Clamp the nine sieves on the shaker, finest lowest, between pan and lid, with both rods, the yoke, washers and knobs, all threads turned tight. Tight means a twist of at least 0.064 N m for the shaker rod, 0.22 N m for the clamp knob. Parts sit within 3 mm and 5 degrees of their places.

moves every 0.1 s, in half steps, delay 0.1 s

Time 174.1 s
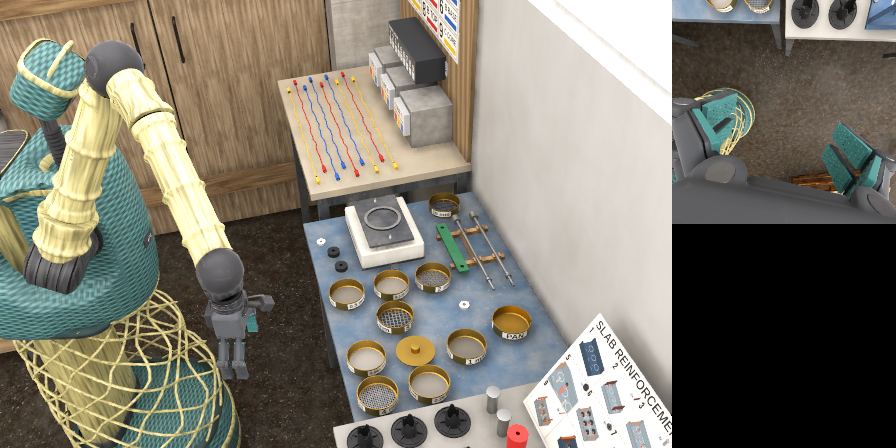C539 R429768484500600501493501400112e375649571

hold
R500494500
R500484500e500484500
R499468501e501468499
R499456501e500456500
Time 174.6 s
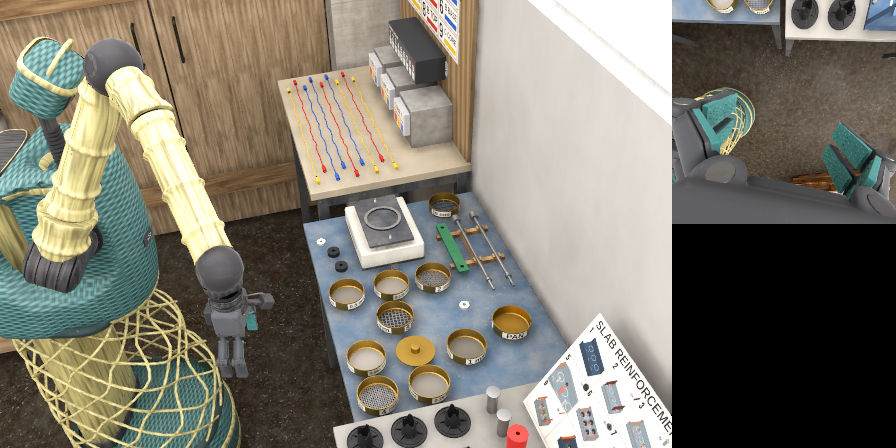C539 R429764484500600501493501400112e375645571

R499448501e496454501
R500448500e496456501
R500452500e499458501
R500460500e500460500
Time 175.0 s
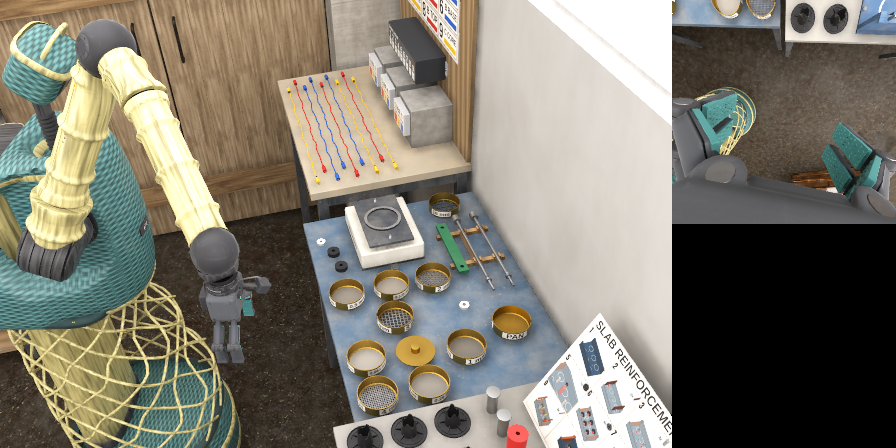C539 R428753484500600501493501400112e374635572

R501462501e501460499
R500460500e500460500
R500460500e500460500
R499462501e500460500
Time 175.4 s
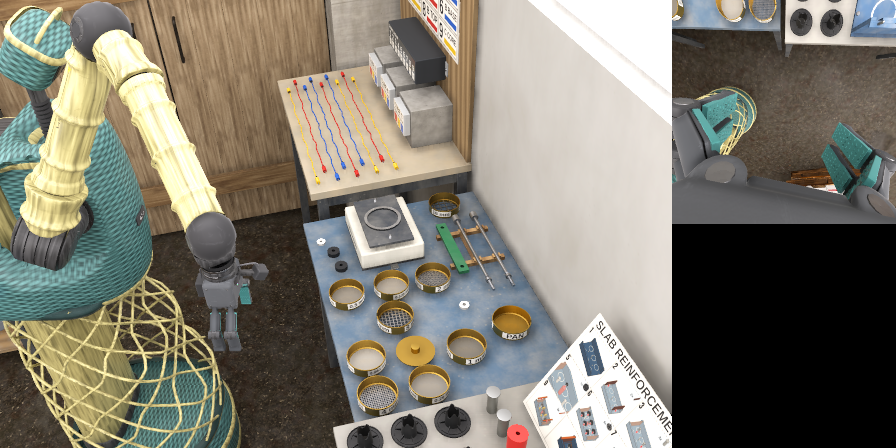C539 R429745484500600501493501400112e374627572

R499470501e504462499
R500482500e507472496
hold
hold
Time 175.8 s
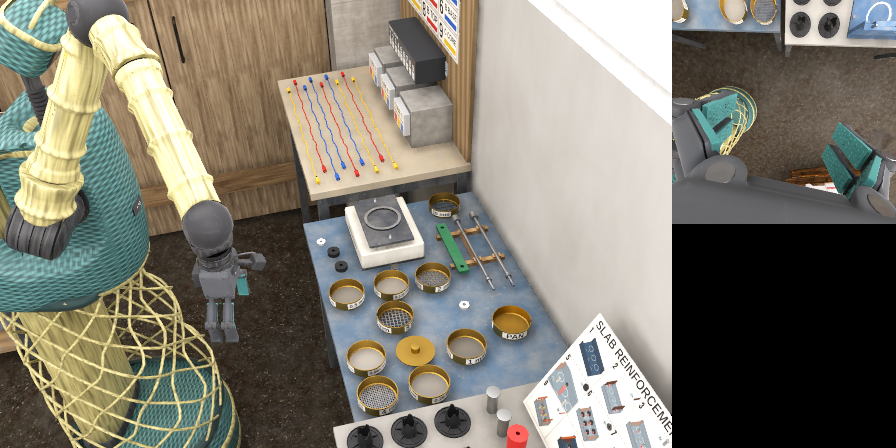C539 R428741483500600501493501400112e376621571

hold
hold
hold
B505500496
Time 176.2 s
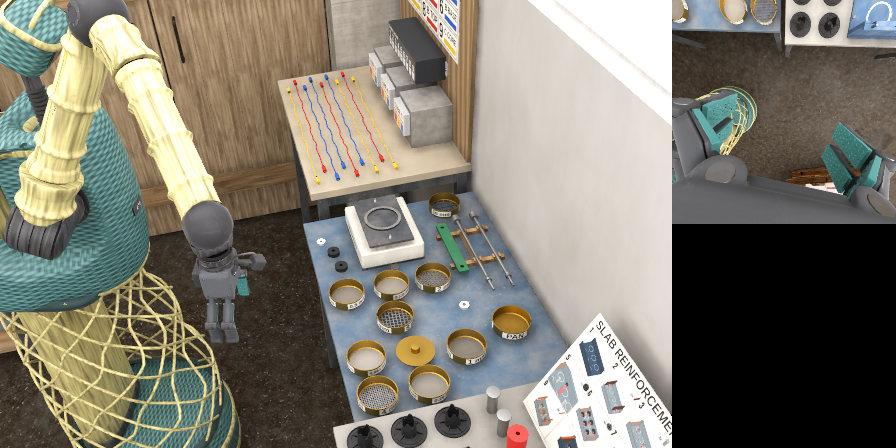C539 R428741484500600501493501400112e375621571

B517500487
B531499476
B543499466
R504504496 B550498462
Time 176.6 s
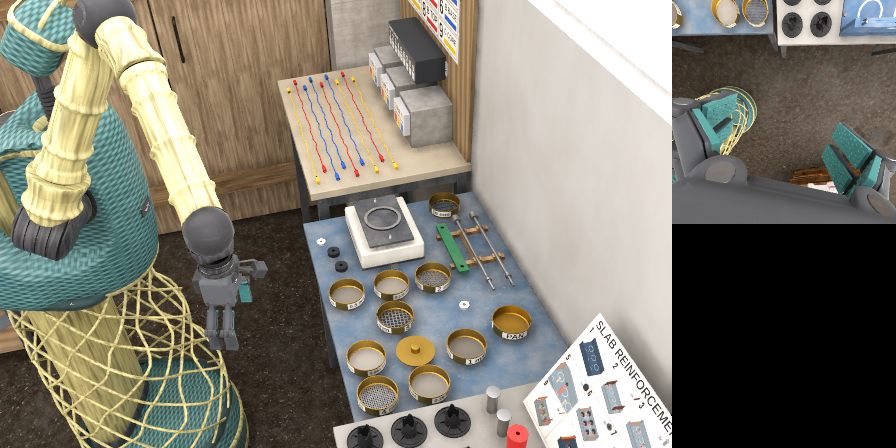C539 R432740474500600501486501401112e385621565

B551498461
B544499467
B533499476
R497496506 B518500486
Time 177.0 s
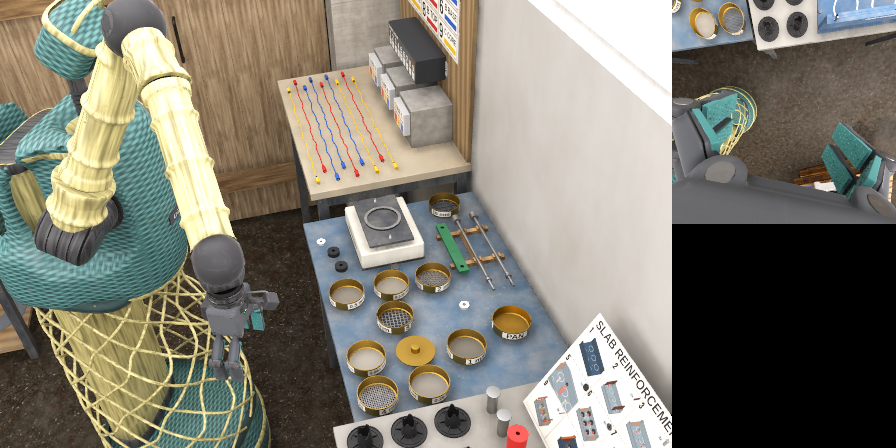C539 R437741458500600501476501403112e398621554

R495496507 B508500500
B508500515
B514500530
R511502501 B520501543
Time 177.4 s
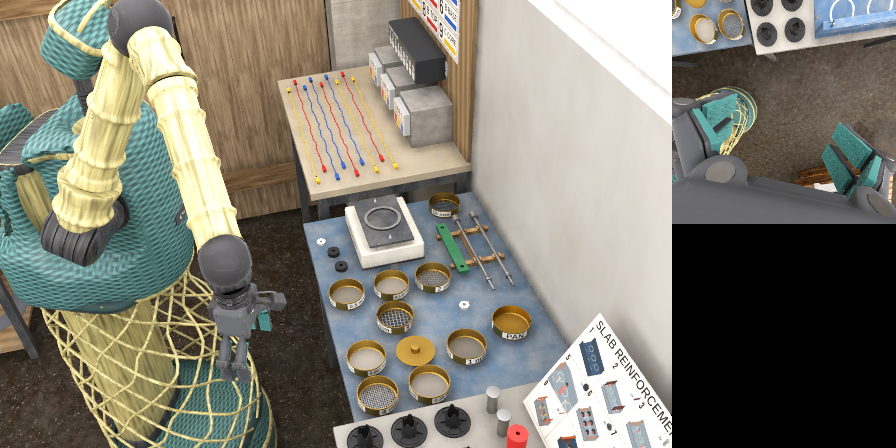C539 R445740462501600501480501402112e405621556

R511504501 B526501555
R504498504 B530502563
B533502569
B534502570
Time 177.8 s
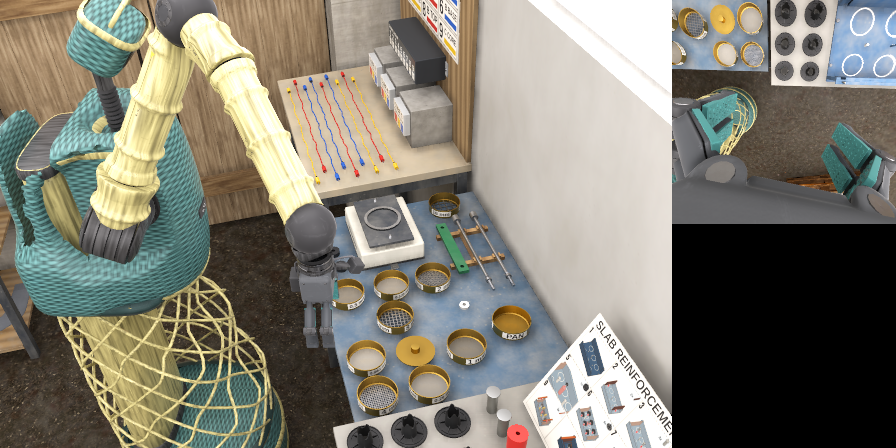C539 R484740484500600501498501400112e425621569

B535502571
B532502567
B529502561
B525501550
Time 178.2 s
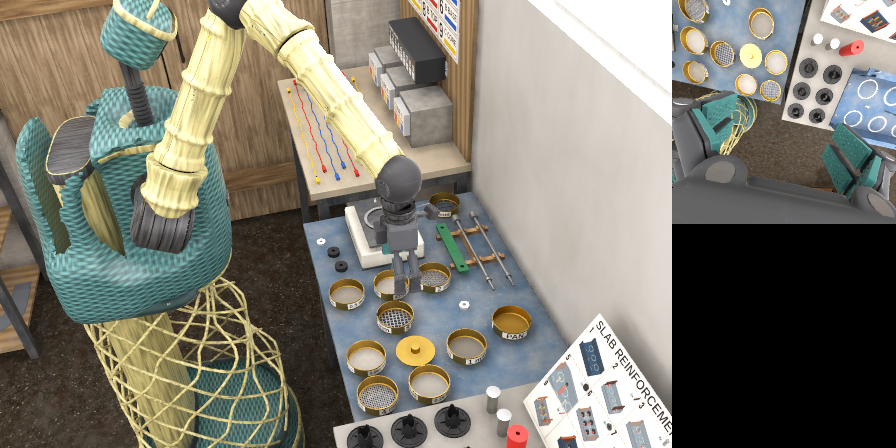C539 R520741516500600501519501402112e445621587

B519501536
R496500496 B511501523
hold
R493498495
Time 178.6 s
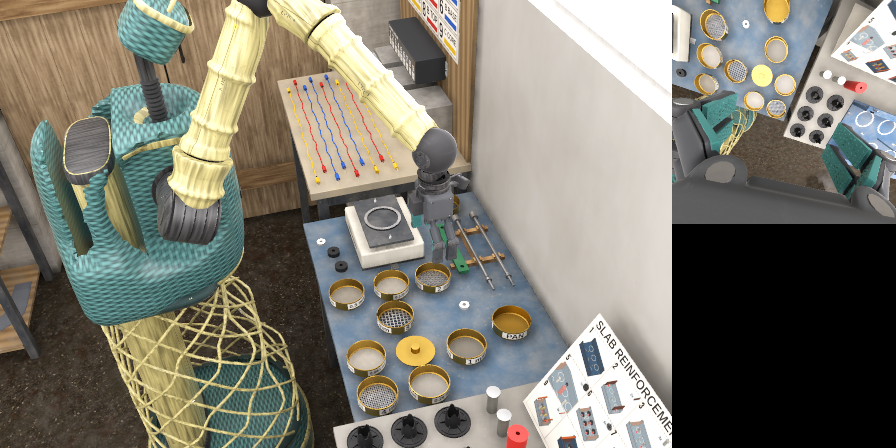C539 R531741530499600501526501403112e452621594

hold
hold
R501500501
hold
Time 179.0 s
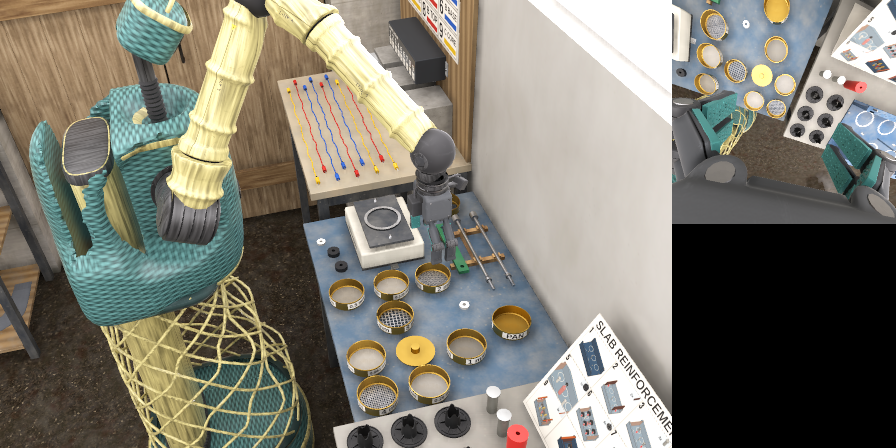C539 R531741529500600501526501403112e452621594

hold
hold
R501500501
hold
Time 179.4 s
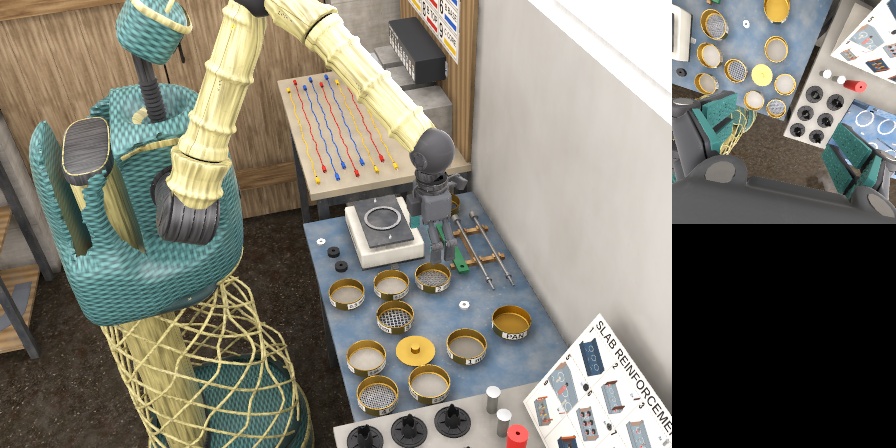C539 R530741529500600501526501403112e451621594

R501502501 B500500500
R504510504
R512522511500502500500
R524542521500506500500
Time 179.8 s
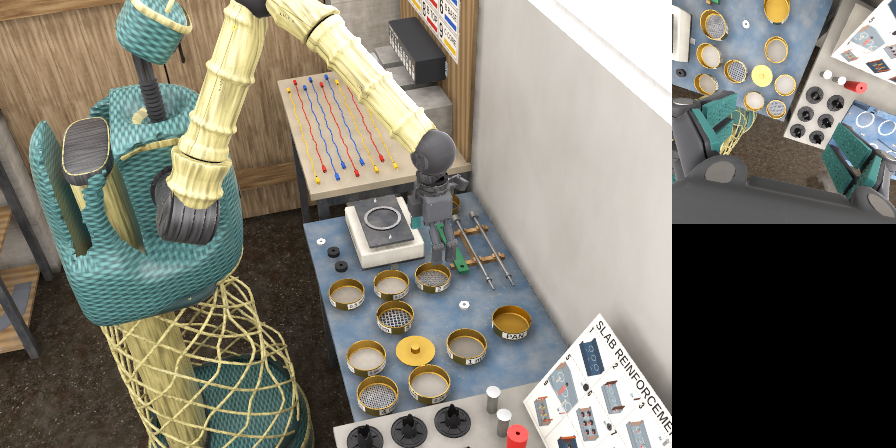C539 R532743530500600501525501403112e453622594

R535562530500508500500
R545574535500508500500e557538516
R548580538500508500500e563546519
R547584541499510499500e562546514
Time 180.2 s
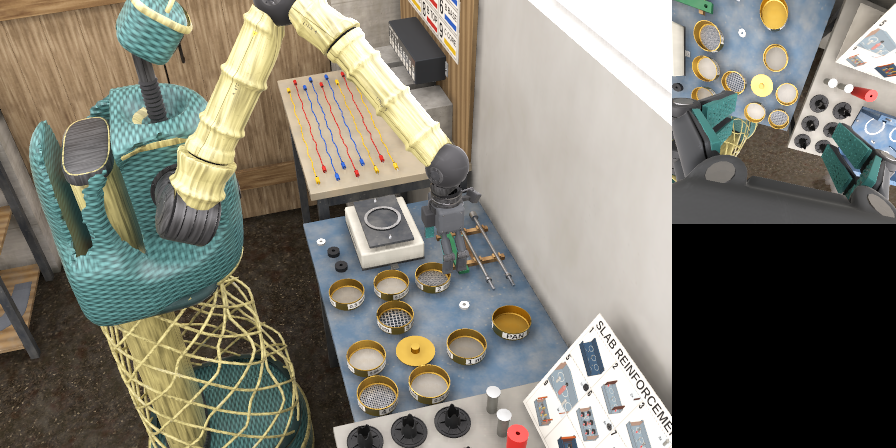C539 R541758537499600501519501402112e465630597

R547584541500510497500e559546511
R546582539501510499500e559550511
R548582538501510499500e557554513
R549584539500508497500
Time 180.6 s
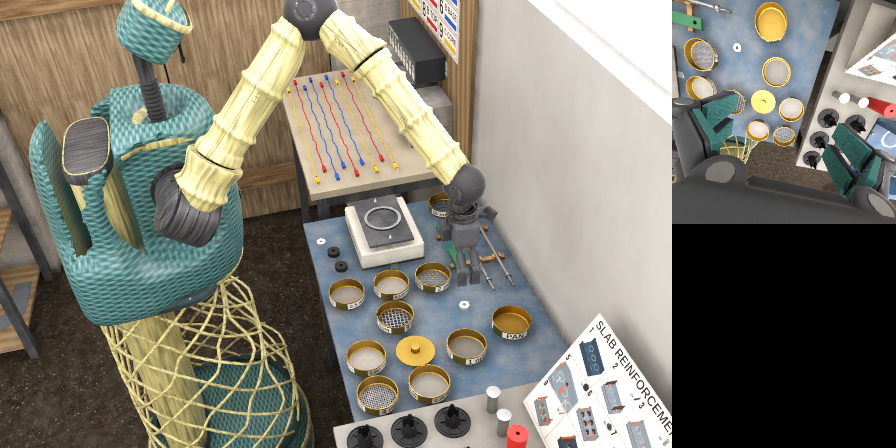C539 R551777545499600501512501401112e479642600

R547584541499508499500
R547582541499510499500
R549582539500510497500e549564515
R549582539501510499500e549568515
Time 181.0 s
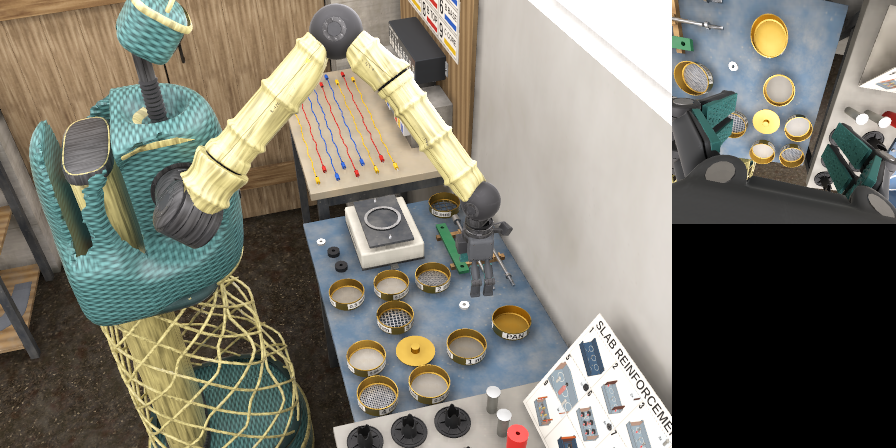C539 R562795554499600500504500400112e490656603

R549582539501508499500e546570515
R548582538500508497500
R548582538499510499500
R549582539499510499500
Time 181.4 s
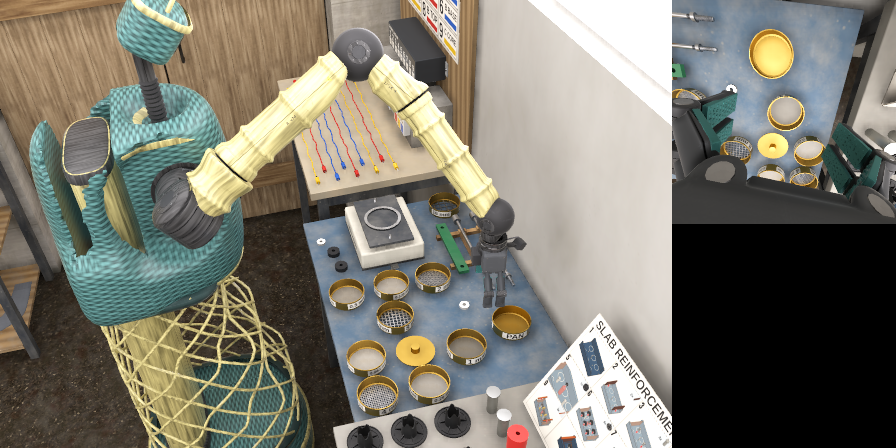C539 R573814562499600500497500400112e500672607

R549584539500510497500
R549584539500510497500e533582513
R548580538500508497500e530584516
R543572536500508497500e525576513
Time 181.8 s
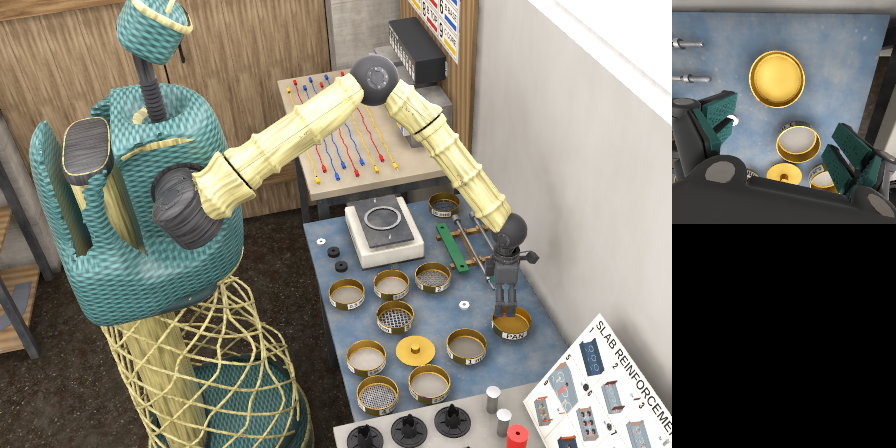C539 R583832571499600500490500400112e508690610

R537562529501508499500e521568505
R526546520e514552504
R515526511499502499500e508528500
R507508505e503508500
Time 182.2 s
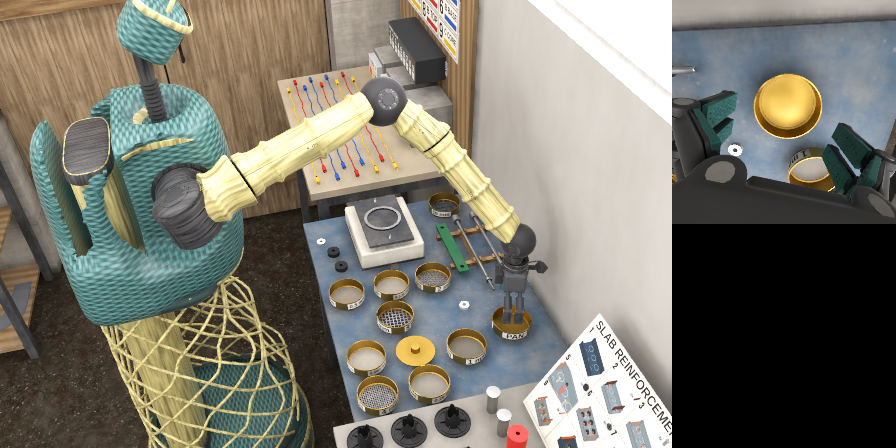C539 R589843576499600500486500401112e511702611

hold
R500498500
hold
R500502500
R500508497
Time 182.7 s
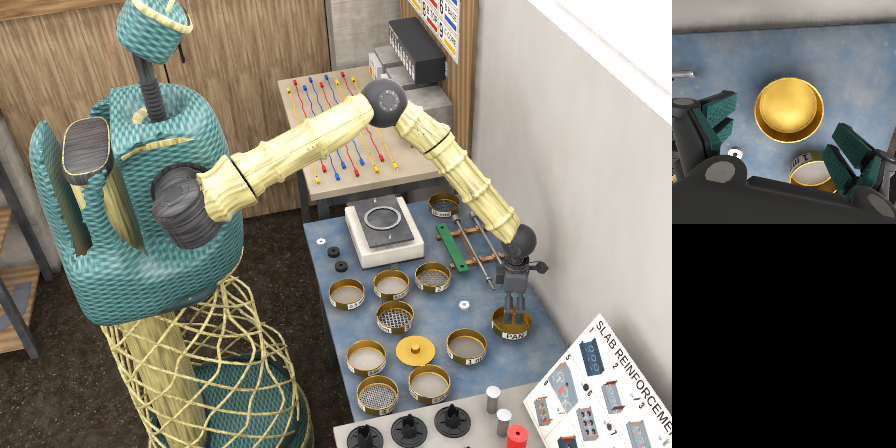C539 R590843576500600500486500401112e511702611

R500520494501500499500
R500536492
R502546490
R502550496
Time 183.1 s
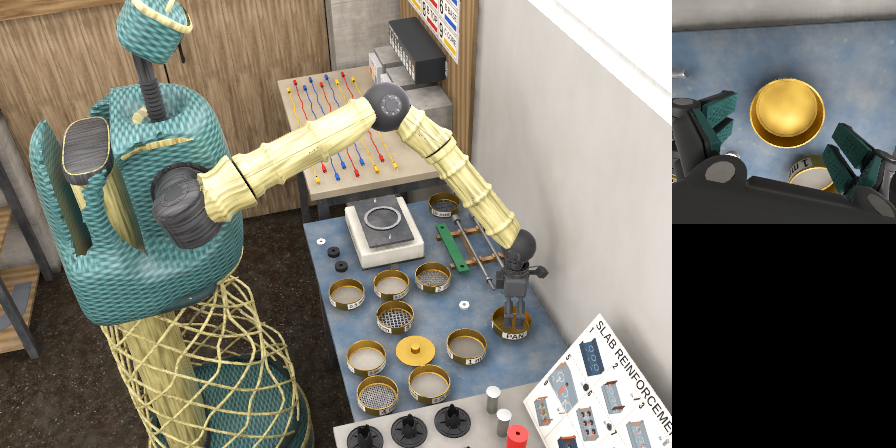C539 R590849574500600500486500401112e514707608

R500544500
R499536501e507532499
R500524500
R501512501
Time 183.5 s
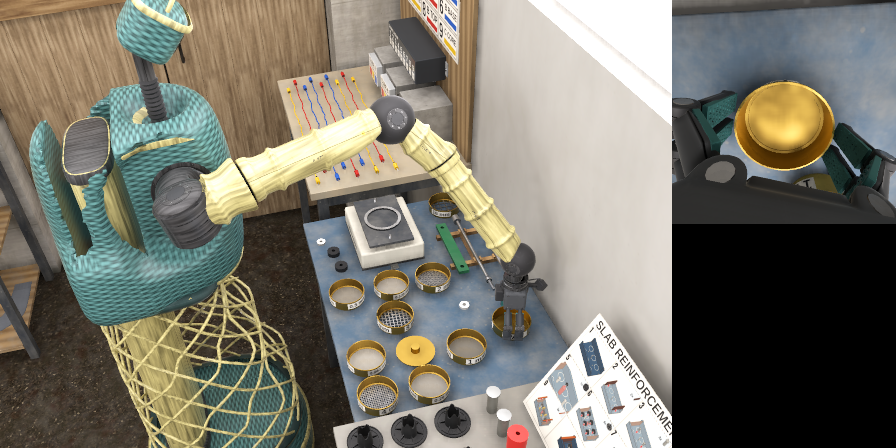C539 R590858574500600500486500401112e515713607

hold
hold
hold
hold
R499498501500502500485
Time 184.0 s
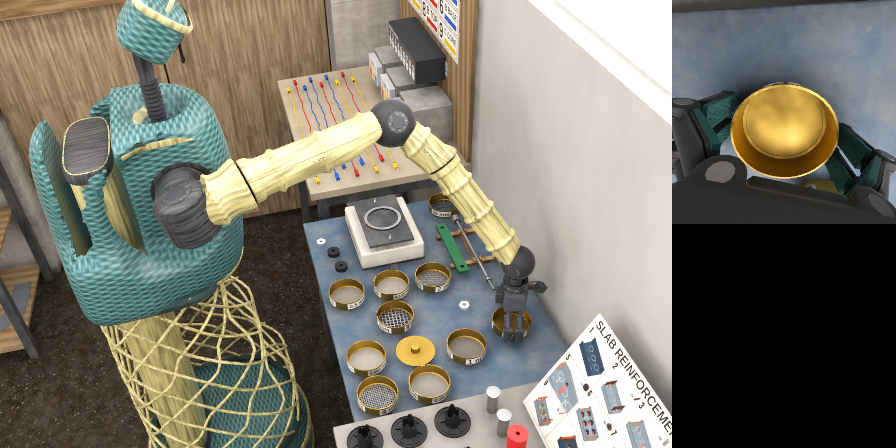C539 R590859574500600500486500401112e516714607

hold
R500500500500500500500
hold
hold
R499500499500500500492e510484469
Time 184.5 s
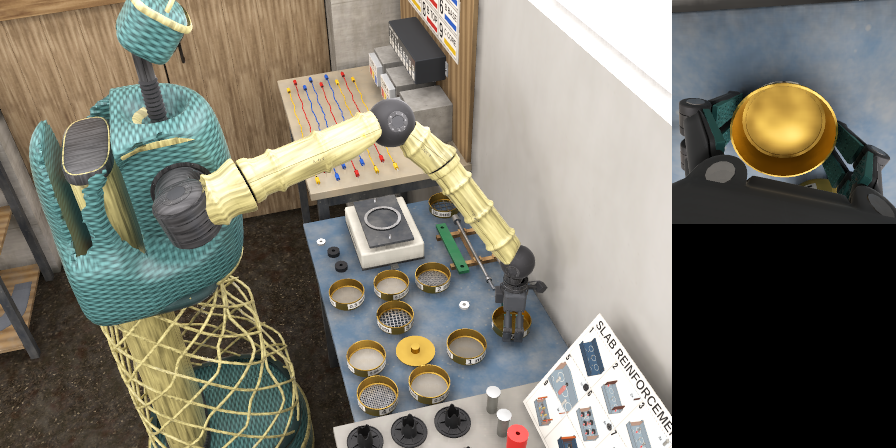C539 R590859574500600500486500401104e515713607

R500500500e516470446
Re516468437
Re515472436
R501500501501500499500e513476437
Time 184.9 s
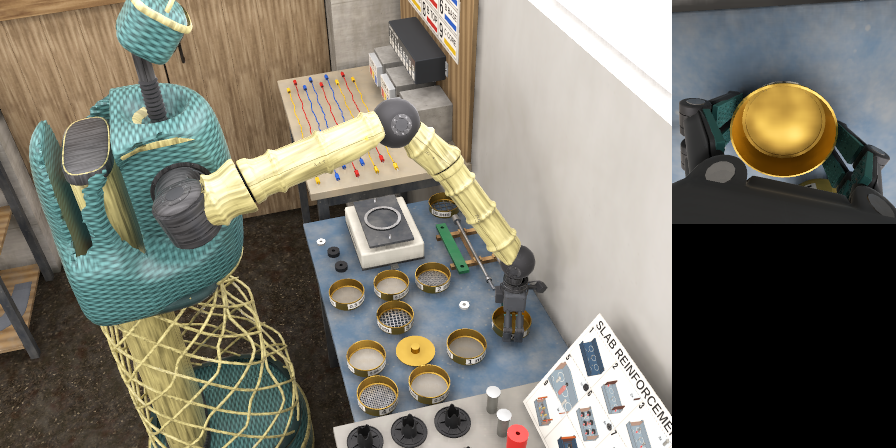C539 R590859574500600500486500401103e519707595

Re511480441
R500498500e512482438
Re512486435
R500498500e509488438
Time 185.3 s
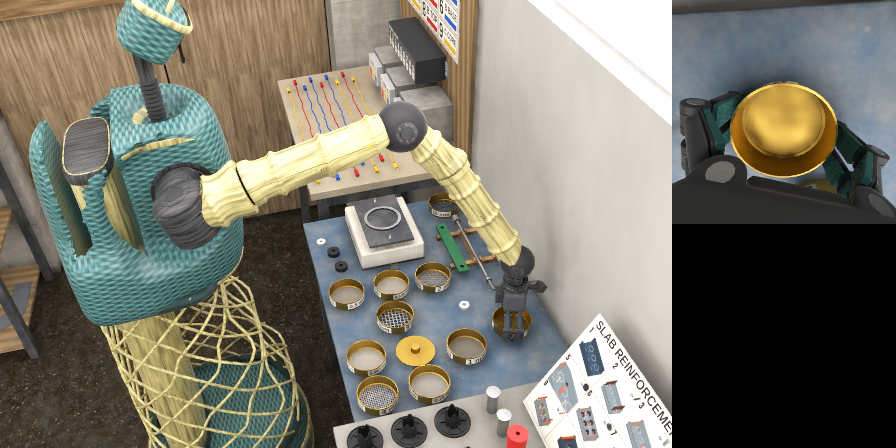C539 R590859574500600500486500401103e521703583

R503498500e509494441
Re506492441
Re506496444
Re504498445
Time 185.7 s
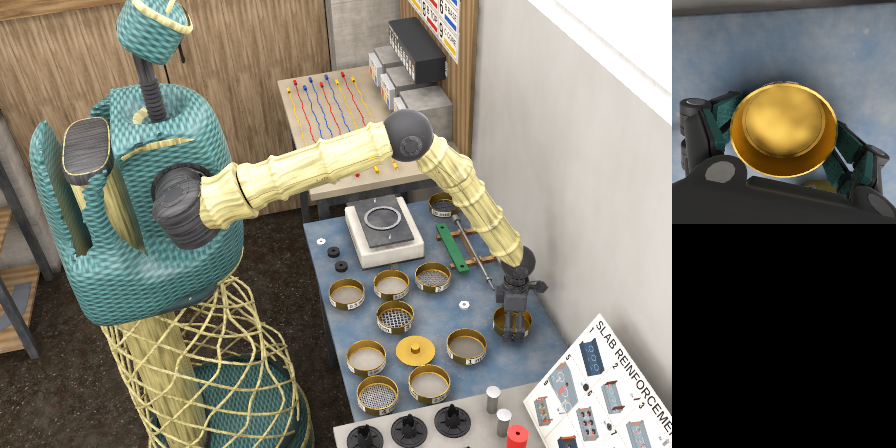C539 R590859574500600500486500401103e522702571

Re504500445
Re503500444
R500498500e501502445
Re502508442
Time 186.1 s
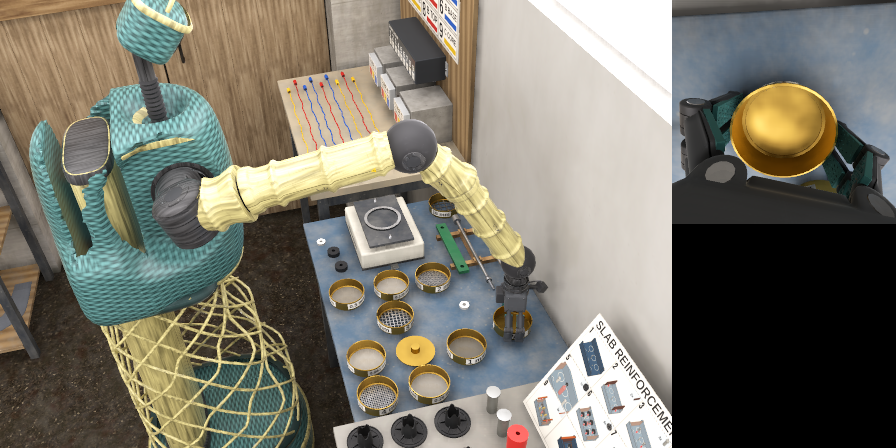C539 R590859574500600500486500401103e523703559

R500498500501500499500e500508441
Re500510443
Re500514443
Re499518439
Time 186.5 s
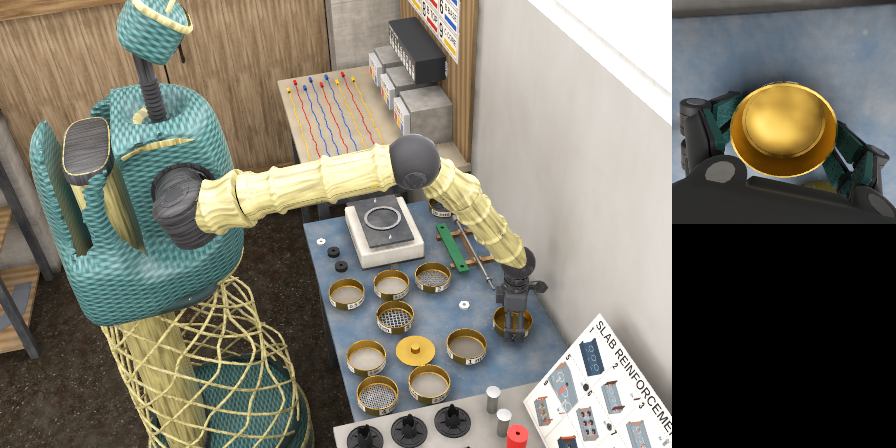C539 R590859574500600500486500401103e523705547

Re496520436
Re496526436
R499498499e493526436
R500490500e493518447
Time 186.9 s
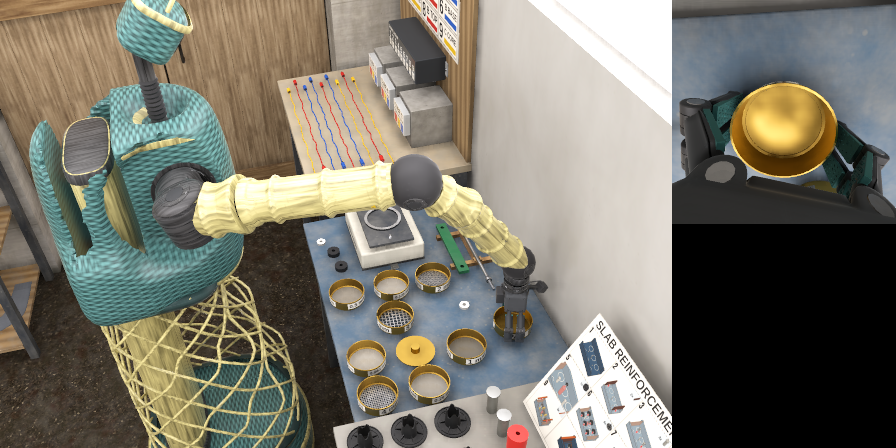C539 R590859574500600500486500401103e523710534

R500478500
R497462506500502500500
R491442514
R476440530
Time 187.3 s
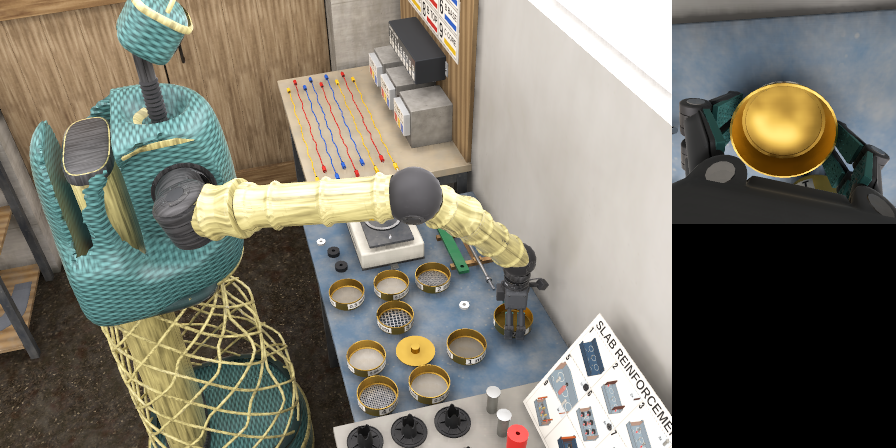C539 R590854574501600500485500401103e521705530

R458454554e492450521
R445470574
R439476585501500501500
R436478587
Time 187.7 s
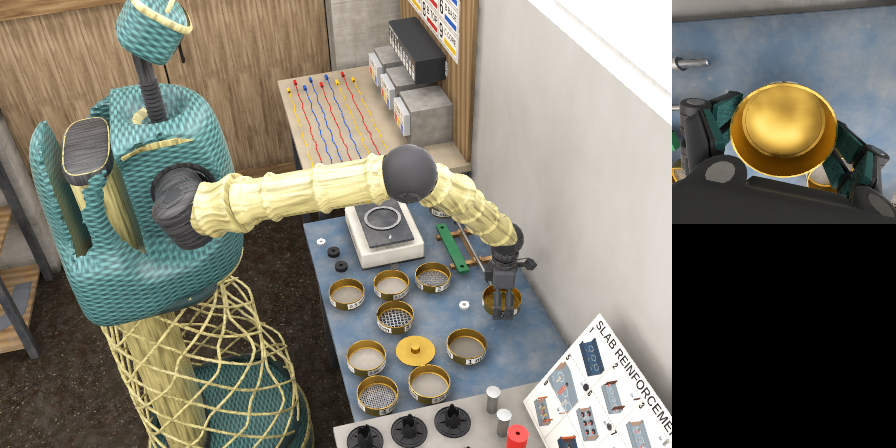C539 R580845587501600500485500401103e519694538

R436478585501502501500e494460559
R435478583e493462561
R436478585e491462565
R435478586e490466566
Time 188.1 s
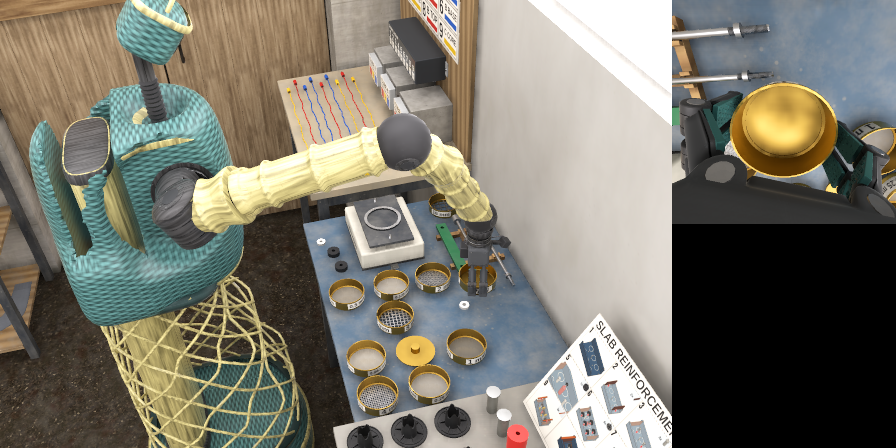C539 R566840605500600500484501401103e518685553

R435478586500502500500e487466569
R436478585
R436478585
R436478585501500501500
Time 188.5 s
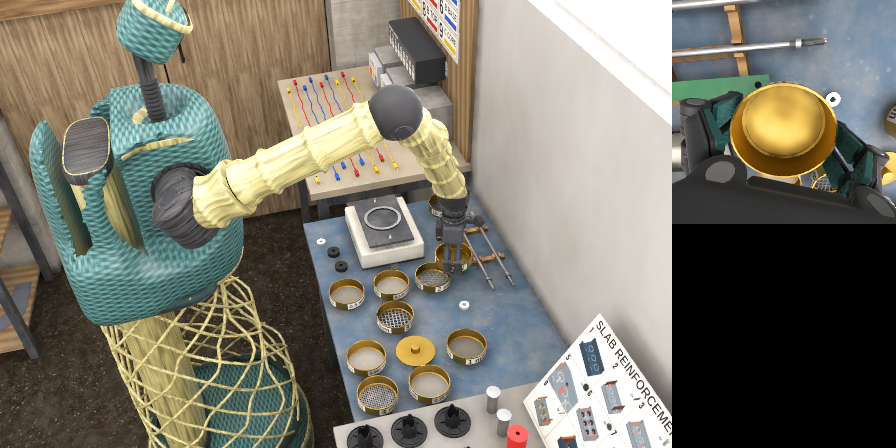C539 R552836623501600500483500401103e514677569

R435478583e478476565
R435480583e477478564
R436482585501502501500e475482568
R435484586e474482572
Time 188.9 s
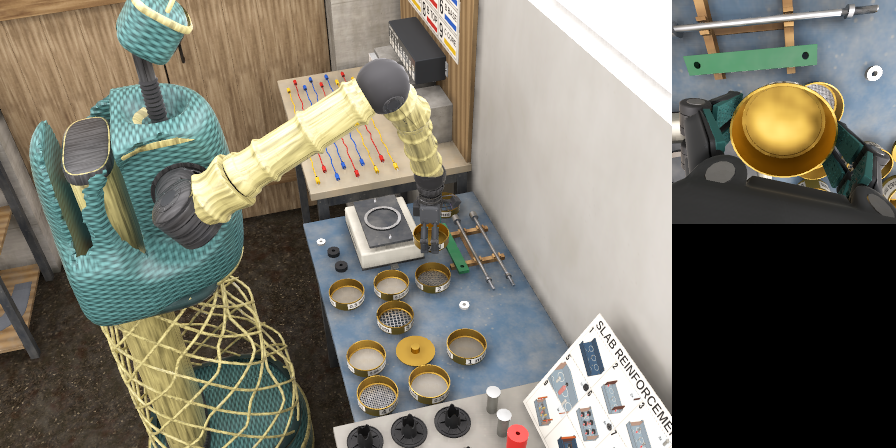C539 R538832641501600500483500402103e508672585

R433484587e471484572
R433488584e469490573
R433492584e472496568
R438494580501502501500e479502557
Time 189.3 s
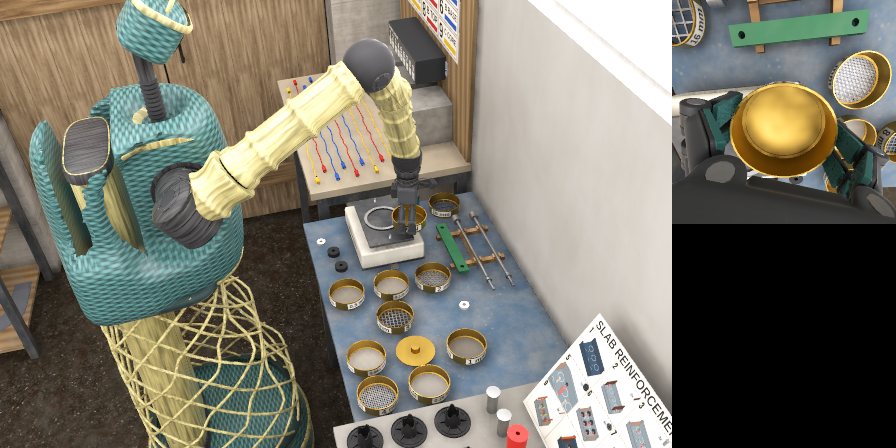C539 R524829660501600500482500402103e501669601

R442496576e477504553
R454498560e479504546
R471498540e487502528
R485498522e494502514
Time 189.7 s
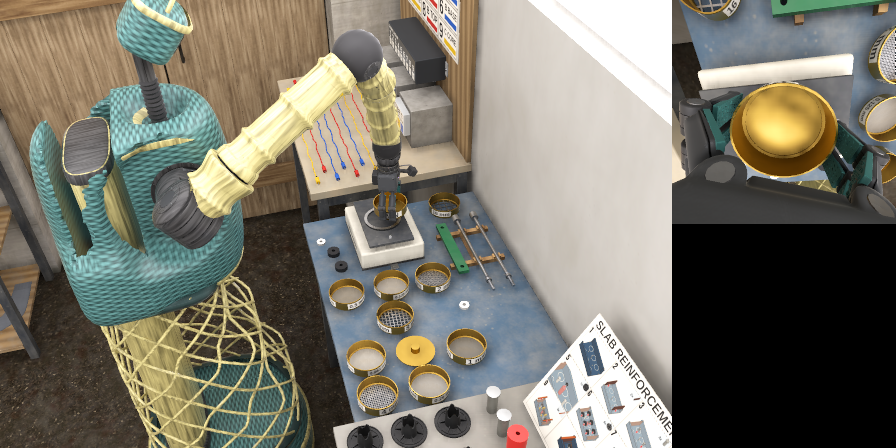C539 R512829674500600500481500402103e497670611

Re497500506
hold
hold
hold
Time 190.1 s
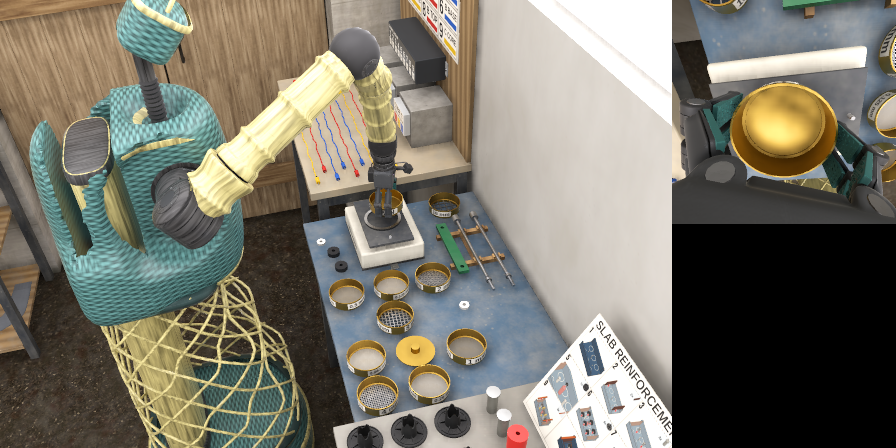C539 R511829676500600501481501402103e497670612

R494506497
R489514494
R483522491
R482528489e496510517
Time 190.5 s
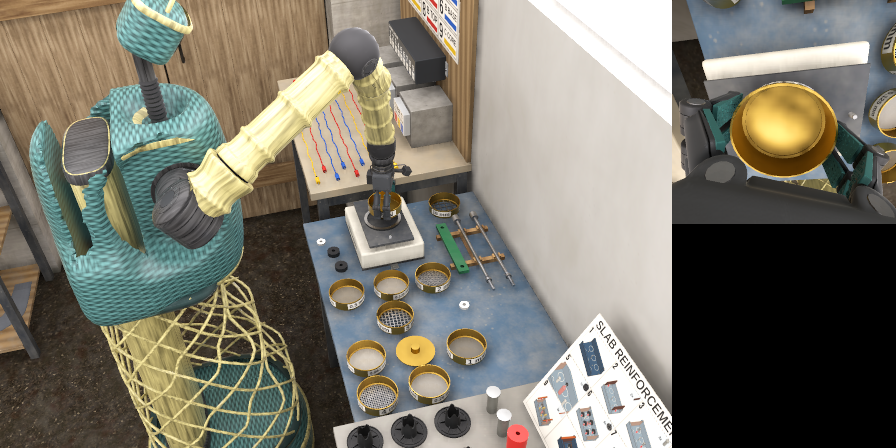C539 R509833674500600501481501402103e496671614

R486528491e501514516
R493524495e502514511
R499518499e502512509
R499514499e502512509
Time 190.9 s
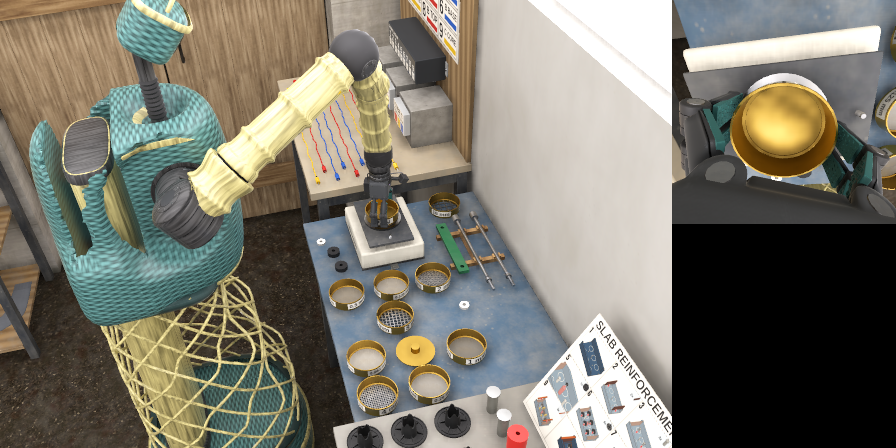C539 R508837673500600501481501402103e496674617

R500506500e500506506
Re500502503
hold
R499500499
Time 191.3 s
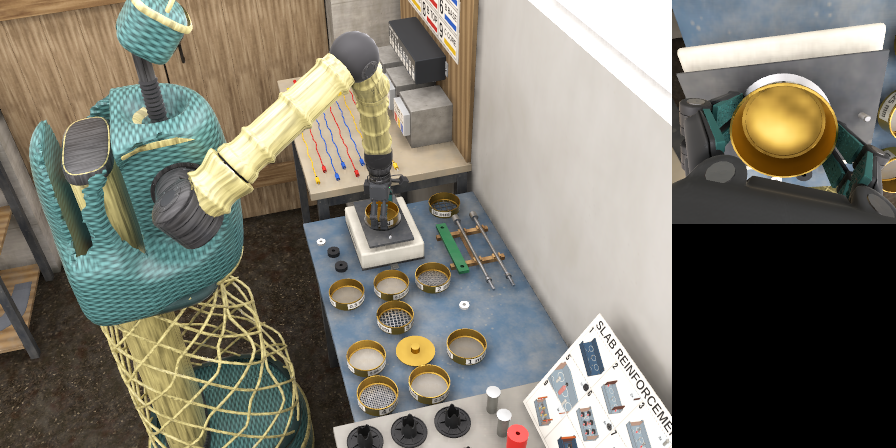C539 R508838673500600501481501402103e496674618

R499502499500500500510
hold
hold
hold
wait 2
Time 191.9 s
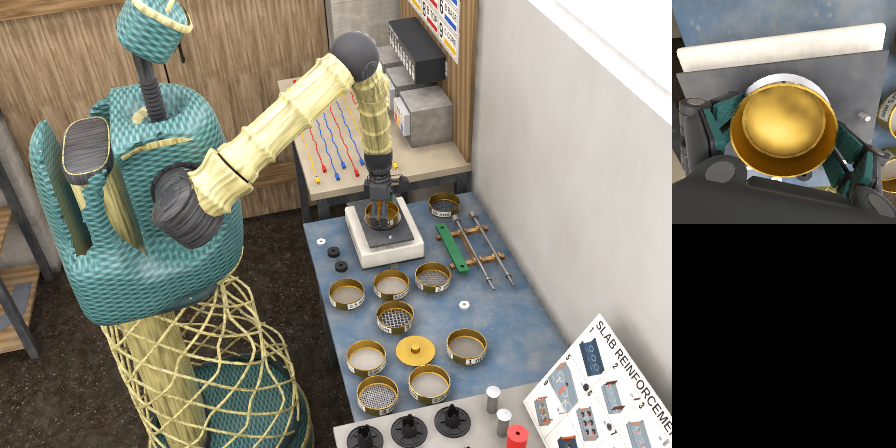C539 R508839673500600500481500402111e496675618

R500496500
R500486500
R500474500
R498460491
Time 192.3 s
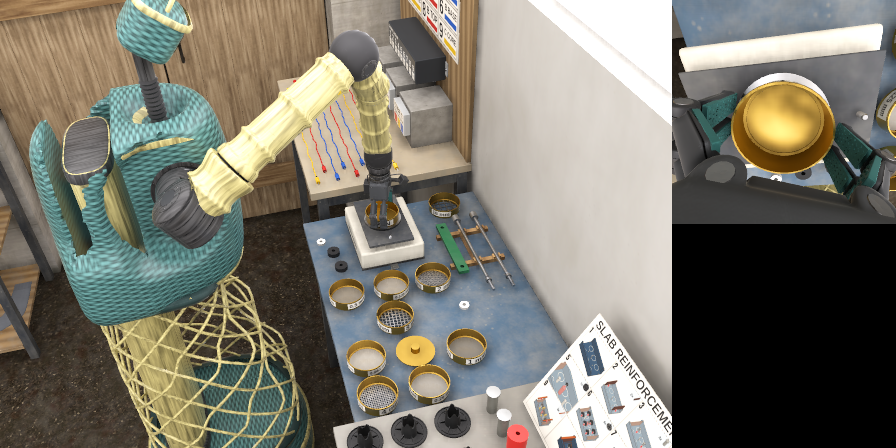C539 R508836673500600501481501402112e496672616

R496452477500502500500
R493464450500504500500e493460463
R488484424500506500500e495466462
R488496409499508501500
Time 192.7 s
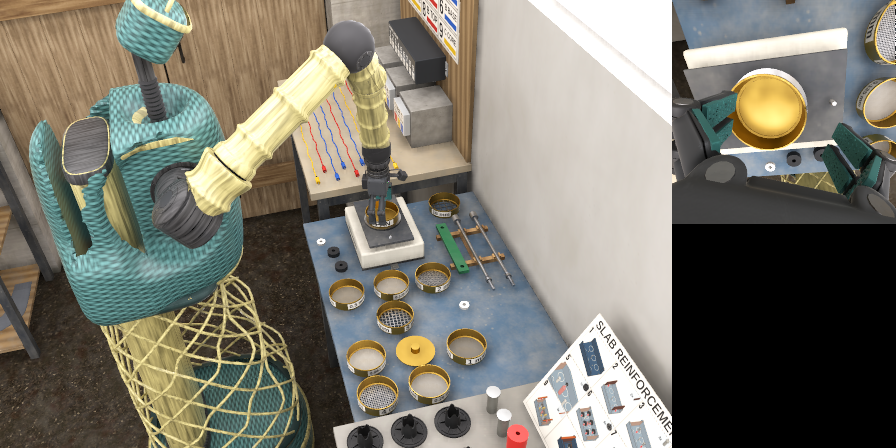C539 R506828663501600501478501402112e494663609

R487500402499508501500
R485500397500508500500
R484502396500508500500
R485506397499510501500
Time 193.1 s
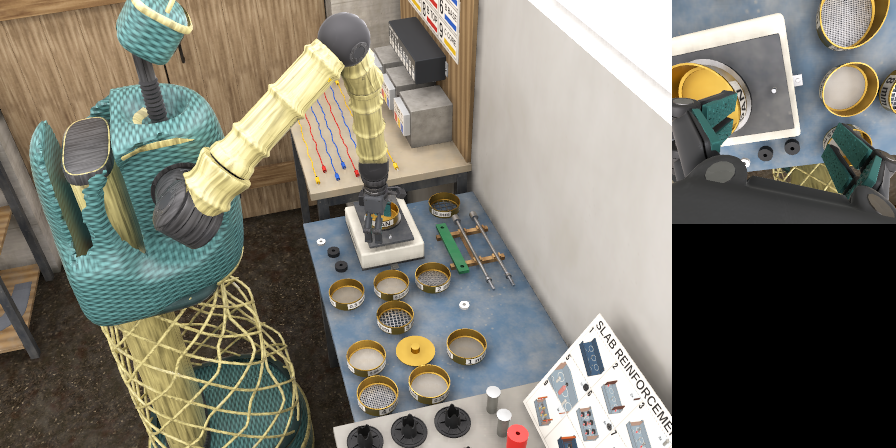C539 R503828641501600501472501404112e491656604

R487508399499510501500e498486480
R487510399499508501500e499490487
R485514397497508500500e499496499
R485518397497508500500e500502506
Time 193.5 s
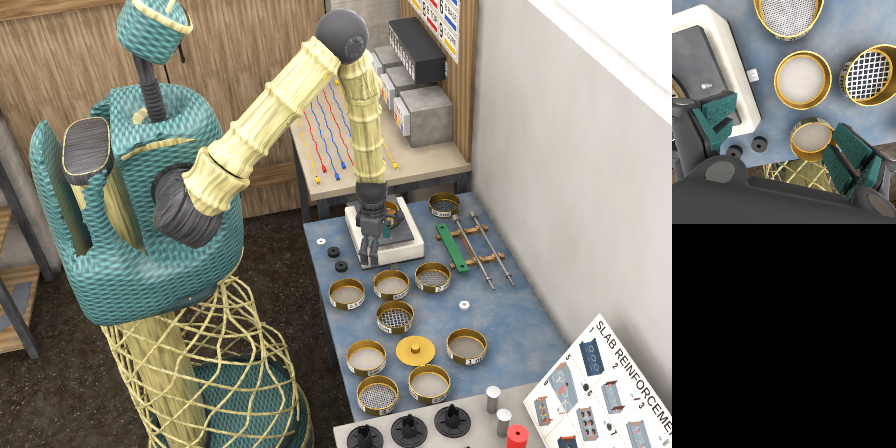C539 R500831618501600501465501406112e490654602

R484520399499508501500e502510511
R487520399499508501500e506516513
R487520399497508500500e511520512
R485520397497510500500e518526508
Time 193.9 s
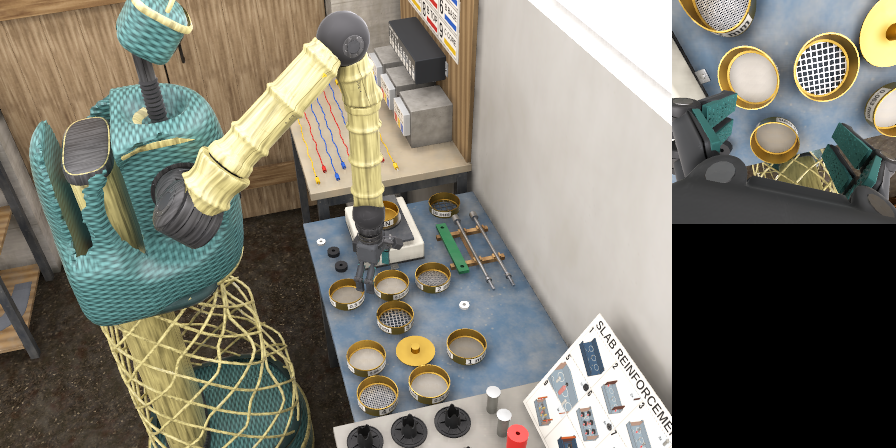C539 R497835596500600501460501409112e492657603

R487520399499510499500e522532504
R485520400500508500500e527536500
R485520397499508501500
R485520397497508500500
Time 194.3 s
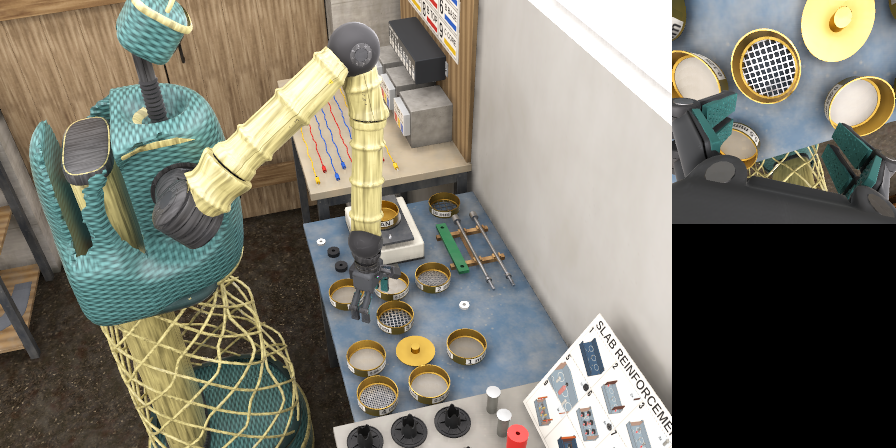C539 R494839573500600501453501412112e499665601

R487520399497508500500
R488518409497508500500e536540465
R487516417497508500500e531538469
R490512441499506499500e522528477
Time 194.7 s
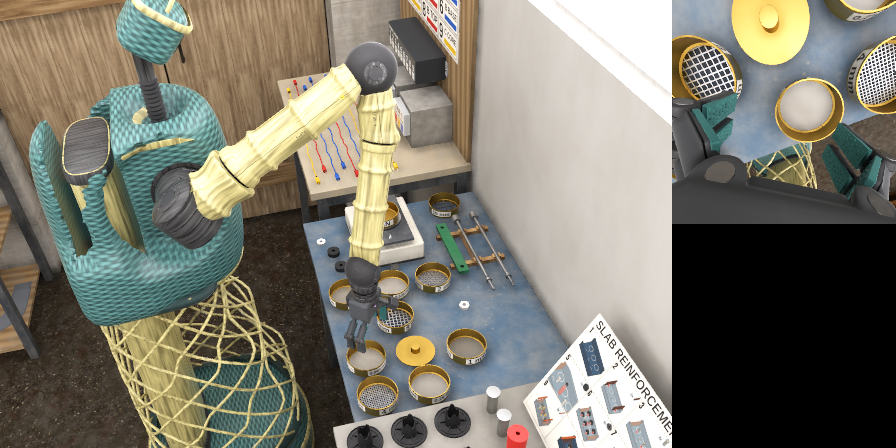C539 R492843553500600500448500414112e507673593

R495506464e514518485
R497502484e506508497
R500500497499500501500e501502504
Re498500504
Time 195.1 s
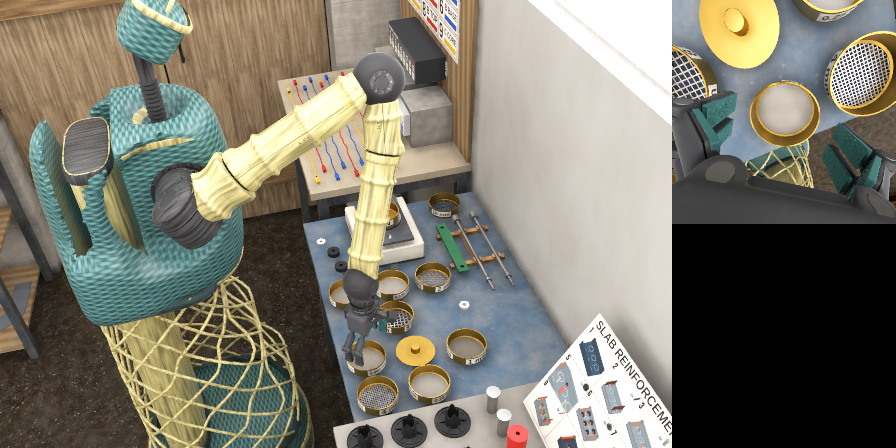C539 R491844548500600500447500415112e509675590

hold
R499502501
R499508501
R497518503
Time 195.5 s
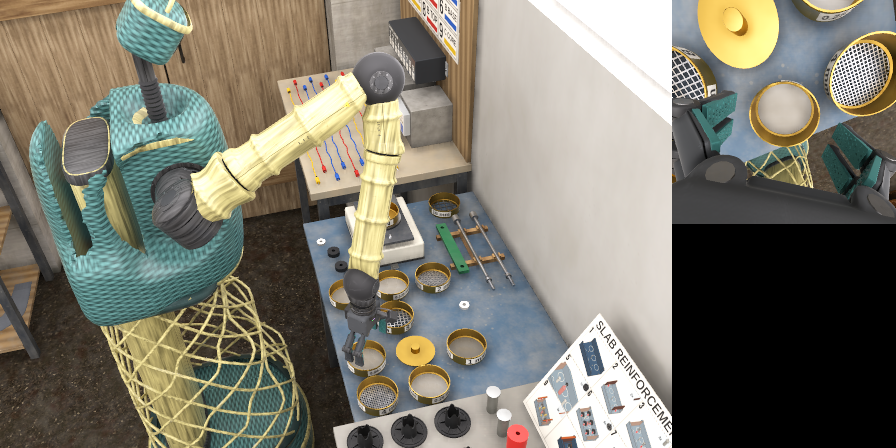C539 R491845548500600500447500415112e509676591

R496532501
R494544500500502500500
R497548500e520560519
R497544500e517556519
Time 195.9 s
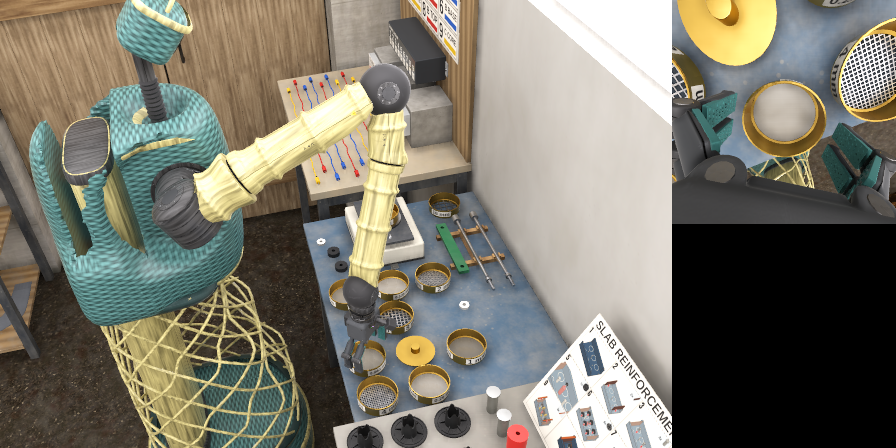C539 R490853548500600500446500416112e513687594

R497532500e512542513
R499522501e507528510
R499512501e503516506
Re501504501
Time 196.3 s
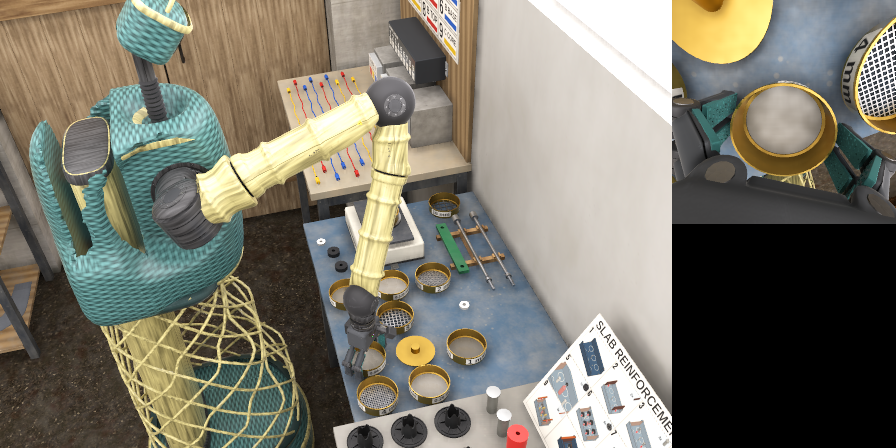C539 R490859548500600500447500415112e515694596

R500498500
hold
R500500500500500500485
hold
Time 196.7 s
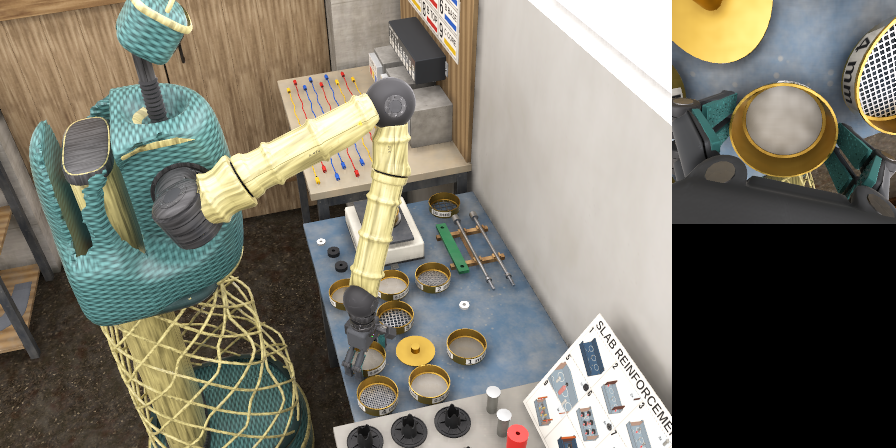C539 R490859548500600500447500415111e515694596

hold
hold
R500496500
R500486500500500500493
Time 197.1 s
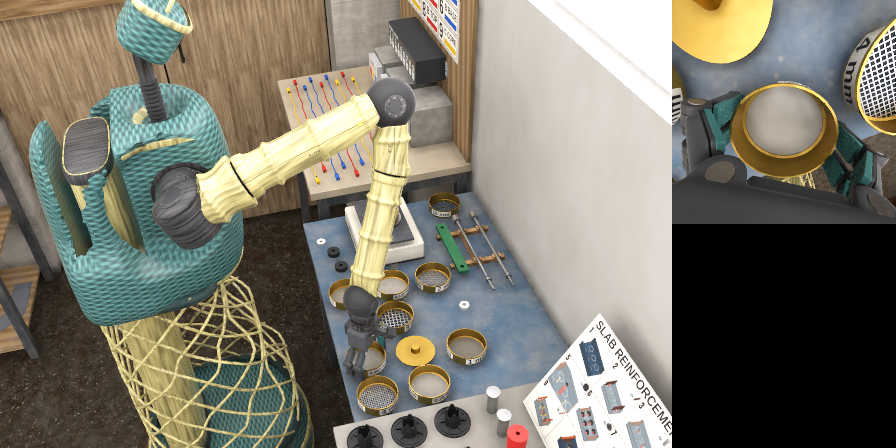C539 R490859548500600500447500415103e515693596

R499474501500500500504
R501454510e479446498
R504438523500498500500e467424500
R509444551500494500500e461424516
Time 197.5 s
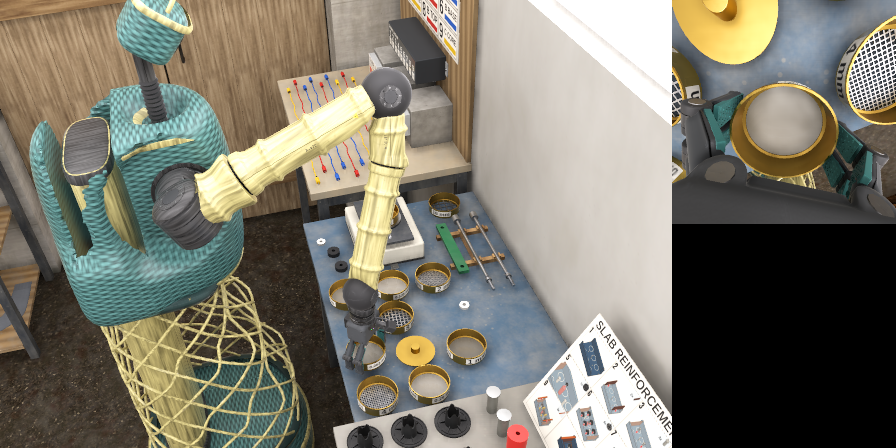C539 R490850551500600500447500415103e510682595

R512460578500492500500e457438530
R516472596500492500500e456446537
R519474602500492500500e456448535
R517474603501492501500e461450522
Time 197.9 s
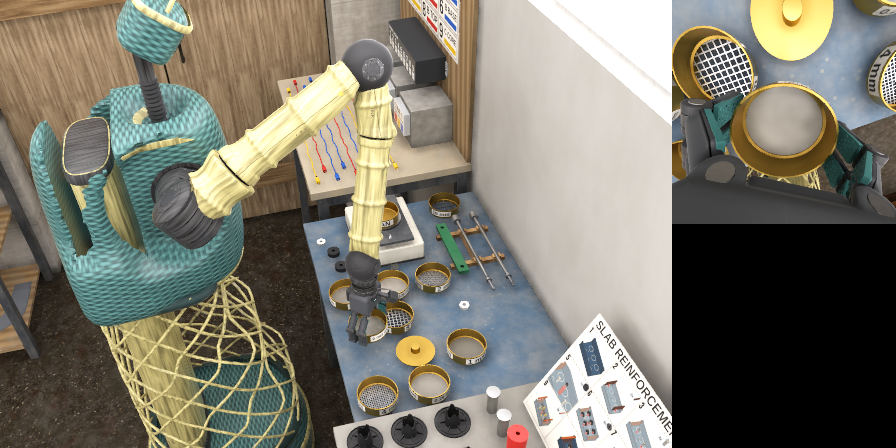C539 R494843570500600499452499412103e500670604

R517474603503492500500e466454510
R517476603503490500500
R519476604501490499500
R520474603501492499500
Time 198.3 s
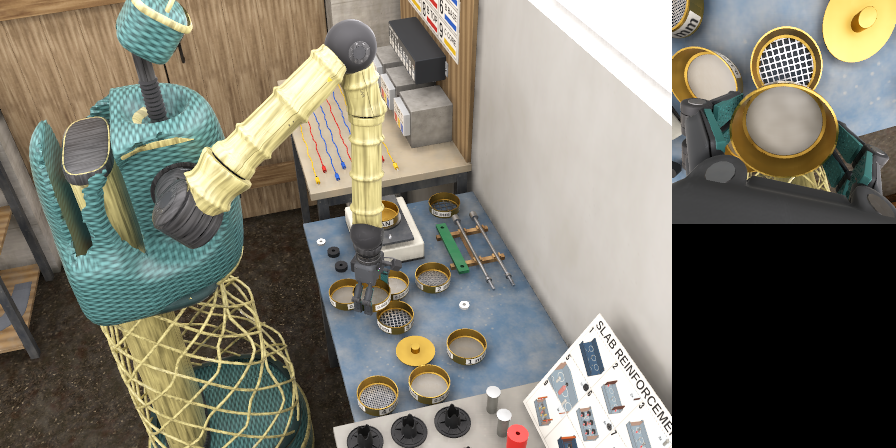C539 R497838592500600499458500409103e493661607

R516474601501492501500
R519474602501492501500
R519476602503492500500
R517474603501492499500e500492482
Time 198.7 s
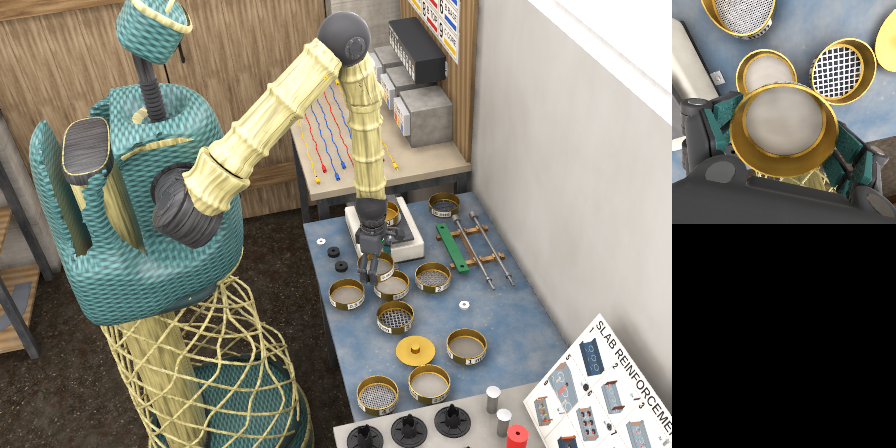C539 R501832614500600499464499407103e491656602

R516474604501490499500e504498483
R519474602503490500500e508502488
R520476600503492500500e509508495
R518478600500492500500e510512502
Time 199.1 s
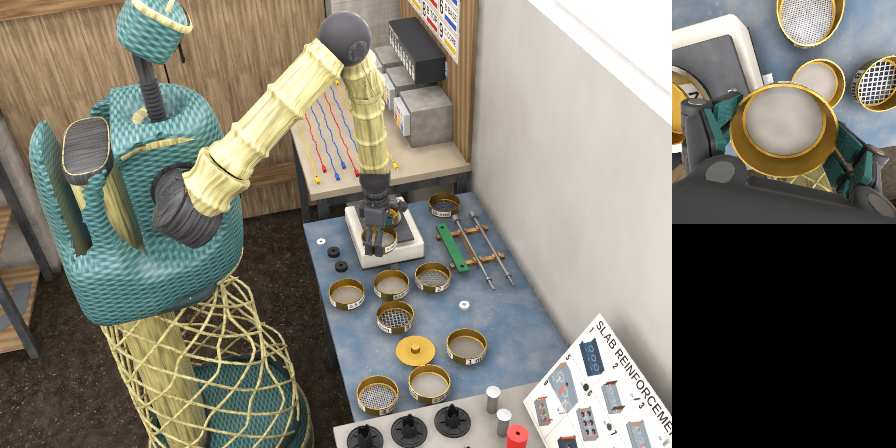C539 R505827637500600500470500404103e492656600

R517478603500492500500e508516509
R517480606501492499500e509520516
R516486601501492499500
R518490594501492499500
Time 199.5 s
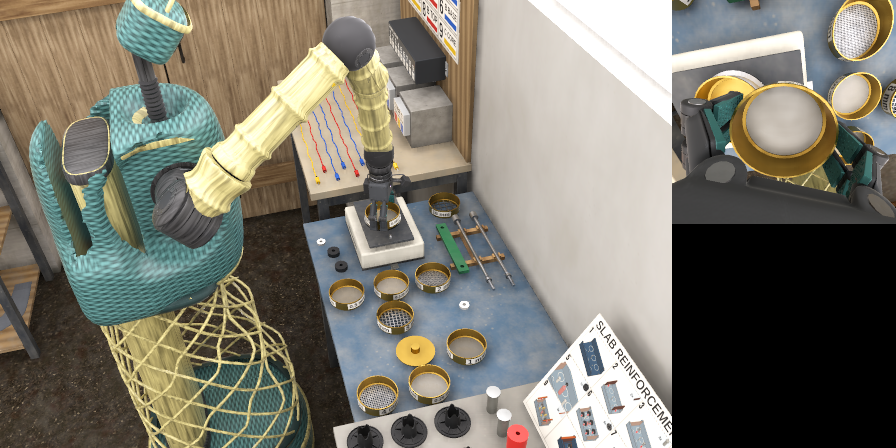C539 R509823660500600499477499403103e494660603

R514494584503492500500
R510498561
R505500536501498499500e504516510
R502500514e503508503
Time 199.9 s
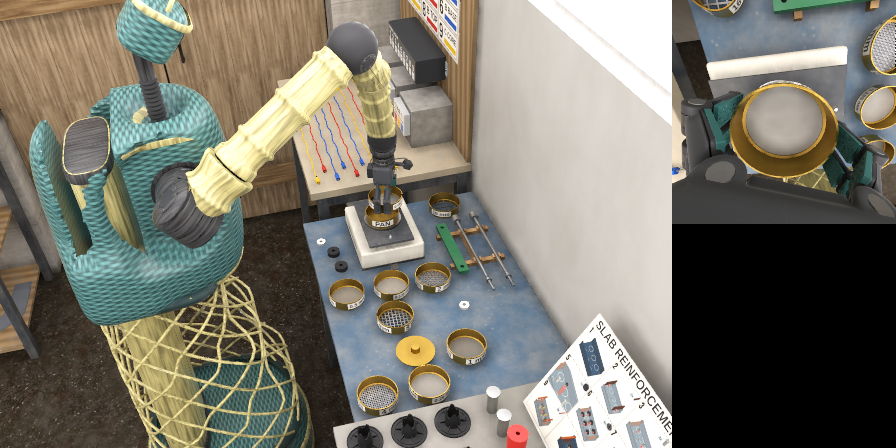C539 R511823673500600500481500402103e496665608

hold
hold
hold
R496506498
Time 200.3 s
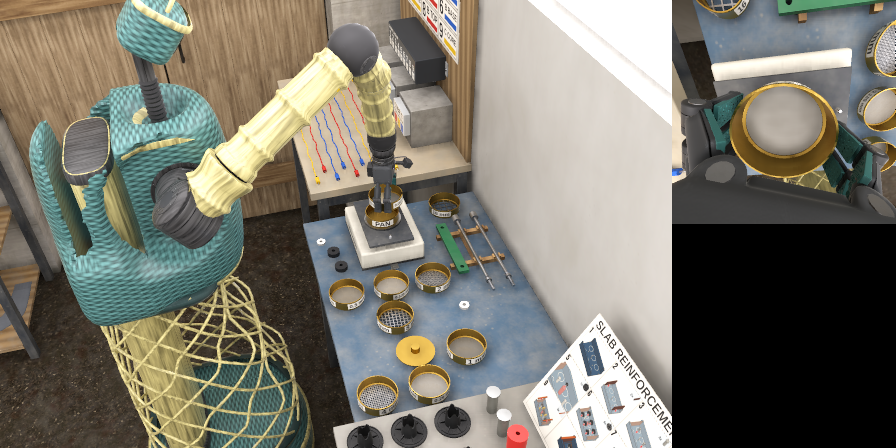C539 R511823674500600500481500402103e496666608

R490512498
R485522498
R485526498
R487526498
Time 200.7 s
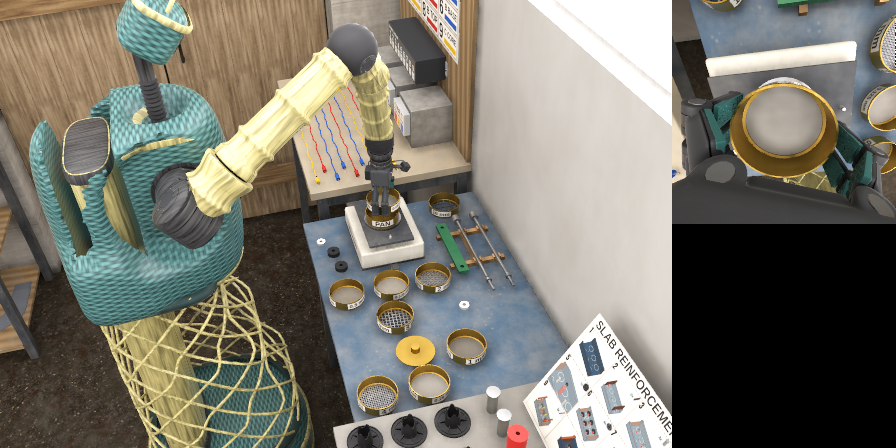C539 R508827674500600500481500402103e495667611

R493522498
R497518500
R500516500
hold
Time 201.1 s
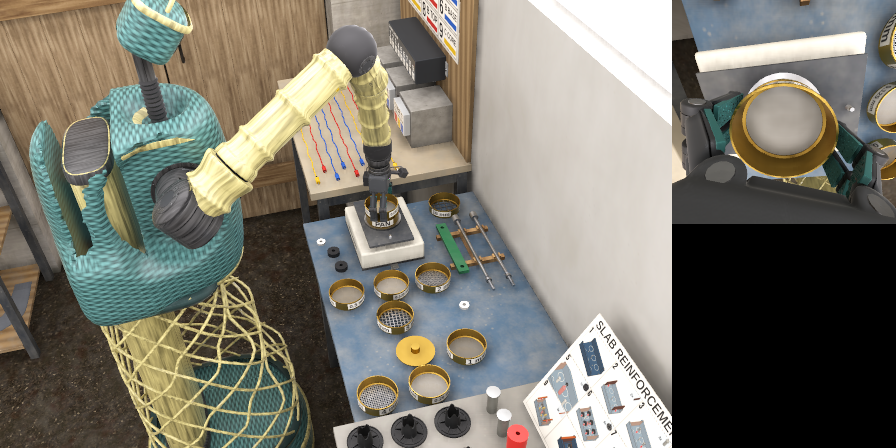C539 R508832673500600500481500402103e495670614

R500502500
hold
hold
R500502500500500500510
hold
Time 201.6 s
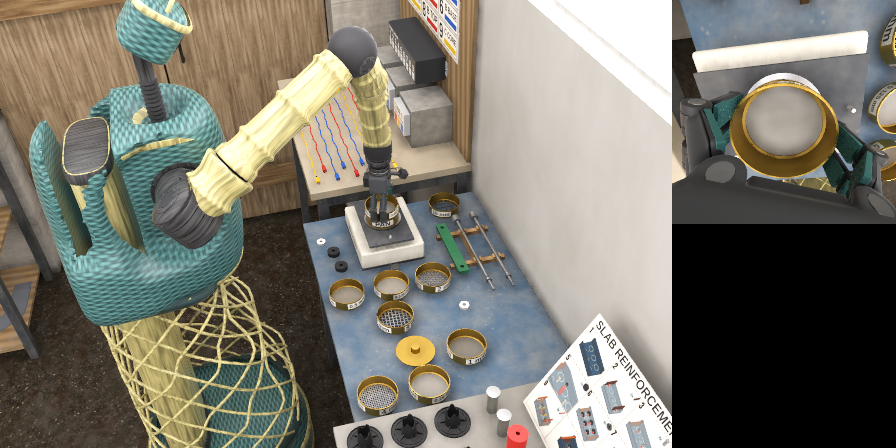C539 R508832673500600500481500402103e495670614

R500500500
hold
R500492500
R500482500
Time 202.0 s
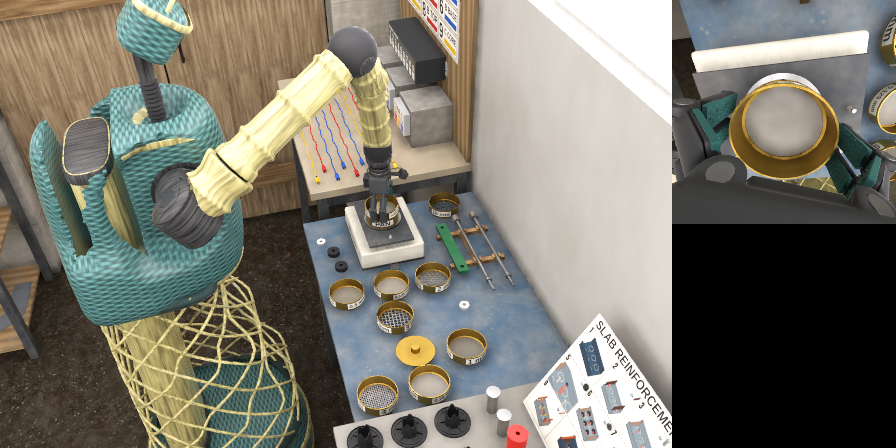C539 R508832673500600500481500402112e495670614

R500466494
R499450487500502500500e496466463
R500450467500504500500e497460452
R503462438501508501500
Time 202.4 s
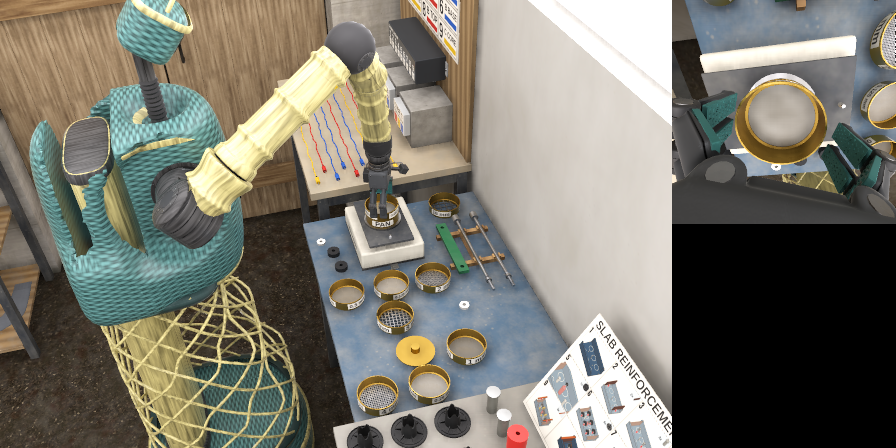C539 R508824671501600500480500402112e494663608

R504474415501514501500
R505482404499516501500
R505496401499516501500e498472453
R504514402499516501500e503486462
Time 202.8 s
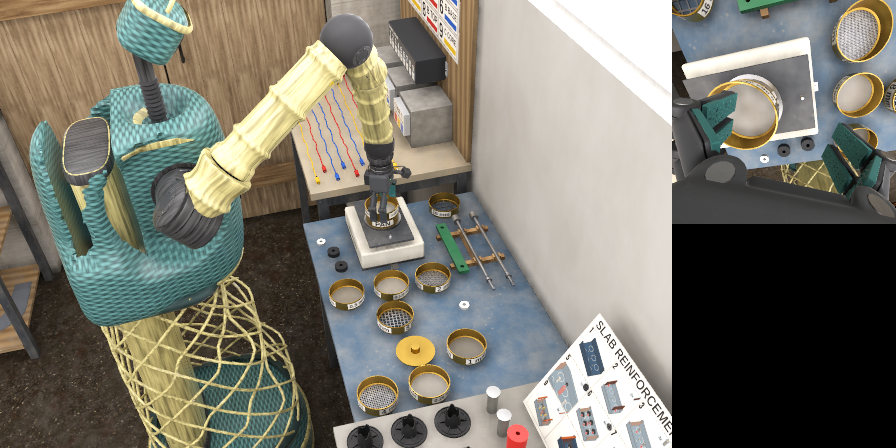C539 R509818653500600500470500405112e493654596

R505534407499516501500e508500482
R503552414499516501500e513514502
R504562424500516500500e516528518
R502570428499514499500e517538528
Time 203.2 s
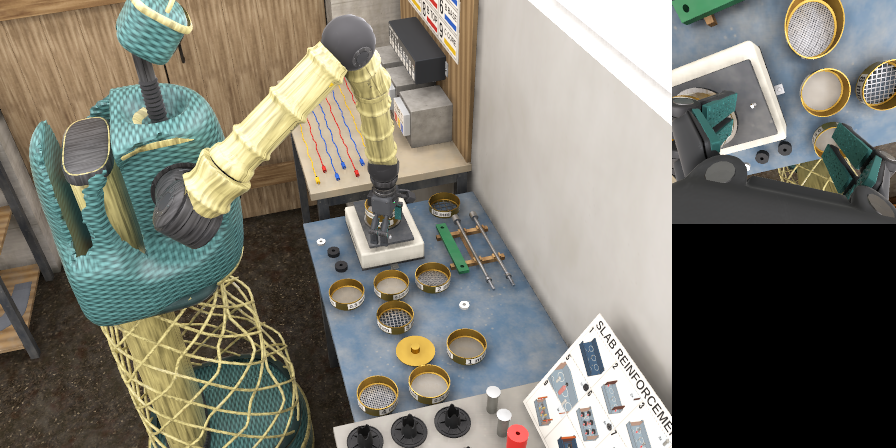C539 R510827633499600500458500409112e495657595

R502568434497514500500e518544532
R502562439499514501500
R502548452500510500500
R500530467499506499500
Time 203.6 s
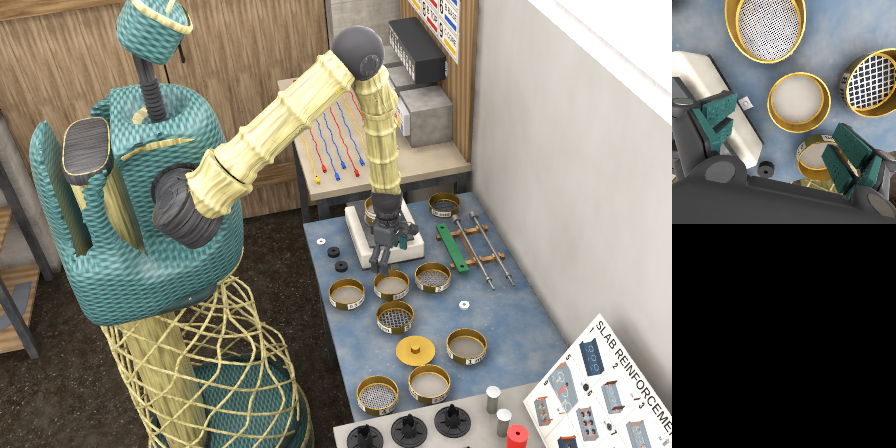C539 R511841619499600500449500414112e500666599

R499516484
R499506496
R500500500500500500500
hold
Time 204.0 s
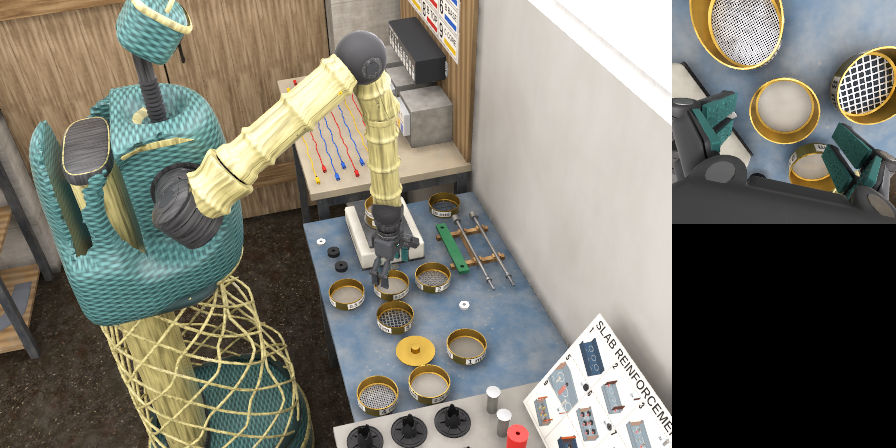C539 R511844616500600500447500415112e500668602

hold
R500508500
R499520499
R499536499500502500500
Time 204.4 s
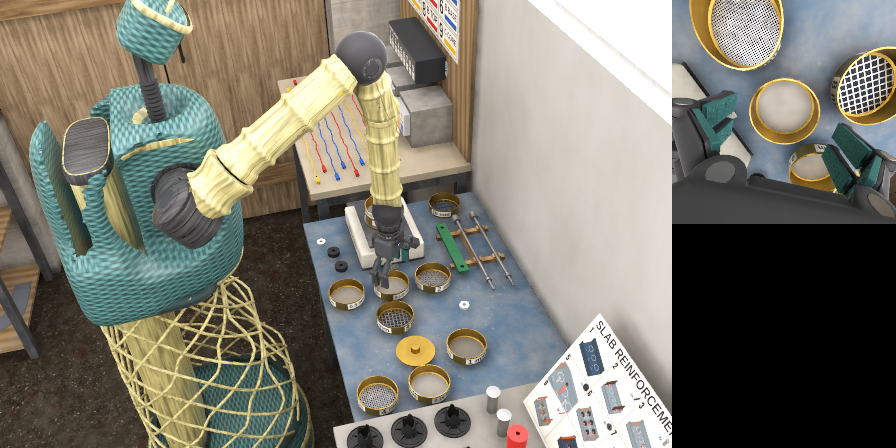C539 R511845616500600500447500415112e501669603

R500544500
R500546500
R499544501
R499534499
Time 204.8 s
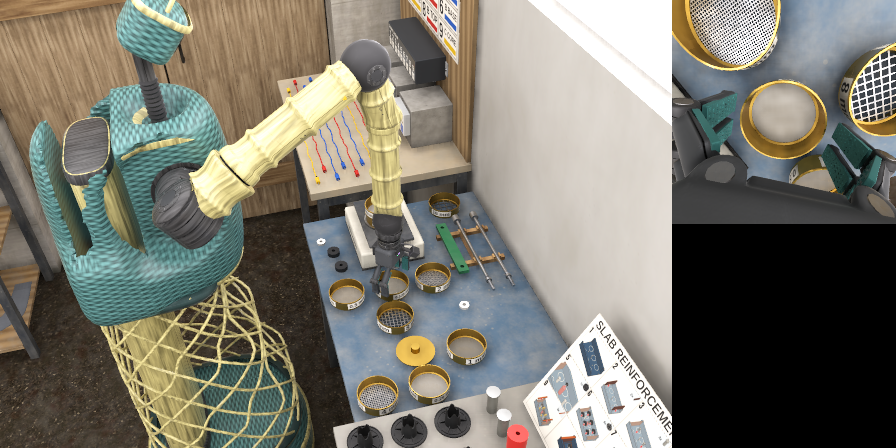C539 R511855615500600500446500416112e503679610

R500522500
R500512500
hold
hold
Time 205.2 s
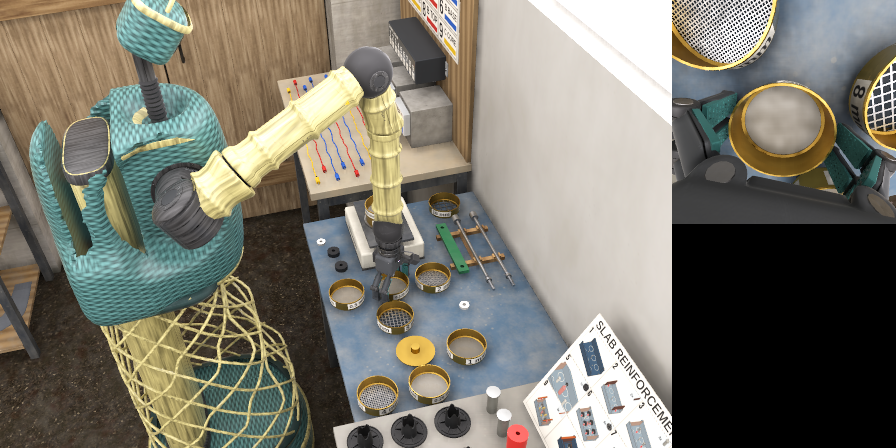C539 R511859615500600500447500415112e503682612

hold
R499498501500500500485
hold
hold
hold
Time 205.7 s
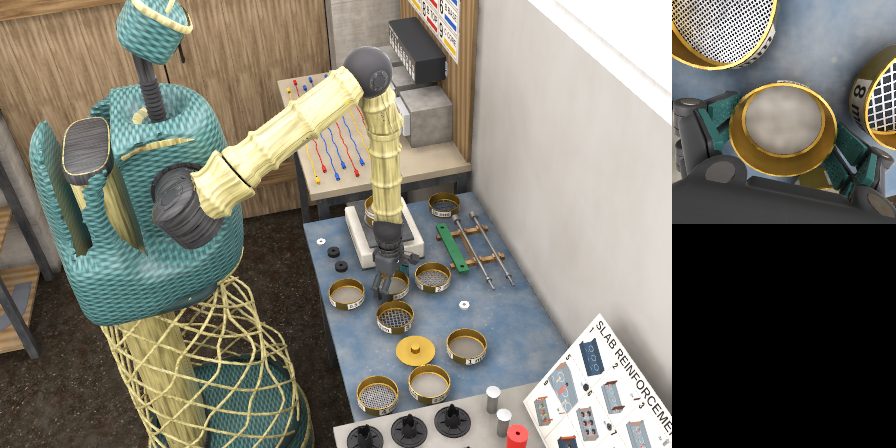C539 R511859615500600500447500415103e503682612

hold
R500500500500500500493
R500494500500500500504
R500482500500498500500
R501458501500496500500
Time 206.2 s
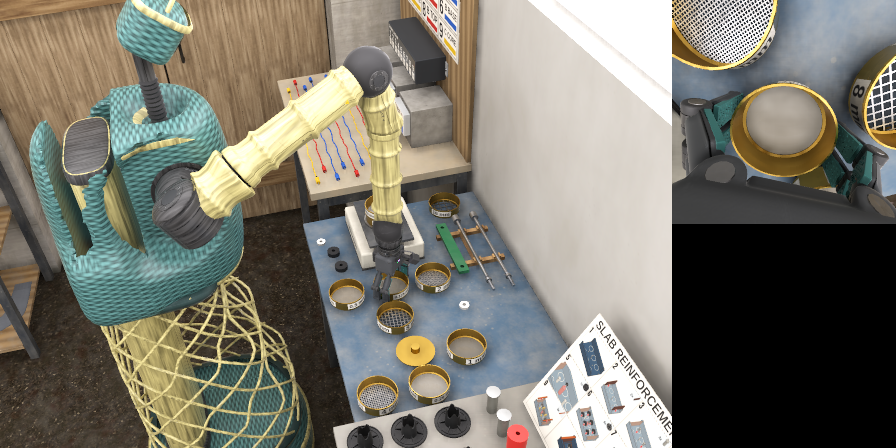C539 R511858615500600500447500415103e503680611

R500432506500496500500
R499414517500494500500
R500406530500490500500e479422432
R502406547500488500500
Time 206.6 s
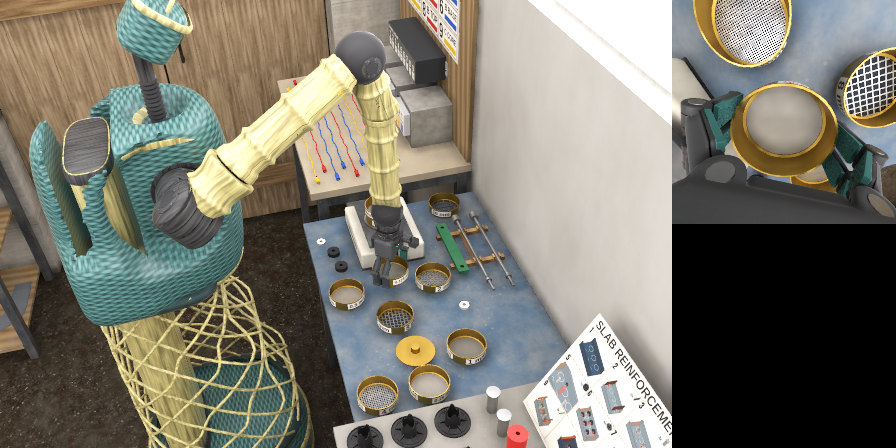C539 R511840619500600500452500412103e498665601

R501414561500486500500
R502424574500486500500
R501434585500486500500e492474470
R500446592501486501500e498488483
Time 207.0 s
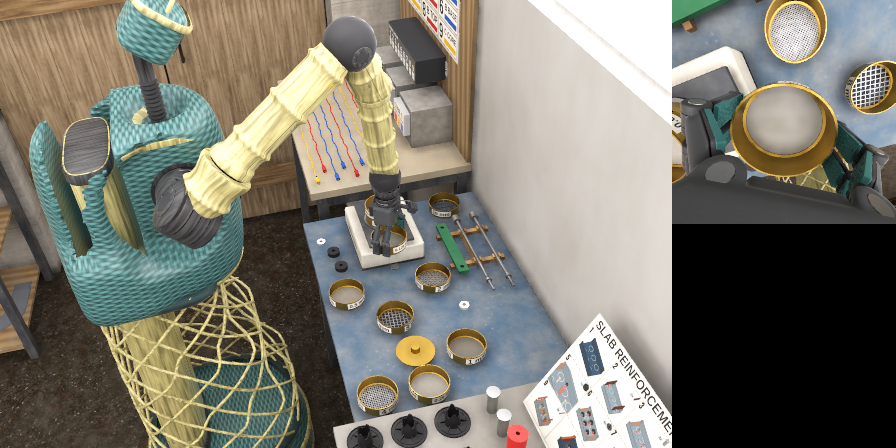C539 R511824634500600499461500408103e494654593

R502456595501484501500e499498501
R501468599500484500500e499508517
R500478605501484499500e503518530
R500488602501486499500e504524537
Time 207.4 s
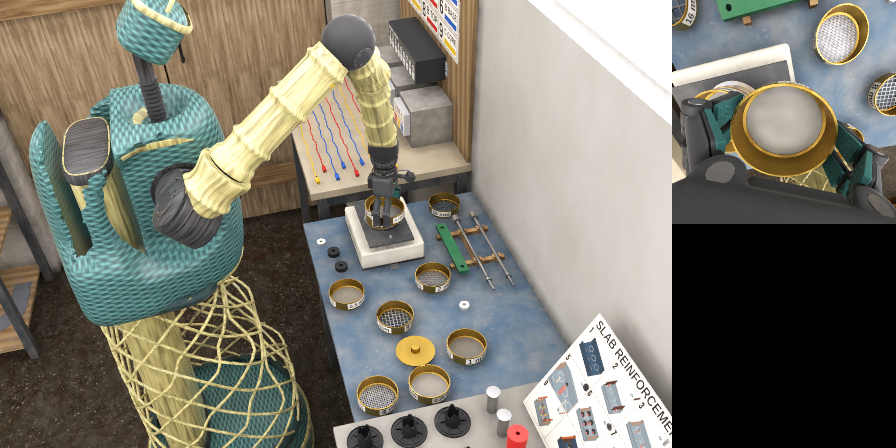C539 R511816656500600499473499404103e494656596

R500494592501488499500
R499500574501490501500
R500498551503492500500
R500500527
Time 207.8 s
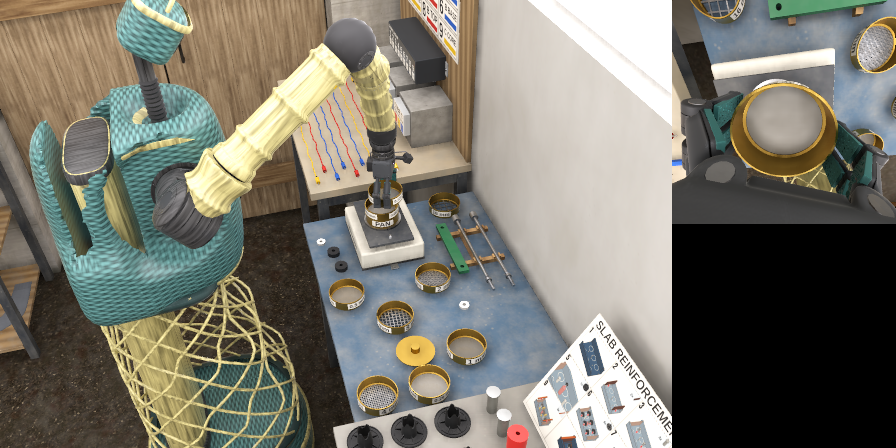C539 R511816673500600500480500402103e495661603

hold
R499498501500500500500
hold
hold
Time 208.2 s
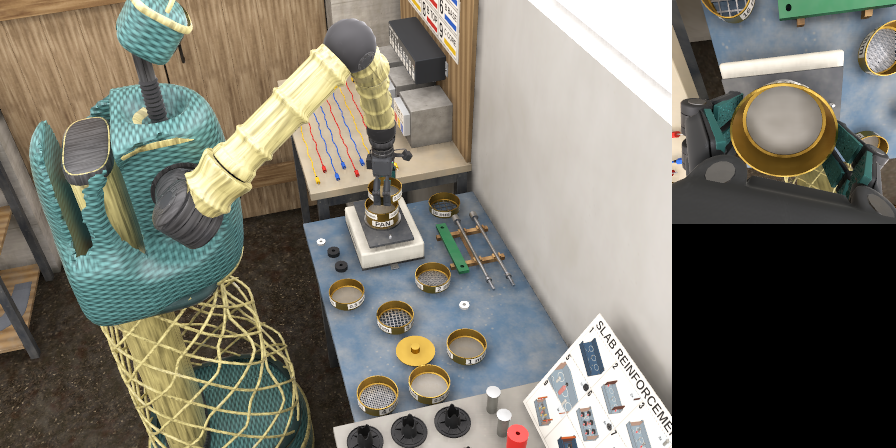C539 R511816674500600500481500402103e494661604

R496506498
R490514498
R486522499
R485526498
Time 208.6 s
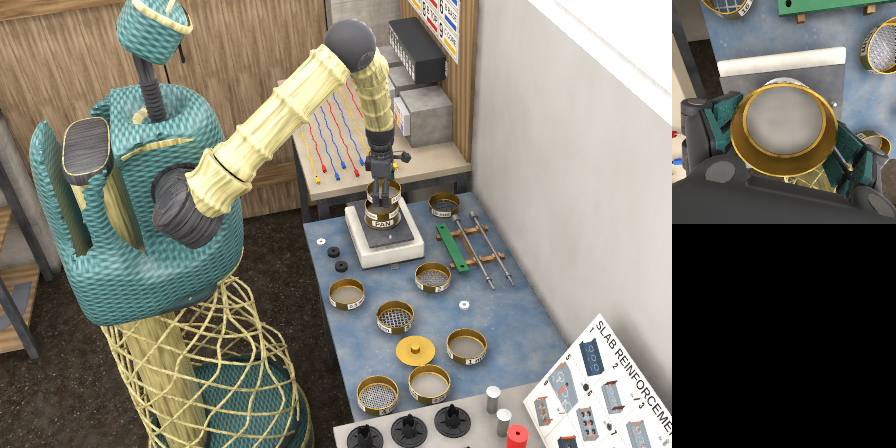C539 R509819674500600500481500402103e494662606

R489524499e504514513
R496520501
R500518500
R499514499
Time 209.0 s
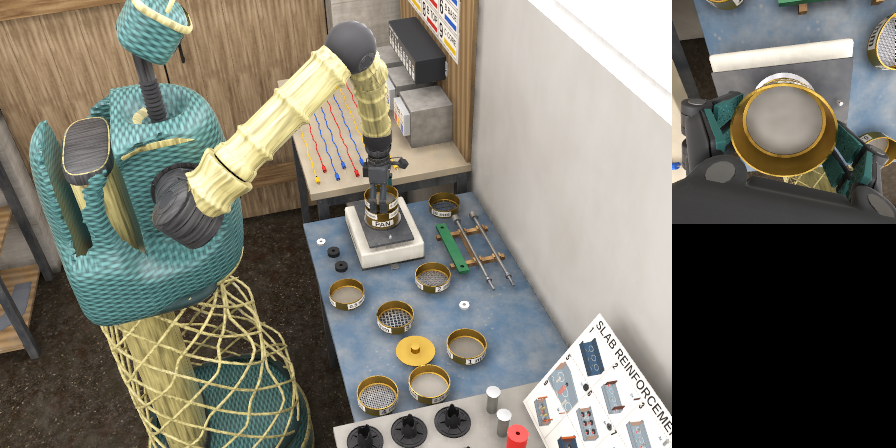C539 R508824673500600500481500402103e495665609

R499508499
R500502500
hold
hold
R500502500500500500510
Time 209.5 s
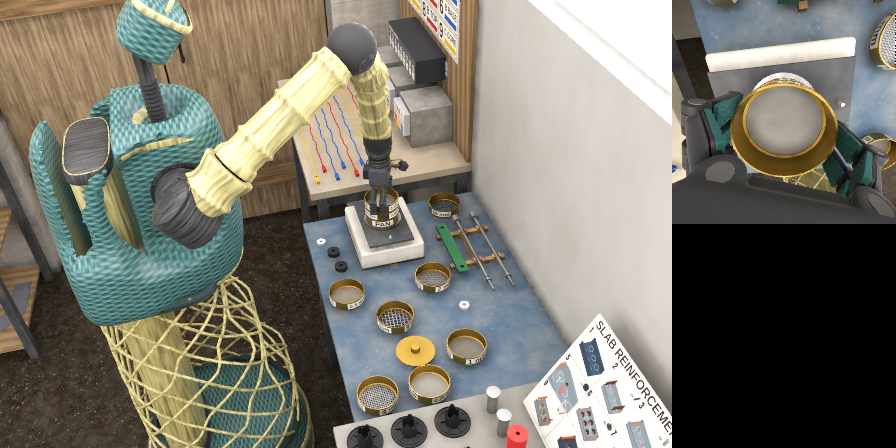C539 R508825673500600500481500402103e495666609

hold
hold
hold
R499492501
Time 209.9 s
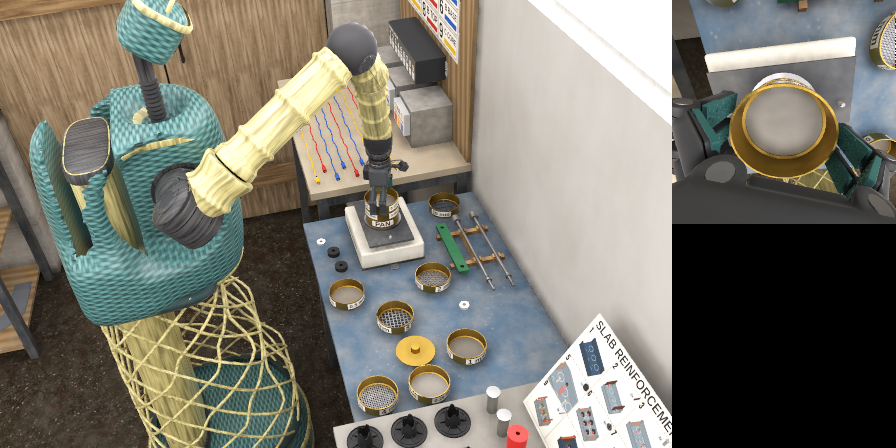C539 R508825673500600500481500402112e495666610

R499480501
R500466494
R501452483
R505456461500502500500e497464452
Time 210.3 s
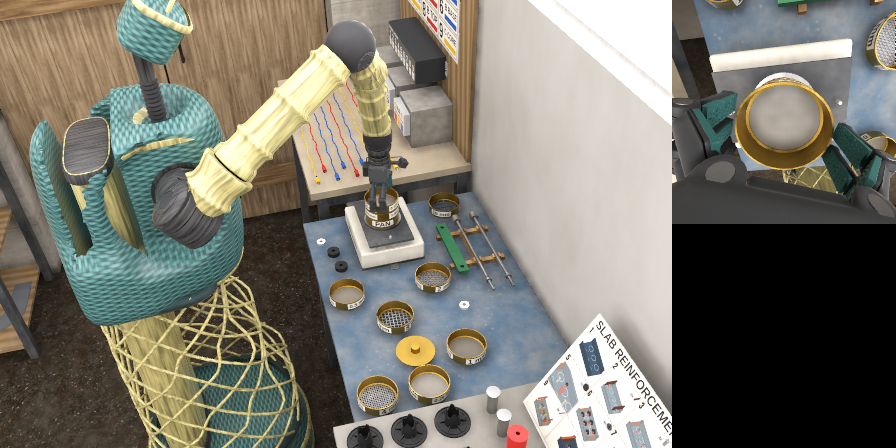C539 R508820672500600500481500402112e493661606

R510476434500504500500e503470444
R514492412500504500500e506474441
R514498399500504500500e506476438
R515502395500504500500e505478437
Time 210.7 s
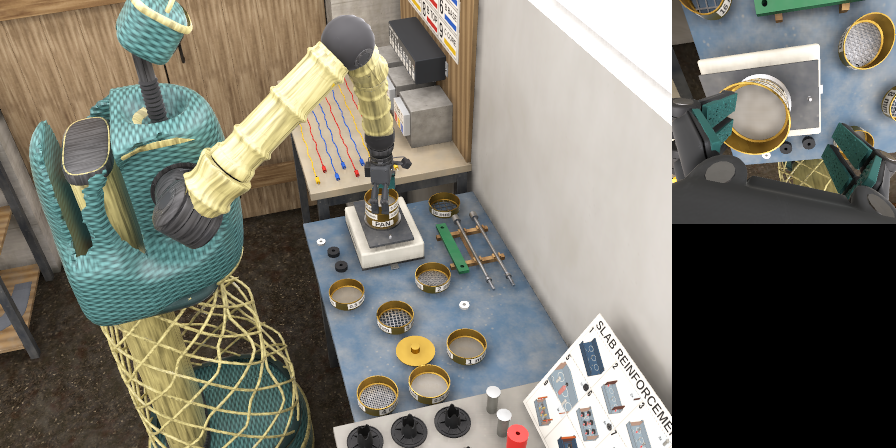C539 R510815657500600500478500402112e494654593

R515502395499504501500e503482438
R515506395499504501500e505486439
R514510396499504499500e506488441
R515514395499506499500e506492444
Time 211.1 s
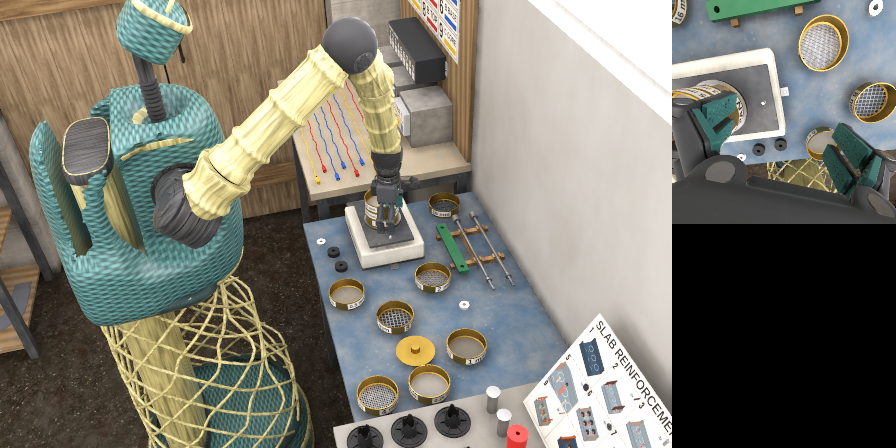C539 R513816634500600501475501403112e495651579

R515516397499506501500
R514522396499504501500
R515526397497504500500
R514526399497504500500e511508458
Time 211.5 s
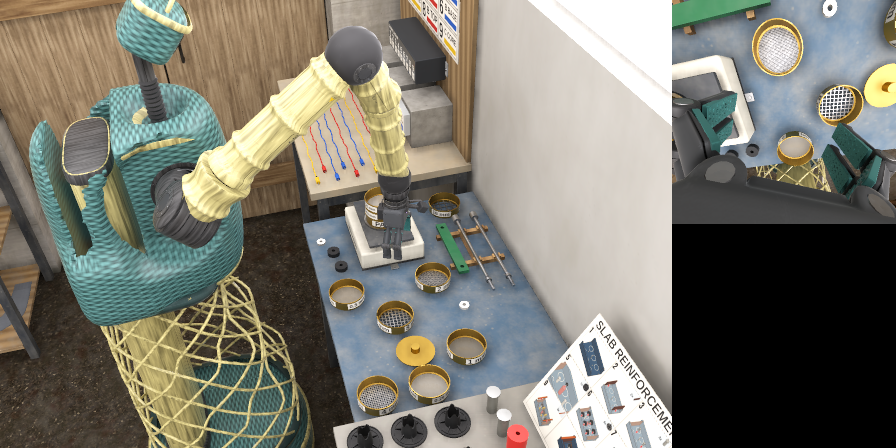C539 R517820611500600501472501404112e497651567

R514526399499504499500e511512450
R514528399499506499500
R515530397
R514528399499504501500
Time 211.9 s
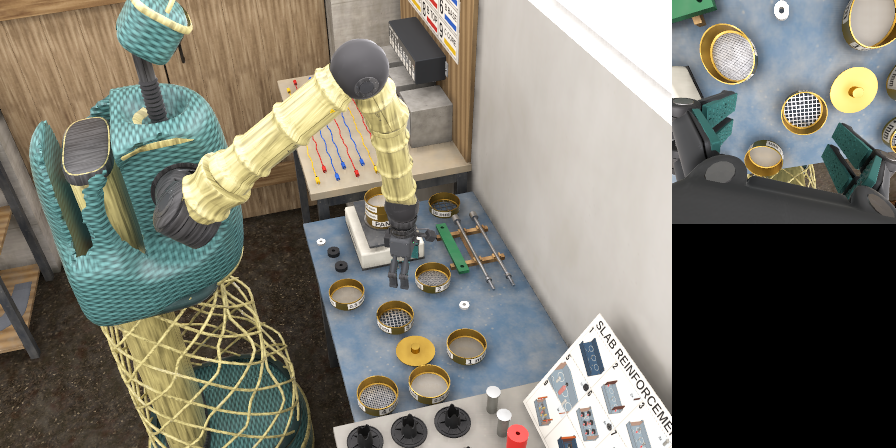C539 R520826589500600500468500405112e500654556

R514528399499506501500e512520438
R515526397499506499500e509520441
R515526397499504499500e506522435
R515528400499504499500e505524431
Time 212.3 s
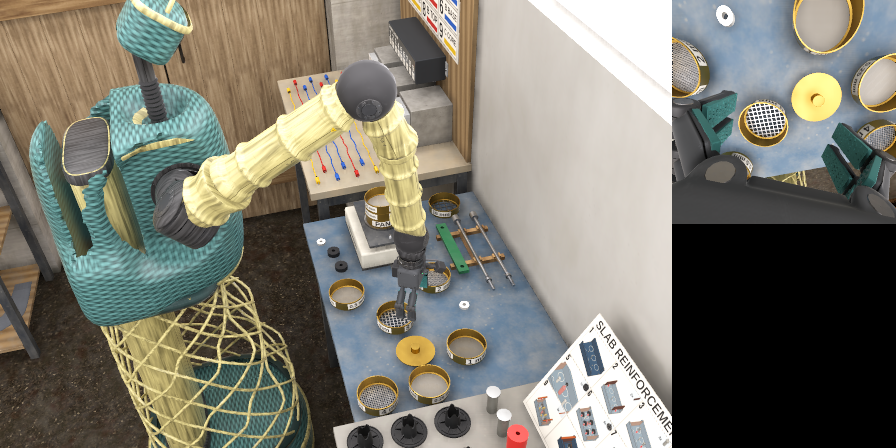C539 R523832566500600501465500406112e502659539

R515528400499504499500e502526425
R514528399497504500500e498528421
R512528397497506500500
R515524403
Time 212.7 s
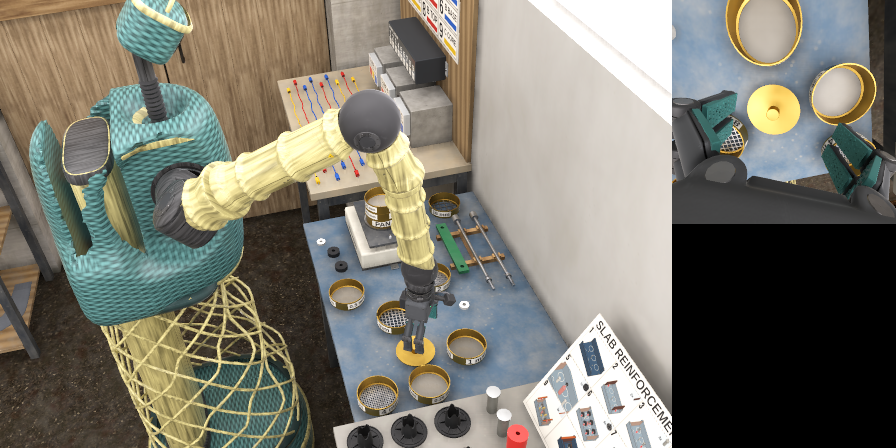C539 R526838544500600500462500407112e501666520

R513522413499504499500
R511518428e485524436
R507512454e488518454
R504506475500502500500e494508478
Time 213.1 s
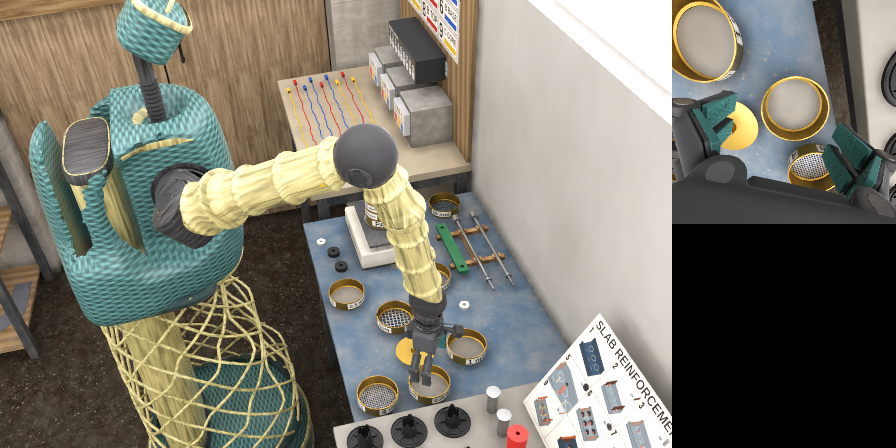C539 R529843527500600500460500408112e498672504

R500500492e500500500
Re503498506
Re503498506
Re501500504
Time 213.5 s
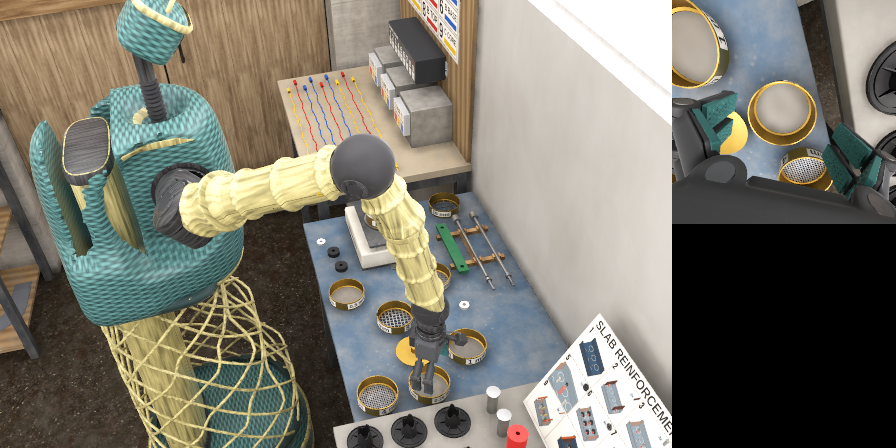C539 R529843525500600500459500409112e498672504

Re500502500
hold
R499504501e505502506
R497514503e512508513
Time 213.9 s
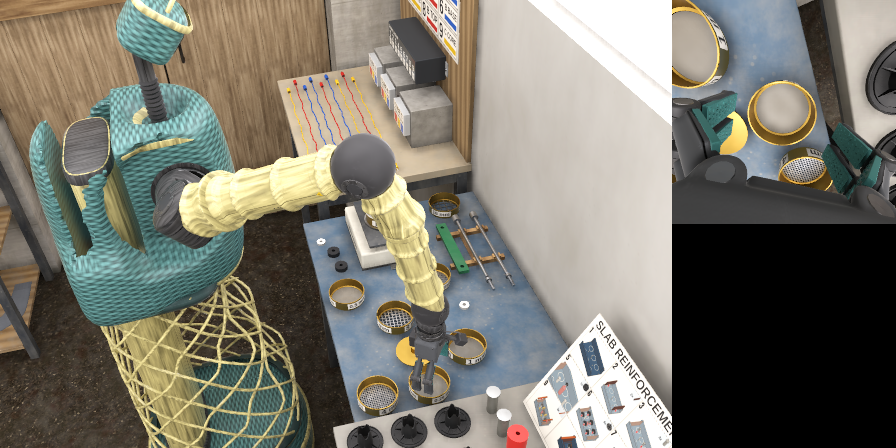C539 R529844525500600500459500409112e498672504

R497528506e523516525
R497540506e534528537
R496548504e538534542
R497548503499500499500e536536540
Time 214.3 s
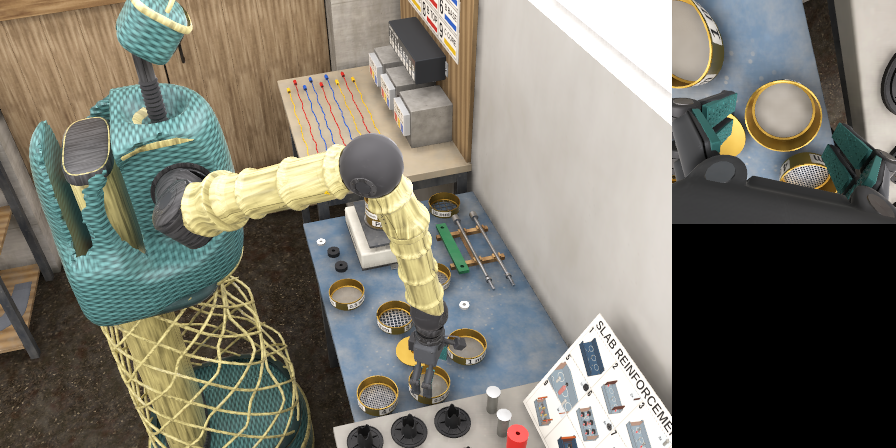C539 R529851525500600500459500409112e505678511

R497540503e528532531
R499530501e521524524
R500516500e512514516
Re505506509
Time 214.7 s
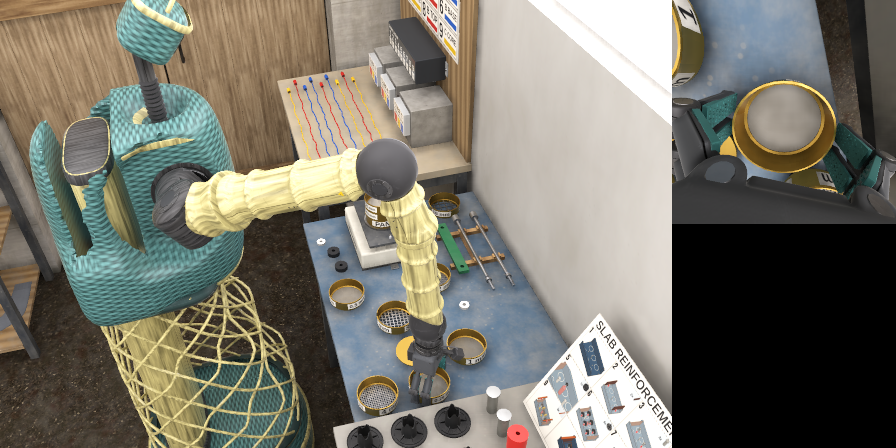C539 R528859525500600500459500409112e509683516

hold
hold
hold
R499500501500500500485
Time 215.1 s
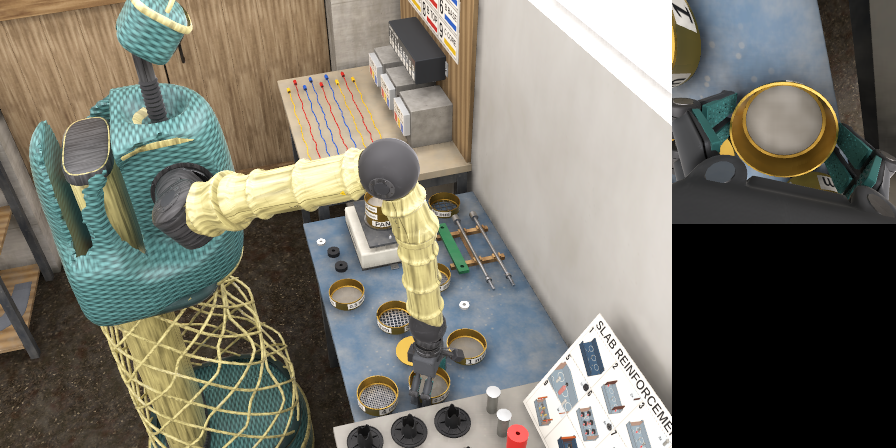C539 R528859525501600500459500409112e510683517

hold
hold
hold
R500492500
R500480500500500500492
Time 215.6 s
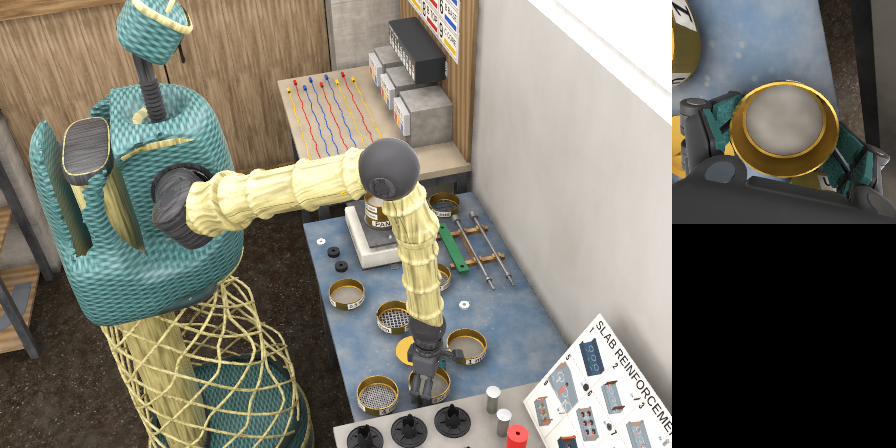C539 R528859525501600500459500409103e509683516

R500460506
R498440515500498500500
R495436539
R491448570499496501500
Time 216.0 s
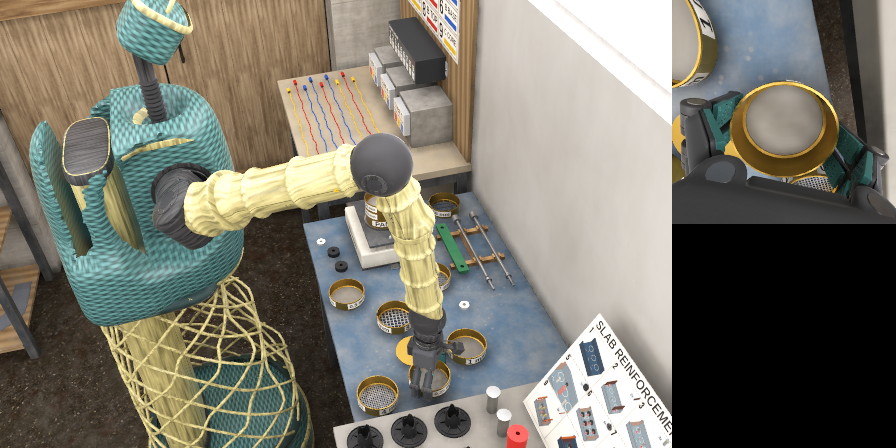C539 R528850528501600500460500409103e504674515

R490458593499496501500
R489464601500496500500
R486466601501496501500e502470577
R486466601501496501500e495472563
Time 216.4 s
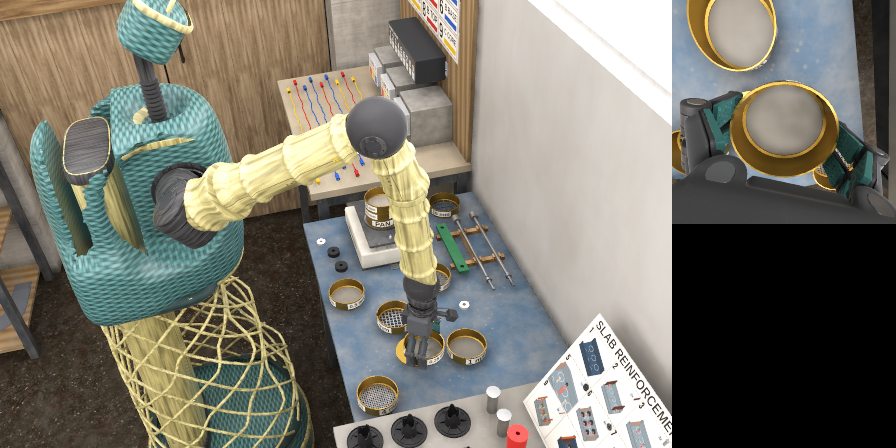C539 R526841547501600499462499407103e505665535

R488466603501494501500e493472563
R488466603500494500500e490474560
R486466604500496500500e489474559
R486466601503496500500e487478555
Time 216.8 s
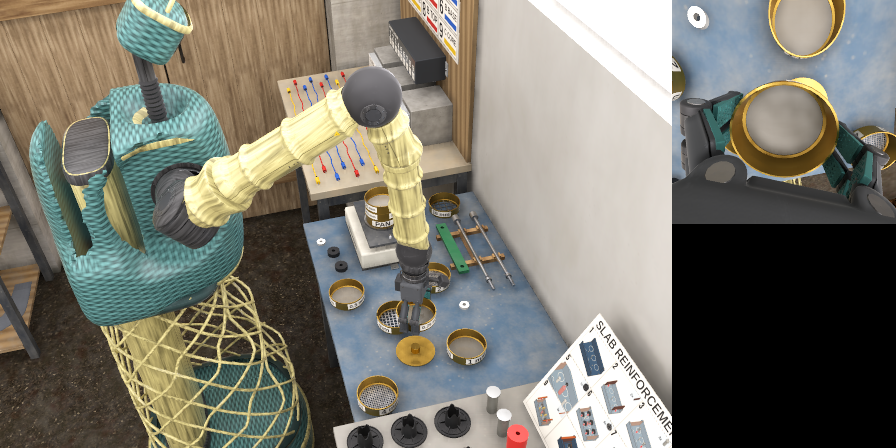C539 R523834569500600498466499406103e503658551

R489466601503494500500e486478547
R489466601e487482542
R488466603500496500500e487484539
R488466603500494500500e487486539
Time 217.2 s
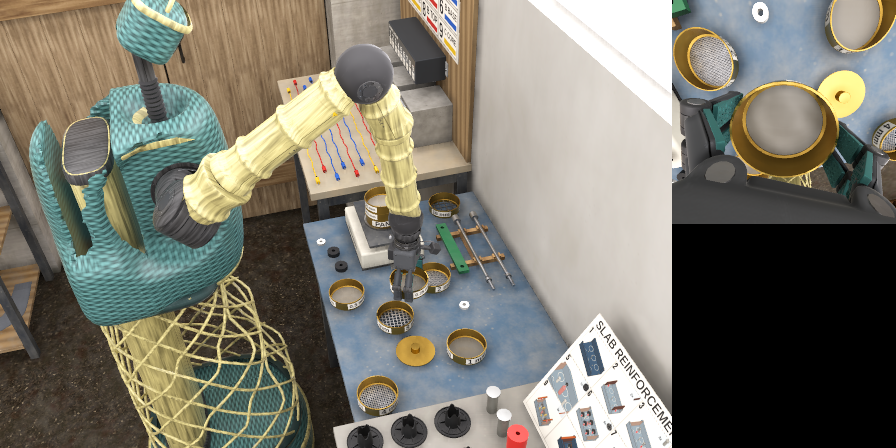C539 R520826592500600499469499405103e500654563

R488466603
R488464600503496500500
R489464601503494500500e488492532
R488466600e493496531
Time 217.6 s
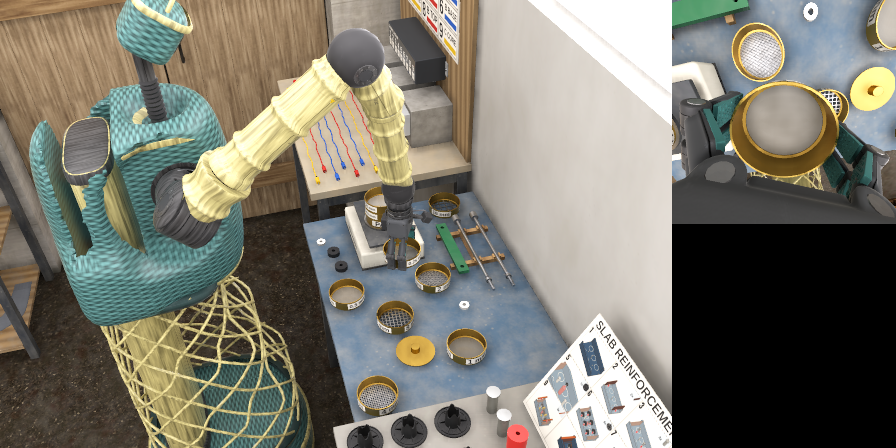C539 R517818617501600499473499404103e496651572

R486468601501496501500e492498536
R488470603501496501500e492500542
R488474606500496500500e493506546
R486480604501496499500e495510548
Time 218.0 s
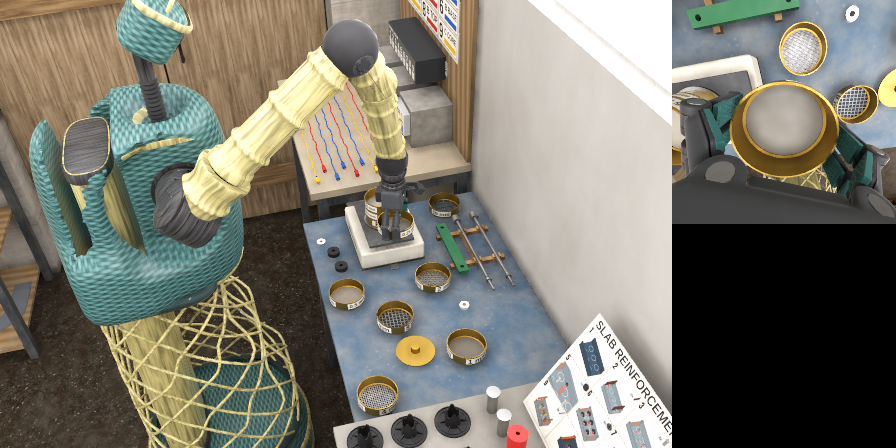C539 R515812636500600499475499403103e494651582

R486484604501494499500
R488488606503494500500
R488492603501496501500e500522554
R490498593500496500500e500524551
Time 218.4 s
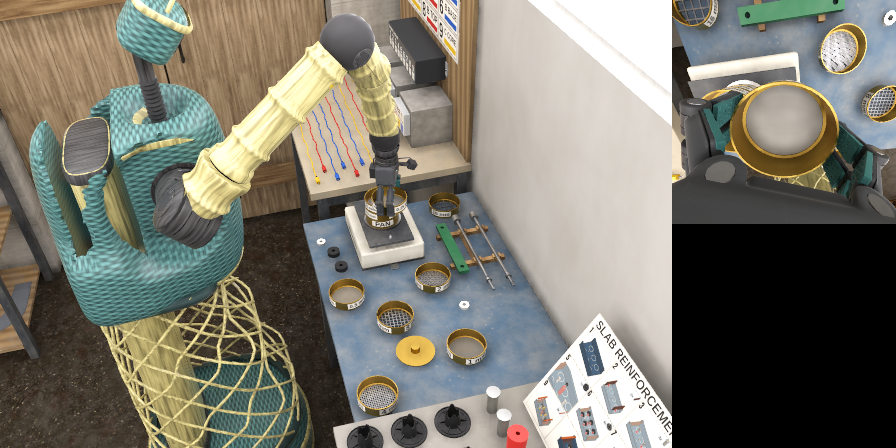C539 R512810659500600499479499402103e493654594

R492500575e499520544
R495498551501498499500e499512528
R496498525e499506514
R498500507e498502504
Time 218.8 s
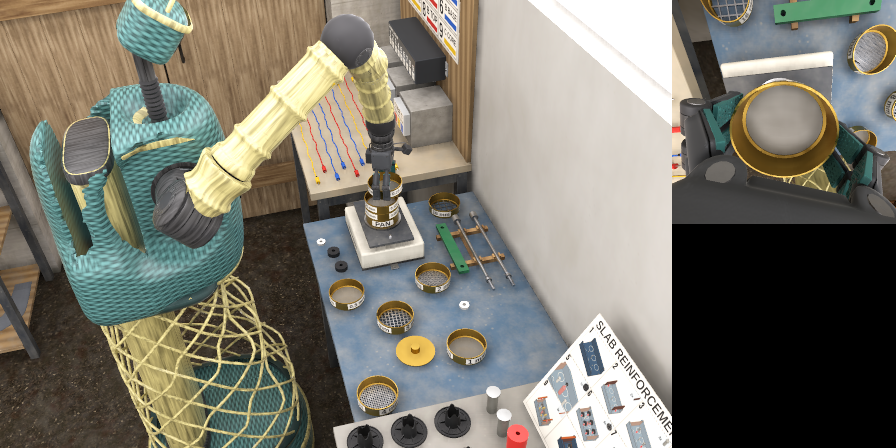C539 R510809674500600499481499402103e493657601

R500500500
hold
hold
R492510500
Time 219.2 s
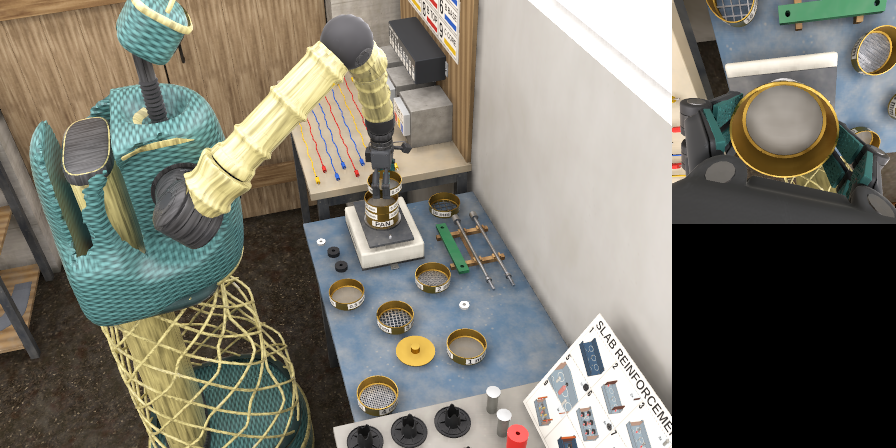C539 R510810674500600499481499402103e493658601

R485520498
R485526498
R489526499
R494524500
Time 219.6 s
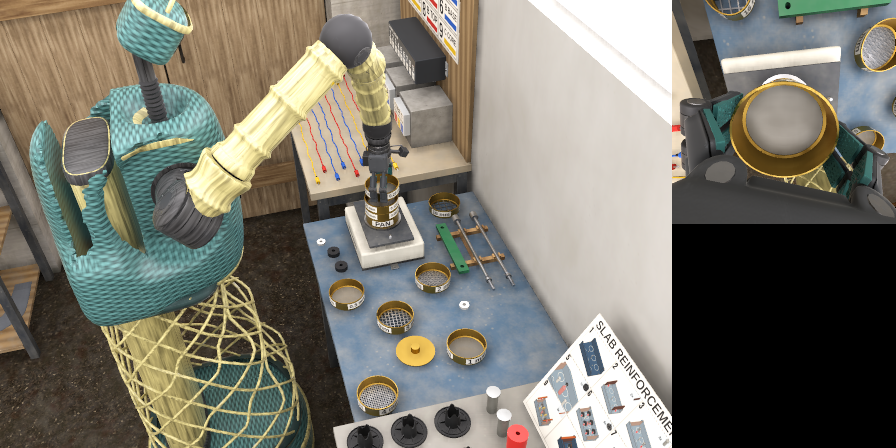C539 R508814673500600499481499402103e492659605

R499520501
R500512500
hold
hold
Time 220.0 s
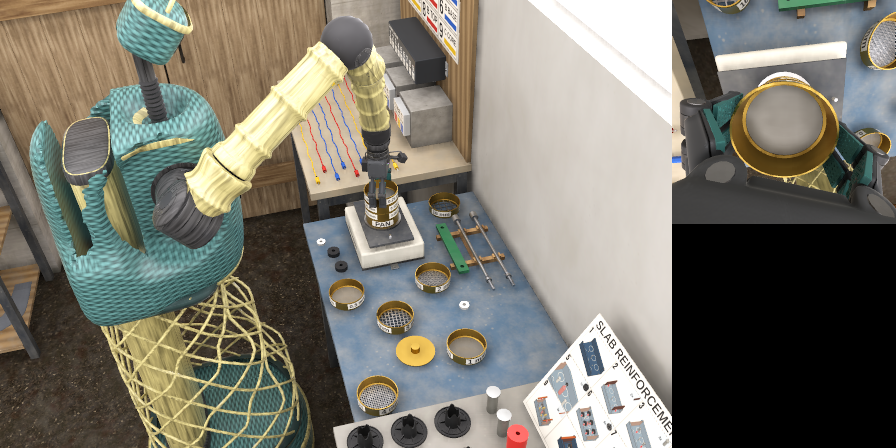C539 R507818674501600499481499402103e493661607

R500500500500500500510
hold
hold
hold
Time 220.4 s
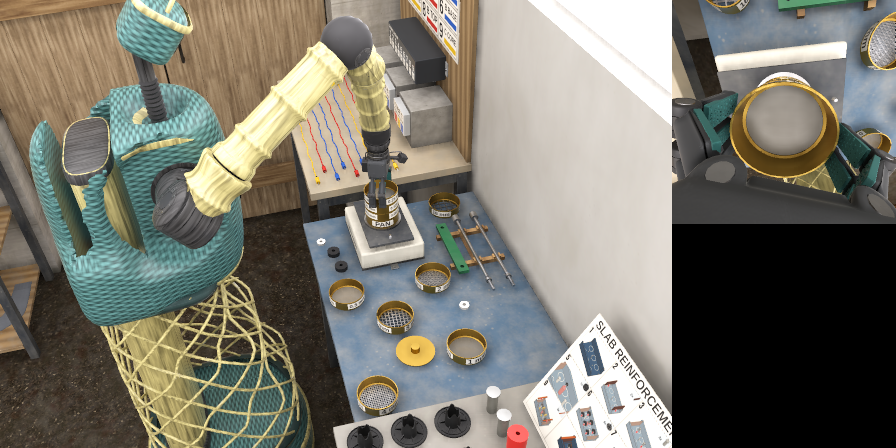C539 R507818674501600499481499402112e493661607

Re514508485
Re530518468
Re538526458
Re539530454
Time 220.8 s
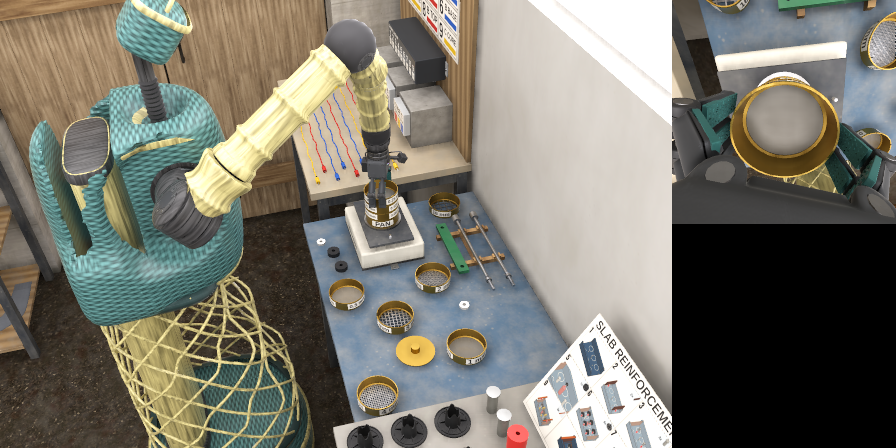C539 R507818674501600499481499402112e498664602

Re541534453
Re541536453
R501500499e541542450
Re541546450
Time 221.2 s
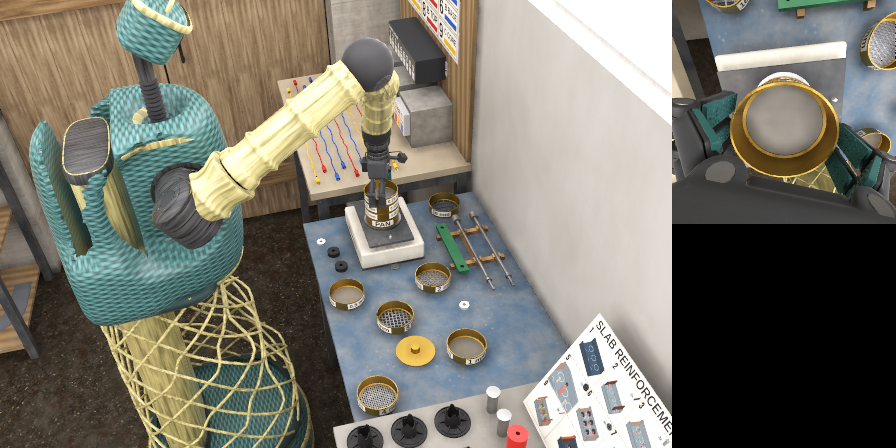C539 R507818674501600499481499402112e507672591

Re539550451
Re538554450
Re536558451
R500500500e534560454
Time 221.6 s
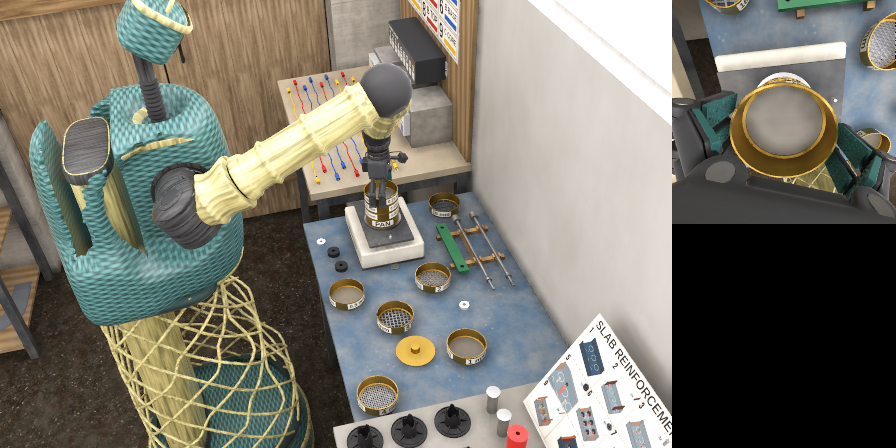C539 R507818674500600499482499402112e515684581

R501492499e522538464
R500478500e505504476
R499452501500502500500e494478481
R497432500500502500500e488464478
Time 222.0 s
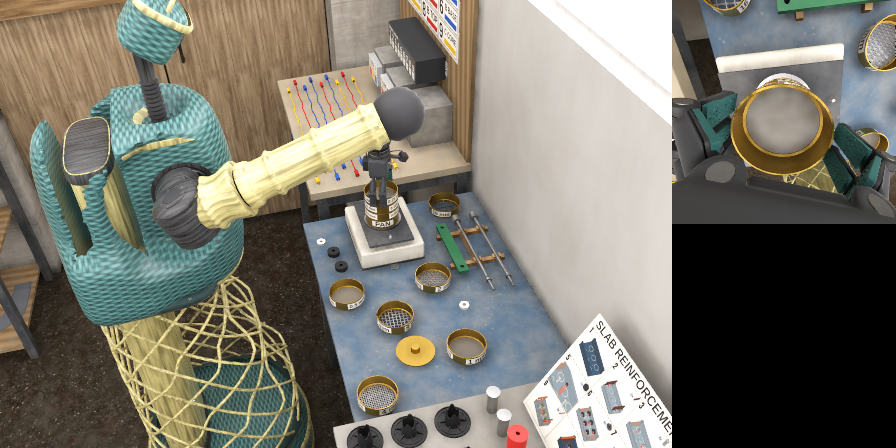C539 R507814674500600499482499402112e517687575

R492436500e488464481
R480458499
R456486499
R431508501e492486518
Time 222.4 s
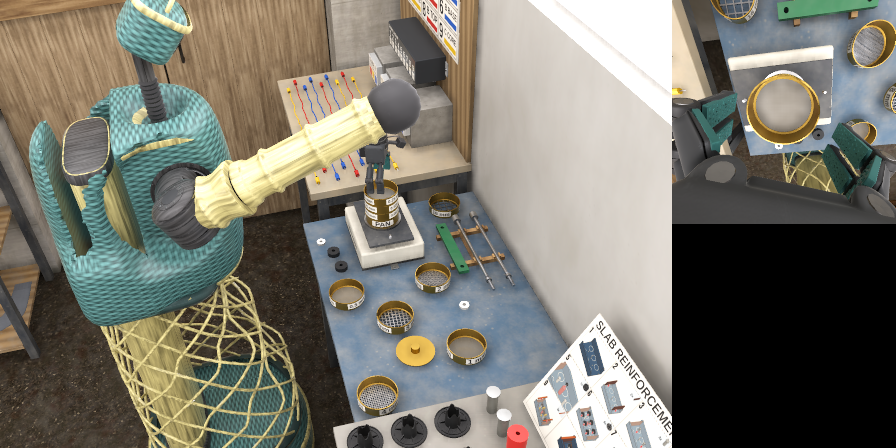C539 R504803673501600500481500402112e514680573

R410524495e493492528
R400534488501500501500e491492535
R410540468e493494525
R426548445e500500506
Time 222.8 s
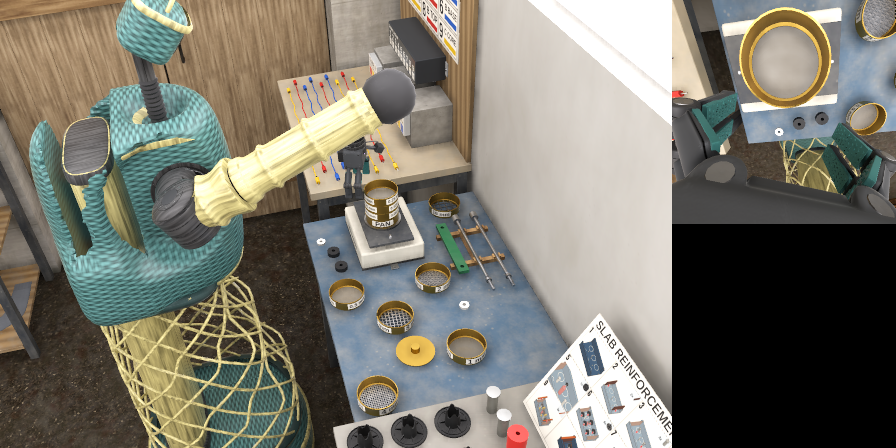C539 R485809671501600500481500402112e513678579

R453554424e507508483
R481554410e512512462
R496554404500502503500e514516450
R501554402e514520444
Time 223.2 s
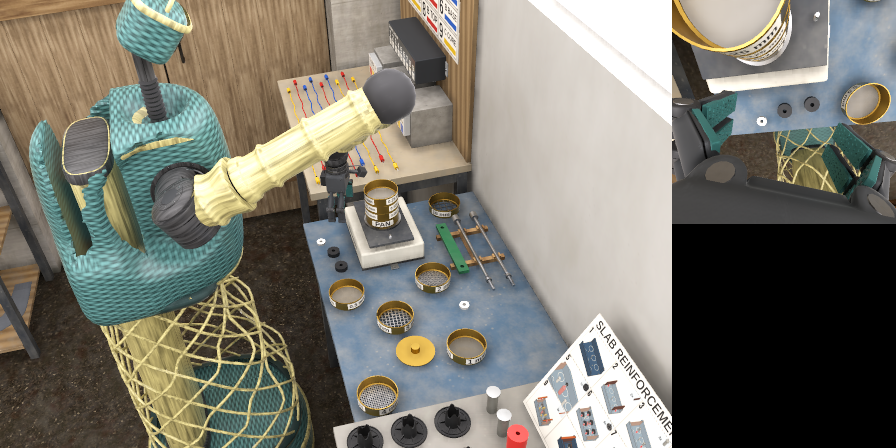C539 R477820654501600500480500402112e515680573

R501552402e514524441
R501552402e514526441
R501552402e514530441
R501552402e513536437
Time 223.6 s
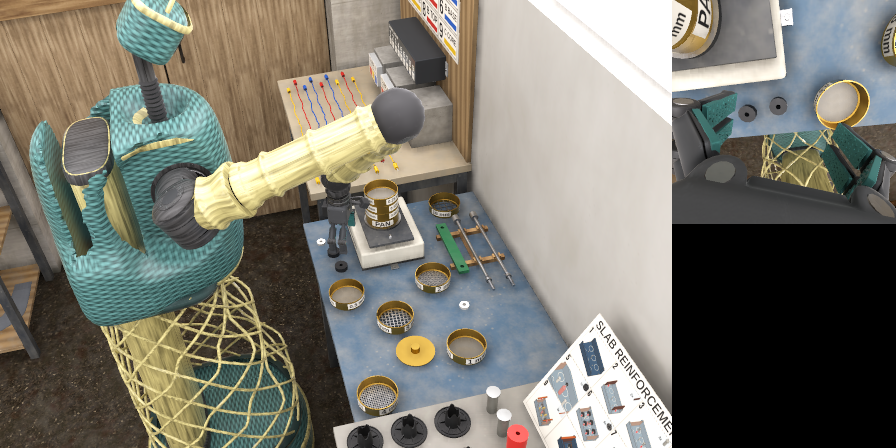C539 R477832632500600501480501402112e518686559

R500550408e512538433
R501546415
R502534434499502499500
R499522457
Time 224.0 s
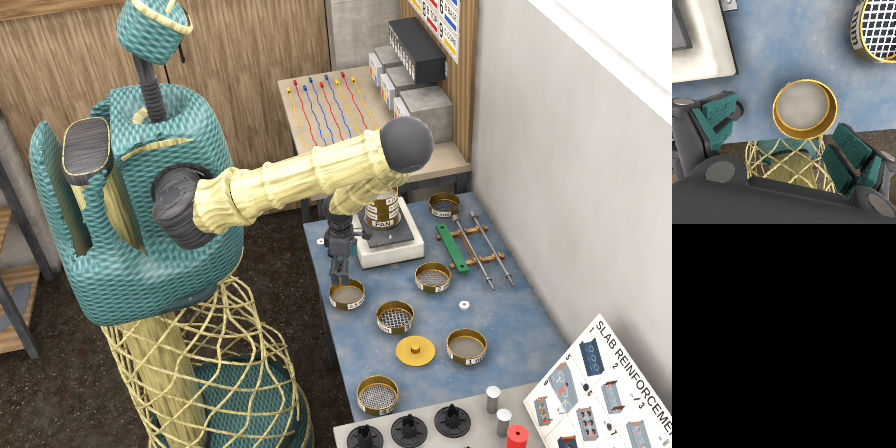C539 R478842613499600501480501402112e520694545

R500510482
R500504494
hold
hold
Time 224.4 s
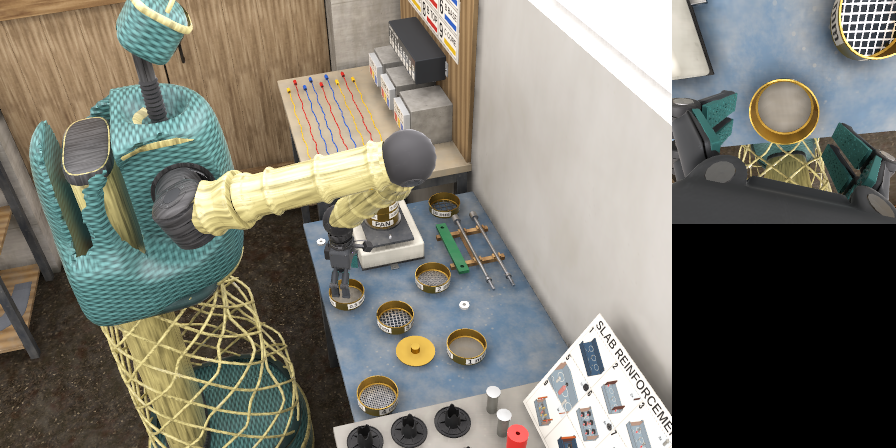C539 R478844609500600500479500402112e520695542

R499508501
R499520501
R499534501
R500544500
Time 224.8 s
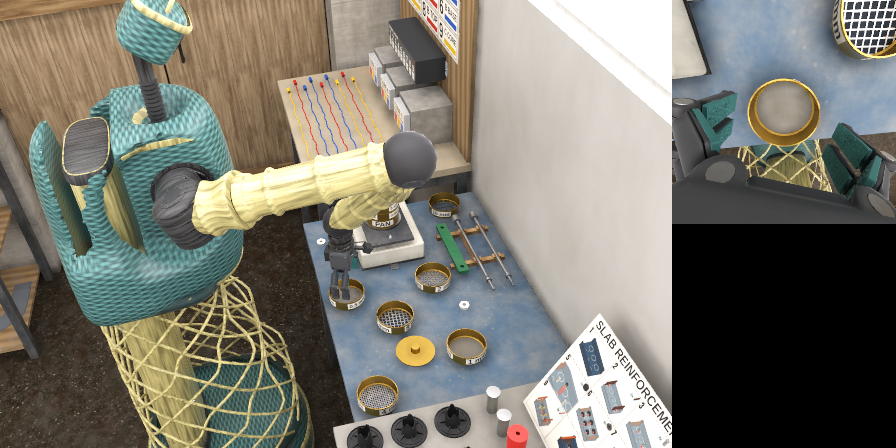C539 R477847609500600500479500402112e522700543

R499548499
R499544499
R500534500500500500500
R499522501
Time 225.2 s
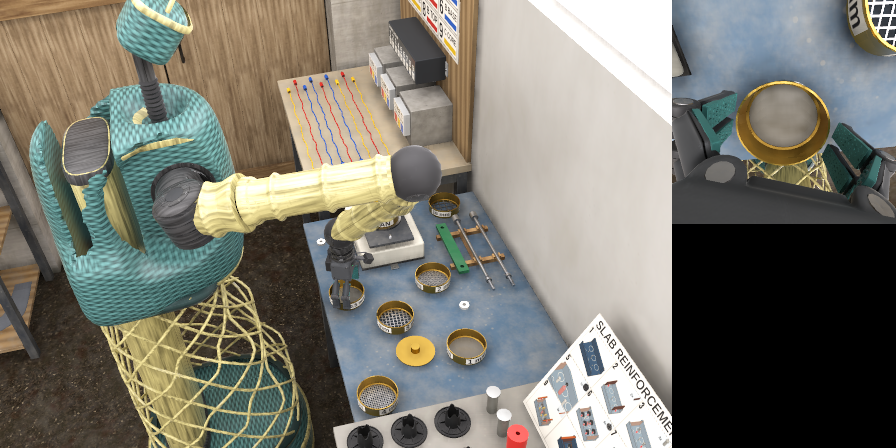C539 R477857609500600500479500402112e524709545

R500510500
hold
R500500500
hold
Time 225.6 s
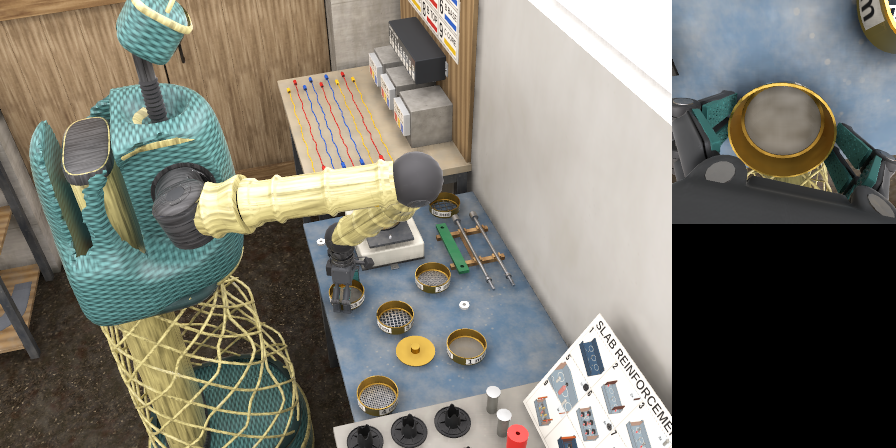C539 R477859609500600500479500402112e524711545

R499500501500500500485
hold
hold
hold
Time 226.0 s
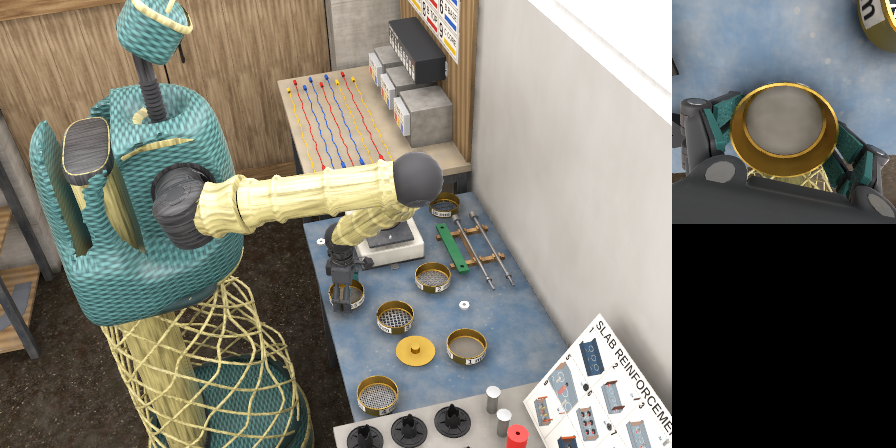C539 R477859609500600500479500402103e524711545

R500498500
R500488500500500500493
R501472501500500500504
R503448506
R505424512e480420507
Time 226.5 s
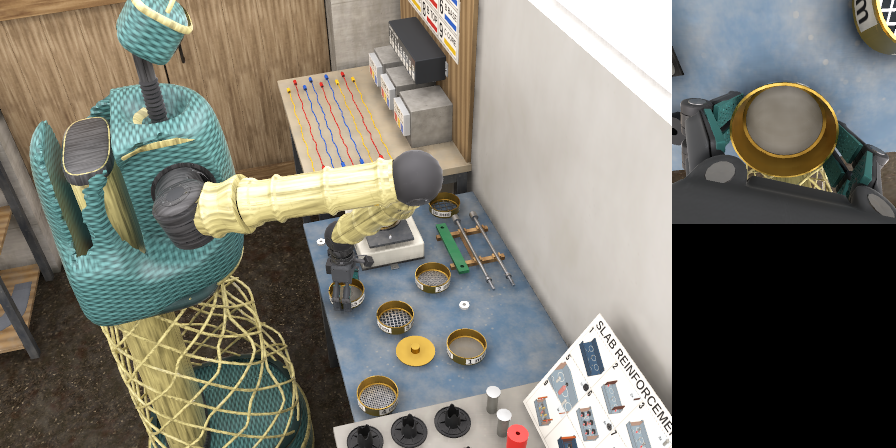C539 R477855609500600500479500402103e523705544

R509410522
R517406533
R523410546499498501500
R528418558e470422527
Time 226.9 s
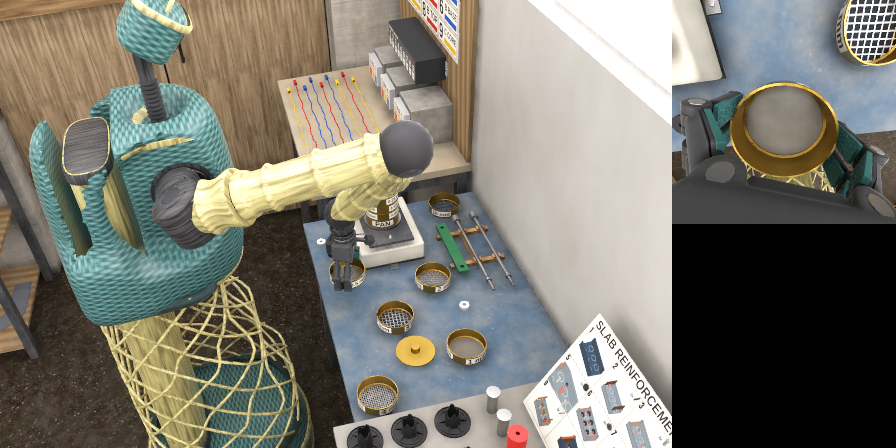C539 R481834616500600500480500402103e517684547

R535426568e475442523
R539432573e479456522
R539434573e483466520
R539436573501500499500e488474516
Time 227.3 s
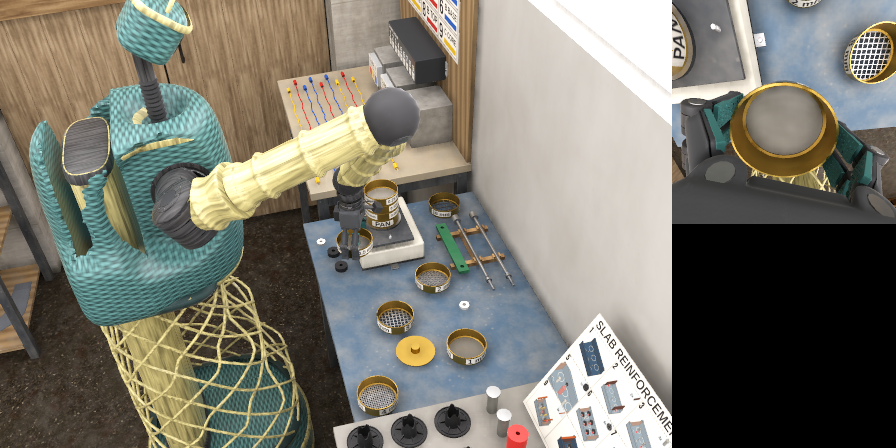C539 R488820629499600499480499402103e512673552

R539436573e489480515
R539436576e492484518
R539440576e495490524
R541446579501498499500e497496530
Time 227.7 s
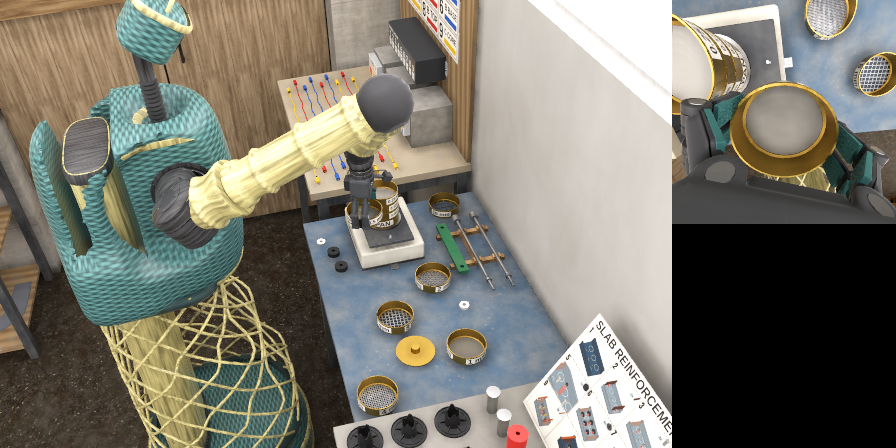C539 R496807645500600499480499402103e510669557

R543460583e502506541
R545476586e507516553
R544496582e511526557
R537510571e510530556
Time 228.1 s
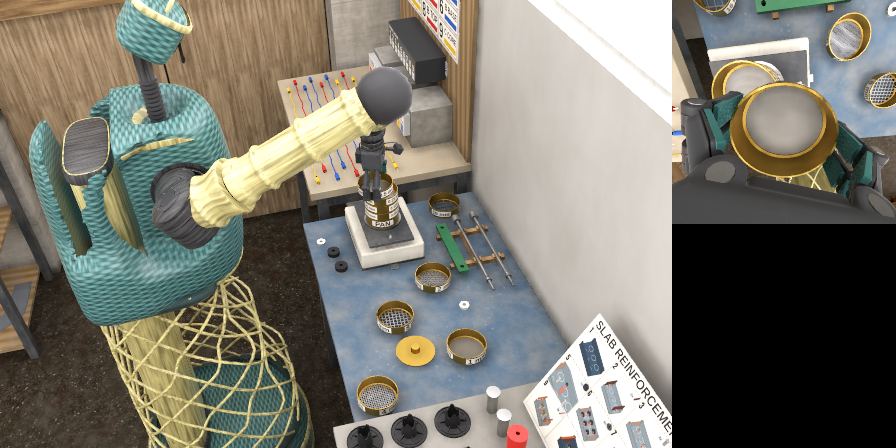C539 R505799664499600500481499402103e512673567

R527514551e506524543
R516510529e504516526
R506504513
hold
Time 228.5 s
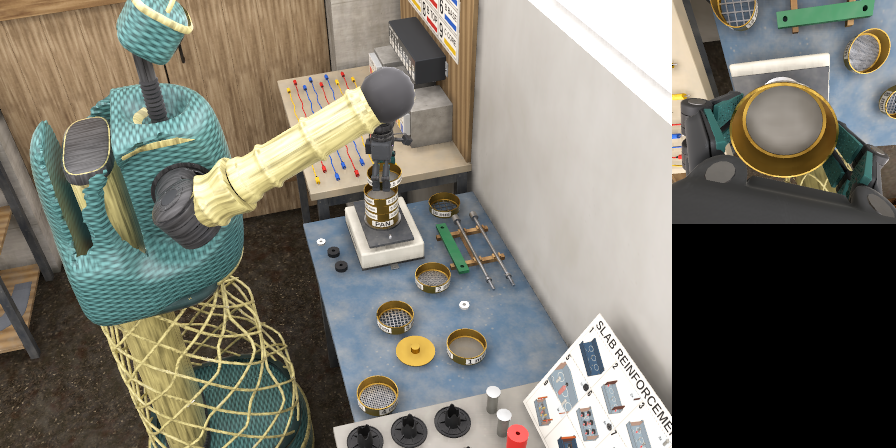C539 R511802674500600500481500402103e513676574

hold
hold
R494504500
R489512499
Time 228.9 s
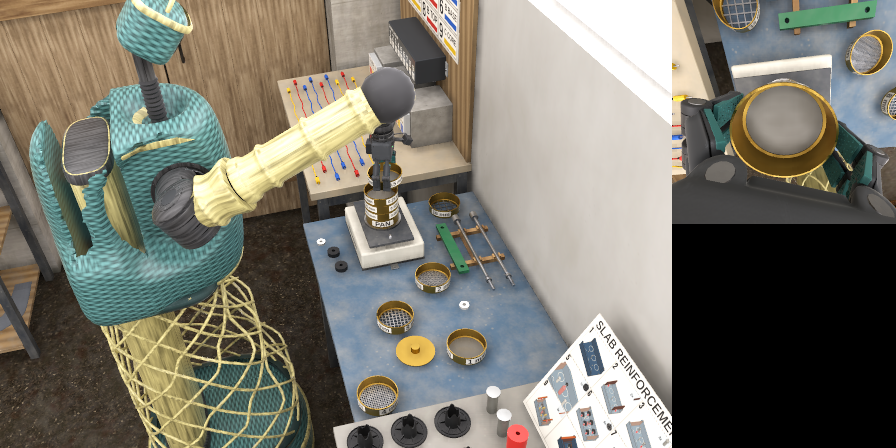C539 R510802674500600500481500402103e513676574

R483522499
R482528500
R487526501
R494522500e507516505
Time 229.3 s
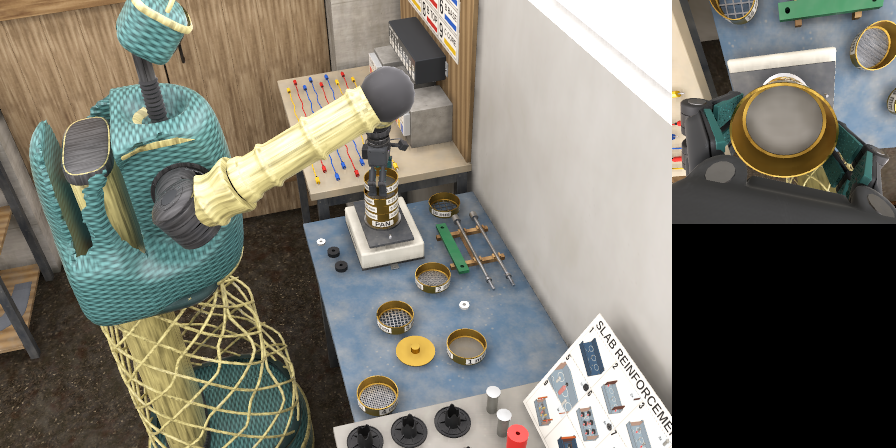C539 R507808674500600500481500402103e513678577

R499518499e507516502
R499514499
R500506500
R499502501
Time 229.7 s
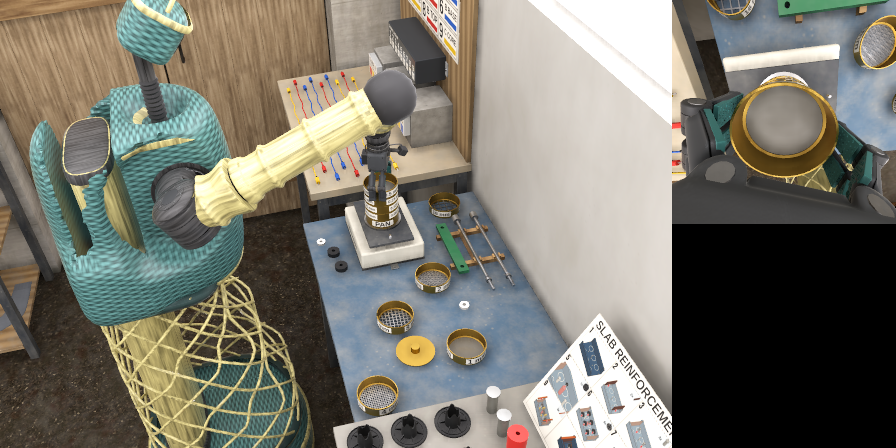C539 R507811673500600500481500402103e514680578

hold
hold
R500502500500500500510
hold
hold
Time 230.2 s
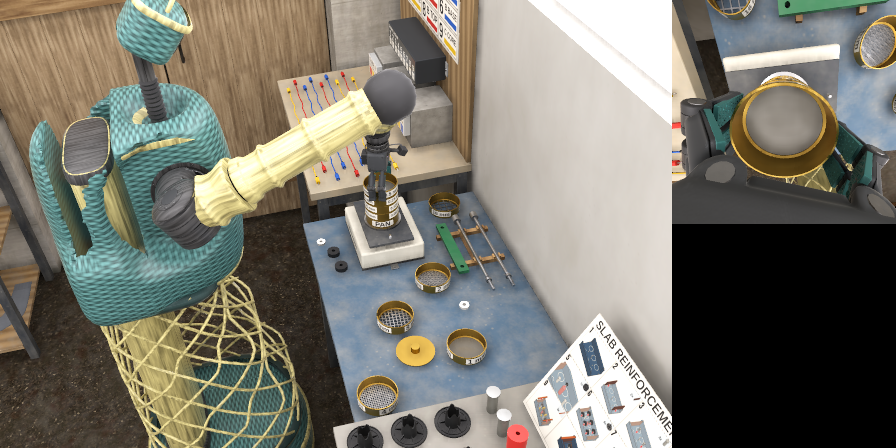C539 R507811673500600500481500402109e514680578

hold
R500496500
R500486500
R500474500
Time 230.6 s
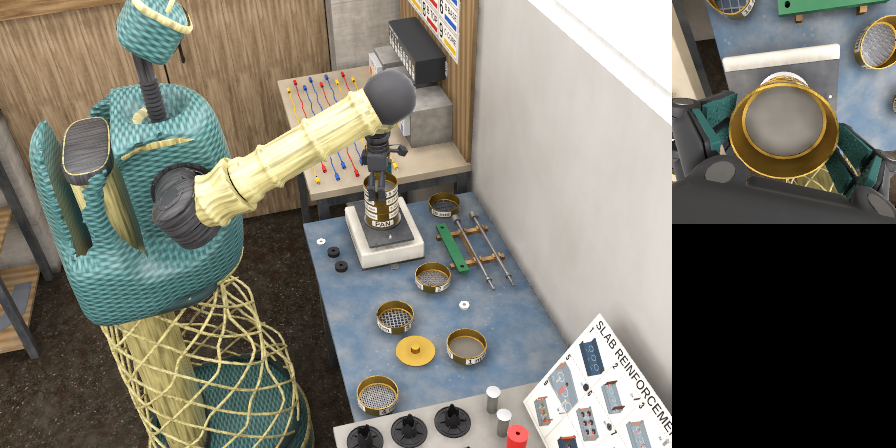C539 R507811673500600500481500402112e513679578

R503460492
R508452479e495478462
R519464453e499484442
R529486428e501490426
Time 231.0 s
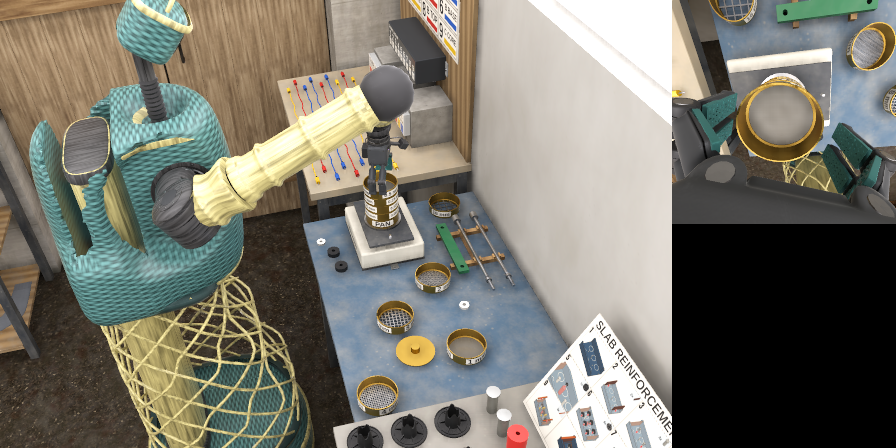C539 R508802670500600500481500402112e512674569

R536496411e501494415
R539498406e500498411
R539502403e496500412
R539506403e495504413
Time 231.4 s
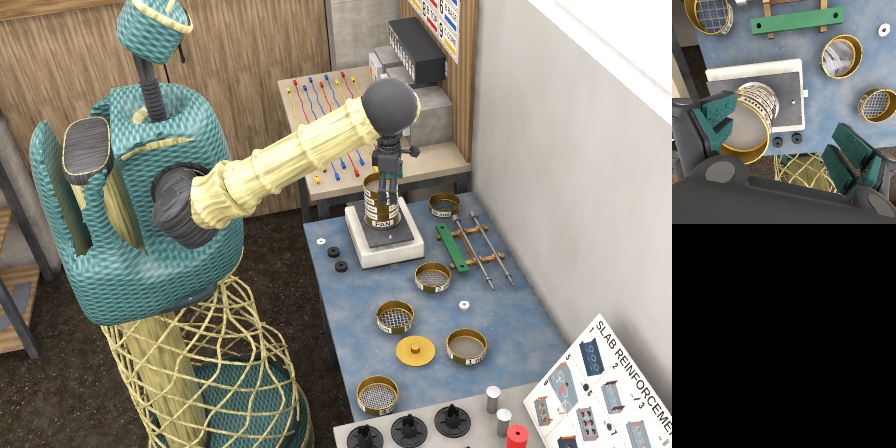C539 R516801651500600501481501402112e512674550

R539510403e493508415
R539516406497502500500e493512418
R537526407e493518423
R537532410e494522427
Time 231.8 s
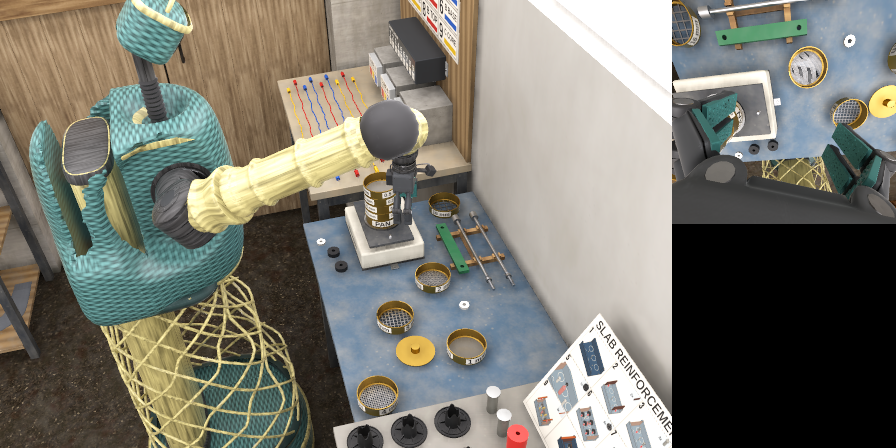C539 R525804630499600500480500402112e511677531

R536538411e493524433
R536544411499500499500e493526436
R534546413e492530437
R536546414e490530439
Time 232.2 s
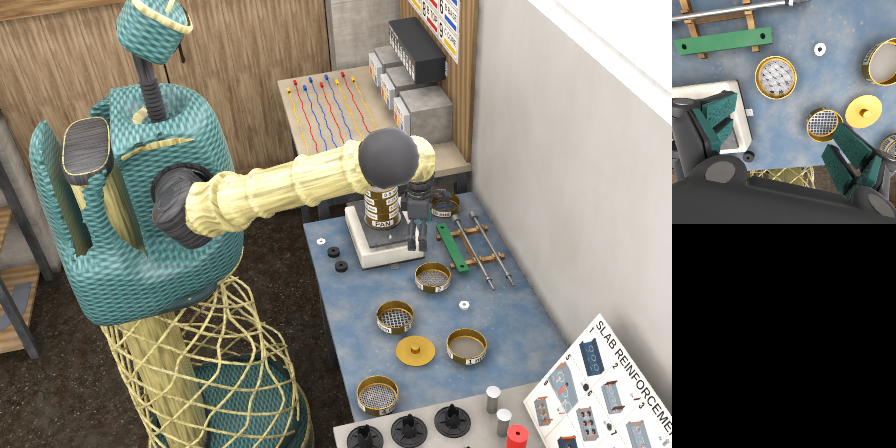C539 R533813610500600500481500402112e509683516

R536546414e490532444
R536546414e489532446
R533546414499502499500e487532447
R534546413e487532450
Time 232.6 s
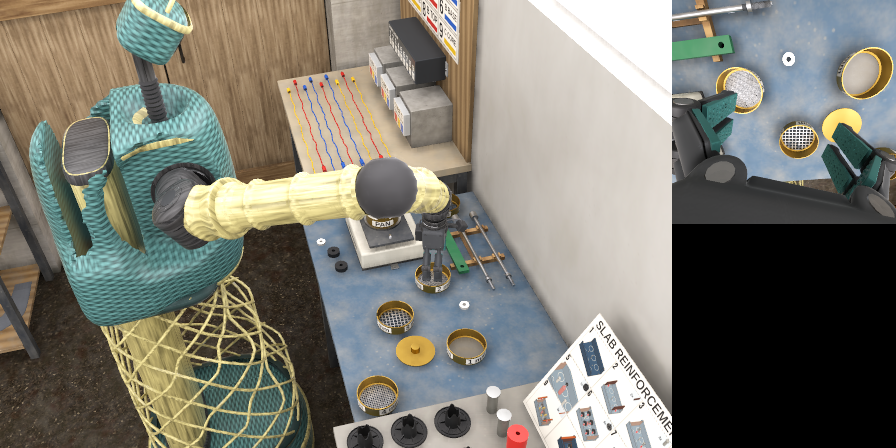C539 R541823591499600500480500402112e507690503

R536546414e487532453
R536546414e485536451
R533546414e485538454
R534544415e486532461
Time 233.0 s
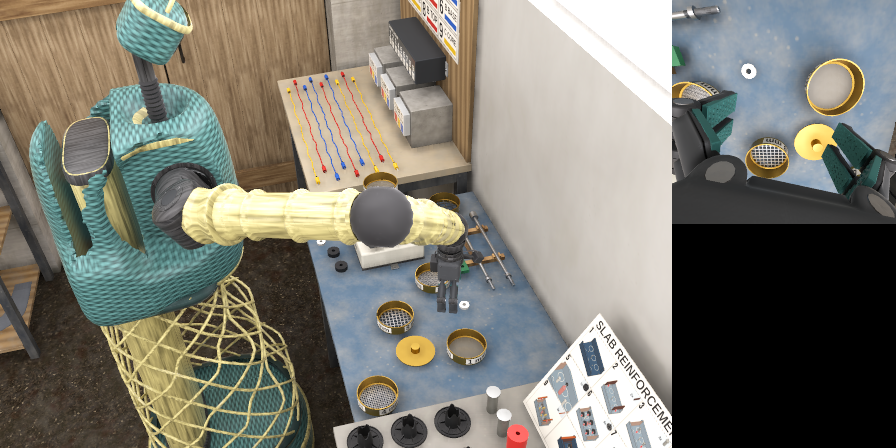C539 R549834572500600500480500402112e503698492

R531542421e488532465
R526538431e489530470
R518526451e494518484
R511514471497502500500e496512490
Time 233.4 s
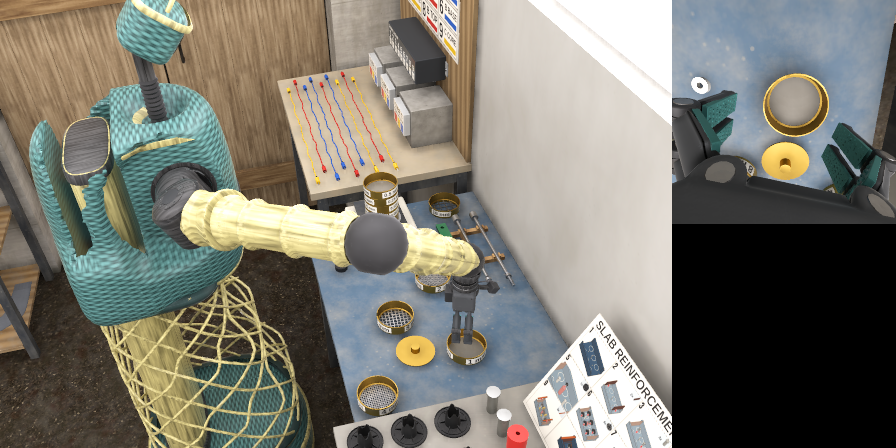C539 R555842556500600501480501402112e501704485

R505504488e499508496
R500500497499500499500
hold
hold
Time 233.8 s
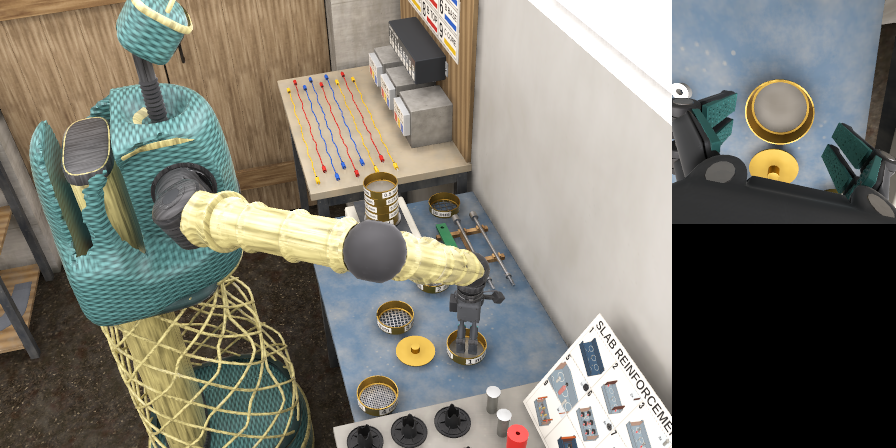C539 R556844554500600500479500402112e500705484

hold
R501500501
R500504503
R498514504
R497526506
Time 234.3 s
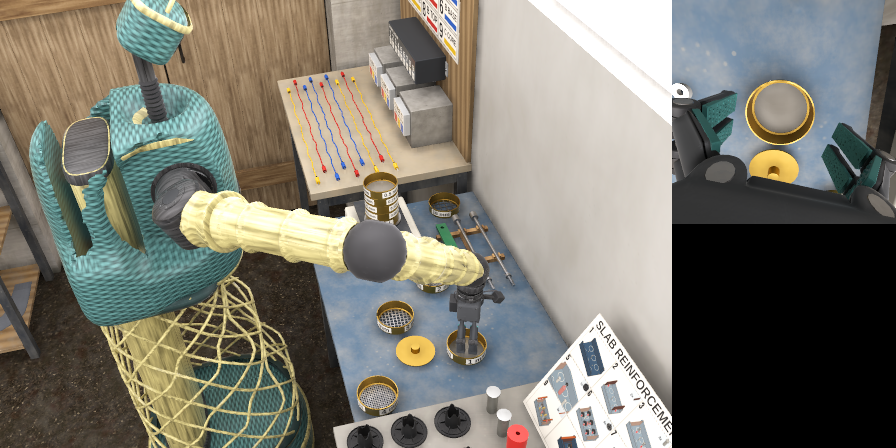C539 R556845554500600500479500402112e501706485

R497540508
R497548508
R498548504e516528515
R499542501
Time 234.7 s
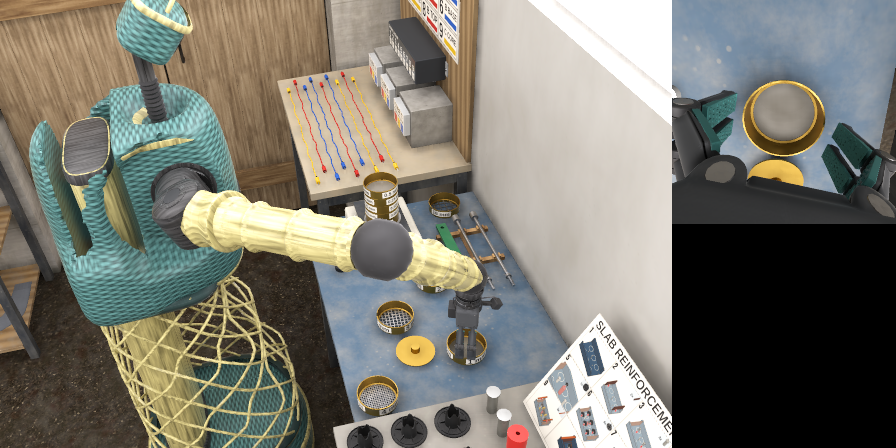C539 R556854555500600500479500402112e505710489

R499530499
R499518501
hold
hold
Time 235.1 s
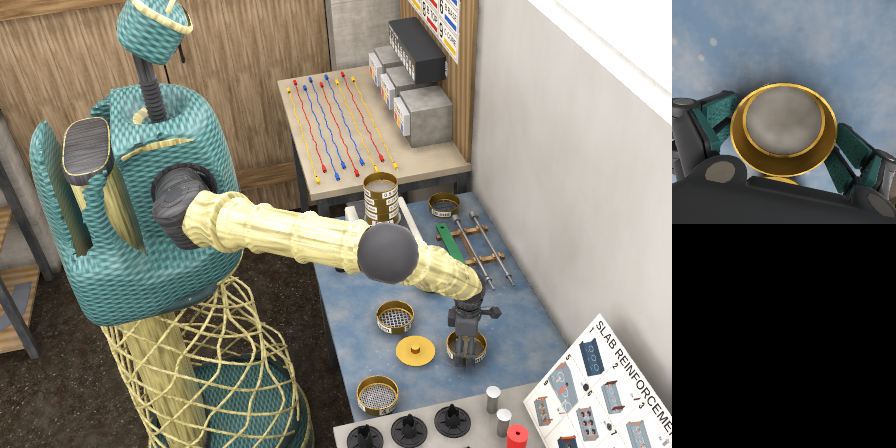C539 R556860555500600500479500402112e507713491

hold
hold
R500500500500500500485
hold
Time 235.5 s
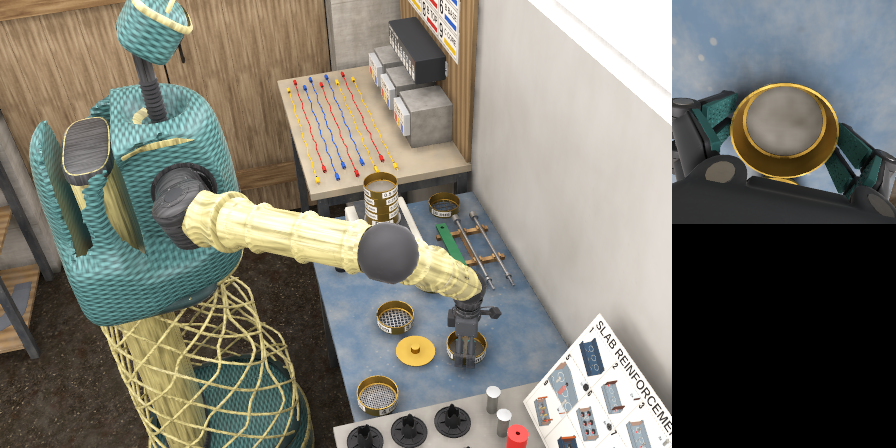C539 R556860555500600500479500402112e507713491

hold
hold
R499496501
R499486501500500500493
R499472501
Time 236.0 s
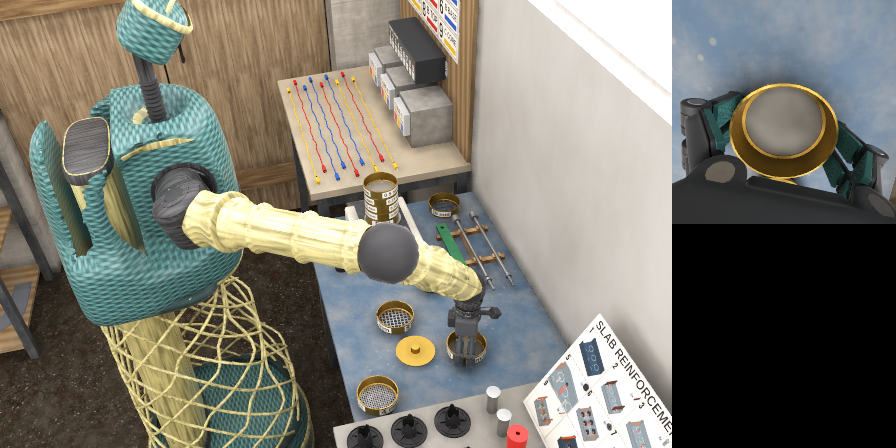C539 R556859555500600500479500402103e506712491

R497450508e485478484
R492432521
R483430547
R474438572
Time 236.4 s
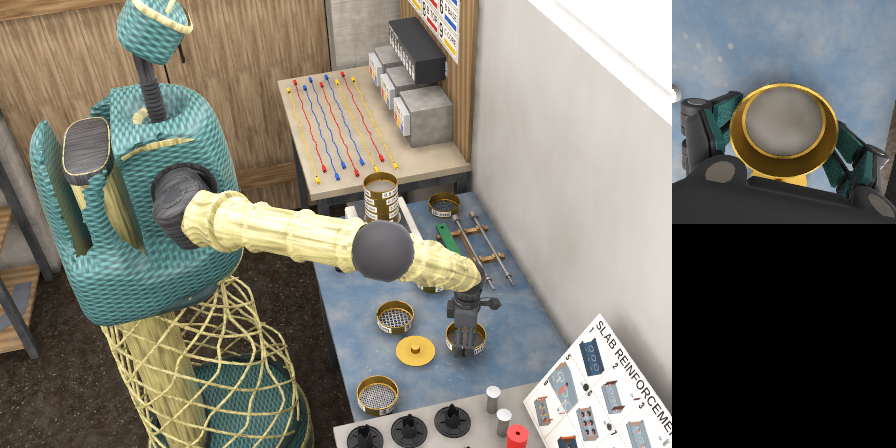C539 R555848558500600500479500402103e504705489

R469444585e512464537
R469446588e512468537
R467448586e513468542
R467450589e513466545
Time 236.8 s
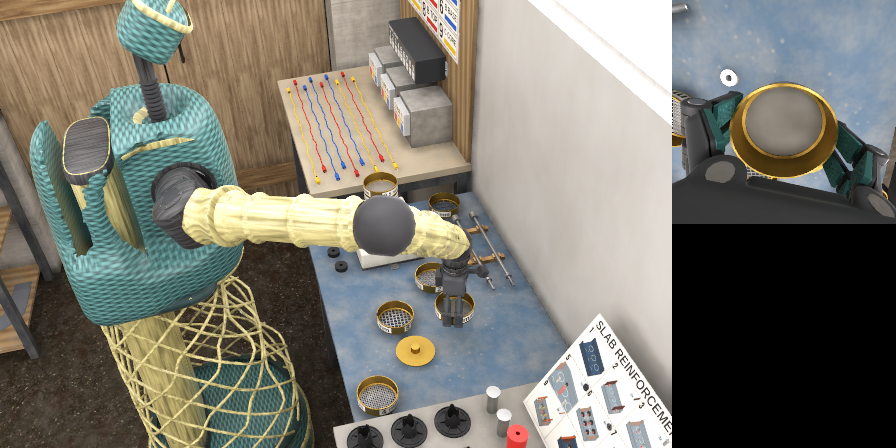C539 R548836576500600499479499402103e507697498

R468448590
R467448589501498501500
R466448587e510468550
R467448586e510472550
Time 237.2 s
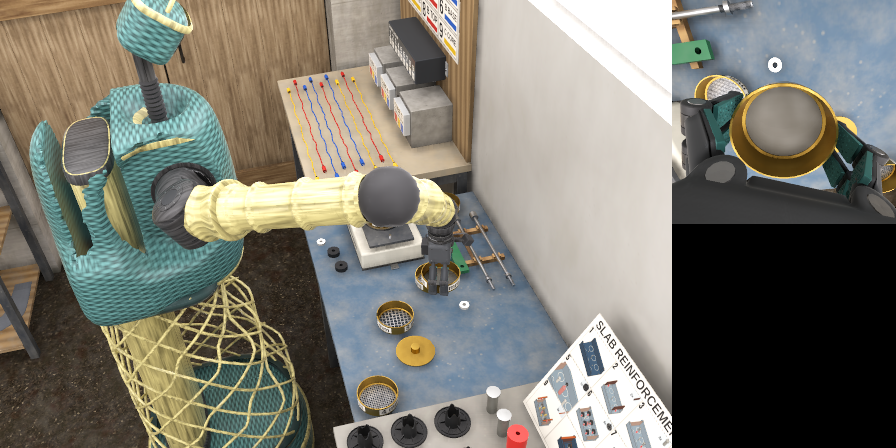C539 R541825595500600499480499402103e509689510

R466448587e509470554
R466450587e507468558
R466450587e505468560
R469448588e506472557
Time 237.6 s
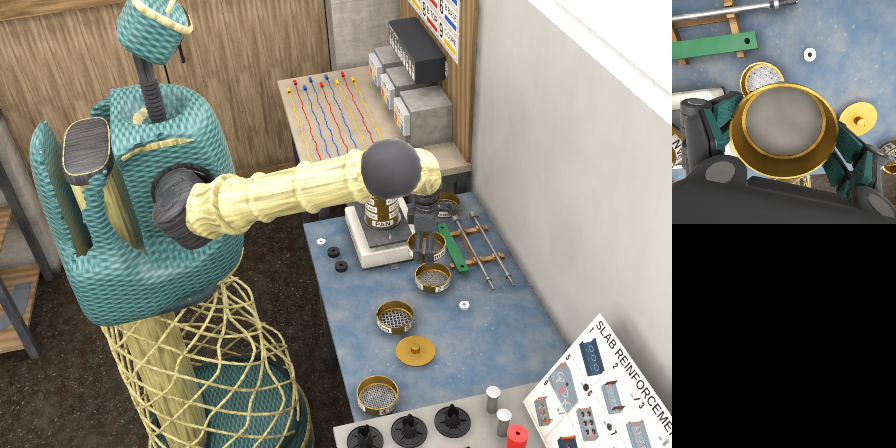C539 R533814614500600499480499402103e511681523

R467448586
R467450586
R466452590e501474564
R466456593503498500500e502482565
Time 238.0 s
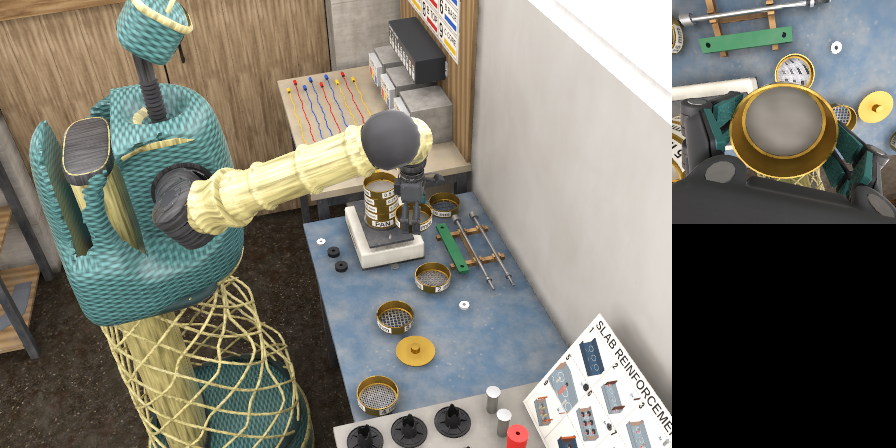C539 R526803632500600499480499402103e511675538

R466466593e502484571
R464472594e500488578
R463480596e500494584
R464486597e500496586
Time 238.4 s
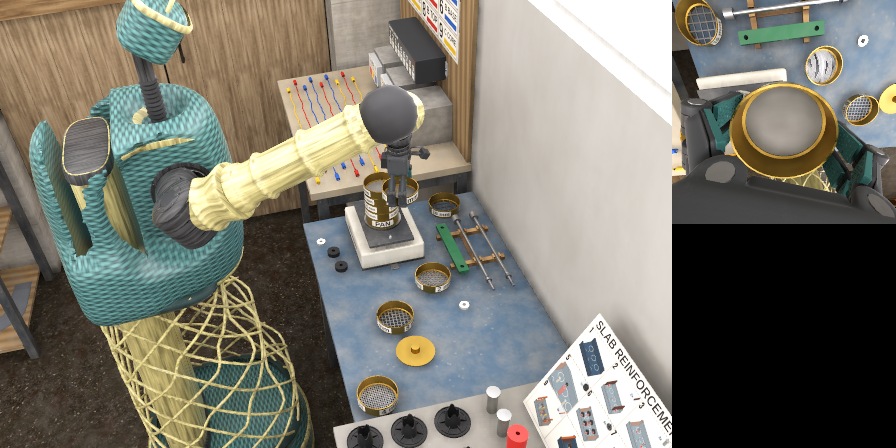C539 R518796653500600500481500402103e511672555

R466494590e500500581
R471496578e499504571
R477498555
R486500532
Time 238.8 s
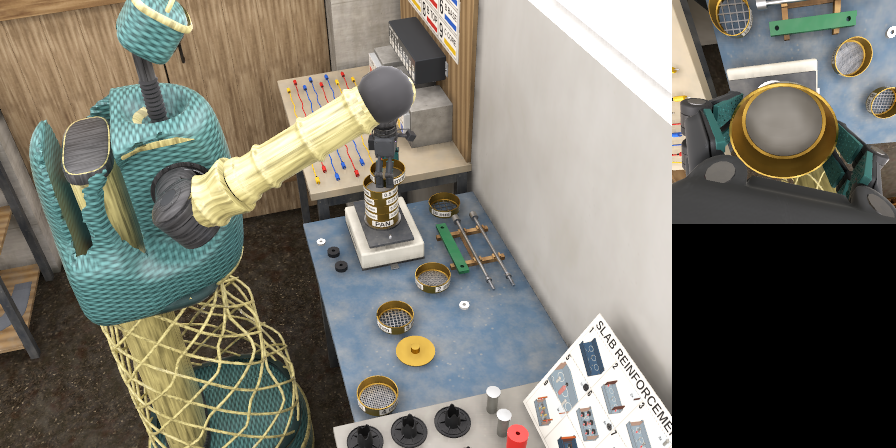C539 R511795671500600499481500402103e511672571

R494500514
hold
hold
hold
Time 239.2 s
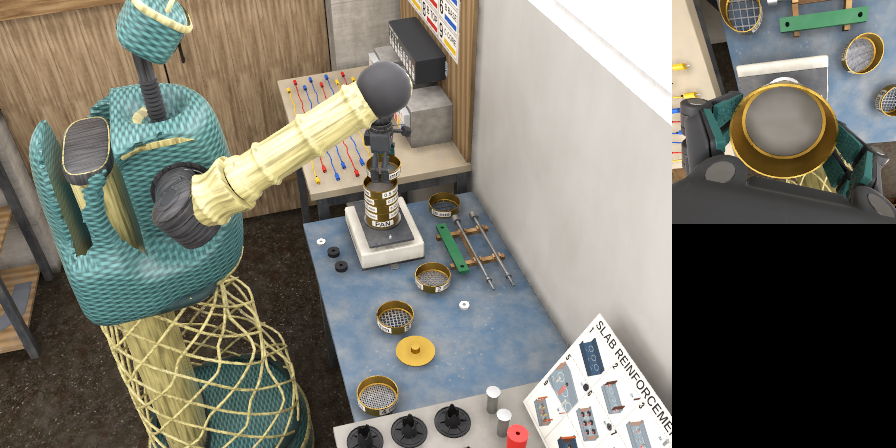C539 R510795674500600500481500402103e511672573

R496506498
R490514498
R487522498
R486524496e505514506
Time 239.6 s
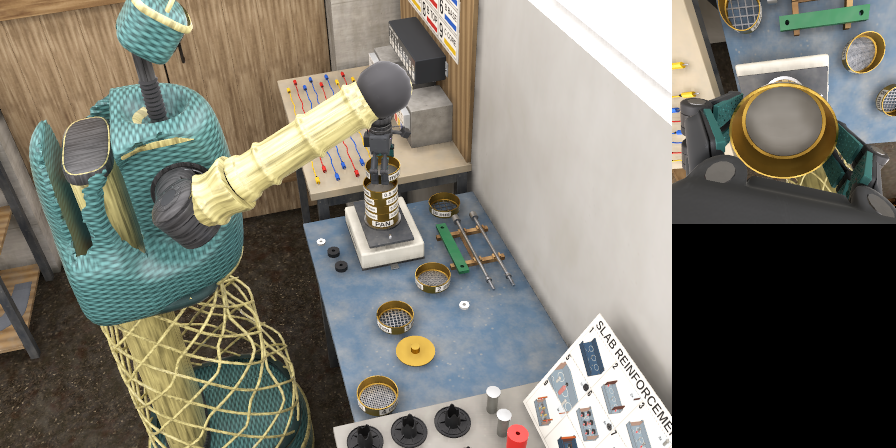C539 R509798674500600500481500402103e511673574

R489524497e507516505
R496522498e504512507
R499518501
R499514501
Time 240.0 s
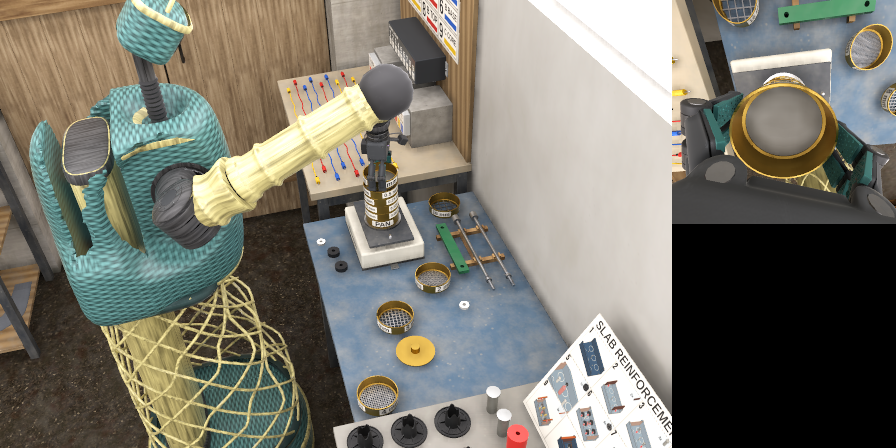C539 R507803673500600500481500402103e512675575

hold
hold
R500502500500500500510
hold
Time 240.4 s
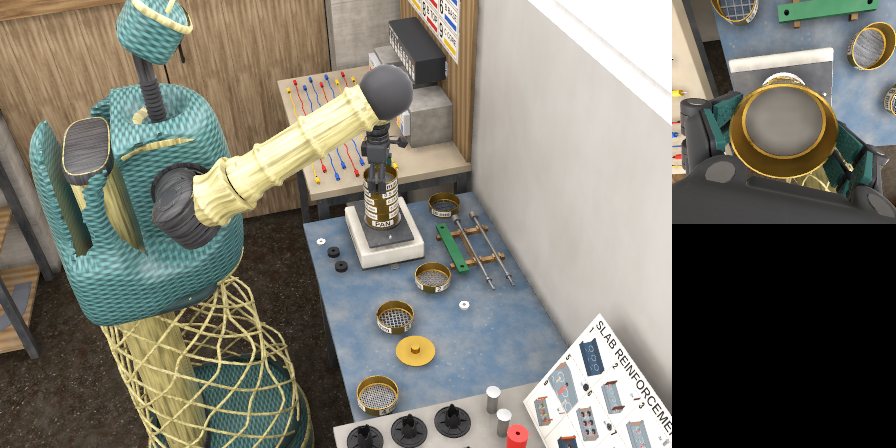C539 R507804673500600500481500402103e512676576

hold
hold
R499498499
R500488500
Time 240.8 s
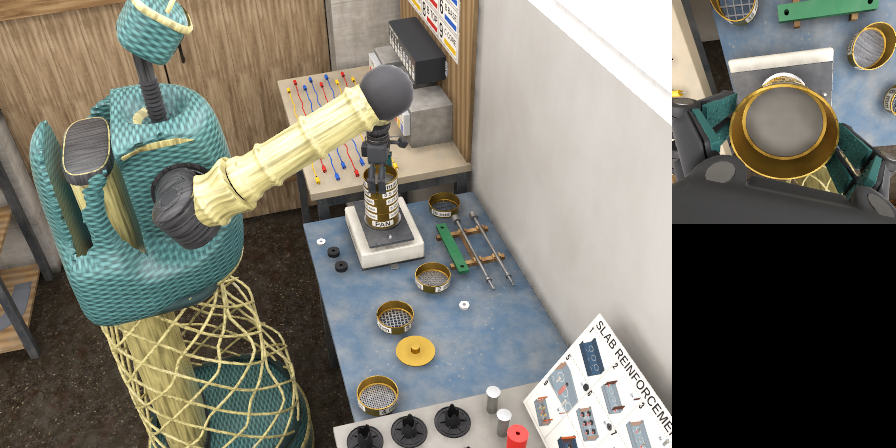C539 R507804673500600500481500402112e512676576

R500474500
R505456493
R512446481e495478459
R525454456e499484436
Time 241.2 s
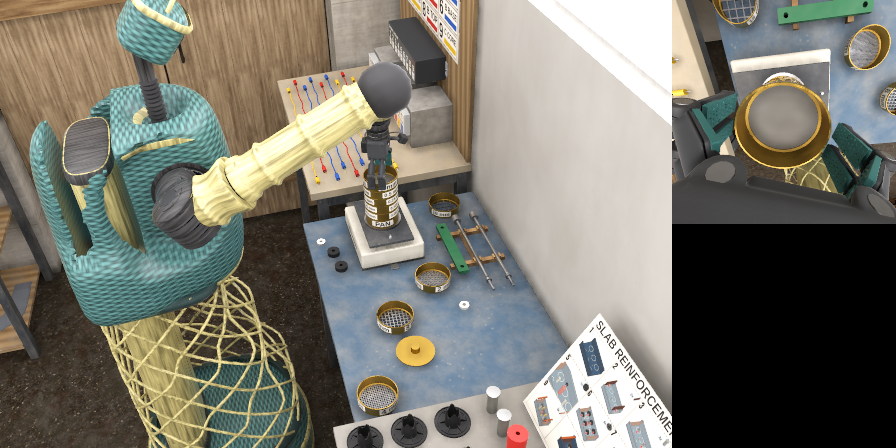C539 R508797672500600500481500402112e510671571

R542470433e500490422
R551482419e500496414
R551490416e500502414
R550512418e502512425
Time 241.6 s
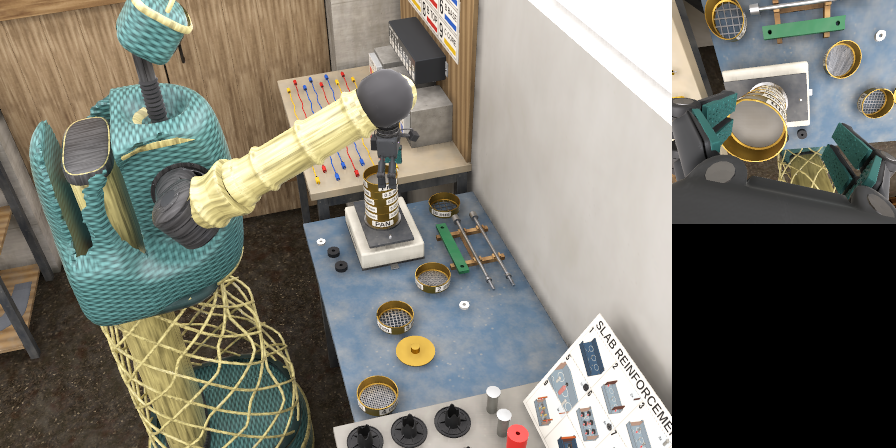C539 R517791657500600500481500402112e511670552

R548538422e506522438
R540564434e513534458
R534578445e517540474
R531584453499502499500e519544483
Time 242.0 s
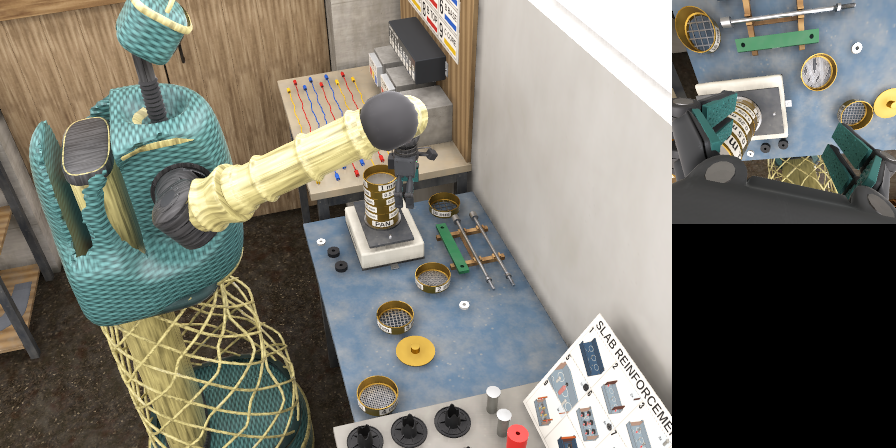C539 R527801642500600500481500402112e513677542

R526588457e520548490
R526588457e519548491
R526588455e518548490
R525588456e516550488
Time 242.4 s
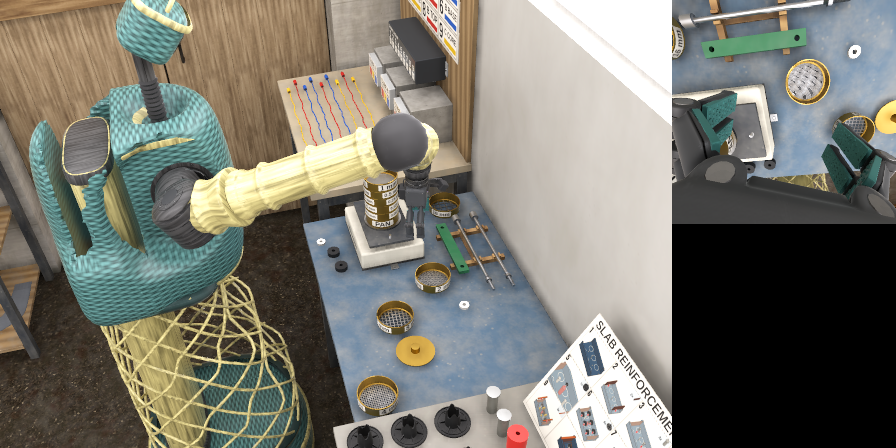C539 R533820632500600500480500402112e517688539

R525586456e516554491
R523580460500502500500e513546491
R520570466e512542492
R515548475e507530493
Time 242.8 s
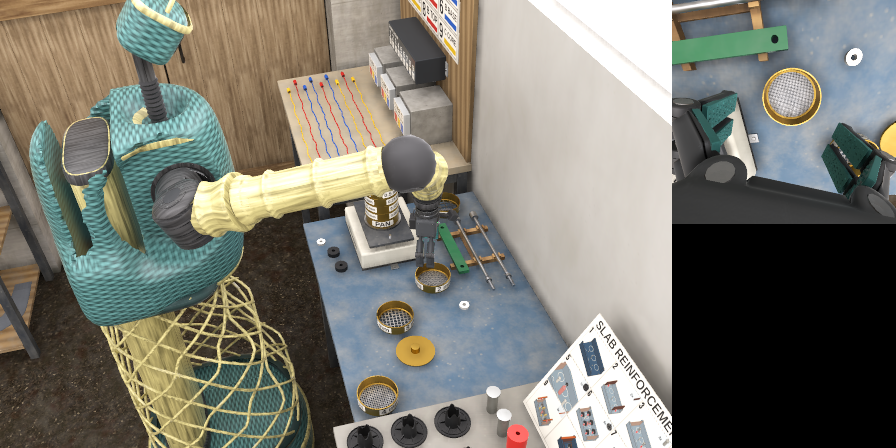C539 R538839623499600500479500402112e521699537

R508528485e504518496
R503512494e501506499
Re500500500
hold
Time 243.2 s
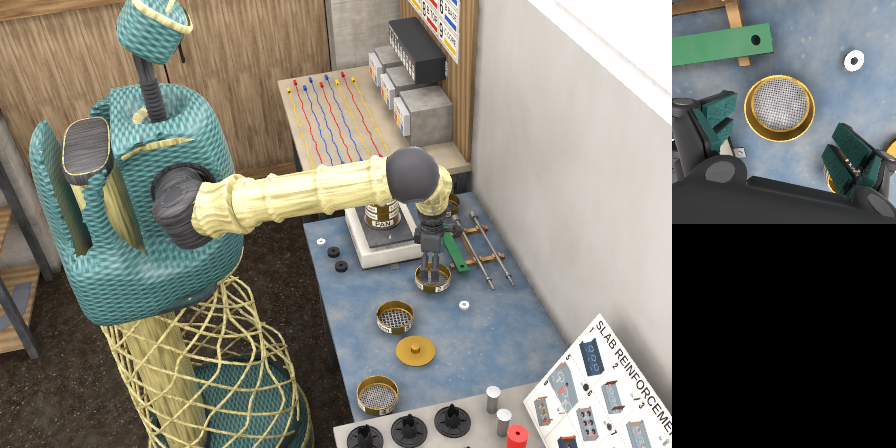C539 R540844620499600500479500402112e521702536

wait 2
R500500500
R501504501
R501514504
R501526507499500499500
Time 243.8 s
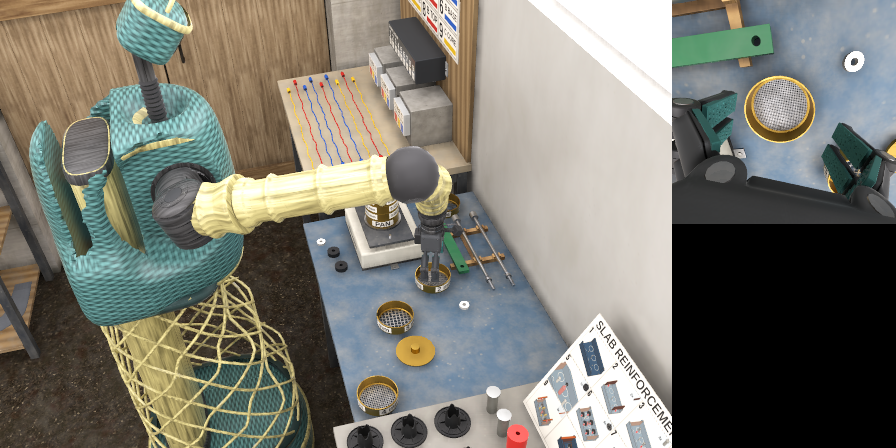C539 R541845620500600500479500402112e522703537

R501540507e510530520
R501548507
R501548501
R500540500
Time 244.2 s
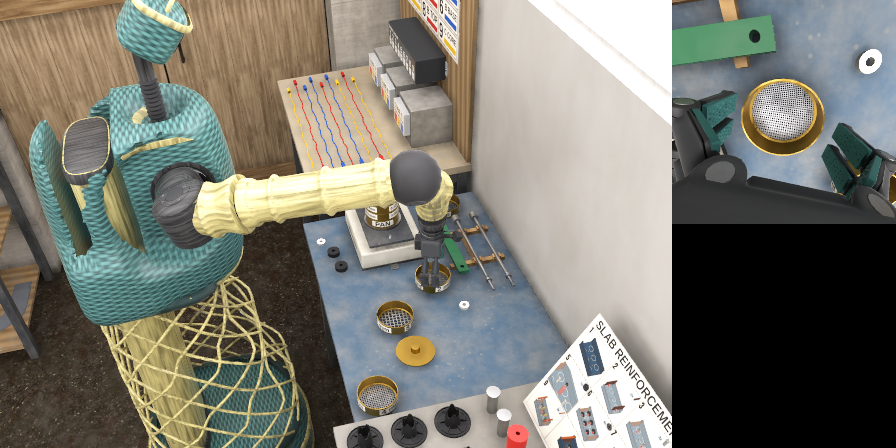C539 R541854622500600499479500402112e524709542

R499528501
R499518501
hold
hold
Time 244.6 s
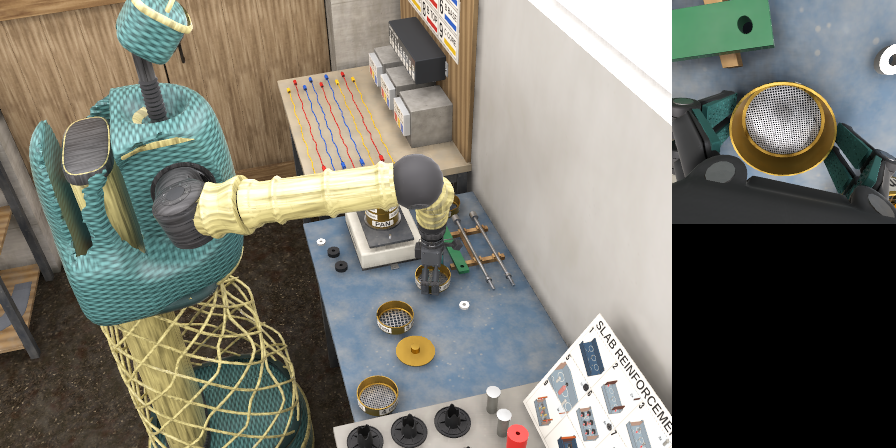C539 R541860622500600500479500402112e524712544

hold
hold
R500500500500500500485
hold
hold
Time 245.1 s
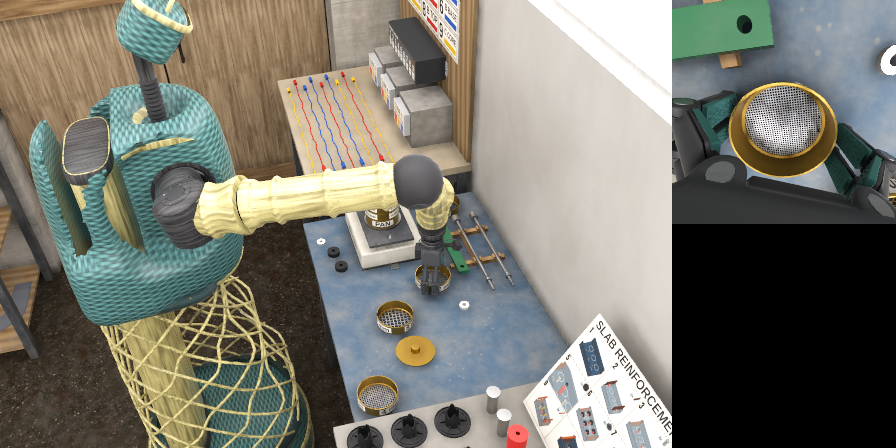C539 R541860622500600500479500402110e524712544

hold
R499498501
R499488501500500500493e498496489
R499472501500500500504
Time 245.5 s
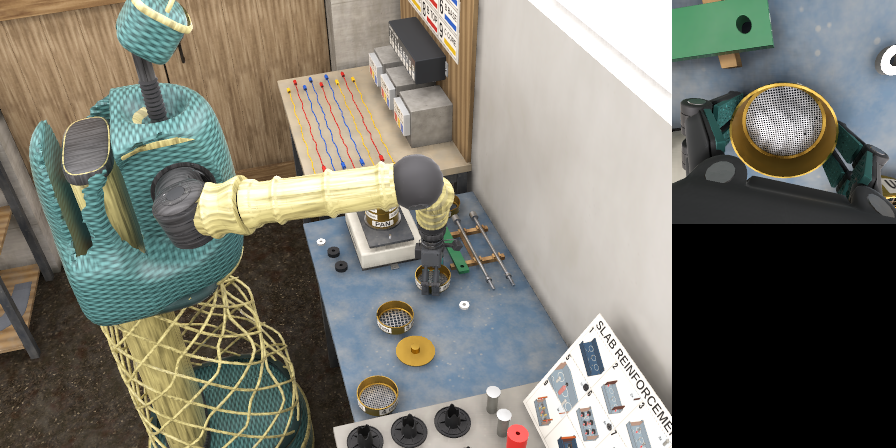C539 R541860622500600500479500402103e524712543

R500444503
R497422506e487448482
R491406514e484442479
R488400519e481438482
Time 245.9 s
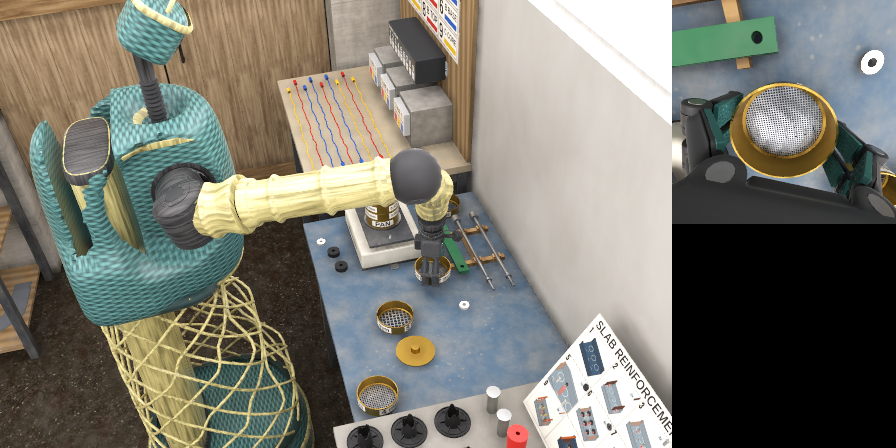C539 R540846622501600500479500402103e522701539

R483400529e481440493
R478402536e482442500
R477404543e483444508
R473406548500498500500e482448513
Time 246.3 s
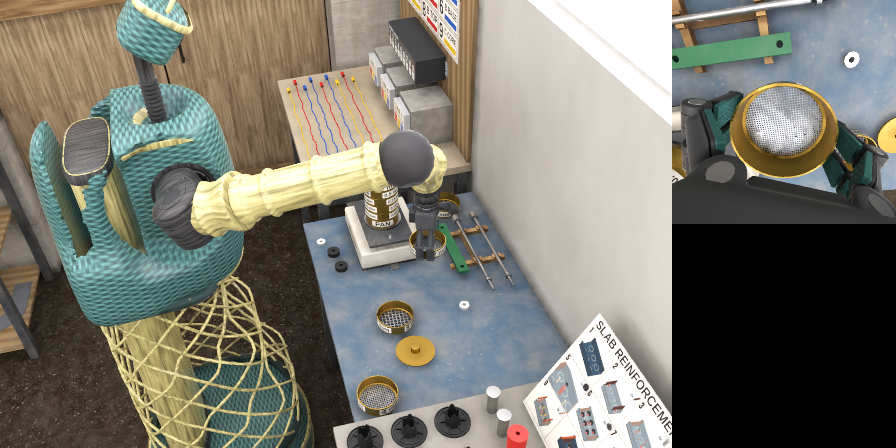C539 R536825629501600500479500402103e517688539

R472408550e481450515
R471408548e481452515
R469412552e482454519
R467418556e483458529
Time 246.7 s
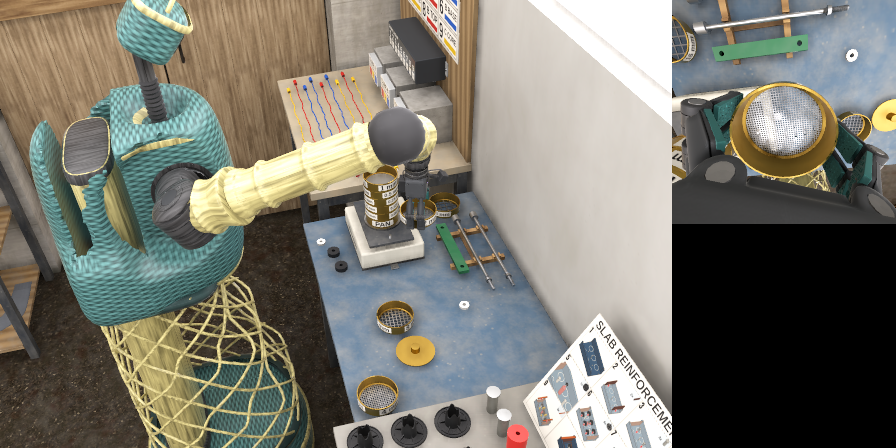C539 R530805639501600500480500402103e513677542

R463428566e485462540
R455442576e489470553
R452458584501498501500e491476568
R449474587e493484573
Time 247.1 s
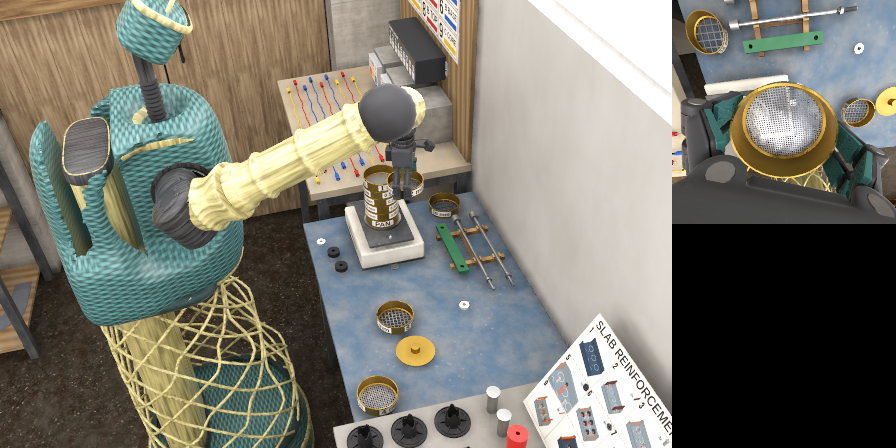C539 R521790654501600499480500402103e510670554

R450488582e496494573
R458496573e497498568
R469498552e496500549
R480498532e499502528
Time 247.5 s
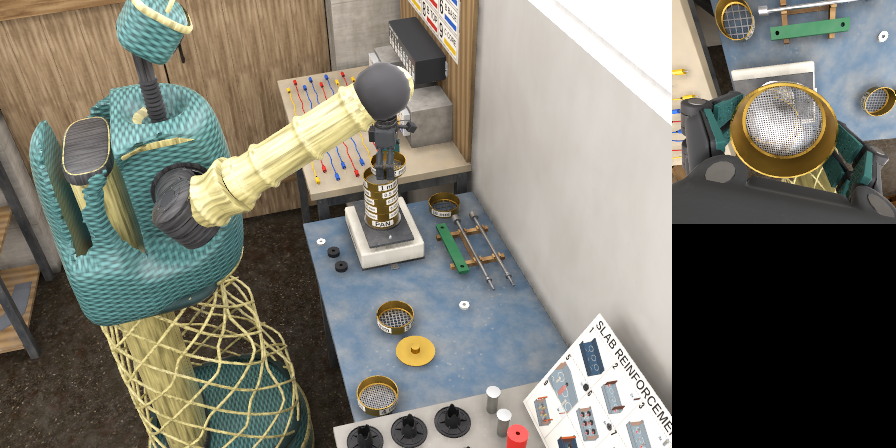C539 R512788671500600499481499402103e509669569

R491500514e501502513
hold
R500500500
hold
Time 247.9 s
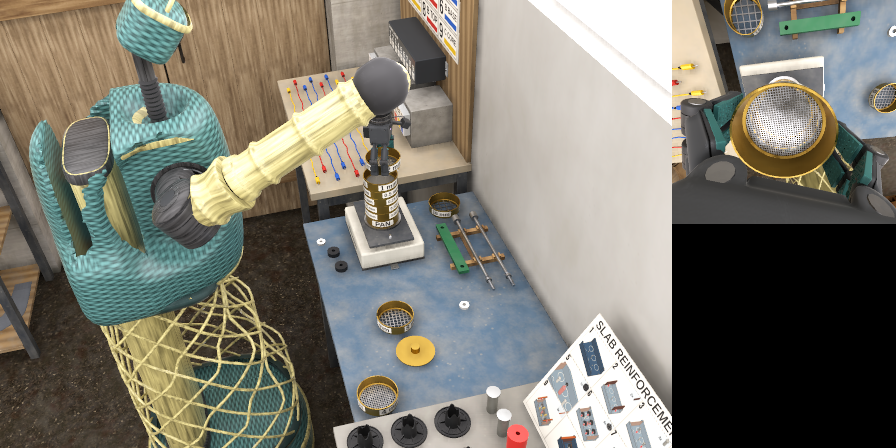C539 R510788674500600500481500402103e509669570

hold
R496506498
R492514500
R489520499
R487524501
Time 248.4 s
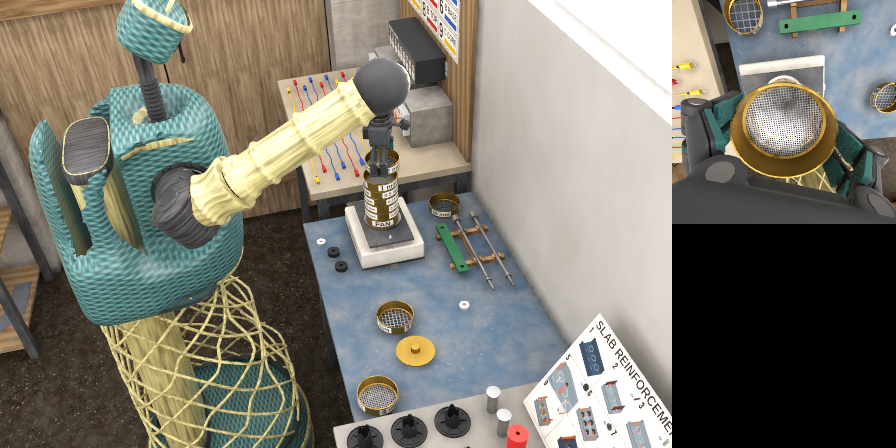C539 R509790674500600500481500402103e509669571

R492524500
R496520498e507514505
R499516499
R500514500
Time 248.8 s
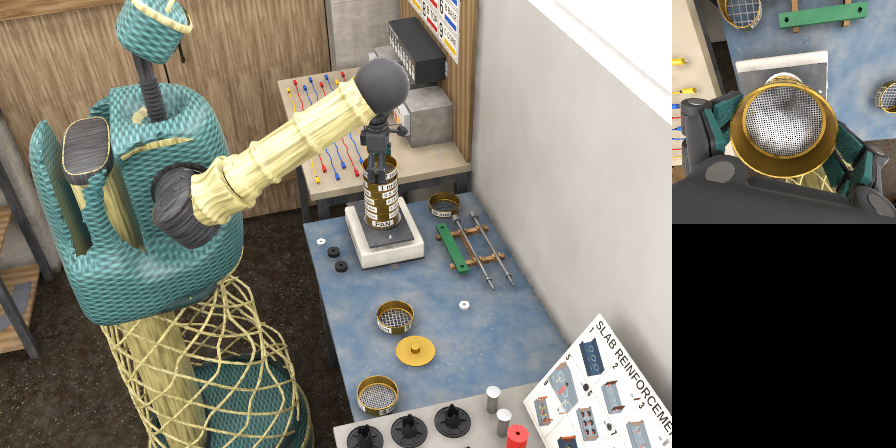C539 R507795673500600500481500402103e510671573

hold
R499502501
hold
hold
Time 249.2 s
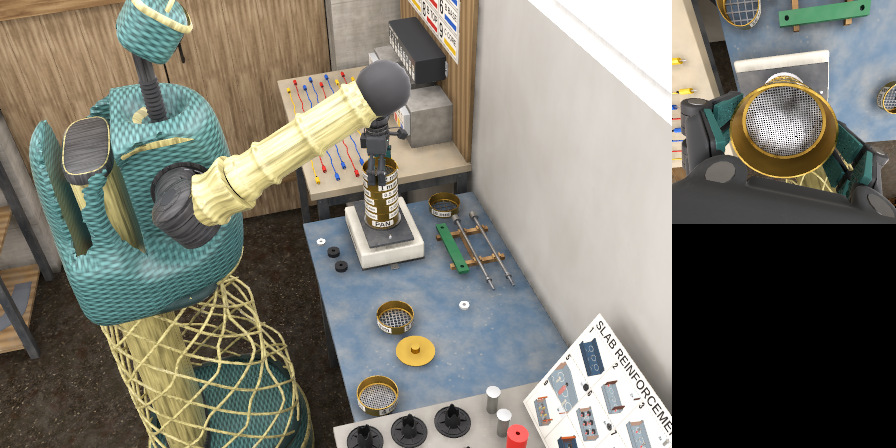C539 R507797674500600500481500402103e510672574

R500500500500500500510
hold
hold
hold
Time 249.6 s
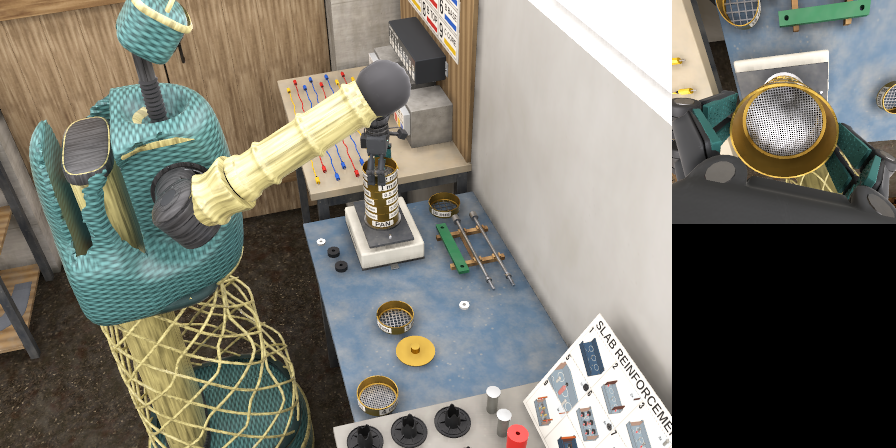C539 R507797674500600500481500402112e510672574

R500494500
R500482500
R499466493
R498452483e489476467
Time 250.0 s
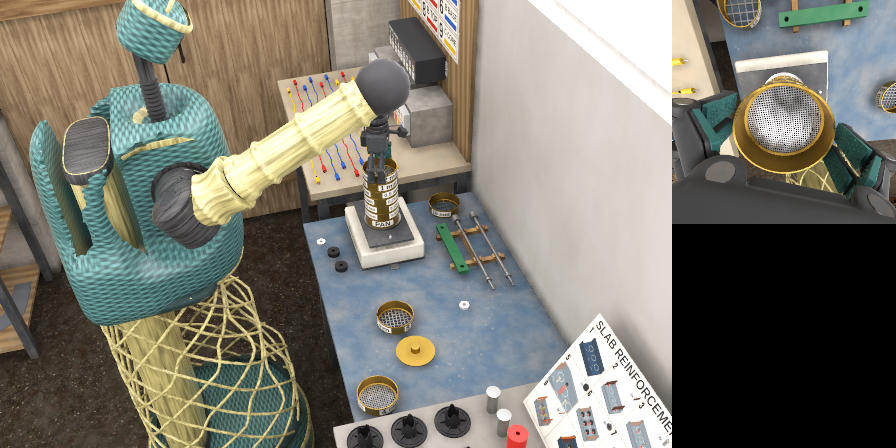C539 R507793673500600500481500402112e509670572

R496454460e490476447
R494474430e491478430
R495492408e492480416
R493500396500502500500e489486407
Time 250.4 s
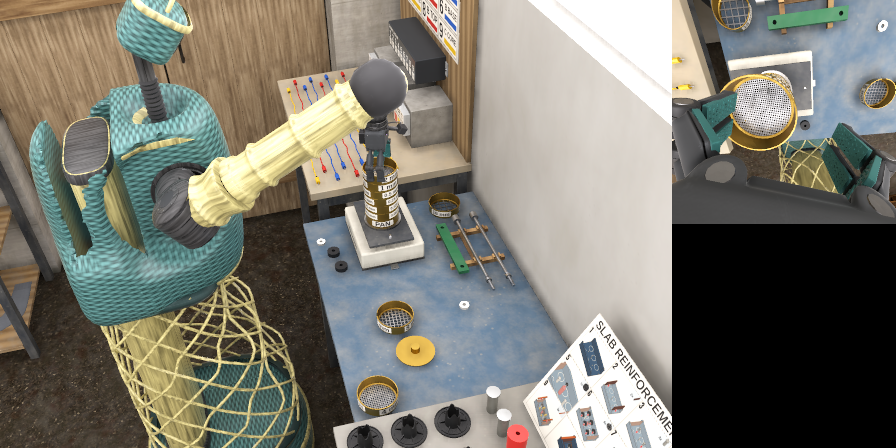C539 R506787659501600500481500402112e507665557

R493502393e486488404
R493504393499502501500e484492404
R493510393e482498406
R493518393e482504406
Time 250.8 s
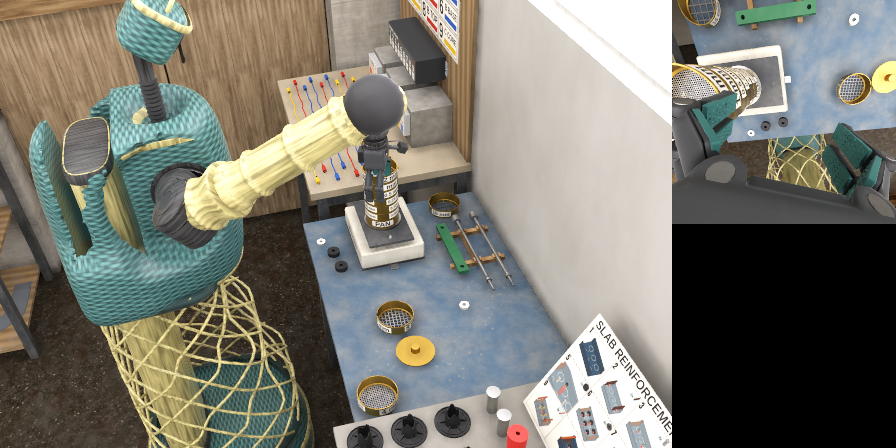C539 R505788636500600500479501402112e504663536

R493526396497502500500e483508413
R492532399e483514416
R494540401499502501500e483520418
R494546403e483522421
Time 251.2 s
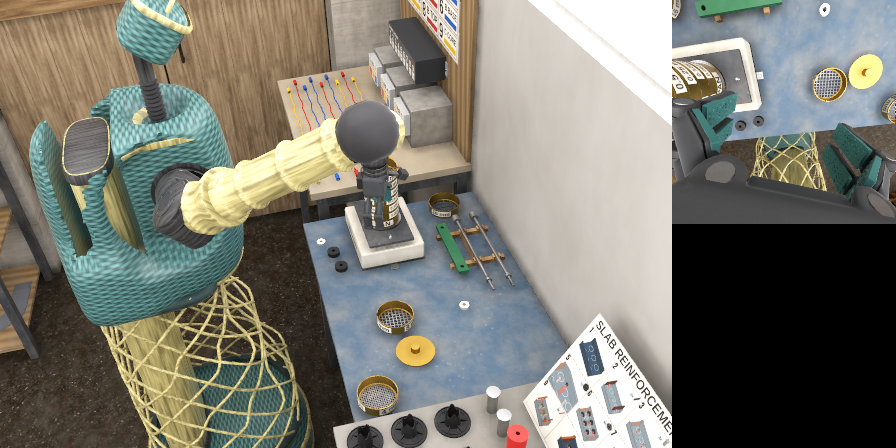C539 R503795613500600500478500402112e500666516

R492548402499502499500e481526420
R494548403e480530424
R492550405497502500500e478532425
R494550403e473536422
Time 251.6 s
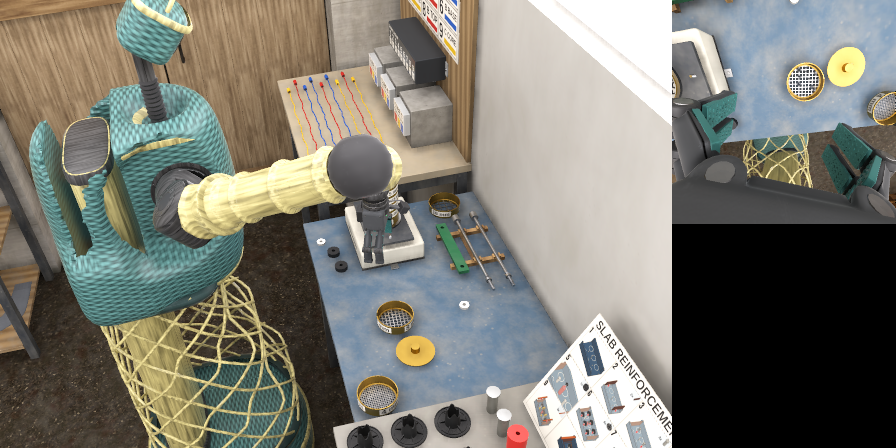C539 R502806592500600500477500403112e495673498

R495548405e467538419
R494548403499502499500e462540416
R494550403e459540419
R494550403497502500500e455542420
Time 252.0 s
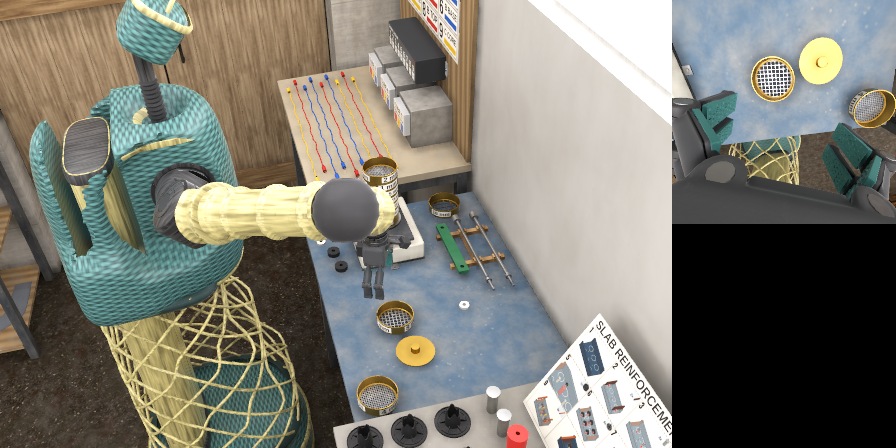C539 R500816571500600501476501403112e487682479

R492548405e449544422
R494548403497502500500e442544423
R494548403e436544423
R494548403497502500500
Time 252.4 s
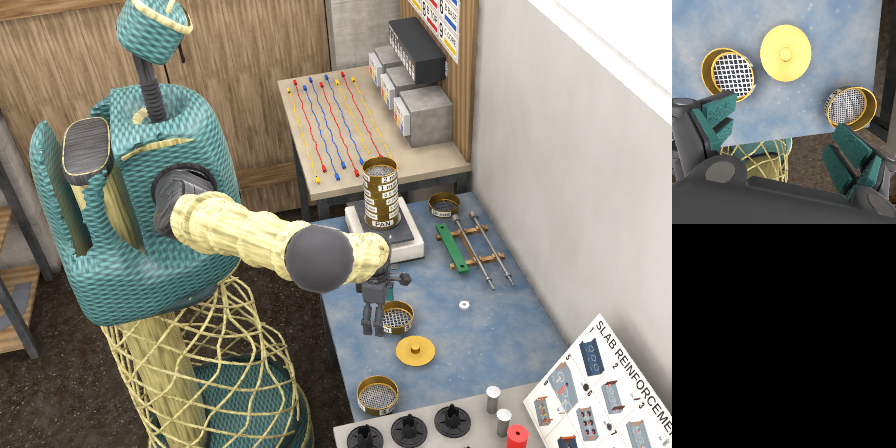C539 R499827550500600501475501403112e474693461

R495548402
R495548402497502500500
R495546408
R496542415497502500500e453512469
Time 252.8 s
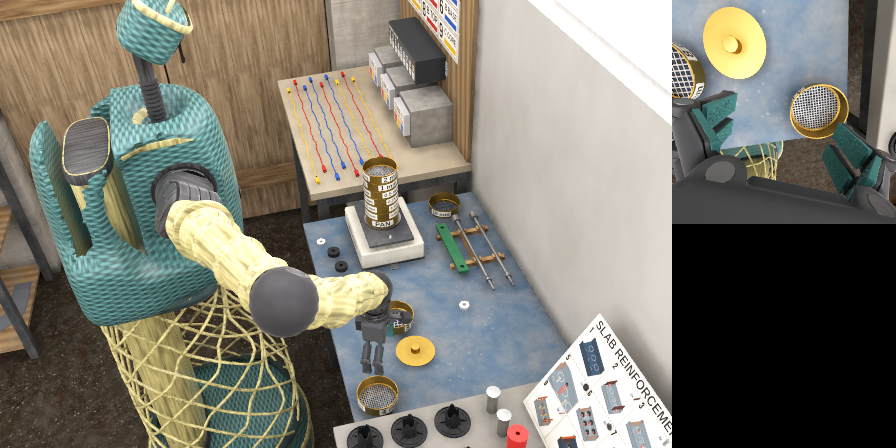C539 R497838530499600501474501403112e459700448

R498534429
R500522452
R500510473
R500502492499502499500
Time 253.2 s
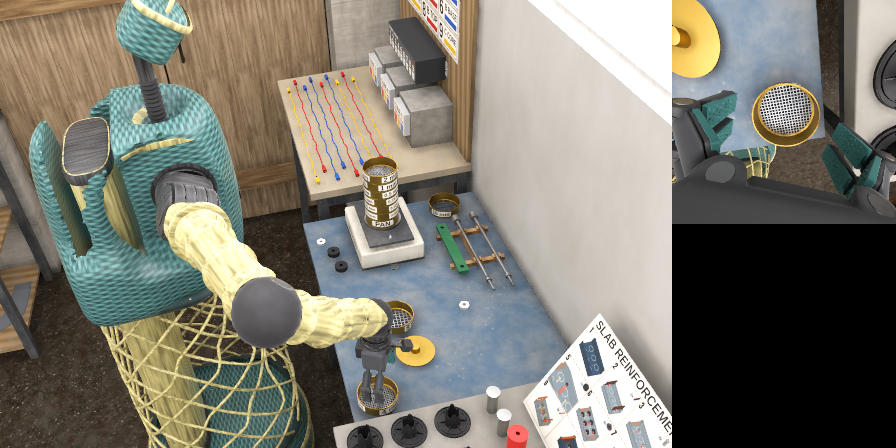C539 R497844519499600501473500404112e455700446

hold
hold
R497508500
R493520501497500500500
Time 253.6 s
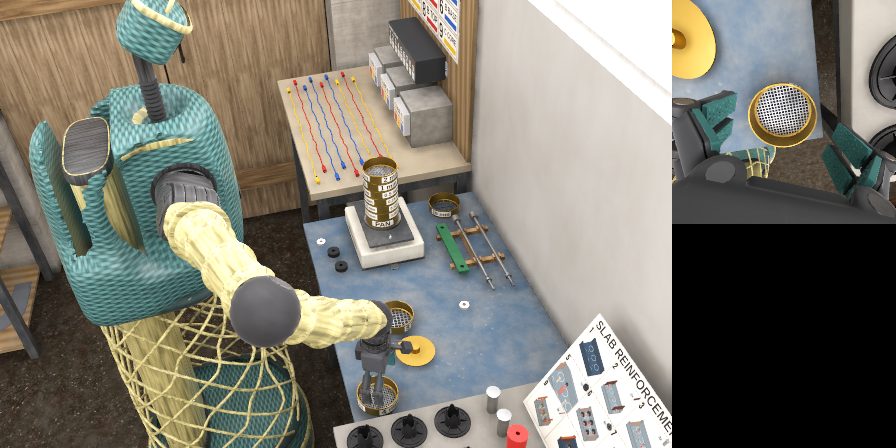C539 R497844518500600500473500404112e455700446

R491534502e498548486
R491544502e494562481
R494548500e492566483
R499544501e492562485
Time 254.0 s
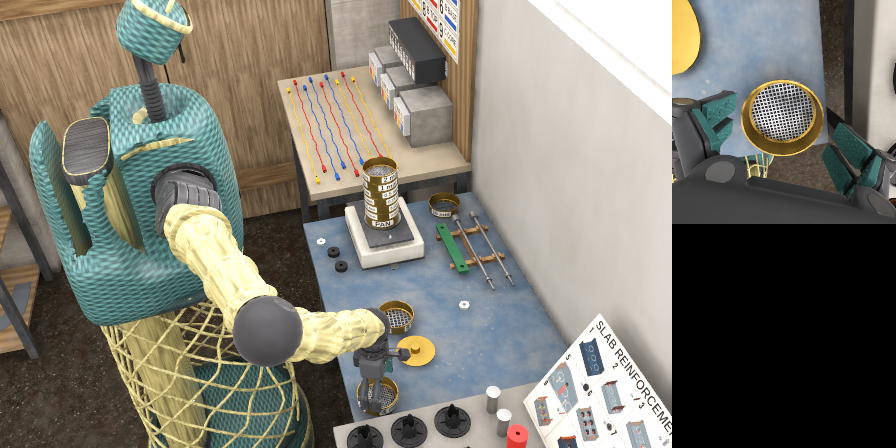C539 R495853519500600499473499404112e454713443

R499534501e493546490
R500524500e493534493
R500512500e497516497
Re500504500
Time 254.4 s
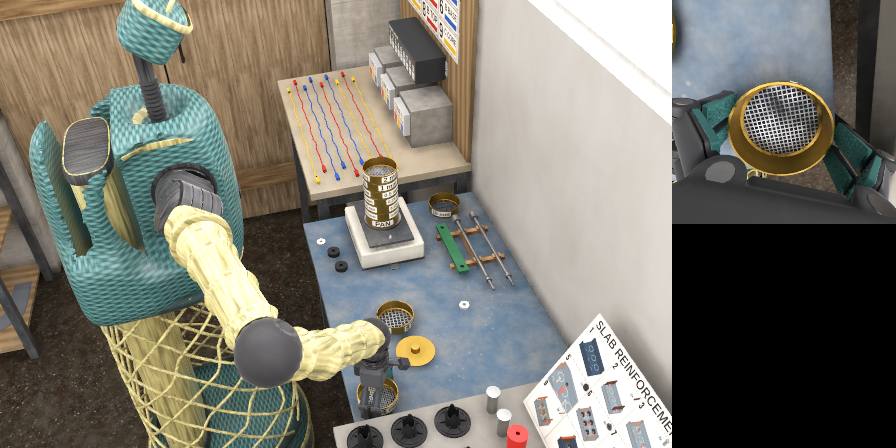C539 R495859518500600499473499404112e453720441

hold
hold
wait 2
R500498503
hold
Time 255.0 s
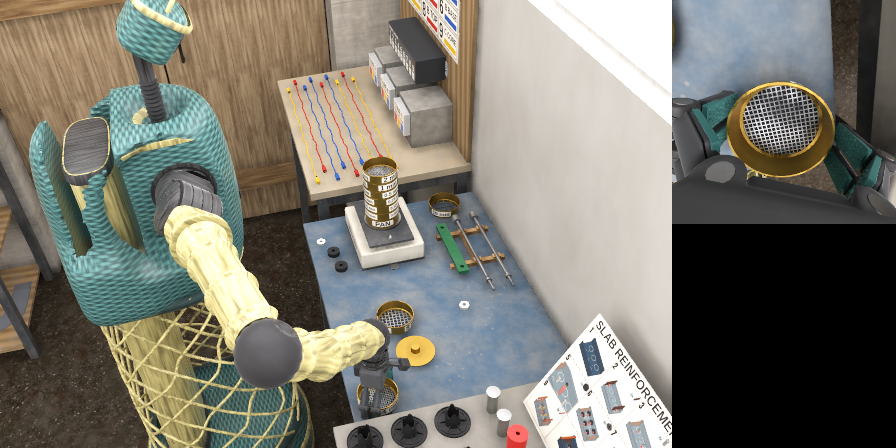C539 R495859519500600499473499404112e453720441

hold
R499500501
hold
R499500501500500500485
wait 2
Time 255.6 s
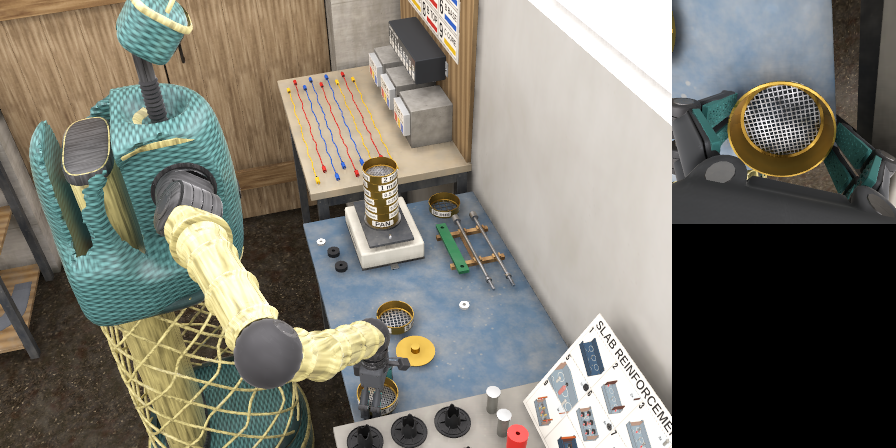C539 R495859519500600499473499404104e453720441

R500498500
R500496500
R499486501500500500492
R498470504
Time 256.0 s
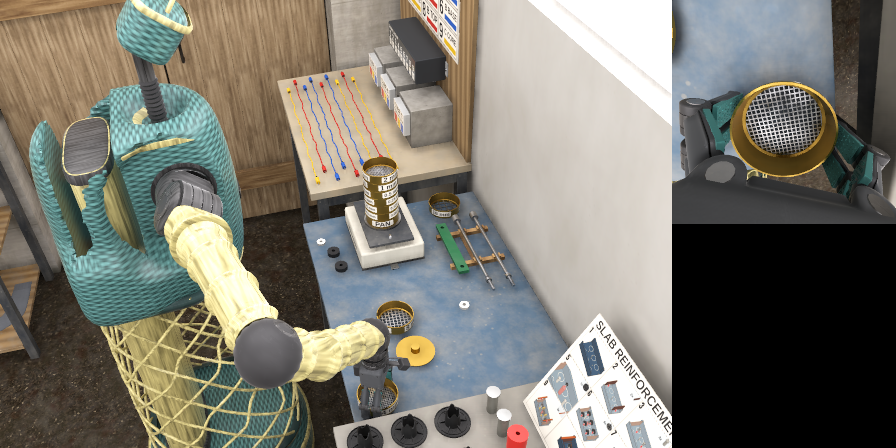C539 R495859519500600499473499404103e453719441

R502446514e502452509
R503430527
R506430554
R510438580
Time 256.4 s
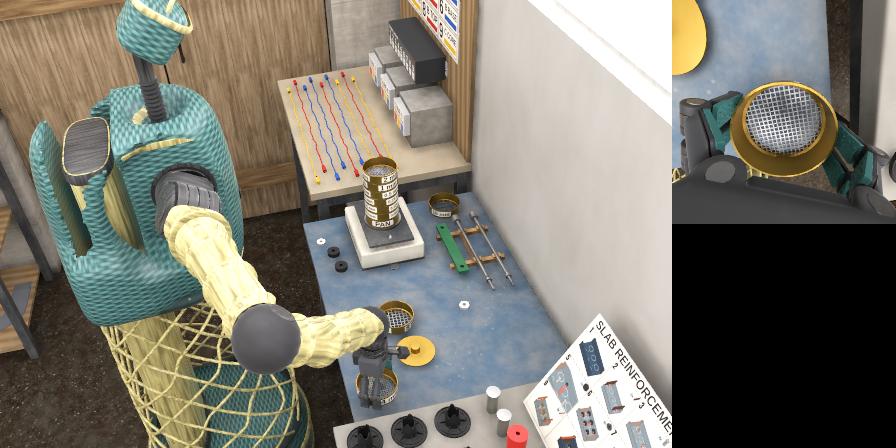C539 R495847523501600499473499404103e455709444

R511446593
R509448597501498501500
R509448600e580454565
R509448602501498499500e578456572
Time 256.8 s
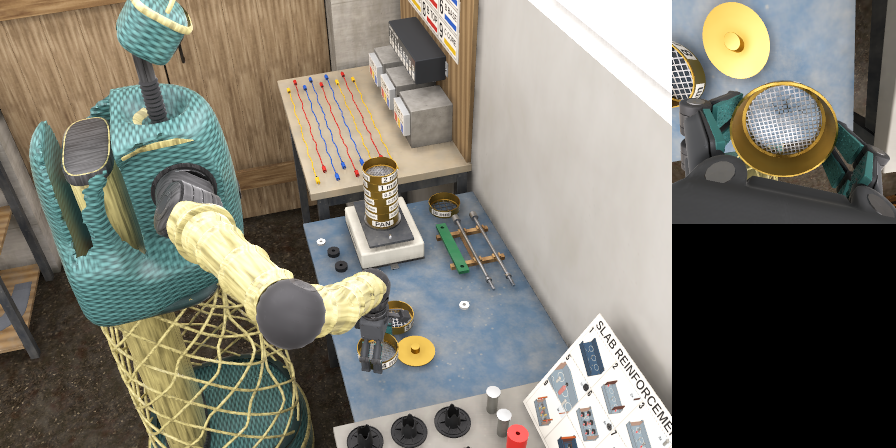C539 R497835543500600499473498404103e471701456

R509448600501498499500
R511448598503496500500
R509448600
R509446600e555456582
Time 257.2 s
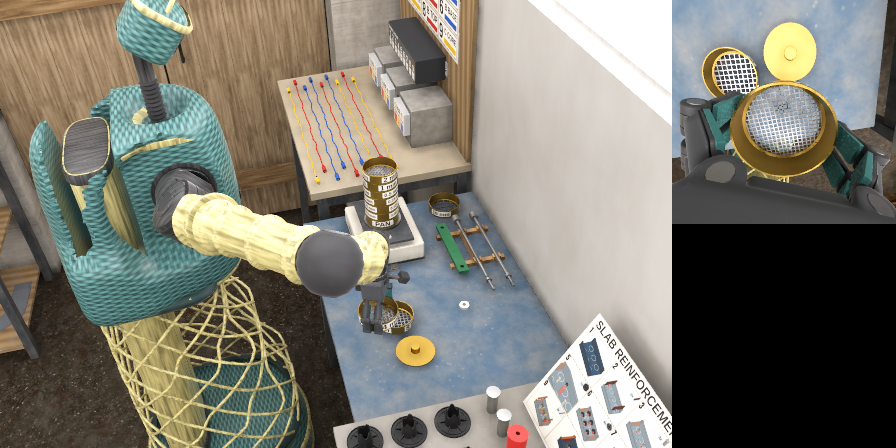C539 R499824564500600498475499403103e487690474

R509446600e548460580
R511448598503498500500e543460583
R512448600e538460584
R512448600501498501500e534462582
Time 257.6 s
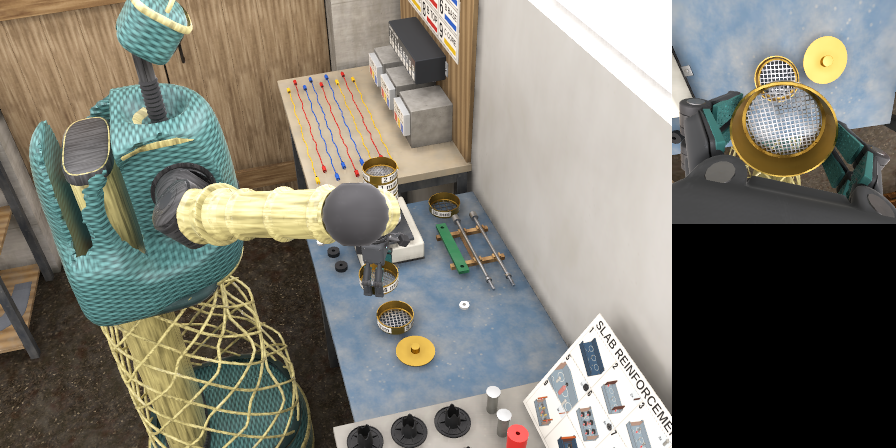C539 R501813585500600499476499403103e497681493

R511448598e530464584
R509448597503498500500e523466579
R509448597e520468579
R511446598501498499500e517472579
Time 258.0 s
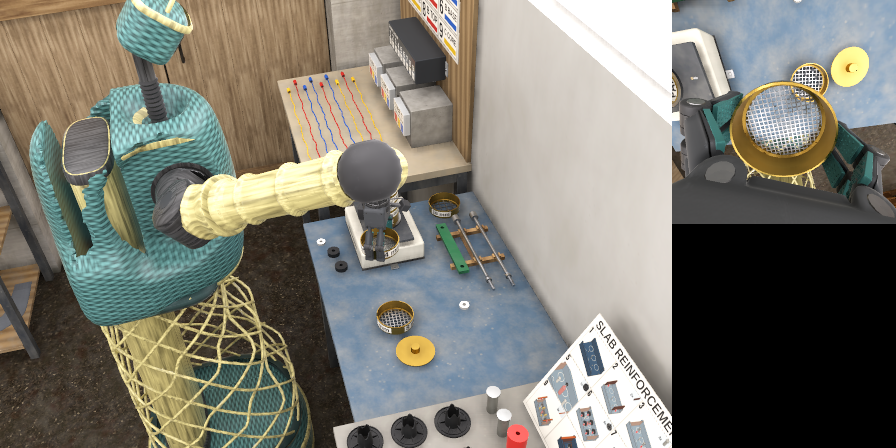C539 R503802606500600499477499403103e502673511

R509448597e514474579
R509450597500498500500e513476577
R511452598e513480577
R512456600503498500500e510486577
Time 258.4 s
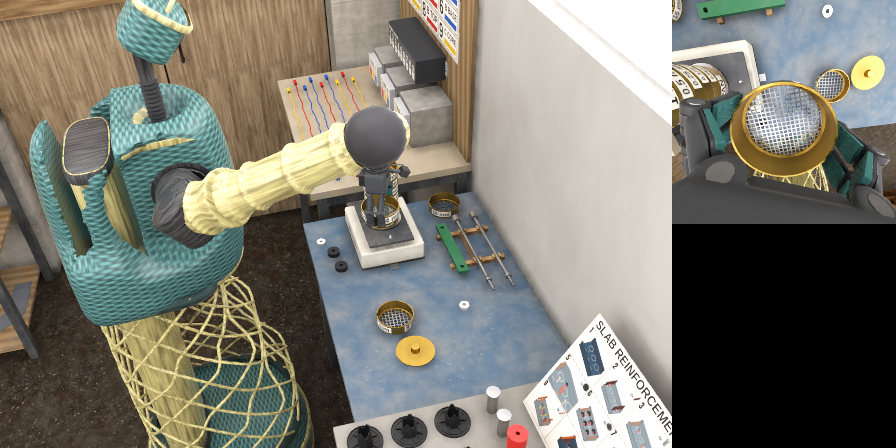C539 R505791627500600498478498402103e505668529

R510462601e510488580
R510468604501498499500e513494586
R510478607e512502591
R510486607500498500500e511508593
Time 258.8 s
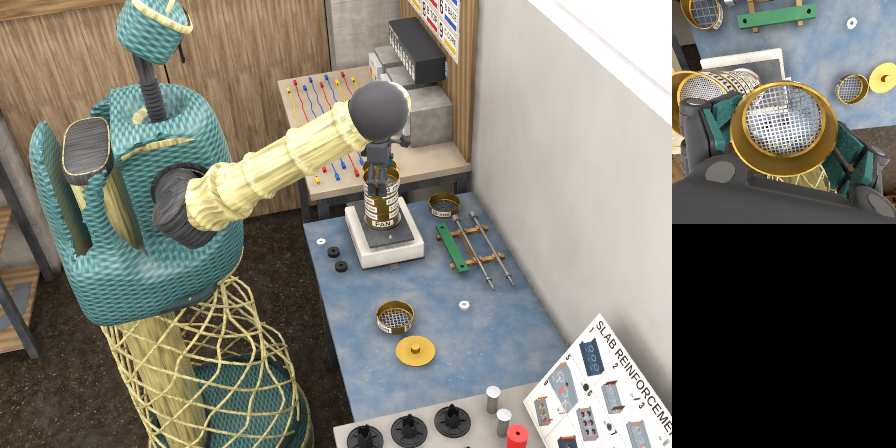C539 R508783650500600499480499402103e508666549

R511492598e508510587
R510498588503498500500e507512577
R505500563e506510554
R505500538e503508533
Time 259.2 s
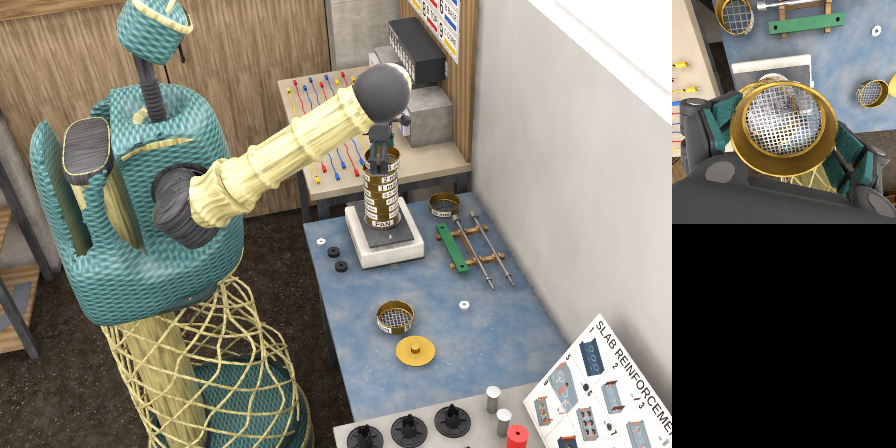C539 R510782671499600499481499402103e509669565

R503500516e501504513
Re500502503
R499498499
hold
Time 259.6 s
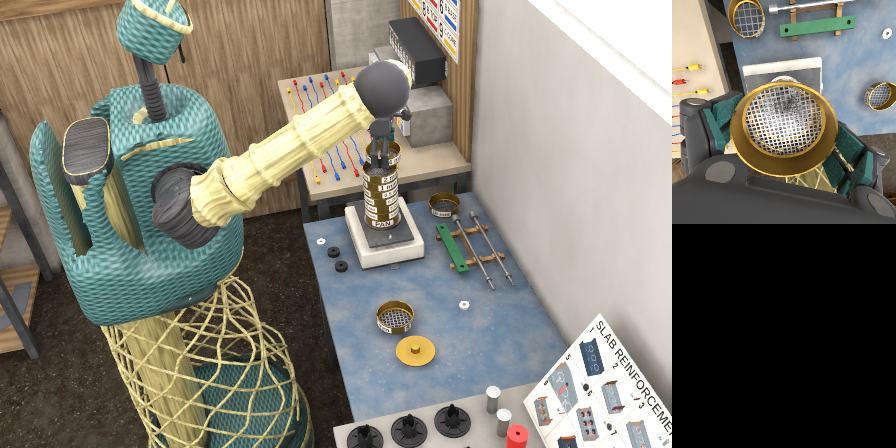C539 R510782674500600499481499402103e509669567

R497500500
R492508500
R485518498
R485524498
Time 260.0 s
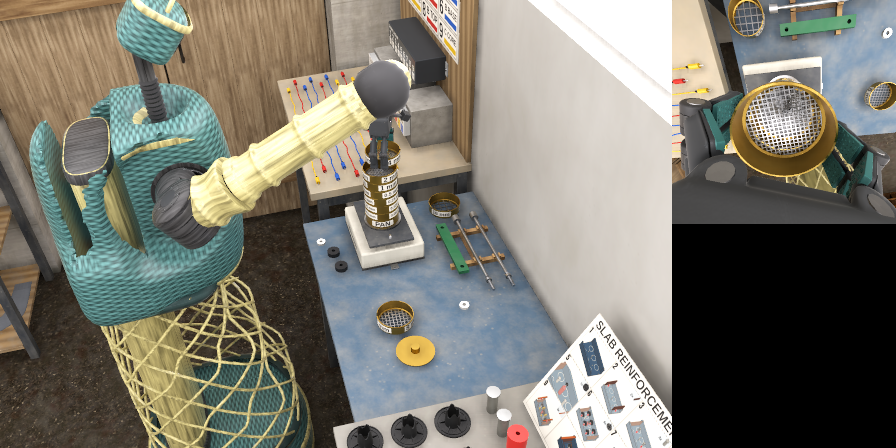C539 R509783674500600499481499402103e509669568

R489526499e505510509
R494524500e508514506
R499522499e505512506
Re503506503
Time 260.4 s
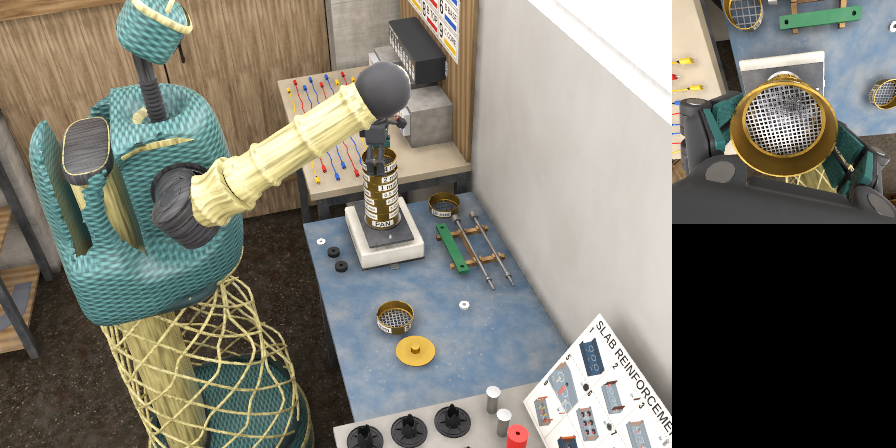C539 R507789674500600499481499402103e511671569

hold
R499500501
hold
R500500500500500500510
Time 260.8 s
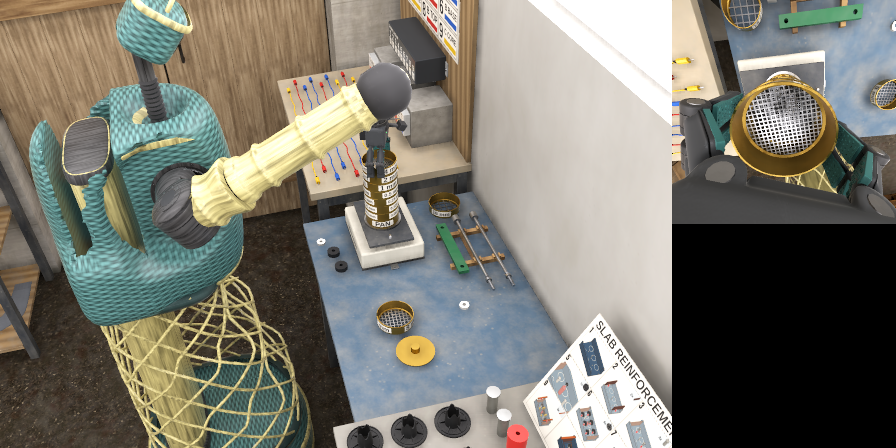C539 R507790673500600499481499402103e511672570

hold
hold
hold
R500498500
R500488500
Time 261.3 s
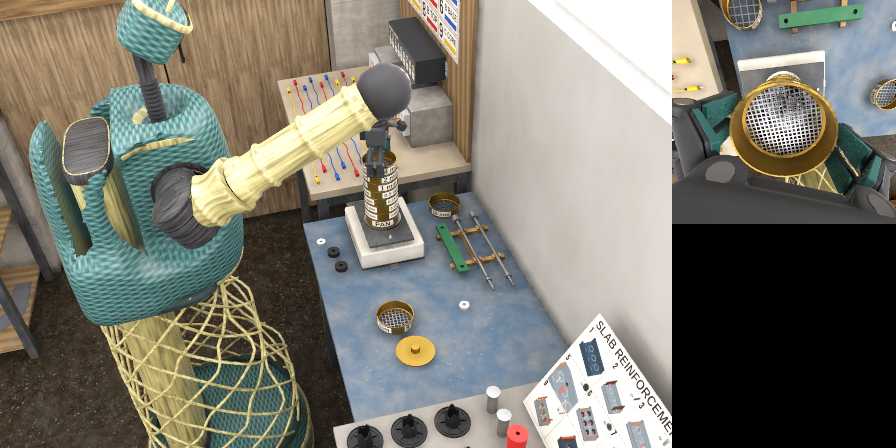C539 R507790673500600499481499402112e511671570

R499474499
R499456490e490480477
R500444473e488474457
R503452444e488474433
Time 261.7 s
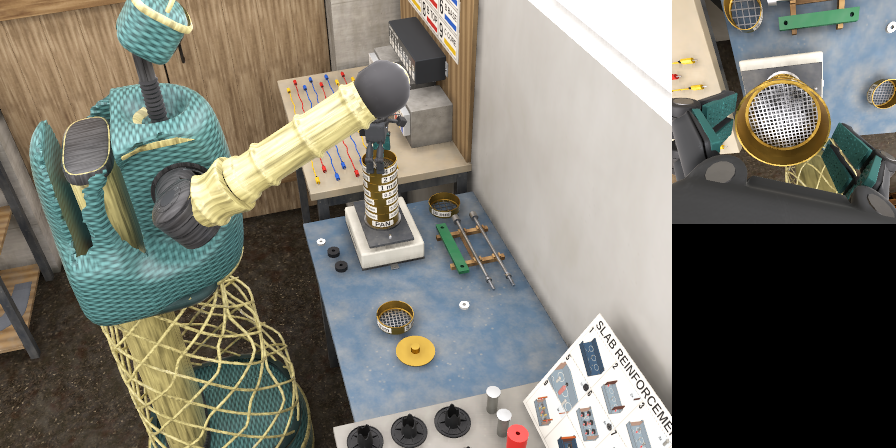C539 R507783672500600499481499402112e509667564

R504468415500502500500e487478414
R504484400e487486402
R505494395500502500500e487492399
R505516398e489504407
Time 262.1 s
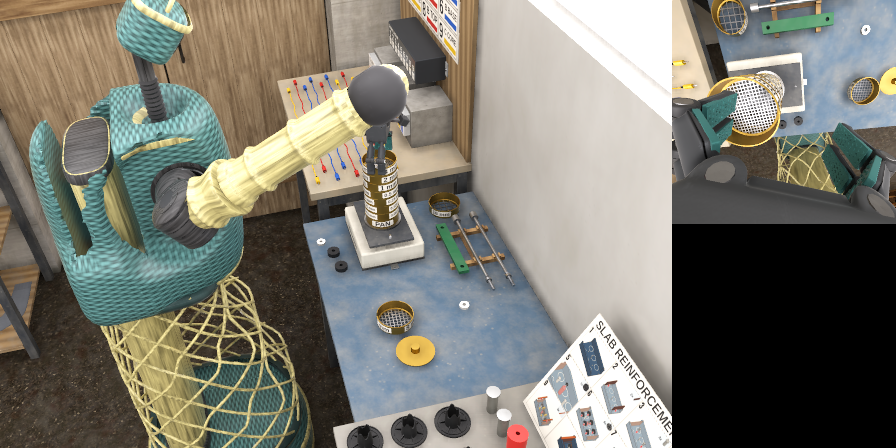C539 R508777653500600500480500402112e506664543

R505536404497504500500e494514419
R504560412
R505572422500502500500
R504580429500502500500e509534457
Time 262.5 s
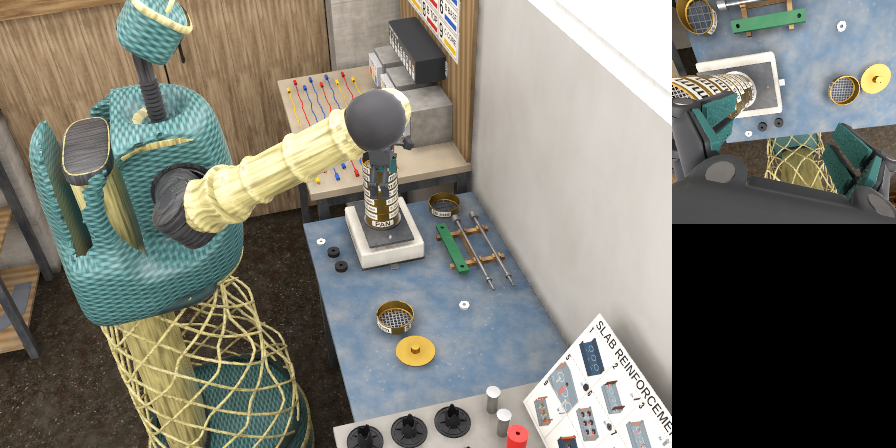C539 R509786633500600500478500402112e505668528

R502582431e512540460
R502582431497502500500e510540464
R505582431499504499500e508540464
R503580432e506540462
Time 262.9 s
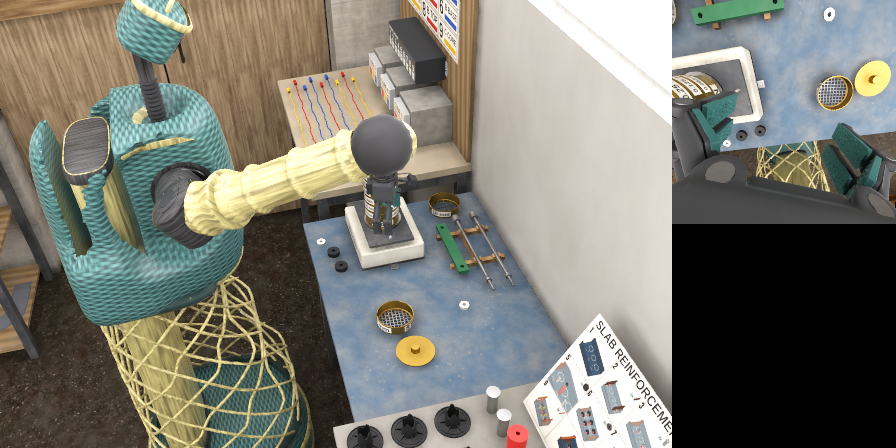C539 R510804618500600500476500403112e508677519

R502580431500502500500e506542462
R502580431e505544461
R503582432500502500500e505548463
R503580432e502548460
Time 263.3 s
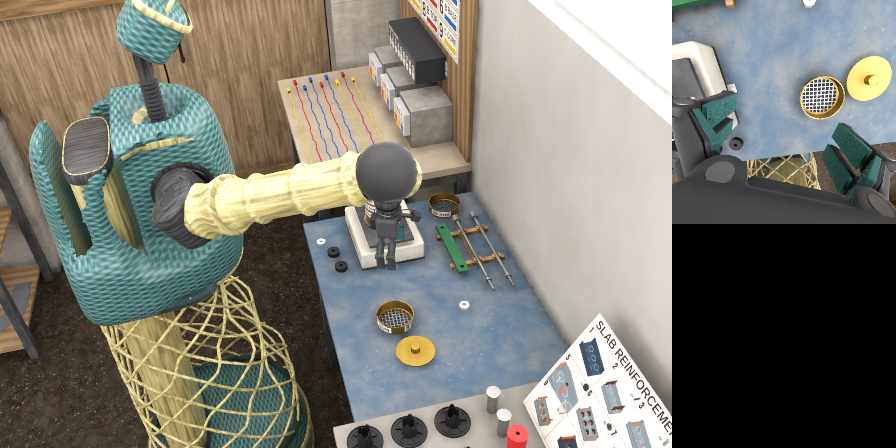C539 R511822602500600500475500403112e509687510

R503578432499502499500e502546463
R502574436499504499500e500544465
R503564444e499540469
R502546460
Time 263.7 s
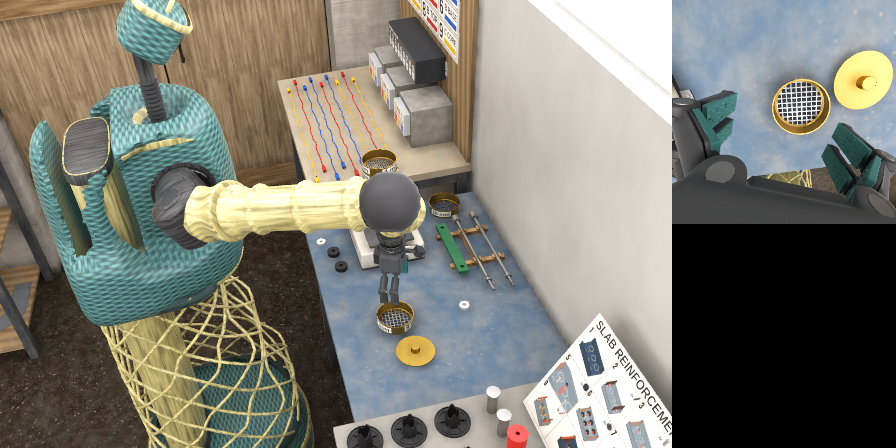C539 R511839588500600500473500404112e509697502

R500528476
R499512490
hold
hold
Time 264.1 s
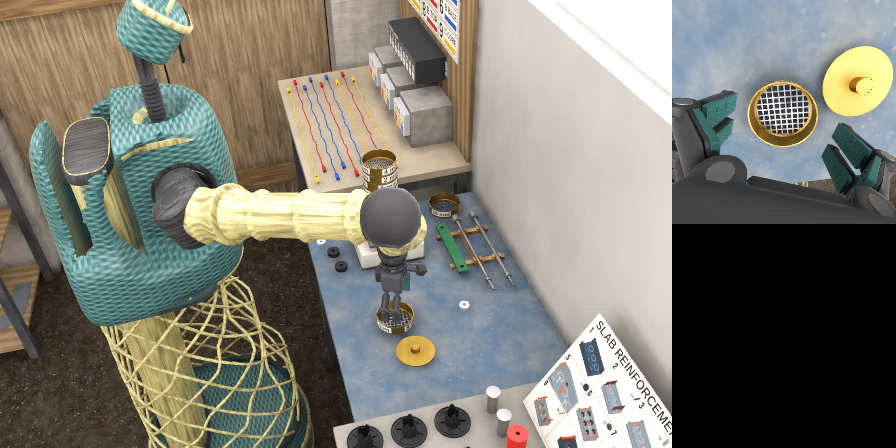C539 R512844584501600500473500404112e509699501

hold
R499508501
R496520501
R494534503500502500500
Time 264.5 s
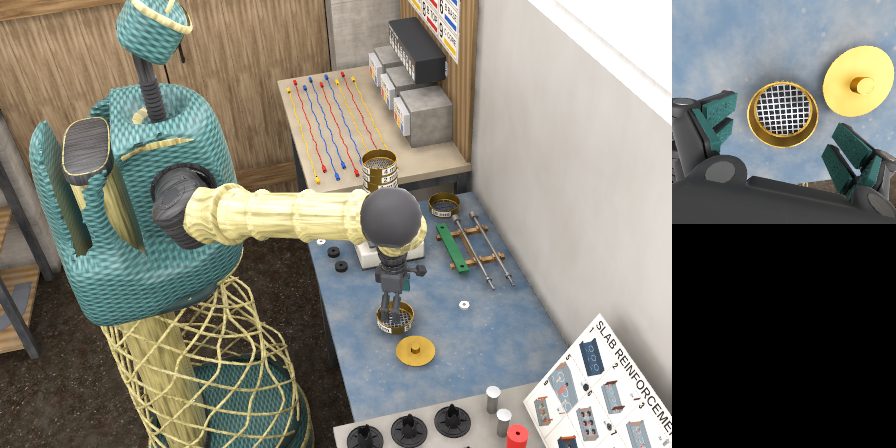C539 R511846584501600500473500404112e510701501

R494546503500502503500
R496548501
R497544500e512536508
R499532501
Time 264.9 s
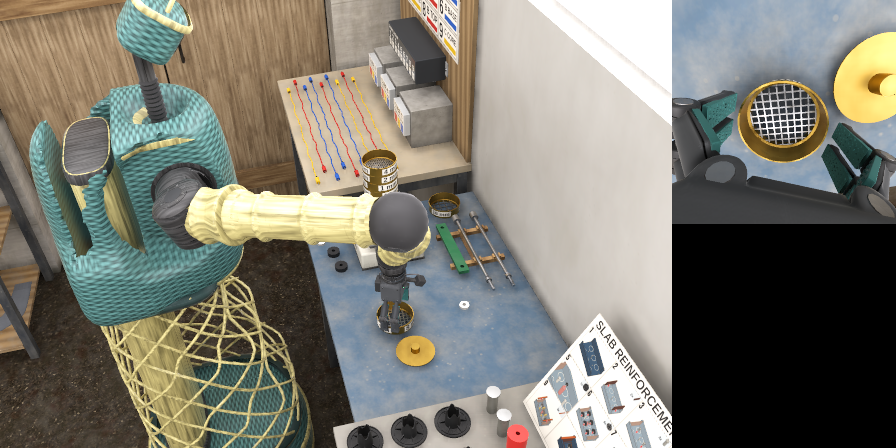C539 R510856584499600500472499404112e513708505

R500522500
R500510500
R499504501
hold
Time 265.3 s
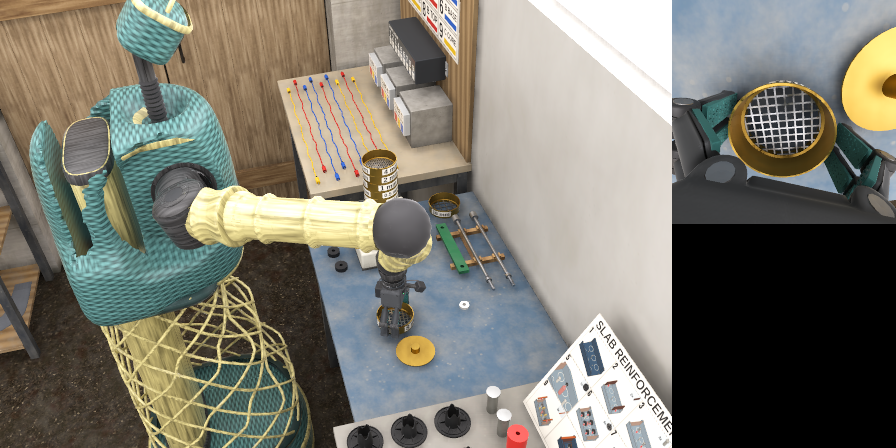C539 R510860584499600500472500404112e514711506

hold
R500498500500500500485
hold
hold
hold
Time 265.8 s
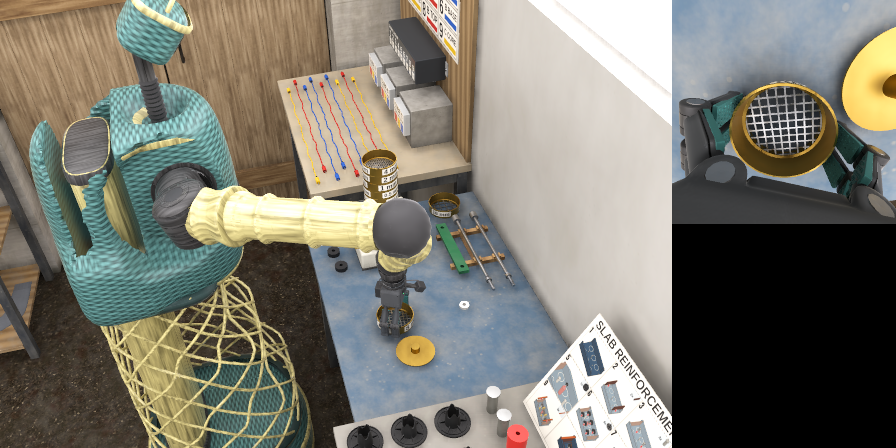C539 R511859584499600500472500404103e514710506

R499498501
R499486501500500500493
R500470503501500499504
R500442506
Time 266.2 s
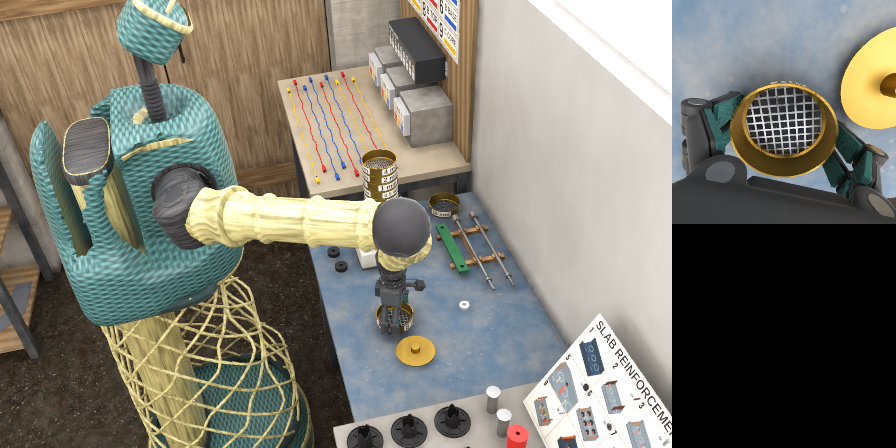C539 R510856584500600500472500404103e513708504

R499418511500498500500e478442485
R500402524e478434493
R501398537e481434506
R500402551499498501500e488436519
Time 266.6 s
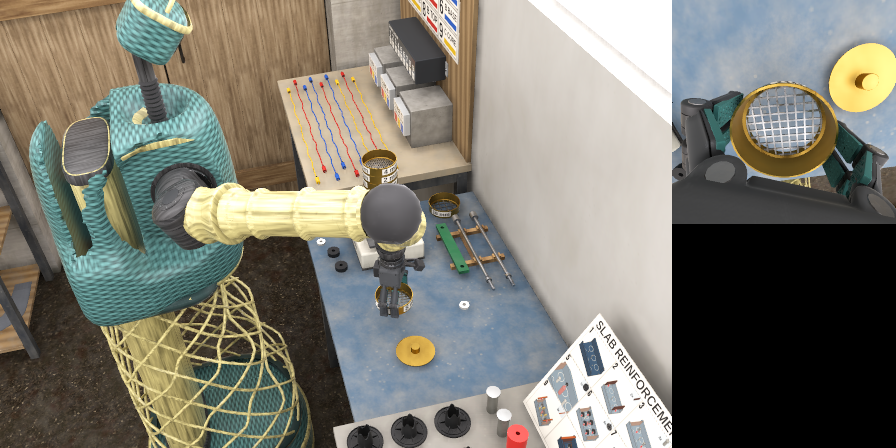C539 R510837589500600500473500404103e508695503

R501408561e493444531
R499414568500498500500e495448537
R500416575500498500500e499452544
R500420575500498500500e499456547
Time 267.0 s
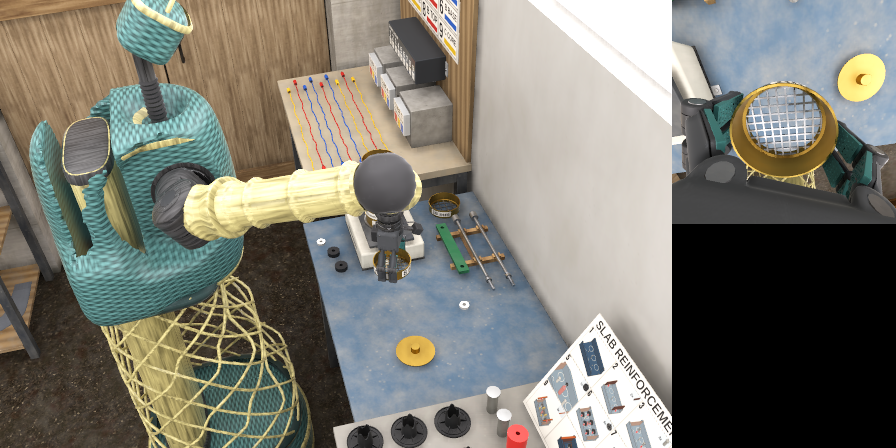C539 R510818603500600500474500403103e507683511

R500418578500496500500e498456545
R499420576e496460544
R500418575e495460545
R500420575501498501500e494462544
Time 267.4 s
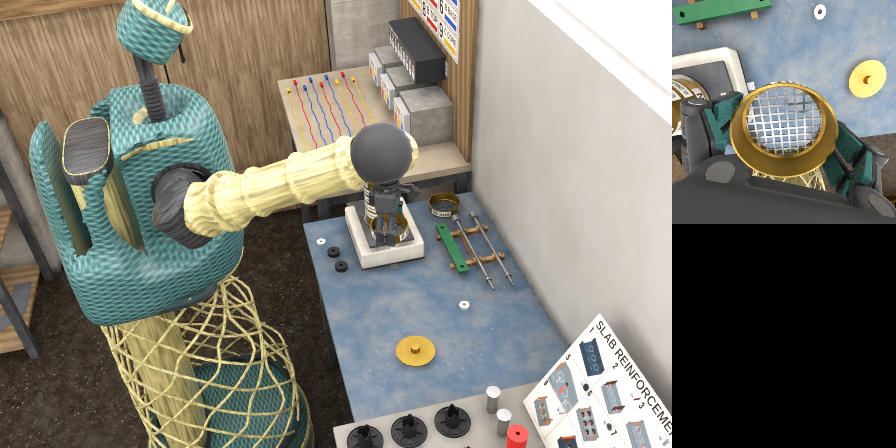C539 R510800619500600499476499403103e506673521

R502420577e494464544
R500422578501498499500e495468548
R499426582501498499500e497472554
R500436589500496500500e501476564
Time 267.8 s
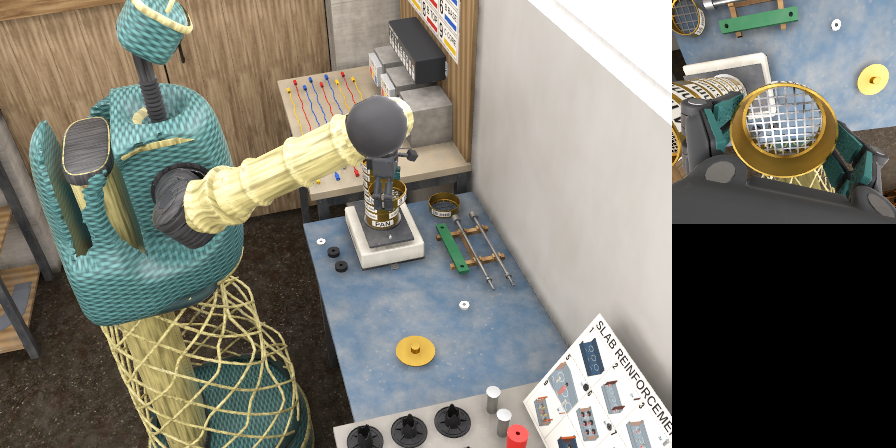C539 R510783636500600499478499403103e505666532

R501448596e503484575
R500464602e506490584
R500474605503498500500e507496588
R501486599e508504587
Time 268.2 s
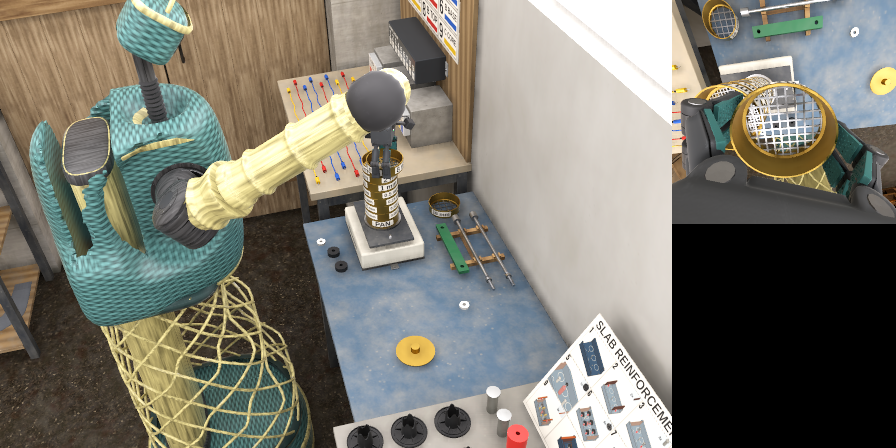C539 R511774658500600499479499402103e506663551

R500496589501498499500e507510580
R500502565
R501500540
R499498517
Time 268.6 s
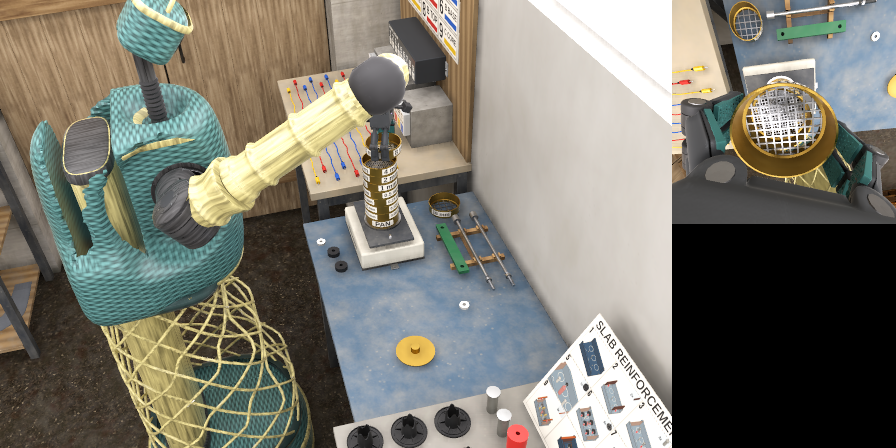C539 R511774673500600499480499402103e507665564

hold
hold
hold
R500500500
hold
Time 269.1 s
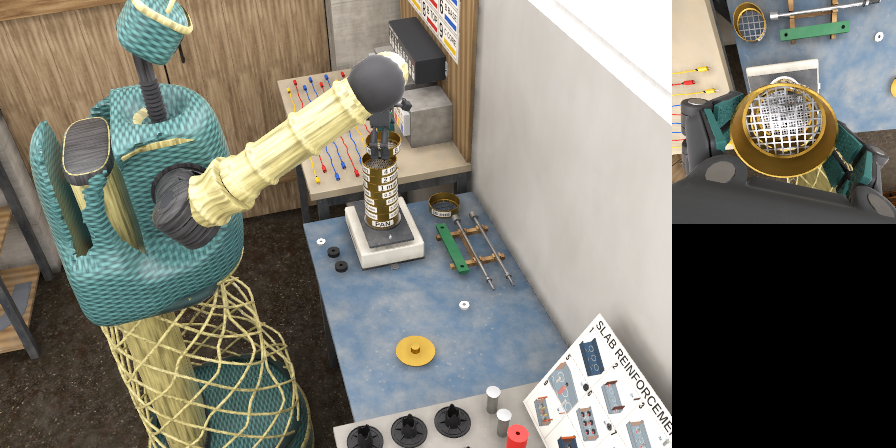C539 R511774674500600500480500402103e507665565

hold
R500500500
hold
R499500499
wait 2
R496504501
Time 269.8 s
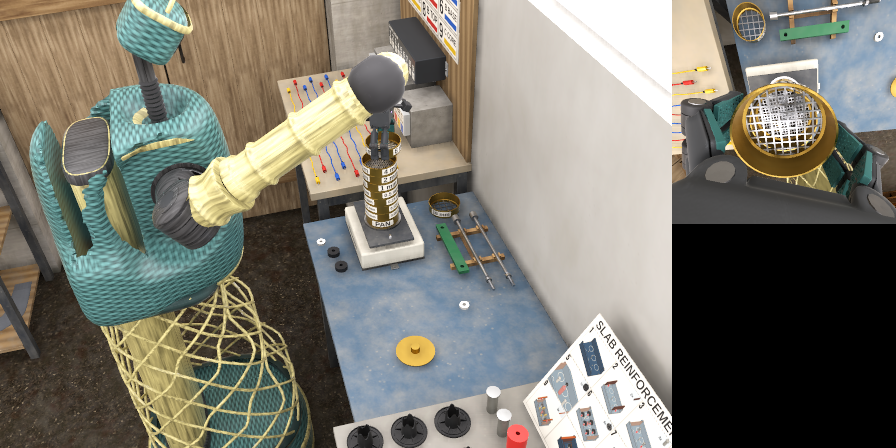C539 R511774673500600500480500402103e507665565

R490512501
R484522501
R483526499e508512506
R489524499e510514505
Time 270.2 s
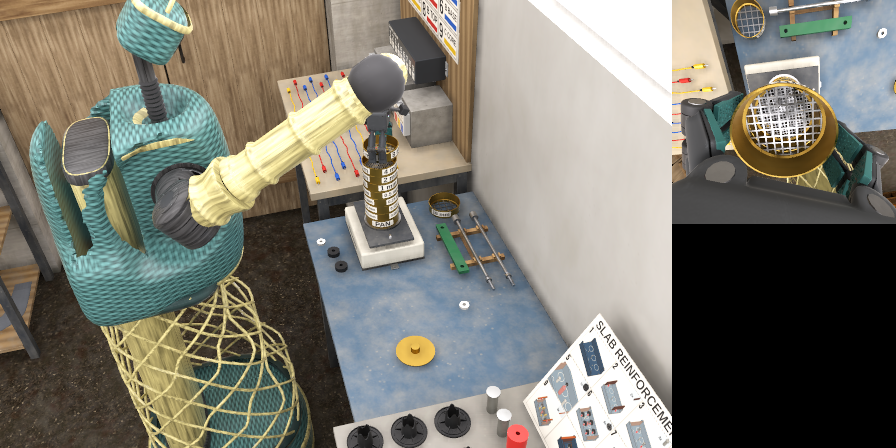C539 R508779673500600500480500402103e508666566

R494522500e505510506
R497518500
R499512501500498500500
R499506501
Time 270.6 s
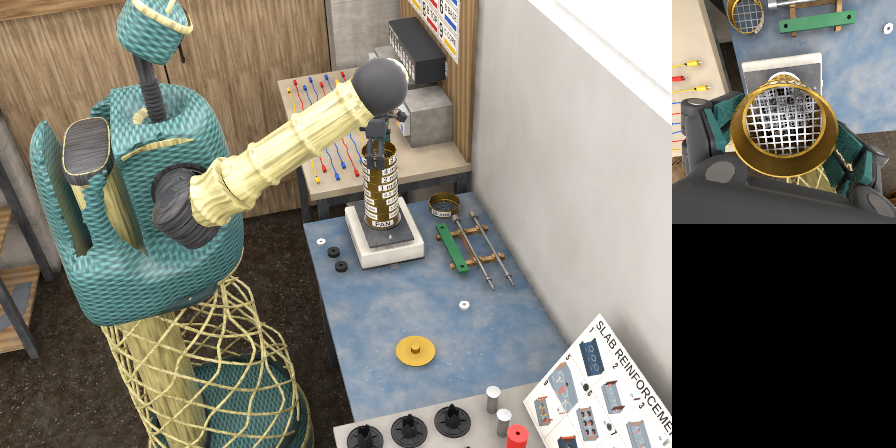C539 R507783673500600500481500402103e509668567

R500502500
hold
hold
R500502500501500501510
hold
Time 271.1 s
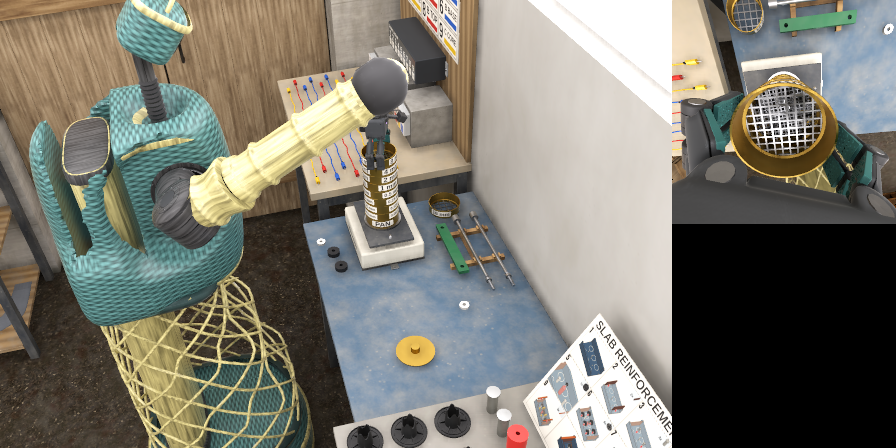C539 R507783673500600499481499402103e509668568

hold
hold
R499492501
R500480500
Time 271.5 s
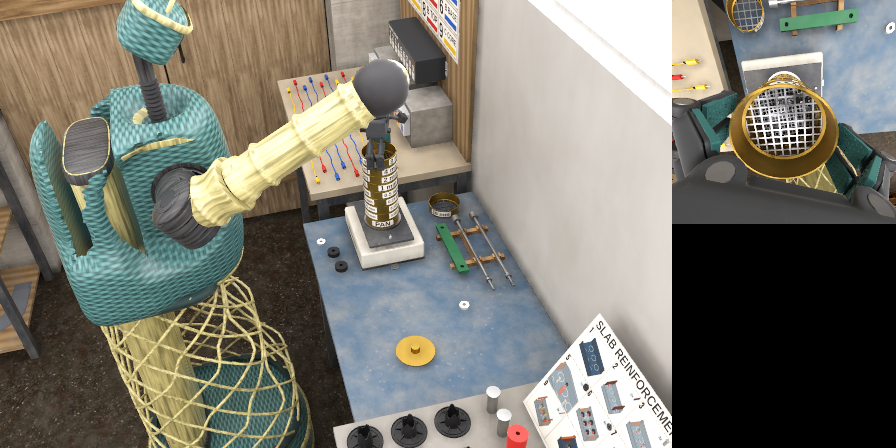C539 R507783673499600500481500402112e509668567

R506464503
R514448509e490484492
R534448523499502499500e497494503
R563462540e506510522
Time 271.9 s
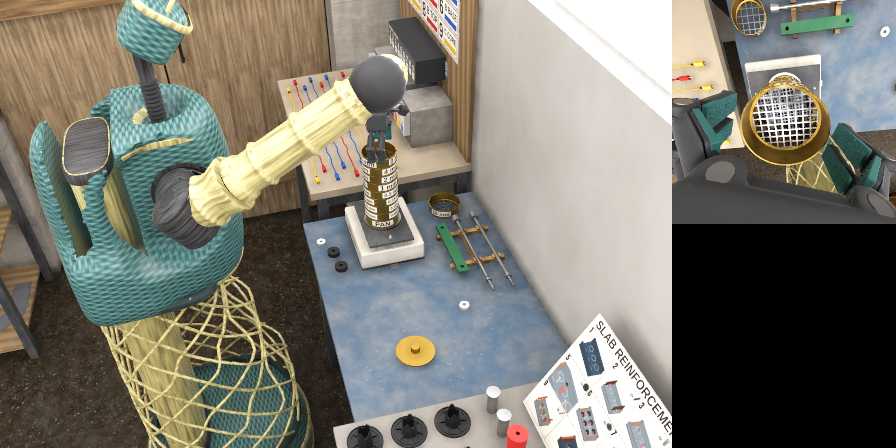C539 R509774675500600500481500402112e507665566

R579482552500502500500e511524539
R588494558e513532547
R582514555501504499500e516542553
R574544549e520554555
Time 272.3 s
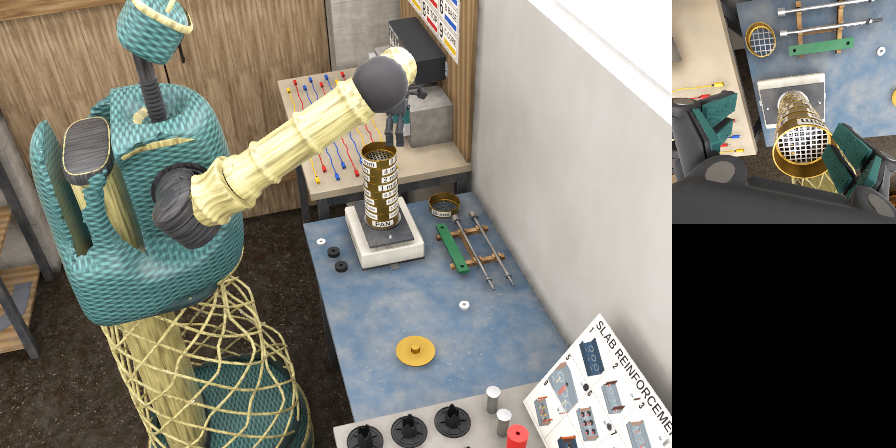C539 R527771686499600500480499402112e510672576

R563576540500504497500e521562553
R548594529e520562546
R536602524501502499500e518564541
R533602522501502499500e516566539
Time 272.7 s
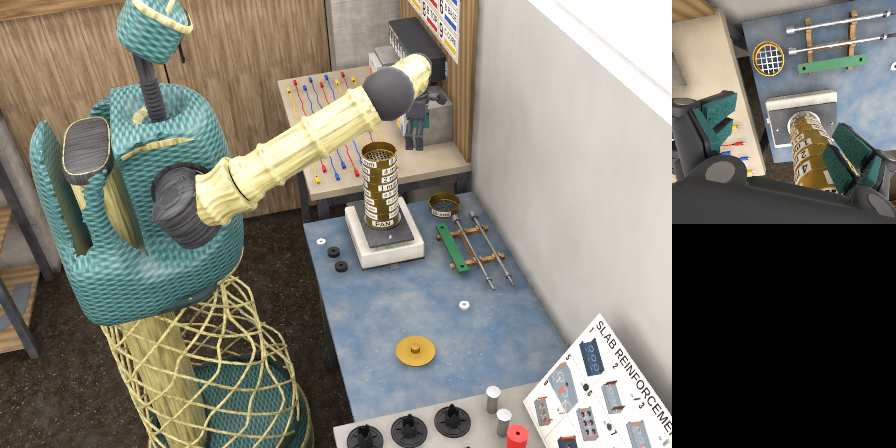C539 R539787695499600499477499403112e515686587

R533602522e515570538
R533604522500502497500e514574539
R533606522e511576539
R533604522501502499500e508578539
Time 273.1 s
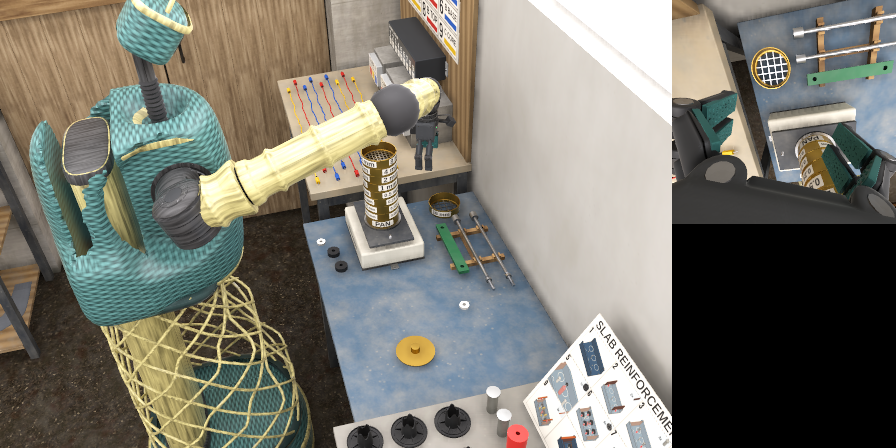C539 R546809700499600499476499403112e517703596

R532604520501504499500e504578540
R532604520e501582540
R532598520e498582540
R530594519500502497500e494580538
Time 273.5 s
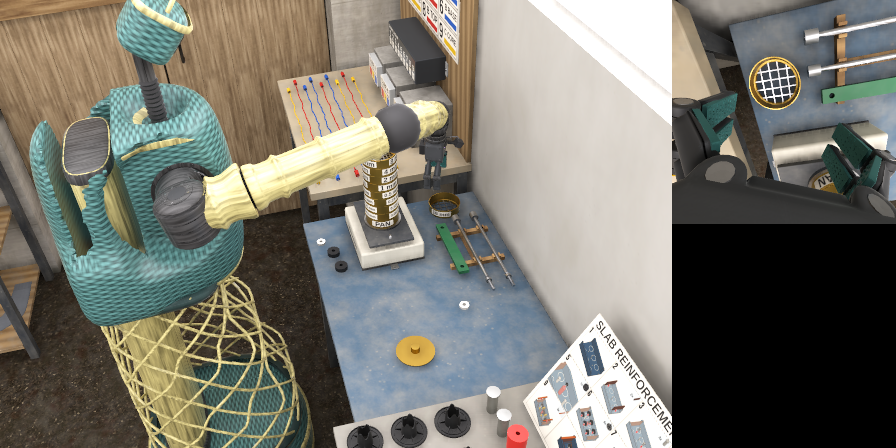C539 R553831704499600500474500403112e518721604

R523574514e494566532
R514550509
R507526505
R501510501
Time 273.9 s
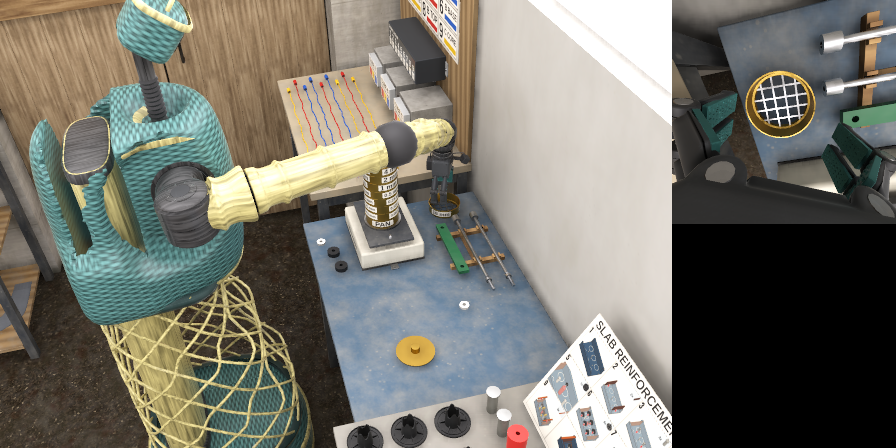C539 R558845707499600500473500404112e516731609

hold
hold
R503508503500502500500
R506518503
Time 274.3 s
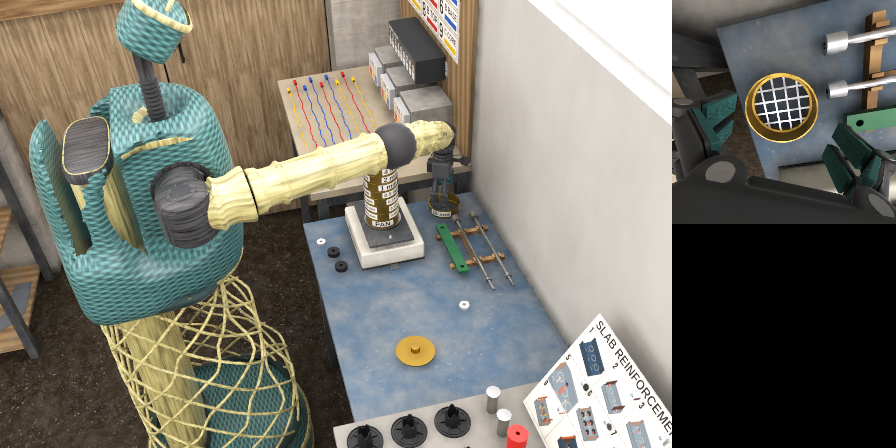C539 R558846707500600500473500404112e516732610

R506532503
R507540505
R503546503
R503542500
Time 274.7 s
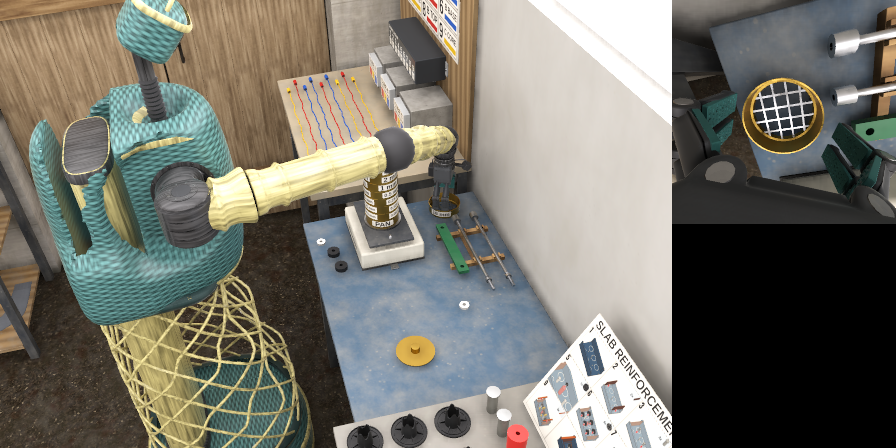C539 R559853708500600500472500404112e515739613

R499534499e499532501
R500524500e497520500
Re499510499
R499502501
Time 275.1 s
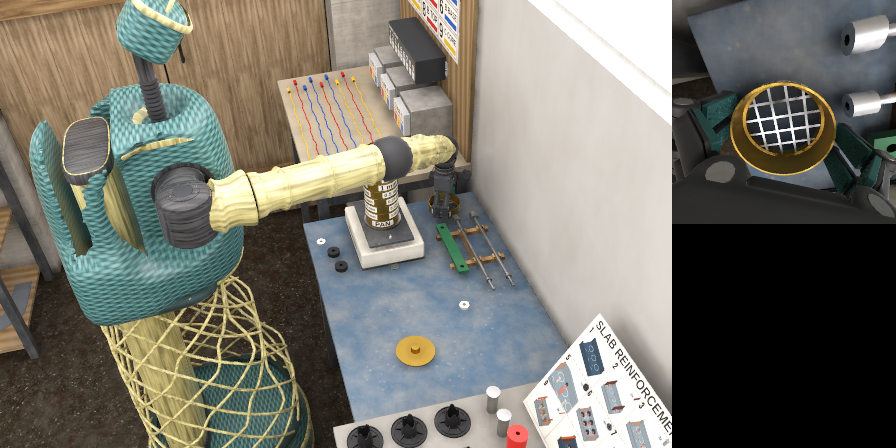C539 R560860708500600500472500404112e514743613

hold
hold
R500500500500502500485
hold
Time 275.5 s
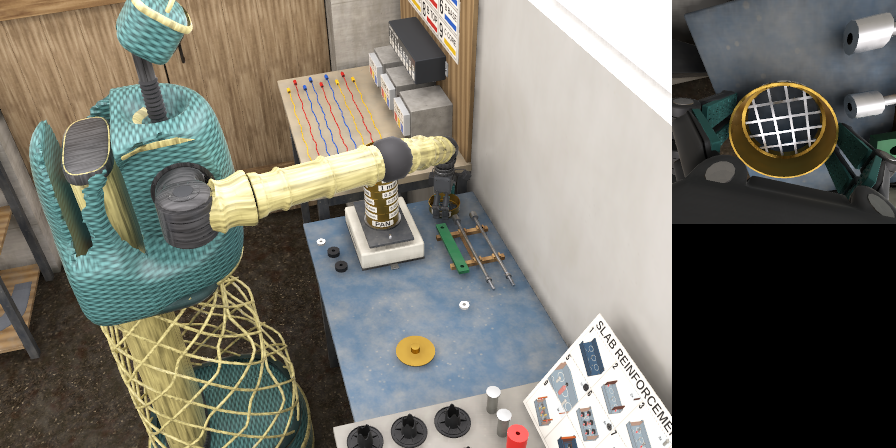C539 R559860708500600500472500404112e514744613

R500498500500500500500
hold
R500496500
R500486500500500500492
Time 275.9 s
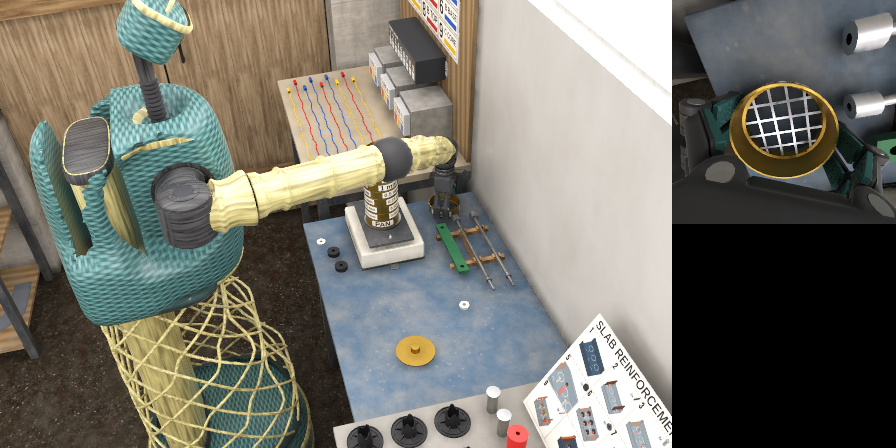C539 R560860708500600500472500404103e514743613

R499470499
R496442498
R492416497
R482398489500498500500e515418465
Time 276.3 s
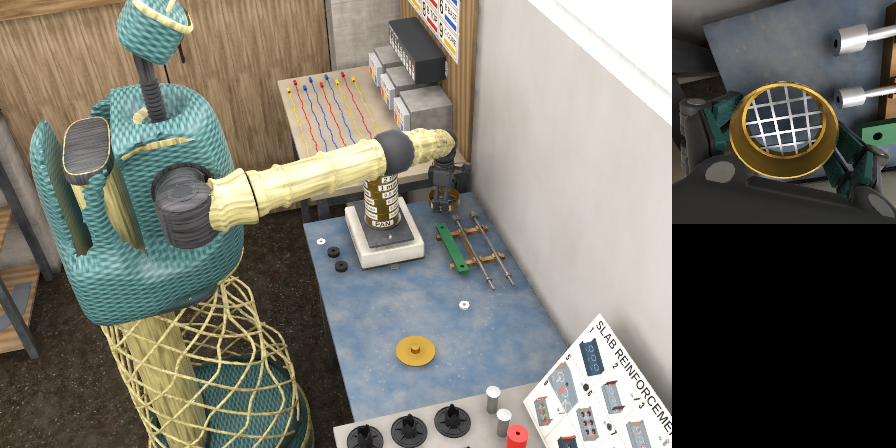C539 R559848708500600500472500404103e516733611

R473396482e515416457
R470394479500498503500e509412457
R468392480500496503500e505414458
R467392478e501414459
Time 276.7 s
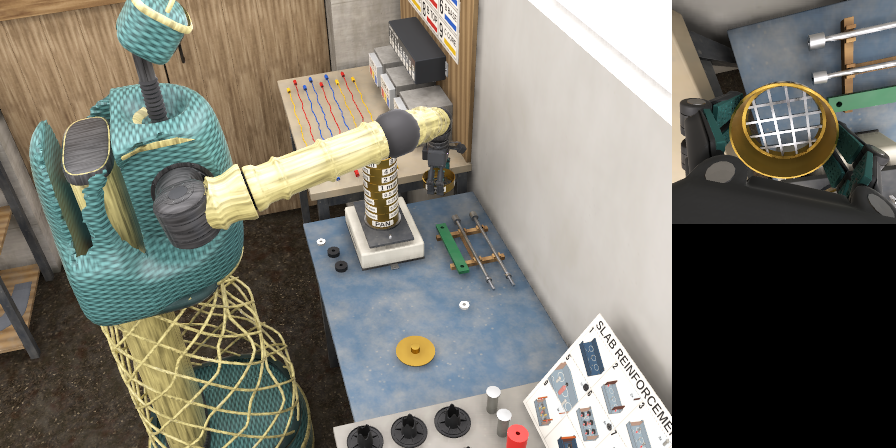C539 R553826704500600500474501403103e518714601

R467394478499498501500e496418460
R467394478499498501500e494422460
R467394478e491424460
R469394477500498503500e488426460
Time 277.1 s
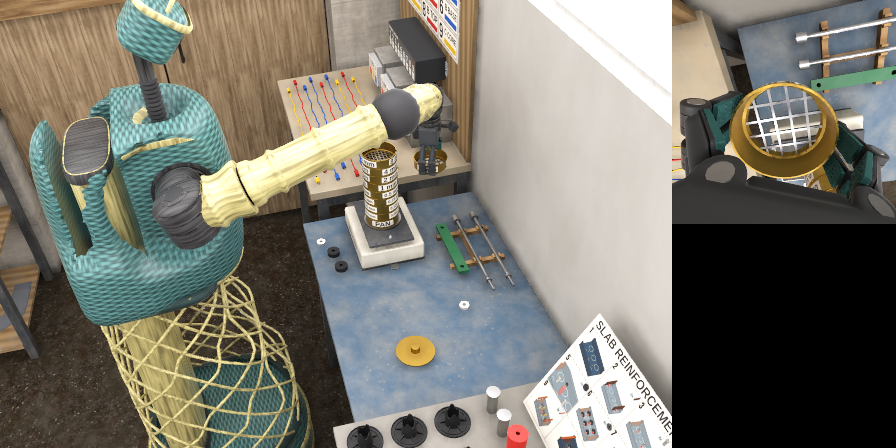C539 R546803699501600500475500403103e517696592

R467396478500496503500e485430460
R466394477e484432461
R460398474499498501500e481434458
R449408468500496500500e480434451
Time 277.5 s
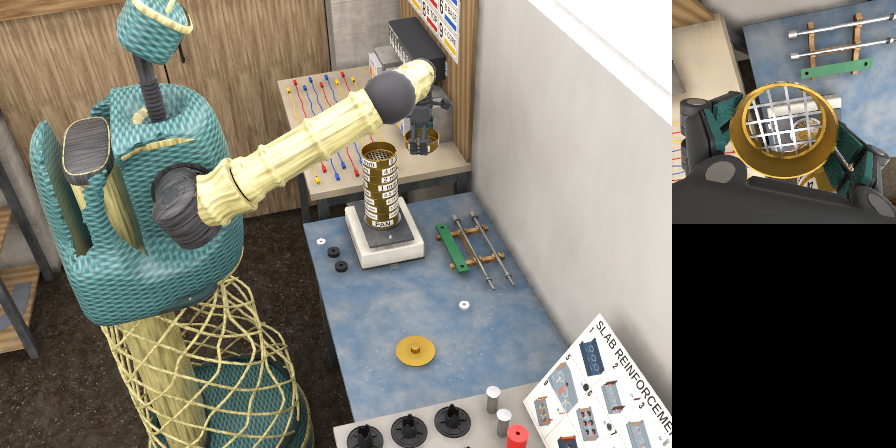C539 R538781693500600500477500403103e513680583

R438422459e479436447
R426440451499498501500e479442444
R418460445500498503500e480450442
R416480446500496503500e483460445
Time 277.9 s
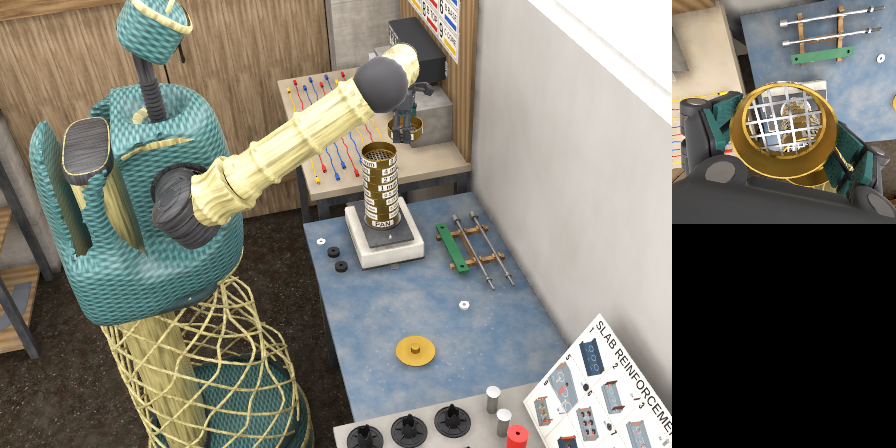C539 R523768683501600501479501402103e508667571

R423492448e485470454
R444498462e489480467
R466500477e494490481
R483500491
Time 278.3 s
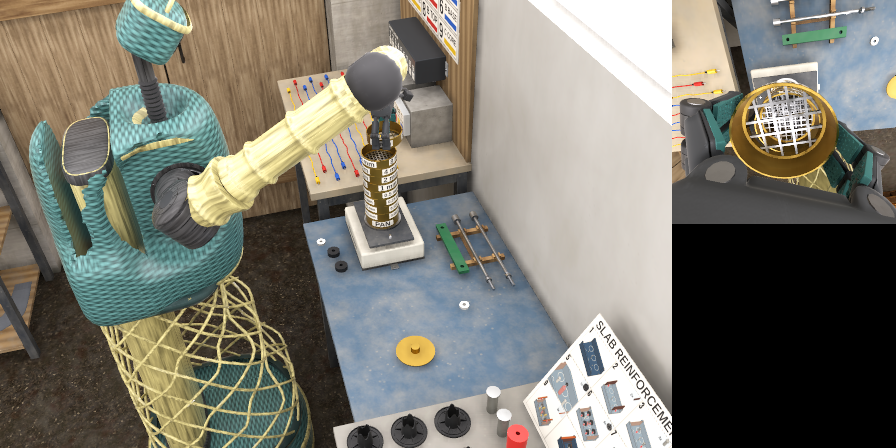C539 R510767674500600500480500402103e505662563

hold
hold
hold
R494508500
R492516500
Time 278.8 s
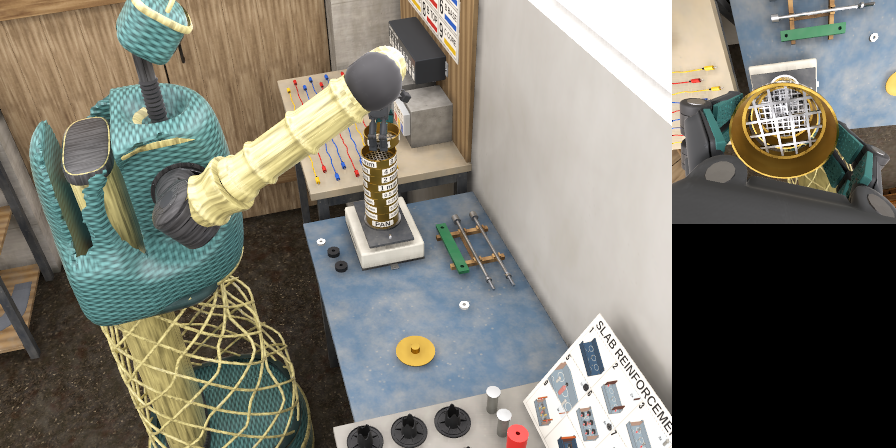C539 R510767674500600500480500402103e505662563

R489522499
R487526501500498500500
R492526500e507512507
R496522498e508512503
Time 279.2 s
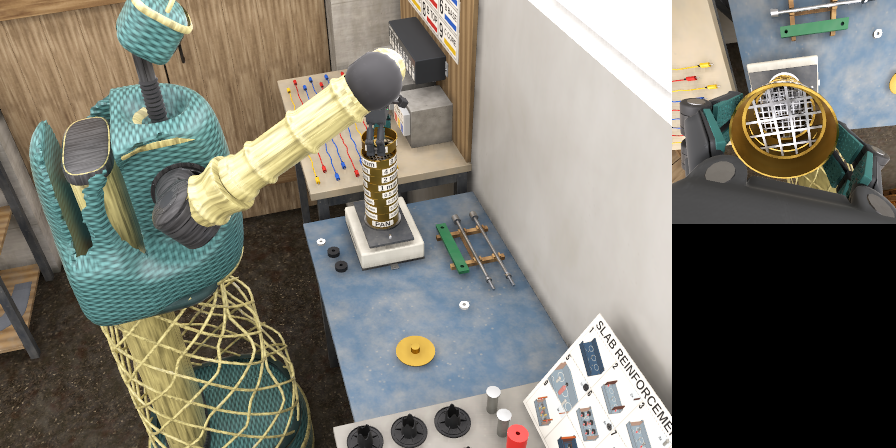C539 R507773674500600500481500402103e506663565

R497518500e506508503
R499514501e504506504
R499508501
R500502500
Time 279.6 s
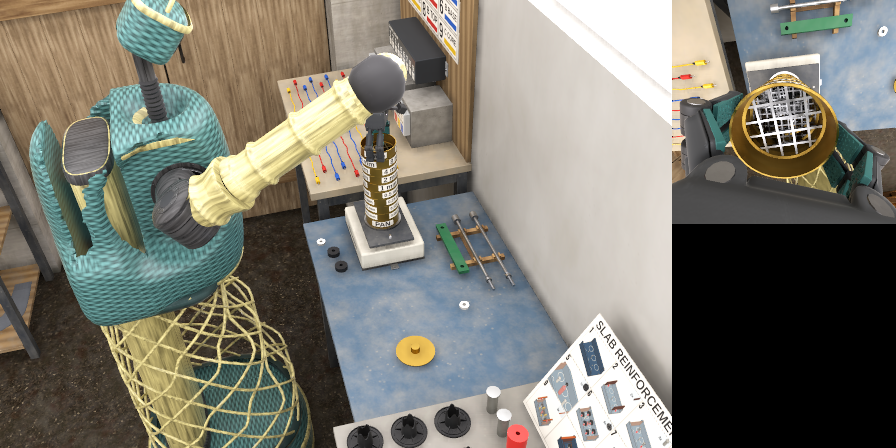C539 R507776673500600500481500402103e507665566

hold
hold
R500502500501500499510
hold
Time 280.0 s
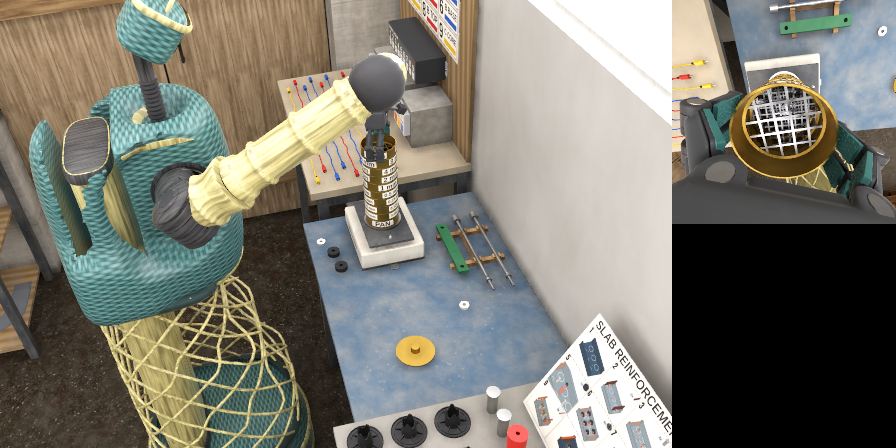C539 R507776674500600500481500402107e507665566

hold
hold
R500492500
R500480500
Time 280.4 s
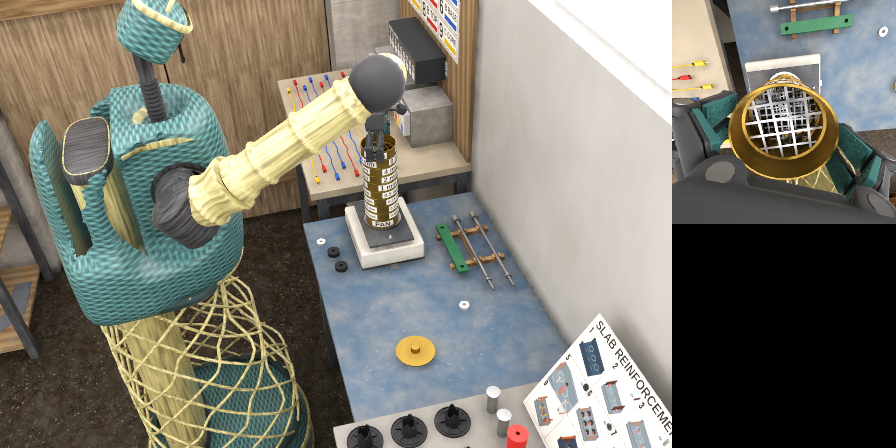C539 R507776673500600500481500402112e507664565

R500462494
R501444480e488480465
R504442456e487480441
R510456424e487484417
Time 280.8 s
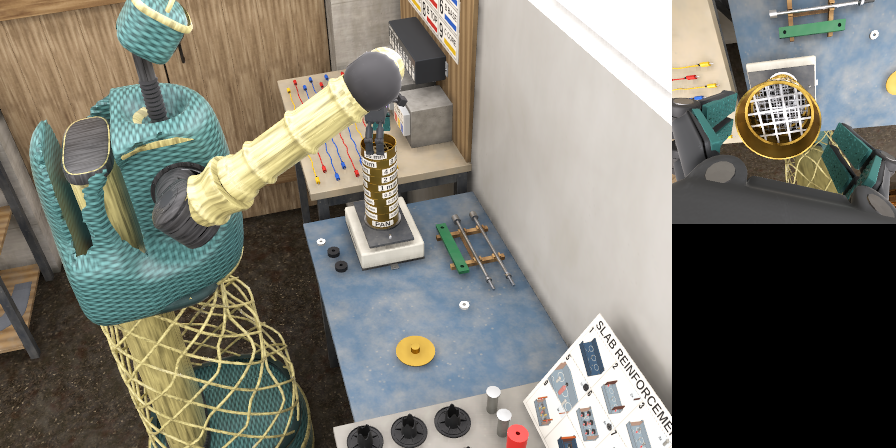C539 R508766669500600500481500402112e504660558

R515482406e489492405
R512514400e495506408
R512542406499502501460e500518419
R512560411499502501460e504526429
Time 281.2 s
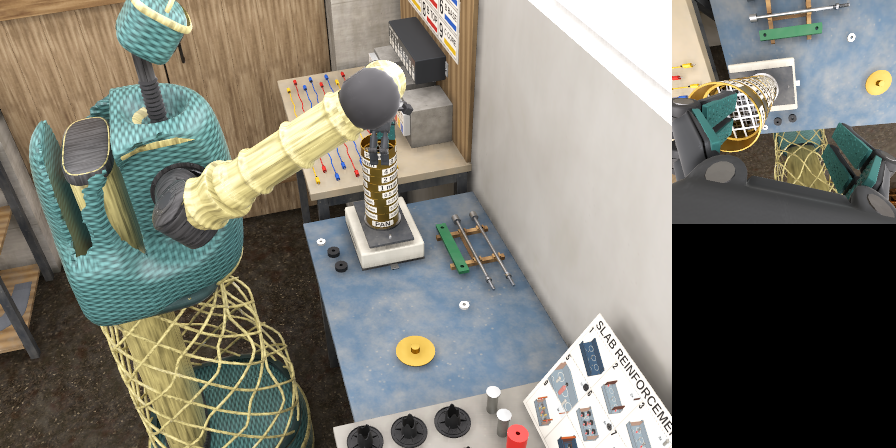C539 R510768648500600501480501402112e503661538

R513568416497500500460e505528437
R511570414497500500460e503530438
R510570416499500499467e500532438
R511568417e500534438
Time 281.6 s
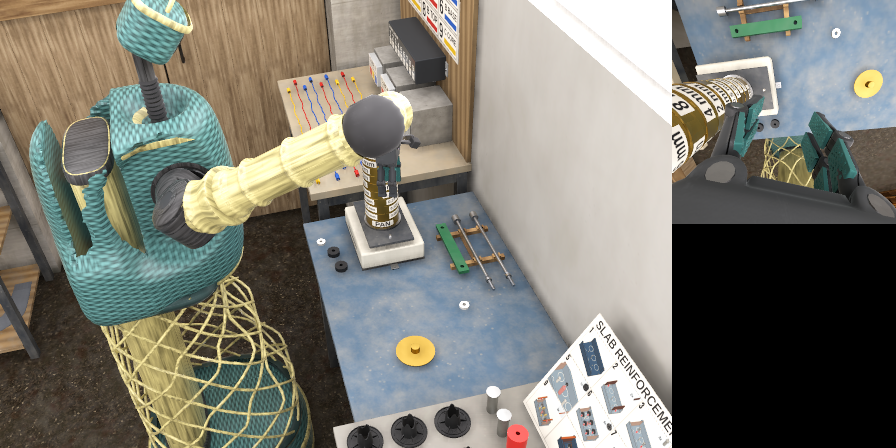C539 R513782629500600500480500402049e504668523

R511570417e499536439
R510570416e496536439
R511568417e495538437
R510568416e493540439
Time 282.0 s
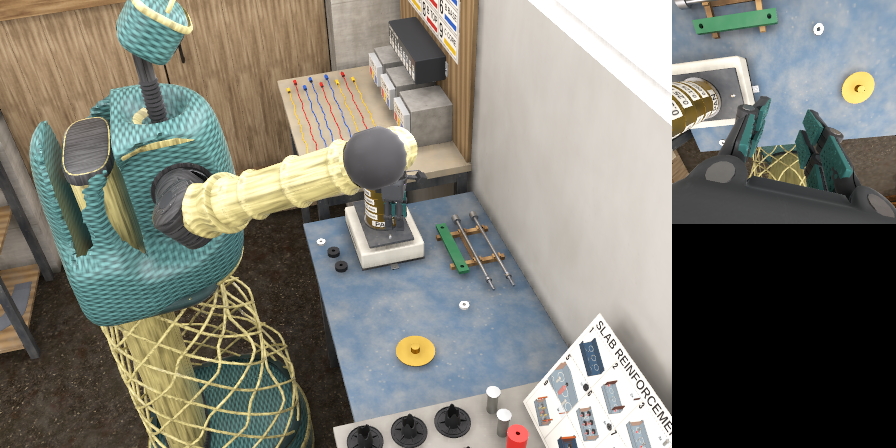C539 R516798611500600500480500402045e503676509

R510570416e492540440
R511568417e489540443
R510568416e486542443
R508568417e484544444
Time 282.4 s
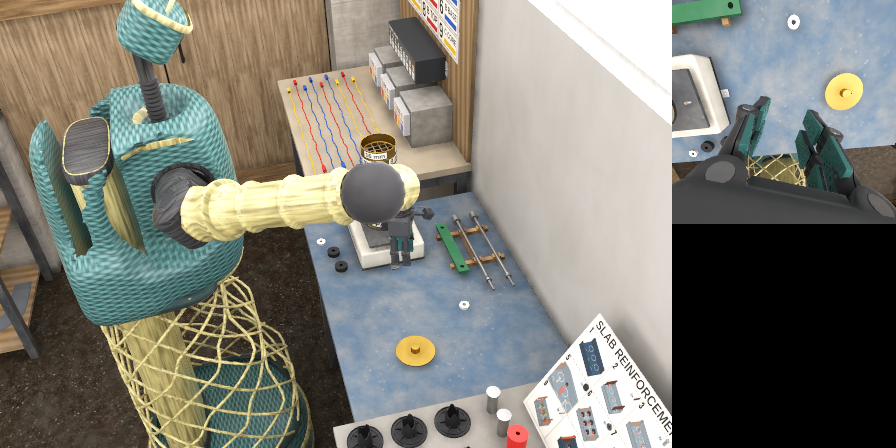C539 R518813593500600501480501402045e501685496

R510570416e483544442
R511568417e481542447
R510568416497502500500e480542448
R510568416e477544448
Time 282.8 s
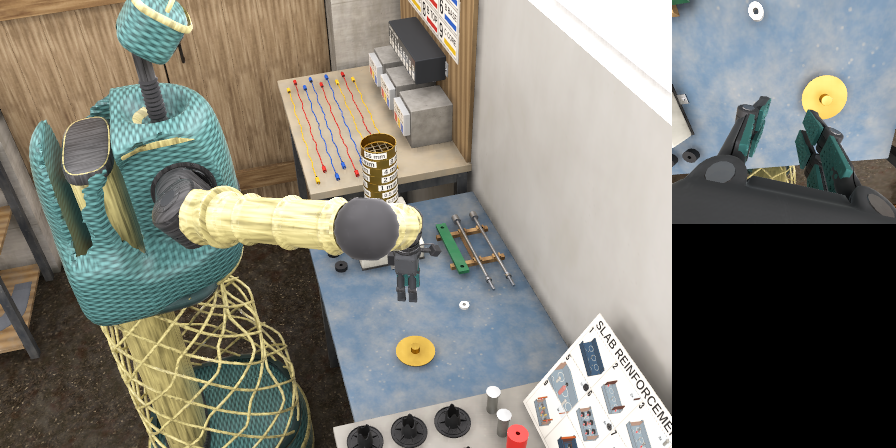C539 R520828574500600500480500402045e496695483

R511564420
R509560427
R506548441
R505532461
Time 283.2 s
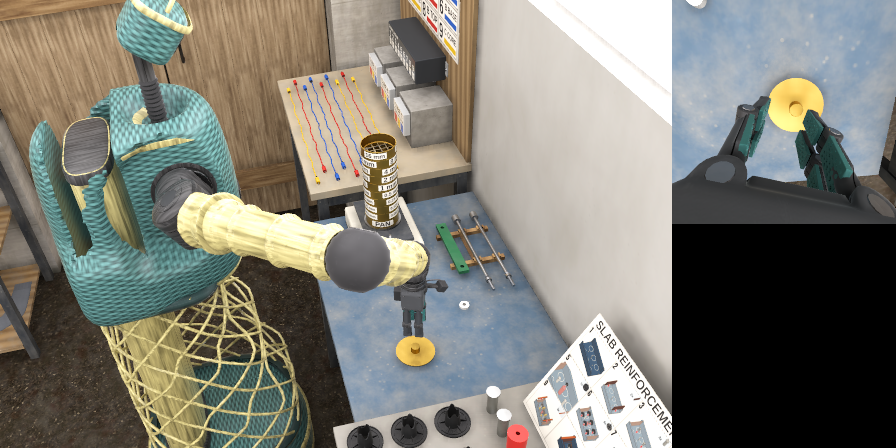C539 R523841558500600500479500402045e492703474

R502516479
hold
hold
hold
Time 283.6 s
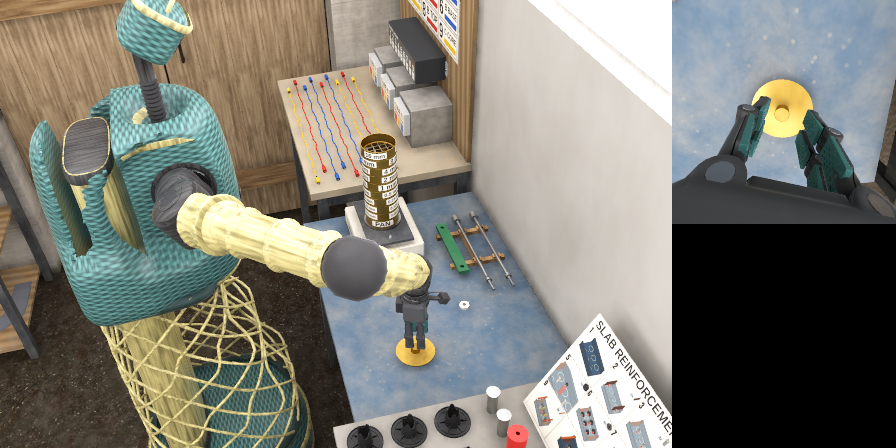C539 R523844555500600500480500402045e491704473

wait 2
R500498503e497504494
hold
R499498501
hold
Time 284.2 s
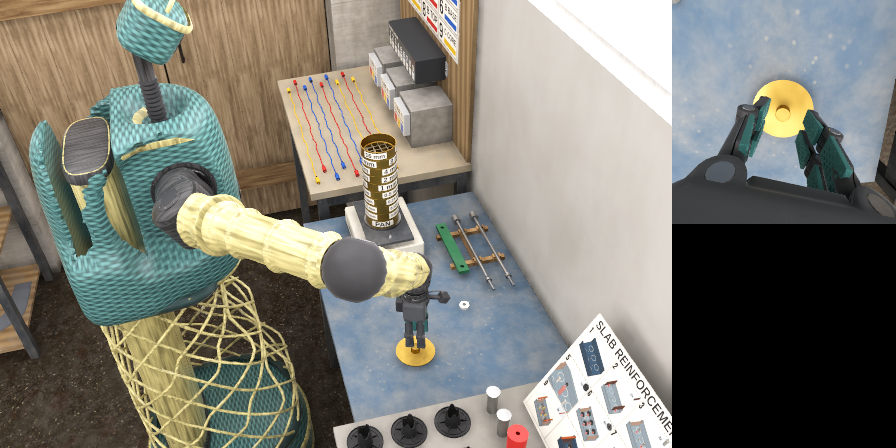C539 R523843556500600500480500402045e491705473

hold
R499510501
R496524501
R494542503
R494550503
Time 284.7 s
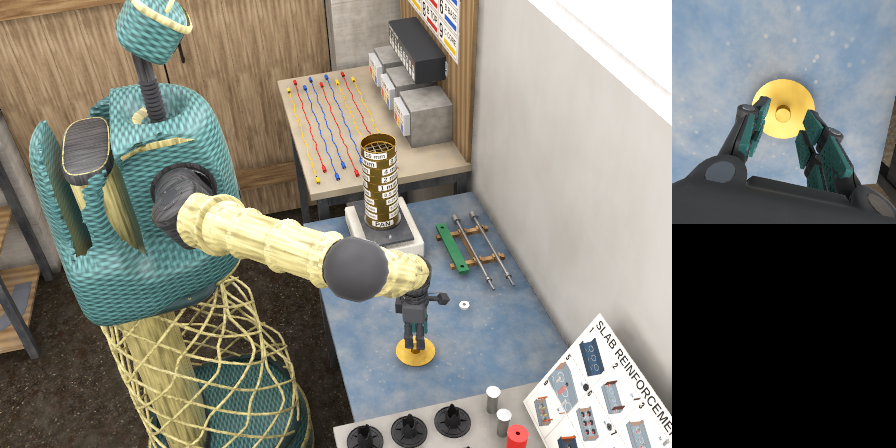C539 R523847556500600500479500402045e494707475

R494544503
R497530503e510520505
R499512501
hold
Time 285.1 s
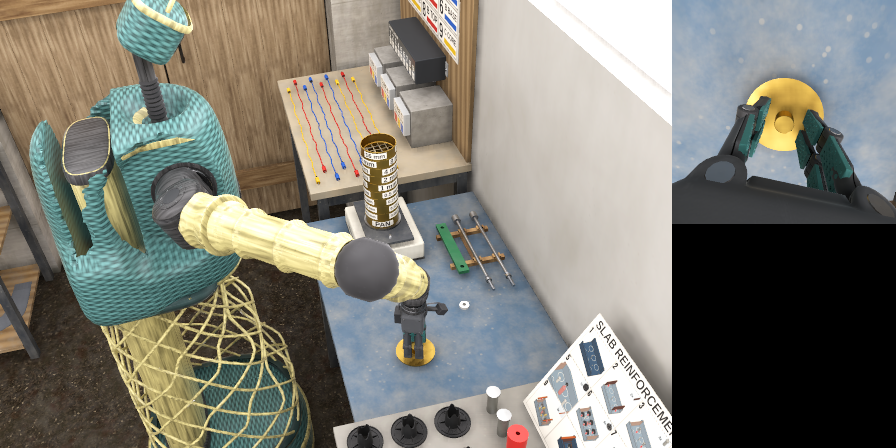C539 R522856556500600500479500402045e497711477

R500498500
hold
hold
hold
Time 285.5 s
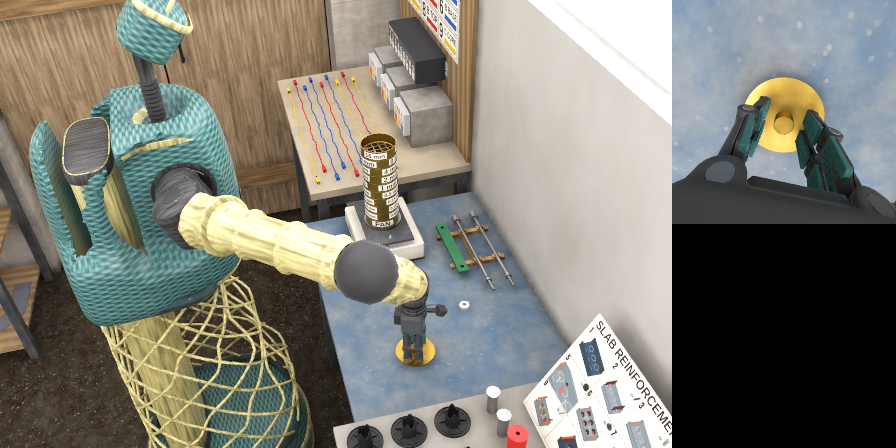C539 R522856556500600500479500402045e496711477

R501498501500500500467
hold
R499500501
hold
hold
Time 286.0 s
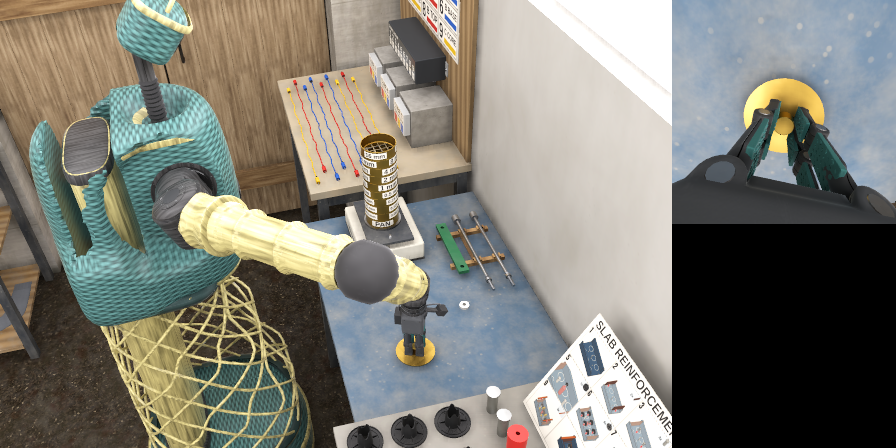C539 R522855556500600500479500402021e496711477

hold
R500494500
R500480500
R500458506
R498432513
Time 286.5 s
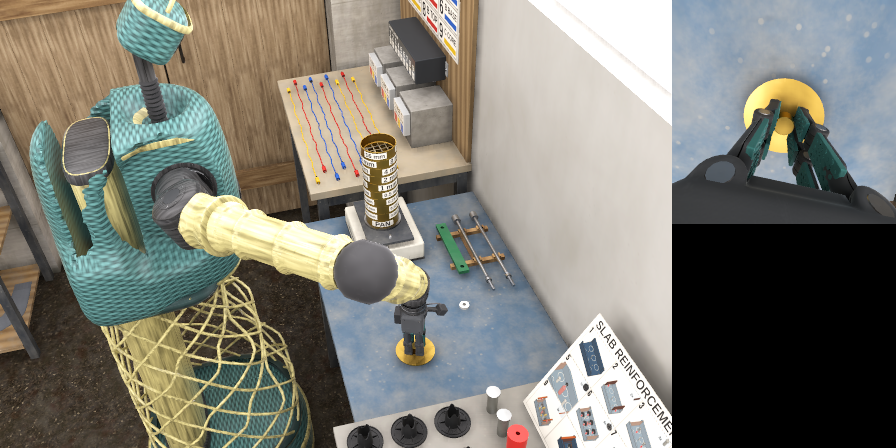C539 R522853556500600500479500402021e495708476

R496416528e481460491
R495412548e493458507
R494414565500500500500e504454523
R495414572e511452536
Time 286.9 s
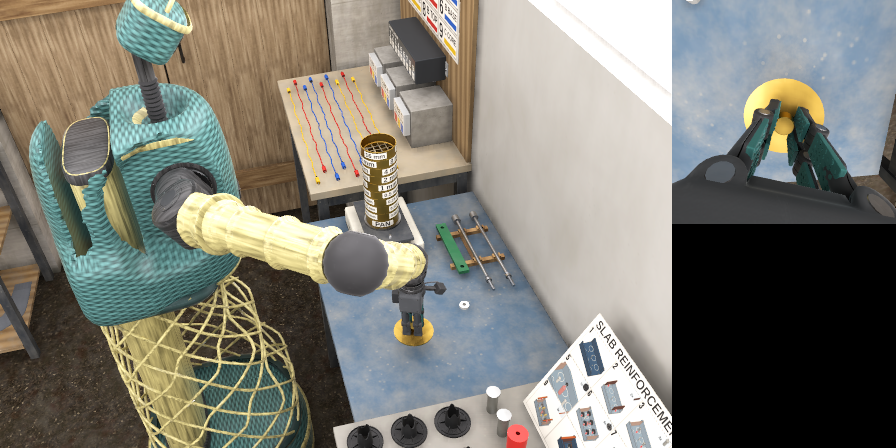C539 R521835563500600500479500402021e493699477

R492416572e511452536
R492416572e511452539
R494418570e509452540
R494418570e506452540
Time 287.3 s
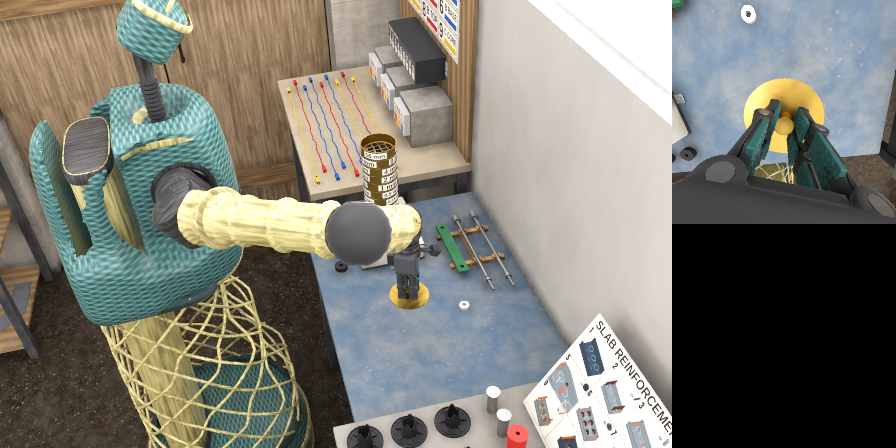C539 R519817579500600500479500402021e495688485

R492416572e505452541
R491416570e505454541
R494416570
R495416569
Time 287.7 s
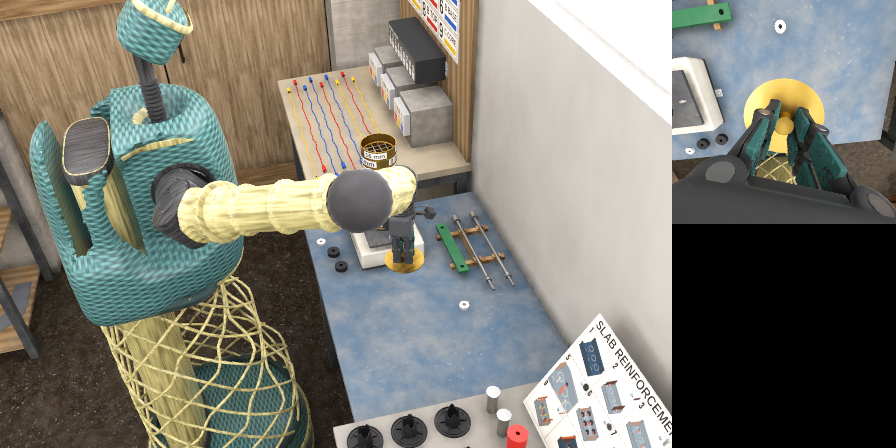C539 R518799594500600499479499402021e496677495

R494418570501498501500e501458543
R492416572e499462541
R492418569e498460545
R492418569e496458547
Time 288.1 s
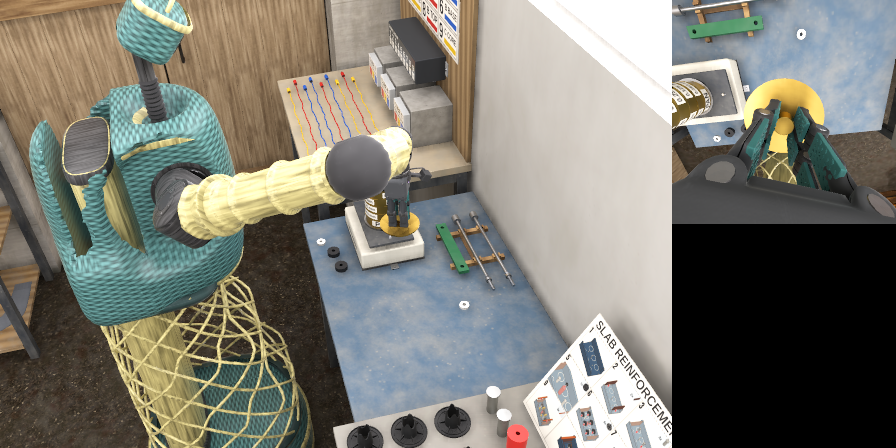C539 R516781609500600500480500402021e496667505

R492420575e499460550
R492426577e501462558
R491436586e505466568
R491448594e509470578
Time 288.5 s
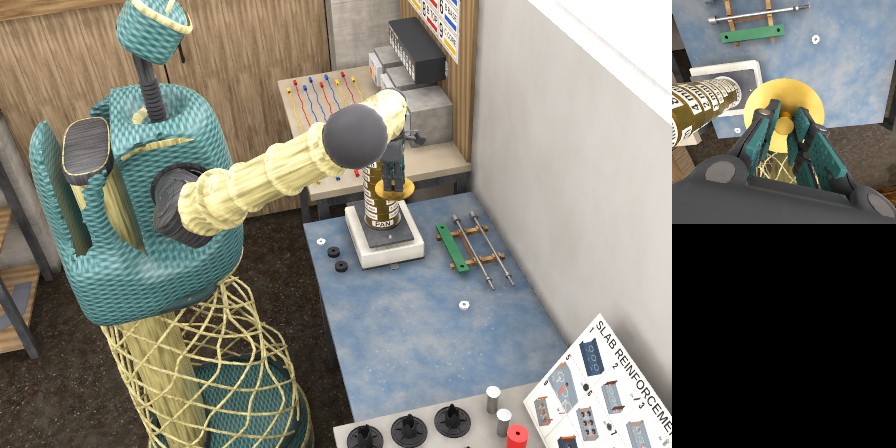C539 R515764625500600499480499402021e496659518

R491462600e511476587
R489476604e515484594
R489488607e516490599
R489496607501498499500e515496600
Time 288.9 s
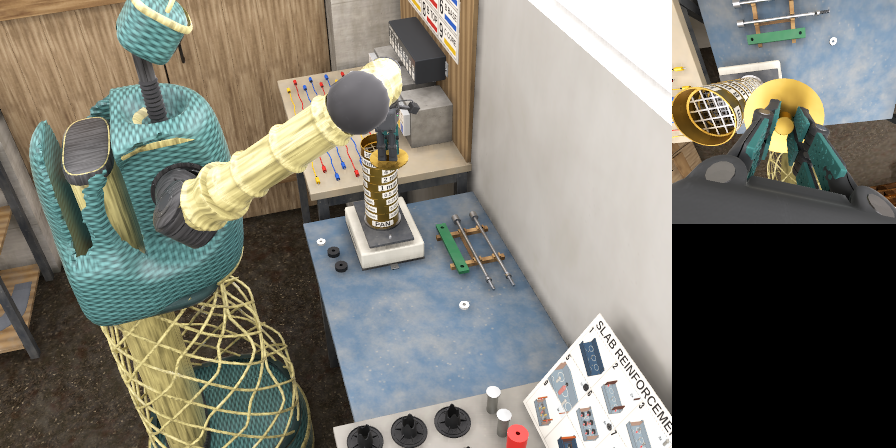C539 R512757647500600499480499402021e499655540

R489500601e512500594
R491500594e508504587
R493500576503500500500
R495500548
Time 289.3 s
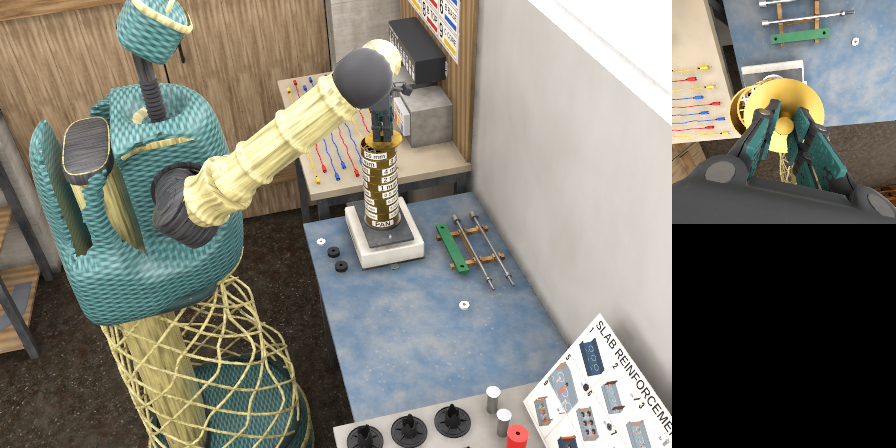C539 R510757669500600499481499402021e500655559

R497498524
hold
hold
hold
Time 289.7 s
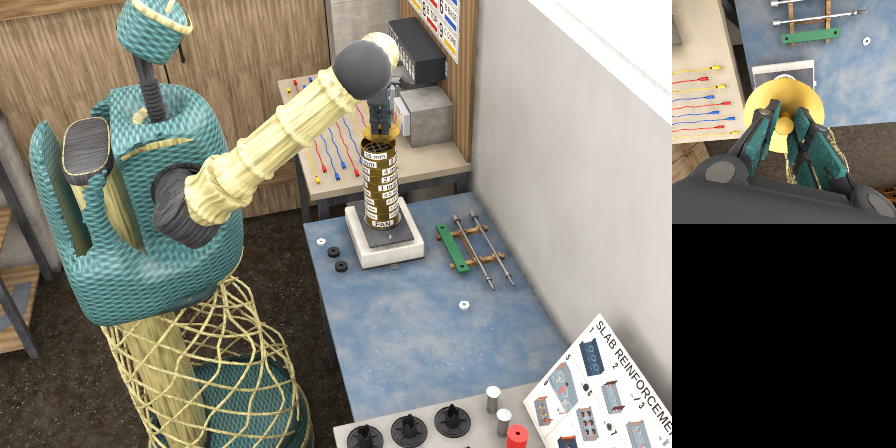C539 R510757674500600500481500402021e500655562

hold
hold
hold
R501500499
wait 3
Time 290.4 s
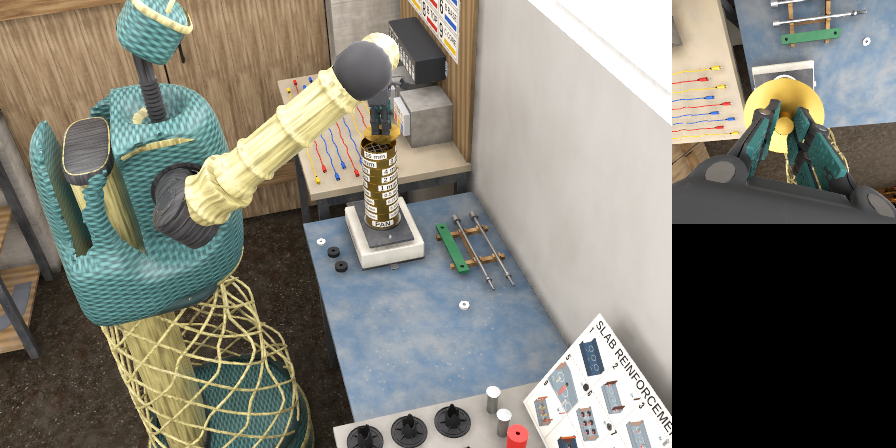C539 R510757674500600500481500402021e500655562

R493504501
R489512499
R487520501
R487522501e507508507
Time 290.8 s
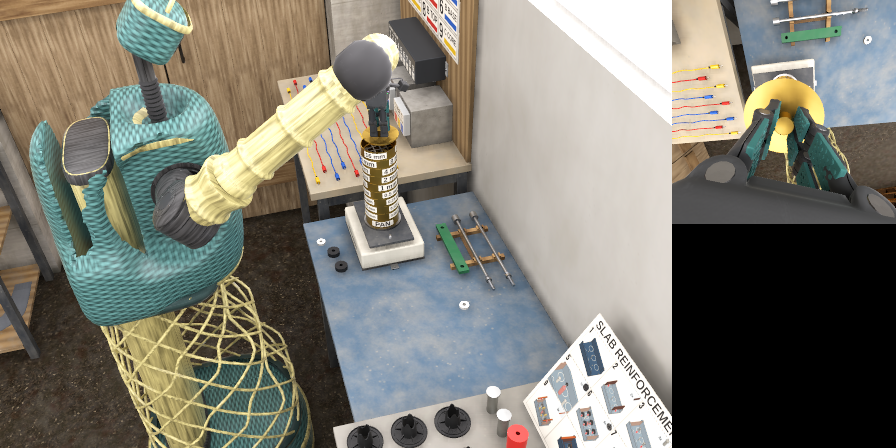C539 R508760674500600500481500402021e500655562

R490522501e508510506
R496520501e505508506
R499516501e504506504
R500512500
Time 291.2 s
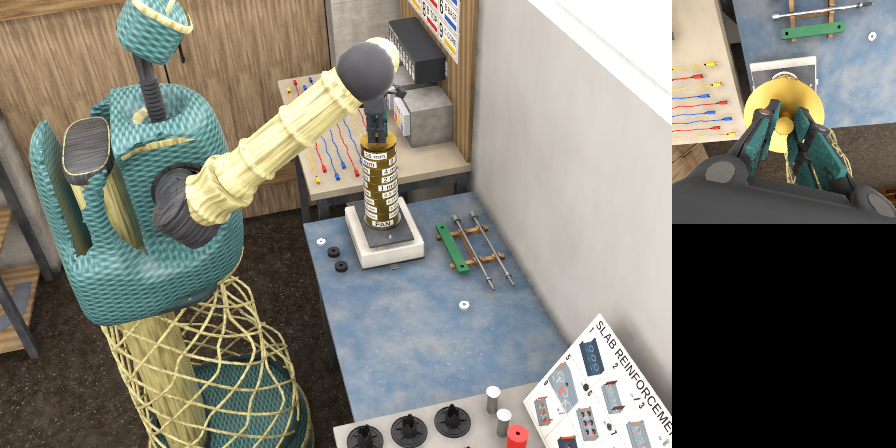C539 R507764674500600500481500402021e502657564

R499506499
hold
R500502500
hold
hold
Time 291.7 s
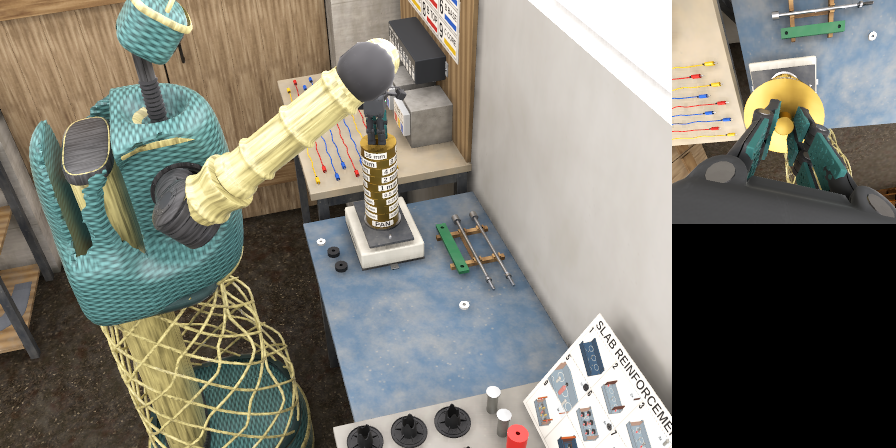C539 R507765674500600500481500402021e502657564

hold
R500502503
R501502504
R501502504
R501502504
hold
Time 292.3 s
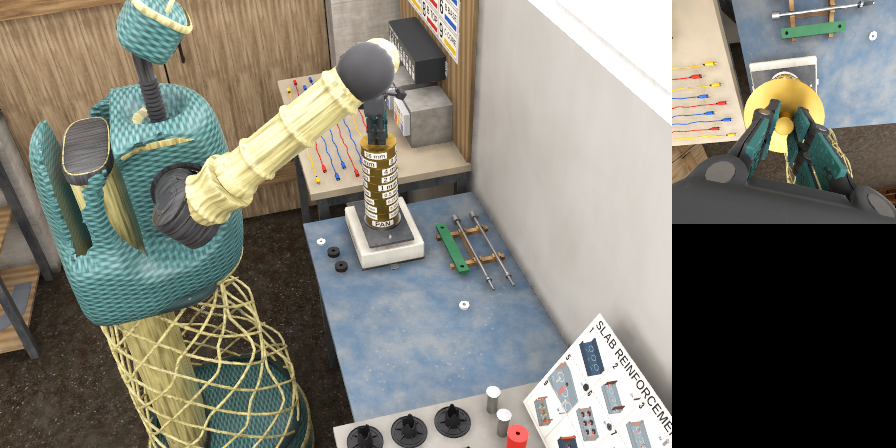C539 R507765674500600500481500402021e502657565

hold
R500502503
hold
hold
R501502501500500500519
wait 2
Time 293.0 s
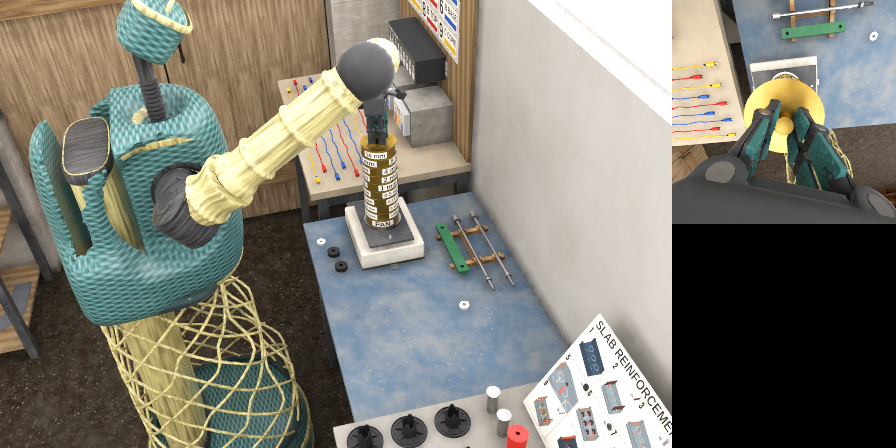C539 R507765674500600500481500402031e502657565

hold
R497498500
R497488500
R501474499
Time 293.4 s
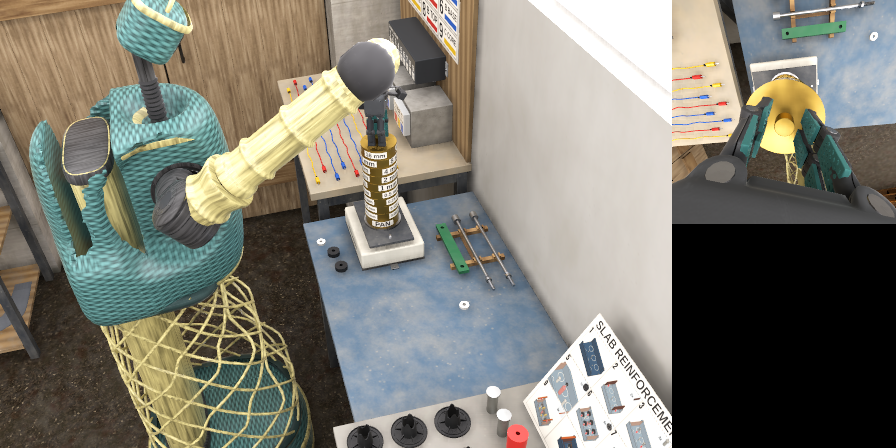C539 R507765674500600500481500402040e502657565

R512462495503504500500e496494477
R525458489504508502500e499498466
R551474476508516503500e507508451
R574496466514524506500e516522437
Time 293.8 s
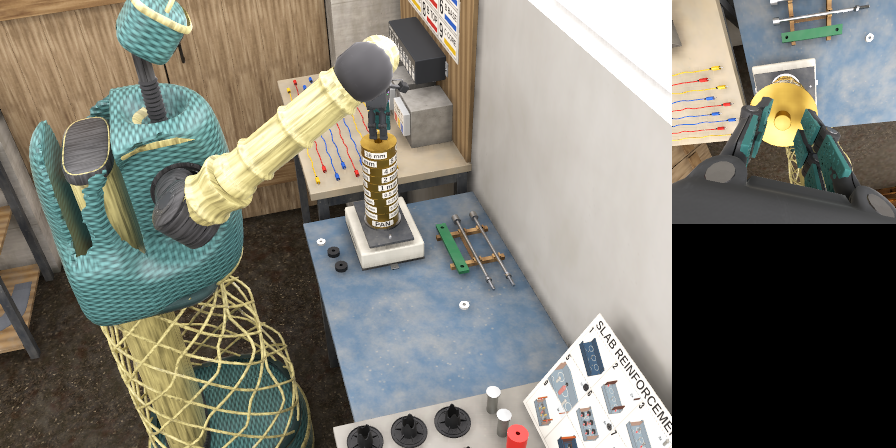C539 R511757673500600502477502403040e501656558

R581528462517528509500e526540436
R577554463518530511486e530552443
R567574469516530512500e534560454
R558582475515528514500e535566461
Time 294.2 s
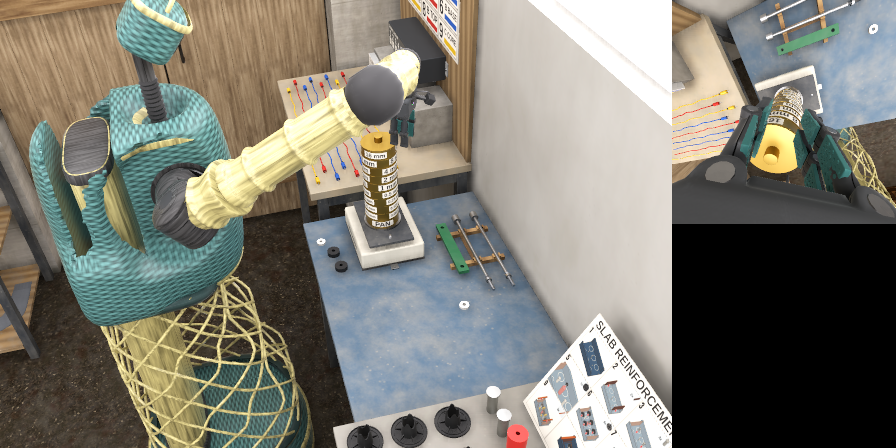C539 R528765665494599515456511411028e508667545

R554588476513528515500e534570466
R554590473513528515500e531572466
R554586476515528514500e527572465
R554586476515528514500e526576463
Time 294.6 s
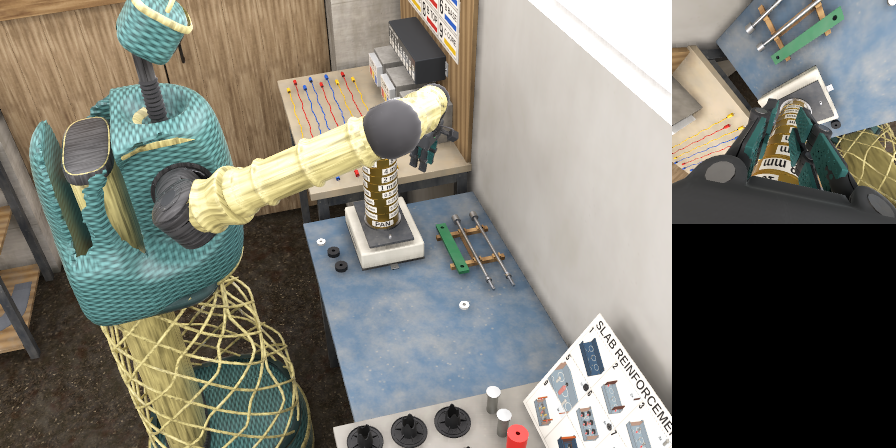C539 R540784660487595527437513424026e515683538

R554586473515528514500e523578463
R554588473513528515500e520580466
R554588473513528515500e519584470
R554588476515528514500e516586470
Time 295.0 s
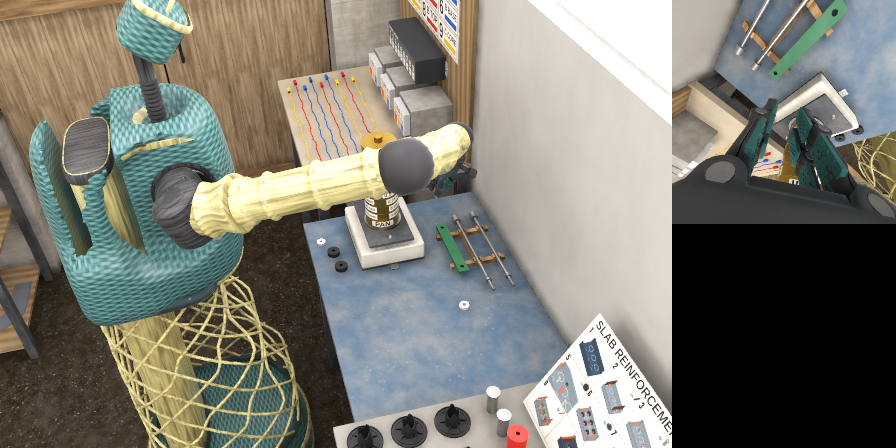C539 R552803654483590540421511440026e520701531

R554586476515528514500e512586468
R554586473515528514500e509588471
R554586473515528514500e507592475
R554586476515528514500e503592476
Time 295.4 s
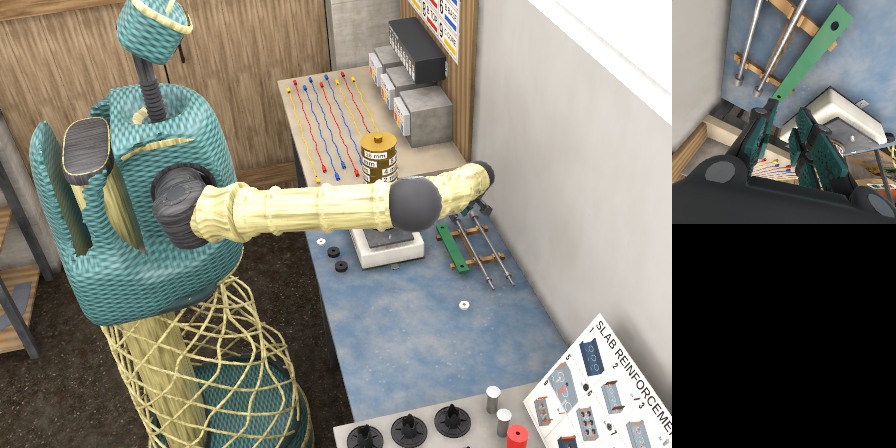C539 R564822649483584552409507459026e522720525

R549580477514526512500e500588479
R544570480512524511500
R530548486508518506500
R519530491504510504500
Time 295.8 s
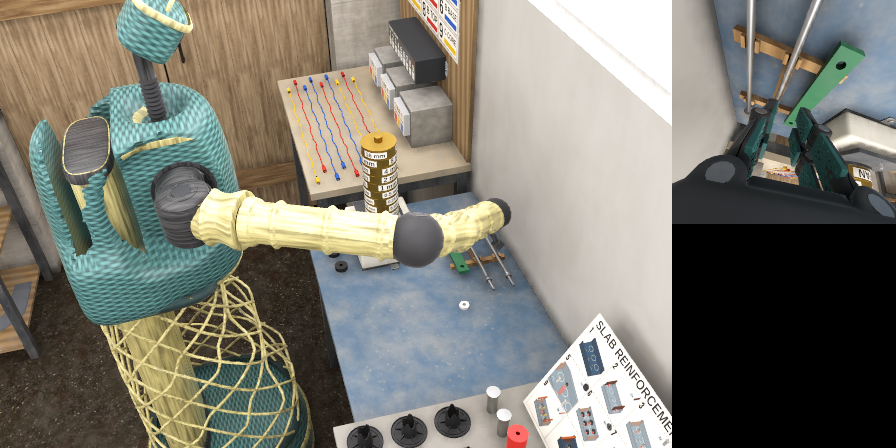C539 R574839644486577563403501477026e522737522

R509510498
R501502501
hold
hold
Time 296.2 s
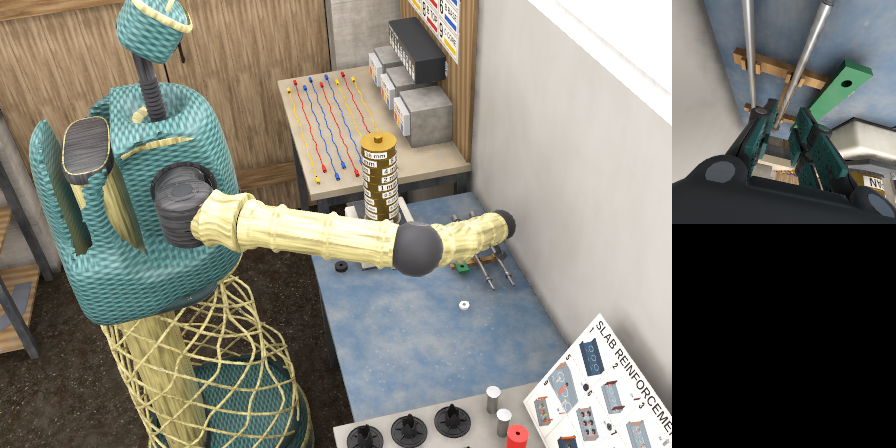C539 R576841644487576564402500480026e522738522

hold
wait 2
R500498503
hold
R499500501
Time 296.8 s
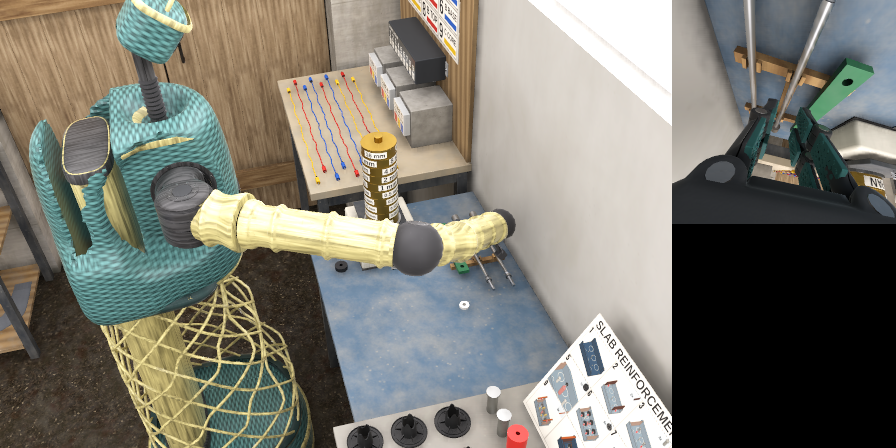C539 R576841644487576564402500480026e522738522

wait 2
R497506508500500500497
R495516518
R493532531501500499500e506526524
R491542541e507540532
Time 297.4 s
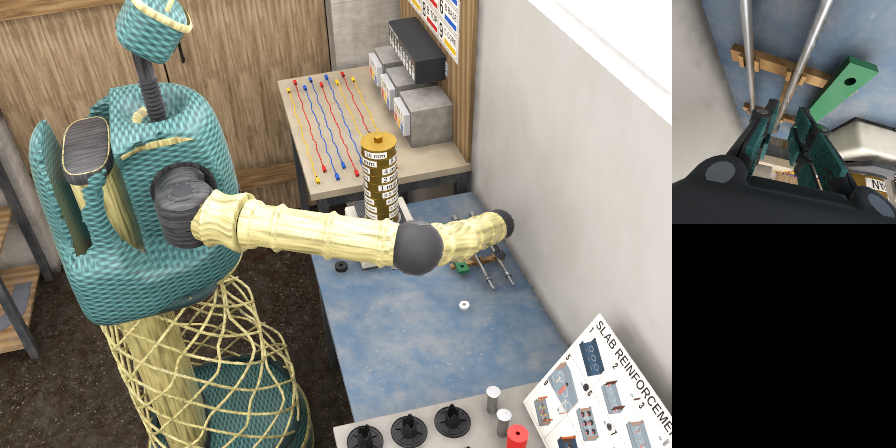C539 R575844646487576564402500480023e523741525

R491542538e507534534
R493532531500498500500e504528529
R495526524e503520524
R495520518
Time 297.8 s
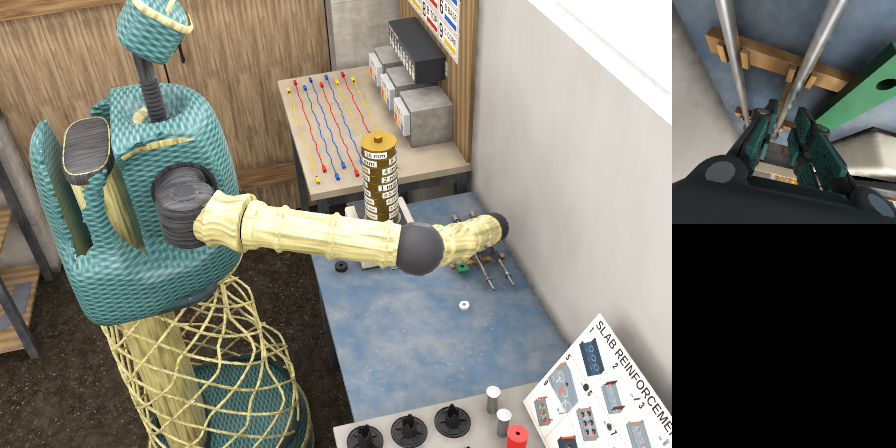C539 R573852654486575564402500479023e524748531

R498508510
R499504501
hold
hold
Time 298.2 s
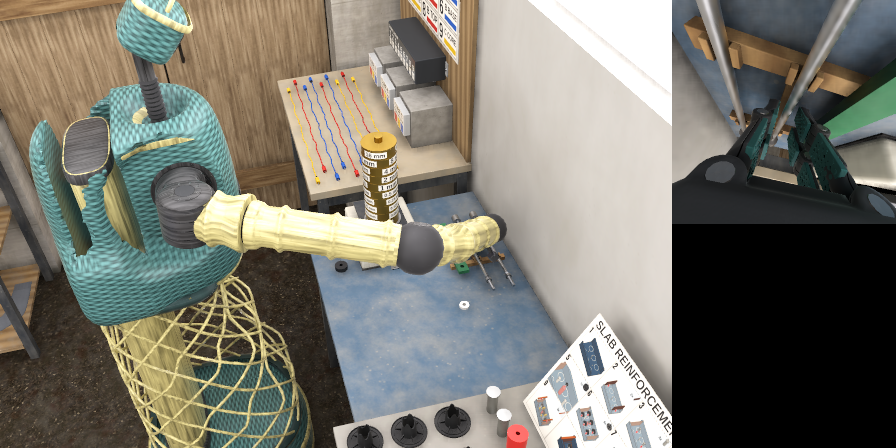C539 R573854656486575564402500479023e524748533

hold
hold
R500498500500500500477
hold
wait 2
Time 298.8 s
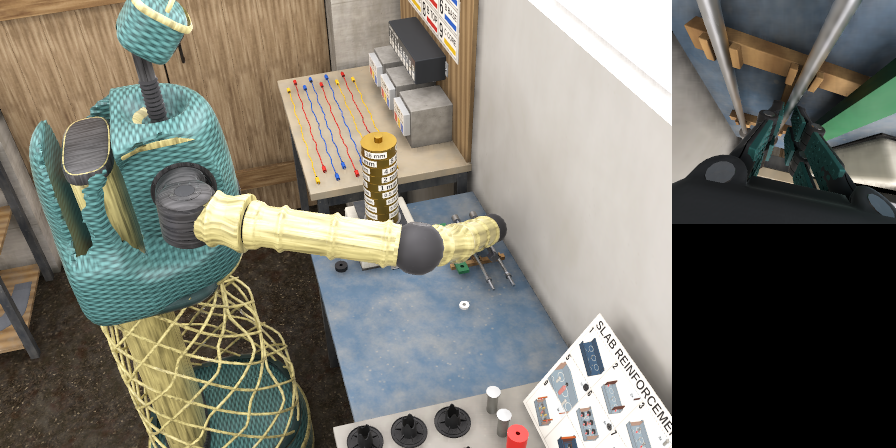C539 R573854656486575564402500479009e524748533

R499494501499500499500
R499480501496500498500
R499454501489498497500
R499426501479494495500e510404526
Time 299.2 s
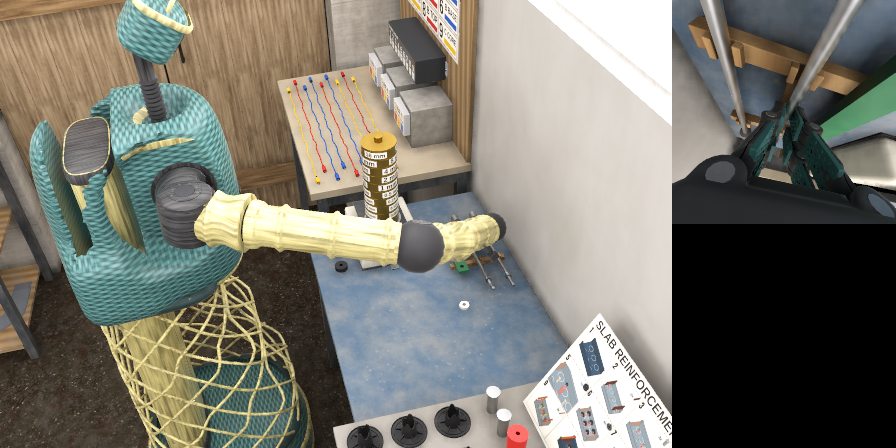C539 R573852656487577562402500479009e525741534

R499402501473492494500
R500390503472490493500
R500386503468490491500e493366552
R493392507467490490500
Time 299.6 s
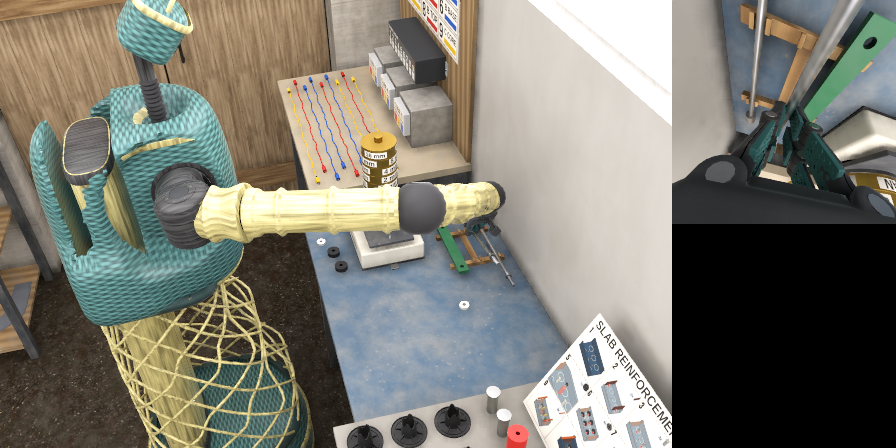C539 R573832655488588546404501473009e525715543

R488402516467486490500
R482414527468484488500
R473430538468482488500e477418588
R466446546470480487500e477434591
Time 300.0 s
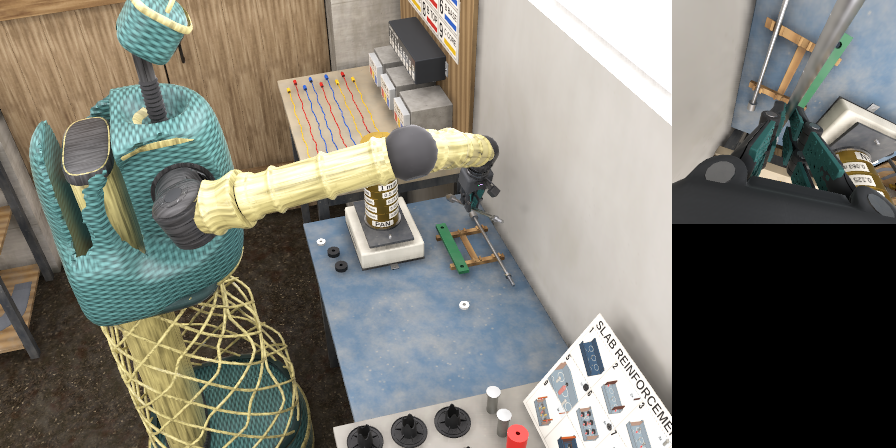C539 R570812659493597523407502463009e520692559

R460462555472478487500e475446598
R456474561474476486500e472456603
R453480564475476485500
R454480566477476483500
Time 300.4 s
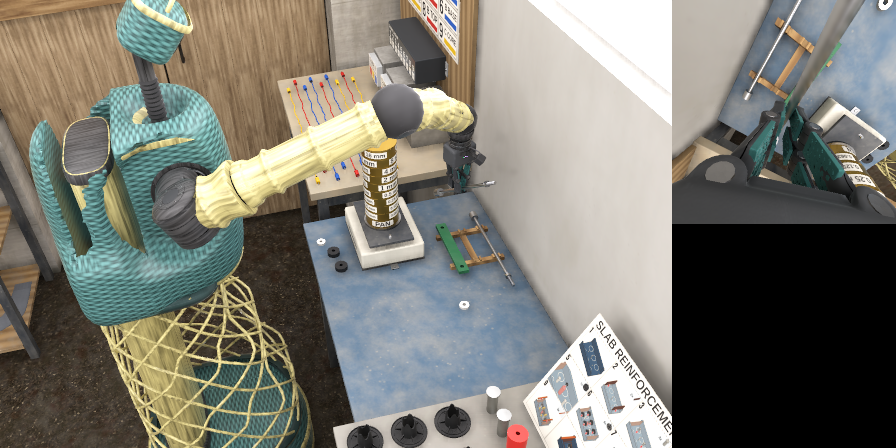C539 R562805670501600501415502447009e514682581

R456478564477476483500e459468601
R454480563477476483500e457474596
R454480563480476483500e453472594
R454480563481476482500e447472594
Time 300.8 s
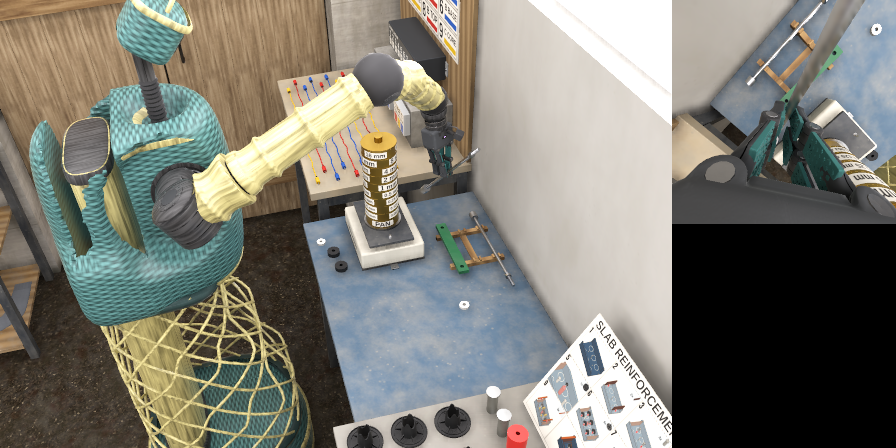C539 R552802684515598486427502432009e504676603

R453480559481478479500e442472588
R448480553483478478500e438472583
R444480542483476478500e434468573
R440480532484476477500e448474553
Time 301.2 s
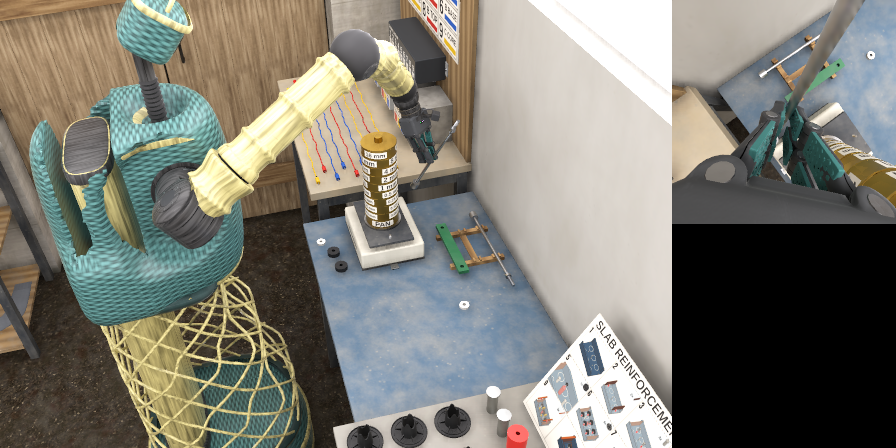C539 R542798696534591477440502420009e491670621

R435480524484476477500e467482529
R433480512487476477500e481488515
R429480505487478477500e487488506
R422482500489476475500e491492505
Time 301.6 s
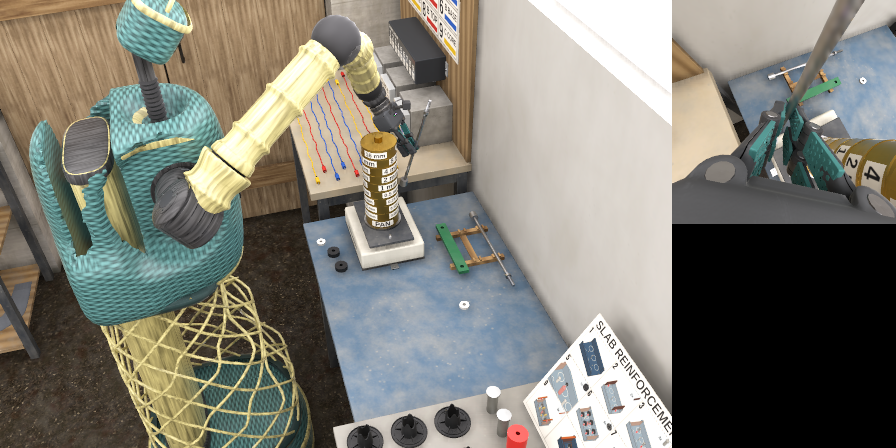C539 R528794700554581475456502410009e485666625

R415480499490474477500e502498496
R407480498491472481500e516510485
R402478496494470487500e512504486
R397476496496468490500e495486494
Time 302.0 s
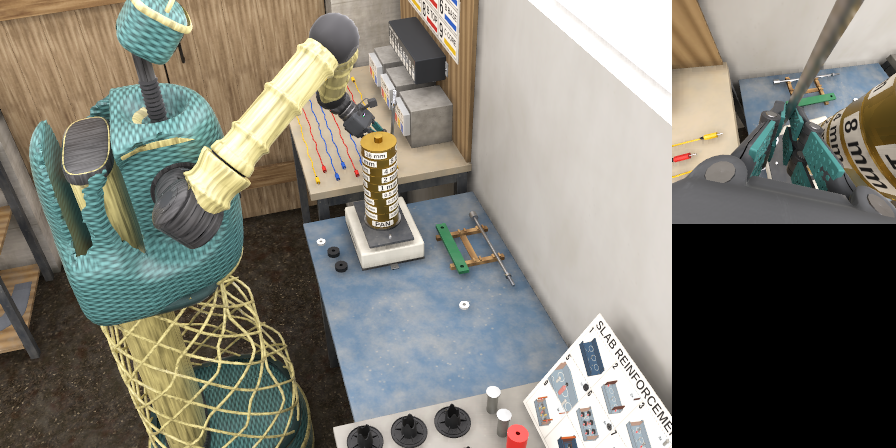C539 R509789699570569483476501403009e487666623

R397484499497468494500e503496492
R405502499499466496500e510510496
R431526498499466499500e520526498
R459548499500468500500e536550498
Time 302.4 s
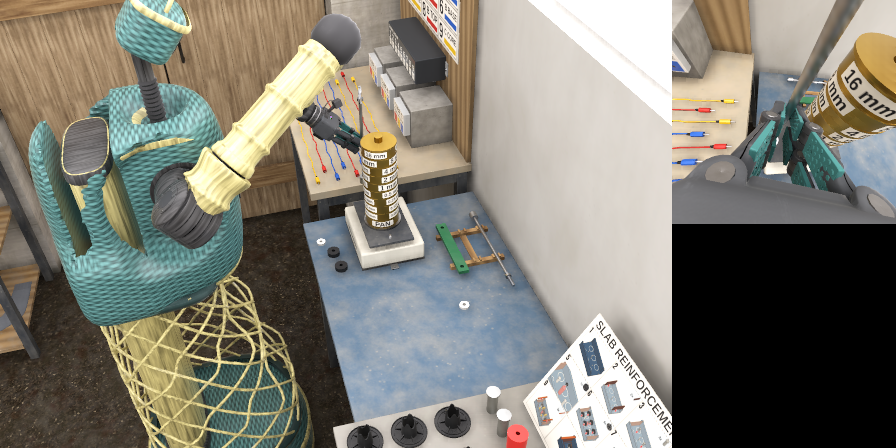C539 R488788699576565502502501400009e488667622

R476556500500474500500e544562495
R492546500500484500500e546562491
R500526500499492501500e536550489
R500512500
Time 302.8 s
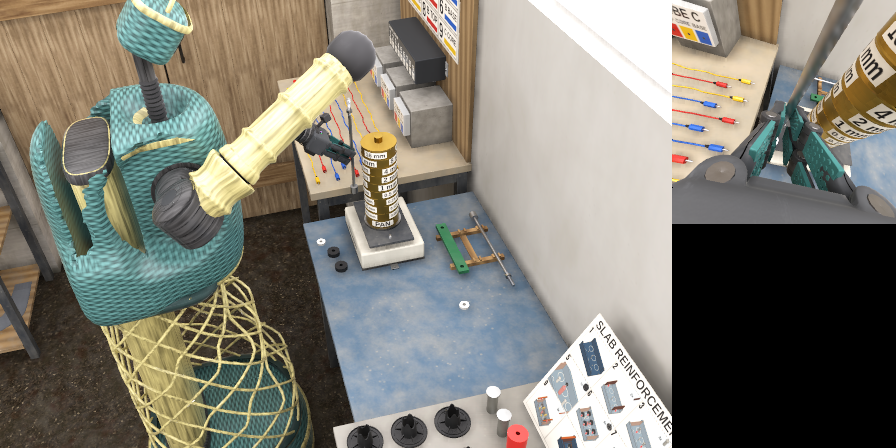C539 R484798699574565514519500402009e497680621

R499502499
hold
hold
R500498500
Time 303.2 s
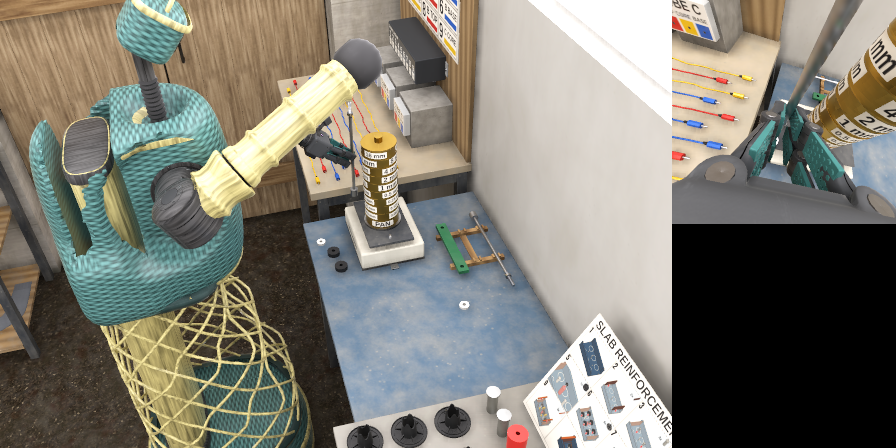C539 R483799699574566515519500402009e498680620

R500498500501500499500
hold
hold
R512498495
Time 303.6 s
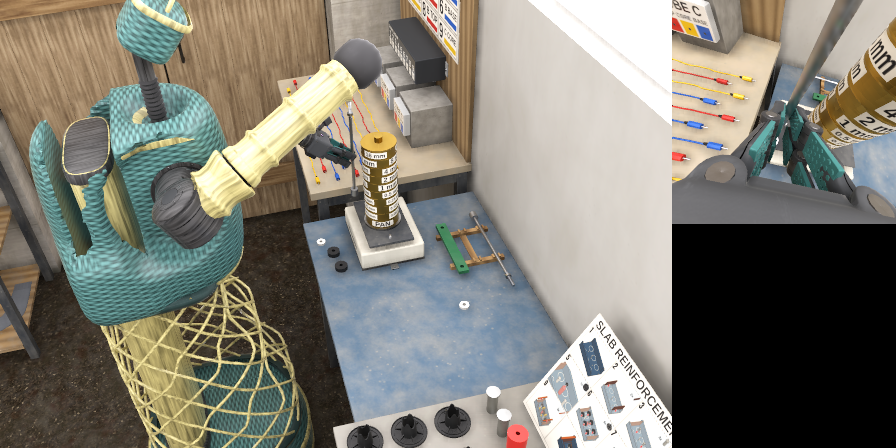C539 R484799699574565515519501402009e498680621

R526498493
R540498491
R550498487500500497500
R555498486e516498467
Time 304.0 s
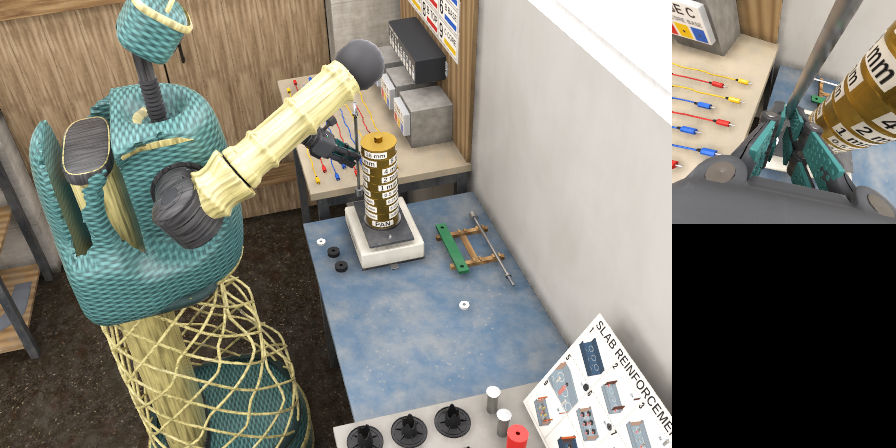C539 R490799697574565515519500402009e500679616

R549498488e517500468
R533504492499500499500e511504482
R516508497e504506496
R503506500e501504501
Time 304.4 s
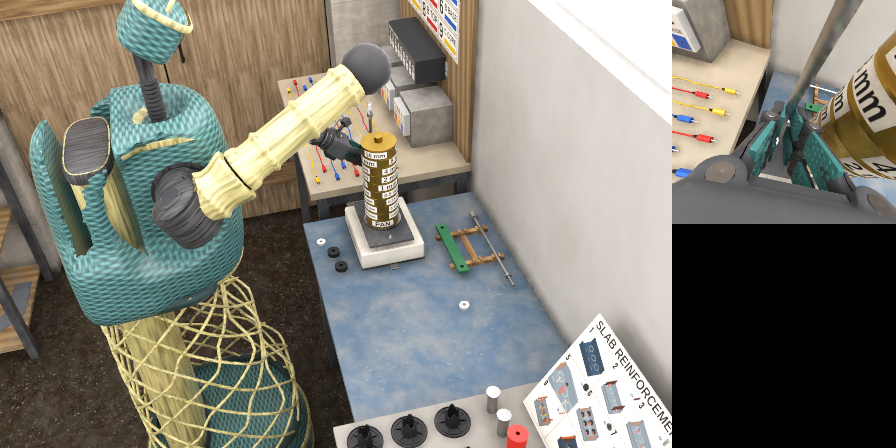C539 R499800695575565515519500402009e503680611

hold
hold
R499500499
hold
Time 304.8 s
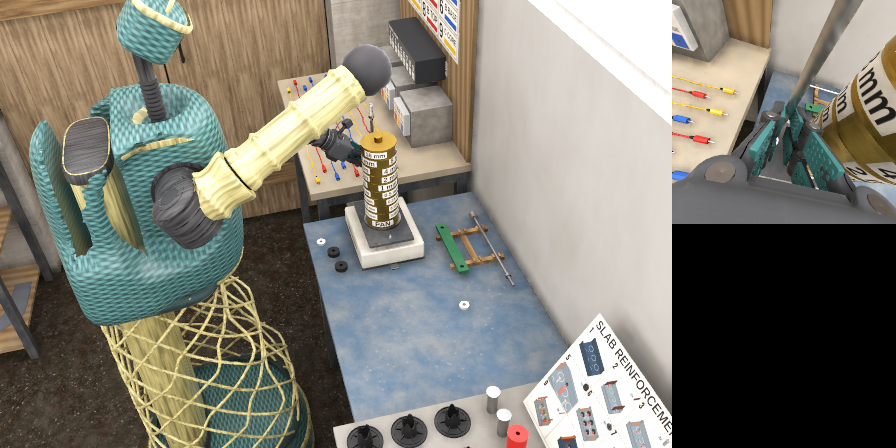C539 R500800695575565515519500402009e503680612

hold
hold
R497498500
hold
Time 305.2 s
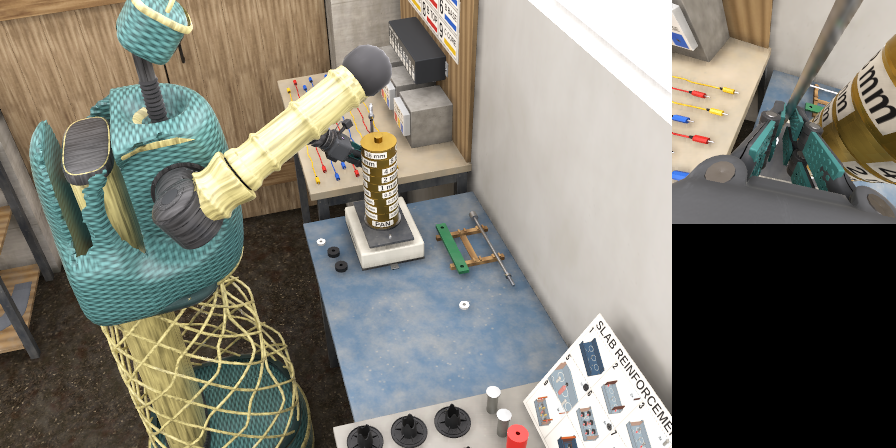C539 R499800695575565515519500402009e503681612

hold
hold
R500502500
R500506503
R500510503
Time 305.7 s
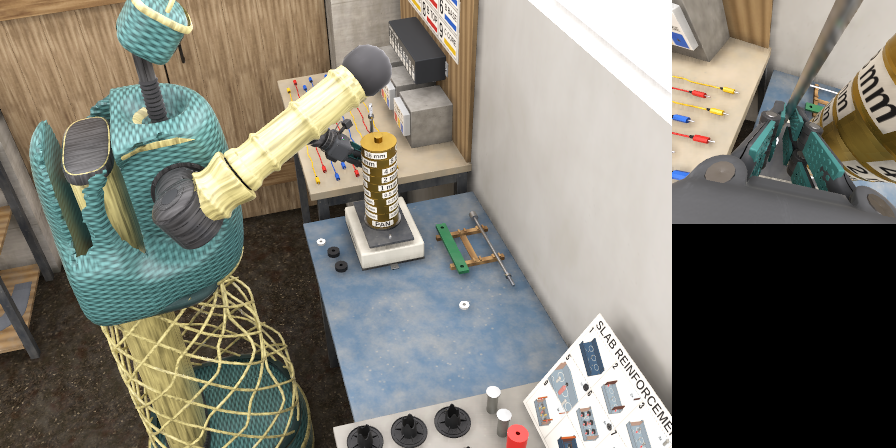C539 R499801695575565515519500402009e503681612

R500510500
R499510499
R499510499
hold
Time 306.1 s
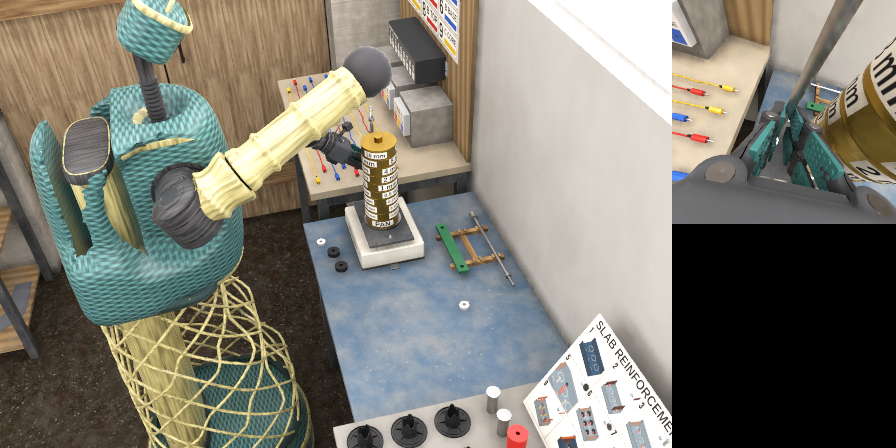C539 R499804695575565515519500402009e503683614

hold
hold
R502500496503500500520
hold
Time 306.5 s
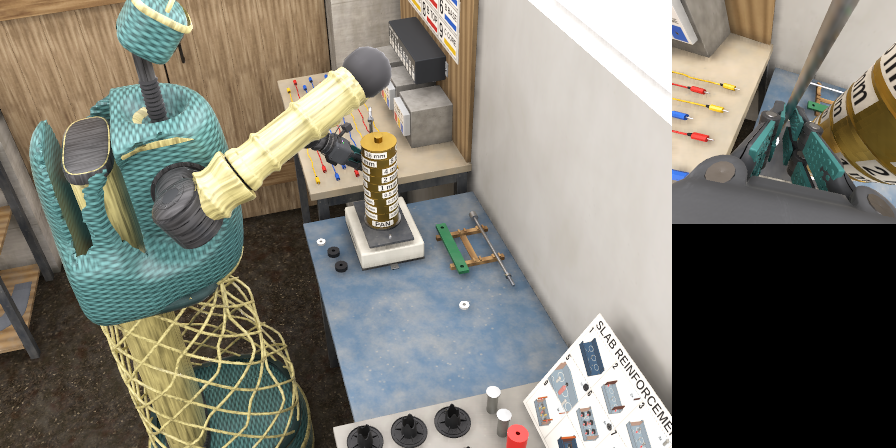C539 R499804696575564515520499402010e503683614

hold
hold
R492500500
R480500496
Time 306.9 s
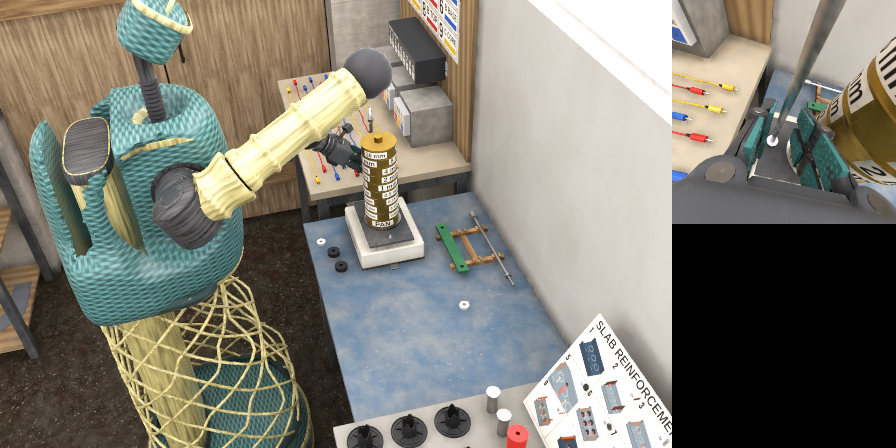C539 R499804695575564515520500402030e503683613

R465498494497498500500
R449494492493494501500
R452486492484486501500
R471476494470474500500e480460499
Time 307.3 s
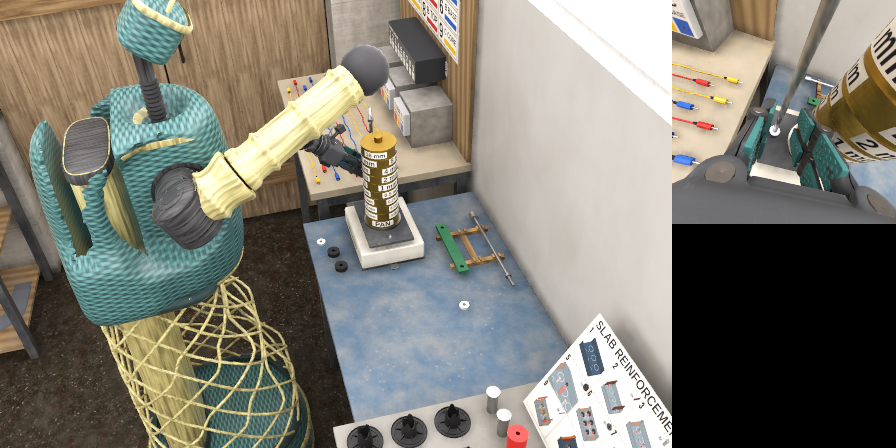C539 R491803694574565516523497403030e500680617

R487464498460462501500e477446486
R496458498452454503500e471432477
R499454499448450502500e469430474
R499452501448446502500e470434473
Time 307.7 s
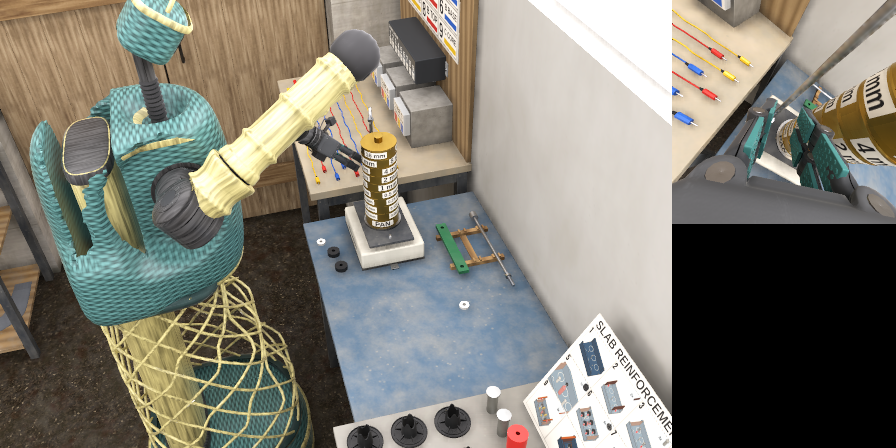C539 R488796693569571515551468420030e494667613

R499454501449444503500e472438472
R500454500452444503500e475446469
R500454500452444503500e479454465
R500454500453442502500e483460464
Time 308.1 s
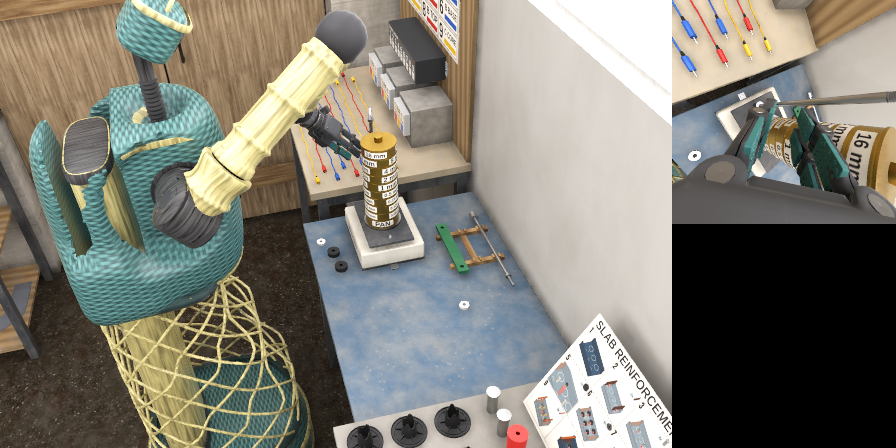C539 R488786693561578514577447464030e488654606

R500454500455440503500e488466463
R500452500457440503500e495472462
R500454500457438503500e501480459
R500454500460436504500e506488459
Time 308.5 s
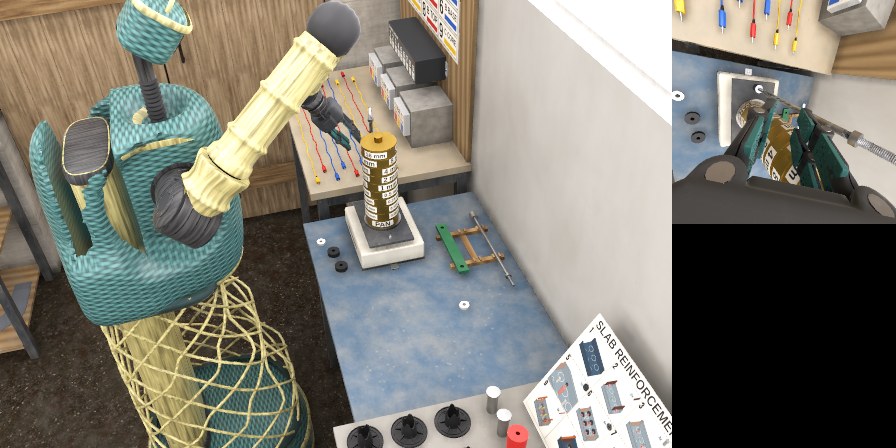C539 R488775693552585512582447519030e487648597

R500456500462436505500e512496457
R500452500463436504500e516500458
R500454497466434504500e520506460
R500454500467432505500e522510461
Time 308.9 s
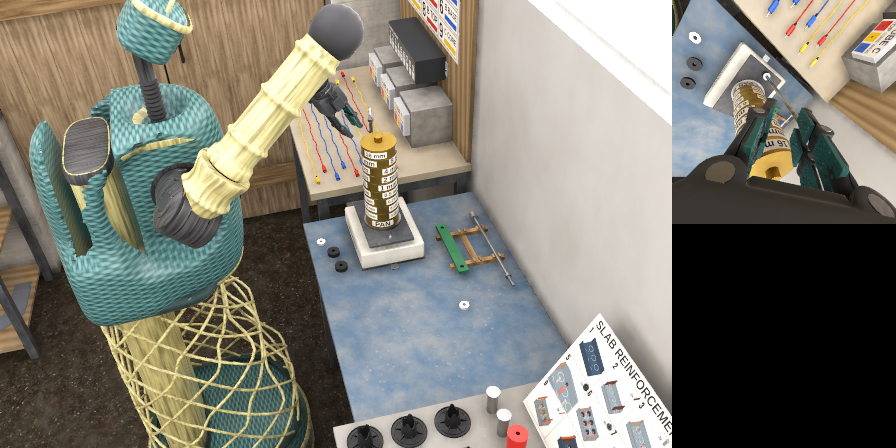C539 R487765693543590510562463569030e490648588

R501456499467432505500e524516464
R500456500470432506500e526520466
R503456500471432507500e527524470
R506460500471430507500e528528475
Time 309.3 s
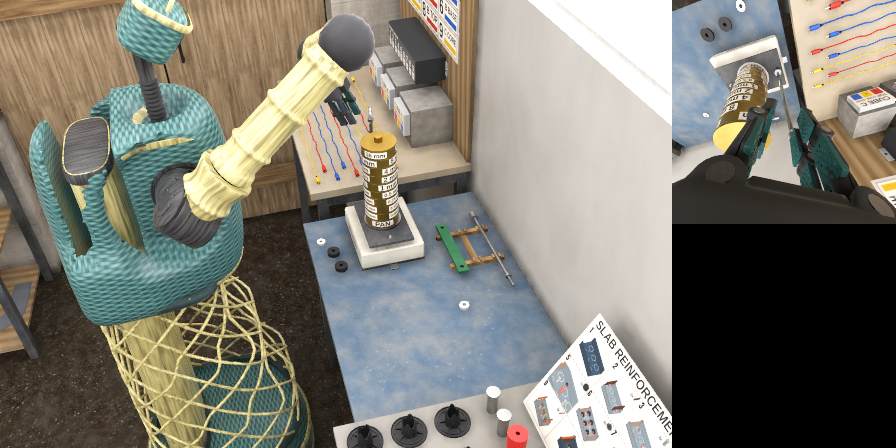C539 R487755693533594508520485597030e495652581

R515462502474430507500e531532478
R525470504477430507500e534538480
R531474504480428507500e535542482
R535478506481428509500e533546486
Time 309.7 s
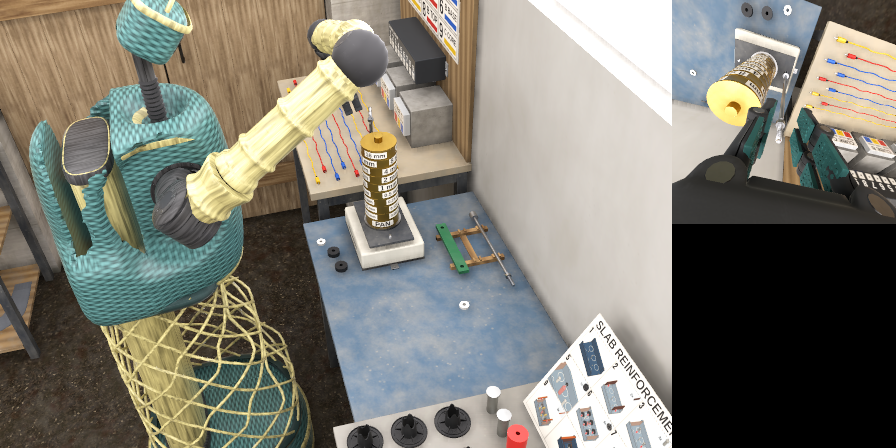C539 R491748694523597505468503595030e502660576

R539478505484428509500e533548489
R539478508485428511500e532548493
R536482508487428509500e528546499
R531492504490426509500e527548500
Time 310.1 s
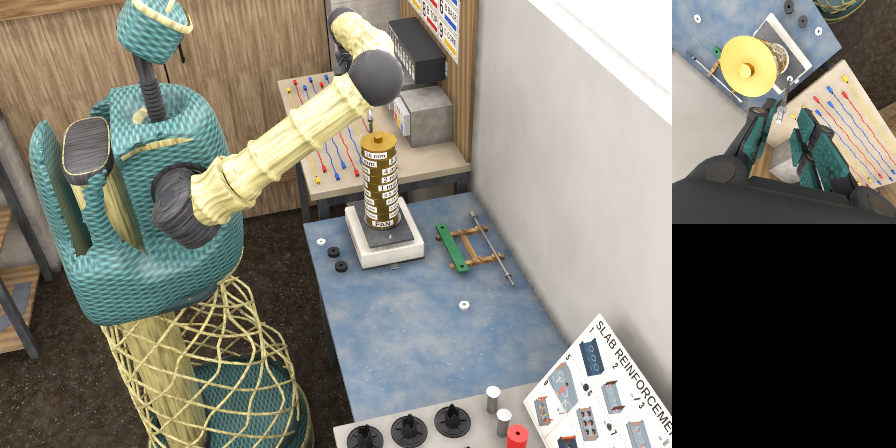C539 R499742695512599503423507563030e509670575

R521506502491430511500e525550501
R513518502492436510500e524550505
R507522502495448507500e518540505
R501518501497466506500e511526503
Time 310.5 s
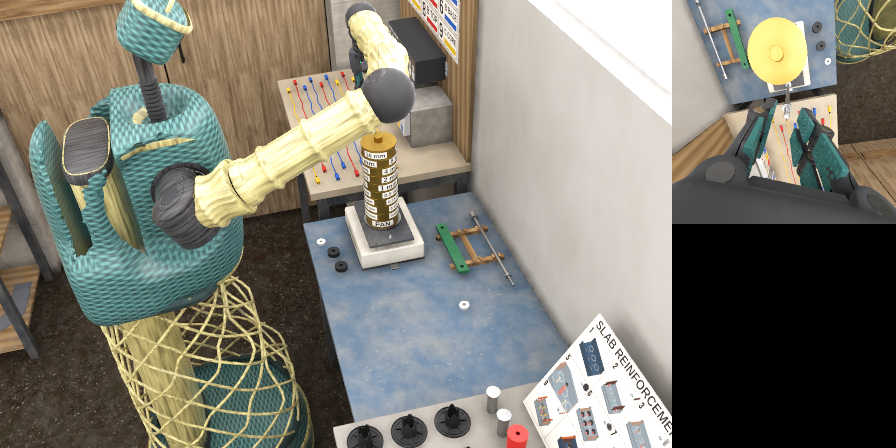C539 R503744696502600501402502517030e514680576

R500510500499482501500e506516503
R499504499500492500500e503506500
hold
R499500501
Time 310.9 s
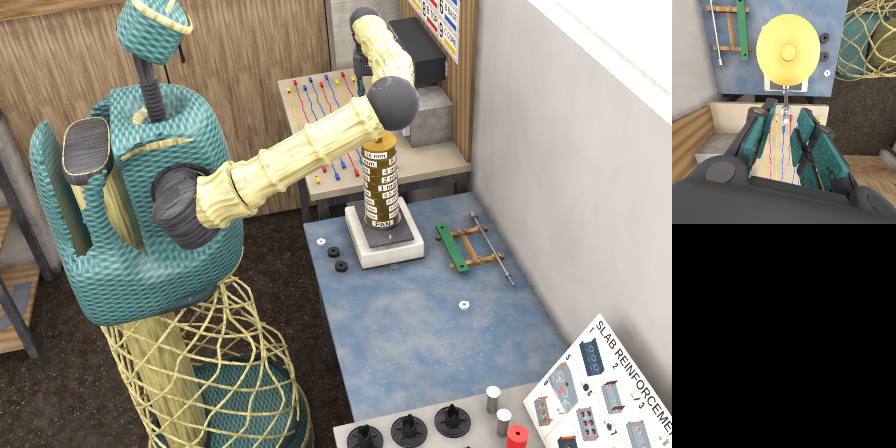C539 R504746696500600500400500504030e515682576

hold
hold
R499510501500500500496
R497522503500498500500
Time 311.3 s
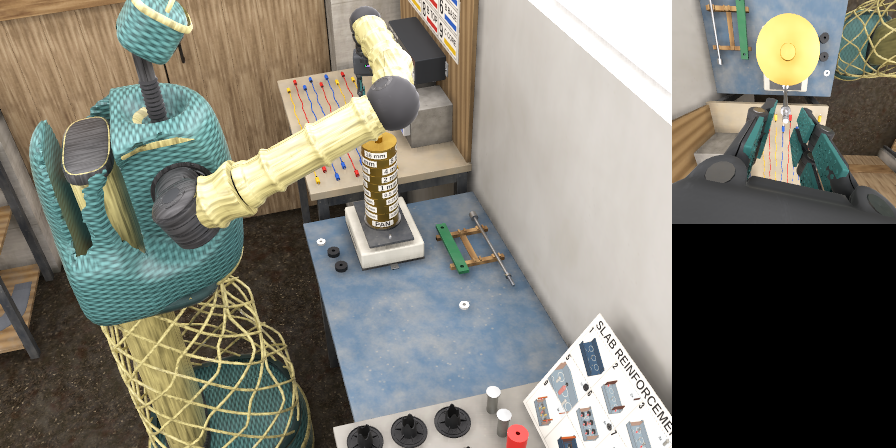C539 R503746696500600500400500505030e515683576

R495538507500496500500
R494550508500494500500e508526512
R495554507e509530510
R498550504500498500500e508524506
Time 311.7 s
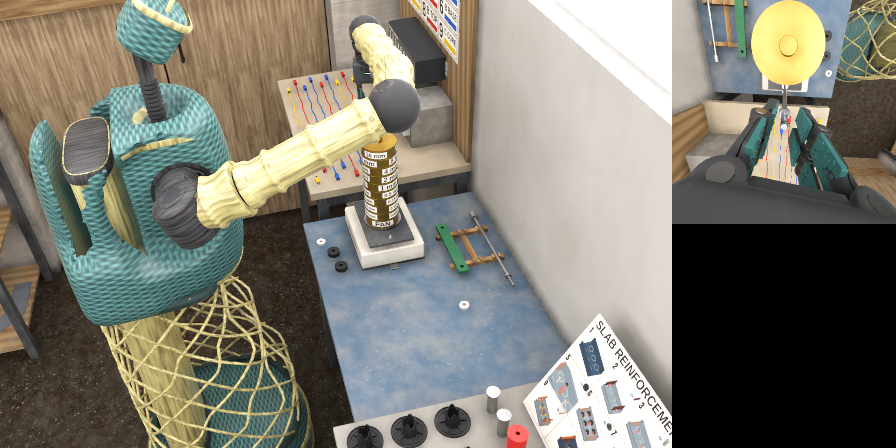C539 R502756697500600500400500501026e517688578

R500538500e507518505
R499526499e506514500
R497514500
hold
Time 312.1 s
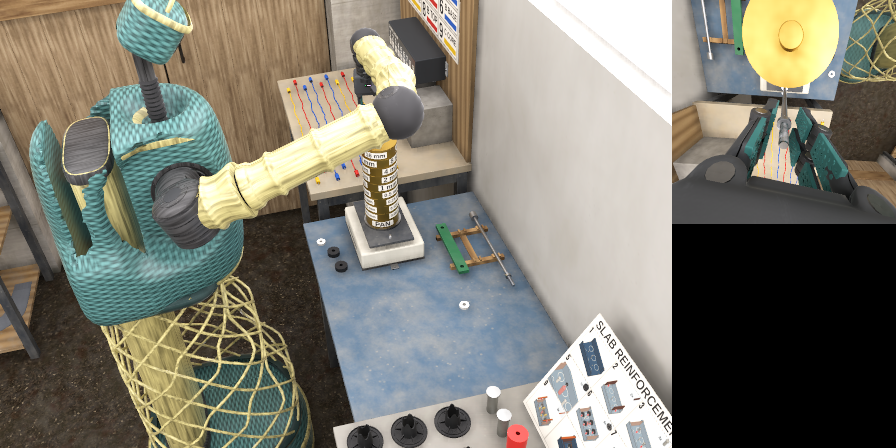C539 R502763697500600500400500501026e518691579

R500500500
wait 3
R499500501500500500483
hold
hold
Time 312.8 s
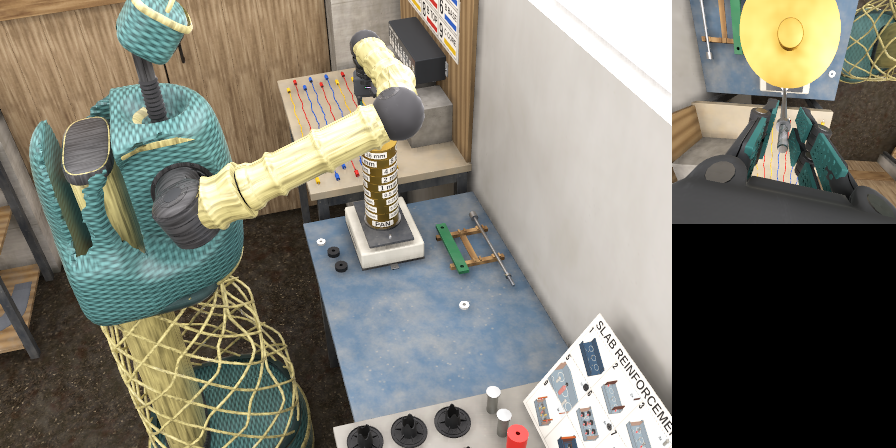C539 R502763697500600500400500501014e518691579

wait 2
R499498499500500500494
R500498500500512500500
R500498500500534500500
R499498499500560500500e491480502
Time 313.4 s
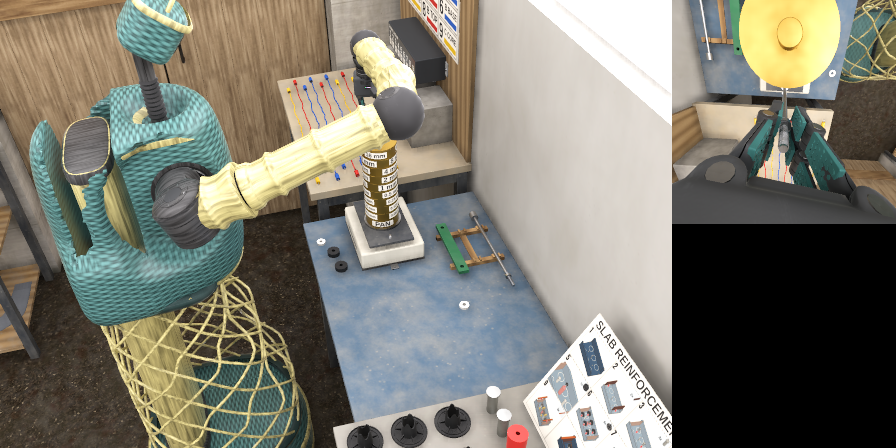C539 R503763698500600500400500508014e517689579

R497498500500584500500
R499498501501598501500e486466505
R500498500501604501500
R500498500501606501500e483462505
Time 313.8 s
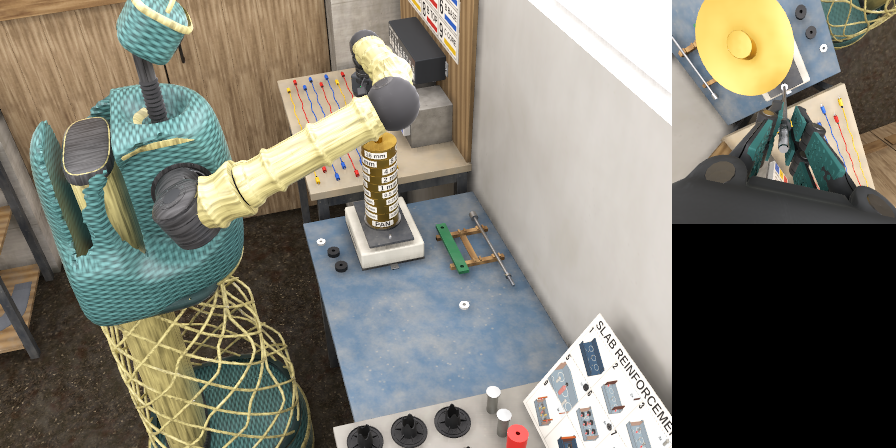C539 R503764698500600500425500567014e514682580

R497498500501608501500
R497498500501606501500e477456507
R499498501501606501500
R499498501501608501500e473456511
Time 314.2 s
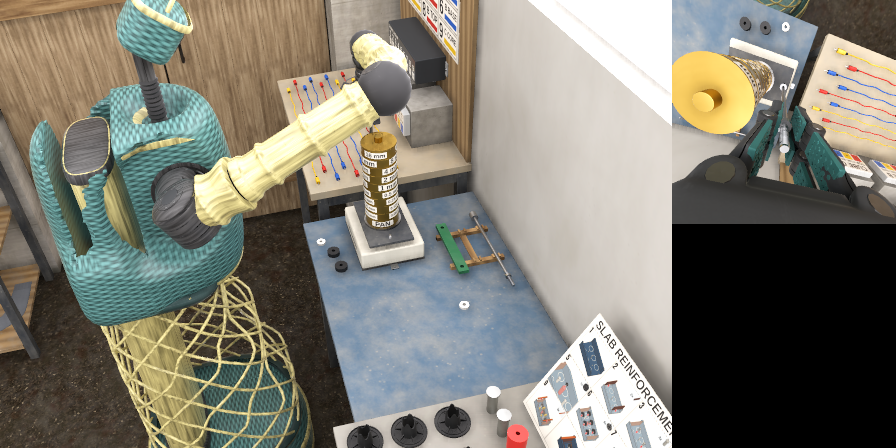C539 R503764697500600500497500600014e509672582

R497498500501608501500
R497498500501606501500e468452515
R497498500501606501500
R497498500501608501500e462450521
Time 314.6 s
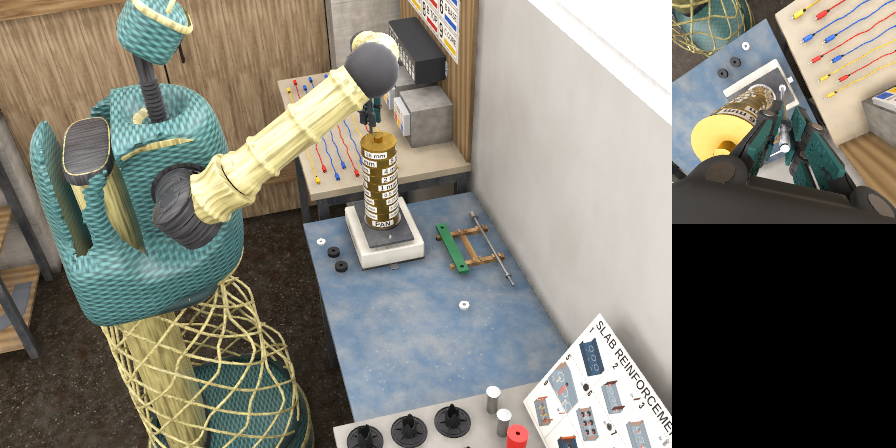C539 R503764697500600500571500571014e502662585

R497498500501606501500
R496498501500606503500e452450527
R496498501499606501500e449452530
R496498501500608500500
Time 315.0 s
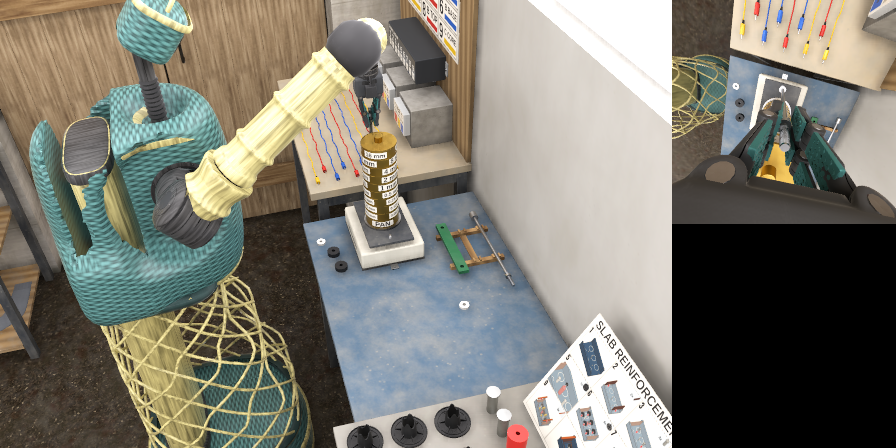C539 R503764697500600500600500497014e492652590

R496498501501608501500
R496498501501606501500e441454537
R496498501501606501500
R496498501501606501500
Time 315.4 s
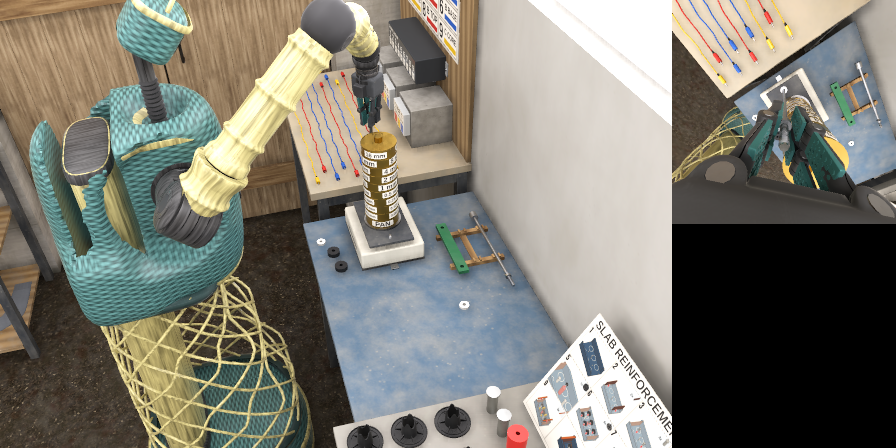C539 R503764697500600500566500425014e479641598

R494498503499606501500e430464547
R494498503499606501500
R494498503501606501500
R494498503501604501500e434478543
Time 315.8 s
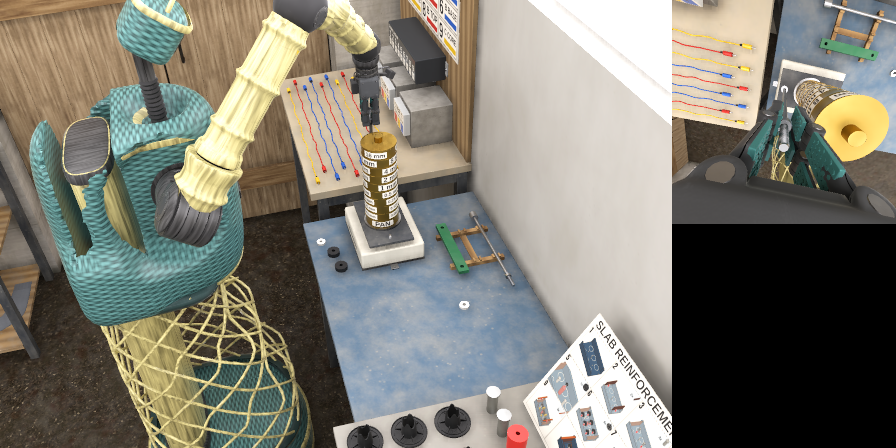C539 R503764697500600500491500400014e464634609

R494498503500596500500e471490518
R494498503500592500500e494498503
R496498501501590501500e497498500
R494498503503588503500e497498500
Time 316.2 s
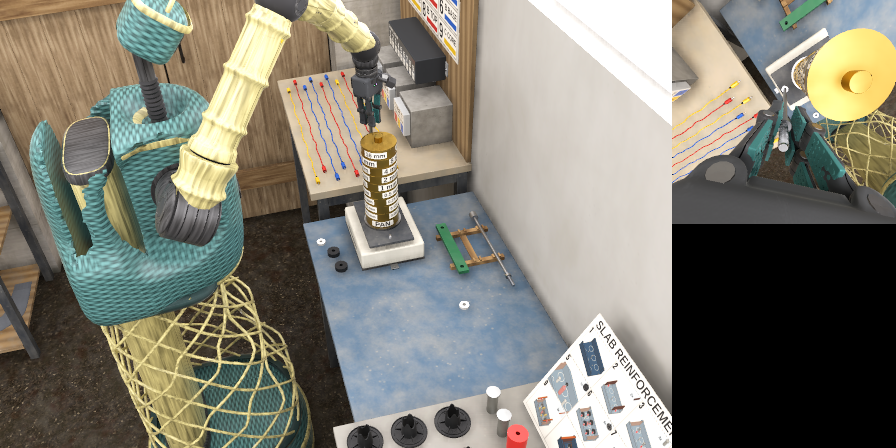C539 R503764697501600499427500432014e460633612

R494498503503588500500e502498496
R494498503501588501500e507500493
R494498503501586501500e500500497
R494498503501572501500e497498500
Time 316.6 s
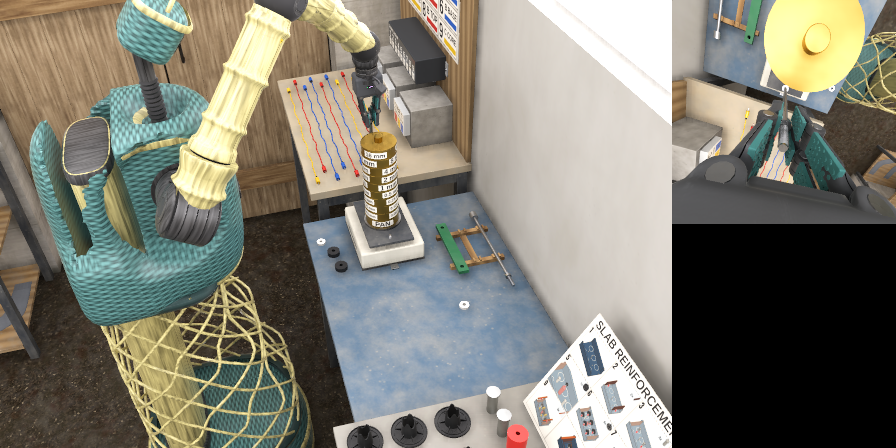C539 R503764697500600499400500492014e460633612

R494498503501552501500e502498496
R494498503501526501500
hold
hold
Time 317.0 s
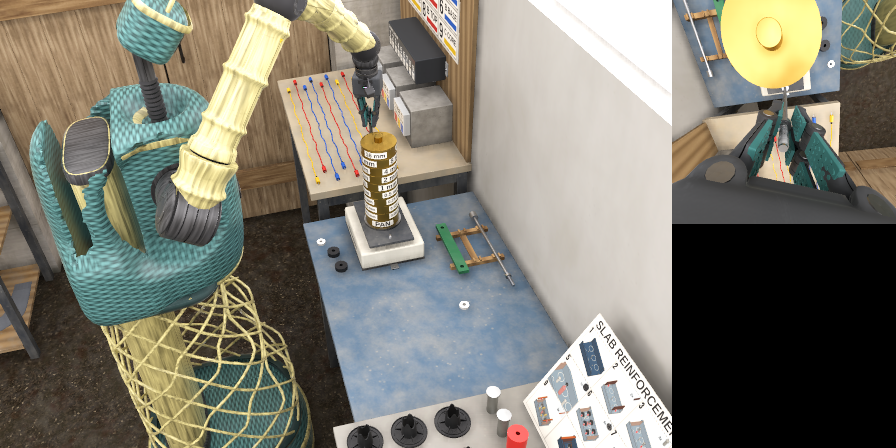C539 R503764697500600499403501524014e459633612

R494498503500498500517
hold
hold
hold
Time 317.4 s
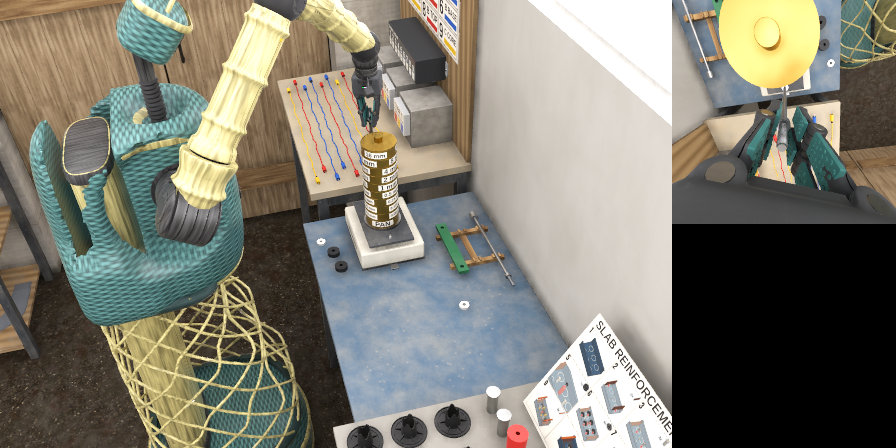C539 R502764698501600499403501524031e459633612

R501500499501492501500
R501500499500472500500e525506480
R499500499500448500500
R499500499500420500500e556520460
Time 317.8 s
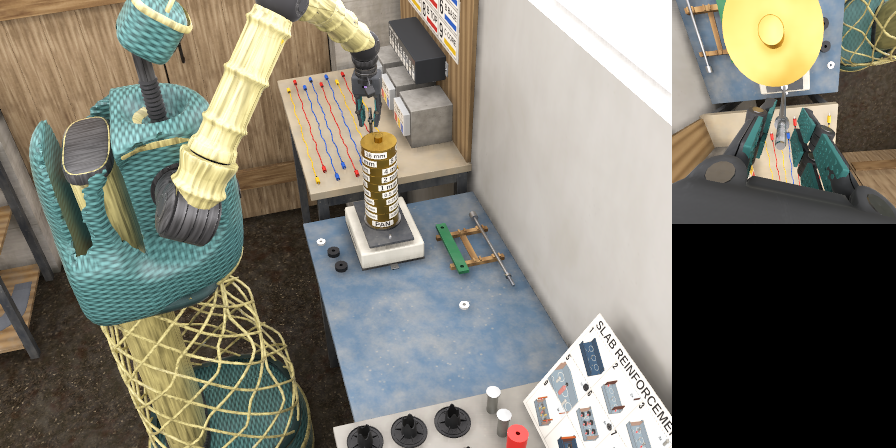C539 R503764697500600500400500510031e464634609

R500500500499400499500e568528452
R501500501499392499500
R501500501499392499500e572538454
R500500500499392499500
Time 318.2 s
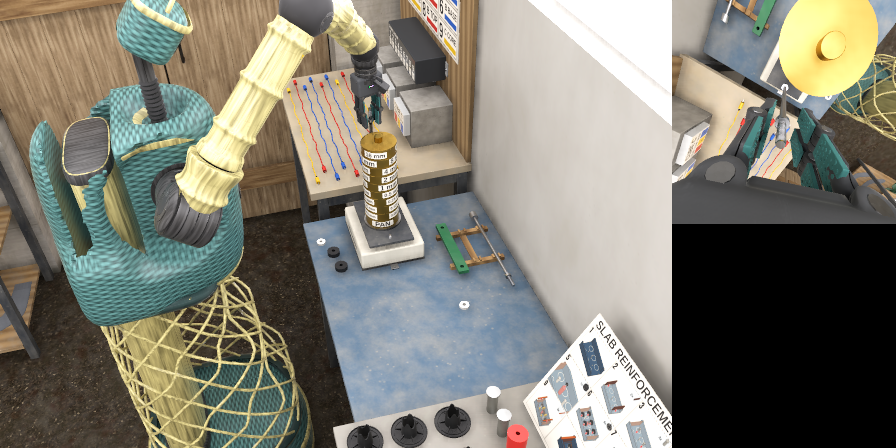C539 R502764698500600500427500432031e479641599

R500500500499392499500e567546458
R500500500499394499500
R501500499499392499500e559552463
R500500500499392499500
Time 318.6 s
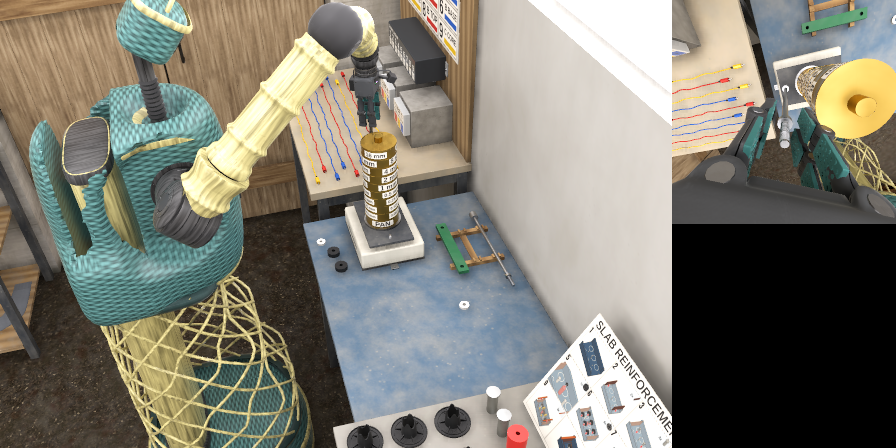C539 R502764697501600500490500400031e492651590

R500500500499392499500e552554472
R500500500499392499500
R500502500497392500500e545554478
R500500500497390500500
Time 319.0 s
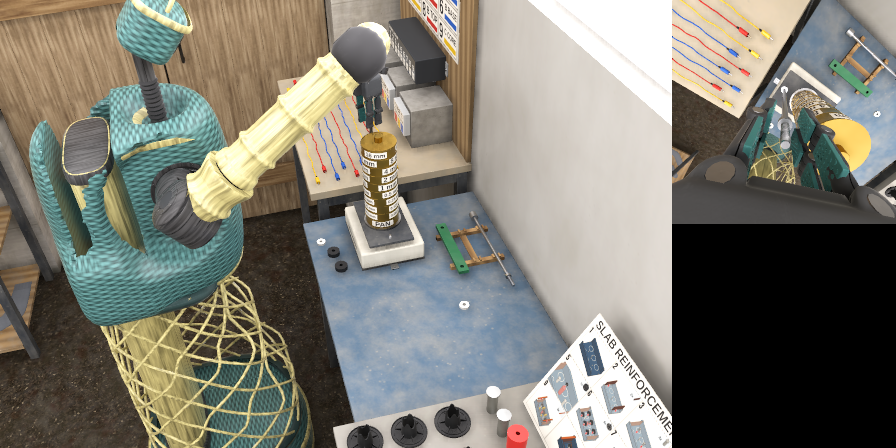C539 R503764697501600500567500425031e503663585

R500500500499392499500e536552483
R500500500499392499500
R497502500499390499500e530550486
R499500501499390499500
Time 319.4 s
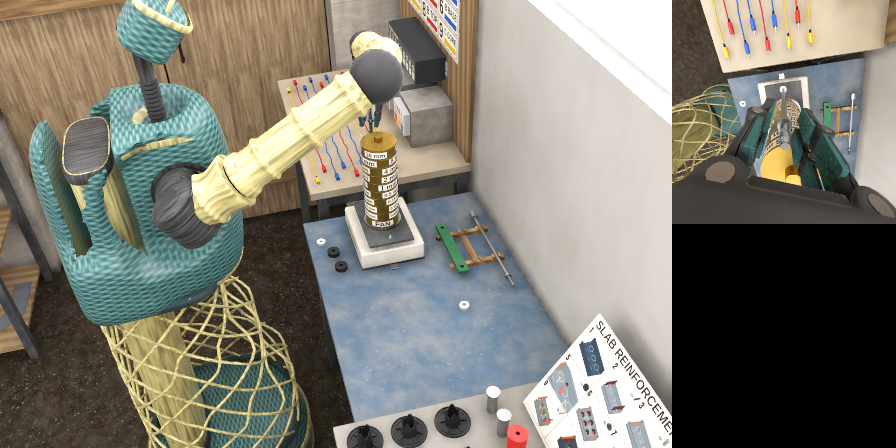C539 R503764697500600500600500499031e510673582

R500502500499394499500e525546489
R500500500499394499500
R499502499499396499500e522544491
R500500500499396499500
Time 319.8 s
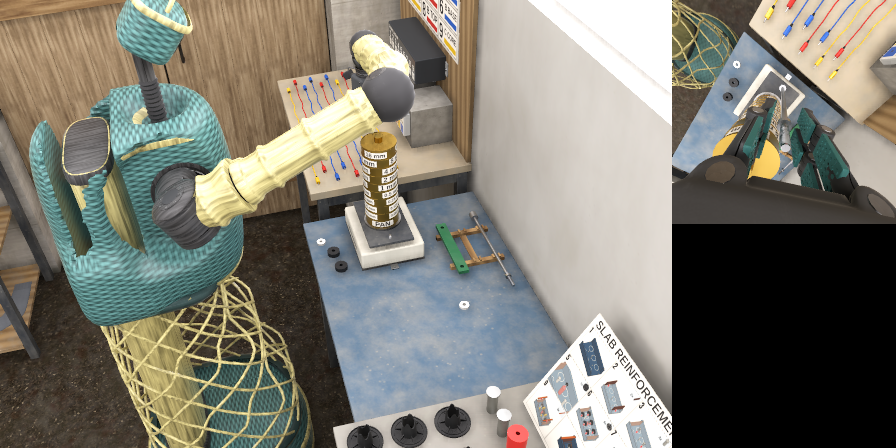C539 R503764697500600500570500572031e515683580

R500502500499398499500e517540495
R500500500499396499500
R500500500499396499500e514538495
R499500501499396499500
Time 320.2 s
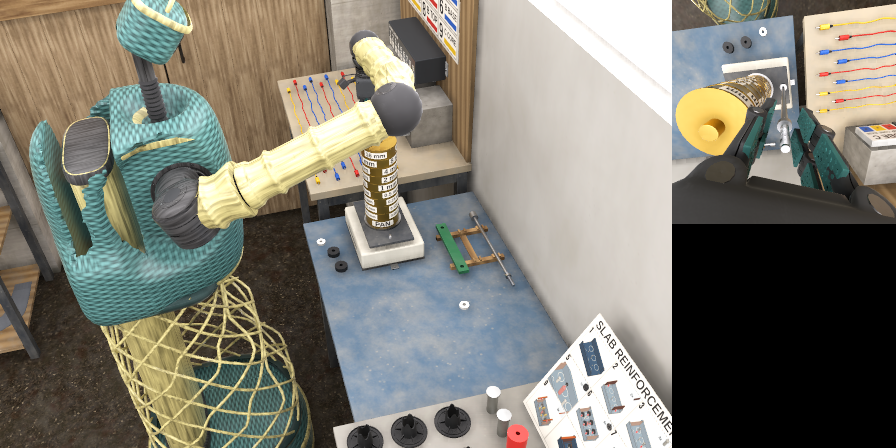C539 R503764697500600500498500600031e518691579

R499502501499398499500e511534498
R500498500499396499500e511536498
R499500499499396499500
R500500500499398499500e509528498
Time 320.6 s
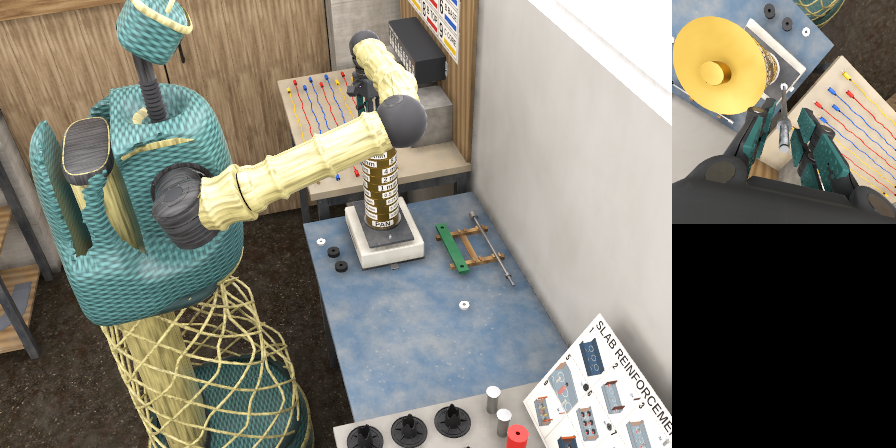C539 R502764697500600500428500570031e520697578

R500502500499398499500e510532499
R500502500500408500500
R500500500500430500500e504518499
R499498501499456499500
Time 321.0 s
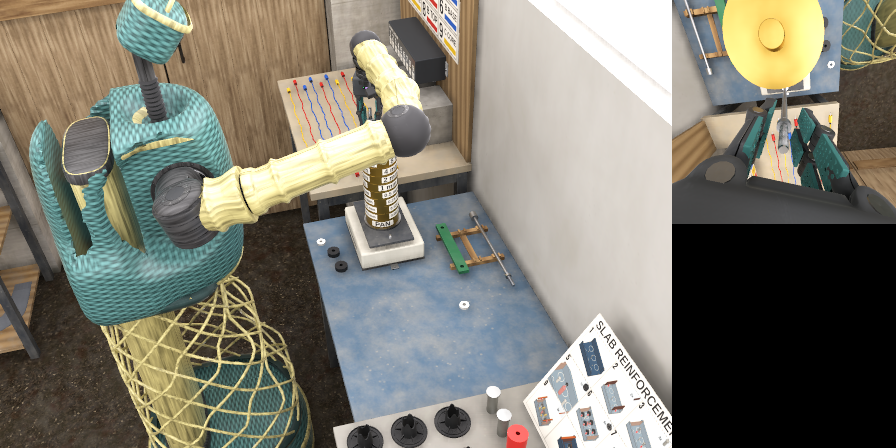C539 R503764697500600500400500506031e522703578

R499500501
hold
R499500499500500500478
hold
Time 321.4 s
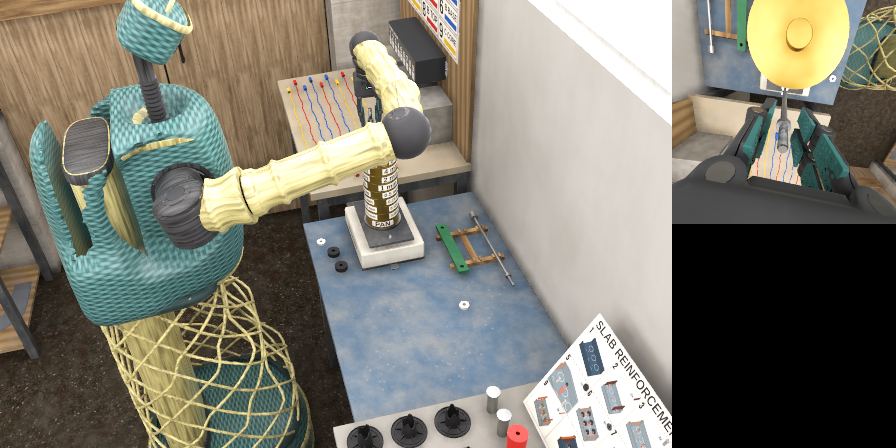C539 R502764698500600500400500492031e522703578

hold
hold
hold
R499500499500514500494
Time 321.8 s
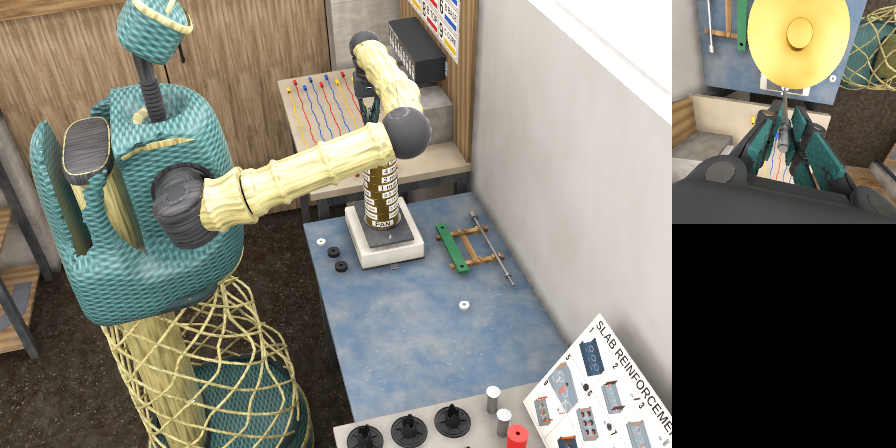C539 R502764698500600500400500492015e522703578

R500500500500538500500e499494501
R500500500501564501500
R499500499501586501500e496482498
R499500499501598501500
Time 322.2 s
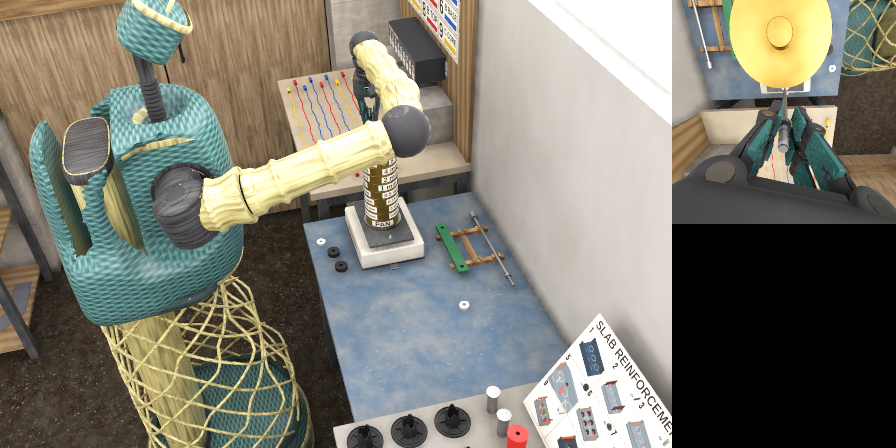C539 R502764698500600500404500528014e521700578

R500498500501602501500e493474498
R500498500501604501500
R501498499501604501500e490470501
R500498500501602501500
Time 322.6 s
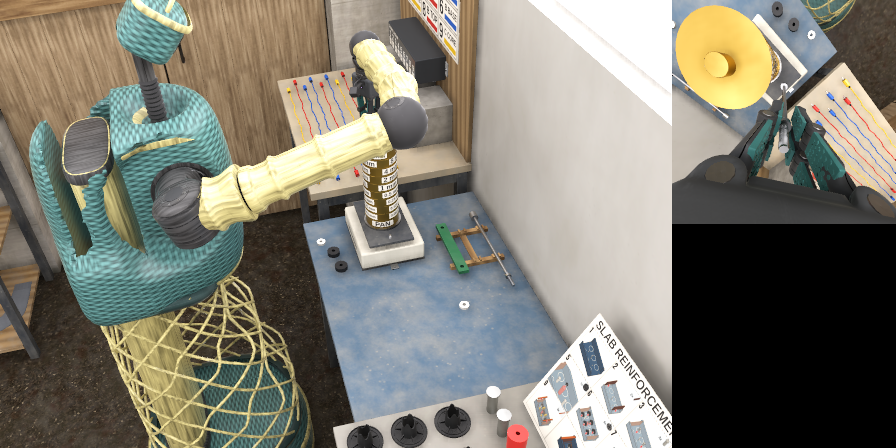C539 R503764698500600500451500587014e519694579

R500498500501602501500e490470501
R500498500501604501500
R500498500501604501500e487466501
R500498500501604501500
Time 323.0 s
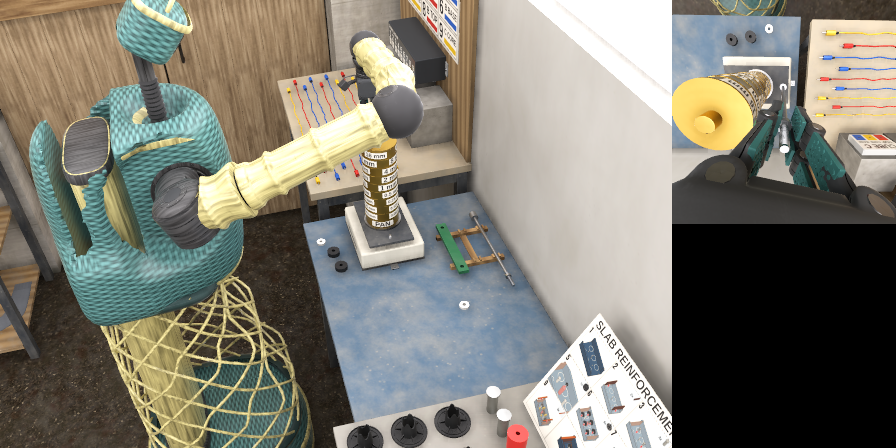C539 R503764698500600500526500596014e516687579

R500498500501606501500e484462503
R500498500501608501500
R500498500501606501500e480460505
R500498500501608501500
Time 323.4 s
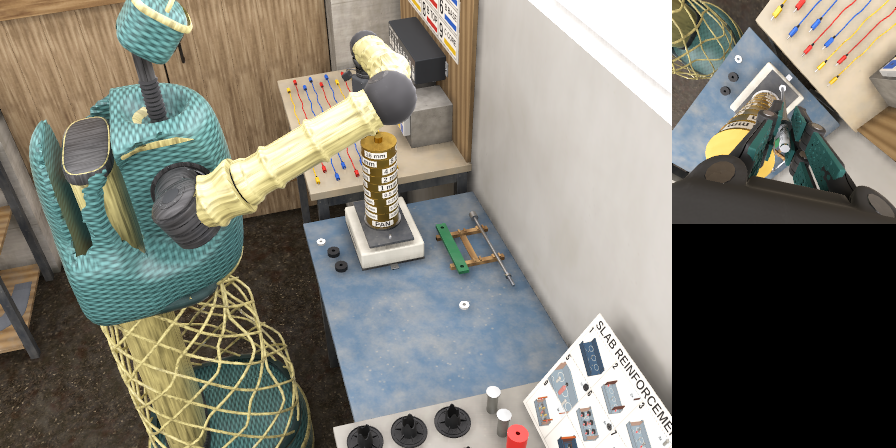C539 R503764697500600500588500548014e512678581

R500498500501608501500e475456509
R500498500501606501500e474456510
R500498500501608501500e471454513
R500498500501610501500
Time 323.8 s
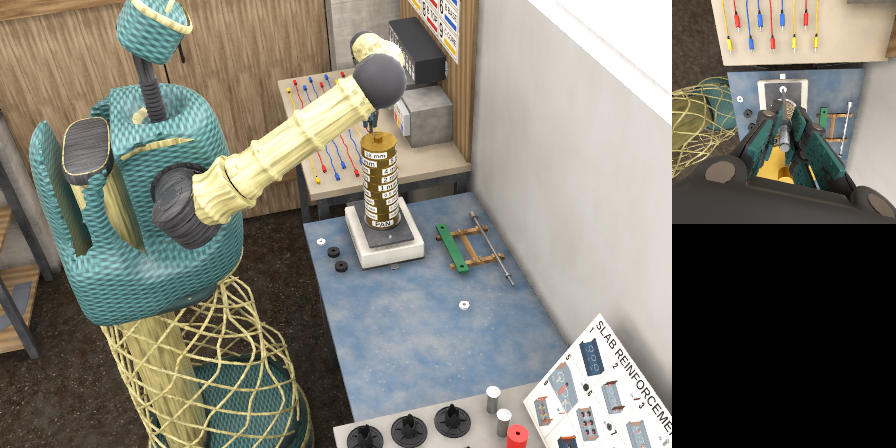C539 R503764697500600500595500469014e506668583

R500498500501608501500e465450518
R500498500500608500500
R500496500501608501500e458450522
R500496500501608501500
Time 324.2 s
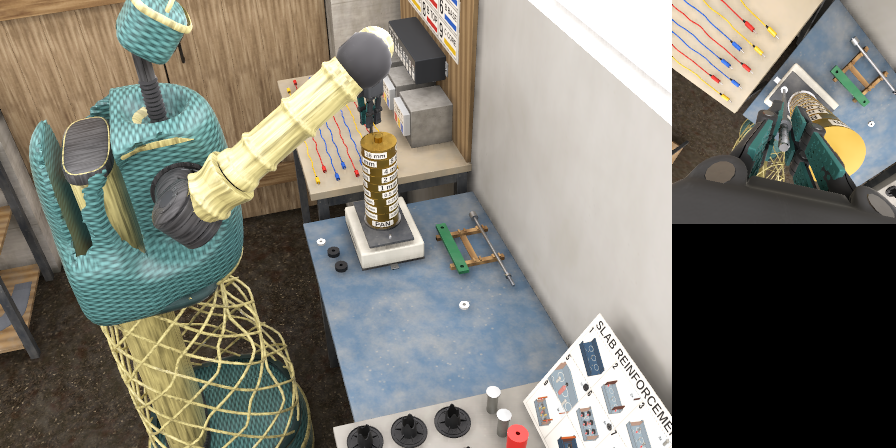C539 R503764697500600500542500409014e498657587

R500496500501608501500e452452527
R500496500501606501500
R500496500501606501500e444452534
R499496501500608500500
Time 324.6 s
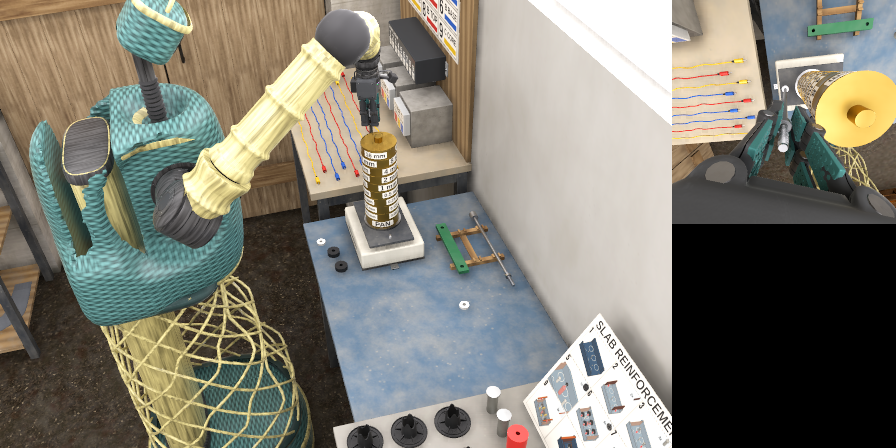C539 R503764697500600500462500407014e487646594

R500496500500608500500e434456541
R500496500500608500500
R500498500501608501500e431464543
R499498501500602500500e434468543
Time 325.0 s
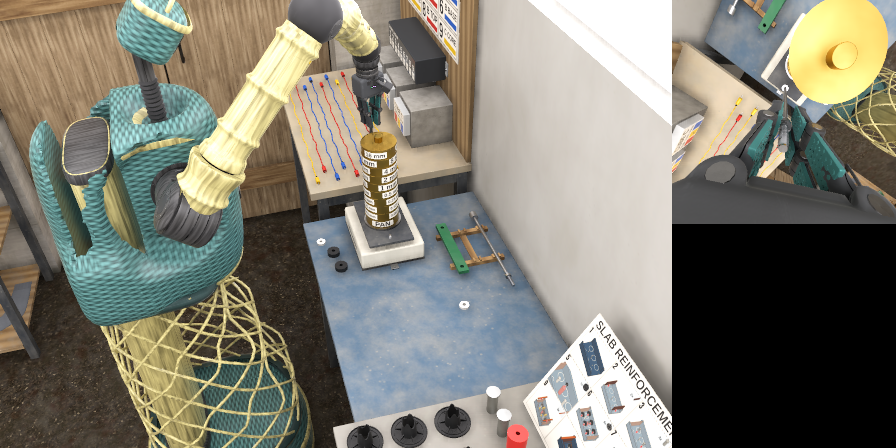C539 R503764697500600500406500465014e472638603

R500496500500582500500
R500496500500558500500
R500496500501530499500
hold
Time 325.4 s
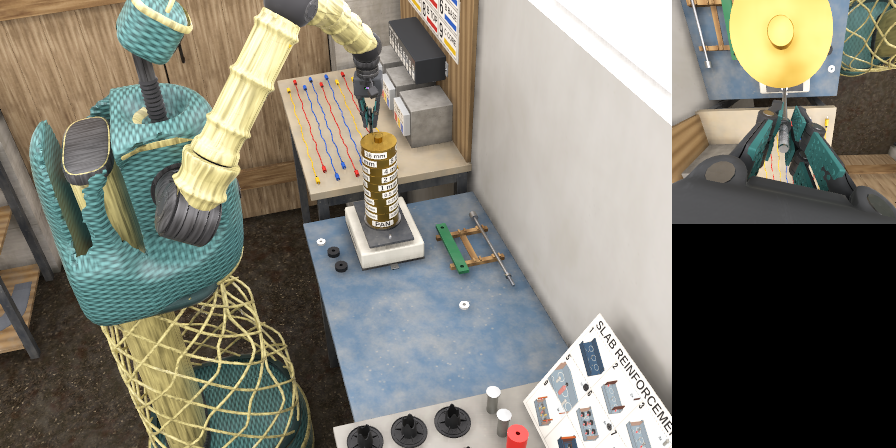C539 R503764697500600500402500519014e463634609

hold
hold
R499496501499498499517
hold
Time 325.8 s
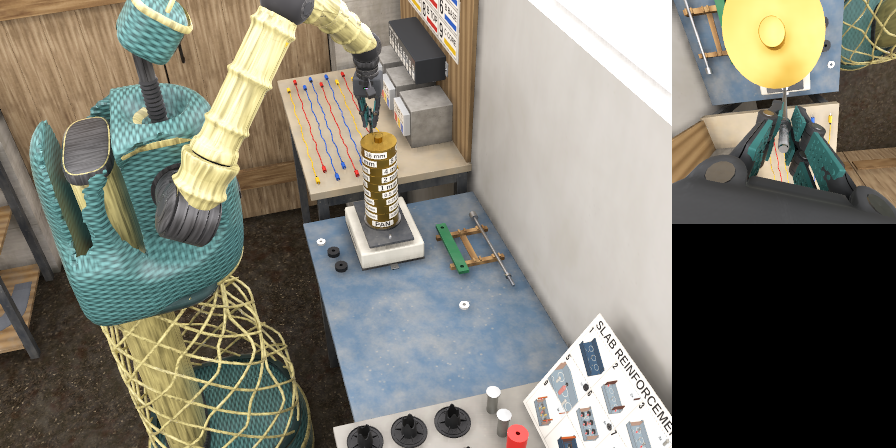C539 R503764697500600500402500521014e463634610

R500496500500500500500
hold
hold
R500502500500486500500
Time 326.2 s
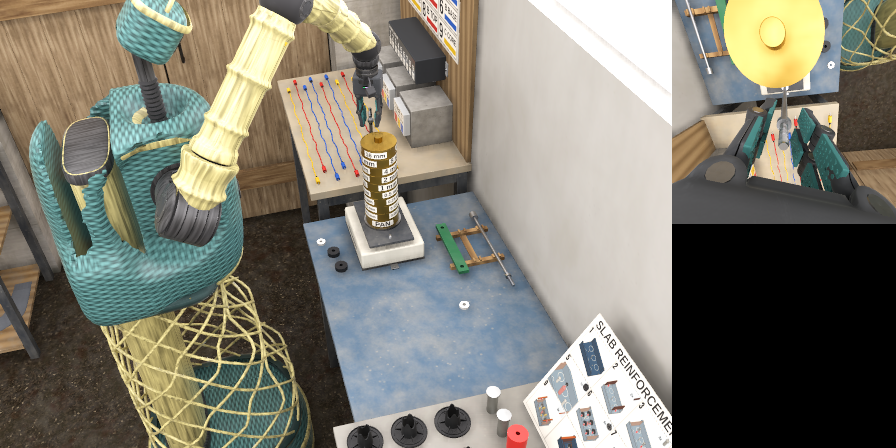C539 R503764697500600500402500520031e463634610

R497500500500464500500e528508480
R499500499499436499500e547516466
R501502499499410499500
R501502499499396499500e569534454
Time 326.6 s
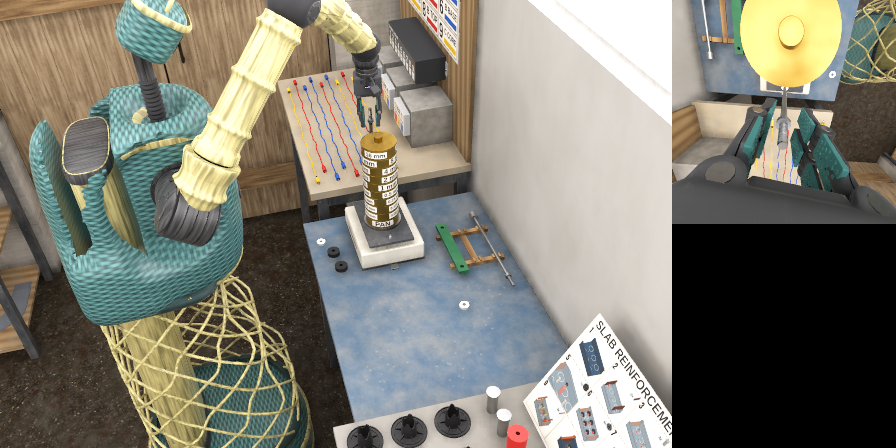C539 R503764697500600499401500485031e472637604

R500500500500392500500
R500500500500392500500e567542455
R500500500499392499500e566546459
R500500500499394499500
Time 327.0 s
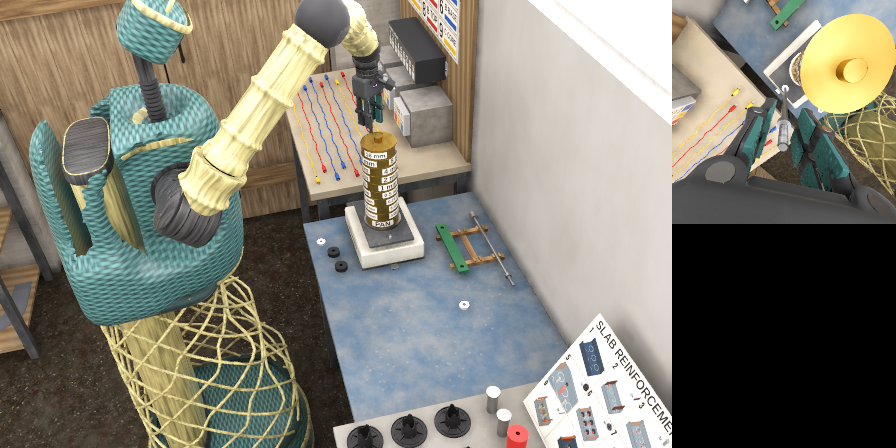C539 R503764697500600500444500417031e487646594

R500500500499394499500e556550466
R499500501499394499500
R500500500499392499500e551554473
R500500500499392499500
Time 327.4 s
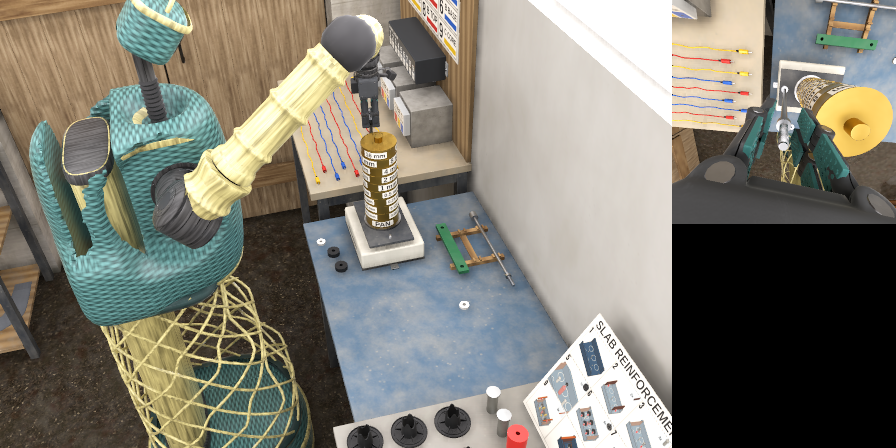C539 R503764697500600500521500402031e498657587

R500502500499392499500e544554477
R499500501499392499500
R499500501499392499500e538552482
R500500500499394499500
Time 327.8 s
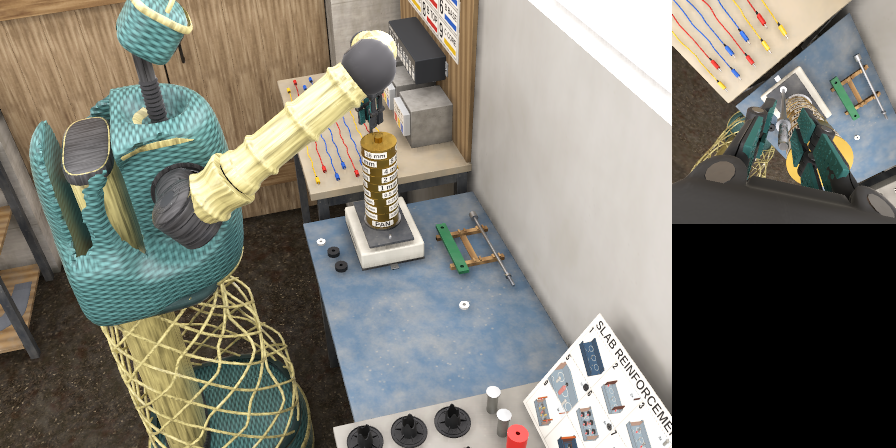C539 R503764697500600500586500449031e507668583

R499502499499392499500e530550486
R500500500499392499500
R500502500499392499500e525548491
R499500501499392499500e525548491
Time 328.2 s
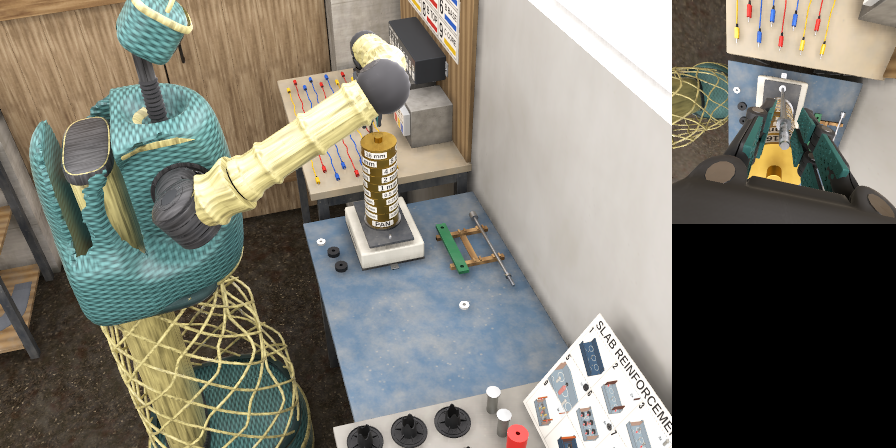C539 R503764697500600500596500528031e513678580

R497502500499392499500
R500500500499394499500e517538495
R497500500499394499500e517542495
R500502500499396499500e516538497
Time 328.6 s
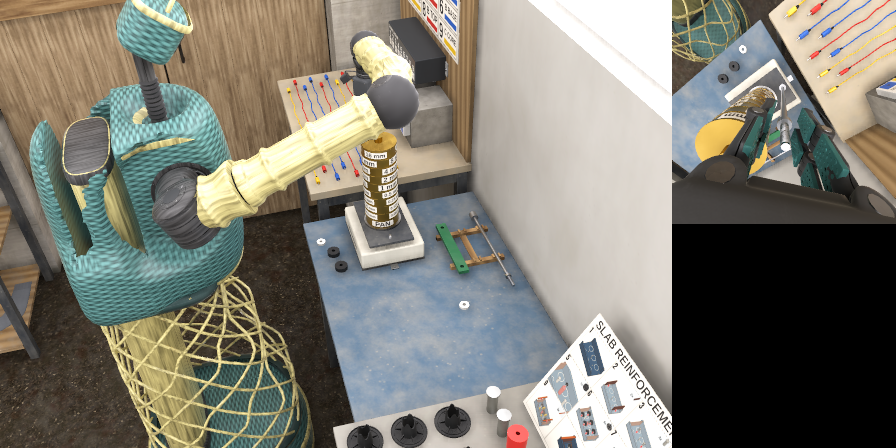C539 R503764697500600500545500589031e517688579

R500500500499398499500e513534496
R499500501499398499500e511534498
R497502500499398499500
R500500500499396499500e510530499
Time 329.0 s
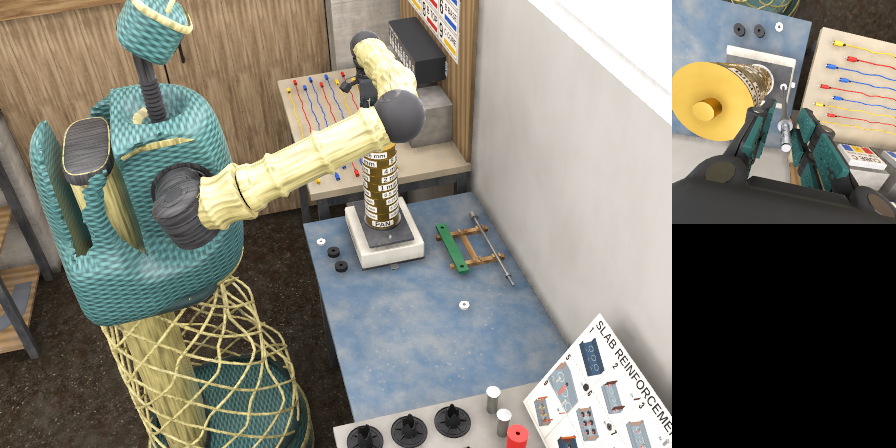C539 R502764697500600500470500595031e519694578

R500500500499398499500e511534498
R500500500499398499500e510532499
R500500500499396499500
R499500501499402499500e506524500
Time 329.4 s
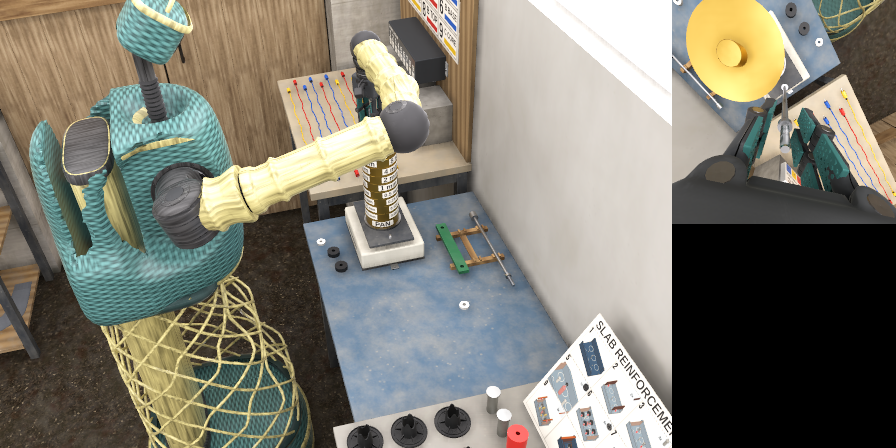C539 R503764697500600500411500546031e521701578

R499500501500420500500
R500502500500442500500e504518499
R500498500500470500500
hold
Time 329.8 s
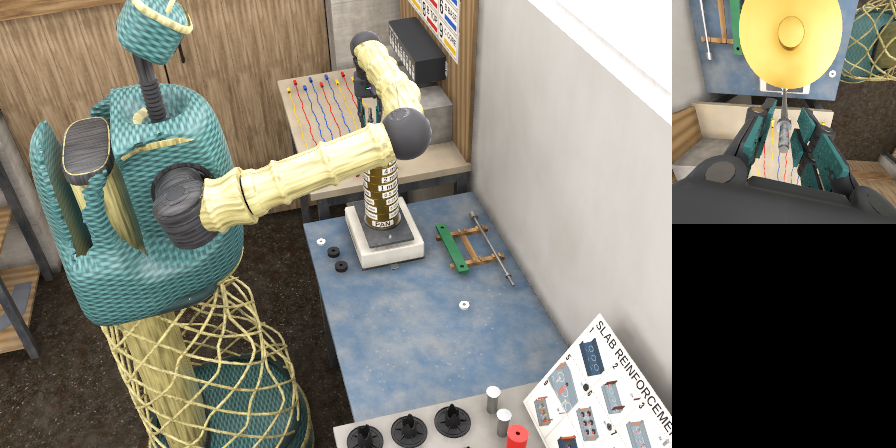C539 R503764697500600500400500494031e522704578

hold
R500502500500500500476
hold
hold
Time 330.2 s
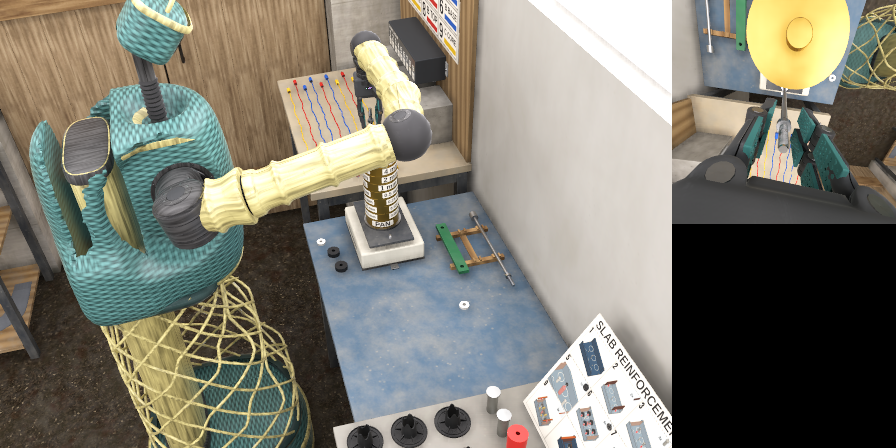C539 R503764697500600500400500493020e522705578

hold
hold
hold
R499498499500506500500
R499498499500526500500
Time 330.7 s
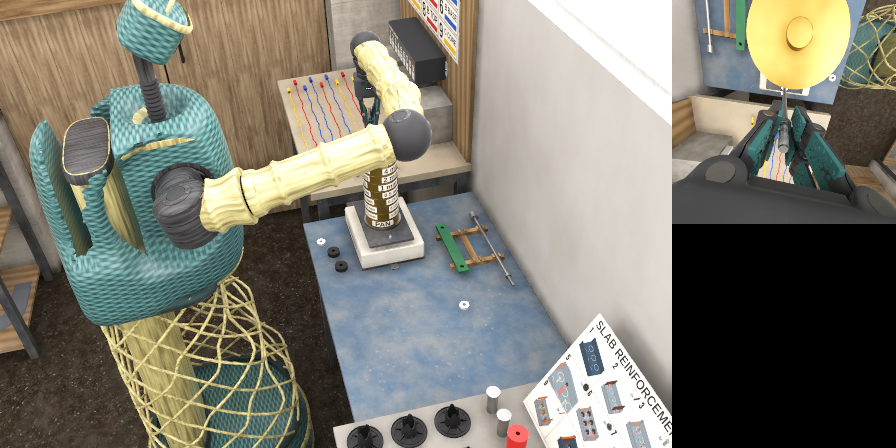C539 R502764698500600500400500493014e522704578

R499498499500550500500e497488500
R499498499500574500500
R500498500501594501500e494476500
R500498500501602501500e494476500
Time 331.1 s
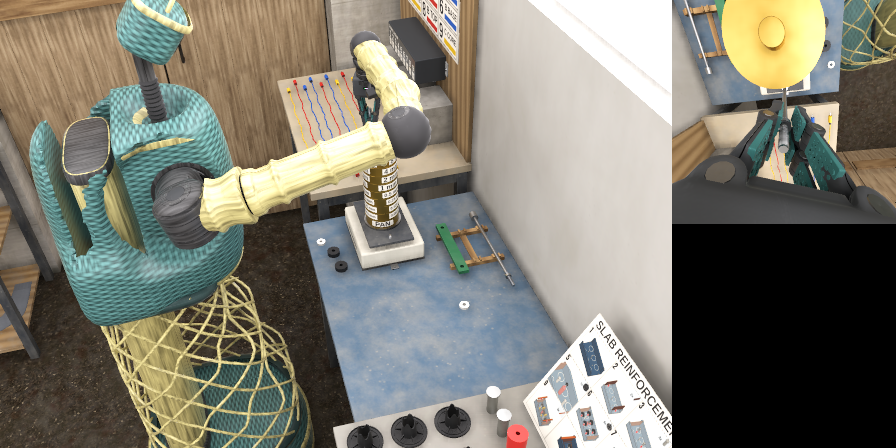C539 R502764698500600500407500536014e521700578

R499498499501604501500e493474498
R500498500501604501500
R501498499501604501500e490470501
R500498500501602501500
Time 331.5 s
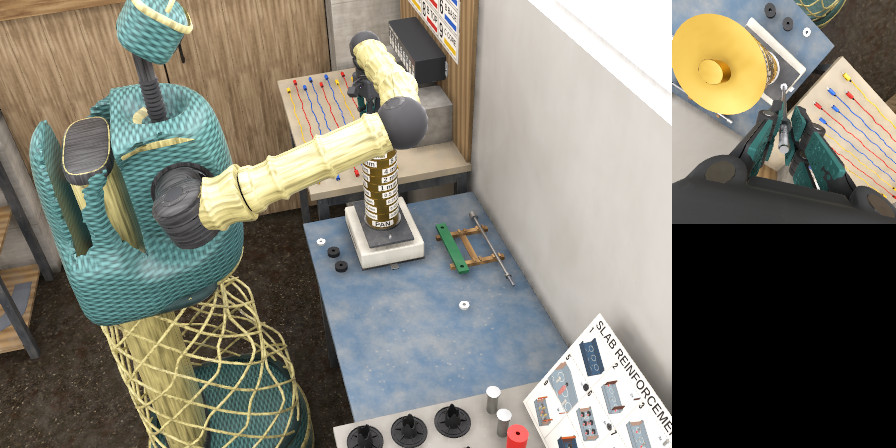C539 R503764698500600500459500591014e519694579

R500498500501602501500e489466499
R500498500501602501500e490470501
R500498500501604501500
R501498499501604501500e484462503
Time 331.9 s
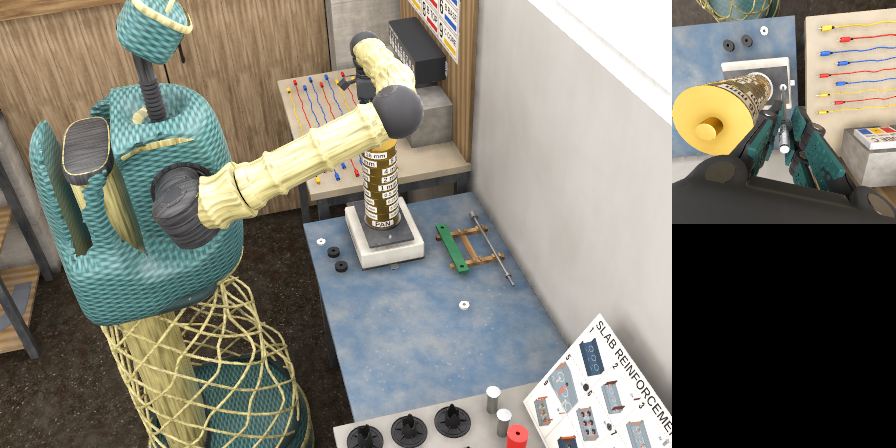C539 R503764698500600500534500594014e516687579

R501498499501606501500e484464503
R501498499501608501500e483462505
R500496500501610501500
R500496500501608501500e475454509
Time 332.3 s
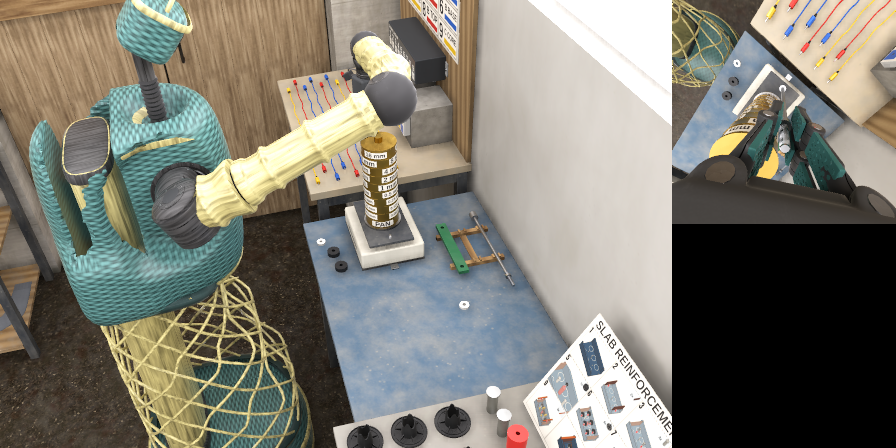C539 R503765697500600500592500540014e512678581

R500496500501608501500e475456509
R501496499501608501500e473454511
R500496500500608500500e470452514
R500496500500608500500
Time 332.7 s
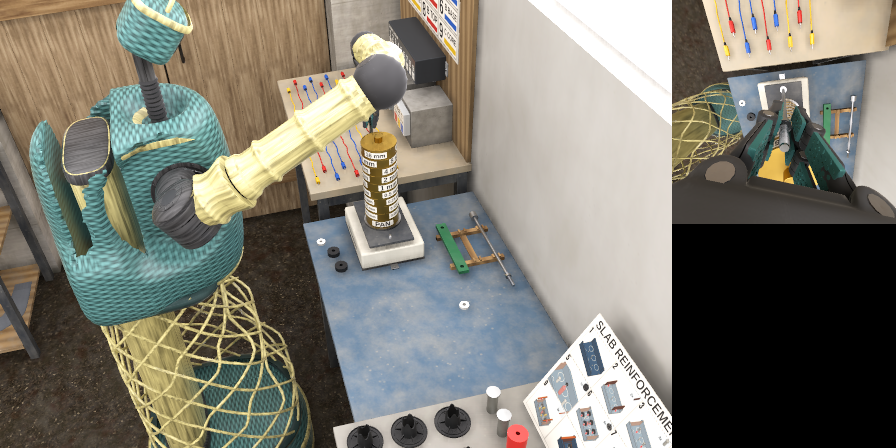C539 R503765697500600500587500452014e507669583

R501496499501608501500e462446518
R500496500501606501500e462450518
R500496500501608501500
R500496500501608501500e453446526
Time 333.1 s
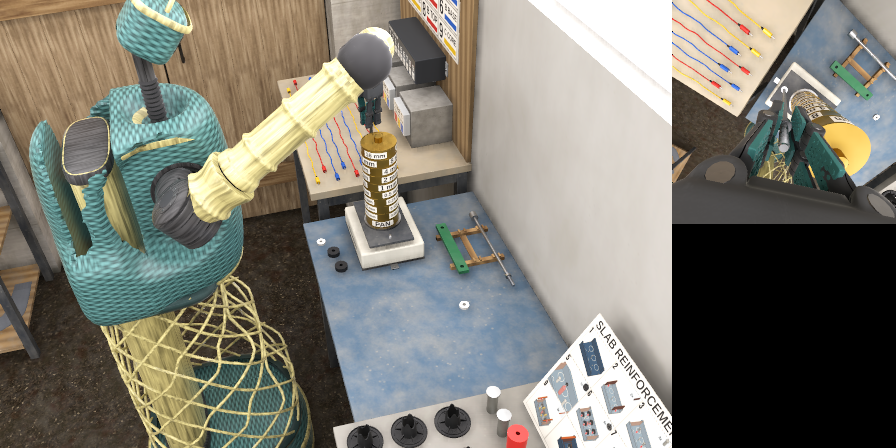C539 R503765697500600500534500406014e498657587

R500496500500606500500e453452526
R500496500500608500500
R500496500501608501500e442450534
R500496500501606501500
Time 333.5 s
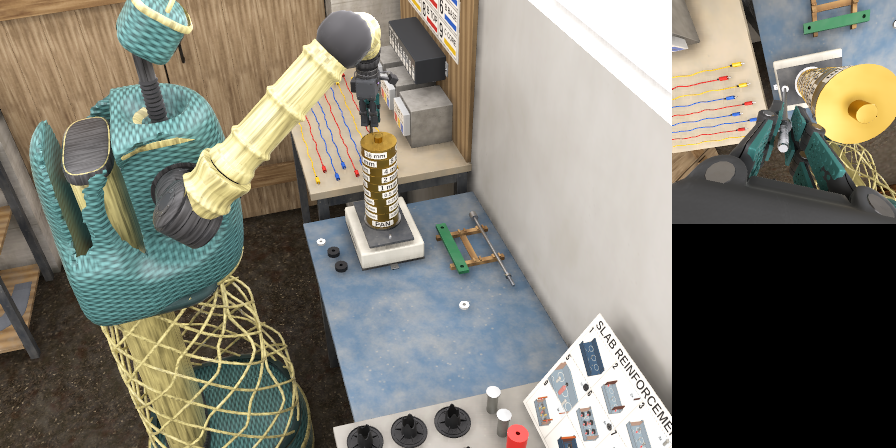C539 R503765697500600500455500411014e487647594

R500496500500606500500e437454538
R500496500500608500500
R500496500500608500500e430460545
R500496500500594500500
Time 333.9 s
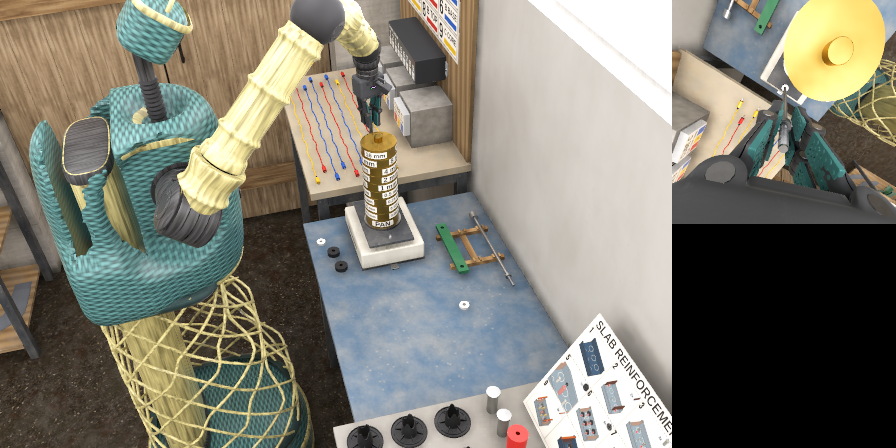C539 R503765697500600500404500471015e473638603

R500498500500574500500
R500498500501546499500e456482526
R500498500501518499500
hold
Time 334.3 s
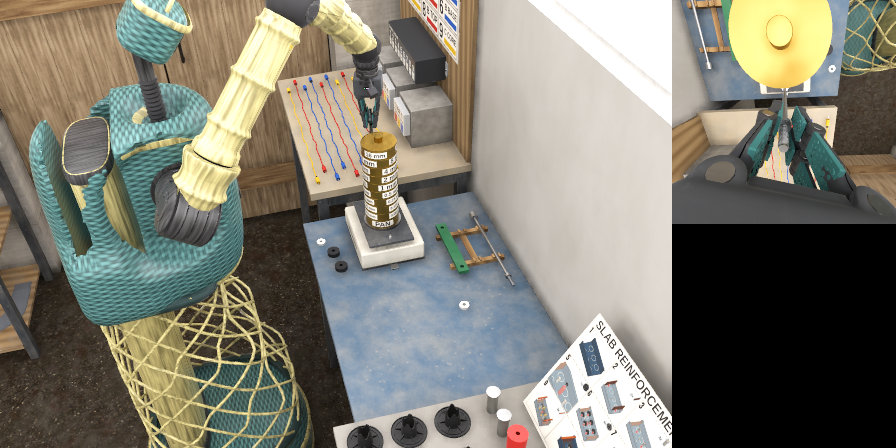C539 R503765697500600500401500517014e465635609

hold
R500498500500500500516
hold
hold
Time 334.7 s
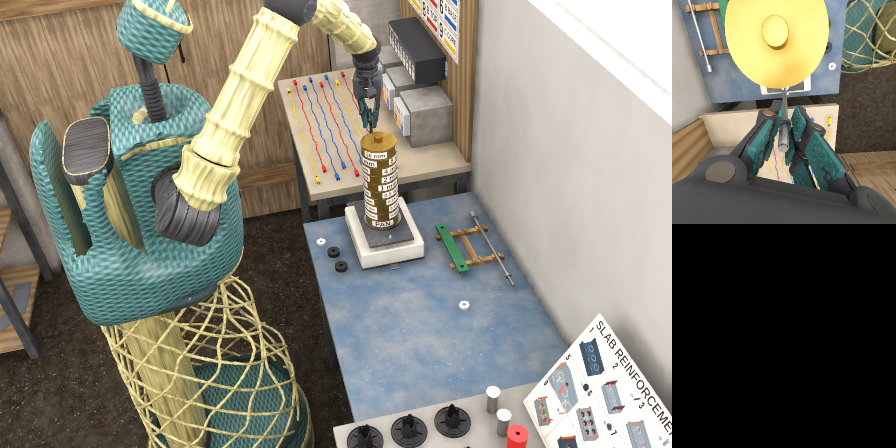C539 R503764697500600500402500518024e465635609

hold
hold
R500492500
R500478500503498500500
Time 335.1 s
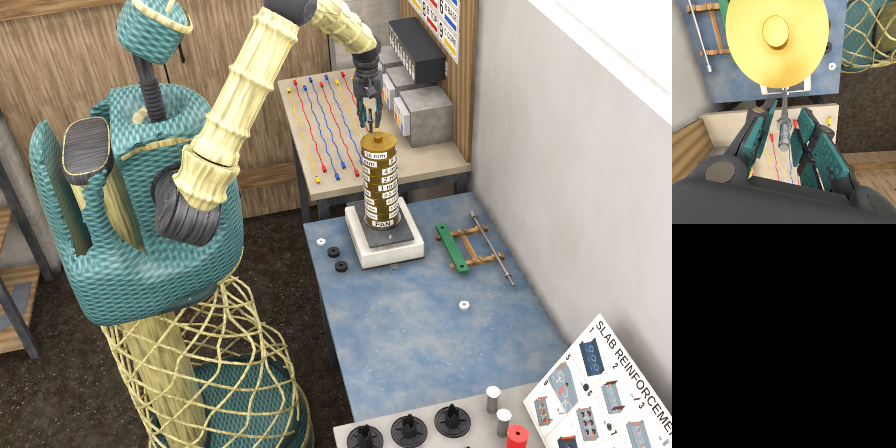C539 R503763697500600500402500517030e464634608

R499454499506496500500
R499428499508496500500e473468467
R499416501508496500500e463464468
R499420501508494500500e475470463
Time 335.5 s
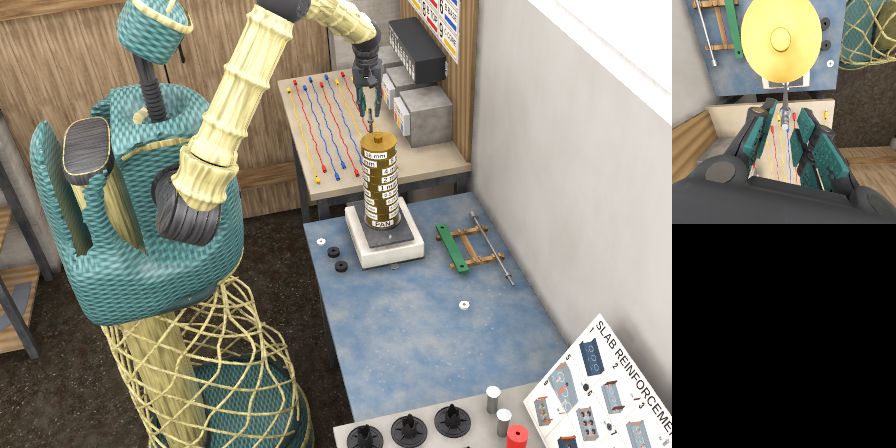C539 R503750697500600506401499515030e460628602

R507448502508494500500e499486466
R524480503508496500500
R544516504508496500500
R563540507510494499496
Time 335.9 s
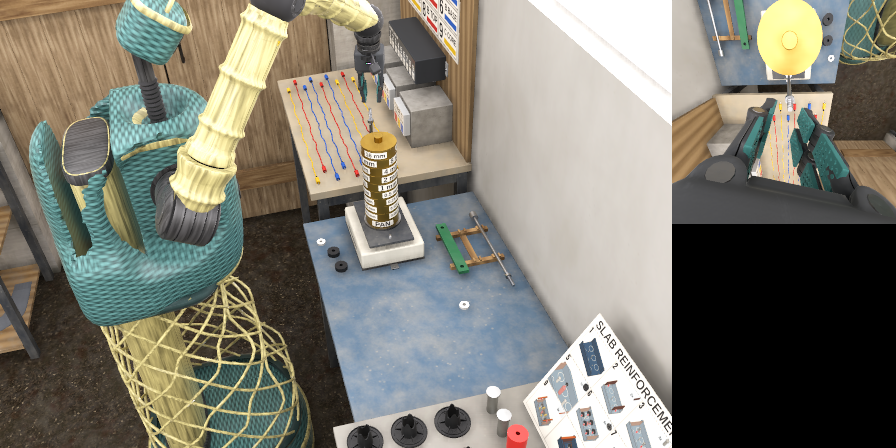C539 R508745698500599512401498511030e462628597

R578556505511494501500e573548491
R585566499513494499500e583556484
R586570487514492498500
R579572477514492498500
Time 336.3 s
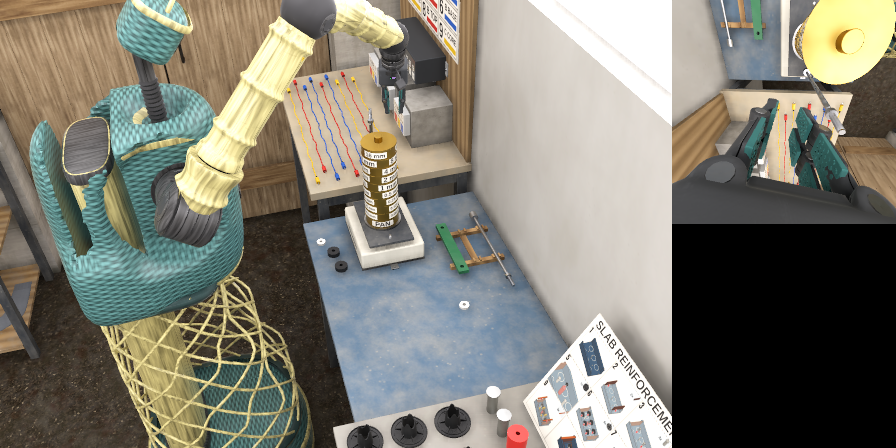C539 R526758698499598521400497505026e479639594

R572572467514494498500
R567574455514494498500e569552445
R564572448513494496500e568554438
R564574442514494495500
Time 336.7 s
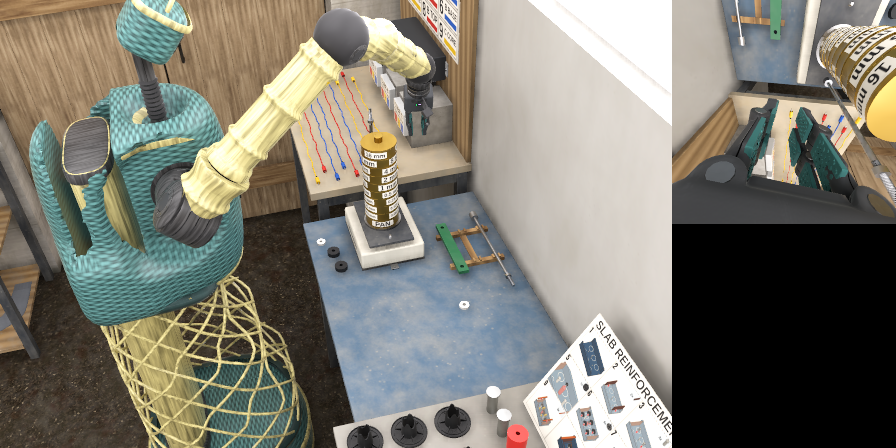C539 R540774689498595531400498500026e495651583

R561572442514494495500
R558572445513494496500
R559572446513494496500
R562574444513492496500e556584425
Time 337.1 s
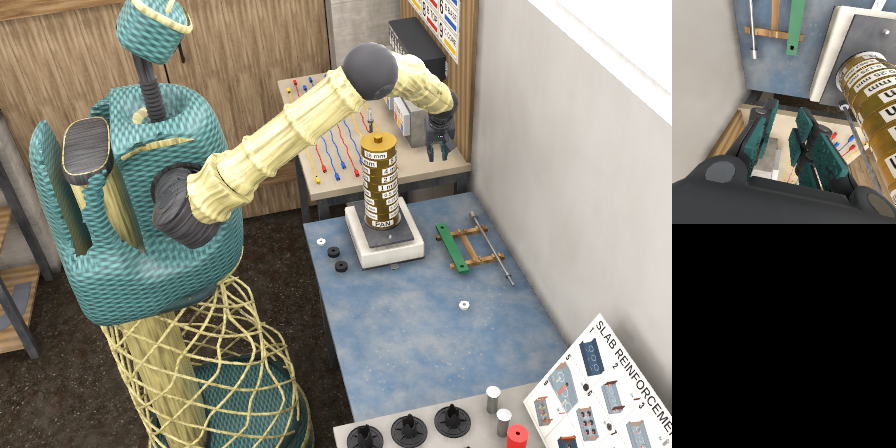C539 R554790677499591541400501495026e507666569

R562572444513494496500e552590421
R561572442514494498500
R560572444513494496500
R558572445511494498500
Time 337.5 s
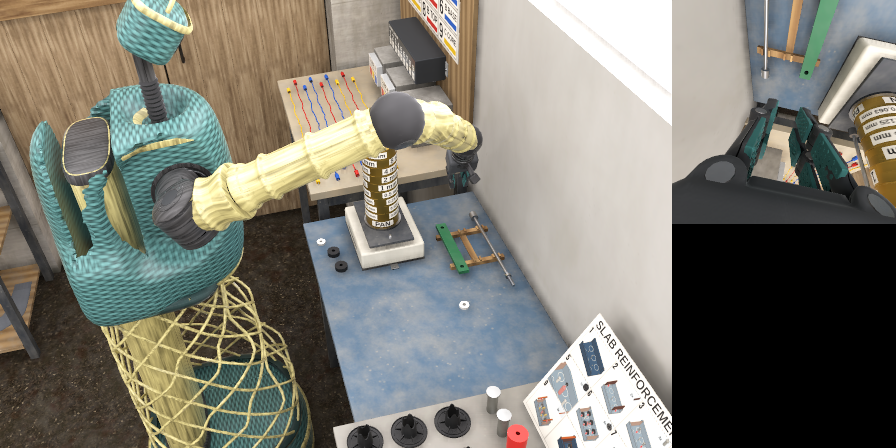C539 R567806665498587550401504490026e518686552

R559570446511494498500
R560572444513494496500
R561574442513494496500e518616430
R558574445514494498500
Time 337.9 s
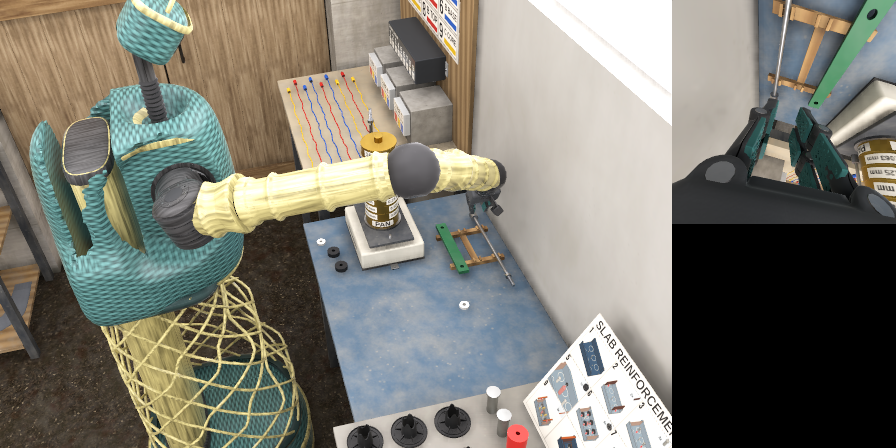C539 R580821654496582557401506485026e523709538

R549578453513494496500
R533580468513496496500
R516568485510496496500
R506548495506498497500
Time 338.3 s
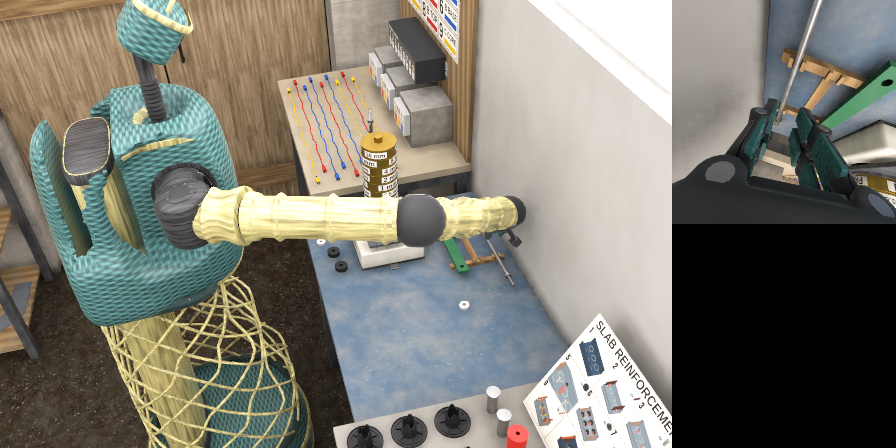C539 R588838646495576564402509481026e524731531

R501522501503500497500
R499508501501500499500
hold
hold
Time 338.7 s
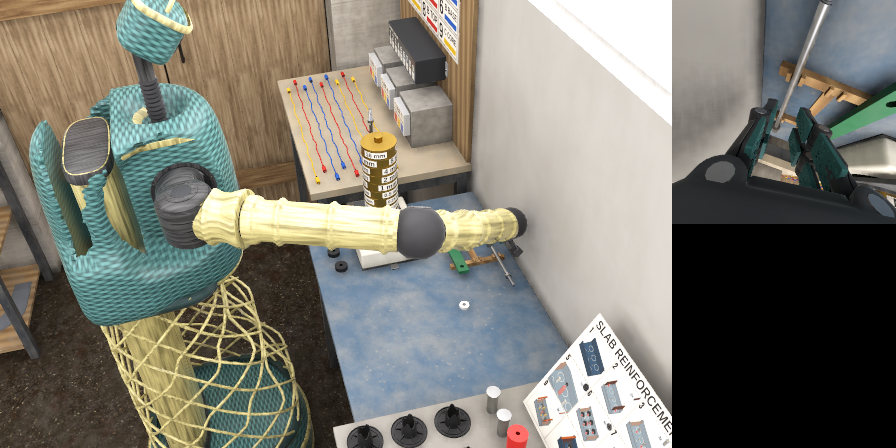C539 R589841646495575566402511481026e524735530

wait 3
R500498503
hold
hold
R499500501500500500497
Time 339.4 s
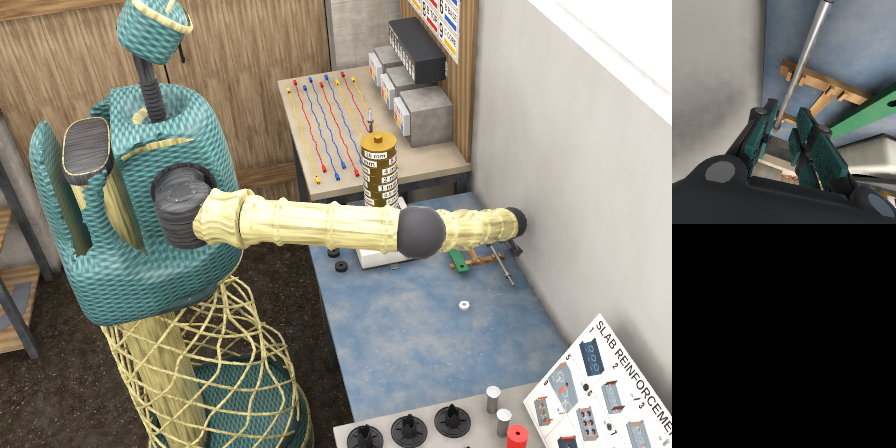C539 R589841646496575566402511481026e524735531

R497506508
R496516517e502518511
R496532531500498500500e504532526
R495542542e506538540
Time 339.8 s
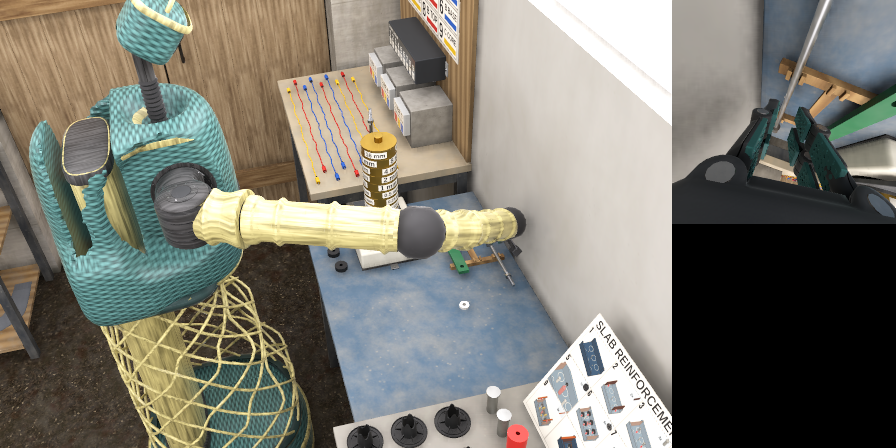C539 R588844649495575566402510481023e525738534

R495542542500498500500e504538537
R495534534e504528534
R496528525e502520526
R498516518
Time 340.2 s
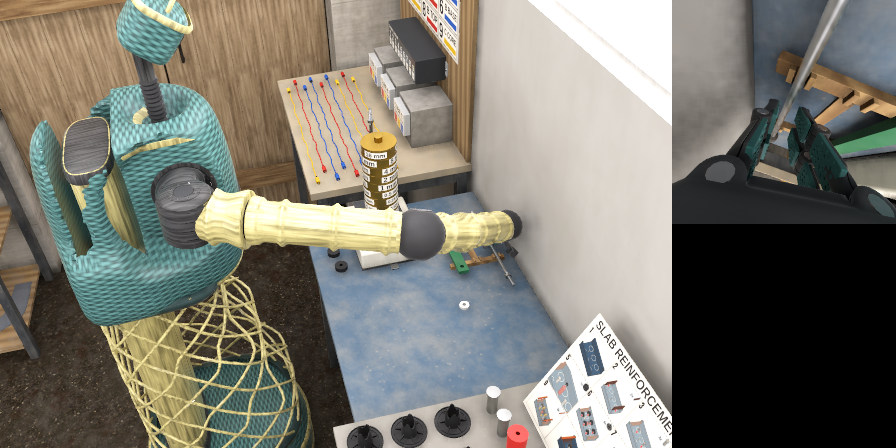C539 R587852657494575566403510479023e525745541

R500510508
R500502503
hold
hold
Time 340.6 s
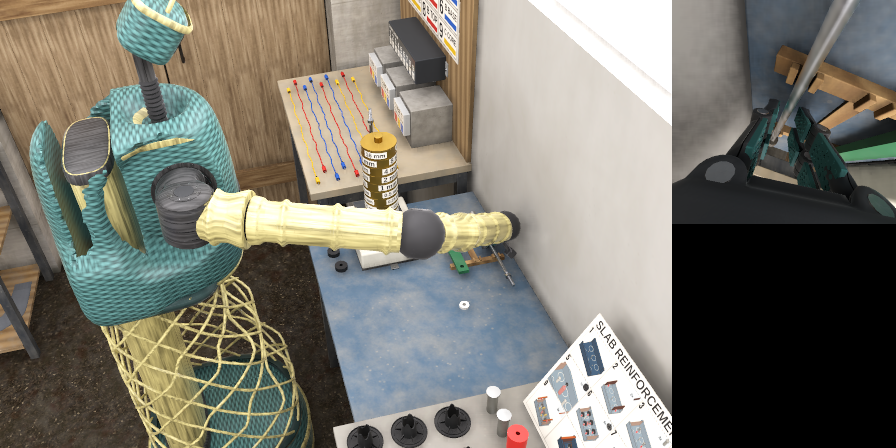C539 R587854659494575566403510480023e525746542

R499500501500500500477
hold
hold
hold
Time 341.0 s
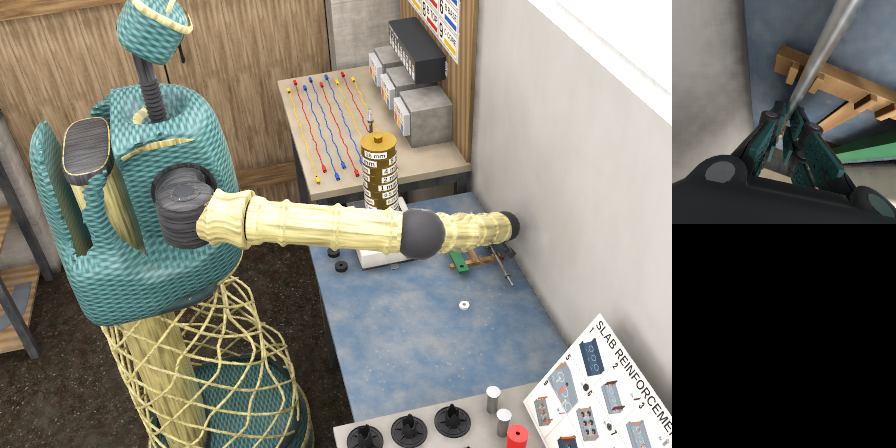C539 R587854659494575566403510480009e525746542

hold
Re498514491
R500500500
Re495524486
R500492500499500499500
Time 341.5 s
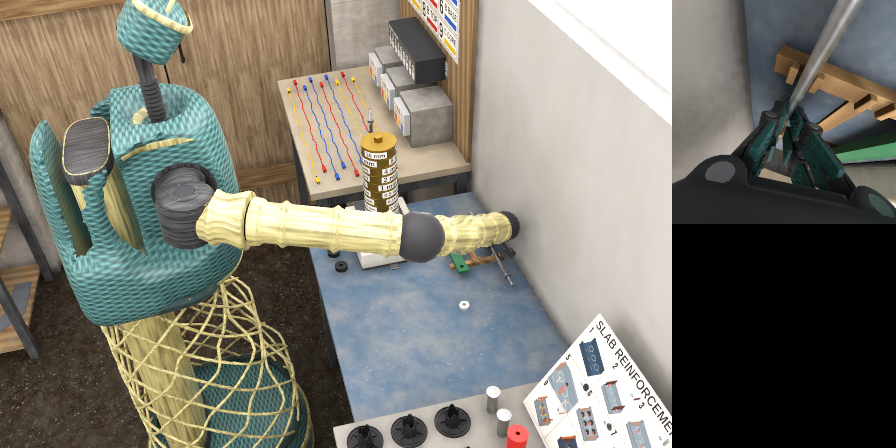C539 R587854659494575566403510479009e525749541

R500478500496500498500
R497454497490500498500
R492426491480498496500
R483412478472494493500
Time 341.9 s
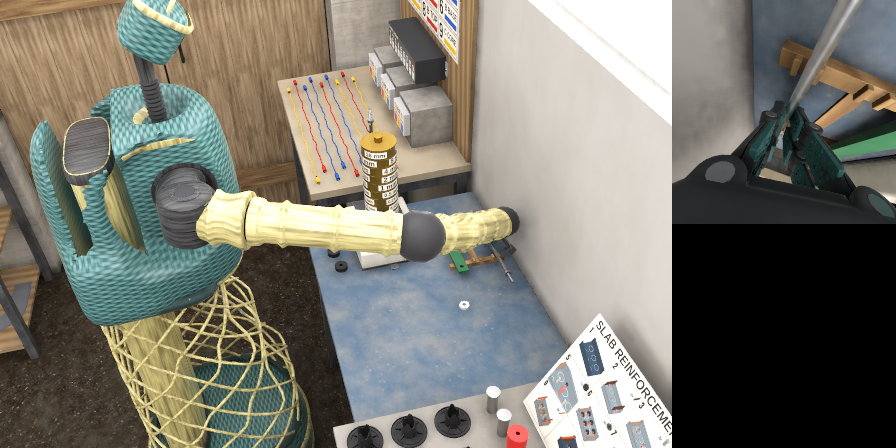C539 R587848658495579561403511479009e526737541

R474416462468490491500
R464434449465488491500
R459452437465488491500
R457462434465486491500e479392519
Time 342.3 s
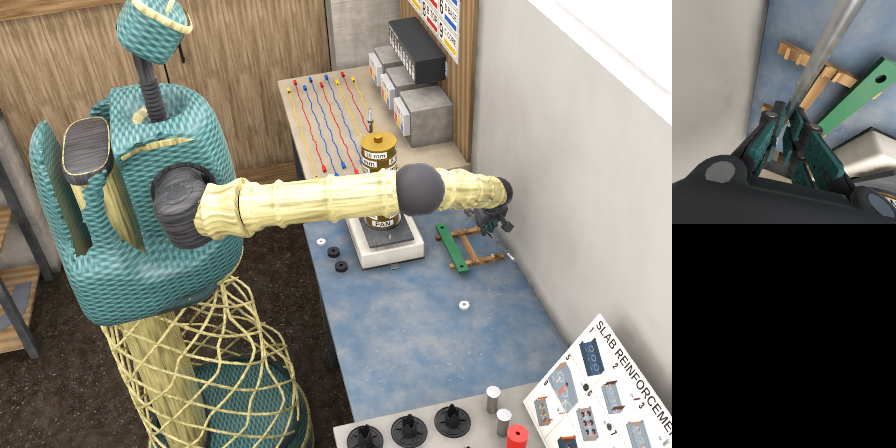C539 R581833648498591541405512470009e524707546

R454466434467484490500
R455468433468482488500
R455468435468482488500
R456468437467482487500
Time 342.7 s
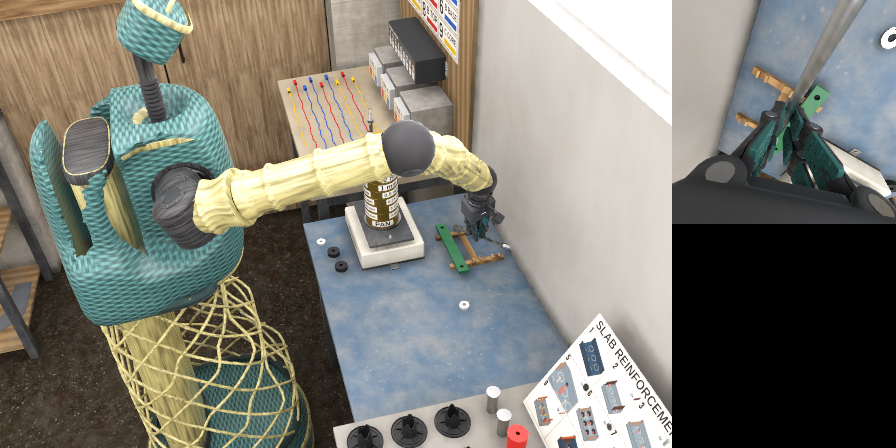C539 R570826631504599516412511454009e518686551

R458468438468480486500e461412546
R458468441471480486500
R458470444472478484500
R457470455472478484500
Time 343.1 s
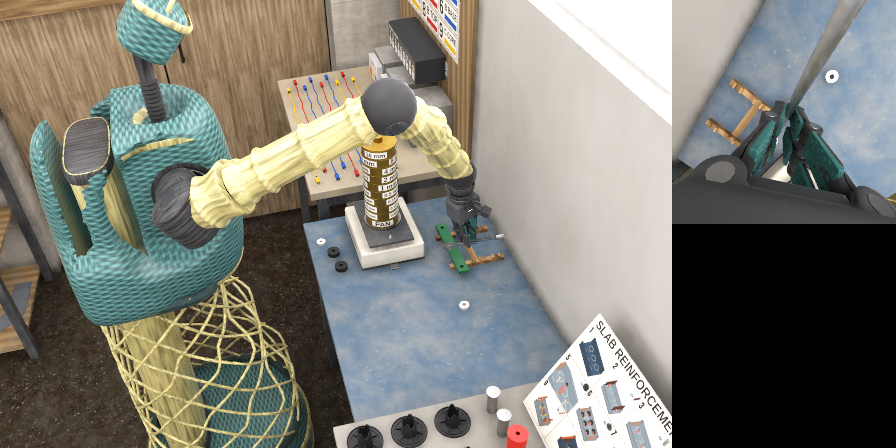C539 R563820619513599498420510441009e508667562

R453470472471478483500e444428599
R451470490473478482500
R447470504474478480500
R445470520476480479500e419454640
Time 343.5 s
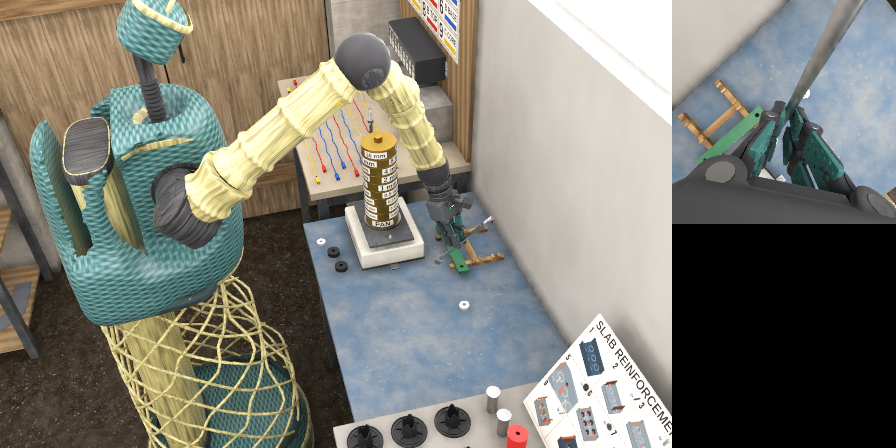C539 R553814614528594483432507427009e494652588

R443470533477480478500e432470604
R441470542478478479500e439478585
R441470545480478478500e449482565
R436466552483478478500e470488530
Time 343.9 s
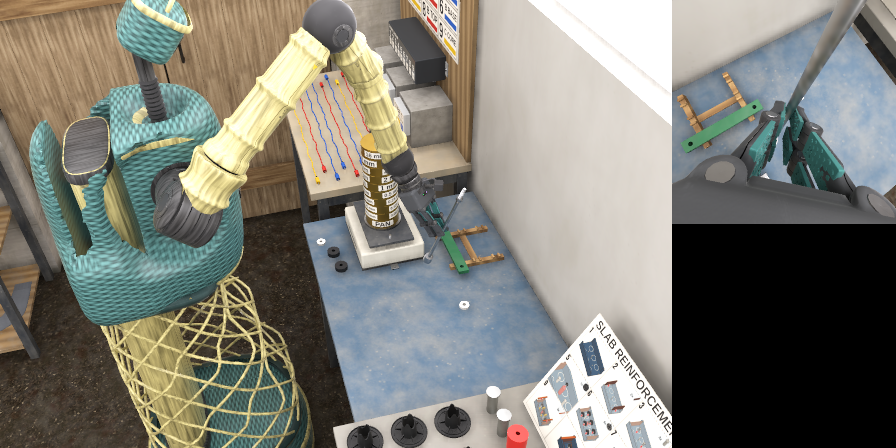C539 R541807621547584474445504416009e480647607

R429464559484474479500e493492495
R425462560488472481500e510496475
R423462561491470484500e520502466
R415468558492468485500e518506478
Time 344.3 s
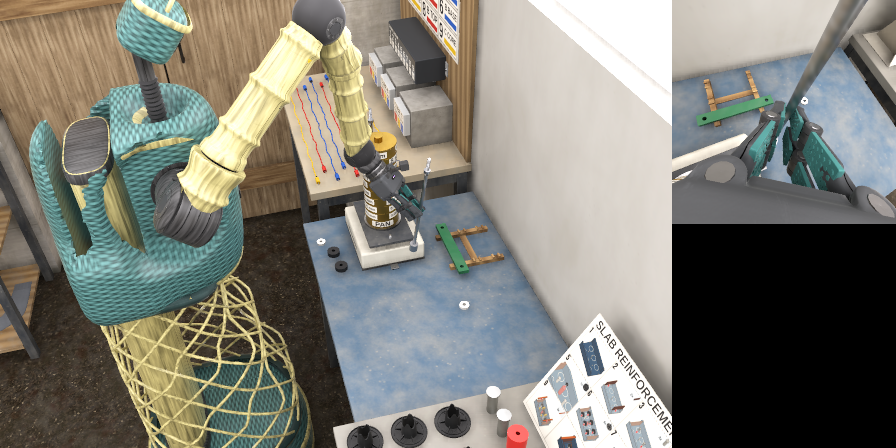C539 R525799633565572476464502407009e481645604

R404480549494466487500e519514488
R401496533498466491500e530528489
R404510514499470496500e543540488
R425518500500476497500e553548484
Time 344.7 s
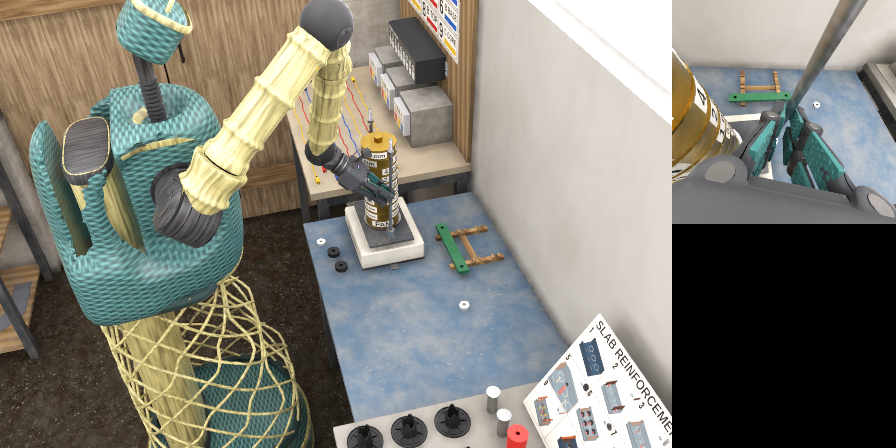C539 R505796643575566492489500401009e487650602

R449518495500484500500e543544485
R472512496499492501500e522524494
hold
R496500498
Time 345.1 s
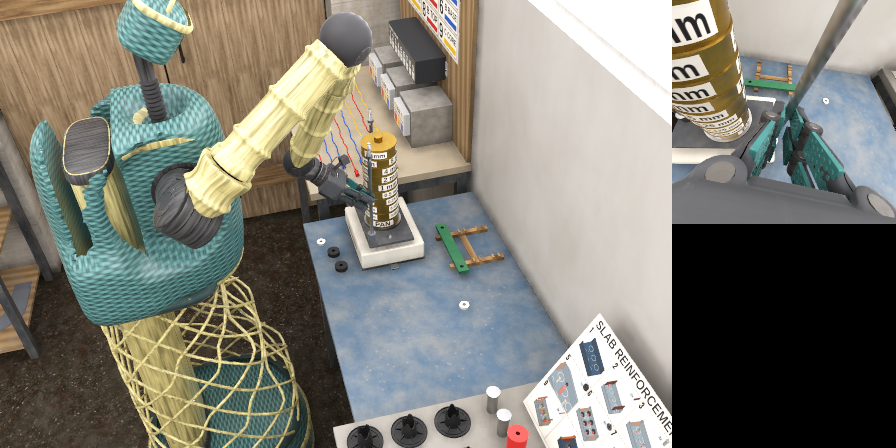C539 R495799642576566500499500400009e492656600

R499500499
hold
hold
hold
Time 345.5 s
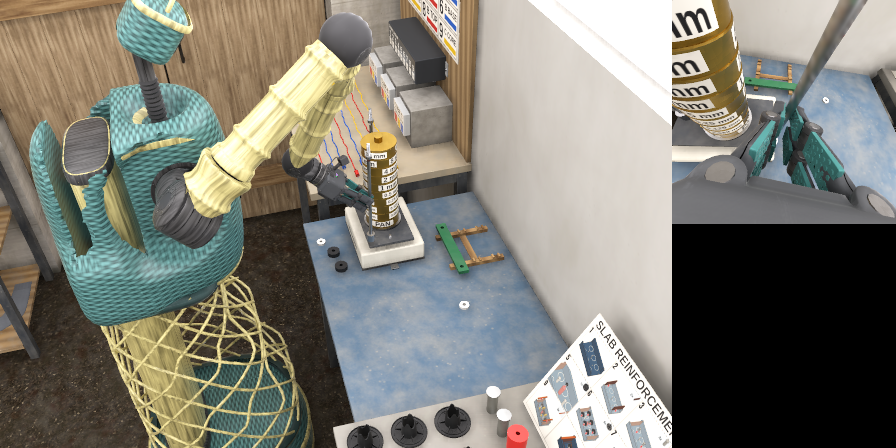C539 R495799642575566499499500400009e492656600

R499500499
R500500497
hold
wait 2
R508498506500500497500
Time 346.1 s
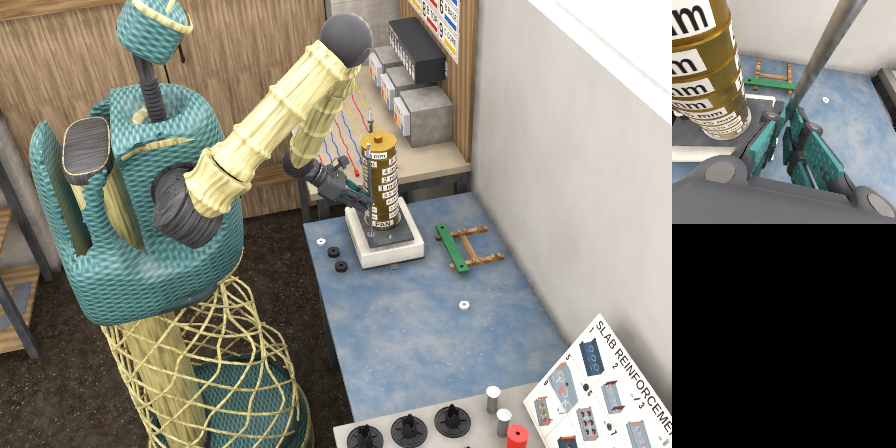C539 R495799642575566499499500400009e493656600

R521496511
R536496519
R546494524500500497500
R547496525
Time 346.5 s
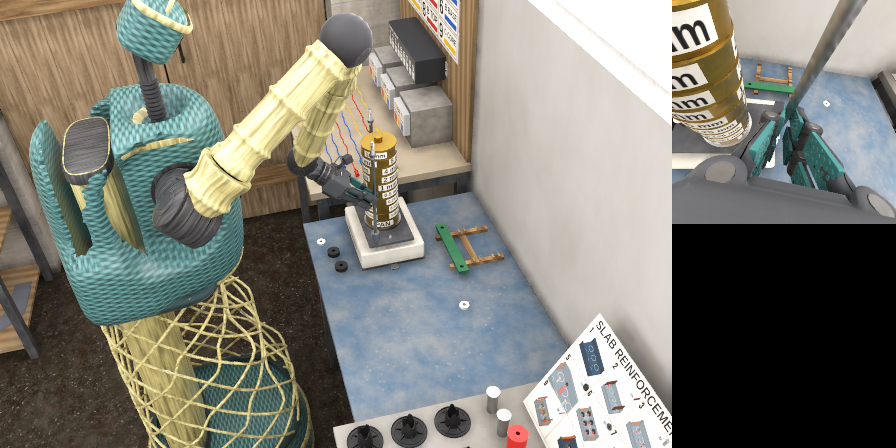C539 R501799645576565499499500400009e493656599

R543496523500500497500
R529502517500500497500
R512508508
R503508503
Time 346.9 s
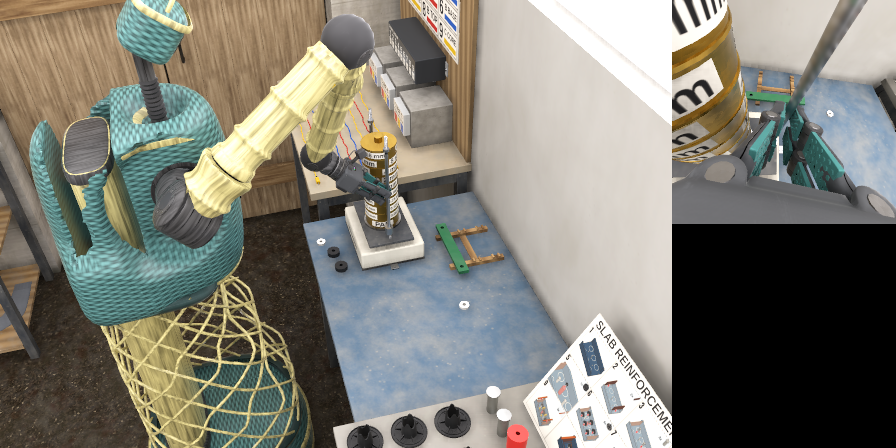C539 R509799649577564499499500400009e494657599

hold
hold
hold
R497502500
R497508500
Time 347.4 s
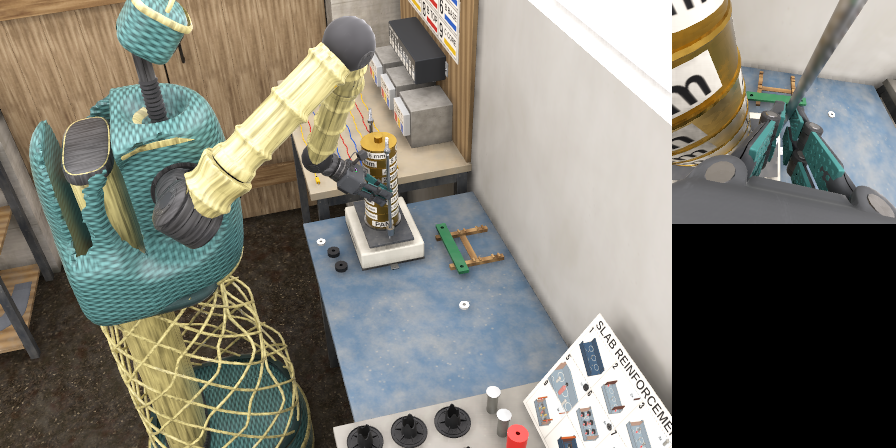C539 R509800649577564499499500400009e494658600

R499510499
R499510499
R499510499
R497510500
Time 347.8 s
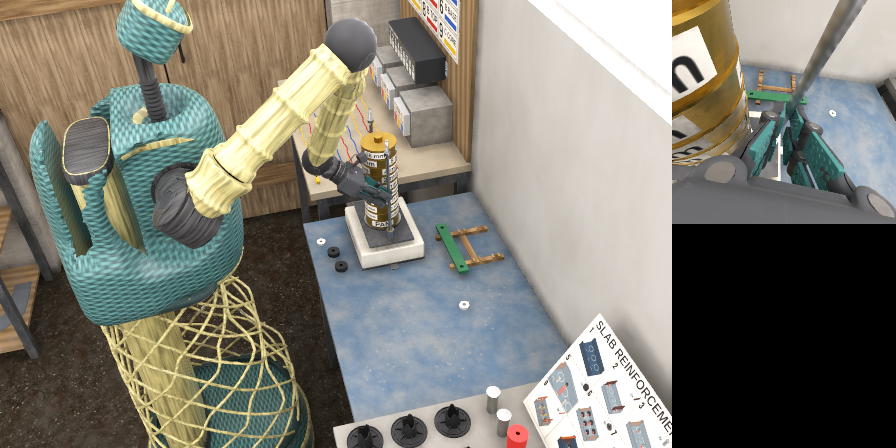C539 R509803649577564499499500400009e495660601

R499506501
R500504492
R499502493
hold
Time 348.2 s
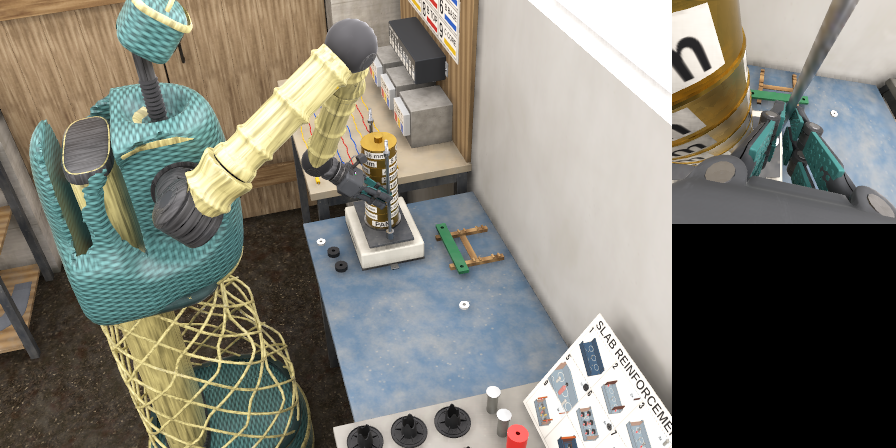C539 R509804650577563500500499400010e495661602

R500504492500502500520
hold
hold
hold
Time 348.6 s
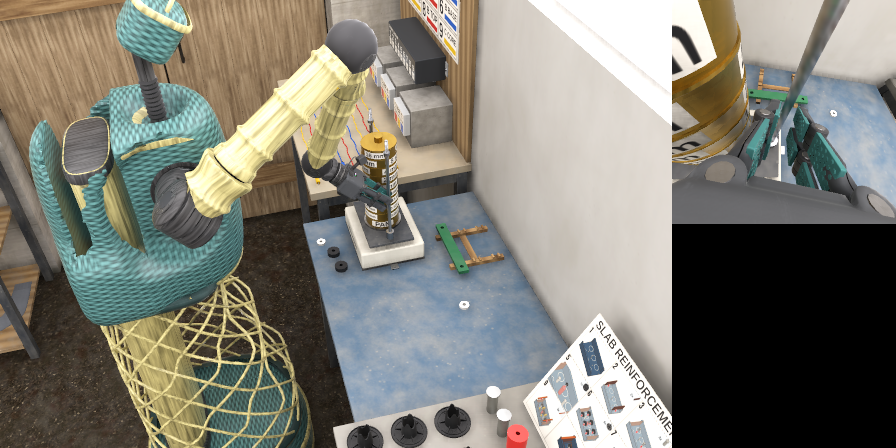C539 R509804649577563499499499400030e495661602

R497498503
R486498502
R473500500
R457496501497496503500
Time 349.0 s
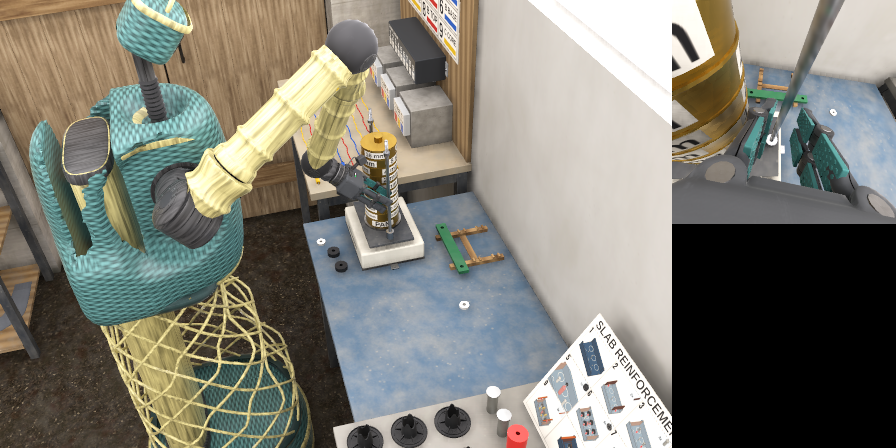C539 R507804649577563499499500400030e495661604

R446490503490490504500
R457478501478480506500
R477466502467468511500
R493456501457458512500
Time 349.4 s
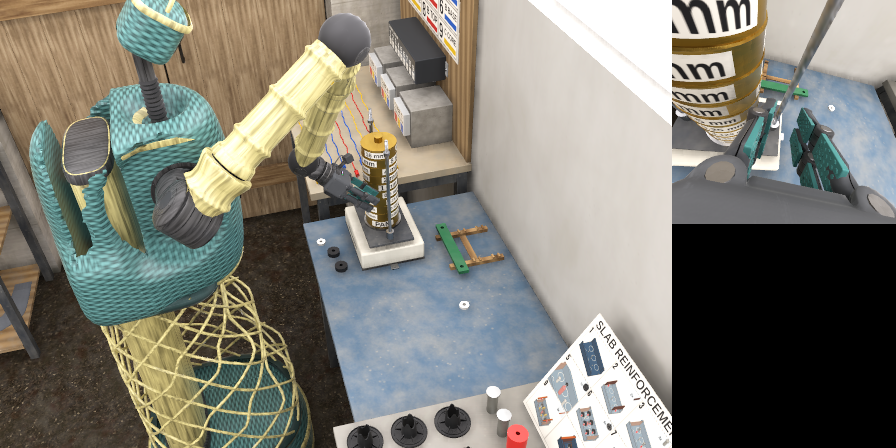C539 R498801649575566500511488401030e488654605

R497450500451450515500
R497446500450448516500e438422459
R500444500451446515500
R500448500454446515500
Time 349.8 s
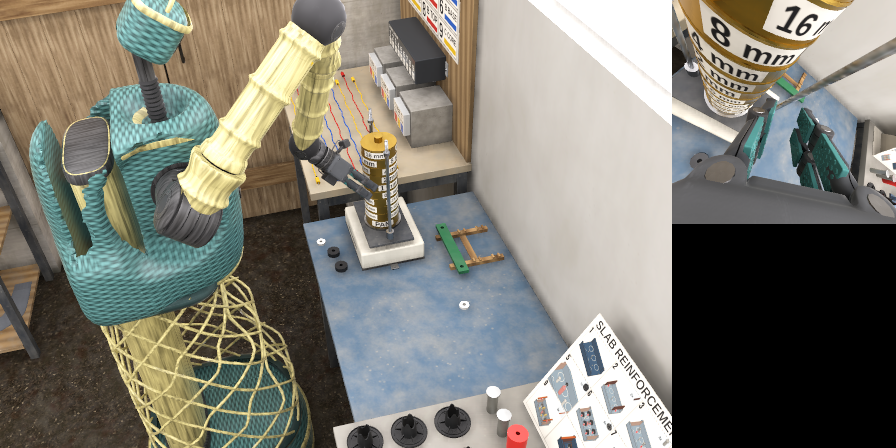C539 R497790649567574501547459422030e474637598

R500450500457446515500e441442459
R499450501458446513500e451450455
R500452500461446514500e460460453
R500454500464446514500e470466449
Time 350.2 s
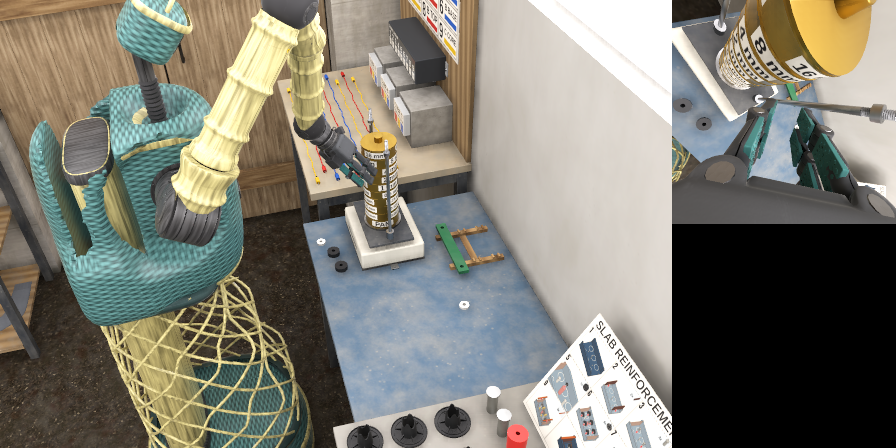C539 R497779649557582501576447463030e463626588

R500454500468448513500e486476443
R500454500470448511500e502486436
R501454499470446511500e515496427
R501456499470444511500e525506421
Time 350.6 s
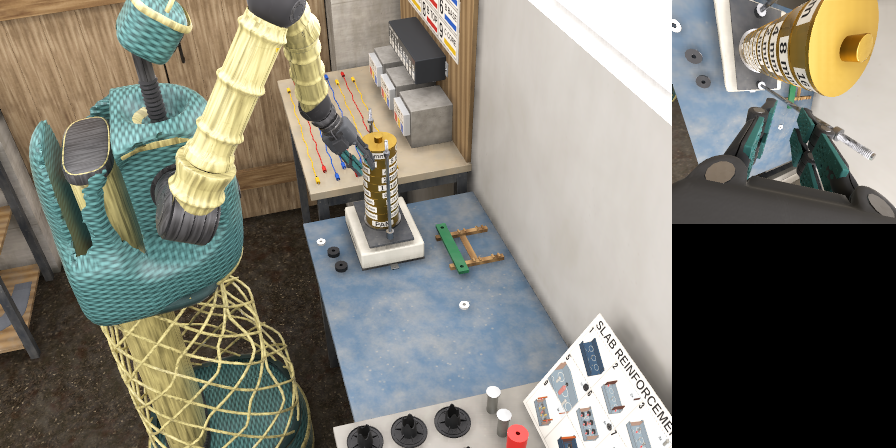C539 R497769649548588501587452509030e462622574

R500454500471440513500e534514415
R500452497471438513500e541520414
R501448499471436513500e545526416
R503448500472434514500e546534423
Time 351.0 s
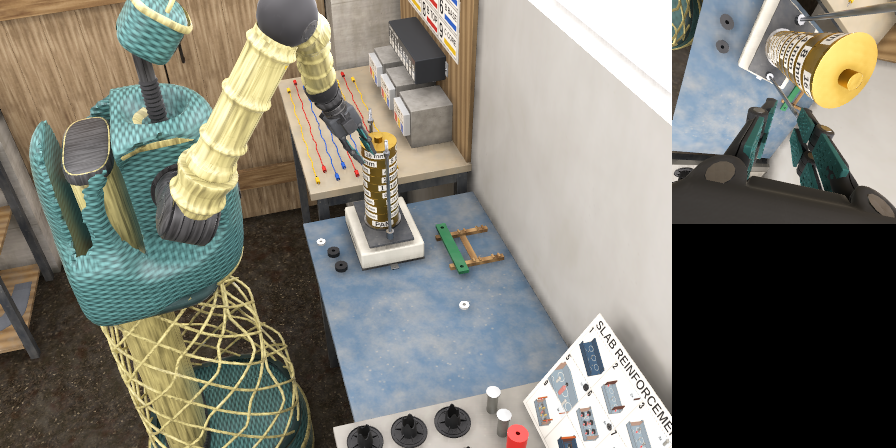C539 R496759649538592501576468556030e471626556

R508452500474430516500e550542428
R518458500477430516500e553548436
R530466500480430513500e555554445
R540472499482430513500e556558452
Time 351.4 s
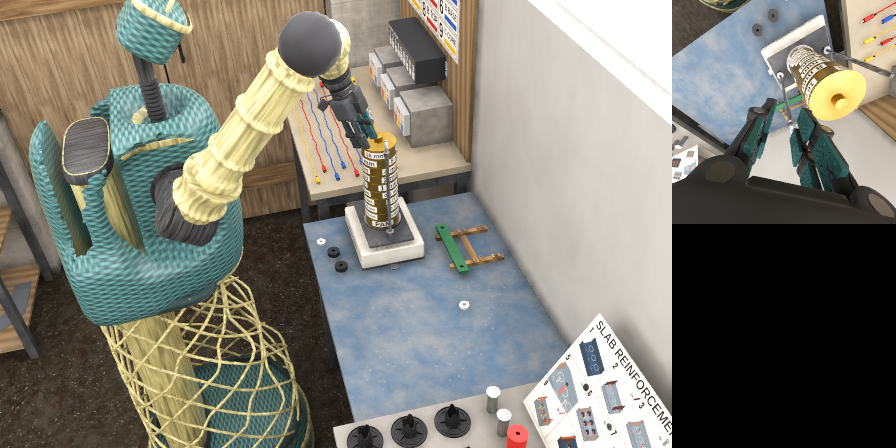C539 R499749649526597501540489591030e482636542

R545474499484428515500e556560458
R545476499486428515500e551560464
R543482499488428514500e547560471
R537488499491428514500e545560478
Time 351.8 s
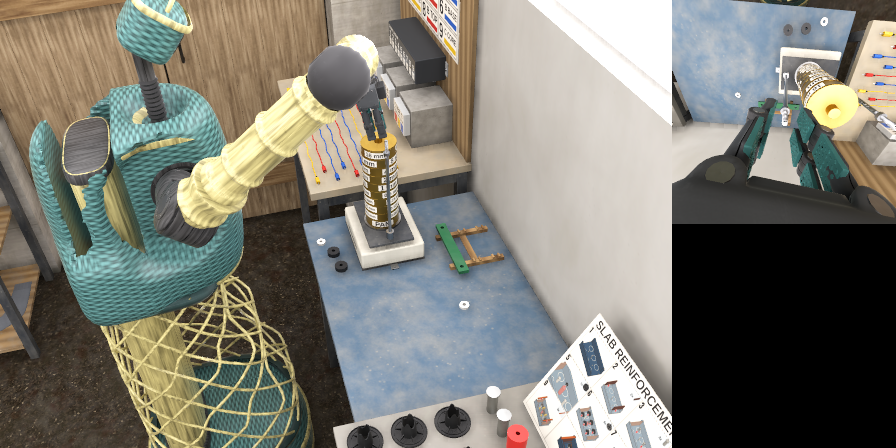C539 R508743649513599501487501599030e493650534

R527504500494434514500e543556485
R517518501495438512500e540554491
R507522502497454508500e530542497
R501518501498470504500
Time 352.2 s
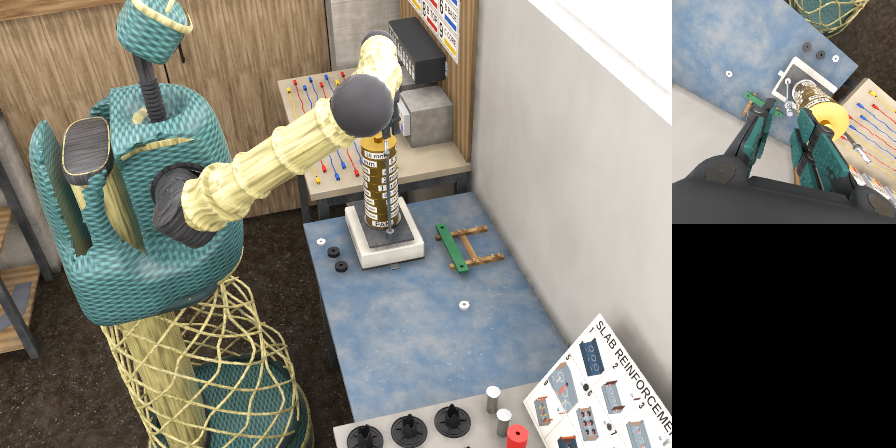C539 R513744649502600500442501582030e502661531

R497510500499486501500
R497502500500496500500
hold
hold
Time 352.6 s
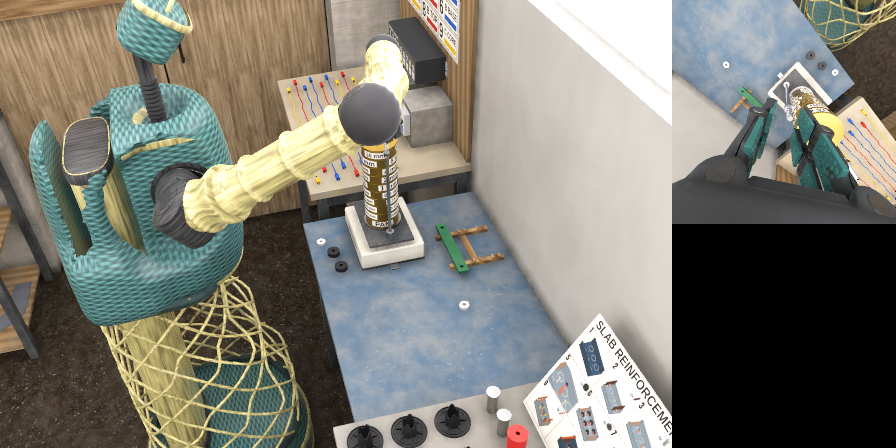C539 R513746649501600500435500576030e503662531

R499504501500492500496
R497508503500482500500
R498512504500472500500
R498516504500464500500
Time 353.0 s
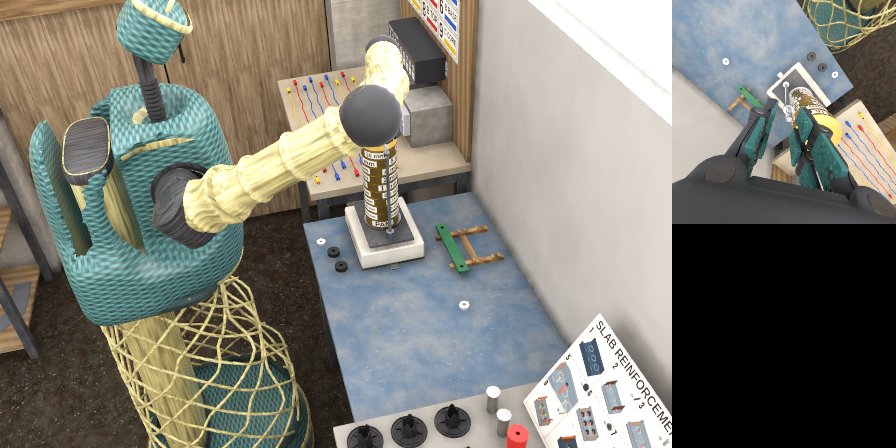C539 R513747649500600501428500569026e504664531

R496518504497458500500e518526502
R496518504497458500500
R498520504500458500500
R497520506500458500500
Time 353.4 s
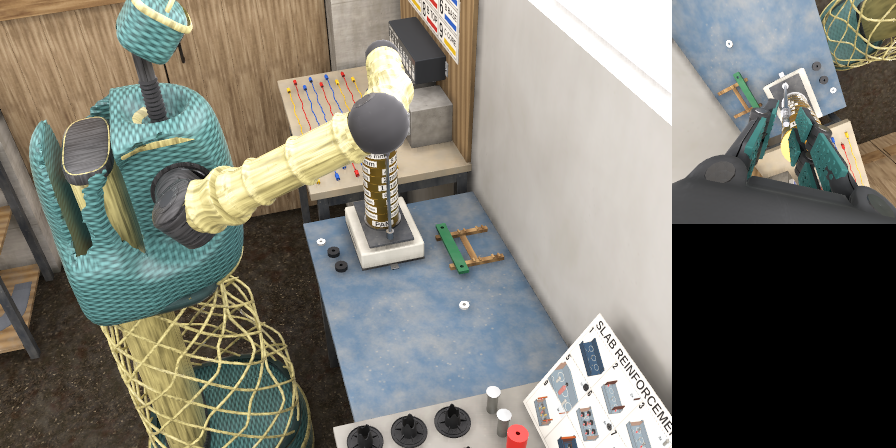C539 R512751650500600500410500544026e507670532

R497522503500460500500
R497524503500466500500e514526501
R497534503500478500500e514526504
R500542503500490500500e511522506
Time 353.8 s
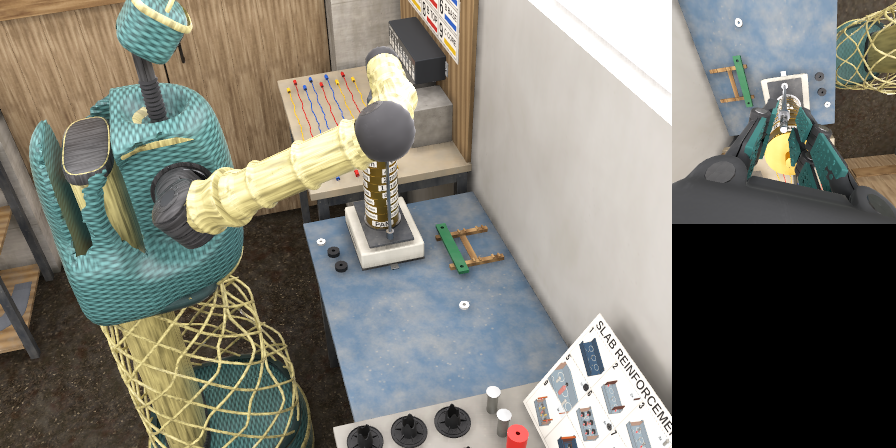C539 R512756651499600500402499517026e510675533

R499538501e510518505
R497528500e507512502
R500514500e504506502
hold
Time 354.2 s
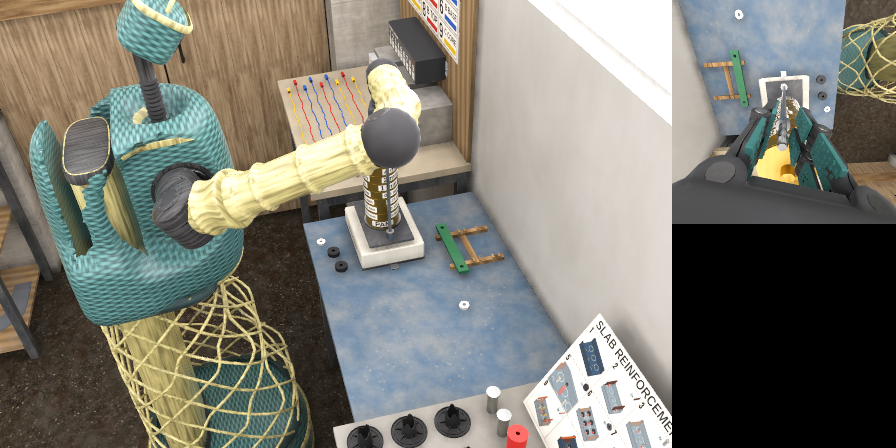C539 R512764651499600500401499515026e512678534

hold
hold
R499498501500500500483
hold
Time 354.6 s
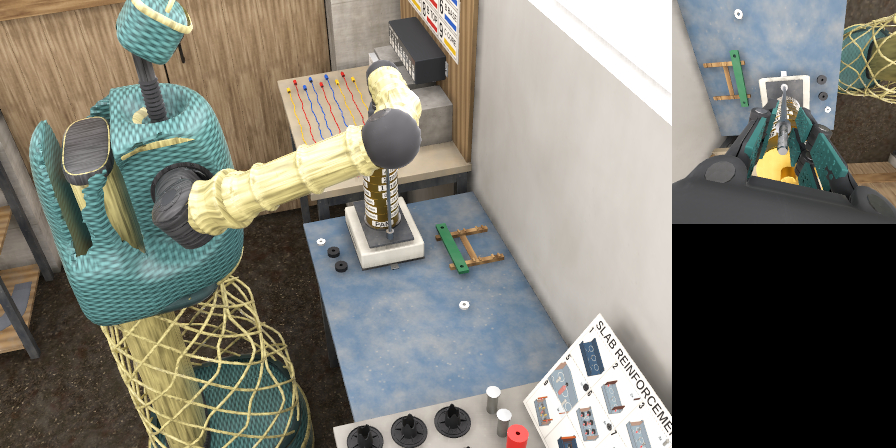C539 R512764651499600500401499515020e512678534

R500500500
hold
R499500499500512500500
R499500499500534500494
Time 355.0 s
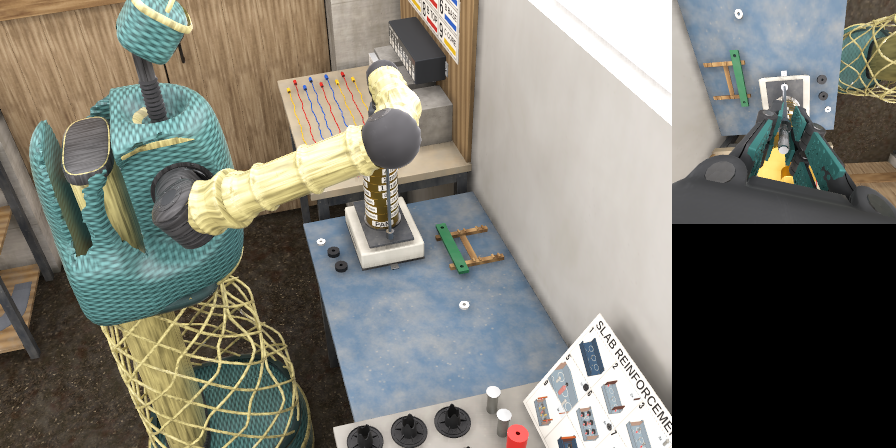C539 R512764651499600500402499519014e512677534

R497500500500560500500e490478507
R499500499500588500500
R499500499501604501500e480460513
R497500500500608503500
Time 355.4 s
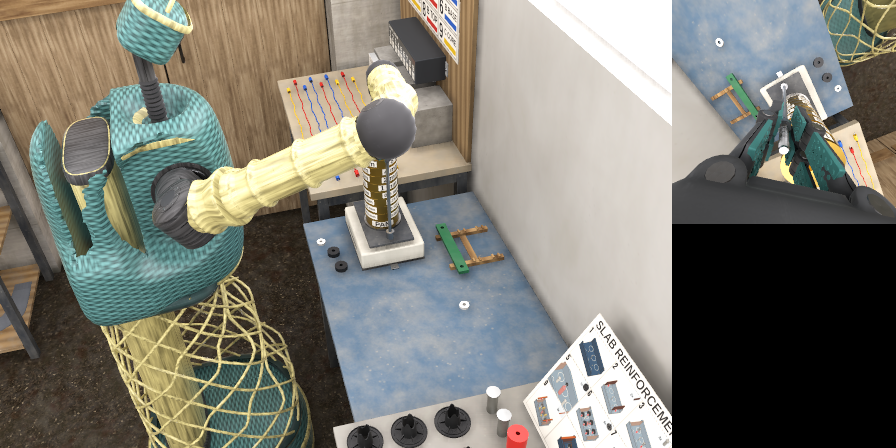C539 R512764651500600500429500571014e508670535

R499500499500608503500e478456517
R499500499501608501500
R500500500500610500500e472452523
R500500500499610501500
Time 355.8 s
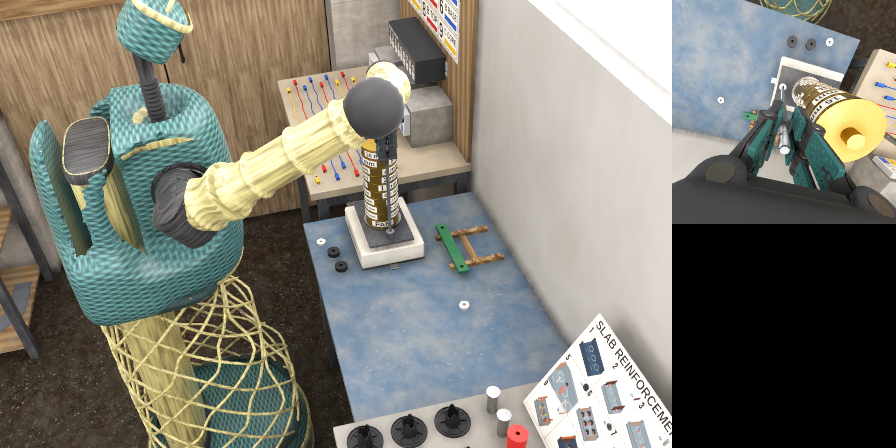C539 R512764651500600500502500600014e503660539

R500500500500610503500
R499500501501608501500e465448529
R499500499500608500500
R499500499501606501500
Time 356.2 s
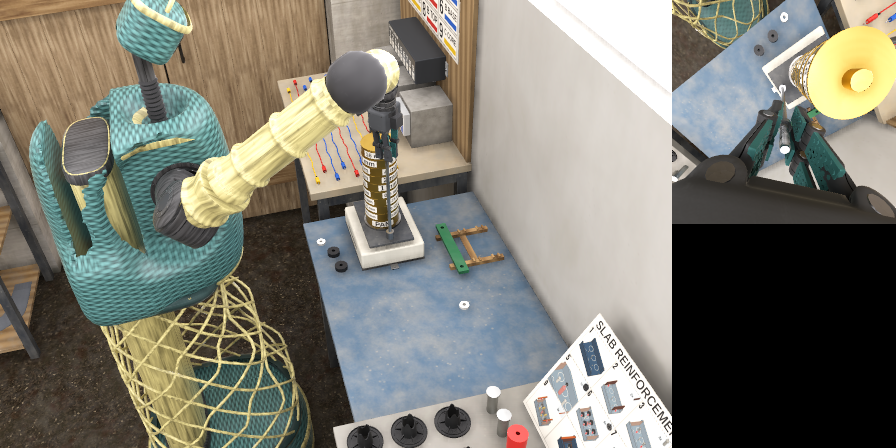C539 R512764651500600500575500566014e495649546

R499500501501606501500e457448539
R499500501499606501500
R500500500499608501500
R499500501500606500500e445450552
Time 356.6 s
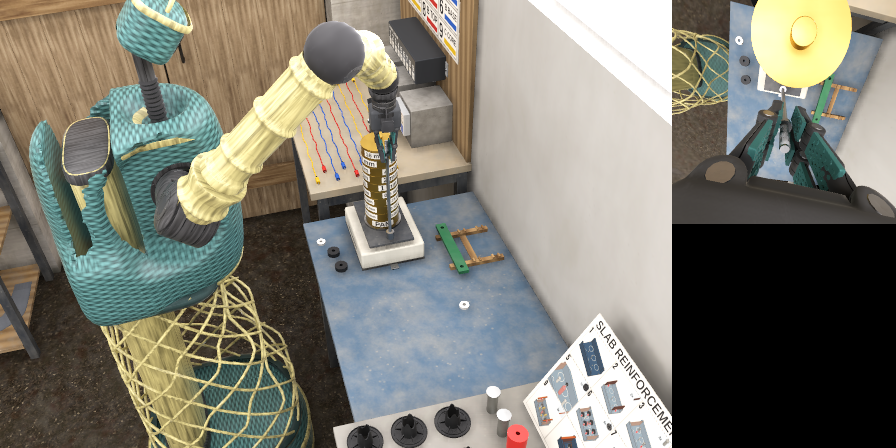C539 R512764651499600500600501490014e485637556

R497500500500606500500
R499500499501606501500
R499500501500606500500
R499500501499608501500e437462570
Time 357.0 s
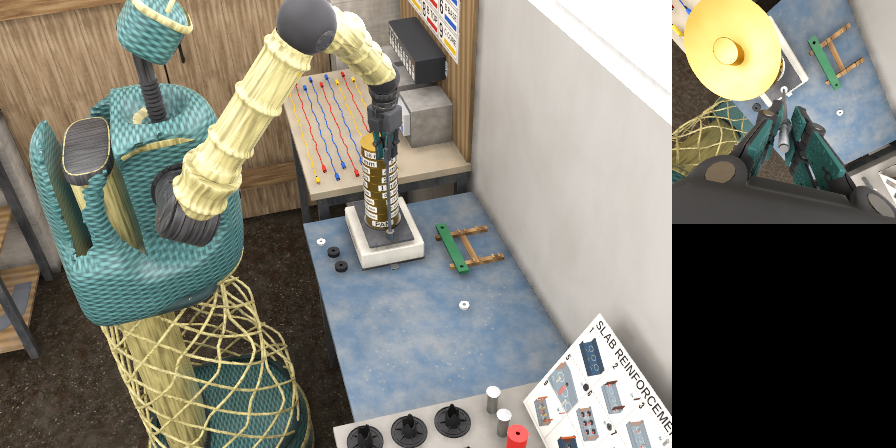C539 R512764651500600500562500421014e472628569

R499500501500608500500
R500500500500606500500
R499500499500606500500
R499500501500606500500e438484575
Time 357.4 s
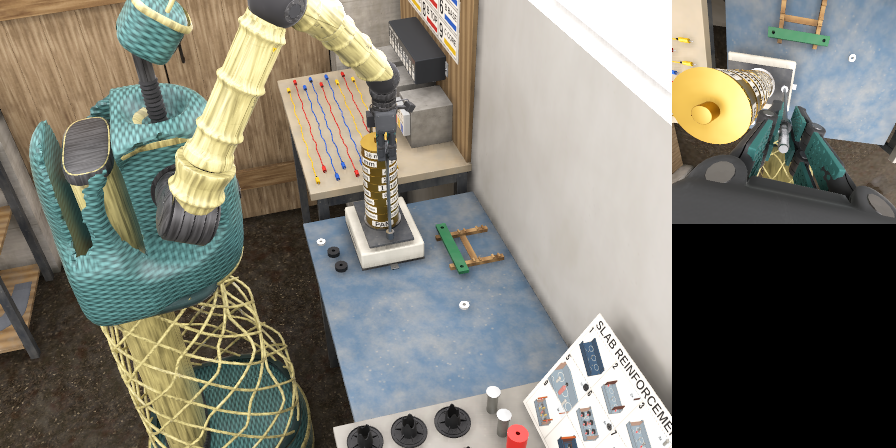C539 R512764651500600500485500401014e458622585

R500500500499606501500
R499500499499606501500
R499500499500604500500
R499500499500598500500e447504567
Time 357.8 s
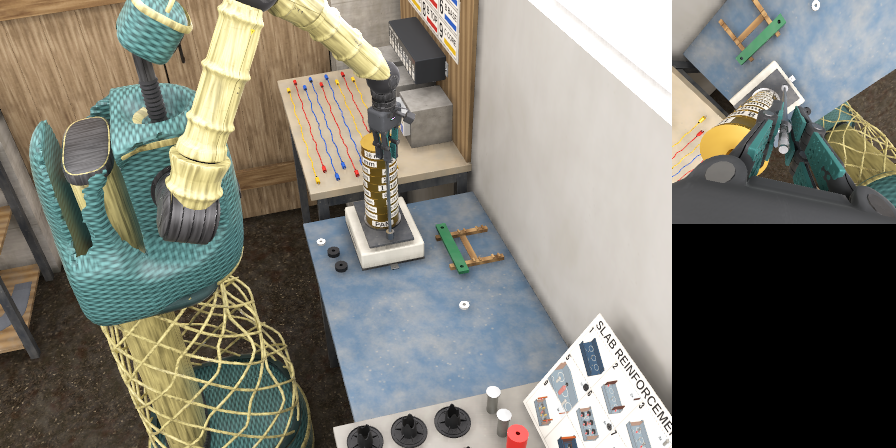C539 R512764651500600500418500442014e445620601

R499500499500594500500e474504534
R499500499500592500500e489502512
R499500499500592500500e499500501
R500500500500592500500e500500503
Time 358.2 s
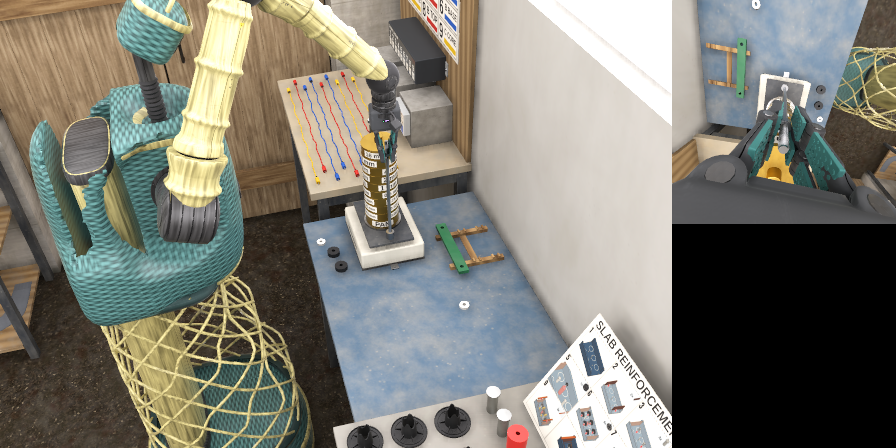C539 R513764651500600500400500510014e441621606

R500500500500594500500e500500503
R499500499500584500500e497502503
R499500499501566501500e500500497
R499500499500542500500e504500496
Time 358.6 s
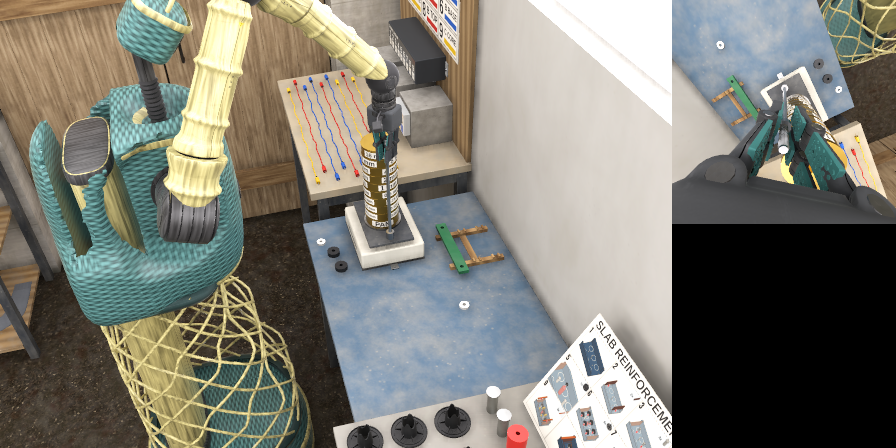C539 R513764651500600500424500566014e440621606

R499500499500518500500
hold
hold
R500500500500498500517
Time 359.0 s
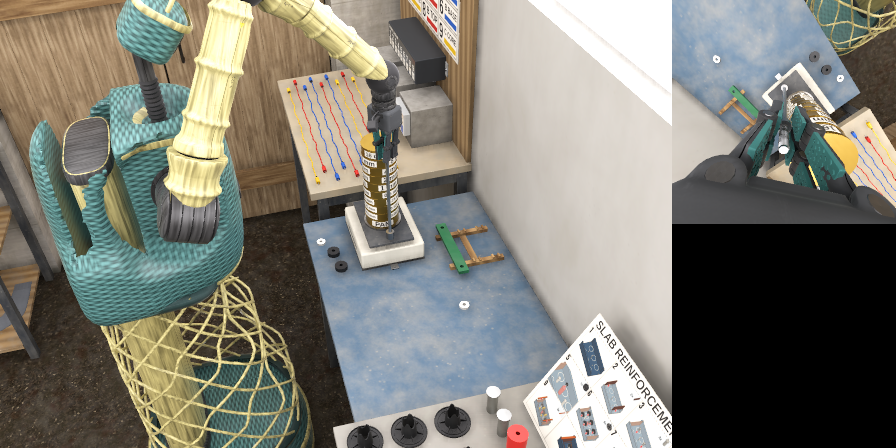C539 R513764651500600500430500572014e441621606

hold
hold
R500500500
R500500500500496500500
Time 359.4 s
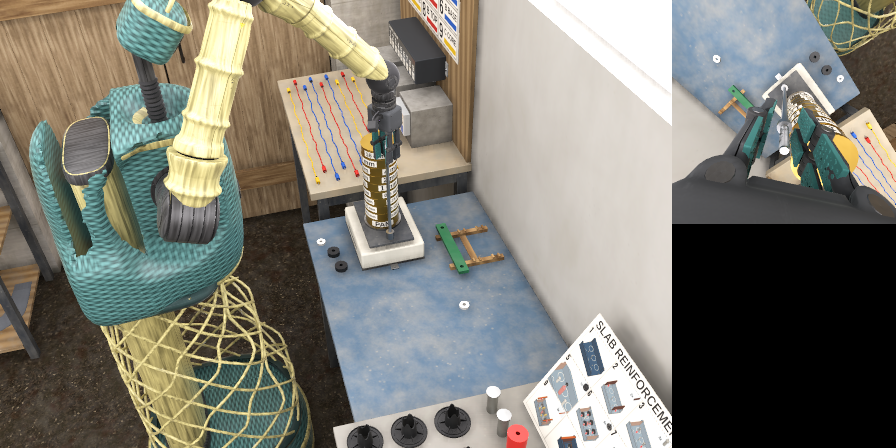C539 R513764651500600500430500571031e441621606

R500500500500476500500
R500500500500450500500
R499500499500422500500
R499500499500400500500e558500426
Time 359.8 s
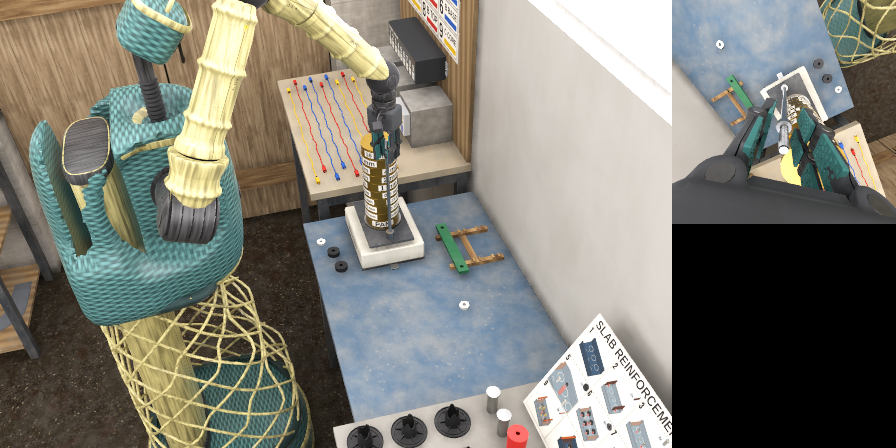C539 R512764651500600500409500542031e446620599

R500500500500392500500
R501498501499392499500e565512420
R501500501499392499500
R500500500500392500500
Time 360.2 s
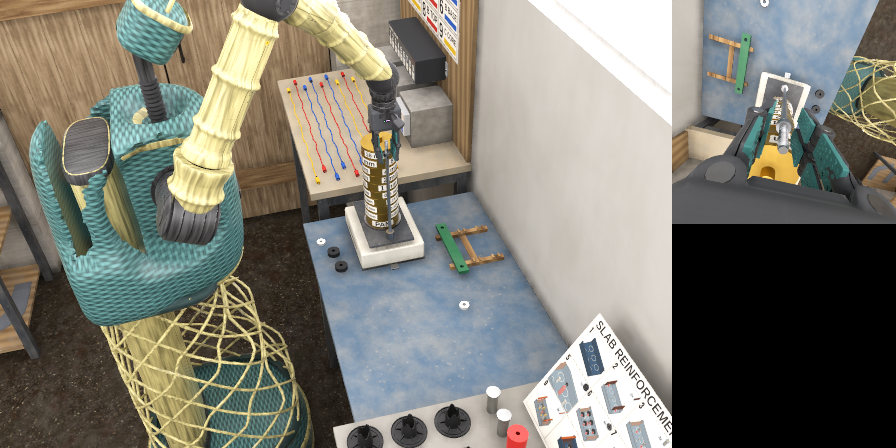C539 R512764651500600499408500462031e460623582

R500500500500392500500e566526424
R499500501500392500500
R500500500500392500500e566538427
R500500500499392499500e563544430
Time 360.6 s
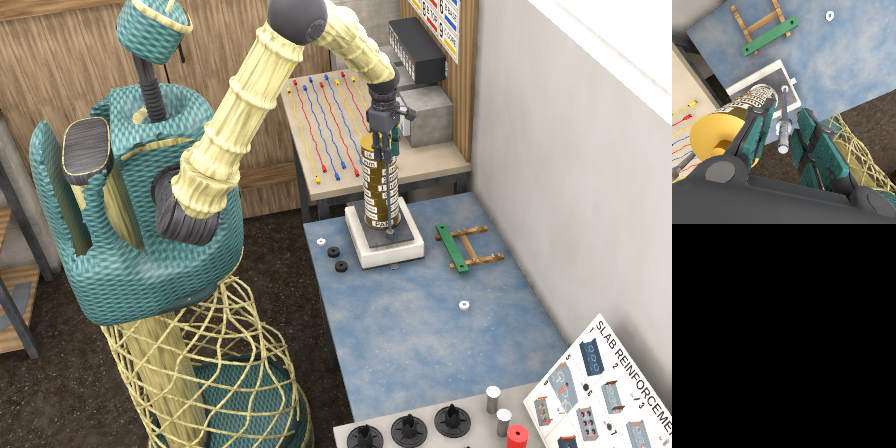C539 R512764651500600500465500406031e475630566

R500500500499392499500
R499500501499392499500e560550441
R499500501500390500500
R500500500500392500500e554556449
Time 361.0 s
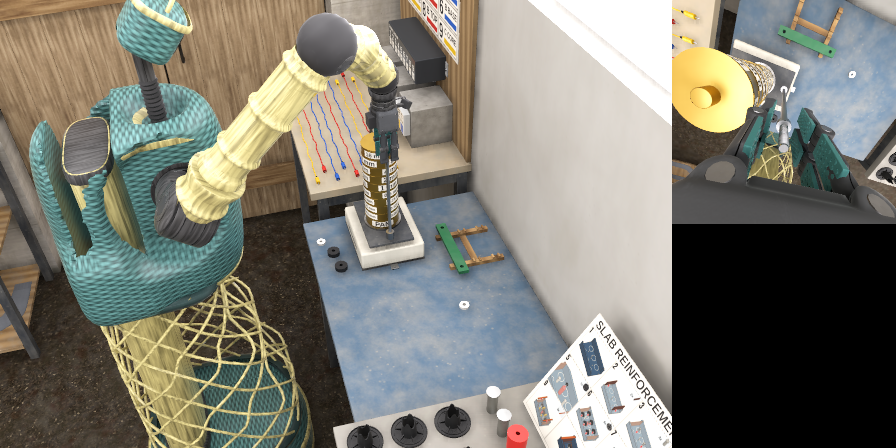C539 R512764651500600500546500411031e488640553

R500500500499392499500e549556453
R497500500499392499500
R497500500499392499500e542554462
R500500500499392499500
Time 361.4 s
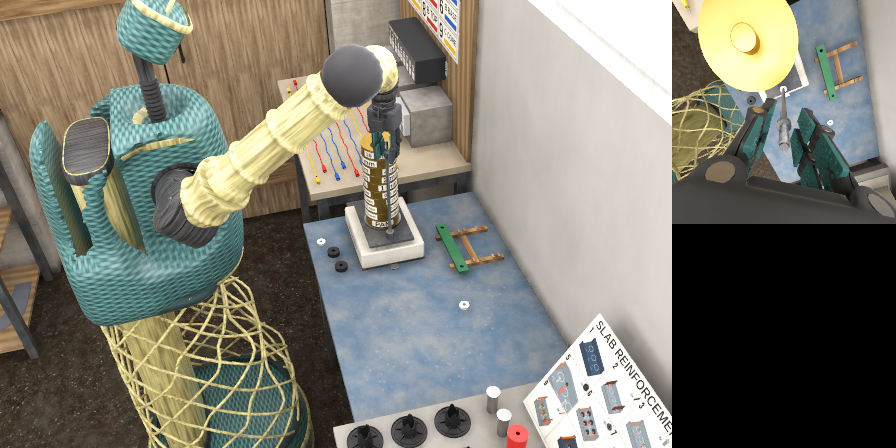C539 R512764651500600500596500473031e498652544

R500502500499392499500e535554471
R499500501499390499500
R499500501499390499500e532552476
R499500501499392499500
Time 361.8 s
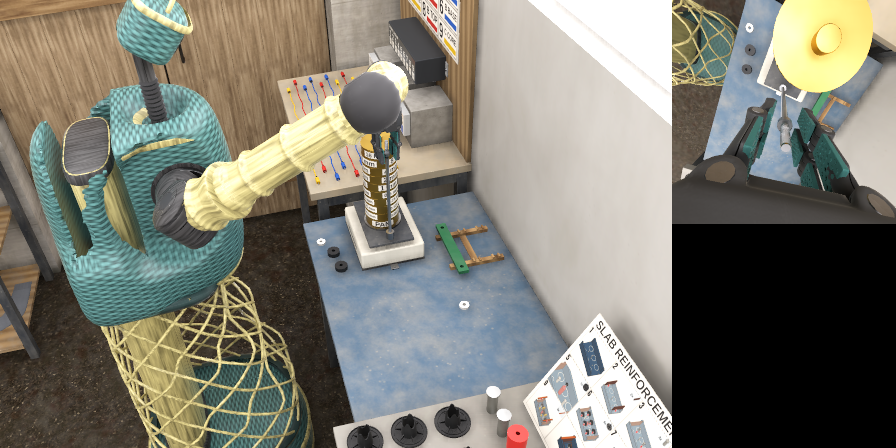C539 R512764651500600500585500553031e505664538

R500502500500392500500e526548482
R500500500499392499500e525550483
R500500500499394499500
R499500501499396499500e519540488
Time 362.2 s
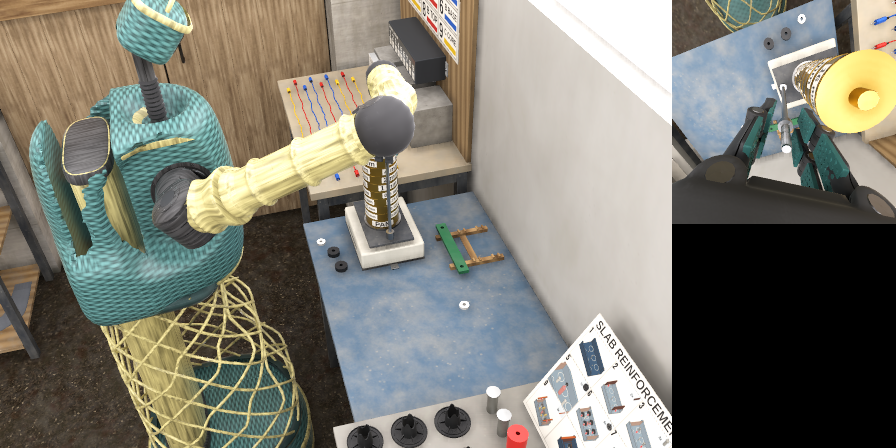C539 R512764651500600500519500598031e510673535

R499500501499396499500
R500502500499396499500e516540491
R500500500500396500500
R500502500499396499500e515538492
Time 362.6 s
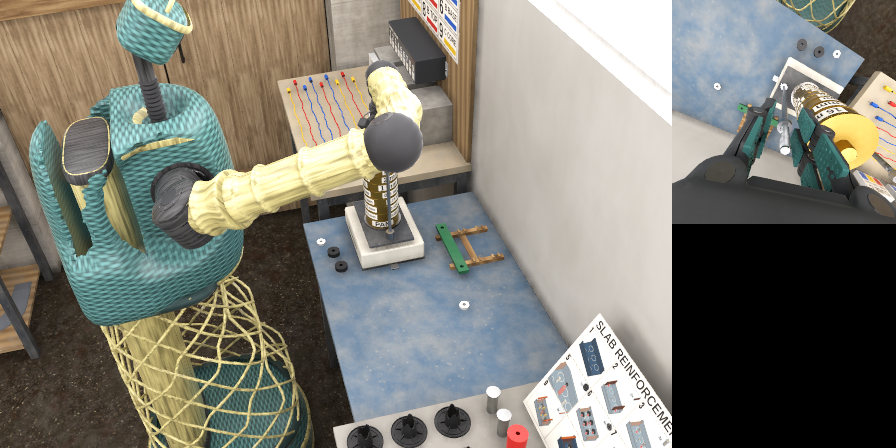C539 R512764651500600500444500583031e513682533

R499500501499396499500
R497500500499398499500e513534496
R499500501499412499500
R500502500500432500500e507522496
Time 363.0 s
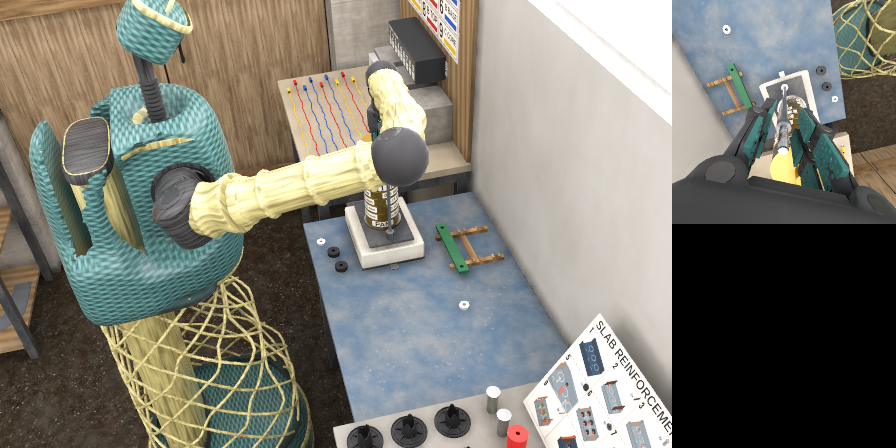C539 R512764651500600500403500523031e516688532

R499500501500458500500
hold
hold
R500500500500500500478
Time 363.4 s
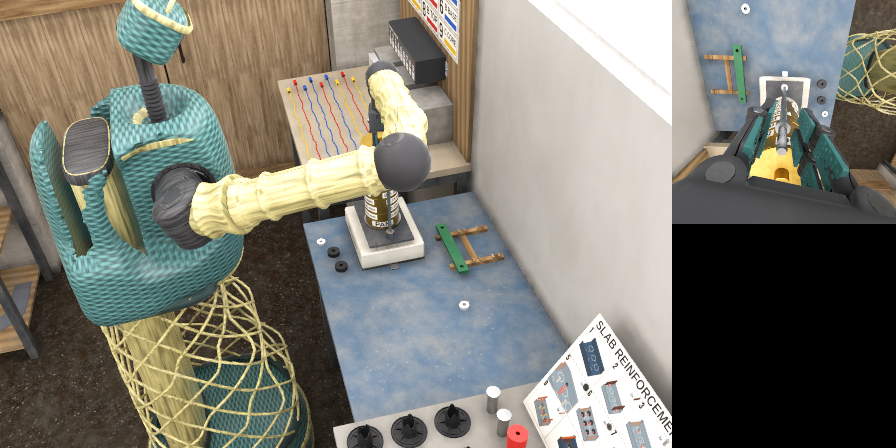C539 R512764651500600500400500505031e517690531

hold
hold
hold
R499498501500502500500
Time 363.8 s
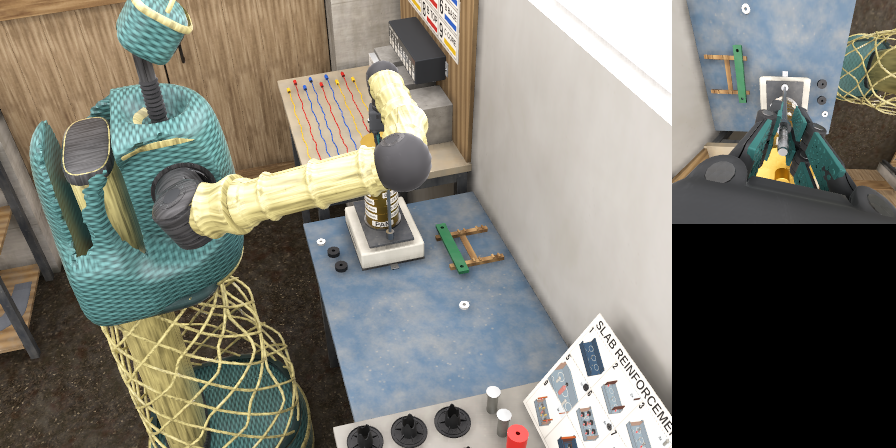C539 R512764651500600500400500505015e517690531

R499498501500518500500
R499498501500540500500e499492501
R500498500500566500500
R500498500501588501500e490474504
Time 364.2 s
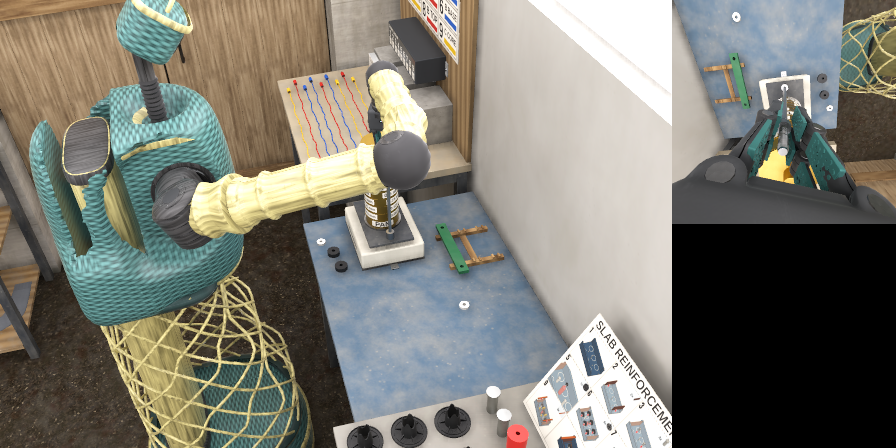C539 R512764651500600500406500533015e516688532

R499498499501600501492
R499498499501602501500e487468506
R499498499501602501500
R499498499501604501500e485466508
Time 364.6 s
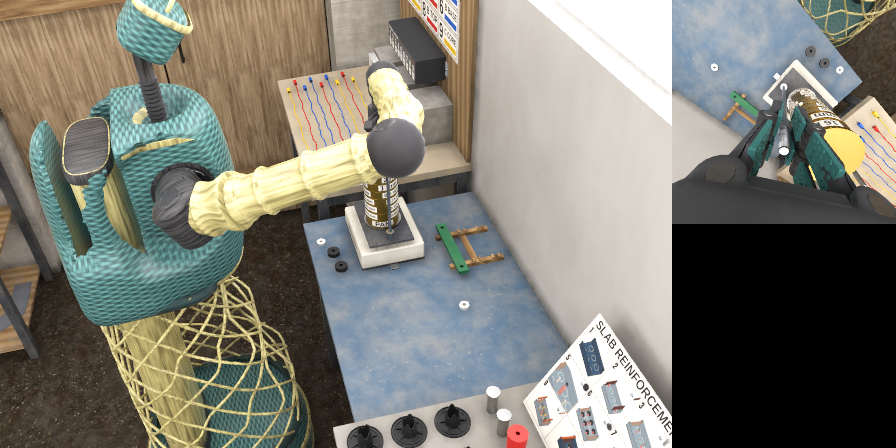C539 R512764651500600500455500589014e513680533

R499498499501604501500
R500498500500604503500e484462509
R500498500500604503500
R500498500501606501500e481460512
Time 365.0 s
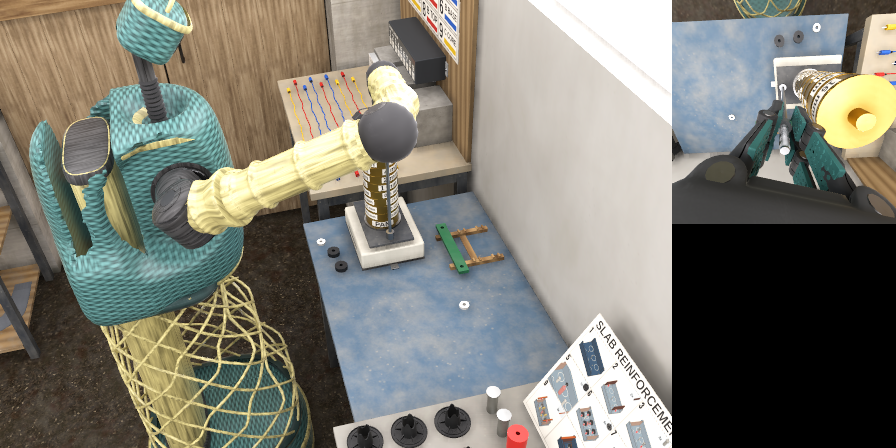C539 R512764651499600500532500595014e509672535

R499498499500608500500
R500498500501608501500e475454514
R500498500501608501500
R500498500501608501500e471452521
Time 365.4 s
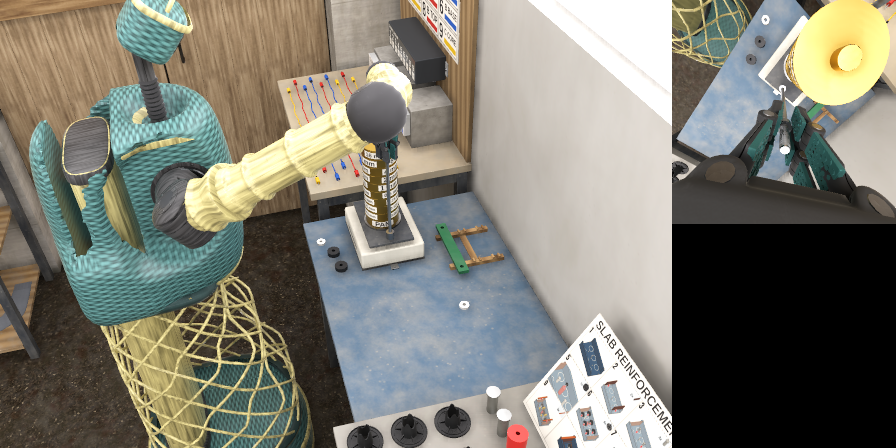C539 R512765651500600500591500542014e504662539

R500498500501610501500e469452522
R500498500500608503500
R500498500500608503500e464448532
R500498500499608501500
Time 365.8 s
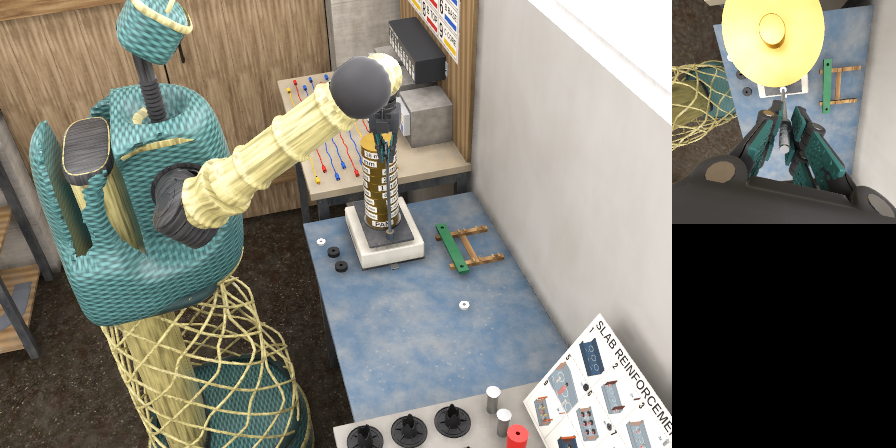C539 R512765651499600500592501461014e497651545

R500498500500608500500e458446538
R500498500500608500500
R500498500501608501500e448446547
R499498501501608501500e446448551
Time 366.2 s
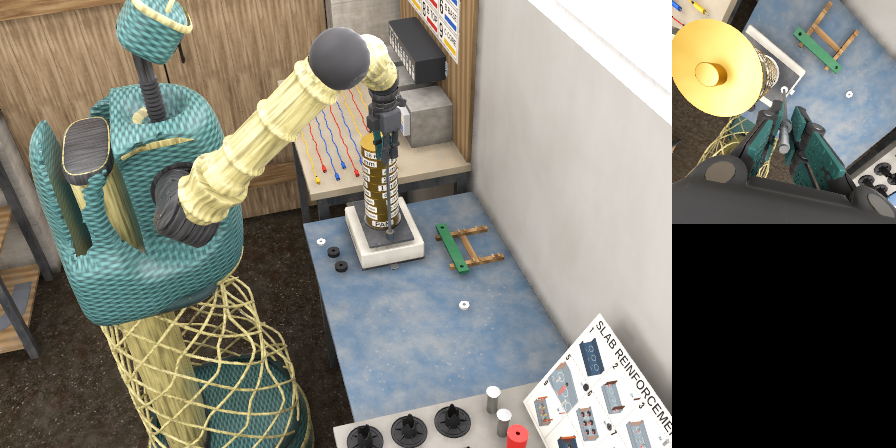C539 R512765651500600500535500406014e487640554

R500498500500608500500
R500498500499608501500e440452562
R499498501499608501500
R500498500500608500500e436460566
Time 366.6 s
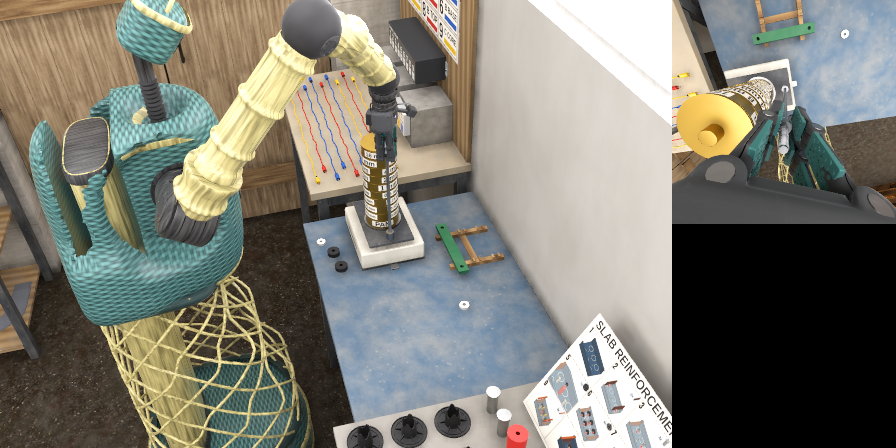C539 R512765651499600500454499411014e474629567

R500498500500608500500
R500498500500608500500
R499498501500608500500e435472575
R500498500500606500500
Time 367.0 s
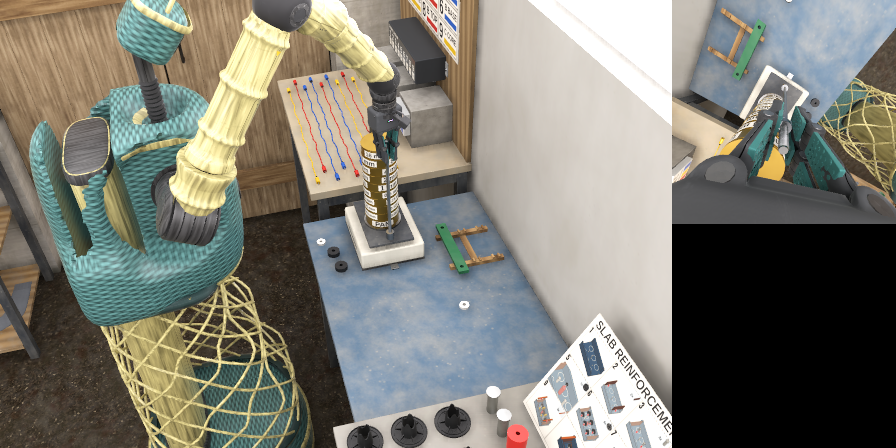C539 R512765651499600500404499474014e460623582

R500500500500606500500e435486575
R500500500500608500500
R500500500500600500500e438496575
R500500500499578499500
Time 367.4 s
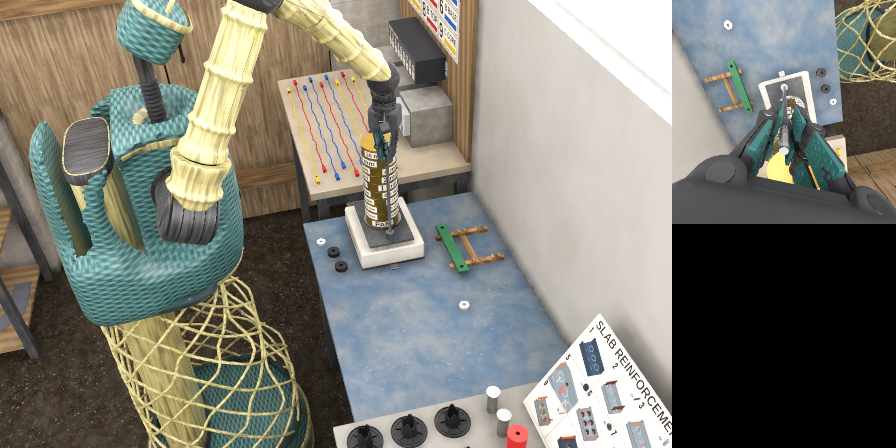C539 R513765651499600501413499550014e447621598

R499500499499552499500e468500542
R500500500499524499500
hold
hold
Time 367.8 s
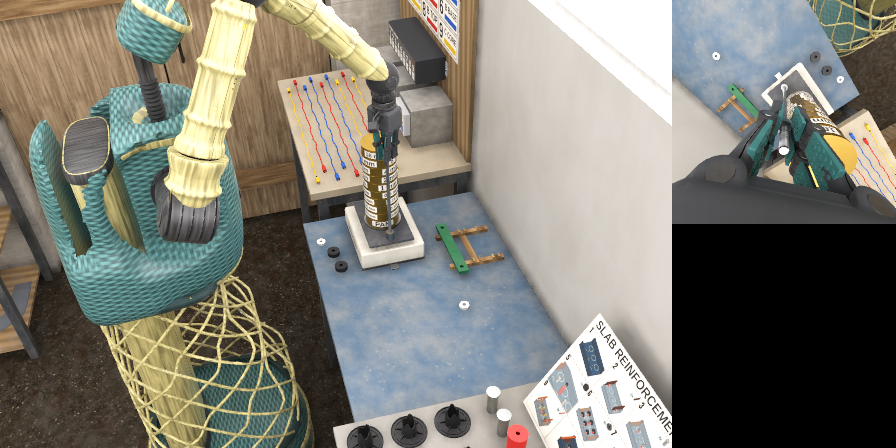C539 R513765651500600500428500570014e443621603

R500500500500500500517
hold
hold
hold
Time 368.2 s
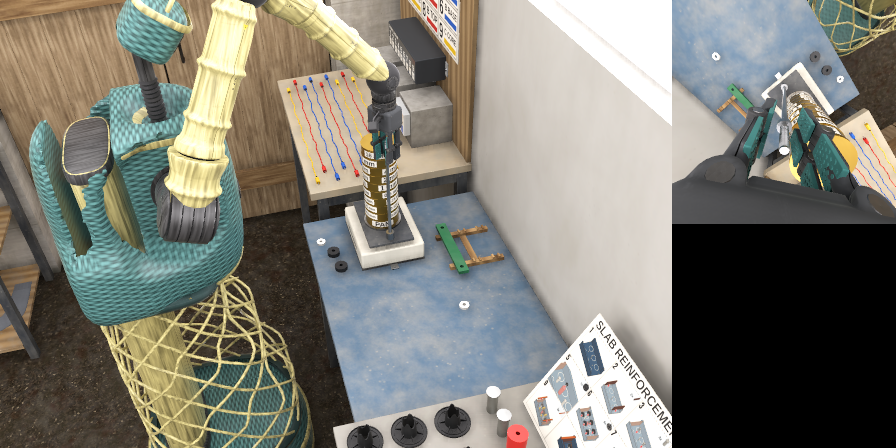C539 R513765651500600500428500570031e443621603

R497498500500498500500
R497500500500482500500
R500500500499458499500
R501500499499430499500e539500451
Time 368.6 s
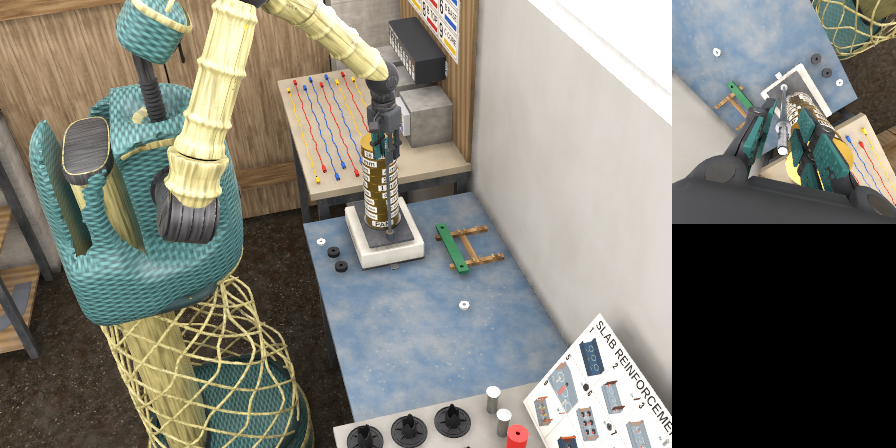C539 R512765651500600500418500558031e445620601

R500498500500406500500
R500498500500396500500e562508422
R500500500499394499500
R501500501499394499500e565518425
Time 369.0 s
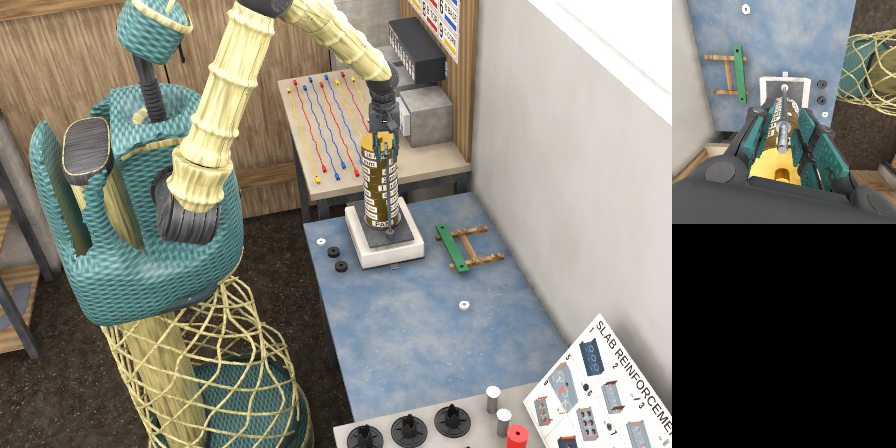C539 R512765650500600500401500486031e457622585

R499500501500392500500
R500500500500392500500e568530423
R501500499499394499500
R500498500499394499500e564540431
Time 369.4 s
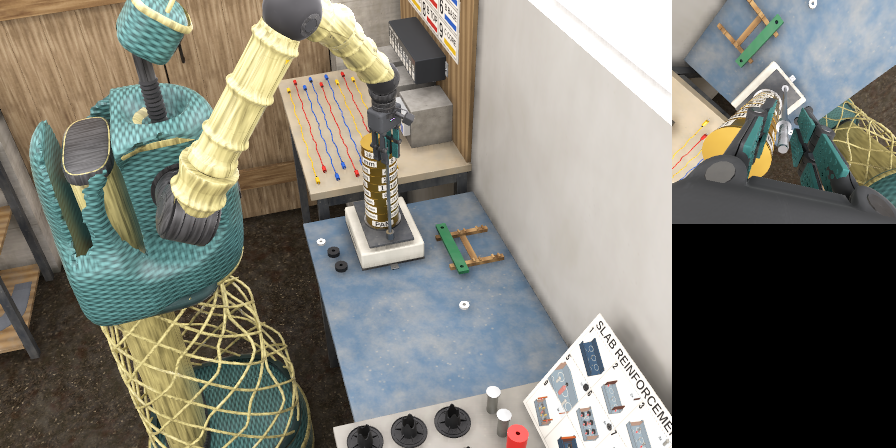C539 R512765651500600500443500418031e472628570

R499500501499394499500
R500500500499392499500e563548438
R500500500499394499500
R500500500500394500500e555556445
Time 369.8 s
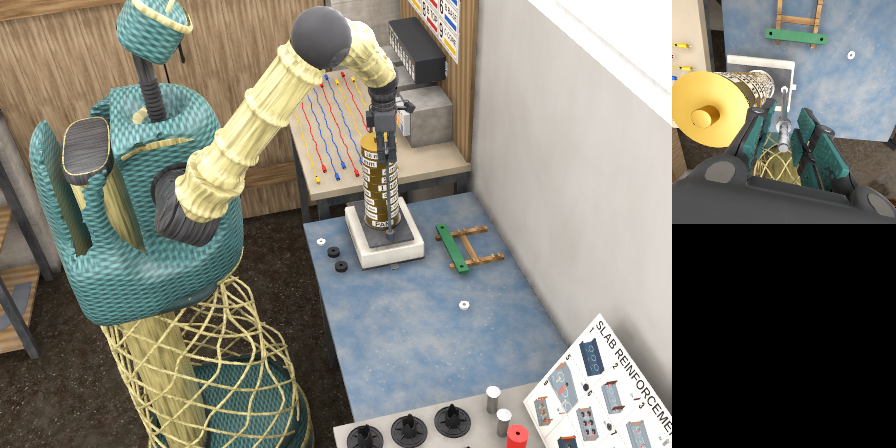C539 R512764651500600500520500402031e485638556

R499500501499392499500e555558448
R500500500499392499500
R500502500499392499500e546556461
R499502501499392499500
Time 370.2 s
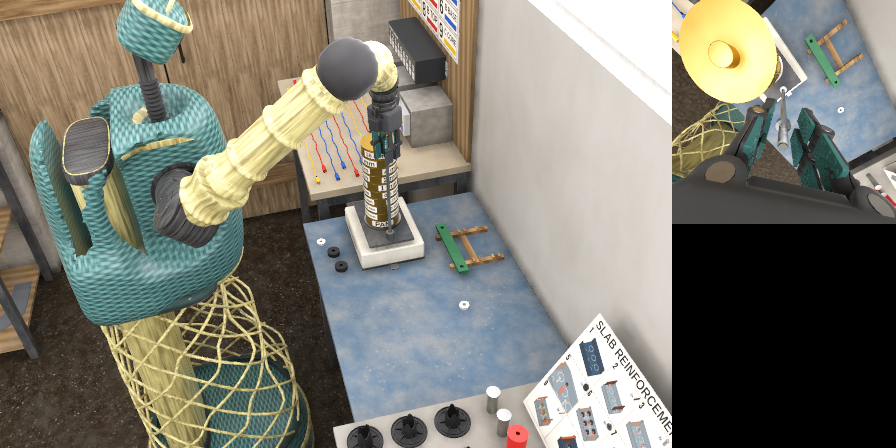C539 R512764651500600500586500448031e496650546

R499500501499394499500e538554468
R499500501499394499500
R499500499499392499500e533552473
R500500500499392499500
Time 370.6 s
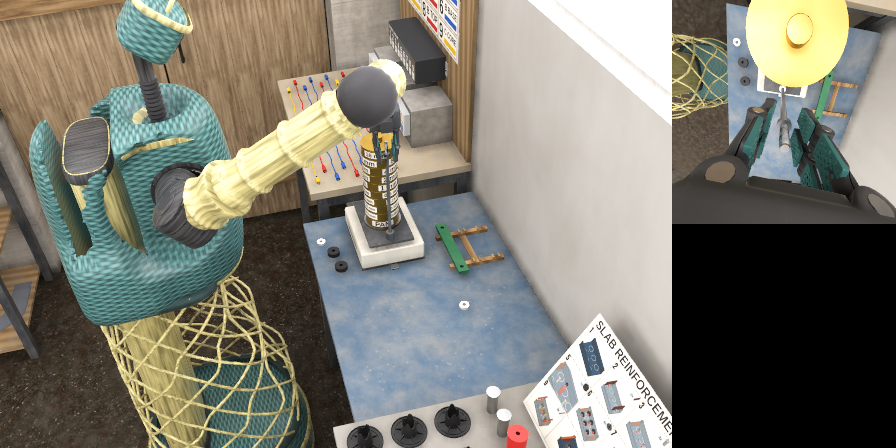C539 R512764651500600500596500527031e504661539

R500500500499394499500e528550480
R499500501499394499500
R499502501499392499500e523546484
R499500501499392499500
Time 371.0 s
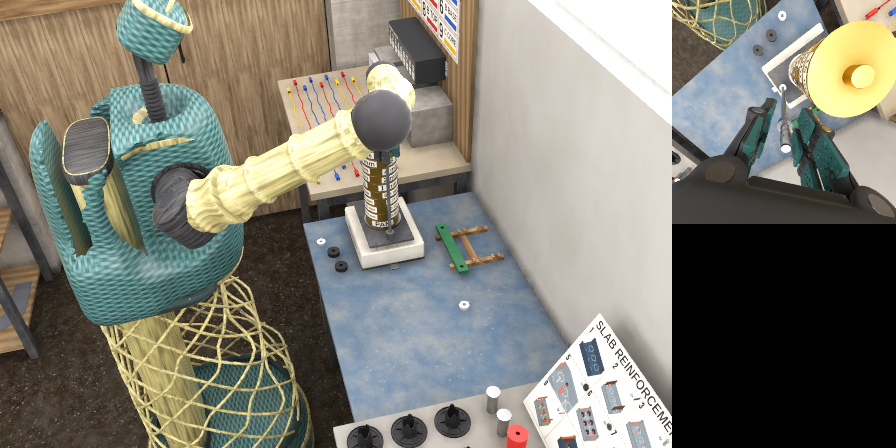C539 R512764651500600500546500589031e509671536

R499500499499394499500e520546487
R499500499499412499500
R500502500500434500500
R500500503500462500500
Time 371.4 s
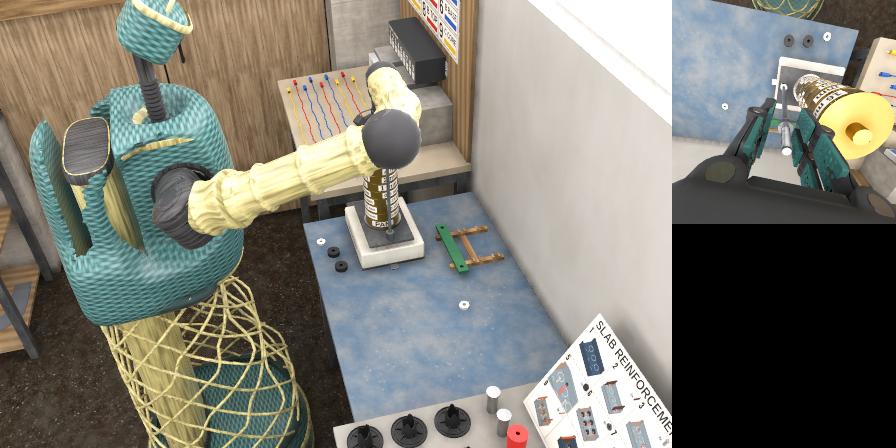C539 R512765651500600500481500598031e512678533

R499500501
R499500501500498500500
R500500500500500500476
hold
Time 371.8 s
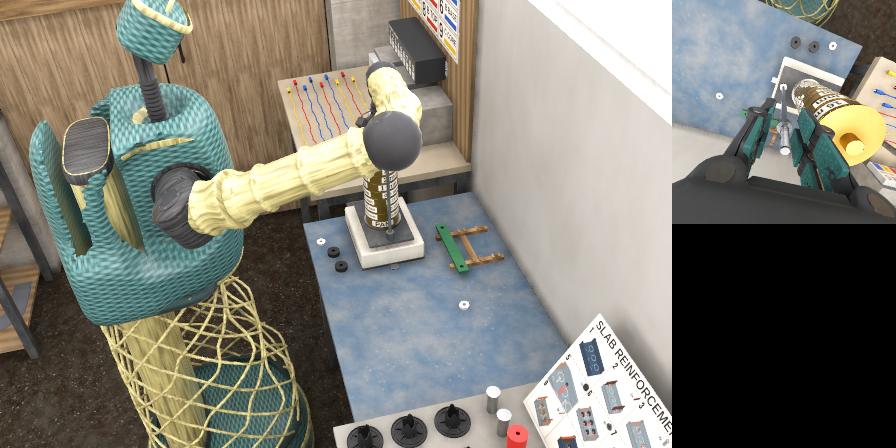C539 R512765651500600500475500597026e512679533

hold
hold
R499500499500502500500
R499500499500518500500e499498501
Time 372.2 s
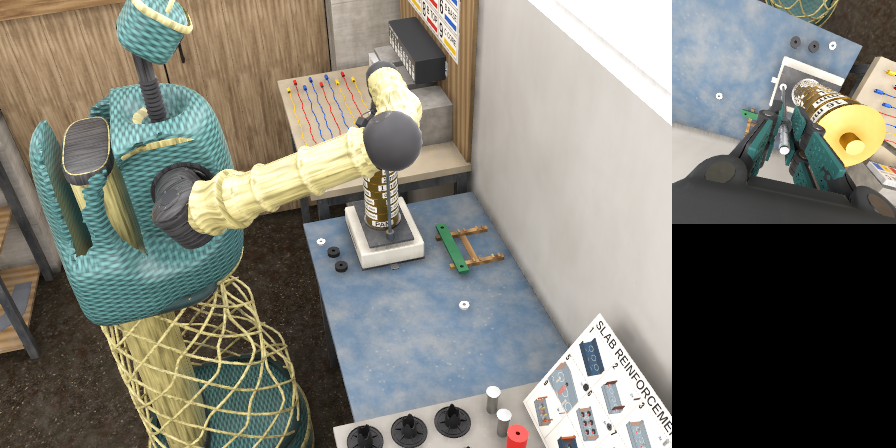C539 R512765651500600500476500597014e512679533

R499500499500542500500
R499500499500570500500e490478507
R500500500501592501500
R500500500501604501500e482460510
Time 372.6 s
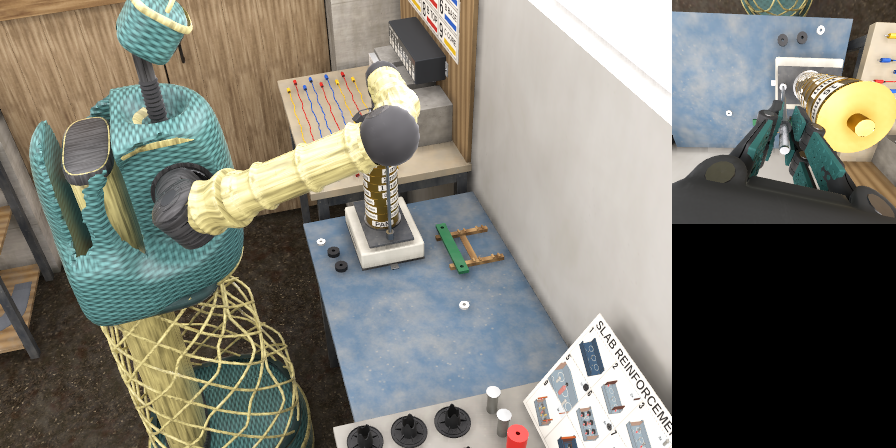C539 R512765651500600500523500597014e510674535

R500500500501608501500
R500500500501608501500e478456514
R500498500500608503500
R500498500500608503500e474454518
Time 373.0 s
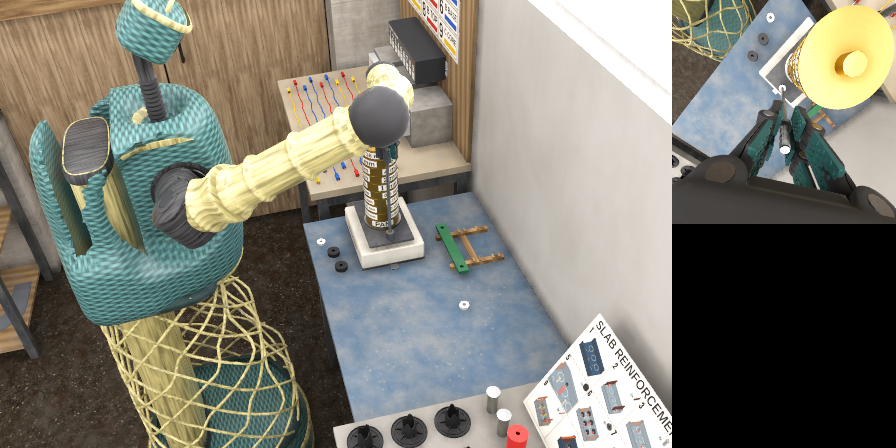C539 R512765651500600500587500549014e506665538

R500498500501606501500
R500498500501608501500e469450522
R500498500500606500500
R500498500500606500500e463448531
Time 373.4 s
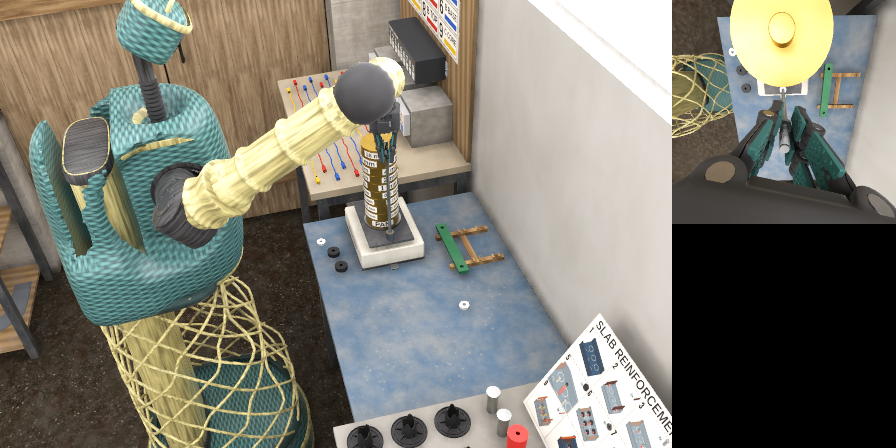C539 R512765651500600500596500471014e499654543

R500498500501608501500
R500498500501608501500e457446539
R499498501500606503500
R499498501500606503500e449446548
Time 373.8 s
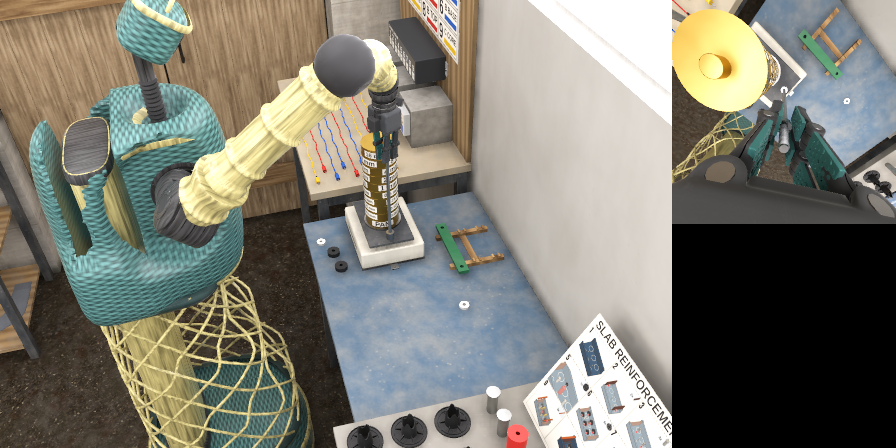C539 R512765651500600500545500410014e490642552

R500498500500608500500e446448551
R500498500500606500500
R500498500500606500500
R499498501500608500500e437456565
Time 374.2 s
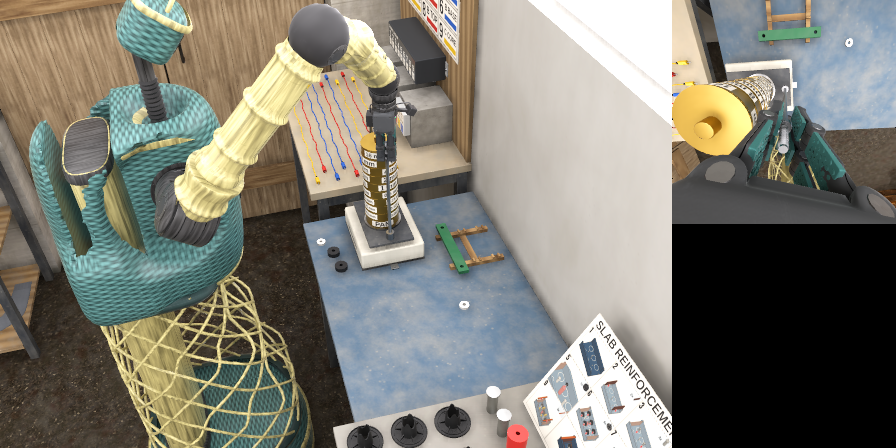C539 R512765651500600500465500406014e477631564

R499498501500608500500
R500500500501606501500
R500500500500606500500e438470572
R499500501500606500500
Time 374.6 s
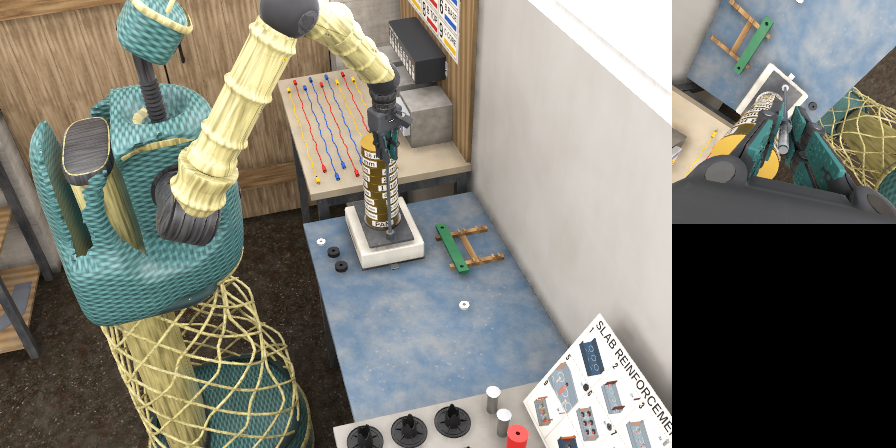C539 R512765651500600500408500462014e464624578

R500500500500606500500
R500500500500606500500e435486577
R500500500500606500500
R500500500500590500500
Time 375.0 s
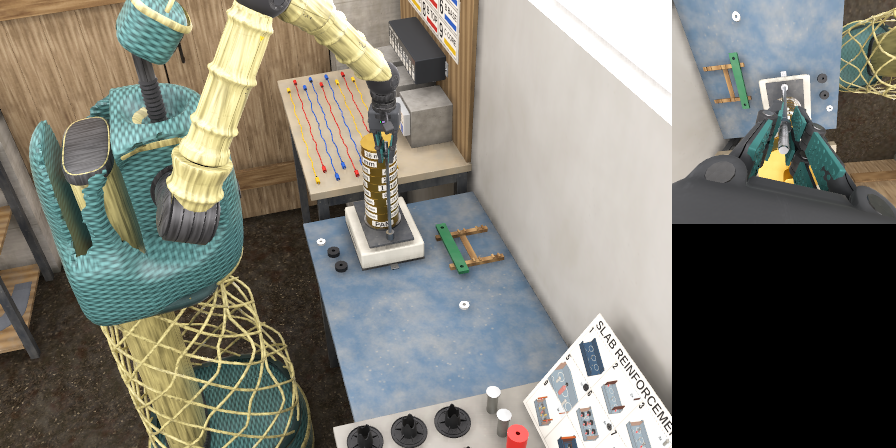C539 R513765651500600500408500540014e450621595

R500500500500568500500e462500548
R500500500500538500500
R500500500500514500500
hold
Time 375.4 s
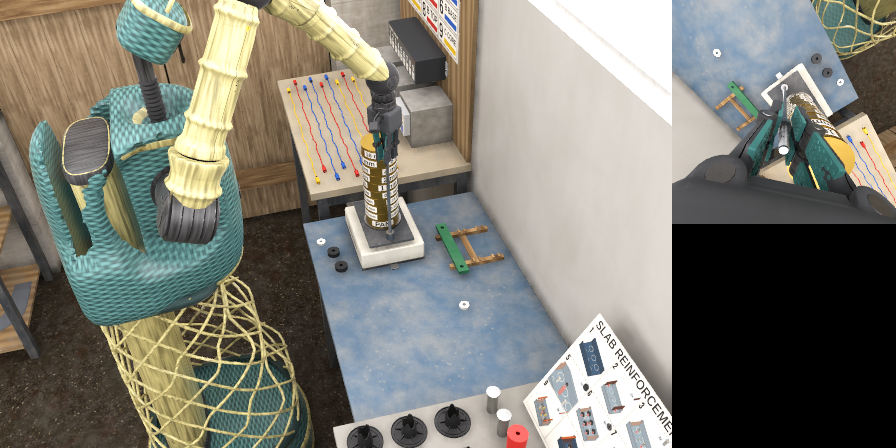C539 R513765651500600500426500567014e445621601

hold
R500500500500500500516
hold
hold
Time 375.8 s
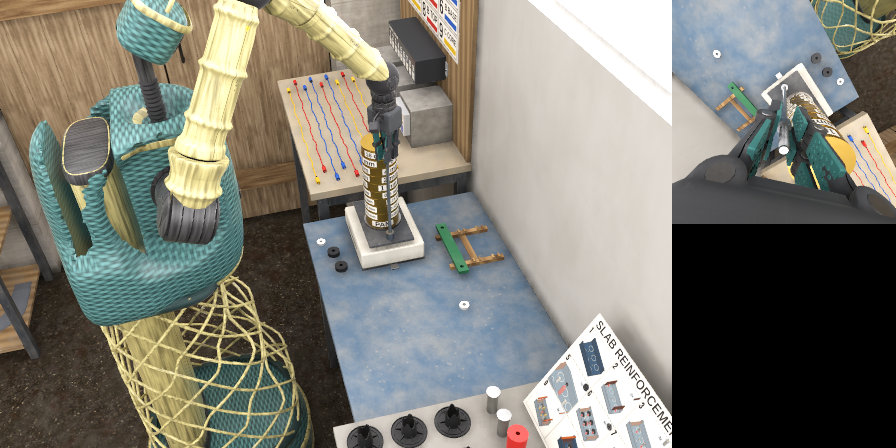C539 R513765651500600500426500567030e445621601

hold
R499494501500498500500
R499482501500496500500
R500464500500494500500
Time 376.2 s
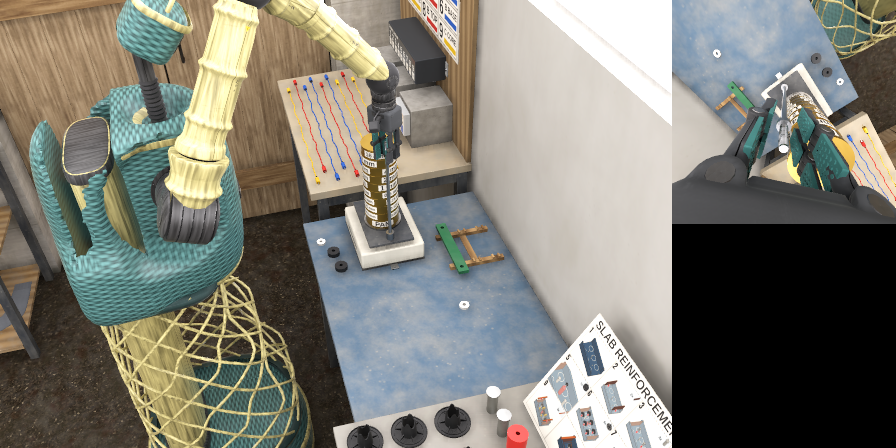C539 R513763651500600500425500566030e444620600

R499436499500490500500
R499416499500486500500e468474459
R499418499500486500500e474476459
R505436493500488500500e485484462
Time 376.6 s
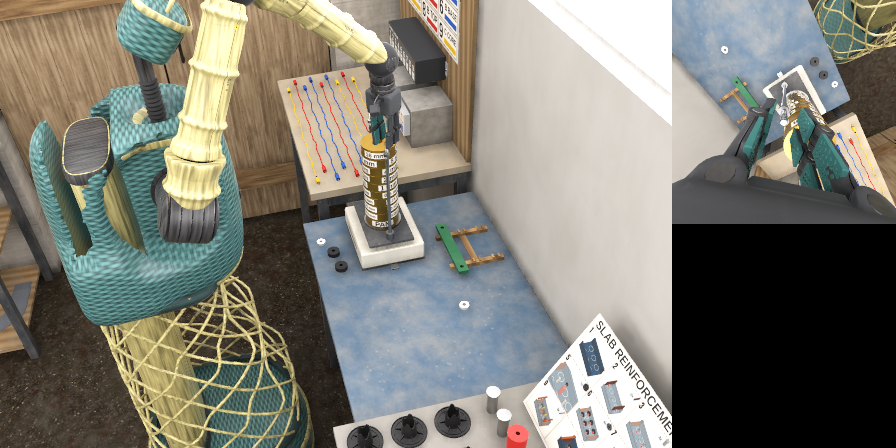C539 R512747651500600500419500559030e438615593

R512472481499488501500e502492469
R520504463499488501500e520500468
R531530442500486500500e539504462
R539546427500484500525e552510456
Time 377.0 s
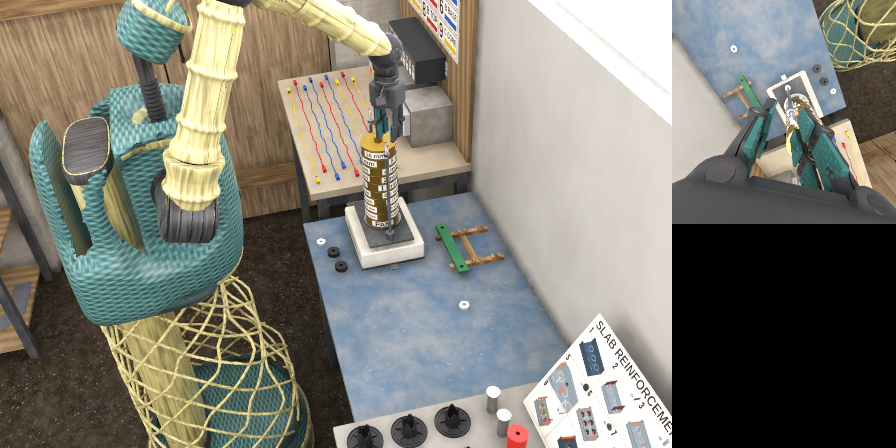C539 R517746643500600500414500551030e442614585

R546558426500480500500e563518459
R551568440499478499500e572528470
R554580467499478499500
R554590497499478499500
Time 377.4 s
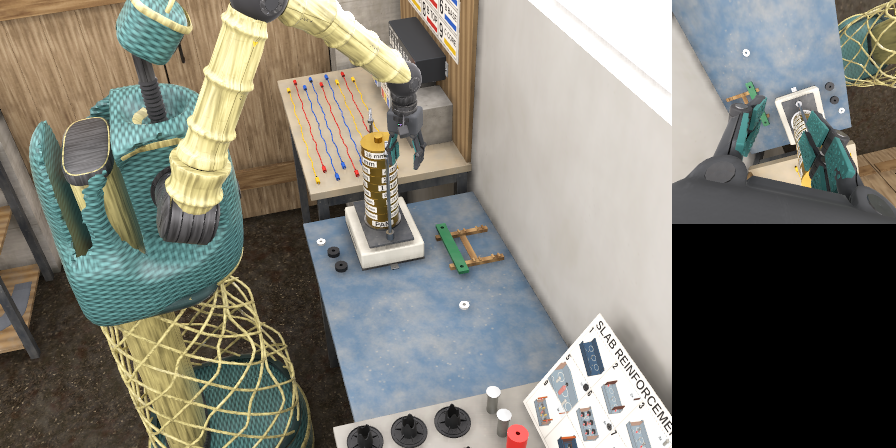C539 R527761630500600500407499537055e458620578

R551592527499478499500
R547590543499480499500e583564541
R547588549501482499500
R547588549501482499500
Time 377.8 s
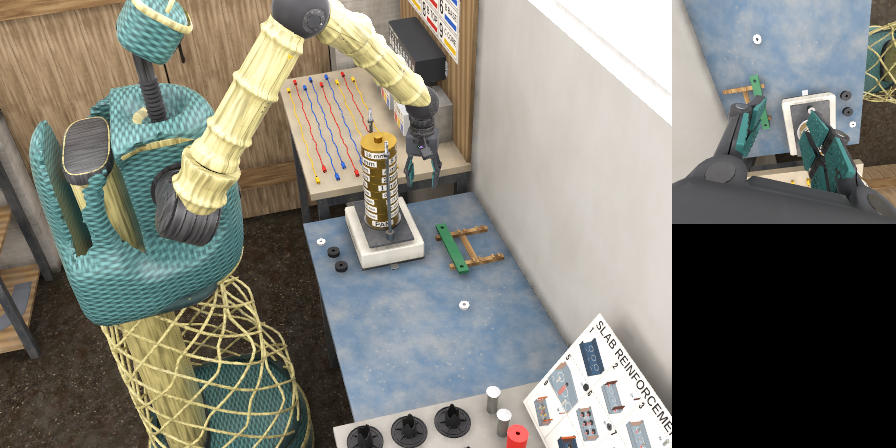C539 R540783638499600500402499520055e476634586

R547588549500480497500
R546588550500480497500e563578543
R546588550501482499500e563582537
R543590548501482499500e559584538
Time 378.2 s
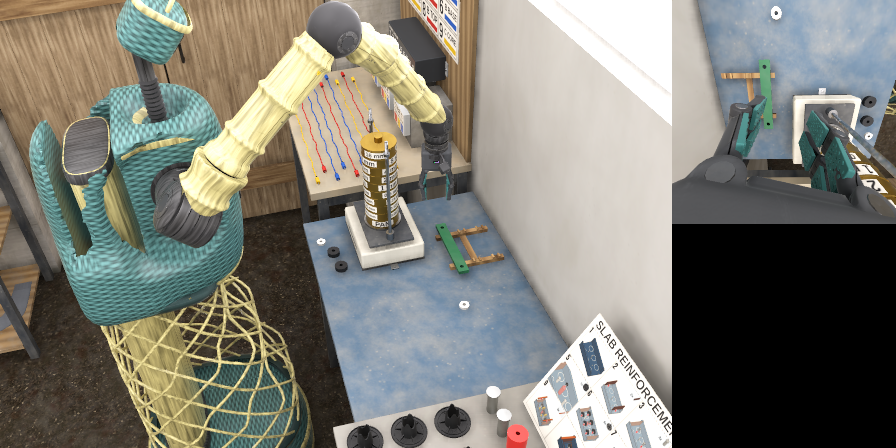C539 R549800647499600500400499508055e491651595

R540594545501480499500e555588537
R535596539500480497500e549590534
R528602531500480497500e545590529
R520602525501482499500e541588528
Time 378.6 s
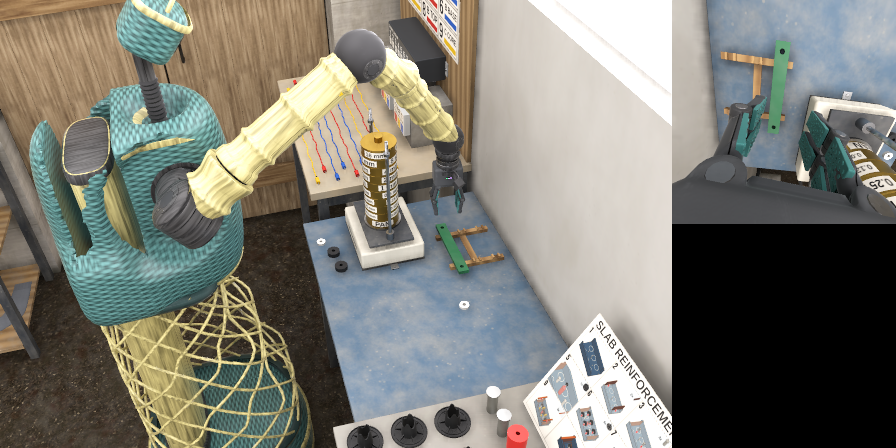C539 R556821655499600499400499492055e502671602

R512598516501482499500e534580523
R505584512501486499500e526568517
R501558507500490497500e516546512
R500532503500494497500e507524507
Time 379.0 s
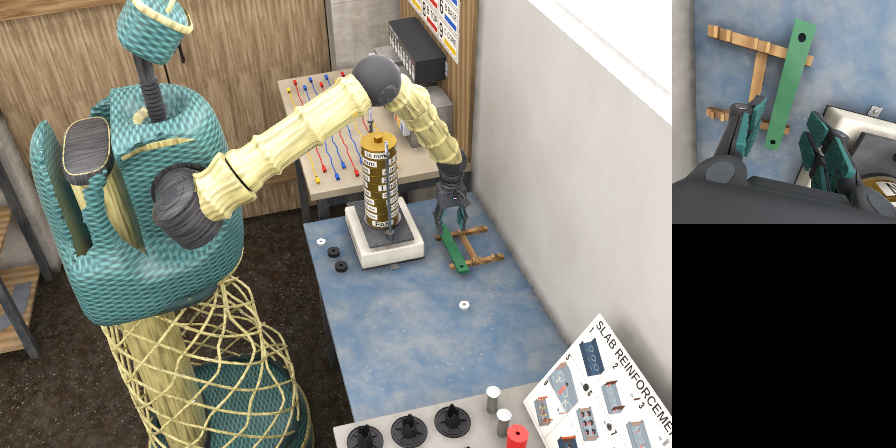C539 R558839657499600499402499482055e508686605

Re503508503
hold
hold
hold
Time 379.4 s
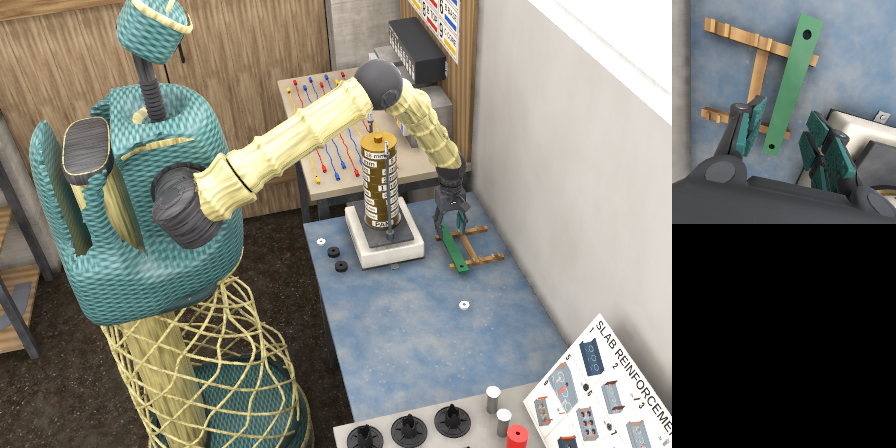C539 R558841657500600500402500480055e508687606

R500508500500500500495
R500520500
R499536499
R500546500
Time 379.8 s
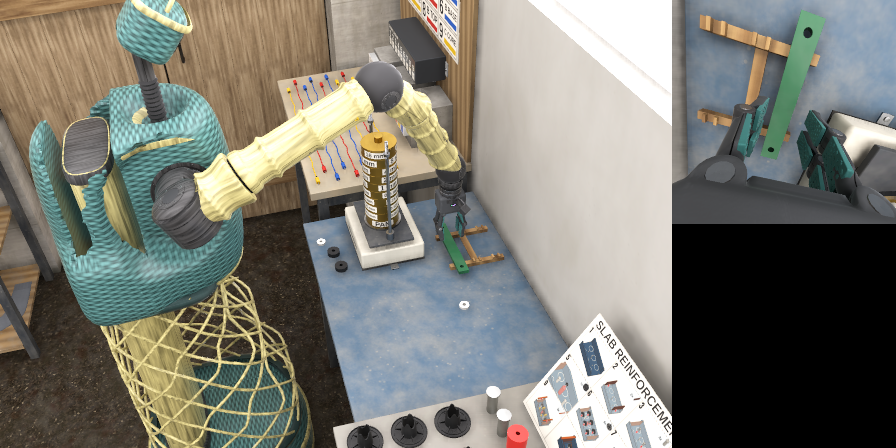C539 R558845657500600500402500481050e509690607

R500548500
R500542500
R499534499500498500500
R500522500
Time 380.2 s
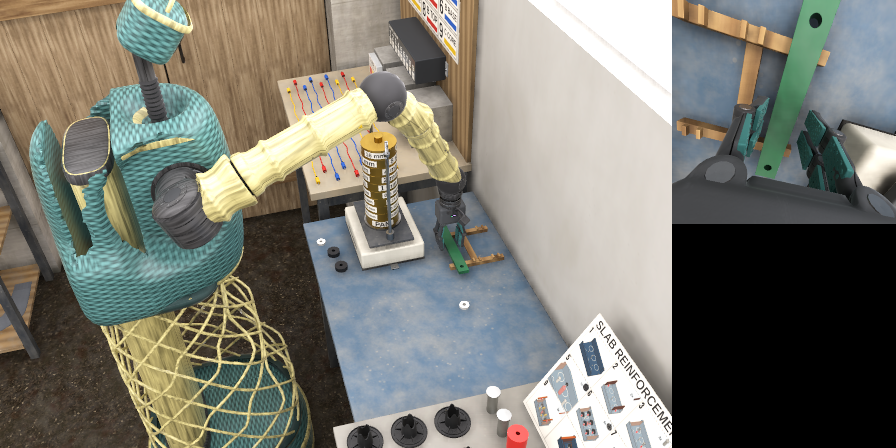C539 R558855657500600500402500480050e511698609

R500510500
hold
hold
R500500500500500500473
R500500500
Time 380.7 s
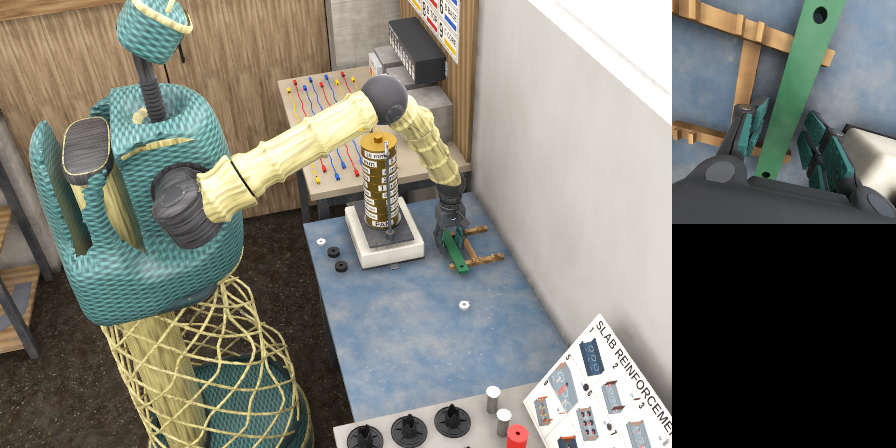C539 R558856657500600500402500480050e511699609

hold
hold
R500496500
R500486500
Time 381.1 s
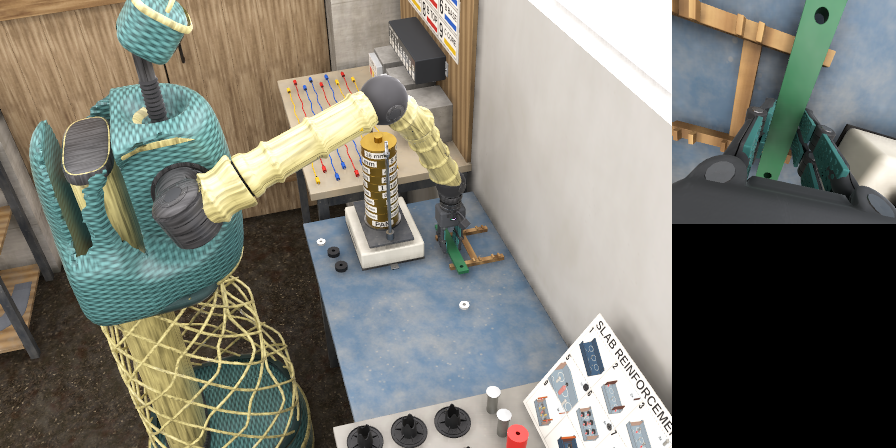C539 R558856657500600500402500480031e511699609

R499472501
R496446501e492458485
R491422502
R483404505
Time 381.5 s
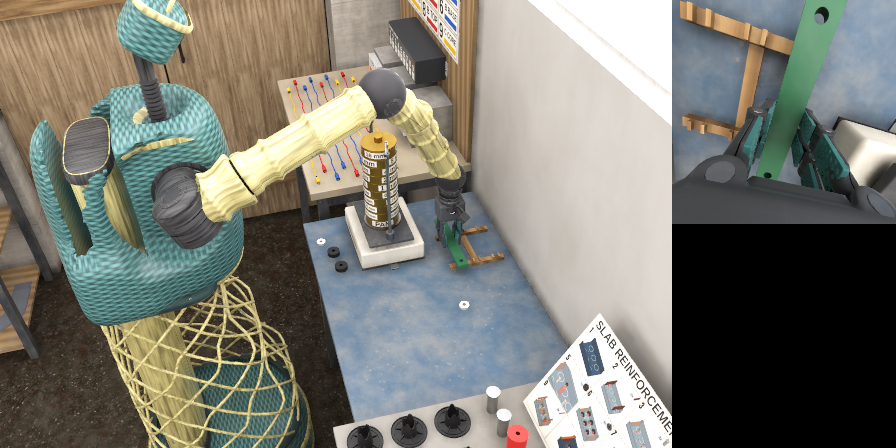C539 R557846657500600500402500480031e509690607

R474398510
R468396513e465416485
R467398511
R468398510
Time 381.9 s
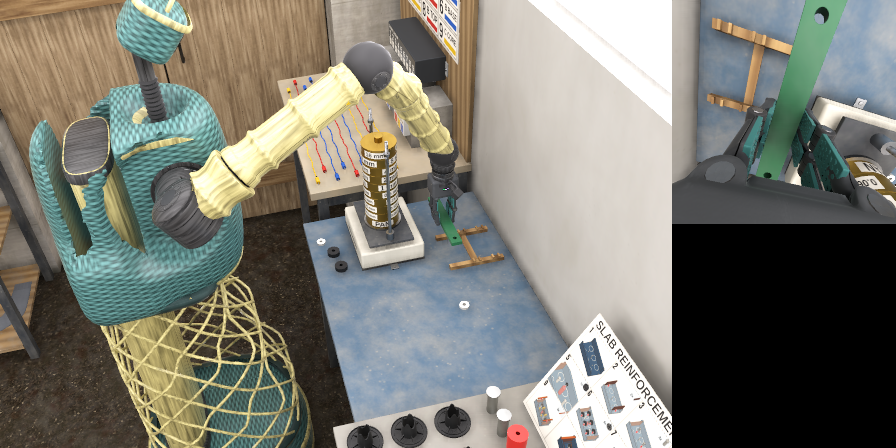C539 R551824659500600500402500480031e501671604

R468396510
R468396513e457428477
R468396513
R470398508
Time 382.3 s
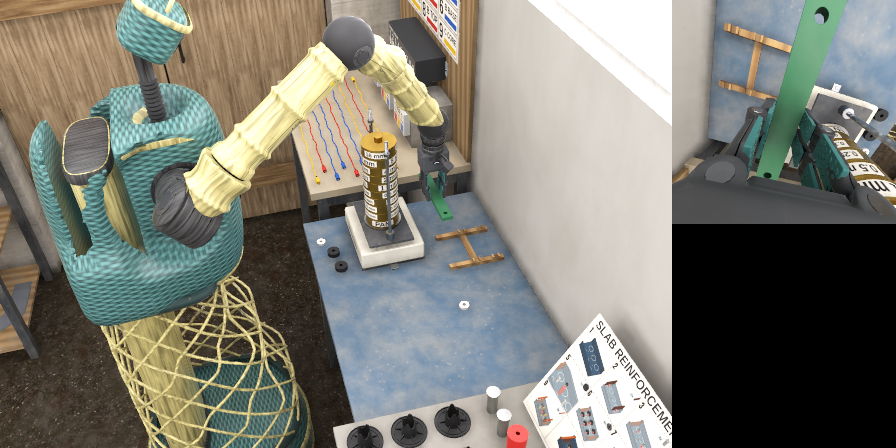C539 R544802662500600500402500480031e491655600

R468396510
R467396511e455440471
R467396511
R468398510
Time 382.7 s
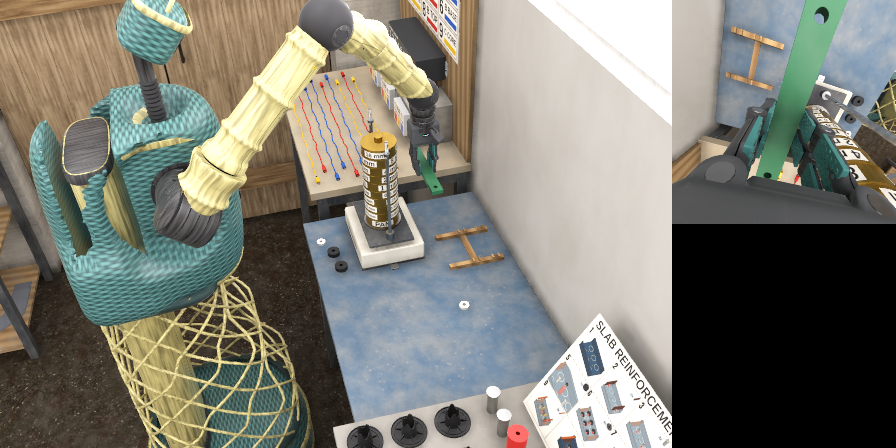C539 R537780664500600500402500480031e480641595

R470398511
R464398514e450450472
R457402515e450454472
R444414516e444456480
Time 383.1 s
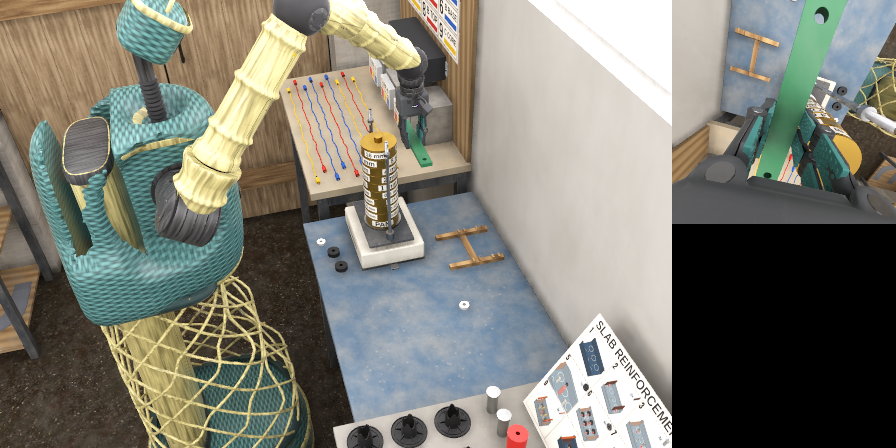C539 R529758666500600500402500480031e469630590

R429428523e440458490
R416448530e439462501
R405466532e440468508
R411484529
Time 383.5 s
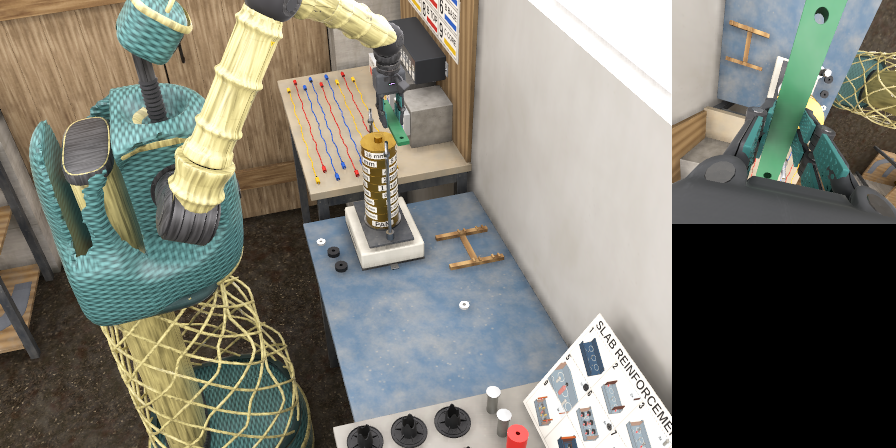C539 R512747672500600500402500480031e455622590

R421494526501500501500
R440498520
R465498512
R484498506
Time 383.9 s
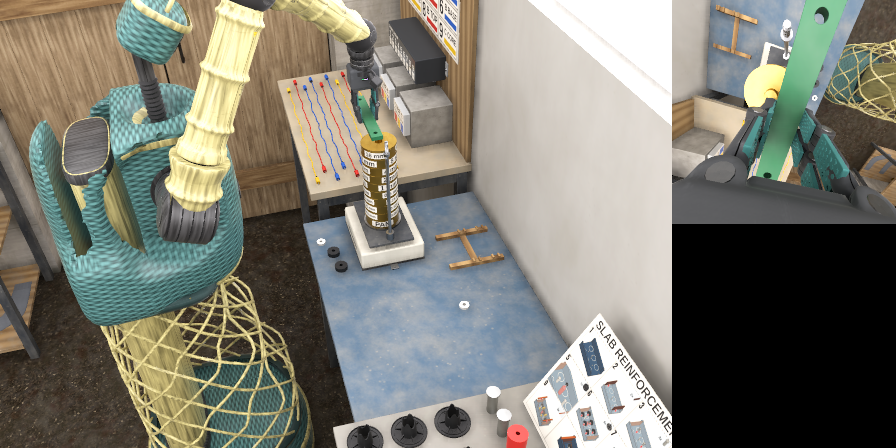C539 R499746676500600500402500480031e447618592

hold
hold
R508502500
R517504501
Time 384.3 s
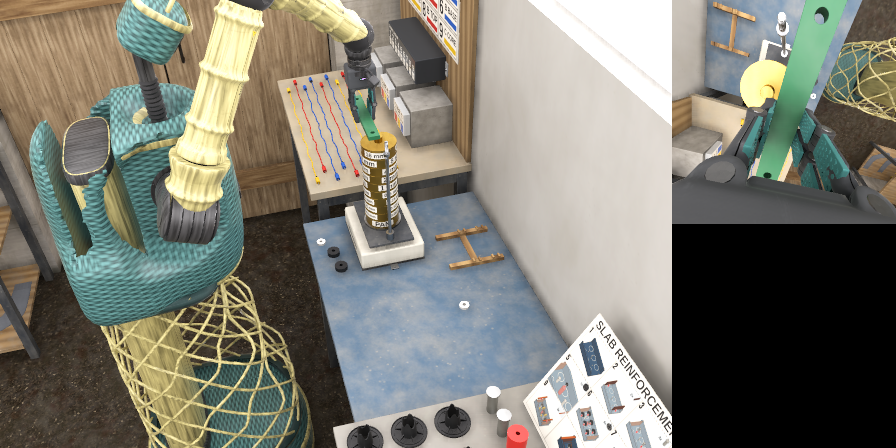C539 R499746676500600500402500480031e447619592

R528508504e524512503
R537510505e528516504
R532512503e524514508
R524514503e518510508
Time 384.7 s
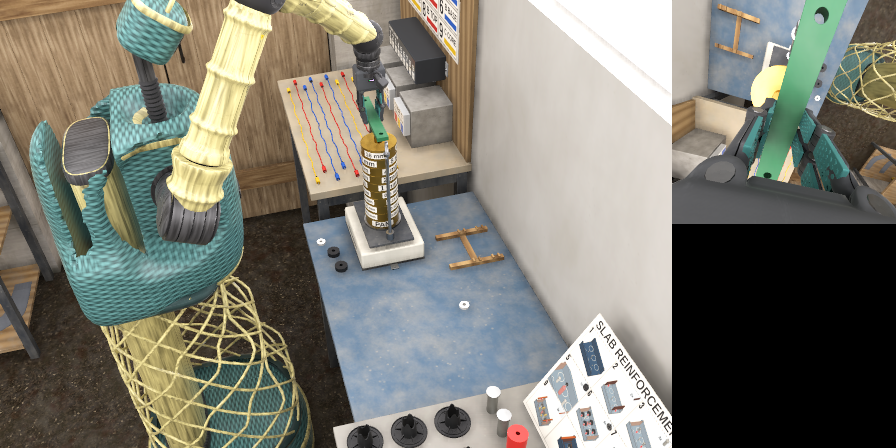C539 R506749677499600500402499480031e453622594

R513512502e512508508
R504510502
R500506500
hold
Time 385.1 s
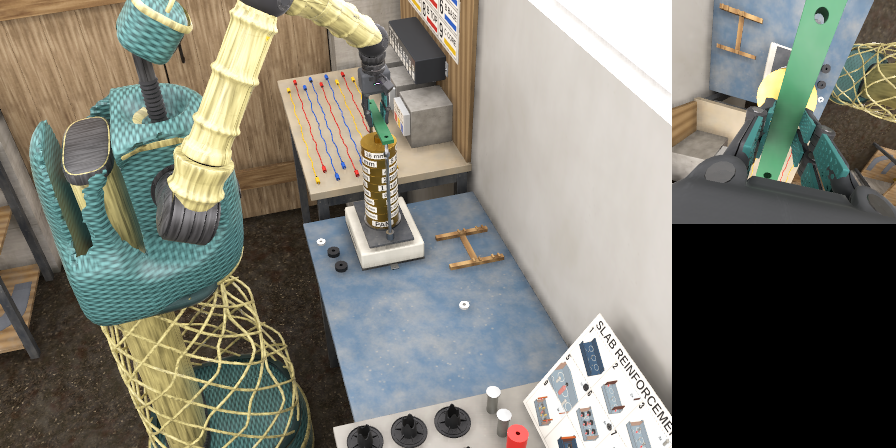C539 R507751677499600500402500480031e455623595

R500498500
hold
hold
R499502501
R499504501
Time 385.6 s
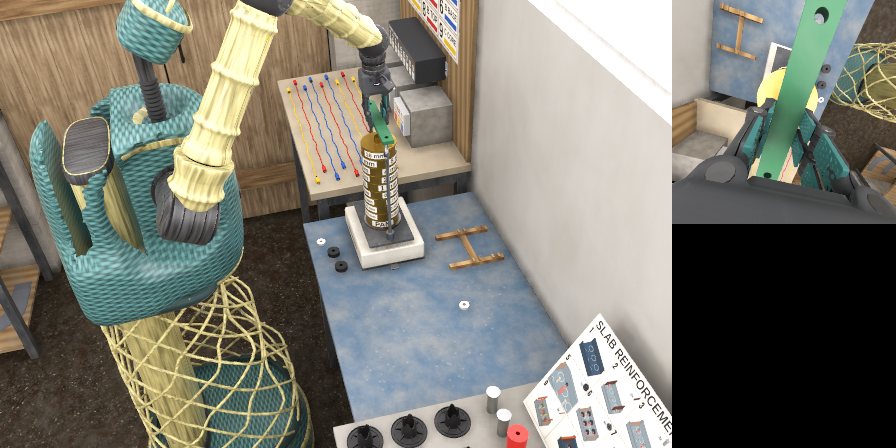C539 R507752677500600500402500480031e455623595

R499506501
R500506500
R500504500
hold
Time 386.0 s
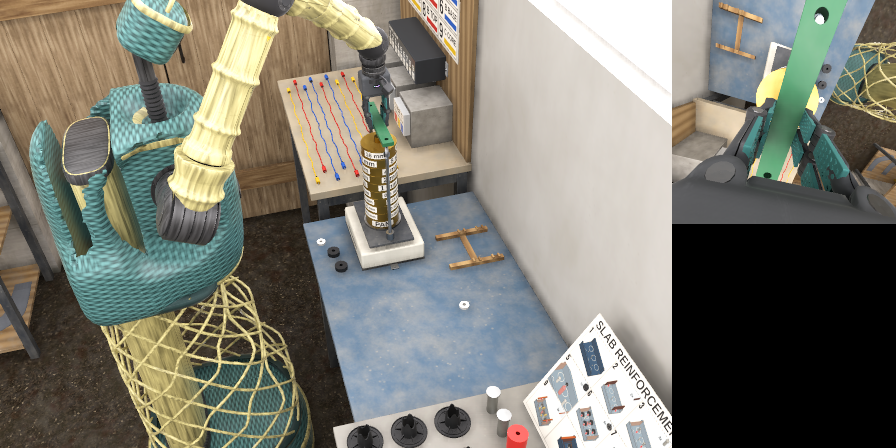C539 R507753677500600500402500480031e455624596

hold
R500506500
R500514500
R499520501
R499524501
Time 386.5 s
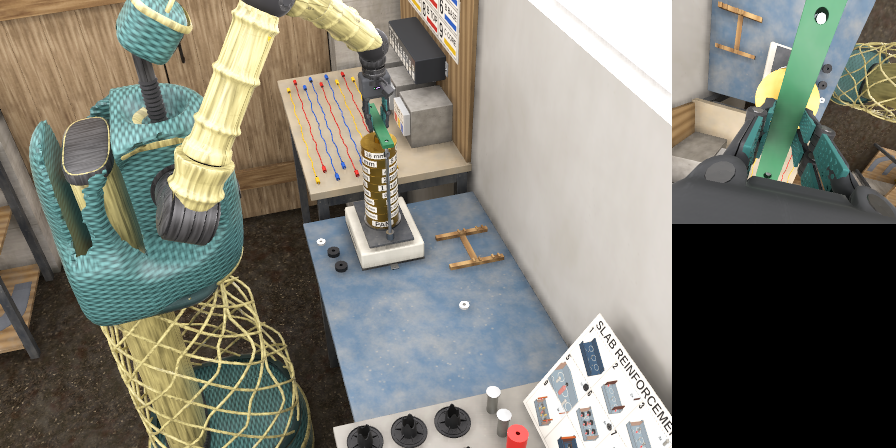C539 R507755677500600500402500480031e456624597

R499524499
R499520499
R500514500
R500510500
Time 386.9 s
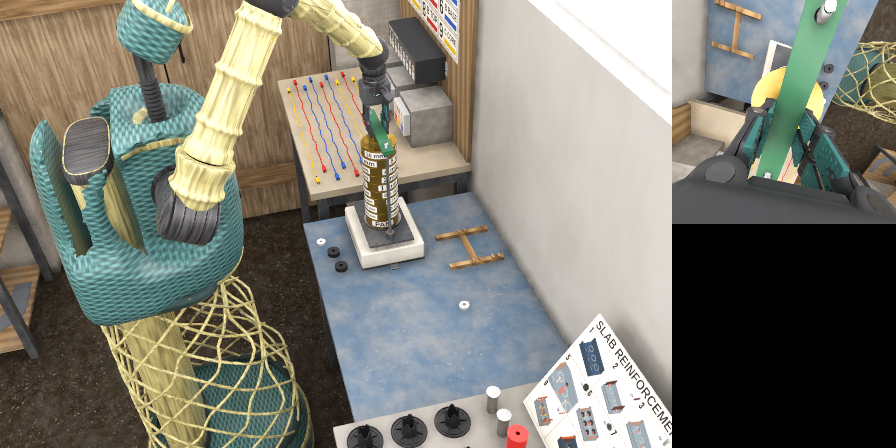C539 R507760677500600500402500480031e457626599

Re507504499
hold
R500498500
hold
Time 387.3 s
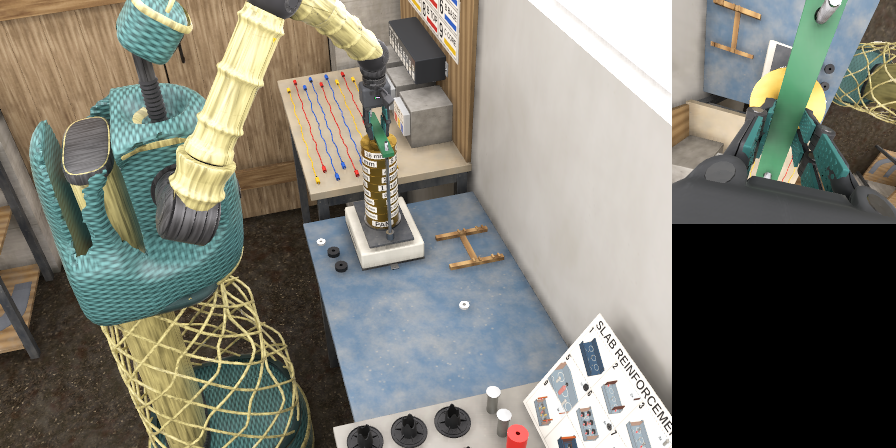C539 R507761677500600500402500480031e458626599

R499500501500500500518
hold
hold
hold
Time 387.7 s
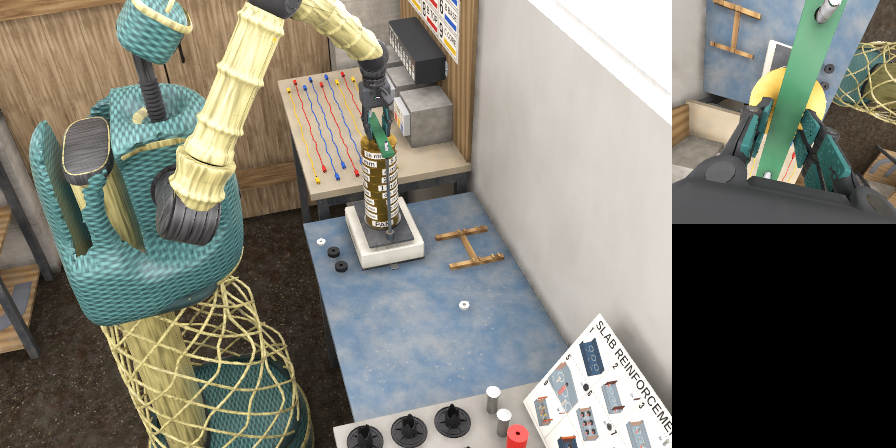C539 R507762677500600500402500480050e458626599

R500498500
R500486500
R501470499
R502448493500498500500
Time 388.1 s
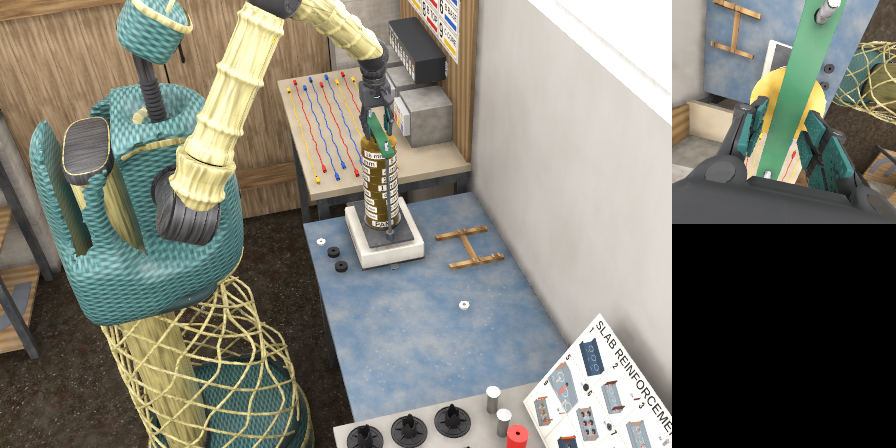C539 R508758677500600500402500480050e457625598

R508434485500496500500e487478458
R523444463500490500500e501484445
R540466440500486500500e516490434
R552486421500482500500e529498425
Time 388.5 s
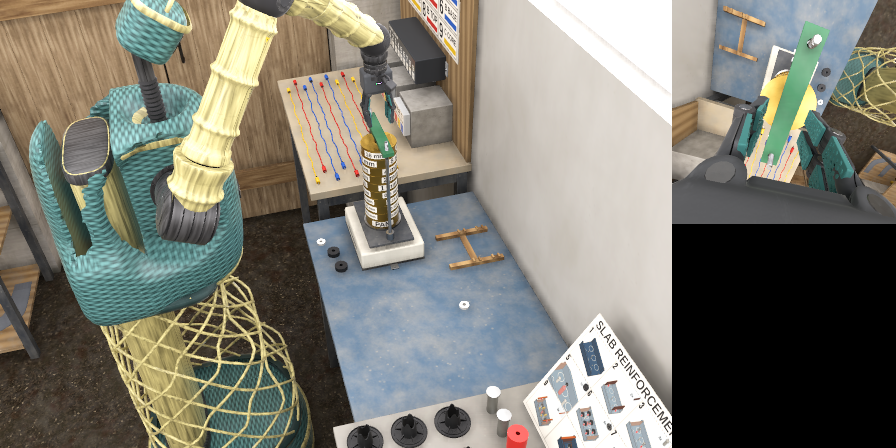C539 R511748672500600500403500475050e457622587

R558498410499478499496e537504421
R559504407499476499500e539508421
R558510410499476499500e538512425
R555526412497476500500e542520433
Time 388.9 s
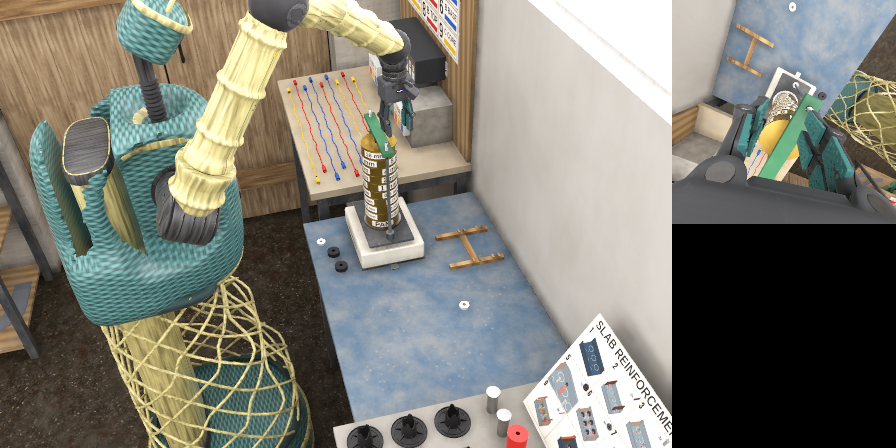C539 R523747653500600501409500459050e465623569

R552546418497474500500e547528441
R546564429499474499500e549532453
R540578440500476500500e553538466
R535586449499478499500e553542479
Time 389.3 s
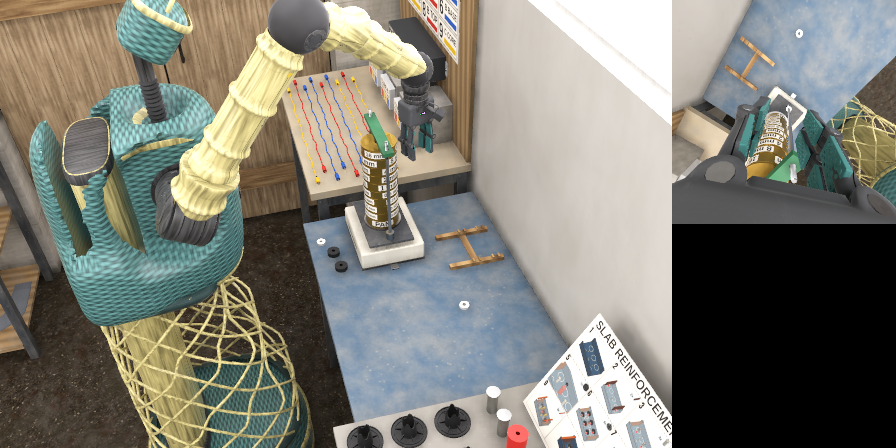C539 R534758635500600500419500442046e477631558

R529592458499478499500
R526598457499478499500
R525596459499478499500e553550490
R525596459500478500500
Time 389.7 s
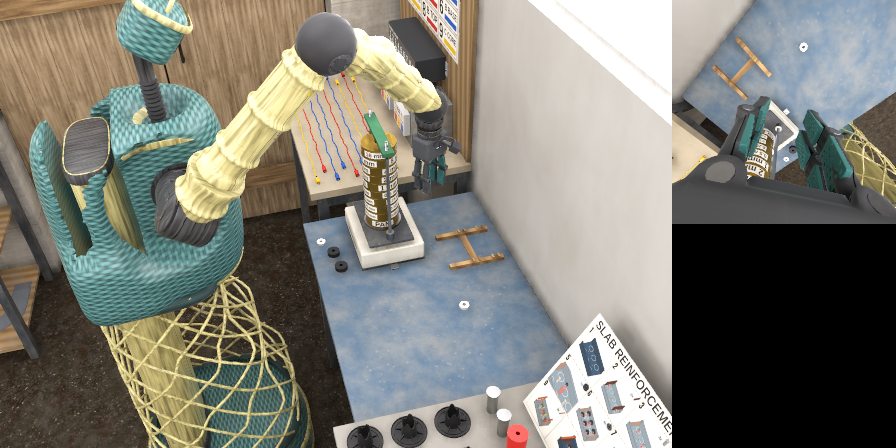C539 R541779625500600500430500429046e489641555

R528598459501478499500
R528598459500476497500e550558490
R525596459499476499500e550562487
R526594457500478500500e547564490
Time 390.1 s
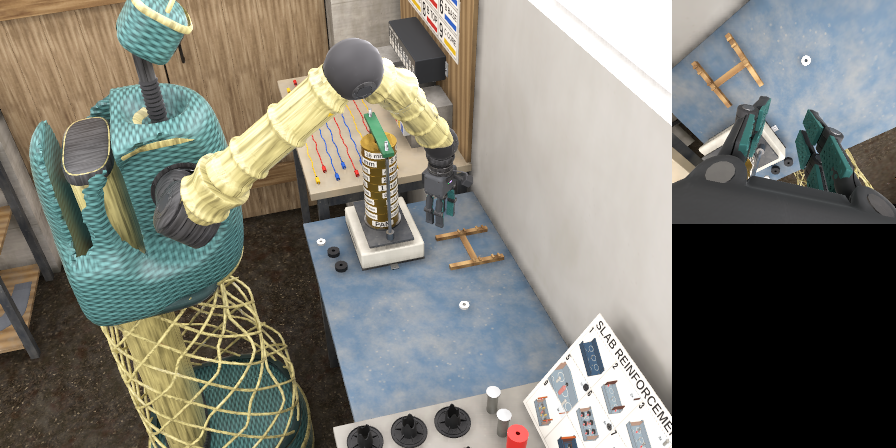C539 R547800616500600500443500418046e500655552

R528596456499478499500e544566490
R526596457499478499500
R526596460501478499500
R528596459501478499500e540572485
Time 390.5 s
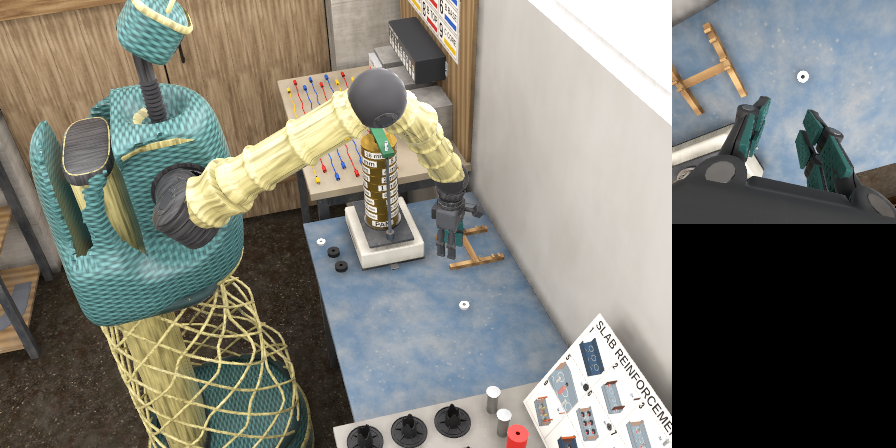C539 R553822607499600500458500409046e510670549

R526594457499478499500e536574483
R525588462499480499500e531570483
R520578466500482497500e526564487
R515554475500488497500
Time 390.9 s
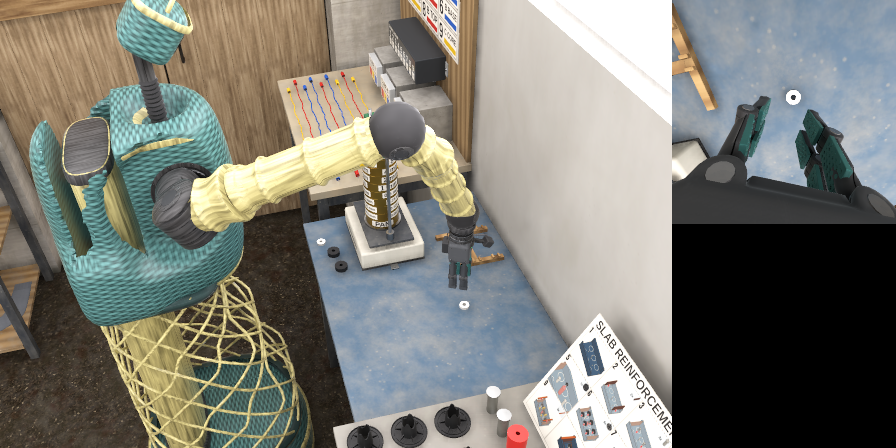C539 R559842598499600500473500404046e517686545

R509532486499492499500
R503514494
hold
hold
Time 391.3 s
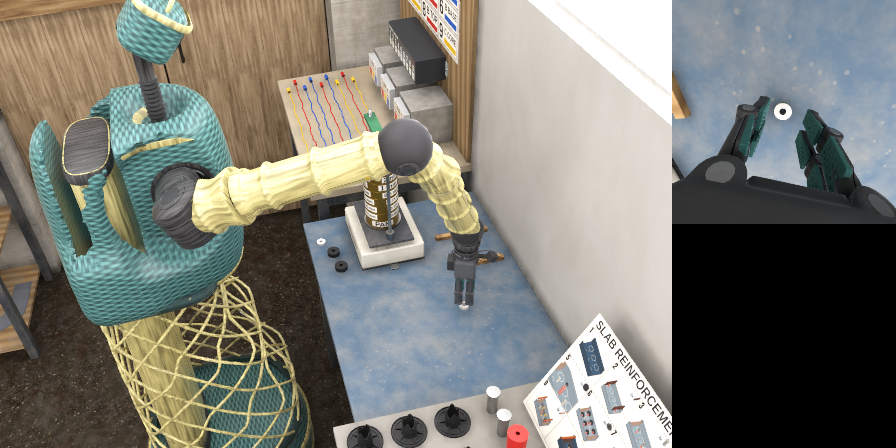C539 R560849595500600500479500402046e519690545

hold
R500508503
R501520504
R500532503501498501500
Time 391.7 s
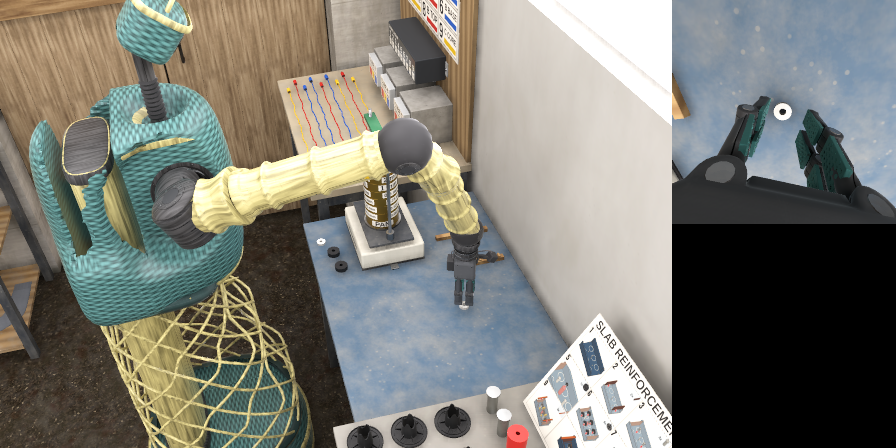C539 R560850596500600500479500402046e519691546

R501540501
R500536500501500499500
R500524503e505518506
R499512501
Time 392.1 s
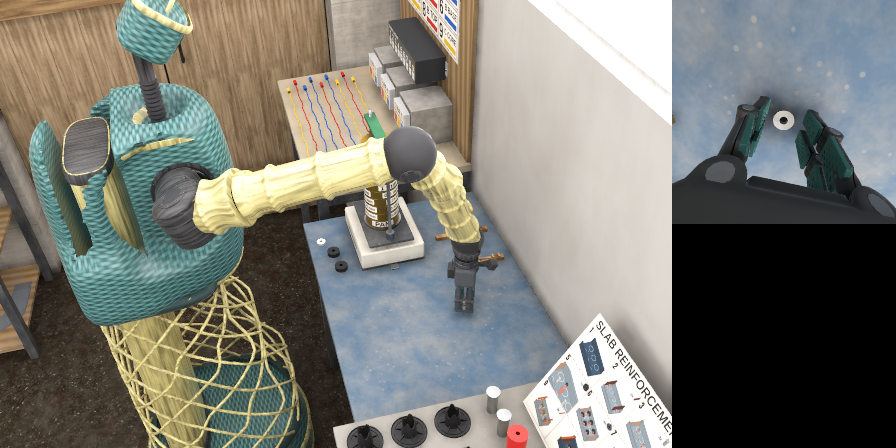C539 R561857596500600501479501402046e521697547

hold
hold
hold
R499500501500500500477
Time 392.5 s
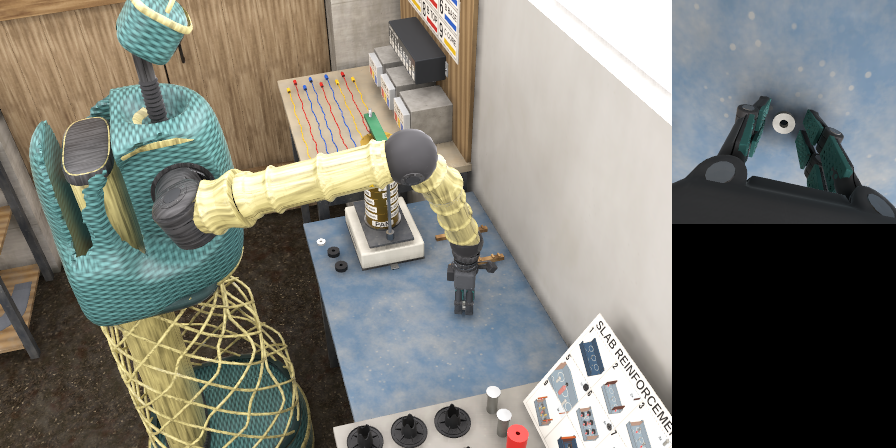C539 R561858596500600501479501402046e521698547

hold
hold
hold
R500498500
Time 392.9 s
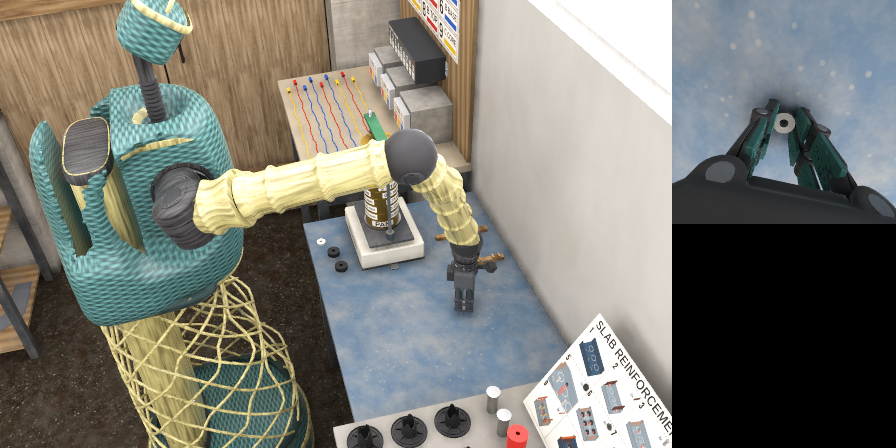C539 R561858596500600501479501402024e521698547

R500488500
R499472501
R497448506
R492426510e481446485
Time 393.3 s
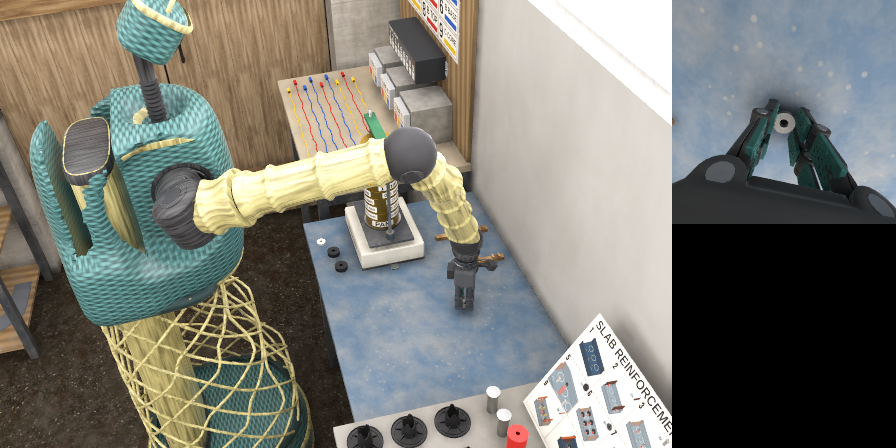C539 R560853596500600501479501402024e520693546

R485410522e475434487
R473408533e470430497
R468406539e469430504
R468406539e467432503
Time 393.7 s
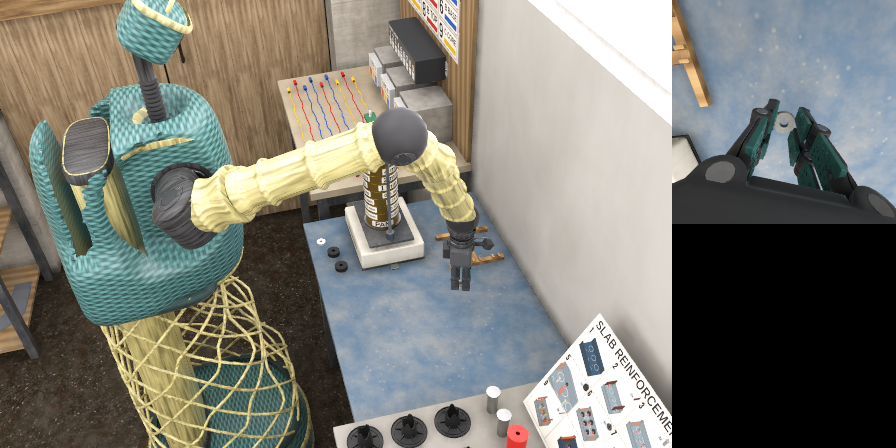C539 R556835601501600501479501402024e514677545

R470406538e466434501
R470408538e465438500
R470408538e465442497
R468406539499498501500e463444495
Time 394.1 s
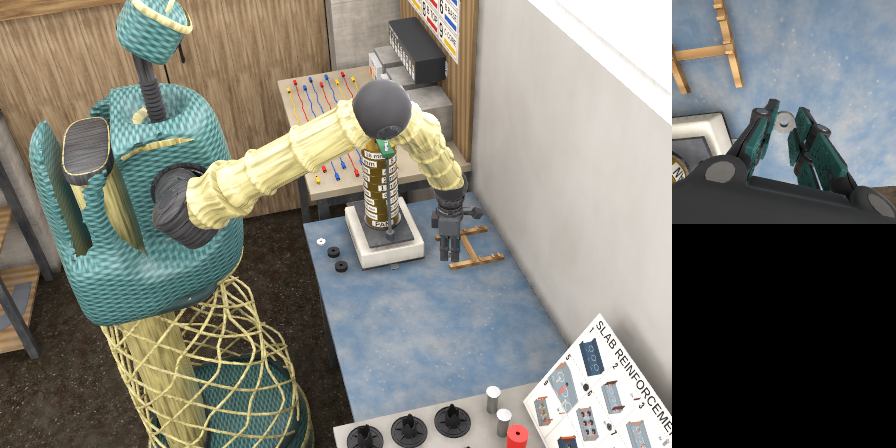C539 R550815609501600501479501402024e505663545

R470406541
R470408538
R470408538501500501500
R470408538e461456490
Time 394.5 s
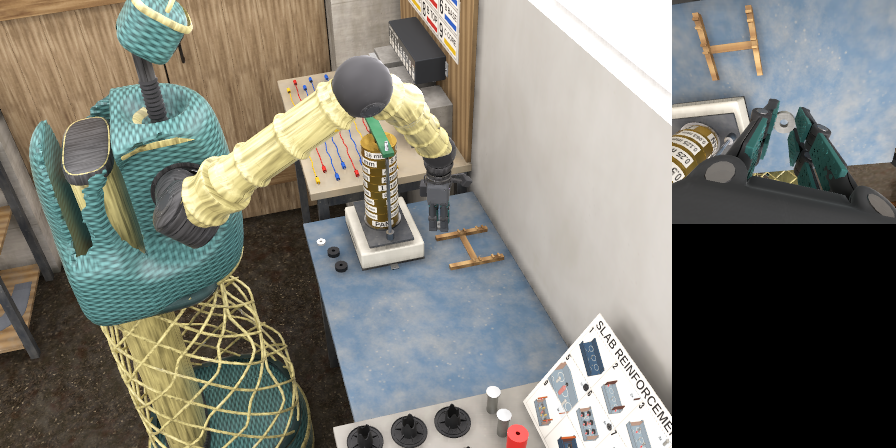C539 R543795618501600500480500402024e496650545

R470406538e462460488
R470406538e461460492
R470408538e462460497
R468408539500498500500e460462498
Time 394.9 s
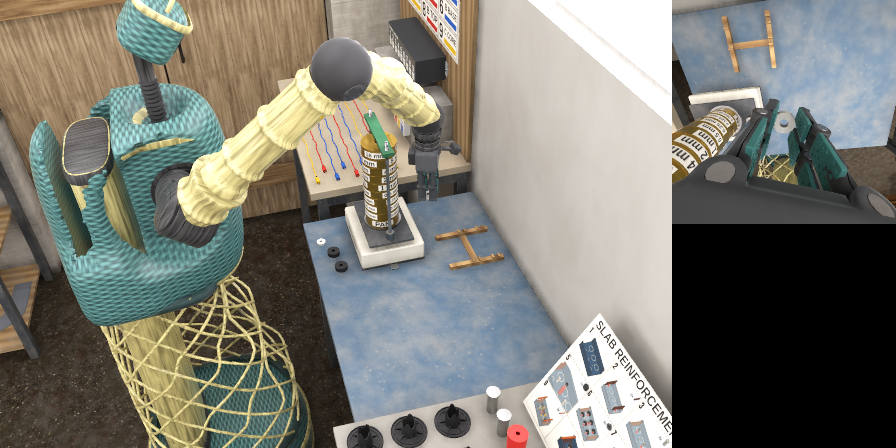C539 R536774626500600501480501402024e487641544

R470408541e462464499
R467412544e464468505
R458424552
R450438561
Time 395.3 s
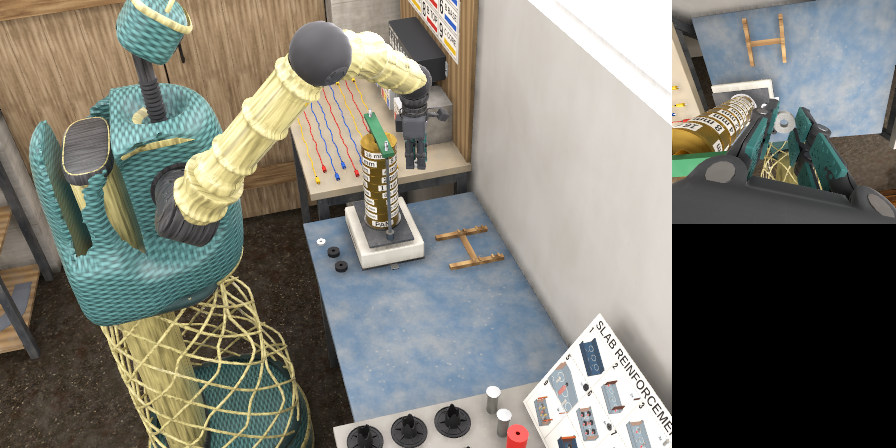C539 R529755635501600500481501402024e479633545

R447458567
R450476564e487486539
R464492546e496496528
R479498527
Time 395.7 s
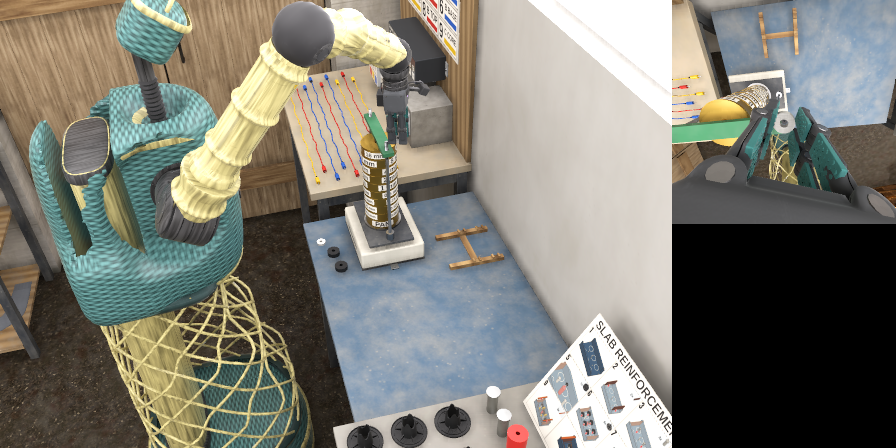C539 R518747648501600500481500402024e474629554

R489500512
hold
R500500500501498501500
hold
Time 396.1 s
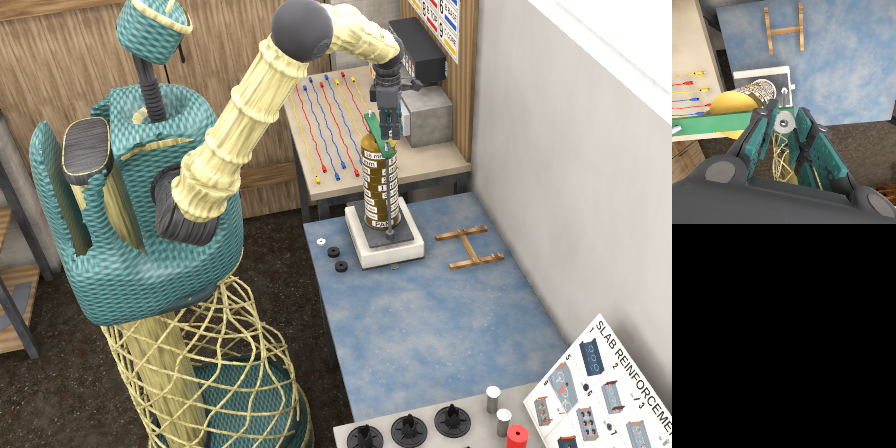C539 R516747651500600500481500402024e474629555

hold
R490504501
R480510502
R480512502
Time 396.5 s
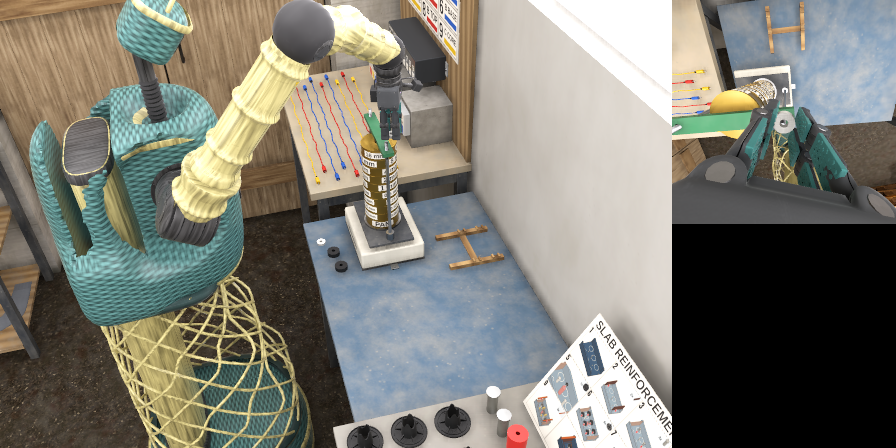C539 R514748651500600501482501402024e474629555

R484514501
R492514500
R496514501
R499516501
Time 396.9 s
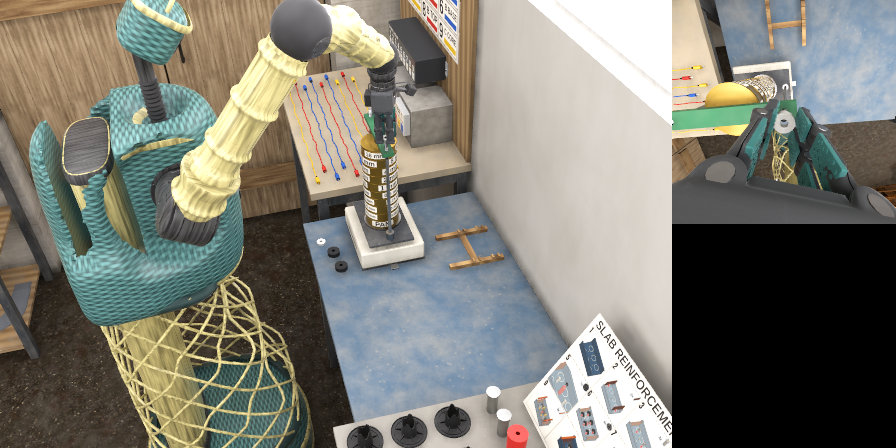C539 R512750651500600501482501402024e474628556

R500520500
R500524500
R500526500
R500522500e511508506
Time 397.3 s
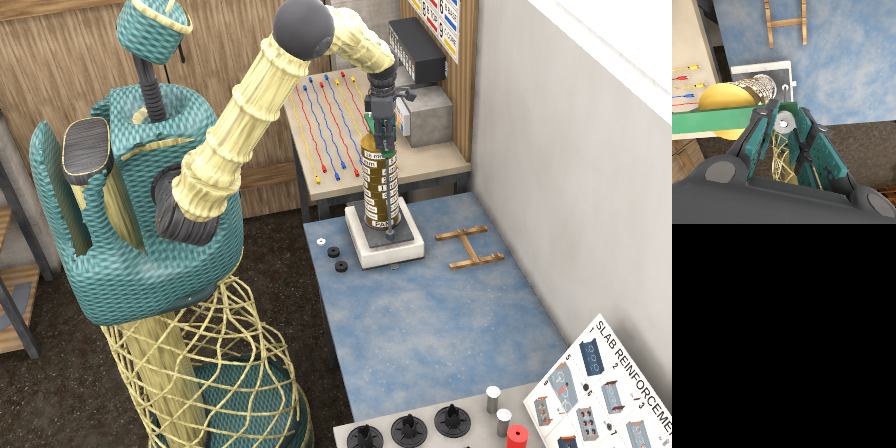C539 R512755651500600501482501402024e475630558

R499514501e508506503
R499506501e504502502
hold
hold
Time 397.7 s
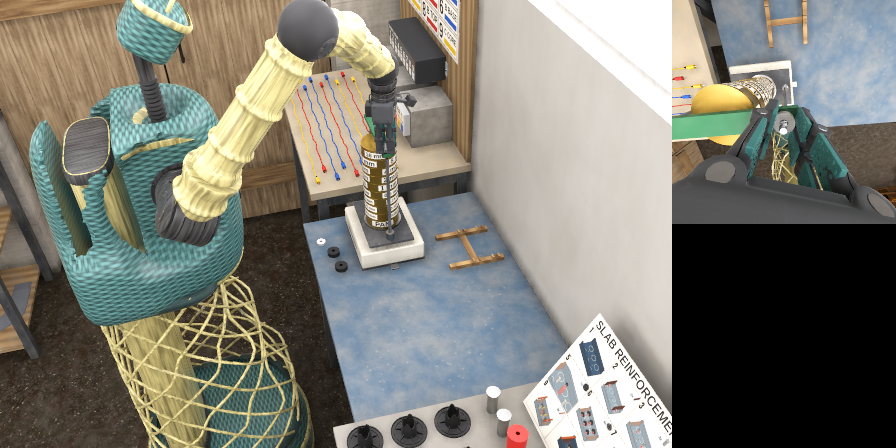C539 R512758651500600501481501402024e476630559

hold
R500502500500500500518
hold
hold
hold
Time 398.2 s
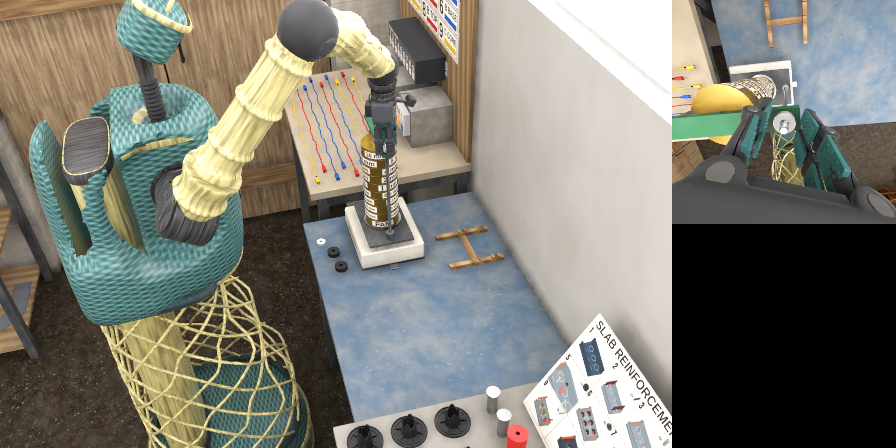C539 R512758651500600500482500402042e476630559

R500494500
R500482500
R493468504
R483456508
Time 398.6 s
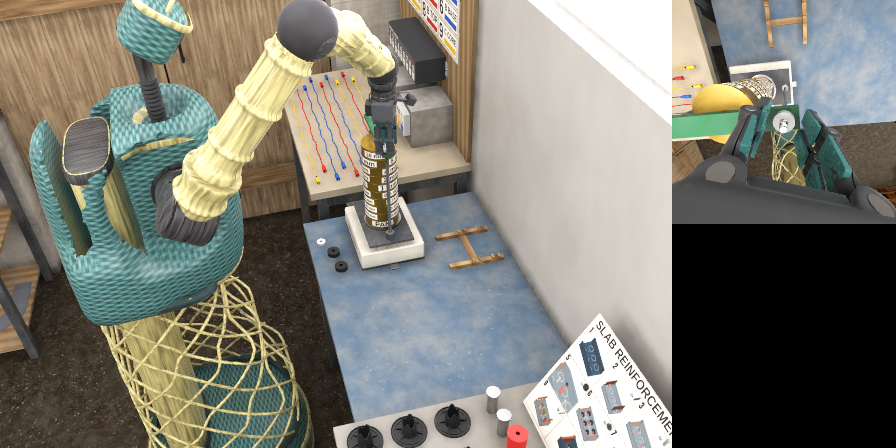C539 R512755651500600500482500402042e475629558

R461460516e473482497
R435478529e471480516
R416498538e467478532
R407510543500502500500e467480544
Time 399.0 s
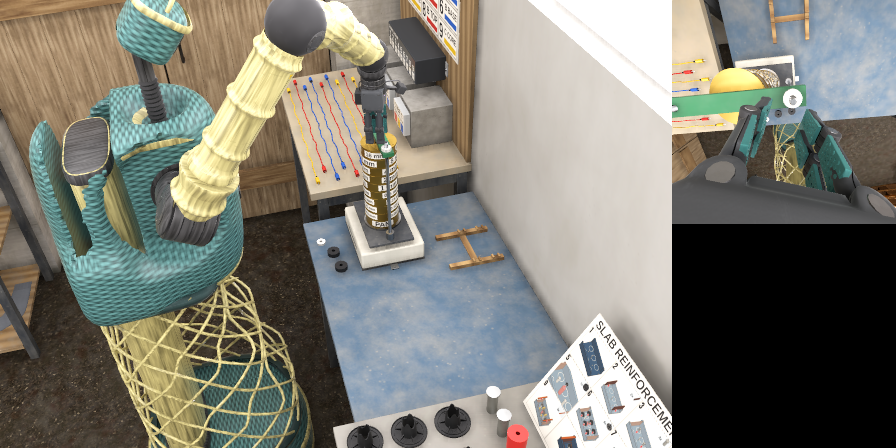C539 R502749655500600501481501402042e468624561

R426512534e486494529
R465506515e521514497
Re547530471
Re554536465
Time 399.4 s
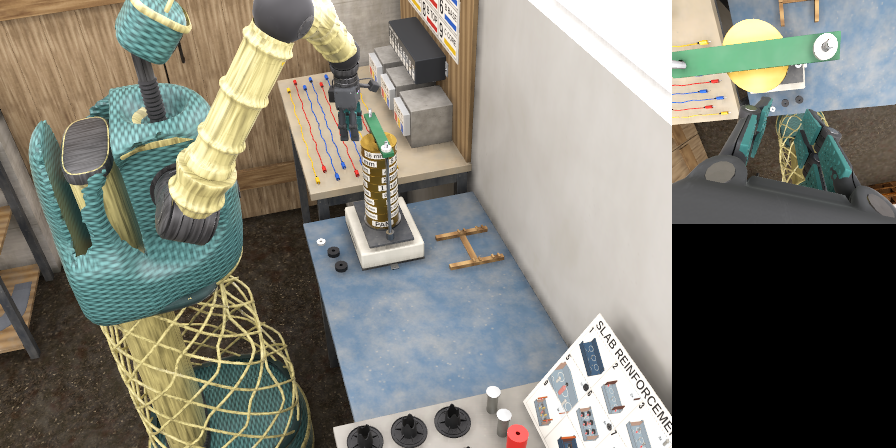C539 R489751661501600500481500402042e470626562

Re554538467
Re553540469
Re551542470
Re550544471
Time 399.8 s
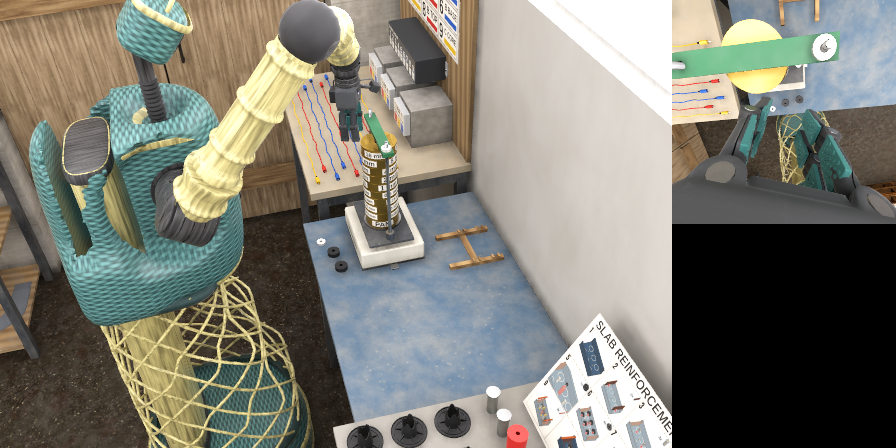C539 R489751661501600500481500402042e481634555

Re549546474
R501500501e548548476
Re548550476
R487514506500502500504e540542494
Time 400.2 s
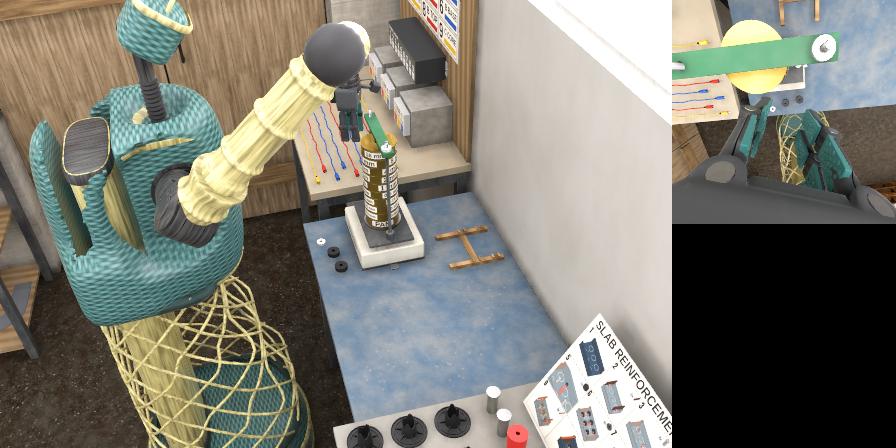C539 R490751661501600500481500402042e492645550

R461544516e521522529
R445572526e511510557
R449590524e514514566
R462598518501500501500e516520566
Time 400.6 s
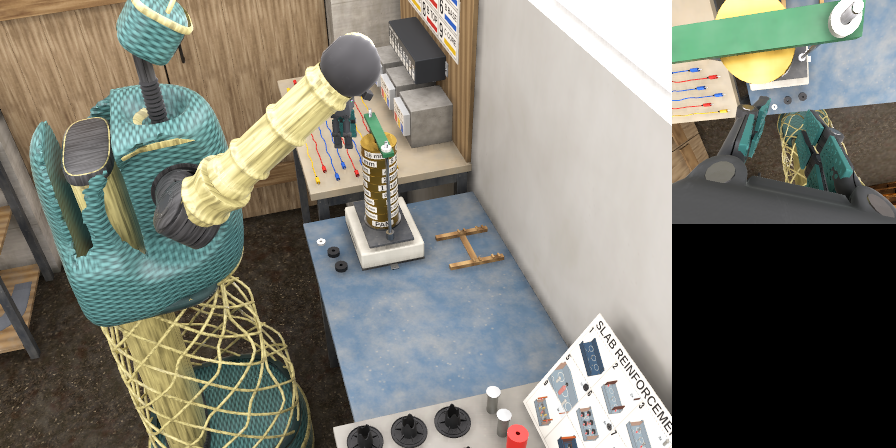C539 R481762664501600500480500402046e496649560

R470602511e516526566
R473600511e515528570
R470600514e515532573
R470600514500500500500e512534578
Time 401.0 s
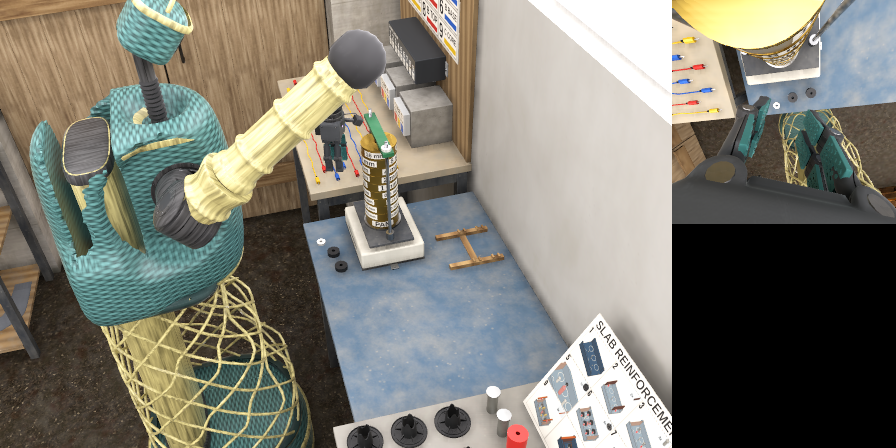C539 R475784667500600500480500402046e499655576

R471602513e509536581
R473600511e504538582
R471600513500502500500e503542584
R470598514e501546585
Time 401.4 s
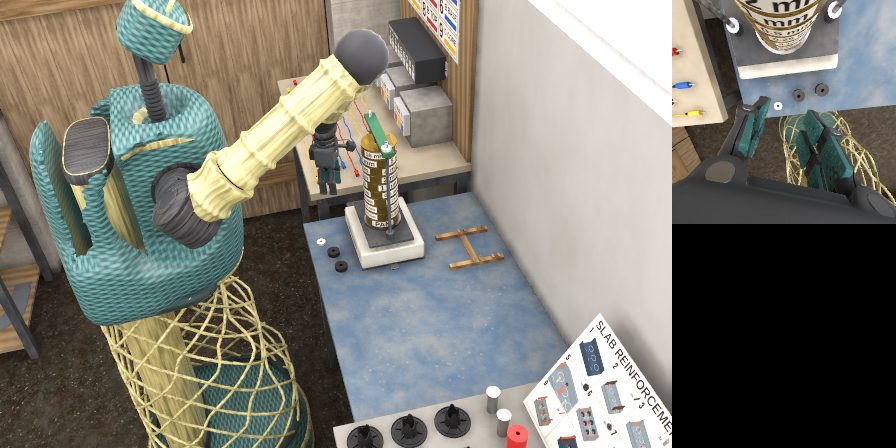C539 R469806669500600500480500402046e500664594

R470600514e500550586
R471600513e508566574
R471602510e512576567
R471596510501500501500e504572567
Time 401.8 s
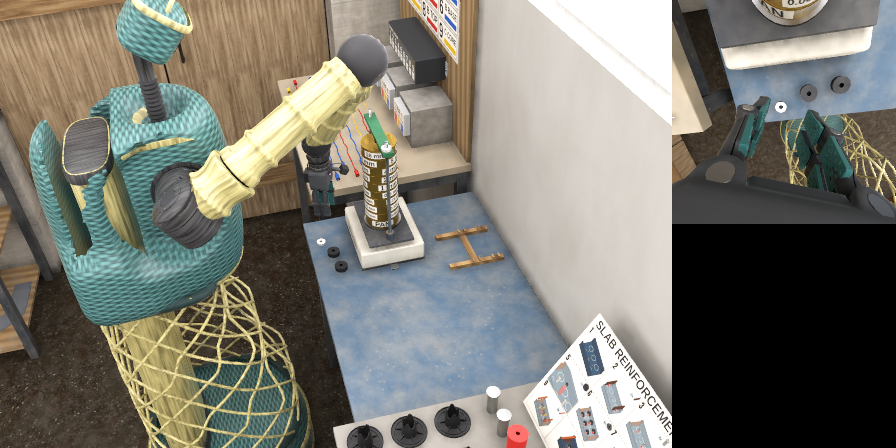C539 R462829672500600500479500402046e502678611

R473588511e497564565
R478572509e502562544
R487548506e519560509
R494524503500502500500e525550489
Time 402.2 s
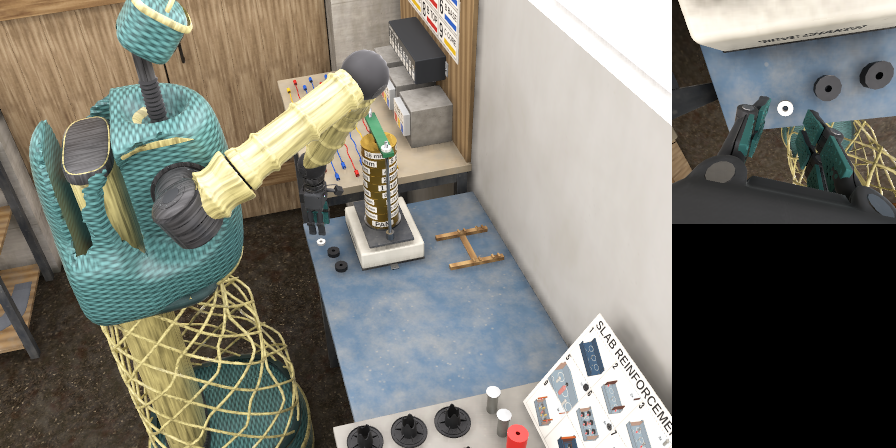C539 R457846674500600500479500402046e503692620

R500508500e515526489
Re504506496
hold
hold
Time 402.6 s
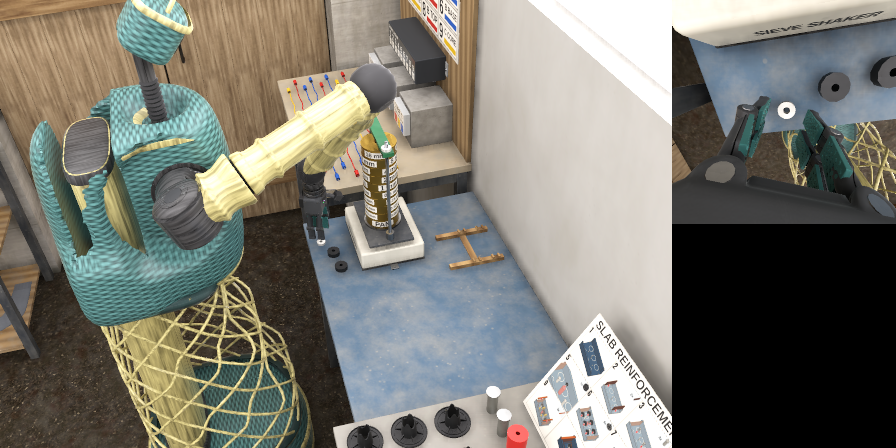C539 R457848675500600500478500402046e505696619

R500510497
R502520496500498500500e504518504
R503534494e519544491
R506544495e531566478
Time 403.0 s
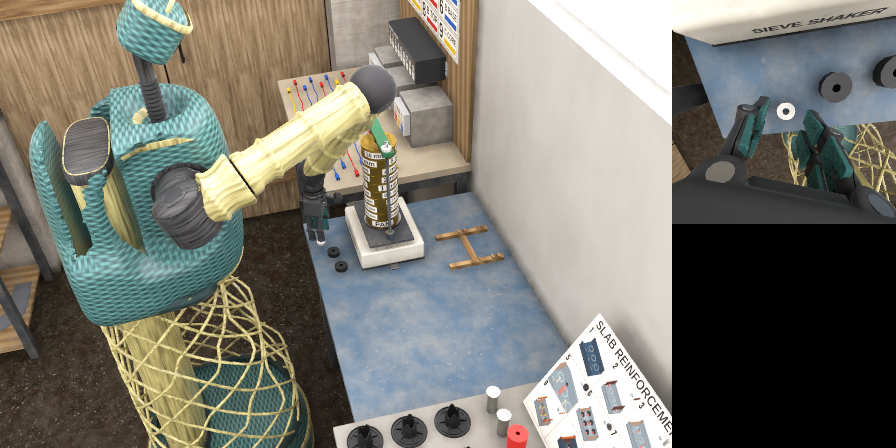C539 R457851674500600500479500402046e507700618

R503540494501500499500e522556486
R501524499e507530499
R497510503
hold
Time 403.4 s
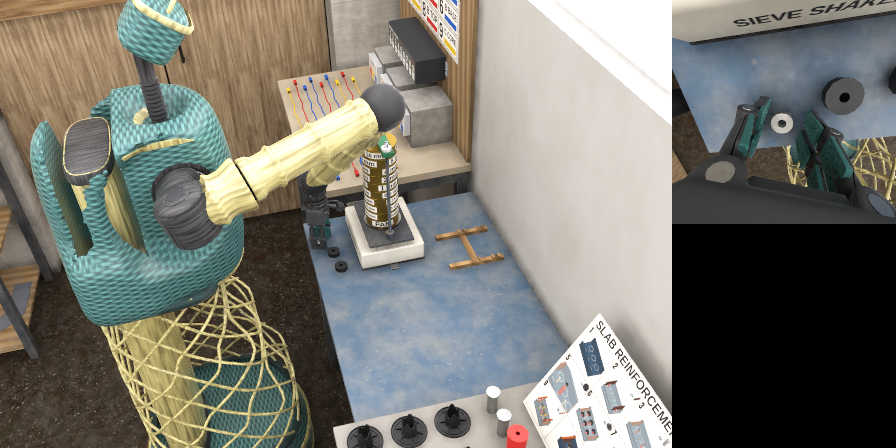C539 R458859673500600500479500402046e510708617

hold
hold
R500500500500500500477
hold
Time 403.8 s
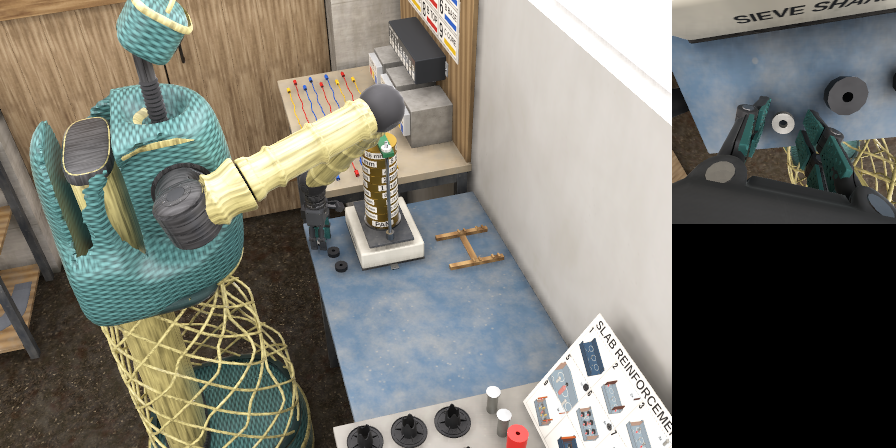C539 R457859673500600500479500402046e510708617

hold
R500502500
hold
hold
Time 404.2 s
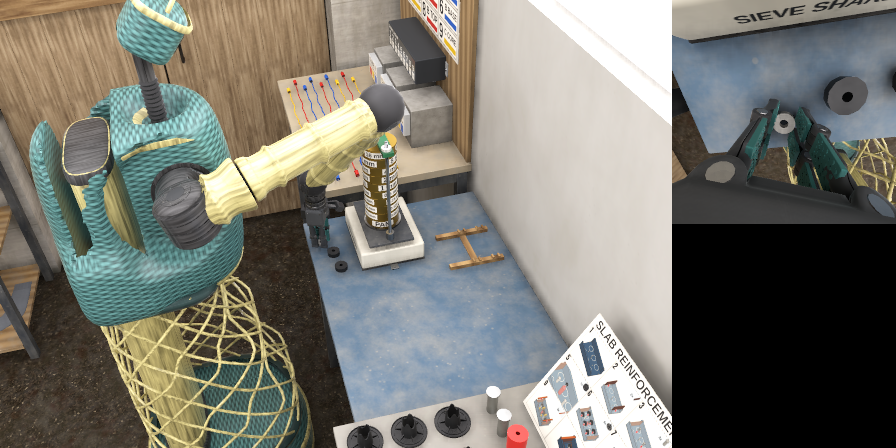C539 R457859673500600500479500402024e510708617

R500494500
R500482500
R501456501
R506428503
R514408506e496432466
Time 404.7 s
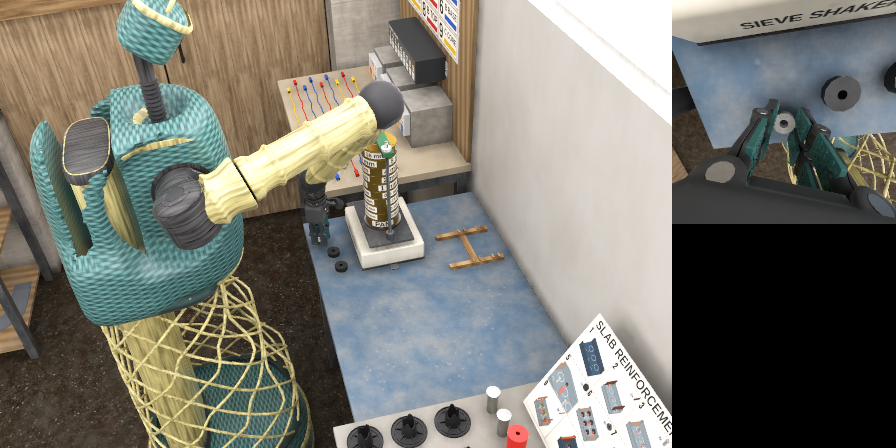C539 R458852674500600500479500402024e509700614

R525398513e500430452
R532398514e498432448
R533396516e497434443
R532394514e496442445
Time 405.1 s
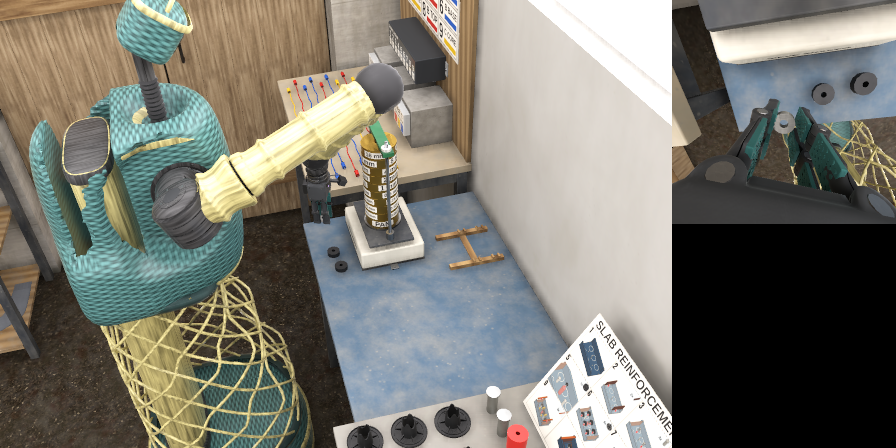C539 R463830676500600500479500402024e509685603

R532394514e496446445
R535394515500498500500e494448443
R536394516e494456446
R533396516e493462450
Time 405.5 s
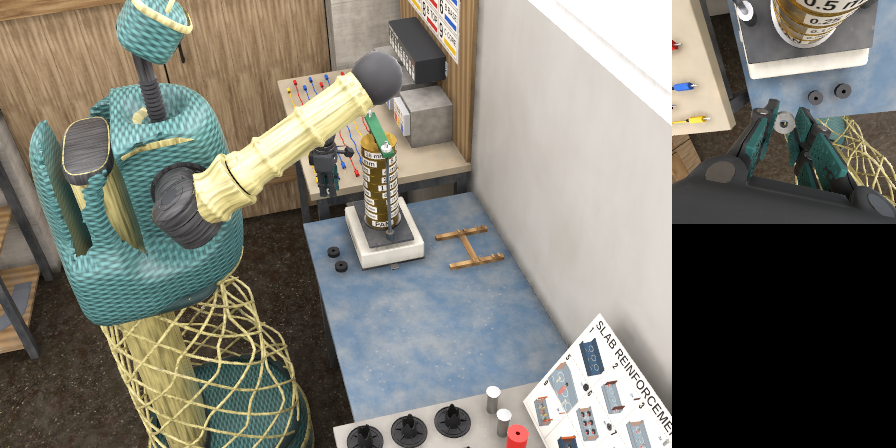C539 R470807680500600501480501402024e507673591

R532396517e491462454
R533394516e489464458
R532396514e489468461
R533394516499500499500e488470465
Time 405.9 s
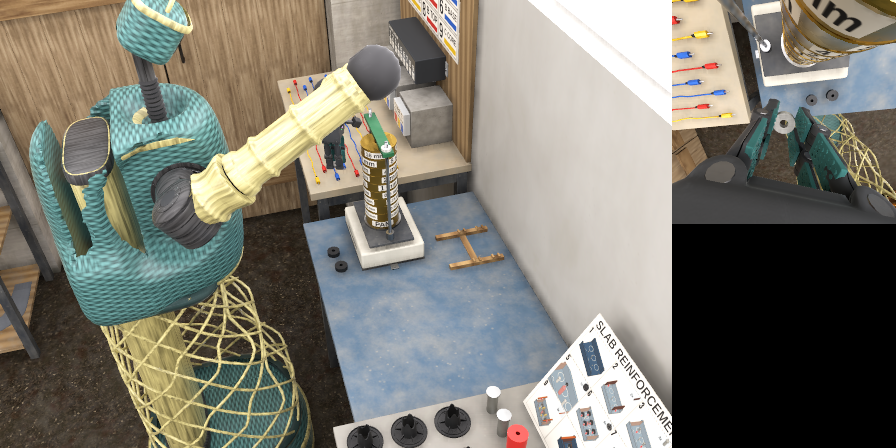C539 R477784683500600501480501402024e505665581

R533396516e487472471
R533396516e486470472
R533396516e486472478
R543402521e489480485
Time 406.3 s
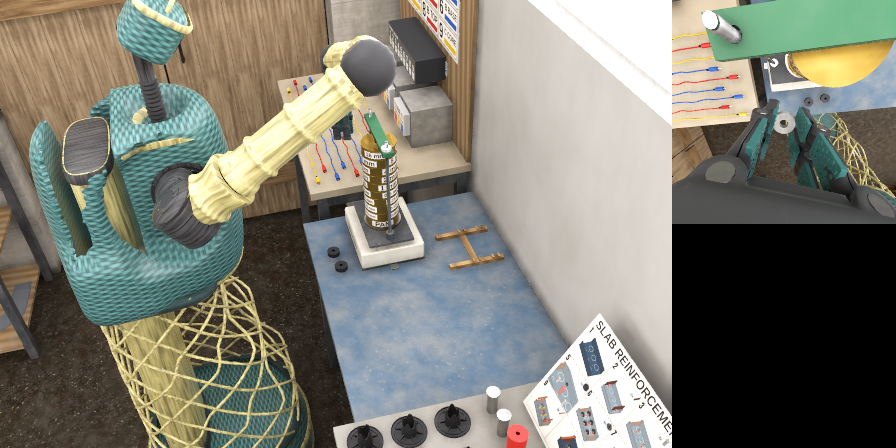C539 R484761687500600500481500402024e502659575

R557418527e493492498
R571446533e501504513
R577480538e509518525
R569504535e511524527
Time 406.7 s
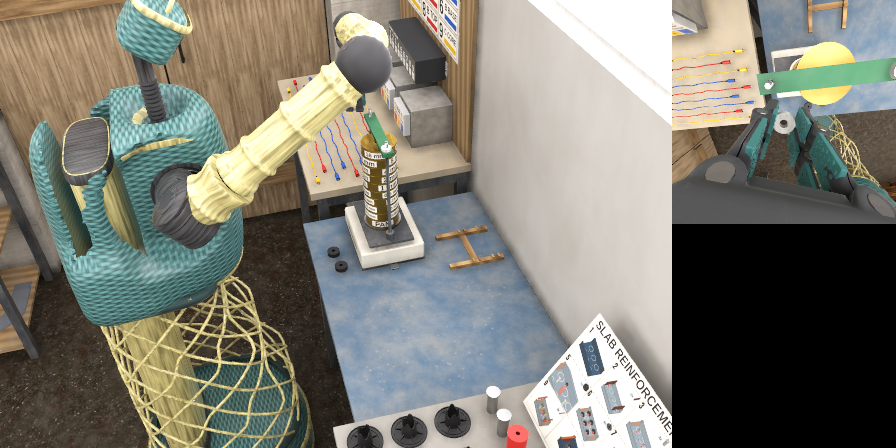C539 R497745693500600500481500402024e502660577

R548514524e510522520
R526510511
hold
hold
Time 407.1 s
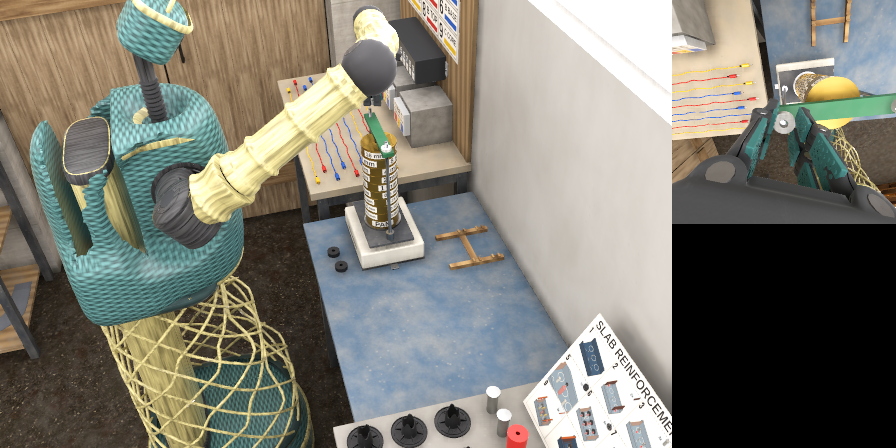C539 R506747697500600500481500402024e504663580

hold
hold
R491504502
R483508502500498500500
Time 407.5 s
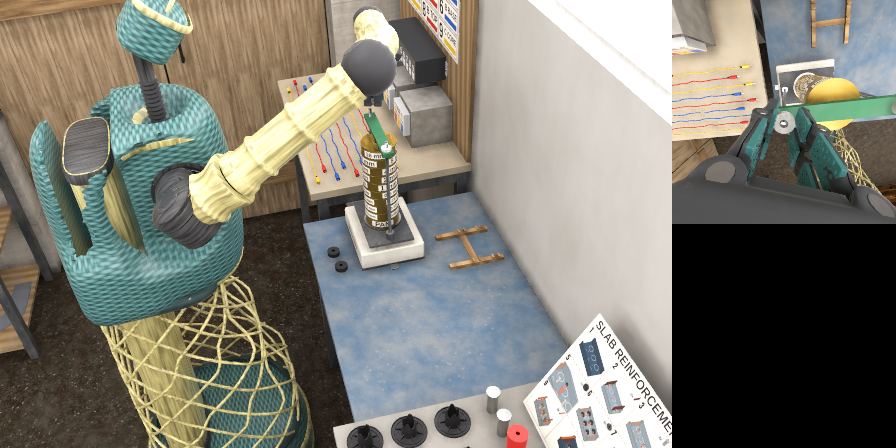C539 R506747697500600500481500402024e504663580

R483512502
R487514501
R494516500
R499516499
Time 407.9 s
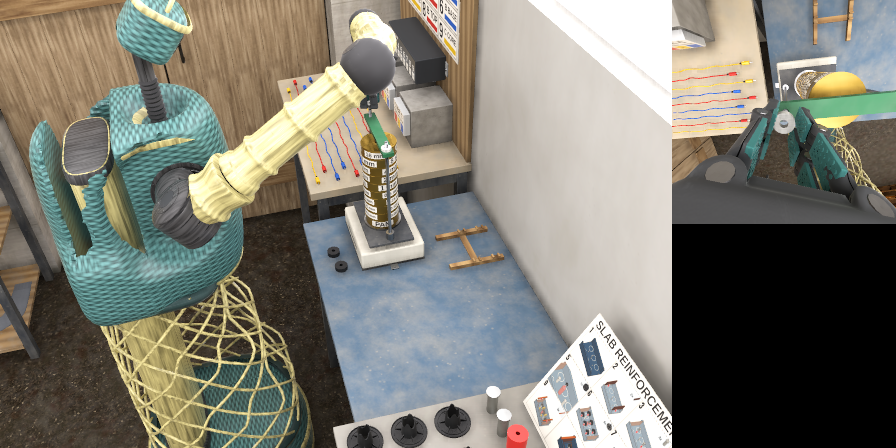C539 R503750698500600500482500402024e503663581

R500516500e506510500
R500518500e507512502
R500524500e507510502
R500526500e507510505
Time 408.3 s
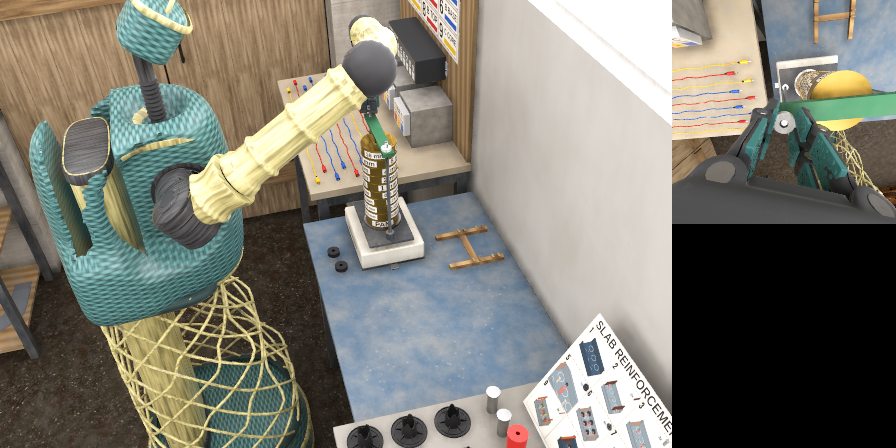C539 R503754698500600500482500402024e505665581

R499520501
R499514501
hold
R499502499
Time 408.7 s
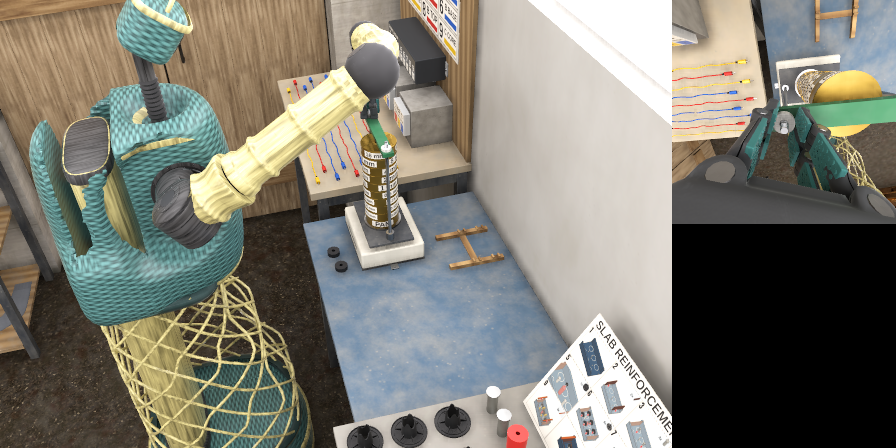C539 R503758698500600500482500402024e505666582

hold
R500502500
R500502500500500500518
hold
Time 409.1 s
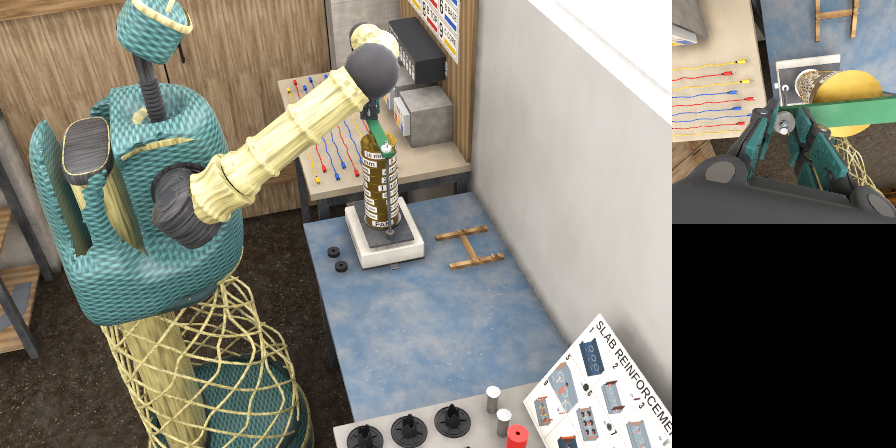C539 R503758698500600500482500402024e505666582

hold
hold
R500500500
R500488500
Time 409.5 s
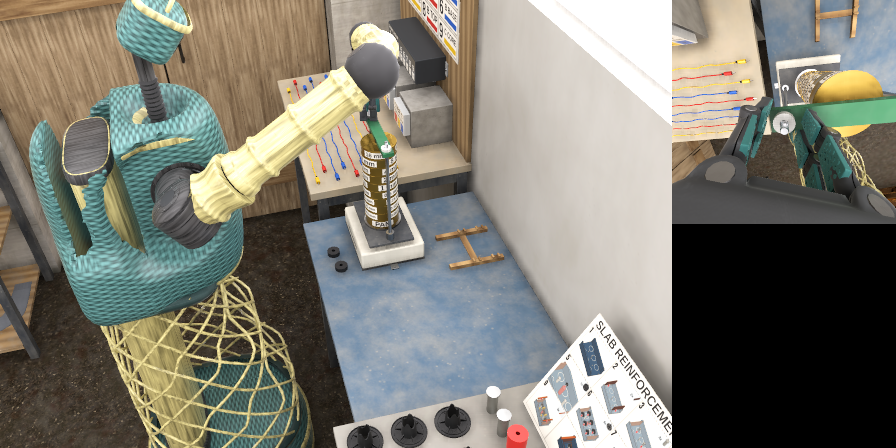C539 R503758698500600500482500402042e505666582

R500472500
R499448499e491484490
R497434500500498500500e489480488
R490448501500496500500e490482492
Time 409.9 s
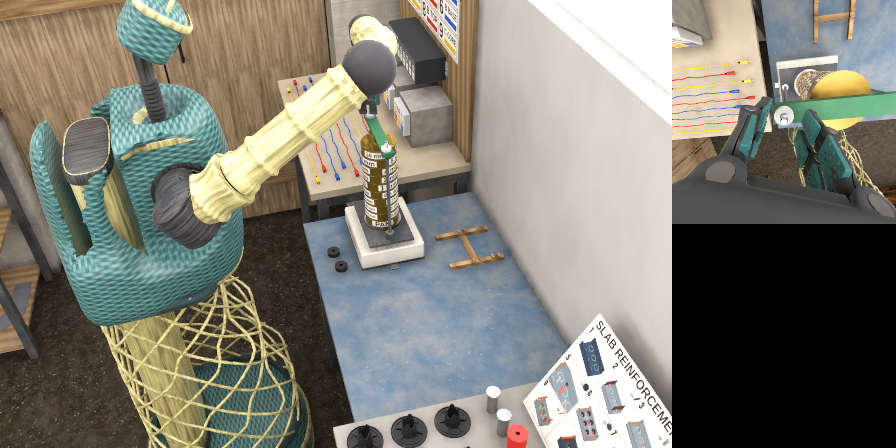C539 R503748697500600500482500402042e503662580

R480474502500496500500e493488498
R460510504500494500500e495496507
R439536504500492500500e496500514
R423552505500490500500e496502522
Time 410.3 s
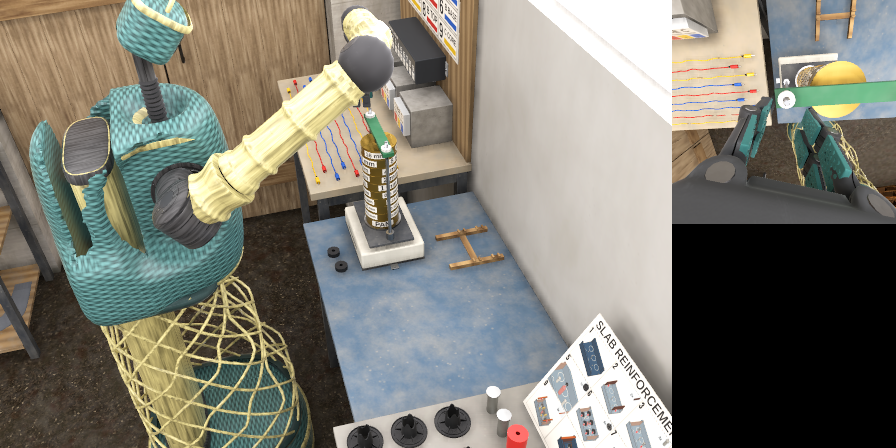C539 R494749698500600500487500401042e502661581

R416560503500490500520e497504527
R420570494500490500500e502510526
R430580482500488500500e506516519
R448586466499488501500e511520506
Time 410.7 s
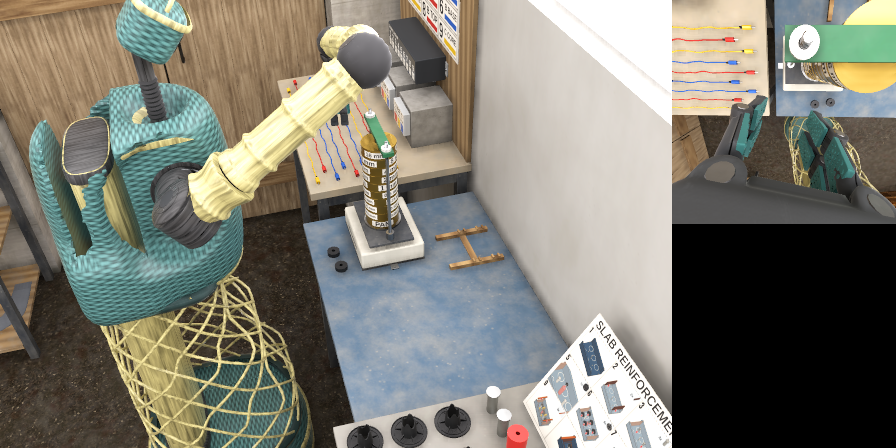C539 R477764696501600500495500400062e502662586

R465590456500488503500e517526495
R483590448501488501500e522530486
R495590440500490500500e525532480
R500590438500490500500e525532477
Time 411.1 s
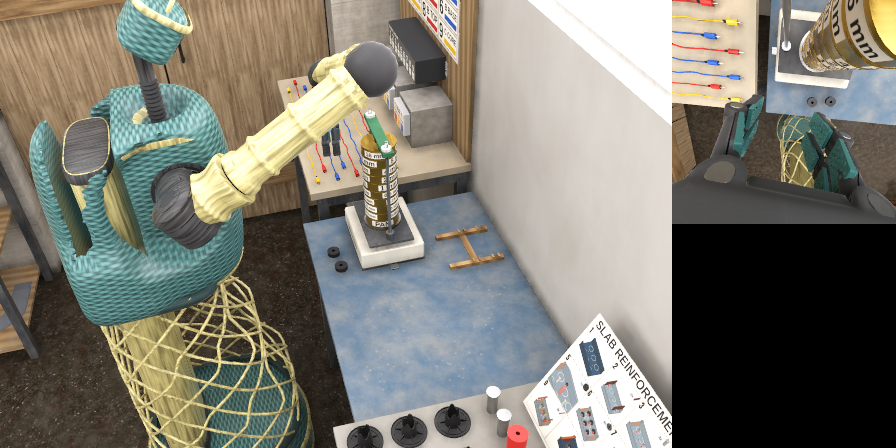C539 R473784685500600500503500400062e506669584

R503588438500490500500e524534479
R500590438500490500500e524536481
R500590438500490500500e520536487
R500588438500490500500e520536487
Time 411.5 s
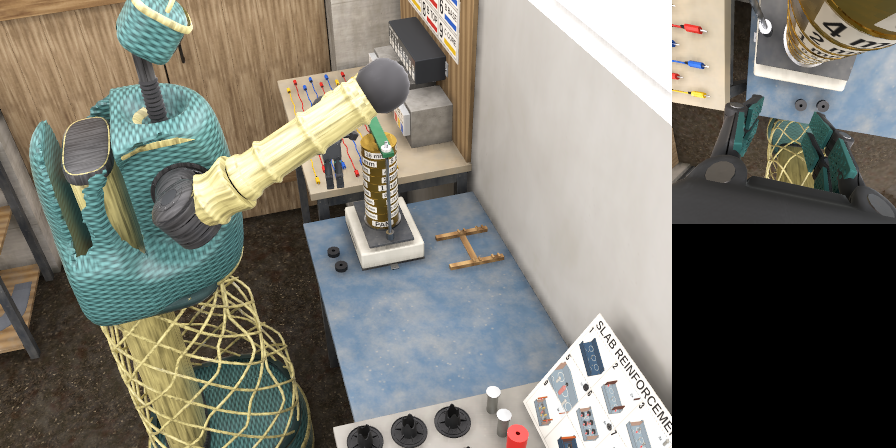C539 R473804671500600501511500401062e512676580

R500588438499490499500e520540490
R500588438499488499500e520544490
R502590436500488500500e520544487
R502588436500490500500e522548486
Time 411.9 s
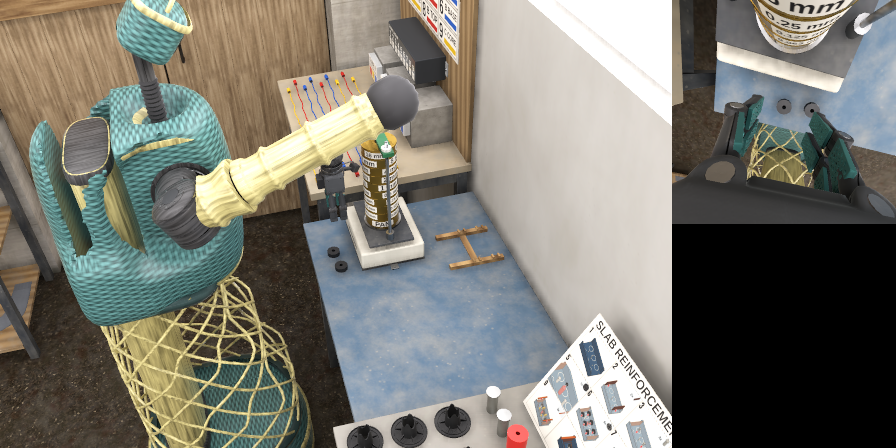C539 R474823657500600501520501402062e516686577

R502586439499490499500e522552488
R500582443497492500500
R500574449499492501500
R500552465500494500500
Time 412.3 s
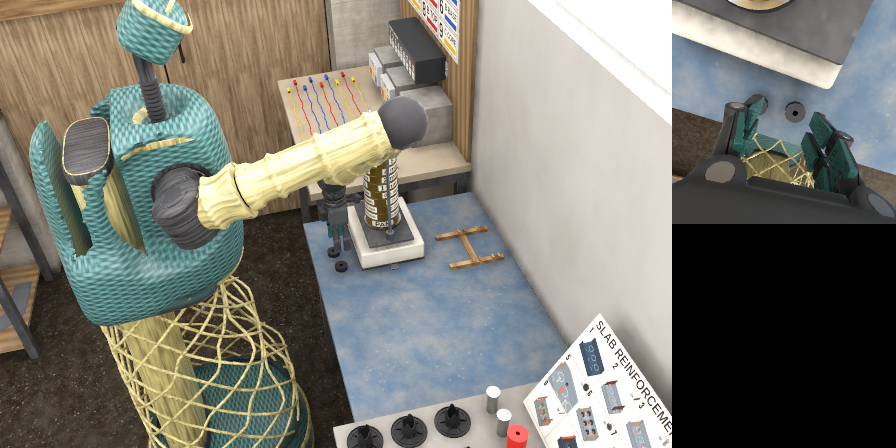C539 R474841645500600500526500404062e521697575

R500532476
R501514489
R500504497500498500500
hold
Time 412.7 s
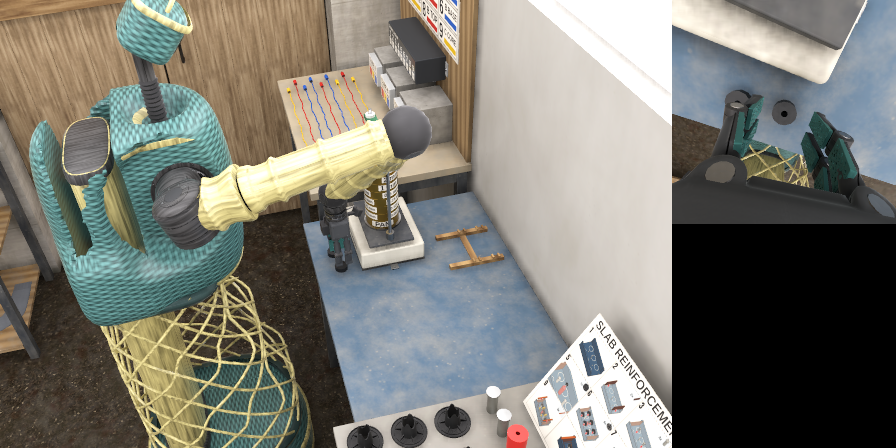C539 R474846641500600500528500404062e522700574

hold
R497510500
R497526500500502500500
R497542500
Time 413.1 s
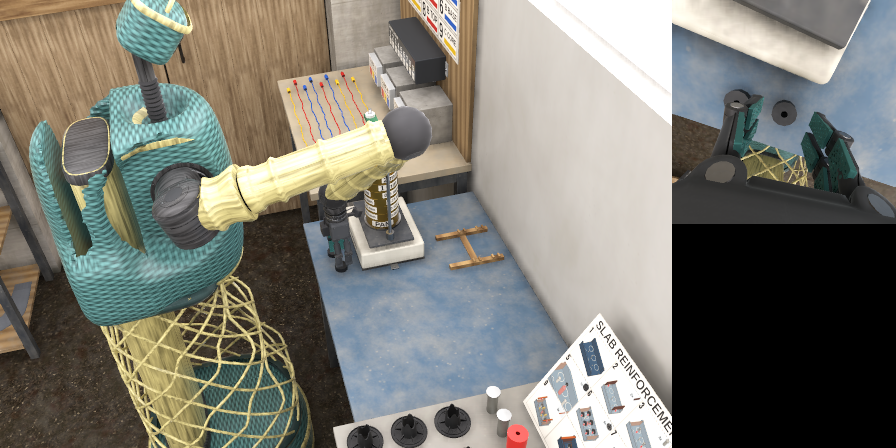C539 R474848641500600500528500404062e522702575

R499548499
R497544497e508544506
R499530499e506532503
R500516500e503514503
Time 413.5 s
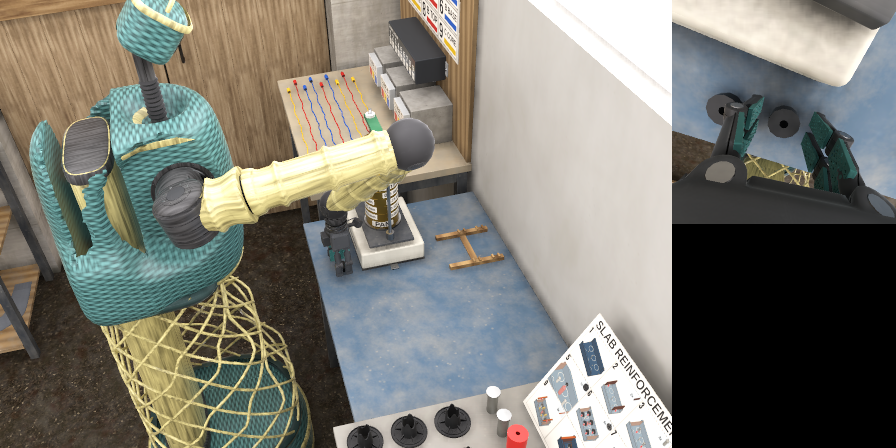C539 R473857641500600500527500404062e524711577

Re500506503
hold
hold
R500498500500500500472
hold
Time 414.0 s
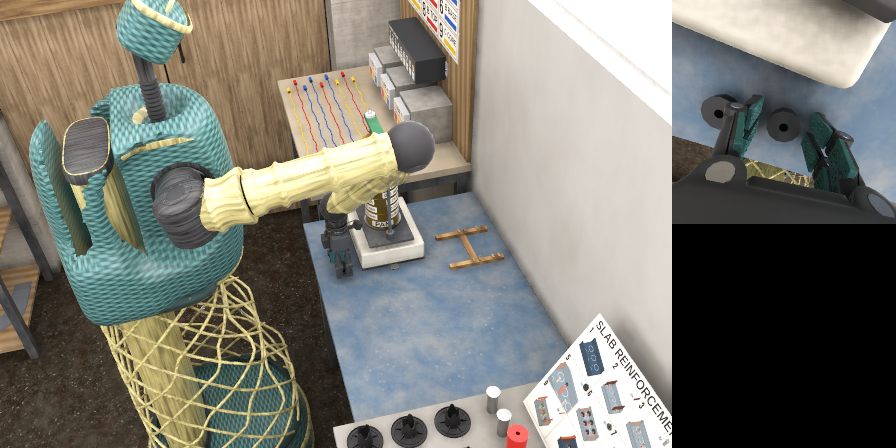C539 R473858641500600500527500404062e524711577

hold
hold
hold
R499488501500492500500
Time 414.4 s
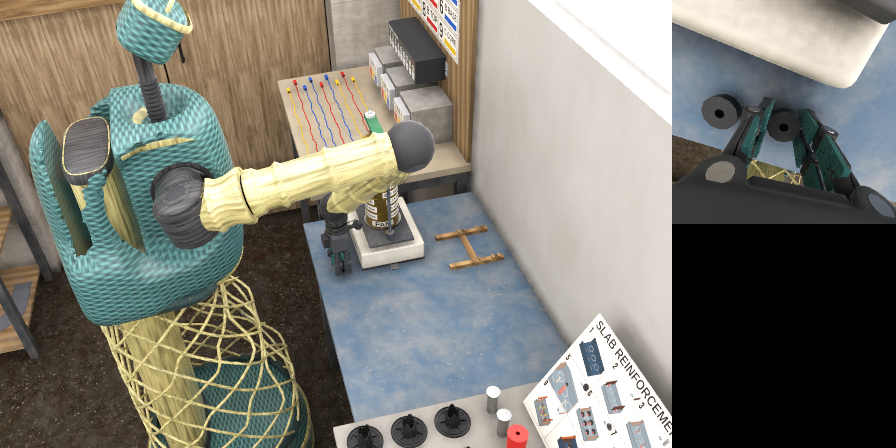C539 R474858641500600500527500404037e524711577

R499472501499482499500
R499446501499464499500
R500424500500448500500e476408503
R500406500500436500500e468392497
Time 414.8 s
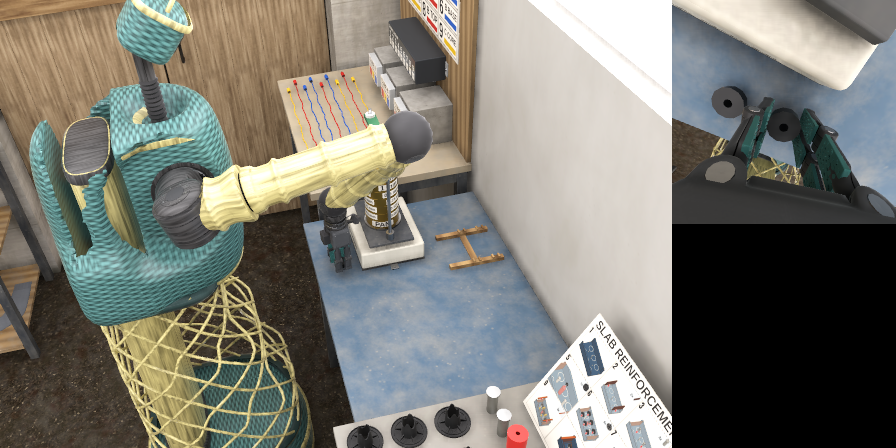C539 R473849641500600500546500411037e520698578

R500400500499430499500e461386495
R504400502499426499500e457392488
R507406502499426499500e460406474
R511414501499426499500e468426462
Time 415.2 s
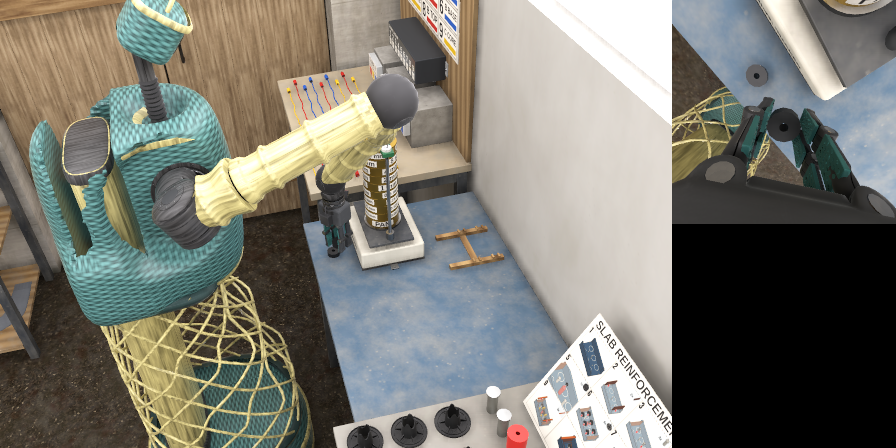C539 R474828641501600500585499447037e511674575

R514420501499426499500e476446452
R518426502499426499500e482460444
R520428504500426500500e488472438
R521428502497426500500e491480436
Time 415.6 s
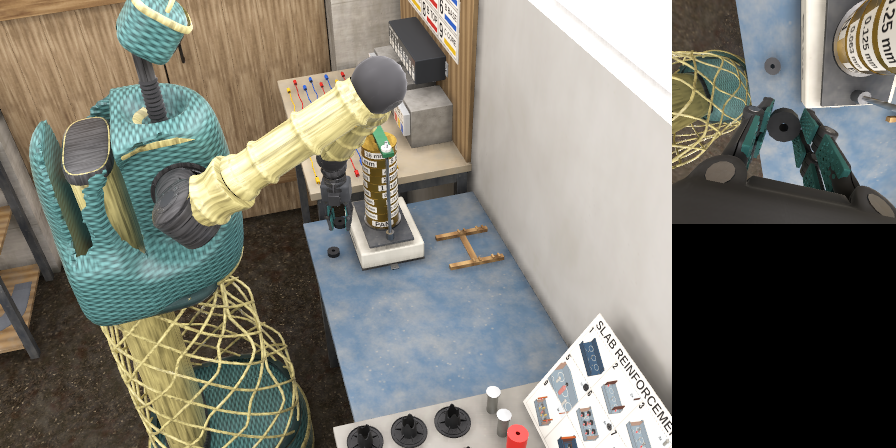C539 R477811641501600500600499500037e507665563

R521428502499426499500e492488437
R518432502499426499500e495494437
R520430501499426499500e495496440
R520430501499426499500e496500442
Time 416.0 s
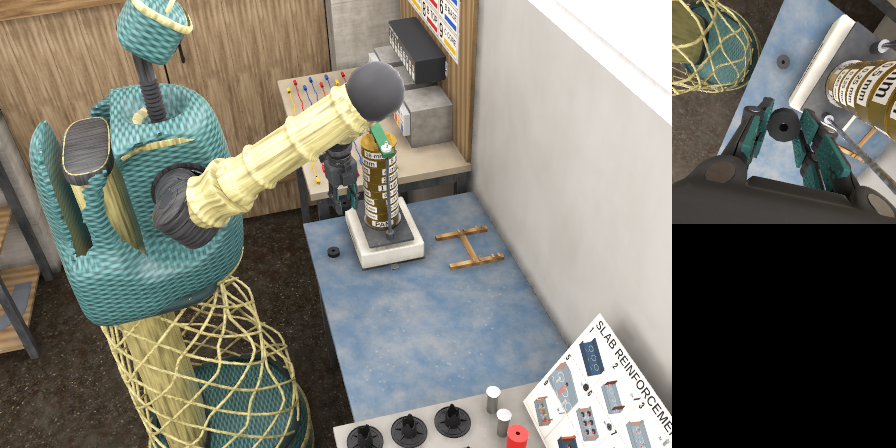C539 R481795642500600500585500553037e505663549

R521430502499426499500e497504446
R521430502499426499500e497506449
R520430504499428499500e497508455
R518430502499426499500e497508457
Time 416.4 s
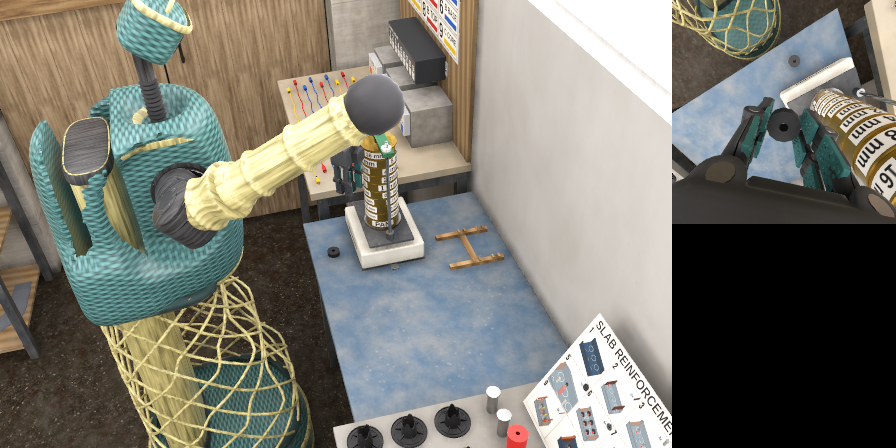C539 R486780642500600500544500590037e505664538

R520430501499426499500e498510462
R521430502499426499500e499510466
R520430504499426499500e500512470
R520432504499426499500e501512475
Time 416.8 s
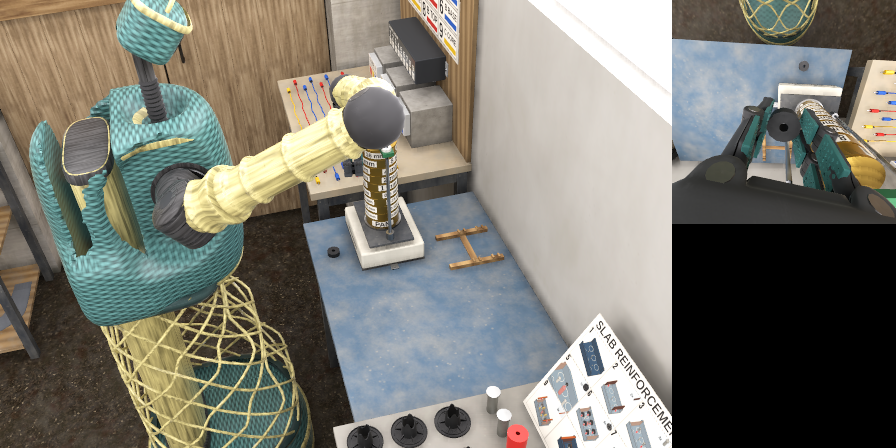C539 R490764643500600500489500599037e504666530

R521434502499426499500e502512479
R528442501499426499500e505518482
R535452503499428499500e511524488
R548466505499426499500e516530494
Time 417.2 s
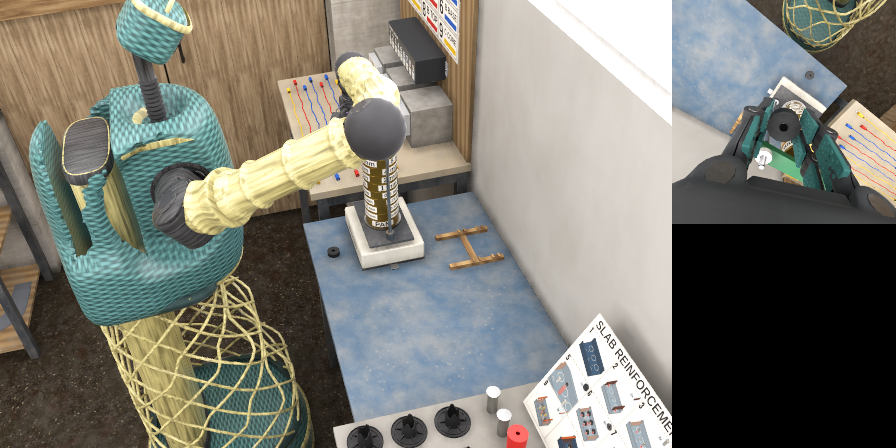C539 R495750643500600500438500578037e505670525

R558478507499428499500e517532498
R559492506499432499500e518536502
R556498506499440499500e518534502
R541500506499458499500e514524504
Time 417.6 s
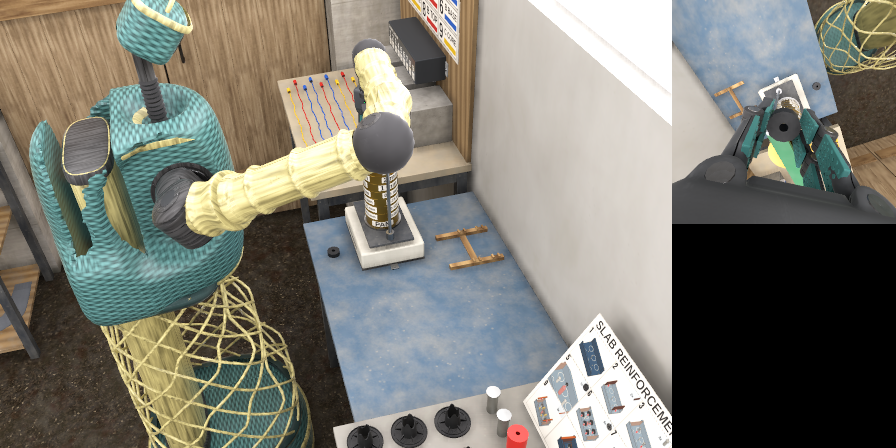C539 R507746645500600500407500536037e509677525

R524500503499474499500
R510500502500488500500
R501500501500496500500
hold
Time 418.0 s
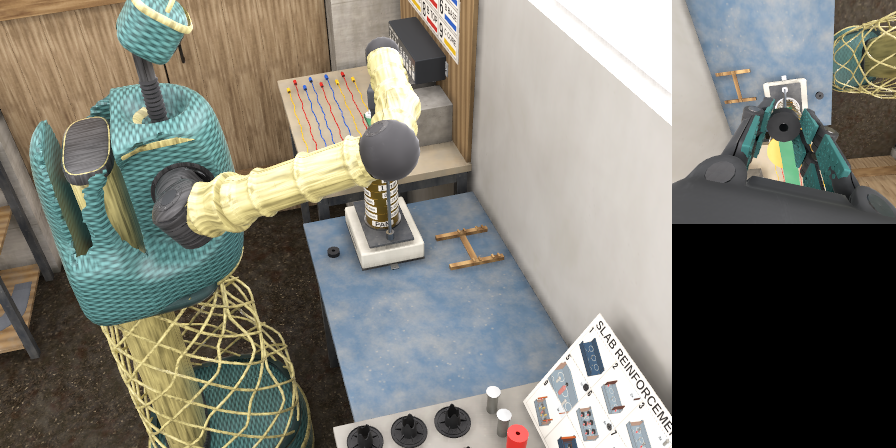C539 R512746646500600500402500520037e511679525

hold
hold
R498500507500498500500
R498502515500494500500
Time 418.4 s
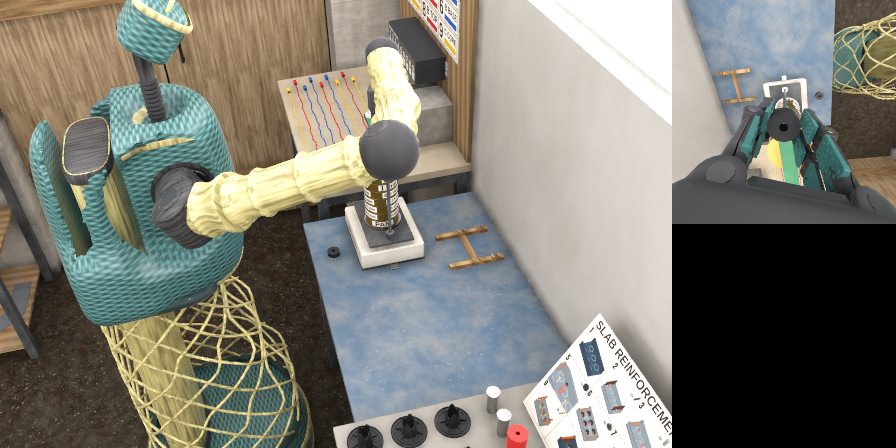C539 R512746646500600500402500519037e511679526

R496506522500488500500
R496510525500488500500
R496512520501492499500
R498512510501496499500
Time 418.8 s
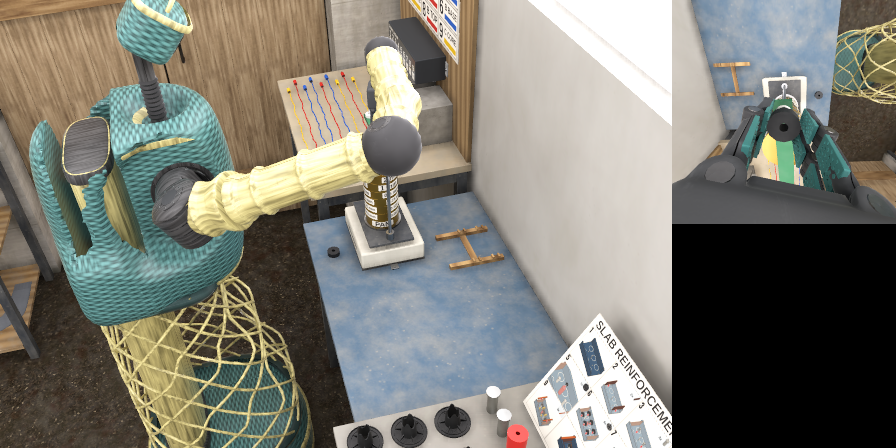C539 R512748651500600500401500511037e512679530

R500512503500498500500
R500512500
R500514500
R500516500e506512500
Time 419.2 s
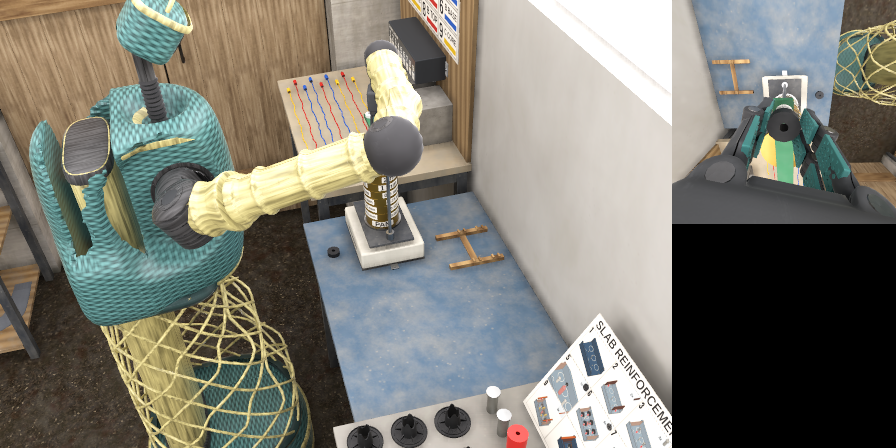C539 R512751651500600500401500511037e513680531

R500514500e506512500
R500512500e503508500
R499506501
hold
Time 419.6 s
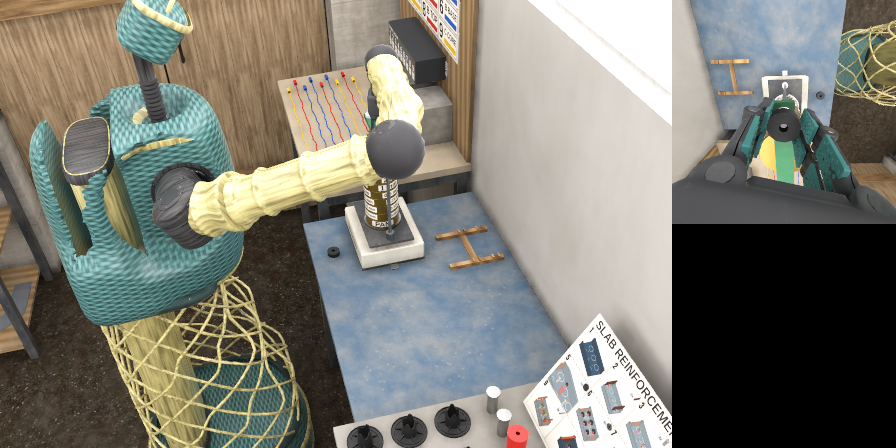C539 R512754651500600500401500511036e513682531

hold
R499502501500522500500
R499502501500548500500
R499502501501574501500e490476504
R499500501501594501500
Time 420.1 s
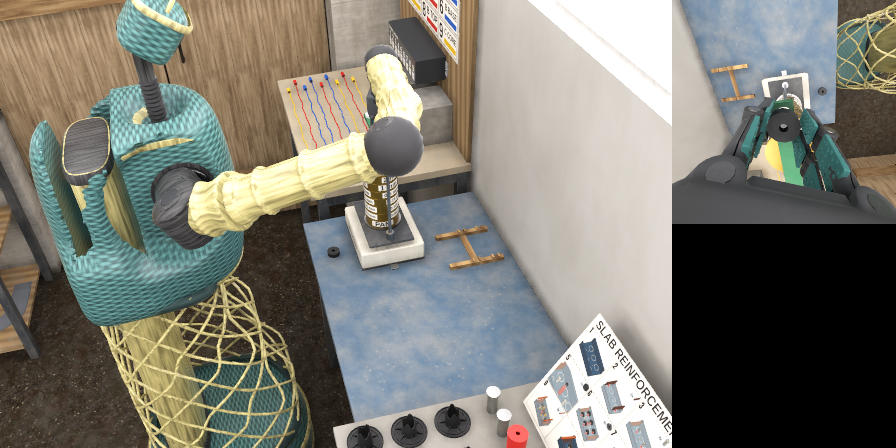C539 R512754651501600500406501534036e512679532

R500500500501604501500e484464506
R500500500501608501500
R499500501501610501500e480460510
R499500501501608501500
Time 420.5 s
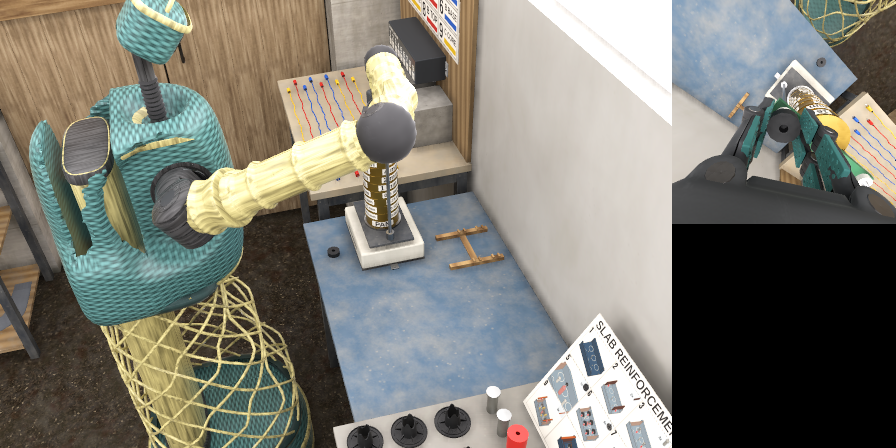C539 R512754651500600500458500591036e508670533

R500500500501608501500e475456511
R500500500501608501500
R500498500501608501500e472454514
R500498500501610501500
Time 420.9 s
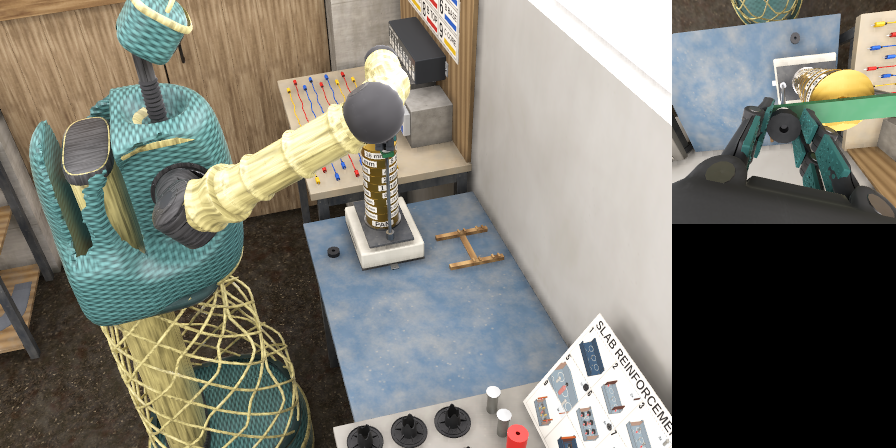C539 R512754651500600500537500593036e502660537

R499498501501610501500e465448521
R499498501503608500500
R499498501501608501500e462446526
R499498501501608501500
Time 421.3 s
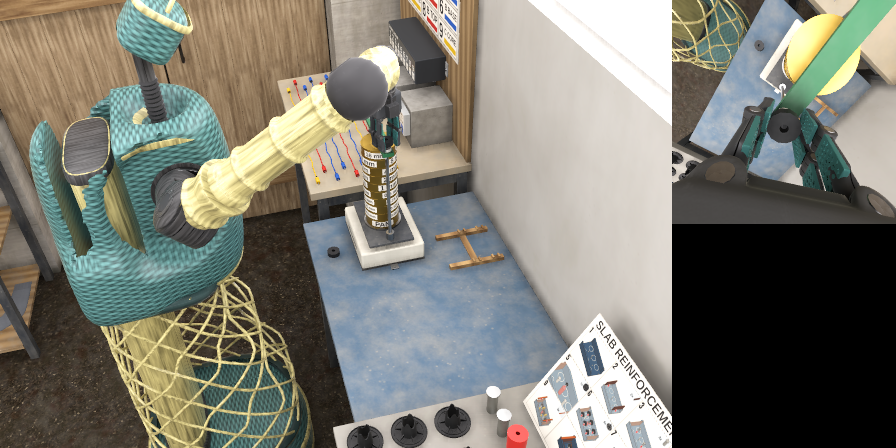C539 R512754651500600500594500535036e494648542

R499498501501608501500e454446536
R499498501501610501500
R499498501501610501500e448448544
R499498501501608501500
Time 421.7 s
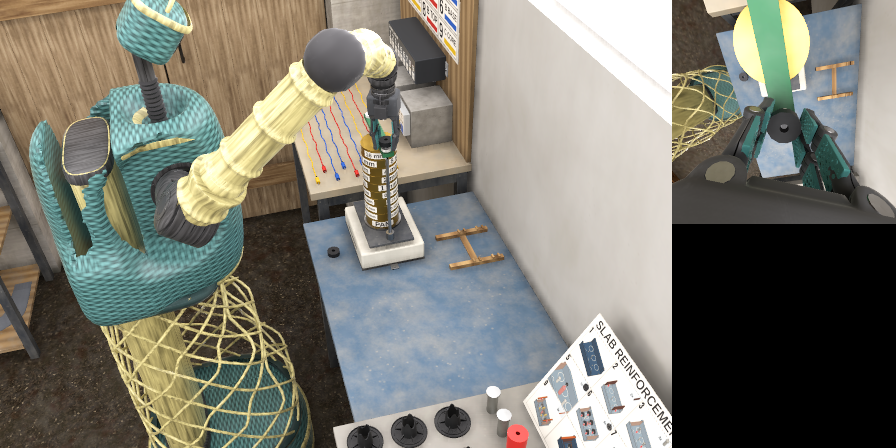C539 R512754651500600500589500455036e483637550

R499498501501606501500e442450552
R499498501500608500500
R499498501500610500500e436454563
R499498501501608501500
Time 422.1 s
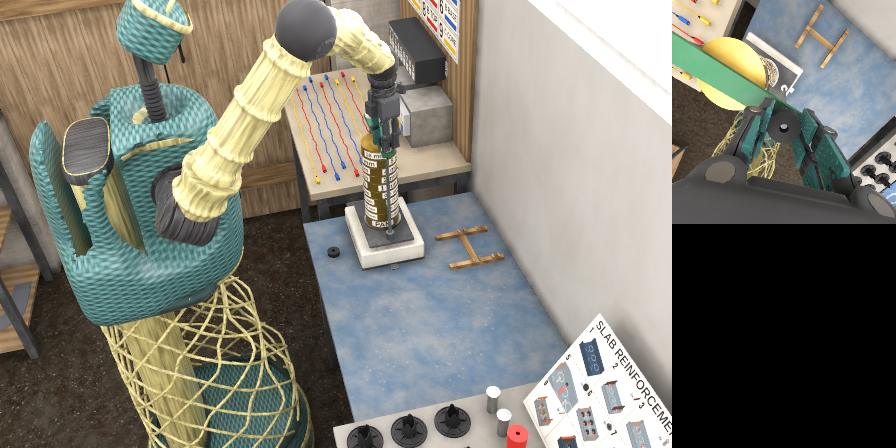C539 R512754651500600500527500404035e470626563

R499498501501606501500
R499498501501608501500e430468574
R499498501500610500500
R499498501500608500500e434480576
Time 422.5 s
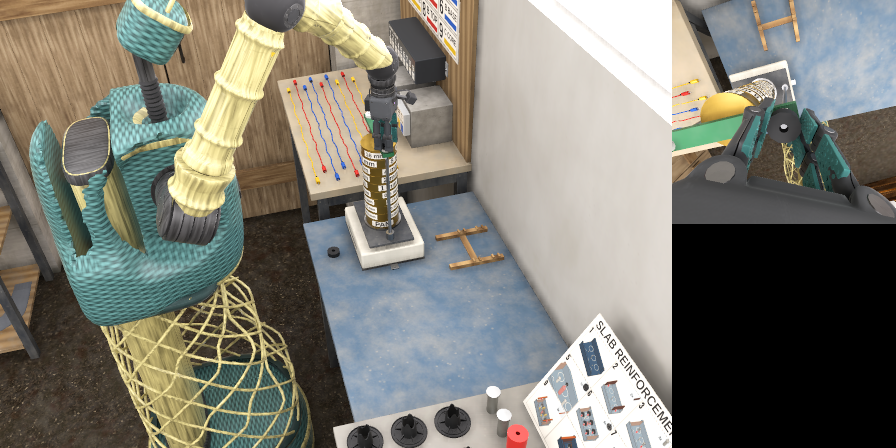C539 R512754651500600500448500415035e455619579

R499500501501608501500
R499500501501606501500
R499500501500608500500e432498583
R499500501500606500500
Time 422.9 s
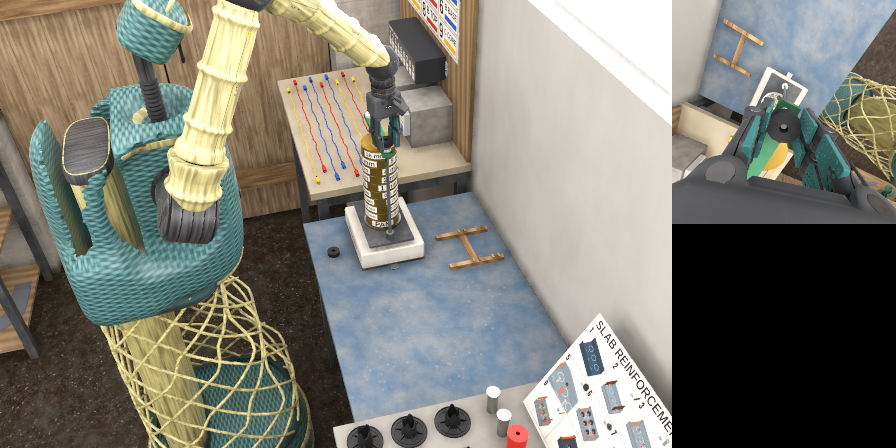C539 R512754651500600500402500480035e441617596

R499500501500602500500e446506568
R499500501500598500500e470504538
R500500500501582499500e488502514
R500500500501566499500e499500501
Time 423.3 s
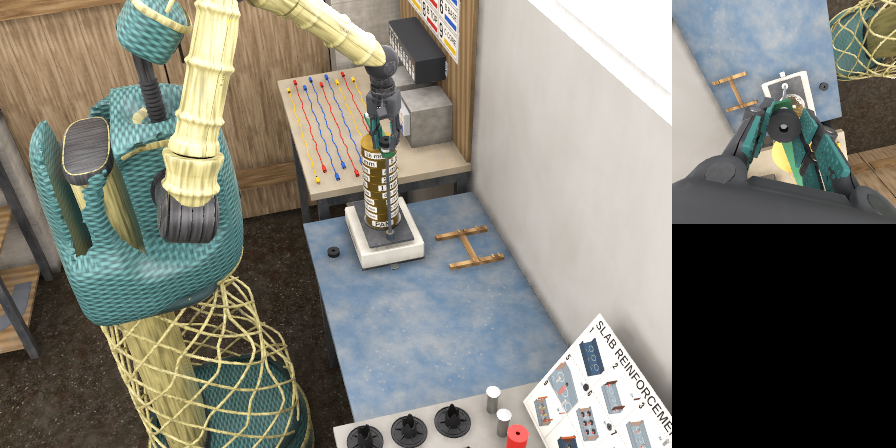C539 R513754651500600500415500553035e433618605

R499500501500542500500e504500496
R499500501500518500500
hold
hold
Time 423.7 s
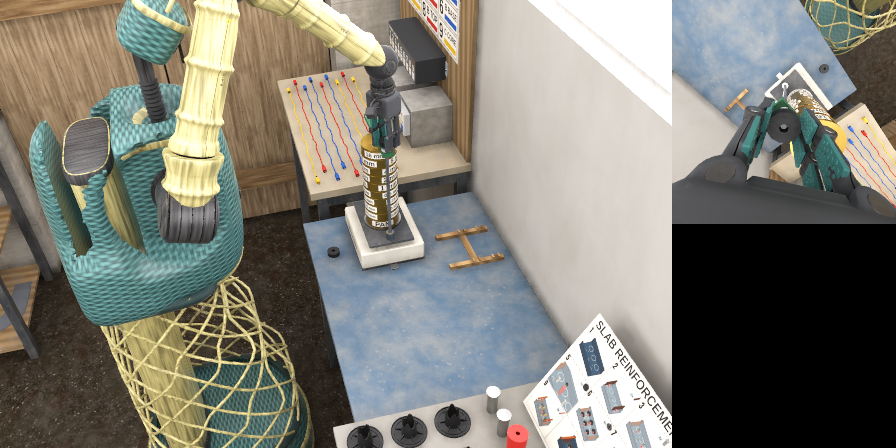C539 R513754651501600500432501573035e433618605

R500500500501500501521
hold
hold
hold
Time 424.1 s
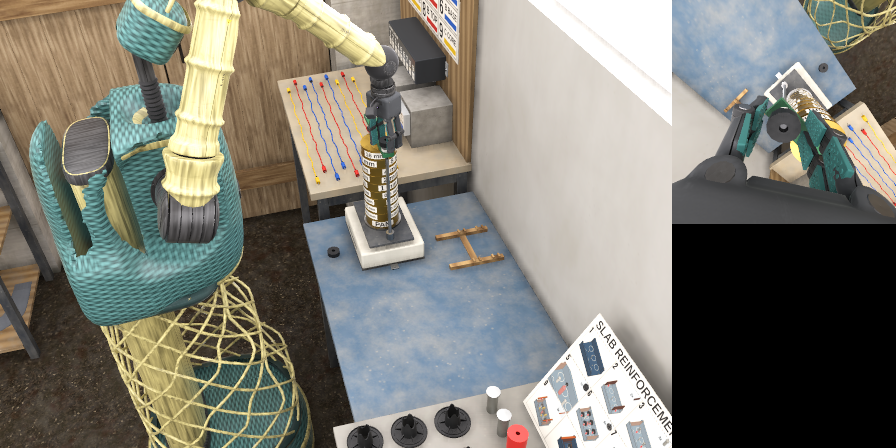C539 R513754651500600500432500574056e434618605

R499500501500494500500
R499500501499474499500
R500500500499450499500
R500498500500420500500e549494437
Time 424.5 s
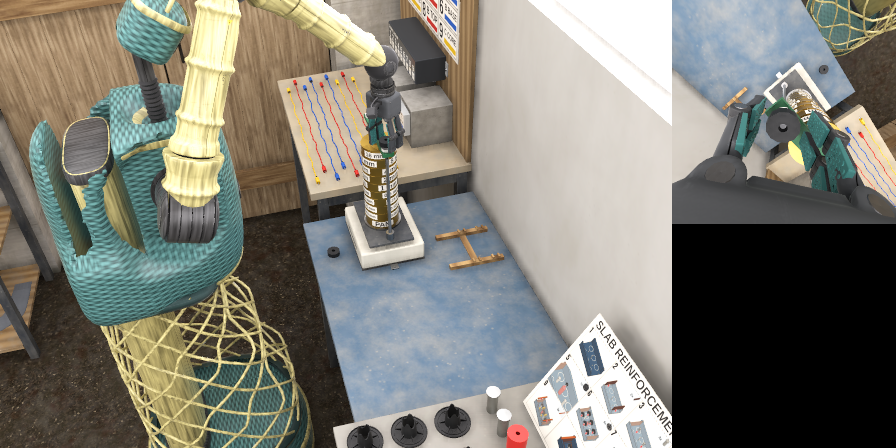C539 R512754651501600500423501564056e436617601

R501498499500400500500e566498418
R501500499499392499500
R500500500499392499500e569510419
R497500503497392500500
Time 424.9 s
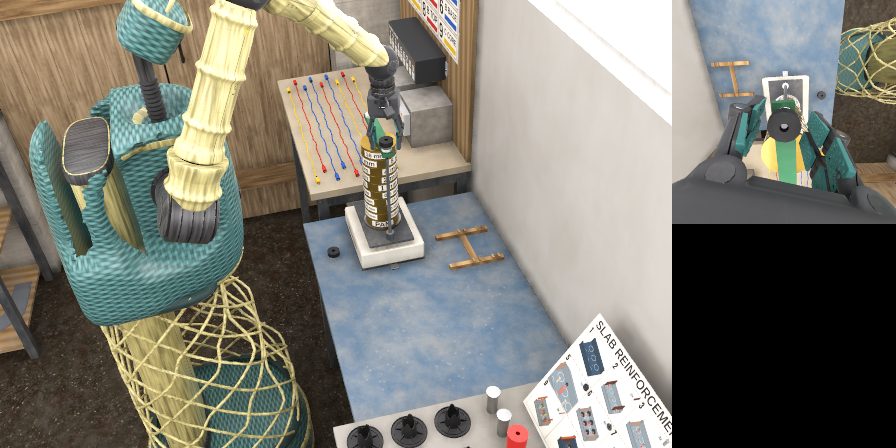C539 R512754651501600500400501494056e451618584

R500500500499392501500e571522420
R500500500500390500500e572528419
R500500500499392499500e569532424
R500500500499392499500
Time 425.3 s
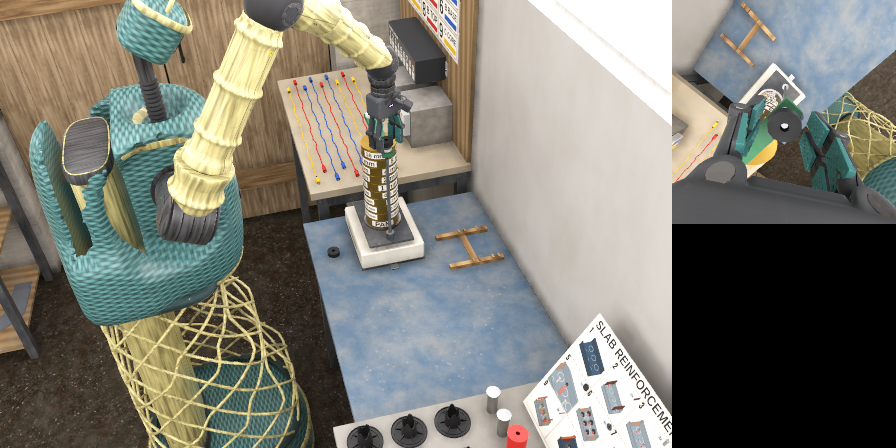C539 R512754651500600500437500422056e466624567

R499500501499392499500e569544433
R499500501499392499500
R500500500499392499500e562552441
R500500500497394500500
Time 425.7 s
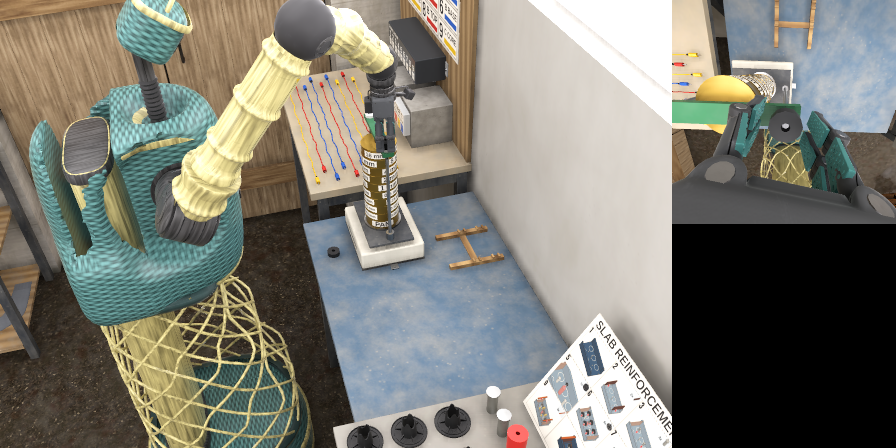C539 R512754651501600500515500401056e480633553

R500500500497392500500e559556449
R500500500499390499500
R500500500500392500500e550556457
R499500501499392499500e547558463
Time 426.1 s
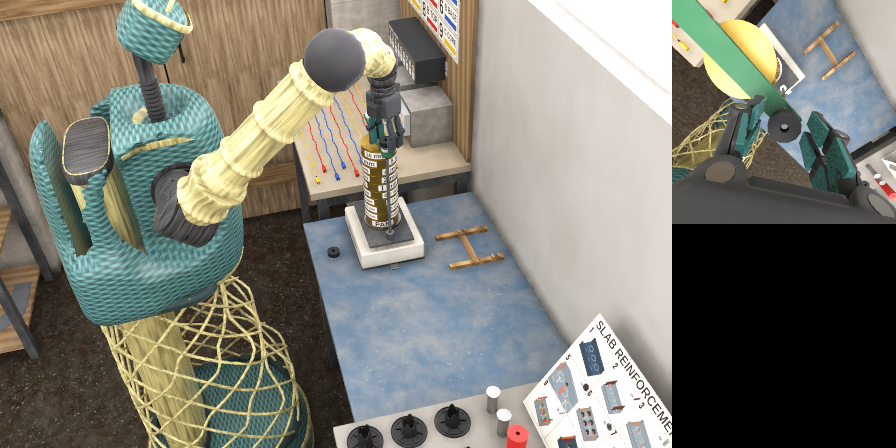C539 R512754651501600500583499444056e492646543

R499500501499392499500
R499502501499392499500e538554474
R500500500499392499500e538556476
R499500499499392499500
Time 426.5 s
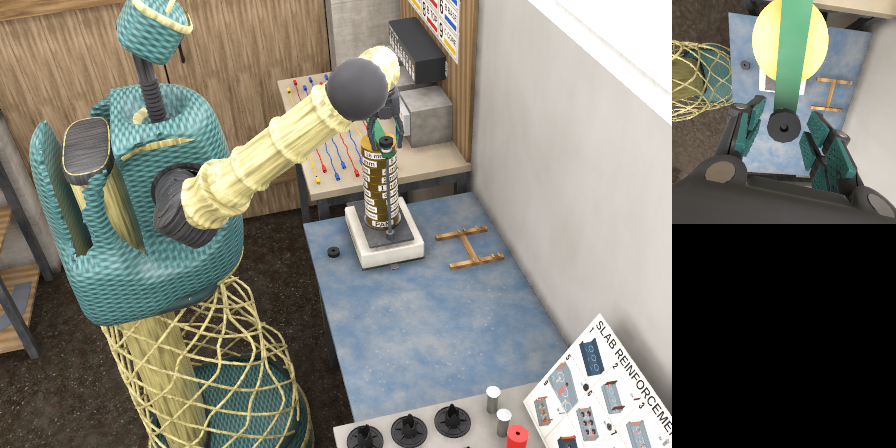C539 R512754651500600500597500523056e501658537

R500500500499392499500e532550482
R499502501499390499500
R499502501499392499500e526550487
R499500501499394499500
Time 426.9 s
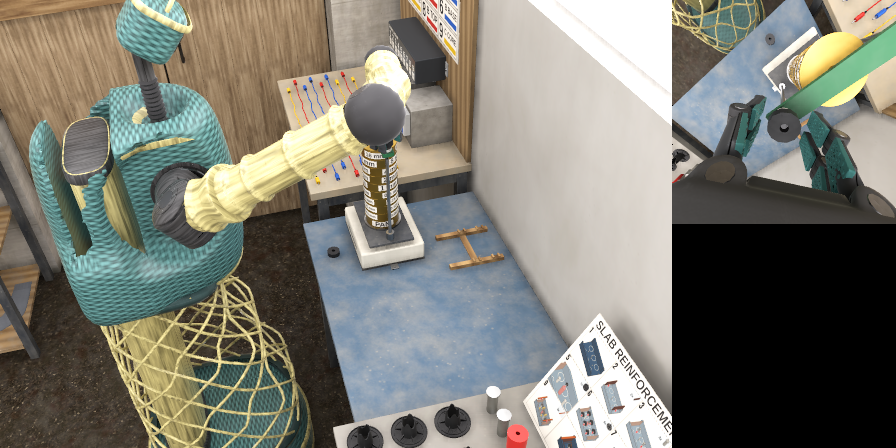C539 R512754651500600500549500587056e507668534

R499500499499394499500e522544491
R500500500499396499500e522542491
R500502500499396499500e522544494
R500500500499396499500
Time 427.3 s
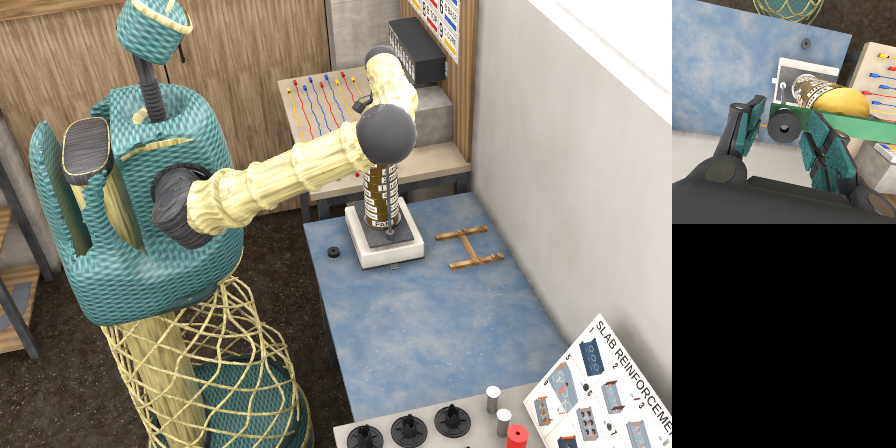C539 R512754651500600500472500596056e511677532

R499500501499396499500e516536497
R499500501499398499500e516538497
R499500501499398499500e514536495
R500500500499410499500
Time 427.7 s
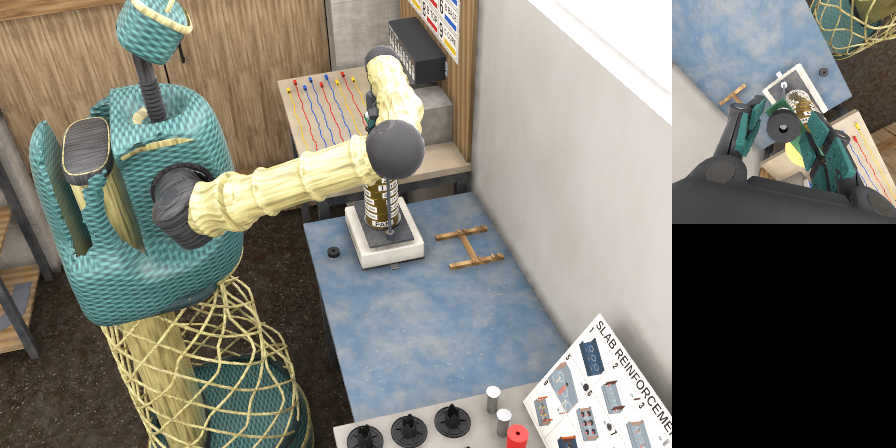C539 R512754651500600500412500548056e515685531

R499500499499432499500e509522498
R497500500499460499500
R499500501500484500500
hold
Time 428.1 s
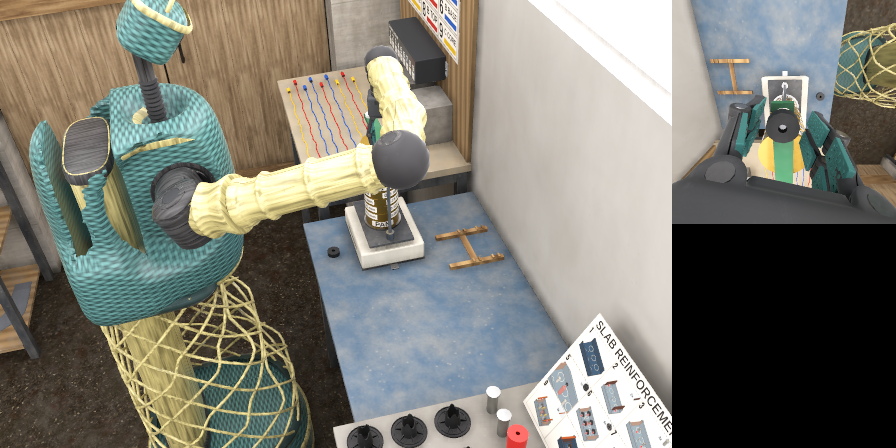C539 R512754651500600500400500506056e516688531

R500500500500500500478
hold
hold
hold
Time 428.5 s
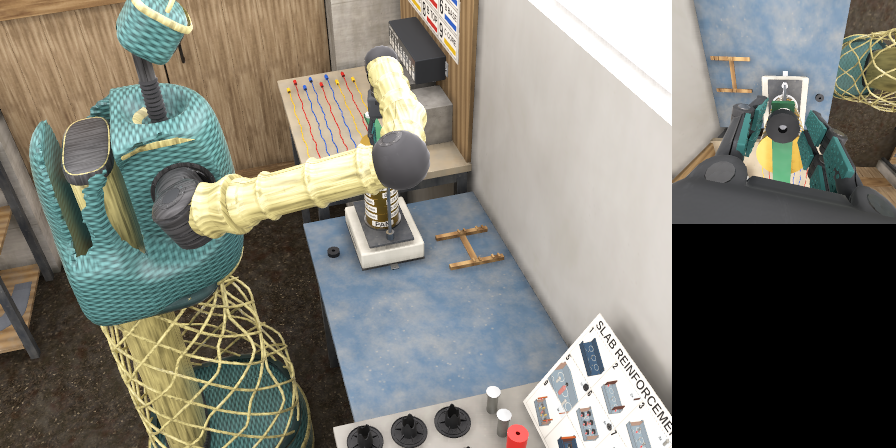C539 R512754651500600500400500505036e516688530

R499500501500502500500
R499500501500518500500
R499500501500540500500
R499500501501564501500e493482501
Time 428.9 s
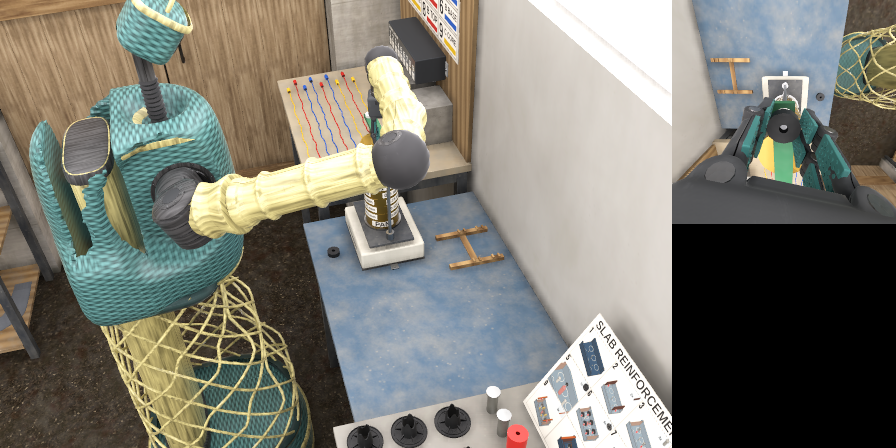C539 R512754651500600500401500515036e515686531

R499500501501588501500e491478502
R500500500501600501500
R499500501501604501500e486466502
R499500501501604501500
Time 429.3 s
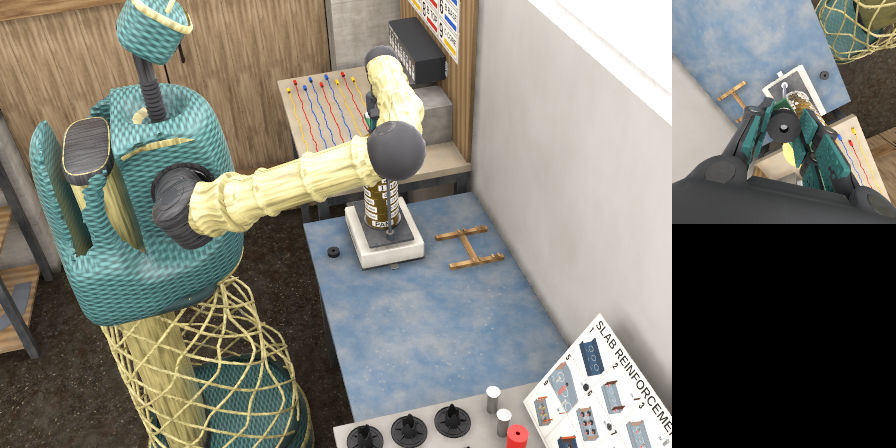C539 R512754651500600500431500573036e513680532

R500500500501604501500e484464506
R499498501501604501500
R499498501501606501500e480460507
R500498500501610501500
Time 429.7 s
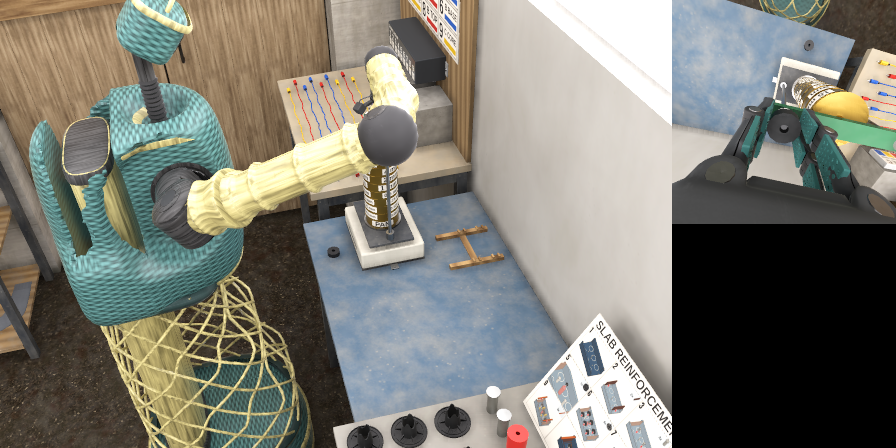C539 R512755651500600500503500600036e509672533

R500498500501610501500e477456510
R499498501501610501500
R500498500501608501500e472454514
R500498500501608501500
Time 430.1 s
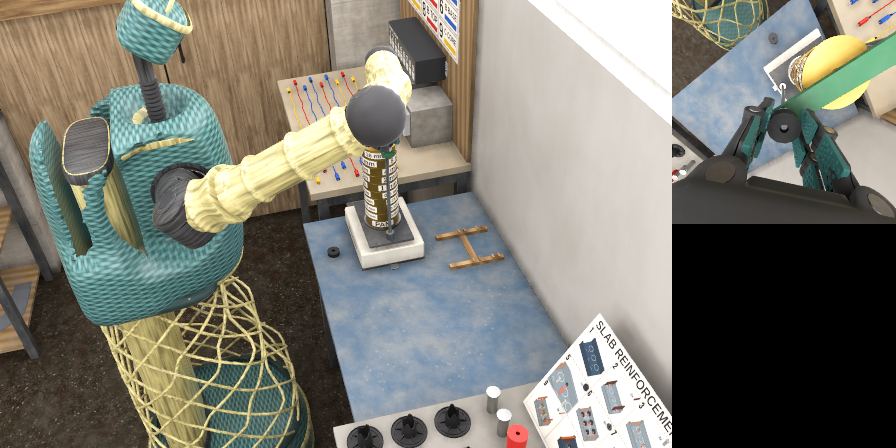C539 R512755651500600500576500565036e503661536

R499498501501608501500e469452520
R499498501501608501500
R500498500501608501500e463448525
R499498501500610500500e462448529
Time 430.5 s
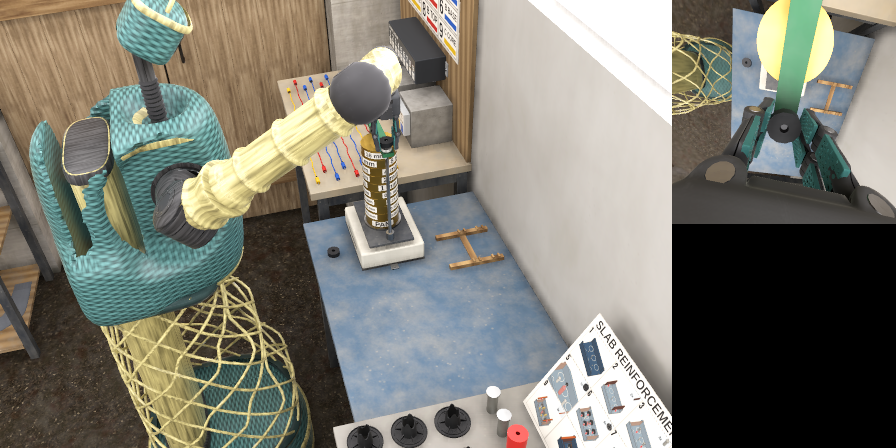C539 R512755651500600500599500488036e496650541

R499498501500610500500
R499498501501608501500
R499498501501608501500e450446540
R499498501501608501500
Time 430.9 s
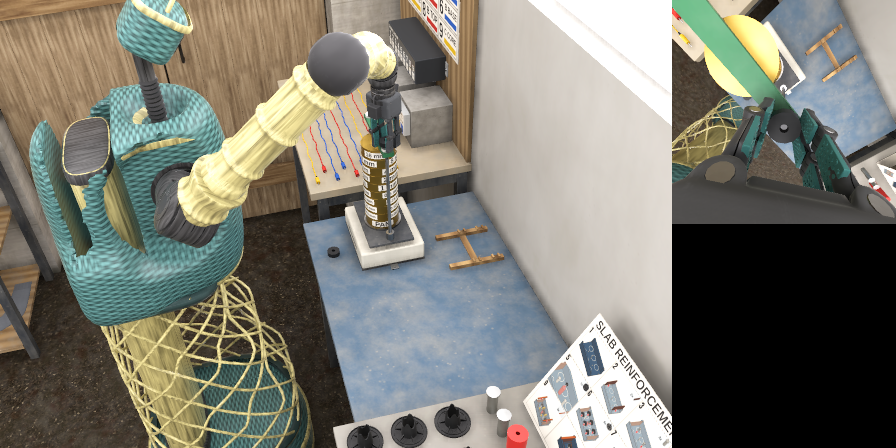C539 R512755651500600500559500419036e485638549

R499498501501608501500e442448549
R499498501501608501500e441450554
R499498501500610500500e438452559
R499498501500608500500
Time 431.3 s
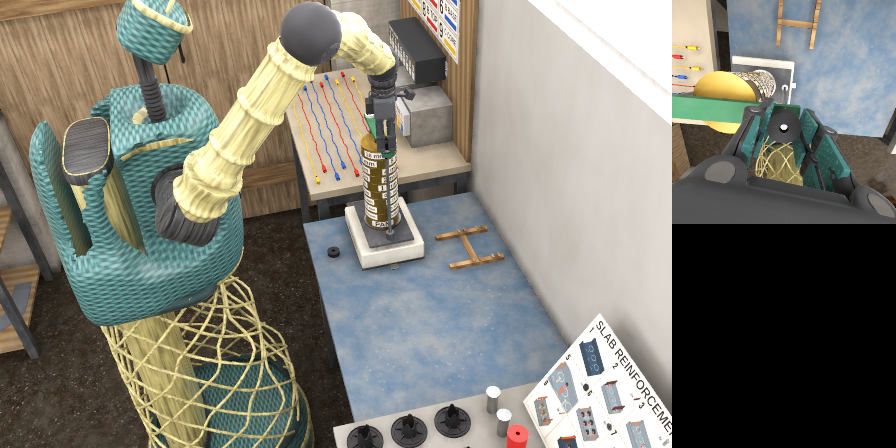C539 R512755651500600500479500402036e472627561

R499498501501608501500
R499498501501608501500e433466569
R499498501500608500500
R499498501500608500500e432476574
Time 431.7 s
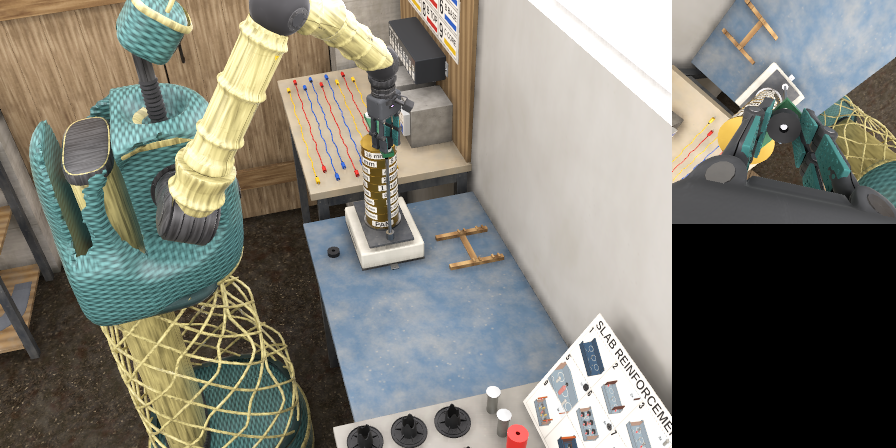C539 R512755651500600500414500449036e457620577

R499498501501608499500
R499500501503608500500e434488576
R499500501501608501500
R500500500500598500500e441500575
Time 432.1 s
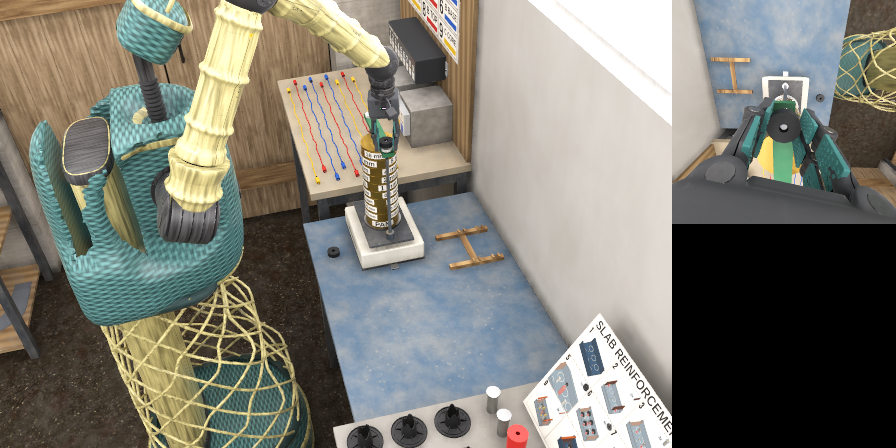C539 R512755651500600500404500529036e443617594

R499500501500576500500
R500500500500550500500
R500500500500522500500
hold
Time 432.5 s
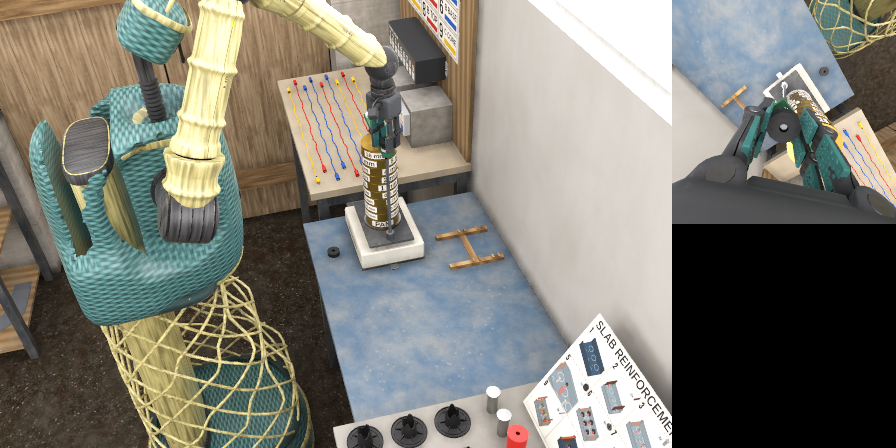C539 R513755651500600500430500571036e436618603

hold
R499500501500500500520
hold
hold
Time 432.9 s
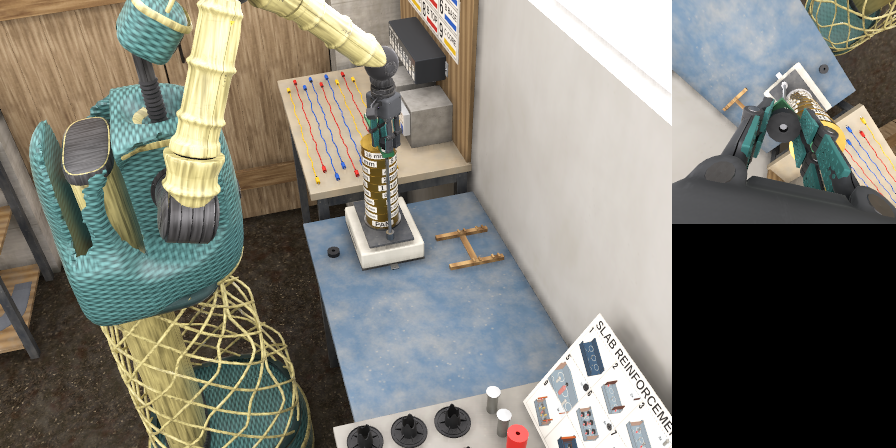C539 R512755651500600500430500572053e436618603

hold
R501500499500488500500
R500500500500466500500
R500500500500442500500e535496452
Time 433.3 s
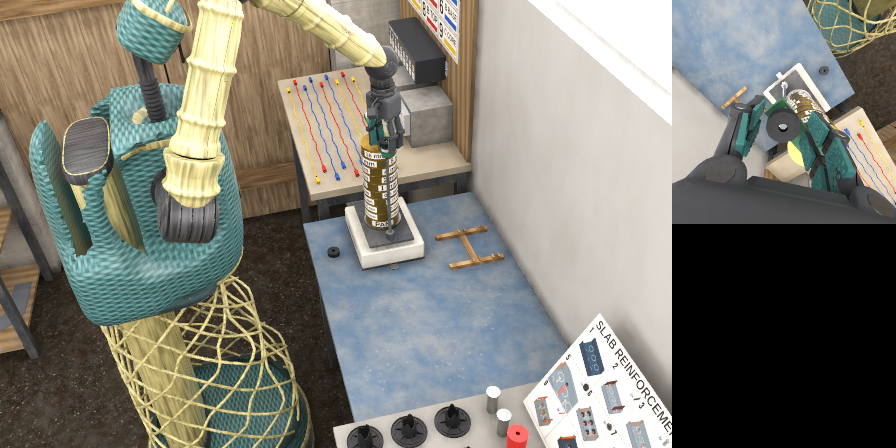C539 R512755651500600500422500563056e438617600

R499500499499416499500e552498432
R500498500499398499500
R500498500499392499500e568508420
R500500500500392500500
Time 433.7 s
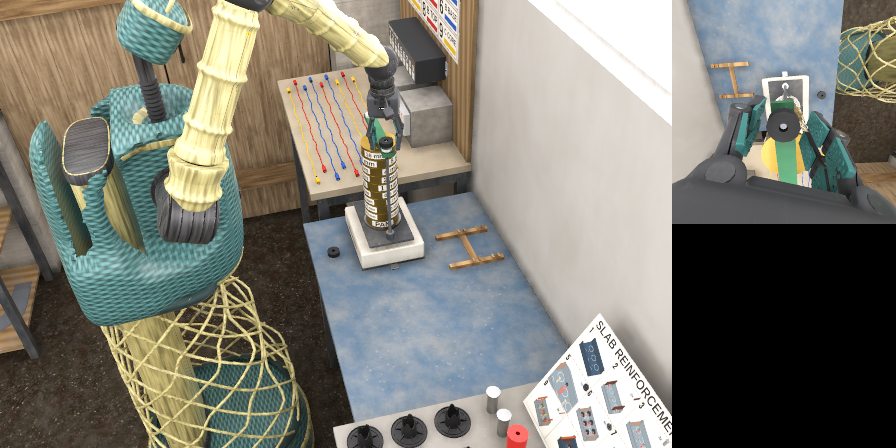C539 R512755651501600500400501496056e450618585

R500500500500392500500e571522420
R500500500499392499500e568526426
R499500501499392499500
R499500501497392500500e569538430
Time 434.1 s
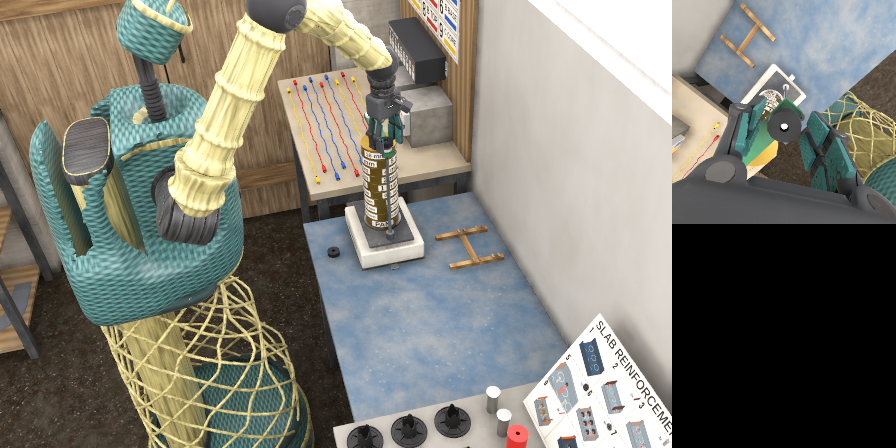C539 R512755651501600500436500423056e465623568

R500500500497394500500
R501500499499392499500e567548434
R500500500499392499500
R499500501499392499500e562554444
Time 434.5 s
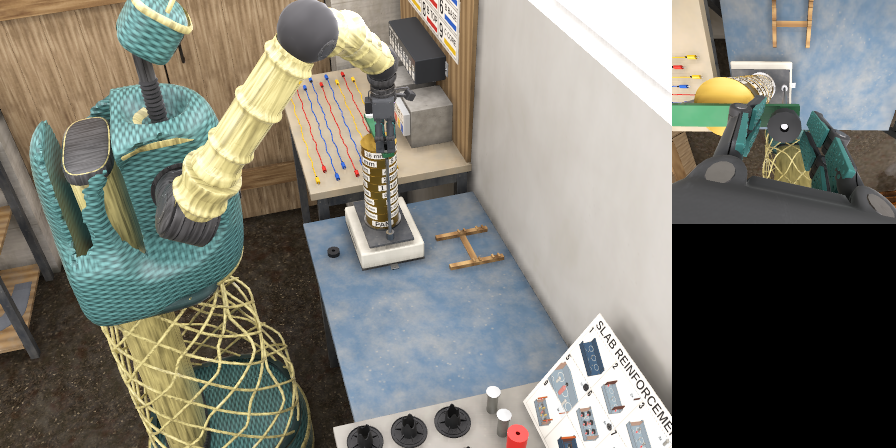C539 R512755651501600500512500401056e479633554

R499500501500392500500
R500500500499394501500e555556453
R500500500499394499500
R499500501499392499500e547556466
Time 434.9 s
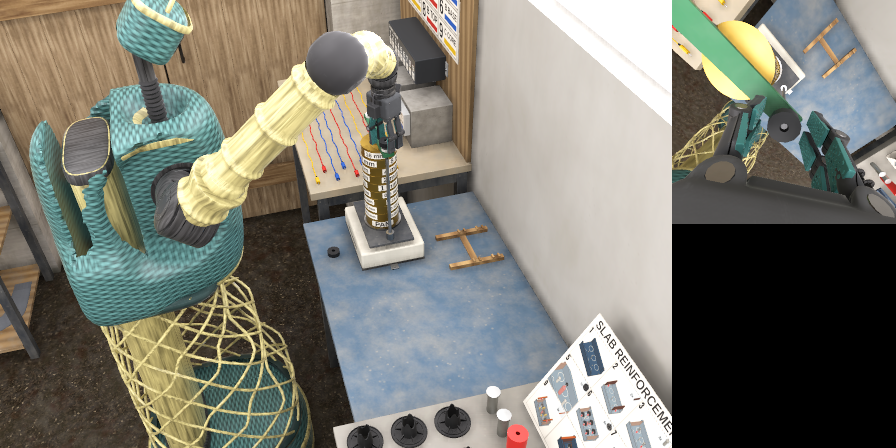C539 R512755651500600500581500442056e491645544

R499500501499392499500
R500502500499392499500e541556471
R500502500499392499500
R500500500499392499500e535554476
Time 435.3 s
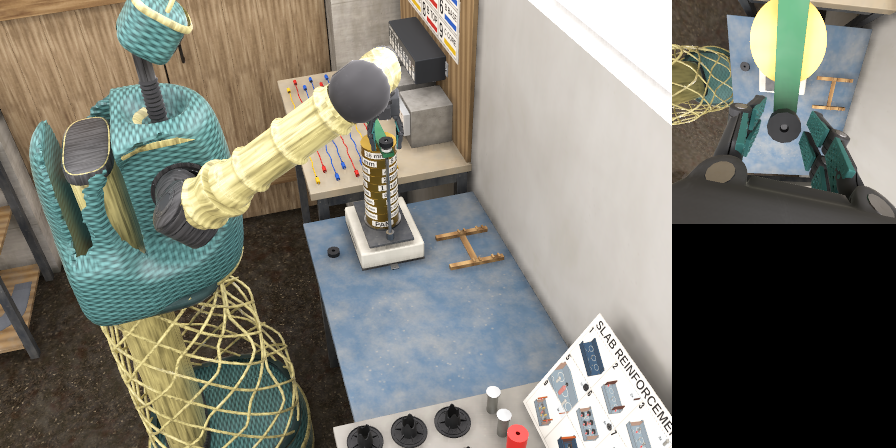C539 R512755651500600500598500520056e500657538

R500500500499390499500
R499502499499392499500e529550484
R499500501499392499500e528550486
R499500501499392499500
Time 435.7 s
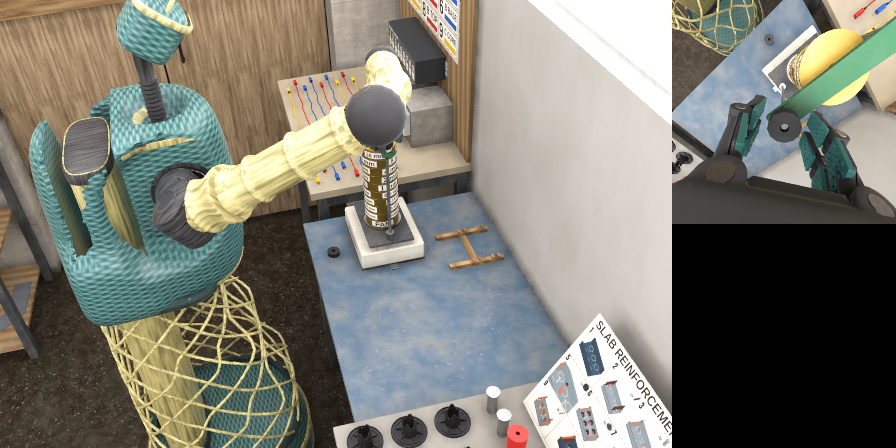C539 R512755651500600500552500585056e507668534

R499500501499392499500e523544490
R499500501499394499500
R500502500499394499500e520542493
R499500499499396499500
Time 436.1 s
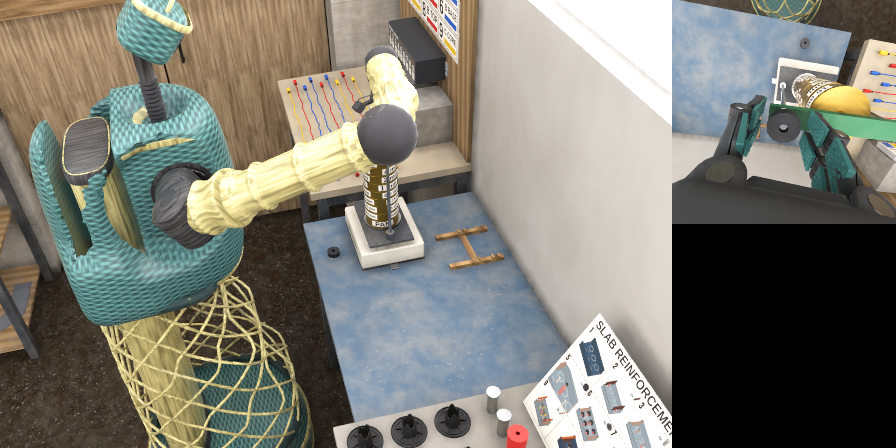C539 R512755651500600500473500596056e511677532

R499500499499396499500e517540492
R499500501499396499500
R499502501499396499500e516538497
R500500500499402499500
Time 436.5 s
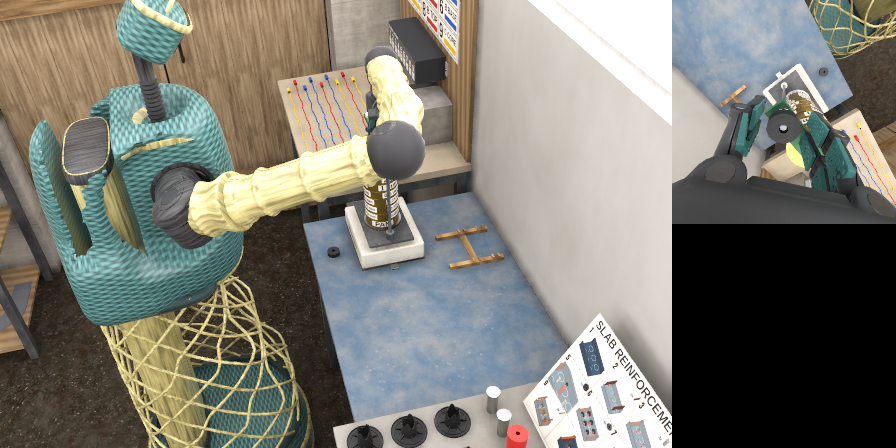C539 R512755651500600500413500549056e515685531

R500500500499420499500e510528496
R499500501499442499500
R499500501500470500500
R499500501500490500500
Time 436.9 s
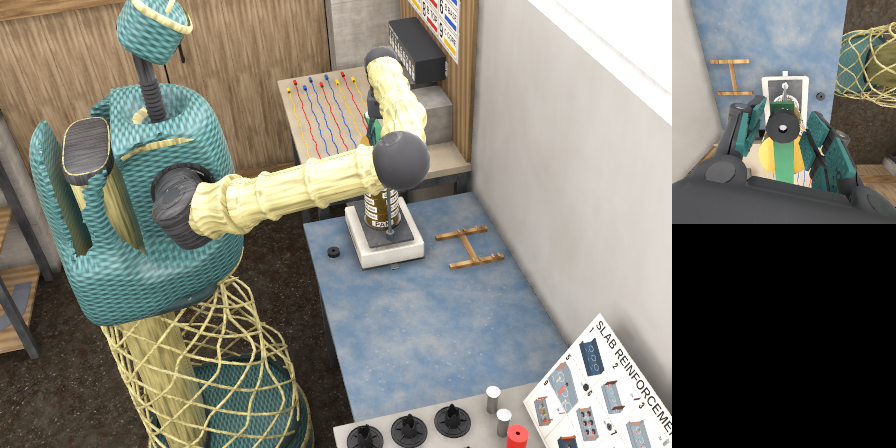C539 R512755651500600500400500506056e516689531

R500500500
R500500500500502500478
hold
R500500500500500500500
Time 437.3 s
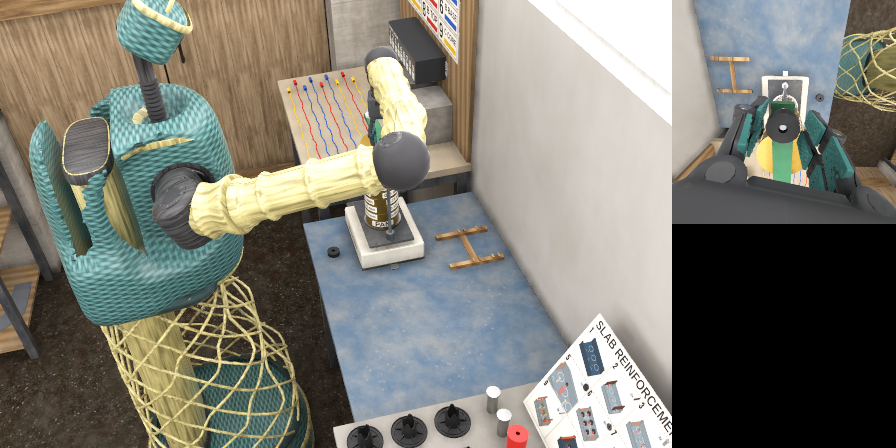C539 R512755651500600500400500506037e516689531

hold
R497500500500506500500
R497500500500526500500
R499500501500548500500e496488501
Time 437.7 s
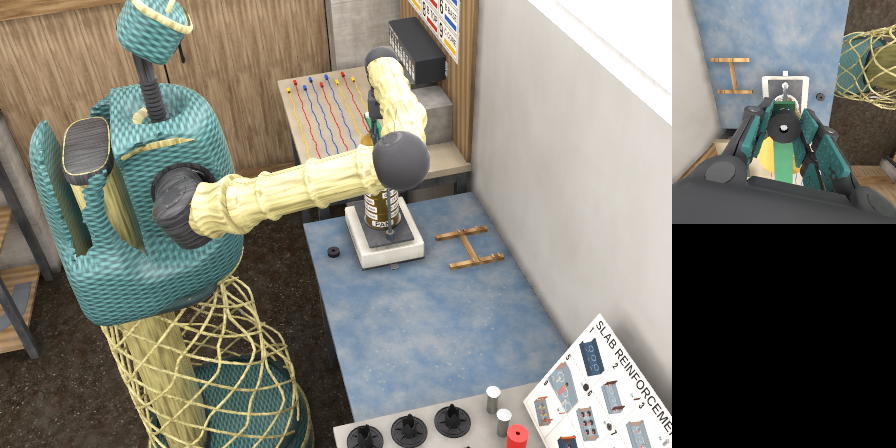C539 R512755651500600500401500514036e516688531

R499500501501576501500
R499500501501596501500e489470502
R499500501501602501500
R499500501501604501500e487468504
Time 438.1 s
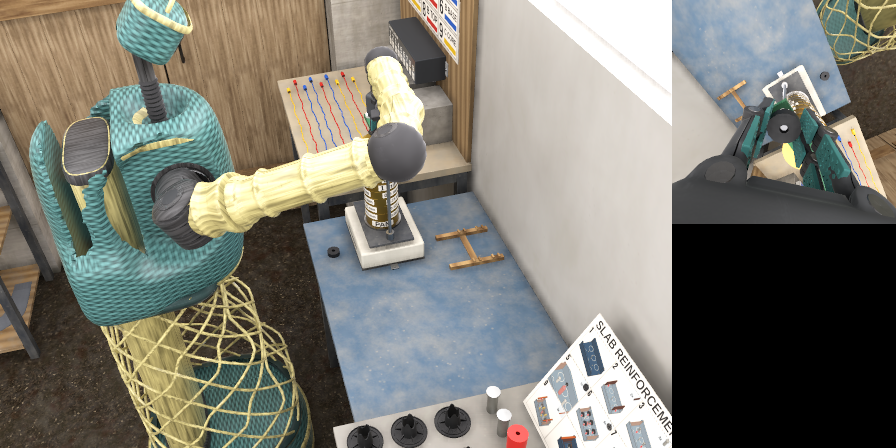C539 R512755651500600500430500572036e513682531

R499498501501604501500
R500498500501604501500e483464505
R499498501501604501500
R499498501501604501500e481462506
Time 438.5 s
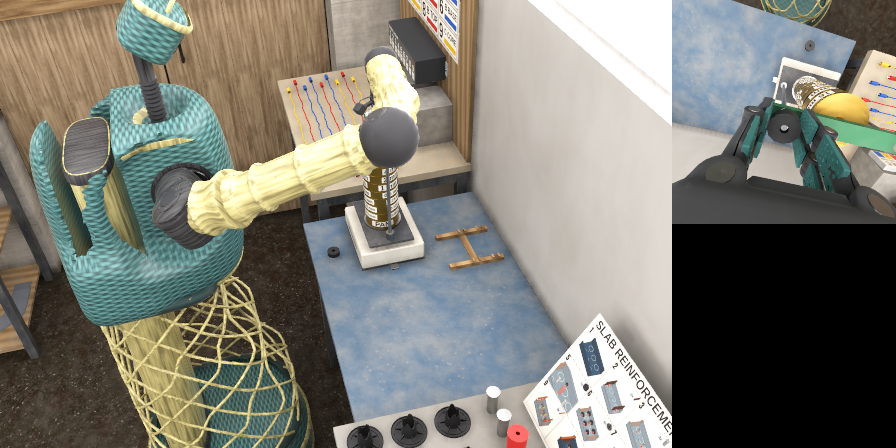C539 R512755651500600500502500600036e510674533

R500498500501604501500
R500498500501608501500e478458509
R500498500503608500500
R500498500503608500500e474454513
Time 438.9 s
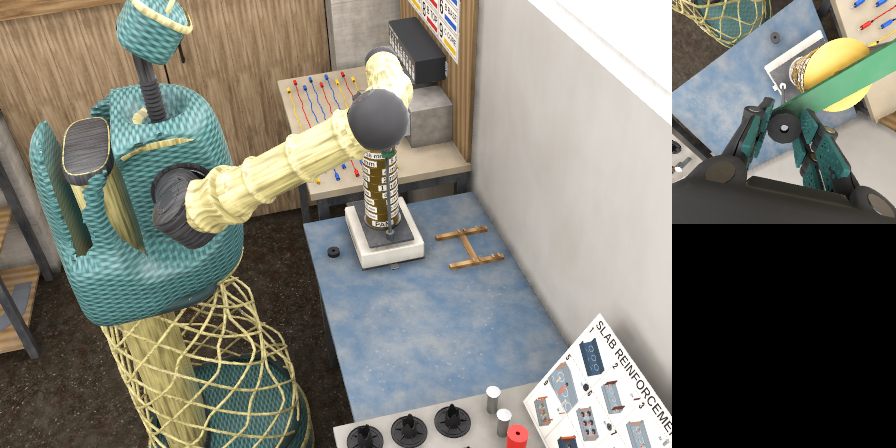C539 R512755651500600500574500568036e505664535

R500498500501608501500
R501498501501610501500e469450520
R499498501501608501500
R500498500501608501500e462448524
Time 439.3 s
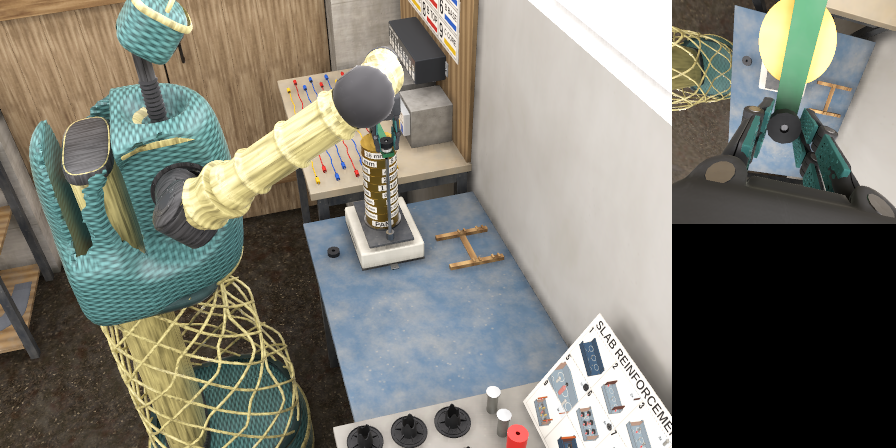C539 R512755651500600500600500492036e498654540

R500498500501608501500
R499498501501608501500e456446532
R499498501500610500500e454446536
R500498500500608500500
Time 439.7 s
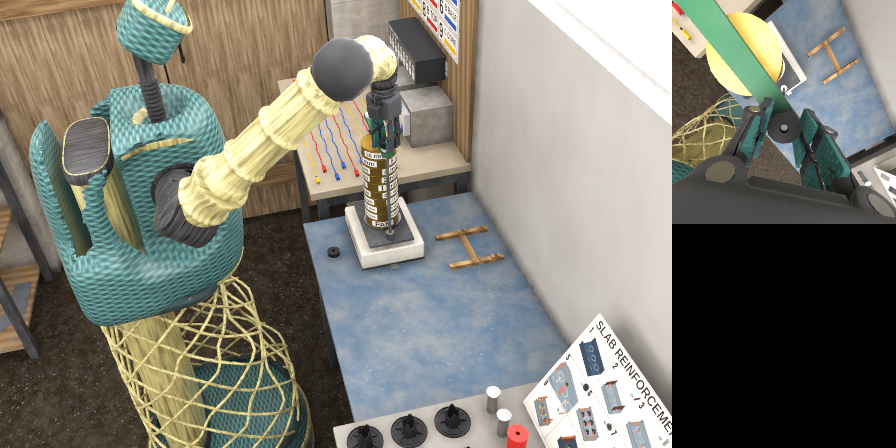C539 R512755651500600500562500421036e489642546

R499498501501608501500e445444547
R499498501501608501500e442446549
R499498501501608501500e439448555
R499498501500608500500e438452559
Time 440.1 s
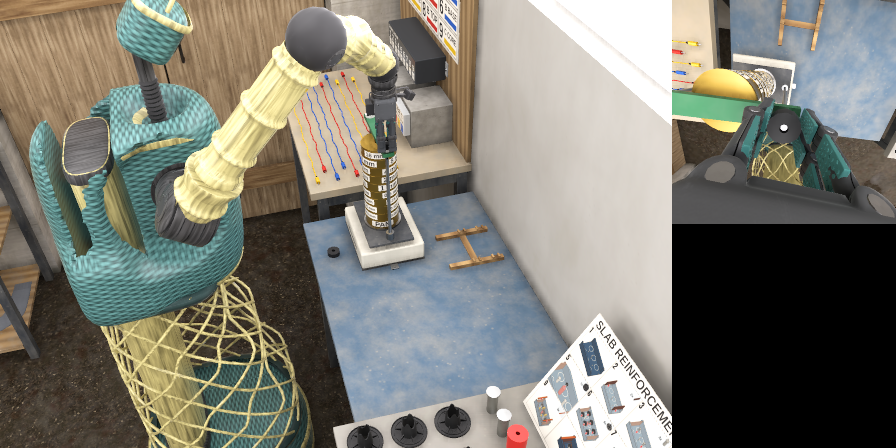C539 R512755651500600500484500401036e476631557

R499498501500608500500
R499498501501610501500e433458569
R499498501501608501500e433464569
R499498501500608500500e431470573
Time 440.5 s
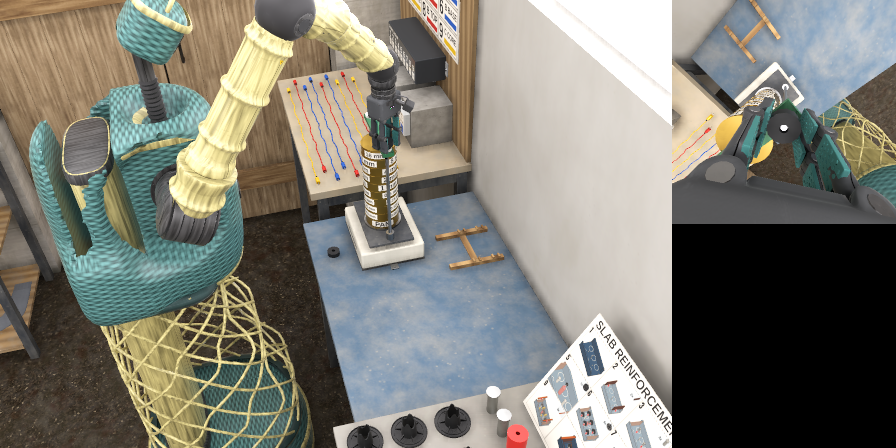C539 R512755651500600500417500445036e462622572

R499498501500608500500
R499498501500608500500e432482577
R499498501501608501500
R499498501503606500500
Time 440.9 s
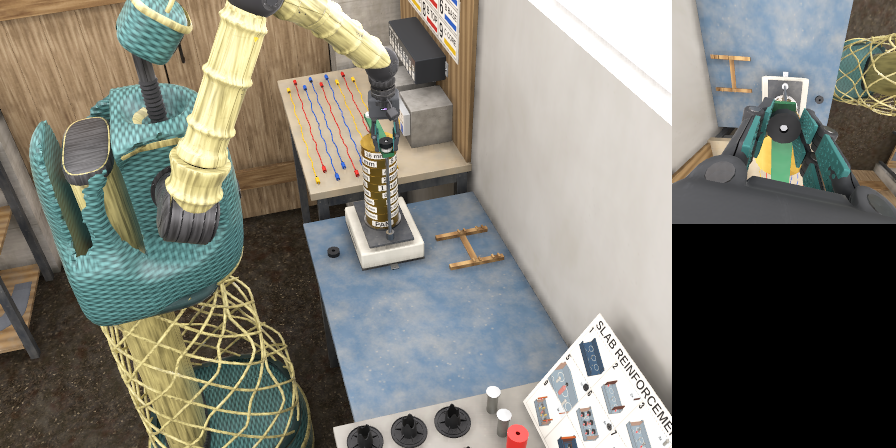C539 R512755651500600500403500524036e448618588

R499498501500592500500e443496571
R499498501500568500500
R499498501500540500500
R499498501
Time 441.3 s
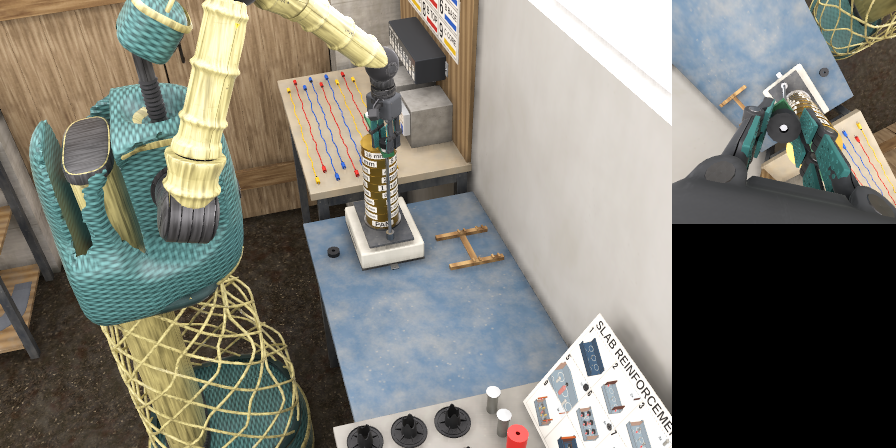C539 R512755651500600500429500570036e438617600

R499498501499502499500
hold
R499500501500500500520
hold
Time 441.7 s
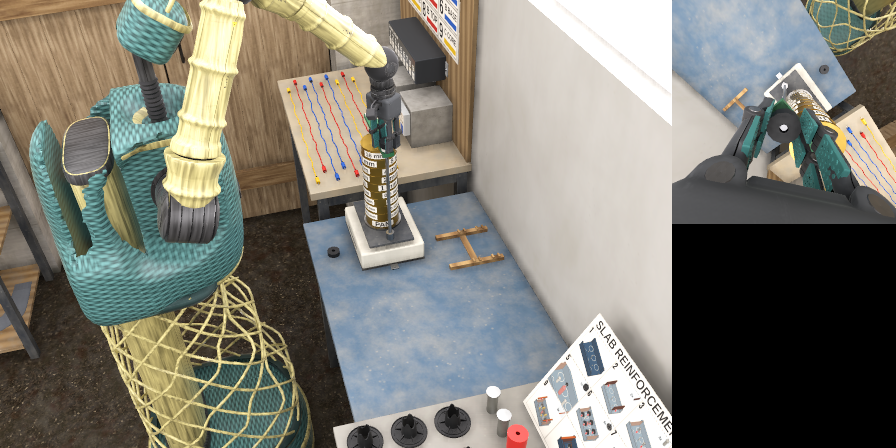C539 R512755651500600500430500572042e438618601

R500500500
hold
R500500500500498500500
R500500500500478500500
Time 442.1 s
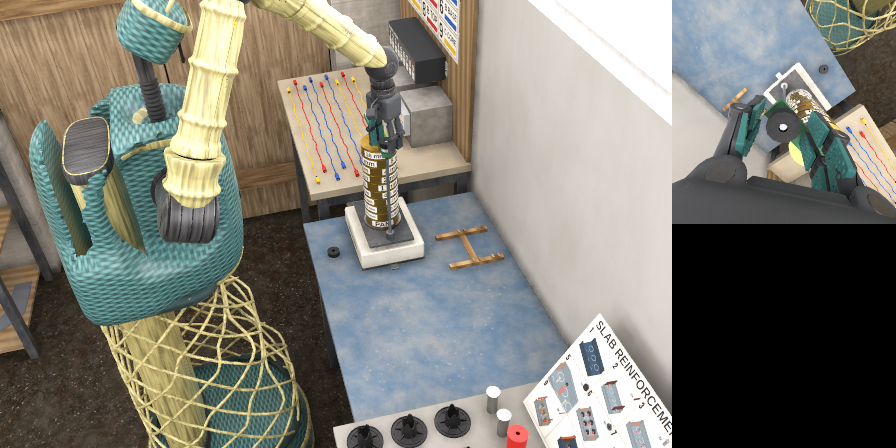C539 R512755651500600500430500571056e438618601

R500500500499448499500e530498459
R500498500499422499500
R501498499500402500500
R500500500500394500500e568508417
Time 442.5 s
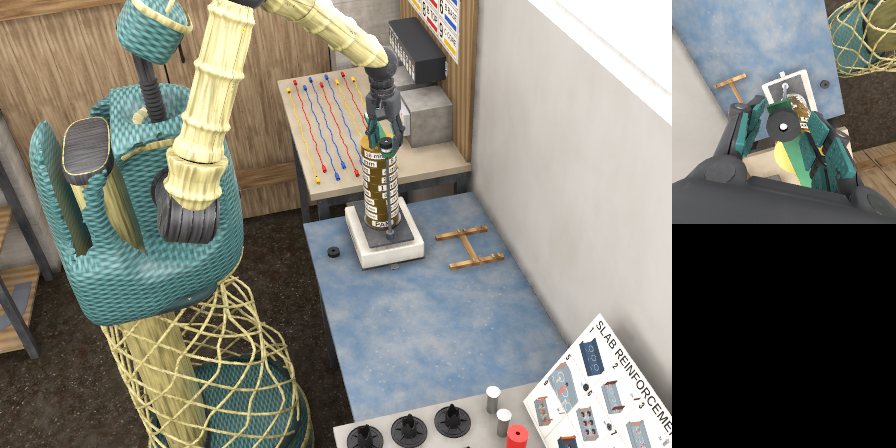C539 R512755651500600500403500524056e447618589

R499500501499392499500
R500500500499392499500e569520421
R499498501497392500500
R500500500499392501500e572534424
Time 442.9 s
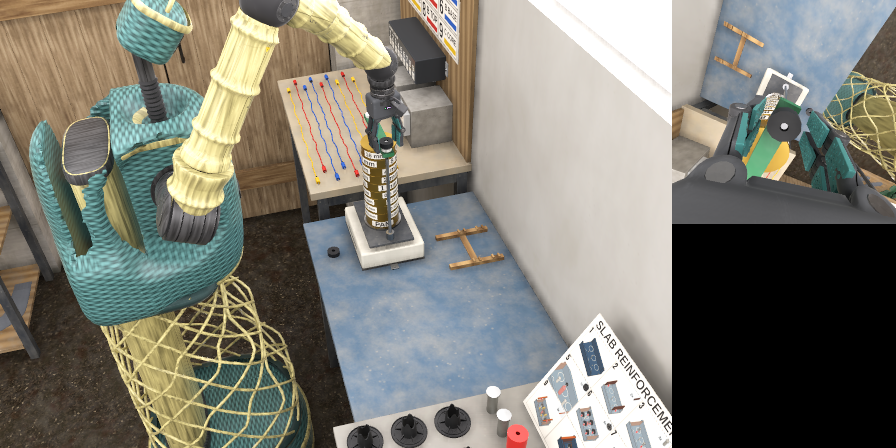C539 R512755651501600500417500444056e462621572

R500500500500392500500e573540423
R500500500499392499500
R500500500499394499500e565546438
R499500501499392499500
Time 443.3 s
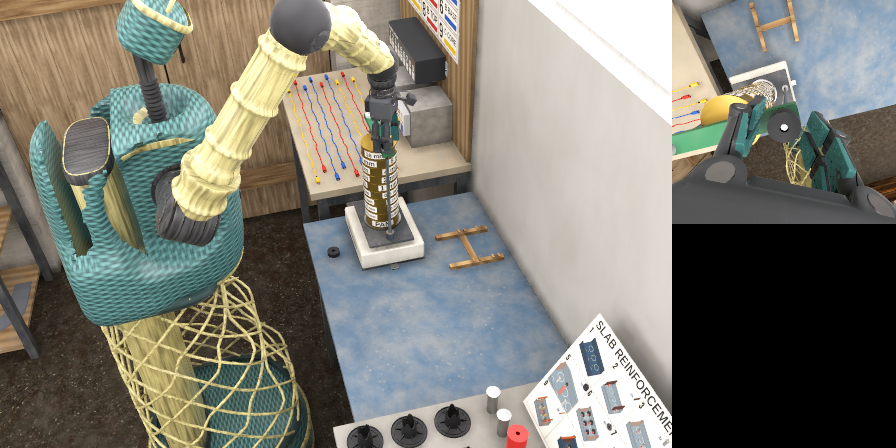C539 R512755651501600500485500401056e477631557

R500500500499392499500e561554442
R499500499497392500500
R500500500497392500500e556558455
R499500501499392499500
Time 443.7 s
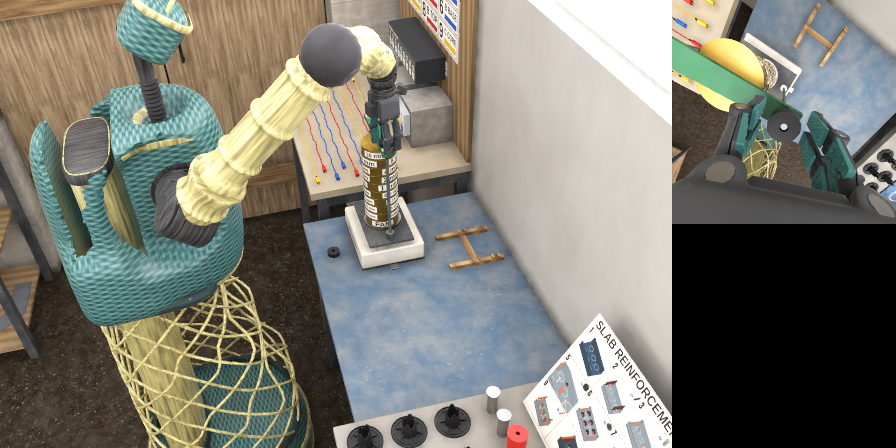C539 R512755651500600499563499422056e489643546

R500502500499392499500e547556463
R500500500499392499500
R500500500499392499500e540556469
R497500500497392500500
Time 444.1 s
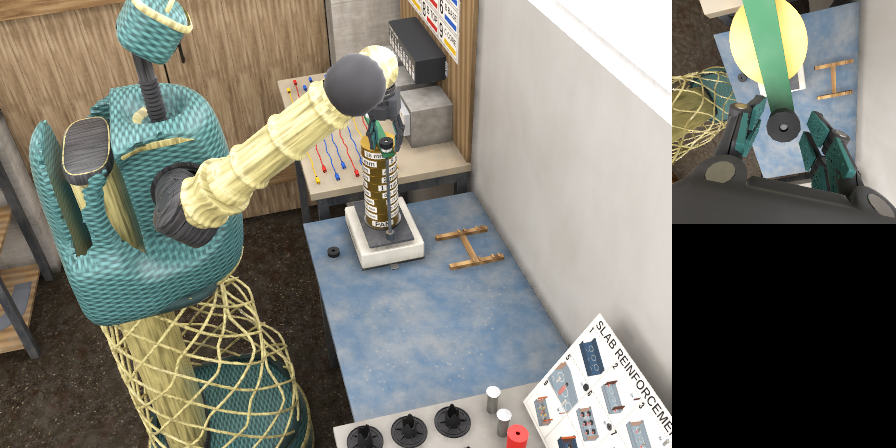C539 R512755651501600500600499493056e499654539

R497502500497390500500e535554479
R499500501499390499500
R500502500499392499500e529552482
R499500501499402499500
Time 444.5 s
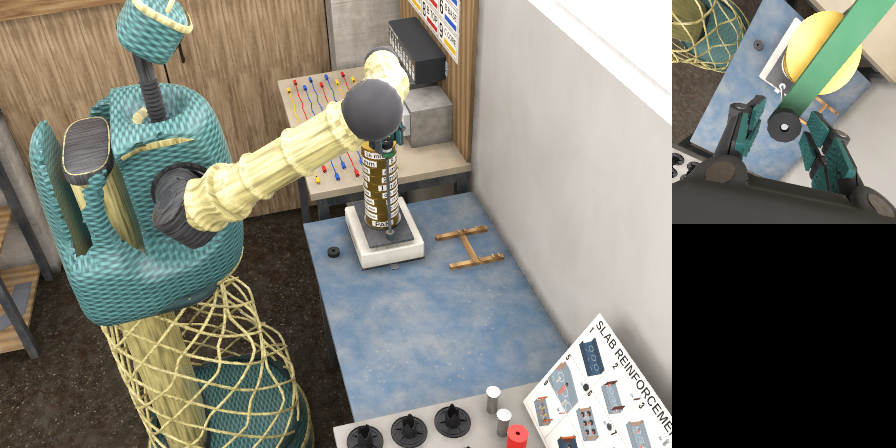C539 R512755651501600500573500569056e505665535

R500500500500420500500e519536491
R499500501500448500500
R499502501500480500500
hold
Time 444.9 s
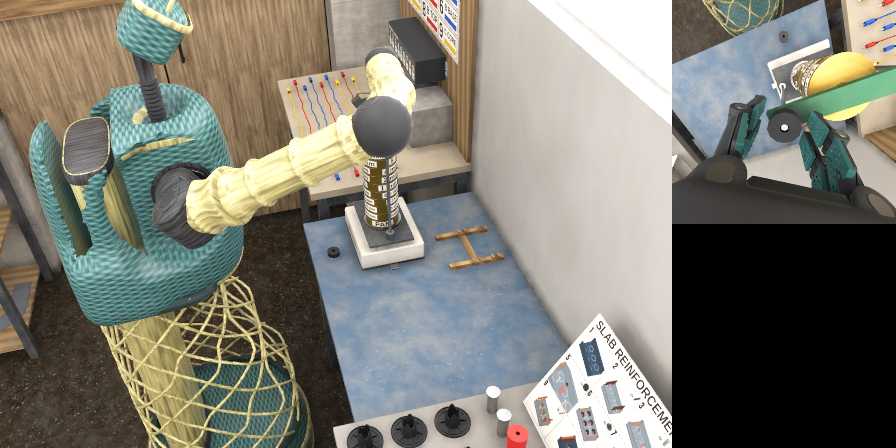C539 R512755651500600500539500592056e508670533

R500498500500500500472
hold
hold
R499500501
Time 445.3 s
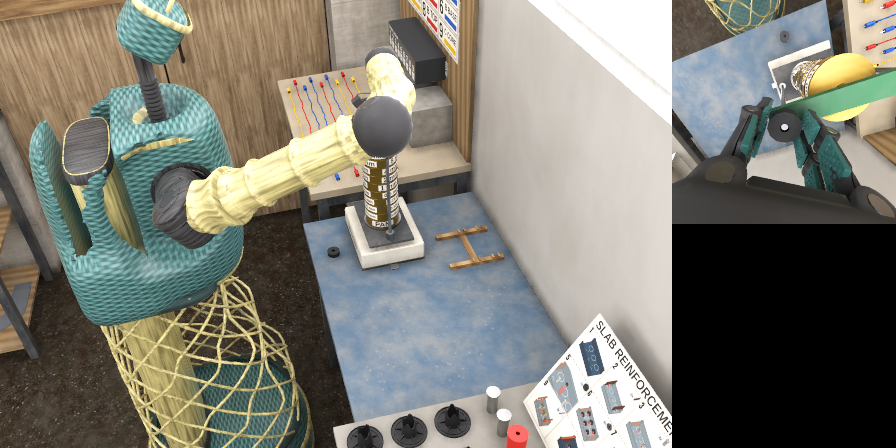C539 R512755651500600500539500592037e508670533

hold
R499500501500522500500
R499500501500554500500e490480507
R499500501500582500500
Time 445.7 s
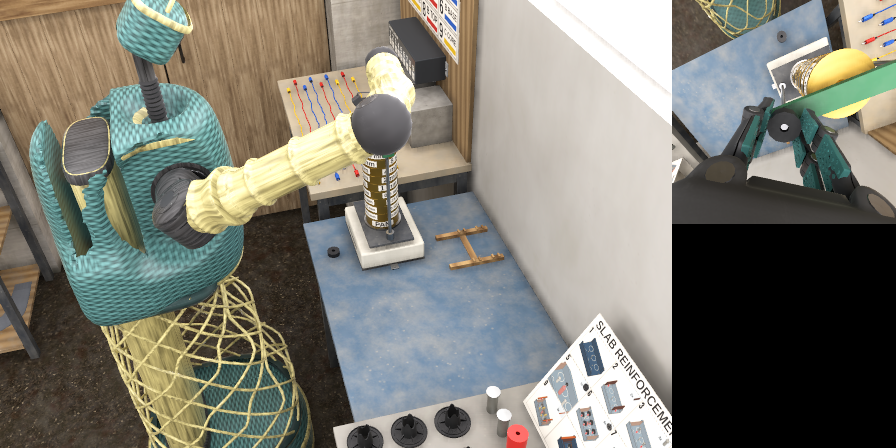C539 R512755651500600500556500583037e507668534

R499500501501598501500e477460513
R499500501501608501500
R500500500501610501500e471454516
R500500500501610501500
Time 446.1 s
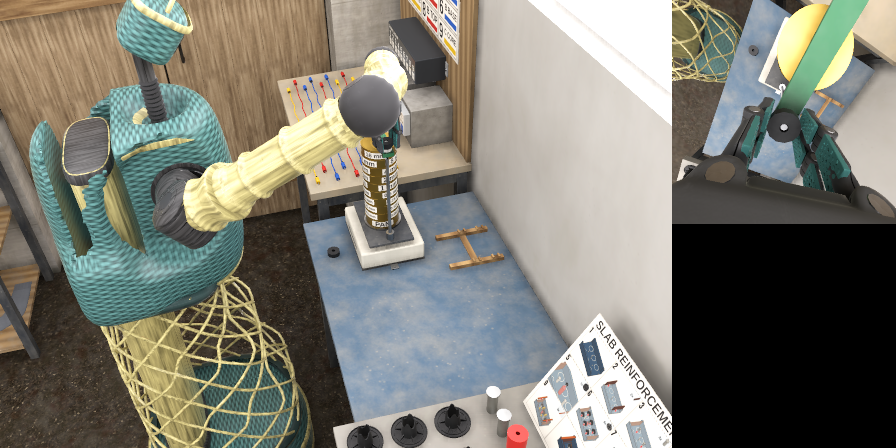C539 R512755651500600500598500519036e501658538

R500500500501608501500e466450522
R499500501501610501500
R499500501501608501490e460446531
R499500501501608501500
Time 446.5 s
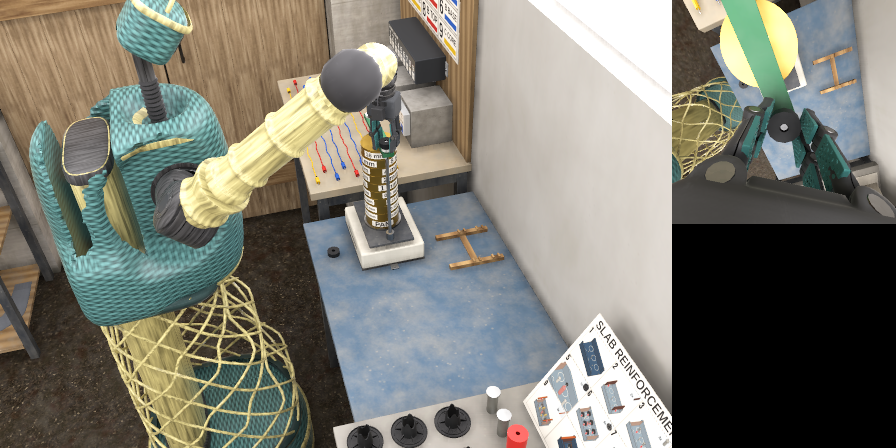C539 R512755651500600500580500441036e493647544

R500500503501610501500e453448537
R500500503501610501500
R499500501501610501500e447448545
R499500501503608500500
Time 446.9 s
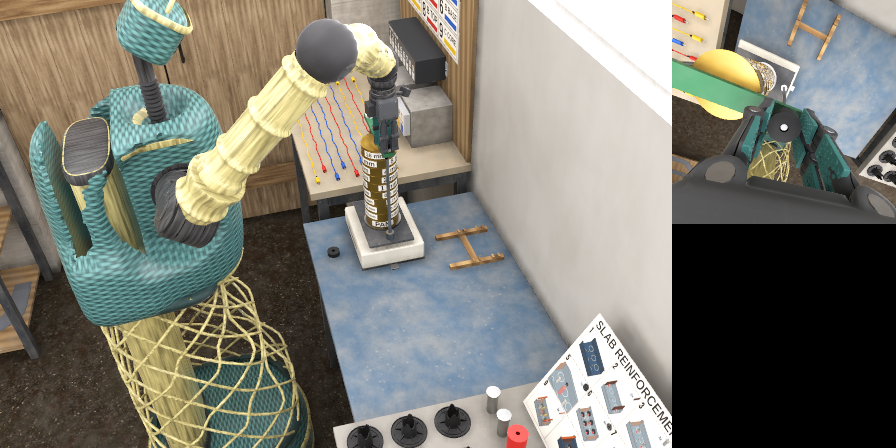C539 R512755651500600499510499401036e482635553

R500500503503608500500e439450555
R500500503503610500500
R499500501503610500500e435456562
R499500501501608499500
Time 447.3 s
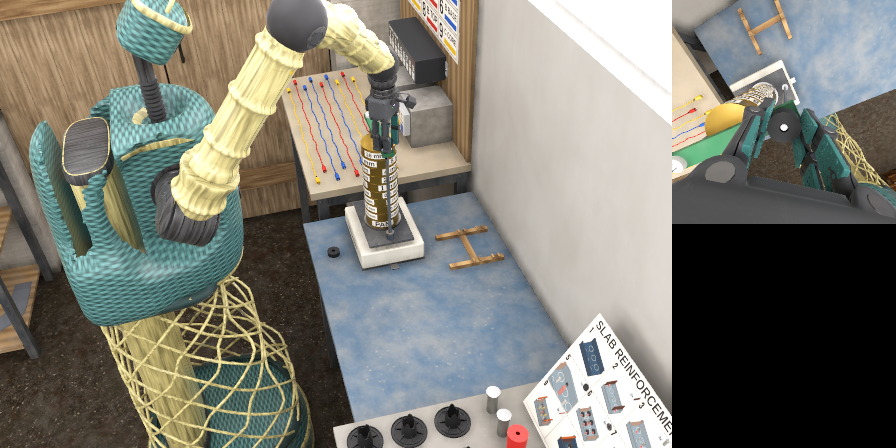C539 R512755651500600500433500426036e468625566

R499500501500608500500e433466572
R499500501500610500500
R499500501500608500500
R499500501500596500500e438486569
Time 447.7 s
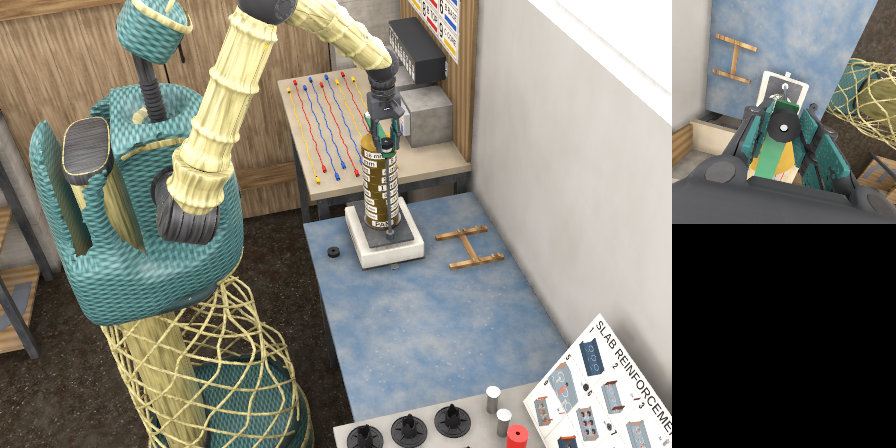C539 R512755651500600500400500499035e453619583

R499500501500584500500
R499500501501554499500
R499500501501522499500
hold
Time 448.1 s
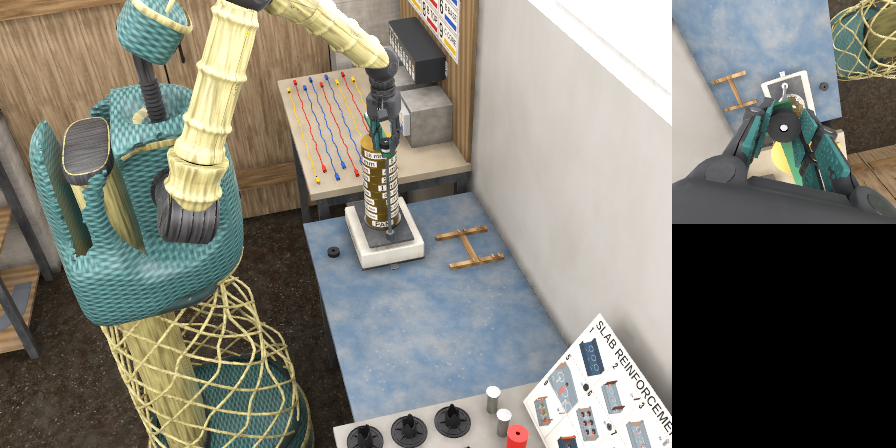C539 R512755651500600500408500539035e446618591

hold
hold
R499500501500518500500
R499500501500536500500
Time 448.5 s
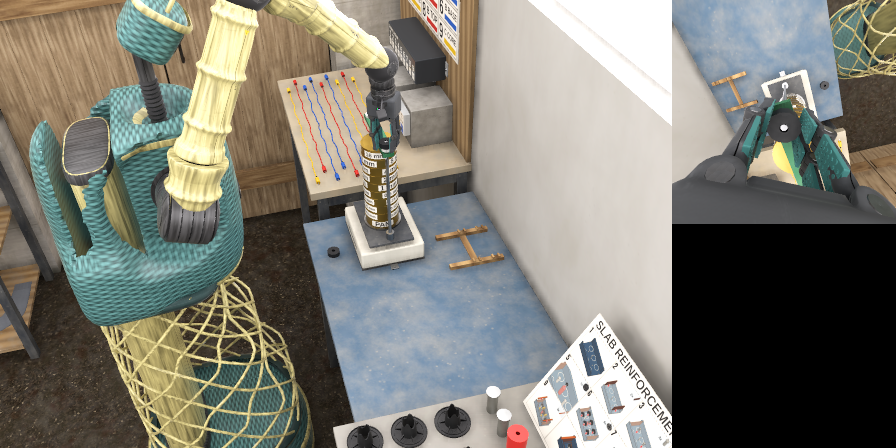C539 R512755651500600500410500544034e444617592

R499500501500542500500e477500531
R499500501500540500500
R499500501500528500500
hold
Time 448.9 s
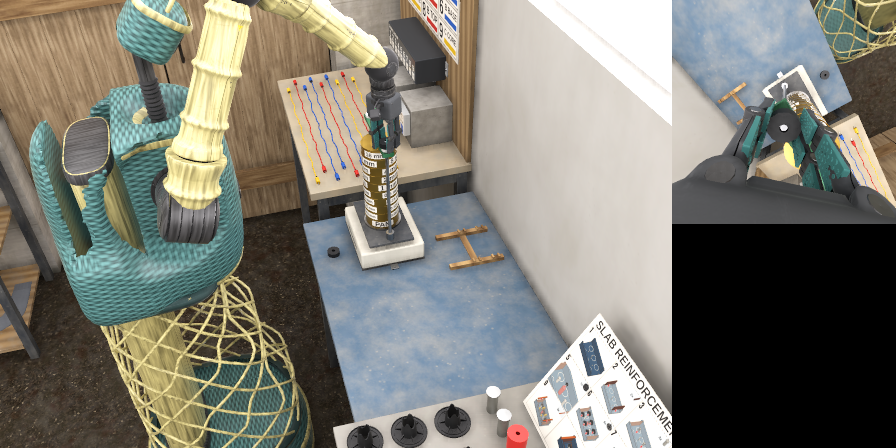C539 R512755651500600500423500564035e440617597

hold
R499500501500506500519
hold
hold
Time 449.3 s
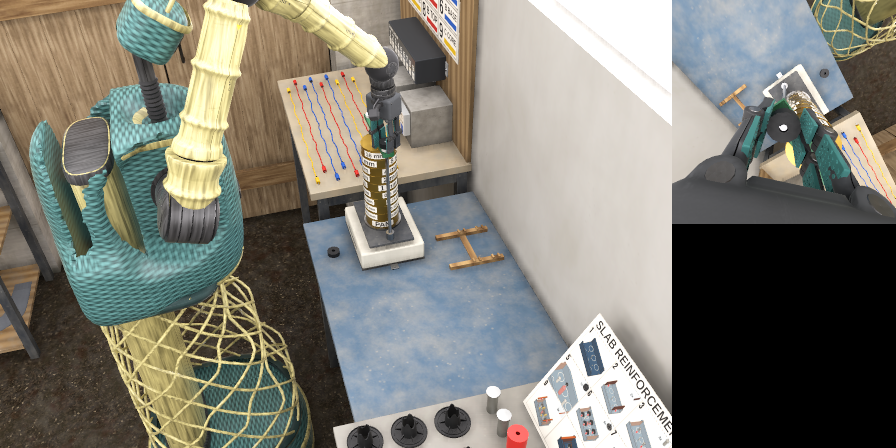C539 R512755651500600500425500566052e440617598

hold
R501498499500500500500
R500486500500494500500
R499476499500488500500
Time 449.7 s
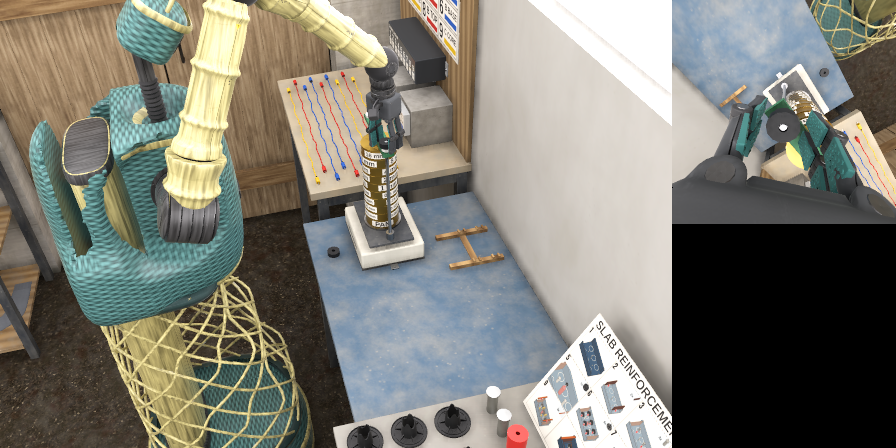C539 R512754651500600500424500565054e440617597

R493474490500480500500e498488464
R487482477500472500500e502486452
R480506456500466500500e507488445
R468534440500460500500e516492443
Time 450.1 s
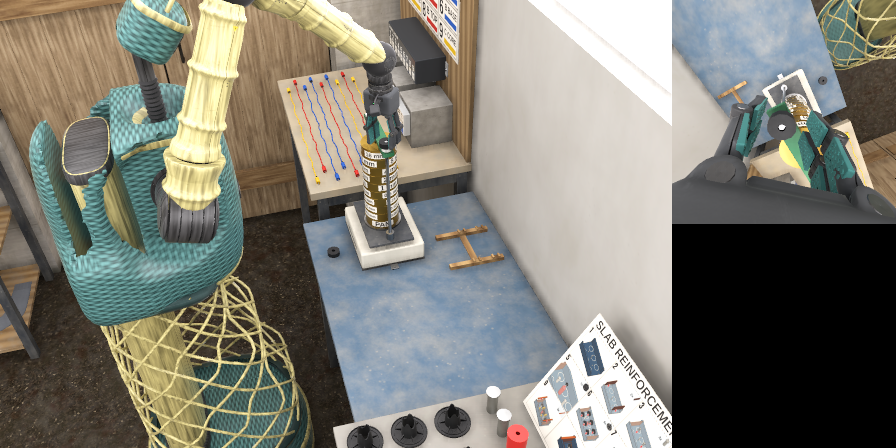C539 R510751646500600500412500548054e440614588

R460552431500456500500e524496440
R454562431499450499500e530500443
R452574447499446499500
R452580468499446501500
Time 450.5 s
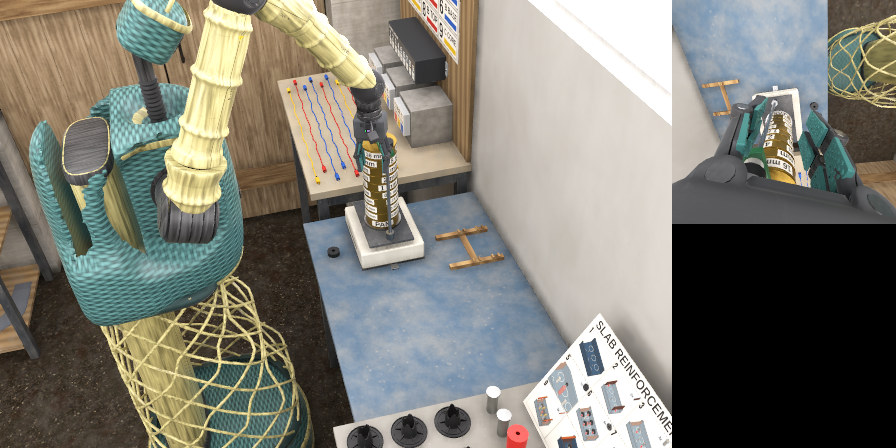C539 R500765632501600500401501513054e446615577

R470552487499466501500e546518477
Re542514460
Re536512451
Re539514451
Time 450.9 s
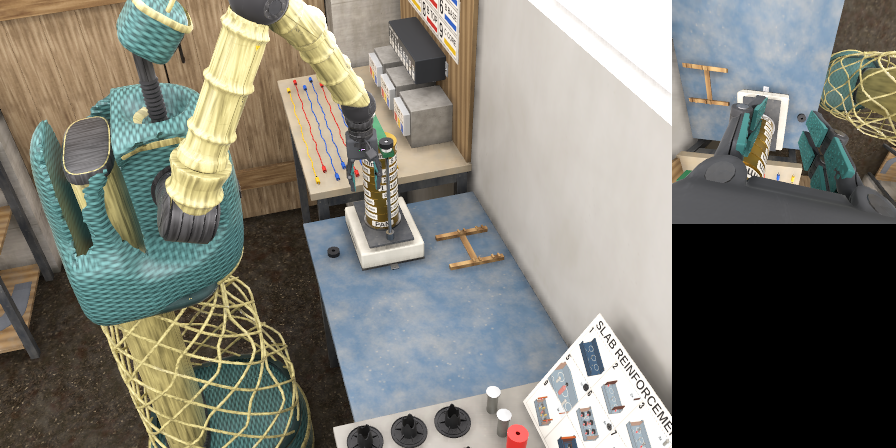C539 R496772630500600500400500498054e455618570

Re539518451
Re541520450
Re542524448
Re542526446
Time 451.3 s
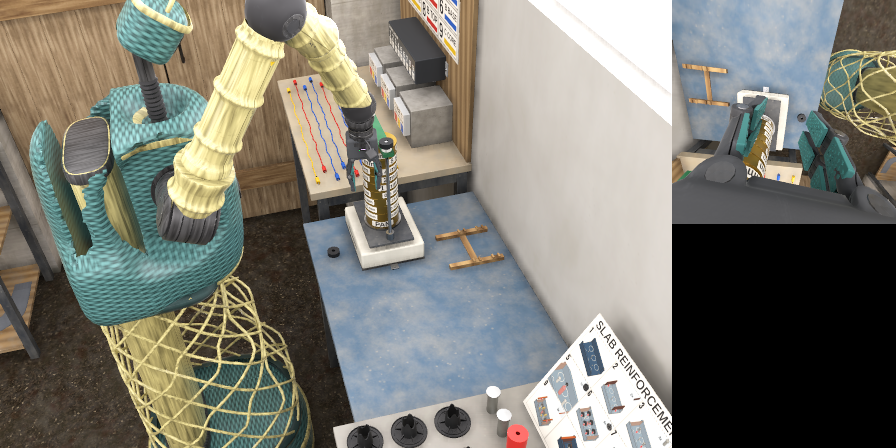C539 R496772630500600499400500498054e464622559

R497508503501496499508e549534450
R482540516500478500500e559540485
R465576529500458500500e562542539
R457592539500452500500e553540576
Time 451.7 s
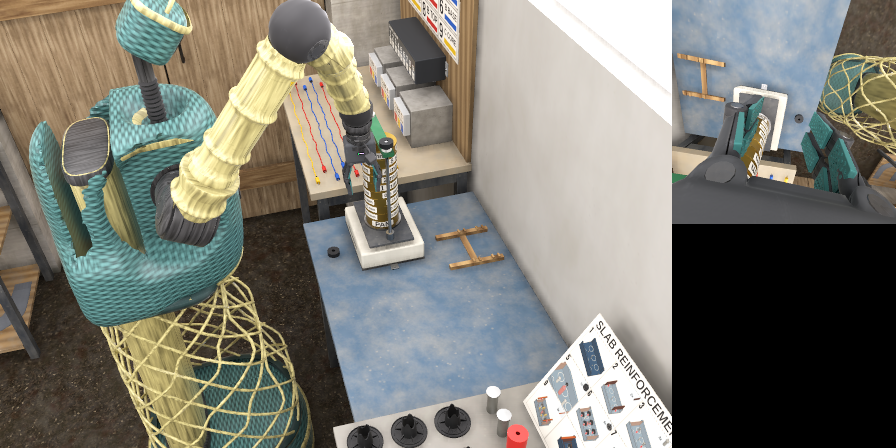C539 R493780633500600500402500481062e476631557

R455592546500452500500e543540593
R454592544500450500500e539544603
R458590543500450500500e531546606
R458592543500452500500e524548610
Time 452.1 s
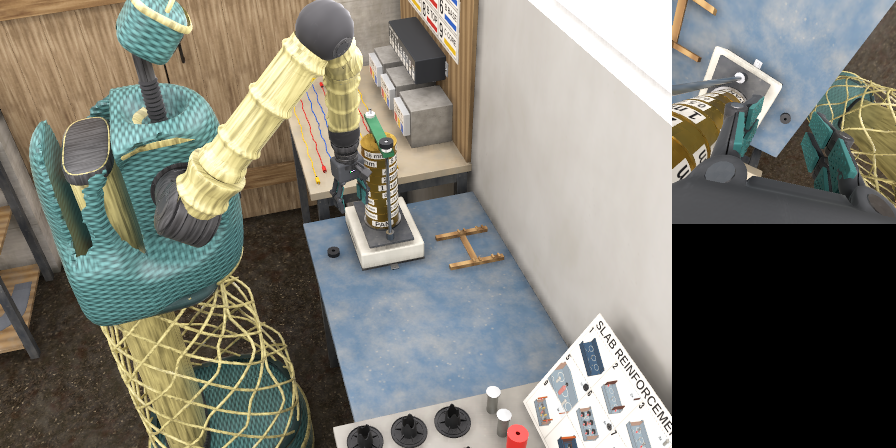C539 R483800642500600499415500447062e485640579

R458592546501452499500e517552614
R457588545501452499500
R455590543500452500500
R458592543500452500500e494564619
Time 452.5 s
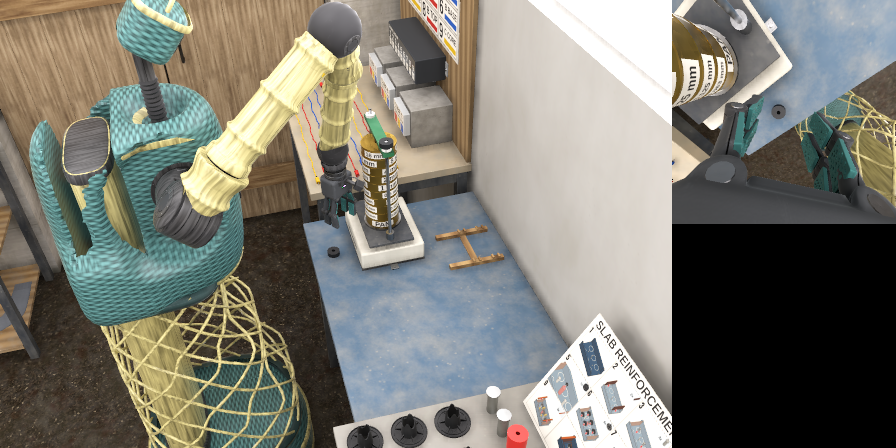C539 R474821651501600499440500420062e487652605

R461592540501452501500e497570605
R470588530503454500500e527584562
R482582519501460499500e562600514
R495562510501472499500e567588482
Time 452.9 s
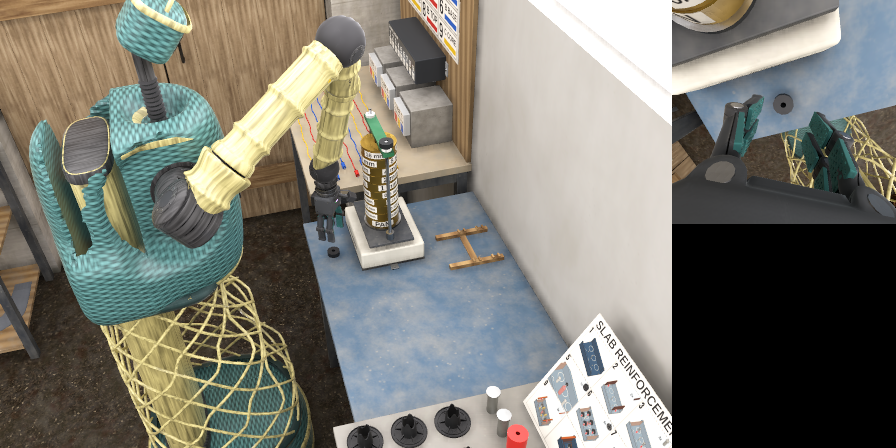C539 R468840658500600500471500404062e493671619

R500538503501482499500e554564473
R500516500e528532480
Re509510492
R500500500500500500500
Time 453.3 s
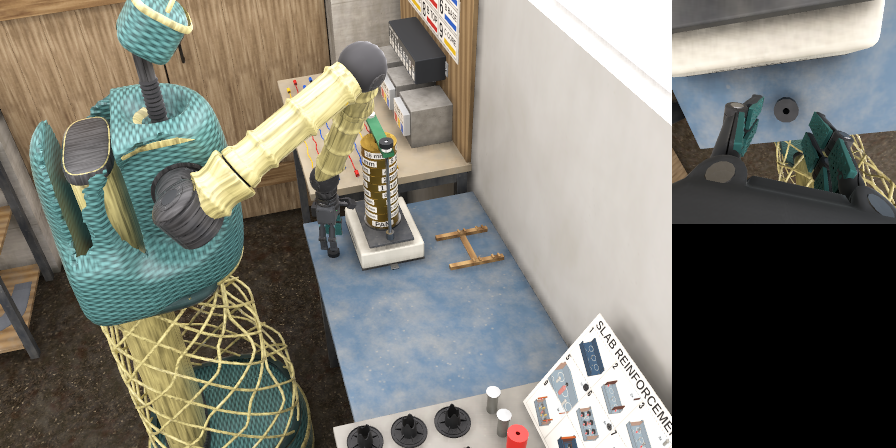C539 R467845659500600500479500402062e500680616

hold
hold
R500512497e521524484
R502526496e538548471
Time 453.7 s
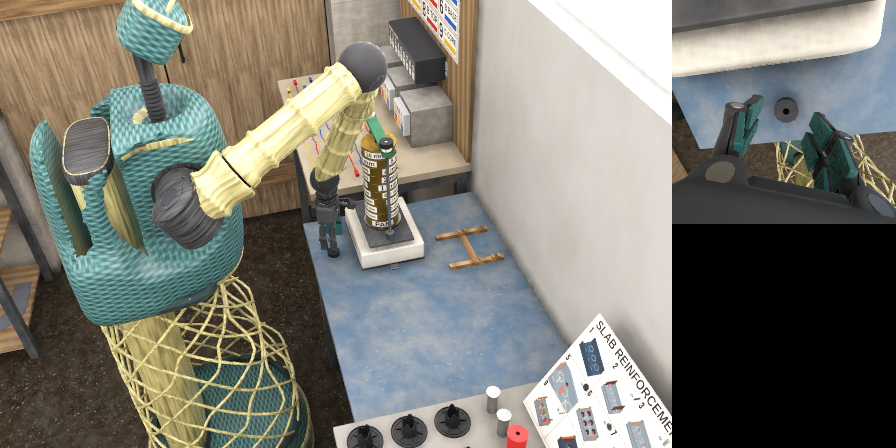C539 R468846659500600500479500402062e502682614

R503542494e533558483
R503550494e520552504
R500544500e511542512
R499532501e507530510
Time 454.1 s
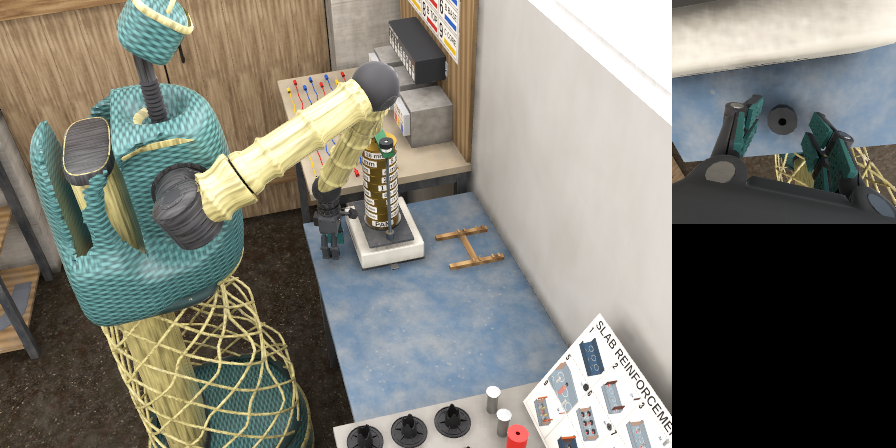C539 R468856658500600500479500402062e507693613

R499516499e504516504
Re500504503
hold
hold
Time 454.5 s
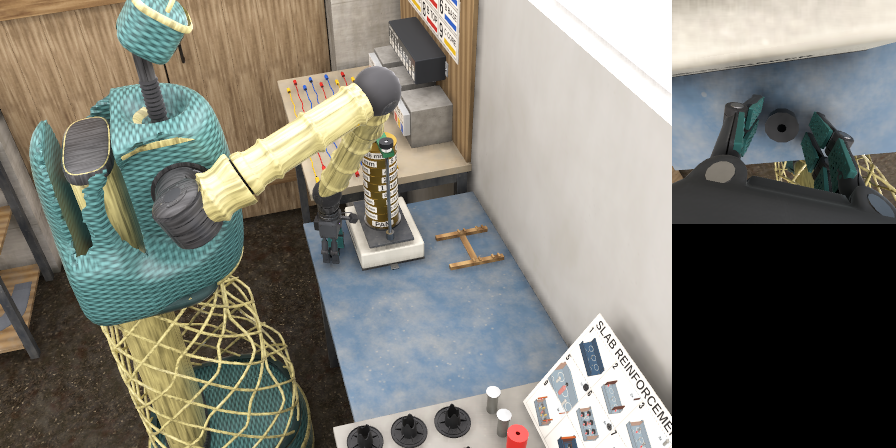C539 R468858658500600500479500402062e508695614

hold
R500500500500500500472
R500500500
hold
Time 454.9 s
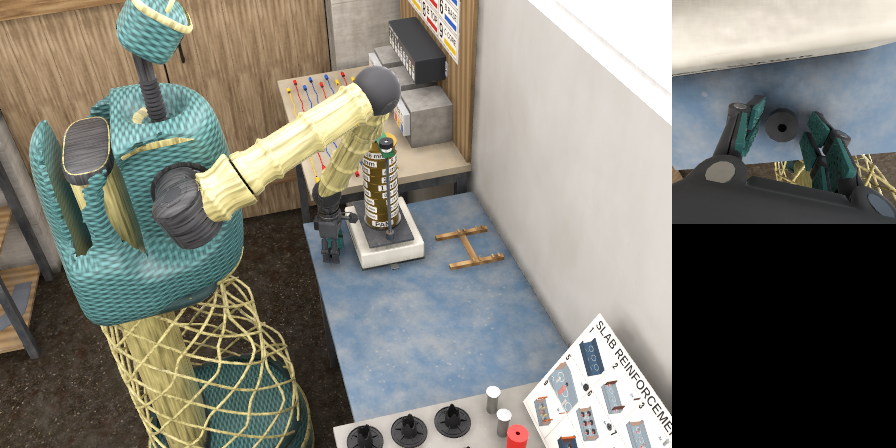C539 R468858658500600500479500402037e508695614

hold
R500498500500498500500
R500490500500490500500
R500476500500480500500e487472504
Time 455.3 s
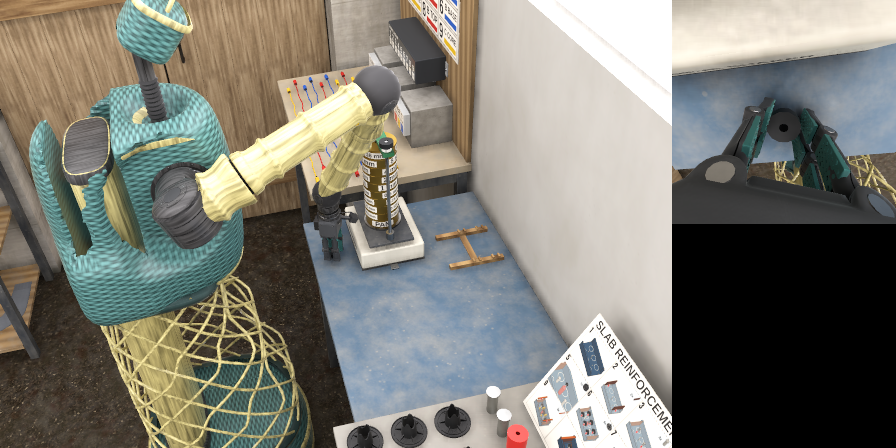C539 R468857658500600500482500402035e507694614

R499454501499460499500e476446506
R499436501499442499500e466426504
R500422500500430500500e464414490
R500416500500424500500e469416474
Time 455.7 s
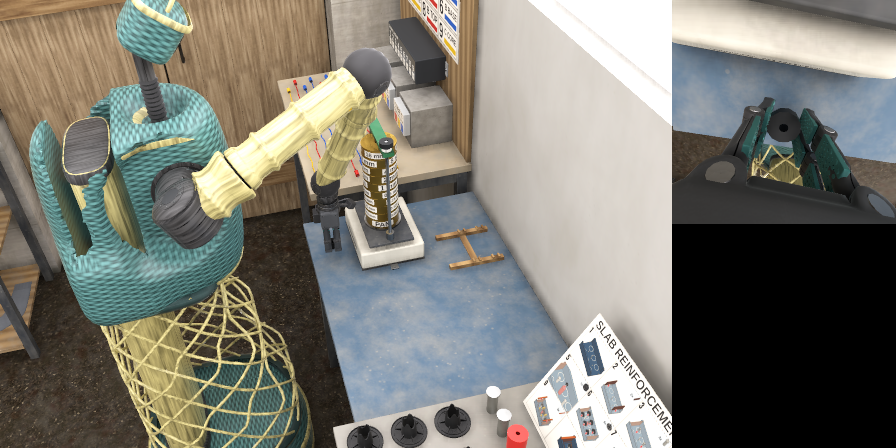C539 R468844658500600500522500402035e501679614

R501414499499422499500e481428458
R500414500499422499500e493442442
R500414500500422500500e501452429
R500416500500422500500e508462423
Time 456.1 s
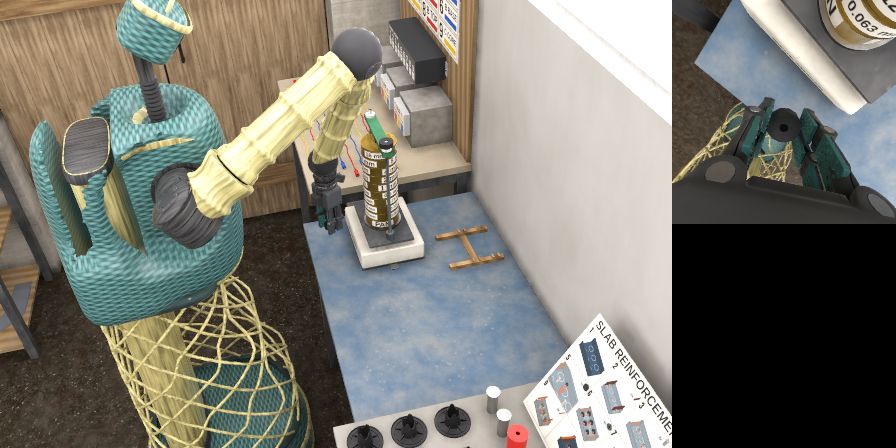C539 R468825658500600500572500431035e498665602

R501414499499422499500e511470417
R503414500500422497500e513478416
R500416500499422499500e513484416
R501416501499422499500e511490420
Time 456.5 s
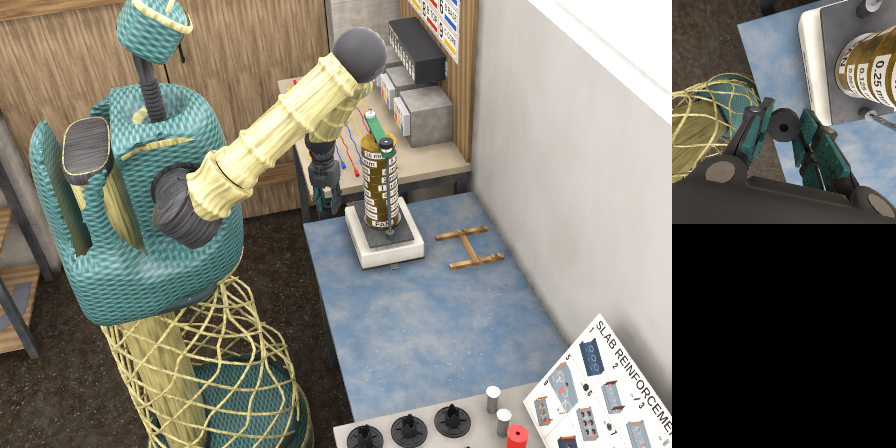C539 R468807658500600500599500483035e500659584

R507420505499422499500e514496426
R512424511500422500500e515504433
R518432516500422500500e517514444
R524436521499422499500e518520454
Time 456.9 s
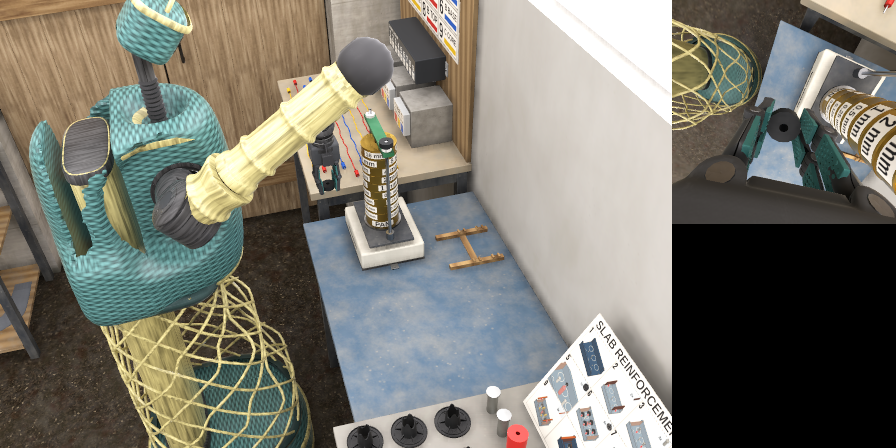C539 R470790660500600500591500541035e503659570

R528438526499422499500e519522464
R530440527499422499500e519526470
R530442527499422499500e517526477
R531442528500424497500e516526482
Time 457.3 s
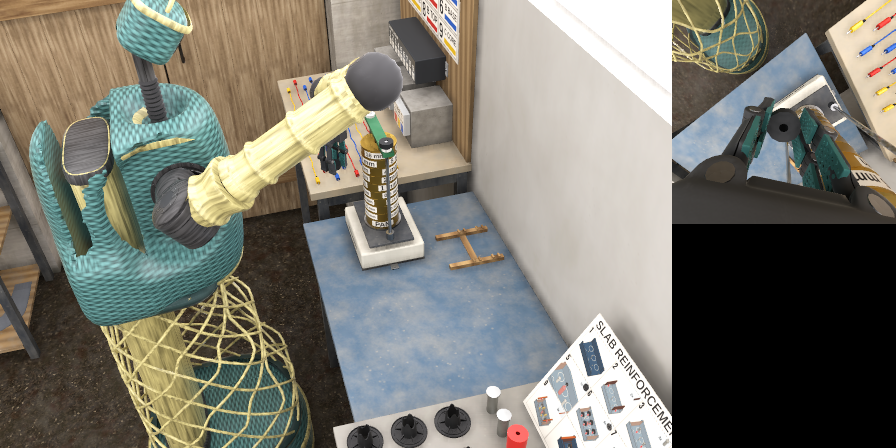C539 R476776665500600500553500585035e507664562

R531440531500422497500e516524488
R530442530499422499500e515524492
R528442528499422499500e515524492
R530442527499422499500e513522496
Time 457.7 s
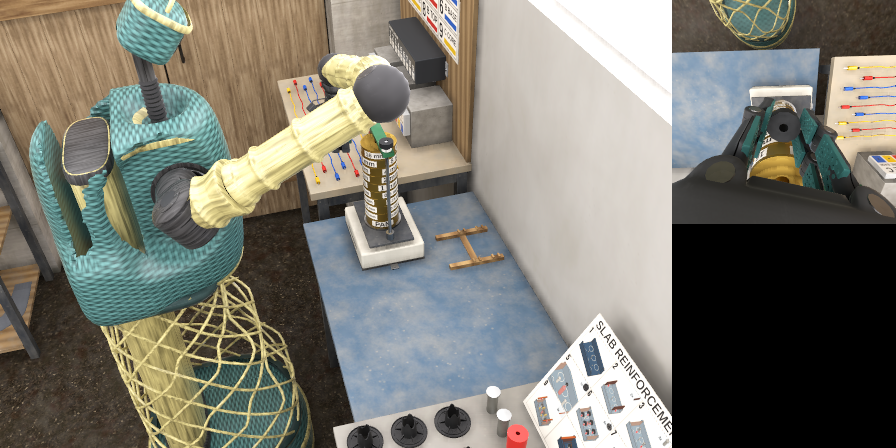C539 R482763672500600500496500600035e510669560

R530442527499422499500e513520502
R530444530499422499500e512522508
R532450533501422499500e512524513
R535460536501424499500e512526519
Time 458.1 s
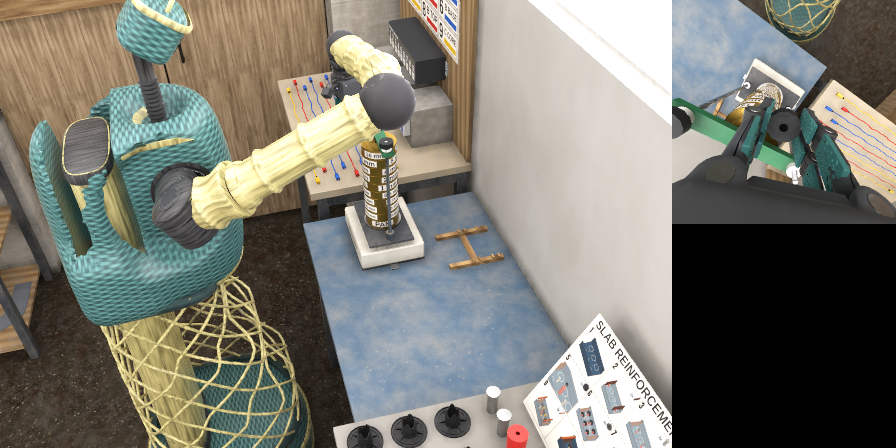C539 R489751678500600500441500580035e513674561

R540472539499424499500e514532528
R546482542499422499500e515536532
R545494543500428497500e514536533
R542500540500436497500e511532533
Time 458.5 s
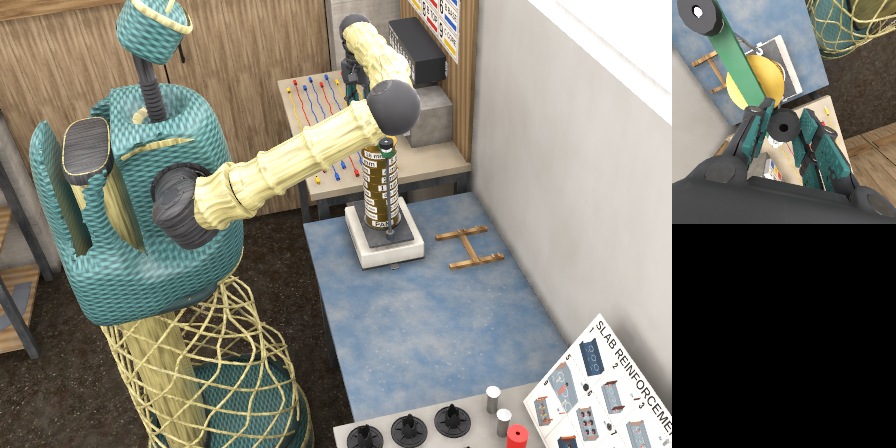C539 R499746688500600500407500536035e516682568

R531500528500452497500e509526525
R517500519500470500500
R507500507500486500500
hold
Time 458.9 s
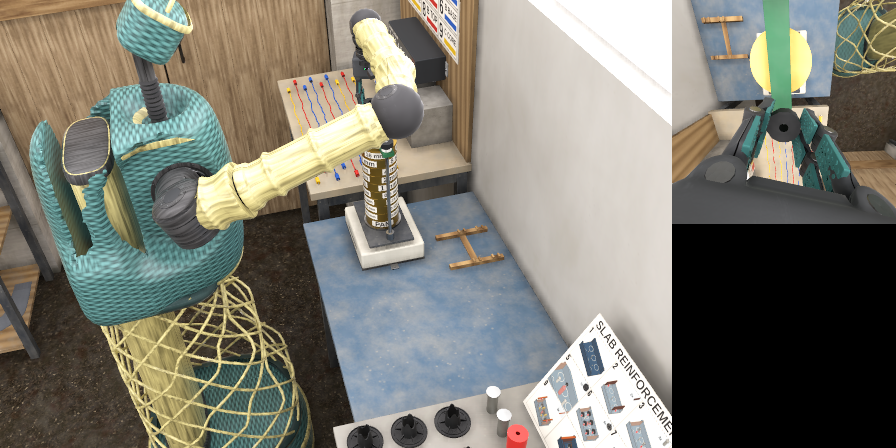C539 R503746692499600500401499511035e517686572

hold
hold
R498502507501496499500
R496504514501492499500
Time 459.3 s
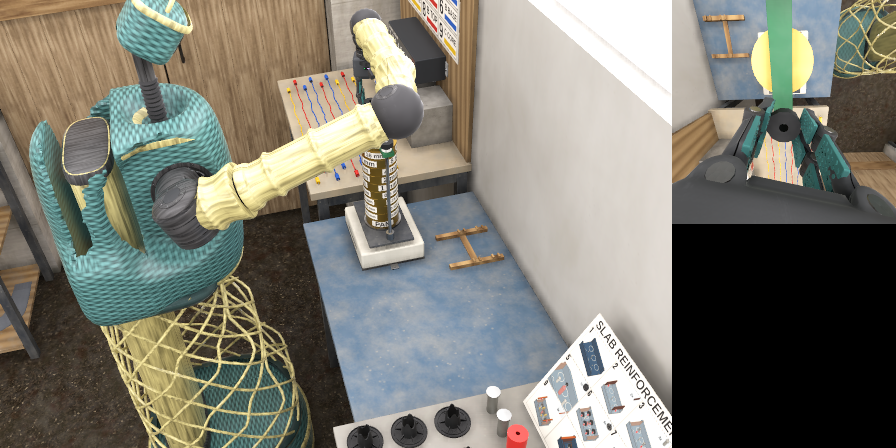C539 R503747692500600500400500510035e517686572

R496506520499486499500
R495508524499484499500
R495510521500488500500
R498512513500492500500
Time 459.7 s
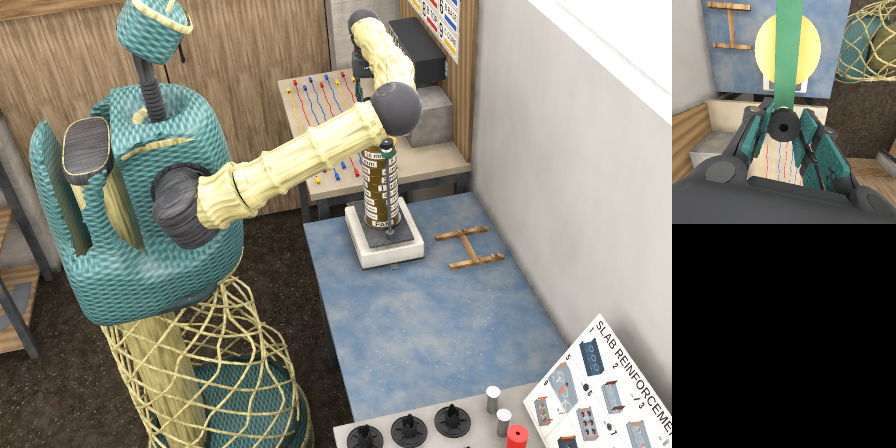C539 R502748697500600500400500500035e517687577

R500512506
R499514501500498500500e504512502
R499514501e506516500
R500516500
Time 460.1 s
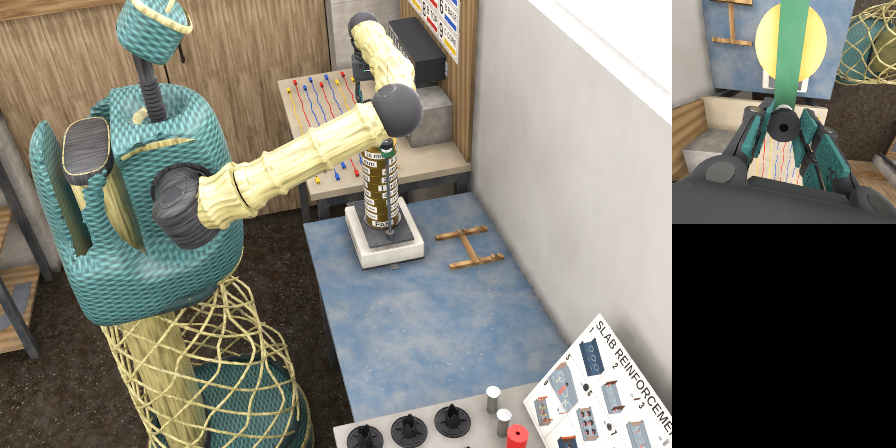C539 R502751698500600500400500497035e517689578

R500516500
R500512500
R500506500
hold
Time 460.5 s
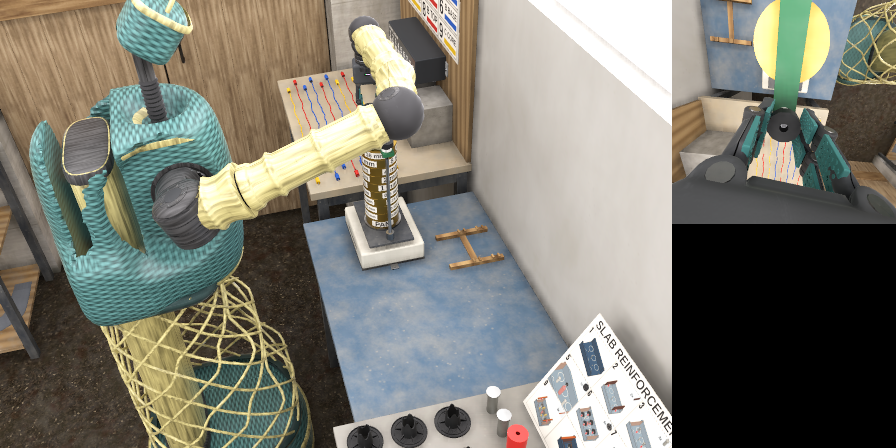C539 R502754698500600500400500497035e518690578

hold
R499504501501522501500
R499504501501550501500
R499504501501576501500e491478502
R499502501500594503500
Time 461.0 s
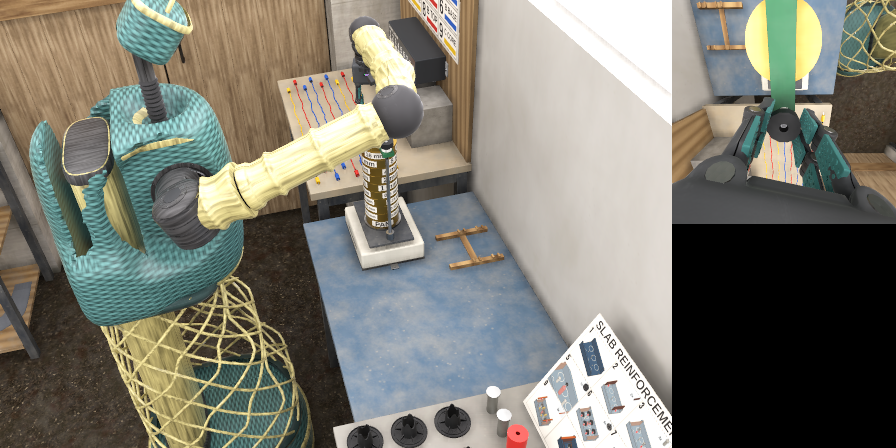C539 R502754698500600500402500522036e517687578

R500502500500602503500e486466502
R499502501501604501500
R499502501501606501500e483462505
R499500501501608501500
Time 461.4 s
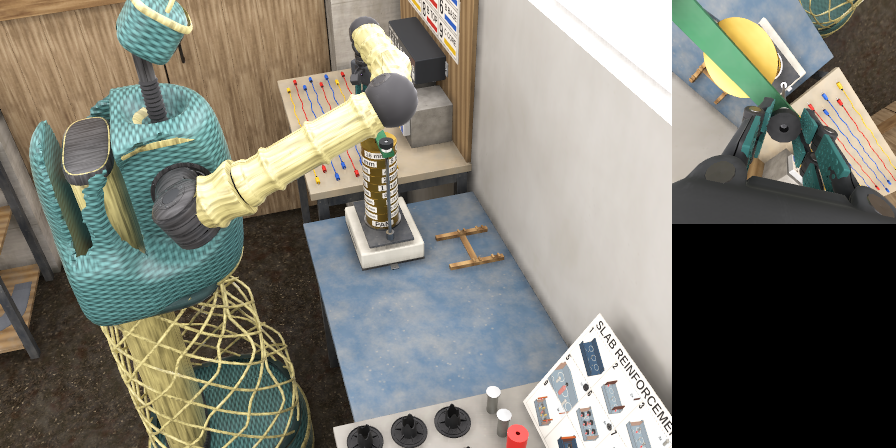C539 R503754698500600500445500584036e513679579

R499500501501610501500e477458507
R499500501501608501500
R500500500501608501500e473456509
R499500501501608501500
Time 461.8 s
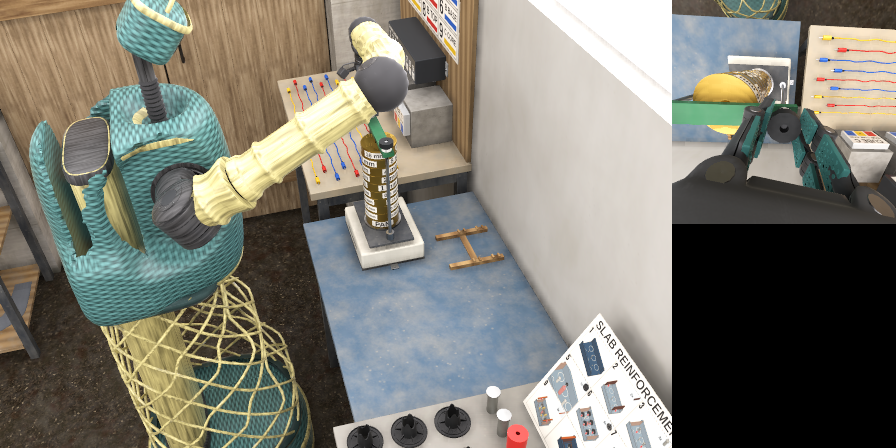C539 R503754697500600500524500597035e507669580

R499500501501610501500e467452514
R499500501501608501500
R499500501501610501500e462450518
R499498501501610501500
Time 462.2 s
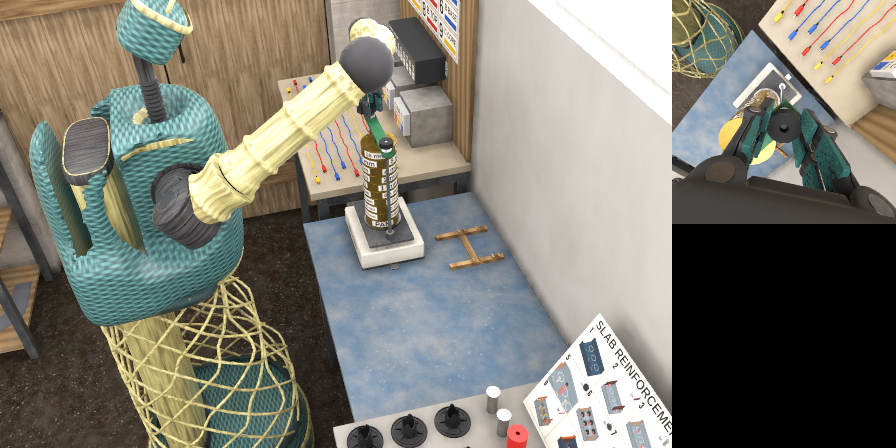C539 R503754697500600500588500548035e499658583

R499498501503608503500
R499498501501608501500e452452524
R499498501501608501500
R500498503501606501500
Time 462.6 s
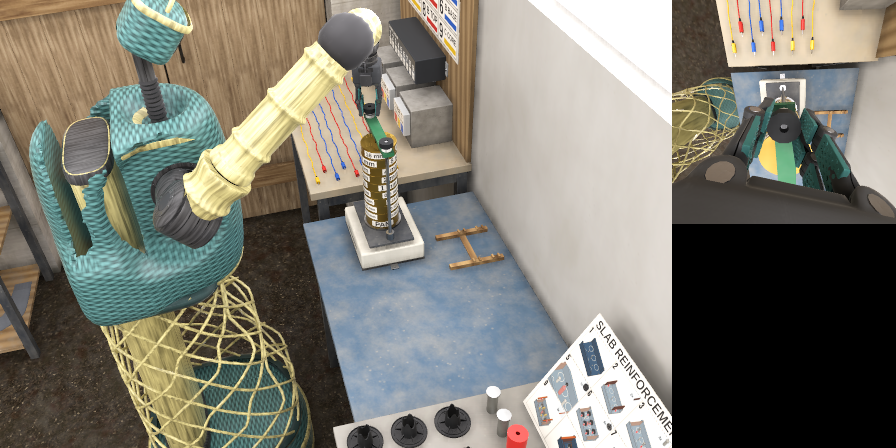C539 R503755697500600500595500468035e489647589

R499498501501608501500e440454535
R497498503501608501500
R499498501501608501500
R497498503501608501500e433464542
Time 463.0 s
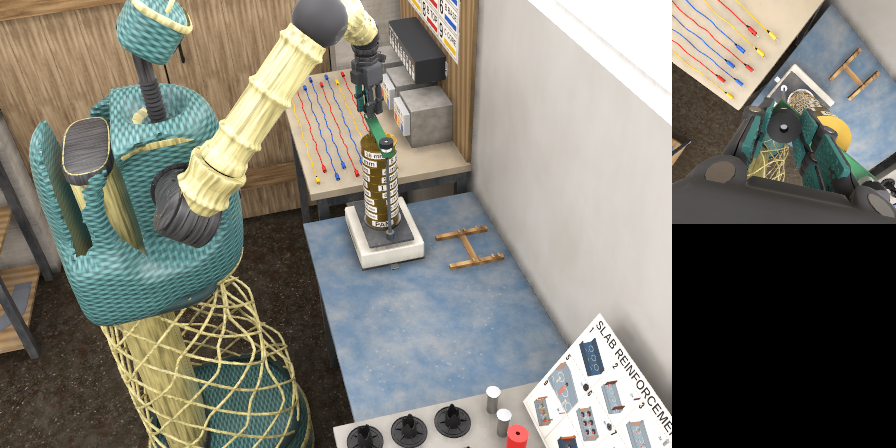C539 R503755697500600500541500409036e474637597

R497498503501610501500
R497498503501608501500
R497498503501602501500e431476549
R497498503501594501500
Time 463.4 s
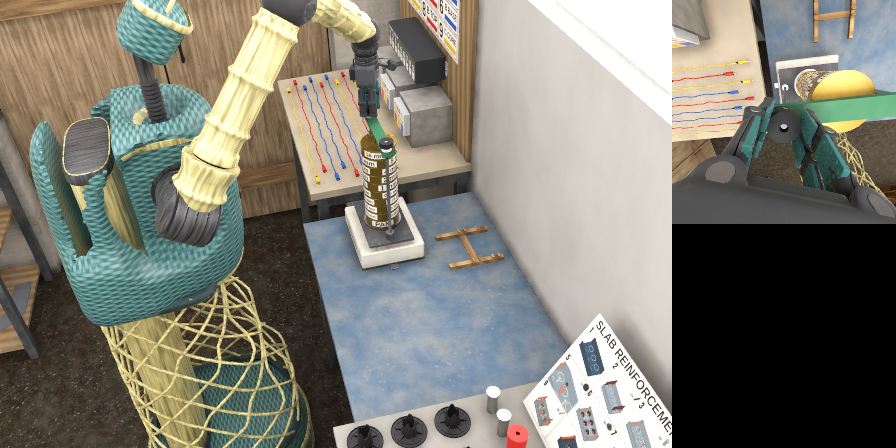C539 R503755697500600500461500408035e459630607

R499498501501590501500e468492524
R500498503500590500500e496500504
R500498503501590501500e504502499
R499498501501590501500e501500499
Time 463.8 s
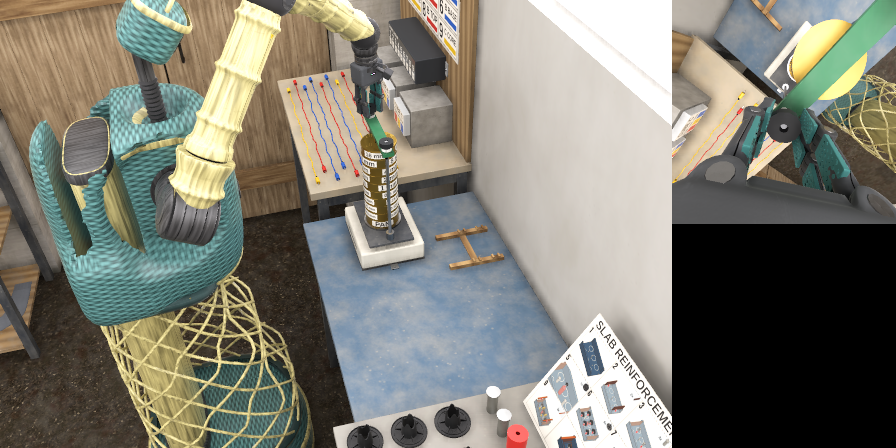C539 R503755697500600500411500454035e455629610

R499498501501590501500e500500500
R499498501501580501500e503500497
R499500501501566501500e501500499
R499500501501542501500e501500499
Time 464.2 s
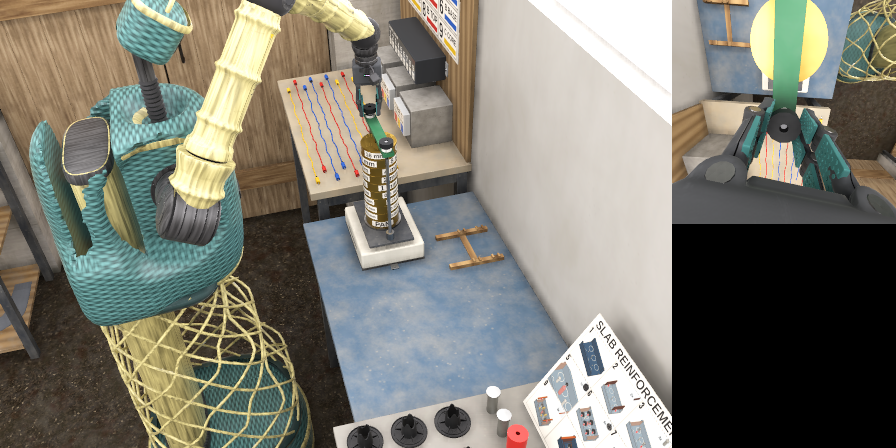C539 R503755697500600500401500516035e454629610

R499500501500516500500
hold
hold
R499500501500500500521
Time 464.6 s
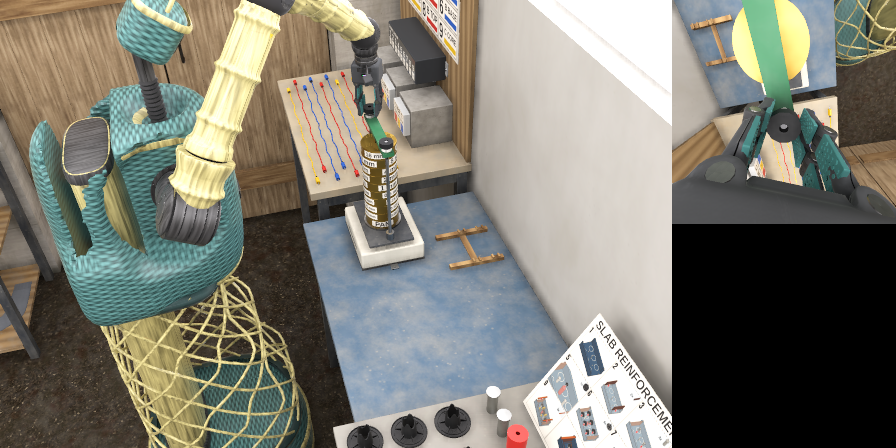C539 R503755697500600500404500528035e454629611

hold
hold
hold
R500500500500494500500
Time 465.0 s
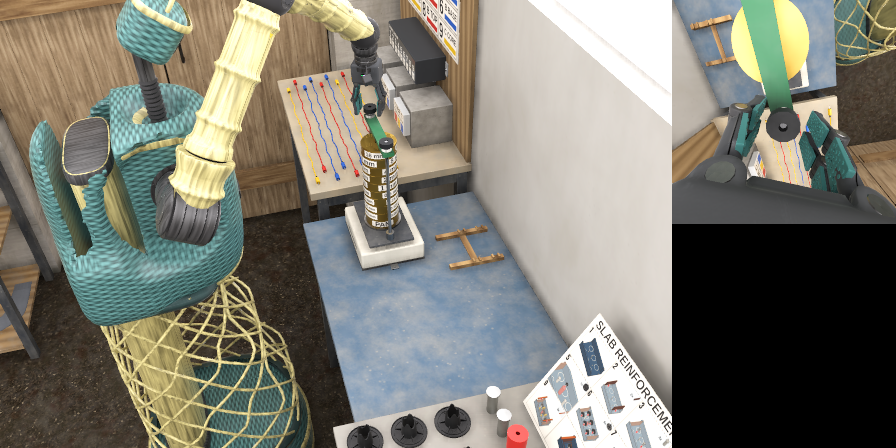C539 R503755698500600500404500529056e454629611

R500498500500474500500e525504483
R500498500500450500500
R501500499500422500500e557516459
R500502500499400499500e570526453
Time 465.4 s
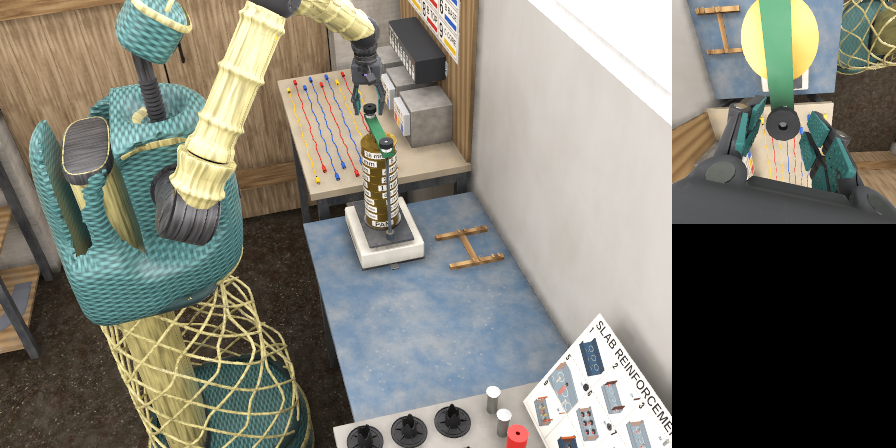C539 R503754698500600500400500502056e462631605

R500500500499392499500
R500500500499392499500e575536451
R500500500500392500500
R501500499500392500500e570544458
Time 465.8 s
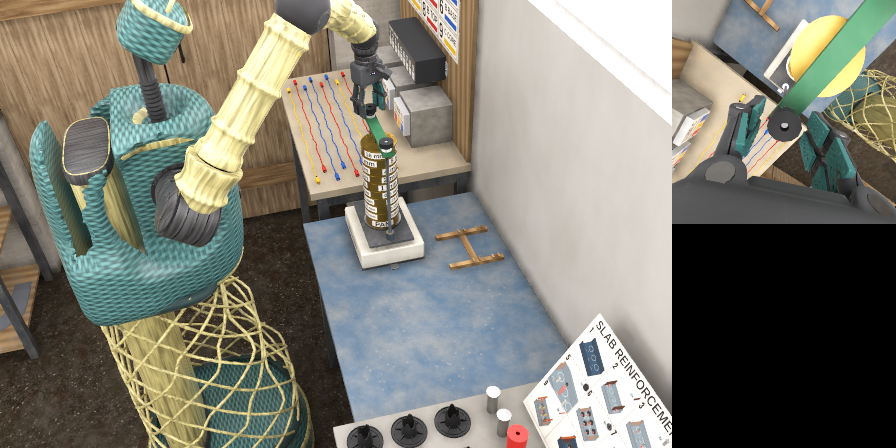C539 R503755698500600500430500428056e478639595

R500500500499392499500e566546462
R500500500499392499500
R499500501499390499500e558550469
R499500501499392499500
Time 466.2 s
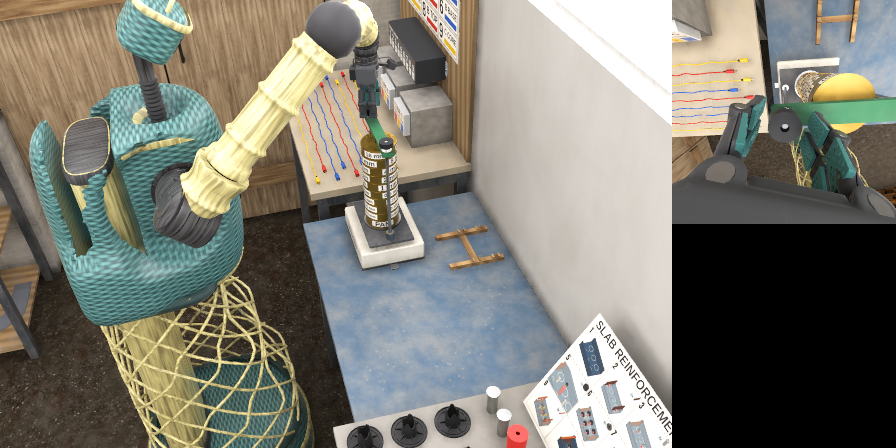C539 R503754698500600500506500400056e491649587

R500502500499392499500e551554476
R500502500499392499500
R500500500499392499500e544554480
R499500499499392499500
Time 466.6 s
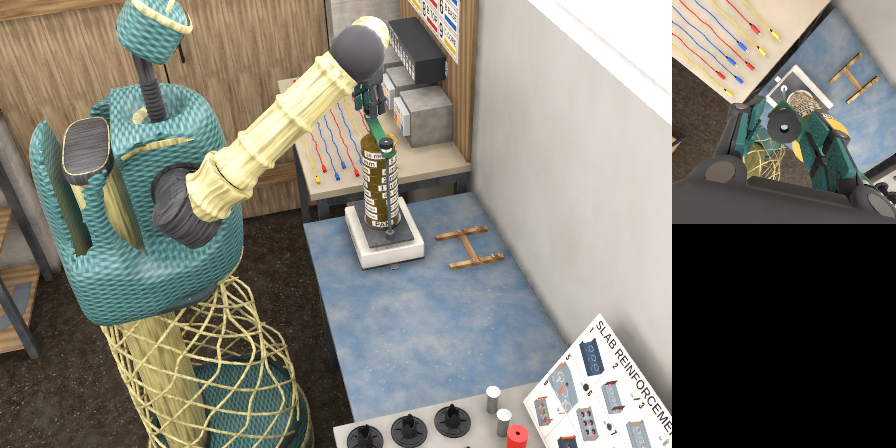C539 R503755698500600500578500437056e502661583

R499502499499392499500e538552485
R500500500499392499500e536554489
R500500500499390499500
R500502500499392499500e527546491
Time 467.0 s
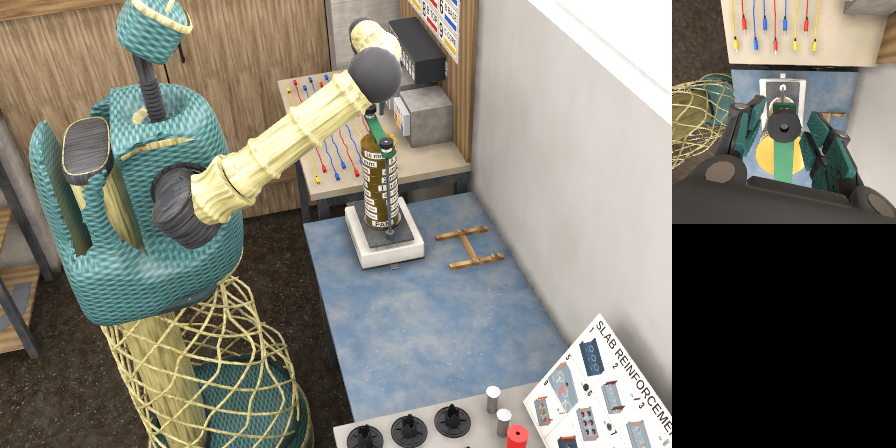C539 R503754698500600500599500514056e509671580

R497502500499394499500e526548493
R500502500499396499500e523546496
R500500500499396499500
R500498500499396499500e519540497
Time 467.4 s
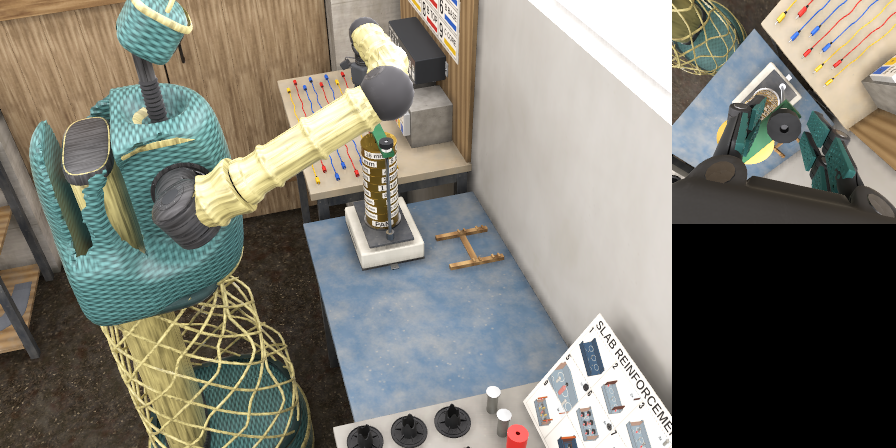C539 R503755698500600500558500582056e514681579

R497500500499396499500
R499502501499396499500e516540497
R499500501499396499500
R500502500499396499500e514538498
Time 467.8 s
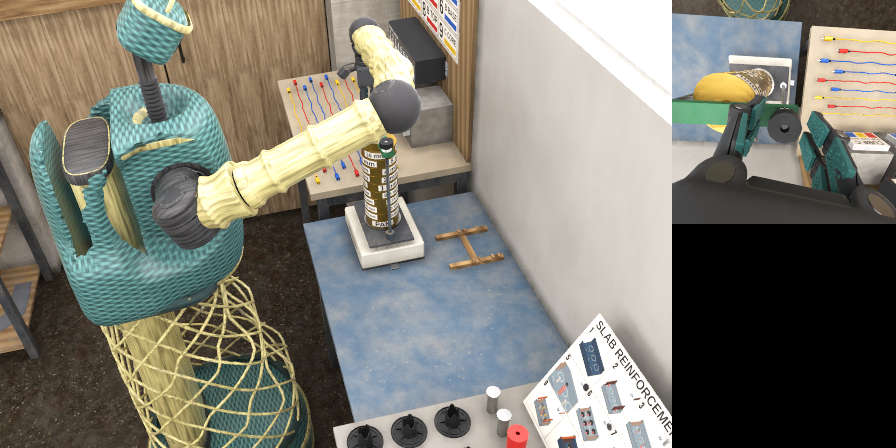C539 R502755698500600500483500598056e517689578

R500498500500396500500
R500502500500396500500e513536499
R500500500500396497500e511536501
R497502500500398497500
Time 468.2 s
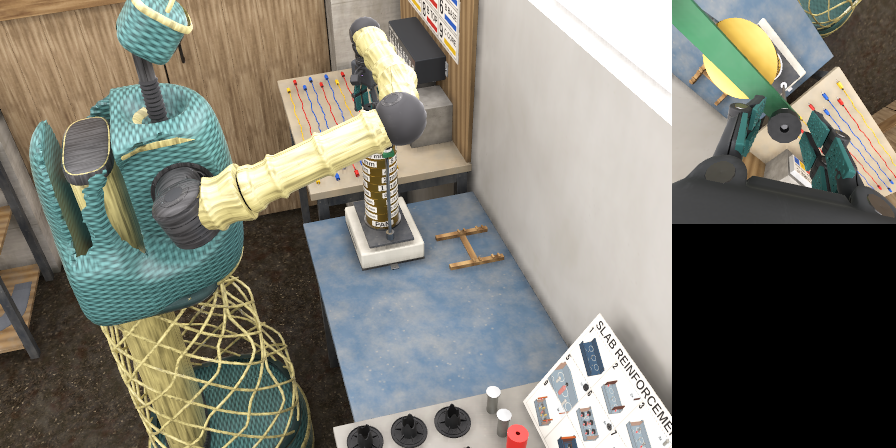C539 R503755698500600500412500548056e520697578

R497500500499408499500e506522503
R499498501499428499500
R500500500499454499500e504516502
R500500500500480500500
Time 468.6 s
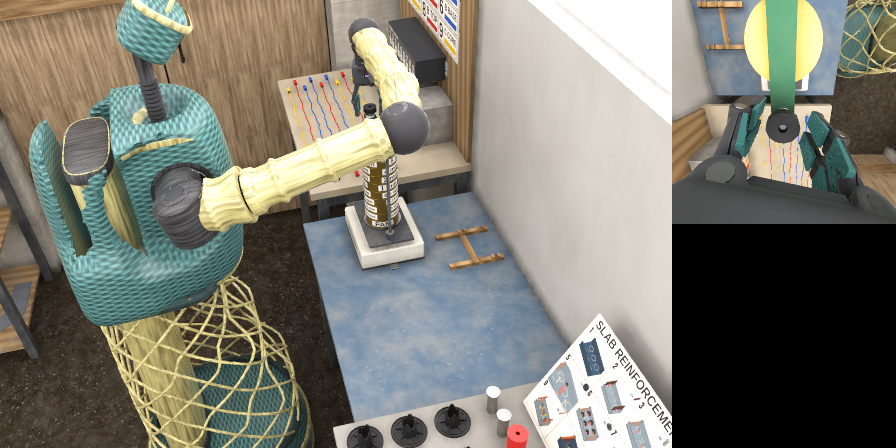C539 R502754698500600500400500498056e521701578

hold
R500500500
R500500500500500500478
hold
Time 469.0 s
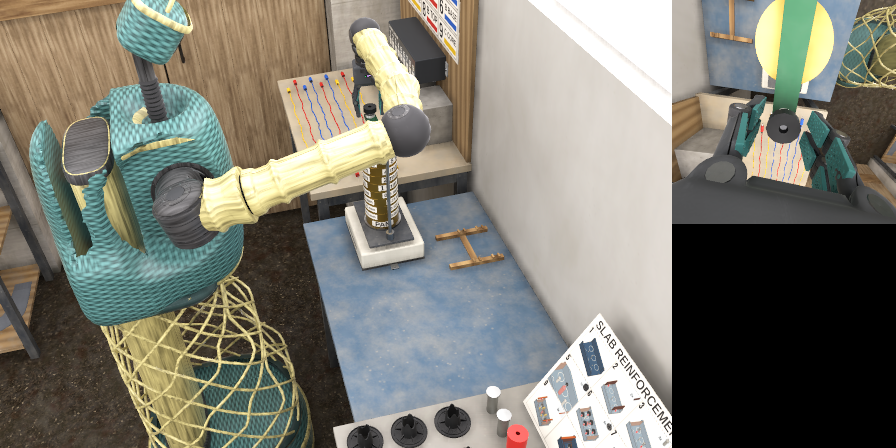C539 R502755698500600500400500493056e521702578

hold
hold
R499500501500514500500
R499500501500536500500
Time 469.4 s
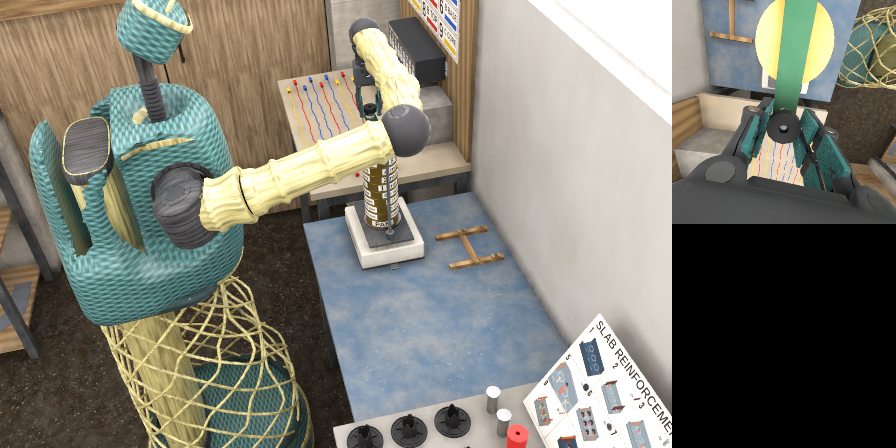C539 R502755698500600500400500494037e521701578

R499500501500560500496e496484501
R500500500501584501500
R500500500501600501500e493474498
R500500500501604501500
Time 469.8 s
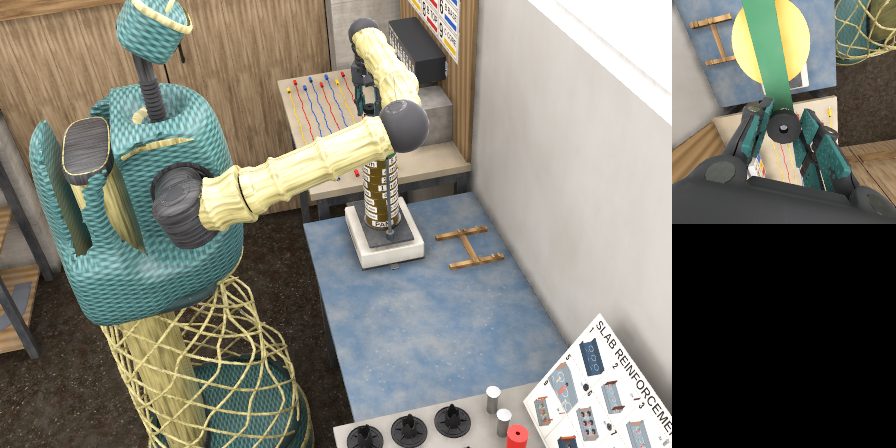C539 R502755698500600500410500545037e520696578

R500500500501604501500e490472498
R500500500501604501500
R500498500501604501500e489468499
R500498500501602501500
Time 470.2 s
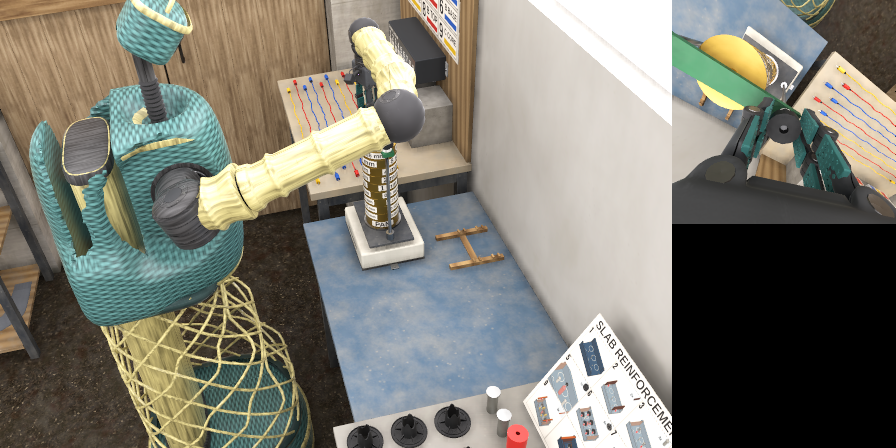C539 R502755698500600500469501595037e517689578

R500498500501602501500e487466501
R500498500501604501500
R500498500501604501500e484464501
R500498500501604501500
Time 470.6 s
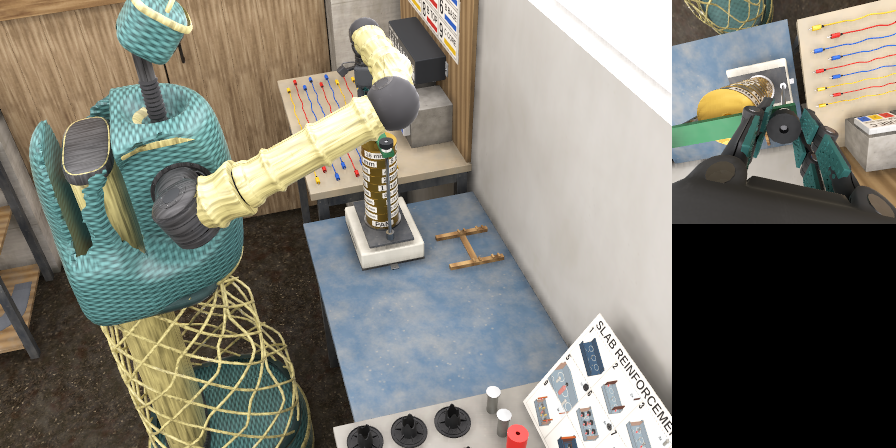C539 R503755698500600499545501589037e514681579

R500498500501604501500e480460502
R500498500501606501500e479460503
R500498500501608501500e476456506
R500498500501608501500
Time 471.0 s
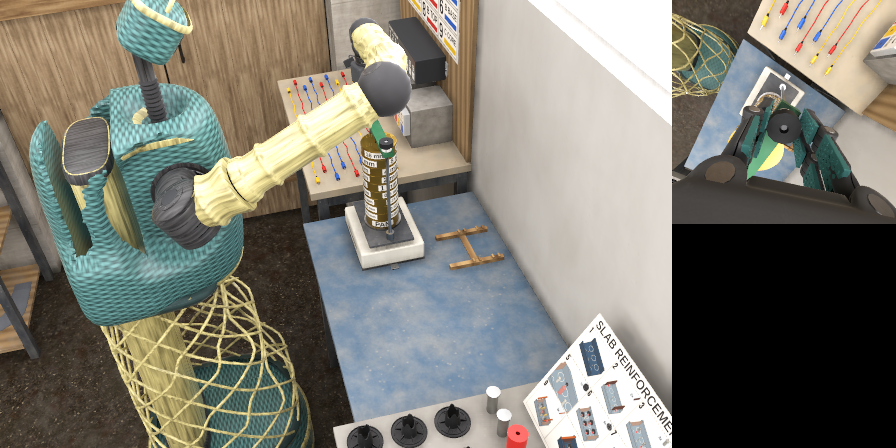C539 R503755698500600500595500530037e509672580

R500498500501608501500e470452511
R500498500501610501500e468454513
R500498500501608501500e465452515
R499498501501608501500
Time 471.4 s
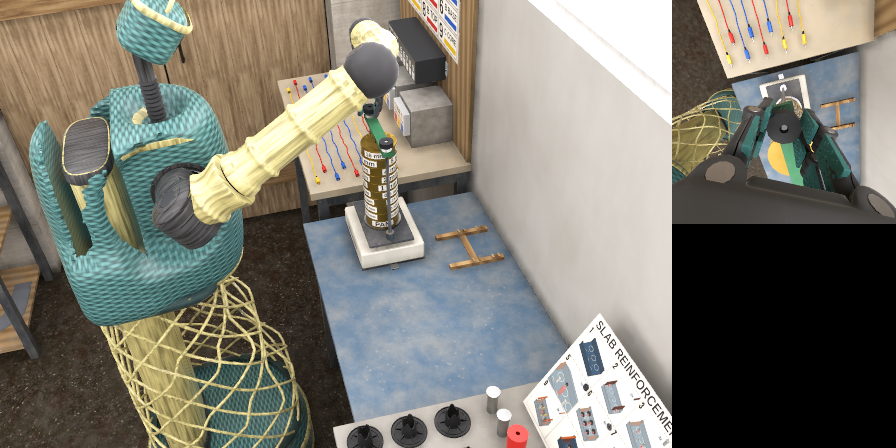C539 R503755697500600500587500450037e502661582

R499496501501608501500e458448519
R499496501501610501500
R499496501501608501500e452450524
R499496501501608501500
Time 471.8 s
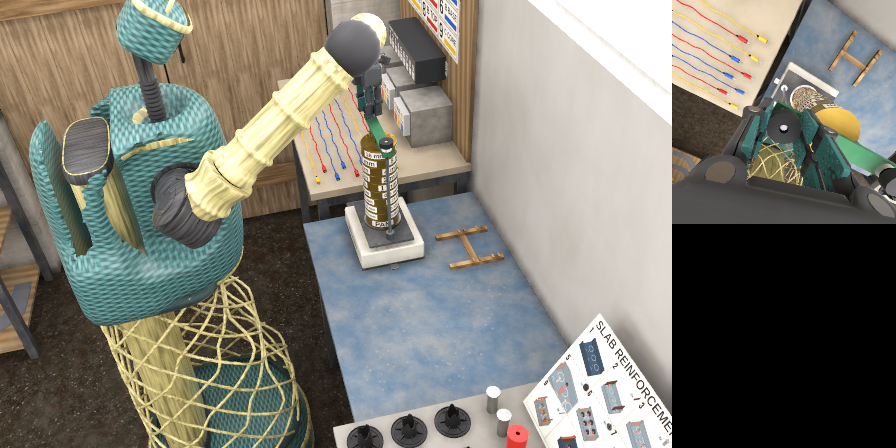C539 R503755697500600500522500402037e492650587

R499496501501608501500e445452528
R499496501501608501500
R499496501501608501500e436454536
R499496501501608501500e433458539
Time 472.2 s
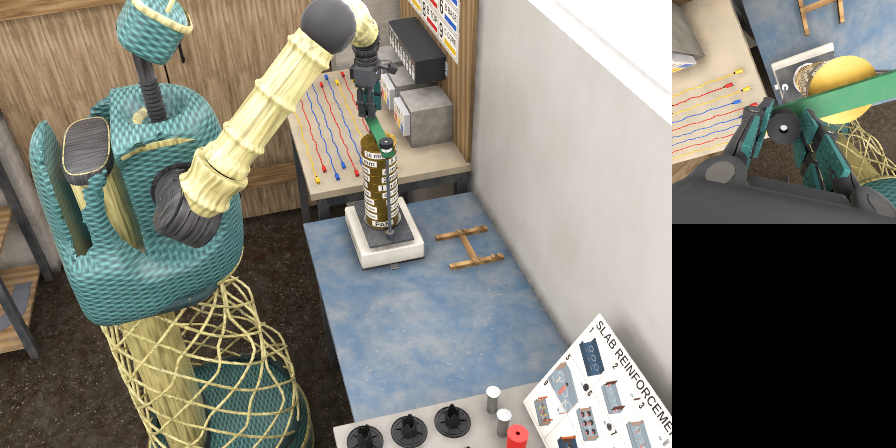C539 R503755697500600500443500418037e479639595

R500496503500608500500e430462542
R500496503500610500500
R497496503500606500500e427468547
R497496503501588499500
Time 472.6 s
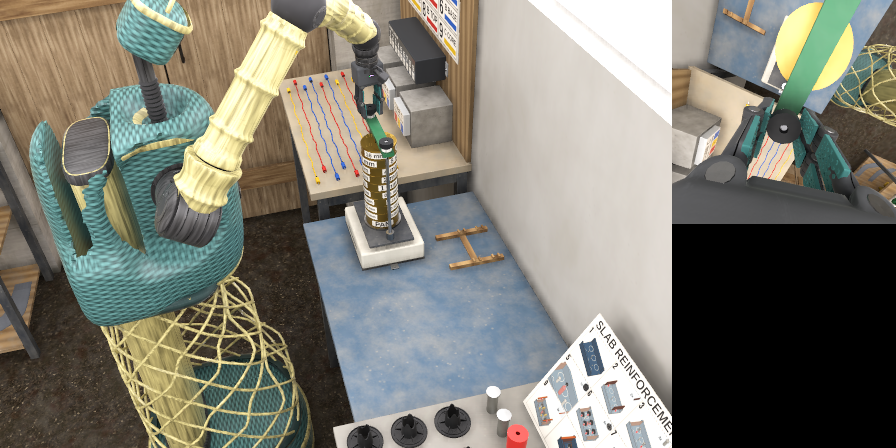C539 R503755697500600500401500486036e463632605

R500496503503564500500
R500496503501536501500
R499496501500512500500
hold
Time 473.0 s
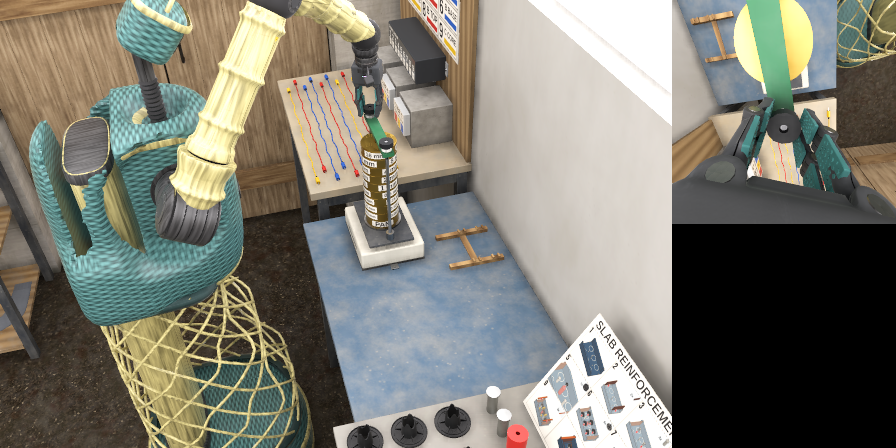C539 R503755697500600500404500527036e457630609

hold
R500498503500498500520
hold
R499498501
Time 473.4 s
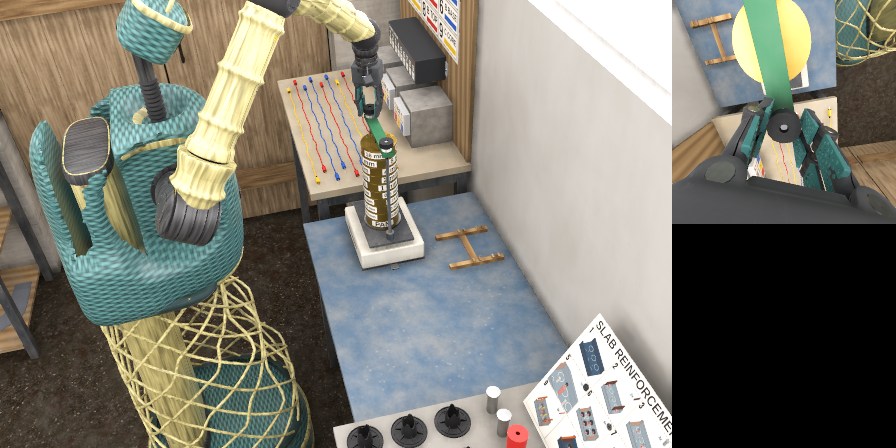C539 R503755698500600500404500527052e457630609

hold
R499500499500488500500e512504489
R500500500500468500500
R500500500500442500500e544512471
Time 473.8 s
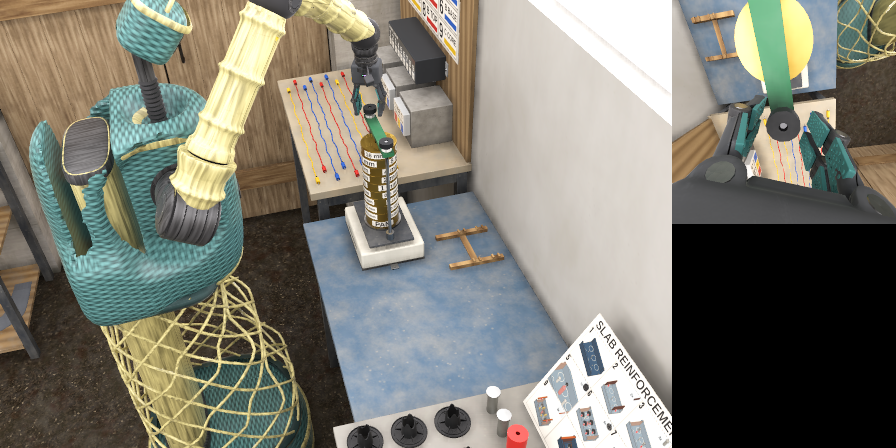C539 R503755698500600500401500516056e459631607

R500500500499414499500e562520458
R500500500499396499500
R501500499499392499500e575536451
R500500500499394499500
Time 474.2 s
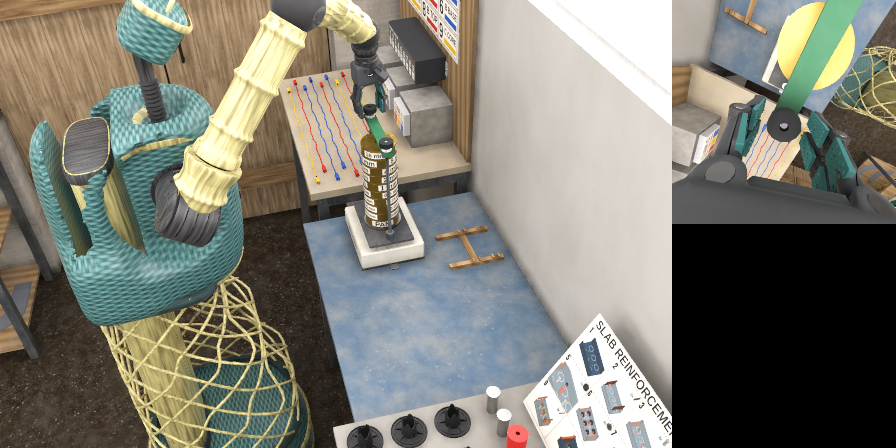C539 R503755698500600500416500446056e474636598

R500500500499392499500e570542458
R500500500499392499500
R500500500500392500500e564550464
R500500500500392500500e561554466
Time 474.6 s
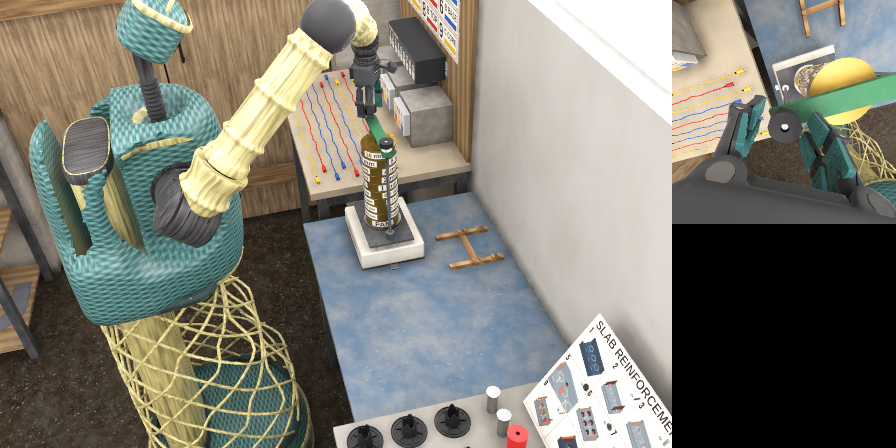C539 R503755698500600500483500401056e488646589

R500500500499392499500e555554472
R500500500499394499500
R497502500499392499500e548554478
R497502500499392499500
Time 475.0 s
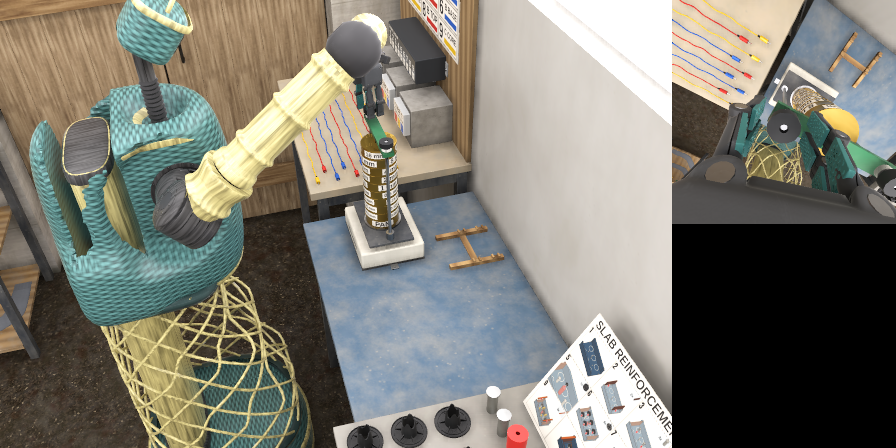C539 R503755698500600500561500421056e499657584

R500502500499392499500e541552482
R500500500499392499500e540554485
R500500500499392499500e535552488
R500500500499390499500e530548489
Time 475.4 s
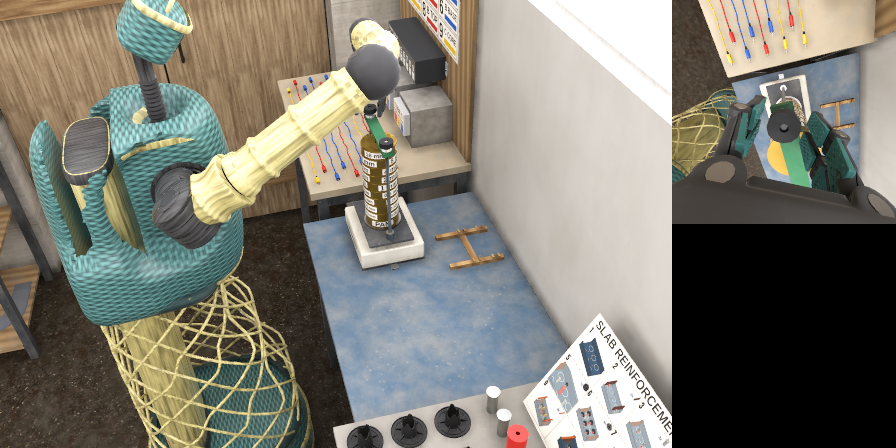C539 R503755698500600500600500490056e508669580

R500500500499390499500e527548491
R499500501500392497500e524546494
R499502501499394499500
R499500499499396499500e520540495
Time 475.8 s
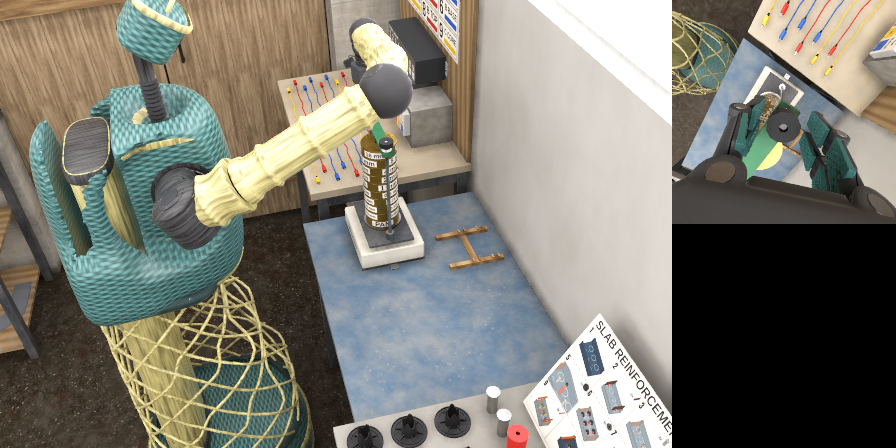C539 R503755698500600500575500566056e513678579

R499500499499398499500e520542495
R500502500499398499500e519542497
R499502501499396499500
R499500501499396499500e514536498
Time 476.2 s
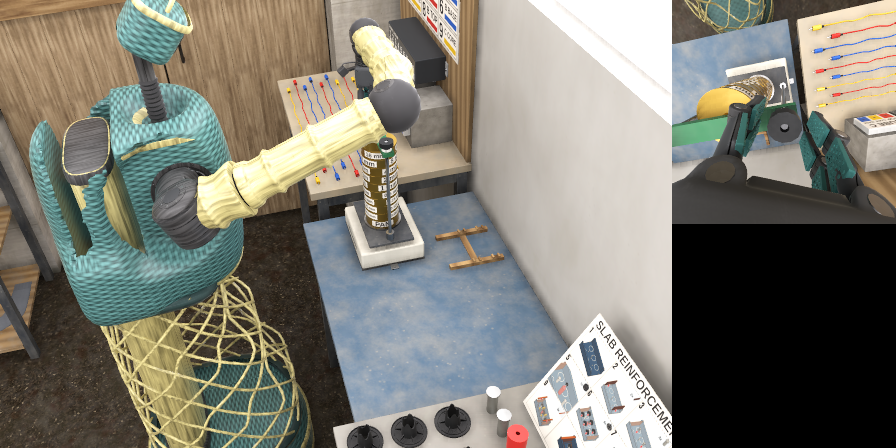C539 R503755698500600500506500600056e517687578

R499500501499396499500
R500500500499396499500e513536499
R500500500499396499500
R499500499499396499500e510534499
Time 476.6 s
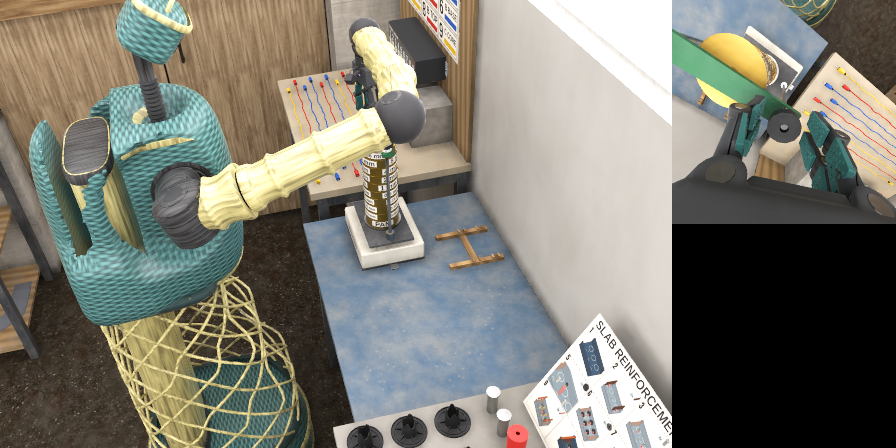C539 R503755698500600499433501574056e519694578

R497500500500398500500
R499502501500396500500e508530500
R500500500500412497500e508530503
R500500500499434499500
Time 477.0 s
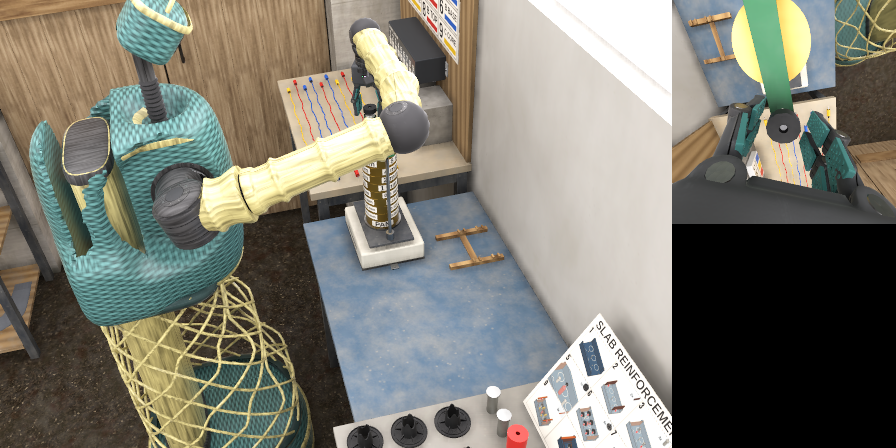C539 R502755698500600500401500510056e521701578

R500500500500462500500
R499500501500486500500
hold
R500500500500502500478
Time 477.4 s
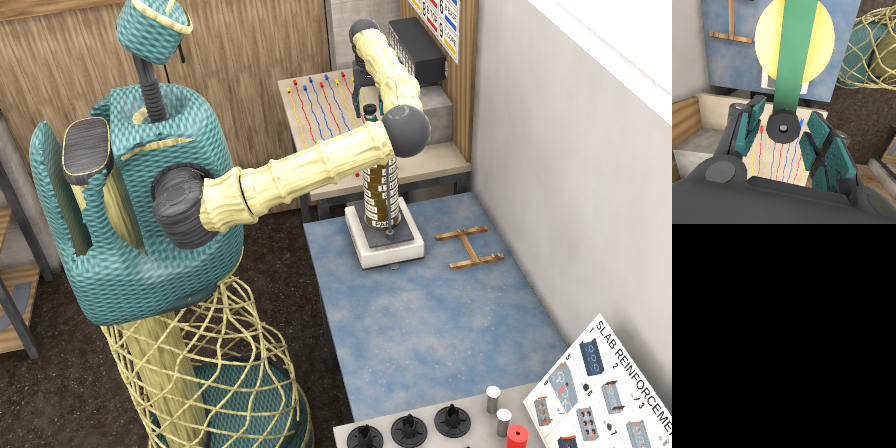C539 R502755698500600500400500493056e521702578

hold
R500498500500500500500
hold
R499498501500502500497
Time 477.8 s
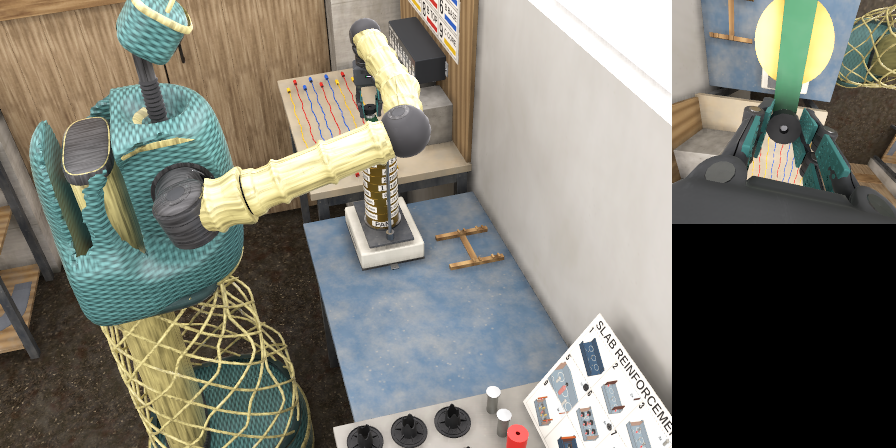C539 R503755698500600500400500493036e521702578

R499498501500518500500
R499498501500542500500e499494501
R499498501500568500496
R500498500501590501508e494476497
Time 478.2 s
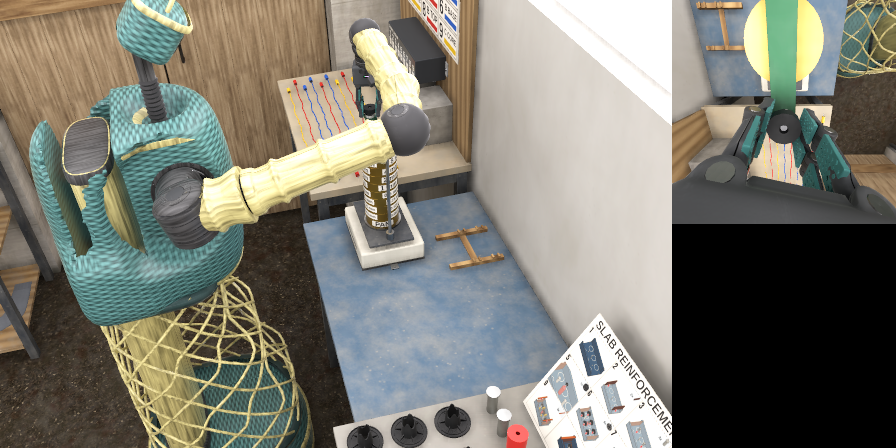C539 R502755698500600500403500523035e521700579

R500498500501600501500
R500498500501604501500e492472497
R500498500501604501500
R500498500501604501500e490470498
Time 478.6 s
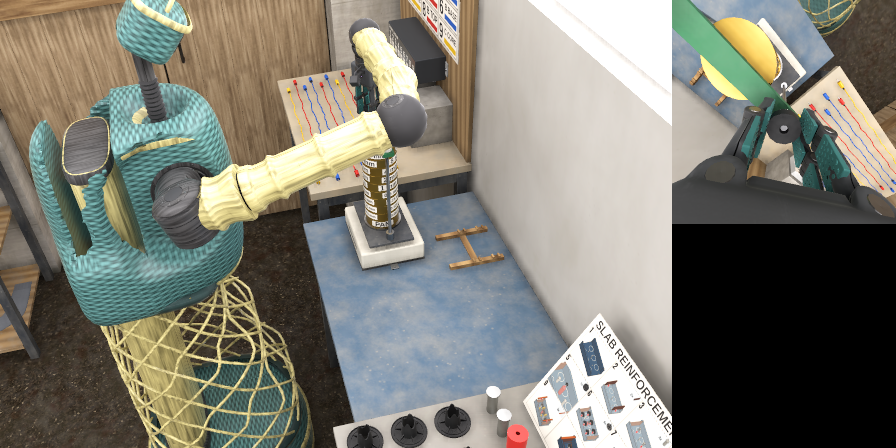C539 R503755698500600500455500589035e519693578

R500498500501604501500
R500498500501604501500e487466501
R500498500501602501500e487468501
R500498500501604501500e486466502
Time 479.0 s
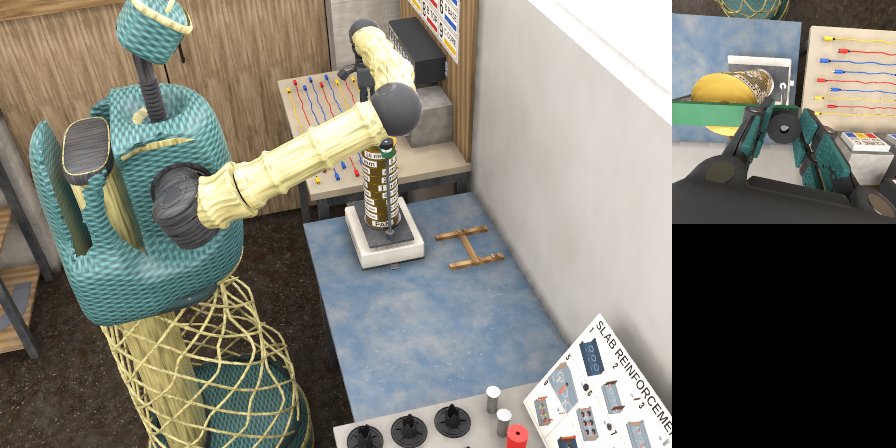C539 R503755698500600500522500598035e516686578

R500498500501604501500
R500498500501606501500e481458503
R500496500501608501500e480460505
R500496500501608501500e478458506
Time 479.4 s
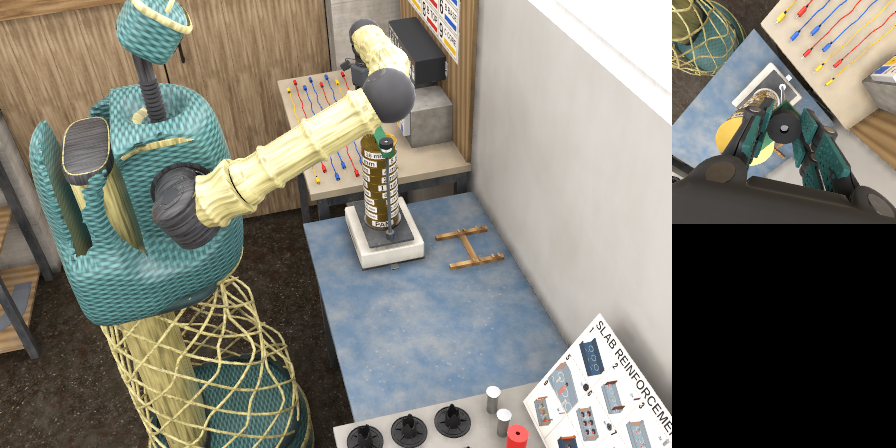C539 R503755698500600500586500552035e512677579

R500496500501608501500
R500496500501608501500e473452509
R500496500500610500500
R500496500501608501500e467452514
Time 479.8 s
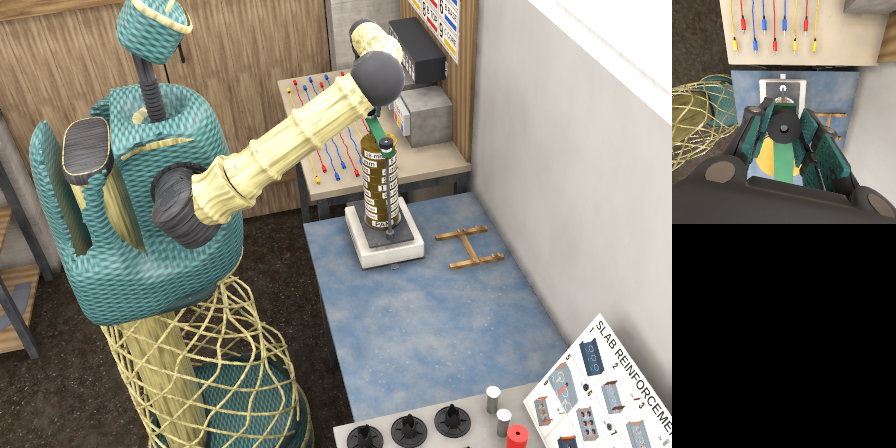C539 R503756697500600500596500473036e506667581

R500496500501608501500e468454513
R500496500501608501500
R500496500501610501500e456448520
R499496501501608501500
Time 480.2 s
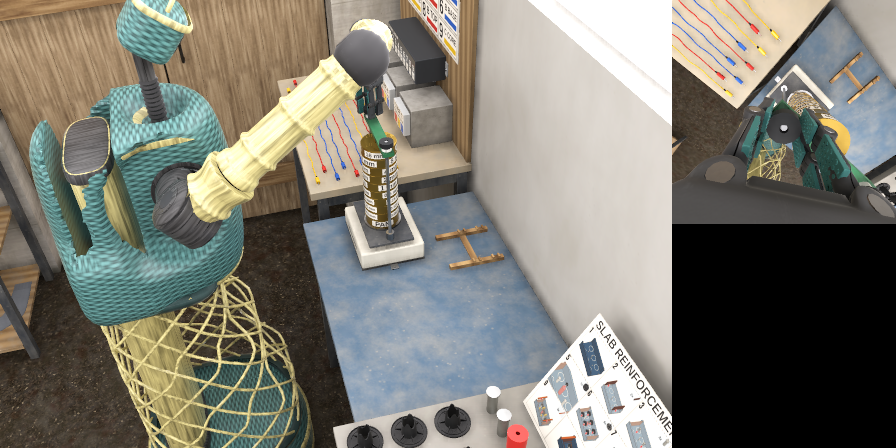C539 R503756697500600500545500411035e498656584

R499496501501608501500e452450524
R500496503501608501500
R500496503501608501500e445450531
R499496501501608501500
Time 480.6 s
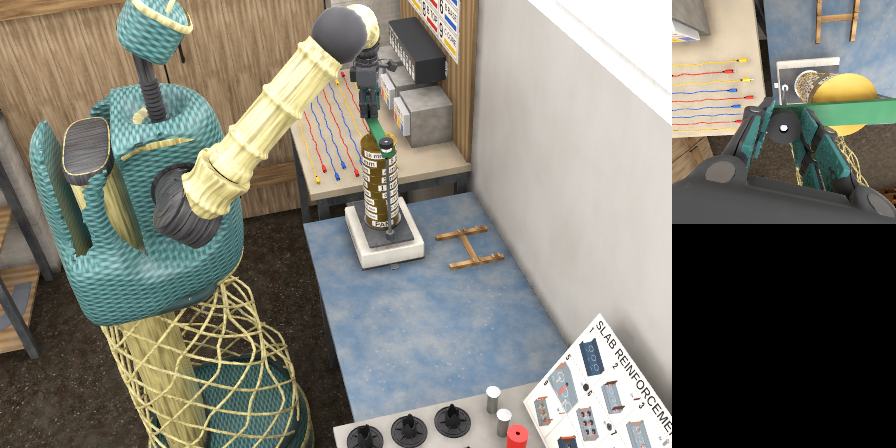C539 R503756697500600500466500406036e487645590

R499496501501610501500e437454535
R499496501501608501500
R500496503501608501500e431462543
R500496503500606500500e430466545
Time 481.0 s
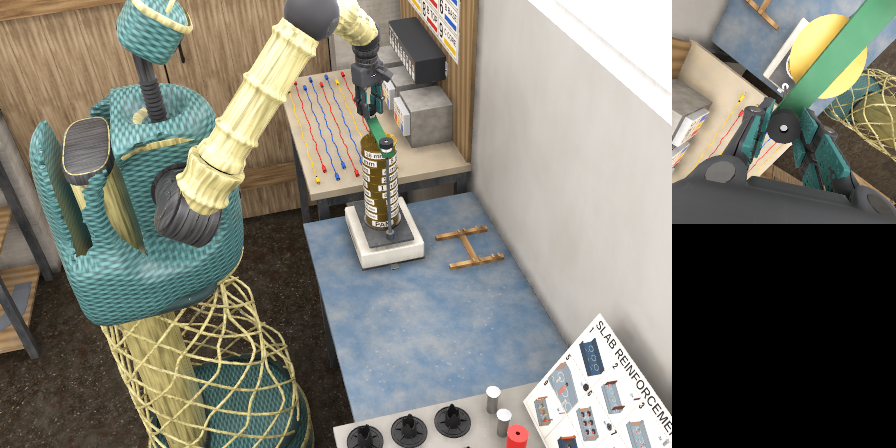C539 R503756697500600500408500462035e472636599

R499496501500600500500
R499496501500578500500e446478535
R500498503500552500500
R501498501501524499500
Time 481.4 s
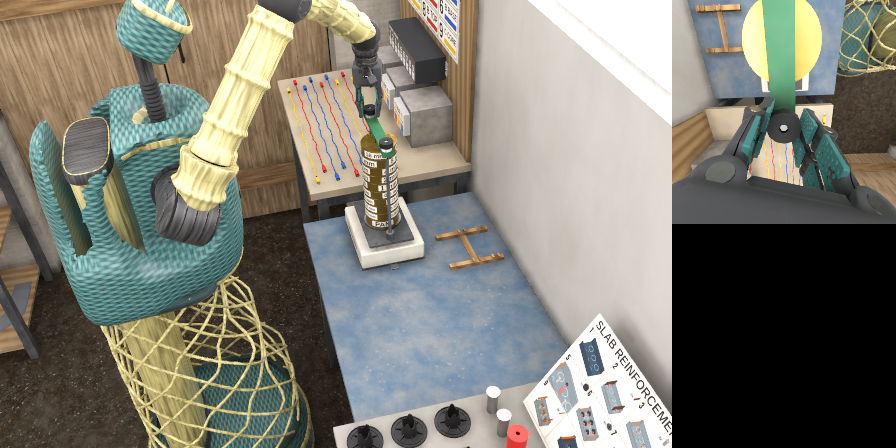C539 R503756697500600499402500521035e461631607

hold
R499498501500500500500
hold
hold
R499498501500498500520
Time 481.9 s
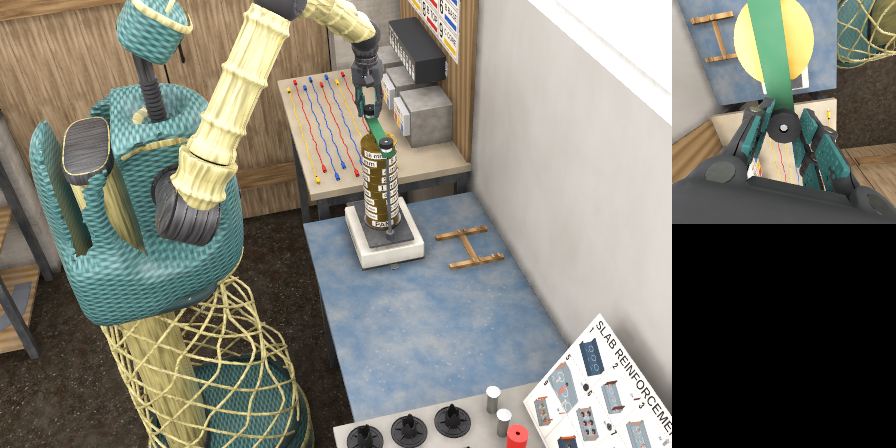C539 R503756697500600500403500524035e460631607

hold
hold
R500500500
R500500500500490500500
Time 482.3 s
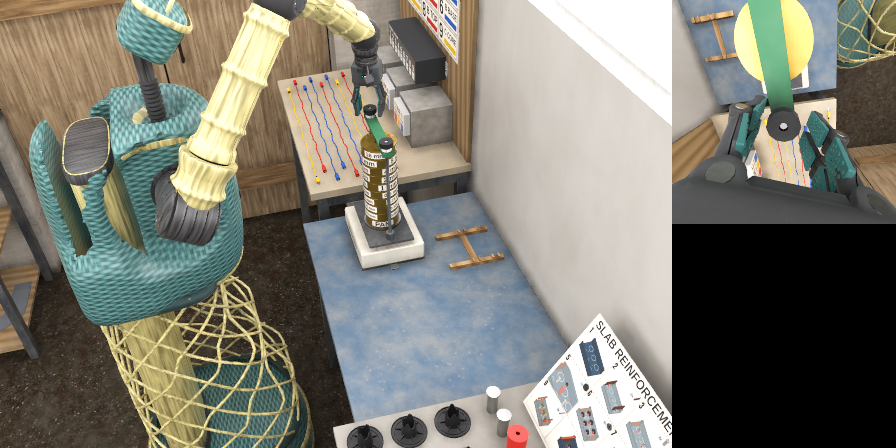C539 R503755698500600500403500524056e460631607

R500500500500470500500
R499500499500446500500e540514472
R500500500499420499500e560522459
R501500499499400499500
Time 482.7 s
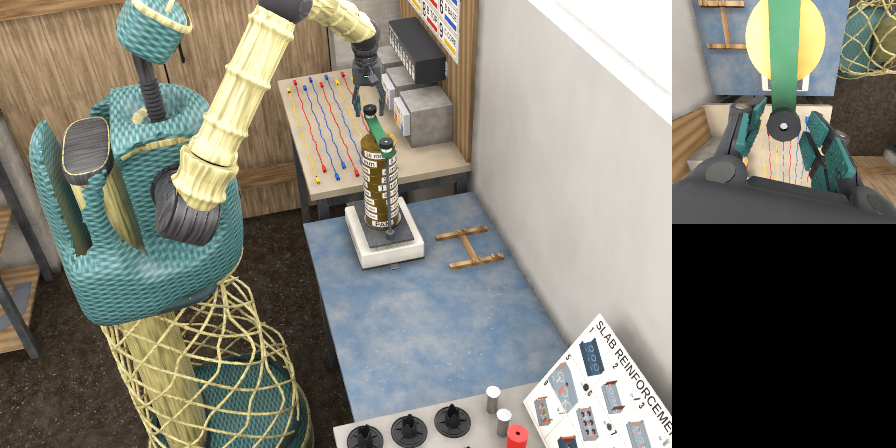C539 R503755698500600500400500494056e468634602

R501500499499394499500e570536455
R500500500499394499500
R500500500499394499500e566544459
R500500500500394500500
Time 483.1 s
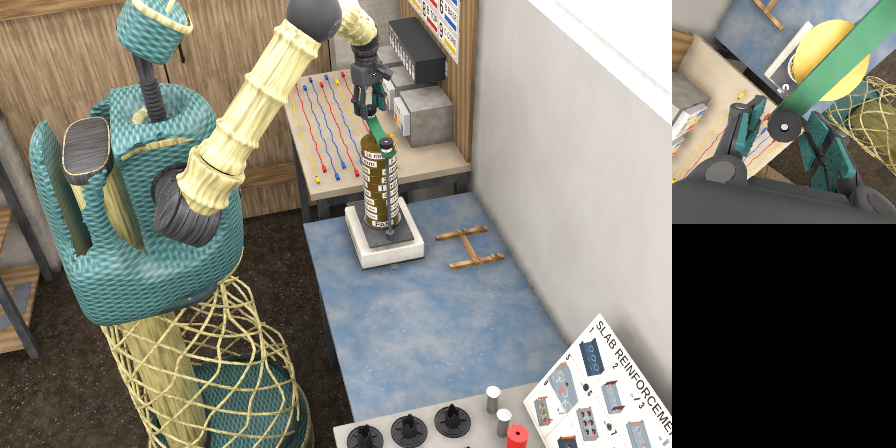C539 R503755697501600500435500424056e482642592

R500500500500394500500e563550465
R500500500499394499500e558552469
R500500500499394499500
R499500501499394499500e548552478
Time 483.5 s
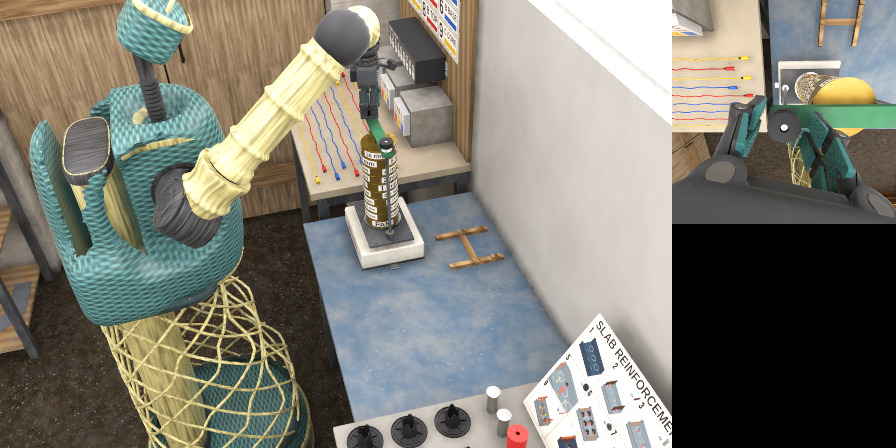C539 R503755697500600500510500401056e495653586

R500500500499392499500
R499502499499392499500e543554482
R500502500499394499500
R500502500499394499500e535550488
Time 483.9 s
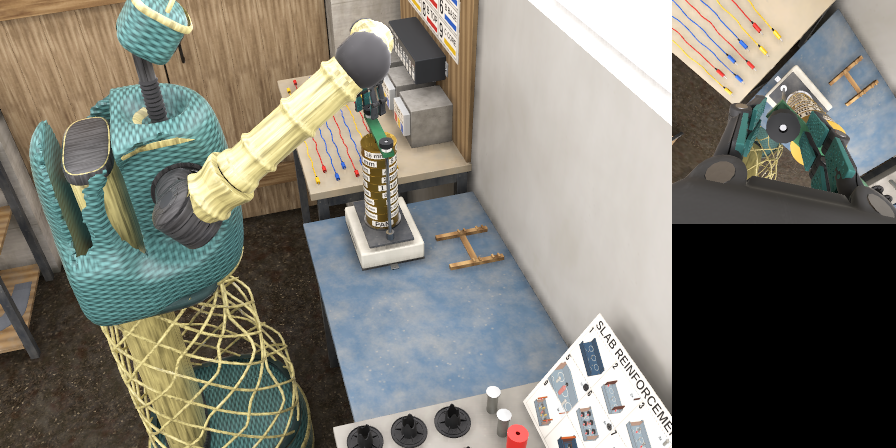C539 R503755697500600500580500440056e504664582

R499500501499394499500e533550489
R500500500499394499500e530550489
R500500500500394497500e527546491
R497502500500394497500e523544493
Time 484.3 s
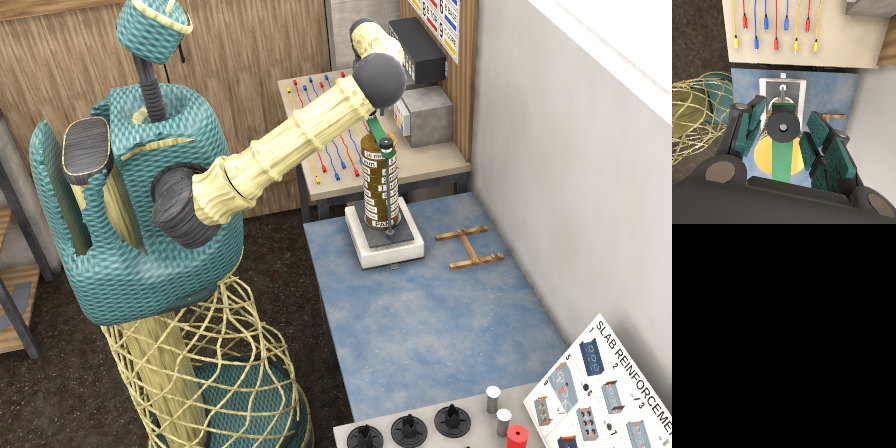C539 R503755697500600500599500516056e511675579

R497500500499394499500e522542494
R500500500499394499500e521544497
R500500500499394499500e519540497
R500502500499394499500e516540499
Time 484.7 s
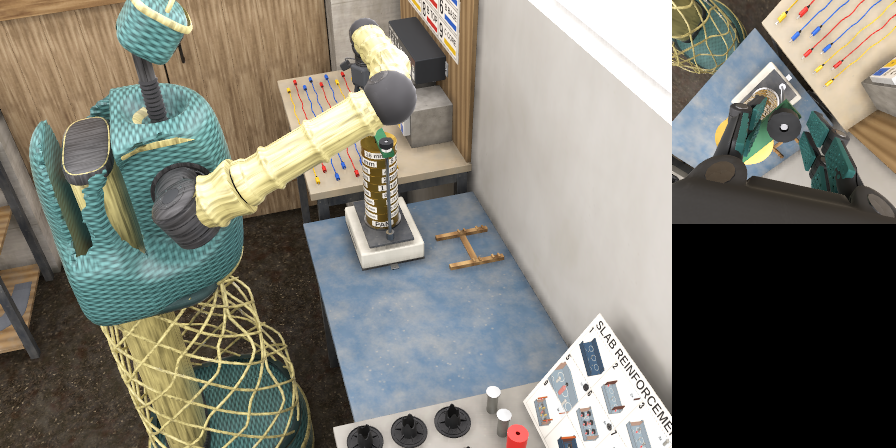C539 R503755698500600500556500583056e515684578

R499500501499394499500e516540499
R499500501499392499500
R499502499499394499500e511530498
R499500499500398497500e513536499
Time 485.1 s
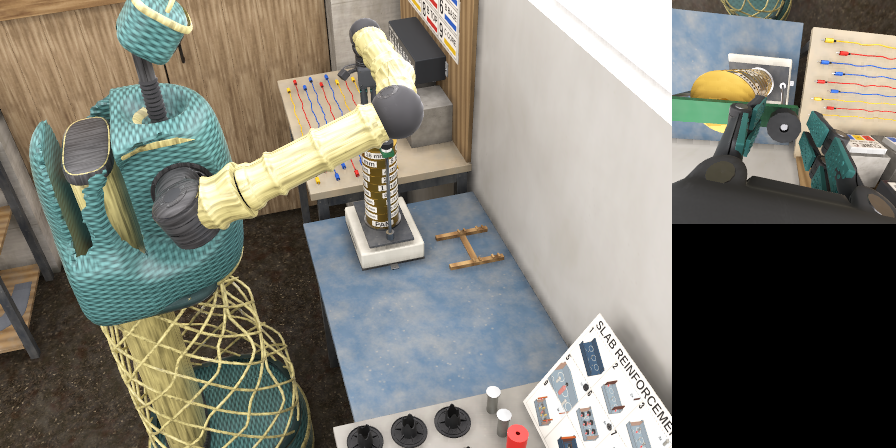C539 R503755698500600500479500598056e518691578

R500500500500398497500e511536501
R500500500499404499500
R499500501499420499500e506520500
R499500501499444499500
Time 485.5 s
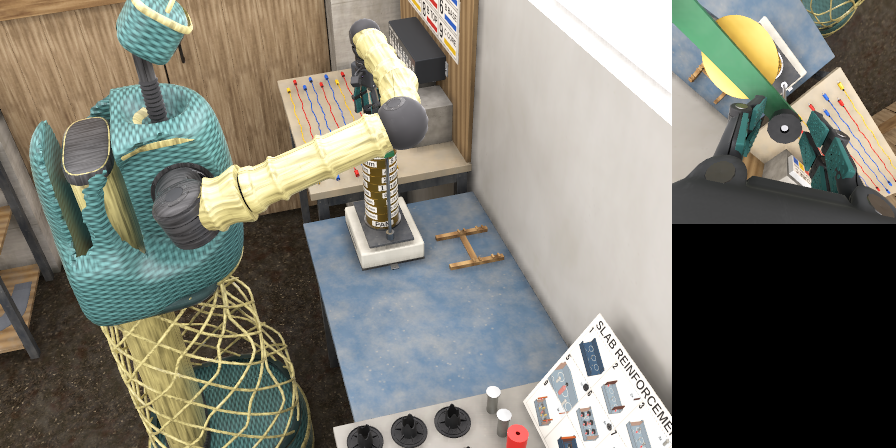C539 R503755698500600500419500558056e520697578

R500502500500470500500
R500500500
hold
R499498501500500500472
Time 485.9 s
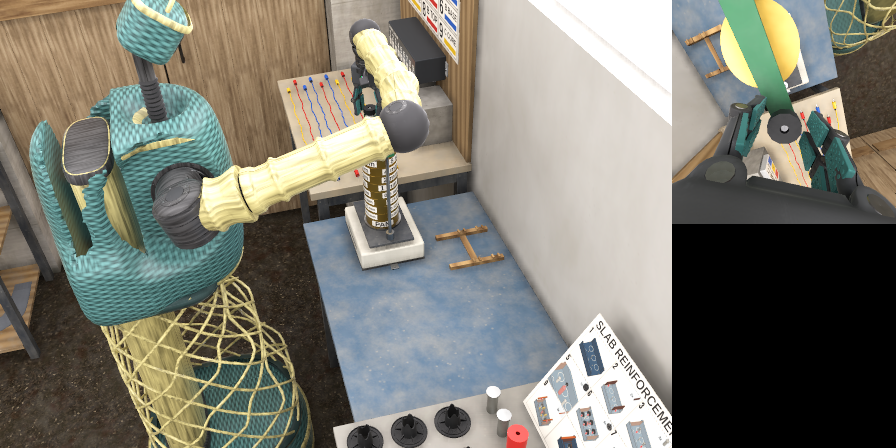C539 R503755698500600500409500541056e520698578

hold
R500500500
hold
R500500500500506500500e501504501
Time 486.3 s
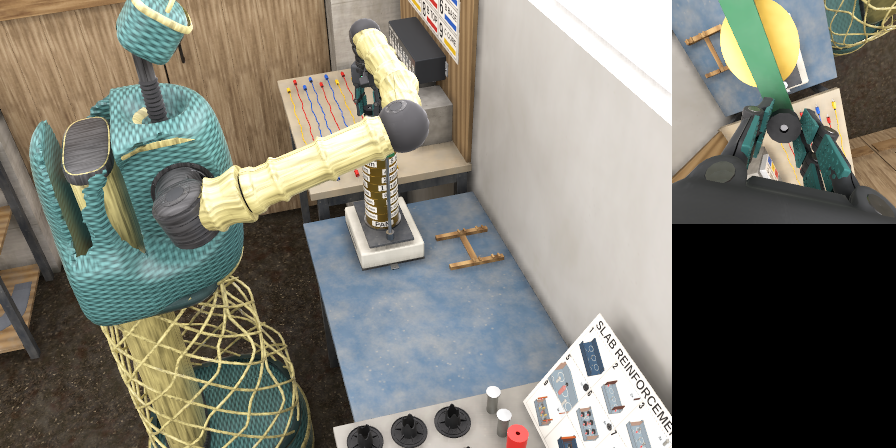C539 R502755698500600500409500541037e520698578

R500500500500526500500
R500500500500550500500e496486501
R500500500500576500500e494482500
R500500500501592501500
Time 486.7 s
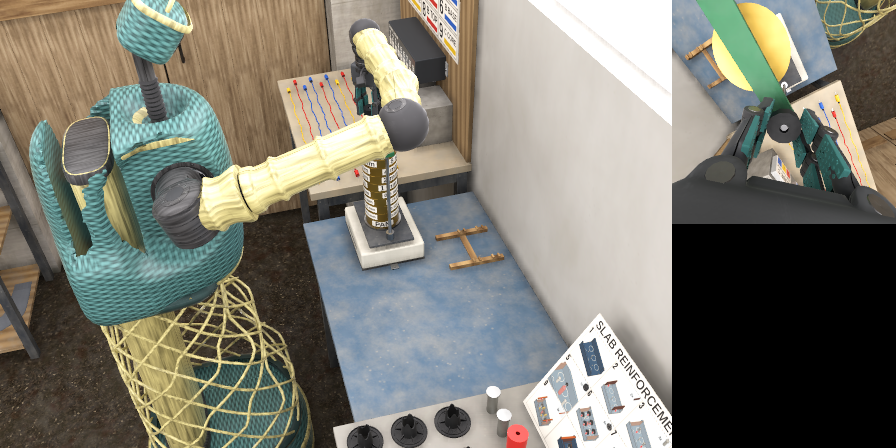C539 R503755698500600500423500564037e520696578

R500500500501600501500e490470498
R500500500501602501500
R500500500503602503500e490470498
R500500500503602503500e490472498
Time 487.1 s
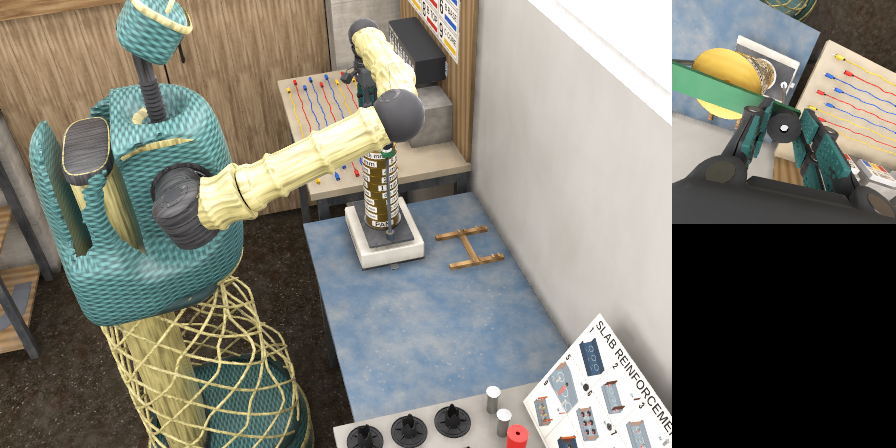C539 R503755698501600499489501599037e517689578

R500500500503604503500e489470499
R500500500503606503500
R500498500503608500500e483462499
R500498500503608500500
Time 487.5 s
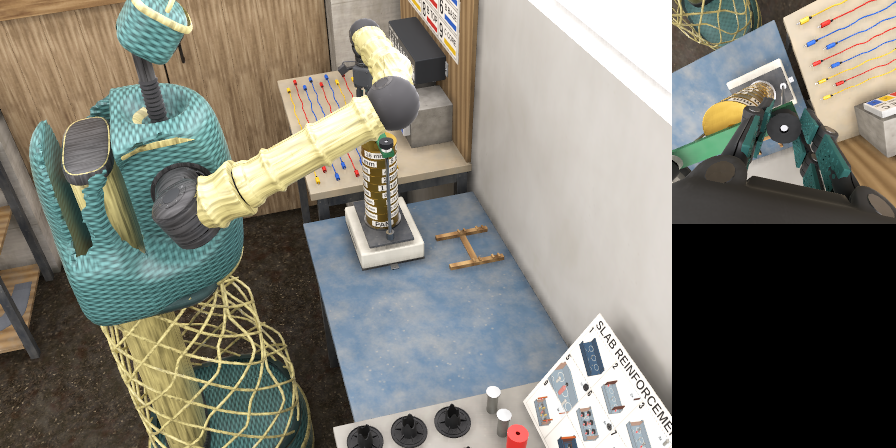C539 R503756698500600499563501578037e514681579

R501498501503608500500e480458502
R500498500503606500500
R500498500503608500500e474452504
R500498500501608501500
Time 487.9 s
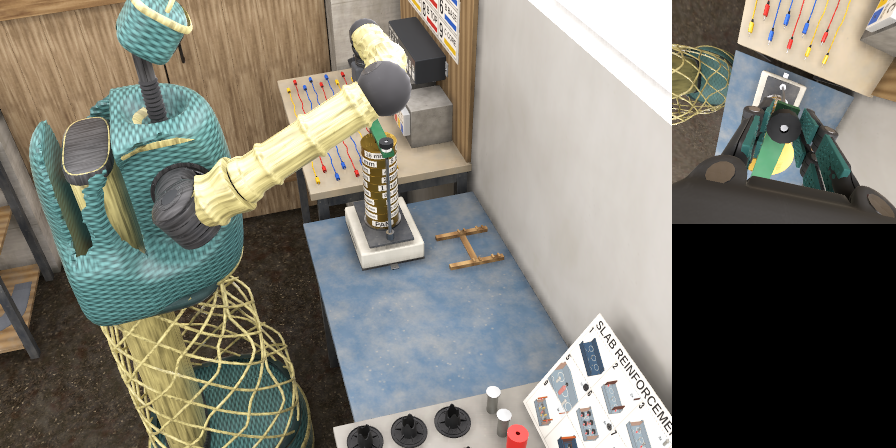C539 R503756698500600500600500508037e509671580

R500498500501608501500e471454510
R500498500501608501500
R500498500501606501500e465452512
R500498500501606501500
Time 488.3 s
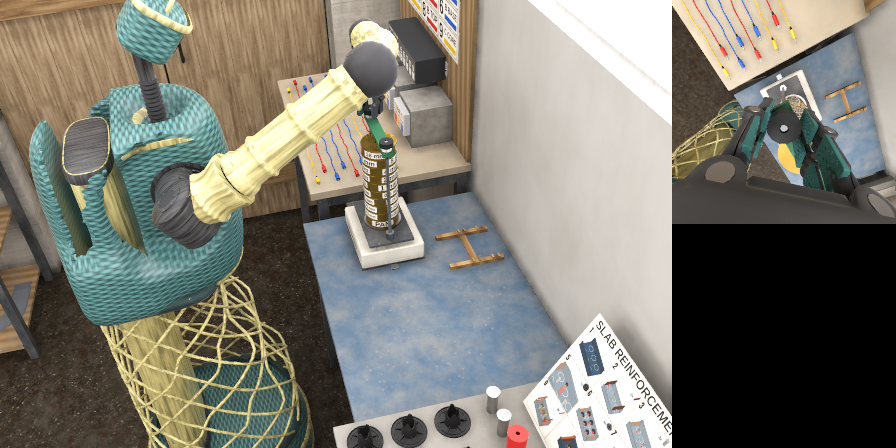C539 R503756697500600499574499433037e502661583

R500498500503608503500e460452515
R500498500504608502500e458454516
R499498501503606500500
R499498501501608501500e449450527
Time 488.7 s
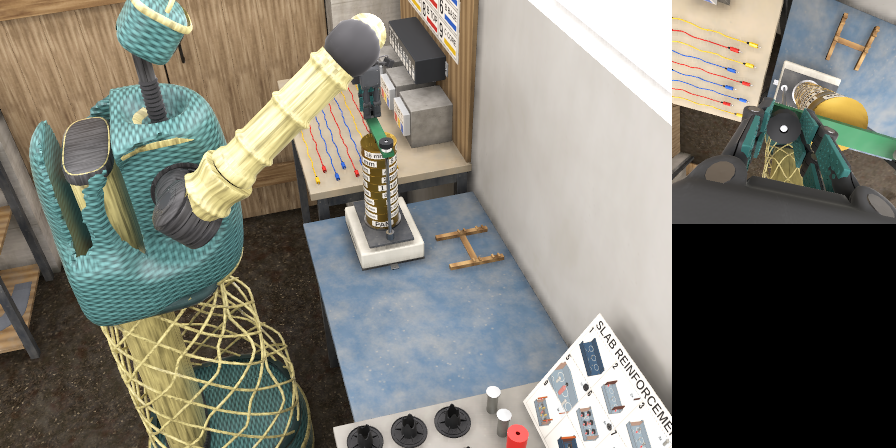C539 R503756697500600499502499400036e491650588

R499498501501608501500
R499498501503608500500e442454531
R499498501503606500500
R500498503503604500500e434458538
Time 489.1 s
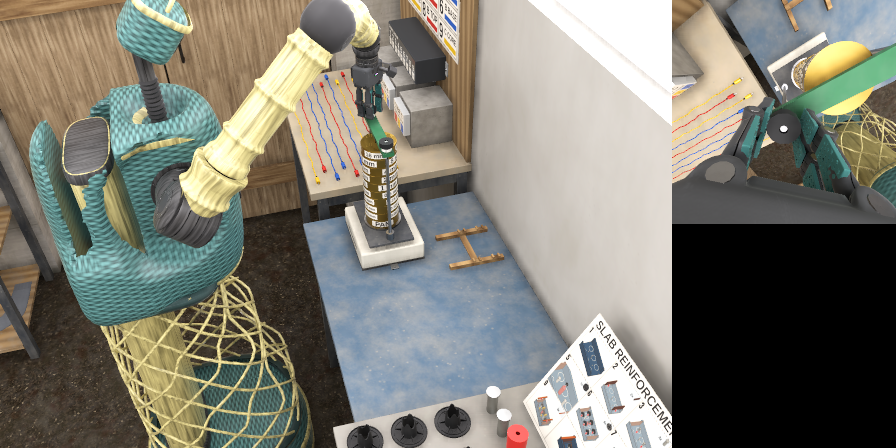C539 R503756697500600499428499431036e479640595

R500498503501588499500
R498498504501566499500e455476527
R498498504500540500500
hold
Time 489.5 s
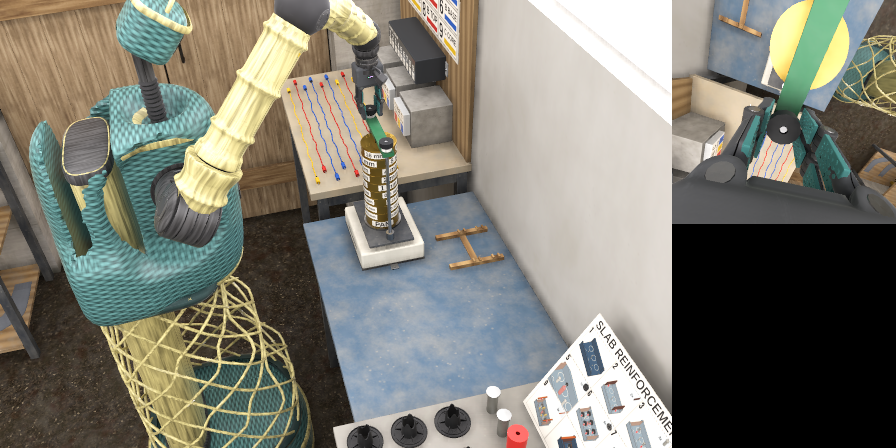C539 R503756697500600500402500481036e470635600

hold
R500498506501504499518
hold
hold
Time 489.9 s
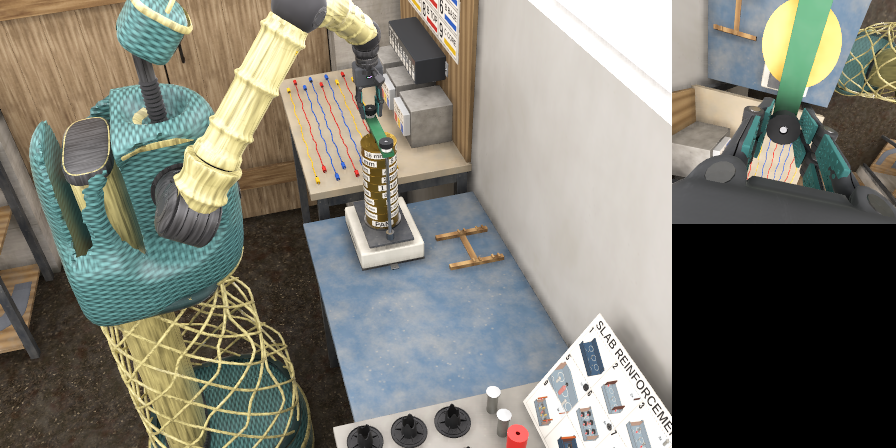C539 R503756697500600500401500485044e469634601

hold
hold
R499492499500496500500
R499484499500492500500
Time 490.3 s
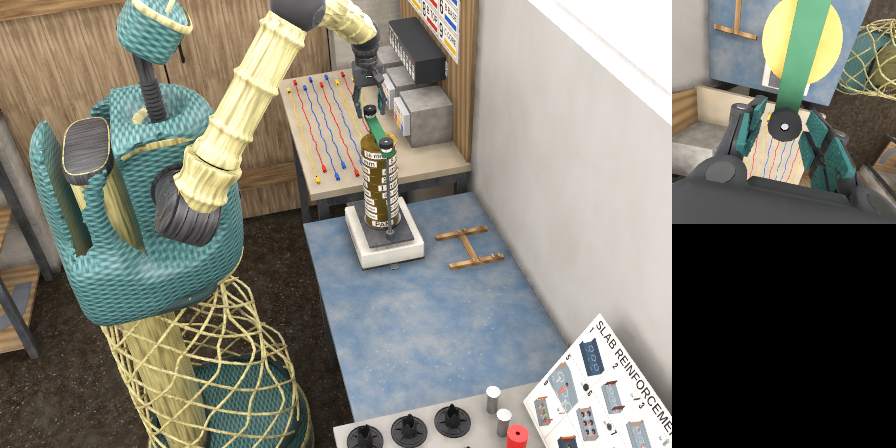C539 R503756697500600500401500485054e469634600

R494472500500486500500
R490462498500478500500e504492475
R472466493500472500500e501488472
R447480489500470500500e494486473
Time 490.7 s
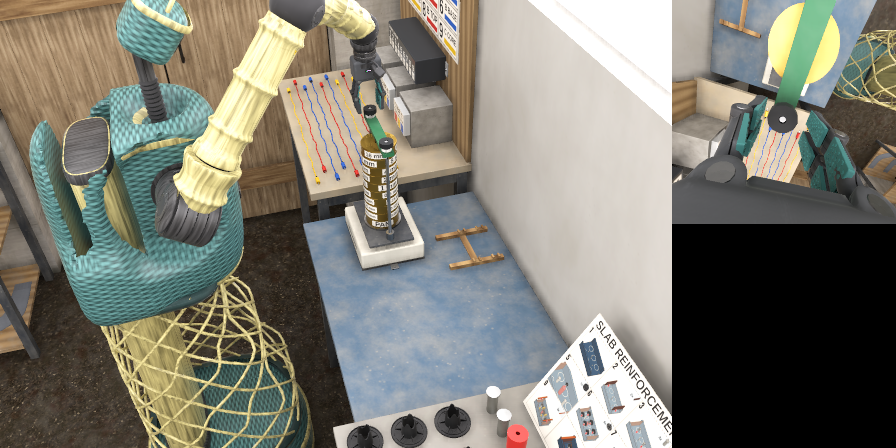C539 R502749697500600500404500473054e469632596

R431490487499468499500e489484475
R426492486499466499500e489484475
R424492485500466500500e490486477
R424496485499466501500e493488477
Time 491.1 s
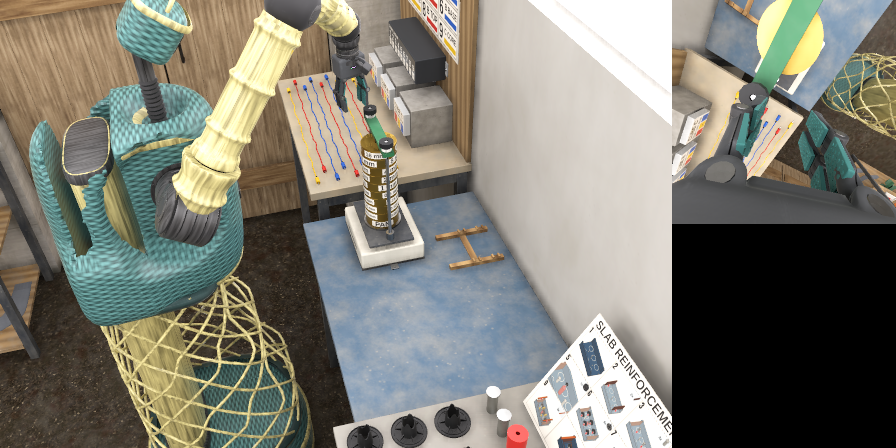C539 R487747694501600500414501450054e466629590

R424496485499466501500e494490481
R426496486500466500500e494490481
R431498487500468500500e497492484
R437500487499472501500e498496489
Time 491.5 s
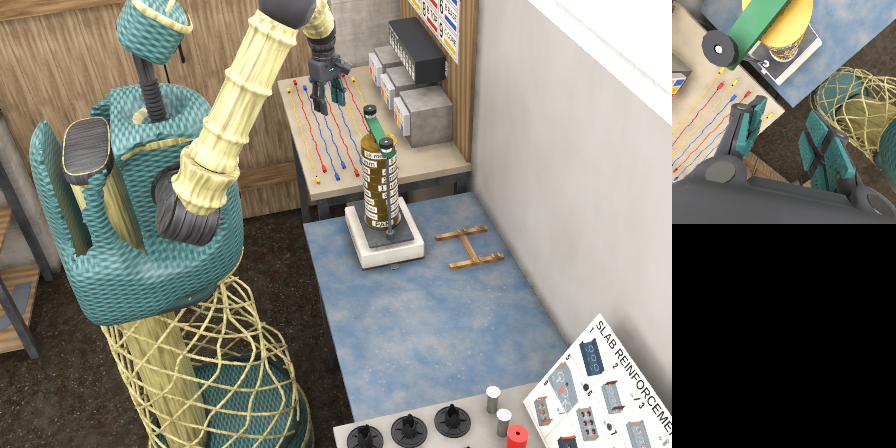C539 R471746690501600500430501429054e465626586

R454500491499480501500
R472500496501486501500
R486500499
hold
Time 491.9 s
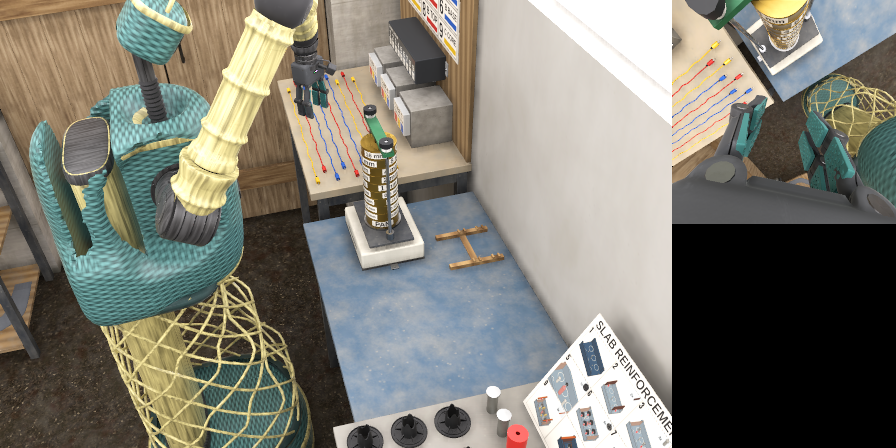C539 R462746689501600501440501420054e464625585

R500500500499500501500
R500500500
hold
hold
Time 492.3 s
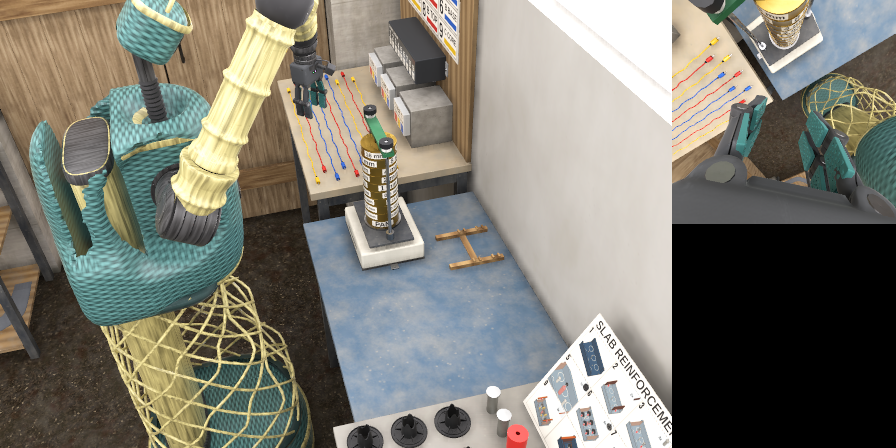C539 R462746689500600500440500420054e464626585

hold
hold
hold
hold
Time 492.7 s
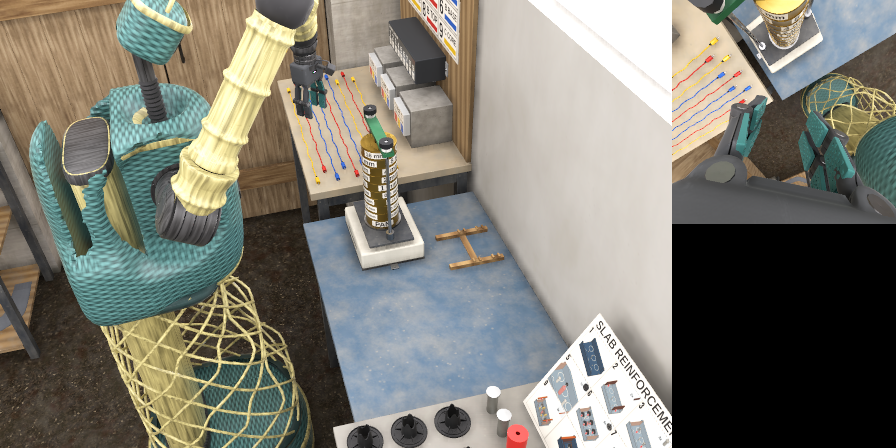C539 R462746689500600500440500420054e464626585

hold
hold
hold
hold
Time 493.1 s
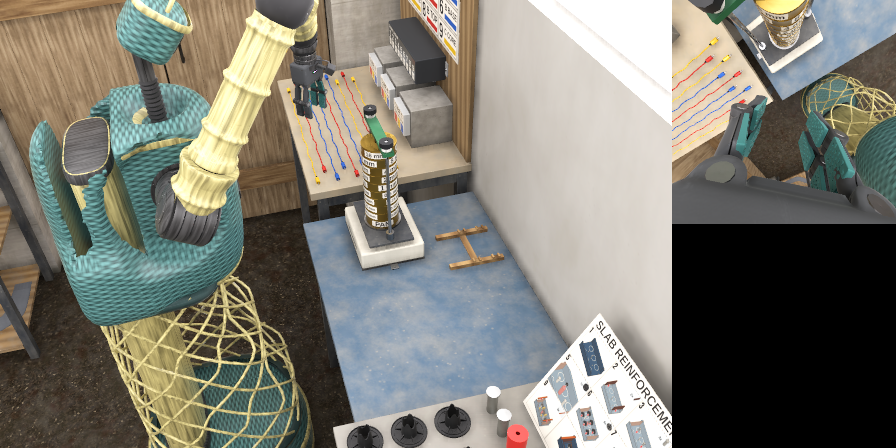C539 R462746689500600500440500420054e464626585

done
